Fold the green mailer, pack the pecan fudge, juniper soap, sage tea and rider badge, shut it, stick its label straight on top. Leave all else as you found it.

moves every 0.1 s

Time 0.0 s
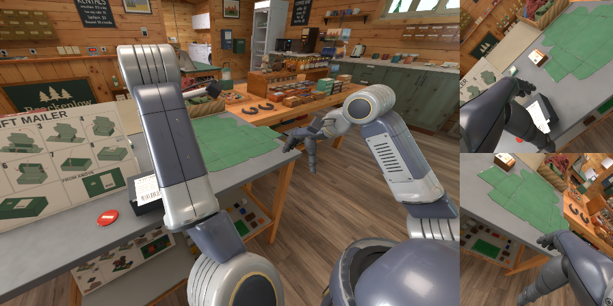C534 R553580359500600500458500591096t515488623i521606624m504606625r487607622l472604602e604581295 L463562342500600500542500409096t515512623i521394624m504394625r487393622l472396602e499563269 E475534

R500499499 L499499499
hold
L497498499501499499500
R499499498 L493495500503497498500
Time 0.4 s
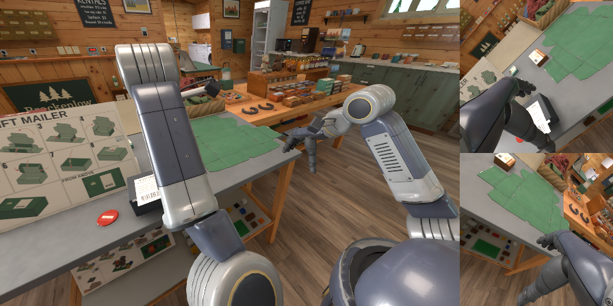C534 R553580359500600500458500591096t515488623i521606624m504606625r487607622l472604602e604581295 L462561342501600501543500410096t515512623i521394624m504394625r487393622l472396602e498563269 E475534

L488492501504495498500e492503508
L483489501506493497500e488504512
L478486502507491496500e486504513
L474482502509489495500e484502514
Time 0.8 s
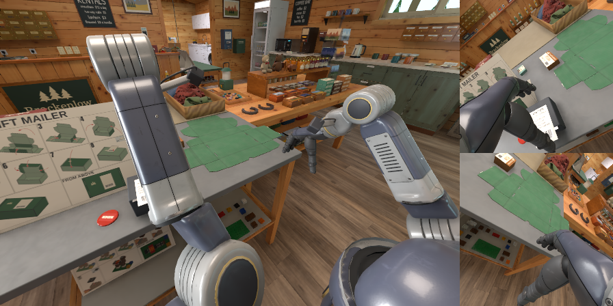C534 R553580359500600500458500591096t515488623i521606624m504606625r487607622l472604602e604581295 L455556344505599510554506416096t515512623i521394624m504394625r487393622l472396602e494564273 E475534

L471480501511488494500e480503517
Re500501500 L468477500512487494500e476505518
L465474499514486494500e471504519
L463471497515486494500e467505519
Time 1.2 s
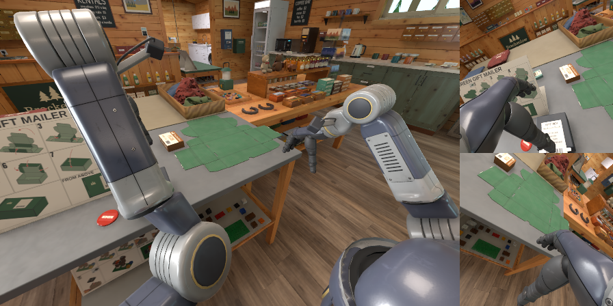C534 R553580359500600500458500591096t515488623i521606624m504606625r487607622l472604602e604581295 L440545346510595531571515431096t515512623i521394624m504394625r487393622l472396602e484566281 E475534

L463470494516486494500e464507518
L462468492517486494500e460506517
L463468490518486495500e458505515
L465468487518487496500e454505513
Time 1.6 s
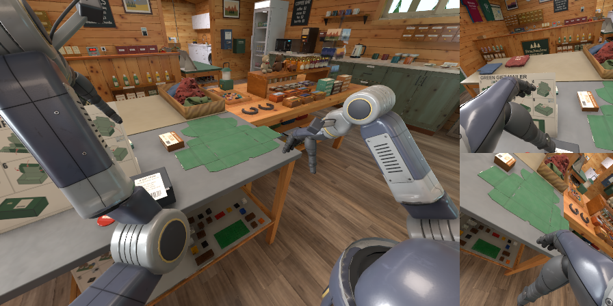C534 R553580359500600500458500591096t515488623i521606624m504606625r487607622l472604602e605581295 L424531344508582556585524453096t515512623i521394624m504394625r487393622l472396602e467568288 E475534

L468469485518488497500e450506510
L471471483517489498500e448506506
L475475483516491499500e445507502
L478480483515492500500e444508498
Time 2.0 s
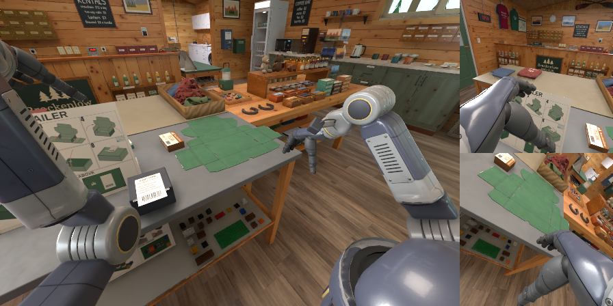C534 R553580359500600500458500591096t515488623i521606624m504606625r487607622l472604602e605581295 L412519338499565576591531474096t515512623i521394624m504394625r487393622l472396602e444571292 E475534

L482486484512493500500e443508493
L485492485510494501500e441505487
L487500486507496502500e443506482
L491507487501498507500e444504477
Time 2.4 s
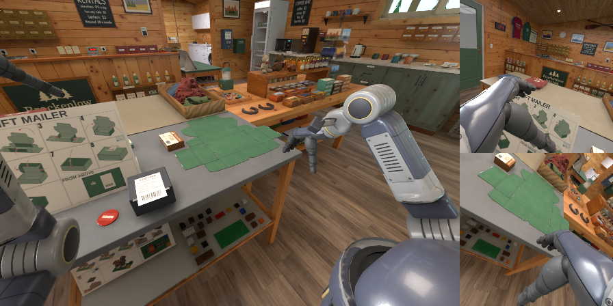C534 R553580359500600500458500591096t515488623i521606624m504606625r487607622l472604602e605581295 L406516332490555583592537486096t515512623i521394624m504394625r487393622l472396602e419573286 E475534

L496510488492502518500e445498472
L500512488482505531500e446492467
L499512488477505539500e450486463
L492509489482501538500e455489460
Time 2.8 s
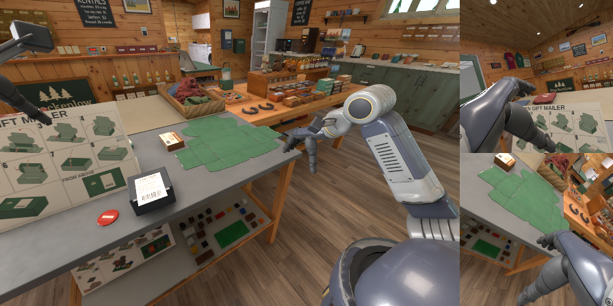C534 R553580359500600500458500591096t515488623i521606624m504606625r487607622l472604602e605581295 L404522327464564568564570469096t515512623i521394624m504394625r487393622l472396602e395570273 E475534

L485504491494498531500e461493457
L483500493504498523500e464495453
L485501494508500518500e469495451
L488506494508502515500e475498452
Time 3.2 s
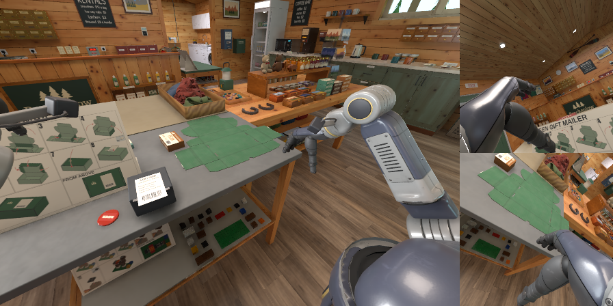C534 R553580359500600500458500591096t515488623i521606624m504606625r487607622l472604602e605581295 L396523325443544570537589474096t515512623i521394624m504394625r487393622l472396602e379567252 E475534

L491512495506504512500e479499452
L493519496503506510500e483498451
L494524495500507508500e488496452
L496529493498507506500e492497455
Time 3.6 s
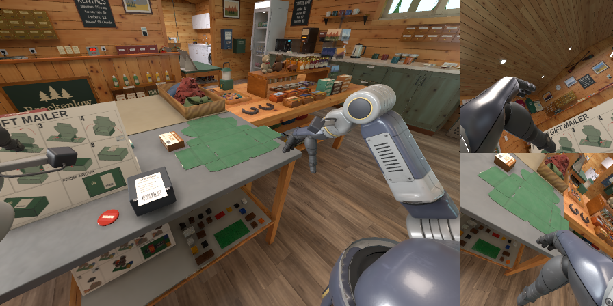C534 R553580359500600500458500591096t515488623i521606624m504606625r487607622l472604602e605581295 L393532324444533576522594475096t515512623i521394624m504394625r487393622l472396602e371566231 E475534

L497532492496507503500e495499459
L497534492495508501500e497497460
L498534491495507499500e499496463
L499533489495506498500e501497467
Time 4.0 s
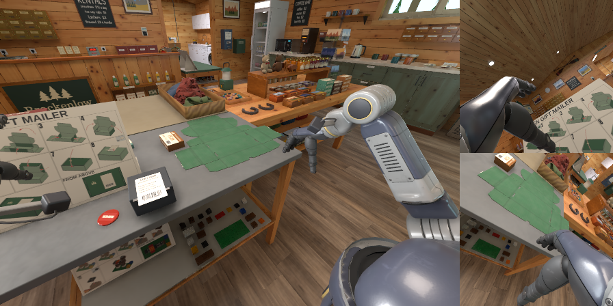C534 R553580359500600500458500591096t515488623i521606624m504606625r487607622l472604602e605581296 L393547321452538579518592466096t515512623i521394624m504394625r487393622l472396602e370564214 E475534

L500530489494506497500e503496470
L500527490494505496500e503496474
L501524490495504496500e503498478
L501521491496504497500e504498481
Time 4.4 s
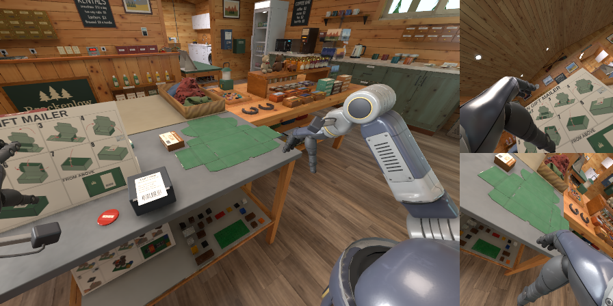C534 R553580359500600500458500591096t515488623i521606624m504606625r487607622l472604602e605581296 L393559317460546579519589458096t515512623i521394624m504394625r487393622l472396602e371563202 E475534

L501516492497503497500e503498484
L501512493498502497500e503499490
L501508495
hold
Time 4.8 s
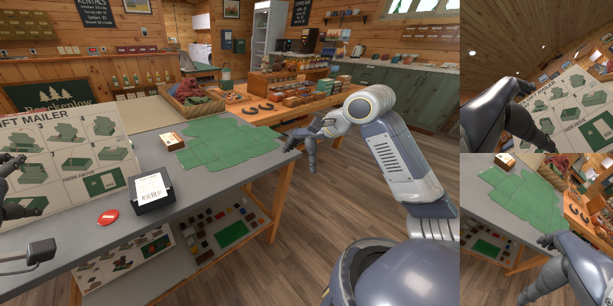C534 R553580359500600500458500591096t515488623i521606624m504606625r487607622l472604602e605581296 L393564315463549579521587455096t515512623i521394624m504394625r487393622l472396602e372564197 E475534

L500501499499500500500
hold
L500499499
hold
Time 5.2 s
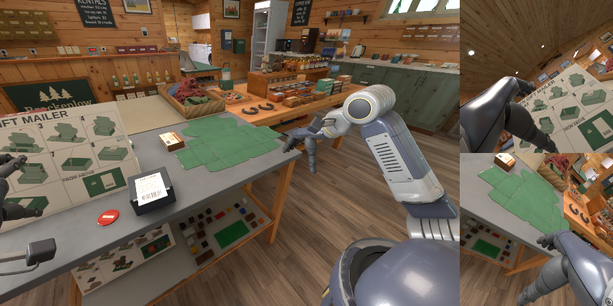C534 R553580359500600500458500591096t515488623i521606624m504606625r487607622l472604602e605581296 L393564314463550578521586454096t515512623i521394624m504394625r487393622l472396602e373563197 E475534

R500497499 L500497499
R500491499e500492500 L500491499e500492500
R500483499e500483500 L500483499e500483500
R501477499e500478501 L500477498e500478500
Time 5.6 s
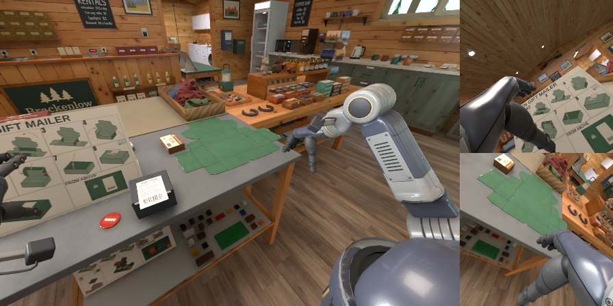C534 R553580359500600500458500591096t515488623i521606624m504606625r487607622l472604602e605582296 L393564314463550578521586454096t515512623i521394624m504394625r487393622l472396602e373564197 E475534

R501475499e500477502 L501475498e500476500
R500478499e500479502 L501478499e499478501
R499482499e499483501 L500482499e500483500
R500486499e499485499 L500486499e500486500
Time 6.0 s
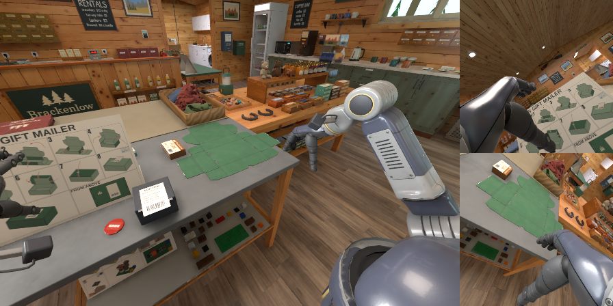C534 R553579359500600500458500591096t515488623i521606624m504606625r487607622l472604602e605581296 L393563314463550578521586454096t515512623i521394624m504394625r487393622l472396602e373563197 E475534

R500491499e500490498 L500491499e500491500
hold
hold
hold
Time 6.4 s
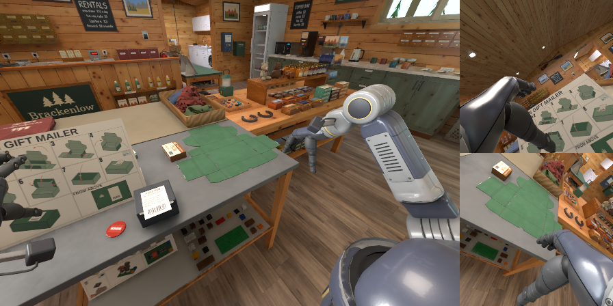C534 R553580359500600500458500591096t515488623i521606624m504606625r487607622l472604602e605581296 L394564314463550578521586454096t515512623i521394624m504394625r487393622l472396602e373563197 E475534

L500499499
hold
B501498500
B502492501
B504484502
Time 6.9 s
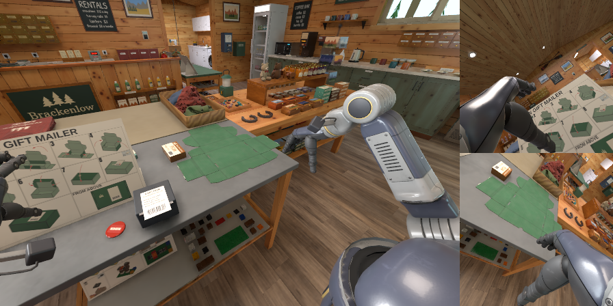C534 R554580360500600500458500591096t515488623i521606624m504606625r487607622l472604602e606581296 L394564315463550578521587454096t515512623i521394624m504394625r487393622l472396602e373563198 E475534

B506476503
B508469504
B509462505
B511456506
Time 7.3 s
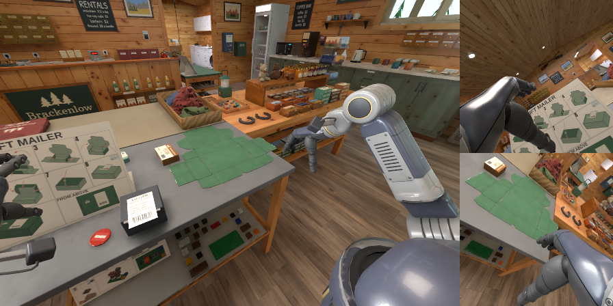C534 R553580360500600500458500591096t515488623i521606624m504606625r487607622l472604602e605581296 L394564315463550578521586454096t515512623i521394624m504394625r487393622l472396602e373563198 E475534

B513451507
B514446507
B515442507
B516438508
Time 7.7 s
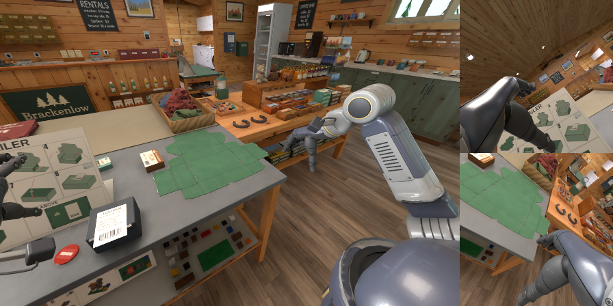C534 R553580360500600500458500591096t515488623i521606624m504606625r487607622l472604602e605581296 L394564315463550578521586454096t515512623i521394624m504394625r487393622l472396602e373563197 E475534

B517435509
B517433509
B517432509
B517432509
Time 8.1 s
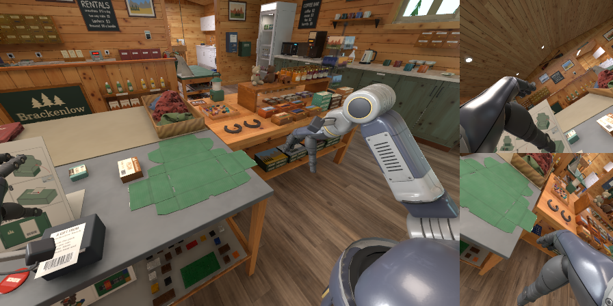C534 R553580360500600500458500591096t515488623i521606624m504606625r487607622l472604602e608581299 L394564314463550578521586454096t515512623i521394624m504394625r487393622l472396602e376563199 E475534

B518432509
B517434509
B516436508
B516440508
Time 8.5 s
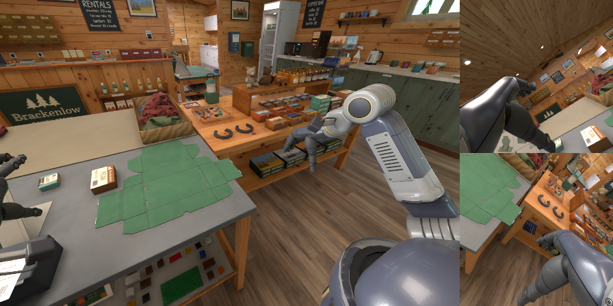C534 R553580359500600499458500591096t515488623i521606624m504606625r487607622l472604602e605581295 L393564314463550578521586454096t515512623i521394624m504394625r487393622l472396602e372563197 E475534

B515444508
B513448507
B512453506
B511459505
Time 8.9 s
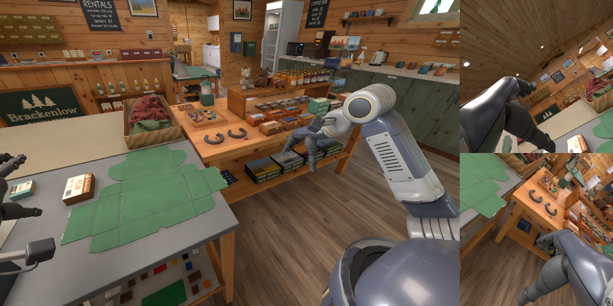C534 R553580359500600500458500591096t515488623i521606624m504606625r487607622l472604602e604581295 L393564314463550578521586454096t515512623i521394624m504394625r487393622l472396602e372563197 E475534

B509465504
B507472504
B505480503
B503488502
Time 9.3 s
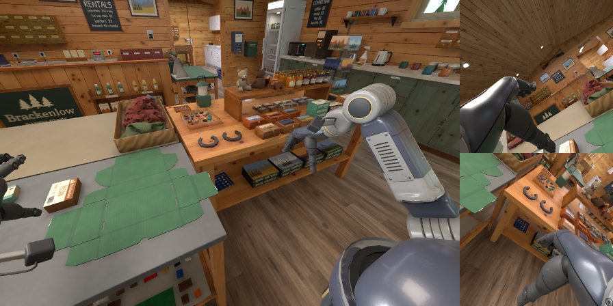C534 R553580359500600499458500591096t515488623i521606624m504606625r487607622l472604602e604581295 L393564314463550578521586454096t515512623i521394624m504394625r487393622l472396602e372563196 E475534

B501495500
hold
hold
hold
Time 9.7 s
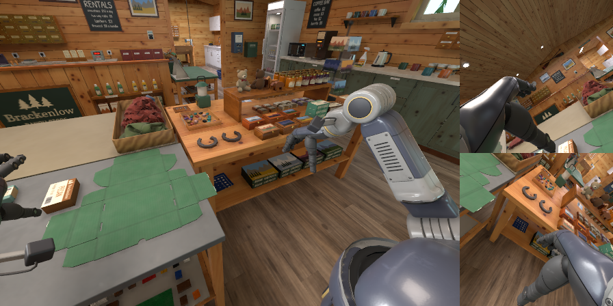C534 R553580359500600500458500591096t515488623i521606624m504606625r487607622l472604602e605581296 L393564314463550578521586454096t515512623i521394624m504394625r487393622l472396602e373563197 E475534

hold
E501501
E516509
E545524
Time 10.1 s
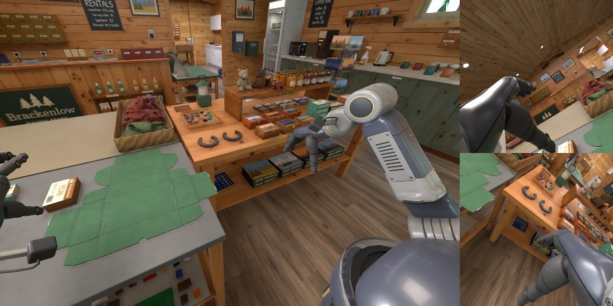C535 R555580359500600500459500591096t515488623i521606624m504606625r487607622l472604602e606581294 L395564316464550579520586454096t515512623i521394624m504394625r487393622l472396602e372562199 E475535

E577541
E599553
E602555
E585546
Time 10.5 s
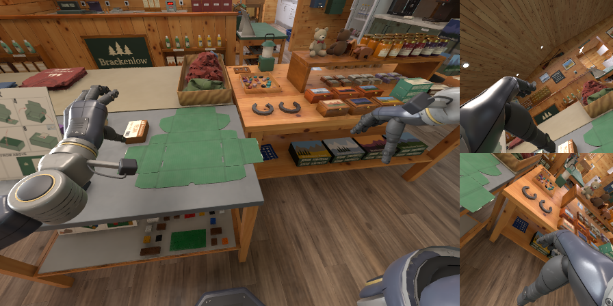C544 R593576336500600500490500599096t515488623i521606624m504606625r487607622l472604602e621577259 L427560345490550586505586450096t515512623i521394624m504394625r487393622l472396602e369559241 E493545

E552528
hold
hold
hold
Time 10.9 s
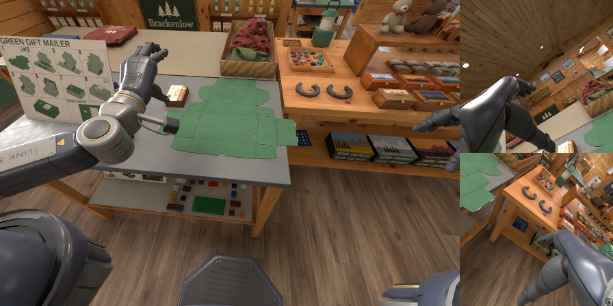C552 R615574313500600500513500599096t515488623i521606624m504606625r487607622l472604602e624575231 L456558360511550586493586450096t515512623i521394624m504394625r487393622l472396602e375557272 E507552

hold
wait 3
L498500501500499500500
L495500505499498502500e500501502
L491501511498496503500e502503506
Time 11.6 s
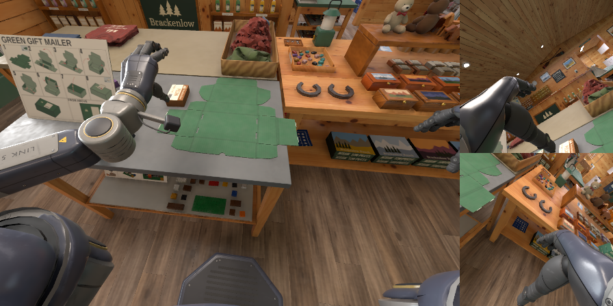C552 R615574312500600500513500599096t515488623i521606624m504606625r487607622l472604602e624575231 L456558361510551586493586450096t515512623i521394624m504394625r487393622l472396602e376557273 E507552

L487502516497494504500e503502508
L483503521496493506500e503504511
Re500500500 L480503525494492508500e504505512
L477505528492491508500e505505515
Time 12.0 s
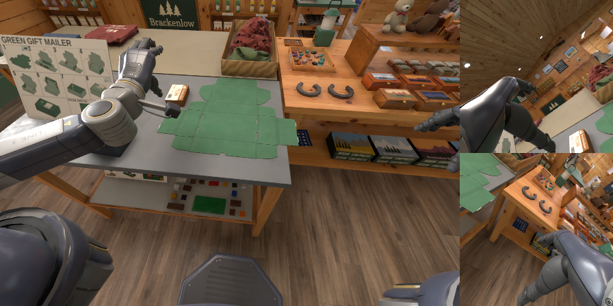C552 R615574312500600500513500599096t515488623i521606624m504606625r487607622l472604602e624575231 L448560371496557582491582443096t515512623i521394624m504394625r487393622l472396602e377558278 E507552

L475507530490491509500e507508517
L475508530488492509500e507508517
L475511529486493509500e510507519
L477514528484495508500e512508521
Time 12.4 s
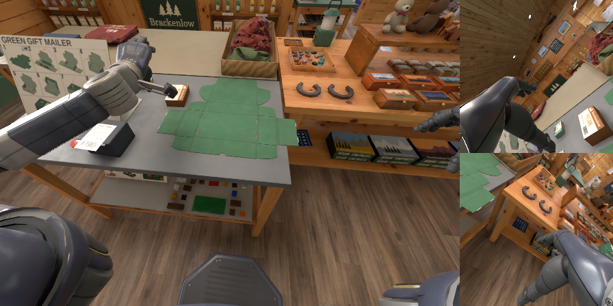C552 R615574312500600500513500599096t515488623i521606624m504606625r487607622l472604602e624575231 L437565384478569569488568428096t515512623i521394624m504394625r487393622l472396602e381562285 E507552

L480517527482498507500e512510521
L484519524480501506500e513510521
L489519521480505505500e515510521
L495521518480508503500e516508521
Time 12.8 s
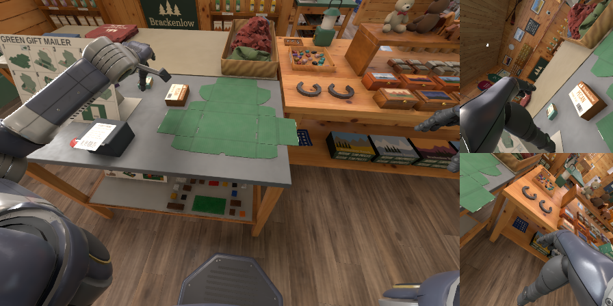C552 R615574312500600500513500599096t515488623i521606624m504606625r487607622l472604602e624575231 L429573395471584546482542411096t515512623i521394624m504394625r487393622l472396602e386565294 E507552

L501522515480512500500e517510520
L506521512482515498500e518509520
L511521510484518497500e518509518
L515519508487519495500e518509517
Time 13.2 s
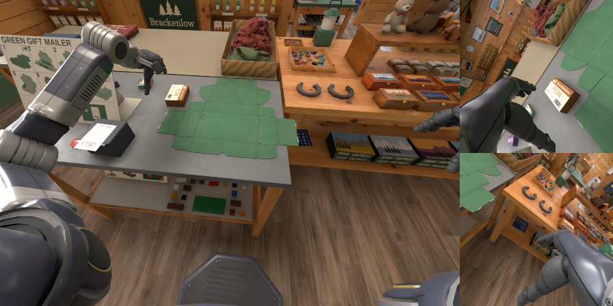C552 R615574312500600500513500599096t515488623i521606624m504606625r487607622l472604602e624575231 L432584400481595525462517409096t515512623i521394624m504394625r487393622l472396602e394569302 E507552

L518517507490520493500e518510515
L520515505493520492500e517508514
L520512504495519492500
L519509503497518491500
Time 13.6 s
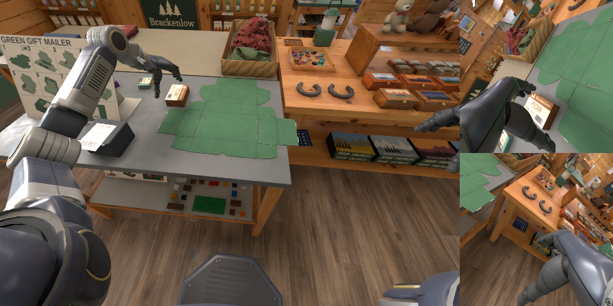C552 R615574312500600500513500599096t515488623i521606624m504606625r487607622l472604602e624575231 L442591402498599516438511422096t515512623i521394624m504394625r487393622l472396602e401572308 E507552

L519508503499516491500
L517506502501513491500
L514504501501510492500
L510503501501508494500
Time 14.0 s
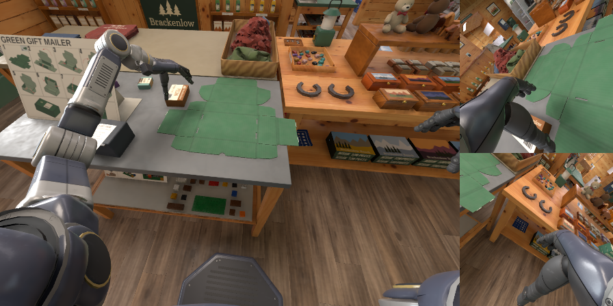C552 R615574312500600500513500599096t515488623i521606624m504606625r487607622l472604602e624575230 L449594404513598515426519435096t515512623i521394624m504394625r487393622l472396602e407576311 E507552

L507502500501506496500e505499504
L504500500501503497500
hold
hold
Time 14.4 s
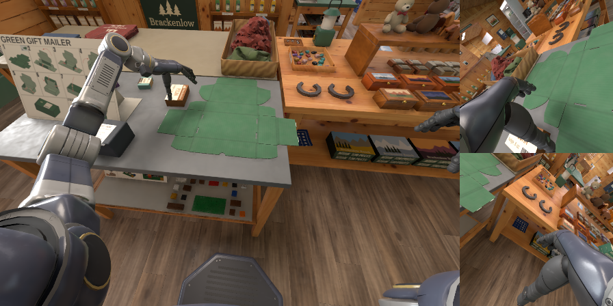C552 R615574312500600500513500599096t515488623i521606624m504606625r487607622l472604602e624575230 L452594404519597515423524441096t515512623i521394624m504394625r487393622l472396602e408575312 E507552

hold
hold
hold
L499499498
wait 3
R486506516499497499500t500506501i500494501m500493500r500493500l500495503 L502505514500501500500t500494501i500506501m500507500r500507500l500505503
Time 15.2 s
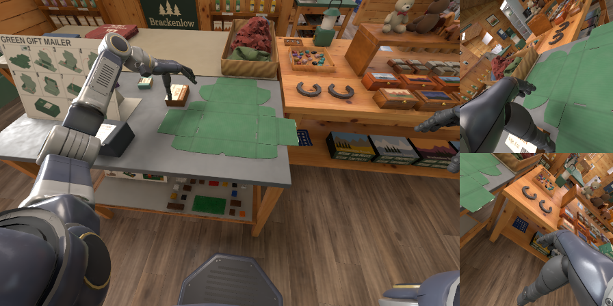C552 R615574312500600500513500599096t515488623i521606624m504606625r487607622l472604602e624575231 L452594404519597515423524441096t515512623i521394624m504394625r487393622l472396602e408576312 E507552

R473512533499495498500t500512501i500488501m500488500r500488500l500491505 L504513527t500489501i500512501m500512500r500512500l500509505
R468514541498493498500t500512501i500487501m500488500r500488500 L504525524t500488501i500513501m500512500r500512500l500509504
R468513540498493498500t500513500i500488500m500488500r500488500l501490504 L501531513t500487500i500512500m500512500r500512500l501510504
R467511538499492498500t500512500i500489500m500488500r500488500l501490503e496493537 L499520504t500488500i500511500m500512500r500512500l501508503
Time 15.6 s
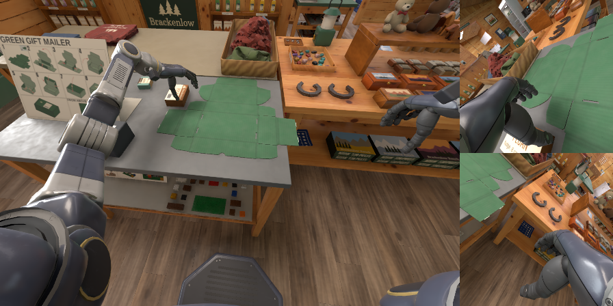C552 R603579328503600496504503600076t515501624i521591626m504593625r488593622l472595607e624573245 L454604413520597514422524442076t515499624i521409626m504407625r488407622l472406607e418573317 E507552

R468511537499492497500t500508500i500496500m500492500r500493500 Lt500492500i500504500m500507500r500507500l500509502
R468511538498491497500t500510500i500496500m500497500r500494500l500494501 Lt500490500i500505500r500506500
R468511540498491498500t500502500i500497500m500497500 Lt500497500m500503500l500503500
R468511540499491498500t500508500i500495500r500497500l500497500 L500500499t500492500i500505500r500504500l500501500
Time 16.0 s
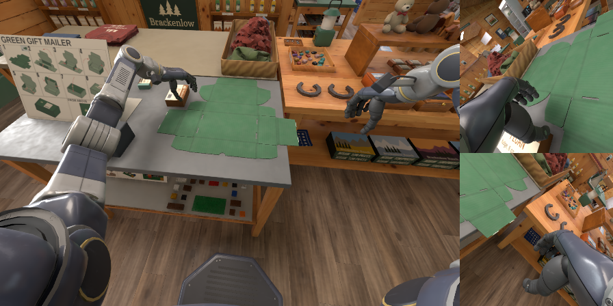C552 R589585346507600493491507599057t515512624i521584626m504585625r488584622l473585610e620570264 L454605414519597514422524442057t515488624i521416626m504415625r488416622l472415609e419574318 E507552

R468511539499491497500t501521497i500488499m500492499r500498500e482492539 Lt501479497i500512499m500508499r500502500l500501500
R468511538498490497500t500504500i500498500m500499500e479491539 Lt500496500i500502500m500501500
R469511538498490497500t500494500i500502500m500499500e475493539 Lt500506500i500498500m500501500
R469513539499491497500e472495537
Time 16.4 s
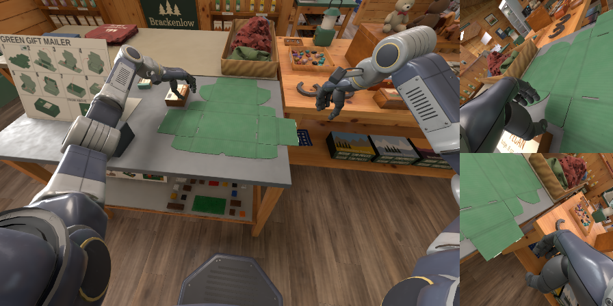C552 R576590364512599491477512597045t515520624i521579625m504581625r488582622l473583609e611567281 L454605413519597514422524442045t515480624i521421625m504419625r488418622l472416609e419574317 E507552

R469514539499491497500
R469515538498491497500
R470519536498491498500
R474526532499493498500
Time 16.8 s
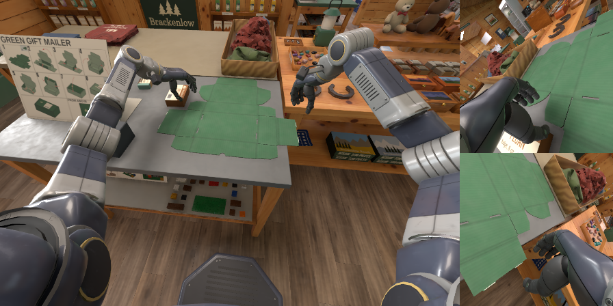C552 R563597381518598489464517592053t515513624i521581625m504581625r488582622l473583609e596565296 L454606413519597514422524442053t515487624i521419625m504419625r488418622l472416609e419574317 E507552

R480530526500495498500
R489520514
R497507503501499500500
R501500499
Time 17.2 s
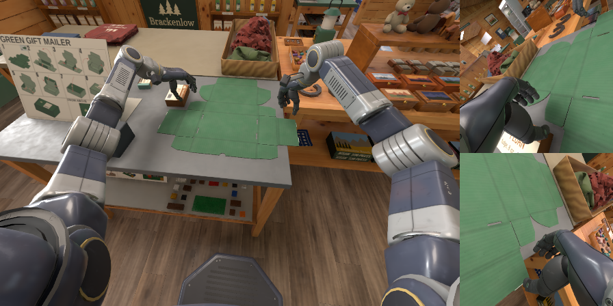C552 R557606388520597489460518590054t515513624i521581625m504581625r488582622l473583609e588567301 L454606413520597514422524442053t515487624i521419625m504419625r488418622l472416609e419574317 E507552

hold
hold
hold
hold
R501499498 L501498498
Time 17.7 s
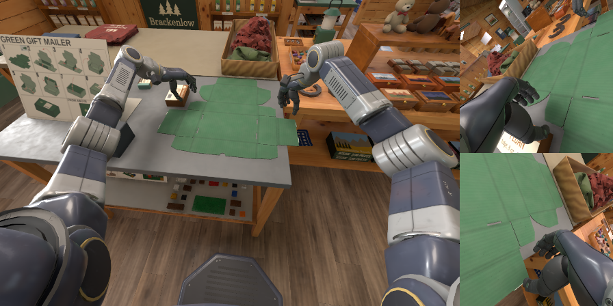C552 R557606388520597490460517590054t515513624i521581625m504581625r488582622l473583609e588567301 L454606413520597514422524442053t515487624i521419625m504419625r488418622l472416609e419574317 E507552

R501499497 L502498498
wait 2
R500499499
hold
R500505499 L500506498
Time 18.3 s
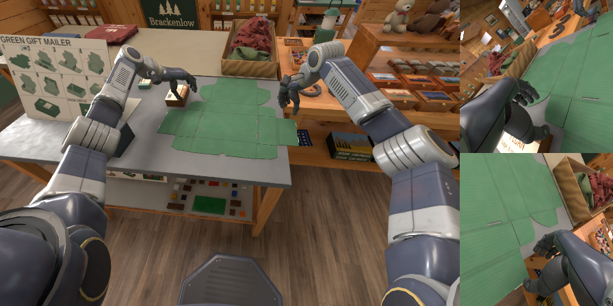C552 R557606388520597490460517590054t515513624i521581625m504581625r488582622l473583609e588567301 L454606413520597514422524442053t515487624i521419625m504419625r488418622l472416609e419574317 E507552

R500517498 L500518498
R500524498e501509498 L500524498
R500522498e500510498 L501522498
R500515496e501509497 L503514496
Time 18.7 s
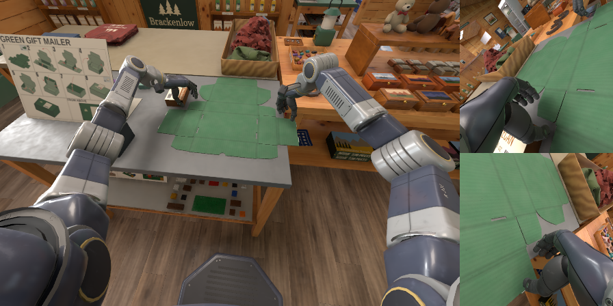C552 R557614388520597490460518590054t515513624i521581625m504581625r488582622l473583609e589571299 L454614413520597514422524442053t515487624i521419625m504419625r488418622l472416609e420578316 E507552

R499508491 L507507493
R499503490 L507502493
hold
L501501498
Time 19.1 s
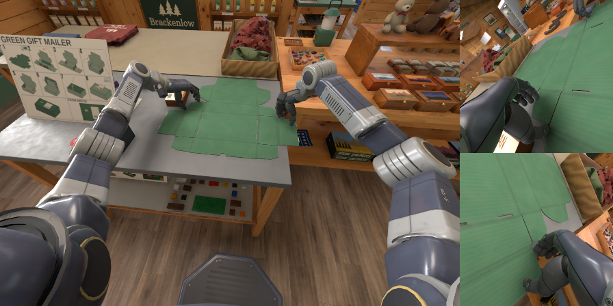C552 R556617386520598490460517590054t515513624i521582625m504581625r488582622l473583609e591573298 L456616412519597515422524442053t514487624i521419625m504419625r488418622l472416609e419581316 E507552

Ri500499500
Lt501501501
Lt501502501 B497497500
B488490500
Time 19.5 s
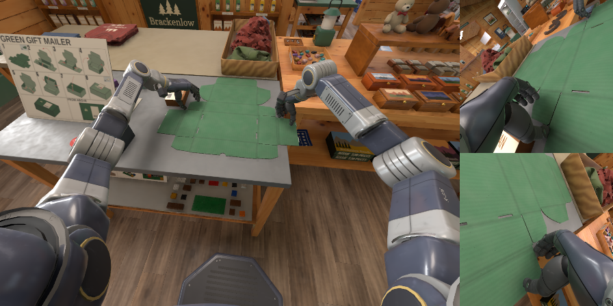C552 R557617386520598490460517590054t515513624i521582625m504581625r488582622l473583609e591573298 L456616412519597514422524442053t514487625i521419625m504419625r488418622l472416609e419581315 E507552

Ri501498500 Lt502502500 B476480500
Lt506503500 B466472499
Ri501496500 Lt507504500 B461467499
Lt506504500 B462468499
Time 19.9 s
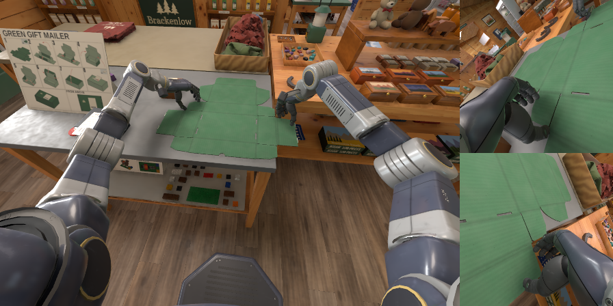C552 R557616385520598490460517590053t515513624i522581625m504581625r488582622l473583609e592573298 L456616411519597514422524442054t515487624i521419625m504419625r488418622l472416609e418581315 E507552

B468473500
B478482500
Ri499500500 B490492500
Ri499501500
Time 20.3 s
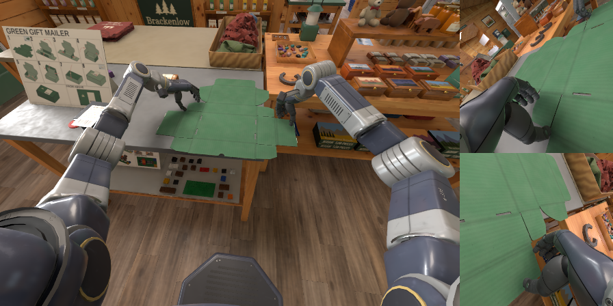C552 R556617386520598490460517590053t515513624i521580625m504581625r488582622l473583609e590573300 L456616412519597515422524442056t517489624i521419625m504419625r488418622l472416609e418581317 E507552

Lt500500501
Lt499499501
Ri500501500 Lt496499501
Lt495499500
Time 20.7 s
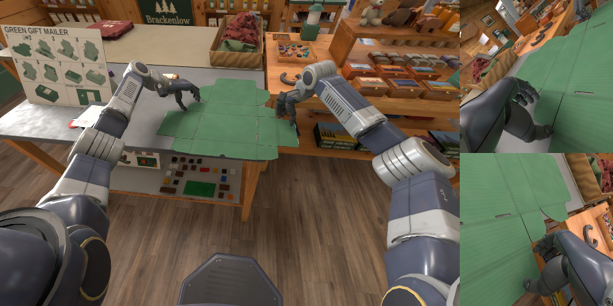C552 R556617386520597490460517590053t515513624i521581625m504581625r488582622l473583609e591573298 L456616412519597514422524442055t519489625i521419625m504419625r488418622l472416609e419581316 E507552

Lt495499500
Lt495499499
Lt495499499
Lt495499499
R500499497 L500499497500500500500t496500500
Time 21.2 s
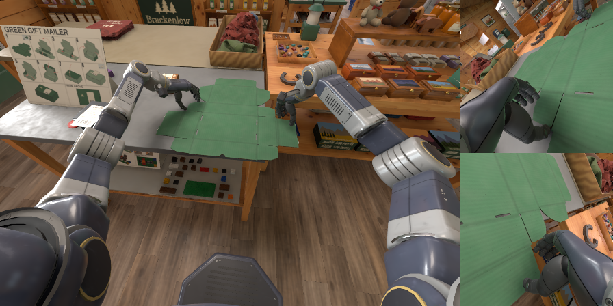C552 R556617385520597490460517590054t515513624i521581625m504581625r488582622l473583609e591573298 L456616412519597514422524442053t515487624i521419625m504419625r488418622l472416609e419581315 E507552

R500500485 L499499487
R499500470500499500500 L498500475501499500500
R499500462 L499500468t502501500
R499499461500499500500 L499500467t503503500
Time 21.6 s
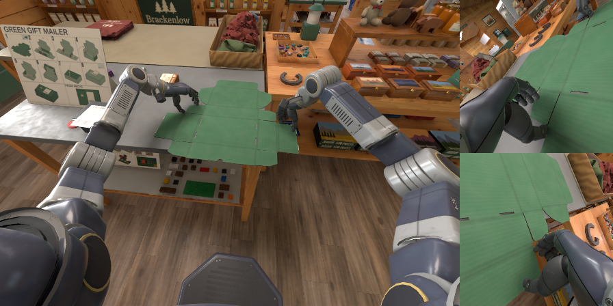C552 R556617377520597491459517590054t515513624i521582625m504581625r488582622l473583609e598577292 L456616405519597515423524441052t511485624i521419625m504419625r488418622l472416609e411589308 E507552

R499500467e516506484 L499501468500499499500t504503500
R499501474e512502488 L499501469
R500500485 L499501474
R500500494499499501500i501500500 L499502480499500500500t503503501e492507487
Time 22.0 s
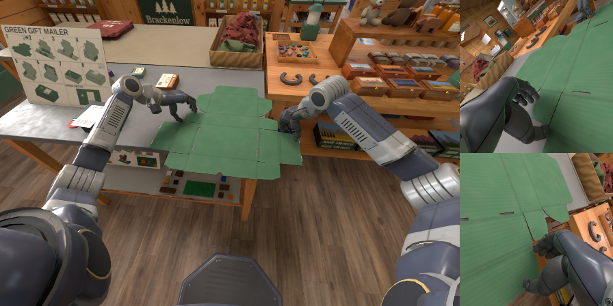C552 R556617364520597491459517590054t515513624i521581625m504581625r488582622l473583609e604579286 L455616391519597516424525440053t514486624i521419625m504419625r488418622l472416609e405596299 E507552

L500501488
hold
L501502498500500500500t502504500
L501502499
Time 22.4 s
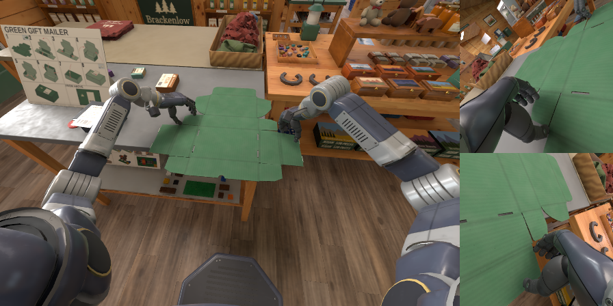C552 R556617364519598490458517589054t515513624i521581625m504581625r488582622l473583609e604579286 L455616388519597515424524440053t514486624i521419625m504419625r488418622l472416609e403597297 E507552

R500498500 L501500499t503504500
R500490503 L500491499t503505500
R501481508 L501479499
R503475513500503505500 L509469493501500500500t499500500
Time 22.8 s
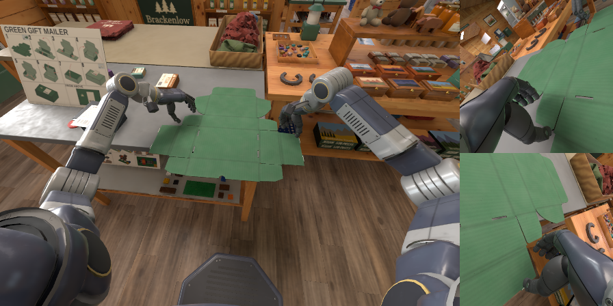C552 R556612367519598490458517589054t515513624i522581625m504581625r488582622l473583609e603577287 L455610387519597515424524440057t517491624i521419625m504419625r488418622l472416609e403595297 E507552

R505474518501507512500 L519465485503501501500t498498500
R508483523501511519500 L528477474510506507500t498497500e494500494
R510495528501514524500 L535493463519511512500e494512484
R510502529502515527500 L538503457524513514500e496521478
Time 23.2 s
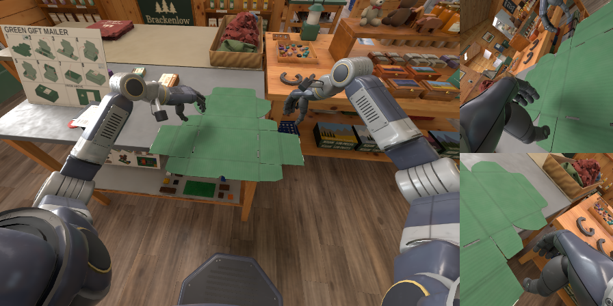C552 R558606376492599490469507595054t515513624i522581625m504581625r488582622l473583609e601578289 L466603378511595529417525451055t515488624i521419625m504419625r488418622l472416609e400596295 E507552

R510503529502515528500 L538506455525514515500e500522478
R510503529502516527500 L537506455525514515500e503521480
R510503528502516527500 L537507455525514515500e505520481
R509504528502516527500 L537508456525514515500
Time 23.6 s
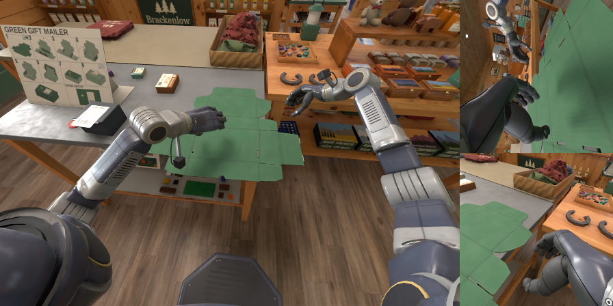C552 R561607391446584501495495600054t515513624i522581625m504581625r488582622l473583609e597585289 L484606357500575566403516482054t515488624i521419625m504419625r488418622l472416609e401606285 E507552

R509504528502516527500 L535507458524513515500
R508504528502515527500 L522503473516509509500
R508504528502515527500 L507500490506504503500
R506505528502516527500
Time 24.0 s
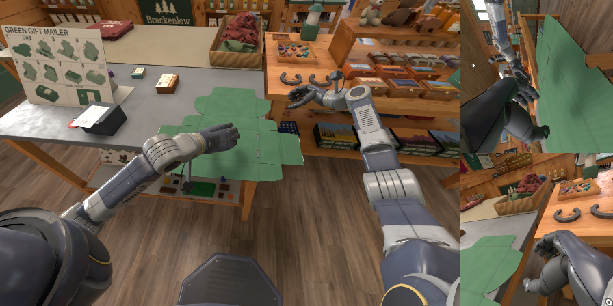C552 R564608405419555519520496598054t515513624i522581625m504581625r488582622l473583609e590590292 L491606348501561579400508495054t515488624i521419625m504419625r488418622l472416609e403612280 E507552

R505505526501515526500
R503503516501510517500
hold
hold
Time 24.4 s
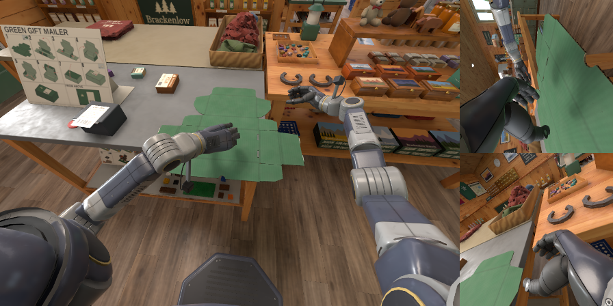C552 R565609411412537530532500595054t515513624i522581625m504581625r488582622l473583609e584591295 L491606348501561579400508495054t515488624i521419625m504419625r488418622l472416609e403611280 E507552

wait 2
R500499499
hold
L499500500
hold
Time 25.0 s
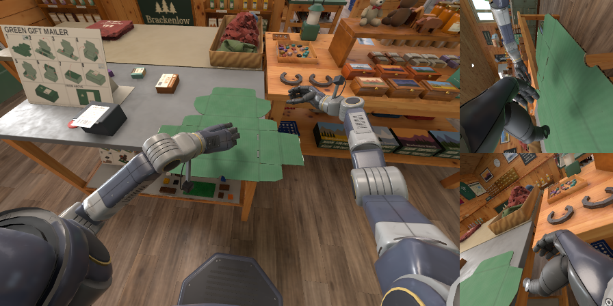C552 R565609412412538530532500595054t515513624i522581625m504581625r488582622l473583609e584591295 L491606349501561579400508495054t515488624i521419625m504419625r488418622l472416609e403611280 E507552

hold
L500500499
hold
B503499502
B511494508
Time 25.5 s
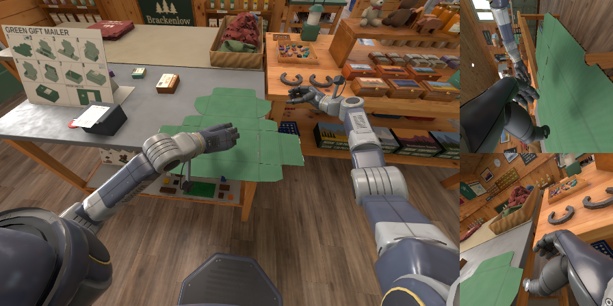C552 R565608412412538530532500595054t515513624i522581625m504581625r488582622l473583609e584591295 L491606349501561579400508495054t515488624i521419625m504419625r488418622l472416609e403611280 E507552

B519490513
B520489514
B512494508
hold
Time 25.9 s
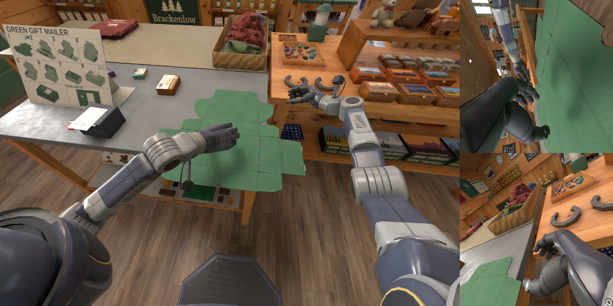C552 R564610411412538529532501595054t515513624i522581625m504581625r488582622l473583609e582591294 L491607348500562579400507495054t515488624i521419625m504419625r488418622l472416609e402611278 E507552

hold
hold
hold
hold
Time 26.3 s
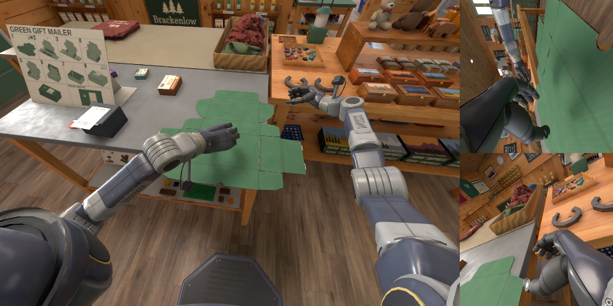C552 R565608412412538530532500595054t515513624i522581625m504581625r488582622l473583609e584591296 L491607349501561579400508495054t515488624i521419625m504419625r488418622l472416609e404611280 E507552

hold
hold
hold
hold
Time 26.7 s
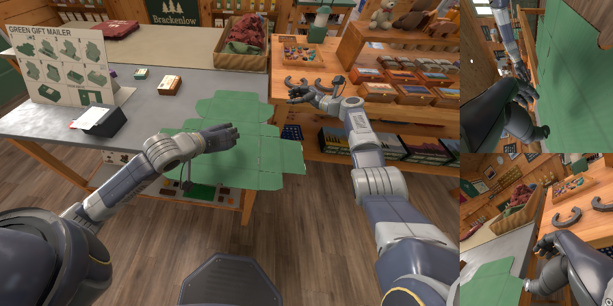C552 R565609412412538530532500595054t515513624i522581625m504581625r488582622l473583609e584591295 L491607349501561579400508495054t515488624i521419625m504419625r488418622l472416609e403611280 E507552

R493512492 L500510493
R486525487500501500500 L500520486500501500500
R483530484 L499522485
R483527486500501501500 L499520488
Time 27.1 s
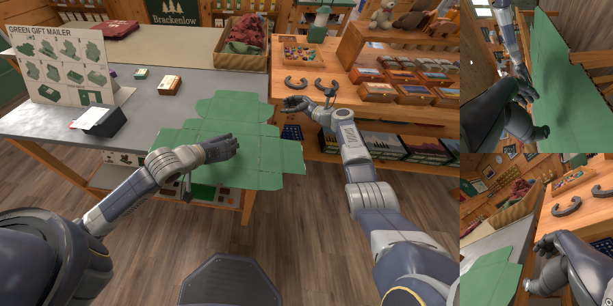C552 R559619407413538531533500594054t515513624i522581625m504581625r488582622l473583609e583600290 L491615344501561579400508495054t515488624i521419625m504419625r488418622l472416609e404616271 E507552

R483524493 L500517493
R482519499 L500513497
R478510501 L500507499
R477503502
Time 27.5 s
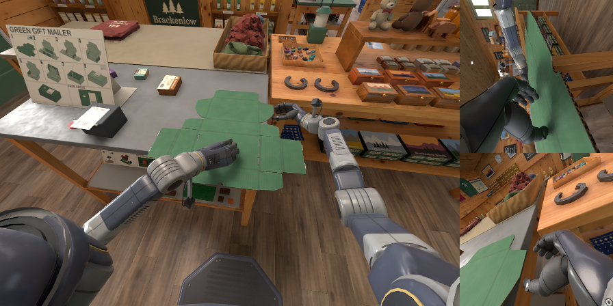C552 R550626407412537531533500594054t515513624i522581625m504581625r488582622l473583609e578605289 L491618343501561580400508495054t512488624i519419625m504419625r488418622l472416609e404618266 E507552

R485499502 Lt504500500i502500500
hold
Lt505500500
Lt506500501i503500500
R500497499
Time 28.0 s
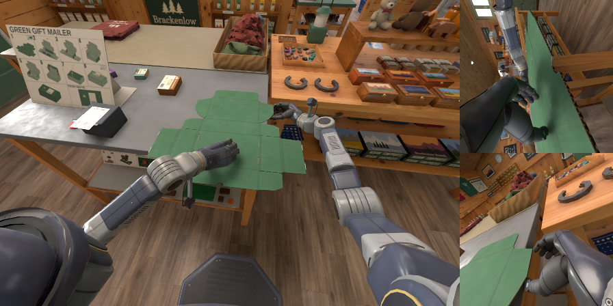C552 R548626407413537531534500594054t515513624i522581625m504581625r488582622l473583609e577605289 L491618343502561580400508495054t512488624i520419625m504419625r488418622l472416609e404618266 E507552

R498488499501500501500 Lt507499501
R495479499501499502500
R491475497502497505500e504497501 Lt508499500i503500500
R487474495502495508500 Li503500501
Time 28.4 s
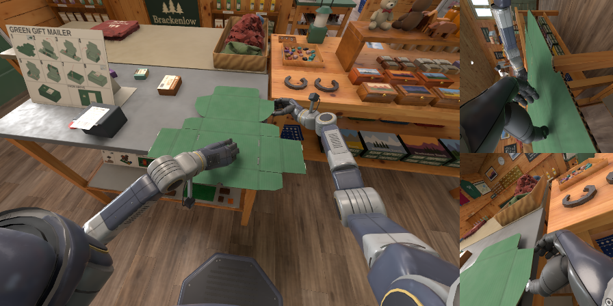C552 R546618407411533530532500595053t514513624i522581625m504581625r488582622l473583609e578605289 L491618343501560580400508495054t513488624i520419625m504419625r488418622l472416609e404618266 E507552

R485475492502494508500 Lt508499500
R485476489502494508500 Lt509499500
R485477486502493508500t503498500 Li503500500
R485478485502493506500
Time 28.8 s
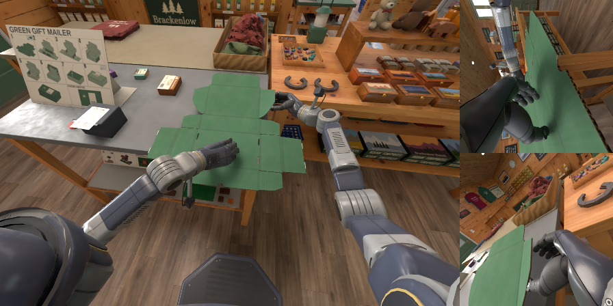C552 R540608402405521522522500597052t513514624i522581625m504581625r488582622l473583609e578606288 L491617343502560580400509496055t513489624i520419626m504419625r488418622l472416609e404617266 E507552

R483480483501492501500t504497501
R482482482500491497500t504496501 Lt509498500
R481482481499490495500 Lt510497501i504499501
R481483480499491494500t505494500 L499511501i505499501
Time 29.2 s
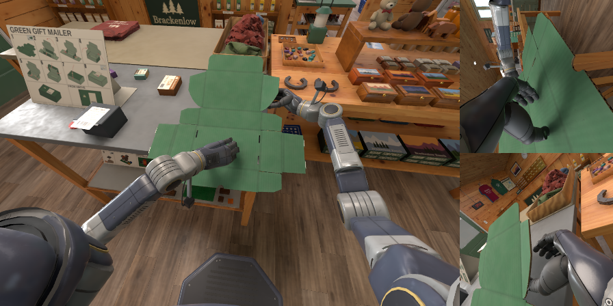C552 R533600395403523510510499600051t513515624i522581625m504581625r488582622l473583609e580606287 L491616343503559580401510496055t514489624i519420625m504419625r488418622l472416609e404617266 E507552

R482486478499492491500e512494498
R482489476500492488500t505494500e514494497 Li506498501
R483491475500493487500t505494500 Lt510497500
R483492474500493487500
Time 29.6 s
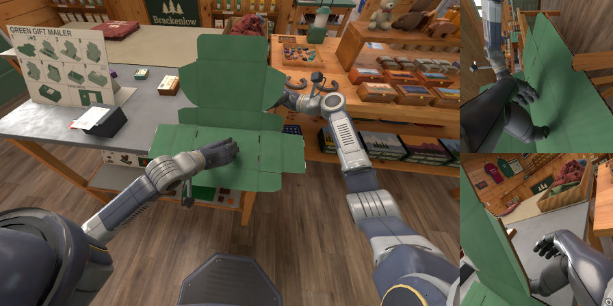C552 R527596386407536499499499600054t514512624i522581625m504581625r488582622l473583609e585604286 L491616343502559581401510496054t514488625i520420625m504419625r488418622l472416609e404617266 E507552

R485494472503495487500 Lt510497499i506498500
R488497470506498487500
R490500469507500487500 Li503499500
R492503470509501488500t500498500e509509482
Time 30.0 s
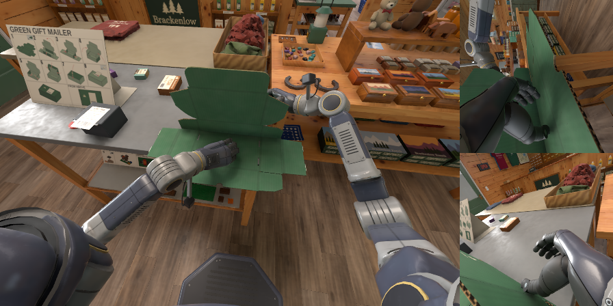C552 R521595372417556498493493600056t518510624i522581625m504581625r488582622l473583609e589605281 L491617343502560580400509496054t515488624i523418625m504419625r488418622l472416609e404617266 E507552

R493506473510502490500t499499500
R494509476510504491500 Li502499500
R494511478511505493500t498499500
R496509484509505495500t497499500 Li501500500
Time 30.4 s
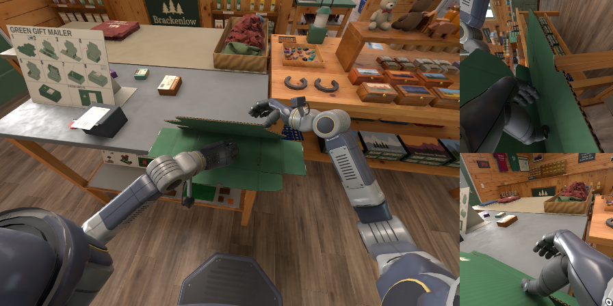C552 R519599362426566512497478597055t518511624i522581625m504581625r488582622l473583609e590613271 L491618343502560580400509496054t515488624i523418625m504419625r488418622l472416609e404617266 E507552

R501499505497499502500 Lt509498501
R506489528486493509500t497500500 L500507500498500501500i500500501
R510487540484493514500
R512491542486497516500
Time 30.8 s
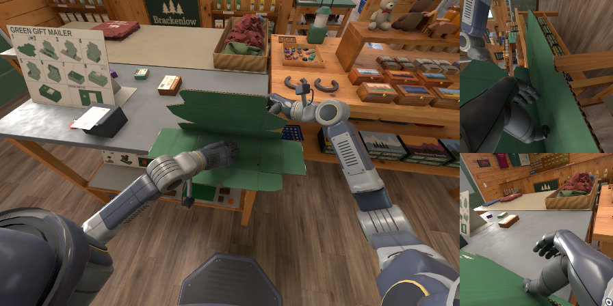C552 R521596370419559500493490599055t515512624i522581625m504581625r488582622l473583609e590606280 L491618343502560580400508496054t515487625i522419626m504419625r488418622l472416609e404617267 E507552

R515498540490502517500e492487521 Lt510498500
R518504537494506517500e490495512 Li501500500
R523508533498508515500t499500500e490502506
R528509528500509512500t500501500
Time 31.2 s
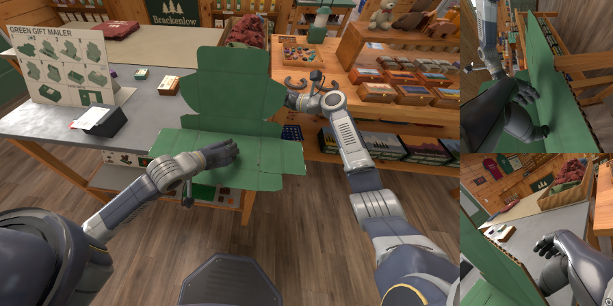C552 R528596386407537500500500600055t514511624i522581625m504581625r488582622l473583609e586603286 L491618343502560580400508496054t514487625i521418626m504419625r488418622l472416609e404617267 E507552

R538507515500509506500
R545504502500507501500t501501500
R549502496500506498500 Lt511499500i500500499
R545502496500505498500
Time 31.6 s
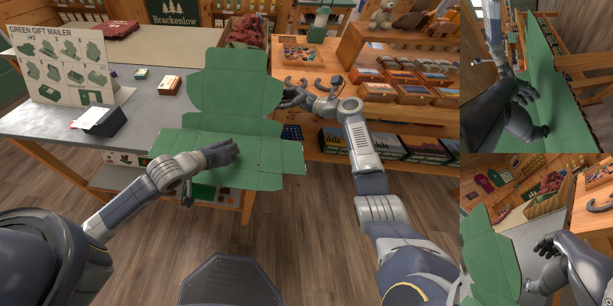C552 R547598389406533510511500599054t515512624i522581625m504581625r488582622l473583609e589604283 L491617343502560580400508496054t514487625i521418626m504419625r488418622l472416609e403617267 E507552

R528501498500503499500
Li500501500
hold
hold
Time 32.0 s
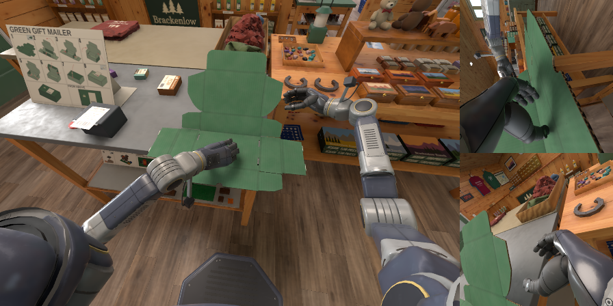C552 R554598389407534513513500599054t515512624i522581625m504581625r488582622l473583609e590604282 L491618343501560580400507496054t514487624i521418625m504419625r488418622l472416609e404617267 E507552

Lt512499500i501501501
hold
hold
R499500500 Li501501500
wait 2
Lt513499499
hold
R502497491499503498500e507503489 L499502502497500500500t513508500i501492500m500491500r500492500l500493499
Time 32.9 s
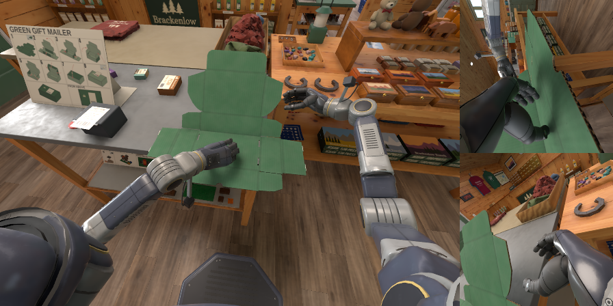C552 R554598389407534513513500599054t515512624i522581625m504581625r488582622l473583609e590604282 L491618343501560580400507496054t514488624i521419625m504419625r488418622l472416609e404617267 E507552

R506492474498509496500e514513471 L497493503495500500500t514518500i501484500m500484500r500485500l500487497
R509488460499513495500e513521459 L495485506492500500500t513522499i500482499m500485500r500486500l500488497
R508485453499515495500e509522457 L489481513484500500500t509520498i499491500
R507484451499515494500 L485480520475501500500t496507499i499498500r500497500l500498499
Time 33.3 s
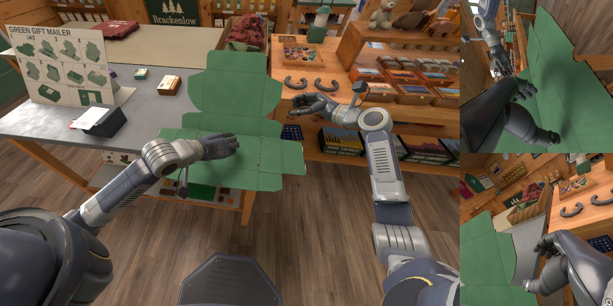C552 R557595377412540526528500596054t515512624i522581625m504581625r488582622l473583609e595612266 L489614345501568573400506496087t527505624i522402625m504404625r488404622l472403606e401610279 E507552

R503486451501511491500 L484482524471501500500t489498501
R498489454505505488500 L485488525472501500500t488494501i500501500
R489495461510496484500 L489502522476502500500l500498499
R481499467514488480500e494509480 L492514518482501500500
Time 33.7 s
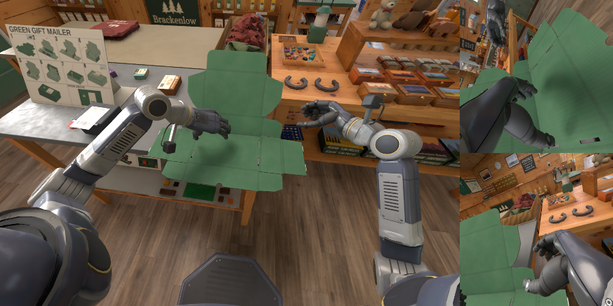C552 R557590356424552540538486591054t515512624i522581625m504581625r488582622l473583609e593619252 L482610355501593536400503496087t516505624i521402625m504403625r488402622l472404607e400594297 E507552

R476500470515484479500e495507482 L494519512489500500500
R476500470515484480500e493507484 L496518506494500500500
R477500470516485480500e493507485 L498516501497500500500
R477500470516485480500e493506486 L499514500
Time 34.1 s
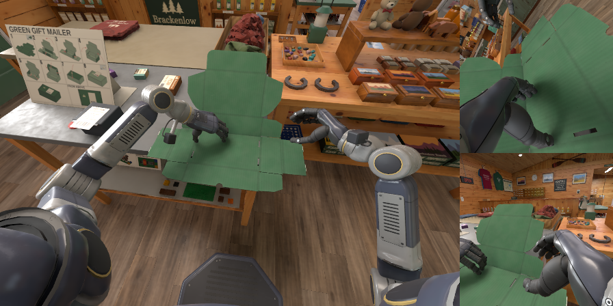C552 R547591343435566537508457590054t515512624i522581625m504581625r488582622l473583609e589623244 L481618359501597524400503496087t515505624i521402625m504403625r488402622l473404606e403595298 E507552

R477500470515484480500 L499510500
R477501471515484479500 Lt501499501
R476502472515485479500
R475502471515485480500 Lt502498501
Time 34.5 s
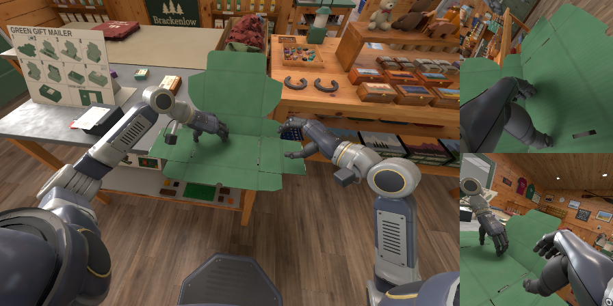C552 R537591330448575541473440575054t515512624i522581625m504581625r488582622l473583609e586625240 L481618359501597524400502496087t514505624i520403625m504403625r488402622l473403606e403595299 E507552

R474504469514486482500 Li501500500
R474507471512488485500e480509484 Lt503498501
R479508479508492492500e474510484
R486509487 Lt503498501i501500500
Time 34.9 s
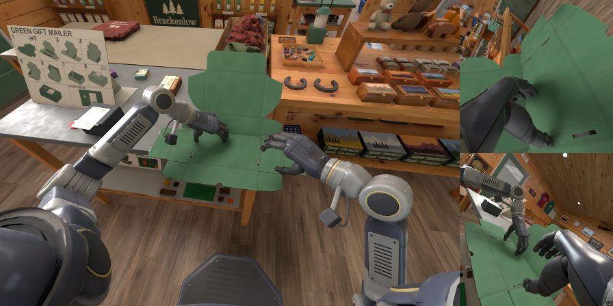C552 R527594319457578547448437557054t515512624i522581625m504581625r488582622l473583609e576629233 L481618359501597524400502496087t514505625i521403625m504403625r488402622l473403606e403595299 E507552

R488507492502499501500e469508487
R488505493502499501500e513494479 Lt503498500
R489508492501499501500e542482474 Lt502499500i501501500m500501500
R488512489500499502500e536482473 Lt501495501i500504501m500502500
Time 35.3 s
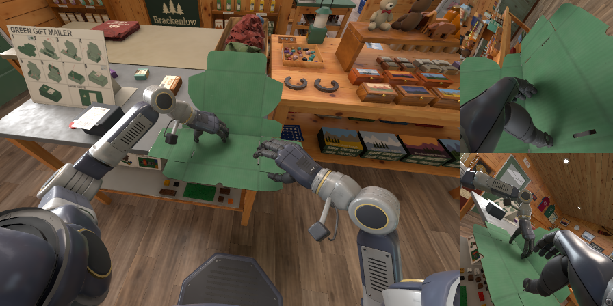C552 R522597315456576548448435555054t515512624i522581625m504581625r488582622l473583609e578627224 L481618359501597524400502496087t514504624i521402625m504403625r488402622l473403606e403595299 E507552

R481514486501499503500e533478472 Lt501490501i500506501m500503500
R475517483502499503500e541470474 Lt501492501i500504501m500502500
R477522484503499503500e542466480 Lt501494501i500503501m500500501
R484529489505500505500e536468487 Lt501496501m500499500
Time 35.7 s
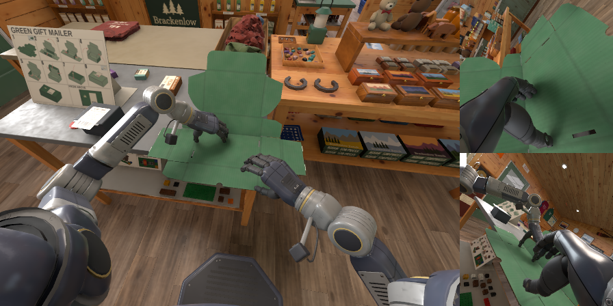C552 R513605309452572550450431552054t515512624i522581625m504581625r488582622l473583609e594616214 L481618359501597524400502496086t514504624i520402625m504405625r488402622l473403606e403595299 E507552

R491535495505501506500e529473494 L499510501i501503501
R496536500505502505500 Li501502500
R498529502504502504500 Lt502495501i501503500
R499515501 Lt502494501
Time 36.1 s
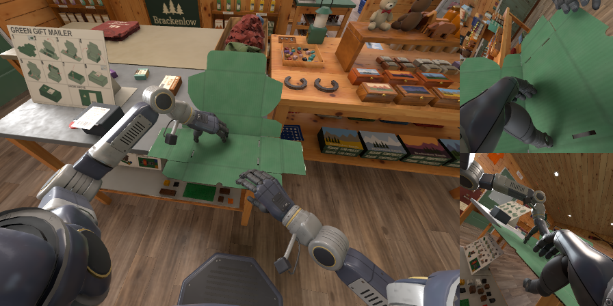C552 R510619308449565556456424548054t515512624i522581625m504581625r488582622l473583609e604607214 L481618359501597524400502496086t513505624i520403625m504404625r488402622l473403606e403595299 E507552

R499504501501500501500 Lt502495501
Lt502496501i501502501
Lt502497501m500499500
R500499501 Li501501501
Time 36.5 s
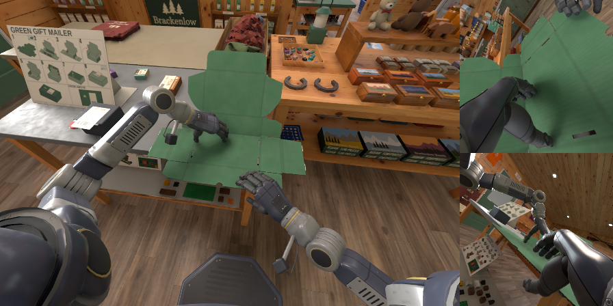C552 R510620308448564557457423547054t515512624i522581625m504581625r488582622l473583609e605606215 L481618359501597525400502496086t513505624i520403625m504404625r488402622l473403606e403595299 E507552

R499499505
R498500514 Lt502494501i501503500m500501500
R497500521 Lt502489501i501505500m500502500
R497500524 Lt502487501i501506501m500503500
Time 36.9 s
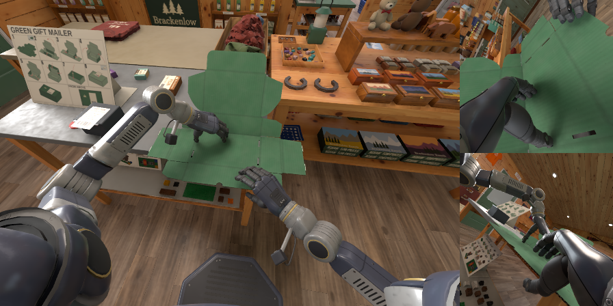C552 R510619312448564557457423547054t515512624i522581625m504581625r488582622l473583609e603609219 L481618359501597525400502496086t513504625i520403625m504404625r488402622l473403606e403595299 E507552

R497495519 Lt502489501m500501500
R498486510499500499500 Lt502492501i501505501
R498476506497500496500 Lt502494501i501504501m500499500
R497471509493500492500e461531509 Lt502496501i501503501m500498500
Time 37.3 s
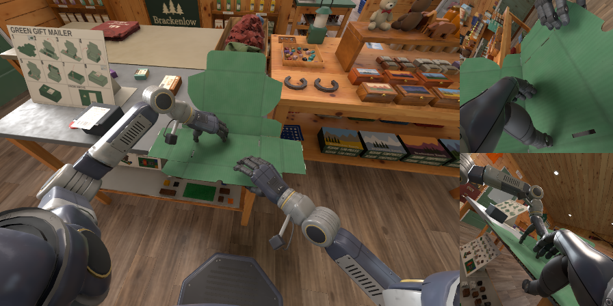C552 R508614318450567555455425549057t516509624i522581625m504581625r488582622l473583609e597616222 L481618359501597525400502495085t514504624i520402625m504405625r488402622l473403606e403595299 E507552

R497473511491500491500t499504500e457532524
R499482511492501492500t499506500i499500500 Lt501497501i502502501
R500489511493502493500t498506500e464520528 Lt501498500i502502500
R500491510493502494500t498507500e470514531
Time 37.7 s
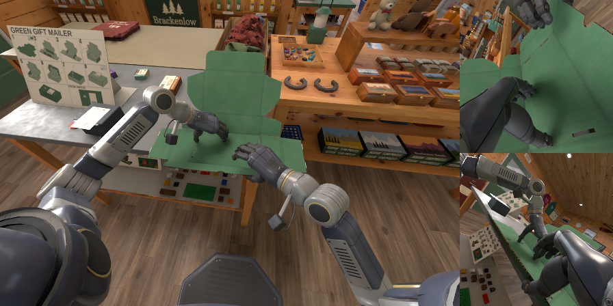C552 R508607323459578546448438558057t516509624i521581625m504581625r488582622l473583609e580627233 L481618359500597525400502495086t514504624i519402625m504404625r488402622l473403606e403595299 E507552

R500494509493501494500t498507500 Lt501497501
R500493510493501494500t498507500e505496541 Lt501497501
R501491518492503492500t498507500e520483558 Lt501498501
R501490528490505491500t497507500e523472572 Lm500499500
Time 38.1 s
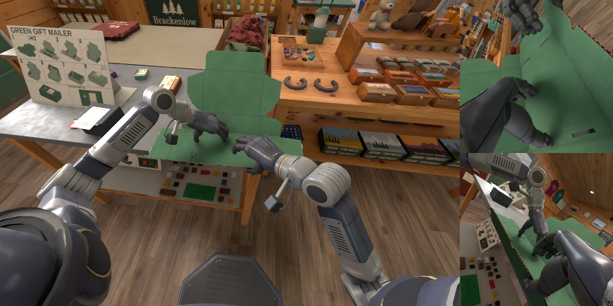C552 R509605326465586538444448565056t516511624i521581625m504581625r488582622l473583609e581626252 L481618359500597525400502495086t514504624i519402625m504404625r488402622l473403606e403595299 E507552

R501491534492505493500
R501496535496504496500t497509499 Li502501501
R502503532499502498500t498510499
R503509527t498510499 Lt502497501i502502501
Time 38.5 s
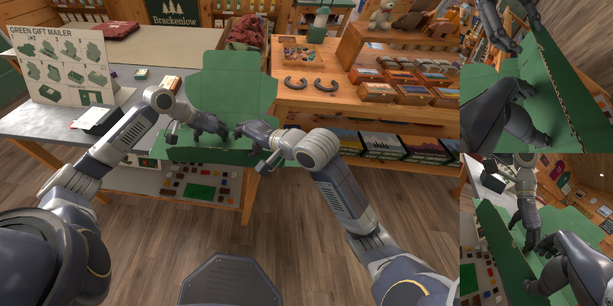C552 R510603340476592531445461573056t514510624i521581625m504581625r488582622l473583609e585617271 L481618359500597525400502495087t512504624i518402625m504403625r488402622l473403606e403595299 E507552

R501505509t499510499 Lt503494501i502504501m500501500
R498496484501500499500 Lt503491501i502506501m500502500
R496496467501499500500 Lt503489501i502507501
R495503461502497501500t499505500 Lm500502500
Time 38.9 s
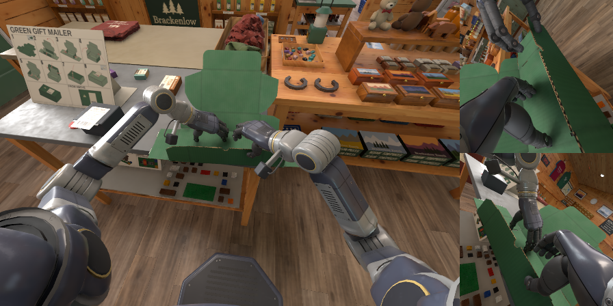C552 R510603336476592531444460573049t514517624i521581625m504581625r488582622l473583609e584618268 L481618359500597525400502495086t512504624i518401625m504405625r488402622l473403606e403595299 E507552

R499498463503496501500t500502500e498513473 Lt503491501i502506501
R504484469502498501500t500499501 Lt503494501i502505501m500499500
R505483480t501494501 Lt503496501i502504501
R503492491t501494500 Lt503497501i502503501
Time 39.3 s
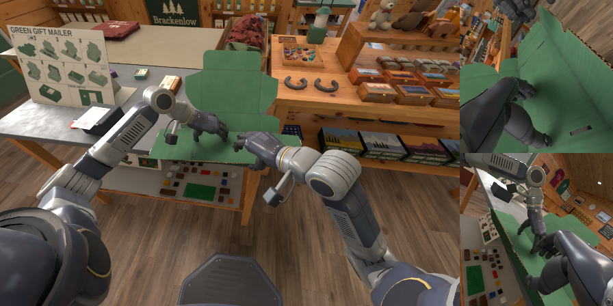C552 R510599323473590533443457570049t514517624i521581625m504581625r488582622l473583609e584621262 L481618359500597525400502495086t512504624i518402625m504405625r488402622l473403606e403595299 E507552

Rt501495500 Lt503497501m500499500
Lt503498501
Li502502500
hold
R502499503 L498506500t503494501i502506500m500503500r500508500l500506502
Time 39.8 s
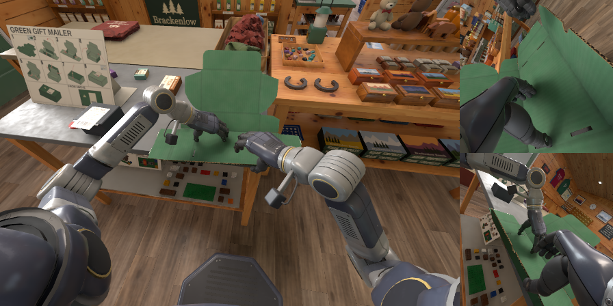C552 R510598322473591533443458570054t515513624i521581625m504581625r488582622l473583609e584621262 L481618359501597525400502495086t512504624i519402625m504404625r488402622l473403606e403595299 E507552

R510492513497498497500 L498493500t503481502i502512501m500506500
R520485523494495493500 L499478499t503468500i502520502m500510500
R527484530492493491500 L500466499t503462496i500521500m500511499r500504500l499500500
R531487533491493491500 L497463497500498499500t502470493i500518498m500511499r500506500l499501500e496480509
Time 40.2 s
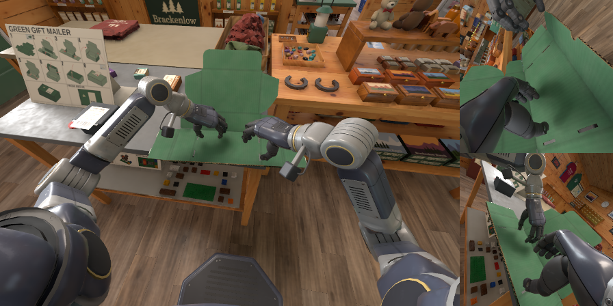C552 R519594331480595524435469569054t515513624i521581625m504581625r488582622l473583609e593609273 L481610359501597524400502496043t515475625i521421626m504413625r488410622l473412610e403591301 E507552

R525491526493495493500 L492472496498495499500t500515499i500498499m500505500r500504500l499502500e493485503
R512495511497498497500 L493488498t499517502i501497500m500506501r500512500l500512500
L498498499t499523503i501491501m500500501r500504500l500501499
Ll499498498
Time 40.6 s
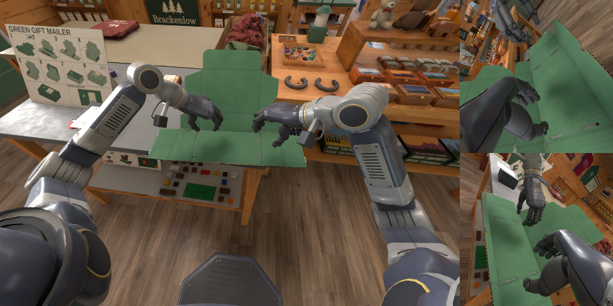C552 R525591337485597516430478568054t515513624i521581625m504581625r488582622l473583609e596601279 L478603358501598522400503491046t515483624i521422625m504421625r488420622l473422611e401587302 E507552

R500499499500500500500
R501499500 L499499499
R509498508498498498500 L492492498498495498500l500499500
R518495518495496495500 L482483496495489497500
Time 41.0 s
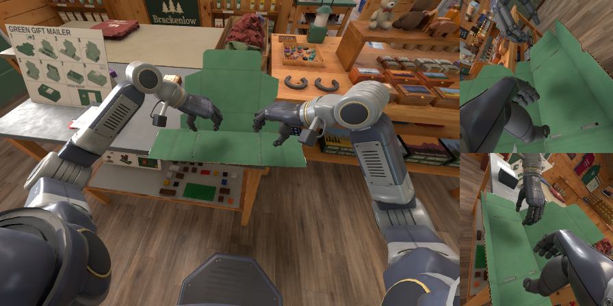C552 R526591338485598516429478567054t515513624i521581625m504581625r488582622l473583609e596600280 L478602358501598522401503490053t515488625i521419626m504419625r488418622l472416609e400587301 E507552

R526495526493497492500 L471477494493484495500
R531498529492500491500 L462475493491479494500
R533506527494506490500 L458480496490477495500e481491483
R533513524496512490500 L459486501490477497500
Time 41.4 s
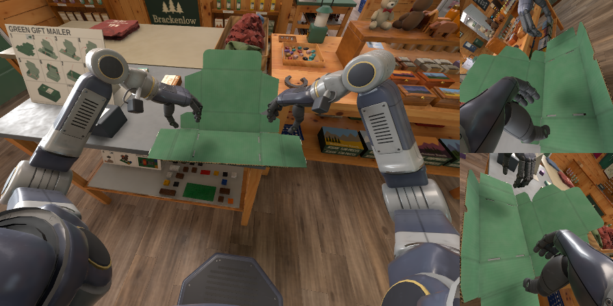C552 R541591350498600504428496569054t515513624i521581625m504581625r488582622l473583609e599589286 L462592356504599509409508459054t515488625i521419626m504419625r488418622l472416609e393584294 E507552

R534517522496514490500 L463497511493480503500
R534518521496514490500 L468510521496483508500
R534518522496514490500e503489503 L471517527497485511500
R533518522497514490500e502489504 L471518528498486511500
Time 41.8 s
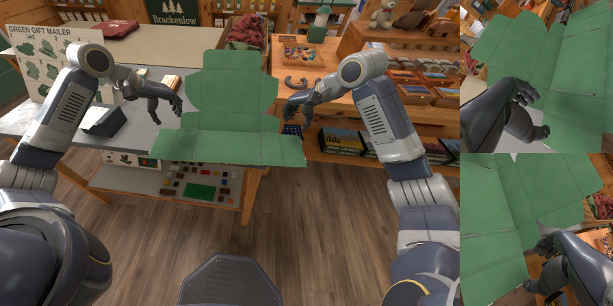C552 R554598359511599496442510581054t515513624i521581625m504581625r488582622l473583609e600585287 L448593362497600502422498437054t515488625i521419626m504419625r488418622l472416609e390580293 E507552

R524520515498511492500e500496502 L471518527498486511500
R512522507499506496500 L471518525498486511500
R504523502500502498500 L479519518499490508500
R501523499 L489522510500495505500e503504502
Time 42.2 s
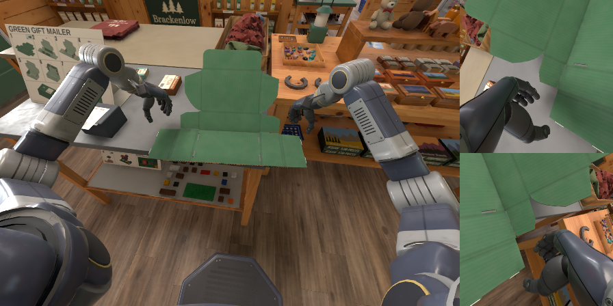C552 R563607364520598490455518588054t515513624i521581625m504581625r488582622l473583609e600586286 L435602374481598495438484423054t515488625i521419626m504419625r488418622l472416609e391577296 E507552

R500522498 L496523503500498502500e501507498
R500521499 L500522500
R500514494 L501522499
R500505487 L500522499
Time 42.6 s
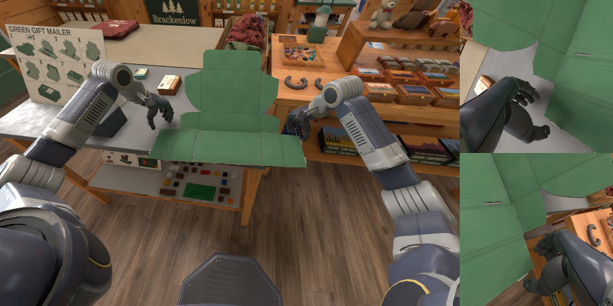C552 R563617364520597491455518588054t515513624i521581625m504581625r488582622l473583609e599592283 L433613376479598494441483421054t515488625i521419626m504419625r488418622l472416609e392581294 E507552

R499500484 L500514495
R498499484 L500504491
R499499484 L500495492
R499499485 L500485497
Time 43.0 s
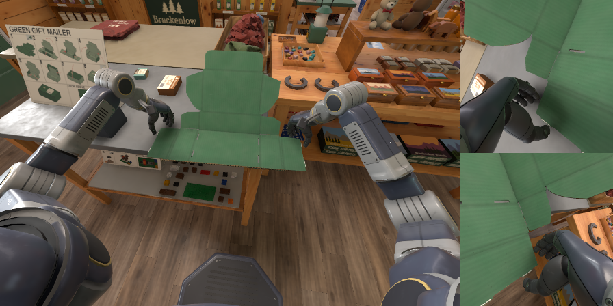C552 R563617357520598491455517588054t515513624i521581625m504581625r488582622l473583609e601595279 L433616374479598495441483421054t515488625i521419626m504419625r488418622l472416609e391584293 E507552

R500494493 L500474500
R501485502 L501468499e498480508
R501475504 L501465498
R500468501e503479512 L500466498
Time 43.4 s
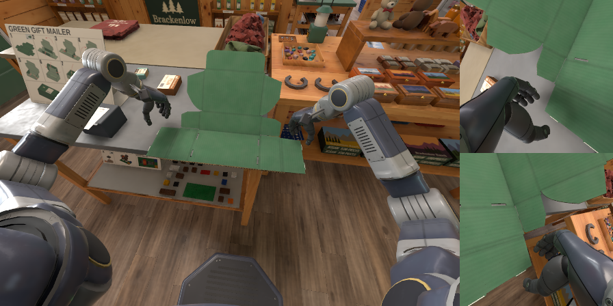C552 R563613356520597491455517588054t515513624i521581625m504581625r488582622l473583609e602592281 L433605374479598495441483421054t515488625i521419626m504419625r488418622l472416609e390576295 E507552

R500465499e503477511 L500477498
R500465498e501479511
R499476498e500486508
L500500499
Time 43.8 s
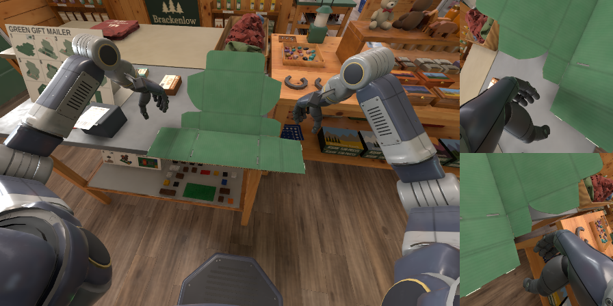C552 R562597356520598491455517588054t515513624i521581625m504581625r488582622l473583609e603583285 L433597373479598495441483421054t515488625i521419626m504419625r488418622l472416609e390573296 E507552

hold
hold
R501499499
hold
R501499499
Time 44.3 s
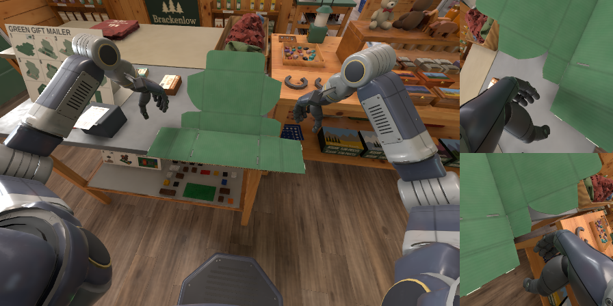C552 R563597356520597491455517588054t515513624i521581625m504581625r488582622l473583609e603583285 L433597373479598495441483421054t515488625i521419626m504419625r488418622l472416609e390573296 E507552

R502499499
hold
hold
hold
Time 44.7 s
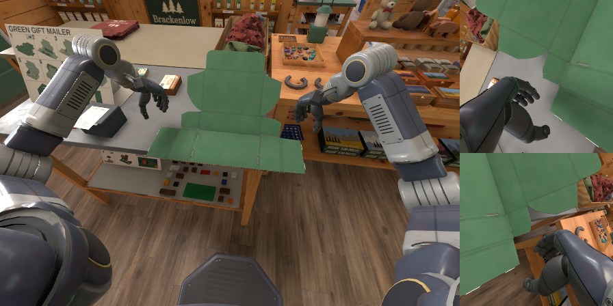C552 R563597356520597491455517588054t515513624i521581625m504581625r488582622l473583609e603583285 L433597373479598495441483421054t515488625i521419626m504419625r488418622l472416609e390573296 E507552

R481498496502491501500t500493500i500506500m500507500r500506500l500507500 L506497481505502494500
R462497493505483502500t500487500i500513500m500514500r500513500l500510498 L513495463510504487500
R454496491506480502500 L514495455512505484500
R455496492506480502500m500507500l500504499 L515495456512506484500e493539455
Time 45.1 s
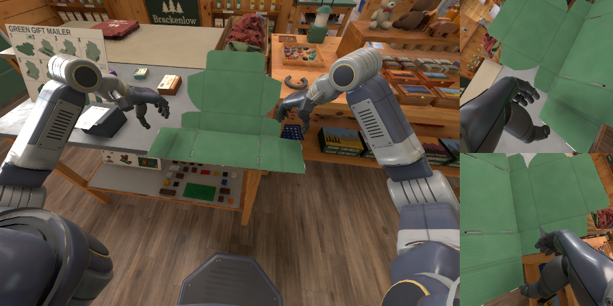C552 R547596355519598503435511575078t515501624i521593625m504594625r488594622l473593608e600585287 L439596359497599510435505424054t515488625i521419626m504419625r488418622l472416609e386585284 E507552

R456496494505480503500l500502499 L516496457512506484500
R457497494505480503500l500502499e487501510 L516497457511506484500
R457497493505480502500e487500510 L516497457511506484500
R458497493506480502500e484501511 L516497457511506485500
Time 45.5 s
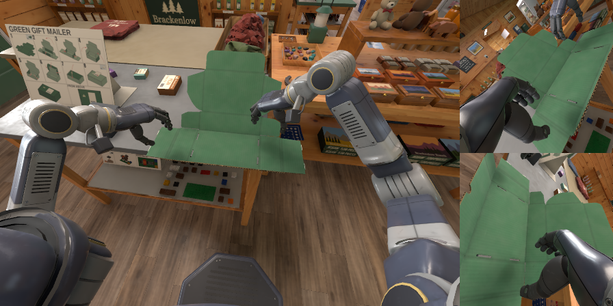C552 R528595353513598515415503552080t515500624i521594625m504594625r488595622l473592608e594586292 L446594341522594526433534434054t515488625i521419626m504419625r488418622l472416609e389604263 E507552

R458499494506480503500e483503510 L516498457511506485500
R461503495505481503500 L515502461511505485500
R473517499503488502500 L513513478507504490500e558543476
R487532502501495501500 L511525495503503495500e561534495
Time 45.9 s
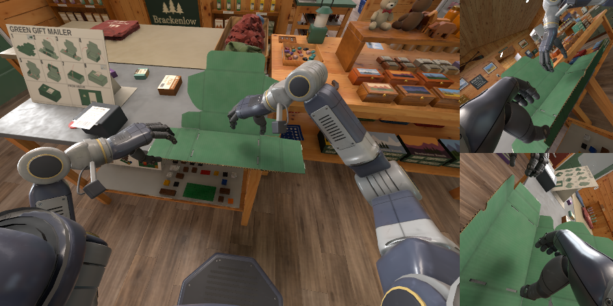C552 R513600353506597523405498532080t515500624i521594625m504594625r488595622l473592608e588589295 L452598330540584537438554444054t515488625i521419626m504419625r488418622l472416609e410623247 E507552

R495537505 L510532505e558526502
R498535504 L508531506e549517503
R500528502 L504519503e527509502
R500522500 Le507502501
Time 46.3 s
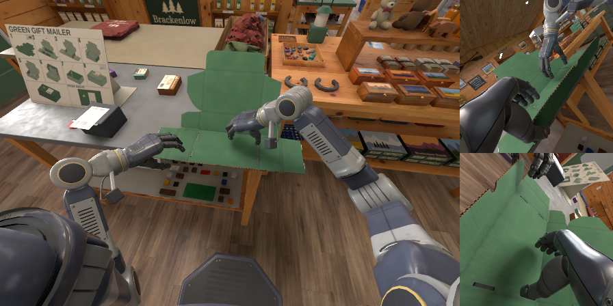C552 R512613354506597523405498531080t515500624i521594625m504594625r488595622l473592608e586596291 L455608331541584536438555444054t515488625i521419626m504419625r488418622l472416609e431631247 E507552

R500519499
R500517499
R501510499
R502509500
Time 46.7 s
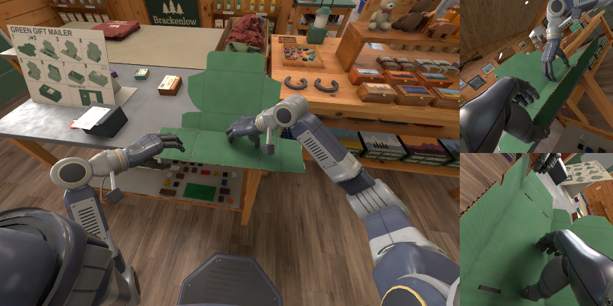C552 R512618355506597524405498532081t513499624i520594625m504594625r488595622l473592608e586600290 L455608332541584536437555444054t515488625i521419626m504419625r488418622l472416609e431631248 E507552

Rt503501500i501500500
Rt503501501
Ri502500501
Rt504502501
hold
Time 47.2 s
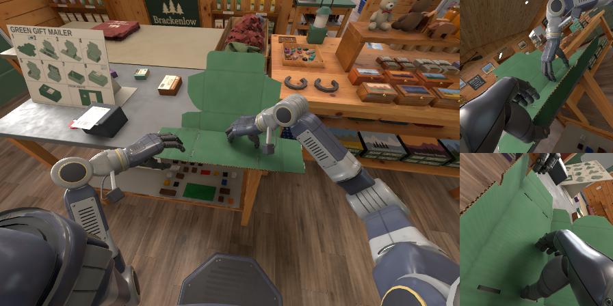C552 R512618355506597524405498532081t514498624i521594626m504594625r488595622l473592608e586599290 L455608332541584536437554444054t515488625i521419626m504419625r488418622l472416609e431631248 E507552

hold
Rt502503501i501500500m500499500
Rt502508501i500497500m500498500
Rt502512501i500495500m500497500
Rt502513501m500497500 L501500501
Rt502512501 L501497508500501500500
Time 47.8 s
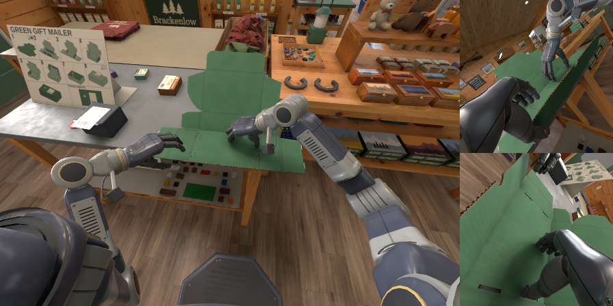C552 R512618355506597524405498532079t513500625i520595625m504591625r488595622l473592608e586599290 L455608333541584536437554444054t515488625i521419626m504419625r488418622l472416609e431631248 E507552

Rt502509501m500501500 L502491521500505500500
Rt502507501i501496501 L504489531500510500500
Rt502505501i501497501m500502500 L507492535500514500500
Rt502504500 L513496532501520500500t498499500
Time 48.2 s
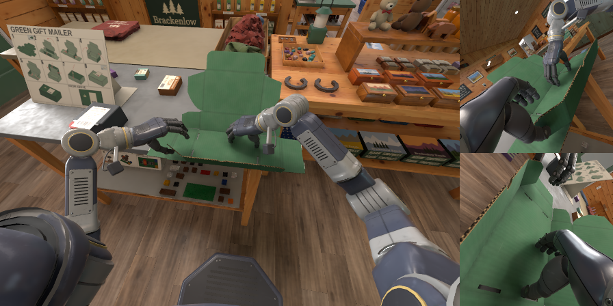C552 R512618355506597524405498532079t513499625i520594625m504592625r488595622l473592608e586599290 L457605344545584529430554453055t516489625i521419626m504419625r488418622l472416609e411623260 E507552

Rt502504500i501498500m500501500 L519499525501525500500t498498500
Rt502506500i501497500 L525500516500528499500
Rt502506501i501498500 L531500508500528499500e493477544
Rt502505501 L533498498501526500500t499497500e499481537
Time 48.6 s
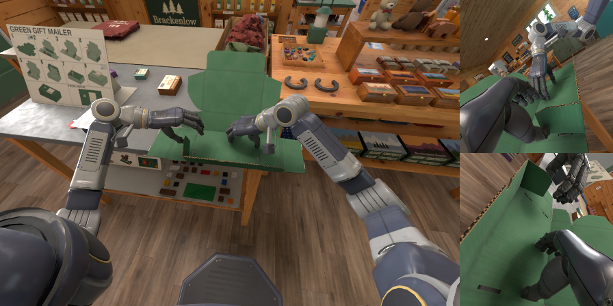C552 R512618355506597524405498532080t513498624i520594625m504593625r488595622l473592608e586599290 L468604350554584509417554485055t515489625i521419626m504419625r488418622l472416609e404612280 E507552

Rt502504501i501499500 L531496487501523500500e505487527
Rt502503501 L515494488500513500500
R502509500500499500500m500501500 L489493500500498500500t500498499
L469492504500487499500
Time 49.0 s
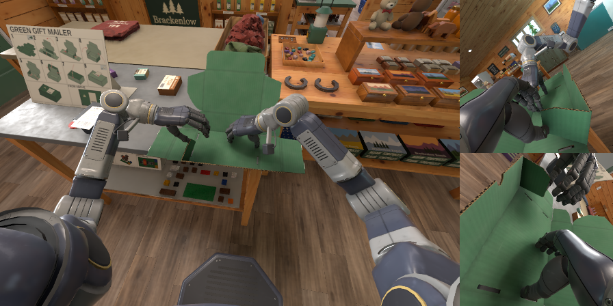C552 R511618355506597524405498531081t514498624i520594625m504593625r488595622l473592608e586599290 L471601348554584501416554499053t514487624i521419626m504419625r488418622l472416609e404608286 E507552

Rt501502500 L461492497500483499500
L464488495501480498500t501501500e492511467
Ri501500500 L471481501502475495500e497512468
L477477508503472492500e503514473
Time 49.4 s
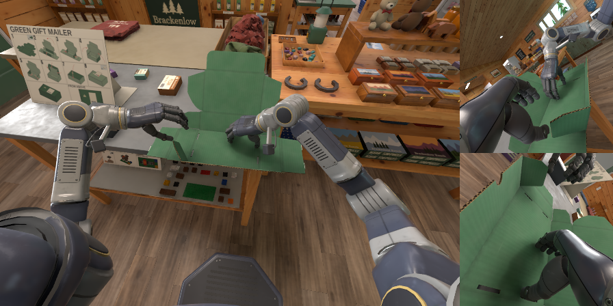C552 R512618355506597524405498531081t514498624i520594625m504594625r488595622l473592608e586600290 L456595348555580522425560472053t515487624i521419626m504419625r488418622l472416609e401613273 E507552

L480476511503472491500
L482481516497474491500
L486491524487478491500
L488499530480482490500
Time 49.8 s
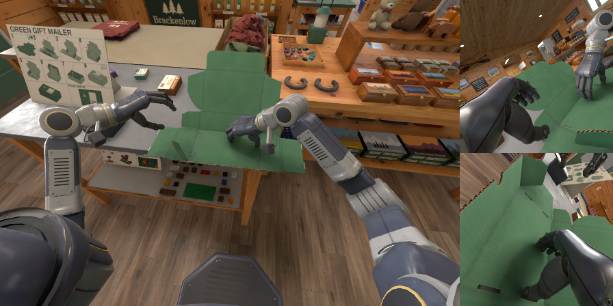C552 R512617355506597524405498531081t514498624i520594625m504594625r488595622l473592608e586599290 L449588356555576535446564445053t515487624i521419626m504419625r488418622l472416609e403616268 E507552

L490502532477485489500
L490503532476486489500
L490504531475486489500e487478520
L490504531475486489500e488477520
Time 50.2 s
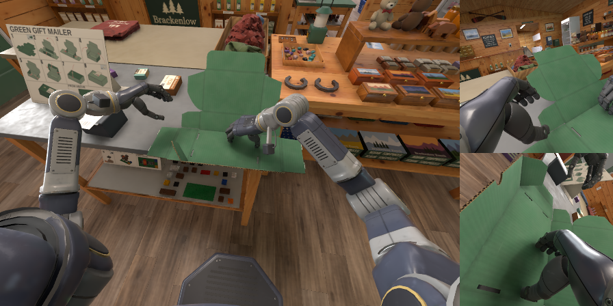C552 R512618355506597524405498531081t514498624i520594625m504594625r488595622l473592608e586599290 L444590371563576517474541413053t515487624i521419626m504419625r488418622l472416609e397608276 E507552

L490505531476486490500e491477522
L490505532476485490500
L490505532476485489500
L495510532480490492500
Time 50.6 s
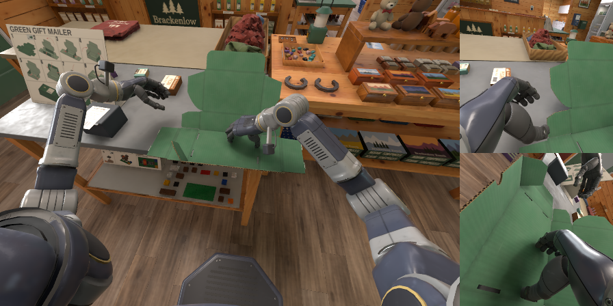C552 R512618355506597524405498531081t514498624i520594625m504594625r488595622l473592608e586599290 L440591383571570505496512401053t515487624i521419626m504419625r488418622l472416609e395598287 E507552

L503518532488497495500
L510525531494503498500
L513529530498507500500
L516528527500508500500
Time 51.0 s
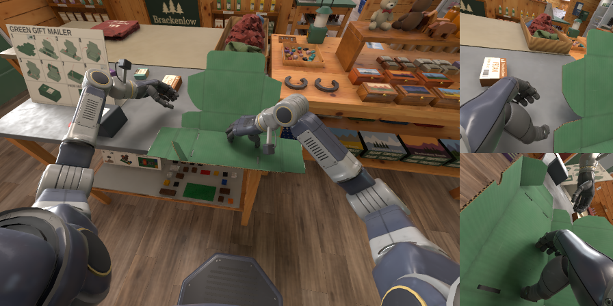C552 R512618355506597524405498531081t514498624i520594625m504594625r488595622l473592608e586599290 L444603398574567493491499400053t515487624i521419626m504419625r488418622l472416609e402592299 E507552

L519526522501508500500
L516519515501506501500
L509509506
hold
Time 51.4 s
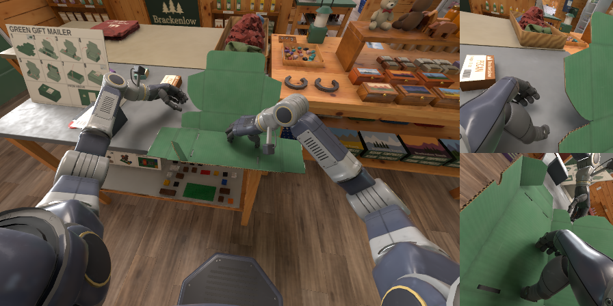C552 R511618354506597524405498531081t514498624i520594625m504594625r488595622l473592608e586599289 L449610403573567488484500401053t515487624i521419626m504419625r488418622l472416609e409590307 E507552

L500500499
hold
L507502499500502500500
L520505496500504500500e504501502
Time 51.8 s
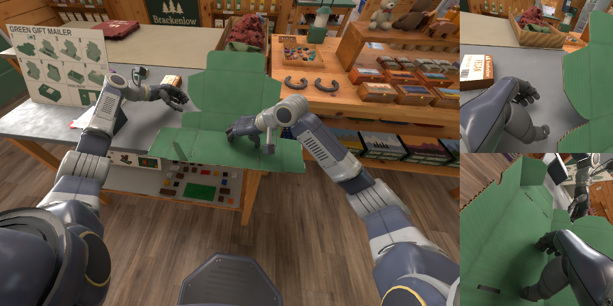C552 R512618355506597524405498531081t514498624i520594625m504594625r488595622l473592608e586599290 L450610402573567488483500401053t515487624i521419626m504419625r488418622l472416609e409590307 E507552

L524503489500504500500
L517497480500501501500
L507492473500497501500
L501488469500494501500
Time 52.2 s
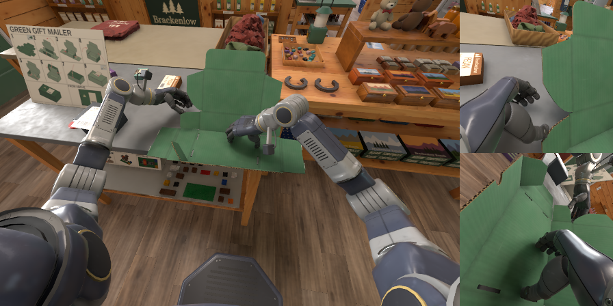C552 R512618354506597524405498531081t514498624i520594625m504594625r488595622l473592608e586599289 L457609395573568487483500402052t515486624i521419626m504419625r488418622l472416609e406596301 E507552

L499490466500490503500t500502501
L501494465500486504500e483519464
L508496466500482504500t500503501
L517496469499480504500
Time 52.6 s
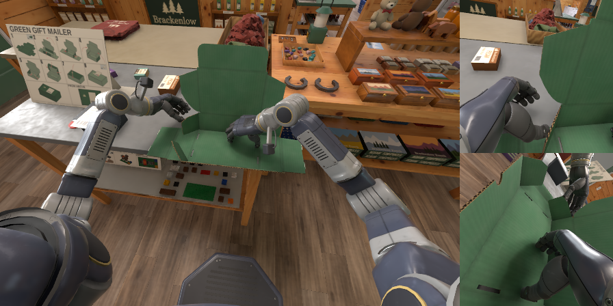C552 R512617355506597524405498531081t514498624i520594625m504594625r488595622l473592608e586599290 L458606379569572505508500400053t515487625i521419626m504419625r488418622l472416609e400604286 E507552

L526495477499480503500t500503500
L532495488500482501500
L520492496500488499500
L492487500500497498500
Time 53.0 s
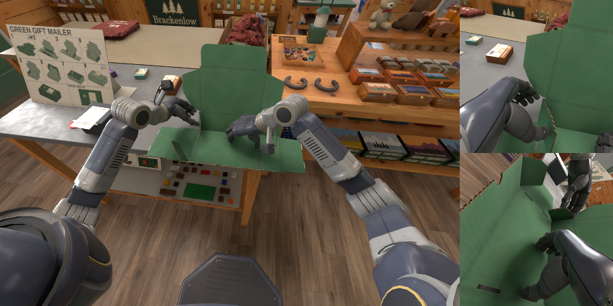C552 R511617355506597524405498531081t514498624i520594625m504594625r488595622l473592608e586599290 L466603375566572520530500404055t514489625i521419626m504419625r488418622l472416609e402608284 E507552

L471481498501502497500e486492491
L462479491501501496500t501500499e484494484
L464479486504502497500e487499479
L468481484508507500500t500499500
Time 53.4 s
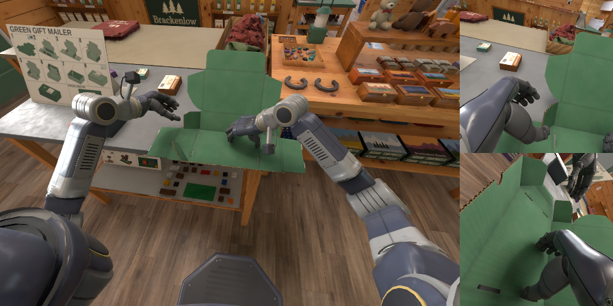C552 R512618355506597524405498531081t514498624i520594625m504594625r488595622l473592608e586599290 L452595372569569521527502404055t515489624i521419626m504419625r488418622l472416609e397607277 E507552

L476487484512513504500
L485494485516518508500
L491498486519520510500
L494500486520521511500
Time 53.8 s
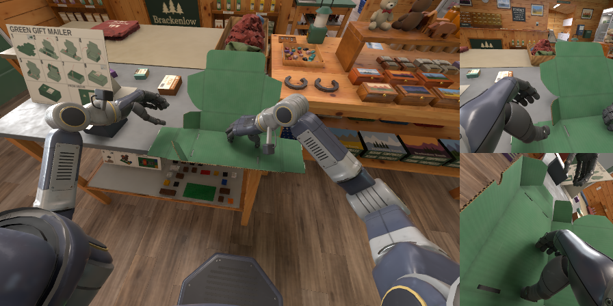C552 R512618355506597524405498531081t514498624i520594625m504594625r488595622l473592608e586599290 L443591364567572521498530404054t515488625i521419626m504419625r488418622l472416609e396610269 E507552

L494500486520521512500
L493499486519521512500
L494500486519521511500
L494500486520521511500
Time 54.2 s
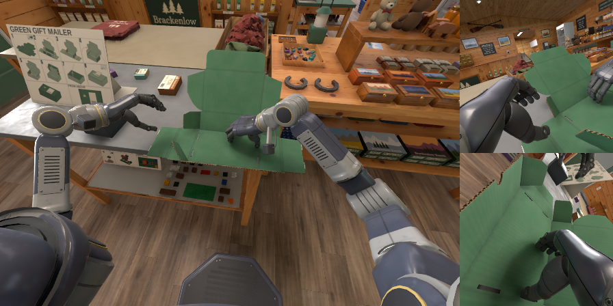C552 R512618355506597524405498531081t514498624i520594625m504594625r488595622l473592608e586599290 L440591358561576523463553423054t515488625i521419626m504419625r488418622l472416609e398612266 E507552

L494500486520521512500
L493500486519521512500e495494504
L491504485517522511500e494493504
L488511483514522510500e494493503
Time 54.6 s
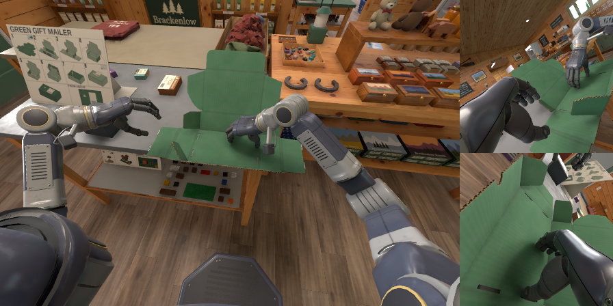C552 R512618355506597524405498531081t514498624i520594625m504594625r488595622l473592608e586599290 L436593352556579525434561457054t515488625i521419626m504419625r488418622l472416609e396611267 E507552

L484521482509521509500
L479532481503519507500
L482529485499514505500
L492514492
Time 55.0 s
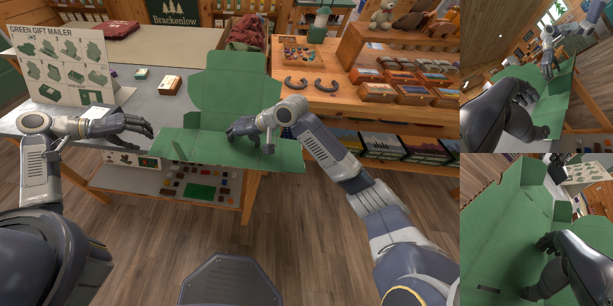C552 R512618355506597524405498531081t514498624i520594625m504594625r488595622l473592608e586599290 L428604344554582516421557477054t515488625i521419626m504419625r488418622l472416609e395609267 E507552

L499503498
hold
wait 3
L502500500
hold
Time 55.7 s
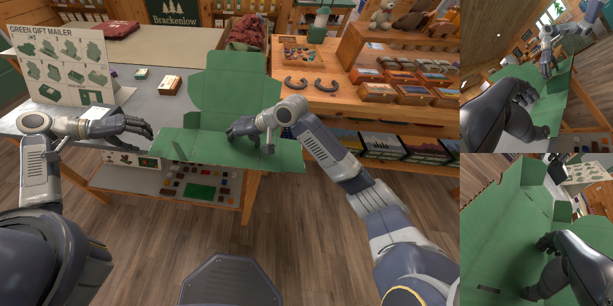C552 R512618355506597524405498531081t514498624i520594625m504594625r488595622l473592608e586599290 L428604344554583516420556477054t515488625i521419626m504419625r488418622l472416609e395609267 E507552

hold
L501500500
hold
L501502501500501500500
L500514503500502500500
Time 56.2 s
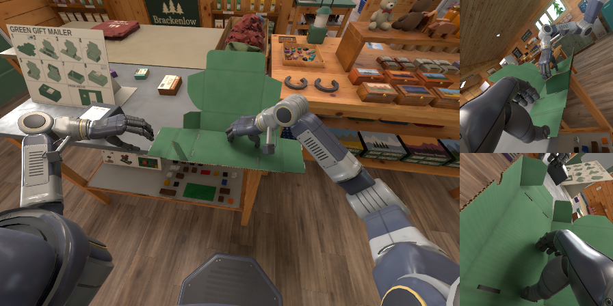C552 R512618355506597524405498531081t514498624i520594625m504594625r488595622l473592608e586599290 L428605344554583515420556478054t515488625i521419626m504419625r488418622l472416609e395609268 E507552

L498527505500503500500
L497534506500503500500e504503502
L499532505500502501500e503502502
L507519503500501501500e504504501
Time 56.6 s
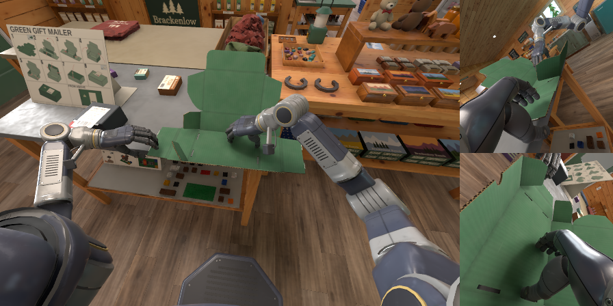C552 R512618355506597524405498531081t514498624i520594625m504594625r488595622l473592608e586600290 L427619347554583513419556481054t515488625i521419626m504419625r488418622l472416609e397611268 E507552

L515506502500501500500
L519500501
L519496500
L516479501500500501500
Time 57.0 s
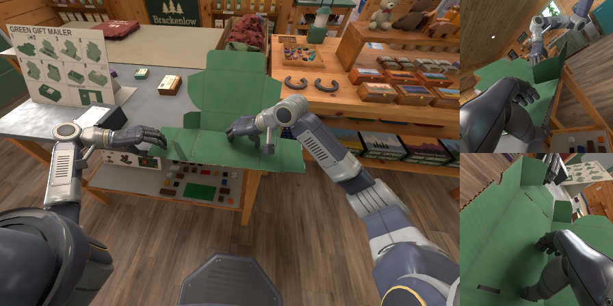C552 R512618355506597524405498531081t514498624i520594625m504594625r488595622l473592608e586599290 L435618347554583513419556481056t514490625i521419626m504419625r488418622l472416609e399613269 E507552

L513461503500500502500
L517454503499500503500t501497500e487483513
L521455504499500504500e487481515
L527459504500501503500t501497500e491482518
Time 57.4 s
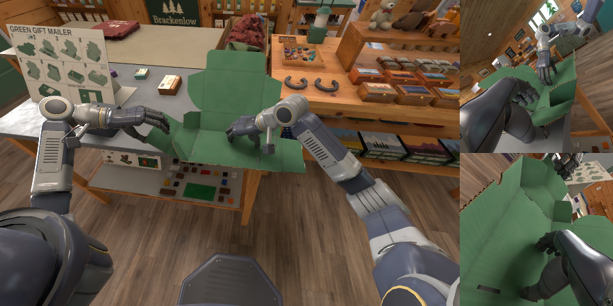C552 R512617355506597524405498531081t514498624i520594625m504594625r488595622l473592608e586599290 L442599349550586512416551481055t515489625i521419626m504419625r488418622l472416609e395606274 E507552

L532463503500502502500t500497500
L537468501
L541473500500499500500
L544480500500495500500t500496500e503496511
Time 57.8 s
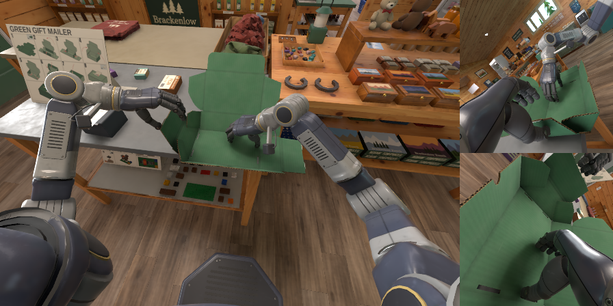C552 R512617355506597524405498531081t514498624i520594625m504594625r488595622l473592608e586599290 L458586349549587511415550481055t515489625i521419626m504419625r488418622l472416609e394601282 E507552

L547487499500490500500e504499507
L548496499500485500500e506505502
L547503500500481500500t500496499e507508500
L544510500500478499500e508510499
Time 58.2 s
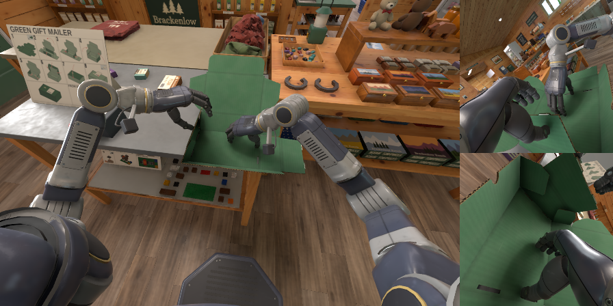C552 R512618355506597524405498531081t514498624i520594625m504594625r488595622l473592608e586600290 L478585349544587522422549461053t515487624i521419626m504419625r488418622l472416609e396602284 E507552

L539515500501477499500
L534519500501480499500
L525517500501485499500
L499502500500500500500e508508498
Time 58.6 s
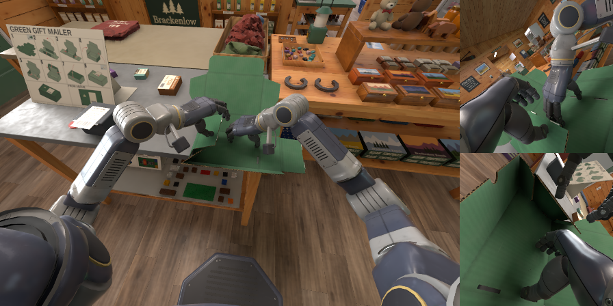C552 R512618355506597524405498531081t514498624i520594625m504594625r488595622l473592608e586599290 L490591349538587533435550443052t514486624i521419626m504419625r488418622l472416609e402607285 E507552

L473484501499515501500t502499501e493494498
L456480502500521500500t502502501e484486497
L450484501500523499500t501503501
L447492501500521500500
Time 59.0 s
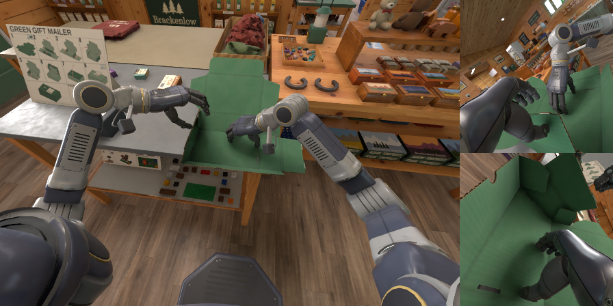C552 R512617355506597524405498531081t514498624i520594625m504594625r488595622l473592608e586599290 L472583349546587520420550466052t515486624i521419626m504419625r488418622l472416609e397603284 E507552

L447500502500518500500t501502500
L448511503500515500500t501502500
L450518504500511500500t500501500e491493494
L450513506500507500500e487487494
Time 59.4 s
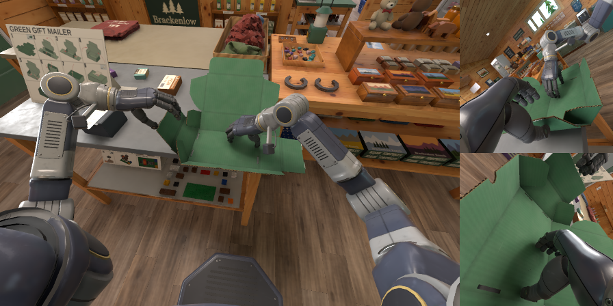C552 R512617355506597524405498531081t514498624i520594625m504594625r488595622l473592608e586599290 L449589351549586511415550482053t516488625i521419626m504419625r488418622l472416609e394600282 E507552

L450502507t499500500e487482499
L467497504
L488498501
L499499500
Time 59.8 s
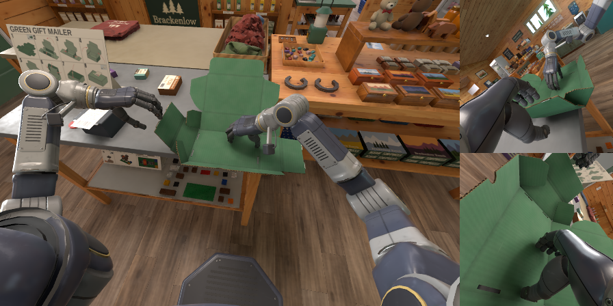C552 R512618355506597524405498531081t514498624i520594625m504594625r488595622l473592608e586599290 L438588352549586510415550483053t515487624i521419626m504419625r488418622l472416609e390596281 E507552

hold
R502508500t501505501i501498501m500497500r500492500l499496501 L501499500t500502500i500497500m500497500r500498500l500498500
R501497498t502516501i501492501m500494500 L499486503499503507500t500511500i500489500m500489500r500489500l500490498
R500484496t502529500i500485501m500491500 L497469508497506515500t500519500i500481500m500481500r500483499l500484495
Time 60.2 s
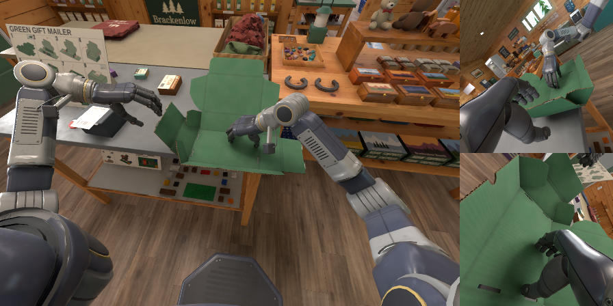C552 R512617354506597524405499531075t514502624i521593625m504591625r488589622l473587610e586599290 L437586353546588509413547484060t515490625i521415626m504415626r488415622l472412609e389592283 E507552

R501469493500501501500t503540495i500478500m500488499r500497500l499501499 L511467509498506518500t500521499i500479499m500478500r500481500l500484493
R505462490t502535492i500479498m500486498r500495500l499499499e506481509 L531476507501505516500t500515498l500489495e504462528
R512465489t499488500i500502499m500497500l499501499 L537486504502505512500r500493500e508474524
R511481492i500509500l500500499 L522494502501502506500r500496500
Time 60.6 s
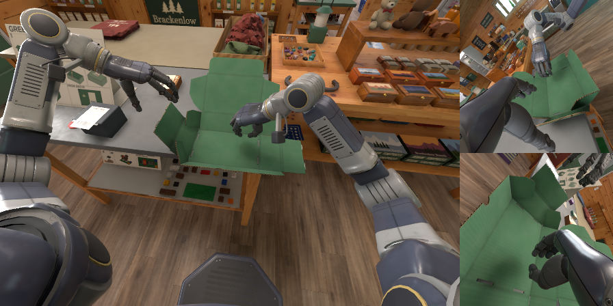C552 R514602350506597524405498532031t516530622i521574625m504579625r488583622l473582611e588592292 L447575356523597505403524493096t515512623i521396625m504394626r487396622l472396602e390576295 E507552

R504495497l499503499
Rr500499500l499503499 L500500499500500500500r500498500
hold
hold
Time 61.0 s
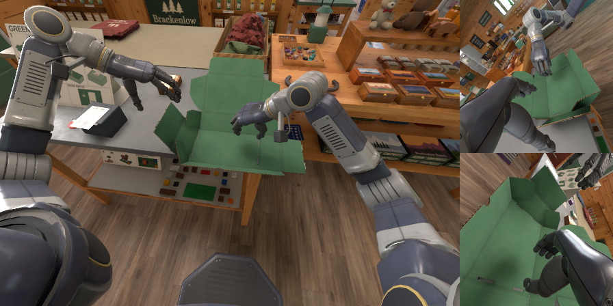C552 R515602350506597523405498532054t515513624i521581625m504581625r488582622l473581611e589592292 L447575356523597505403523492096t515512623i521396625m504394626r487393622l472395602e390575296 E507552

hold
hold
hold
R510488494 L514497501501501504500
R521477489 L529495503502503507500
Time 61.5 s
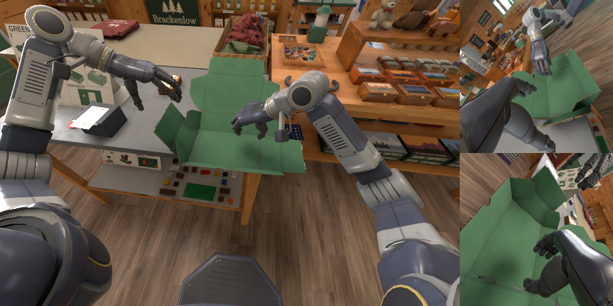C552 R516600349506597523405498532054t515513624i521581625m504581625r488582622l473581611e590591292 L449575357521598506403521493096t515512623i521396625m504394626r487393622l472395602e391574297 E507552

R532473485500501502500 L541493504502503510500i500498499
R539475482500501505500 L546492505502503511500e521475527
R546485480500502510500 L547492506502504511500e525473527
R550496478499504514500 L543493506502504510500e526475524
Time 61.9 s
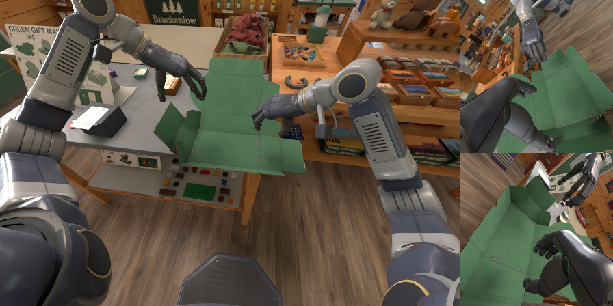C552 R529590343501597524406492533054t515513624i521581625m504582625r488582622l473581611e599593283 L465573359507599507400508498096t515512623i521398625m504394626r487393622l472395602e400564308 E507552

R551501478498504515500 L527496503502502506500e518486515
R551502479498504515500 L509498500
R550501479499504516500
R549502478499504516500e499522460 L498500499500500500500
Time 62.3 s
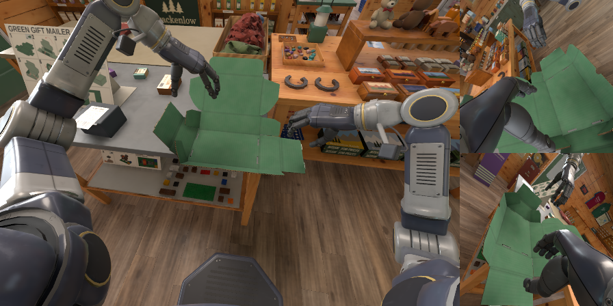C552 R553590333477594524414469540054t515513624i521581625m504582625r488582622l473581611e602606264 L474571360500600509400500501096t515512623i521398626m504394626r487393622l472395602e404560312 E507552

R551503479499504516500e498517465
R548503480498504515500
R529502487499502509500
R509500496
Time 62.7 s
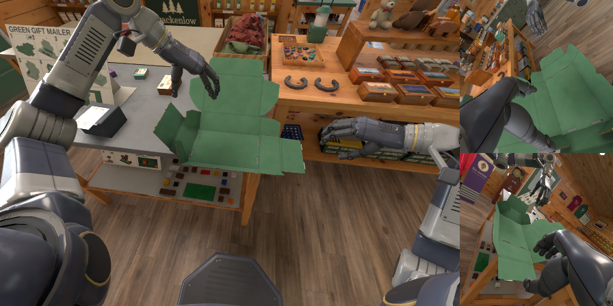C552 R570591325460588525424453545054t515513624i521581625m504582625r488582622l473581611e600613252 L474571361500600509400500501096t515512623i521398626m504394626r487393622l472395602e404560312 E507552

R500500500499500500500
hold
hold
hold
R499500499 L499499498
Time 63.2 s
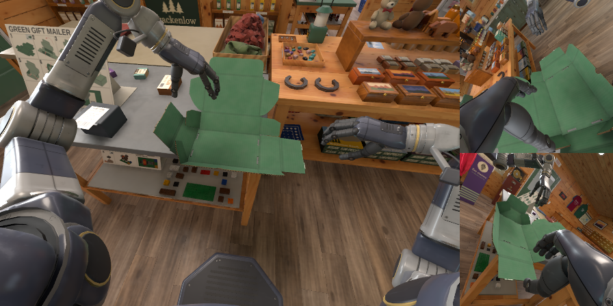C552 R571591325459588524424453545054t515513624i521581625m504582625r488582622l473581611e601613252 L474571361500600509400500501096t515512623i521398626m504394626r487393622l472395602e404560312 E507552

L499499497
R499500499
R499500499
hold
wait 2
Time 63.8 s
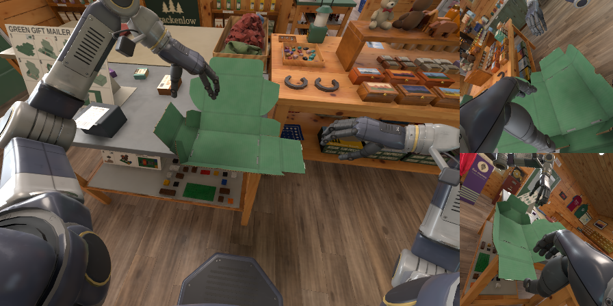C552 R571592325459588524424453545054t515513624i521581625m504582625r488582622l473581611e601613252 L474571360500600509400500501096t515512623i521398626m504394626r487393622l472395602e404560311 E507552

hold
B500504500
B501517499
B502532497
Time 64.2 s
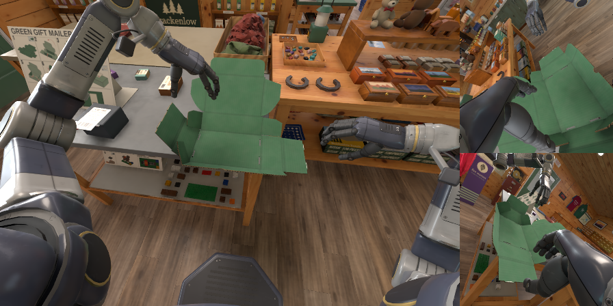C552 R570592325458588524425452545054t515513624i521581625m504582625r488582622l473581611e600613252 L473571360499600509400499501096t515512623i521398626m504394626r487393622l472395602e403560311 E507552

B502543496
B502545496
B502539496
B501524498
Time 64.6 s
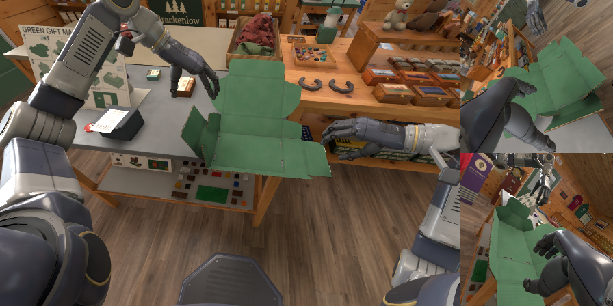C552 R571591325460588524424453545054t515513624i521581625m504582625r488582622l473581611e604613251 L474571360500600509400500501096t515512623i521398626m504394626r487393622l472395602e407560311 E507552

L506498498
hold
hold
hold
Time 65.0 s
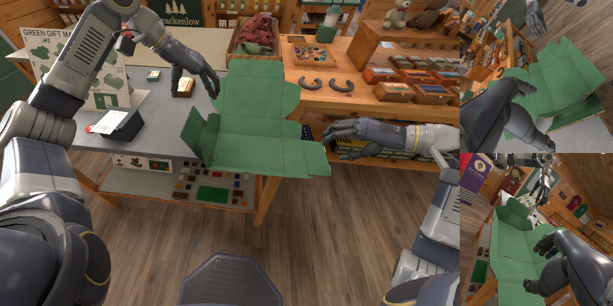C552 R571592325459588524424452545054t515513624i521581625m504582625r488582622l473581611e600613252 L474571360499600509400499501096t515512623i521398625m504394626r487393622l472395602e403560312 E507552

hold
hold
hold
hold
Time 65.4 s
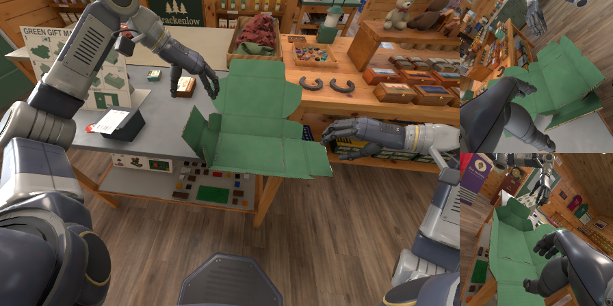C552 R571592325459588524424453545054t515513624i521581625m504582625r488582622l473581611e601613252 L473571360500600509400500501096t515512623i521398625m504394626r487393622l472395602e404560311 E507552

hold
hold
hold
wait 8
R510514495502500503500 L521503495
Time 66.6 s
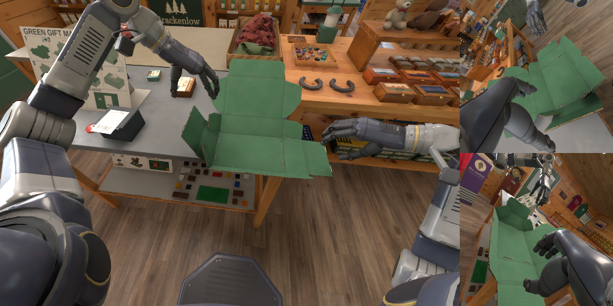C552 R571592325459588524424452544054t515513624i521581625m504582625r488582622l473581611e601613252 L474571360500600509400500500096t515512623i521398625m504394626r487393622l472395602e404560311 E507552

R520529491503501505500 L543507492500499500500
R522534491503501506500 L552509490500498500500e521500513
R518533493503500505500e492509493 L551510491e522499513
R511531498502499502500e489507492 L548513492e525503513
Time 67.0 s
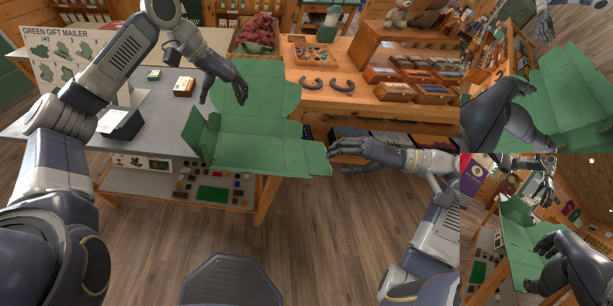C552 R579606322452583528429444542054t515513624i521581625m504582625r488582622l473581611e594620245 L496575356499600509400499499096t515512623i521398625m504394626r487393622l472395602e412560317 E507552

R506529501501498500500 L546516492e526504512
R504529503500498500500 L545520493e525505510
R503527503500498500500 L545522494
R501516501 L543523494
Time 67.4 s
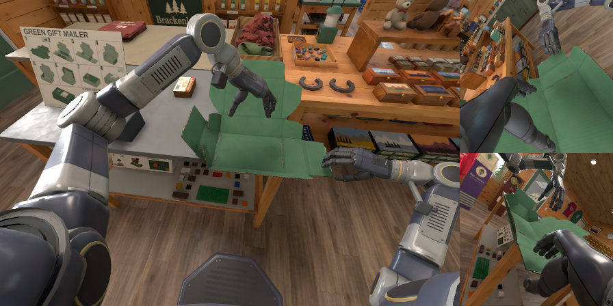C552 R581618323451582528428443540054t515513624i521581625m504582625r488582622l473581611e590622244 L514584354499600508400499499096t515512623i521398625m504394626r487393622l472395602e425562322 E507552

L539525494
L531529495
L523534496e513514501
R499499500 L518536497
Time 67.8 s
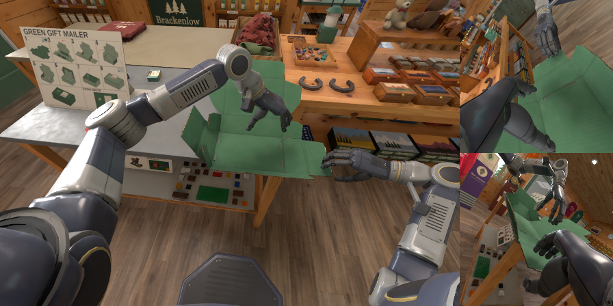C552 R581619323451583527428444540054t515513624i521581625m504582625r488582622l473581611e590622244 L529597352499600508400499499096t515512623i521398625m504394626r487393622l472395602e434568324 E507552

L515536497
L511532497
L507527498
L504522499
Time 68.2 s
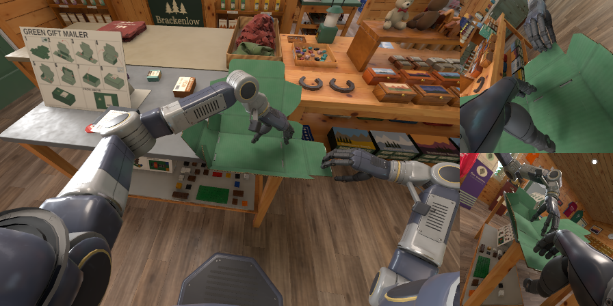C552 R581619323451583527428444540054t515513624i521581625m504582625r488582622l473581611e590622244 L535613351500600509400500499096t515512623i521398625m504394626r487393622l472395602e438575323 E507552

L501518499
L499516499e498507498
L499515500e498505498
L499509499
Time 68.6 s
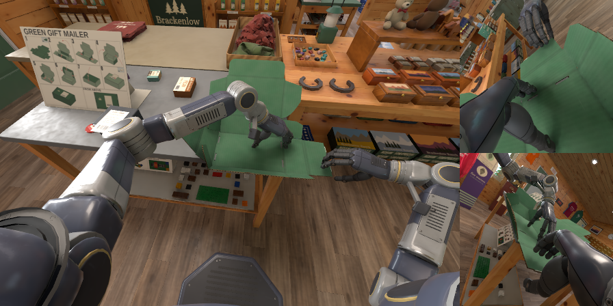C552 R581619324451583528428444540054t515513624i521581625m504582625r488582622l473581611e590622244 L536618352502600509400502499096t515512623i521397625m504394625r487393622l472395602e438579322 E507552

L498508499i500496499
hold
Li500496498
Li500498499
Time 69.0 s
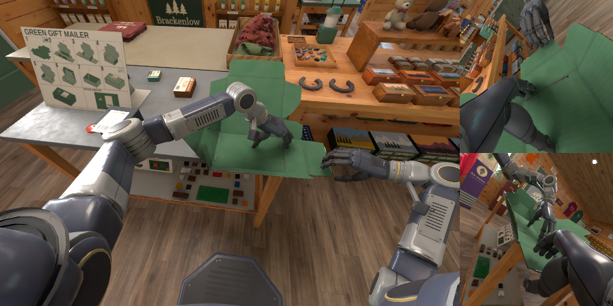C552 R581619324451583527428444540054t515513624i521581625m504582625r488582622l473581611e590622244 L536618352502600509400502499096t515512623i521394624m504394625r487393622l472395602e437579322 E507552

Li500499500
R500499500 Li500501501m500499501
hold
hold
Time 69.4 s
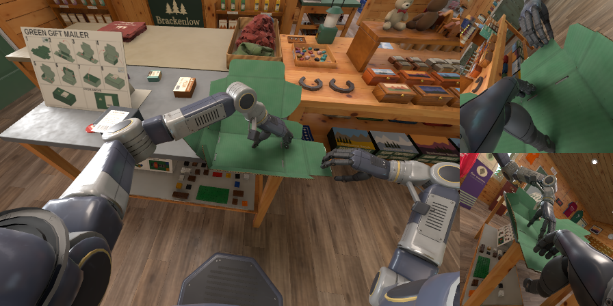C552 R581619324451583527428444540054t515513624i521581625m504582625r488582622l473581611e590622244 L536618352502600509400502499096t515513623i521394624m504394625r487393622l472395602e437579322 E507552

Lt501499500
Lm500498501
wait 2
Lt501499500m499498501
R496500501
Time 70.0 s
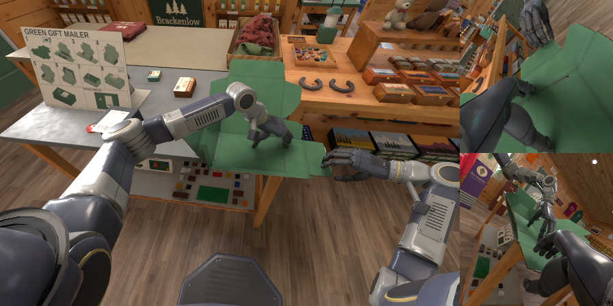C552 R582619324451583527428444540054t515513624i521581625m504582625r488582622l473581611e590622244 L536618352502600509400502499096t515512622i521395625m504394625r487393622l472395602e437579322 E507552

R489500503 Lt501498500
R483500505 Lt501497500
R482499506 Lt502495501
R486492505500501501500 Lt502496501
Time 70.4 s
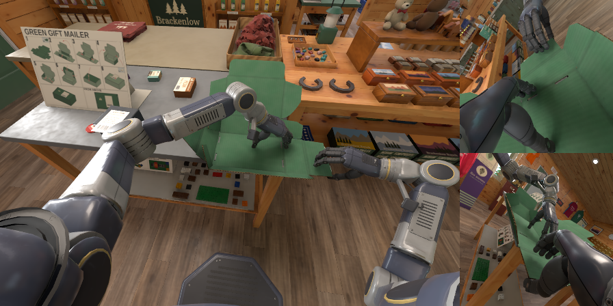C552 R576619326451583527428444540054t515512624i521581625m504582625r488582622l473581611e588623245 L536618352502600509400502499096t515512622i521395625m504393625r487393622l472395602e437579322 E507552

R493479503502501503500
R496470503504506506500t501501501
R493467506506514509500t501503501
R489471508507522509500
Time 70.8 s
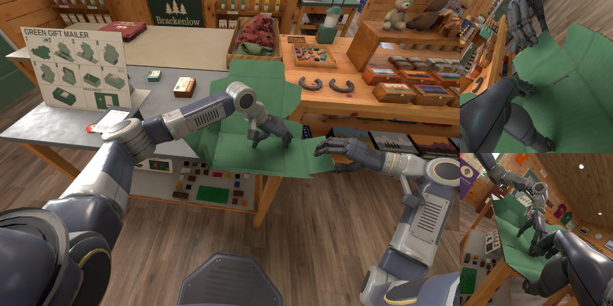C552 R572608328448577537437436544057t515509624i521581625m504582625r488582622l473581611e585625245 L536618352502600509400502499096t516511622i521395625m504394625r487393622l472395602e437579322 E507552

R485478508507527508500t500505500 Lt501497501
R481484508505529505500
R478489509503531502500t501506500
R476494508501530501500t501507500
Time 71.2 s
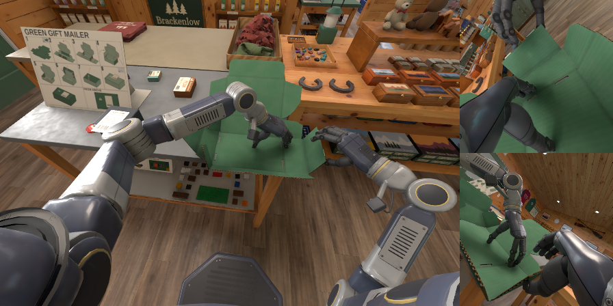C552 R566600333465570562465429561057t514510625i521581625m504582625r488582622l473581611e564632238 L536618352502600509400502499096t515511622i521395625m504394625r487393622l472395602e437579322 E507552

R474499507499528500500
R481501505499521499500t502506500 Lm500498501
R502499500500504499500
R521500496499488500500t504503500
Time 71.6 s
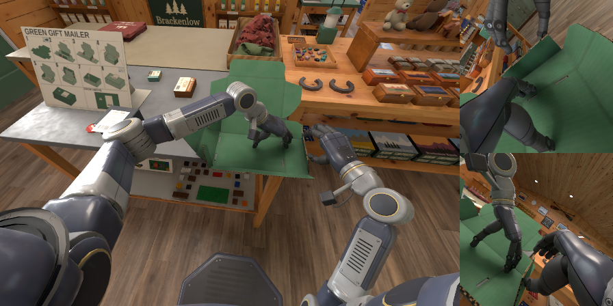C552 R561599335482571568482429568052t513515625i521581625m504582625r488582622l473581611e551633233 L536618352502600509400502499096t515510623i521395625m504393626r487393622l472395602e438579322 E507552

R530504492498481499500
R529508489496480498500t503499500e548495511
R524511486495482498500
R518512486495486498500t501498500 Lt500497501m499498500
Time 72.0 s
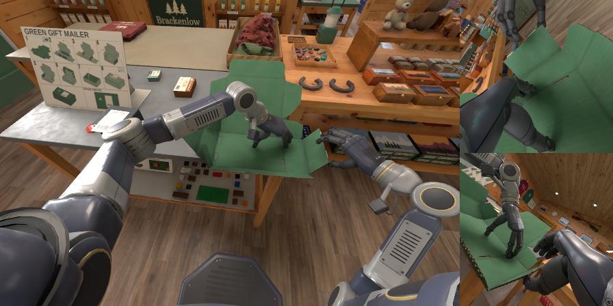C552 R572602330466575557461434564051t517516625i521581625m504582625r488582622l473581611e569631238 L536618352502600509400502499096t516510623i521395625m504393626r487393622l472395602e437579322 E507552

R509507492497492499500t499497500
Rt498497500
hold
hold
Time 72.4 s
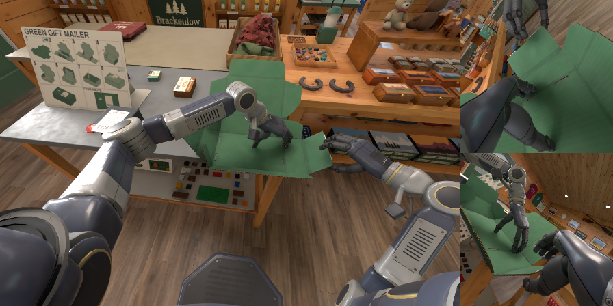C552 R574604328463576553456435563054t515513625i521581625m504582625r488582622l473581611e573630239 L536618352502600509400502499096t515510623i521395625m504393625r487393622l472395602e438579322 E507552

R500500500
hold
hold
R500501500
hold
hold
Lm500499500
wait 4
Li500498499
Lt501498500
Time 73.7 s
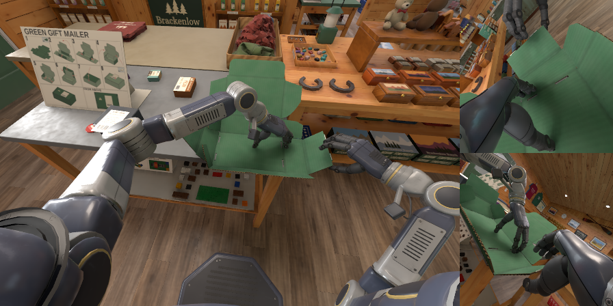C552 R574605328463576553456436563054t515512625i521581625m504582625r488582622l473581611e572630239 L536618352502600509400502499096t515510623i521396625m504393625r487393622l472395602e438579322 E507552

hold
Li500497499
hold
Lt500497501i500496499m499499501
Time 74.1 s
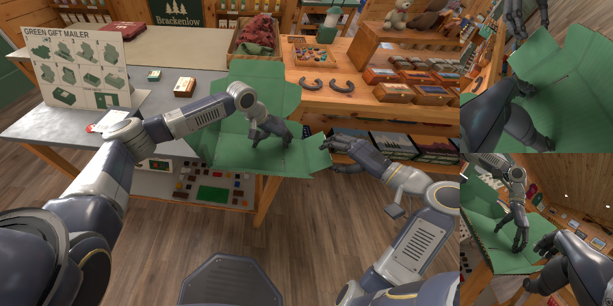C552 R574605328463576553456436563054t515512625i521581625m504582625r488582622l473581611e572630239 L536618352501600509400502499096t515510623i521395625m504393625r487393622l472395602e438579322 E507552

Li500498499
Li500501500
hold
Lm500499501
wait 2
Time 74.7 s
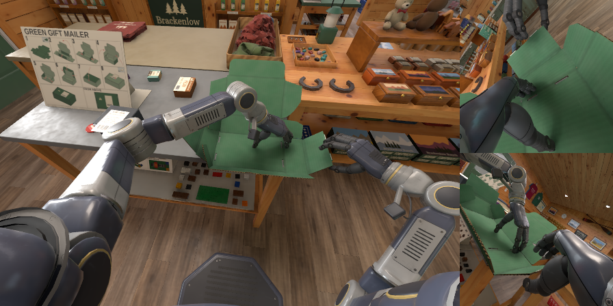C552 R574605328463576553456436563054t515512625i521581625m504582625r488582622l473581611e572630239 L536618352502600509400502499096t515510623i521395624m504393625r487393622l472395602e438579322 E507552

R491496484498502498500 L497495500t501498500
R482493470496503497500 L495481499500498502500m500499501
R475494469496503497500 L494469496500494503500t500501500m500501500
R471497474495502497500 L491465491501488505500t499504500e496472505
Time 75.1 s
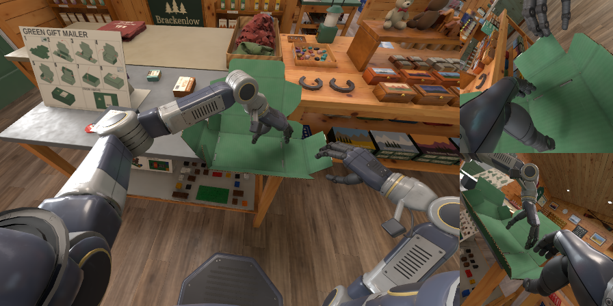C552 R565603317468580550457440568054t515512625i521581625m504582625r488582622l473581611e564632235 L533609350497600509400498492096t516509623i521395624m504393626r487393622l472395602e437575323 E507552

R468503485495501497500 L488467486502481508500e496466505
R467510496496500498500 L487471484502476510500e500464504
R469514502498500499500e468501493 L487474483502474511500e508463503
R474515504499500499500 L486475482502473511500e512462502
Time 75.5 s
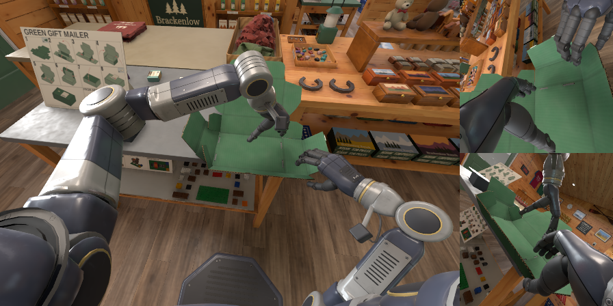C552 R552608315471584546456445571054t515512625i521581625m504582625r488582622l473581611e550633233 L527597344479597508411485458096t515512623i521395624m504393626r487393622l472395602e437559325 E507552

R485510502 L483481480502473511500
L481488478503473511500
R499500499 L479495477502473512500
L477499476502473512500
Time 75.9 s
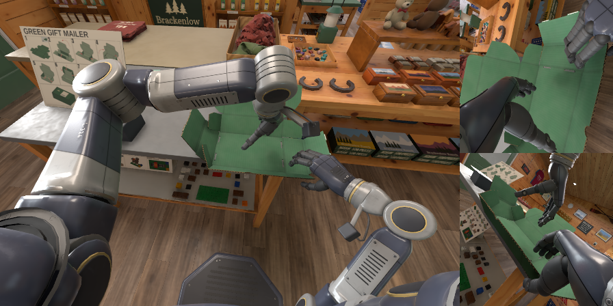C552 R550609316471584546455446571054t515512625i521581625m504582625r488582622l473581611e545633232 L519592336464593502435476428096t515512623i521395624m504393626r487393622l472395602e442547325 E507552

L476501475502473511500e515478497
L477505477502475510500e513467493
L484518484501483507500e509479495
L492530492500492504500e507501500
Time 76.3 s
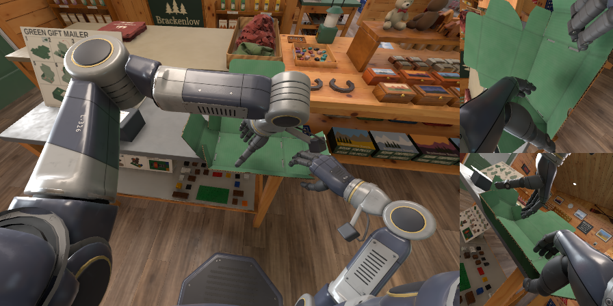C552 R550609316471584546455446571054t515512625i521581625m504582625r488582622l473581611e545633232 L509597327452587490468472410096t515512623i521395624m504393626r487393622l472395602e447537323 E507552

L497535497e505512503
L499533499
L500527499
L500520498
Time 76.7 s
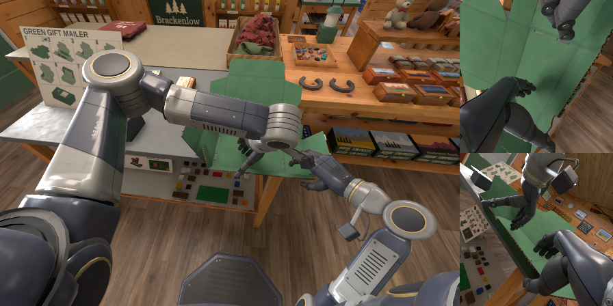C552 R550609316471584546455446571054t515512625i521581625m504582625r488582622l473581611e545633232 L509610326451587489469471410096t515512623i521395624m504393626r487393622l472395602e449543324 E507552

L500516498
L499513499
L499508499
Li502498500
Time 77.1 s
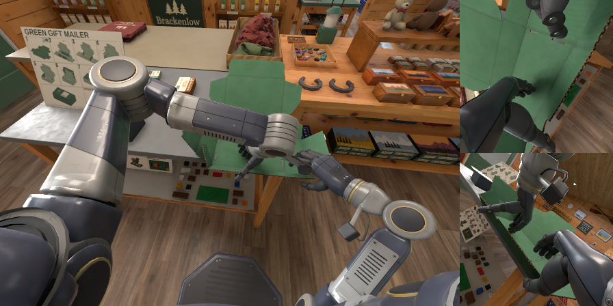C552 R550609316471584546455445571054t515512625i521581625m504582625r488582622l473581611e545633233 L509614326452587491468473409096t515512623i518396624m504393626r487393622l472395602e450546325 E507552

L498506500498499501500
hold
L497505500i504496499
R500499502500499500500
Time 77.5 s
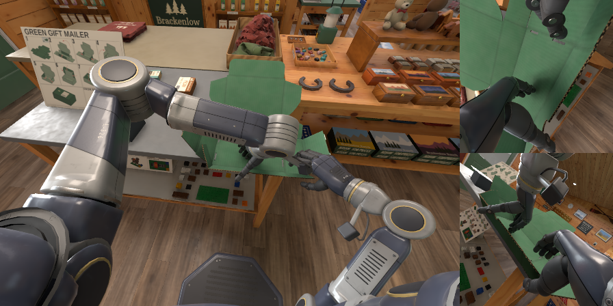C552 R550609317471584546455446571054t515512625i521581625m504582625r488582622l473581611e545633233 L509614327453588491469474409096t515512623i518397625m504393626r487393622l472395602e450546325 E507552

R502492514500497500500 Li505495498
R504487527500494500500 Li506495498
R504487533500489500500 Li506495498
R501489534501484500500 Li506494498
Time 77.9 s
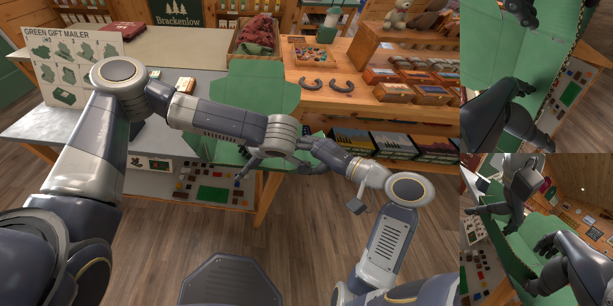C552 R551605328465584541446446565056t516511625i521581625m504582625r488582622l473581611e569631239 L509614327452588491469474409096t515512623i519397625m504393626r487393622l472395602e450546325 E507552

R493494532501478500500 Li506493498
R484499528501473500500t498502500
R476501520501471500500 Li507493497
R470500512501471501500 Li507493498
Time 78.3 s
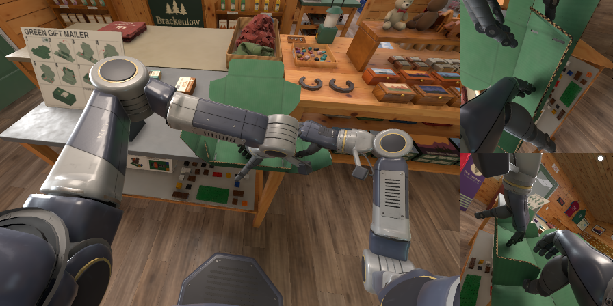C552 R544604337453584527427446541056t515511625i521581625m504582625r488582622l473581611e588621255 L509613327452588491469474409096t515512623i520396624m504393626r487393622l472395602e450546325 E507552

R467497501500474501500t499503499
R471495493500480500500 Li507493498
R496493494500495500500 Li507493497
R522492498500509500500t501502500 Li508493497
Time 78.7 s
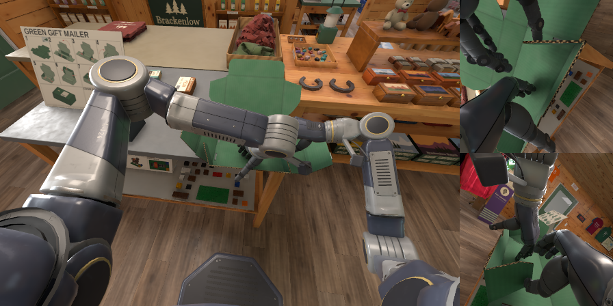C552 R537601336448584514419446523053t514513624i521581625m504582625r488582622l473581611e591616265 L509613326453588491469474409096t515512623i521395625m504393626r487393622l472395602e450546325 E507552

R536491492501516501500
R537489485501519501500
R531482489502523504500t501499500 Li507492496
R524475499504527506500
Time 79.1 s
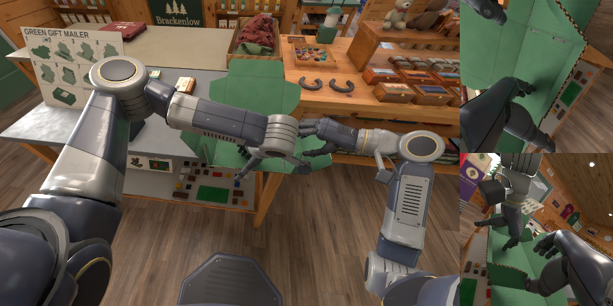C552 R552595333451581533433441545053t515514624i521581625m504582625r488582622l473581611e589621253 L509613327452587491469474408096t515512623i521396625m504393626r487393622l472395602e450546325 E507552

R521472505505529507500 Li507491496
R520474509502528509500e492506488
R520485516493524512500e502499497
R520497524485519514500 Li507490496
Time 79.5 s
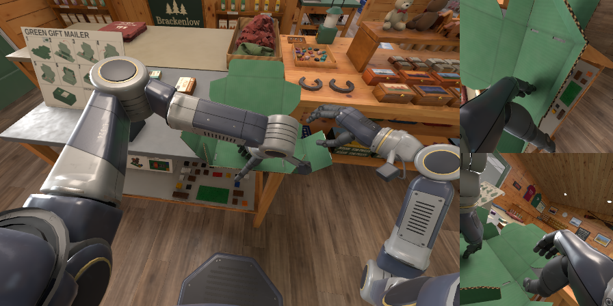C552 R561586339456576548465437569054t515513624i521581625m504582625r488582622l473581611e587623249 L509614327452587491469474408096t515512623i521395625m504393626r487393622l472395602e450546325 E507552

R520504528481515516500
R520505529479514517500
R519506529479515517500 Li508491496
R519506529479515517500 Li508491496
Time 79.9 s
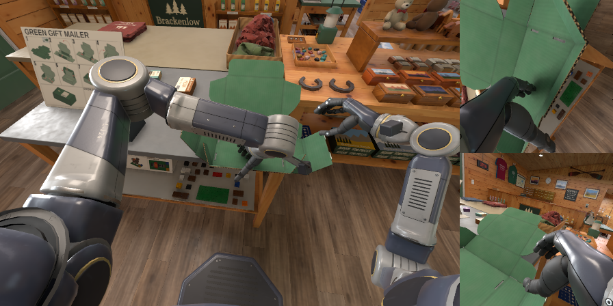C552 R570589351445576535497457590054t515513624i521581625m504582625r488582622l473581611e593618256 L509614327452587491469474408096t515512623i521394624m504393626r487393622l472395602e450546325 E507552

R520506528479514517500
R519505526480513516500 Li507492496
R511503516488509509500
hold
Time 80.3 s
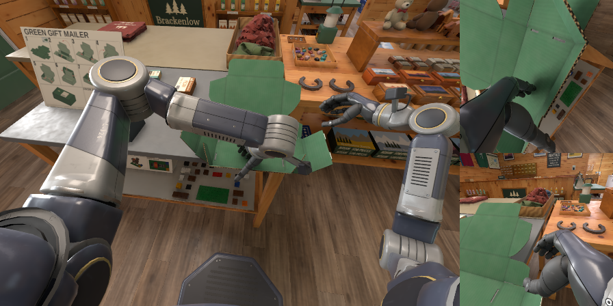C552 R576590359436572526517480596054t515513624i521581625m504582625r488582622l473582611e597611263 L509614326452587491469474408096t515512623i521394624m504393626r487393622l472395602e450546325 E507552

R499500499500501500500
hold
R501501502499501501500
R508504514492506507500
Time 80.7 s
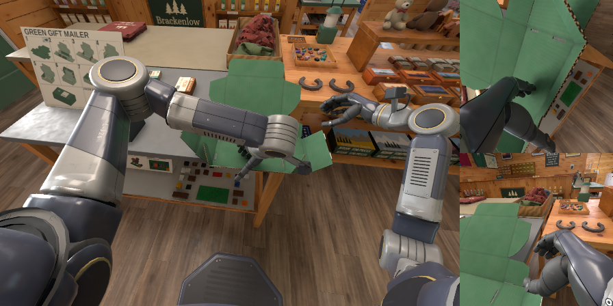C552 R576591360435571526520483596054t515513624i521581625m504582625r488582622l473582611e597611263 L509614327452587491469474408096t515512623i521394624m504393626r487393622l472395602e450546325 E507552

R514509525486509512500
R508519530492504509500e502490514
R500528530502497502500
R495533529508494499500 Li507492497
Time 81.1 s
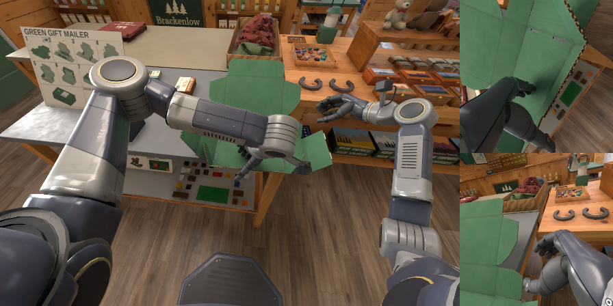C552 R579600373429566523523492597054t515513624i521581625m504582625r488582622l473582611e598608269 L509614326452587491469474408096t515512623i521394624m504393626r487393622l472395602e450546325 E507552

R493533528510493498500
R490530526510492497500
R485526523509492497500 Li506493497
R477516514506493497500
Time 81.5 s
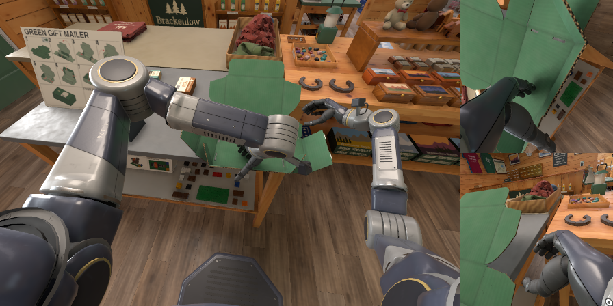C552 R574612384428565522511479597054t515513624i521581625m504582625r488582622l473582611e592609275 L509613326452588491469474408096t515512623i521393624m504393626r487393622l472395602e450546325 E507552

R471505503503494498500
R475495491497498499500
R482490481490502500500 Li506494498
R490486474486505501500t500499501
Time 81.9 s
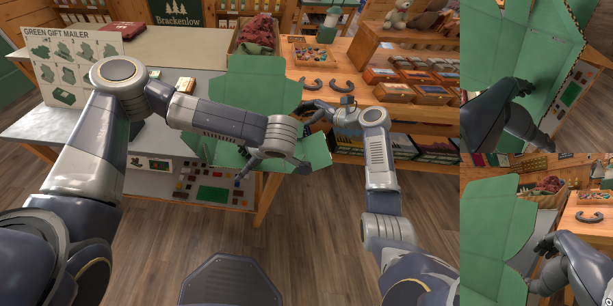C552 R564610378428568516509487599053t515513624i521581625m504582625r488582622l473582611e591610274 L509613326452588491469474408096t515512623i521393624m504393626r487393622l472395602e450546325 E507552

R494486470485507501500e511500488
R493490467489512499500
R489494467494516498500t501499500
R481495470496519497500
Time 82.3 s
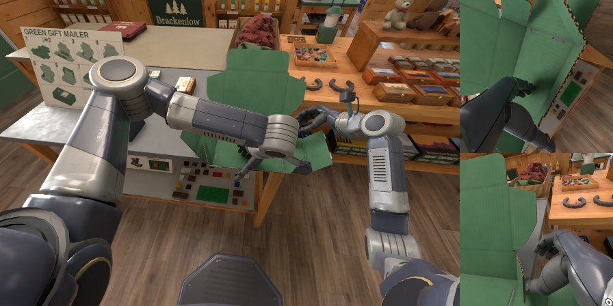C552 R561606365433571521530500595053t514513625i521581625m504582625r488582622l473582611e592614266 L509613326452588491469474408096t515512623i521393624m504393626r487393622l472395602e450546325 E507552

R474496477498521496500 Li506495498
R468496490499520498500t501498500
R469495501500516500500
R491491502500508501500 Li506496498
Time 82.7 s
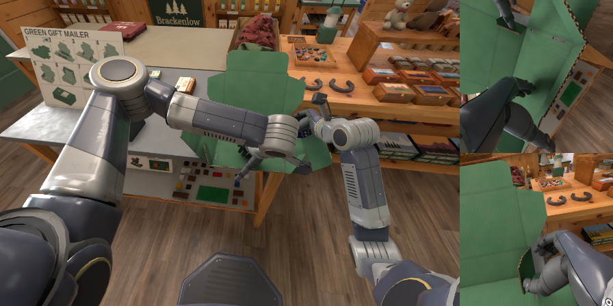C552 R550603362442573537554500584054t515512624i521581625m504582625r488582622l473582611e585620264 L509613327453588491469474408096t515512623i521393624m504393626r487393622l472395602e450546325 E507552

R517487496501500502500 Li506497498
R530483488502498503500t501499500 Li506498499
R531481482502499503500t501500500e513497488 Li505499500
R530480479502500503500t500501500 Li505501501
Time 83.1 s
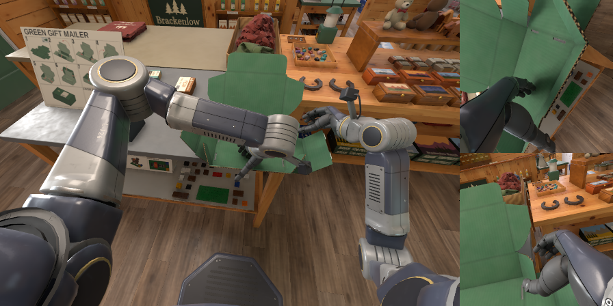C552 R562596356439569539553500585055t516511624i521581625m504582625r488582622l473582611e588619261 L509613327453588491469474408096t515512623i521394623m504393626r487393622l472395602e450546325 E507552

R527480480502501504500l499503499 Li505503501
R516488487l499503499 Li505505502
Li505506502
R500500500 Li504508503
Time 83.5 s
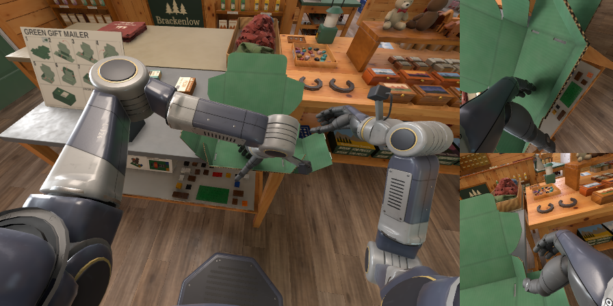C552 R568592351437567540554500584054t515512624i521581625m504582625r488582622l473581611e591618258 L509613327453588491469474408096t515512623i521395624m504393626r487393622l472395602e450546325 E507552

hold
Li504508502
Li504508502
Li504508502
R498499499 Li504509502
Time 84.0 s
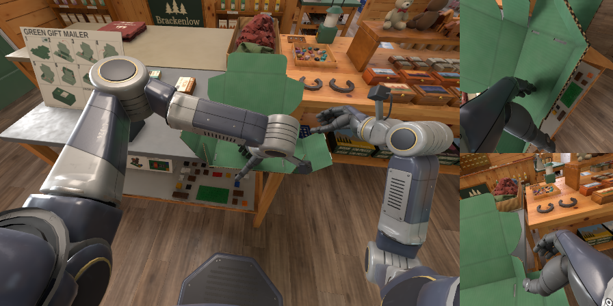C552 R568592351437567540554500584054t515512625i521581625m504582625r488582622l473581611e591618258 L509613327453588492469475408096t515512623i521397625m504393626r487393622l472395602e450546325 E507552

hold
Li504510503
R499499500 Li504511503
Li504512503
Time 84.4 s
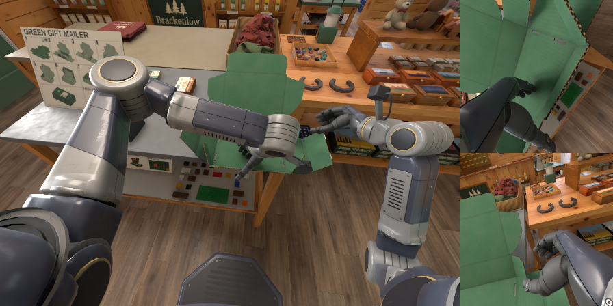C552 R568591351437567540554500584054t515512625i521581625m504582625r488582622l473581611e591618258 L509613327453588492469475408096t515512623i521397625m504393626r487393622l472395602e450546325 E507552

R511500504503495502500t500492500i500509500m500508500r500509500l500507498
R531502511508486507500t500486500i500514500m500514500r500514500l500513496
R545504516511481511500
R547506518512481512500
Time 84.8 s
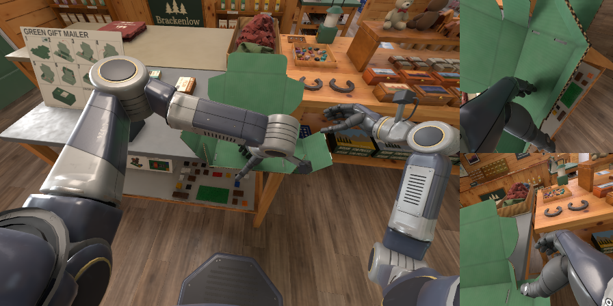C552 R579592355425557533538496592078t515501625i521594625m504593625r488594622l473590609e593617257 L509613327453588492469475408096t515512623i521398625m504393626r487393622l472395602e450546324 E507552

R537514518512483513500l499507497
R519531518510486515500l499505498
R505545518507489515500
R498548516505491514500 Li503511503
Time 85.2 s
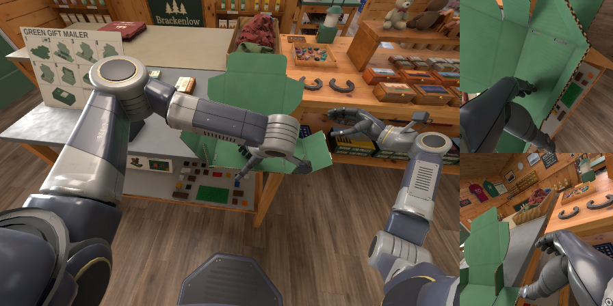C552 R588604363409534521518488598082t515498624i521595625m504595625r488596622l473594607e593615263 L509613327453588492469475408096t515512623i521398625m504393626r487393622l472395602e449546324 E507552

R495544513504492513500
R488541508502493511500 Li503511502
R480537505501495509500 Li503510502
R472525503501497506500 Li503509502
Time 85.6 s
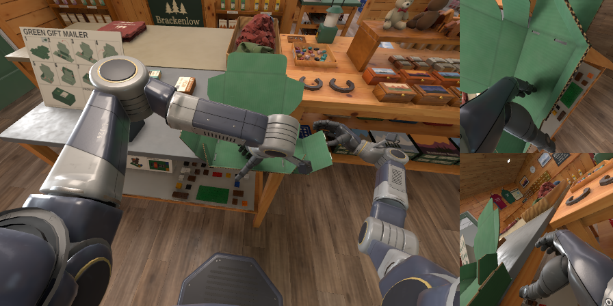C552 R583621367402516512510486599082t515498624i521595625m504595625r488596622l473595607e589613271 L509613327453588492469475408096t515512623i521398625m504393626r487393622l472395602e449546324 E507552

R466512503e487511496 Li503509502
R463503504
R464497504499499499500 Li503510502
R476485503498498495500
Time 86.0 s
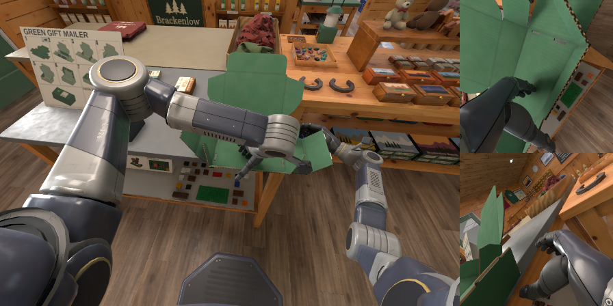C552 R568624369402515510508486599082t515498624i521595625m504595625r488596622l473595607e583618269 L509613327453588492469475408096t515512623i521397625m504393626r487393622l472395602e450546324 E507552

R488475503497496491500 Li503511503
R490470504496494488500 Li503512503
R487471505495493487500
R482476506494489492500
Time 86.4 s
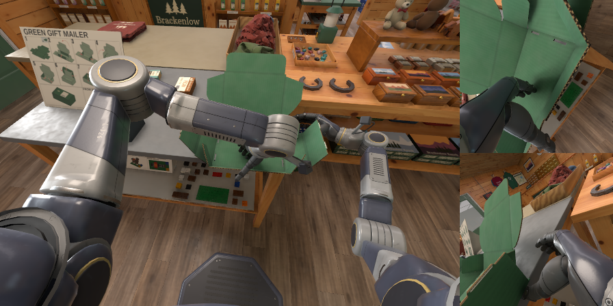C552 R563613370405531501498491600084t512497624i521595625m504595625r488596622l473595607e587614272 L509613327453588492469475408096t515512623i521399626m504393626r487393622l472395602e449546324 E507552

R477484506493485499500 L496506497496502502500i504510502
R476490502493485501500t504503500 L494506499496510502500
R478493497495489501500t505504501 L491506501496518502500e483499500
R483495489497496500500t506503501 L490507502496522501500e478498499
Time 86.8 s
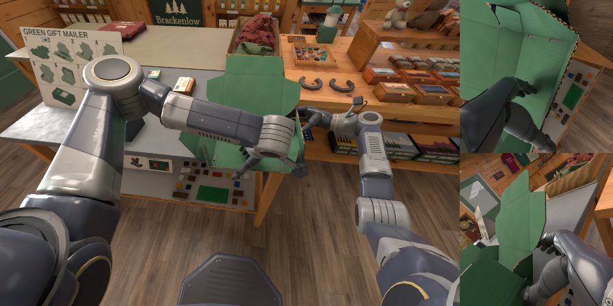C552 R554608370407531479478500597082t512498624i521595625m504595625r488596622l473595607e587605282 L508613328451587498457474413096t516514623i520402626m504393626r487393622l472395602e446545324 E507552

R488497483498501500500t506502501 L489507503496523502500
R491499479499504500500 L489507503496523502500
R492500479499505500500t505500500e499520475 L489507504497523502500t499498501i505503501
R493500480499504500500 L488507505497523502500t499497501i505501501
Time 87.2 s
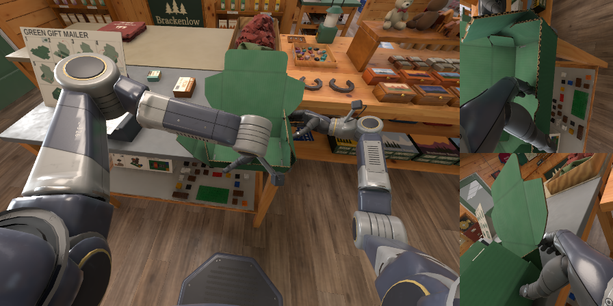C552 R551608363407530482481502598081t516500625i521596625m504595625r488596622l473595607e587613274 L505614331453587515431474433096t516514623i520407627m504393626r487393622l472395602e436544323 E507552

R493500481499503500500t503499500 L488508505497522502500t498497501i505500500
R492501483499503500500i501498501 L487508505497522503500i505498500e473503494
R492501486500503500500 L488508506497521503500i506497499e477501493
R494501491500502500500t501499500i501496501 L490508504497513503500i506496499
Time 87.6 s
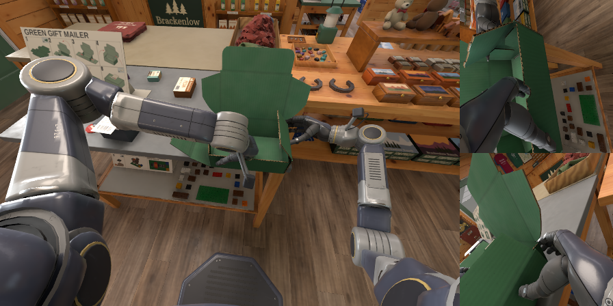C552 R548608357406530486486503599083t517499624i521598625m504595625r488596622l473595607e585618267 L503614334461587529413475458096t517512623i520406627m504393626r487393622l472395602e424544321 E507552

Ri500495501 Li506495499
Ri500495501 Lt495499500i506495499
R498501499t500499500i500495501 Lt494499500
Lt493499500i506494499
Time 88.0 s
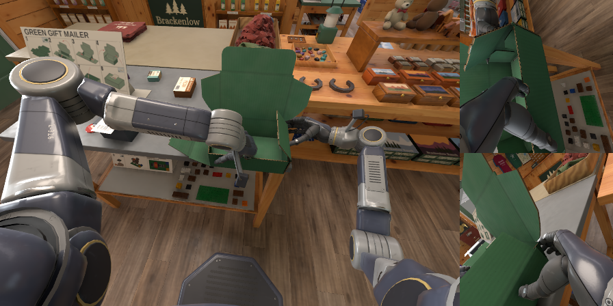C552 R548608356406530486487503599083t517499624i521597625m504595625r488596622l473595607e585619266 L502613335462587530411475461096t518512623i520406627m504393626r487393622l472395602e422544320 E507552

R495501496500501500500i500495500 Li507493498
R493499494499502501500t499500500i500494500 L496508500498501504500t493499500i507492498
R494492495496504507500 Lt492499500
R495484497493509512500i500495501 Li507494499
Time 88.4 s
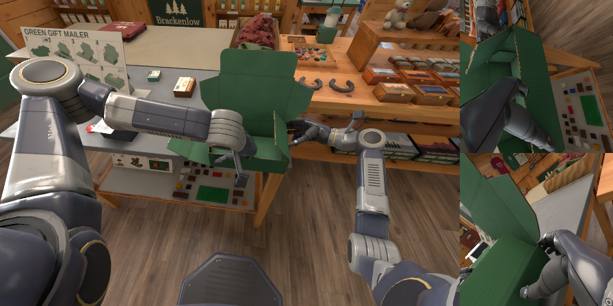C552 R547606355404526489490506599083t513497624i521595625m504595625r488596622l473595607e583621264 L502613335462587530411475461096t517512623i520405626m504393626r487393622l472395602e422544320 E507552

R492482498491516510500
R488485499491522503500t507503501 Lt492499499
R485491499493522492500t511506502 Lt493498500
R485499498495520484500t509507502
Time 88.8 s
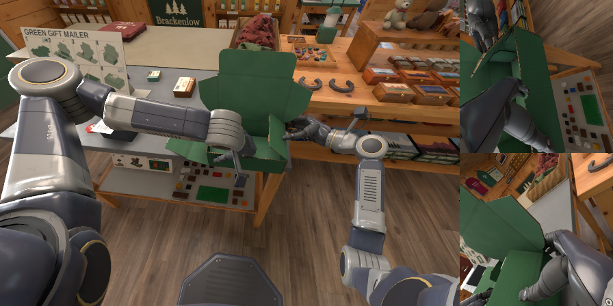C552 R544600355403523512516517597084t516495624i521593626m504595625r488596622l473595607e578625257 L502614335462587531412475461096t514514622i520408627m504393626r487393622l472395602e422544320 E507552

R496502496496522484500t503506501i500499500 Li507491499
R504501493496525488500 Lt495497500
R506498488497525488500t498503500 Li508490498
R504496484498521486500t497502500i500500501 Li508486496
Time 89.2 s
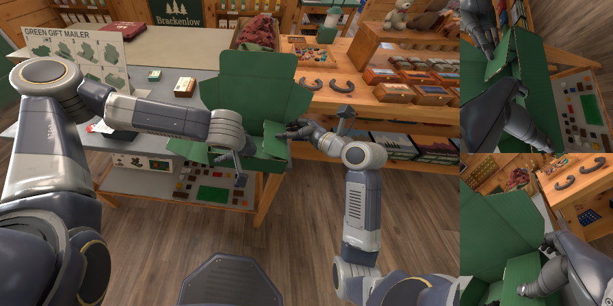C552 R545601354419543540551517584080t521501625i521594625m504596625r488596622l473595607e573629252 L502614335461587530412474461096t514512623i520408628m504393626r487393622l472395602e423544320 E507552

R501493482502510481500t495501500i500499500 Li509485495
R496491483504498477500t495499500i500499500e505498501 Li509482494
R493491488505490476500t494498500i500501500e514494507 Li509480493
R492492494505485476500t494497500i500502500 Li510479492
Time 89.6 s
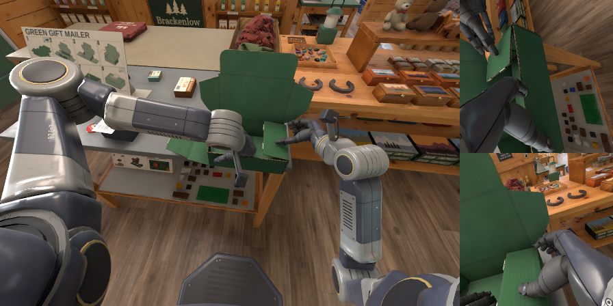C552 R544598347437564545555495584078t518502625i521594626m504596625r488596622l473595607e575628253 L502614335461587530412474461096t514512623i520406628m504393626r487393622l472395602e423544321 E507552

R491493497504483477500t494497499 Lt496499500i510477491
R491494498503482477500t494496499 Li510476490
R491496498499483477500 Li510478490
R492499499494485477500t496495499 Lt498499500i510481491
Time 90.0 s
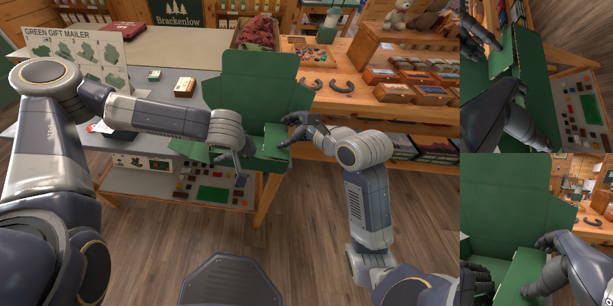C552 R540596346453582532527479594080t515501625i521595626m504596625r488596622l473595607e584621263 L502614335461587530411474461096t513511623i521393624m504393626r487393622l472395602e423544320 E507552

R492502500489487478500 Li510485492
R494503500485488479500 Lt499498499i510488493
R497503499486485480500t497496499e513463535 Lt500498500i510492495
R500503498490481483500 Lt499496500i509493496
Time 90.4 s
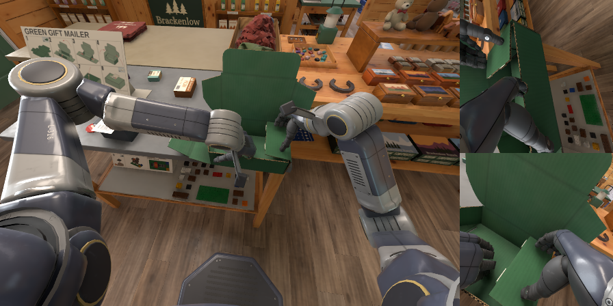C552 R539597344479597507501493600083t512498624i521595626m504596625r488596622l473595607e592605280 L502614335462587530411474461096t514511622i522388621m504393626r487393622l472395602e423544320 E507552

R504502496494477488500 Lt500496501i509494497
R507501494497474492500t502501500 Lt499496501i508496498
R509500494499472494500t503502501 Lt499496501i508497499
R509500495499473495500m500497501 Li508498499
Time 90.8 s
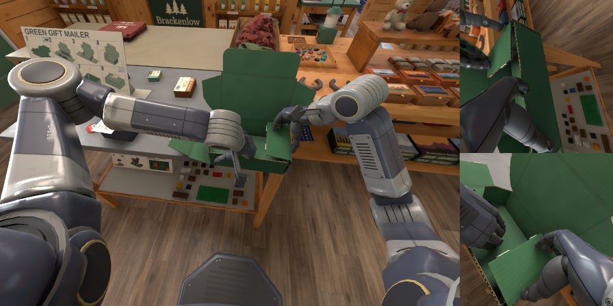C552 R541598342494600496463501593085t513497624i521595626m504597625r488596622l473595607e596600282 L502614335462587530411475461096t515510623i522388621m504393626r487393622l472395602e422544320 E507552

R506501497499484497500 Li508499500
R502501498t501501500 Li507500500
R500501499500499500500 Li507501500
Rm501497501 Li507502501
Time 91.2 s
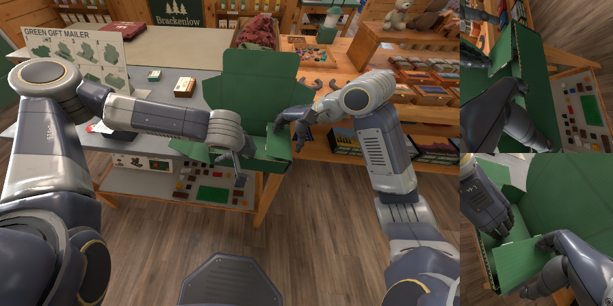C552 R543597341497600495450503587083t515498625i521595626m503596625r488596622l473595607e597599281 L502614335462587530411475461096t515510623i522388622m504393626r487393622l472395602e422544320 E507552

Rm501497500 L499507499t499497500i507503501
Li507504502
Li506505502
Li506506502
Li506507502
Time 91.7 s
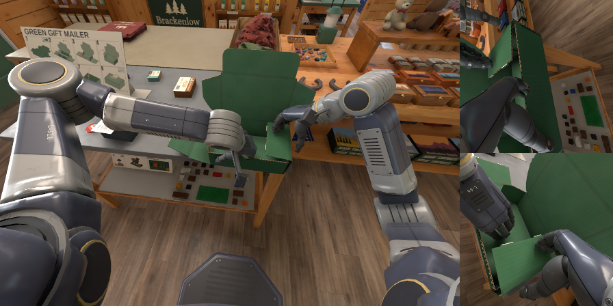C552 R543598341497600495450503586082t515498624i521595626m504595625r488596622l473595607e597599281 L502614335463588530411475462096t516509622i522390622m504393626r487393622l472395602e422544320 E507552

R501501500500499500500t500503500i500498500m500495500r500497500l500497501
R503503499504491500500t500511500i500490500m500488500r500489500l500489502e505504492 Li506508503
R505504499509482501500t500512500i500489500m500488500r500488500l500488502 Li505511504
R505505499511478504500t500511500i500489500m500488500r500488500l500488500 Lt497497501i505513504
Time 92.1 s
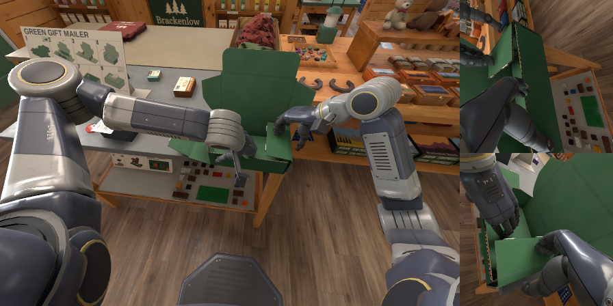C552 R544598341496600504435495576062t515508625i521587626m504583625r488585622l473583609e598601278 L502614335463588530411476462096t516509622i522391623m504393626r487393622l472395602e422544320 E507552

R505506501510477508500t500510500i500489500m500488500r500488500l499489500 Li505514504
R503507502510476511500t500510500i500489500m500489500r500488500l500496500 Li505515505
R501507502510476513500t500510500i500488500m500495500r500495500l500496500 Li504516505
R499507503507476512500t500502500i500495500m500495500r500496500l500498500 Lt497496500i504517504
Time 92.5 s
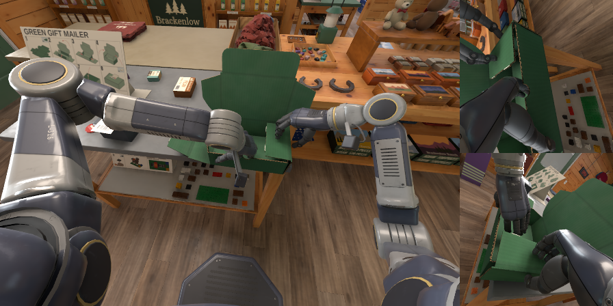C552 R544600342476596514416472546039t515520625i521574626m504574625r488574622l473576609e596608271 L502614335463588530411476462096t516511623i521393624m504393626r487393622l472395602e422544320 E507552

R496505504504476508500t500503500i500496500
R493503504501475504500t500502499i500497499m500499500
R491502504500477501500t501512498i500493499m500498500
R491506503499485495500t502520495i500489497m500495499 Li505515504
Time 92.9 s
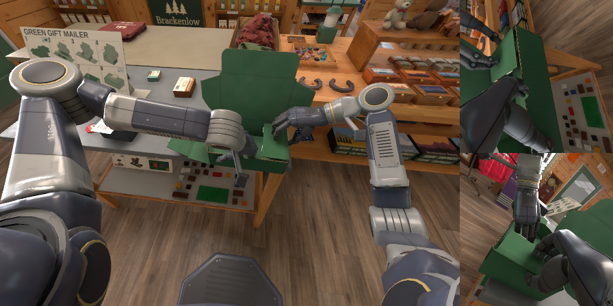C552 R542601343467594507408466518034t516522624i521570625m504571624r488572622l472574609e594605277 L502614335463588531411476462096t516509622i521394624m504393626r487393622l472395602e422544320 E507552

R492510501498494489500t501515497i500492499m500497500r500494500l500494500
R493513502498499486500t500513498i500494499e503488509
R493515503498500484500t499509499i500496500
R494516503498500484500t499505499i500499500m500501500
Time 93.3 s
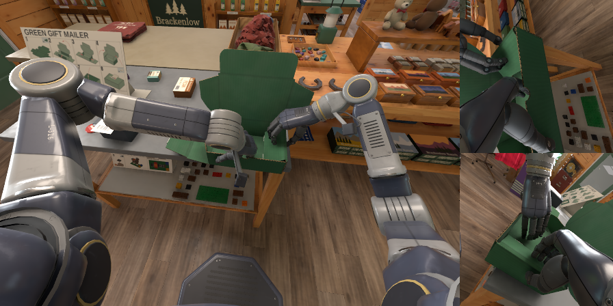C552 R541606344488599502402487514028t516525624i521566625m504568624r488566622l472568609e595599282 L502614335463588531411475461096t516509622i520397625m504393626r487393622l472395602e422544320 E507552

R496514502498500485500t499503499i500501500
R497514501498500486500t500501500i500502501
R498513500498500486500t500501500i500502500m500501500
R498512500498500488500t500500501 Li506512503
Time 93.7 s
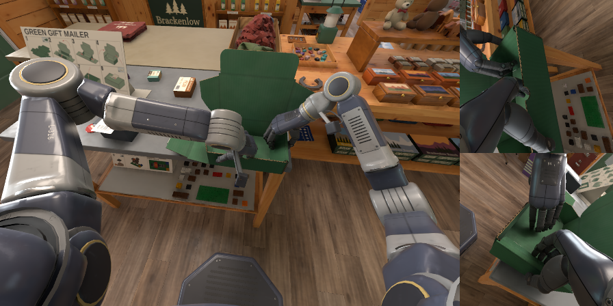C552 R541611344508600499401508514032t516523624i521570625m504570624r488566622l472568609e594595286 L502614335463588531411476462096t516509622i520397625m504393626r487393622l472395602e422544320 E507552

R498510500499500490500t500499500m500501501
R499506500500500494500
Ri500500501
R500501500m500501500
Rt500501500
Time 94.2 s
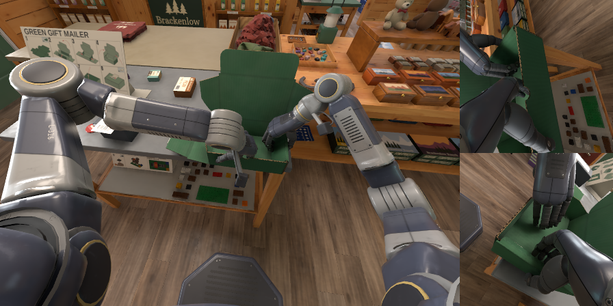C552 R541613344515599498402515513034t516522624i521571625m504571625r488566622l472568609e594594287 L502614335463588531411475462096t516509622i520397625m504393626r487393622l472395602e422544320 E507552

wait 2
Rt499500500
hold
Rt500499500 Li507512503
Rt500505499i500497499m500498499r500499500
R501501500t500506499
R503501499t500507499i500495499m500497500l500499500
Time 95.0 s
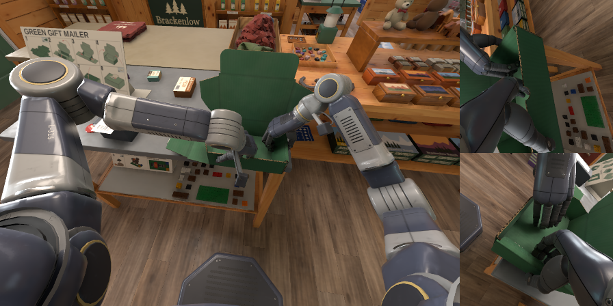C552 R541613344515599498402515513032t515524624i521570625m504571625r488566622l472568609e594594287 L502614335463588531411476461096t516509622i521397625m504393626r487393622l472395602e422544320 E507552

R504500499t500506499r500498499
R503499499t501506499i500494499m500498500r500497499l500498500
R502499500t501506499i500493498m500497499l500498500
R502499500t501506499i500493498m500497499l500498500 L494508497497500505500
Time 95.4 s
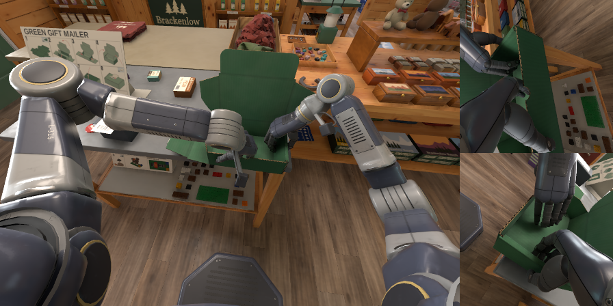C552 R542613344515599498402515513024t515529623i521567625m504568625r488565621l472567609e594594287 L502614335463588531411476461096t516509622i521397625m504393626r487393622l472395602e422544320 E507552

Rt500506499i500493499m500497500r500498499l500498500 L492508495497497505500
Rt500507499i499492499m501497500r500497499 L491508494497495505500
Rt500508498i499490498m501496499
R502500499500501501500t500510497i499489497m500495498l500498500 L493507496t500501501
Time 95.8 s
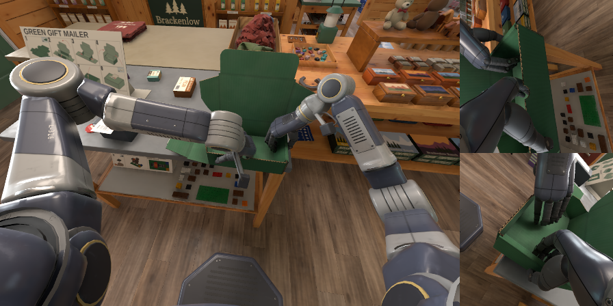C552 R543613344515599498402515513022t516530623i521567625m504567625r488564621l472565609e594594287 L501614334461588528413476457096t513507623i522394624m504393626r487393622l472395602e422544320 E507552

R503499499501501507500t501512497i500488497m500494499 Lt501504501
R505499499502500512500t501513497m500494499 Lt502504501
R506498499502500513500t501513496i500487496r500497499 L495508497t502503500i505515504
R506498499502500513500t501514496i499486496m500493498r500496499l500498500
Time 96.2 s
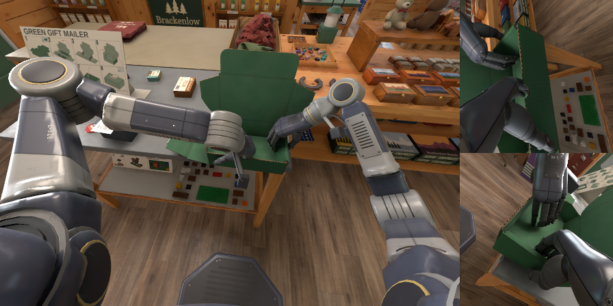C552 R543613344500600500401500514018t516533623i521566625m504566625r487564621l472563609e595599282 L501613334461588528413475457096t515511623i522395625m504393626r487393622l472395602e422544320 E507552

R505498499502500514500t501514495i499485495m500492497 Lt500501500i504514503
R505498499502500514500t501514495i499484495m500492497e502510488
R505498499502500512500t501515495m500492497r501496499 Li504513503
R505498499501501510500t501516494i499485495m501492497r501495499l501497499
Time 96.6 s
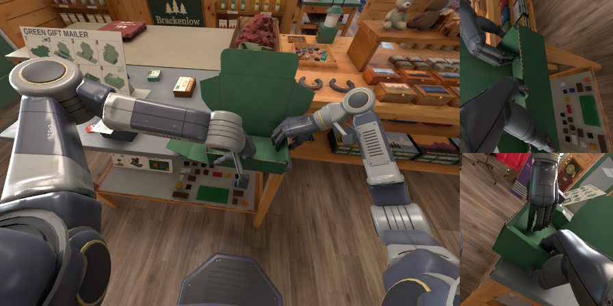C552 R544613343481598503403481513012t516536622i521563625m504563625r487562621l472562609e595604277 L501613334462588528413476457096t515512623i522395624m504393626r487393622l472395602e422544320 E507552

R503497500t501516494i499485495
Rt502516494i499485495m501493497
Rt502517493i500486495m500493497r500496499
R501497500t502518493i500486495r500496499 Li504514503
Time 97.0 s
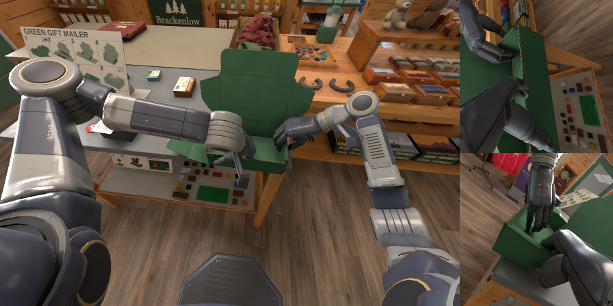C552 R545613343476597503404476514005t516539622i521558624m505559623r488559620l472560609e595605276 L501613334462588528413476458096t515512623i522396625m504393626r487393622l472395602e422544320 E507552

Rt502519492i500486495m500494498r500496499l500498500
Rt502520492i499486495m500494498
Rt502522491i499485494m500493498r500496499l500497500 Li503513503
Rt502523490i498483494m500492497
Rt502524489i498482493m500491497r501495499l501496499
Rt502526488i498481492m501490496r501495498l501495499
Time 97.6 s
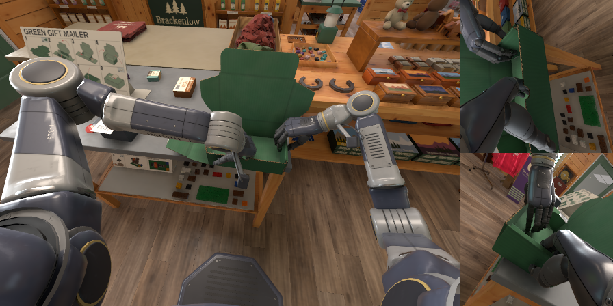C552 R545613343476597503404476513004t516539622i520558625m504558624r488558621l472560609e595605276 L501614334462588528413475458096t515512623i521396624m504393626r487393622l472395602e422544320 E507552

Rt503527487i500481492r501494498
hold
R500498501500501497500
R496498501499501490500
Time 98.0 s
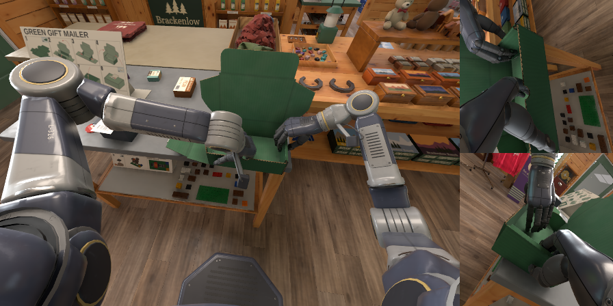C552 R545613344478598503403478513004t516538623i522557625m505557624r488557621l473558609e595604277 L501614333462588528413475458096t515512623i521396624m504393626r487393622l472395602e422544320 E507552

R494499500499501485500
R494500500498500483500
R494501500498500482500t502530486r500497499
R494501500498500482500
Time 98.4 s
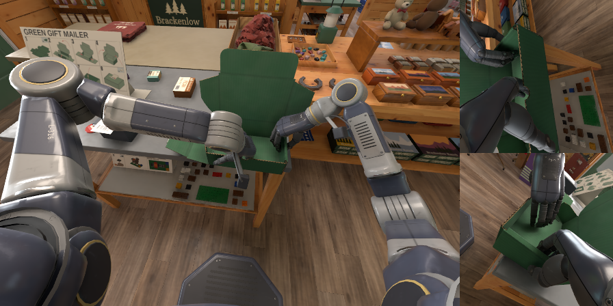C552 R544613344503600500401503514004t516537623i522555625m505555624r488555620l473555609e595597283 L501614334461588528413475458096t515512623i521396624m504393626r487393622l472395602e422544320 E507552

R495502500498500484500
R496503500498500486500t502532484i497485493m500494497
R497503500499500488500 Li505513503
R498502500499500493500
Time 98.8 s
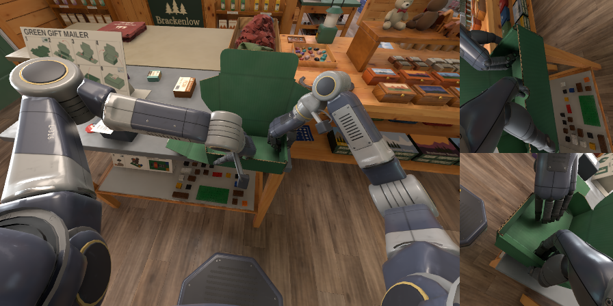C552 R543613344522598497403522514004t516536624i520554624m505554623r488554620l473555608e594591289 L501614334461588528413475458096t515512623i521396624m504393626r487393622l472395602e422544320 E507552

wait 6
Rt503534483m500495498r500500501
hold
Rt502527488i501488495m500496498
R500500501501500504500t501511497i501495499m500498500r500499499
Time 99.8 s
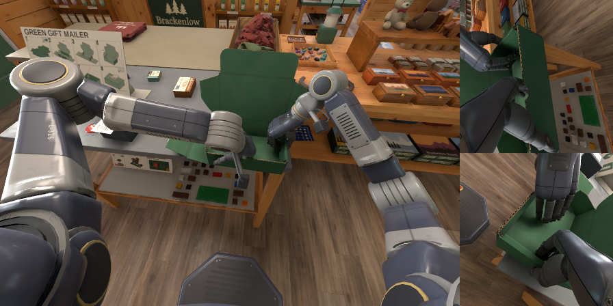C552 R543613344525597496404525513004t515536624i518555624m504555623r488555621l473555608e593591290 L501614334461588528413475458096t515512623i521396624m504393626r487393622l472395602e422544320 E507552

R500498501502500509500t500499500i500501500m500501500r500500499l500501500
R501496500502500512500t500498500i499502500m500502500r500502499l500502500e506509489
R502496500502500514500t500497500i499503500m500503500r500504500l500504500e506510488
R501496500502500513500t500497499i499504500m500504500r500505500l500505500 Li505513503
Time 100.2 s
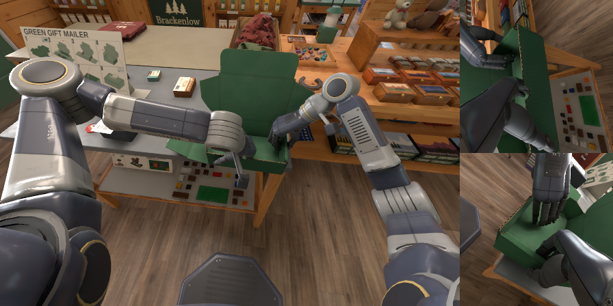C552 R543612344508600499401508514010t515533624i518557624m504557623r488556620l473557608e595595285 L501613334462588528413475458096t515512623i521396625m504393626r487393622l472395602e422544320 E507552

R500497500501500509500t500489499i501513500m500513501r500513501l499513501
R500498500t500490500i502512501m500512502r500511501
R499499499500500501500m500510502r499510501l500510500
R499500499i502504501r499505501l500506500
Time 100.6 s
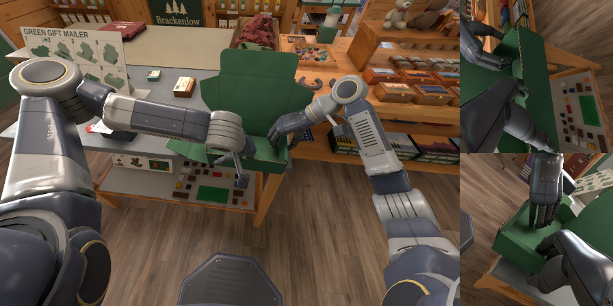C552 R543611344500600500401500514032t515523624i519569625m504569625r488569621l473570609e596597283 L501613334462588528413475458096t515512623i521396625m504393626r487393622l472395602e422544320 E507552

Rl500504500
hold
Rt500501500r500501500
hold
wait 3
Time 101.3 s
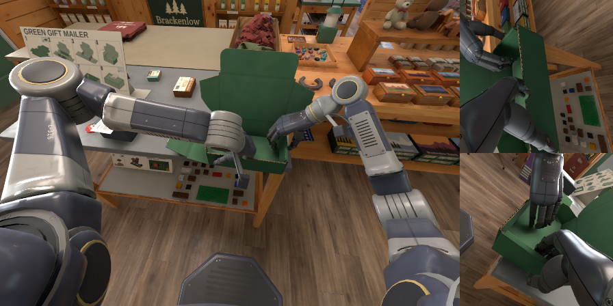C552 R543611344500600500401500514034t515522624i521571625m504571625r487572622l473574609e596597283 L501613334461588528413475458096t515512623i521396625m504393626r487393622l472395602e422544320 E507552

R499488500
R500477499
R500473499
R501475499
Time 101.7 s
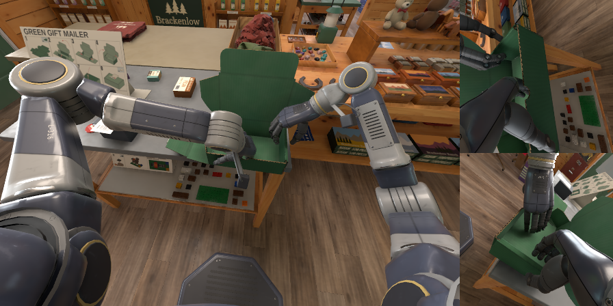C552 R543602344500600501401500514034t515522624i521571625m504571625r487572622l473574609e596593286 L501613334461588528413475458096t515512623i521396625m504393626r487393622l472395602e422544320 E507552

R506478497 Li505513503
R511484495
R510495495
R505505497
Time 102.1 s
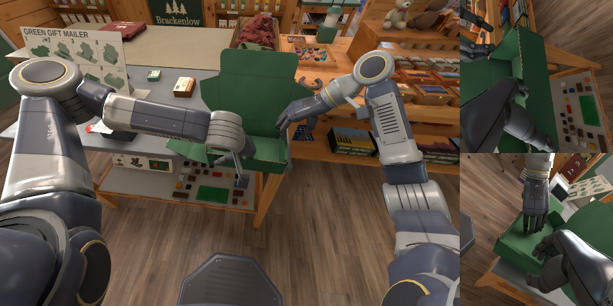C552 R547597342500600501401500514034t515522624i521571625m504571625r487572622l473574609e598590286 L501613334461588528413475458096t515512623i521396625m504393626r487393622l472395602e422544320 E507552

R501511499
R499511500
R499507499
hold
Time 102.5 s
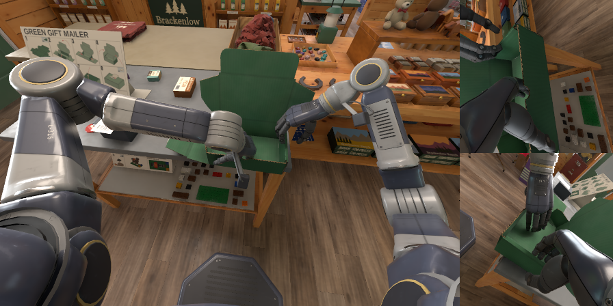C552 R548601342500600500401500514035t515522624i521572626m504572625r487572622l473574609e598593284 L501613334462588528413475458096t515512623i521396624m504393626r487393622l472395602e422544320 E507552

hold
Rm499500500
Ri501498500
hold
R500501500i501498499m500499500
R500502500i500497499
R500504500m500498500
R500504500
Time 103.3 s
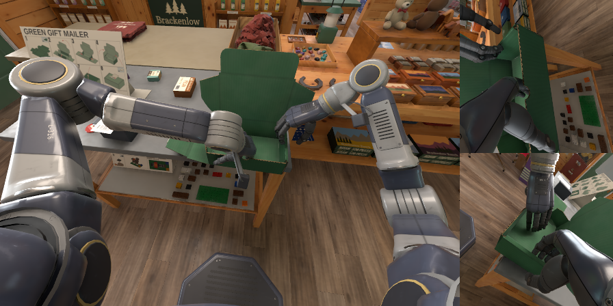C552 R548601342500600500401500514035t515522624i521573625m504572626r487572622l473574609e598593284 L501613334462588528413476458096t515512623i521396624m504393626r487393622l472395602e422544320 E507552

Ri500497500m501498500
Ri500496500
hold
Rm500498499
Ri499496499
Rm500498499
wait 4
Ri500496500m500498500
hold
hold
Rm500497499
hold
Ri500495499
Li504513503
hold
hold
Ri499496499
hold
Rm500498500
hold
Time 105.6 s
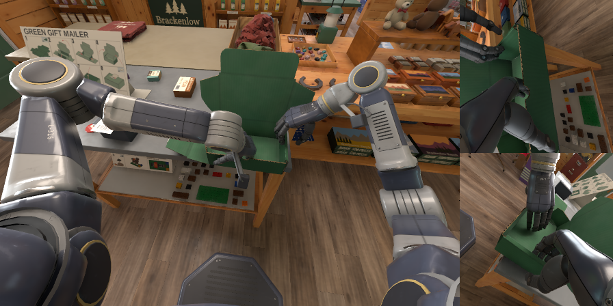C552 R547602342500600500401500514034t515522624i521571625m504571625r487572622l473574609e598594284 L501613334462588528413475458096t515512623i521396624m504393626r487393622l472395602e422544320 E507552

hold
Ri500496499
Rm500498499
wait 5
Ri501495500
hold
hold
hold
hold
Ri499496499
hold
hold
R501496499500501500500m500499500e503495500
R501489497500502500500
R502485497500503500500
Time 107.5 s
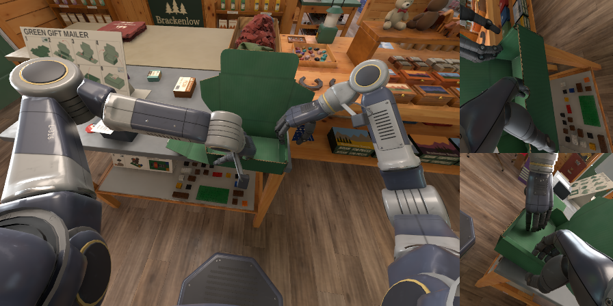C552 R547600342500600500401500515034t515522624i521571625m504572625r487572622l473574609e599592284 L501614333462588528413475458096t515512623i521396624m504393626r487393622l472395602e422544320 E507552

R504487497e507490500
R503494498i500501500e508491498
R501503499i500503500m500501500e506497496
R499508499e503501496
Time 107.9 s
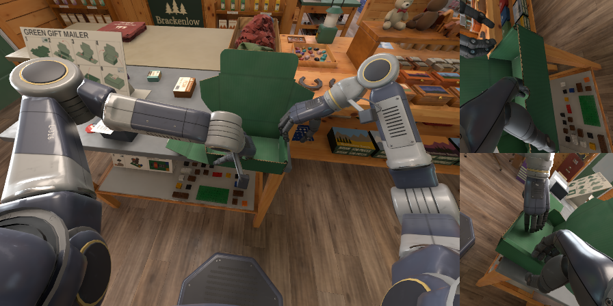C552 R549598341500600500401500517032t515522624i521569625m504571625r487572622l473574609e601590283 L501614334461588528413475458096t515512623i521396625m504393626r487393622l472395602e422544320 E507552

R499510500
R499507500
Ri500502501
R500506500i500503502
Rm500502501
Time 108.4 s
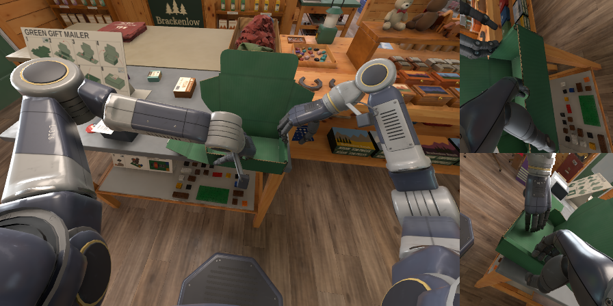C552 R549599341498600501401498517032t515522624i521569624m504570625r487572622l473574609e602591282 L501614334461588528413475458096t515512623i521396624m504393626r487393622l472395602e422544320 E507552

Ri500504502
hold
Ri501505501
Ri501506501
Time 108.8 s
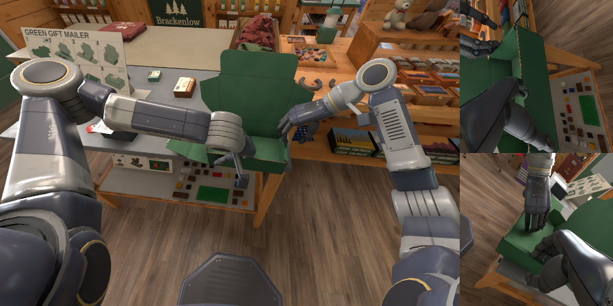C552 R549599341498600501401498517033t515522624i521569625m504571625r487572622l473574609e602591282 L501614334461588528413475458096t515512623i521396624m504393626r487393622l472395602e422544321 E507552

hold
hold
Ri500506501
hold
Ri500506501
Ri500507501
hold
Li505513503
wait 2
Ri500507502
Ri500508502m500499501
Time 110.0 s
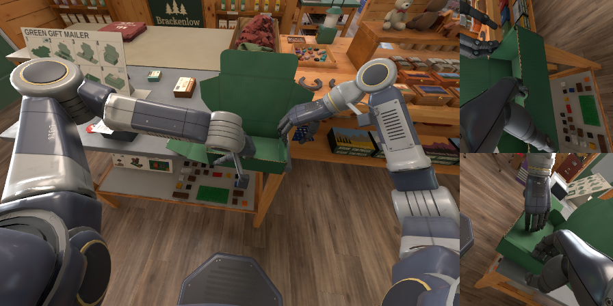C552 R549599341498600501401498517034t515522624i521570625m504572625r487572622l473574609e602591282 L501614334461588528413475458096t515512623i521396625m504393626r487393622l472395602e422544320 E507552

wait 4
Ri501509501
hold
Rm501499500
hold
hold
Rm500499499
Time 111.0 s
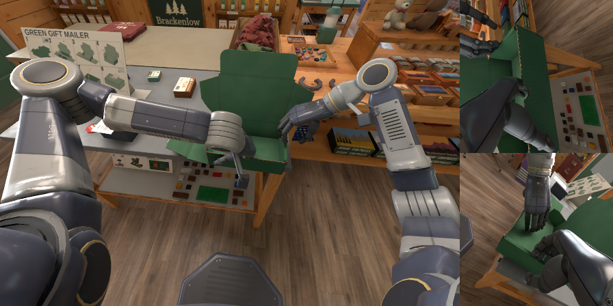C552 R549599341498600501401498517034t515522624i521571626m505571626r487572622l473574609e602590282 L501614334461588528413475458096t515512623i521396625m504393626r487393622l472395602e422544320 E507552

Ri500509500
hold
Ri500509501m499501500
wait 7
R499500500500500500500i500508502
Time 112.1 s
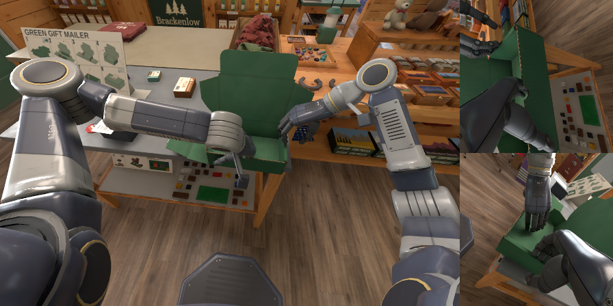C552 R549599341498600501401498517034t515522624i521572625m504571625r487572622l473574609e602590282 L501614334461588528413475458096t515512623i521396625m504393626r487393622l472395602e422544320 E507552

hold
Ri500502501
Ri500494499
Ri500493499
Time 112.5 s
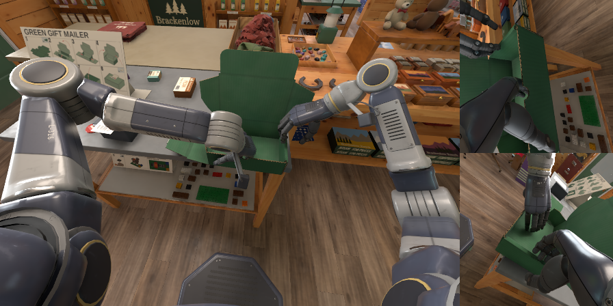C552 R549599341498600501401498517037t515522624i521577627m504571625r487572622l473574609e602591282 L501614334462588528413475458096t515512623i521397625m504393626r487393622l472395602e422544320 E507552

Rt500493500i500501499m500507501r500506500l500507500 L493503498t500490502i502514503m500506500r500506500l500504502
Rt500490500i500507499m501513500r500510500l500510500 L492489496t500484501i500516501m500512499r500512500l500509505
Ri500508499m501514500 L492473495t500485501i499513500m500511500
Rm500513501 L489459497t500490500i498505499m500512500r500511500e491477490
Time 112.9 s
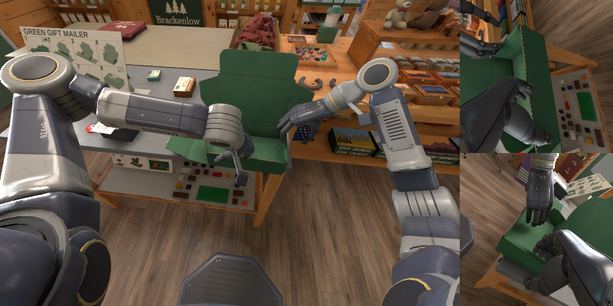C552 R549599341498600500401498517052t515514624i521580625m504582625r487580622l473583609e602590281 L499608332459587527414472458075t515498625i522412626m504404625r488404622l472402606e421541318 E507552

R497497499500501499500m500501500 L484456500499498500500t500490500i500507499m500512500r500511500l501509503e482482487
R490490502500502498500m500497500 L480460505498494496500t500495500i500504500m500512500r500511500l501511503e472499487
R482484506502504498500 L478468510497490492500t500496500i500504500m500505500r500504500l500510502e470510487
R473485510506506498500m500498500 L479481514496485488500t500497500i500502500m500504500r500505500
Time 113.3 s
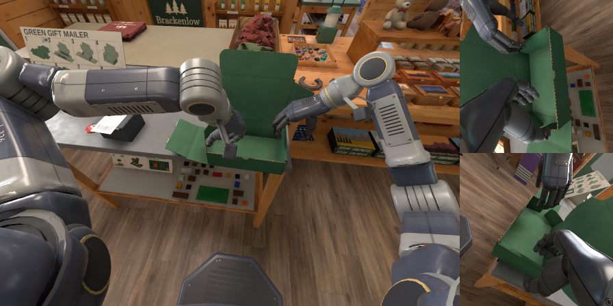C552 R545595342500600501402500520055t515512624i521582625m504583625r487582622l473583609e601588285 L491591334462590521416476452059t515490625i521417626m504417625r488415622l473414609e410538313 E507552

R468491511511508498500 L481492516495482485500t500495500i500504500m500501500l500502500
R466499511515509497500 L484497516495481484500t500501500i500501500r500501500
R468509509516509498500 L484499515495481484500t500496500i500503500m500502500r500501500
R479523506510505499500e495516494 L485499515495481484500t500501500i500499500m500501500
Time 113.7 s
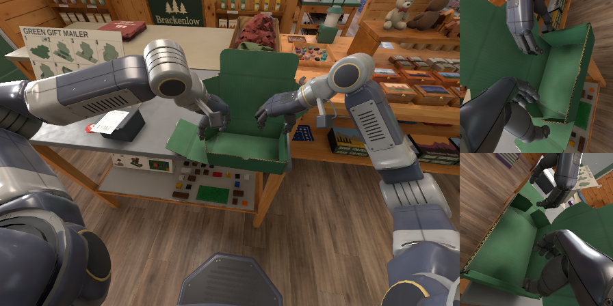C552 R532595348506598520405499532055t515512624i521582625m504582625r487582622l473583609e597589287 L485589341481598505428490431054t515488625i521420626m504418625r488417622l473416609e399546306 E507552

R490534503504502500500e497520489 L485499515495480484500
R496537501e497522486 L485499515495480483500
R498535500 L484500514495481483500
R499528500 L484500514495481484500
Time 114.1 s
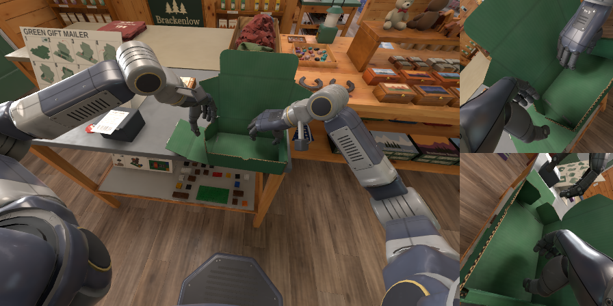C552 R528608349506597523406498534055t515512624i521582625m504582625r487582622l473583609e595598282 L480589347504600496448498415054t515488625i521419626m504419625r488418622l473416609e390555299 E507552

R500522500e498507495 L484501514495481484500e487517484
R500519499e498510493 L483503514495481484500
R500516499 L482508513496483486500
R500509499 L480520510498488490500
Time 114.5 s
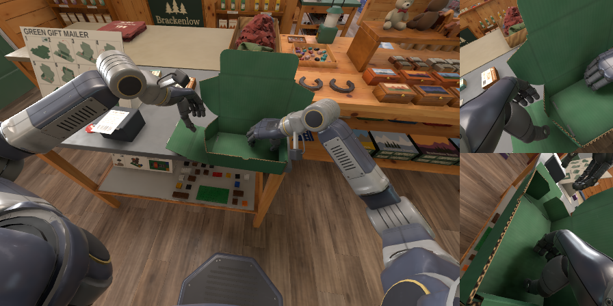C552 R528617350506597524406498534055t514512624i521582625m504582625r487582622l473583609e595602280 L472590354532594493477501403054t515488625i521419626m504419625r488418622l473416609e385564292 E507552

L482527507499494495500
Ri500500501 L491518503499498498500
Rt502501501 L498506501
hold
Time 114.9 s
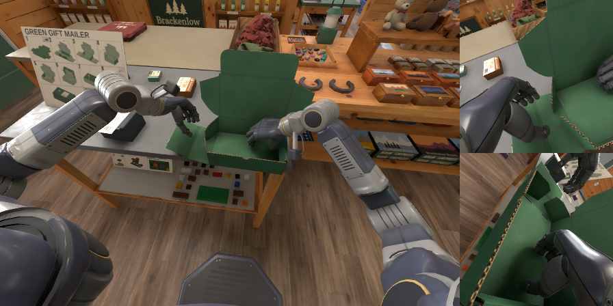C552 R528617350506597524406498534055t514511624i521581625m504582625r487582622l473583609e595602280 L468598356537593493482500402054t515488625i521419626m504419625r488418622l473416609e383571287 E507552

Rt503502501
R502509500i501500501
hold
L501500501
Rt503502500i501501500 L501500502
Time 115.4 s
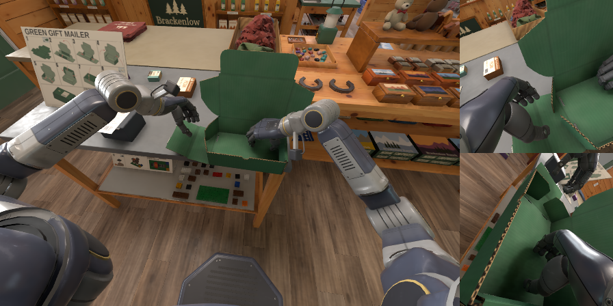C552 R528617350506597524406497534055t514512625i521581626m504582625r487582622l473583609e595602280 L468598357537593493482500402054t515488625i521419626m504419625r488418622l473416609e383571288 E507552

Rt504502500
hold
hold
L501508499
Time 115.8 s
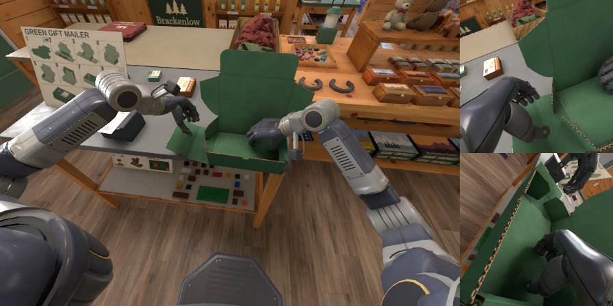C552 R528617350506597524406497534055t514512624i521581626m504582625r487582622l473583609e595602280 L468598357537593493482500402054t515488625i521419626m504419625r488418622l473416609e384571288 E507552

L502516499500499500500
L502519499e499507496
Rt504502500 L503518499
L513511497
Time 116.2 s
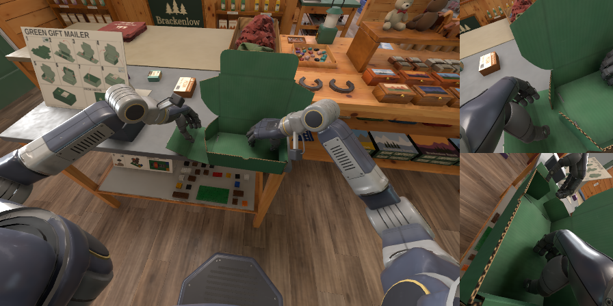C552 R528617350506597524406497534055t514512624i521581625m504582625r487582622l473583609e595602280 L469606357537593494483500401054t515488625i521419626m504419625r488418622l473416609e384575287 E507552

L526504495
Rt505503501 L531500495
L531500495
L531500495e516497522
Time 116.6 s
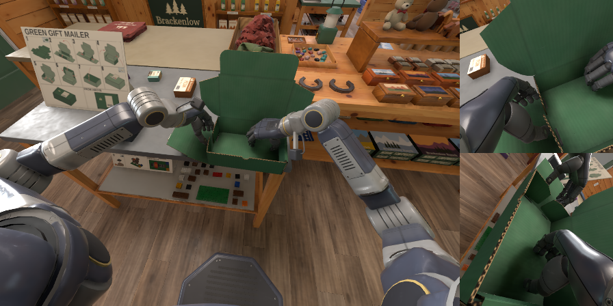C552 R528617350506597524406498534055t515512625i521582626m504582625r487582622l473583609e595602280 L482606354537593494483500401054t515488625i521419626m504419625r488418622l473416609e389575294 E507552

L530500495e515495521
L519500497
L506497499
Rt505502500 L494483501
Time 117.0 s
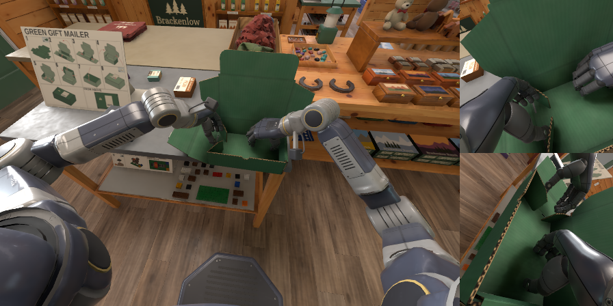C552 R528617350506597524406498534055t515512625i521582626m504582625r487582622l473583609e595602280 L488605353537593494483500401054t515488625i521419626m504419625r488418622l473416609e393574300 E507552

L485469501501502500500
L477468496506508503500
Ri499500500 L472475490511514506500e478490473
L469481487513518508500e477495467
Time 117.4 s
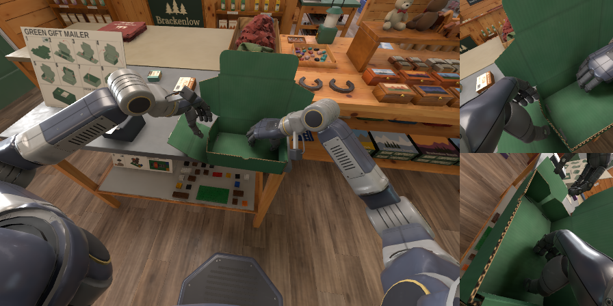C552 R528617350506597524406498534055t515512624i521582625m504582625r487582622l473583609e595602280 L477593351531595500469510406054t515488625i521419626m504419625r488418622l473416609e386569293 E507552

L468485485514520508500e479501463
L468486485514520508500
L468487486514520508500
Rt506503500 L465490490514520507500
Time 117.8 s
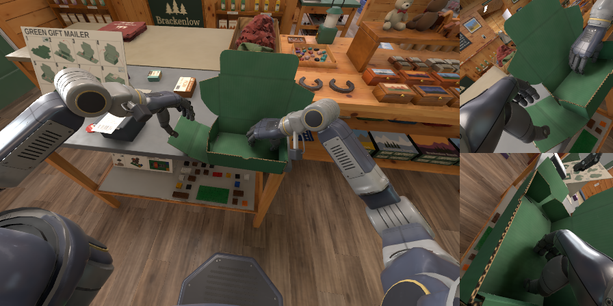C552 R528617350506597524406498534055t514512624i521582625m504582625r487582622l473583609e595602280 L462586345521597513440524423054t515488625i521419626m504419625r488418622l473416609e378571277 E507552

L461494494512519505500
Ri500499500 L456501504508517501500e500525474
L453507512505516498500e504525485
Rt507503500 L451510516504515496500e506521495
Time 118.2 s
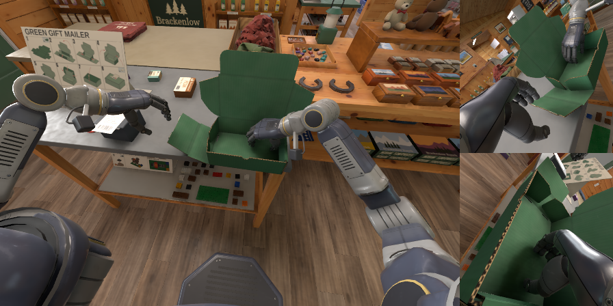C552 R528617351506597524406498534055t514512624i521582625m504582625r487582622l473583609e595602280 L442587348526595519424532444054t515488625i521419626m504419625r488418622l473416609e378582265 E507552

Rt507503500i501499500 L454510515503514496500e506514503
L472507509502509498500e504506505
hold
hold
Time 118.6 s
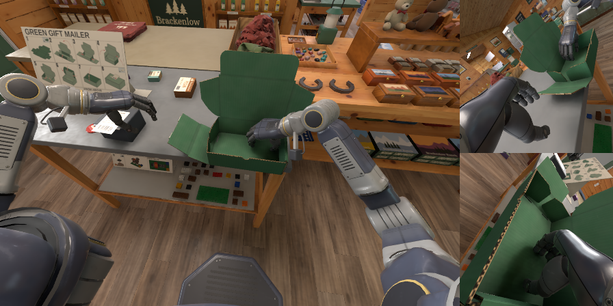C552 R528617350506597524406498534055t515512624i522581625m504582625r487582622l473583609e595602280 L432590351532593518420536453054t515488625i521419626m504419625r488418622l473416609e380586266 E507552

hold
Rt506504501i500499500
hold
Ri499499501 L502511501502500497500
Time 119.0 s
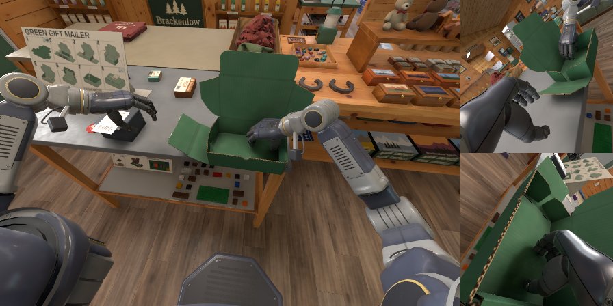C552 R528617351507597524406498534055t515512624i522582625m504582625r487582622l473583609e595602280 L433590351532593519420537453054t515488625i521419626m504419625r488418622l473416609e380586266 E507552

L503530502505500492500
L504544502507500488500e522546483
L504548502508500487500e527547482
L511538501506500490500e526537487
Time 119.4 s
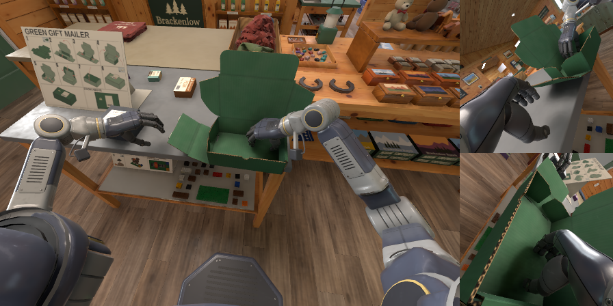C552 R528617351506597524406498534055t515512625i521581626m504582625r487582622l473583609e595602280 L435608353547584527428555458054t515488625i521419626m504419625r488418622l473416609e388603260 E507552

Rt507504500i500499500 L523519498503500495500e517521492
L530501496502502497500e509510498
L531486496503504495500e506507503
L530478498504506493500e505504509
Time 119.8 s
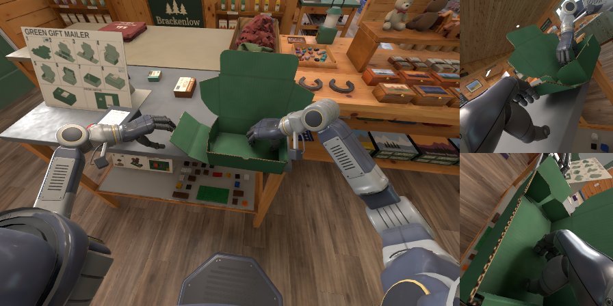C552 R528617351506597524406498534055t515512624i521581626m504582625r487582622l473583609e595602280 L447607351555579529431562463054t515488625i521419626m504419625r488418622l473416609e394610259 E507552

L529474500504508492500e503500515
L530474501503511493500e500495522
L532476501502514495500e499491529
Ri500499500 L535480502501515497500e500489532
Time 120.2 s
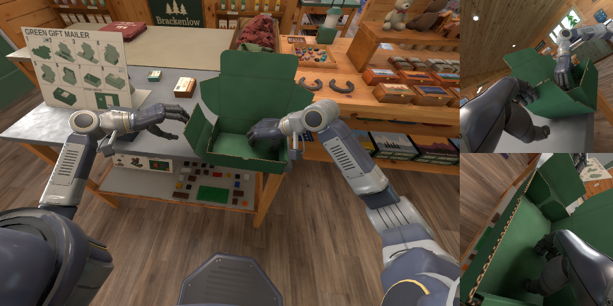C552 R528617351506597524406498534055t515512624i521581626m504582625r487582622l473583609e595602280 L461596351566572521431569478054t515488625i521419626m504419625r488418622l473416609e394608268 E507552

L538485502501514497500e503489534
L530490501501511498500
L515496501
Rt507504500 Li500499500
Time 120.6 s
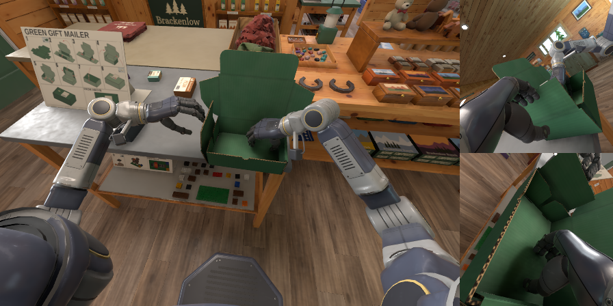C552 R528617350506597524406498534055t515512624i521582625m504582625r487582622l473583609e595602280 L471592351570571512430571488054t515488625i521419626m504419625r488418622l473416609e395605278 E507552

L500500500500500500500
hold
hold
L515501501500505500500i500499500
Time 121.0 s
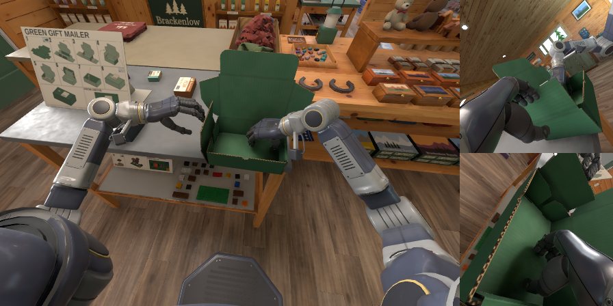C552 R528617350506597524406498534055t515512624i521582625m504582625r487582622l473583609e595602280 L472592352570571512430571488054t515488625i521419626m504419625r488418622l473416609e396605279 E507552

L529503502500511501500
L533507503500513504500
L530510502500513508500e508482531
L524513501500512515500
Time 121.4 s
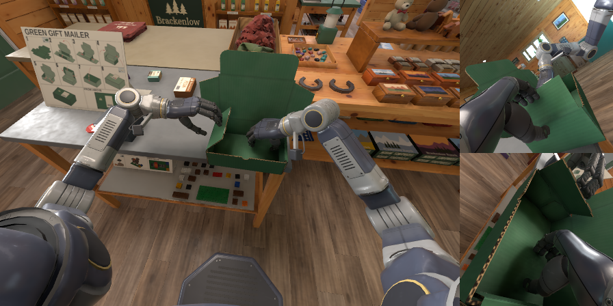C552 R528617350506597524406498534055t515512624i521582625m504582625r487582622l473583609e595602280 L485596352564577498423564503054t515488625i521420625m504419625r488418622l473416609e400600291 E507552

L518514501501511521500i500498500
L512513501502510524500
Ri499498499 L508510501503508523500
L504506501502504514500e503478515
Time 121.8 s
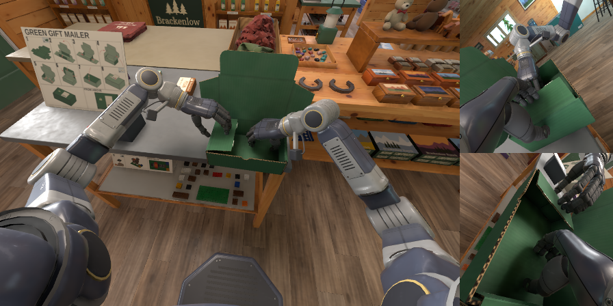C552 R528617350507597524406498534054t515513624i521581625m504582625r487582622l473583609e595602280 L488602352536593494408536516055t515488625i521418625m504419625r488418622l473416609e402586304 E507552

Ri499498500 L501503500501501505500i500501500
L500501500
Ri501501501
L501501500500500501500t500496500i500504500m500504500r500504500l500503500
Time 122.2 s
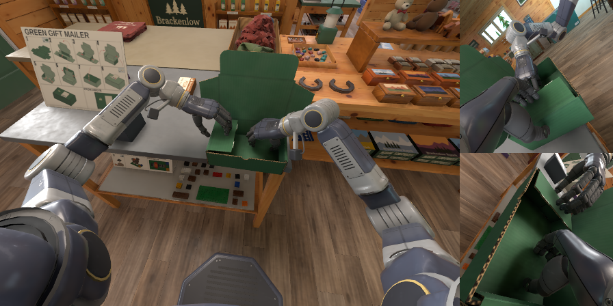C552 R528617350507597524406498534053t515513624i520579625m504582625r487582622l473583609e595602280 L488602352534594494407534516055t515488625i521419625m504418625r488418622l473416609e402584305 E507552

Ri501502500 L501505500501500506500t500494500i500507500m500507500r500506500l500506500
Ri501503500 L502510500502500511500t500491499i500505500m500503500
L503511501502500514500t501478496i500511499m500507499r500505500l500505500
Rt507502501i501503501 L503511502502500515500t503466490i500516496m500509497r500504500l500504500
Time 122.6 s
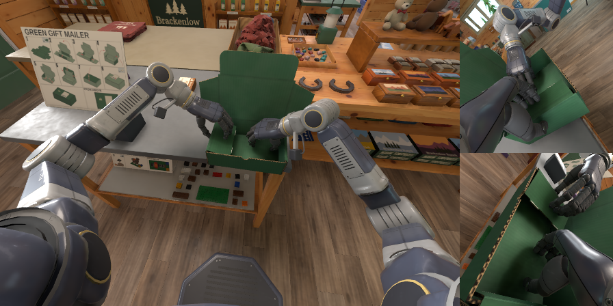C552 R529617351507597524406498534053t516513624i521580625m504582625r487582622l473583609e595602280 L488606353518598497403518517039t516478624i521426625m504423625r488425622l473423609e403580308 E507552

L503511501503500515500t502473493m500509498e506480511
Rt506502501i501504501 L503512500503500514500t501475493i499515497m500509499r500504500l500504500
L505514499502500513500r500504500l500505500
Ri501506500 L506515499502500513500i500510498m500505500r500506500l500506500
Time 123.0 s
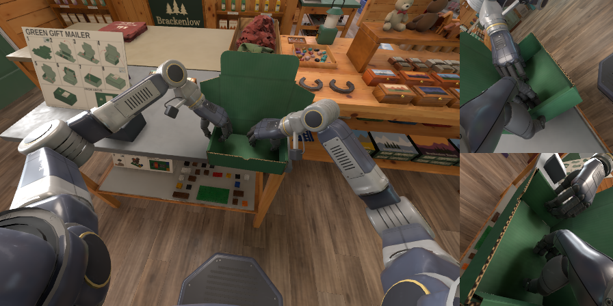C552 R529617351507597524406498534053t516513625i521579625m504582625r487582622l473583609e595602280 L487610354496600501401496517018t516469622i520438623m504434623r488430622l472428609e406572312 E507552

Ri501506500 L506514499502501512500t500487497i500502500m500501500
Rt506502500i501507500 L506513499501501509500t500493499i500497501m500498501
L505511499500500505500t499496499i500496501m500496501l500501500
Lt499498499i500496501m500496501
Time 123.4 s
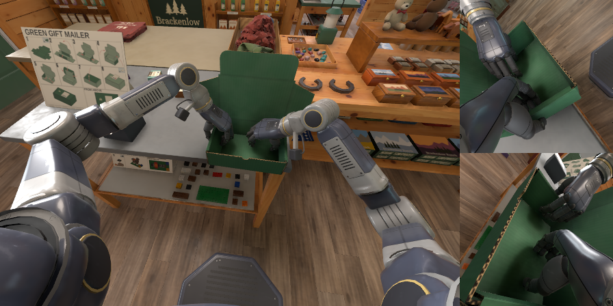C552 R529617351507597524406498534054t515513625i521582625m504582625r487582622l473583609e595602280 L487613354485599503403484517024t515473624i521434624m504433624r488433622l472431609e410569315 E507552

Lt500499500i500497501
Lt500499500i500498501m500498501
Ri500503501 Lt500500501i500498501
Rt505500500 L501501499
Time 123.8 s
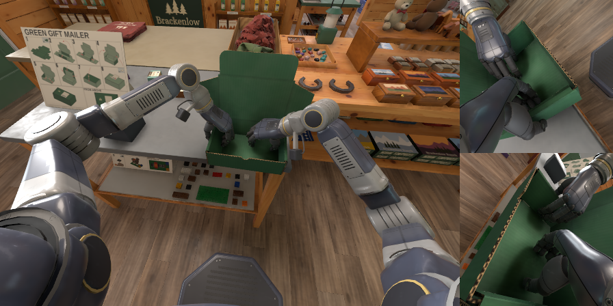C552 R528617350507597524406498534054t516514624i521582625m504582625r487582622l473583609e595602280 L488614353484599503403484517031t515476624i521431625m504430625r488433622l472432609e410569315 E507552

Lt500499500m500499500
Ri500503500 Lt501499500
Lt501496499i500501500r500501500
Rt505500500i500503500 L498501500t502485496i500507498m500503499r500503499
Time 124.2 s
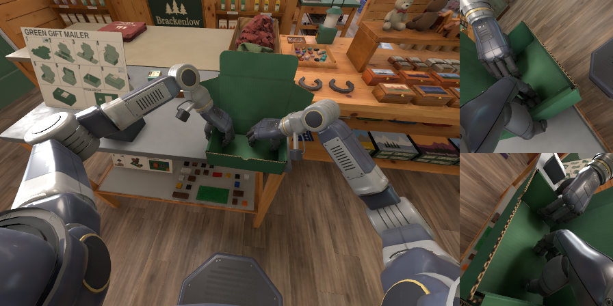C552 R528617350506597524406497534054t515513624i521582626m504582625r487582622l473583609e595602280 L488614353485599503403485517032t515476624i521430625m504429625r488433622l472432609e409569315 E507552

L497501500t503473491i500513496m500507498r500504499
Ri501502500 L497500500t504467487i500517494m500509497r500505498
Rt505500501 L498499500r500506498
L498499500t503470488i499517495m501508498r501506498l500503500
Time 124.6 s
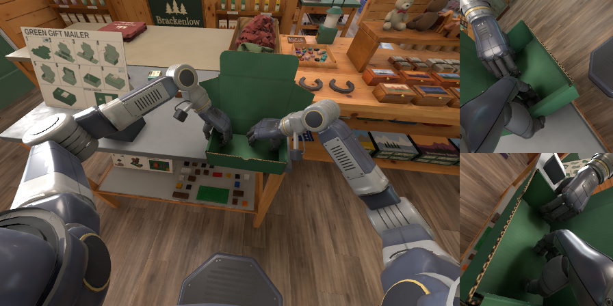C552 R528617350506597524406497534054t515512624i521581625m504582625r487582622l473583609e595602279 L486614353485599503403485517019t515468622i521435624m504434624r487435621l472432609e409569314 E507552

Lm501509498
Li499517495m500508498r501506499l500504500
Ri500503500 L502498499t504473489i500516495m500508498l500504500
Lr500501500l500504500
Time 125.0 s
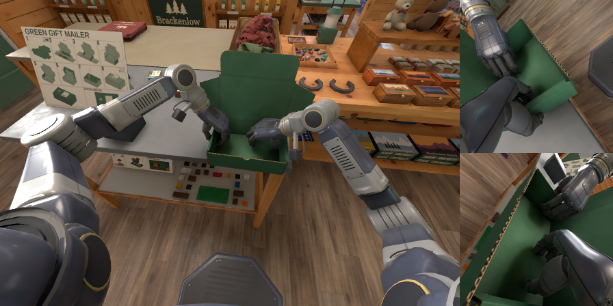C552 R529617350507597524406498534055t515511625i521580625m504582625r487582622l473583609e595602280 L485614353485599503403484517005t515462621i520443623m504441622r488441620l472436609e409569314 E507552

L504498499500500499500t503475489i500513496r500501500l500504500
Ri500504500 L502498499499500494500t503474488m500505499l500503500
Rt505502500 L500498499498501489500t503473488i499514495m500506499l500503500e491511492
L499498500498501487500t503473487i498515494m500507498l500503500
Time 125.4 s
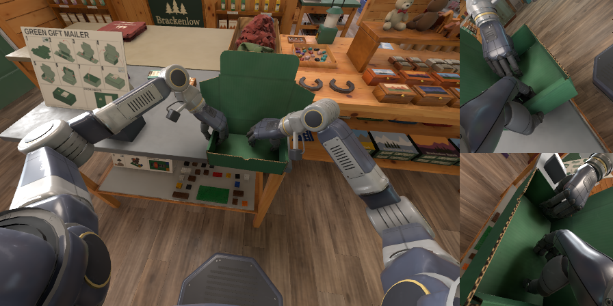C552 R528617350507597524406498534055t515512624i521581625m504582625r487582622l473583609e595602280 L485614354495600501402495517004t515461622i521442624m504442624r488441620l472441609e406572312 E507552

L499497500498500486500t503473487i498516493m500508497r500502500
L498497500498500486500i499517493
L498497500498500486500m501509496r500503499l501503499
Ri501504501 L498497501498500487500t504474488r500504499
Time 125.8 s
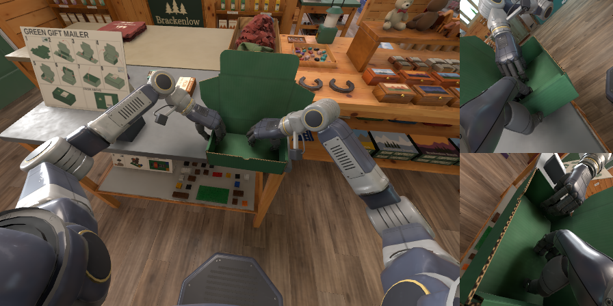C552 R528617350507597524406498534055t515512624i521581625m504582625r487582622l473583609e595602280 L484613353513599498402513518004t515460622i521442625m504442624r488441621l472440610e403580307 E507552

L498497501498500488500
L498497500499499493500
hold
L500497500500499499500
Lt503475488m500510494r500505498l501506498
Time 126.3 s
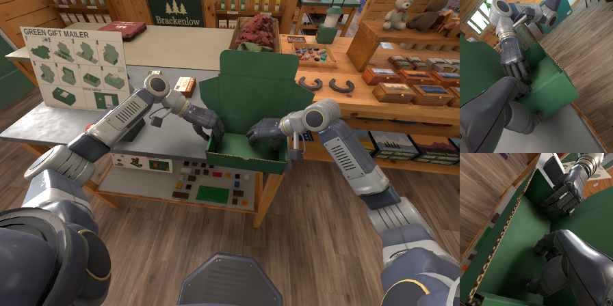C552 R528617350506597524406497534054t515512624i521582626m504582625r487582622l473583609e595602279 L484613353523597496404524517004t515460622i521442625m505442624r488441621l472439610e402584304 E507552

hold
Ri501503500
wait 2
L502497500502499507500e500487506
L505498499503499514500t502475489m500510494r501505498l502505499
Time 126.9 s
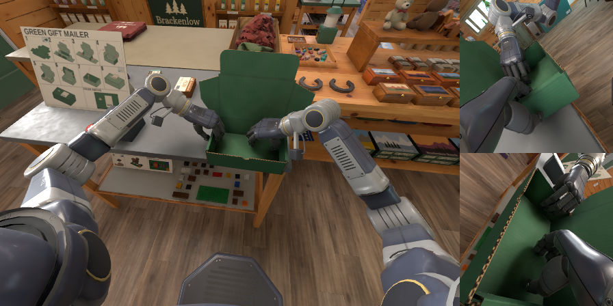C552 R528617350506597524406497534055t515512624i521581625m504582625r487582622l473583609e595602280 L484613354519598496403519518004t515461622i521442625m504442624r487441621l472440610e403582306 E507552

Ri500503501 L506498499503499517500
L506499499503499517500
Rt505502501 L505500499503499517500t503473488i499515494l500502499e511475514
R500507499 L505500499503499516500e512476513
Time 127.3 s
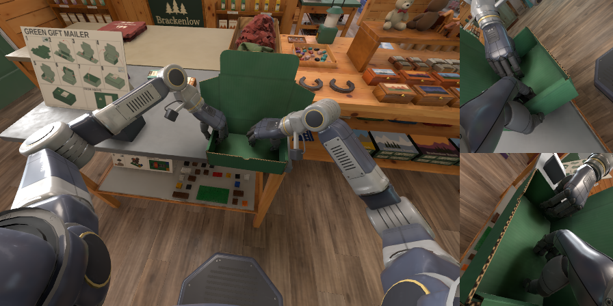C552 R528617350506597524406497534055t515512624i521581626m504582625r487582622l473583609e595602279 L485613354493600501402493517004t515462623i521444624m504443623r488443620l473444609e406572312 E507552

R500497499 L504501499503500515500e513478512
R500485498 L504501499503500513500
R500468497t501500500i500500499 L502501498502500508500
R500457494t497499499i500498499 L499501499t503471486i499513494
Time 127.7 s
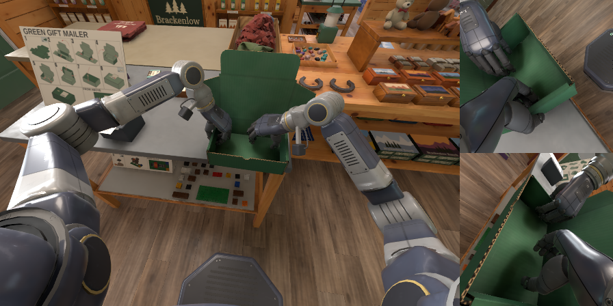C552 R528610349506597523406498534054t520514625i521584626m504582625r487582622l473583609e595599282 L486613353475597505405475517004t515463624i521444624m504444622r488444620l473444608e411564315 E507552

R501454491t496499499i500498499 L497501507500499501500
R506457488t496499499e508476510 L495501516
R518467483t498499500i500499500 L495501520500498500500
R531477479 L495501521
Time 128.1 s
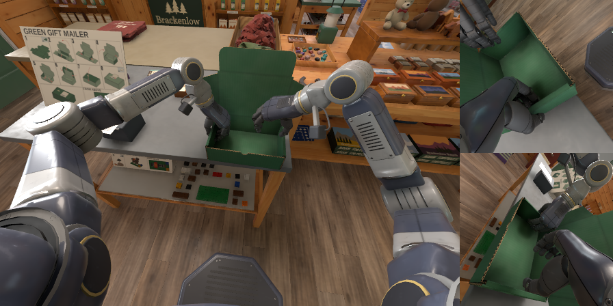C552 R532593344506597524406498534054t515513624i521582625m504582625r487582622l473583609e599590285 L484613359475597504404475515004t515463624i522444624m504444622r488444620l473444608e413564317 E507552

R536481476 L495501520500498501500
R536482475 L495501520500498501500
R535483475 L495501521501498501500e511496505
R533484477 L495501519501498501500e511496505
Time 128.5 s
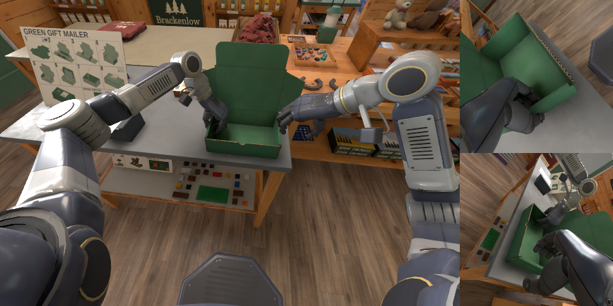C552 R547585334506597524406497534055t515512624i521581625m504582625r487582622l473583609e607589277 L482614368475597503404475513004t515463624i522444624m504444622r488444620l473444608e417563319 E507552

R521490486 L496501512e509499504
R507496495 Le504498502
R500500499
hold
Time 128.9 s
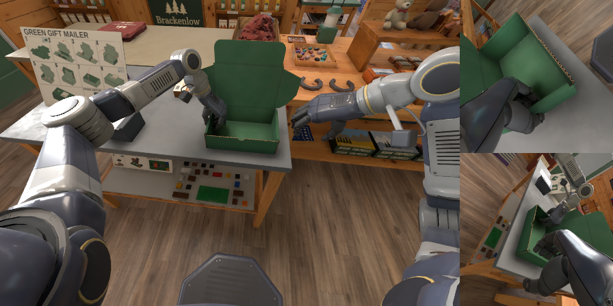C552 R553582330506597524406497534055t515512624i521581625m504582625r487582622l473583609e609589274 L482614372475597503404475512004t515463624i522444624m504444622r488444620l473444608e419563320 E507552

L499500499500499500500t501478491i499509497m501507497
L498498499499499496500t500492498i499503499m500502499r500501500
L498496499499500491500t500501500i500499500m500499500r500499500l500499500
L497495500499500487500t500502500i500498500m499498500r500498500l500498500
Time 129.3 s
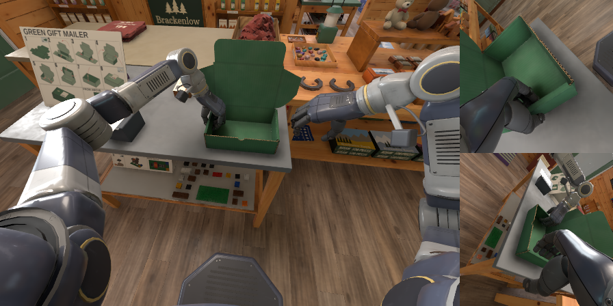C552 R553582330506597523406498534055t515512624i521581625m504582625r487582622l473583609e609589274 L481613372481598502402481512006t515464624i521443624m504443623r488443620l473444608e417564318 E507552

L497496499499500485500t500503500i501497500m500497500r500496500l500496500
L498496499499500488500t500504500i500496500m500496500r500496500l500495500
L499497499499500492500t500512500i500488501m500488502r500490501l498486501
Lr500489501l499487501
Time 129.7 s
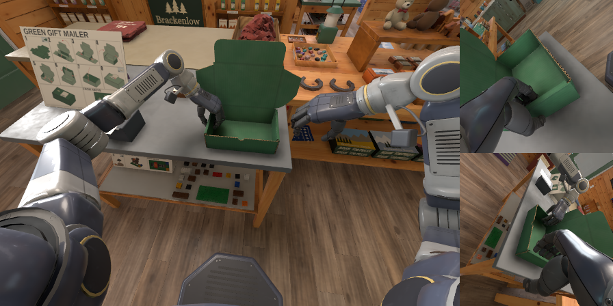C552 R553582330506597523406498534055t515512624i521581625m504582625r487582622l473583609e609589274 L481612372499600500401499512018t515470624i522438625m504437623r488438620l472437609e413570316 E507552

L500499499500500499500t500508500l500489501
L500499499m500497501r499495500
Li499499500l501498500
hold
hold
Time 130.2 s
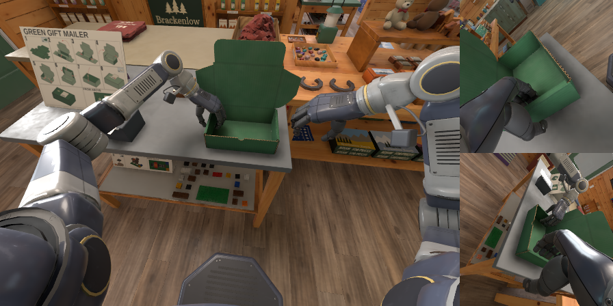C552 R553582330506597523406498534055t515512624i521581625m504582625r487582622l473583609e609589274 L481612372500600500401500512034t515478624i521430625m504429625r487428621l472426609e413570316 E507552

L499500498i500499500
L499500497
hold
hold
hold
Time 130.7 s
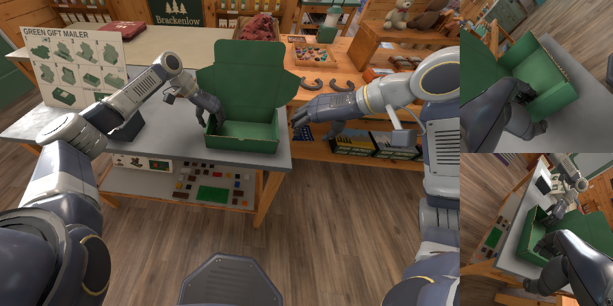C552 R553582330506597523406498534055t515512624i521581625m504582625r487582622l473583609e609589274 L481612371500600500401500512034t515478624i521429625m504429625r487428621l473426609e412570315 E507552

L499488499
L499476499
L499472499500501500500e502484503
L497474498e501485502
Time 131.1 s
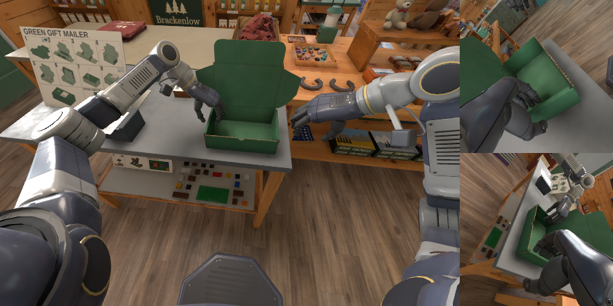C552 R553582330506597523406498534055t515512624i521581625m504582625r487582622l473583609e609589274 L481605371500600500401500512034t515478624i521429625m504429625r487428621l473426609e412566316 E507552

L491478498e497489499
L485485498e494493497
R499499499 L487495498
L492504498
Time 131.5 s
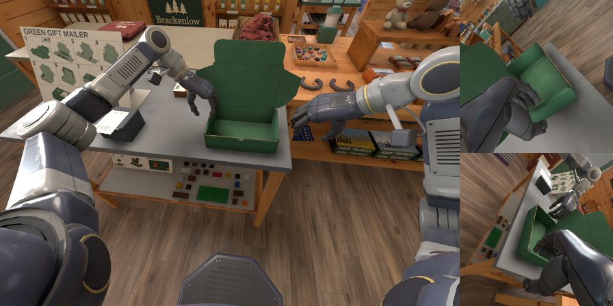C552 R553582330506597523406498534055t515512624i521581625m504582625r487582622l473583609e609589274 L476597371500600500401500513034t515478624i521429625m504429625r487428621l473426609e410563315 E507552

L496510498
L499511499
L500509499m500499501
L499509499
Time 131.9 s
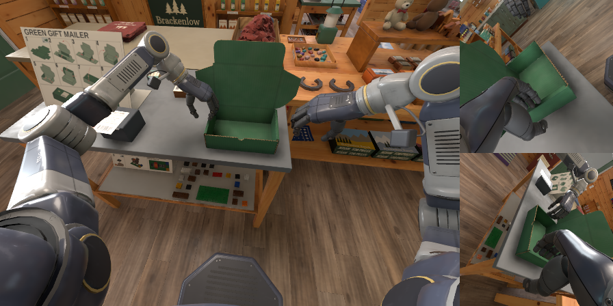C552 R553582330506597524406498534055t515512624i521581625m504582625r487582622l473583609e609589274 L475600371501600501401501513033t515478624i521430625m504431624r487428621l473426609e409565315 E507552

Lm500497501
Lm500496502
hold
Li501498501m501495502
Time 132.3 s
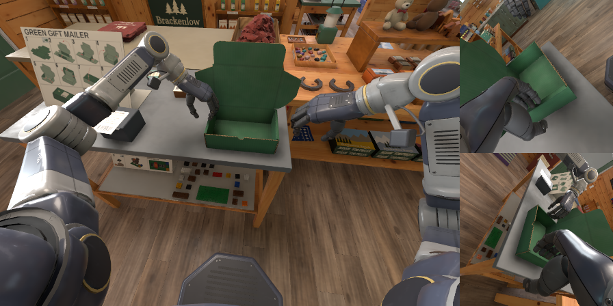C552 R553582330506597524406498534055t515512624i521581625m504582625r487582622l473583609e609589274 L476600371502600501401502513033t515478624i521430625m504431624r487428621l473426609e409565315 E507552

L498506499i501497501
L498496499m500495503
L498485499m500495503
L496473497m500498501e499483500
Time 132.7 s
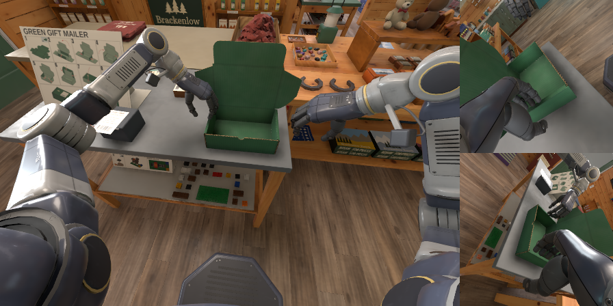C552 R553582330506597523406498534055t515512624i521581625m504582625r487582622l473583609e609589273 L475597371500600500401500513037t515478624i522427626m504426627r487428621l473426609e410564315 E507552

L491467493i499501500m500502499e496480499
L483466490e491483494
L477466489m500502499
L474466488
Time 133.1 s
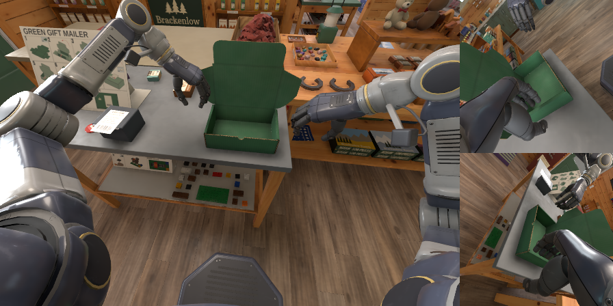C552 R553582330506597523406498534055t515512624i521581625m504582625r487582622l473583609e609588274 L469584368500600500401500513035t515478624i521428626m504428626r487428621l473426609e405556312 E507552

L476469489
L486482493
hold
hold
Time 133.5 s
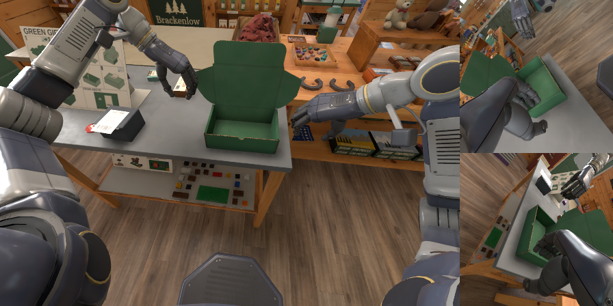C552 R553582330506597523406498534055t515512624i521581625m504582625r487582622l473583609e609588274 L462574365500600500401500513035t515478624i521428626m504428626r487428621l473426609e403552310 E507552

hold
R509496486503511507500 L500497476503499508500e486492487
R517492473505523514500 L500494452507497515500e475485477
R519491469506528517500 L501492441509495514500e472488472
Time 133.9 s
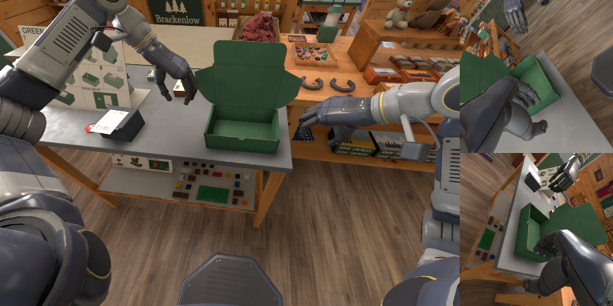C552 R555581326502597526411490545055t515512624i521581625m504582625r487582622l473583609e611594265 L461573358492600503401491512035t515478624i521428626m504428626r487428621l473426609e397549304 E507552

R516493474505528517500 L500494443510492509500e474494471
R514494478505527517500 L497499448512486503500e471502464
R514494479505527516500e490526466 L494502455515481497500e470513459
R516493474505527516500e487524466 L491504468515477490500
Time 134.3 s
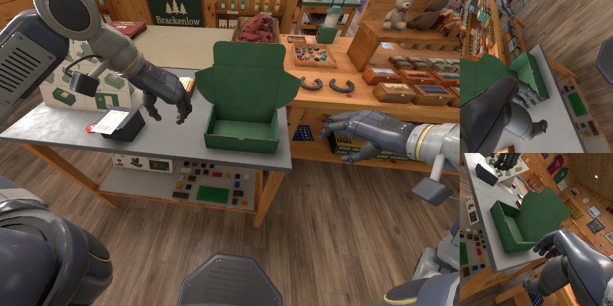C552 R563578315489592537448463577055t515512624i521581625m504582625r487582622l473583609e607607249 L459572334480596521402482487035t515478624i521428626m504428626r487428621l473426609e383550289 E507552

R516493472505525515500e485522470 L489506482513475483500
R510496482503515509500e490512482 L487507492510476478500
R503499494e497503495 L487506496508476476500
R500500500499500500500 L487505495505476475500
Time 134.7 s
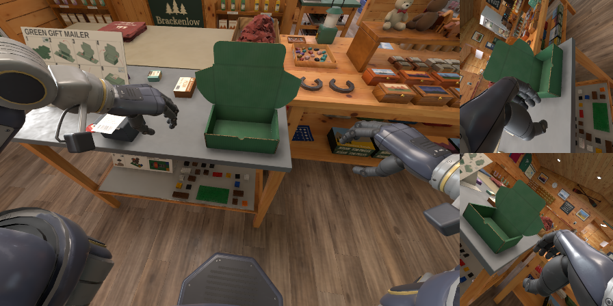C552 R567575308486588545474453584055t515512624i521581625m504582625r487582622l473583609e602614241 L455575330499595532414516451035t515478624i521428626m504428626r487428621l473426609e375567267 E507552

L488504491503477475500
L489502485502478474500e516558455
L491501482501479476500e526565466
L494501488500487485500e522544484
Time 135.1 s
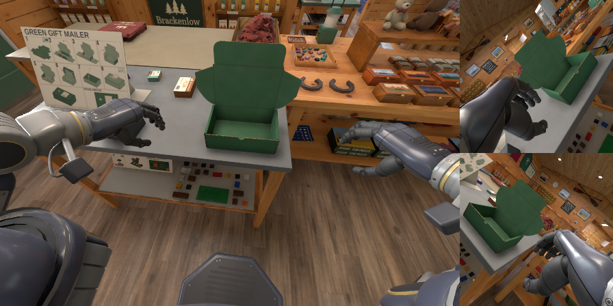C552 R567575308486588545474453584055t515512624i521581625m504582625r487582622l473583609e603613241 L451576325521590538443543430035t515478624i521428626m504428626r487428621l473426609e381593248 E507552

hold
hold
hold
L500499498500500500500
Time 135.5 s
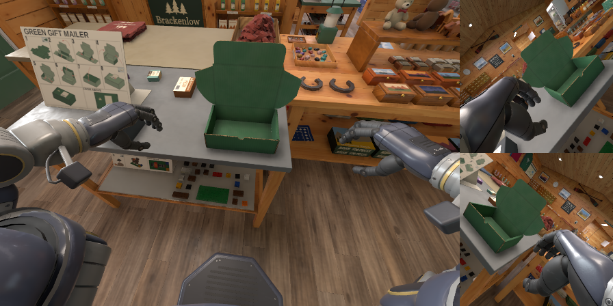C552 R567575308486588544474453584055t515512624i521581625m504582625r487582622l473583609e603613241 L450576324525588539452547426035t515478624i521428626m504428626r487428621l473426609e383597247 E507552

L500499498
R501499498
R501499498
R501500498
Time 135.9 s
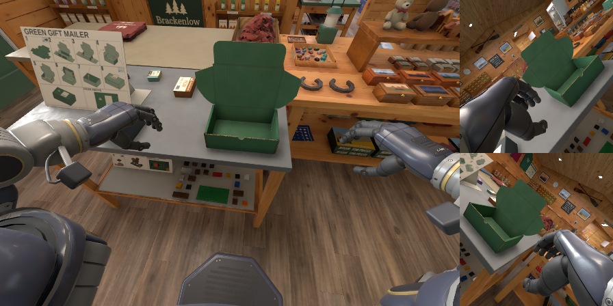C552 R567575308486588545474453584055t515512624i521581625m504582625r487582622l473583609e603613241 L450576324525588540453547426035t515478624i521428626m504428626r487428621l473426609e383597247 E507552

hold
hold
hold
R500497499 L500497499
R500490499e500491500 L500491499e500491501
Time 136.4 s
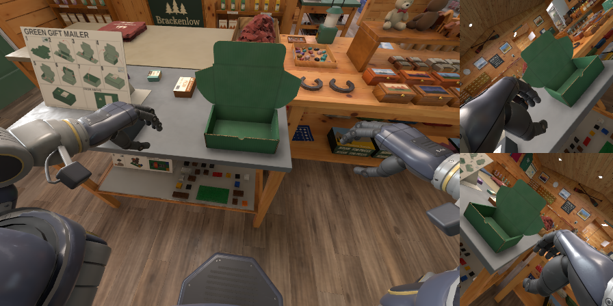C552 R567575308486588545474453584055t515512624i521581625m504582625r487582622l473583609e603613241 L450575324525588540453547426035t515478624i521428626m504428626r487428621l473426609e383596247 E507552

R500483499e498484499 L500483499e501483500
R500478499e499479500 L500478499e500478500
R500478499e500479500 L500478499e499478500
R500482499e497483499 L500482499e502482499
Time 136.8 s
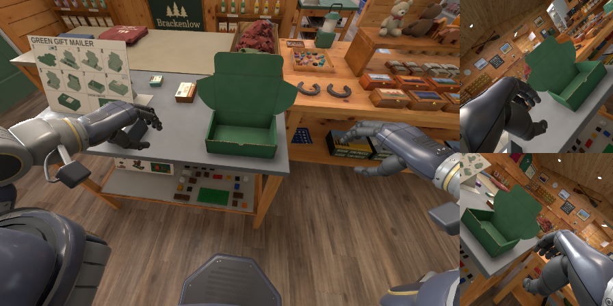C552 R567575308486588545474453584055t515512624i521581625m504582625r487582622l473583609e603612242 L451575324525588540452547426035t515478624i521428626m504428626r487428621l473426609e382596247 E507552

R500490499e496491498 L500490499e502490499
hold
hold
hold
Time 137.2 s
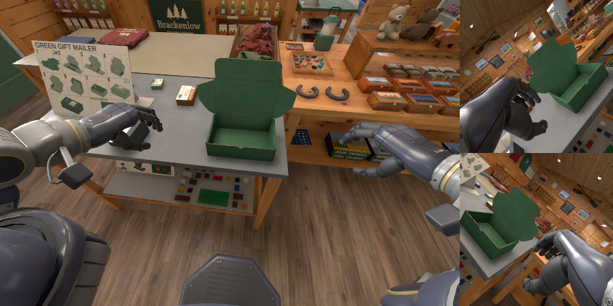C552 R567576308486588545474453584055t515512624i521581625m504582625r487582622l473583609e602614241 L451576324525588539453547426035t515478624i521428626m504428626r487428621l473426609e383597247 E507552

hold
B500501499
B501506495
B502516487
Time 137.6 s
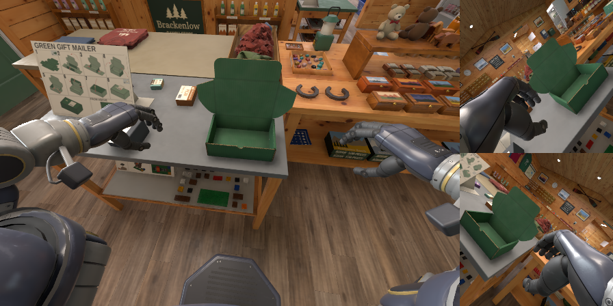C552 R567576308486588545474453584055t515512624i521581625m504582625r487582622l473583609e602613241 L450576324525588539452547426035t515478624i521428626m504428626r487428621l473426609e382597247 E507552

B503527478
B504536470
B506545463
B507553457
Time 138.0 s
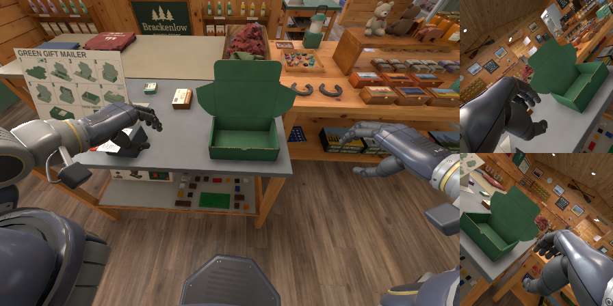C552 R567576308486588545474453584055t515512624i521581625m504582625r487582622l473583609e602613242 L450576324525588540453547426035t515478624i521428626m504428626r487428621l473426609e383597247 E507552

B508558452
B509562449
B509565447
B509566446
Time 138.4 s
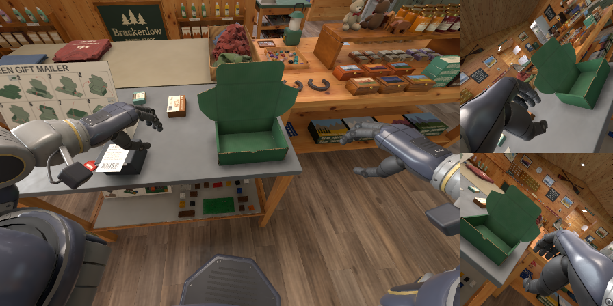C552 R567576308486588545474453584055t515512624i521581625m504582625r487582622l473583609e602613241 L451576324525588539452547426035t515478624i521428626m504428626r487428621l473426609e383597247 E507552

B510565446
B510562448
B508558452
B507552457
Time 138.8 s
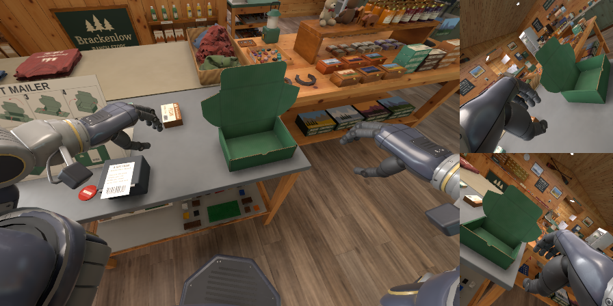C552 R567576308486588545474453584055t515512624i521581625m504582625r487582622l473583609e603613241 L451576324526588539453547426035t515478624i521428626m504428626r487428621l473426609e384597247 E507552

B506544463
B504536471
B503526479
B502516487
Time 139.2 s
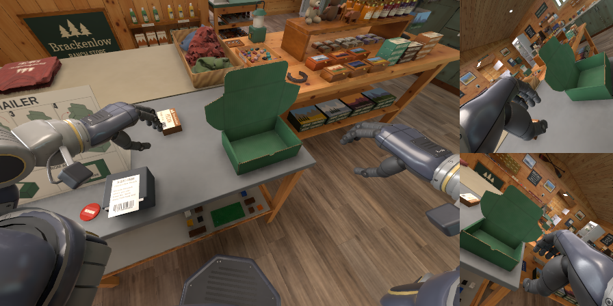C552 R568575308486588545473453584055t515512624i521581625m504582625r487582622l473583609e603614241 L451576324526588539453547426035t515478624i521428626m504428626r487428621l473426609e384597247 E507552

hold
hold
hold
hold
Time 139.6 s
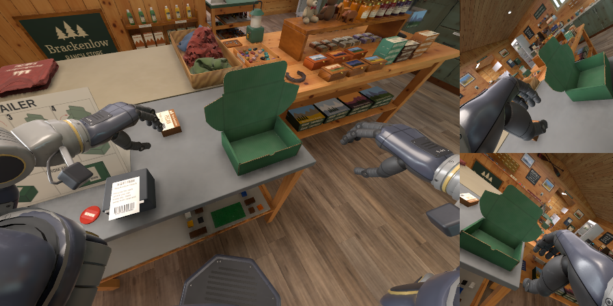C552 R568576308486588545474453584055t515512624i521581625m504582625r487582622l473583609e602613241 L451576324525588539452547426035t515478624i521428626m504428626r487428621l473426609e383597247 E507552

hold
hold
hold
hold
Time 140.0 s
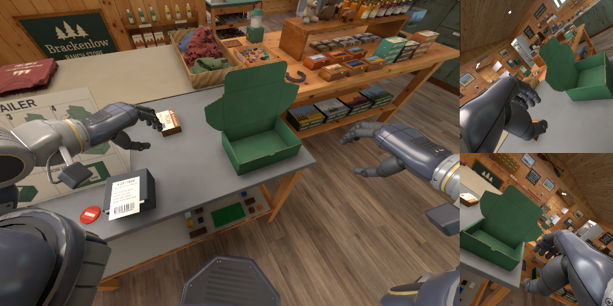C552 R567576308486588545474453584055t515512624i521581625m504582625r487582622l473583609e602613241 L451576324525588539453547426035t515478624i521428626m504428626r487428621l473426609e383597247 E507552

L499499502498499499500t500501500i500499500r500499500l500499500
L492497519489493495500t500509500i500491500m500491500r500490501l500490500e493488529
L484494537479487491500t500518500i500483500m500483500r500482500l500485500e486471546
L482492544477480491500t500524500i500476499m500481500r501479501l500481497
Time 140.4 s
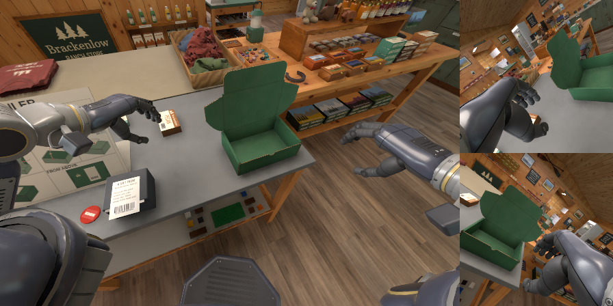C552 R567575308486588545474453584055t515512624i521581625m504582625r487582622l473583609e602613242 L448575330528591531460540417044t515482624i521423626m504424626r487423622l472420610e380590258 E507552

L482493543479475494500t501522500i500477499m500476500r501479500l500483494
L484497540483472497500t500518498m500480499r500481500l500486493
L486502540485471500500m500487499r500488499
L487508540487469502500i500496499l499492496e506462538
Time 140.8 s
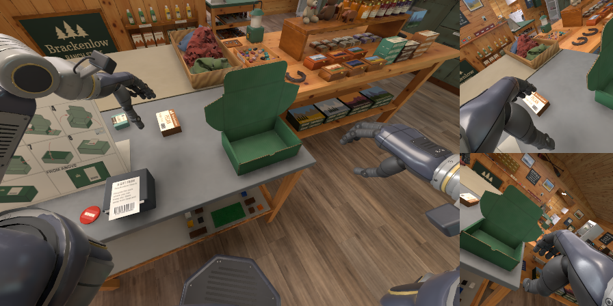C552 R567576308486588545474453584055t515512624i521581625m504582625r487582622l473583609e602613241 L440574350527596511503510401096t515510623i521397625m504395625r488394622l473401605e377571275 E507552

L489513540490468503500e511466537
L491517539492468504500l499496498e515471537
L492520537494467505500e520473538
L492522535495467505500e524480538
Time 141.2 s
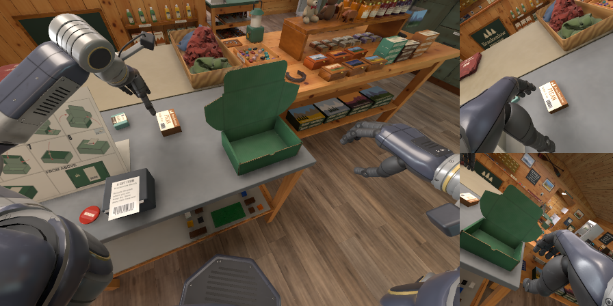C552 R567575308486588545474453584055t515512624i521581625m504582625r487582622l473583609e603613241 L436581367518598507549498413096t515512623i521394624m504394625r488393621l472396602e384558291 E507552

L493522533497467505500e529486538
Re501500501 L495523530499467505500
L496522528500466504500
L497520525501466504500
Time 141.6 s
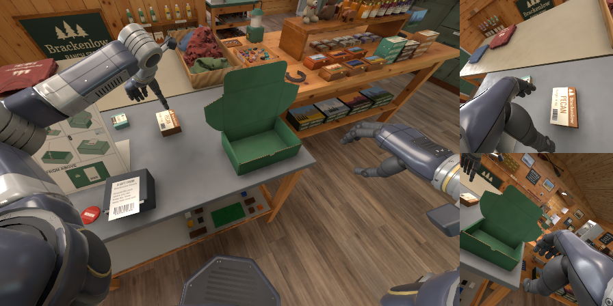C552 R567575308486588545474453584055t515512624i521581625m504582625r487582622l473583609e602613241 L433590380508599510582499442096t515512623i521394624m504394625r488393621l472395602e398554307 E507552

L498519523503467503500
L498516520505467502500
L498514516506467502500
L499510512507468501500e537504519
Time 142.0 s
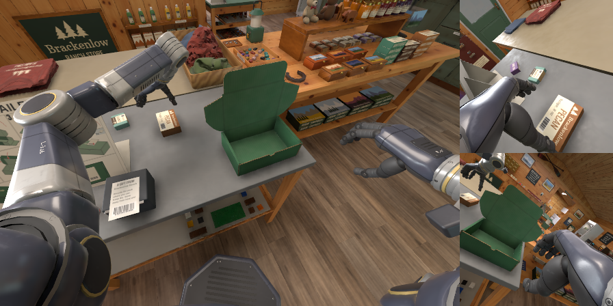C552 R567576307486588545474453584055t515512624i521581625m504582625r487582622l473583609e602613240 L432599391497598517600504496096t515512623i521394624m504394625r488393621l472395602e415558318 E507552

L500508509509469500500
L500511506510473500500
L500515503509478500500
L500510501506487499500
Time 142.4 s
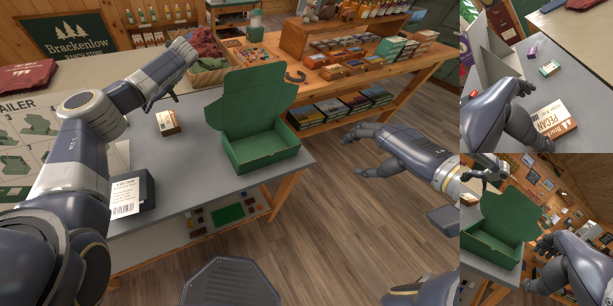C552 R567576307486588545474453584055t515512624i521581625m504582625r487582622l473583609e602613240 L431604395488595527593501537096t515512623i521394624m504394625r488393621l472395602e427561323 E507552

hold
hold
hold
hold
hold
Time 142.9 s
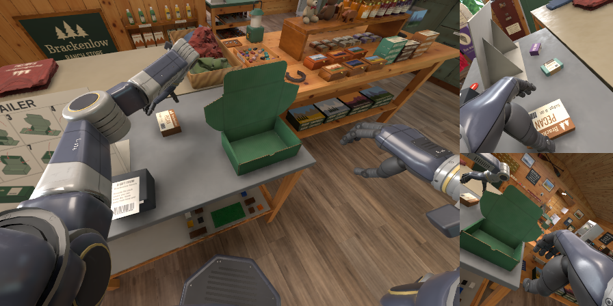C552 R567576307486588545474453584055t515512624i521581625m504582625r487582622l473583609e602613240 L432605395488595529591500540096t515512623i521394624m504394625r488393621l472395602e428562323 E507552

L499499499
hold
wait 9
L500512499500499500500
L500524498
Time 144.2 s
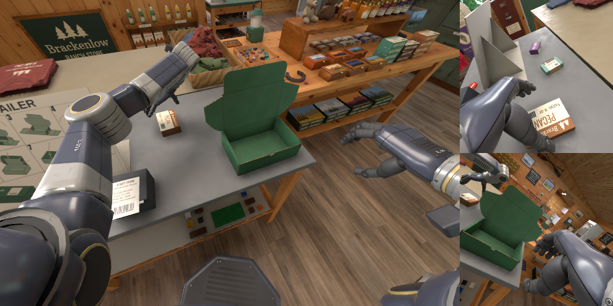C552 R567576307486588545474453584055t515512624i521581625m504582625r487582622l473583609e602613241 L431608395488595528591500541096t515512623i521394624m504394625r488393621l472395602e428563323 E507552

L500529498500499500500
L500527498
L500525498e504511500
L500523498e504509500
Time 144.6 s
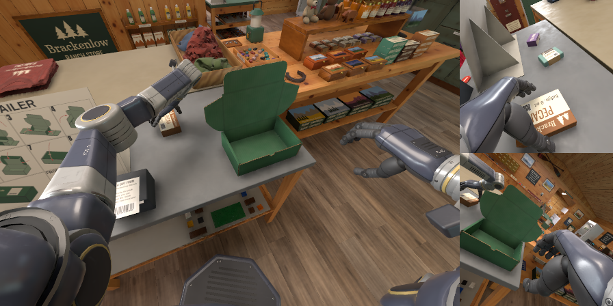C552 R567576307486588545474453584055t515512624i521581625m504582625r487582622l473583609e602614240 L432621395487595528591500542096t515512623i521394624m504394625r488393621l472395602e429569322 E507552

L500520499e505509500
L500515499e505507501
L500507499
L499501499
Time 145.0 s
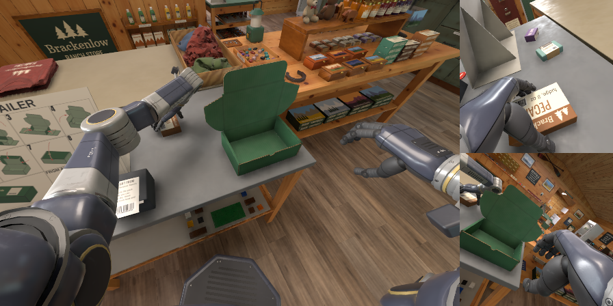C552 R567576307486588545474453584055t515512624i521581625m504582625r487582622l473583609e602613240 L432626395487595528591500542096t515512623i521394624m504394625r488393621l472395602e430572322 E507552

hold
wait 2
L500500499
Lt500490502i500508501m500505500r500505500l500503502
Lt500489502i500509501m500506500
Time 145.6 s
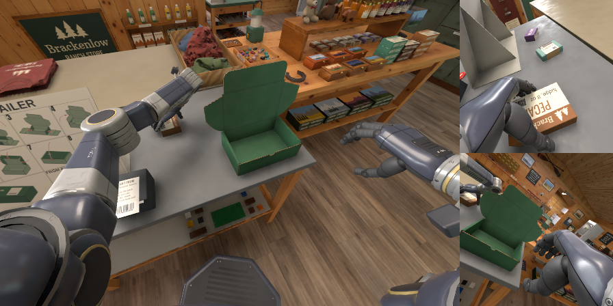C552 R567576307486588545474453584055t515512624i521581625m504582625r487582622l473583609e602613241 L432626395487595528591500542095t515507624i521399625m504396625r488396621l472397603e430572322 E507552

Lt500490501m500506500r500505500l500503502
Lt500494500i500506500m500506500r500505500l500504502
Lt500495500i500506500m500506500r500505500
Lt500494500i500506500m500506500r500505500l500503502
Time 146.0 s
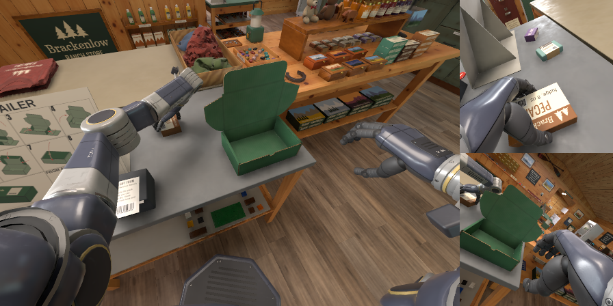C552 R567576307486588545474453584055t515512624i521581625m504582625r487582622l473583609e602613241 L432626395487595528591500542079t515499624i521406625m504404625r488402621l472401605e430572322 E507552

Lt500493500i500501500m500505500r500505500
Lt500498500m500505500r500505500l500502501
Lt500492501i500505501m500502501r500508500l500501500
Lt500479500i500513501m500504500l500501501
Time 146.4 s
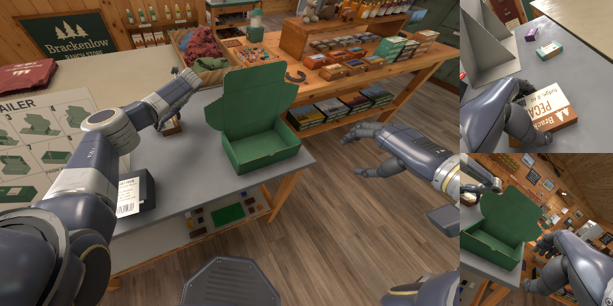C552 R567576307486588545474453584055t515512624i521581625m504582625r487582622l473583609e602613241 L432626395487595528591500542077t515499624i521407625m504407625r488408621l472403606e430572322 E507552

Lt501466497i500518500m500507500r500504500l500502501
Lt501463496i500518500m500508500r500504500
Ll500501500
hold
Ll500502501
Lm500508499
hold
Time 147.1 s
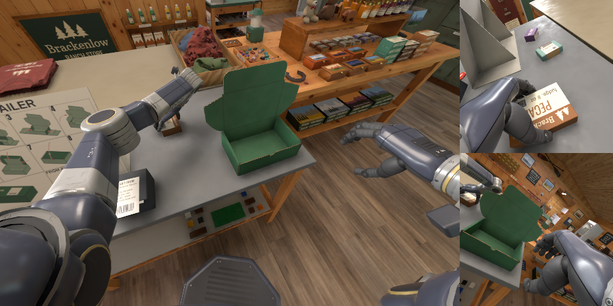C552 R567576307486588545474453584055t515512624i521581625m504582625r487582622l473583609e602613241 L432626395487595528591500541074t516497625i521408625m504408626r488408621l472404607e430572322 E507552

L500498499
L499491499
L499481499
L499469499
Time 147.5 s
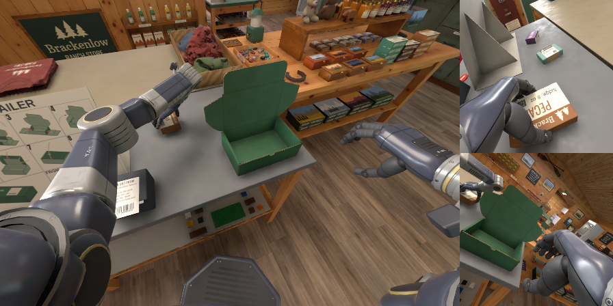C552 R567576307486588544474453584055t515512624i521581625m504582625r487582622l473583609e602613240 L432621395488595528591500542074t516497625i521408625m504407625r488408621l472404607e429570322 E507552

L498460498500501501500
L496460498500510502500
L495467496500521502500t499464496r501505501l500501500e468483491
L493477492499529503500
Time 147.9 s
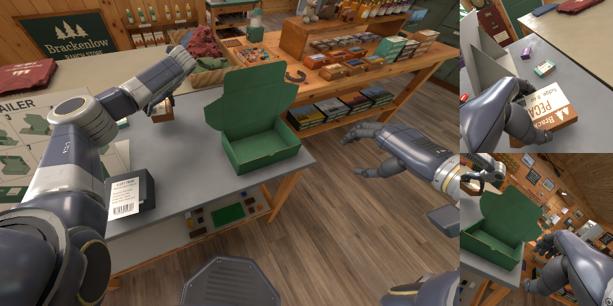C552 R567576307486588545474453584055t515512624i521581625m504582625r487582622l473583609e602613240 L430605394491595531598502521074t516497625i521408625m504408625r488408622l472404607e421563320 E507552

L494484487499533504500
L498489482499535504500i500518500r500504500l500502501
L502492476499535503500e456495470
L506493470498535503500e458494466
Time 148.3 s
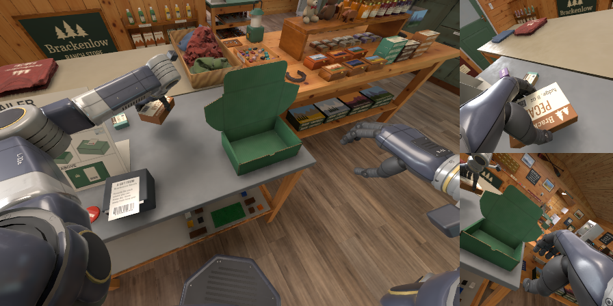C552 R567575307486588545474453584055t515512624i521581625m504582625r487582622l473583609e602613240 L430601386502595531595508469074t516497625i521408625m504408625r488408622l472405607e401561309 E507552

L511494465498535503500t498465495l499500500e462496464
L517495461498534502500e467498464
L521495458497532502500e474499467
L526493457497529502500e481498473
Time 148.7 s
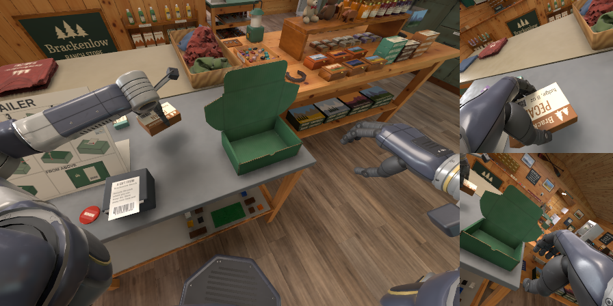C552 R567575307486588545474453584055t515512624i521581625m504582625r487582622l473583609e603613241 L437600371511596525571510430074t515497624i521408625m504408625r488408622l472404607e386559294 E507552

L531492458498526501500e486496479
L535492460497522500500e493497490
L538492463497519500500e500497499
L542492467497517499500e506494509
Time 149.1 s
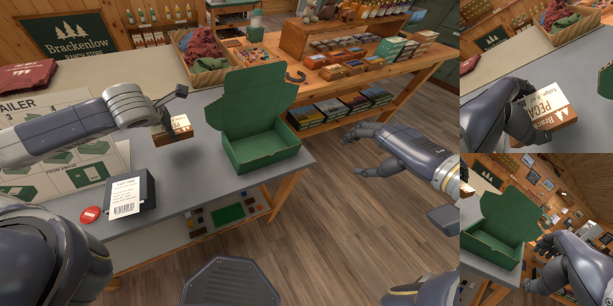C552 R567575308486588545474453584055t515512624i521581625m504582625r487582622l473583609e602613241 L454597351517597515540507409074t515497624i521408625m504408625r488408622l472404607e383558288 E507552

L545491472498514499500e513493520
L548490478498510499500e520493531
L550491483498508498500e530493537
L551492489498505497500e537492539
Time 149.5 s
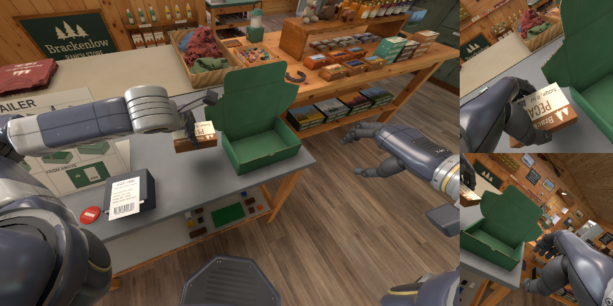C552 R567575308486588545474453584055t515512624i521581625m504582625r487582622l473583609e602613241 L475593342521597510526504403074t515497624i521408625m504408625r488408622l472404607e391554300 E507552

L552492494499503497500e543491539
L552494500499501497500e547491536
L551496505499498497500e550496533
L550499511499495496500e551500528
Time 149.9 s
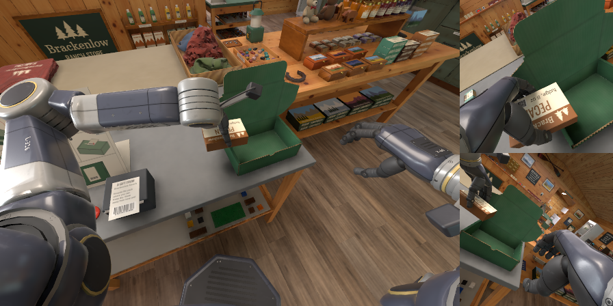C552 R567576308486588545474453584055t515512624i521581625m504582625r487582622l473583609e602614241 L498592343525596508527501404074t515497624i521408625m504408625r488408622l472404607e411552316 E507552

L548503516500494496500e550501522
L544510520501493497500t498465496m501508500r501504500l500499500e547505517
L539518522501493497500e542508512
L528529518e529514507
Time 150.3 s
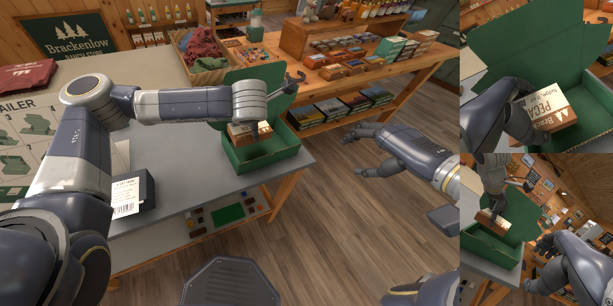C552 R567575307486588545474453584055t515512624i521581625m504582625r487582622l473583609e602613241 L517598352528595511536500407074t513497624i521408625m505407625r488407621l472402606e432553324 E507552

L516536513501498499500l500498499e517519504
L506538507e507520501
L500537502t502465496l499498499e501519500
L497534499e498518499
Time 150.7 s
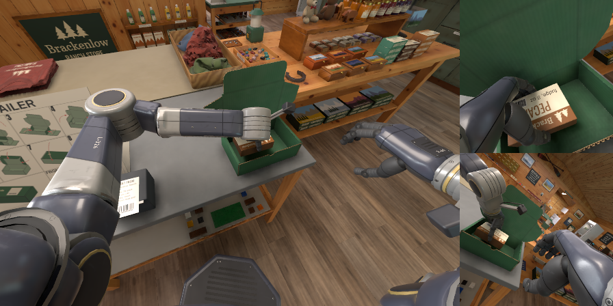C552 R567576307486588545474453584055t515512624i521581625m504582625r487582622l473583609e602613241 L520615355528595512537500407074t512497624i521408625m505407626r488406621l472400605e437561325 E507552

L498530499e499516499
L499523499
L499517499t503465496l501499499
L499508499
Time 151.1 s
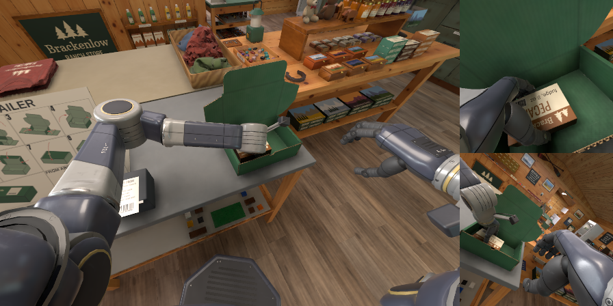C552 R567575307486588545474453584055t515512624i521581625m504582625r487582622l473583609e602613241 L520625355528595512537500407074t513497624i521408625m505407626r488406621l472400604e437567324 E507552

hold
Lt503465496l500497499
Lt504465496l500511505
L499500499t503473498i499514500m500506499r500504501l499506503
Lt500491500i500505500m500502500r500501500l500502501
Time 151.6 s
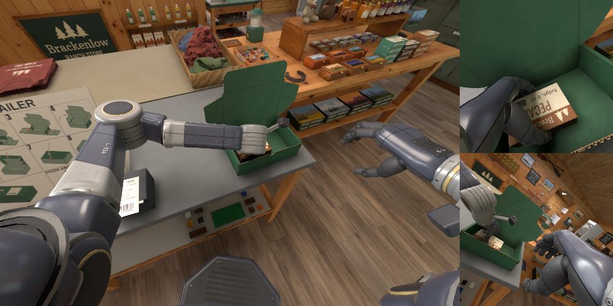C552 R567575307486588545474453584055t515512624i521581625m504582625r487582622l473583609e602613241 L520625355529595512537500407074t514497624i521408625m505407626r488407621l472403606e438568324 E507552

Lt498501500i500499500m500499500r500499500l501496498
Lt498502500i500498500m500498500r500497500l501494497
Lt498503500i500497500m500497500r500496500
L499499499t499503500i500496500m500495500r500495500l500495497
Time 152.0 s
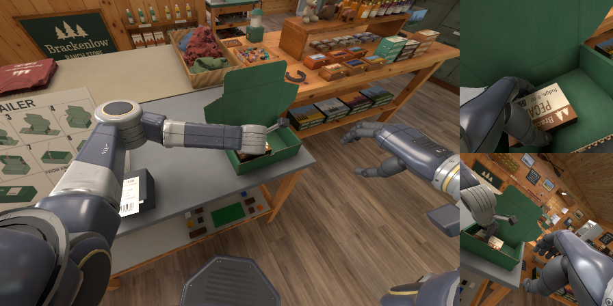C552 R567575307486588545474453584055t515512624i521581625m504582625r487582622l473583609e602613241 L520625355529595512537500407079t514500624i521406625m505405625r488405622l473399604e438568324 E507552

Lm500497500r500499500l500496498
Lt501503500i500500501m500501500l500498499
Li500502500l500503502
Lt501500500l500506503
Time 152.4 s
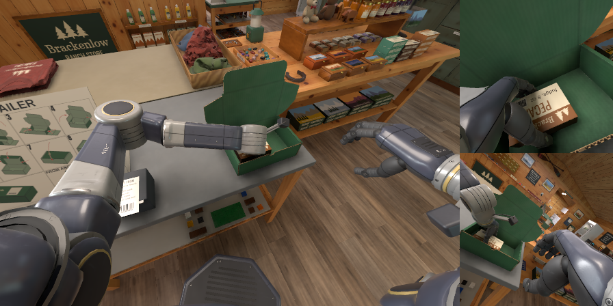C552 R567575307486588545474453584055t515512624i521581625m504582625r487582622l473583609e602613241 L520625355528595512537500407085t514503624i521403626m505403625r488403622l473396602e438568324 E507552

Ll499506503
Lt501499500m499500500l499504502
Lr499501500
L499498500l500501501
L499490499l500501501
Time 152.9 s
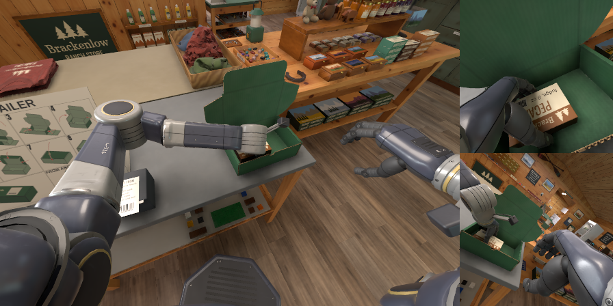C552 R567575307486588545474453584055t515512624i521581625m504582625r487582622l473583609e602613241 L520624355528595512537500407083t515502624i521404625m504404625r487403622l472402606e437568324 E507552

L499480499
L499474499e498487501
L499472499e498484501
L499469499e499483501
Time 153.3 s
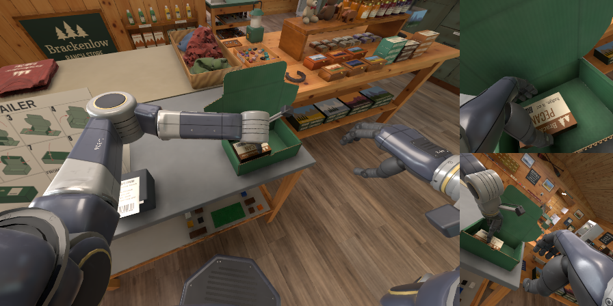C552 R567576307486588545474453584055t515512624i521581625m504582625r487582622l473583609e602614241 L520615355529595512537501407083t515502624i521404625m504404625r487404622l472403606e437563325 E507552

L499469499e499484501
L499480499
L500492499
hold
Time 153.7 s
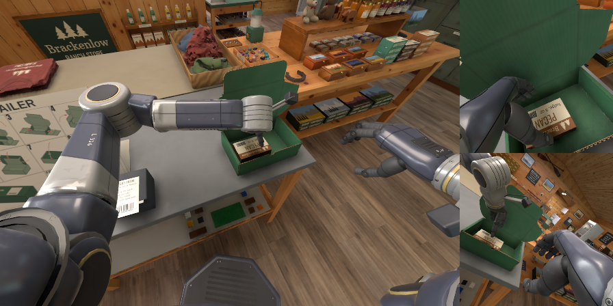C552 R567575308486588545474453584055t515512624i521581625m504582625r487582622l473583609e602613241 L520606355529595512537500407083t515502624i521404625m504404625r487404622l472403606e437558325 E507552

hold
B500499500
B504493500
L499500499 B511482499
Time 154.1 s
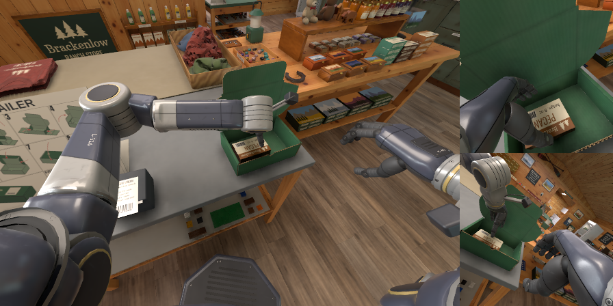C552 R568575308487588545473453584055t515512624i521581625m504582625r487582622l473583609e603613241 L520606355529595512537501407083t515502624i521404625m504404625r487404622l472403606e438558325 E507552

B518470499
B524460499
B528453499
B530450498
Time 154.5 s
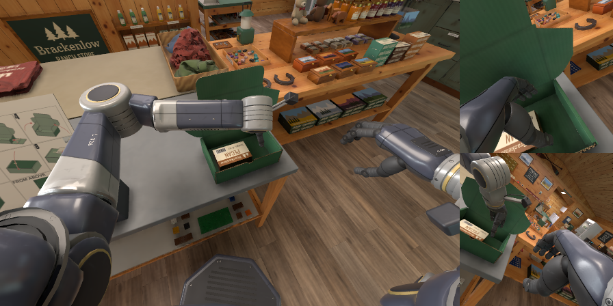C552 R568576308486588544474453584055t515512624i521581625m504582625r487582622l473583609e602613241 L520606355529595512537500407083t515502624i521404625m504404625r487404622l472403606e437558325 E507552

B530450498
B527454499
B523461499
B518470499
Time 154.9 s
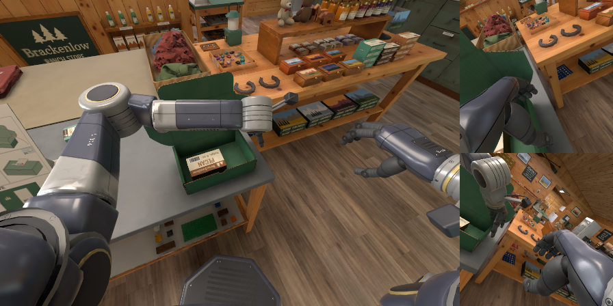C552 R567576307486588544474453584055t515512624i521581625m504582625r487582622l473583609e601613240 L519606354528595512537500407083t515502624i521404625m504404625r487404622l472403606e436558324 E507552

B511482499
hold
hold
hold
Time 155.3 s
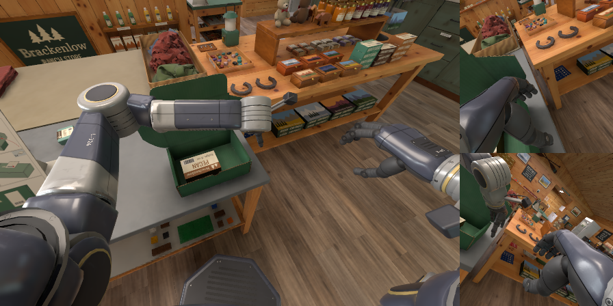C552 R567575307486588545473453584055t515512624i521581625m504582625r487582622l473583609e603613241 L519606354529595512537501407083t515502624i521404625m504404625r487404622l472403606e437558325 E507552

hold
hold
hold
hold
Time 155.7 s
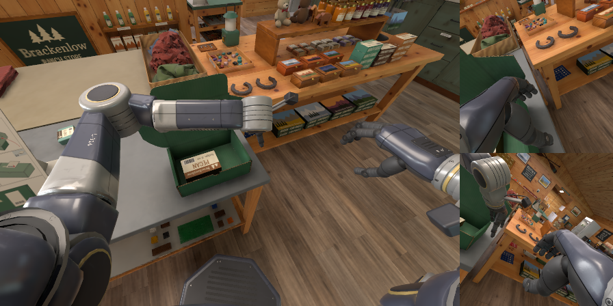C552 R567576308486588544474453584055t515512624i521581625m504582625r487582622l473583609e602613241 L520606355528595512537500407083t515502624i521404625m504404625r487404622l472403606e437558325 E507552

hold
hold
hold
E505500
E524500
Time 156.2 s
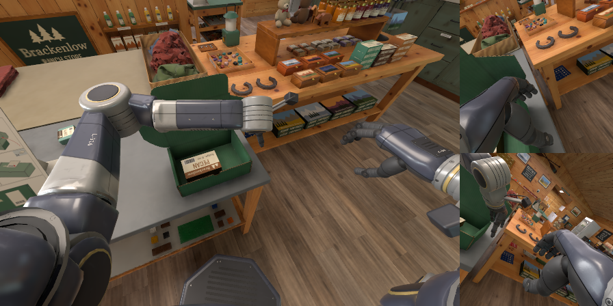C552 R567575307486588545474453584055t515512624i521581625m504582625r487582622l473583609e602613241 L520606355529595512537500407083t515502624i521404625m504404625r487404622l472403606e437558325 E507552

E554500
E581500
E594500
E584500
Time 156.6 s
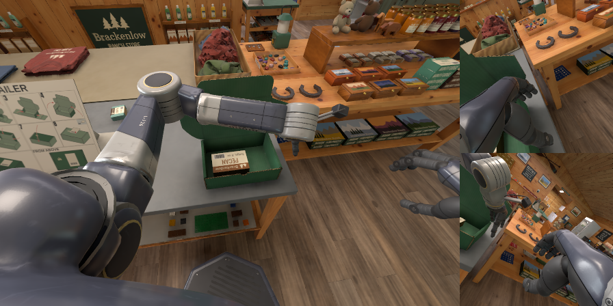C552 R586575284499588547499453588055t515512624i521581625m504582625r487582622l473583609e600613210 L554606343531595503509500400083t515502624i521404625m504404625r487404622l472403606e466558338 E524552

E557500
hold
hold
hold
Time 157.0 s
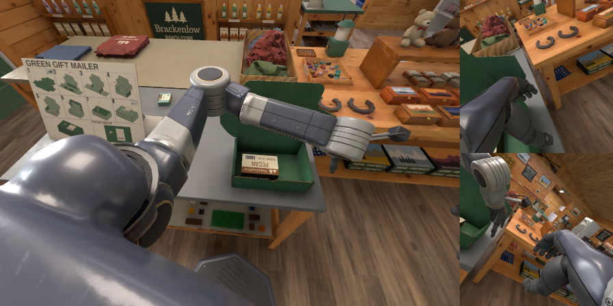C552 R595575266508588546516453587055t515512624i521581625m504582625r487582622l473583609e594613191 L575606330531595497489500401083t515502624i521404625m504404625r487404622l472403606e487558342 E535552

hold
hold
hold
L481491490499501500500t500503500i500497500m500497500r500497500l500498499
L462483480498502500500t500510499i500490499m500490500r500490500l500493496
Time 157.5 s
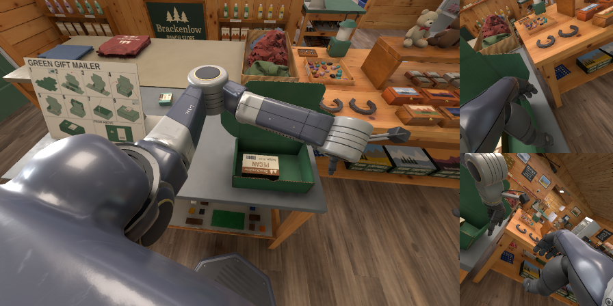C552 R595576266509588546517453587055t515512624i521581625m504582625r487582622l473583609e594613190 L572605328530595496488500401085t515503624i521404625m504403625r487403622l472403606e486558343 E535552

L452484477497503500500l500493496e471493507
L449490478496504501500e466493507
L447493481496504503500
L447494484497503504500
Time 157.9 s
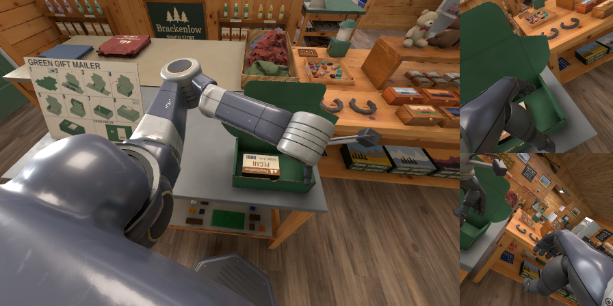C552 R595575266509588546517453587055t515512624i521581625m504582625r487582622l473583609e595613190 L548599318528595490483494402096t515512623i521394624m504394625r487394622l472396602e472555347 E535552

L446493487497503505500e459489502
L445493490497503505500e454480497
L445492494498503506500e449483494
L445491499499502507500e445486489
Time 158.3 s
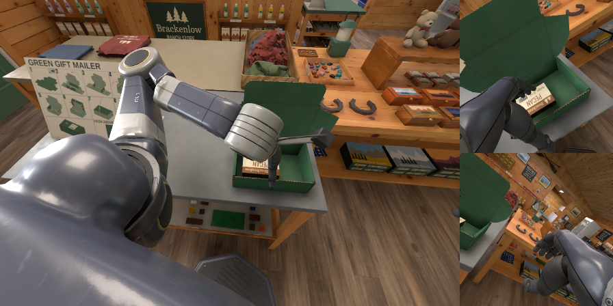C552 R595575266509588546517453587055t515512624i521581625m504582625r487582622l473583609e594613190 L524596315520597486479490403096t515512623i521394624m504394625r487394622l472396602e452550346 E535552

L446490505499502508500e439494484
L447490511499502509500e434497476
L449490517499501509500e431491465
L451489521500501509500e435492458
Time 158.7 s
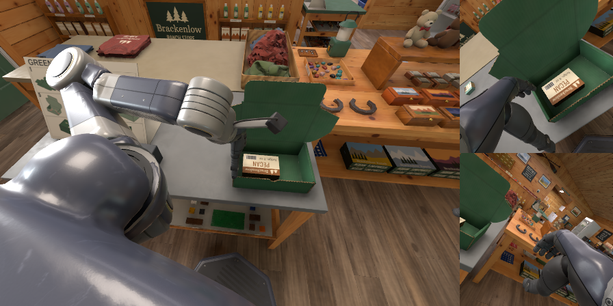C552 R595575266509588546517453587055t515512624i521581625m504582625r487582622l473583609e595613190 L502592321508599485479487403096t515512623i521394624m504394625r487394622l472396602e424547335 E535552

L453489526501501510500e447501459
L456491530501500510500e459507463
L459492533502500509500
L461493536502499509500
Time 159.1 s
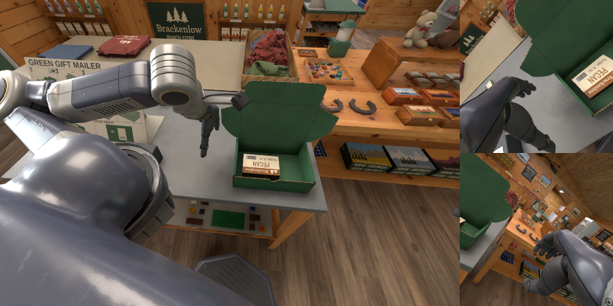C552 R595575266509588546517453587055t515512624i521581625m504582625r487582622l473583609e595613191 L482588335494599487481486403096t515512623i521394624m504394625r487394622l472396602e404549319 E535552

L463494538502499510500
L464495540503499510500e491497484
L466496542503499509500e493495487
L468497543503498509500e497495494
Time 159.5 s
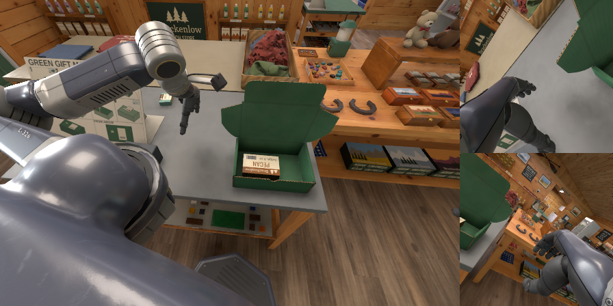C552 R595575266509588546517453587055t515512624i521581625m504582625r487582622l473583609e595613191 L468586351482598489484486402096t515512623i521394624m504394625r487394622l472396602e399550311 E535552

L470498544503498509500e501495500
L471500545503498509500e504494504
L472501546504498509500e506498508
L473502546504498509500e507505512
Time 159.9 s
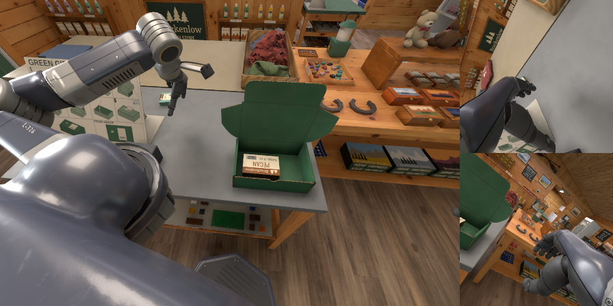C552 R595575266509588546517453587055t515512624i521581625m504582625r487582622l473583609e595613191 L453586374468594492490488401096t515512623i521394624m504394625r487394622l472396602e400548312 E535552

L474504546504498509500e509504514
L475505547504498509500e511499515
L476506547504498509500e512500516
L477507547504497508500e514502518
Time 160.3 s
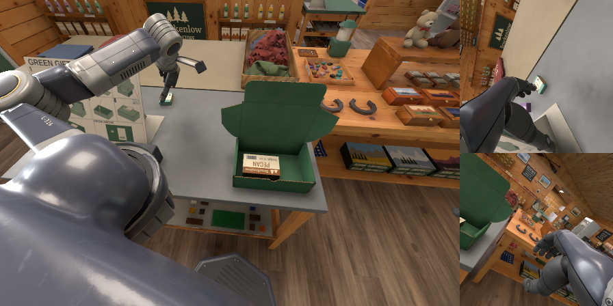C552 R595575266509588546517453587055t515512624i521581625m504582625r487582622l473583609e595613190 L443589392457590494494491401096t515512623i521394624m504394625r487394622l472396602e404549318 E535552

L478509548504497508500e516502519
L478511548504497509500e518503520
L478513547504497509500
L479514547505497508500
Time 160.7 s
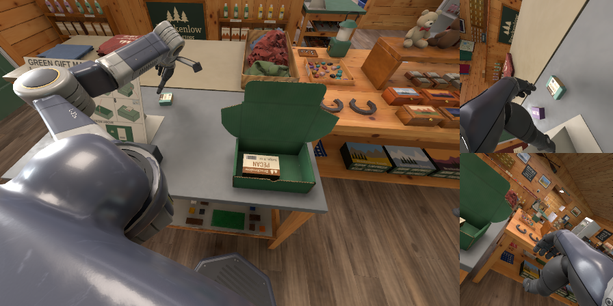C552 R595575266509588546517453587055t515512624i521581625m504582625r487582622l473583609e595613190 L430594416445584495502495400096t515512623i521394624m504394625r487394622l472396602e412551327 E535552

L479517547505497508500
L480519546504497507500
L482525543503499505500e533515522
L484527537e533514520
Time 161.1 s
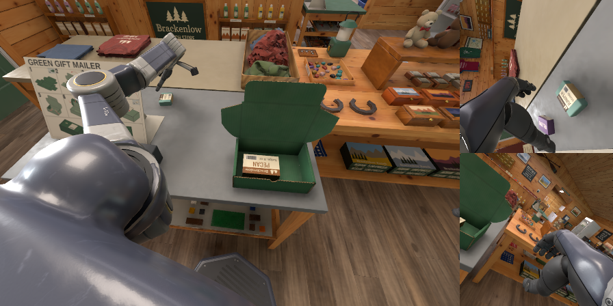C552 R595575266509588546517453587055t515512624i521581625m504582625r487582622l473583609e595613190 L420604435439579495506498400096t515512623i521394624m504394625r487394622l472396602e425557337 E535552

L491517521e521511511
L499505507
hold
hold
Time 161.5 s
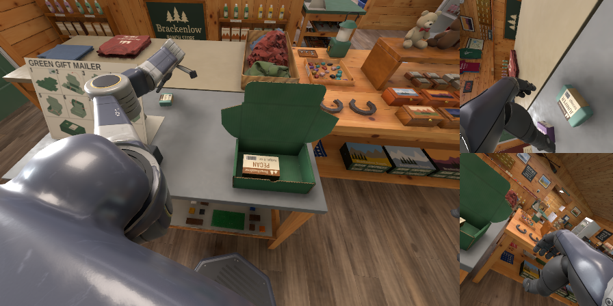C552 R595576266509588546517453587055t515512624i521581625m504582625r487582622l473583609e594614190 L419608439438579496505499400096t515512623i521394624m504394625r487394622l472396602e430561340 E535552

L502499499501500500500
hold
hold
hold
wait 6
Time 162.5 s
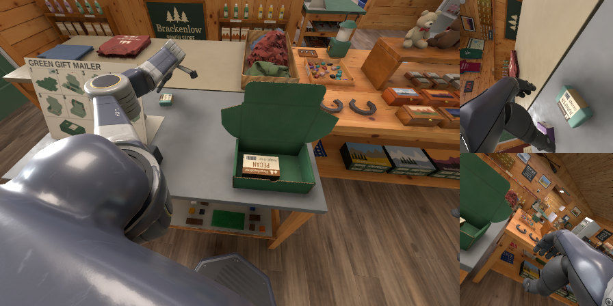C552 R595576266509588546517453587055t515512624i521581625m504582625r487582622l473583609e594614190 L419608439438579497505500400096t515512623i521394624m504394625r487394622l472396602e430561340 E535552

hold
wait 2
L501511499
L502524500
L501529500
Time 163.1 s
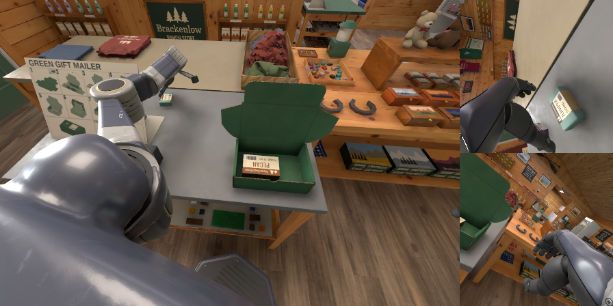C552 R595576266509588546517453587055t515512624i521581625m504582625r487582622l473583609e594614190 L419615440438579496505500400096t515512623i521394624m504394625r487394622l472396602e431563340 E535552

L501527499
L501525499
L500522499
L500519499
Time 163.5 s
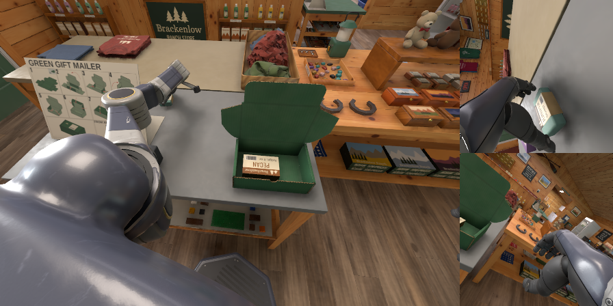C552 R595576266509588546517453587055t515512624i521581625m504582625r487582622l473583609e594614190 L420625440439579496505500400096t515512623i521394624m504394625r487394622l472396602e434569340 E535552

L500514499
L500507499
L500502498
hold
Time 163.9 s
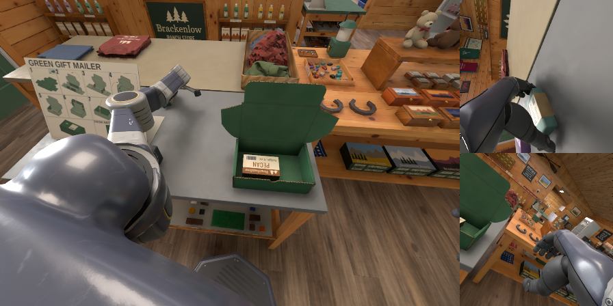C552 R595576266509588546517453587055t515512624i521581625m504582625r487582622l473583609e594614190 L420629440438579497505500400096t515512623i521394624m504394625r487394622l472396602e435572340 E535552

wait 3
L501498499
L501498498
hold
hold
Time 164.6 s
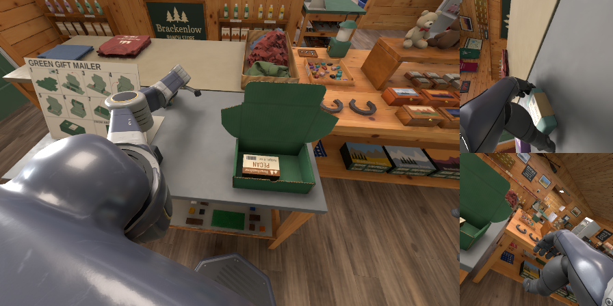C552 R595576266509588546517453587055t515512624i521581625m504582625r487582622l473583609e594614190 L420629440438579497505500400096t515512623i521394624m504394625r487394622l472396602e434572340 E535552

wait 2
Lt500497501i500502501r500501500
Lt500490501i500509501m500505500r500505500l500503502
Li500506502
Li500500501r500504500
Lt500495500m500505500r500505500l500503501
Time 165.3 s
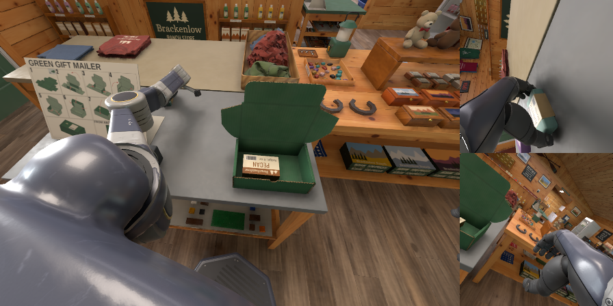C552 R595576266509588546517453587055t515512624i521581625m504582625r487582622l473583609e594614190 L420629440438579497505500400090t515503624i521398626m504399625r487399622l472398604e434572340 E535552

Lt500499501m500505500l500503502
Li500499500m500505500r500505500
Lt500499500m500505500r500505500l500499500
Lt501500500m500505500r500505500l500501500
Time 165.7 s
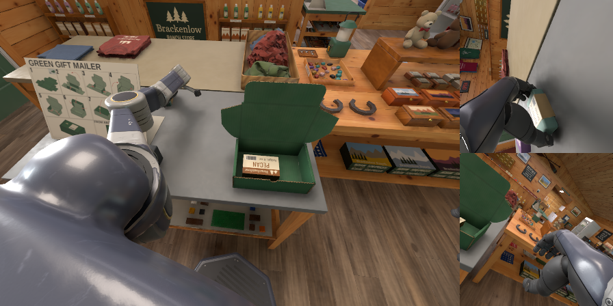C552 R595576266509588546517453587055t515512624i521581625m504582625r487582622l473583609e594614190 L420629440438579497505500400088t515504625i521397625m504404625r487404622l472401605e434572340 E535552

Lt500501500m500505500r500505500l500502501
Lt500495501i500503501m500501500r500501500l500505502
Lt500485501i500508502m500501500r500499500
Lt500477501i500511503m500503500
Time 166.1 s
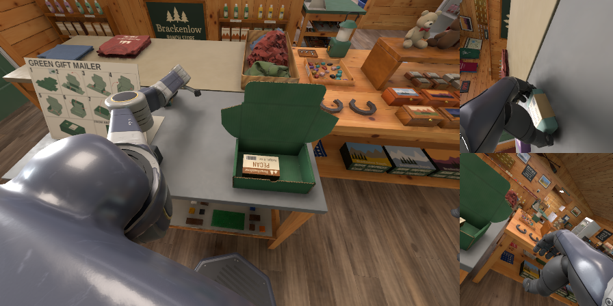C552 R595576266509588546517453587055t515512624i521581625m504582625r487582622l473583609e594614190 L420629440438579497505500400085t515502625i521398626m504406625r487408622l473407608e434572340 E535552

Lt500478501i500510503m500506500
Li500510502m500508500l499498499
Lt501480500i499512502
Li500510502
Li500507502r500501500
L500493499
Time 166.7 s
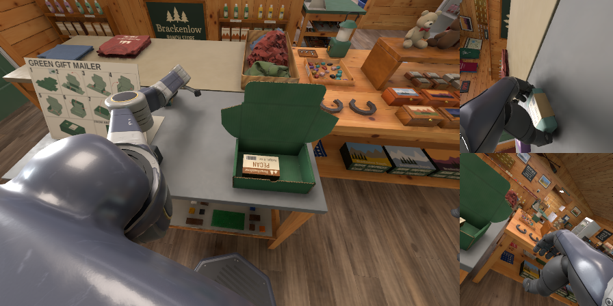C552 R595576266509588546517453587055t515512624i521581625m504582625r487582622l473583609e594614190 L420629440438579497505500400082t515500625i521400626m504406625r487407622l473410609e434572340 E535552

L500485499
L501472498i499511503e493484499
L504460496e490478498
L509453490499502500500e486476496
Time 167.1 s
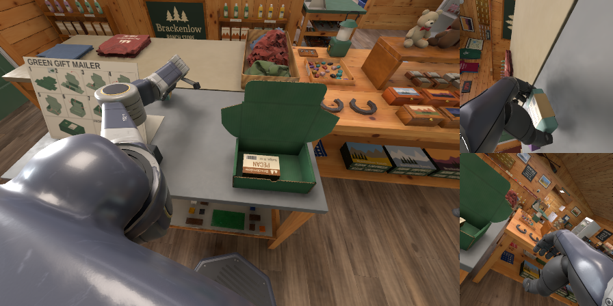C552 R595575266509589546517453587055t515512624i521581625m504582625r487582622l473583609e595613190 L420618439438579497505500400083t515501624i521400626m504406626r487408622l473410609e431565340 E535552

L516450485497505499500e483474492
L519452478495508498500e481475490
L522456472493512497500e478478486
L524460468493515497500e477478483
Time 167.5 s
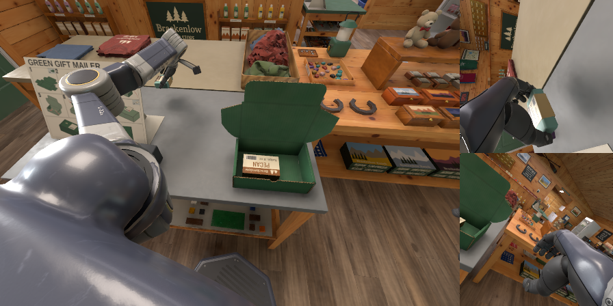C552 R595575266509588546517453587055t515512624i521581625m504582625r487582622l473583609e594613190 L429598431440580499492494400083t515501624i521400626m504406626r487408622l473410609e422555335 E535552

L525462465493516497500
L525465461493516496500
L525467459494515496500
L524470457495515496500e483486481
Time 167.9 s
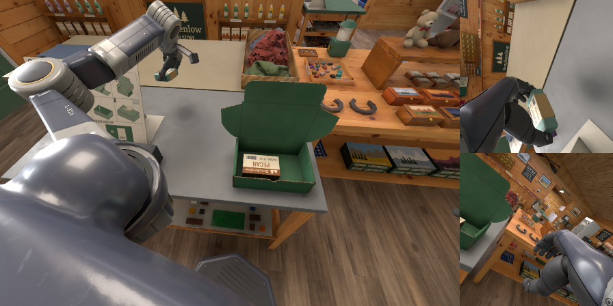C552 R595575266509588546517453587055t515512624i521581625m504582625r487582622l473583609e595613190 L439583415445583506469486406083t515501624i521400626m504406626r487408622l473410609e412547326 E535552

L524472456495515496500e484486480
L524475454495515496500
L523477453496514496500
L523479452497514496500
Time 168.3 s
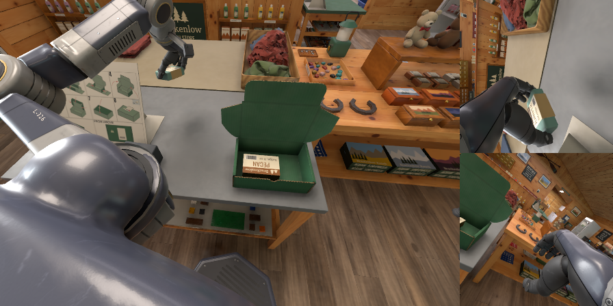C552 R595575266509588546517453587055t515512624i521581625m504582625r487582622l473583609e595613190 L449573398450586512450483415083t515501624i521400626m504406626r487408622l473409609e405543318 E535552

L523481451497514495500t501479501i500508502e488498483
L524484451498514495500e490497484
L525486451499514496500e491500486
L526490450499513496500e493502489
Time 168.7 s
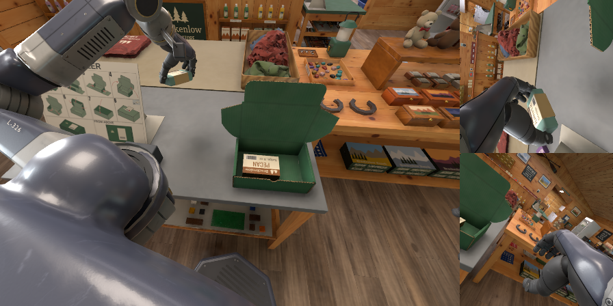C552 R595575266509588546517453587055t515512624i521581625m504582625r487582622l473583609e595613190 L459566377459589520432484429083t515501625i521399626m504406626r487408622l473409609e400543310 E535552

L528493451500512496500e494504492
L530496452501512496500e497503496
L532499453502512496500e499503500
L535504456503511496500e503502506
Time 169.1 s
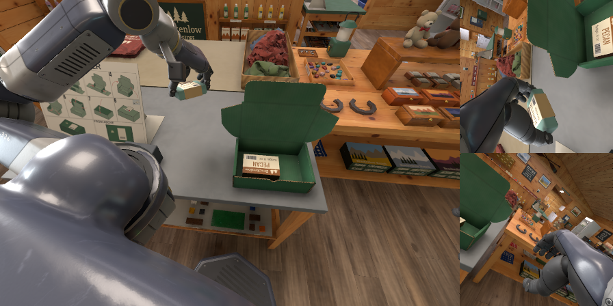C552 R595576266509588546517453587055t515512624i521581625m504582625r487582622l473583609e595613191 L473564354469590530418489444083t515501625i521399626m504406626r487408622l473409609e398544308 E535552

L538510460504510497500e510505519
L541515465505509498500e519503530
L543519471506508499500e529500539
L544524477506506500500e543502549
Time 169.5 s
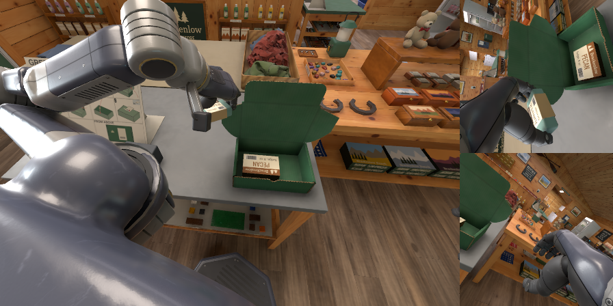C552 R595576266509588546517453587055t515512624i521581625m504582625r487582622l473583609e595613191 L489570341475588539411495454083t515501625i521399626m504406626r487408622l473409608e406544320 E535552

L544527482507504500500e557507554
L544530486508503500500e569513551
L543533490508502501500e572508540
L541536494507501502500e566496527
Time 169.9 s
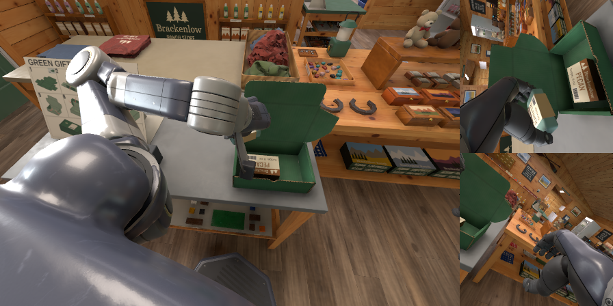C552 R595575266509589546517453587055t515512624i521581625m504582625r487582622l473583609e595613190 L510584334476582551409499460083t515501625i521399626m504406626r487408622l473409608e434547341 E535552

L538539498506500501500e559495517
L530543500e546507510
L521546502501500500500e531518507
L511544502e519522504
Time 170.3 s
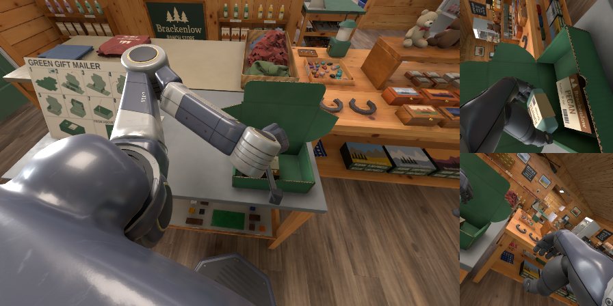C552 R595575266509588546517453587055t515512624i521581625m504582625r487582622l473583609e594613190 L524603334475579556409500459083t515501625i521399626m504406626r487408622l473408608e455550346 E535552

L503538501500500500500e509519503
L499529500
L498522500
L499514500
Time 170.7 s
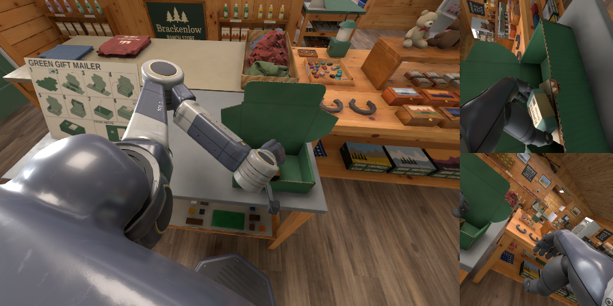C552 R595576266509588546517453587055t515512624i521581625m504582625r487582622l473583609e594614190 L525616334475579556409500459083t515501625i521399626m504406626r487408622l473408608e458557347 E535552

hold
hold
hold
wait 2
L498500500
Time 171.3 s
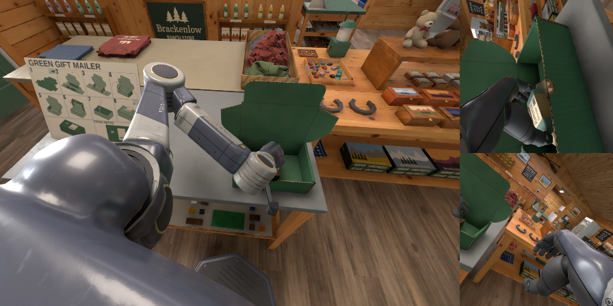C552 R595576266509588546517453587055t515512624i521581625m504582625r487582622l473583609e594613190 L525619334475579556409500459083t515501625i521399626m504406626r487408622l473408608e458558347 E535552

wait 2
Lt501480501m500506500
Lt500490501i500504501m500503500l500499500
L499499500t500501500i500499500m500499500
Lt500501500i500499500m500498500r500498500l500499499
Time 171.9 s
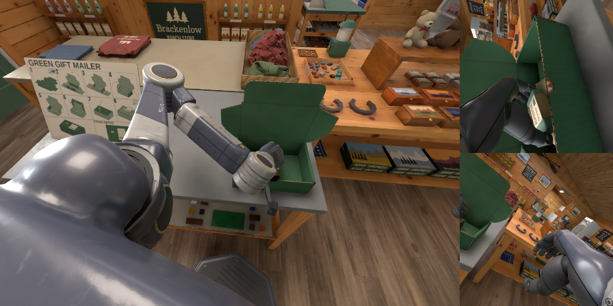C552 R595576266509588546517453587055t515512624i521581625m504582625r487582622l473583609e594613190 L525619334475579556409500459084t515502625i521398626m504406626r487408622l472407608e458558347 E535552

Lt500502500m500497500r500496500l500498499
Lt500503500i500499500m500496500r500495500l500496499
Lt500503500m500496500r500496500l500496499
Lt500504500i500499500m500494500r500495500l500496498
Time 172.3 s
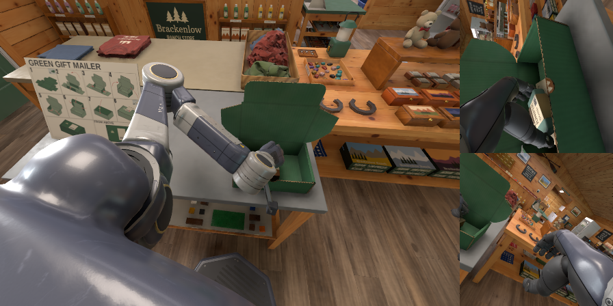C552 R595576266509588546517453587055t515512624i521581625m504582625r487582622l473583609e594613190 L525619334475579556409500459091t515506624i521398625m504402626r487403622l472404606e458558347 E535552

Lm500495500r500495500l500496498
Lr500496500
Li500499500r500496500l500497498
Lt500501500i500501500l500497498
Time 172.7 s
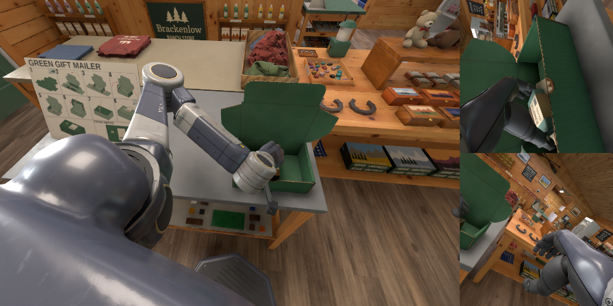C552 R595576266509588546517453587055t515512624i521581625m504582625r487582622l473583609e594614190 L525619334475579556409500459096t515508624i521396625m504397626r487398622l472400604e458558347 E535552

hold
Ll500500501
Li500497499
Ll500501500
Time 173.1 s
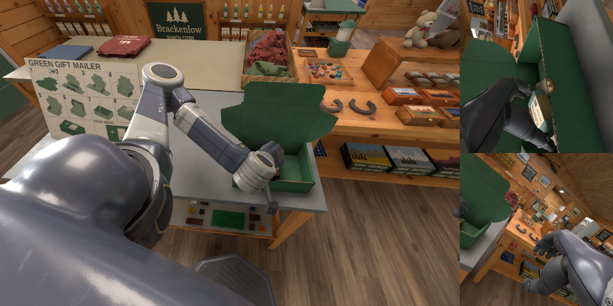C552 R595576266509588546517453587055t515512624i521581625m504582625r487582622l473583609e594613190 L525619334475579556409500459096t515510624i521401626m504397626r487396622l472397603e458558347 E535552

Li500495499
L499493499
L499481499i500498499
L499471499l499496498e496483499
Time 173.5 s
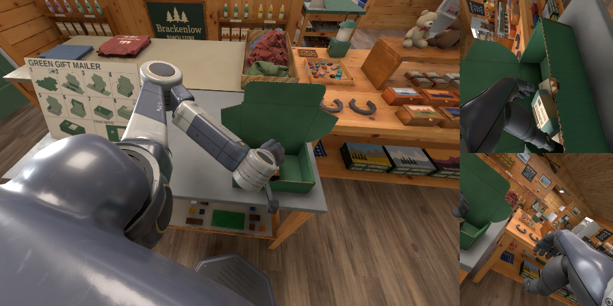C552 R595576266509588546517453587055t515512624i521581625m504582625r487582622l473583609e594613190 L525616334475579556409500459096t515509624i521396625m504397626r487396622l473401605e457556347 E535552

L499464499e495478498
L499471499
L499487499
hold
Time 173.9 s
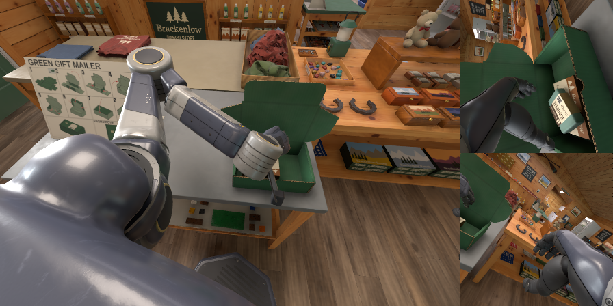C552 R595575266509588546517453587055t515512624i521581625m504582625r487582622l473583609e595613191 L525603334475579556409500459096t515509624i521397625m504397626r487396622l472398603e455550347 E535552

hold
L500500500
Lt500499501i500501501l500501501
L493487497496501497500t500490501i500507501m500508500r500508500l500507504
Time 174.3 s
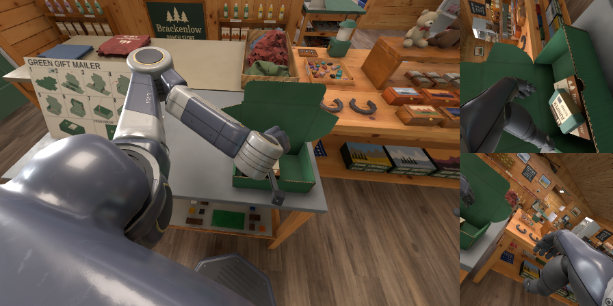C552 R595575266509588546517453587055t515512624i521581625m504582625r487582622l473583609e595613190 L525603334475579556409500459096t515509624i521397625m504397626r487396622l472398603e455550346 E535552

L482468492490502493500t500488501m500511500r500511500l500509504
L472457490483502488500t500493501i500507501m500499500r500506500l500503502
L468457491478502483500t500497501i500501500m500497500r500503500l500501500
L468457496478502478500t500502499i500503500m500504500r500503500l500501501
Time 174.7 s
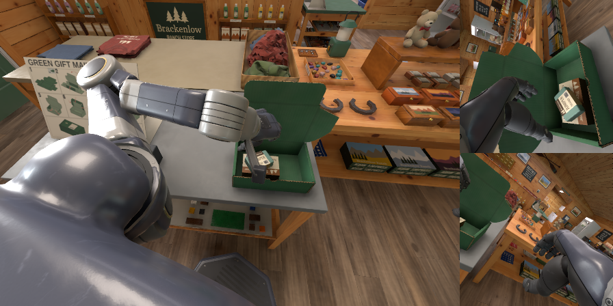C552 R595575266509588546517453587055t515512624i521581625m504582625r487582622l473583609e595613190 L515588330491593536408506461081t515499626i521405626m504401626r487405622l472404606e427554339 E535552

L470456503480500473500t500499498i500502499m500504499
L471467509487499472500t500501499m500504500l500502501e450562441
L471486511497498475500t500499500i500502500m500503500e465570434
L471499511503496477500t500496500i500503500e486580428
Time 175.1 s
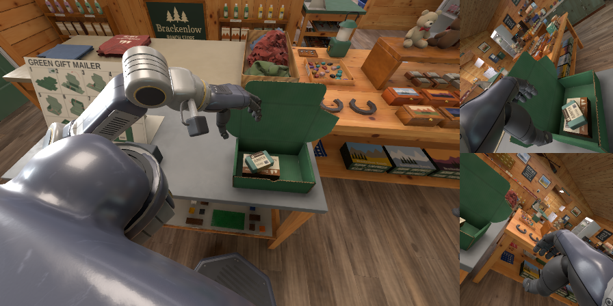C552 R595575266509588546517453587055t515512624i521581625m504582625r487582622l473583609e595613190 L504575332528594519416534458078t515499625i521407625m504406625r487408622l473407608e404582313 E535552

L479502508504497484500t500501500i500501500m500501500e500559447
Lt500499500i500502500m500501500e503524479
Lt500491500i500506500m500504499
Lt500501500i500501500m501500500
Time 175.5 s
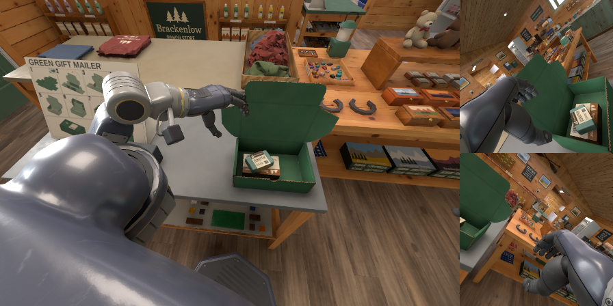C552 R595575266509588546517453587055t515512624i521581625m504582625r487582622l473583609e595613191 L500576335541588523423547457072t515496625i521411625m504409625r487408622l473407608e404597300 E535552

Lt500501499i500498500m500499500
hold
L499499498
L499499498t500501500
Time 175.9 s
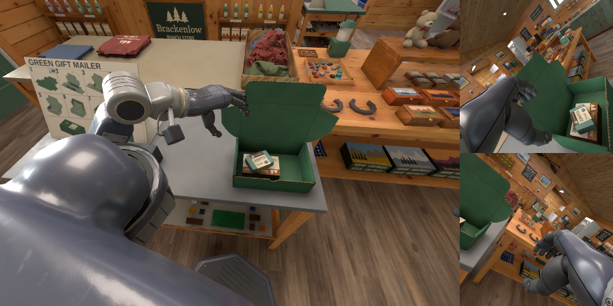C552 R595575266509588546517453587055t515512624i521581625m504582625r487582622l473583609e595613191 L500576335541589523423546457073t515497624i521409625m504408625r487408622l473407608e404597300 E535552

hold
hold
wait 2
E511496
E536485
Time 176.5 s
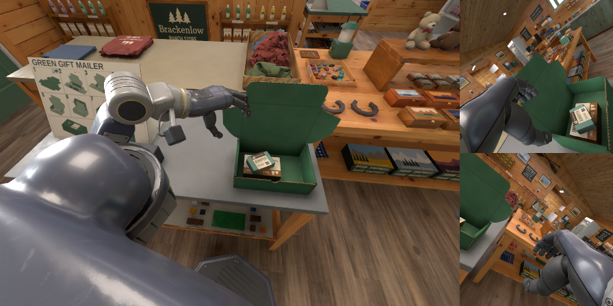C551 R596576264510588546519453586055t515512624i521581625m504582625r487582622l473583609e594613188 L502576335541589522421546459074t515498624i521409625m504408625r487408622l473407608e406597302 E537551

E570470
E601456
E623446
E630444
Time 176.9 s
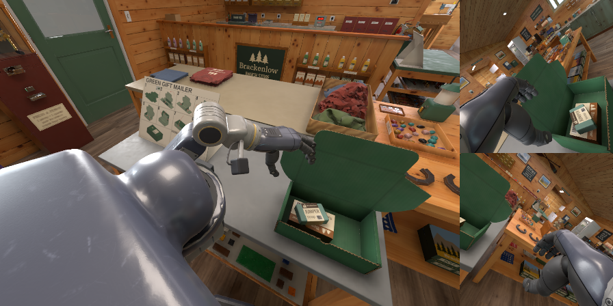C540 R600579217528588537553453571055t515512624i521581625m504582625r487582622l473583609e567617150 L545579321546589502411546496074t515498624i521409625m504408625r487408622l473407608e444601332 E562541

E621448
E597458
E562473
hold
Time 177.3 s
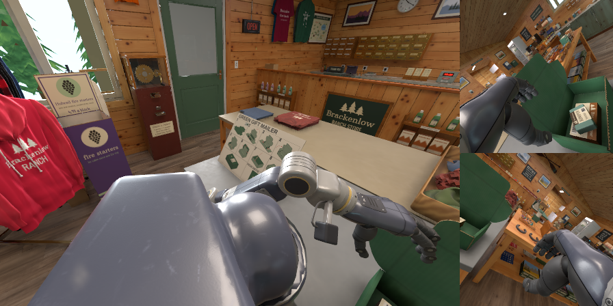C530 R587583177540588523577453544055t515512624i521581625m504582625r487582622l473583609e530621128 L577583294544589484417546531074t515498624i521409625m504408625r487408622l473407608e488605343 E585531

hold
hold
hold
hold
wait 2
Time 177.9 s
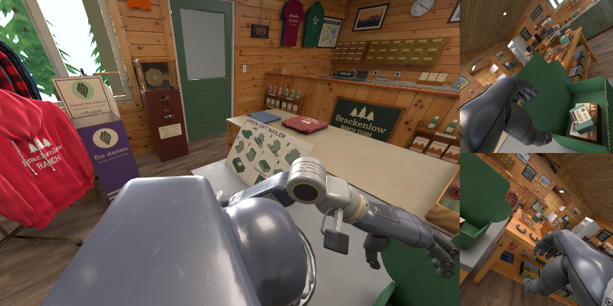C530 R586583174541588522578453542055t515512624i521581625m504582625r487582622l473583609e528621127 L579583292543589483418546533074t515498624i521409625m504408625r487408622l473407608e491605343 E586530

B499502500
B496505499
B493509499
B491513499
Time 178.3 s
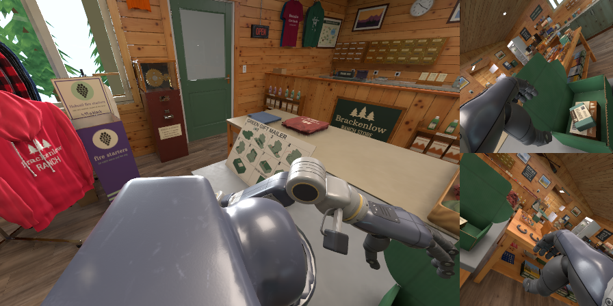C530 R586584175541588523578453542055t515512624i521581625m504582625r487582622l473583609e527621127 L578583292543589483418546533074t515498624i521409625m504408625r487408622l473407608e491605344 E586530

B488517498
B484521498
B482526498
B479529497
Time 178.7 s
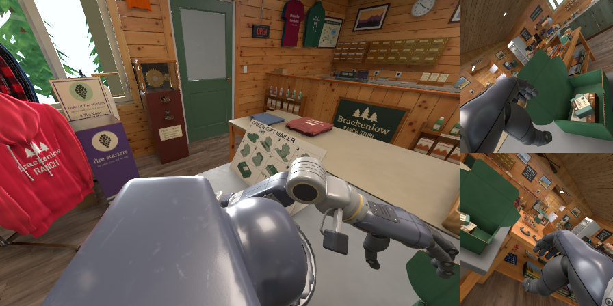C530 R586583174541588523578453542055t515512624i521581625m504582625r487582622l473583609e529621126 L578583292543589483418546533074t515498624i521409625m504408625r487408622l473407608e492605342 E586530

B477532496
B474536496
B472540496
B470542496
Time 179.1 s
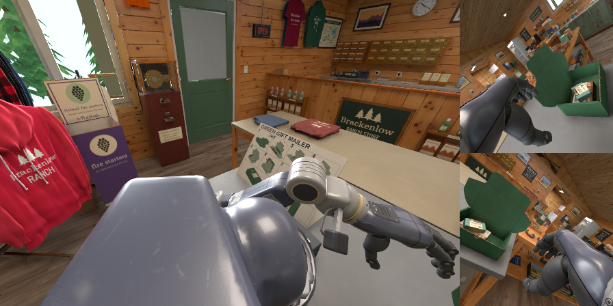C530 R586583174541588522578453542055t515512624i521581625m504582625r487582622l473583609e529621125 L578583292543589483418546533074t515498624i521409625m504408625r487408622l473407608e493605341 E586530

B468545496
B466548495
B464550495
B462552495
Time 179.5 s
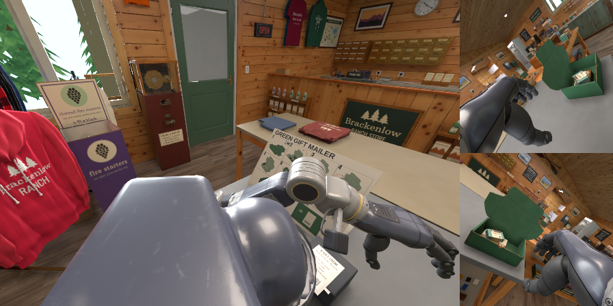C530 R586583174541588522578453542055t515512624i521581625m504582625r487582622l473583609e530621124 L578583292543589483418546533074t515498624i521409625m504408625r487408622l473407608e493605341 E586530

B461554495
B460556494
B459557494
B459559494
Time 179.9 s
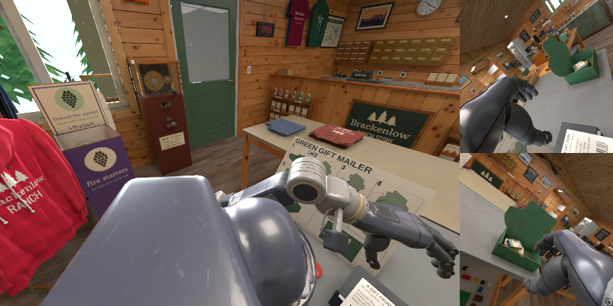C530 R586583174541588522578453542055t515512624i521581625m504582625r487582622l473583609e530621124 L578583292543589483418546533074t515498624i521409625m504408625r487408622l473407608e493605340 E586530

B458559494
B457560494
B457560494
B458560494
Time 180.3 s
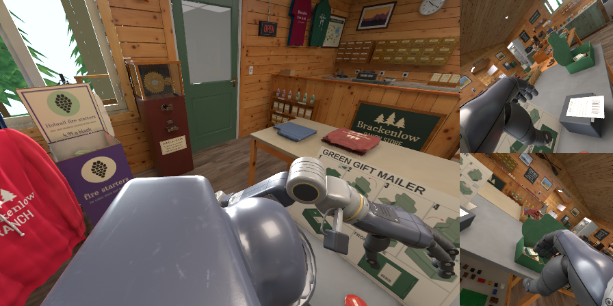C530 R586583174541588522578453542055t515512624i521581625m504582625r487582622l473583609e531621124 L579583292543589483418546533074t515498624i521409625m504408625r487408622l473407608e494605340 E586530

B458559494
B458559494
B458558494
B459557494
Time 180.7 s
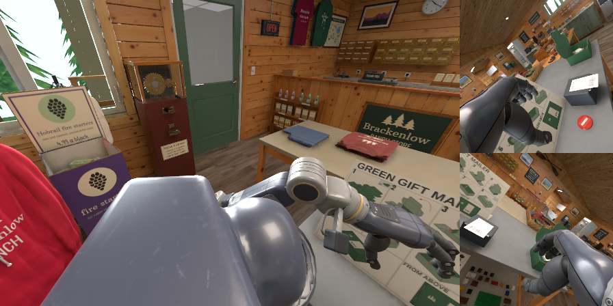C530 R586583174541588522578453542055t515512624i521581625m504582625r487582622l473583609e530621124 L579583292543589483418546533074t515498624i521409625m504408625r487408622l473407608e494605340 E586530

B460555495
B462554495
B464552495
B465549495
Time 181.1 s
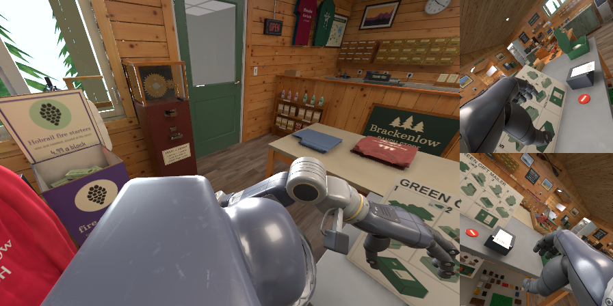C530 R586583174541588522578453542055t515512624i521581625m504582625r487582622l473583609e530621124 L579583292543589483418546533074t515498624i521409625m504408625r487408622l473407608e493605340 E586530

B466547495
B468544495
B471541496
B473538497
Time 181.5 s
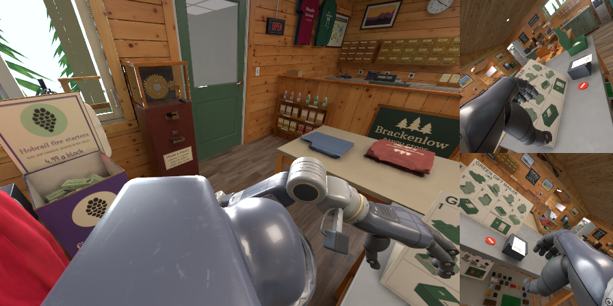C530 R586583174541588522578453542055t515512624i521581625m504582625r487582622l473583609e530621125 L579583292543589483418546533074t515498624i521409625m504408625r487408622l473407608e493605341 E586530

B475535497
B477531497
B480528497
B483524497
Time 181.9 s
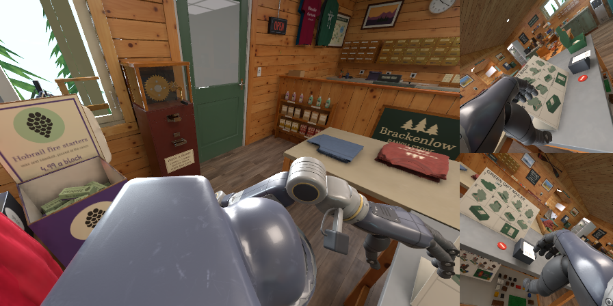C530 R586583174541588522578453542055t515512624i521581625m504582625r487582622l473583609e529621125 L579583292543589483418546533074t515498624i521409625m504408625r487408622l473407608e493605342 E586530

B486520498
B489516498
B491512499
B494508499
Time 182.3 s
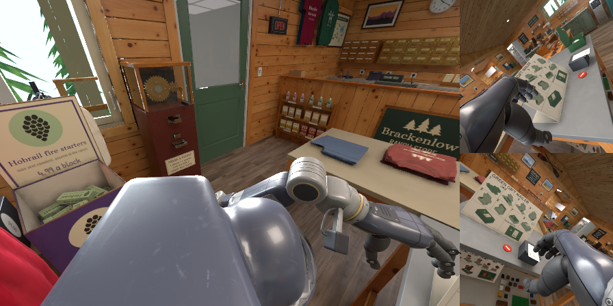C530 R586583174541588522578453542055t515512624i521581625m504582625r487582622l473583609e528621126 L579583292543589483418546533074t515498624i521409625m504408625r487408622l473407608e492605342 E586530

hold
B499504497
B498512489
B496523479
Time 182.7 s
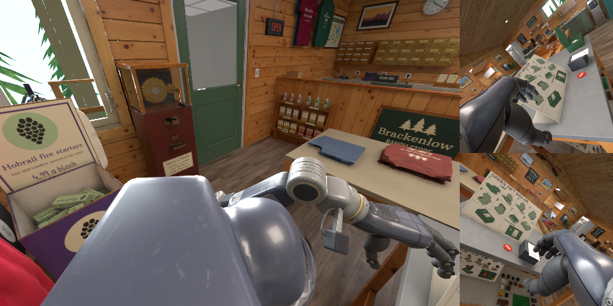C529 R586584175541588523578453542055t515512624i521581625m504582625r487582622l473583609e528621128 L578583292543589484418546533074t515498624i521409625m504408625r487408622l473407608e490605344 E586530

B494534470
B493544462
B492552455
L500500501499500500500 B492558450
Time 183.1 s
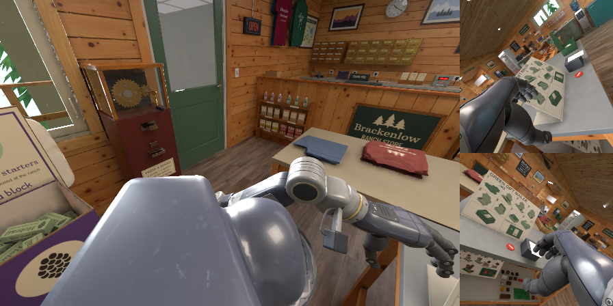C530 R586583175541588522578453542055t515512624i521581625m504582625r487582622l473583609e528621127 L579583292543589483418546533074t515498624i521409625m504408625r487408622l473407608e491605344 E586530

B491562446
B491564443
B491564443
B491562444
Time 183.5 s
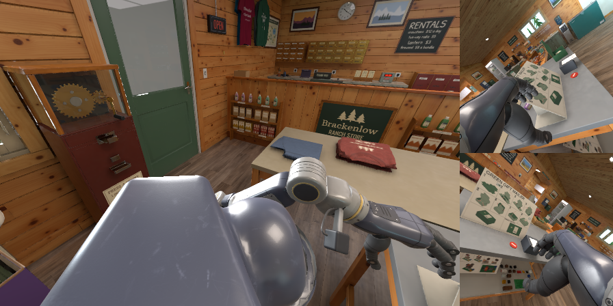C530 R586583174541588522578453542055t515512624i521581625m504582625r487582622l473583609e531621124 L579583292543588482418547532074t515498624i521409625m504408625r487408622l473407608e490605340 E586530

B492559448
L500500499 B493554453
B493547459
B494537466
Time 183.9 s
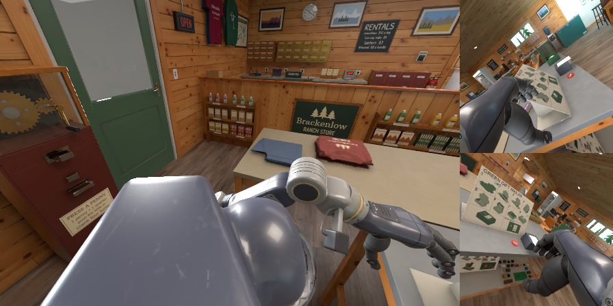C530 R586583174541588522578453542055t515512624i521581625m504582625r487582622l473583609e530621124 L579584292543588482418547532074t515498624i521409625m504408625r487408622l473407608e490605340 E586530

B495527475
B497517485
B499508494
B503508496
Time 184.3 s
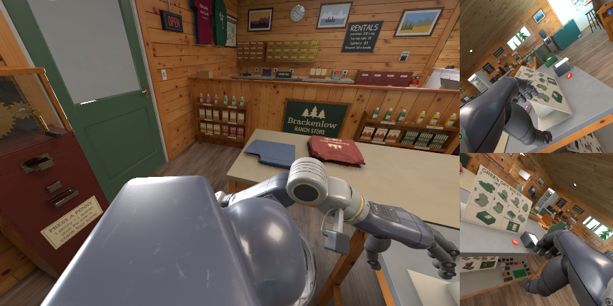C530 R586583174541588522578453542055t515512624i521581625m504582625r487582622l473583609e528621126 L579583291543588483418547532074t515498624i521409625m504408625r487408622l473407608e492605343 E586530

B508518491
B513532484
B517544479
B521552476
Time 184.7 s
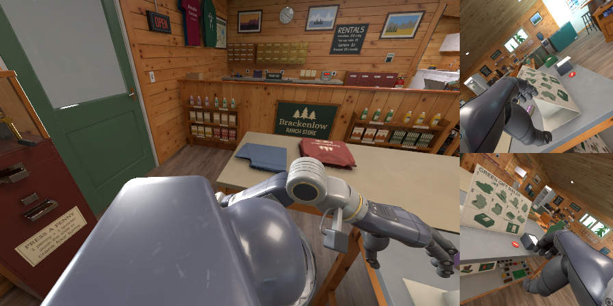C530 R586583175541588522578453542055t515512624i521581625m504582625r487582622l473583609e528621125 L579583292543588483418547532074t515498624i521409625m504408625r487408622l473407608e489605341 E586530

B523555474
B523555473
B521552474
B519546477
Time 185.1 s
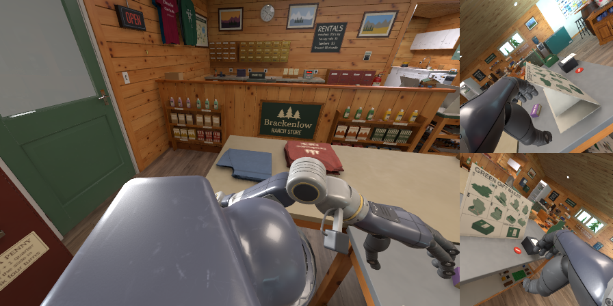C530 R586583174541589522578453542055t515512624i521581625m504582625r487582622l473583609e527621124 L579584292543589482418546532074t515498624i521409625m504408625r487408622l473407608e489605340 E586530

B515538482
B511527487
B506513493
hold
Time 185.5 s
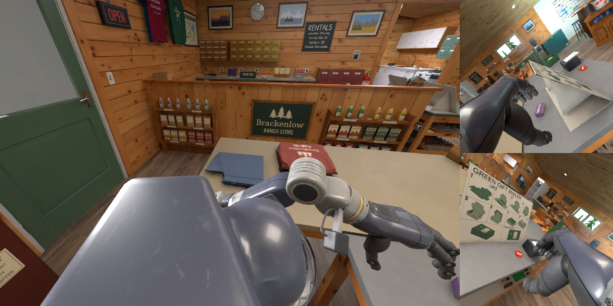C530 R586583174541589522578454543055t515512624i521581625m504582625r487582622l473583609e527621125 L578584291543588482418547532074t515498624i521409625m504408625r487408622l473407608e491605341 E586530

L498498495
hold
hold
hold
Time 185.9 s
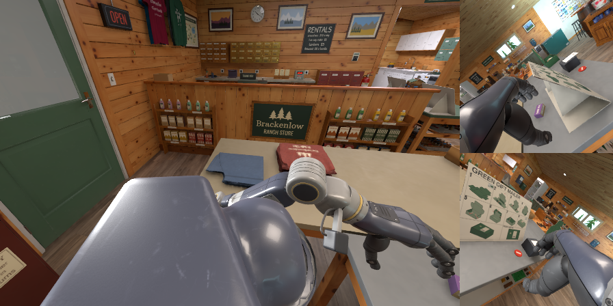C530 R586583174541588522578453542055t515512624i521581625m504582625r487582622l473583609e528621127 L579583292543589483418547532074t515498624i521409625m504408625r487408622l473407608e491605343 E586530

hold
hold
hold
hold
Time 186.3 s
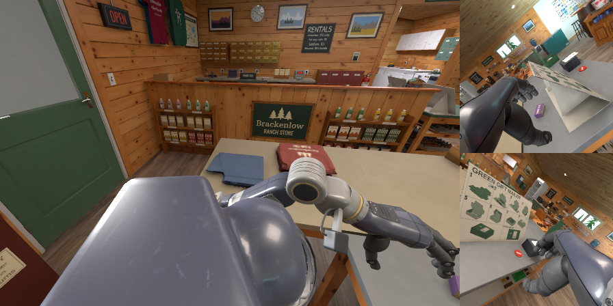C530 R586583174541588522578453542055t515512624i521581625m504582625r487582622l473583609e528621127 L579583292543589483418547532074t515498624i521409625m504408625r487408622l473407608e491605343 E586530

hold
E492503
E470510
E438520
E405531
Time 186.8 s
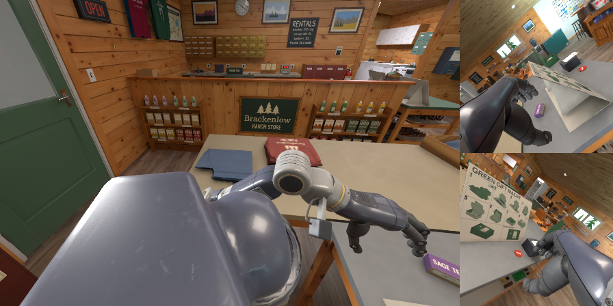C532 R591583185538588527573453551055t515512624i521581625m504582625r487582622l473583609e538620131 L571583300545589487415547523074t515498624i521409625m504408625r487408622l473407608e479604342 E580532

E378540
E361546
E355548
E362546
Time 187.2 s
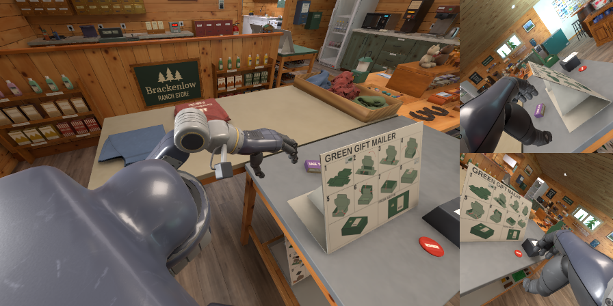C543 R600579243518588543534453582055t515512624i521581625m504582625r487582622l473583609e584616169 L521579330545589513415547474074t515498624i521409625m504408625r487408622l473407608e420600316 E547543

E380540
E409530
E444519
hold
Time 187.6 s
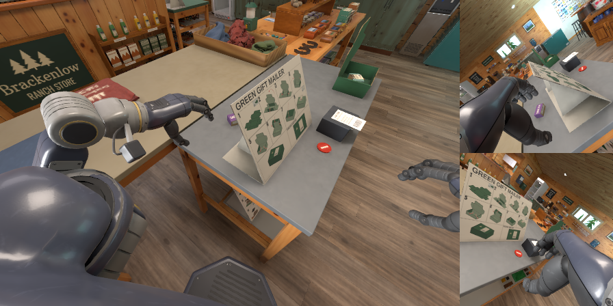C551 R584576288498588547496453588055t515512624i521581625m504582625r487582622l473583609e602613214 L475576332534589531435547440074t515498624i521409625m504408625r487408622l473407608e391597276 E522551

hold
hold
hold
hold
hold
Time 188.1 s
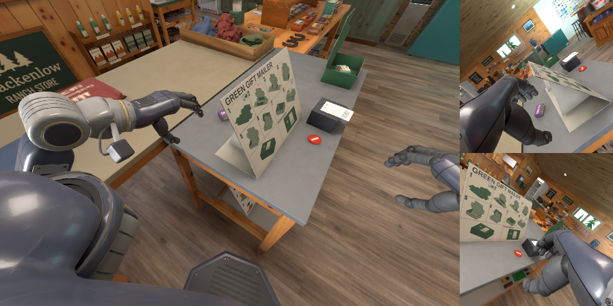C552 R582575291496588546492453588055t515512624i521581625m504582625r487582622l473583609e602613218 L471576331533589533437547438074t515498624i521409625m504408625r487408622l473407608e389597272 E520552

L503505520497502500500t500503500i500496500m500497500r500497500l500497499e509505524
L505510541493503501500t500512500i500488500m500488500r500488500l499491496e511501541
L506512550491505502500l499491496e507490542
L504512550491505503500i500493499e505483538
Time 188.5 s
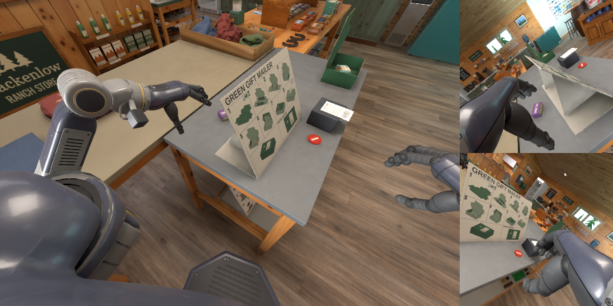C552 R582575291496588546492453588055t515512624i521581625m504582625r487582622l473583609e602613218 L474580348533592521433538437096t515509624i521398625m504398625r487397622l472398604e393596285 E520552

L503513548492506505500e507482538
L505514547493507506500e510481538
L508516547494508507500e514481539
L512518546495508507500e519481539
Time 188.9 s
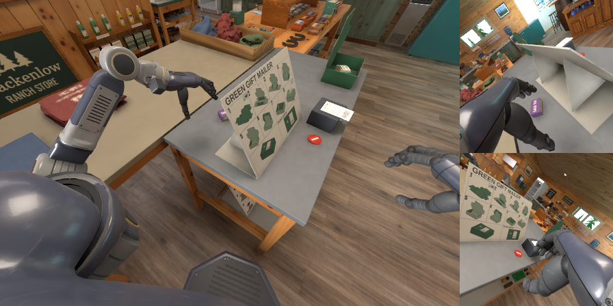C552 R582575291496588547492453588055t515512624i521581625m504582625r487582622l473583609e602613218 L476587369526596507423524441096t515510624i521398625m504397625r487396622l472397603e397588302 E520552

L515518545496508508500e524481539
L518517543497508509500e528479538
L521516542498507509500e532479536
L523514542500506509500e537479535
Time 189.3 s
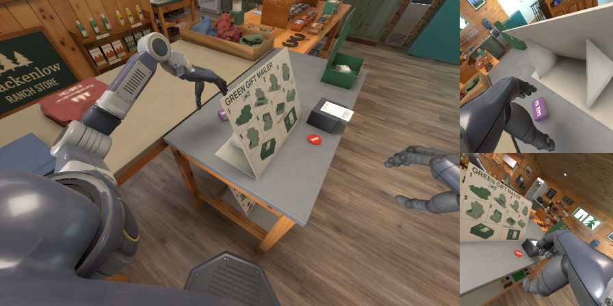C552 R582575291496588547492453588055t515512624i521581625m504582625r487582622l473583609e602613218 L484595388513599499414511450096t515510624i521398625m504397625r487396622l472397603e410579319 E520552

L525514541501506509500e542479533
L525515540501506508500e547481529
L523520537502504507500e547487523
L519524531502503505500e541491515
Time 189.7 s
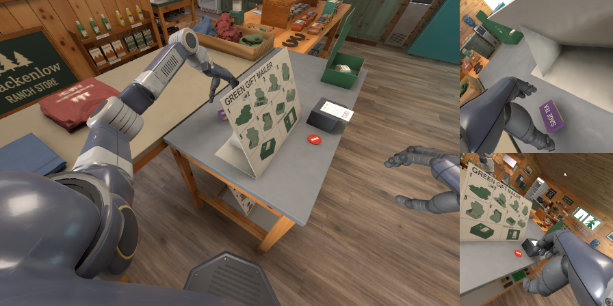C552 R582575291496588546492453588055t515512624i521581625m504582625r487582622l473583609e602613218 L494604404502600499410501457096t515510624i521398625m504397625r487396622l472397603e429571331 E520552

L511516517502501503500e525497508
L503504505e507499502
Le500500500
hold
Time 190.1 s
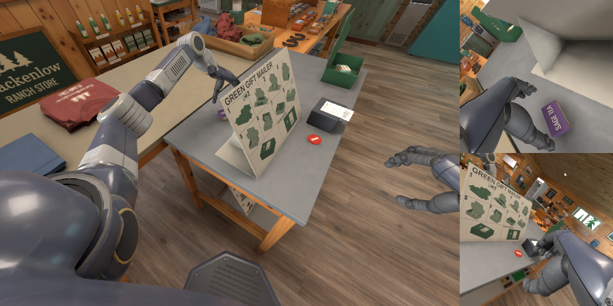C552 R582575291496588547492453588055t515512624i521581625m504582625r487582622l473583609e602613218 L496606407500600500410500457096t515510624i521398625m504397625r487396622l472397603e435570333 E520552

L500501499
L500512499
L500523499500499500500
L499528499
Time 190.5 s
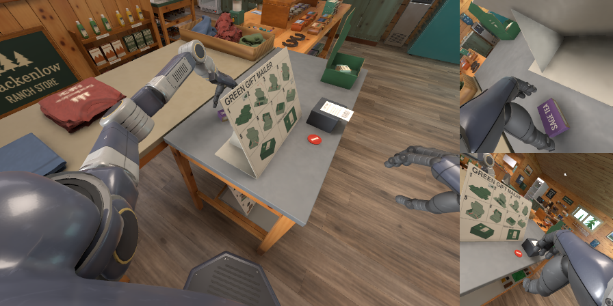C552 R582575291496588546492453588055t515512624i521581625m504582625r487582622l473583609e602613218 L496612407500600500410500457096t515510624i521398625m504397625r487396622l472397603e435573332 E520552

L500527498
L500525498
L500523499
L499520499
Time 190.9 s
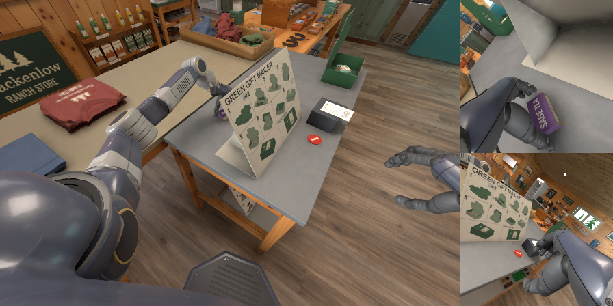C552 R582575291496588546492453588055t515512624i521581625m504582625r487582622l473583609e602613218 L496625407500600500410500457096t515510624i521398625m504397625r487396622l472397603e436579331 E520552

L500515499
L500507499
hold
hold
Lt500493501i500502500m500504500r500503500l501503502
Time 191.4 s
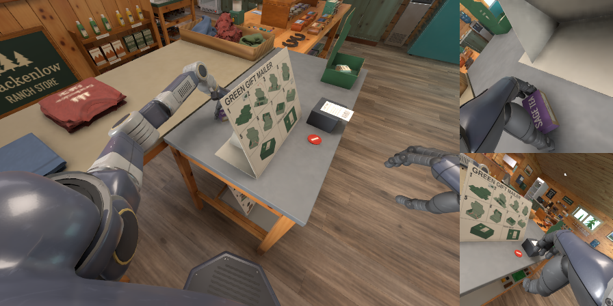C552 R582575291496588546492453588055t515512624i521581625m504582625r487582622l473583609e602613218 L496628407500600500410500457096t515510624i521398625m504397625r487396622l472397603e436581330 E520552

Lt500492501i500503500m500505500r500504500
Li500502500m500505500r500504500
Lt500496500i500494498m500505500r500504500l500502501
L499500499t500496500m500505500r500504500
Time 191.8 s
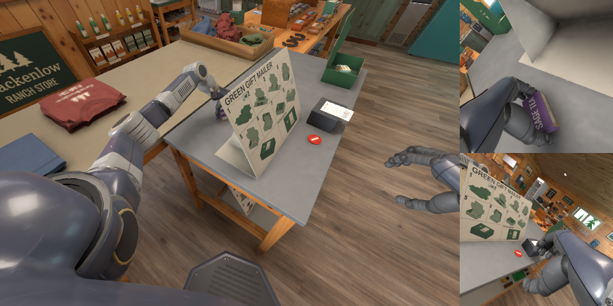C552 R582575291496588546492453588055t515512624i521581625m504582625r487582622l473583609e602613218 L496628407500600500410500457083t515501625i521403627m504403625r487401622l472401605e436581330 E520552

Lt500496500m500505500r500504500
Lt500496500m500505500r500504500l500502501
Lt500496500m500505500r500504500
Lt500501500m500505500r500504500l500502501
Lm500505500r500504500l500503501
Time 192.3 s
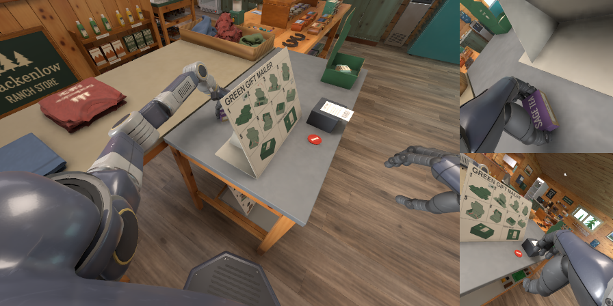C552 R582575291496588546492453588055t515512624i521581625m504582625r487582622l473583609e602613218 L496628407500600500410500456078t515497624i521400626m504409625r487407622l472403606e436581330 E520552

Lt500496500i500498499m500501500r500501500l500503501
Lt501488500i500501500
Lt501482500i500503501m500501500
Lt500485500m500504500
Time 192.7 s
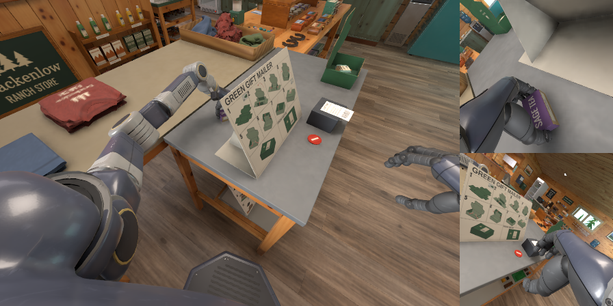C552 R582575291496588546492453588055t515512624i521581625m504582625r487582622l473583609e602613218 L496628407500600500410500456075t515495624i520403627m504409625r487408622l473406607e436581330 E520552

Lt500486500i500503501m500506500r500501500l500501501
Lm500508500
Li500504501
Lt499488500r500502500
hold
L500498499
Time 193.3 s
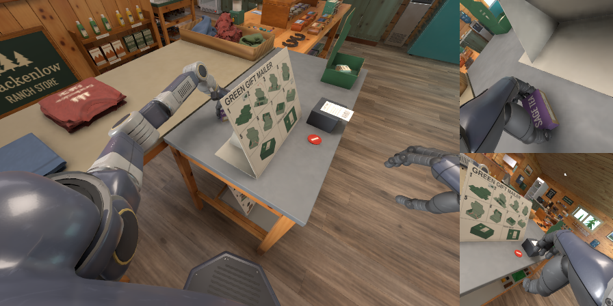C552 R582575291496588546492453588055t515512624i521581625m504582625r487582622l473583609e602613218 L496628407500600500410500457073t515494625i520403627m503409626r487408622l473407608e436581330 E520552

L500491499
L499482499
L499471498e496485503
L499462498e495479504
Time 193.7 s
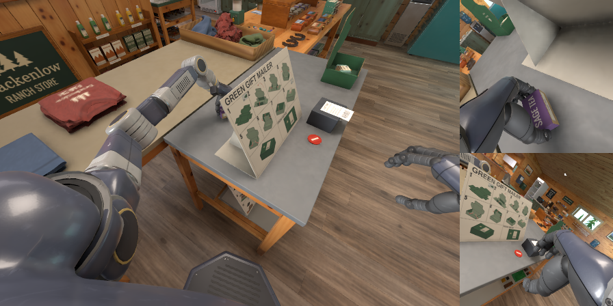C552 R582575291496588546492453588055t515512624i521581625m504582625r487582622l473583609e602613218 L496623407500600500410500456073t515494625i520403627m503409626r487408622l473407608e435578331 E520552

L499455496500499500500
L499450494500499499500
L497449490501499498500
L494452483502498497500
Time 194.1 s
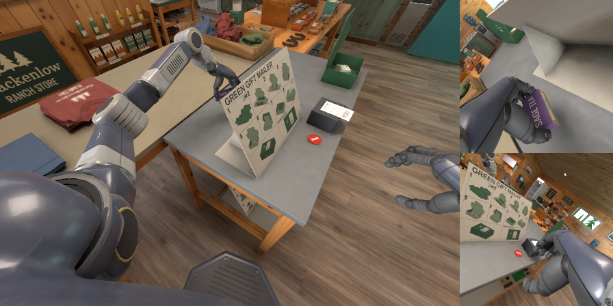C552 R582575291496588546492453588055t515512624i521581625m504582625r487582622l473583609e602613218 L496603406501600501410501456073t515494625i520403627m503409626r487408622l473407608e431569332 E520552

L490463471503496496500e467497488
L486473461504495494500e457506480
L485476457504495493500
L487476460503496494500
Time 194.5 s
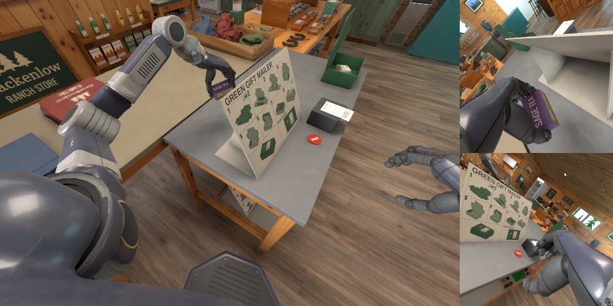C552 R582575291496588546492453588055t515512624i521581625m504582625r487582622l473583609e602613218 L491586390509599508414512450073t515494625i520403627m503409626r487408622l473407608e415571324 E520552

L493485476501498497500
L498495492
hold
hold
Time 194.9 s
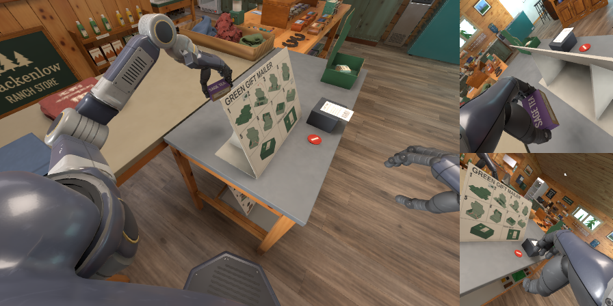C552 R582575291496588546492453588055t515512624i521581625m504582625r487582622l473583609e602613218 L489583384511599509416514448073t515494625i520403627m503409626r487408622l473407608e410572321 E520552

hold
hold
R500498498 L500497499
R500494499e500494501 L500493499t498487499i500502500m501506499r501502500e500493500
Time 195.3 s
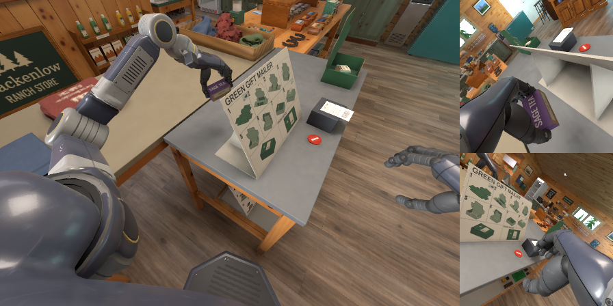C552 R582575291496588547492453588055t515512624i521581625m504582625r487582622l473583609e602613218 L489582384512599509416514448073t515494625i520403627m503409626r487408622l473407608e411572321 E520552

R500488499e499488501 L500487499e499486500
R500481499e500482501 L500481499e500482500
R499476499e503477501 L500476498t500485500i500501500r500502500e501479501
R499474499e505474501 L500473498e501476501
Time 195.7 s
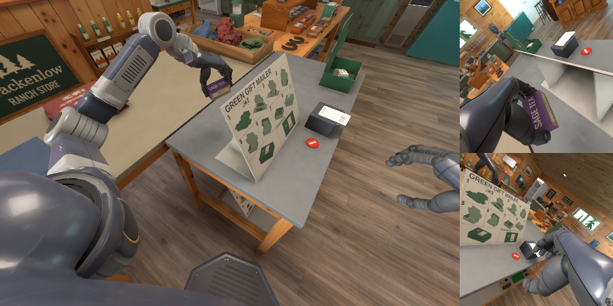C552 R582574291496588546492453588055t515512624i521581625m504582625r487582622l473583609e603612218 L489582384512599509416514448074t513496624i521404627m504410625r488409622l473407608e410571321 E520552

R500475499e504475501 L500474499e501477501
R500478499e501478501 L500477499t502484500e501479501
R499480498e499480501 L500479499e500480500
R499480498e500480501 L499479499e500480500
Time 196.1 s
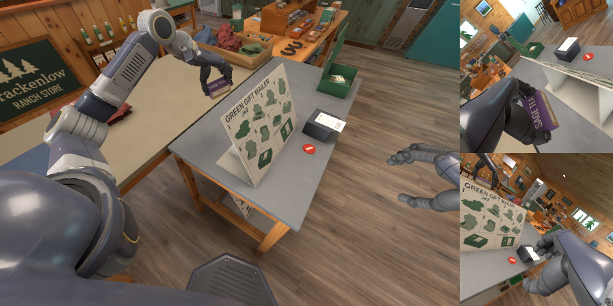C552 R582574291496588546492453588055t515512624i521581625m504582625r487582622l473583609e604610218 L489581384512599509416514448074t514496624i521404627m504410625r488409622l473407608e410569322 E520552

R500480499e499481501 L499480499e500481500
R500480499e498481500 L500480499e500481500
R500479499e499480500 L500479499e500479500
R500478499e501478501 L500478498e500479500
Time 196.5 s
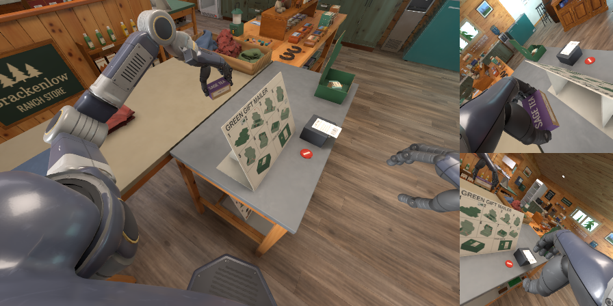C552 R582574291496588546492453588055t515512624i521581625m504582625r487582622l473583609e604611218 L489581384512599509416514448074t515496625i521404627m504410625r488409622l473407608e410571322 E520552

R499479499e501479501 L500478498e501480500
R499480498e499481500 L500479499e501481500
R500480498e499481500 L500479499e501480500
R500481499e498482500 L499481499e500481500
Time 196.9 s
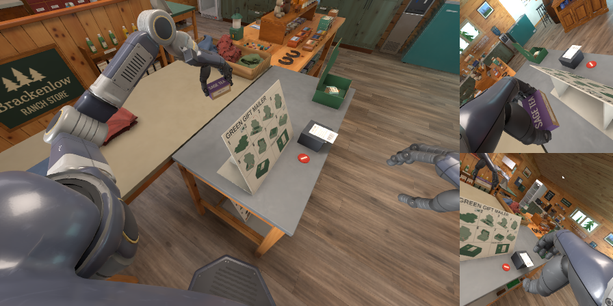C552 R582574291496588546492453588055t515512624i521581625m504582625r487582622l473583609e604611218 L489581384512599509416514448074t515496625i521404627m504410625r488409622l473407608e410571322 E520552

R500486499e492487499 L499485499e499483499
R500492498e493494499 L500491499
Lt502485500i500499500r499501500
R500499499
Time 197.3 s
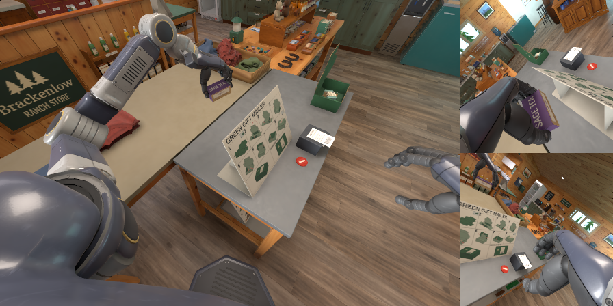C552 R582576291496588547492453588055t515512624i521581625m504582625r487582622l473583609e602614218 L489583384511599509416514448074t515496625i521404627m504410625r488409622l473407608e410572321 E520552

L500499499
R500499499 Lt500486500i500502501r500502500
hold
Lt498487500m500507500 B500499502
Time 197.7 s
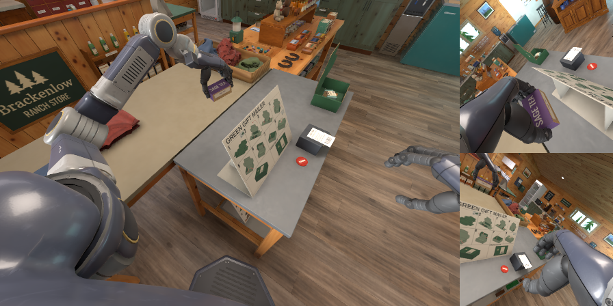C552 R582575291496588546492453588055t515512624i521581625m504582625r487582622l473583609e602613218 L489583384511599509416514448073t517494625i521403627m504409625r487409621l473407608e410571321 E520552

B498496507
B496490515
L500498497501500500500 B494485523
B493480531
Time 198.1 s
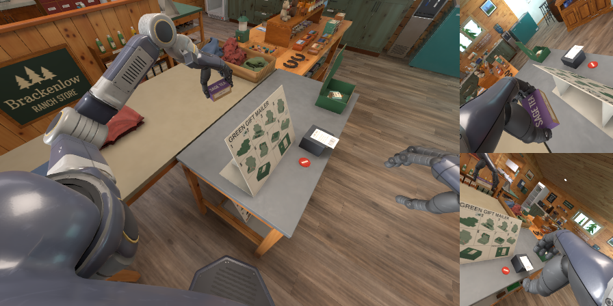C552 R582575291496589546492454588055t515512624i521581625m504582625r487582622l473583609e604613217 L489583384512599509416514448073t516494625i521403627m504408625r487409621l473407608e410572319 E520552

Lt498488499r501503500 B491476539
B490471546
L501499499 B489467552
B487463558
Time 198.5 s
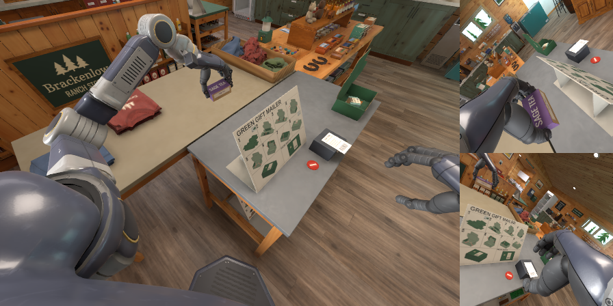C552 R582575291496588546492453588055t515512624i521581625m504582625r487582622l473583609e603613218 L489582384512599509416515448073t516494625i521403627m504408625r487409621l473407608e410572321 E520552

B486460563
B486456568
L501498498 B485453573
Lt497488499i500501500 B484452576
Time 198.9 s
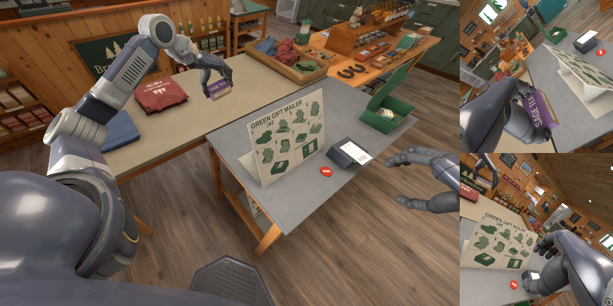C552 R582575291496588546492453588055t515512624i521581625m504582625r487582622l473583609e603613218 L489582384512599509416515448073t516494625i521403627m504408625r487409621l473407608e411572321 E520552

B484450579
B484448581
B483448582
B483448582
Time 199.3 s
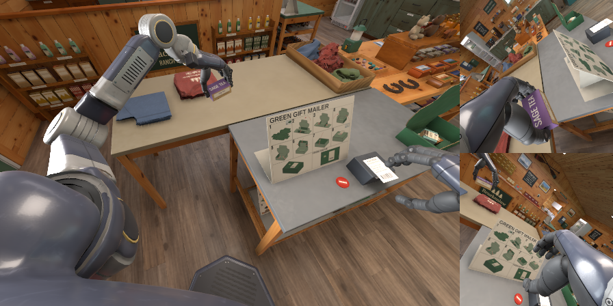C552 R582575291496588546492453588055t515512624i521581625m504582625r487582622l473583609e602613218 L489582385512599509416515448073t514494624i521404627m504408625r487408621l473407608e410572321 E520552

B484448581
B484448580
B484450578
B484452575
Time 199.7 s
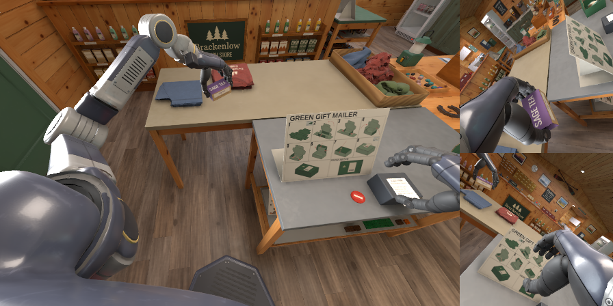C552 R582575291496588546492453588055t515512624i521581625m504582625r487582622l473583609e602613218 L489582385512599509416515448073t514494624i521404627m504408625r487408621l473407608e410572321 E520552

Lt500488500 B485455572
B486457568
B487460562
B488464556
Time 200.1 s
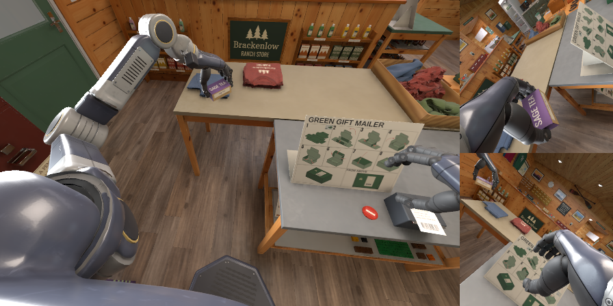C552 R582575291496588546492453588055t515512624i521581625m504582625r487582622l473583609e604613219 L489582385512599509416515448073t515494624i521404627m504408625r487408621l473407608e410572318 E520552

B489468551
B490472544
B491477537
B493482529
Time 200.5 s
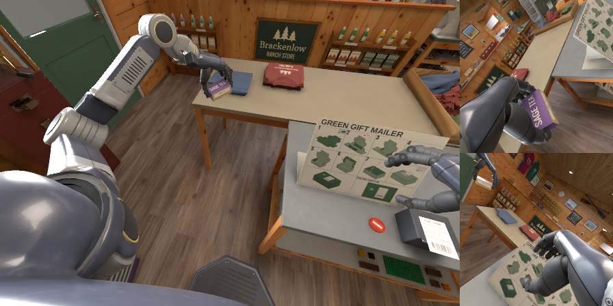C552 R582575291496588546492453588055t515512624i521581625m504582625r487582622l473583609e602613218 L489582385512599509416515448073t515494624i521404627m504408625r487408621l473407608e410572322 E520552

B495487522
B497491514
hold
B500498501
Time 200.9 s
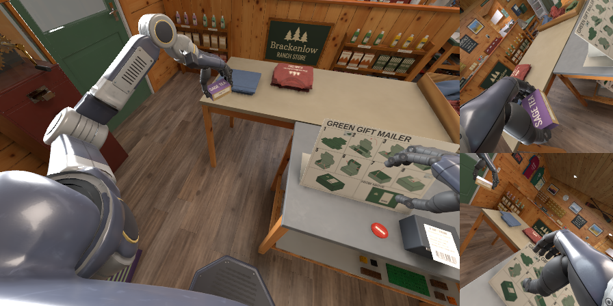C552 R582575291496588547492453588055t515512624i521581625m504582625r487582622l473583609e602613218 L489582385512599509416515448073t515494624i521404627m504408625r487408621l473407608e410572322 E520552

B500496500
B499491501
B499487502
B499483502
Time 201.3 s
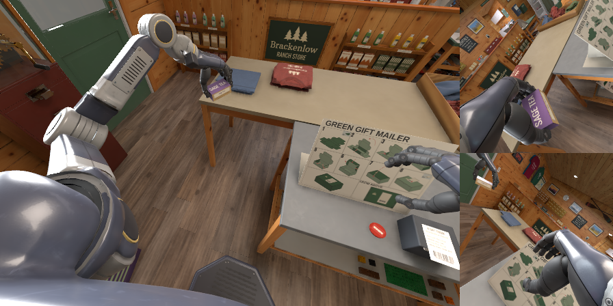C552 R582575291496589546492453588055t515512624i521581625m504582625r487582622l473583609e603613217 L489583384512599509416515448073t515494624i521404627m504408625r487408621l473407608e411572321 E520552

B498480503
B498476503
B498473504
B498470504
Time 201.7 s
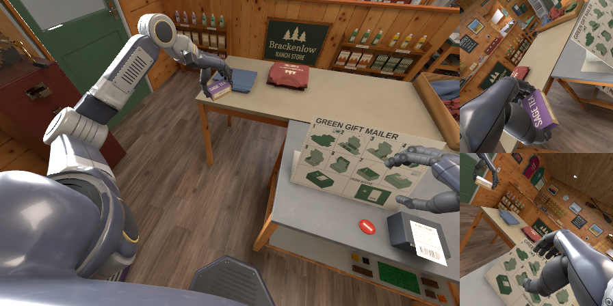C552 R582575291496588546492453588055t515512624i521581625m504582625r487582622l473583609e604613217 L489582384512599509416515448073t515494624i521404627m504408625r487408621l473407608e412572320 E520552

B497466505
B497462505
B497459505
B497456506
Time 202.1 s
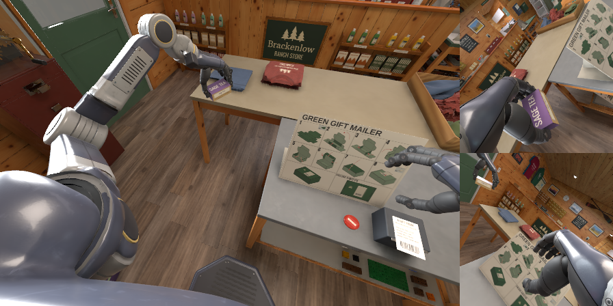C552 R582575291496588546492453588055t515512624i521581625m504582625r487582622l473583609e605613217 L489582384512599509416515448073t515494624i521404627m504408625r487408621l473407608e413572320 E520552

B497453507
B496451507
B496448507
B496445507
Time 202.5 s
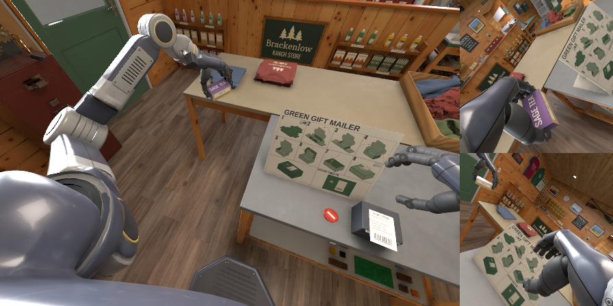C552 R582575291496588546492453588055t515512624i521581625m504582625r487582622l473583609e602613218 L489582384512599509416515448073t515494624i521404627m504408625r487408621l473407608e410572321 E520552

B496443508
B496440508
B496438508
B495436509
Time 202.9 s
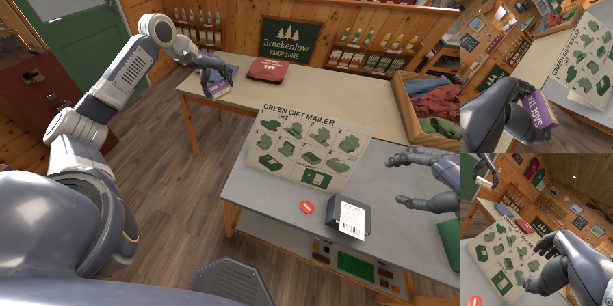C552 R582575291496588546492453588055t515512624i521581625m504582625r487582622l473583609e602613218 L489582384512599509416515448073t515494624i521404627m504408625r487408621l473407608e410572321 E520552

B495435509
B495433509
B495431509
B495430510
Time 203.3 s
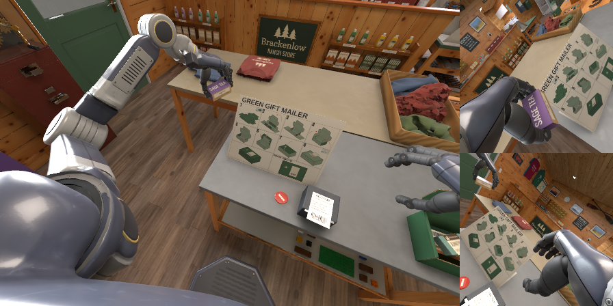C552 R582575291496588546492453588055t515512624i521581625m504582625r487582622l473583609e603613218 L489582384512599509416515448073t515494624i521404627m504408625r487408621l473407608e410572321 E520552

B495429510
Lt498488500i500499500m501508500r500504501 B495428510
B495427510
B495427510
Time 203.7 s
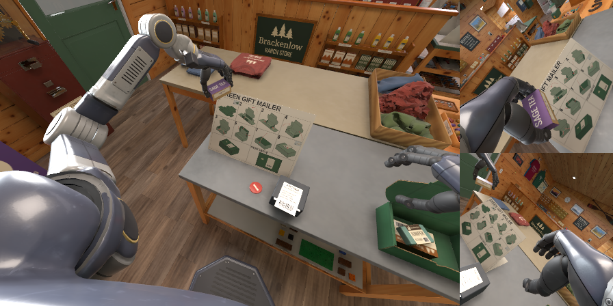C552 R582575291496588546492453588055t515512624i521581625m504582625r487582622l473583609e602613218 L489582384512599509416515448073t515494625i521403627m504408626r487408622l473407608e410572321 E520552

Li500503500m501507499r500502500 B495427509
B495427510
B495427510
Li500499500 B495427510
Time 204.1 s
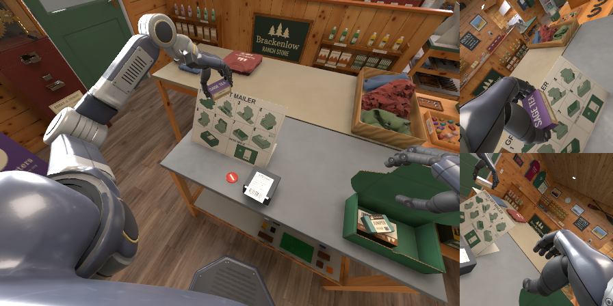C552 R582575291496588546492453588055t515512624i521581625m504582625r487582622l473583609e602613218 L489582384512599509416515448072t514494625i521405627m504408625r487408622l473407608e410572321 E520552

B495427510
Lt499487500i500502501m501509500l500501500 B495428510
B494429509
B494430509
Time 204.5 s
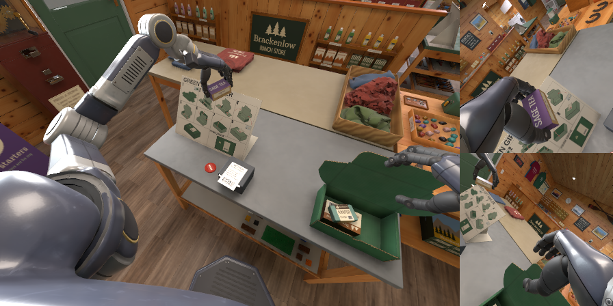C552 R582575291496588546492453588055t515512624i521581625m504582625r487582622l473583609e602613218 L489582384512599509416515448072t514494625i521404627m505408625r487408622l473408608e410572321 E520552

B495431510
B496433509
B496435509
B495436509
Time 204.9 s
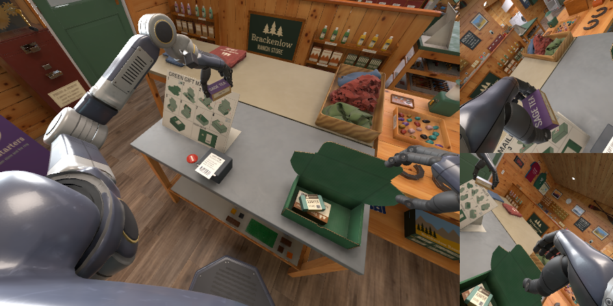C552 R582575291496588547492453588055t515512624i521581625m504582625r487582622l473583609e602613218 L489582384511599509416515448072t514494625i521405627m505409626r487408622l473408608e410572321 E520552

B495438509
B496440508
Lt500486499i500501500m500508499 B496443507
B496445507
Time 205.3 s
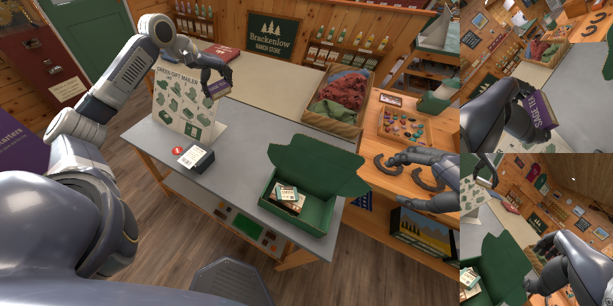C552 R582575291496588547492453588055t515512624i521581625m504582625r487582622l473583609e602613218 L489582384511599509416515448072t514494625i521405627m505409626r487408622l473408608e410572321 E520552

B496448507
B497451507
B497454507
B497456506
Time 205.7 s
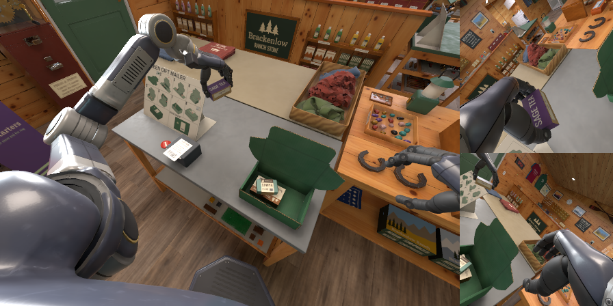C552 R582575291496588547492453588055t515512624i521581625m504582625r487582622l473583609e602613218 L489582384511599509416515448072t515493625i521404627m504408625r487408622l473408608e410572321 E520552

B497459505
B497463505
B497466505
B497469504
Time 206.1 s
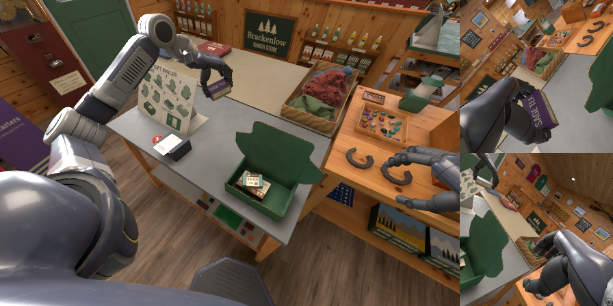C552 R582575291496588547492453588055t515512624i521581625m504582625r487582622l473583609e603613218 L489582384511599509416515448072t515493624i521404627m504408625r487408622l473408608e411572320 E520552

B498473504
B498477503
B499480503
B499484502
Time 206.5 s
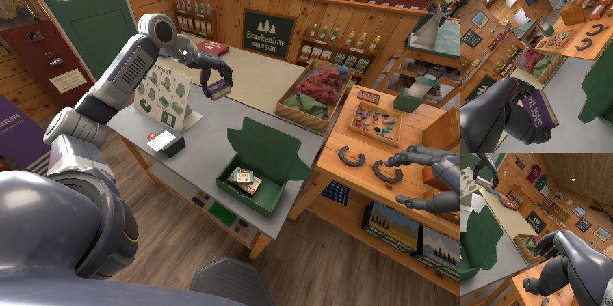C552 R582575291496588547492453588055t515512624i521581625m504582625r487582622l473583609e603613218 L489582384511599509416515448072t515493624i521404627m504408625r487408622l473408608e410572321 E520552

B499488502
B499491501
B500495501
hold
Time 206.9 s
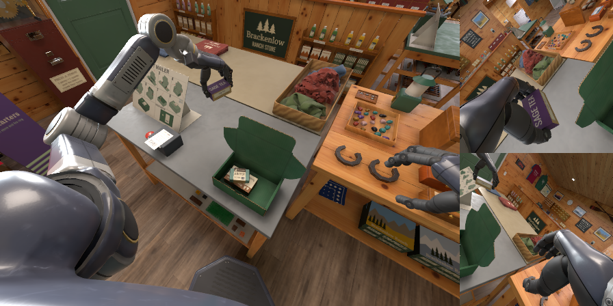C552 R582575291496588547492453588055t515512624i521581625m504582625r487582622l473583609e602613218 L489582384511599509416515448072t515493624i521404627m504408625r487408622l473408608e410572321 E520552

hold
L499510481499495501500
L499521462498490501500
L497524453498489501500
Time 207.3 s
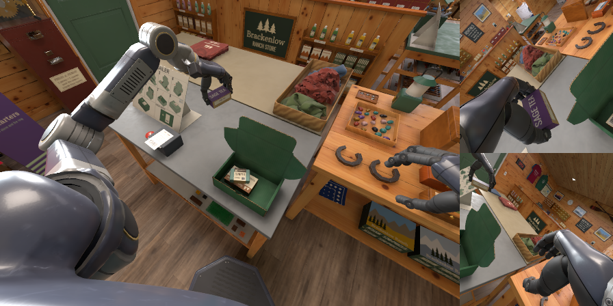C552 R582575291496589546492453588055t515512624i521581625m504582625r487582622l473583609e602613217 L489587376510599509420513442072t515493624i521404627m504408625r487408622l473408608e406575317 E520552

L495523453497490502500e481513478
L497526456497491502500e485513480
L502531460497492502500e491516484
L509533463497492502500e498517490
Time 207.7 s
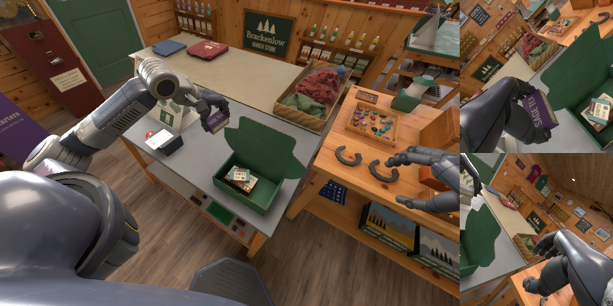C552 R582575291496588547492453588055t515512624i521581625m504582625r487582622l473583609e602613218 L487597360507600507428510432072t515493624i521404627m504408625r487408622l473408608e400582309 E520552

L514533465498493501500e503518493
L519534467498494501500
L523534469498495502500
L527533471498495502500
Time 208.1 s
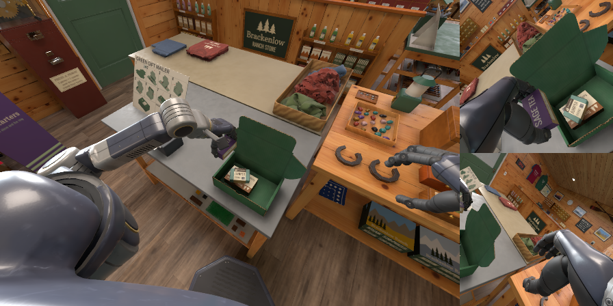C552 R582575291496588546492453588055t515512624i521581625m504582625r487582622l473583609e602613218 L495615343504600504436505424072t515493624i521404627m504408625r487408622l473408608e403591307 E520552

L530531474498495501500
L534529477498496501500
L538527479499497501500e538514518
L542523482499497501500e544511520
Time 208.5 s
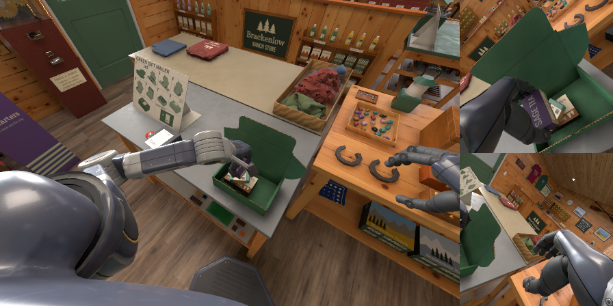C552 R582575291496588546492453588055t515512624i521581625m504582625r487582622l473583609e602613218 L508627334502600501440502420072t515493624i521404627m504408625r487408622l473408608e417599313 E520552

L544520486499498501500e548511518
L543522490e545510512
L538525495500500501500e537508507
L524532498e521510498
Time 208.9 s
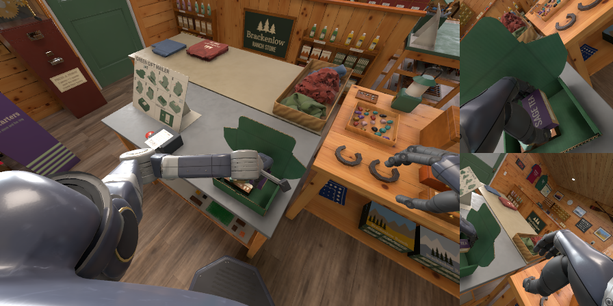C552 R582575291496588546492453588055t515512624i521581625m504582625r487582622l473583609e602613218 L528639329500600500442500418072t515493624i521404627m504408625r487408622l473408608e436603319 E520552

L510538500e504513491
L501539500e496513488
L498536500e495511488
L498532500e496510490
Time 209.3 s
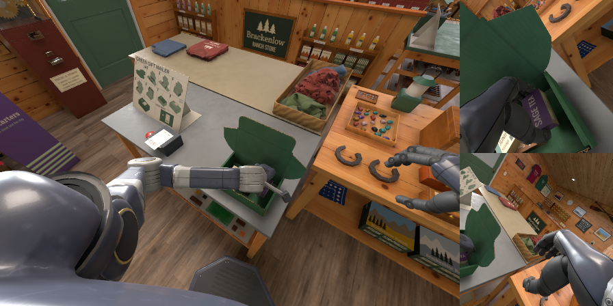C552 R582575291496588547492453588055t515512624i521581625m504582625r487582622l473583609e602613218 L532654329499600500442500418072t515493624i521404627m504408625r487408622l473408608e437608314 E520552

L499528500e498508492
L499522499
L499516499
L499509499
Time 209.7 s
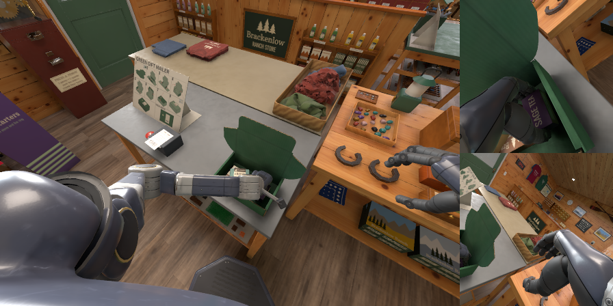C552 R582575291496588546492453588055t515512624i521581625m504582625r487582622l473583609e602613218 L531666329500600500442500418072t515493624i521404627m504408625r487408622l473408608e437612311 E520552

hold
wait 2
Lt500493500i500501500m500504500r501501500
Lt501500500i500501500m500501500r500500501
Lt500502500i500498500m500498500r500498500l500498500
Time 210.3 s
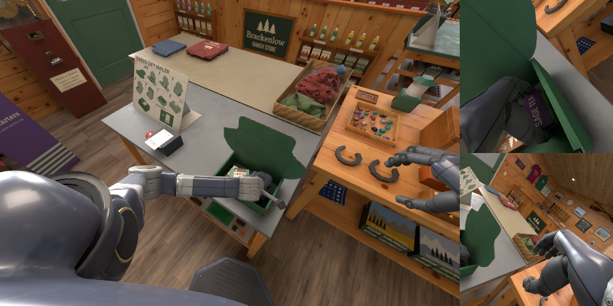C552 R582575291496588547492453588055t515512624i521581625m504582625r487582622l473583609e602613218 L531667329500600500442500418074t516495624i521405627m504408625r487407622l473408608e437612311 E520552

Lt499503500i500497500m500497500r500497500l500497499
Lt499503500i500496499m500496500r500496500l500496499
Lt500503500m500496500r500496500l500497499
Li500498499l500498499
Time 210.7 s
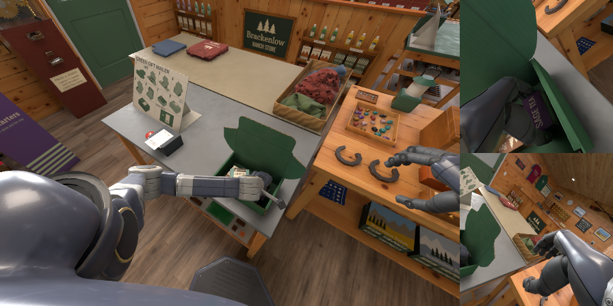C552 R582575291496588547492453588055t515512624i521581625m504582625r487582622l473583609e602613218 L531667329500600500442500418080t515498624i521403627m504403625r487403622l473404607e437612311 E520552

Li500496499
Lt500501500
hold
Lt500505500i500497499l499494497
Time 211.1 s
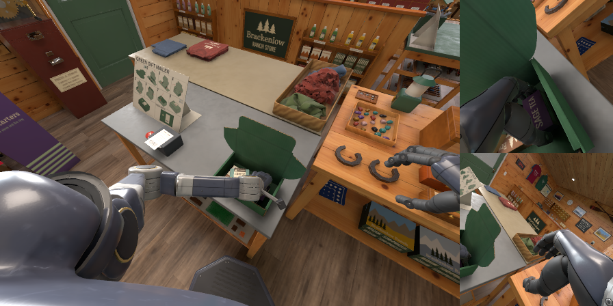C552 R582575291496588547492453588055t515512624i521581625m504582625r487582622l473583609e602613218 L531667329500600500442500418084t515499624i521399626m504403625r487402622l473406607e437612311 E520552

Lt500505500i500499500l499495498
Li500501500
hold
Li500502500
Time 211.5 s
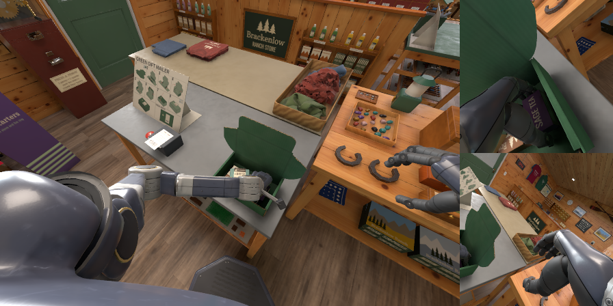C552 R582575291496588547492453588055t515512624i521581625m504582625r487582622l473583609e602613218 L531667329500600500442500418088t515504624i521401626m504403625r487402622l472401605e437612311 E520552

L499500500i500502500
hold
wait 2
L499489500
L499478500
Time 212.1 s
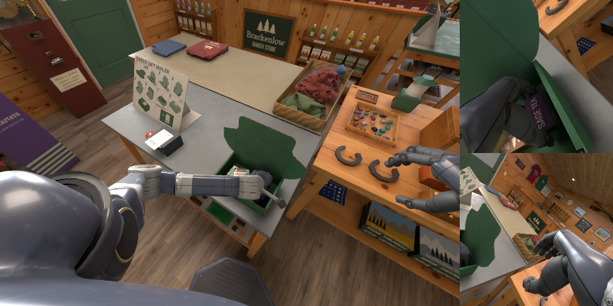C552 R582575291496588547492453588055t515512624i521581625m504582625r487582622l473583609e602613218 L531664329500600500442500418087t515504624i521402626m504403625r487402622l472401605e437611311 E520552

L499471500e501491510
L499468499e502489511
L500465499e503489511
L500467499e504490511
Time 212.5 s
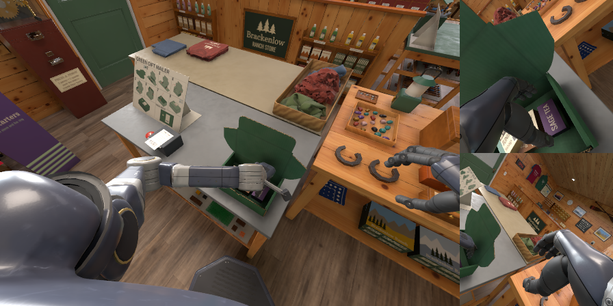C552 R582575291496588547492453588055t515512624i521581625m504582625r487582622l473583609e602613218 L531652329500600500442500418087t515504624i521402626m504403625r487402622l472401605e437607315 E520552

L499479499
hold
hold
hold
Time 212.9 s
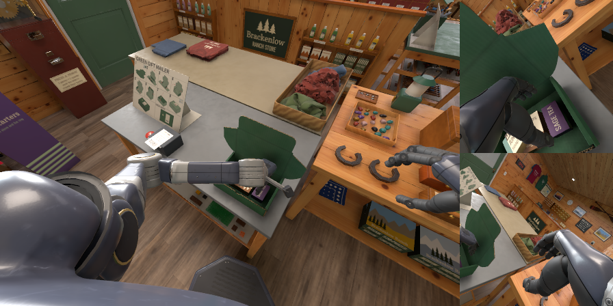C552 R582575291496588546492453588055t515512624i521581625m504582625r487582622l473583609e602613218 L531646329500600500442500418087t515504624i521402626m504402625r487402622l472401605e438606317 E520552

B500503500
B501514500
B503530499
B505544499
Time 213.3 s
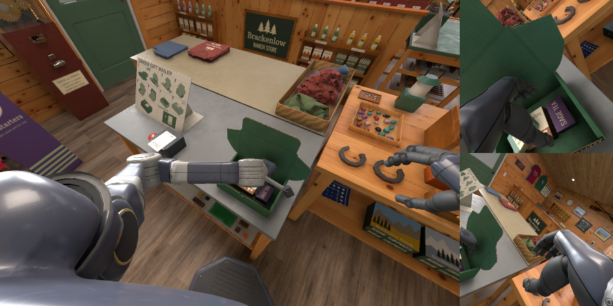C552 R581576292495588547493453588055t515512624i521581625m504582625r487582622l473583609e602613219 L530646330499600501442500418087t515504624i521402626m504402625r487402622l472401605e437606318 E520552

B506552500
B506555500
L500499499 B505553499
B505545499
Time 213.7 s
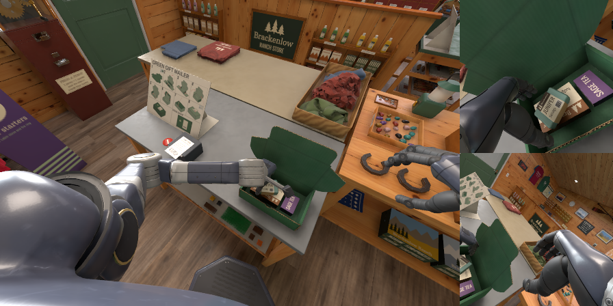C552 R582575291496589546492454588055t515512624i521581625m504582625r487582622l473583609e606613216 L532646328500600500442500418087t515504624i521402626m504402625r487402622l472401605e442606315 E520552

B504532499
B502517500
hold
hold
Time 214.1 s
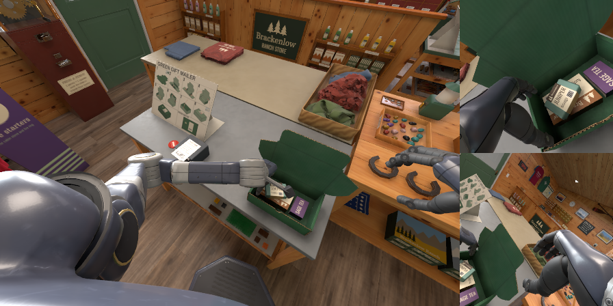C552 R583575290496589546492454588055t515512624i521581625m504582625r487582622l473583609e603613217 L532646328500600500442500418087t515504624i521402626m504402625r487402622l472401605e440606317 E520552

hold
hold
hold
hold
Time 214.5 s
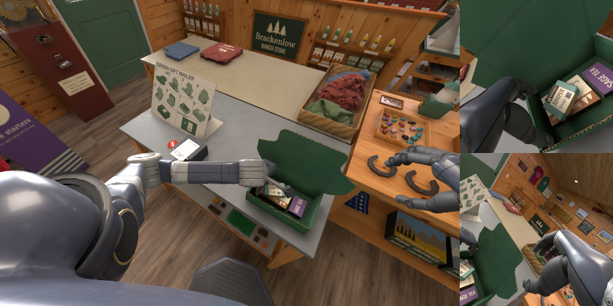C552 R582575291496588547492453588055t515512624i521581625m504582625r487582622l473583609e602613218 L531646329500600500442500418087t515504624i521402626m504402625r487402622l472401605e438606317 E520552

hold
hold
hold
hold
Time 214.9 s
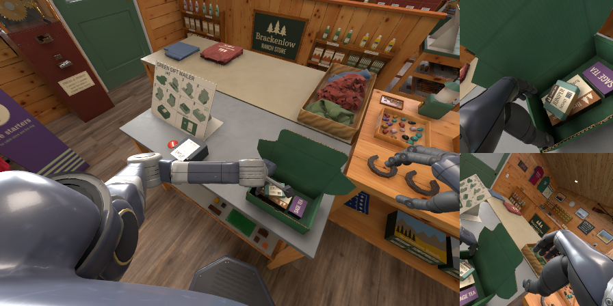C552 R582575291496588547492453588055t515512624i521581625m504582625r487582622l473583609e602613218 L531646329500600500442500418087t515504624i521402626m504402625r487402622l472401605e438606317 E520552

Lt500502500i499498500m500514498r500506500l500502501
Lt500505500i497495499m500540483r500531493l502521505
Lt500507499i495494498m501548464r502552471l506549495
Li496495498m502537453r503548449l507558468
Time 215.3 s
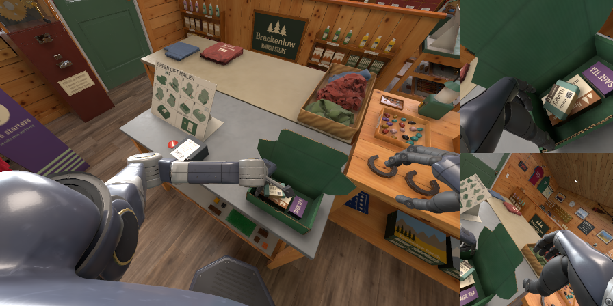C552 R582575291496588547492453588055t515512624i521581625m504582625r487582622l473583609e602613218 L531646329500600500442500418073t515510624i517396625m505448600r487446605l476438607e438606317 E520552

Lt500503499m502516466r503526456l504537452
Ll502512462
Ll500499485
Lm500500499r500500498l501500497
Lm500500499r500500498l501500498
Lr500500498
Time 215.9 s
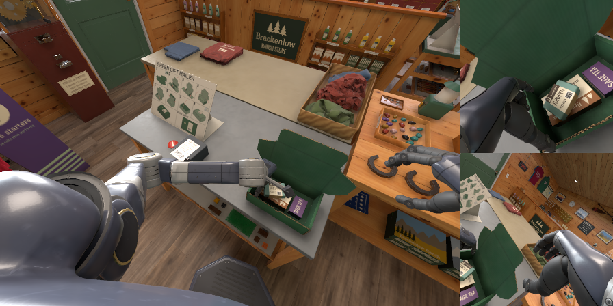C552 R582575291496588547492453588055t515512624i521581625m504582625r487582622l473583609e602613218 L531646329500600500442500418072t515512623i516394624m506456574r490460569l479462561e438606317 E520552

Lr500500498
Lr500500498l500500499
L498499500t500494501i499506501l500499498
L489488506500499500500t500485501i499516500l500499499
L477474514500497500500t500484499i500517497
L465475521500495500500t500487495i500514491
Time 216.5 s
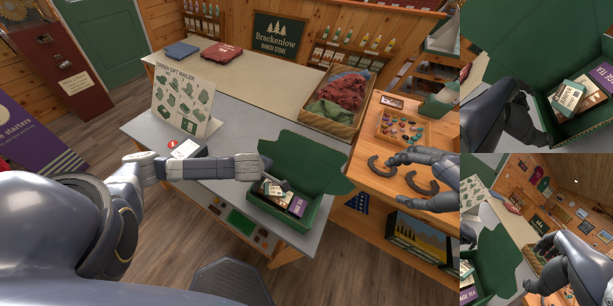C552 R582575291496588547492453588055t515512624i521581625m504582625r487582622l473583609e602613218 L527641332500600500444500417051t515499624i515409624m506456574r490460567l479461560e434604318 E520552

L459483525500494500500t500492493e465490494
L456490527500494500500t500496494i500503494e463490489
L456494527500494500500t500497494e464493485
L456497527500494500500t500497499i500503500r500499499l500500499e467494483
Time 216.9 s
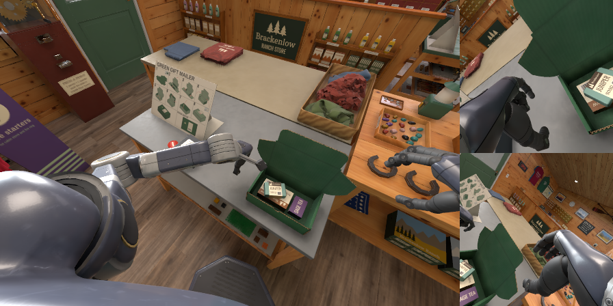C552 R582575291496588547492453588055t515512624i521581625m504582625r487582622l473583609e602613218 L511636342500600500451500413040t515491617i515416615m506456574r490460567l479461560e418601313 E520552

L456498527500494500500t499499498i499500500l500500499e470494482
L456499527500493500500l501500500e473494481
L456500527500493500500t500500498i500499499l500500501e476494482
L456501527500494501500e479494483
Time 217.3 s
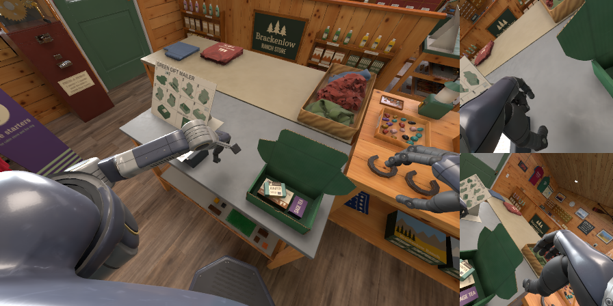C552 R582575291496588547492453588055t515512624i521581625m504582625r487582622l473583609e602613218 L490635356500600500461500408038t515489615i514417615m506456574r490459566l479461559e406598304 E520552

L456502527500494501500e482494484
L456502527501493500500e484494485
L456503527501493500500e487495487
L457503527500494500500e489495489
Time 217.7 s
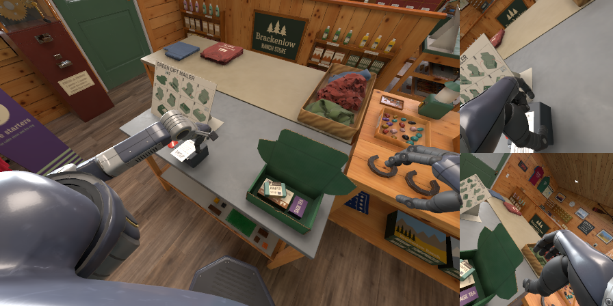C552 R582575291496588547492453588055t515512624i521581625m504582625r487582622l473583609e603613218 L470636369500600500470500405038t515489614i515417614m506456574r490459566l478461560e399595298 E520552

L457504527500494500500e492495492
L457505527500493500500e493495494
L457505526500493500500e495495497
L457506526501494500500e497496499
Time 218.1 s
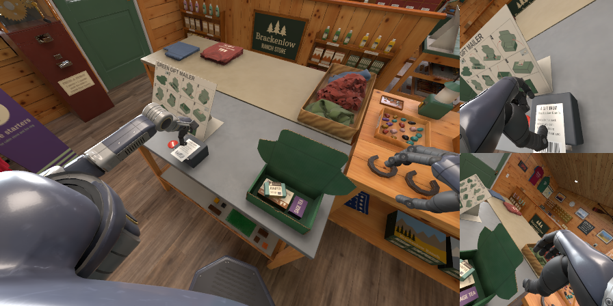C552 R582575291496588547492453588055t515512624i521581625m504582625r487582622l473583609e602613218 L454639380500600499478499402038t515489614i515417614m506456574r490459566l478461560e396593295 E520552

L457508526501494500500e498497500
L457510526501494500500e501497504
L458512526501494500500e503498507
L462519523500495501500e506501508
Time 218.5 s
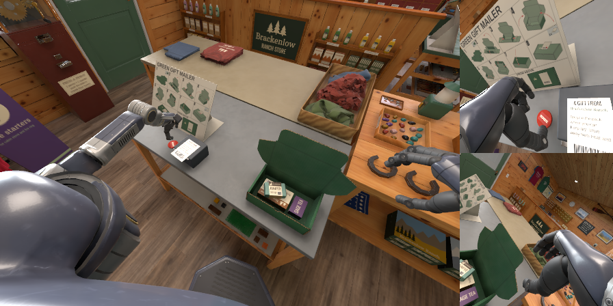C552 R582575291496588547492453588055t515512624i521581625m504582625r487582622l473583609e602613218 L433644393501600500488500401038t515489614i515417614m506456574r490459566l478461560e396592296 E520552

L468527520500497501500e508504509
L480520512501498500500
L493508503
hold
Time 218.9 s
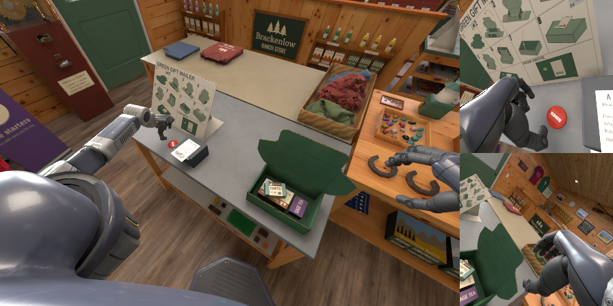C552 R582575291496588546492453588055t515512624i521581625m504582625r487582622l473583609e603613218 L423652399500600500492500400038t515489614i515417614m506456574r490459566l478461560e398593298 E520552

hold
hold
hold
L500513499
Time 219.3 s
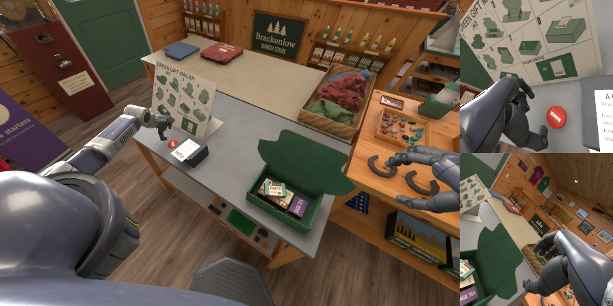C552 R582575291496588546492453588055t515512624i521581625m504582625r487582622l473583609e603613218 L423652399500600500492500400038t515489614i515417614m506456574r490459566l478461560e398593299 E520552

L500526499
L501530498
L501528498
L500525498
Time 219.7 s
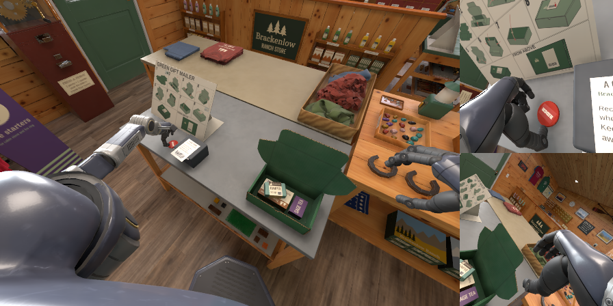C552 R582575291496588546492453588055t515512624i521581625m504582625r487582622l473583609e603613218 L424664399500600500492500400038t515489614i515417614m506456574r490459566l478461560e402598298 E520552

L500521499e507505503
L501517499
L500513499
L500507499
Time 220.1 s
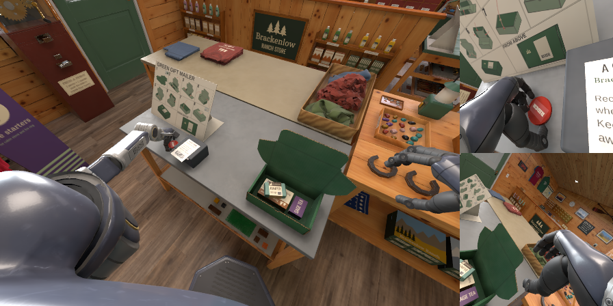C552 R582575291496588546492453588055t515512624i521581625m504582625r487582622l473583609e602613218 L424672399500600500492500400038t515489614i515417614m506456574r490459566l478461560e404601299 E520552

hold
hold
Lt500501501i500500501
Lt500498497i501504494
Lt501495494i501505493
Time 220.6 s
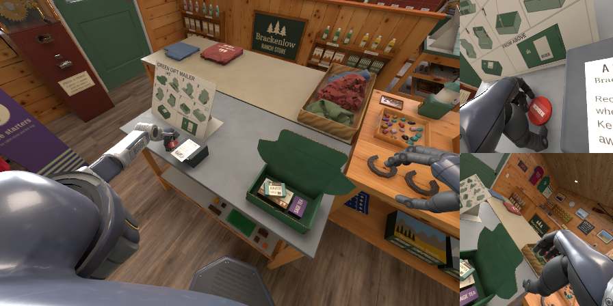C552 R582575291496588547492453588055t515512624i521581625m504582625r487582622l473583609e602613219 L423672400500600500492500400037t515489613i515418614m506456574r490459566l478461560e404601300 E520552

hold
Li500504498
Lt499499502i500503501l501500499
Lt499498503i500504501m500500497r500500498l501500497
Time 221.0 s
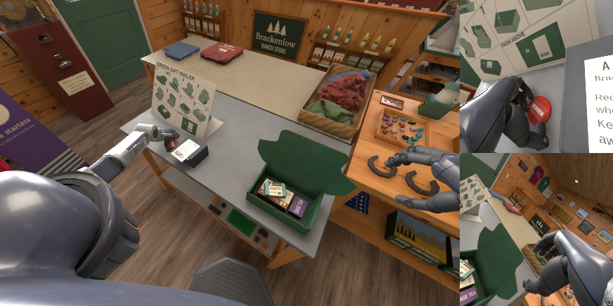C552 R582575291496588546492453588055t515512624i521581625m504582625r487582622l473583609e602613218 L424673399500600500492500400031t516485608i516422608m506456574r490459566l478461560e404601299 E520552

L500500498r500500497
L500502498t500496499i501505498m500500497
L500503499i501505497m500500497r500500497l500499498
L500504499m500500497
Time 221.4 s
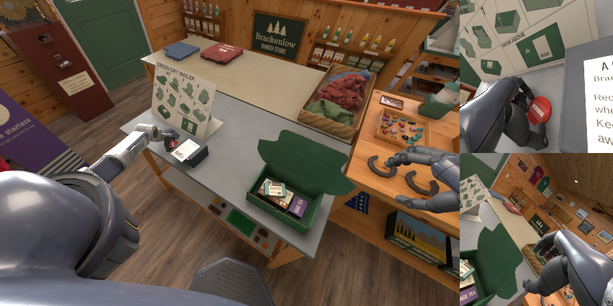C552 R582575291496588547492453588055t515512624i521581625m504582625r487582622l473583609e602613218 L424673399500600500492500400031t515485609i516422609m506456571r490460563l479461557e404601300 E520552

L500505499
L500506498
L500506498
L500507498
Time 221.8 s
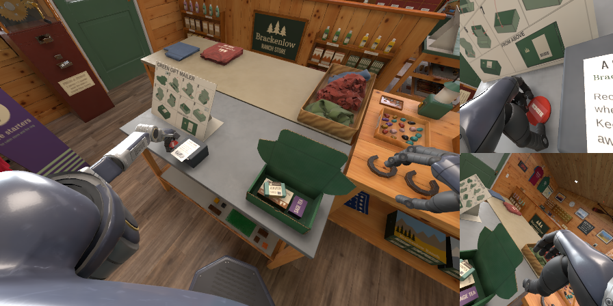C552 R582575291496588547492453588055t515512624i521581625m504582625r487582622l473583609e602613219 L423673400500600501492501400031t515485608i516422607m506456568r490459561l479460556e405601300 E520552

hold
hold
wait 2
L499498498
L500488498
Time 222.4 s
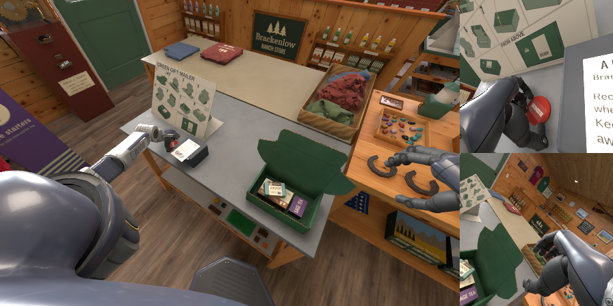C552 R582575291496588547492453588055t515512624i521581625m504582625r487582622l473583609e602613219 L424673399500600500492500400031t515485608i516422607m506456568r490460561l479460556e405601300 E520552

L501473498
L504460496t501495499m500500499r500499499l500500499e486486496
L512455491500501500500e485484496
L522456486500502500500t501493499i501506499m500500498r500499498l500499498e487487495
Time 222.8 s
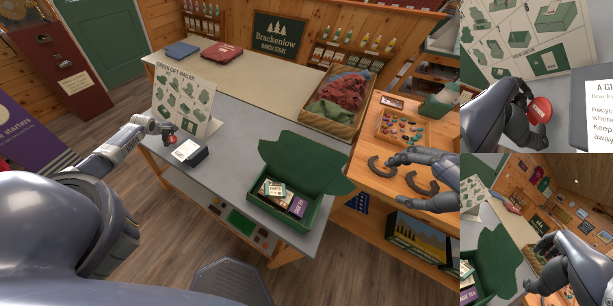C552 R582575291496588546492453588055t515512624i521581625m504582625r487582622l473583609e602613218 L426658397500600500491500400031t516486609i516423607m506456568r490459561l478460555e399596297 E520552

L530461482500503500500
L536467478499504500500t500492498i501507498m500499498r500499497l500499498
L540473476499505500500
L542477475500505500500t500491498i501508498m500499497r500499498l500500498e499497501
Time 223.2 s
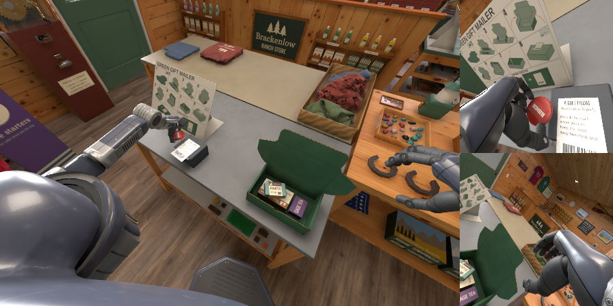C552 R582575291496588546492453588055t515512624i521581625m504582625r487582622l473583609e603613218 L441644388500600500486500401031t516485609i516423607m506455566r490458558l478459553e396594295 E520552

L543481473500505500500e500497503
L544484472499505500500e503500506
L545487472499505500500m500500499r499499499l500499499e506502509
L545489473500505499500e508502510
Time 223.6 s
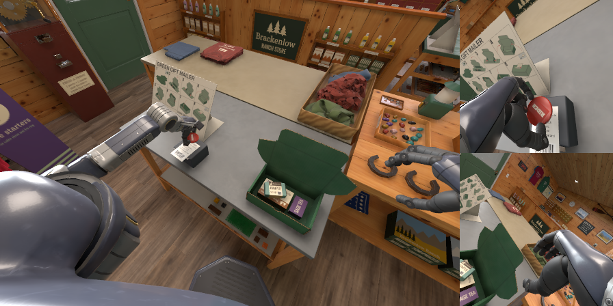C552 R582575291496588546492453588055t515512624i521581625m504582625r487582622l473583609e603613218 L460636377499600500478500402032t516485609i516423608m506455563r490457557l478459552e397594297 E520552

L545490473500505499500e511502513
L545491472499505500500e514502517
L545492472499506500500e517503519
L545493472500506500500e519503520
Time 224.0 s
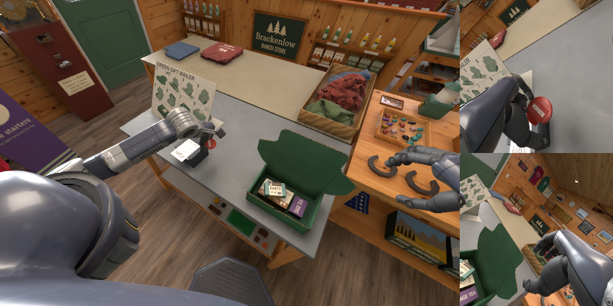C552 R582575291496588546492453588055t515512624i521581625m504582625r487582622l473583609e602613218 L480632365500600500471500404032t516485609i516423608m506455563r489457556l478458551e403595303 E520552

L545494472500505500500e523502522
L546495472500505500500e527502523
L546496472500505500500e530502523
L545496471500505500500e533502523
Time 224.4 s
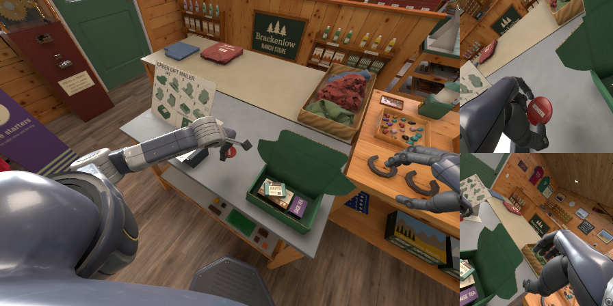C552 R582575291496588546492453588055t515512624i521581625m504582625r487582622l473583609e602613218 L500631352500600500463500407032t516485609i516423608m506455563r489457556l478458551e414596313 E520552

L545497472500505500500e536502522
L545498472500505500500e540502520
L545499472500505499500e542501517
L545500472500505499500e544500515
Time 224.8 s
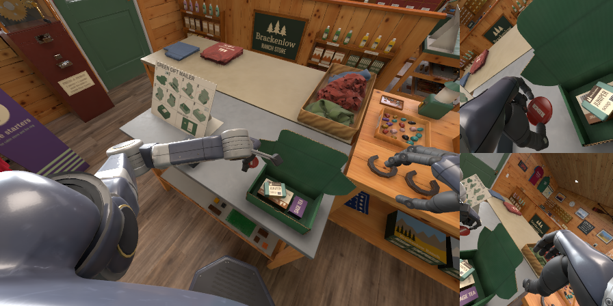C552 R582575291496588546492453588055t515512624i521581625m504582625r487582622l473583609e602613218 L517630342500600500457500410032t516485609i516423608m506455563r489457556l478458551e431597322 E520552

L545502472500505500500e546500512
L545503472500505500500e547500508
L544505472500505499500e546500503
L544508472500505499500e545500500
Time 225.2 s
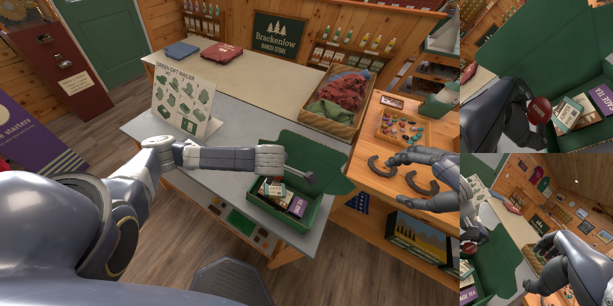C552 R582575291496588546492453588055t515512624i521581625m504582625r487582622l473583609e602613218 L540631328500600500450500413032t516485609i516423608m506455563r489457556l478458551e452597325 E520552

L543512473500505500500e544500497
L541516474500505500500e541501493
L537523476500504499500e535505489
L531532479e528509487
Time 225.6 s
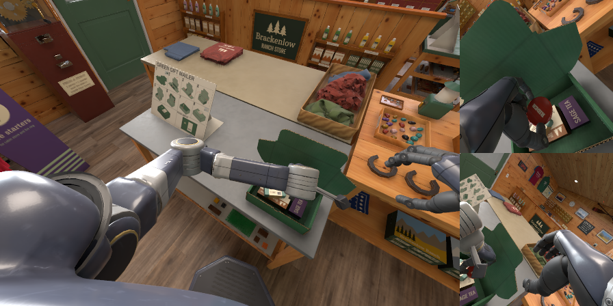C552 R582575291496588546492453588055t515512624i521581625m504582625r487582622l473583609e602613218 L558639317499600500444500417032t516485609i516423608m506455563r489457556l478458551e470597322 E520552

L520539487500501499500e516512487
L508542494e504514488
L501538498e498513490
L498532500e497511492
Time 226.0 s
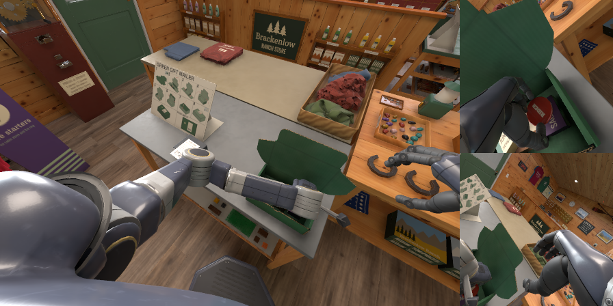C552 R582575291496588546492453588055t515512624i521581625m504582625r487582622l473583609e602613218 L564656313499600500443500418032t516485609i516423608m506455563r489457556l478458551e474603317 E520552

L498525500e498508494
L499518500
L499509499
hold
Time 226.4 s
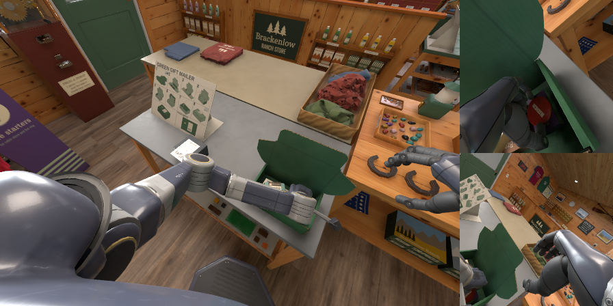C552 R582575291496588547492453588055t515512624i521581625m504582625r487582622l473583609e602613218 L564665313500600500443500418032t515485608i516422608m506455563r489457556l478458551e474605315 E520552

hold
Lt501493499i501507498
Lt500498500i500502500
Lt500501501i500499500
Lt499503504i499498502
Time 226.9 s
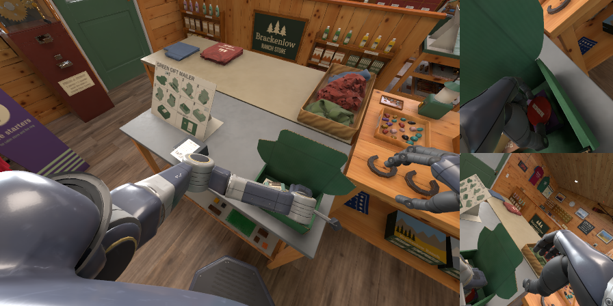C552 R582575291496588547492453588055t515512624i521581625m504582625r487582622l473583609e602613218 L564665313500600500443500418032t515485608i516422608m506455563r489457556l478458551e474605315 E520552

Lt499503505i499496504
Lt499504507i499497506
Lt499504507i500497505
Lt498505506
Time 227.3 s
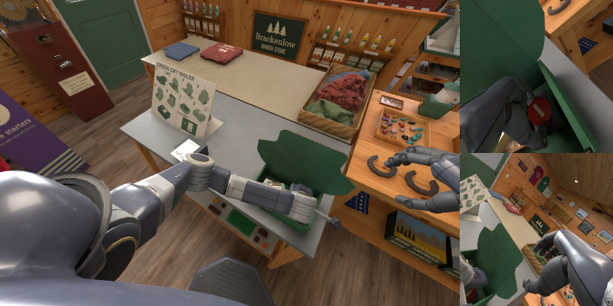C552 R582575291496588547492453588055t515512624i521581625m504582625r487582622l473583609e602613218 L565664313500600500443500418036t514487614i515418614m506455563r489457556l478458551e474605316 E520552

Lt500505504
L497506499t500506502
hold
Lt500507501
Lt499507501
hold
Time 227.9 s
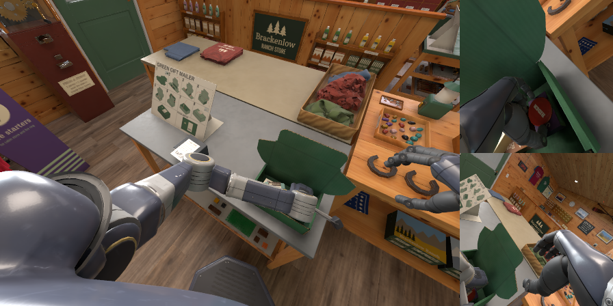C552 R582575291496588547492453588055t515512624i521581625m504582625r487582622l473583609e602613218 L565663314500600499443499418037t514488616i515417615m506455563r489457556l478458551e474605316 E520552

hold
L496497498t500507500
L496487498
L498476500t501502499i500499502m500500502r500501501l500501501
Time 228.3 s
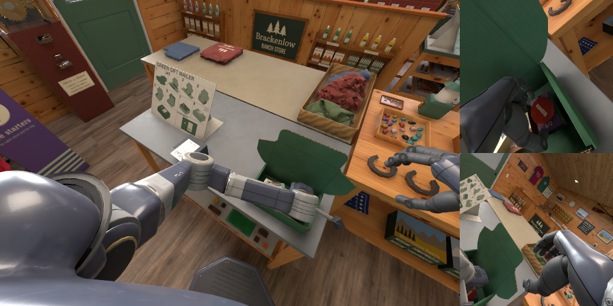C552 R582575291496588546492453588055t515512624i521581625m504582625r487582622l473583609e602613218 L564660313500600500443500418043t514494616i515417615m506455563r489457556l478458551e474605316 E520552

L499470500t501498499m500501505r500500502l500500503e502489508
L499467499t501497499i500499501m500502507r500501503l500501504e504487509
L499468499m500501507r500502507l501502506e504488508
L499480499t500499500m500500506r500501504l501502503
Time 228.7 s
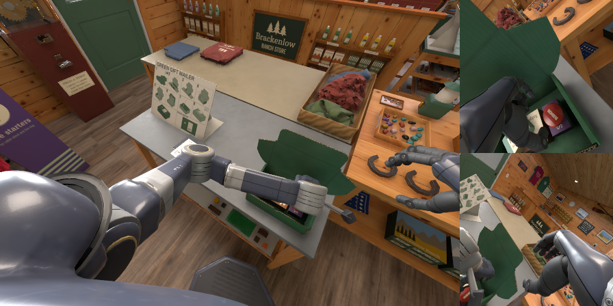C552 R582575291496588547492453588055t515512624i521581625m504582625r487582622l473583609e602613218 L564646313500600500443500418040t515491615i515416616m506457571r490459562l478460556e475600319 E520552

Lr500500503l501500502
L499499500r500500502l501500502
Lm500500501
Lm500500501
Lr500501501l500501501
hold
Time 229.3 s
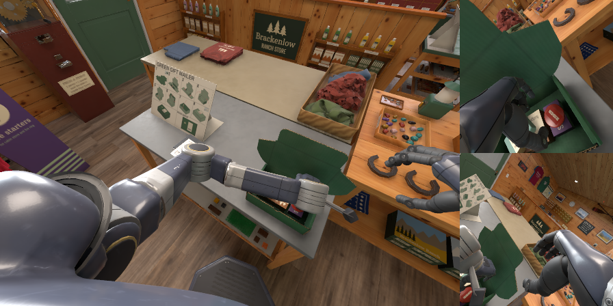C552 R582575291496588547492453588055t515512624i521581625m504582625r487582622l473583609e602613218 L564646313500600500443500418040t515491615i515416616m506456574r490459565l479460559e475599320 E520552

L498500500r500501501
hold
hold
hold
R500500499 L487479499499500499500
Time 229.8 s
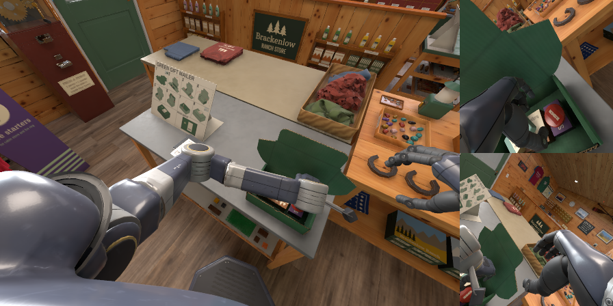C552 R582575291496588547492453588055t515512624i521581625m504582625r487582622l473583609e602613218 L564646313500600500443500418040t515491615i515416616m506456574r490460566l478461560e475599320 E520552

R501501499 L475459499498501498500
L467455501497501497500e474491513
R498499499 L463458502496501497500e469492512
L460460503495501496500e464494509
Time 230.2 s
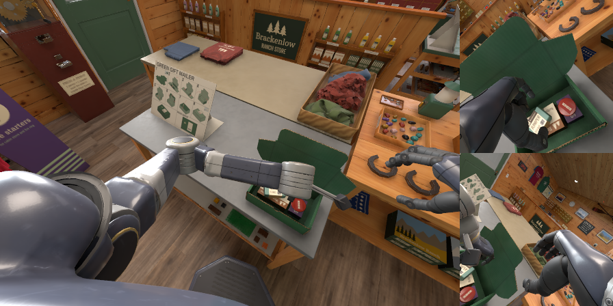C552 R582575291496588547492453588055t515512624i521581625m504582625r487582622l473583609e602613218 L552628314504600496442499418040t515491615i515416616m506456574r490460566l478461560e464596325 E520552

L458463504495501496500
L456465505497501496500
L455466506498501496500
L454467508499502495500e454497496
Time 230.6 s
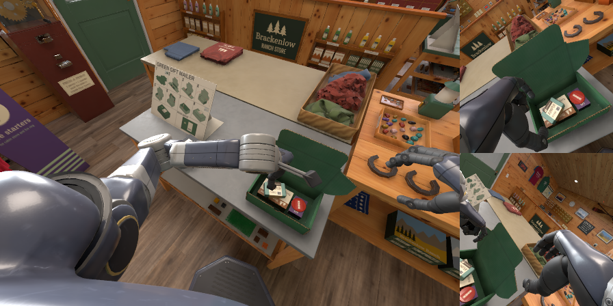C552 R583575291496588547492453588055t515512624i521581625m504582625r487582622l473583609e601613218 L536615315510599491441499419040t515491615i515416616m506456574r490460566l478461560e446596325 E520552

L453469511500502495500e451497492
L453471512501501494500e451501485
L453473513503501494500e451504478
L452474514506502494500
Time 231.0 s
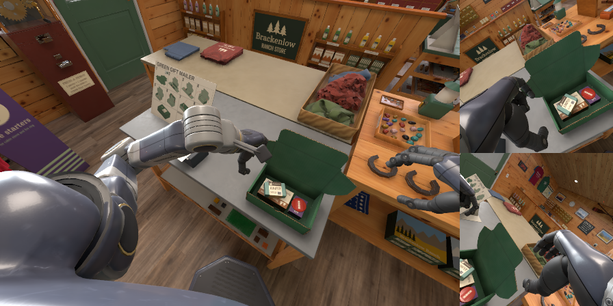C552 R583575291496588547492453588055t515512624i521581625m504582625r487582622l473583609e602613218 L514600322520598493440506421040t515491615i515416616m506456574r490460566l478461560e425596319 E520552

L452475514509502494500
L452476512512502494500
L452476510515502495500
L453475506516502496500e472514451
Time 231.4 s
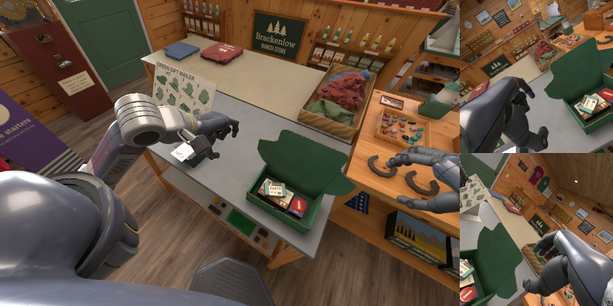C552 R583575291496588547492453588055t515512624i521581625m504582625r487582622l473583609e602613218 L493589328529595510439526425040t515491615i515416616m506456574r490460566l478461560e407603301 E520552

L454473503517503497500
L454471502516502498500
L458472502514502499500
L474482501509501500500
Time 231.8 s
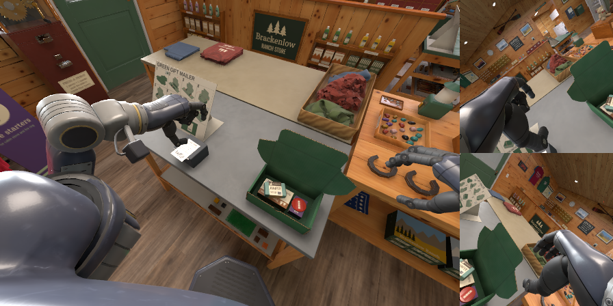C552 R583575291496588547492453588055t515512624i521581625m504582625r487582622l473583609e602613218 L476578331533590529438544435040t515491615i515416616m506456574r490460566l478461560e400607283 E520552

hold
hold
hold
hold
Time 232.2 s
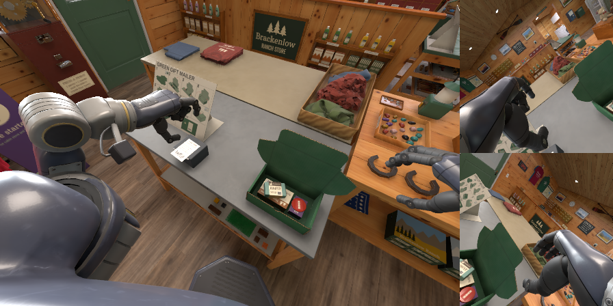C552 R583576291496588546492453588055t515512624i521581625m504582625r487582622l473583609e602613218 L472575331533588534438547438040t515491615i515416616m506456574r490460566l478461560e400608282 E520552

hold
hold
L500500498
hold
hold
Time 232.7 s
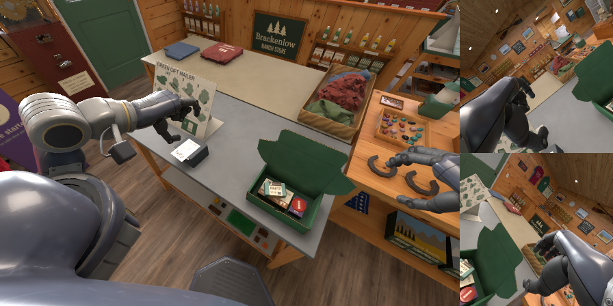C552 R583575291496588546492453588055t515512624i521581625m504582625r487582622l473583609e602613218 L472575331533588533438547437040t515491615i515416616m506456574r490460566l478461560e400608282 E520552

hold
B499500495
B495502482
B490504464
B486505449
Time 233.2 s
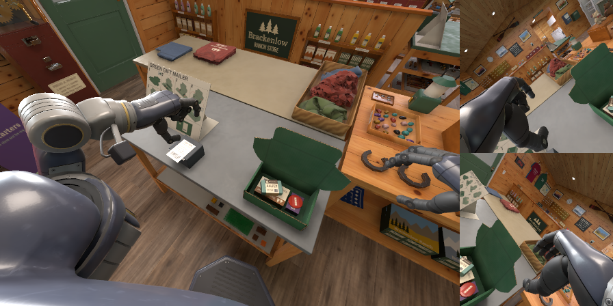C552 R583576291496589546492454588055t515512624i521581625m504582625r487582622l473583609e601613217 L472575331533588533438547437040t515491615i515416616m506456574r490460566l478461560e400608281 E520552

B485505442
B485505443
B487505450
B490503464
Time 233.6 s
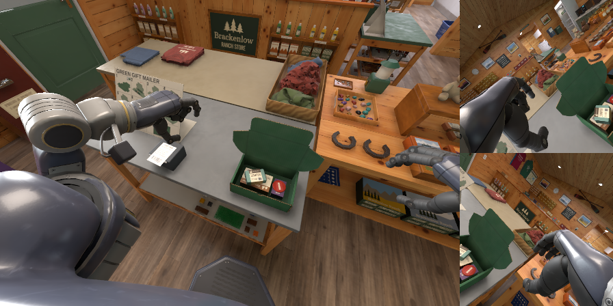C552 R583575291496588547492453588055t515512624i521581625m504582625r487582622l473583609e602613219 L472575331533588534438547437040t515491615i515416616m506456574r490460566l478461560e400608283 E520552

R499500501 B495501482
hold
hold
hold
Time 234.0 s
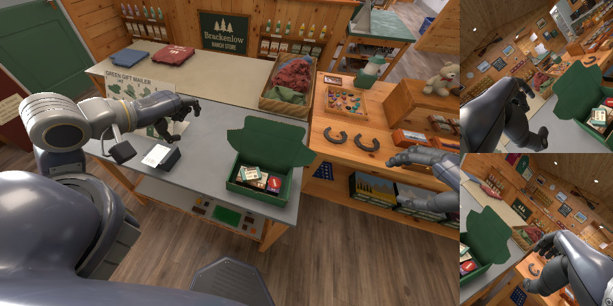C552 R583575291496588547492453588055t515512624i521581625m504582625r487582622l473583609e602613218 L472575331533588533438547437040t515491615i515416616m506456574r490460566l478461560e400608282 E520552

hold
hold
hold
R500502499 L500502499
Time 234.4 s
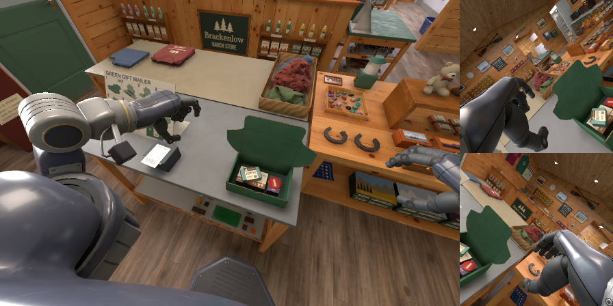C552 R583575291496588547492453588055t515512624i521581625m504582625r487582622l473583609e602613218 L472575331533588533438547437040t515491615i515416616m506456574r490460566l478461560e400608282 E520552

R500508500e500508500 L500508500e500508501
R500515499e502515501 L500515499e499515502
R499521499e500521500 L500520499e500521500
R499525499e494526499 L499524499e504526496
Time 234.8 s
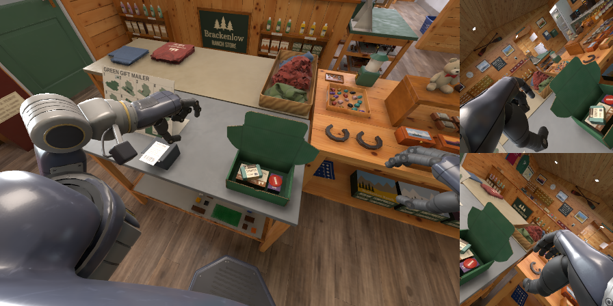C552 R583576291496588546492453588055t515512624i521581625m504582625r487582622l473583609e601615218 L472576331533588533438547437040t515491615i515416616m506456574r490460566l478461560e400609282 E520552

R500524498e494525500 L499525499e504526496
R500521498e499521500 L500521498e501522499
R500519499e501519500 L500519499e499519501
R500519499e501519501 L499519499e499519501
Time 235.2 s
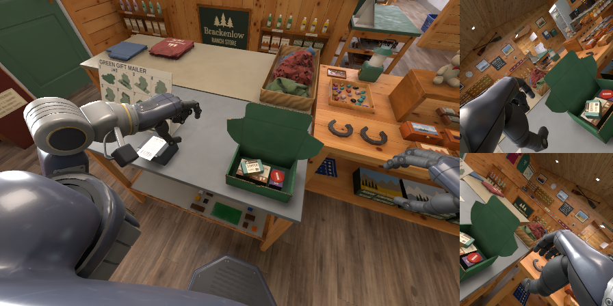C552 R583577291496588546492453588055t515512624i521581625m504582625r487582622l473583609e600616218 L472577331533588533438547437040t515491615i515416616m506456574r490460566l478461560e402611281 E520552

R499521499e499521501 L499521499e500521499
R499520499e500520500 L499520499e500520500
R500518499e502518500 L500518499e499519502
R500519499e501520500 L500519499e500520501
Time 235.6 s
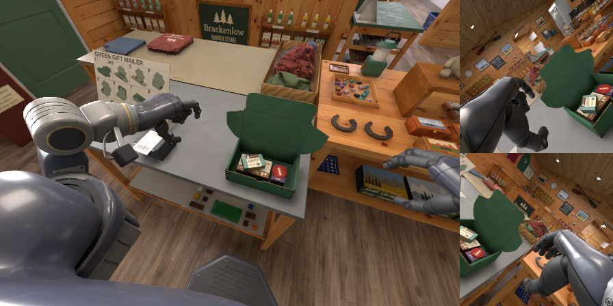C552 R583577291496588547492453588055t515512624i521581625m504582625r487582622l473583609e600615218 L472577331533588533438547437040t515491615i515416616m506456574r490460566l478461560e401610281 E520552

R500520499e500520500 L500520499e500520500
R500519499e501519500 L500519499e499519501
R500516499e506515501 L499515499e496515504
R499510499e509509502 L499510499e494509506
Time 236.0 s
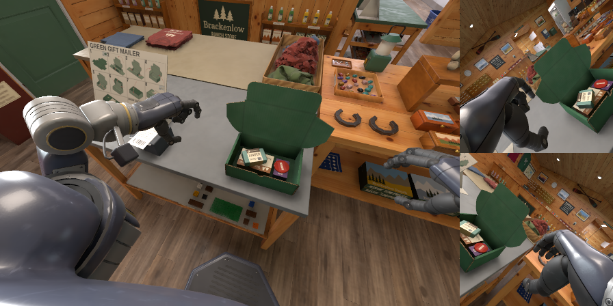C552 R583576291496588546492453588055t515512624i521581625m504582625r487582622l473583609e601614218 L472576331533588533438547437040t515491615i515416616m506456574r490460566l478461560e401609281 E520552

Re505503501 Le497503503
hold
hold
hold
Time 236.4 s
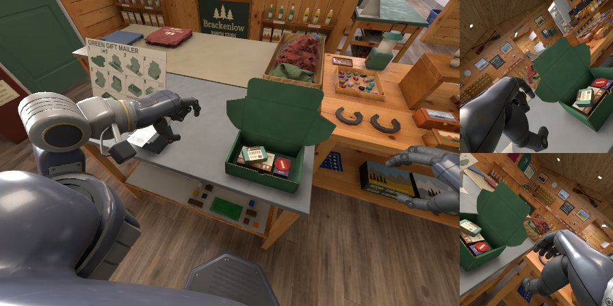C552 R583575291496588546492453588055t515512624i521581625m504582625r487582622l473583609e602613218 L472575331533588533438547437040t515491615i515416616m506456574r490460566l478461560e400607282 E520552

R500500499
L500500499
Lt501503503i500496504m500500507r500500503
Lt503509507i502488508m499492528r500502516l501502508
Lt500516508i504483508m498465546r498483545l500496531
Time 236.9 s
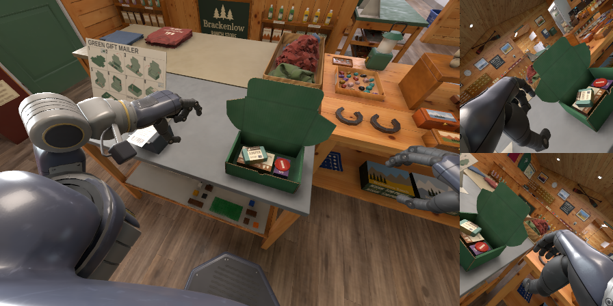C552 R583575291496588546492453588055t515512624i521581625m504582625r487582622l473583609e602613218 L472575331533588533438547437052t517497620i516406623m505454593r490462576l479463564e400608282 E520552

Lt498517505i505487505m498441542r497452553l497469547
Lt500511502i503495501m499446523r498437537l491439535
Lt500505499i502497499r499449512l491443514
Lt500502499m500489499l499465496
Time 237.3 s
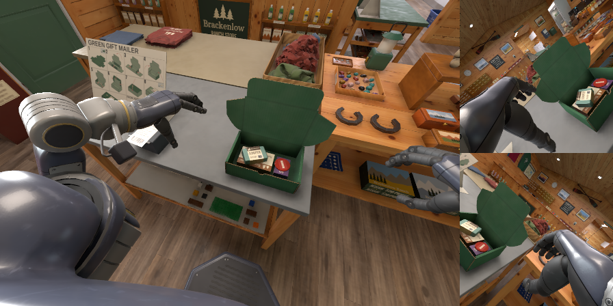C552 R583575291496588546492453588055t515512624i521581625m504582625r487582622l473583609e602613218 L472575331533588533438547437096t516512623i520397625m504396626r487399623l471404607e400608282 E520552

Lr500490498l501486494
R500499505502498502500t500494500i500506500m500506500r500506500l500506500 L503504501501504502500t499491501i501504500m500505499r500505499l502510504
R502498525507494509500t500489500i500511500m500511500r500511500l500509499 L513516507502516509500t500484501i500510500m500512500r500511500l501512504
R504498542513489517500 L522525513504526515500t500484501m500512500r500512500l500511504
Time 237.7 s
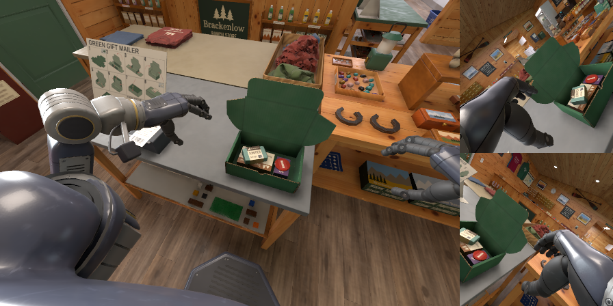C552 R583575299485584552491446584069t515505625i521589625m504589625r487590622l473591609e600616221 L476580334530591530424542450081t515500624i521406627m504403625r487404622l473411609e402608284 E520552

R504499548516486522500i500506500l500505498 L524526515505531517500t500487500i500506498m500512500r500512500l500511501
R505500547518485524500 L522523514505531517500t500486500i500508499m500512500r500512500l500511500
R505500545520485524500 L520521511505531517500t500486500i500512500m500512500r500512500
R505500545520485524500 L519521510505532517500t500495500i500513500m500512500r500512500l500503500e506477535
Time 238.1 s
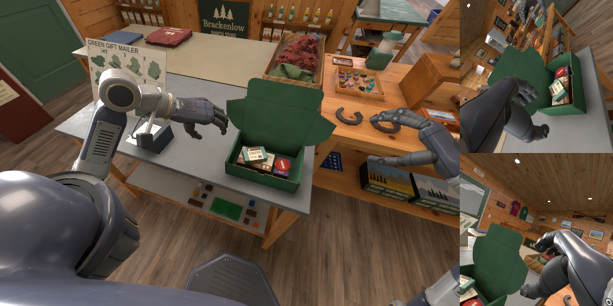C552 R584574320446556563497424565077t515501624i521593625m504593625r487593622l473592608e588624229 L485591339518595525402520495052t515484624i521417625m504417625r487418622l473423609e404602297 E520552

R504500548518486524500 L520524510506532517500t500497500i500511500m500510500r500505500l500501500e509477535
R501501549515489521500 L518529510505528515500t500498500i500505500m500505500r500505500
R491504543510493513500 L513536507503518510500i500504500m500503500
R480506535506497506500 L507540503502509505500t501500500i500501500
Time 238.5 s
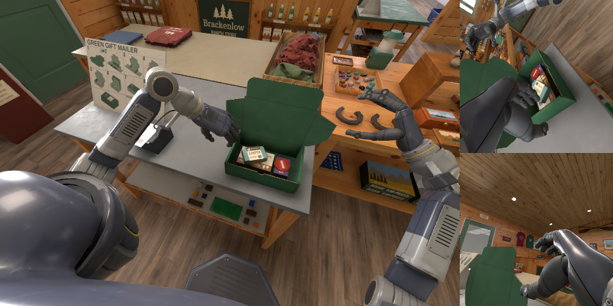C552 R581574340425527561509414550077t515501624i521593625m504593625r487593622l473592608e585623239 L492605343509596525405501530042t515482624i521425625m504425625r487424622l472423609e409597308 E520552

R472507528e494499512 L502535499t501495500i500504500m500503500
R468508524e494500508 L499527498t500499500i501500500m500501500
R470509520 L499521499
R472509516 L500515500i500499500m500499500
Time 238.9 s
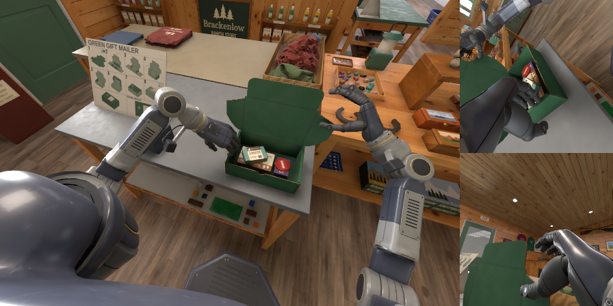C552 R570577350425526561509413548077t515501624i521593625m504593625r487593622l473592608e583624244 L492615343510596526405501531038t515480624i521428625m504426625r487425622l472423609e410604303 E520552

R474508512 L499512500i500498501
R478507509 Li501497502
R488504505 Li502496502
Li502495502
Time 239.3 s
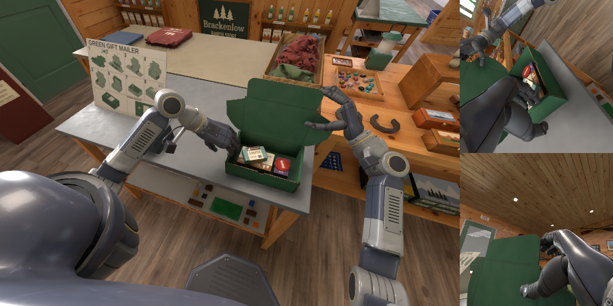C552 R561580354425526561510413548077t515501624i521593625m504593625r487593622l473592608e580625246 L493616343511596526405503531039t515481624i520429624m504426625r487425622l472423609e411605302 E520552

Li502494502
Li503494503
Li503494503
Li503494503
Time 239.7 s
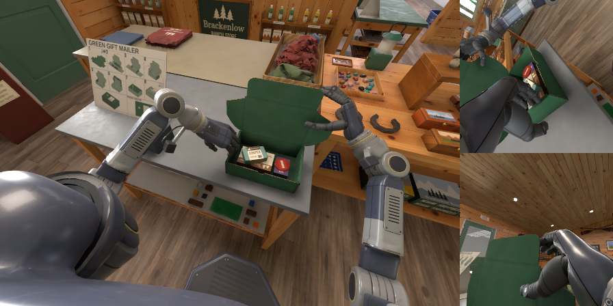C552 R561580354425526561510413548077t515501624i521593625m504593625r487593622l473592608e579625246 L492615343512596526405503531039t515481624i520428625m504426625r487425622l472423609e411605302 E520552

R500500501 Li503493502
R500500502
Li503492501
hold
hold
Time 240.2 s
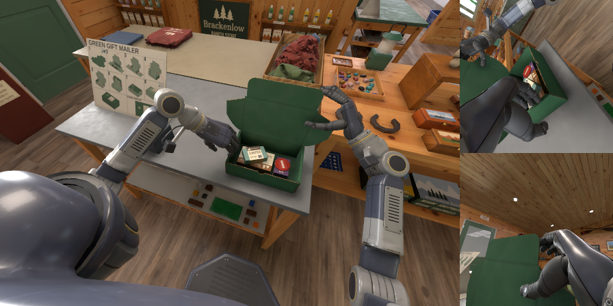C552 R561580355425526561510413548077t515501624i521593625m504593625r487593622l473592608e580625246 L492615343512596526405503531040t515481624i521427625m504426625r487425622l472423609e411605302 E520552

R501499500506497495500t500502500i500498500m500498500r500498500l499498501 Li503492502
R502499498513495489500t500510500i500490500m500490500r500490500l499489501
R500499492521494484500t500512500i500488500m500488500r500488500l500487501 Li503492502
R498499485526493481500t500511500i500488500m500488500r500488500l500489500
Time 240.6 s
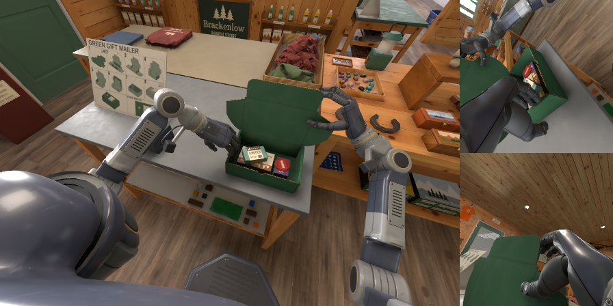C552 R561580353425526561493405532064t517507625i521585625m504585625r487585622l473582610e581623250 L492615343512596526405503531040t515481624i521427625m504426625r487425622l472423609e411605302 E520552

R497500484525495483500t498511500i500488500m500488500r500488500l500490500 Li503491501
R497502485523498484500t495511500i500488500m500488500r500488500l500491500e503498501
R497506483528501478500t493511500i501488500m500489500r500493500l500496500e503499498 Li503491501
R497509481533503472500t491510499i501488500m500495500r500495500l500497500e502500497
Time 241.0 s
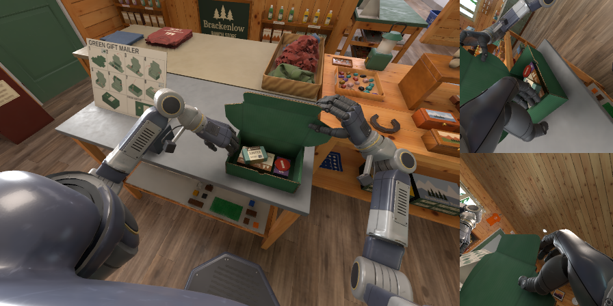C552 R560581346430522568465406495045t524514625i520578626m504570625r487571622l473572609e582622250 L492616344512596526405503531040t515481624i521426625m504426625r487425622l472423609e411605302 E520552

R498510487528503474500t491511499i501493500m500497500r500497500 Li503491502
R500510495519503480500t491504500i501493500
R501508501513503484500t491503500i501498499
R501507504509502486500t491502500
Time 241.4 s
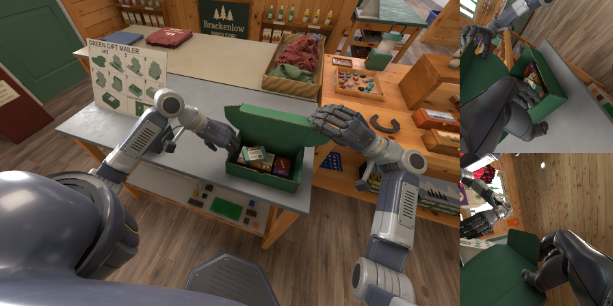C552 R560583342439519577441425471033t524525624i519577626m504568625r487568622l473570610e583622250 L492616344512596526405503531040t515481624i521426625m504426625r487425622l472423609e411605302 E520552

R501507506505500489500t492509498i502489498m500497499r500497500l500497500
R501506507503498491500t494520494i502482497m500493498
R500506507502498492500t496529488i502476495m500491497
R500506508501498493500t498520491i501479495 Li503490501
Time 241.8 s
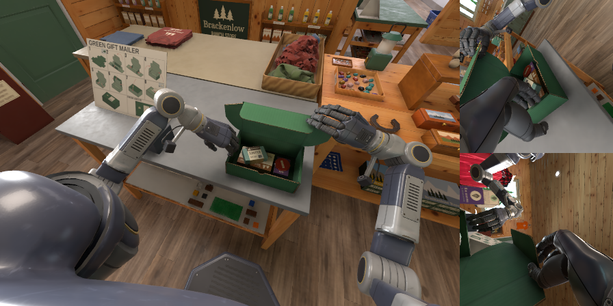C552 R560584344441521578431436465014t519540620i520574625m504563624r487565622l473568610e585619253 L492615344512596526405503531040t515481624i521426625m504426625r487425622l472423609e411605302 E520552

R501508508500498494500t497481506i501495500m500506502r500503500l500502500
R501509507500499494500t496473508i501495500m500507502
R500509506500499495500t496472507m500508502
R499506504t497484503i502492500m500503501
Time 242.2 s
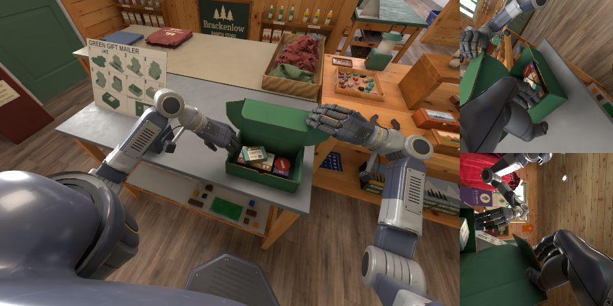C552 R561586346440524577428443462027t516528624i520572626m504568625r487568622l473569610e587617256 L492616344512596526405503531040t515481624i521426625m504426625r487425622l472423609e411605302 E520552

Rt498490501i501492499m500499500
Rt498494501i501493499 Li503490502
R501500500500500500500i501493499 L500500500500500500500
Rt499496501i501494499
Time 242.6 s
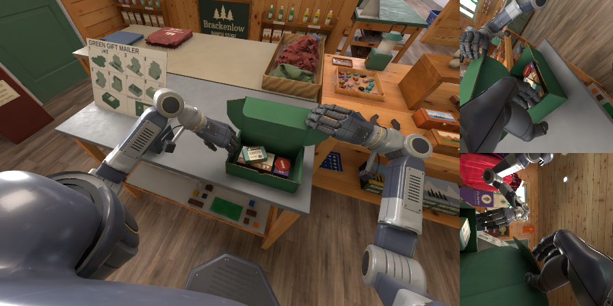C552 R560585346440524576427443461031t515522625i521568626m504568625r487568622l473570610e588617256 L492615343512596525405504531043t515481624i522421626m504426625r487425622l472423609e411605302 E520552

Rt499498501 L502501500i501499500
R500501499t499500500i500495498 Li498507499
Li497508499
R500502499t499502499 Li498506499
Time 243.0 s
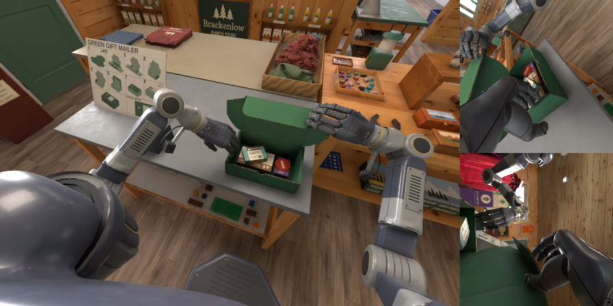C552 R560585346440524577428443461031t514522625i522567625m504568625r487568622l473570610e587617255 L492615343512596526405503531042t515481624i522423626m504426625r487425622l472423609e411605301 E520552

Rt500503499
R500503499t501504499i499495499 L500501499500500501500
R499506499499500497500 L500505499500500503500
R499508500500500495500 L499508499501500504500i500501500
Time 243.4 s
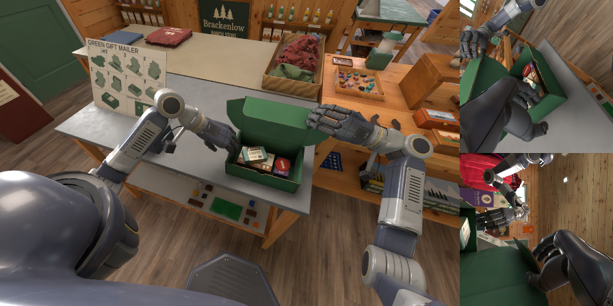C552 R560586346440525576427444461027t515525624i521567625m504568625r487568622l473570610e587617255 L492616343510596526405502531041t515481624i521425625m504426625r487425622l472423609e411605302 E520552

R499507501502499495500
R498506503502499495500
hold
Li502501501
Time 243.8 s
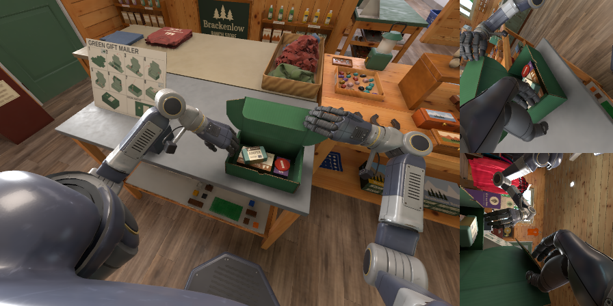C552 R560587346441526576424450458026t515526624i521566625m504568625r487568622l473570610e588616256 L492616343510596527405501531041t515481624i520425625m504426625r487425622l472423609e411605302 E520552

Ri501497499
hold
Li503501500
Ri500498499
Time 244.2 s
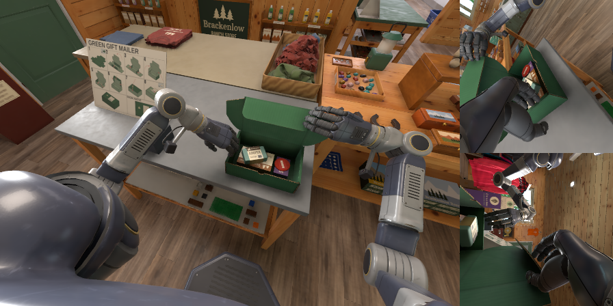C552 R560587346441526576424450458026t515526624i521566625m504568625r487568622l473570610e588616257 L492616343510596527405501531041t515481624i520425625m504426625r487425622l472423609e411605302 E520552

Ri500498500
Li502502501
R499502500499500500500t500493500i500505500m500507500r500507500l500507500 Li502502501
R500501498498501502500t500484500i501516500m500515500r500515500l500514500
R500500496497502505500t500481500i501522499m500516500r500516500l500517500 L498508500
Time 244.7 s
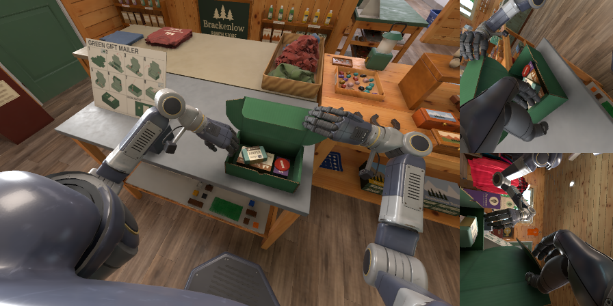C552 R559587346441526576424449458032t515524624i521570625m504571625r487572622l473573610e588616256 L492616343510596527405502531040t515481624i521426625m504426625r487425622l472423609e410605302 E520552

R500498497495503507500t500482500i501520499m500512500r500512500 Li502501501
R501497498493503508500t499486500i500513499l500505499
R501496498492503508500t499489500
R501496499493503509500t499492499i500501500
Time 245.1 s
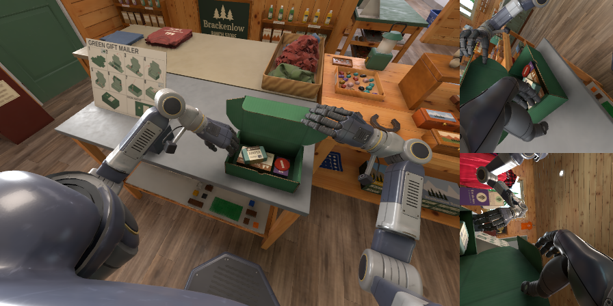C552 R560586345441526576430437467070t516505625i521594624m504586625r487586622l473587609e585619253 L492616343510596527405502531040t515481624i521426625m504426625r487425622l472423609e411605302 E520552

R501496499493503509500t498495499i500501500 Li502500501
R501495500493503509500t499509500i500492502m500498500r500496500l500497500
R501494500492503510500t501524499i500485501m500495499
R500495501491502512500t502536496i500479501m500491499 L498505500
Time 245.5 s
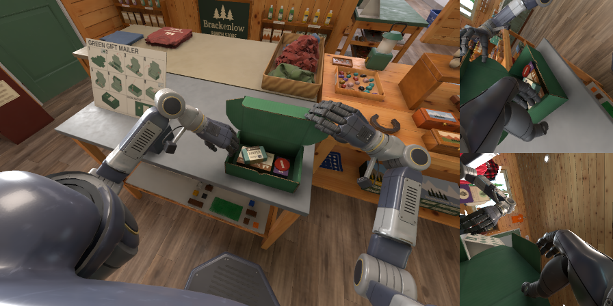C552 R561584344441526576439424478061t515510624i521589625m504584625r487584622l473585609e583621251 L492616343510596527405502531040t515481624i521426626m504426625r487425622l472423609e410605302 E520552

R500496502491501512500t500497500i500497500m500502500r500503500l500501500 L497494500
R502495498492500509500l500503500 L494483501i502500500
R511492485496500505500i500507500 L486473504
R521490473l500502500e506501487 L478470506i499500499
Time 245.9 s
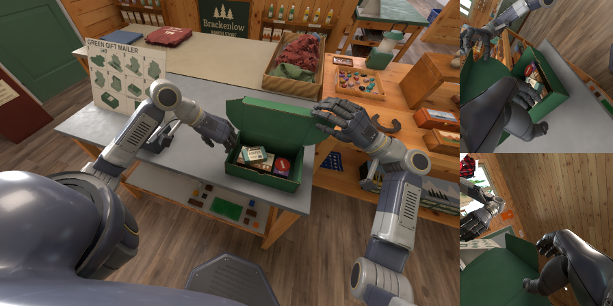C552 R563581342438526574450414488061t515510624i521586626m504585625r487586622l473588609e581623248 L489609344508596526405500531040t515481624i523426626m504426625r487425622l472423609e409601304 E520552

R527489467500500500500i500501500 L474470507i498500499
R529488465 L477474507e489481505
R531487463i500499500 L488486504
R528489467 L497496501
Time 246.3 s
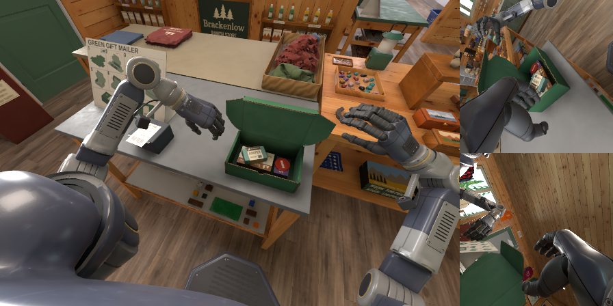C552 R574577329438526574450414488064t515508624i521587626m504586625r487587622l473589609e585623242 L480599347508596527405499531040t515481624i521426625m504426625r487425622l472423609e405594306 E520552

R515494481
R504498494
hold
hold
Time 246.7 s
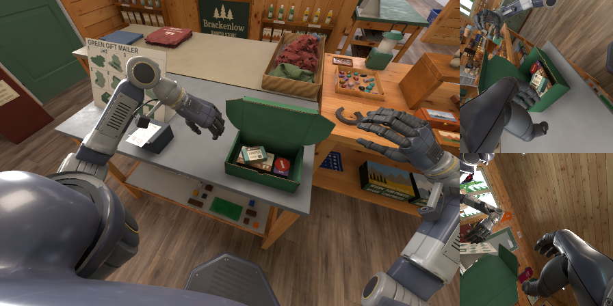C552 R579575322438526574450414488064t515507624i521586626m504586625r487587622l473589609e586623241 L480599347508596527405499531040t515481624i521426625m504426625r487425622l472423609e405594306 E520552

hold
hold
R500500498
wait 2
R501479504487506505500t500502500i500499500m500498500r500498500l500498500 L503487506493488494500t500499500i500501500m500502500r500502500l500501500
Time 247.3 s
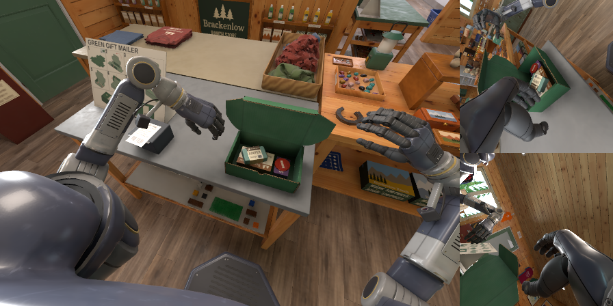C552 R579575322438526574450414488064t515507624i521586626m504586625r487587622l473589609e586623241 L480599347508596527405499531040t515481624i521426625m504426625r487425622l472423609e405594306 E520552

R504459510474512511500t500510500i500491500m500490500r500490500l500490500 L507474513486476488500t500495500i500504500m500505500r500505500l500504500
R507459512470514513500t500512500i500489500m500488500r500488500l500488500 L506467518484472486500r500505500
R509469512470514514500t500512500i500489500m500488500r500488500l500489500e528481499 L504466520483472486500t500495500i500504500m500504500r500505500l500504500e500490507
R511483514470515514500t500510500i500492500m500495500r500494500l499495500 L502467524482473485500i500501500m500501500l500503500e500489507
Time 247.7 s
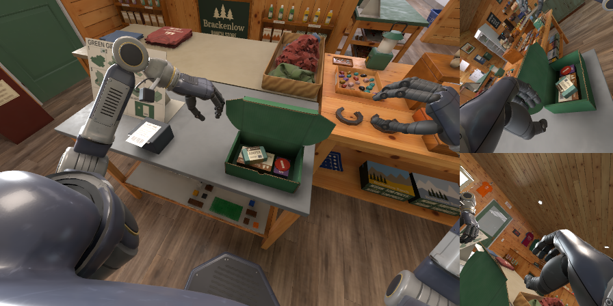C552 R583560328445549568471413539039t515520624i521574626m504573625r487574622l473576609e595617241 L483584355522597506404523484030t515476624i521431625m504431625r487431622l472428609e406591309 E520552

R510497516470515514500t500502500i500494500m500495500r500494500l500496500 L500470529481473485500t500493499i500503500m500502500r500501500e502490508
R507509518470514514500t500502500i500495500m500496500l500496500 L499475532480474486500t500498500i500501500m500501500e503491509
R504517520470513514500i500498500m500499500 L499481535480474487500t500494499i500503500m500503500e504491509
R501523520469513514500t501509498i500495499m500498499 L500487535480474487500t500503500i500500501m499500500
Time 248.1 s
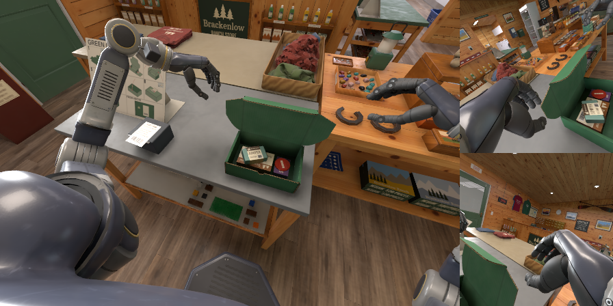C552 R586564335446564555496433574032t515522624i521569626m504569625r487569622l473572609e604609241 L484575368540591491421529446025t515472624i521432625m504432625r487431622l472429609e407587313 E520552

R496525520469513514500t500503500i500499500m500499500 L503493531479475487500i500499500m500499500
R490523519470513514500t500506499i500496499m500498500 L508501523477476489500i500499500
R486521518470513514500t501511497i500494498m500496499 L515507514476477490500
R483516517471512514500t500498500i500501500m500500501 L525511502477479493500
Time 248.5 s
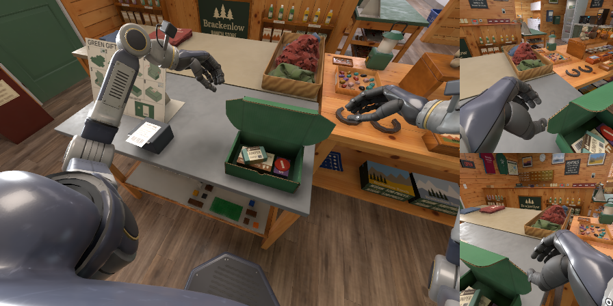C552 R581576344438572531526482595017t516533622i521563624m504567625r487569622l473571609e608602247 L490575378562576479455511411028t515475624i521432625m504431625r487431622l472429609e410587315 E520552

R482512516474510512500m500501500 L532514492479483497500e506499505
R482519511484506507500t499492502 L529522489487491499500
R483530506 L520530491496497500500
R484531503i500501500e490518494 L515531492
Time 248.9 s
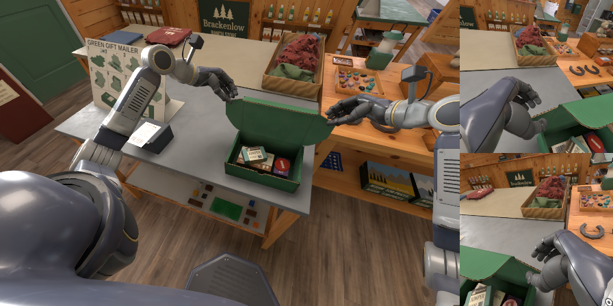C552 R573586349433571521533503594028t515525624i521568625m504568625r487569622l473571609e607600253 L501586374566571474466497406028t515475624i521432625m504431625r487431622l472429609e413591315 E520552

R486528502500500500500 L513527493
R488525502 L511524494
R489521502 L510521495
R494512501 L506512497
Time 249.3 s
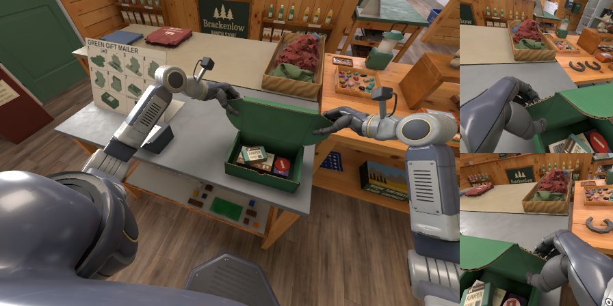C552 R568596350433571521534504594028t515525624i521568625m504568625r487569622l473571609e603606251 L506595373566571475466497406028t515475624i521432625m504431625r487431622l472429609e415598312 E520552

R498503499 L501503498
hold
hold
hold
hold
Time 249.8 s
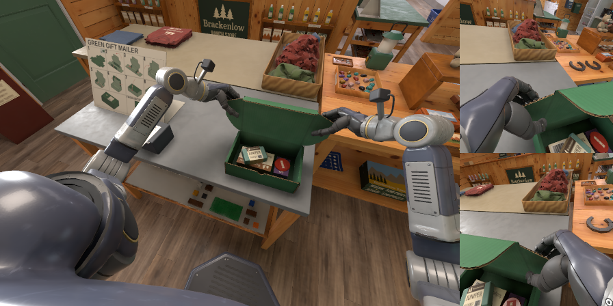C552 R568597350433571521534504594029t515525624i521568625m504568625r487569622l473571609e602607251 L506596372566571475466498406028t515475624i521432625m504431625r487431622l472429609e415598312 E520552

L500499500
hold
hold
L500499499
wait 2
Rt500504500i500496500m500496500r500494500l500495500 Lt500496500i500505500m500505500r500505500l500505500
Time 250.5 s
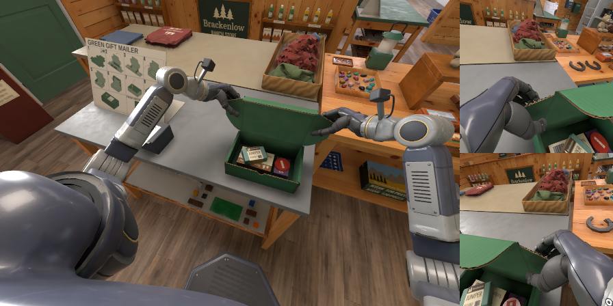C552 R568597350433571521534504594028t515525624i521568625m504568625r487569622l473571609e602606251 L506596373566571475466498406028t515475624i521432625m504431625r487431622l472429609e415598312 E520552

hold
Rt500504500i500496500m500496500r500494500l500495500 Li500505500m500505500r500505500l500505500
Rt500504500i500495500m500496500r500494500l500495500 Lt500497500i500505500m500505500r500506500l500506500
Rt500504500m500496500r500494500l500495500 Lt500497500i500505500m500505500r500505500l500506500
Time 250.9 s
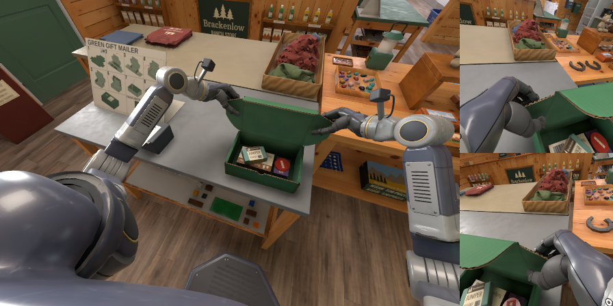C552 R568597350433571521534504594018t515530624i521563625m504563625r487561622l473564609e602606251 L506596373566571475466498406017t515470624i521439625m504438625r487438622l472437609e415598312 E520552

Ri500495500m500496500r500494500l500495500 Li500505500m500505500r500506500l500506500
Rt500504500i500495500m500496500r500494500l500495500 Lt500497500i500505500m500505500r500506500l500506500
Rt500504500i500495500m500496500r500494500l500495500 Lt500497500i500505500m500505500r500506500l500506500
Rt500504500i500495500m500495500r500495499l500495500 Lt500497501i500505500m500505500r500506500l501506500
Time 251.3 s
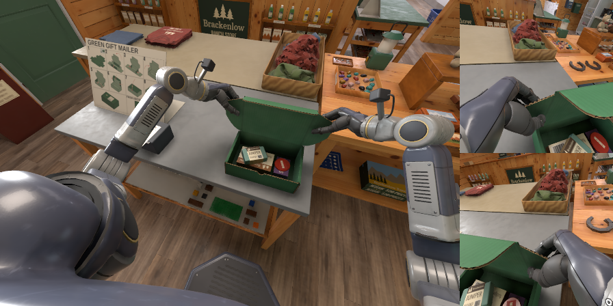C552 R568597350433571521534504594008t515535624i521557625m504558625r487553622l473558609e602606251 L506596373566571475466498406008t515467624i521445626m504444626r487445622l472444610e415598312 E520552

Rt500504500i500495500m500495500l500495500 Lt500496501i500506500m500505500
Rt500504500i500495500m500495500l500496500 Lt500496500m500505500
Rt500504500i500496500m500495500 Lt500493500m500503500
Rt500505498i500496498m500499499r500497500l500496500 Lt500496499m500501499r500502500l500501500
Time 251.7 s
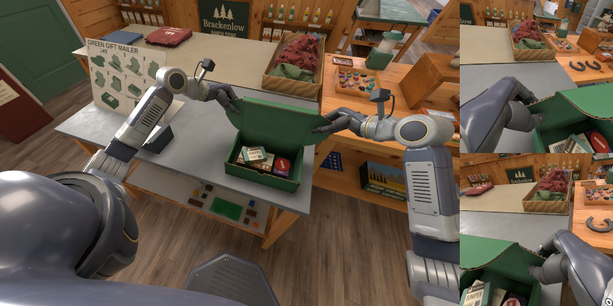C552 R568597350433571521534504594000t515537625i521553626m504552626r487552621l473553609e602606251 L506596373566571475466498406000t515464625i521448626m504449626r487448622l473447609e415598312 E520552

Rt502518493i499490496m500497498 Lt501485495i499509497m500503498r500505500l500504500
Rt503530485i498484492m501494496 Lt503473488i498515493m500507496
Rt504532483i498482491m501493496r501495498 Lt504465482i498520490m501510495r501507497
Rt504532484i500480491m501492496r502494497l500499500 Li499520490r502507496
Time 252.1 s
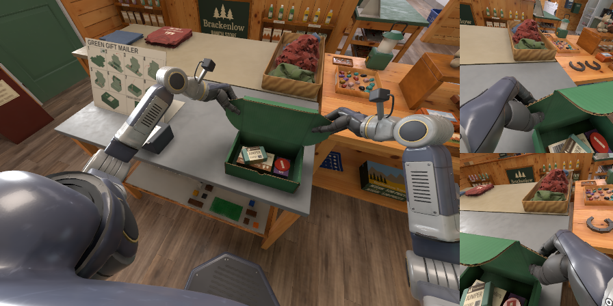C552 R568597350433571521533503594000t515540623i517553625m505552624r487550622l473550610e602606251 L506596373566571475466498406000t515462624i517449625m504449625r487451623l473451610e415598312 E520552

Rt504531484i502480491m500492496 Li502521490m501510495
hold
Rr501496498 Lr501505498
Lm500509495
hold
hold
R499498499
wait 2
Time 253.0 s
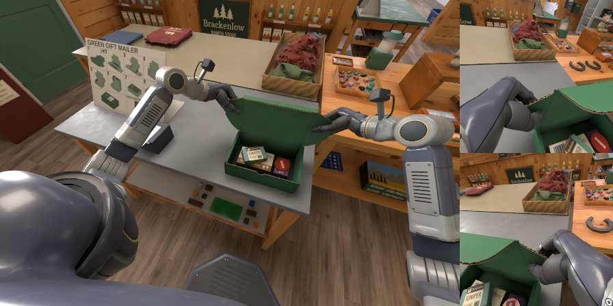C552 R568597350433571521534503594000t517540624i522552626m504551624r488550621l473550610e602606251 L506596373566571475466498406000t516461624i520449626m504450625r487451622l473451609e415598312 E520552

Rt502531484m501494497
Lt502467483r501506497
R499499498500502500500 L500499498500499500500
R498499497500508500500 L500500497500492500500e496499498
R498499495500513500500 L499500495500486501500
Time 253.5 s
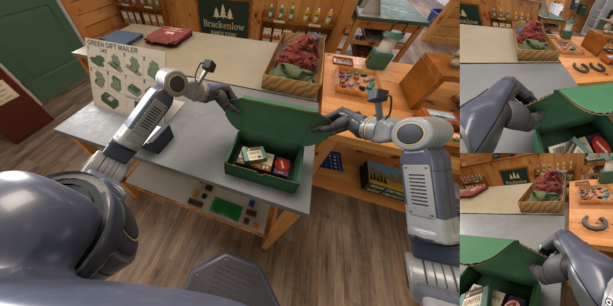C552 R568597350435571527541503591000t517540624i522552626m505552624r488550621l473550610e602607250 L506596372567571480473498404000t516461624i520450626m504450625r487451622l473451609e414598311 E520552

R497498494500516500500 L499499493500483501500
R497499495500517499500 L500499493500482500500
R496499495500518499500 L500499494500483500500
R496499496500518500500e495503503 L500500494499483500500
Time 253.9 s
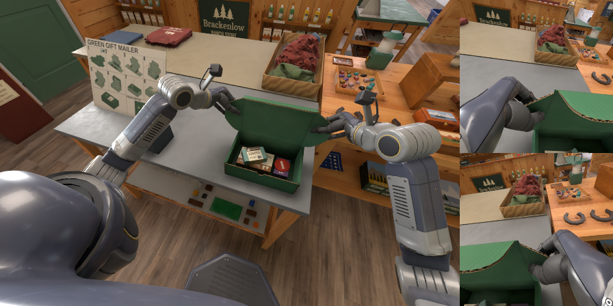C552 R567597348445572542563503577000t517540624i522552626m505552624r488550622l473550610e599611249 L506595371570572498499498400000t516462624i520450626m504450625r486451622l473451610e413601308 E520552

R496499496500517500500t501531484r501494497l500499499 L501500494500482500500r502507496
R495498496500517500500 L502499494500482501500
R495499496500517500500 L502500494500483501500
R495499496500518500500 L502500494500483500500e511499508
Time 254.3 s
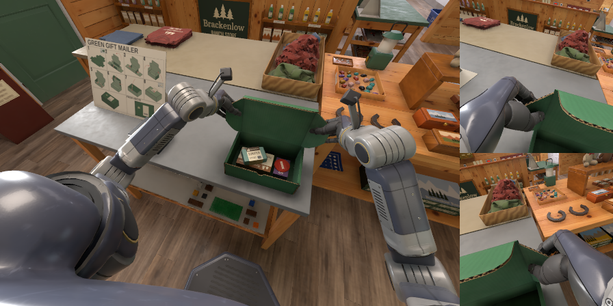C552 R567597348456572553579502562000t516540624i522552626m505552624r488550621l472550609e596612252 L506596370568572514522499402000t516461624i520450626m504450625r487451622l473451610e417603310 E520552

R494499497500518500500l502499500 L502500494500482500500
R494499497500517500500 L503500494500482500500
R494499497500517500500 L503500495500483500500
R494499498500518500500e492492521 L504500495500483500500
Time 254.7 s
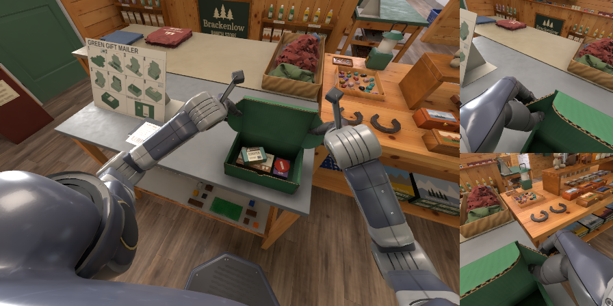C552 R565597347472573563592502539000t516540624i522552626m505552624r488550621l474549609e592611259 L506596369562572531546499411000t516462624i520450626m504450625r487452622l473451610e424603314 E520552

R494499498500518500500 L504500495500482500500
R494499499500516500500 L504500496500483500500e523493516
R496498499500510500500 L503499497500490500500
hold
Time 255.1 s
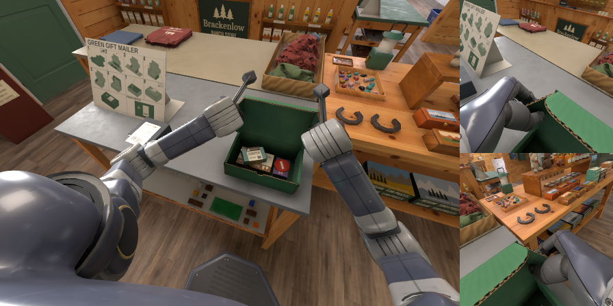C552 R564596347487573567598501518000t516540624i522552626m505552624r488550621l474549609e589608266 L507595368553572544564500423000t516461624i520449626m504450625r487452621l473451610e431600319 E520552

L501500499499499500500
hold
Rm499494497l499499499
R499499499501499500500t501524489i498485493m500496498r500496498l500499500 L501500499500501500500t501474488i499516493m500506497r502505498
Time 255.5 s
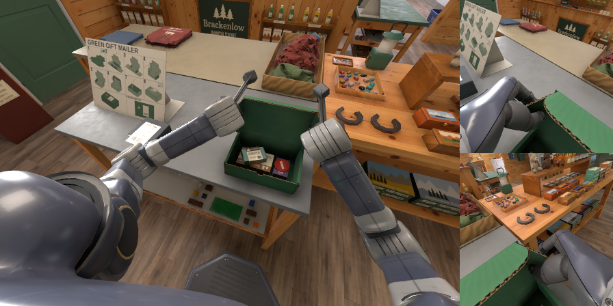C552 R564596347487573567598501518000t516540624i522552626m504552624r488550621l473549609e588608267 L507595368553573544565499424000t516461624i520449626m504450625r487452622l473451610e432600319 E520552

R500499500501494500500t500508497i499495498m500499499r500499499l500499500 L500499500500506499500t500491497i500505498m500502499r501502499
R502499500501489501500t500499500i500501500m501501500r500501500l501501500 L499500502500511499500t500501500i500499500m500499500r500499500l500499500
R503499501500485501500t500498500i500502500m501502500r500502500l501503500 L498500503500515499500t500502500i500498500m500498500r499498500l500497500
R504499501500482501500t500497500i500503500m501503500r500503500l500503500 L498500503500518500500t500503500i500496500m500497500r499496500l500496500
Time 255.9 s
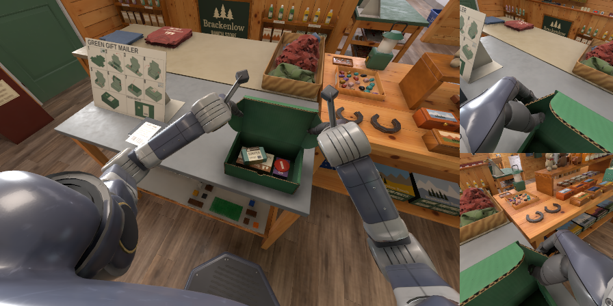C552 R565596347475573564594502535002t516538624i522555626m505554625r488552622l474551609e591610262 L506595369560572534550499413002t516464625i521447626m504448625r486449622l473449609e426602316 E520552

R504499501500481501500t500496500i500503500m500504500r500504500l500505500e512504480 L498500503499519500500t500504500i500496500m500496500r500496500l500495500e479501487
R504500501500482501500t500487500i500514500m500512500r500514500l500519500e511502482 L498499503499518499500t500511500i500487500m500487500r500486500l499485500
R504499501501485501500t499482500i500519500m499513500r501517500l500526499e509502485 L498498503500515499500t500518500i500481500m500479500r500477499l500480500
R503499500501489500500t499486500i500515499m499514500r500513500 L498499502501511499500t500513500r501481500l500483500
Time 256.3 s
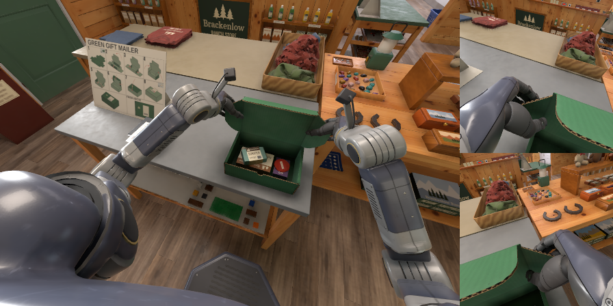C552 R566596348459572556582503558029t516524624i522570626m505566624r488567621l473572609e596611254 L506595370567572517526498404030t516477625i521432626m504432625r486431622l472432610e418602311 E520552

R502499499500494500500m499510500r500511500l500510499 L499499501501506499500i500490500r501490500l501490500
Rm499506501l499502500 Lr501497500l500494500
Rr500504500l499499501
hold
Rl500499500
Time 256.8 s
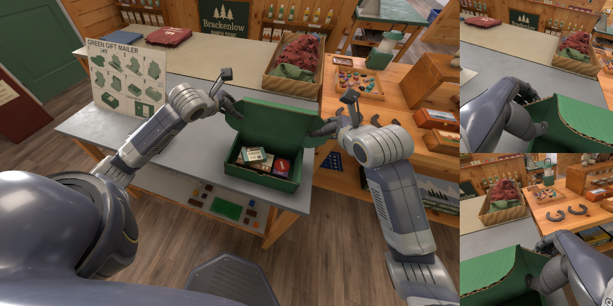C552 R566596348457572554580503560040t515519624i522574625m504574625r488575622l473577609e596611253 L506595370568572515523498403040t516481625i521426626m504425625r487425622l473424610e417603310 E520552

hold
R500500499
R500501499
hold
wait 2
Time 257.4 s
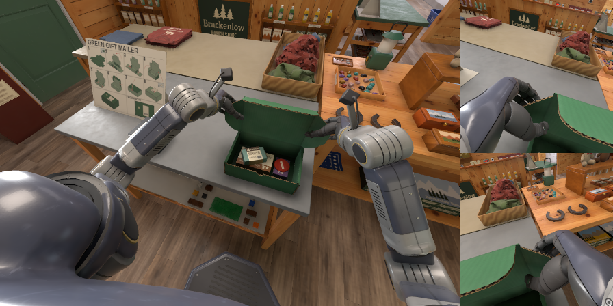C552 R566597348457572554580503560040t515519624i522574625m504574625r488575622l473577609e596611253 L506595370568572515523498403040t516481625i521426626m504425625r487425622l473424610e417603310 E520552

R507500484505505503500 L485500491502495495500
R514500469510511506500 L470500484504489490500e488527460
R515498462512513507500 L464499479505487488500
R516498464511513506500 L465498481505487488500
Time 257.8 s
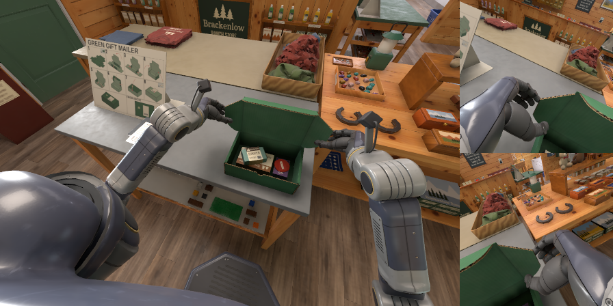C552 R572596336461560570588502548040t515519624i522574625m504574625r488575622l473577609e589621240 L494595364574560530538499408040t516481625i521426626m504425625r487425622l473424610e414613295 E520552

R520499472508515504500 L468500491503485492500
R525500481504517501500e482510485 L470500501501483496500
R527501493501518500500 L475501511501482499500
R526501503501519500500 L482501518501482500500e507500510
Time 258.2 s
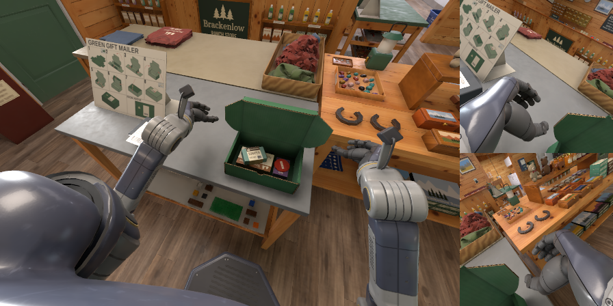C552 R584596330480555581597502523040t515519624i522574625m504574625r488575622l473577609e580627232 L481595367567554550560499420040t516481625i521426626m504425625r487425622l473424610e418621284 E520552

R520501517501517500500 L496501525501484500500e508494524
R512501527502513500500 L508500529502486499500e511491532
R500500527502509500500 L517500521502490499500
R491500519501506500500 L520500509501494499500
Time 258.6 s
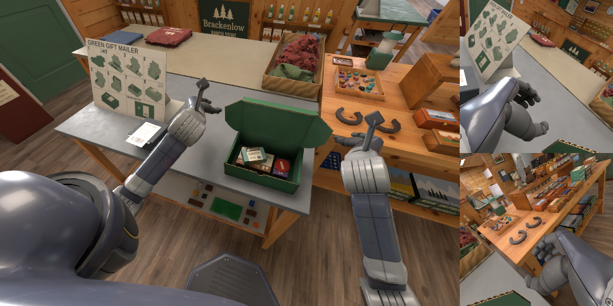C552 R587597341495553584600501506040t515519624i522574625m504574625r488575622l473577609e584623241 L485596378558553562574500432040t516481625i521426626m504425625r487425622l473424610e422618294 E520552

R491499509501503500500 L513499501
hold
hold
L500499499
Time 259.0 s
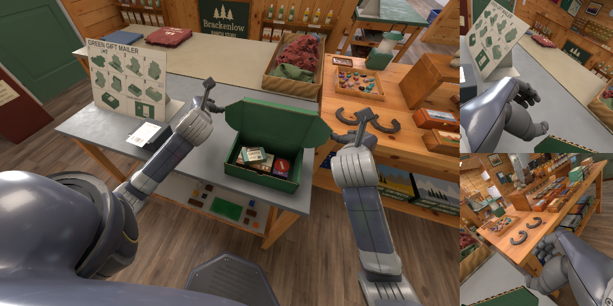C552 R586596342496553585600501504040t515519624i522574625m504574625r488575622l473577609e584622245 L487595378557552563575499433040t516481625i521426626m504425625r487425622l473424610e425617298 E520552

R498500499 L501500499
R491500497 L506500493
R483499494500501499500 L511499485
R479499492 L512499481
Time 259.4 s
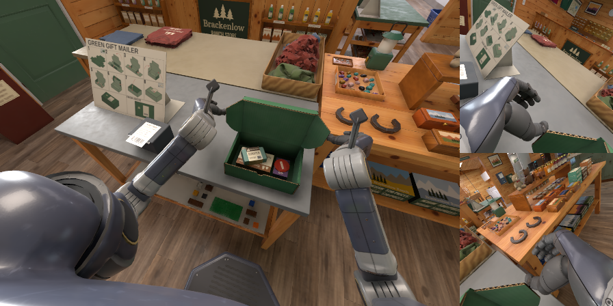C552 R581596341497553585600500503039t515521624i522574625m504574625r488575622l473577609e583623246 L490595374557552563575499433039t515480625i521426626m504425625r487425622l473424610e426618298 E520552

R478500493500500500500t500499501e497500507 L512499481t500501500e505502502
R477500495t500498501e498498509 L515500483e507500506
R478499498500499500500 L517500486500502500500e508499506
R481499502500494500500t500497500 L516499491500507500500t500502500e502500502
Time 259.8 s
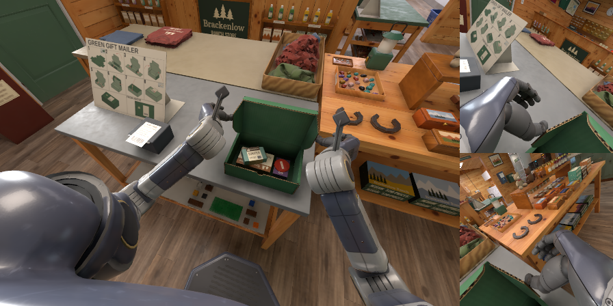C552 R572596340496553585600501505039t515521625i522574625m504574625r488575622l473577609e582622249 L497595368559552562573499431039t515480624i521426626m504425625r487425622l473424610e429618299 E520552

R486499505500488501500 L514499496500514500500e493499496
R492498507500479501500t500497500 L511498501500522500500e482497491
R496497508500472501500 L509497504500528500500e473493489
R497497507501469501500t501495501 L507497503500531499500t500504500e469488491
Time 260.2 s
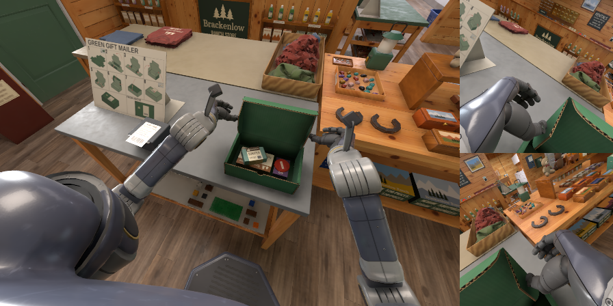C552 R568596343467553578592502538037t514522624i522574625m504574625r488575622l473577609e584623243 L502595368576553537544499410037t513478624i521426626m504425625r487425622l473424610e422617296 E520552

R497497506501468500500 L506497502500531499500t501505500e468483496
R497497505501469500500t502494501 L507497500501531499500t502506501e469477502
R496497504502469501500t503494500 L507497499501531499500t503506501e473473508
R495498504502469501500 L507498499500531499500t503506501e481473514
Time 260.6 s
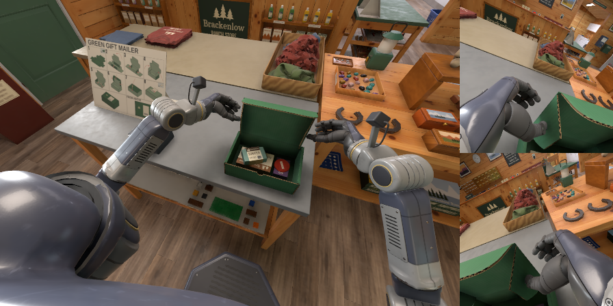C552 R565595345434552555565501576041t514518624i522574625m504574625r488575622l473577609e593619237 L505594367585552499499500400040t514480624i521426626m504425625r487425622l473424610e409607296 E520552

R494498504501469500500 L508497500500531499500t503505501
R494498505501469500500 L509497500501531499500t503504501
R494498505501468500500 L509497500501531499500
R493497505501468500500t502500501 L510497499501531499500
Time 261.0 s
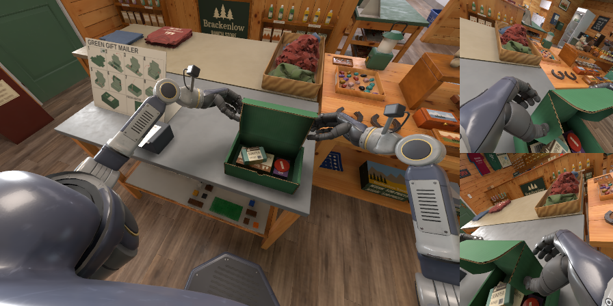C552 R562594346417552519522500597044t515515624i522574625m504574625r488575622l473577609e604609241 L508593367576552461454500411044t515484625i521426626m504425625r487425622l473424610e409599306 E520552

R492497503503471500500t502501501 L509497497503530498500t502500500
R491499495510480497500t502503500 L504499490510520497500t502499500
R491502485516490494500 L497502482517509494500t502498499
R491505478520497493500t501503500 L493505476521503493500t501497499e495525473
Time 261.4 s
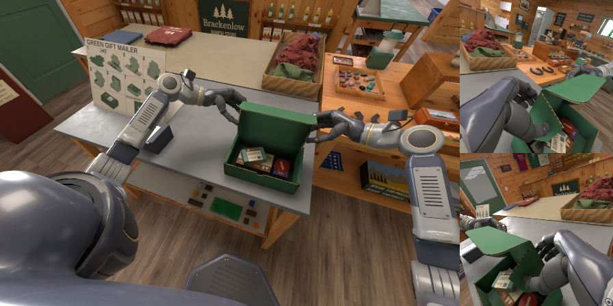C552 R559595343417556507496483598042t516517625i522575625m504574625r488575622l473577609e603608246 L508594361568556452433518428043t516483624i521426626m504425625r487425622l473424610e415600310 E520552

R491507476522499492500t500503500i499500500 L492507476522500492500e496528468
R491509478523500492500 L493509478522500492500t500497500
R492511480523500492500t499503500 L494512480523500492500i500501499
R493514481522500492500 L494514482523500492500
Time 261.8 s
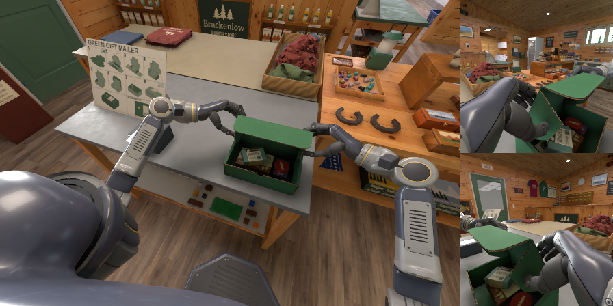C552 R556599336424560524493454589041t516519625i521576625m504574625r488575622l473577609e592621234 L506598355574560470437546437042t516482624i521425626m504425625r487425622l473424610e415614295 E520552

R493516482522500493500 L494515482521500491500t499498500
R496516484522505498500i500497501 L493516485518495488500r500503500l500501499
R499515487520510503500t499501499i500496500 L493514490514490485500t500495500i500503500m500501500r500505500l500505500
R500509492513507503500 L495508494508493490500t500491499i500505500m500502500
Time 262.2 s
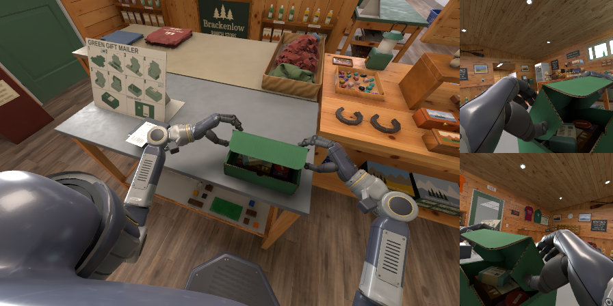C552 R555605330430549551499427568040t515520624i521577626m504574626r488575622l473577609e568632224 L503604349587549494455574450040t515480624i521425625m504426625r487429622l472426609e428628274 E520552

R500504497i500495499 Lt500490498i500505499l500503500e506504490
R501502500500500500500 L501501500500500500500t501493499m500503500r500503500l500502500
Lt501497500i500504500r500503500l500502500
R500500499i500495500 Lt501500500l500502500
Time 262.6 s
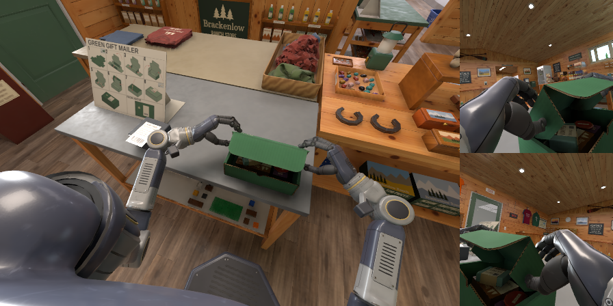C552 R555606330430548552499426567040t515519624i521575626m504574626r488575622l473577609e564632223 L503605349587549495456574450032t515474623i521427625m504429625r487432622l472429609e430629272 E520552

Lr500502500l500502500
Rt501501500 Lt501501500i500502500
Ri500496499 Lt501501501
L500499499t501502501i500501500
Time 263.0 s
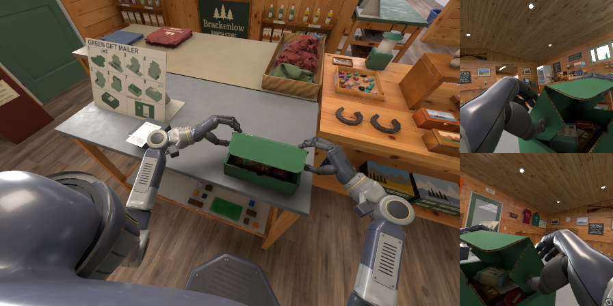C552 R555606330430548552499426567040t514519624i521574626m504574626r488575622l473577609e564632223 L503605349587549495456574450032t514476624i521428626m504429625r487434622l472431609e430629272 E520552

L492497499499500501500
Rt502501501 L483492499499499503500t501500500i500502500m500501500r500501500l500502500
L485477495497495512500e476490507
Rt502502501 L493461489495490522500t500504500i500497500m500496500r500491500l500492500e458477520
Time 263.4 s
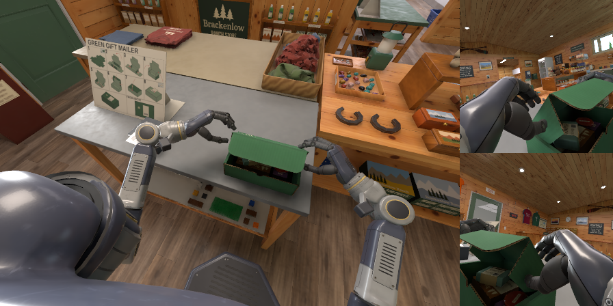C552 R555606330430548552499426567040t515519625i521574625m504574626r488575622l473577609e564632223 L497598348580560497449566445032t515477624i521430626m504430625r487434622l472433609e425627273 E520552

Ri500497499 L500454484494488526500t500504500e449462538
L506456483493488526500e457452556
Rt502501499 L520468483493488524500e476448567
L534483482494489521500
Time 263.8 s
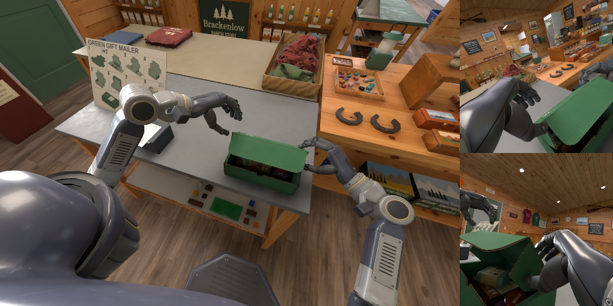C552 R555606330430549552499426567040t515520625i521574625m504574626r488575622l473577609e564632223 L502584341551586502439538430040t515480624i521425626m504425625r487425622l472424609e408607296 E520552

L541492482495490518500
L543495482496491518500
Rt501501500 L543495481496491518500e549433564
L543496481496491518500e562431551
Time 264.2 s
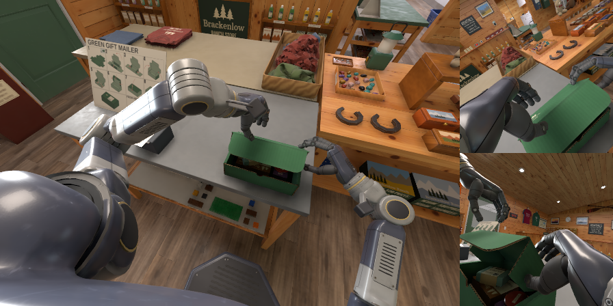C552 R555605330430548552499426567040t515519624i521574625m504574626r488575622l473577609e564632223 L519582334525597502442516420040t515481624i521425626m504425625r487425622l472424609e422580325 E520552

Ri499497500 L543496482495491518500e572439536
L543496482495491518500e575445522
L535504483497493515500e561462509
L524514487498495510500e540477501
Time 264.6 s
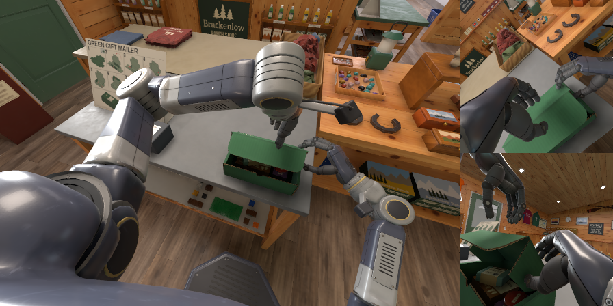C552 R555606330430548552499426567040t515520624i521575625m504574626r488575622l473577609e563632223 L533582327502600498450499414040t515481624i521425626m504425625r487425622l472424609e451557336 E520552

L512521492499497505500e515487500
L502523495501499501500e501497500
L498517497
hold
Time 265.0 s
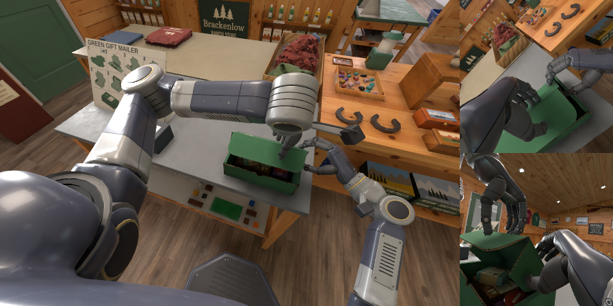C552 R555606330430548552499426567040t515519624i520574625m504574626r488575622l473577609e564632223 L537591325498600498452497412040t515481624i521425626m504425625r487425622l472424609e455555336 E520552

Ri501497500
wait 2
Li500501499
Rt500501500
L498501499
Li500501500
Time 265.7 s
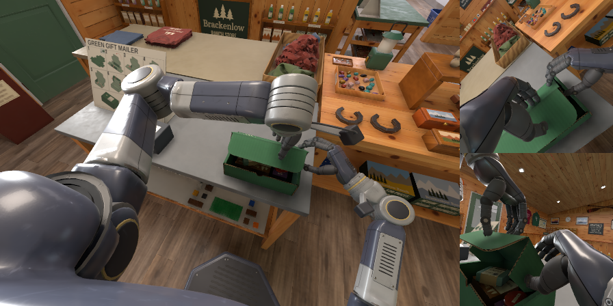C552 R555606330430548552499426567040t515519624i521574626m504574626r488575622l473577609e563632223 L536591325498600498452497412040t515481624i521425625m504425625r487425622l472424609e455555336 E520552

hold
hold
R508497496t501496500i500504499m500506499r500505500l500505500 L498506496503500498500
R517496494498500501500t501491500i499509499m500509499r500509500l500509500 L497512494505500497500
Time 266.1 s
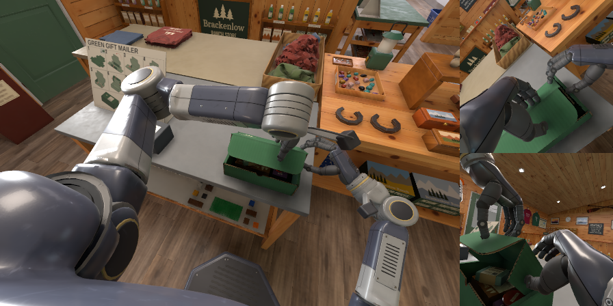C552 R556605329430548552499426567041t515518624i521573625m504575625r488576622l473578609e564632223 L536592325499600500452500412040t515481624i521426625m504425625r487425622l472424609e454556336 E520552

R520501501491498504500t501490500i499510500m500508500e529493503 L497510495
R519508510484495507500t500494500i500506500e544488508 Li500501501
R517512515480493508500e547484514 L500501499500500500500
R514513517479493509500t499501500e543481519
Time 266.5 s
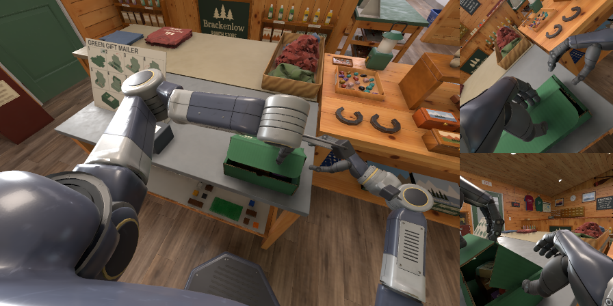C552 R565609333421551533500445584059t515509624i521583625m504583625r488584622l472585609e580628226 L536595324501600503452503412040t515481624i521426626m504425625r487425622l472424609e454557336 E520552

R513513517479493509500e539479522
R512514517479493509500
R512514517479493508500
R513514517479493508500
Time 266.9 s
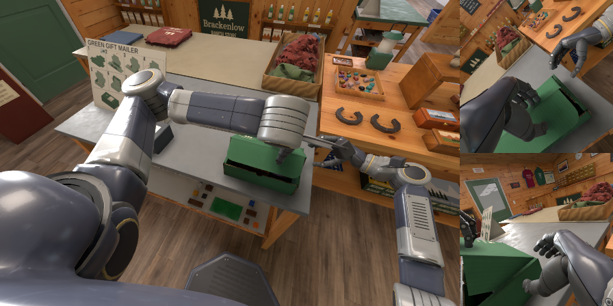C552 R571615339411546508495475597058t515510624i521583625m504583625r488584622l472585609e595618237 L536595324501600503452503412040t515481624i521426626m504425625r487425622l472424609e454557336 E520552

R512514518479493509500
R509514517480493508500 Li500501499
R498515511486495506500
R487515505492498503500
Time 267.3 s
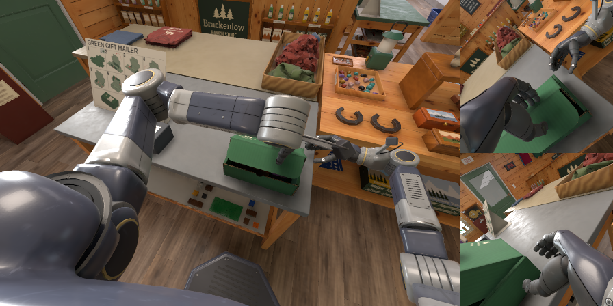C552 R572622345407535489488499599058t515511624i521583625m504583625r488584622l472585609e600608250 L536595323501600503452503412040t515481624i521426625m504425625r487425622l472424609e454557335 E520552

R481513500496499501500 Li501500500
R479510498e495506497
R482506495
R488504492
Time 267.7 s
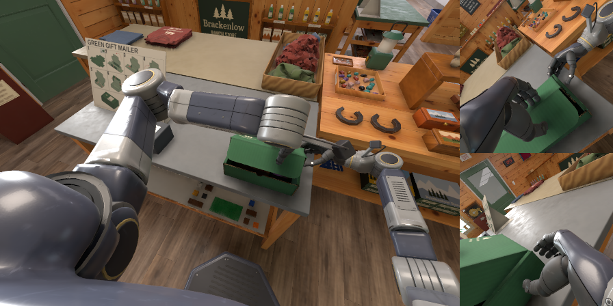C552 R565625344407534487487501599058t515511624i521583625m504583625r488584622l472585609e598611250 L536595323501600503452503412040t515481624i522426625m504425625r487425622l472424609e454557336 E520552

R493501494
Li500501500
Li499501500
hold
L499501499502500499500
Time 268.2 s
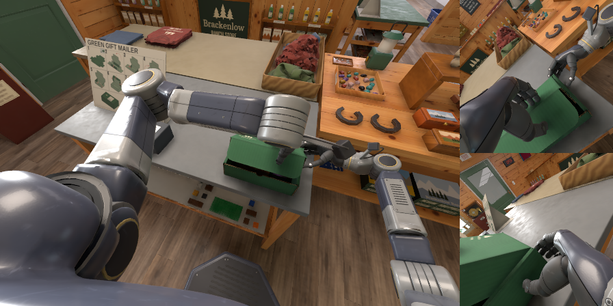C552 R563626343407534488487501599058t515511624i521583625m504583625r488584622l472585609e597612248 L536595323501600503452503412040t515481624i521426625m504425625r487425622l472424609e454557336 E520552

L498505500510500495500
L498509501517500491500
L500513504517500491500e498503501
Re500499503 L501517507515500492500e499504500
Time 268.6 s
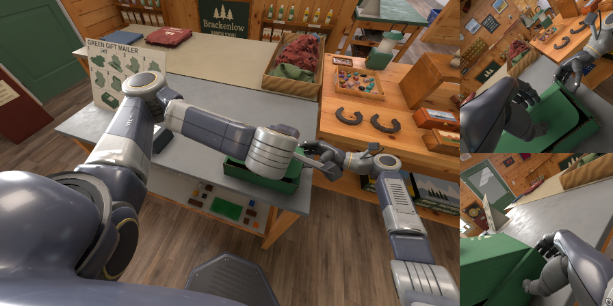C552 R564626343407534488487501599058t515511624i521583625m504583625r488584622l472585609e597612248 L536598325511597522454525415041t515481624i521426625m504425625r487425622l472424609e453558336 E520552

Re500499501 L500521504513500493500e501509500
L498523498513500493500i500499500e505513500
L496523493514500493500e512515499
L495521490513500493500t500497500e515516498
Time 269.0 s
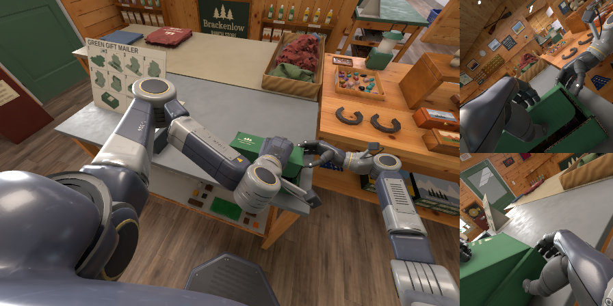C552 R564626343407534488487501599058t515511624i521583625m504583625r488584622l472585609e597612248 L536607325521589541457546422043t515483624i521425625m504425625r487425622l472424609e456562336 E520552

L496517492502500499500t500496500e506509499
L497513495488500506500
R499500499 L499509498481499511500t500495500i501502500m500502500
L499507499479499512500t500494500i501503500m500503500
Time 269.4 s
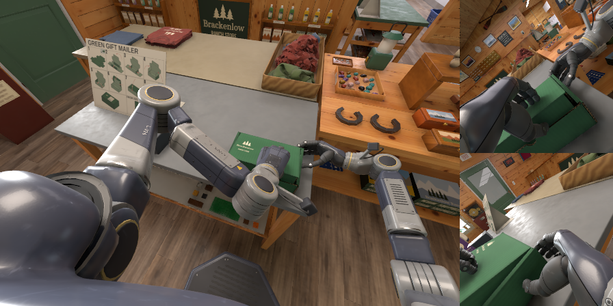C552 R564626343407534488487501599058t515511624i521583625m504583625r488584622l472585609e597612248 L535613323516594531455535418043t515482625i521424625m504423625r487425622l472424609e456566335 E520552

L499505498478500511500e490499500
L499505497478500511500i500502500m500504500e494498500
L499505497478500511500t499500500
L499505497480500511500t500502500
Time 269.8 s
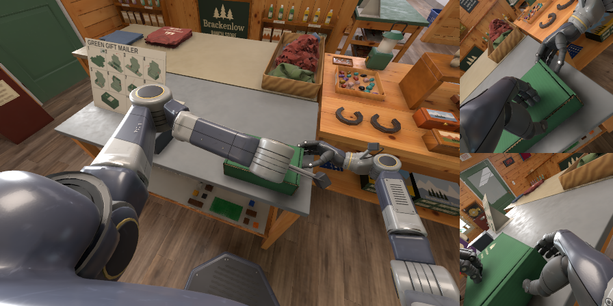C552 R563626343407534488487501599058t515511624i521583625m504583625r488584622l472585609e597612248 L534615321499600499452498412037t515478625i522425625m504427625r487425622l472424609e453566335 E520552

L499503498487500507500i499502500m500499500
Lt500502500
hold
hold
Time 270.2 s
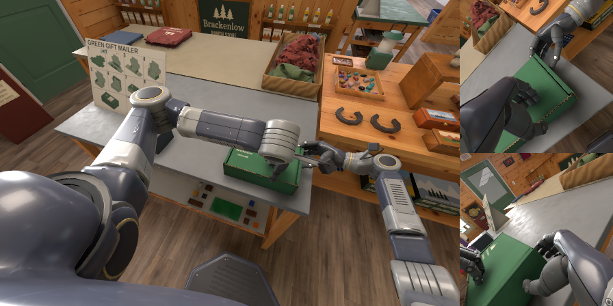C552 R563626343407534488487501599058t515511624i521583625m504583625r488584622l472585609e597612248 L534615320493599488453486413040t515480625i521425625m504426625r487425622l472424609e453566335 E520552

R506487501 L498490498
R513475502 L498479498e502487501
R515469502 L499482499i501500500
R512467499501501499500 Li500499500
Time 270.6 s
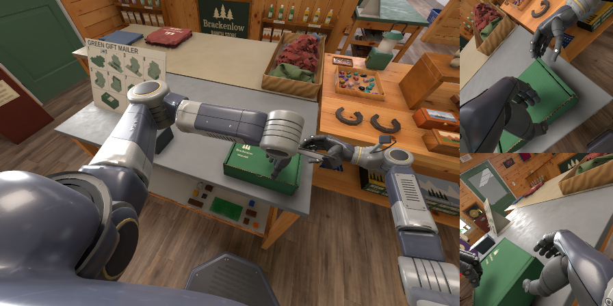C552 R568618344407534488487501599058t515511624i521583625m504583625r488584622l472585609e600609249 L534610320493599487453485413039t515480625i521427625m504426625r487425622l472424609e454563336 E520552

R508461490503502494500 L499499499
R505456479506503487500e517492479 Li500499500
R505457468510506480500e519493468
R506463460513507475500
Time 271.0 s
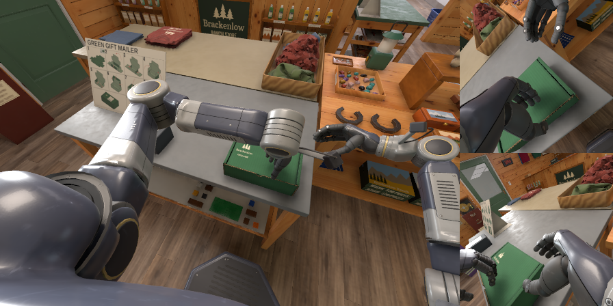C552 R572600336415552497492494600058t515511624i521583625m504583625r488584622l472585609e607606240 L534609320492599487453485413040t515480625i521426626m504426625r487425622l472424609e454563335 E520552

R506468455514508472500
R505472454514508470500
R505475453514508470500
R505477452514507471500e501497460
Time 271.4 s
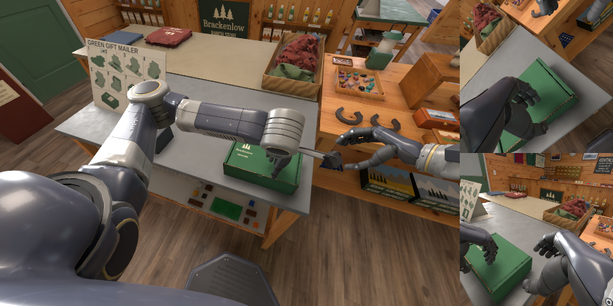C552 R576589317446582521499475597058t515511624i521583625m504583625r488584622l472585609e610605222 L534609320492599487453485413040t515480625i521426626m504426625r487425622l472424609e454563336 E520552

R505478451514507471500e497497460
R506477451513507473500e494498462
R506475453511506476500e493496465
R505476457509504480500e493495470
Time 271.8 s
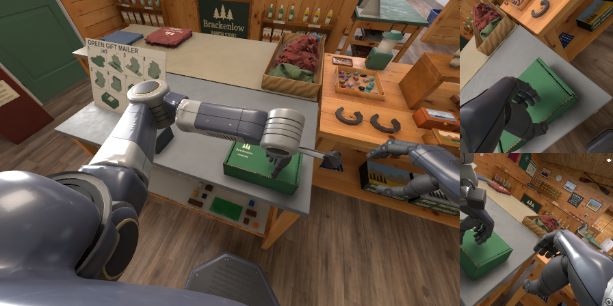C552 R580581299482590540497459591058t515511624i521583625m504583625r488584622l472585609e607604205 L534609320492599487453485413040t515480625i521426626m504426625r487425622l472424609e454563336 E520552

R502485474505502488500
hold
hold
R500500500
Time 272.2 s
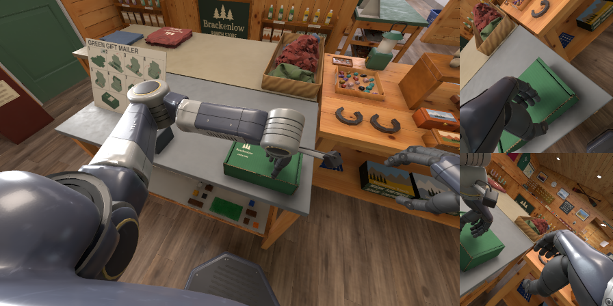C552 R582576291496589546493454588058t515511624i521583625m504583625r488584622l472585609e606603200 L534610320492599487453485413040t515480625i521426626m504426625r487425622l472424609e454563336 E520552

L499499499
hold
hold
hold
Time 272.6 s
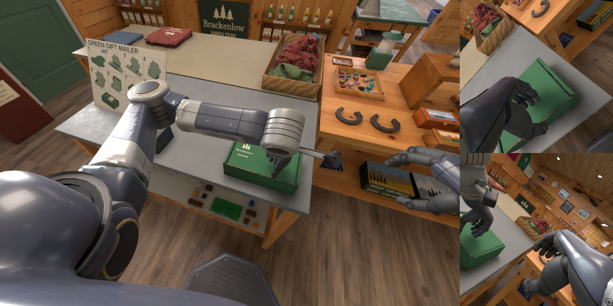C552 R582576291496589546493454588058t515511624i521583625m504583625r488584622l472585609e606603200 L534609320492599487453485413040t515480625i521426626m504426625r487425622l472424609e454563336 E520552

R498499500
hold
hold
hold
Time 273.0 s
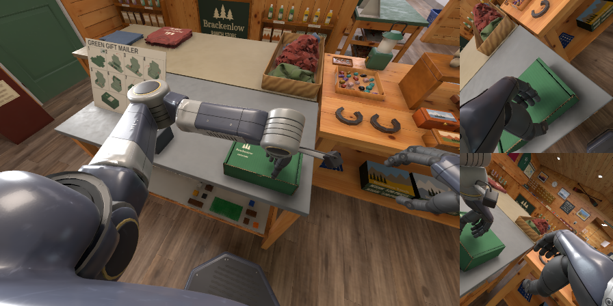C552 R582576291496589546493454588058t515511624i521583625m504583625r488584622l472585609e606603200 L534609320492599487453485413040t515480625i521426626m504426625r487425622l472424609e454563336 E520552

L483484501501502499500t500494500i500505500m500505500r500505500l500504500
L466469502501505498500
L455467505503507496500i500505500m500505500r500505500l500504500e445492494
L451473509505509495500t500495499m500501500r500504500l500504500e437497486
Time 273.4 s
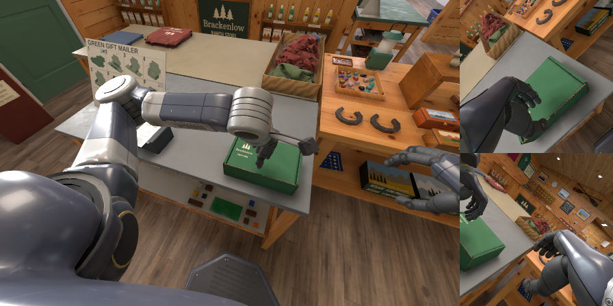C552 R582576291496589546493454588058t515511624i521583625m504583625r488584622l472585609e606603200 L522599322495599490447489416030t515475625i521431626m504431625r487430622l472427609e439560335 E520552

L452474513507510493500t501487497i500507499m500503499e431503477
L455472515509510491500t500496499i500503499m500501499
L456470515512509489500t500503501i500501500m500501500
L456469513514508487500i500497501
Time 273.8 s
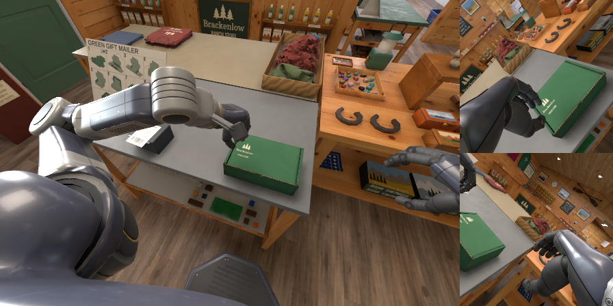C552 R582576291496589546493454588058t515511624i521583625m504583625r488584622l472585609e606604200 L503587329508600505435509424021t515469623i521435625m504432625r487432622l472430609e409565321 E520552

L455469507516508487500
L454469501517507488500i500499500
L457466497516507490500
L460463496516508491500e486533448
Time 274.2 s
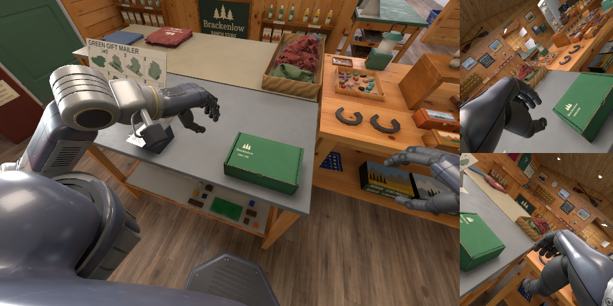C552 R582576291496589546493454588058t515511624i521583625m504583625r488584622l472585609e606604201 L483570331530591529431542440026t515474625i521433625m504432625r487432622l472430609e391584295 E520552

R500500500 L462462495516508492500
L462462496516508492500
L461463502515509492500
L459468508513508492500
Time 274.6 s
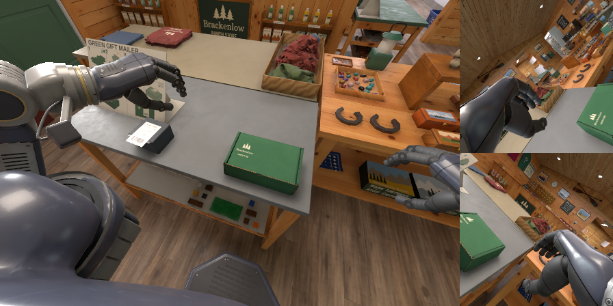C552 R582576291496589546493454588058t515511624i521583625m504583625r488584622l472585609e606603201 L468555332543579544432561459026t515474625i521433625m504432625r487432622l472430609e391596281 E520552

L457484516511506492500
L455502522509505492500e519529492
L455516523506503493500
L456525521505501494500
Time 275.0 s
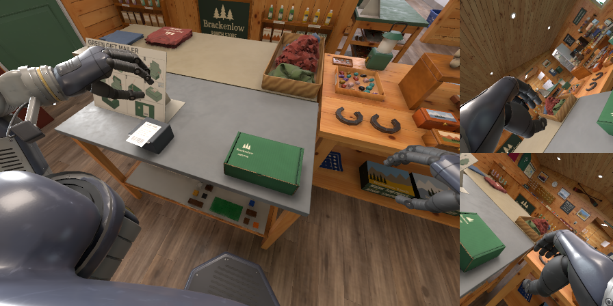C552 R582575291496589546493454588058t515511624i521583625m504583625r488584622l472585609e607603201 L447555342556565551438574474026t515474625i521433625m504432625r487432622l472430609e399608277 E520552

L459531519504499495500
L462535517503499496500
L464538514502498496500e517516490
L466540512502497495500
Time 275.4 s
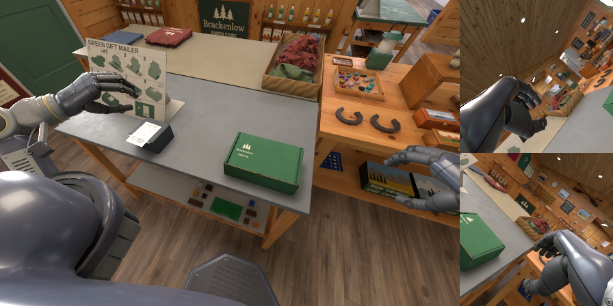C552 R582576291496589546493454588058t515511624i521583625m504583625r488584622l472585609e607603201 L430571350560557556445580476026t515474625i521433625m504432625r487432622l472430609e408617274 E520552

L467541510502496495500e520515497
L469543508501496496500e520513499
L472546504500495496500e518511494
L474548501500494495500e517511491
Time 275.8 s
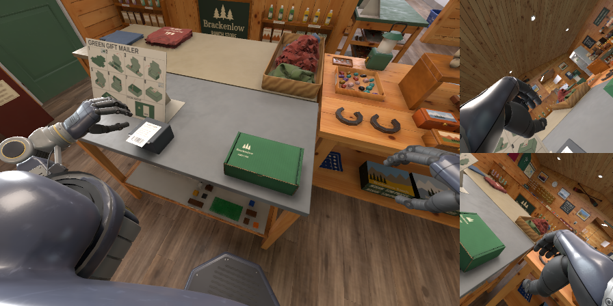C552 R582576291496589546493454588058t515511624i521583625m504583625r488584622l472585609e606603201 L417591353561552561454585474026t515474625i521433625m504432625r487432622l472430609e416623271 E520552

L477549496500493494500e519512489
L479548492499491494500e524512490
L480547488497487494500e530513492
L480543486496485493500e532512495
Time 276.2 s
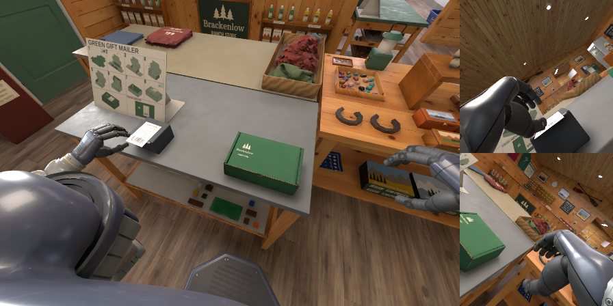C552 R582576291496589546493454588058t515511624i521583625m504583625r488584622l472585609e607603201 L409609351556547568465588467026t515474625i521433625m504432625r487432622l472430609e427628267 E520552

L488527491497490496500e520507498
L496509497
L499500499
L500499499500500500500
L501499500
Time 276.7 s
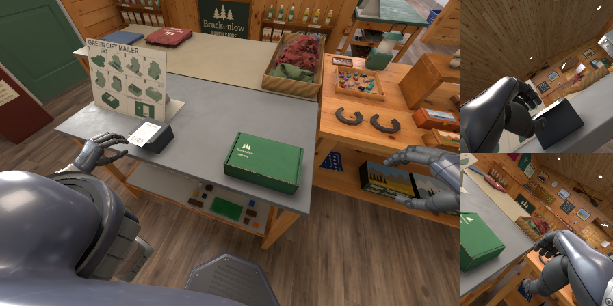C552 R582575291496589546493454588058t515511624i521583625m504583625r488584622l472585609e607603201 L405616349552547571472588462026t515474625i521433625m504432625r487432622l472430609e432630267 E520552

L504500506
L508502512500501500500
L510503514
L509502513500501500500
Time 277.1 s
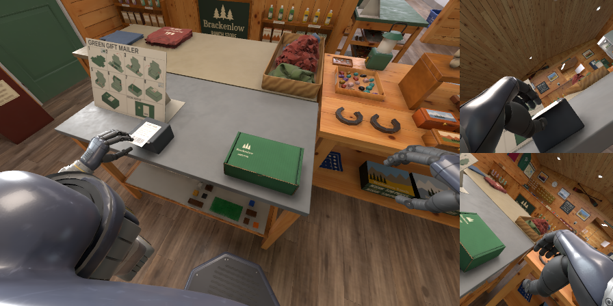C552 R582575291496589546493454588058t515511624i521583625m504583625r488584622l472585609e607603201 L408617353553547571472588462026t515474625i521433625m504432625r487432622l472430609e432630268 E520552

L507501510
L506500507
L503500503
hold
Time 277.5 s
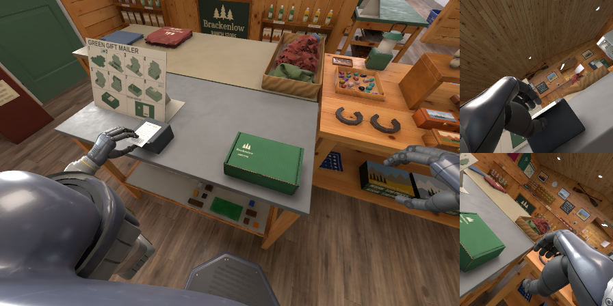C552 R582575291496589546493454588058t515511624i521583625m504583625r488584622l472585609e607603201 L411618357553547571471588462026t515474625i521433625m504432625r487432622l472430609e433630268 E520552

hold
hold
L500499499
hold
L501498499
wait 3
Lt500494500i500505500m500505500r500505500l500505500
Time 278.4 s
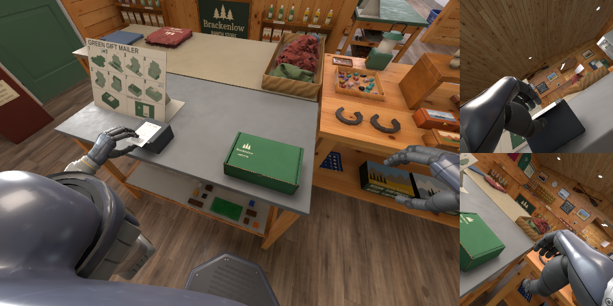C552 R582575291496589546493454588058t515511624i521583625m504583625r488584622l472585609e607603201 L411617357553547571471588462026t515474625i521433625m504432625r487432622l472430609e433630268 E520552

hold
Lt500494500i500505500m500505500r500505500l500506500
Lt500494500i500505500m500505500r500505500l500506500
Lt500495500i500505500m500505500r500505500l500506500
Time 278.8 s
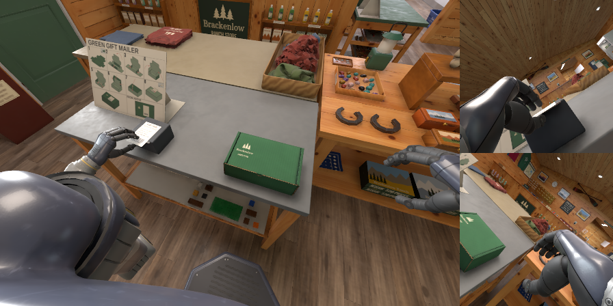C552 R582575291496589546493454588058t515511624i521583625m504583625r488584622l472585609e607603201 L411617357553547571471588463014t515467625i521438625m504438625r487438622l472437610e433630268 E520552

Lt500494500i500505500m500505500r500505500l500506500
Lt500494500i500505500m500505500r500505500l500506500
Lt500494500i500505500m500505500r500505500l500506500
Lt500495500i500506500m500505500r500505500
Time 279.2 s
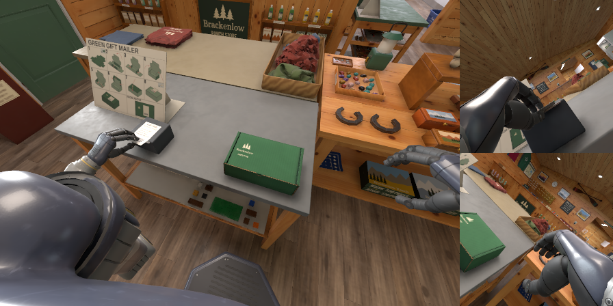C552 R582575291496589546493454588058t515511624i521583625m504583625r488584622l472585609e607603201 L411617357553547571471588463001t515460625i521445626m504445625r487445622l472445610e433630268 E520552

Lt500497499m500503500r500505500l500503500
Lt500493497i500503498m500501499r500504500l500502500
Lt501488495i499505497m500501498
Lt501484494i499506497m500502498r501502499
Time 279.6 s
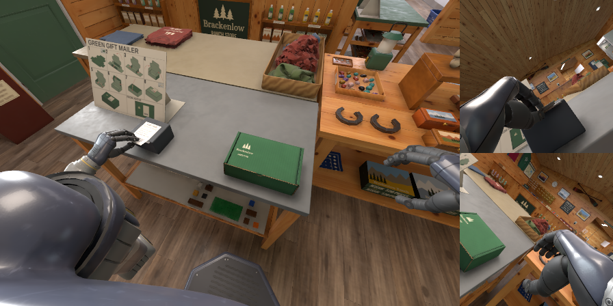C552 R582575291496589546493454588058t515511624i521583625m504583625r488584622l472585609e607603201 L411617357553547571471588463000t515460625i521446626m504446625r487449622l472448610e433630268 E520552

Lt501486495r501503499
hold
Lt501488496i500508497r500503498
Lr500504498
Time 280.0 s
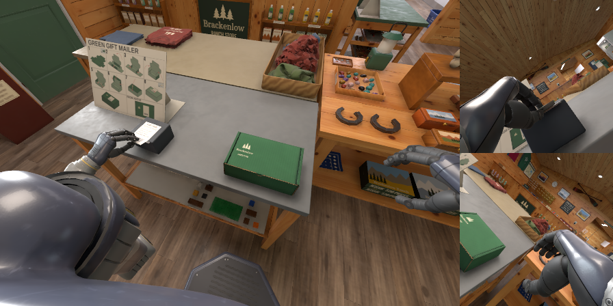C552 R582575291496589546493454588058t515511624i521583625m504583625r488584622l472585609e607603201 L411617357553547571471588463000t515458624i521446626m504446625r487449622l472448610e433630268 E520552

hold
Li499507497r501503499
hold
hold
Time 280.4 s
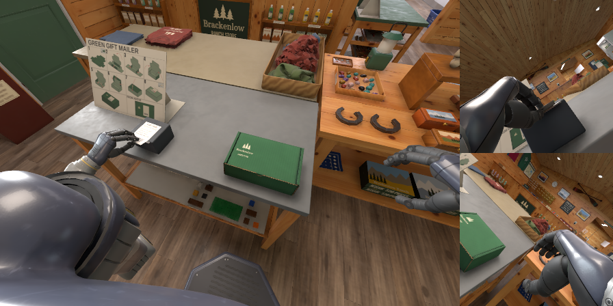C552 R582575291496589546493454588058t515511624i521583625m504583625r488584622l472585609e607603201 L411617357553547571471588463000t515458624i521446625m504446625r487449622l472448610e433630268 E520552

L499496498
L499492498
L498488497
L497486496
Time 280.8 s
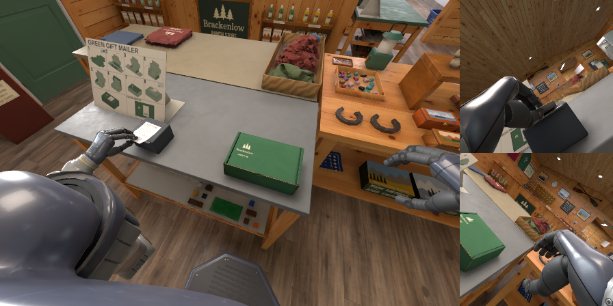C552 R582575291496589546493454588058t515511624i521583625m504583625r488584622l472585609e606603201 L411615357553547571471588463000t515457624i521446625m504446625r488450621l472448610e432630268 E520552

L497483495
L497481495
L497479494
L496477494
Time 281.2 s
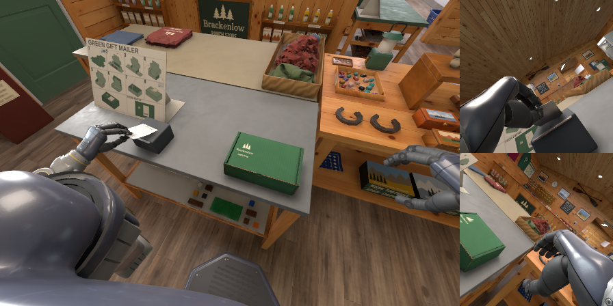C552 R582575291496589546493454588058t515511624i521583625m504583625r488584622l472585609e607603201 L410607355553547571471588462000t515457624i521446625m504445625r488451621l472448610e431630269 E520552

L497473496
L498471497
L499470497
L499471497e488495501
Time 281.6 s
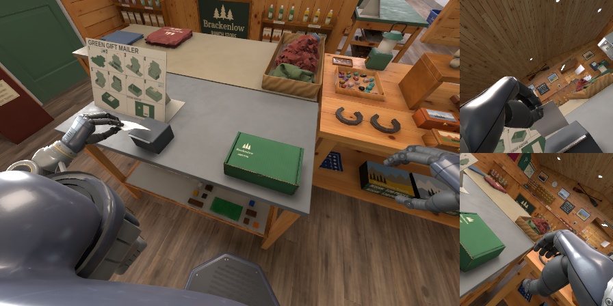C552 R582575291496589546493454588058t515511624i521583625m504583625r488584622l472585609e607603201 L409594353553547570471588462000t515457624i521446625m504445625r488451621l472448610e427628271 E520552

L499482498
hold
L500499499
hold
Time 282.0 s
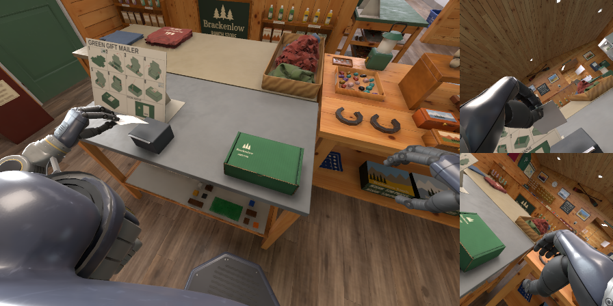C552 R582576291496589546493454588058t515511624i521583625m504583625r488584622l472585609e607603201 L409590353553547571471588462000t515457624i521446625m504445625r488451621l472448610e424627271 E520552

hold
Lt501490496m501504498 B498494506
B495485516
B493474528
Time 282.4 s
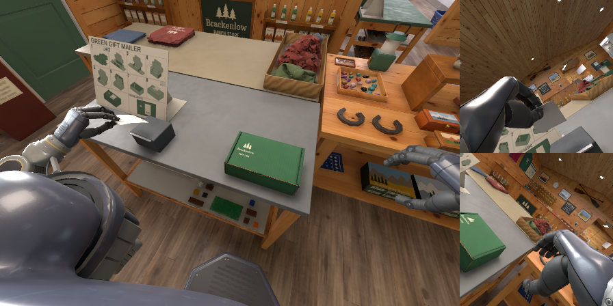C552 R582575291496589546493454589058t515511624i521583625m504583625r488584622l472585609e609603200 L409590353553547570472588462000t515457624i521446625m504445625r488451621l472448610e426627269 E520552

B490464538
B488454548
B486447555
B485442561
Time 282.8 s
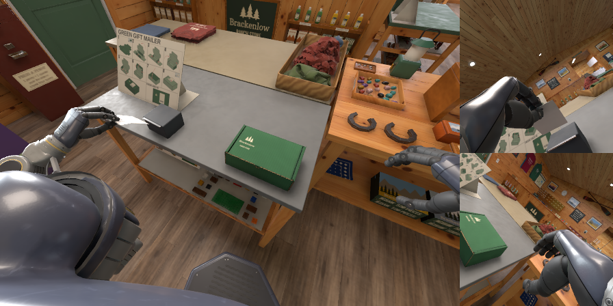C552 R582575291496589546493454588058t515511624i521583625m504583625r488584622l472585609e607603201 L409590353553547571472588463000t515457624i521446625m505446625r488451621l472448610e425627271 E520552

B485439565
B485437567
B484437567
B485439565
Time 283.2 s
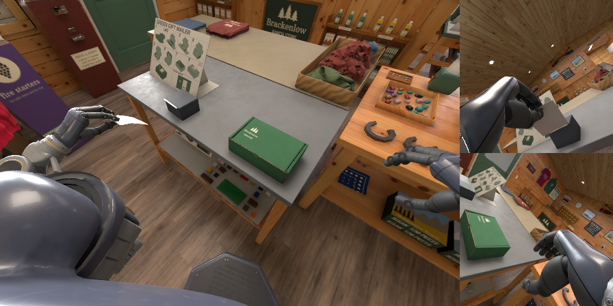C552 R582575291496589546493454588058t515511624i521583625m504583625r488584622l472585609e610603202 L409590353553547571472588463000t515457624i521446625m505446625r488451621l472448610e426627267 E520552

B486444560
B487450553
B488457545
B491466536
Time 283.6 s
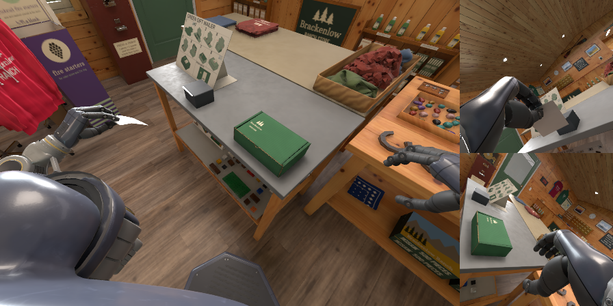C552 R582576291496589546493454588058t515511624i521583625m504583625r488584622l472585609e606603202 L408590353553547571471588463000t515457624i521446625m505446625r488451621l472448610e424627271 E520552

B493476526
B496487515
hold
hold
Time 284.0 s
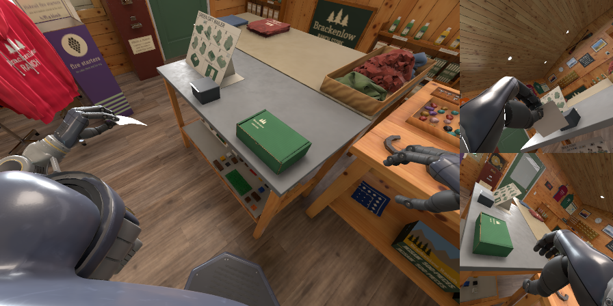C552 R582576291496589546493454588058t515511624i521583625m504583625r488584622l472585609e606603202 L408590353553547571471588463000t515457624i521446625m505446625r488451621l472448610e424627272 E520552

hold
hold
hold
hold
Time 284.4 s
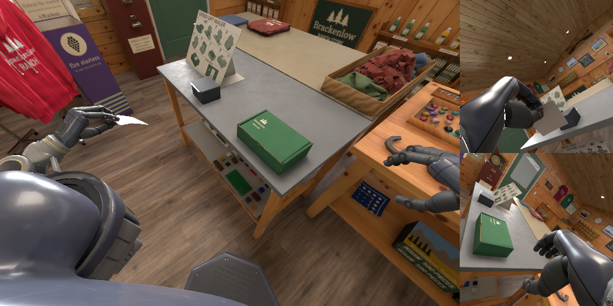C552 R582576291496589546493454588058t515511624i521583625m504583625r488584622l472585609e607603201 L409590353553547571471588463000t515457624i521446625m505446625r488451621l472448610e424627271 E520552

hold
Lt502491497
hold
hold
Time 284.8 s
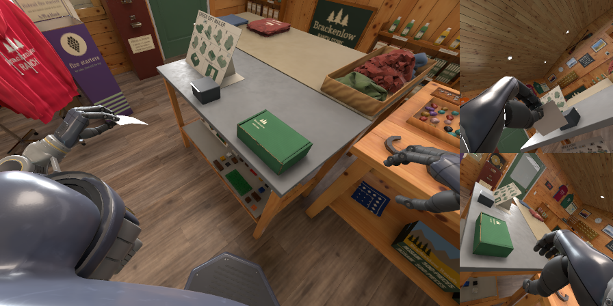C552 R582576291496589546493454588058t515511624i521583625m504583625r488584622l472585609e607603201 L409590353553547571471588463000t515457624i521446625m505446625r488451621l472448610e424627271 E520552

R494506521495496497500t500505500i500494500m500495500r500495500l500494500 L523500500500502500500
R488513543489491494500 L545501502501503499500
R486516552485487493500t500505500m500495500r500495500l500495500 L554501504501504499500
R486515553483486492500t500504500i500496500m500495500r500495500l500496500 L554501504500504499500
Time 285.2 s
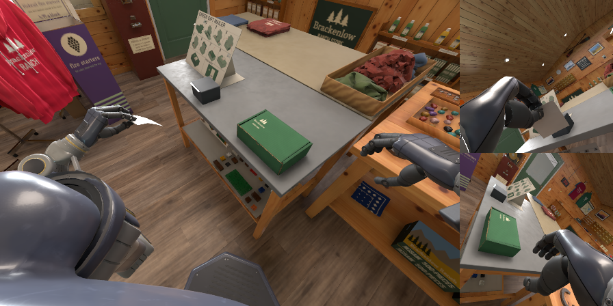C552 R578580306497595532479468593048t515515624i521578625m504578625r488579622l472580609e618592217 L424590354556546569471589464000t515457624i521446625m505446625r488451621l472448610e433630269 E520552

R484514552482485490500t500504500e518453569 L552501503501505499500
R483514551481484489500i500499501m500499500 L551501502501506499500
R483515552481484489500t501514498i500493499m500496499 L551501502501506499500
R484515552483485491500t500503500i500499500m500498500 L552501502501506499500
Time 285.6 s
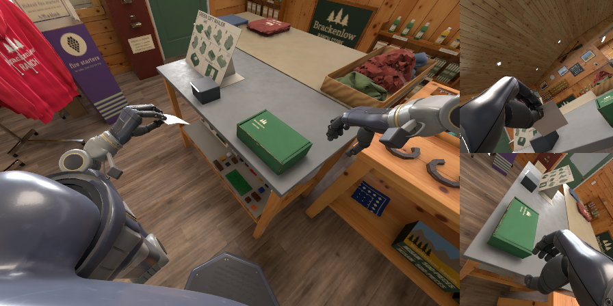C552 R572587328508600503455501589039t515521624i521574625m504575625r488575622l472577609e621573249 L448591355562545564469589467000t515457624i521446625m505446625r488451621l472448610e444633265 E520552

R484515551485486492500t500499500m500499500 L552501503502506499500
R485514547488489493500 L552501503502507498500
R490508529494494496500m500501500e480488531 L552501502501507498500
Re494493509 L551501502501507499500
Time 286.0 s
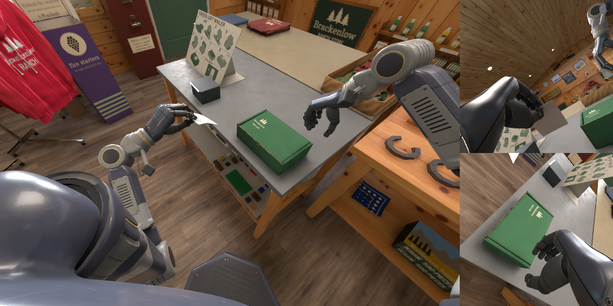C552 R567593345517598487443521580039t515521624i521574625m504574625r488575622l472577609e610565270 L468592356568543559468590472000t515457624i521446625m505446625r488451621l472448610e449633261 E520552

Rt500499500 L552500501501507499500
L553500501501507499500
R500500499 L553501503501506498500
L551501504501506498500
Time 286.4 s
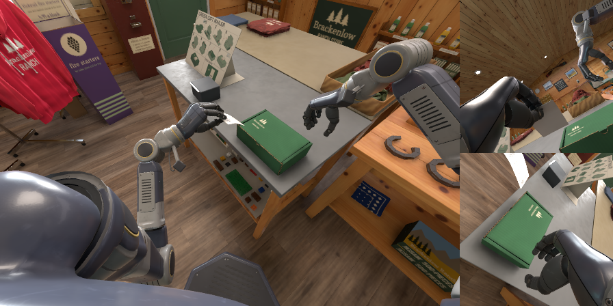C552 R567593346518598488443520579040t515519624i521574625m504574625r488575622l472577609e610564270 L495592357575541551467591476000t515457624i521446625m505446625r488451621l472448610e449633261 E520552

L551501504502506499500
L552501503502505499500e487498519
L552501503501505499500
L551501503501504499500
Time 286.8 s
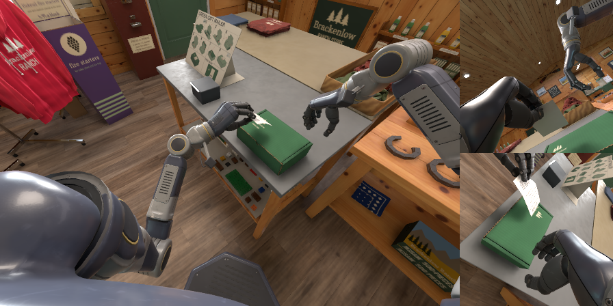C552 R567593346518598488443520579040t515519624i521574625m504574625r488575622l472577609e611564270 L518593359580539545466592481000t515457624i521446625m505446625r488451621l472448610e444632269 E520552

L552501503501504499500
L549503503500503499500
L534510502500502499500
L516517500
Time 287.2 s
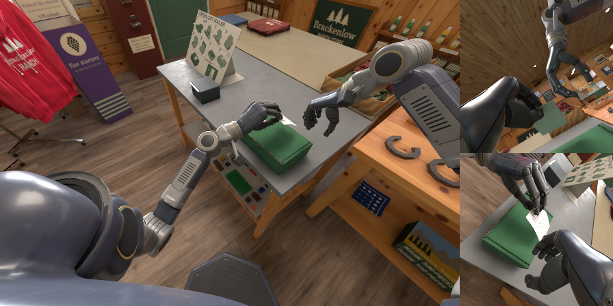C552 R567593346518598488443520579040t515519624i521574625m504574625r488575622l472577609e610564270 L539595359583538541466592483000t515457624i521446625m505446625r488451621l472448610e444630280 E520552

L503520498
R499499499 L497521496
L493519496
L492518495
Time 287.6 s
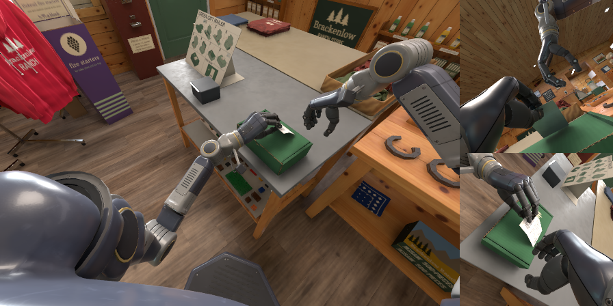C552 R567593346518598488443520579040t515519624i521574625m504574625r488575622l472577609e610564270 L539604358583538541466593483000t515457624i521446625m505446625r488451621l472448610e446632274 E520552

L493516495
L495515496
L495514497
L495513496
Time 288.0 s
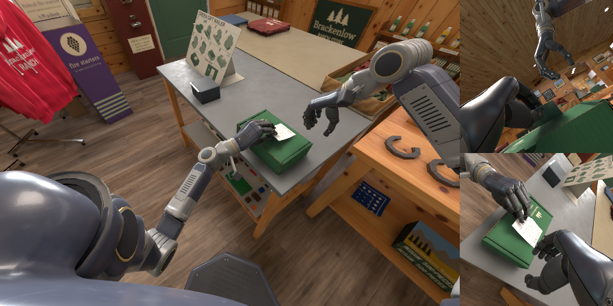C552 R567593346518598488443520579040t515519624i521574625m504574625r488575622l472577609e610564270 L536611357583537541466593483000t515457624i521446625m505446625r488451621l472448610e447633269 E520552

L497507497
L499502498500501500500
hold
hold
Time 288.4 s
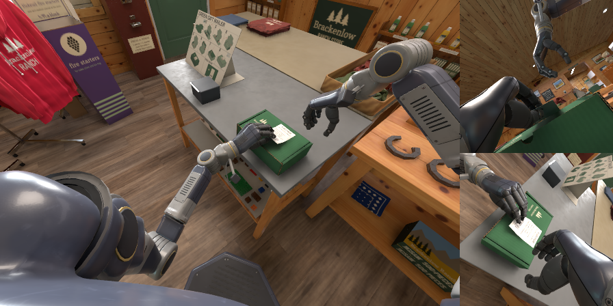C552 R567593346518598488443520579040t515519624i521574625m504574625r488575622l472577609e610564270 L536613356583537541466593483000t515457624i521446625m505446625r488451621l472448610e448633267 E520552

R491509513
R482519526 Lt501491497m500505498
R478524531
R479523529
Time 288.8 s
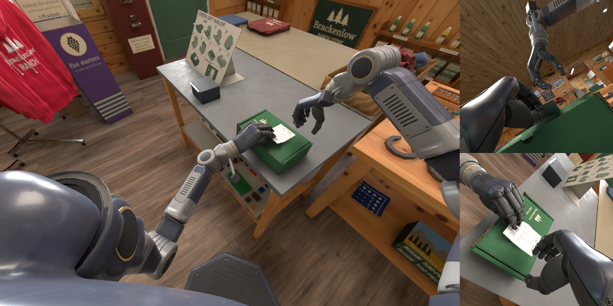C552 R562599354517598487443521579040t515519624i521574625m504574625r488575622l472577609e604566278 L536613356583538541466593483000t515457624i521446625m505446625r488451621l472448610e448633268 E520552

R484523522
R490523514
R494521507
R497519503e497506501 L500499499
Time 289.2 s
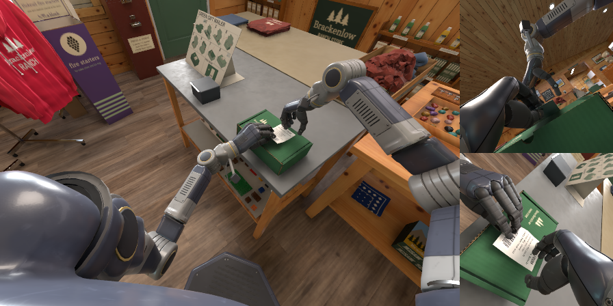C552 R556610363518598487443521579040t515519624i521574625m504574625r488575622l472577609e598570282 L536613356583538541466593483000t515457624i521446625m504446625r488451621l472448610e448633267 E520552

R499516501
R499512499
R499507498
hold
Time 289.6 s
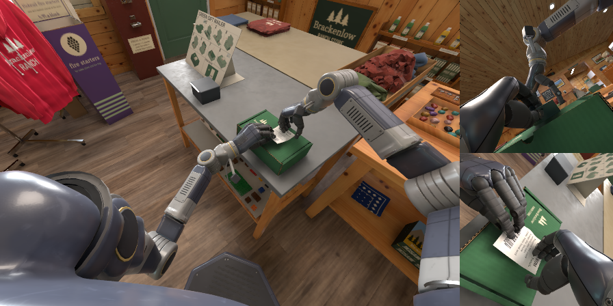C552 R555615364517598488443519580039t515519624i521572624m504574625r488575622l472577609e598572282 L536614356583538541466593483000t515457624i521446625m504447625r488451621l472448610e448633268 E520552

Ri500503501
hold
R501505498i501504501
R501506498
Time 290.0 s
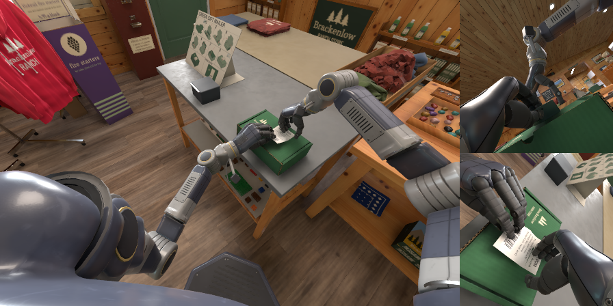C552 R555615364517598489443519580039t515519624i521572624m504574625r488575622l472577609e598572282 L536613356583538541466593483000t515457624i521446625m504447625r488451621l472448610e448633268 E520552

R501507498i501505502
Ri501506502
R501507497i501507502m500501500
Ri501508502
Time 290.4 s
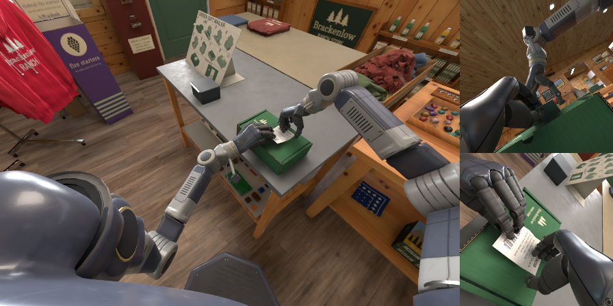C552 R555615364517598489443518580038t515519624i521571625m504574625r488575622l472577609e598573282 L536613357583537541466593483000t515457624i521446625m504447625r488451621l472448610e448633268 E520552

Ri501509502
Ri501510501
Ri501511501
Lt501493497i500505498m500502498
Ri501511501 Lt500498499i500502499m500501499
Ri501512502 Lt500501500i500499500m500499500r500499500l500499500
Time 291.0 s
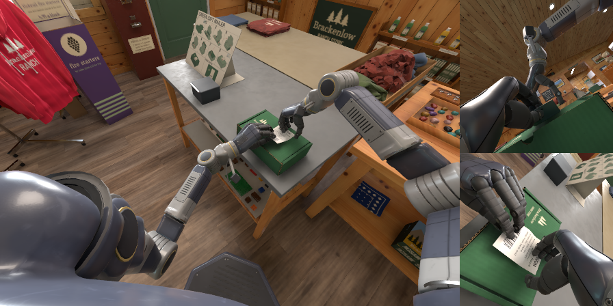C552 R555615364516598489443518580039t515519624i521572625m504574625r488575622l472577609e598573282 L536613357583537541466593483000t515458624i521446625m504446624r488451621l472448610e448633268 E520552

Lt500502500i500498500m500498500r500497500l500497500
Ri500513502 Lt500503500i500496500m500496500r500496500l500496500
Lt500504500i500495500m500495500r500495500l500495500
Ri501514501 Lt500510500i500494500m500494501r500489501l500492500
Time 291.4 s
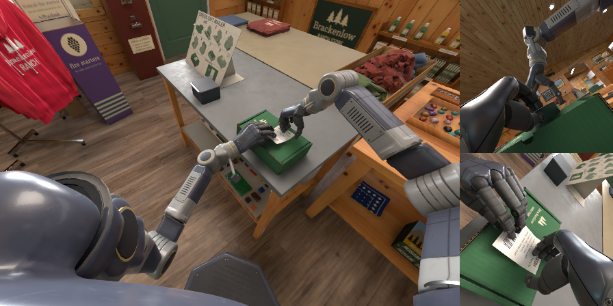C552 R555615364516598489442518580039t515519624i521572625m504574625r488575622l472577609e598573282 L536613357583537541466593484006t515462624i521441625m504442624r488447621l472443610e448633268 E520552

Ri501514501 Lt500510500m500495501
Lt500509499r500492501l500494500
Ri501515501 Lt500505499l500496500
hold
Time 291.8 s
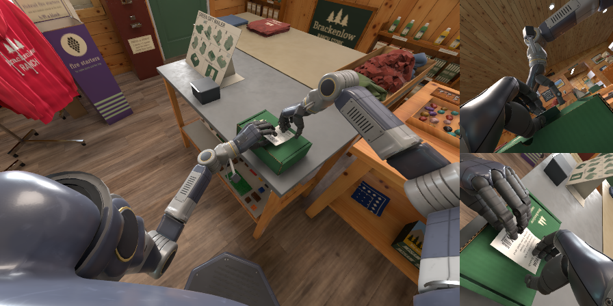C552 R555615364516598489442518580039t515519624i521573625m504574625r488575622l472577609e598573283 L536613357583537541466593484017t515470624i521438625m504438625r488437622l472437610e448633268 E520552

hold
Ri501515501 Lt500503501
hold
Lt500503501r499500500
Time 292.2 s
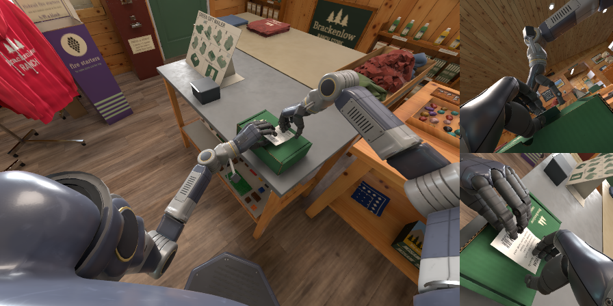C552 R556615364516598489442518580040t515519624i521573625m504574625r488575622l472577609e598573283 L536613357583538541466593484017t515470624i521438625m504438625r488437622l472435610e448633269 E520552

Ri501516501
Lt500502501
L498501500
L495500498500500501500t500501501
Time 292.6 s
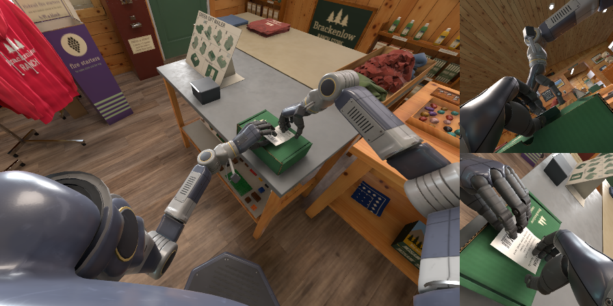C552 R556615364516598489442518580040t515519624i521573625m504574625r488575622l472577609e598573283 L535613357583538541466593484018t515470625i521438625m504438625r487437622l472435610e448633268 E520552

Ri500517501 L492498495499500502500
Ri500517501 L488498492498500503500
R501508498498500498500 L485497490498500504500t501499500
L484496489497500505500
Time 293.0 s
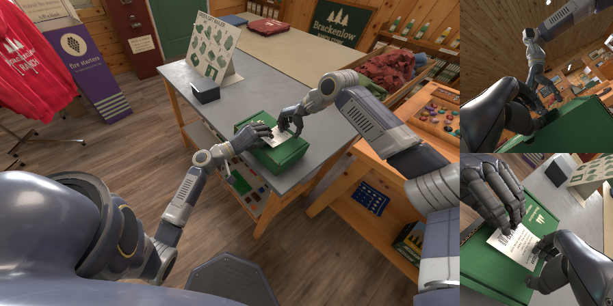C552 R554614364515598489441518579042t515519624i523577626m504575625r488575622l472577609e598573282 L532613354581543540461590481019t513471625i521438625m504438625r487437622l472435610e448633264 E520552

L485496489497500506500t503498499
Ri498512500 L486497490497500507500t501498499
L490498493496500507500
Ri498511500 L494499496
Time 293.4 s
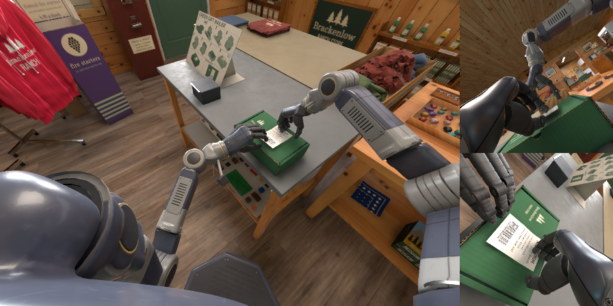C552 R555615364516598489441518579042t515519624i522578626m504575625r488575622l472577609e598573283 L526612350576553538453585477016t516469624i521438625m504438625r487437622l472435610e450633260 E520552

Ri498510500
Ri498509500
Ri498509501
R504509500i498508501
Ri498508501
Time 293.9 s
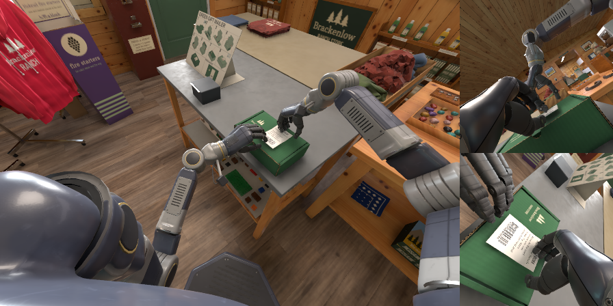C552 R555615364516598489441518579041t515519624i521577625m504575625r488575622l472577609e598573283 L526612350576553537453585477016t516469624i521438625m504438625r487437622l472435610e451633259 E520552

Ri498508501 L501501501
Ri498507501 L501502502
L501501501
Ri498507501
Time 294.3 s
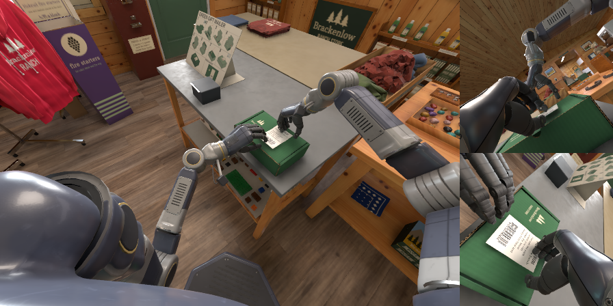C552 R555615364515598489441518579041t515519624i521576625m504575625r488575622l472577609e598573283 L526612350576553537453585477016t516469624i521438625m504438625r487437622l472435610e450633259 E520552

Ri498507501
Ri498507501
Ri498506501 L504497504
L510492511500499500500
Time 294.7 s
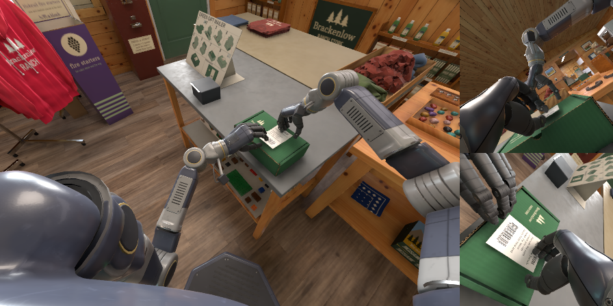C552 R555615364515598489441518579041t515519624i521576626m504575625r488575622l472577609e598573283 L527611351576553538453585477016t515469624i521438625m504438625r487437622l472435610e450633261 E520552

L516493515
L521497517e488498531
Ri498505501 L521502516
L516507513
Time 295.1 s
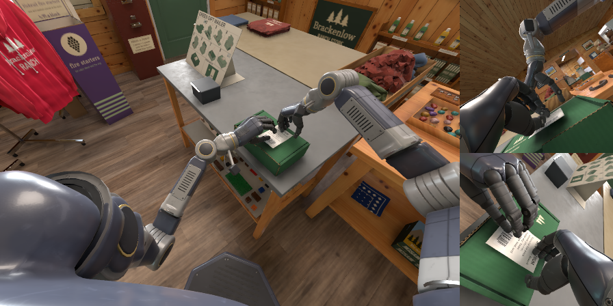C552 R555614364515598489441518579041t515519624i521575626m504575625r488575622l472577609e598573283 L536610358576553538453585476016t515469624i521438625m504438625r487437622l472435610e446632273 E520552

L512511508
L506513504
Ri499506500 L499511499
Ri499505500 L494507494
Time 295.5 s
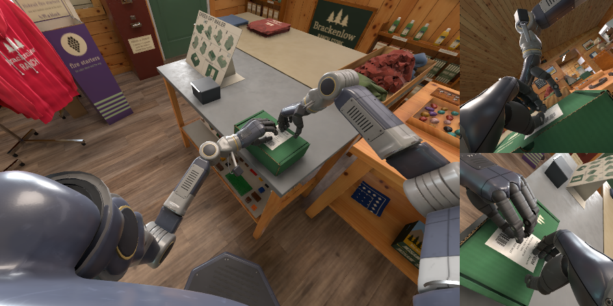C552 R555614364516598489441518579041t515519624i520575626m504575625r488575622l472577609e598573283 L537614360576552538453585476011t516463623i521438625m504438625r487437622l472435610e446632274 E520552

L491504492t499506502
L490503492t499508502
Ri500504501 L492503493500500501500t499510502
Lt499511502
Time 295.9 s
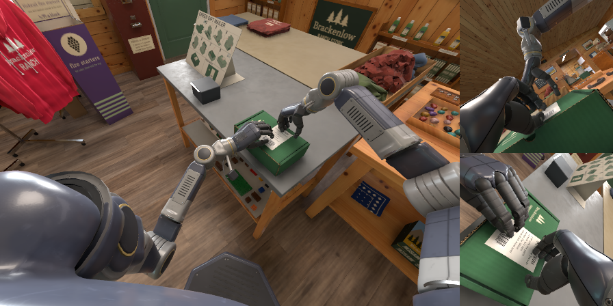C552 R555614364516598489441518579041t515519624i521576625m504575625r488575622l472577609e598573283 L533615356576552538453585477010t515463623i521438625m504438625r487437622l472435610e447633268 E520552

Lt499512502
Ri499503501 Lt499513503
Ri499503501 Lt499514503
R501509496 Lt499515503
R496509491i499502501 Lt499516503
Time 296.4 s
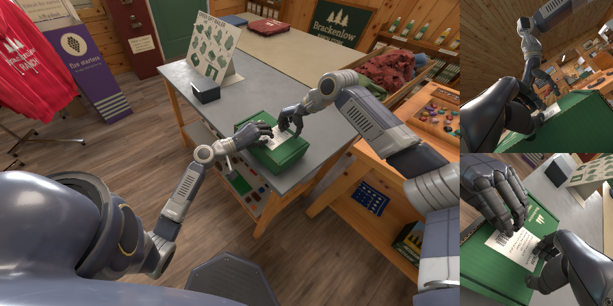C552 R555614364516598489442518579041t515519624i520575625m504575625r488575622l472577609e598573283 L533615356576552538453585477011t515464623i521438625m504438625r487437622l472435610e447633268 E520552

R490508487 Lt499516503
R486508485 Lt498517503
R485507485 Lt498517503
R484507485 Lt498518503
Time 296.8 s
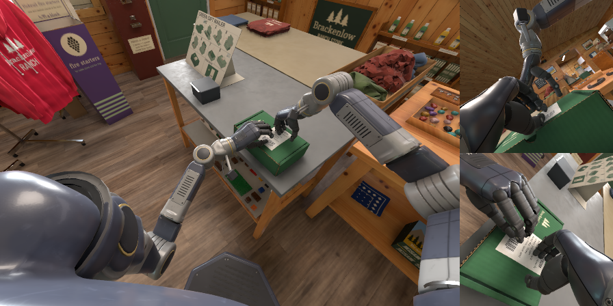C552 R550614360517598489443518580040t515519624i519573626m504575625r488575622l472577609e598574282 L533614356576553538453585477013t515465624i521438625m504438625r487437622l472435610e447633268 E520552

R487507488
R494506493 Lt498518502
R498501496i502505500 L501500500t498519502
R499493497i503506500e499492503 L500493500
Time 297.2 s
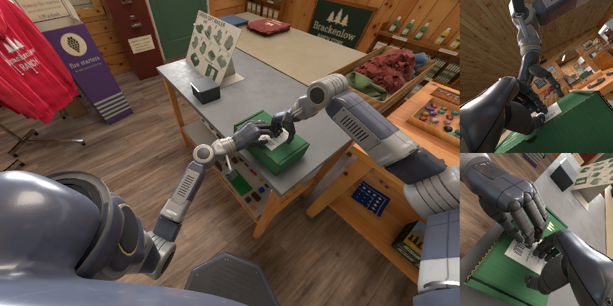C552 R547615357517598489443519580040t515519624i519573626m504575625r488575622l472577609e598574282 L533614356576553538453585476014t515467624i521438625m504438625r487437622l472435610e447633268 E520552

R499486498i503505500e500488503 L500486500t498518502
R499480499i501499500 L499482499
R499483498i500497500 L499484498t499505500
Ri499496500 L499492498t501490499
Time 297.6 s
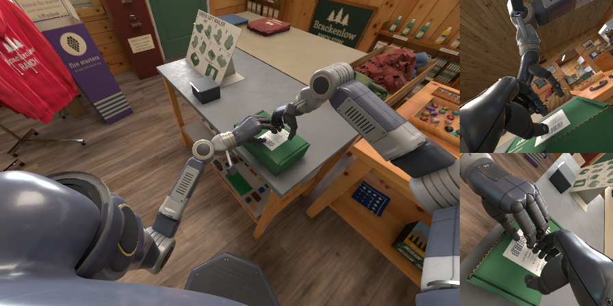C552 R546608356518598487442521579041t515519624i522577626m504575625r488575622l472577609e598569282 L533608356576553538453585476032t513485626i521438625m504438625r487437622l472435610e446632270 E520552

R500498499 Lt502485498
Lt502487498
Lt501492499
hold
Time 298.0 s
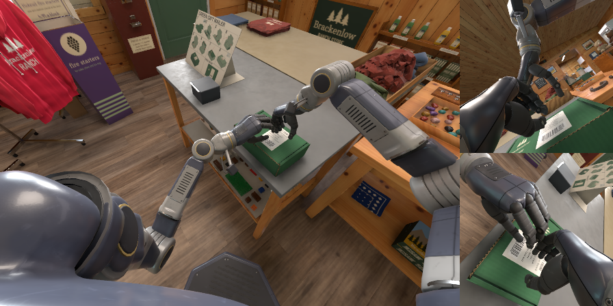C552 R546608356518598487442521579040t515519624i521574626m504575625r488575622l472577609e598569282 L533607356576553538453585476018t515470624i521438625m504438625r487437622l472435610e446632270 E520552

hold
R501500498 L499499498
hold
hold
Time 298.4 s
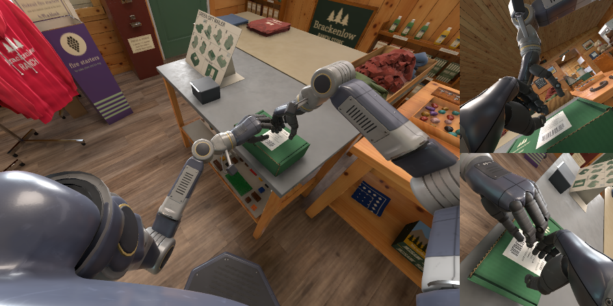C552 R546608356518598487443521579040t515519624i521574626m504575625r488575622l472577609e598569282 L532607355576553538453585476016t515469624i521438625m504438625r487437622l472435610e446632270 E520552

hold
R503486492t500493500i500507500m500507500r500506500l500507500 L489490507497500504500t500509500i500491500m500491500r500492500l500491500
R507472483 L478481516494500508500t500517500i500483500m500483500r500483500l500487500
R512469472 L474477520493500509500t500518500i500482500m500483500l500485500
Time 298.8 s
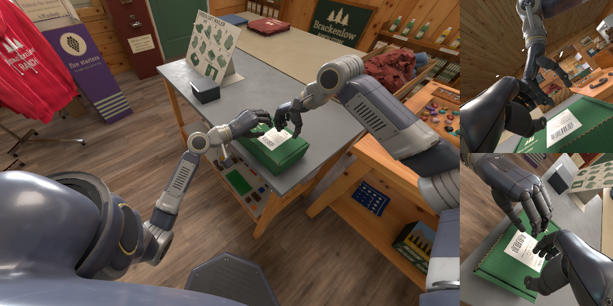C552 R548602353517598487442520579050t515515624i521579626m504580625r488580622l472582609e601567280 L528603359572559536448581473031t515476625i521430625m504430625r487430622l472428610e443631276 E520552

R517473464r500502500e524490478 L475478519493500509500m500489500r500489499l500488499
R520475460 L476478519493500509500
R520475459 L475479519493500509500i500499500e479478540
R519475459 L475479519493500509500
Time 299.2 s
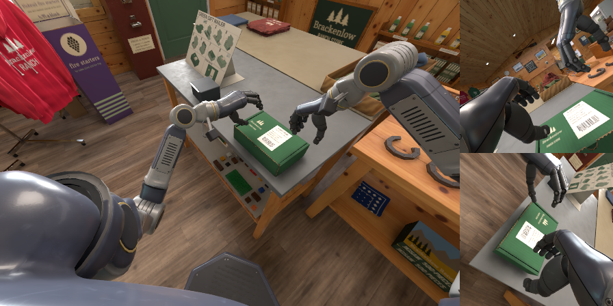C552 R555592338518598488443520579054t515513624i521581626m504581625r488581622l472584609e611564270 L518596367565570529438571466054t515487625i521419625m504419625r487419621l472416609e436624294 E520552

R517476463 L477479518494500508500
R511485477 L486486511497500505500
R504495491 L495496503
hold
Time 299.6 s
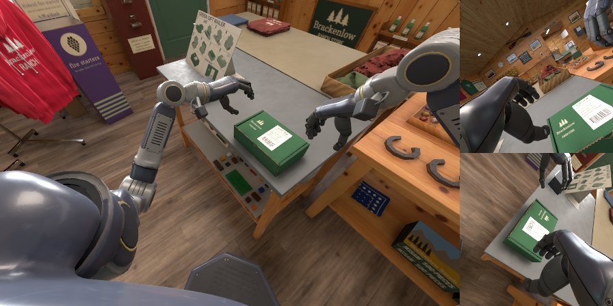C552 R561584326518598488443520579054t515512624i521581626m504581625r488581622l472584609e616563263 L510589373557578524432562461054t515488625i521419625m504419625r487419621l472416609e431616303 E520552

hold
R499500499 L500499499
hold
hold
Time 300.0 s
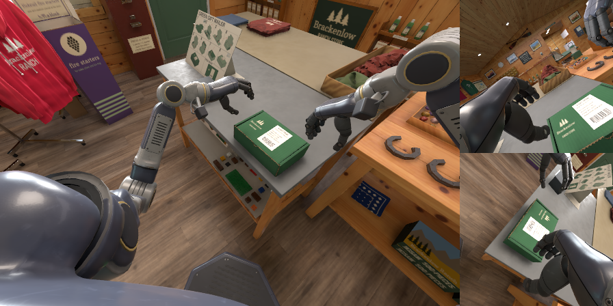C552 R561584326518598487443521579054t515512624i521581626m504581625r488581622l472584609e616563263 L510590373557578524432562461054t515488625i521419625m504419625r487419621l472416609e431616303 E520552

hold
hold
hold
hold
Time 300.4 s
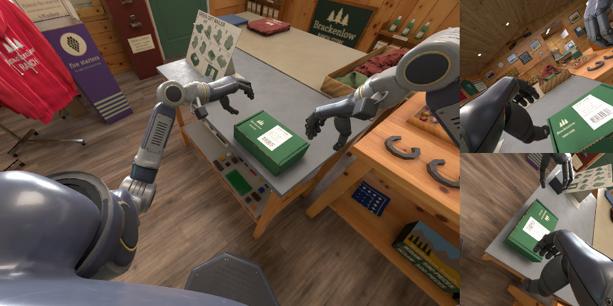C552 R561584326518598487442521579054t515512624i521581626m504581625r488581622l472584609e616563263 L510589373557578524432562461054t515488625i521419625m504419625r487419621l472416609e431616303 E520552

hold
hold
hold
hold
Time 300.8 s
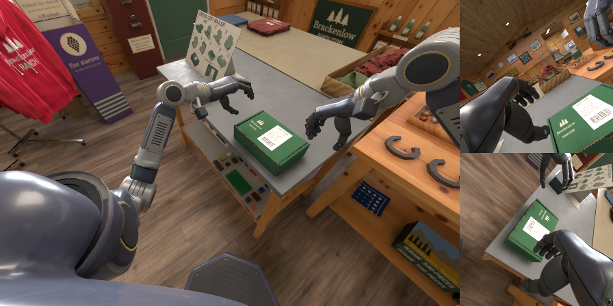C552 R561584326518598487442521579054t515512624i521581626m504581625r488581622l472584609e616563263 L510590373557578524432562461054t515488625i521419625m504419625r487419621l472416609e431616303 E520552

done
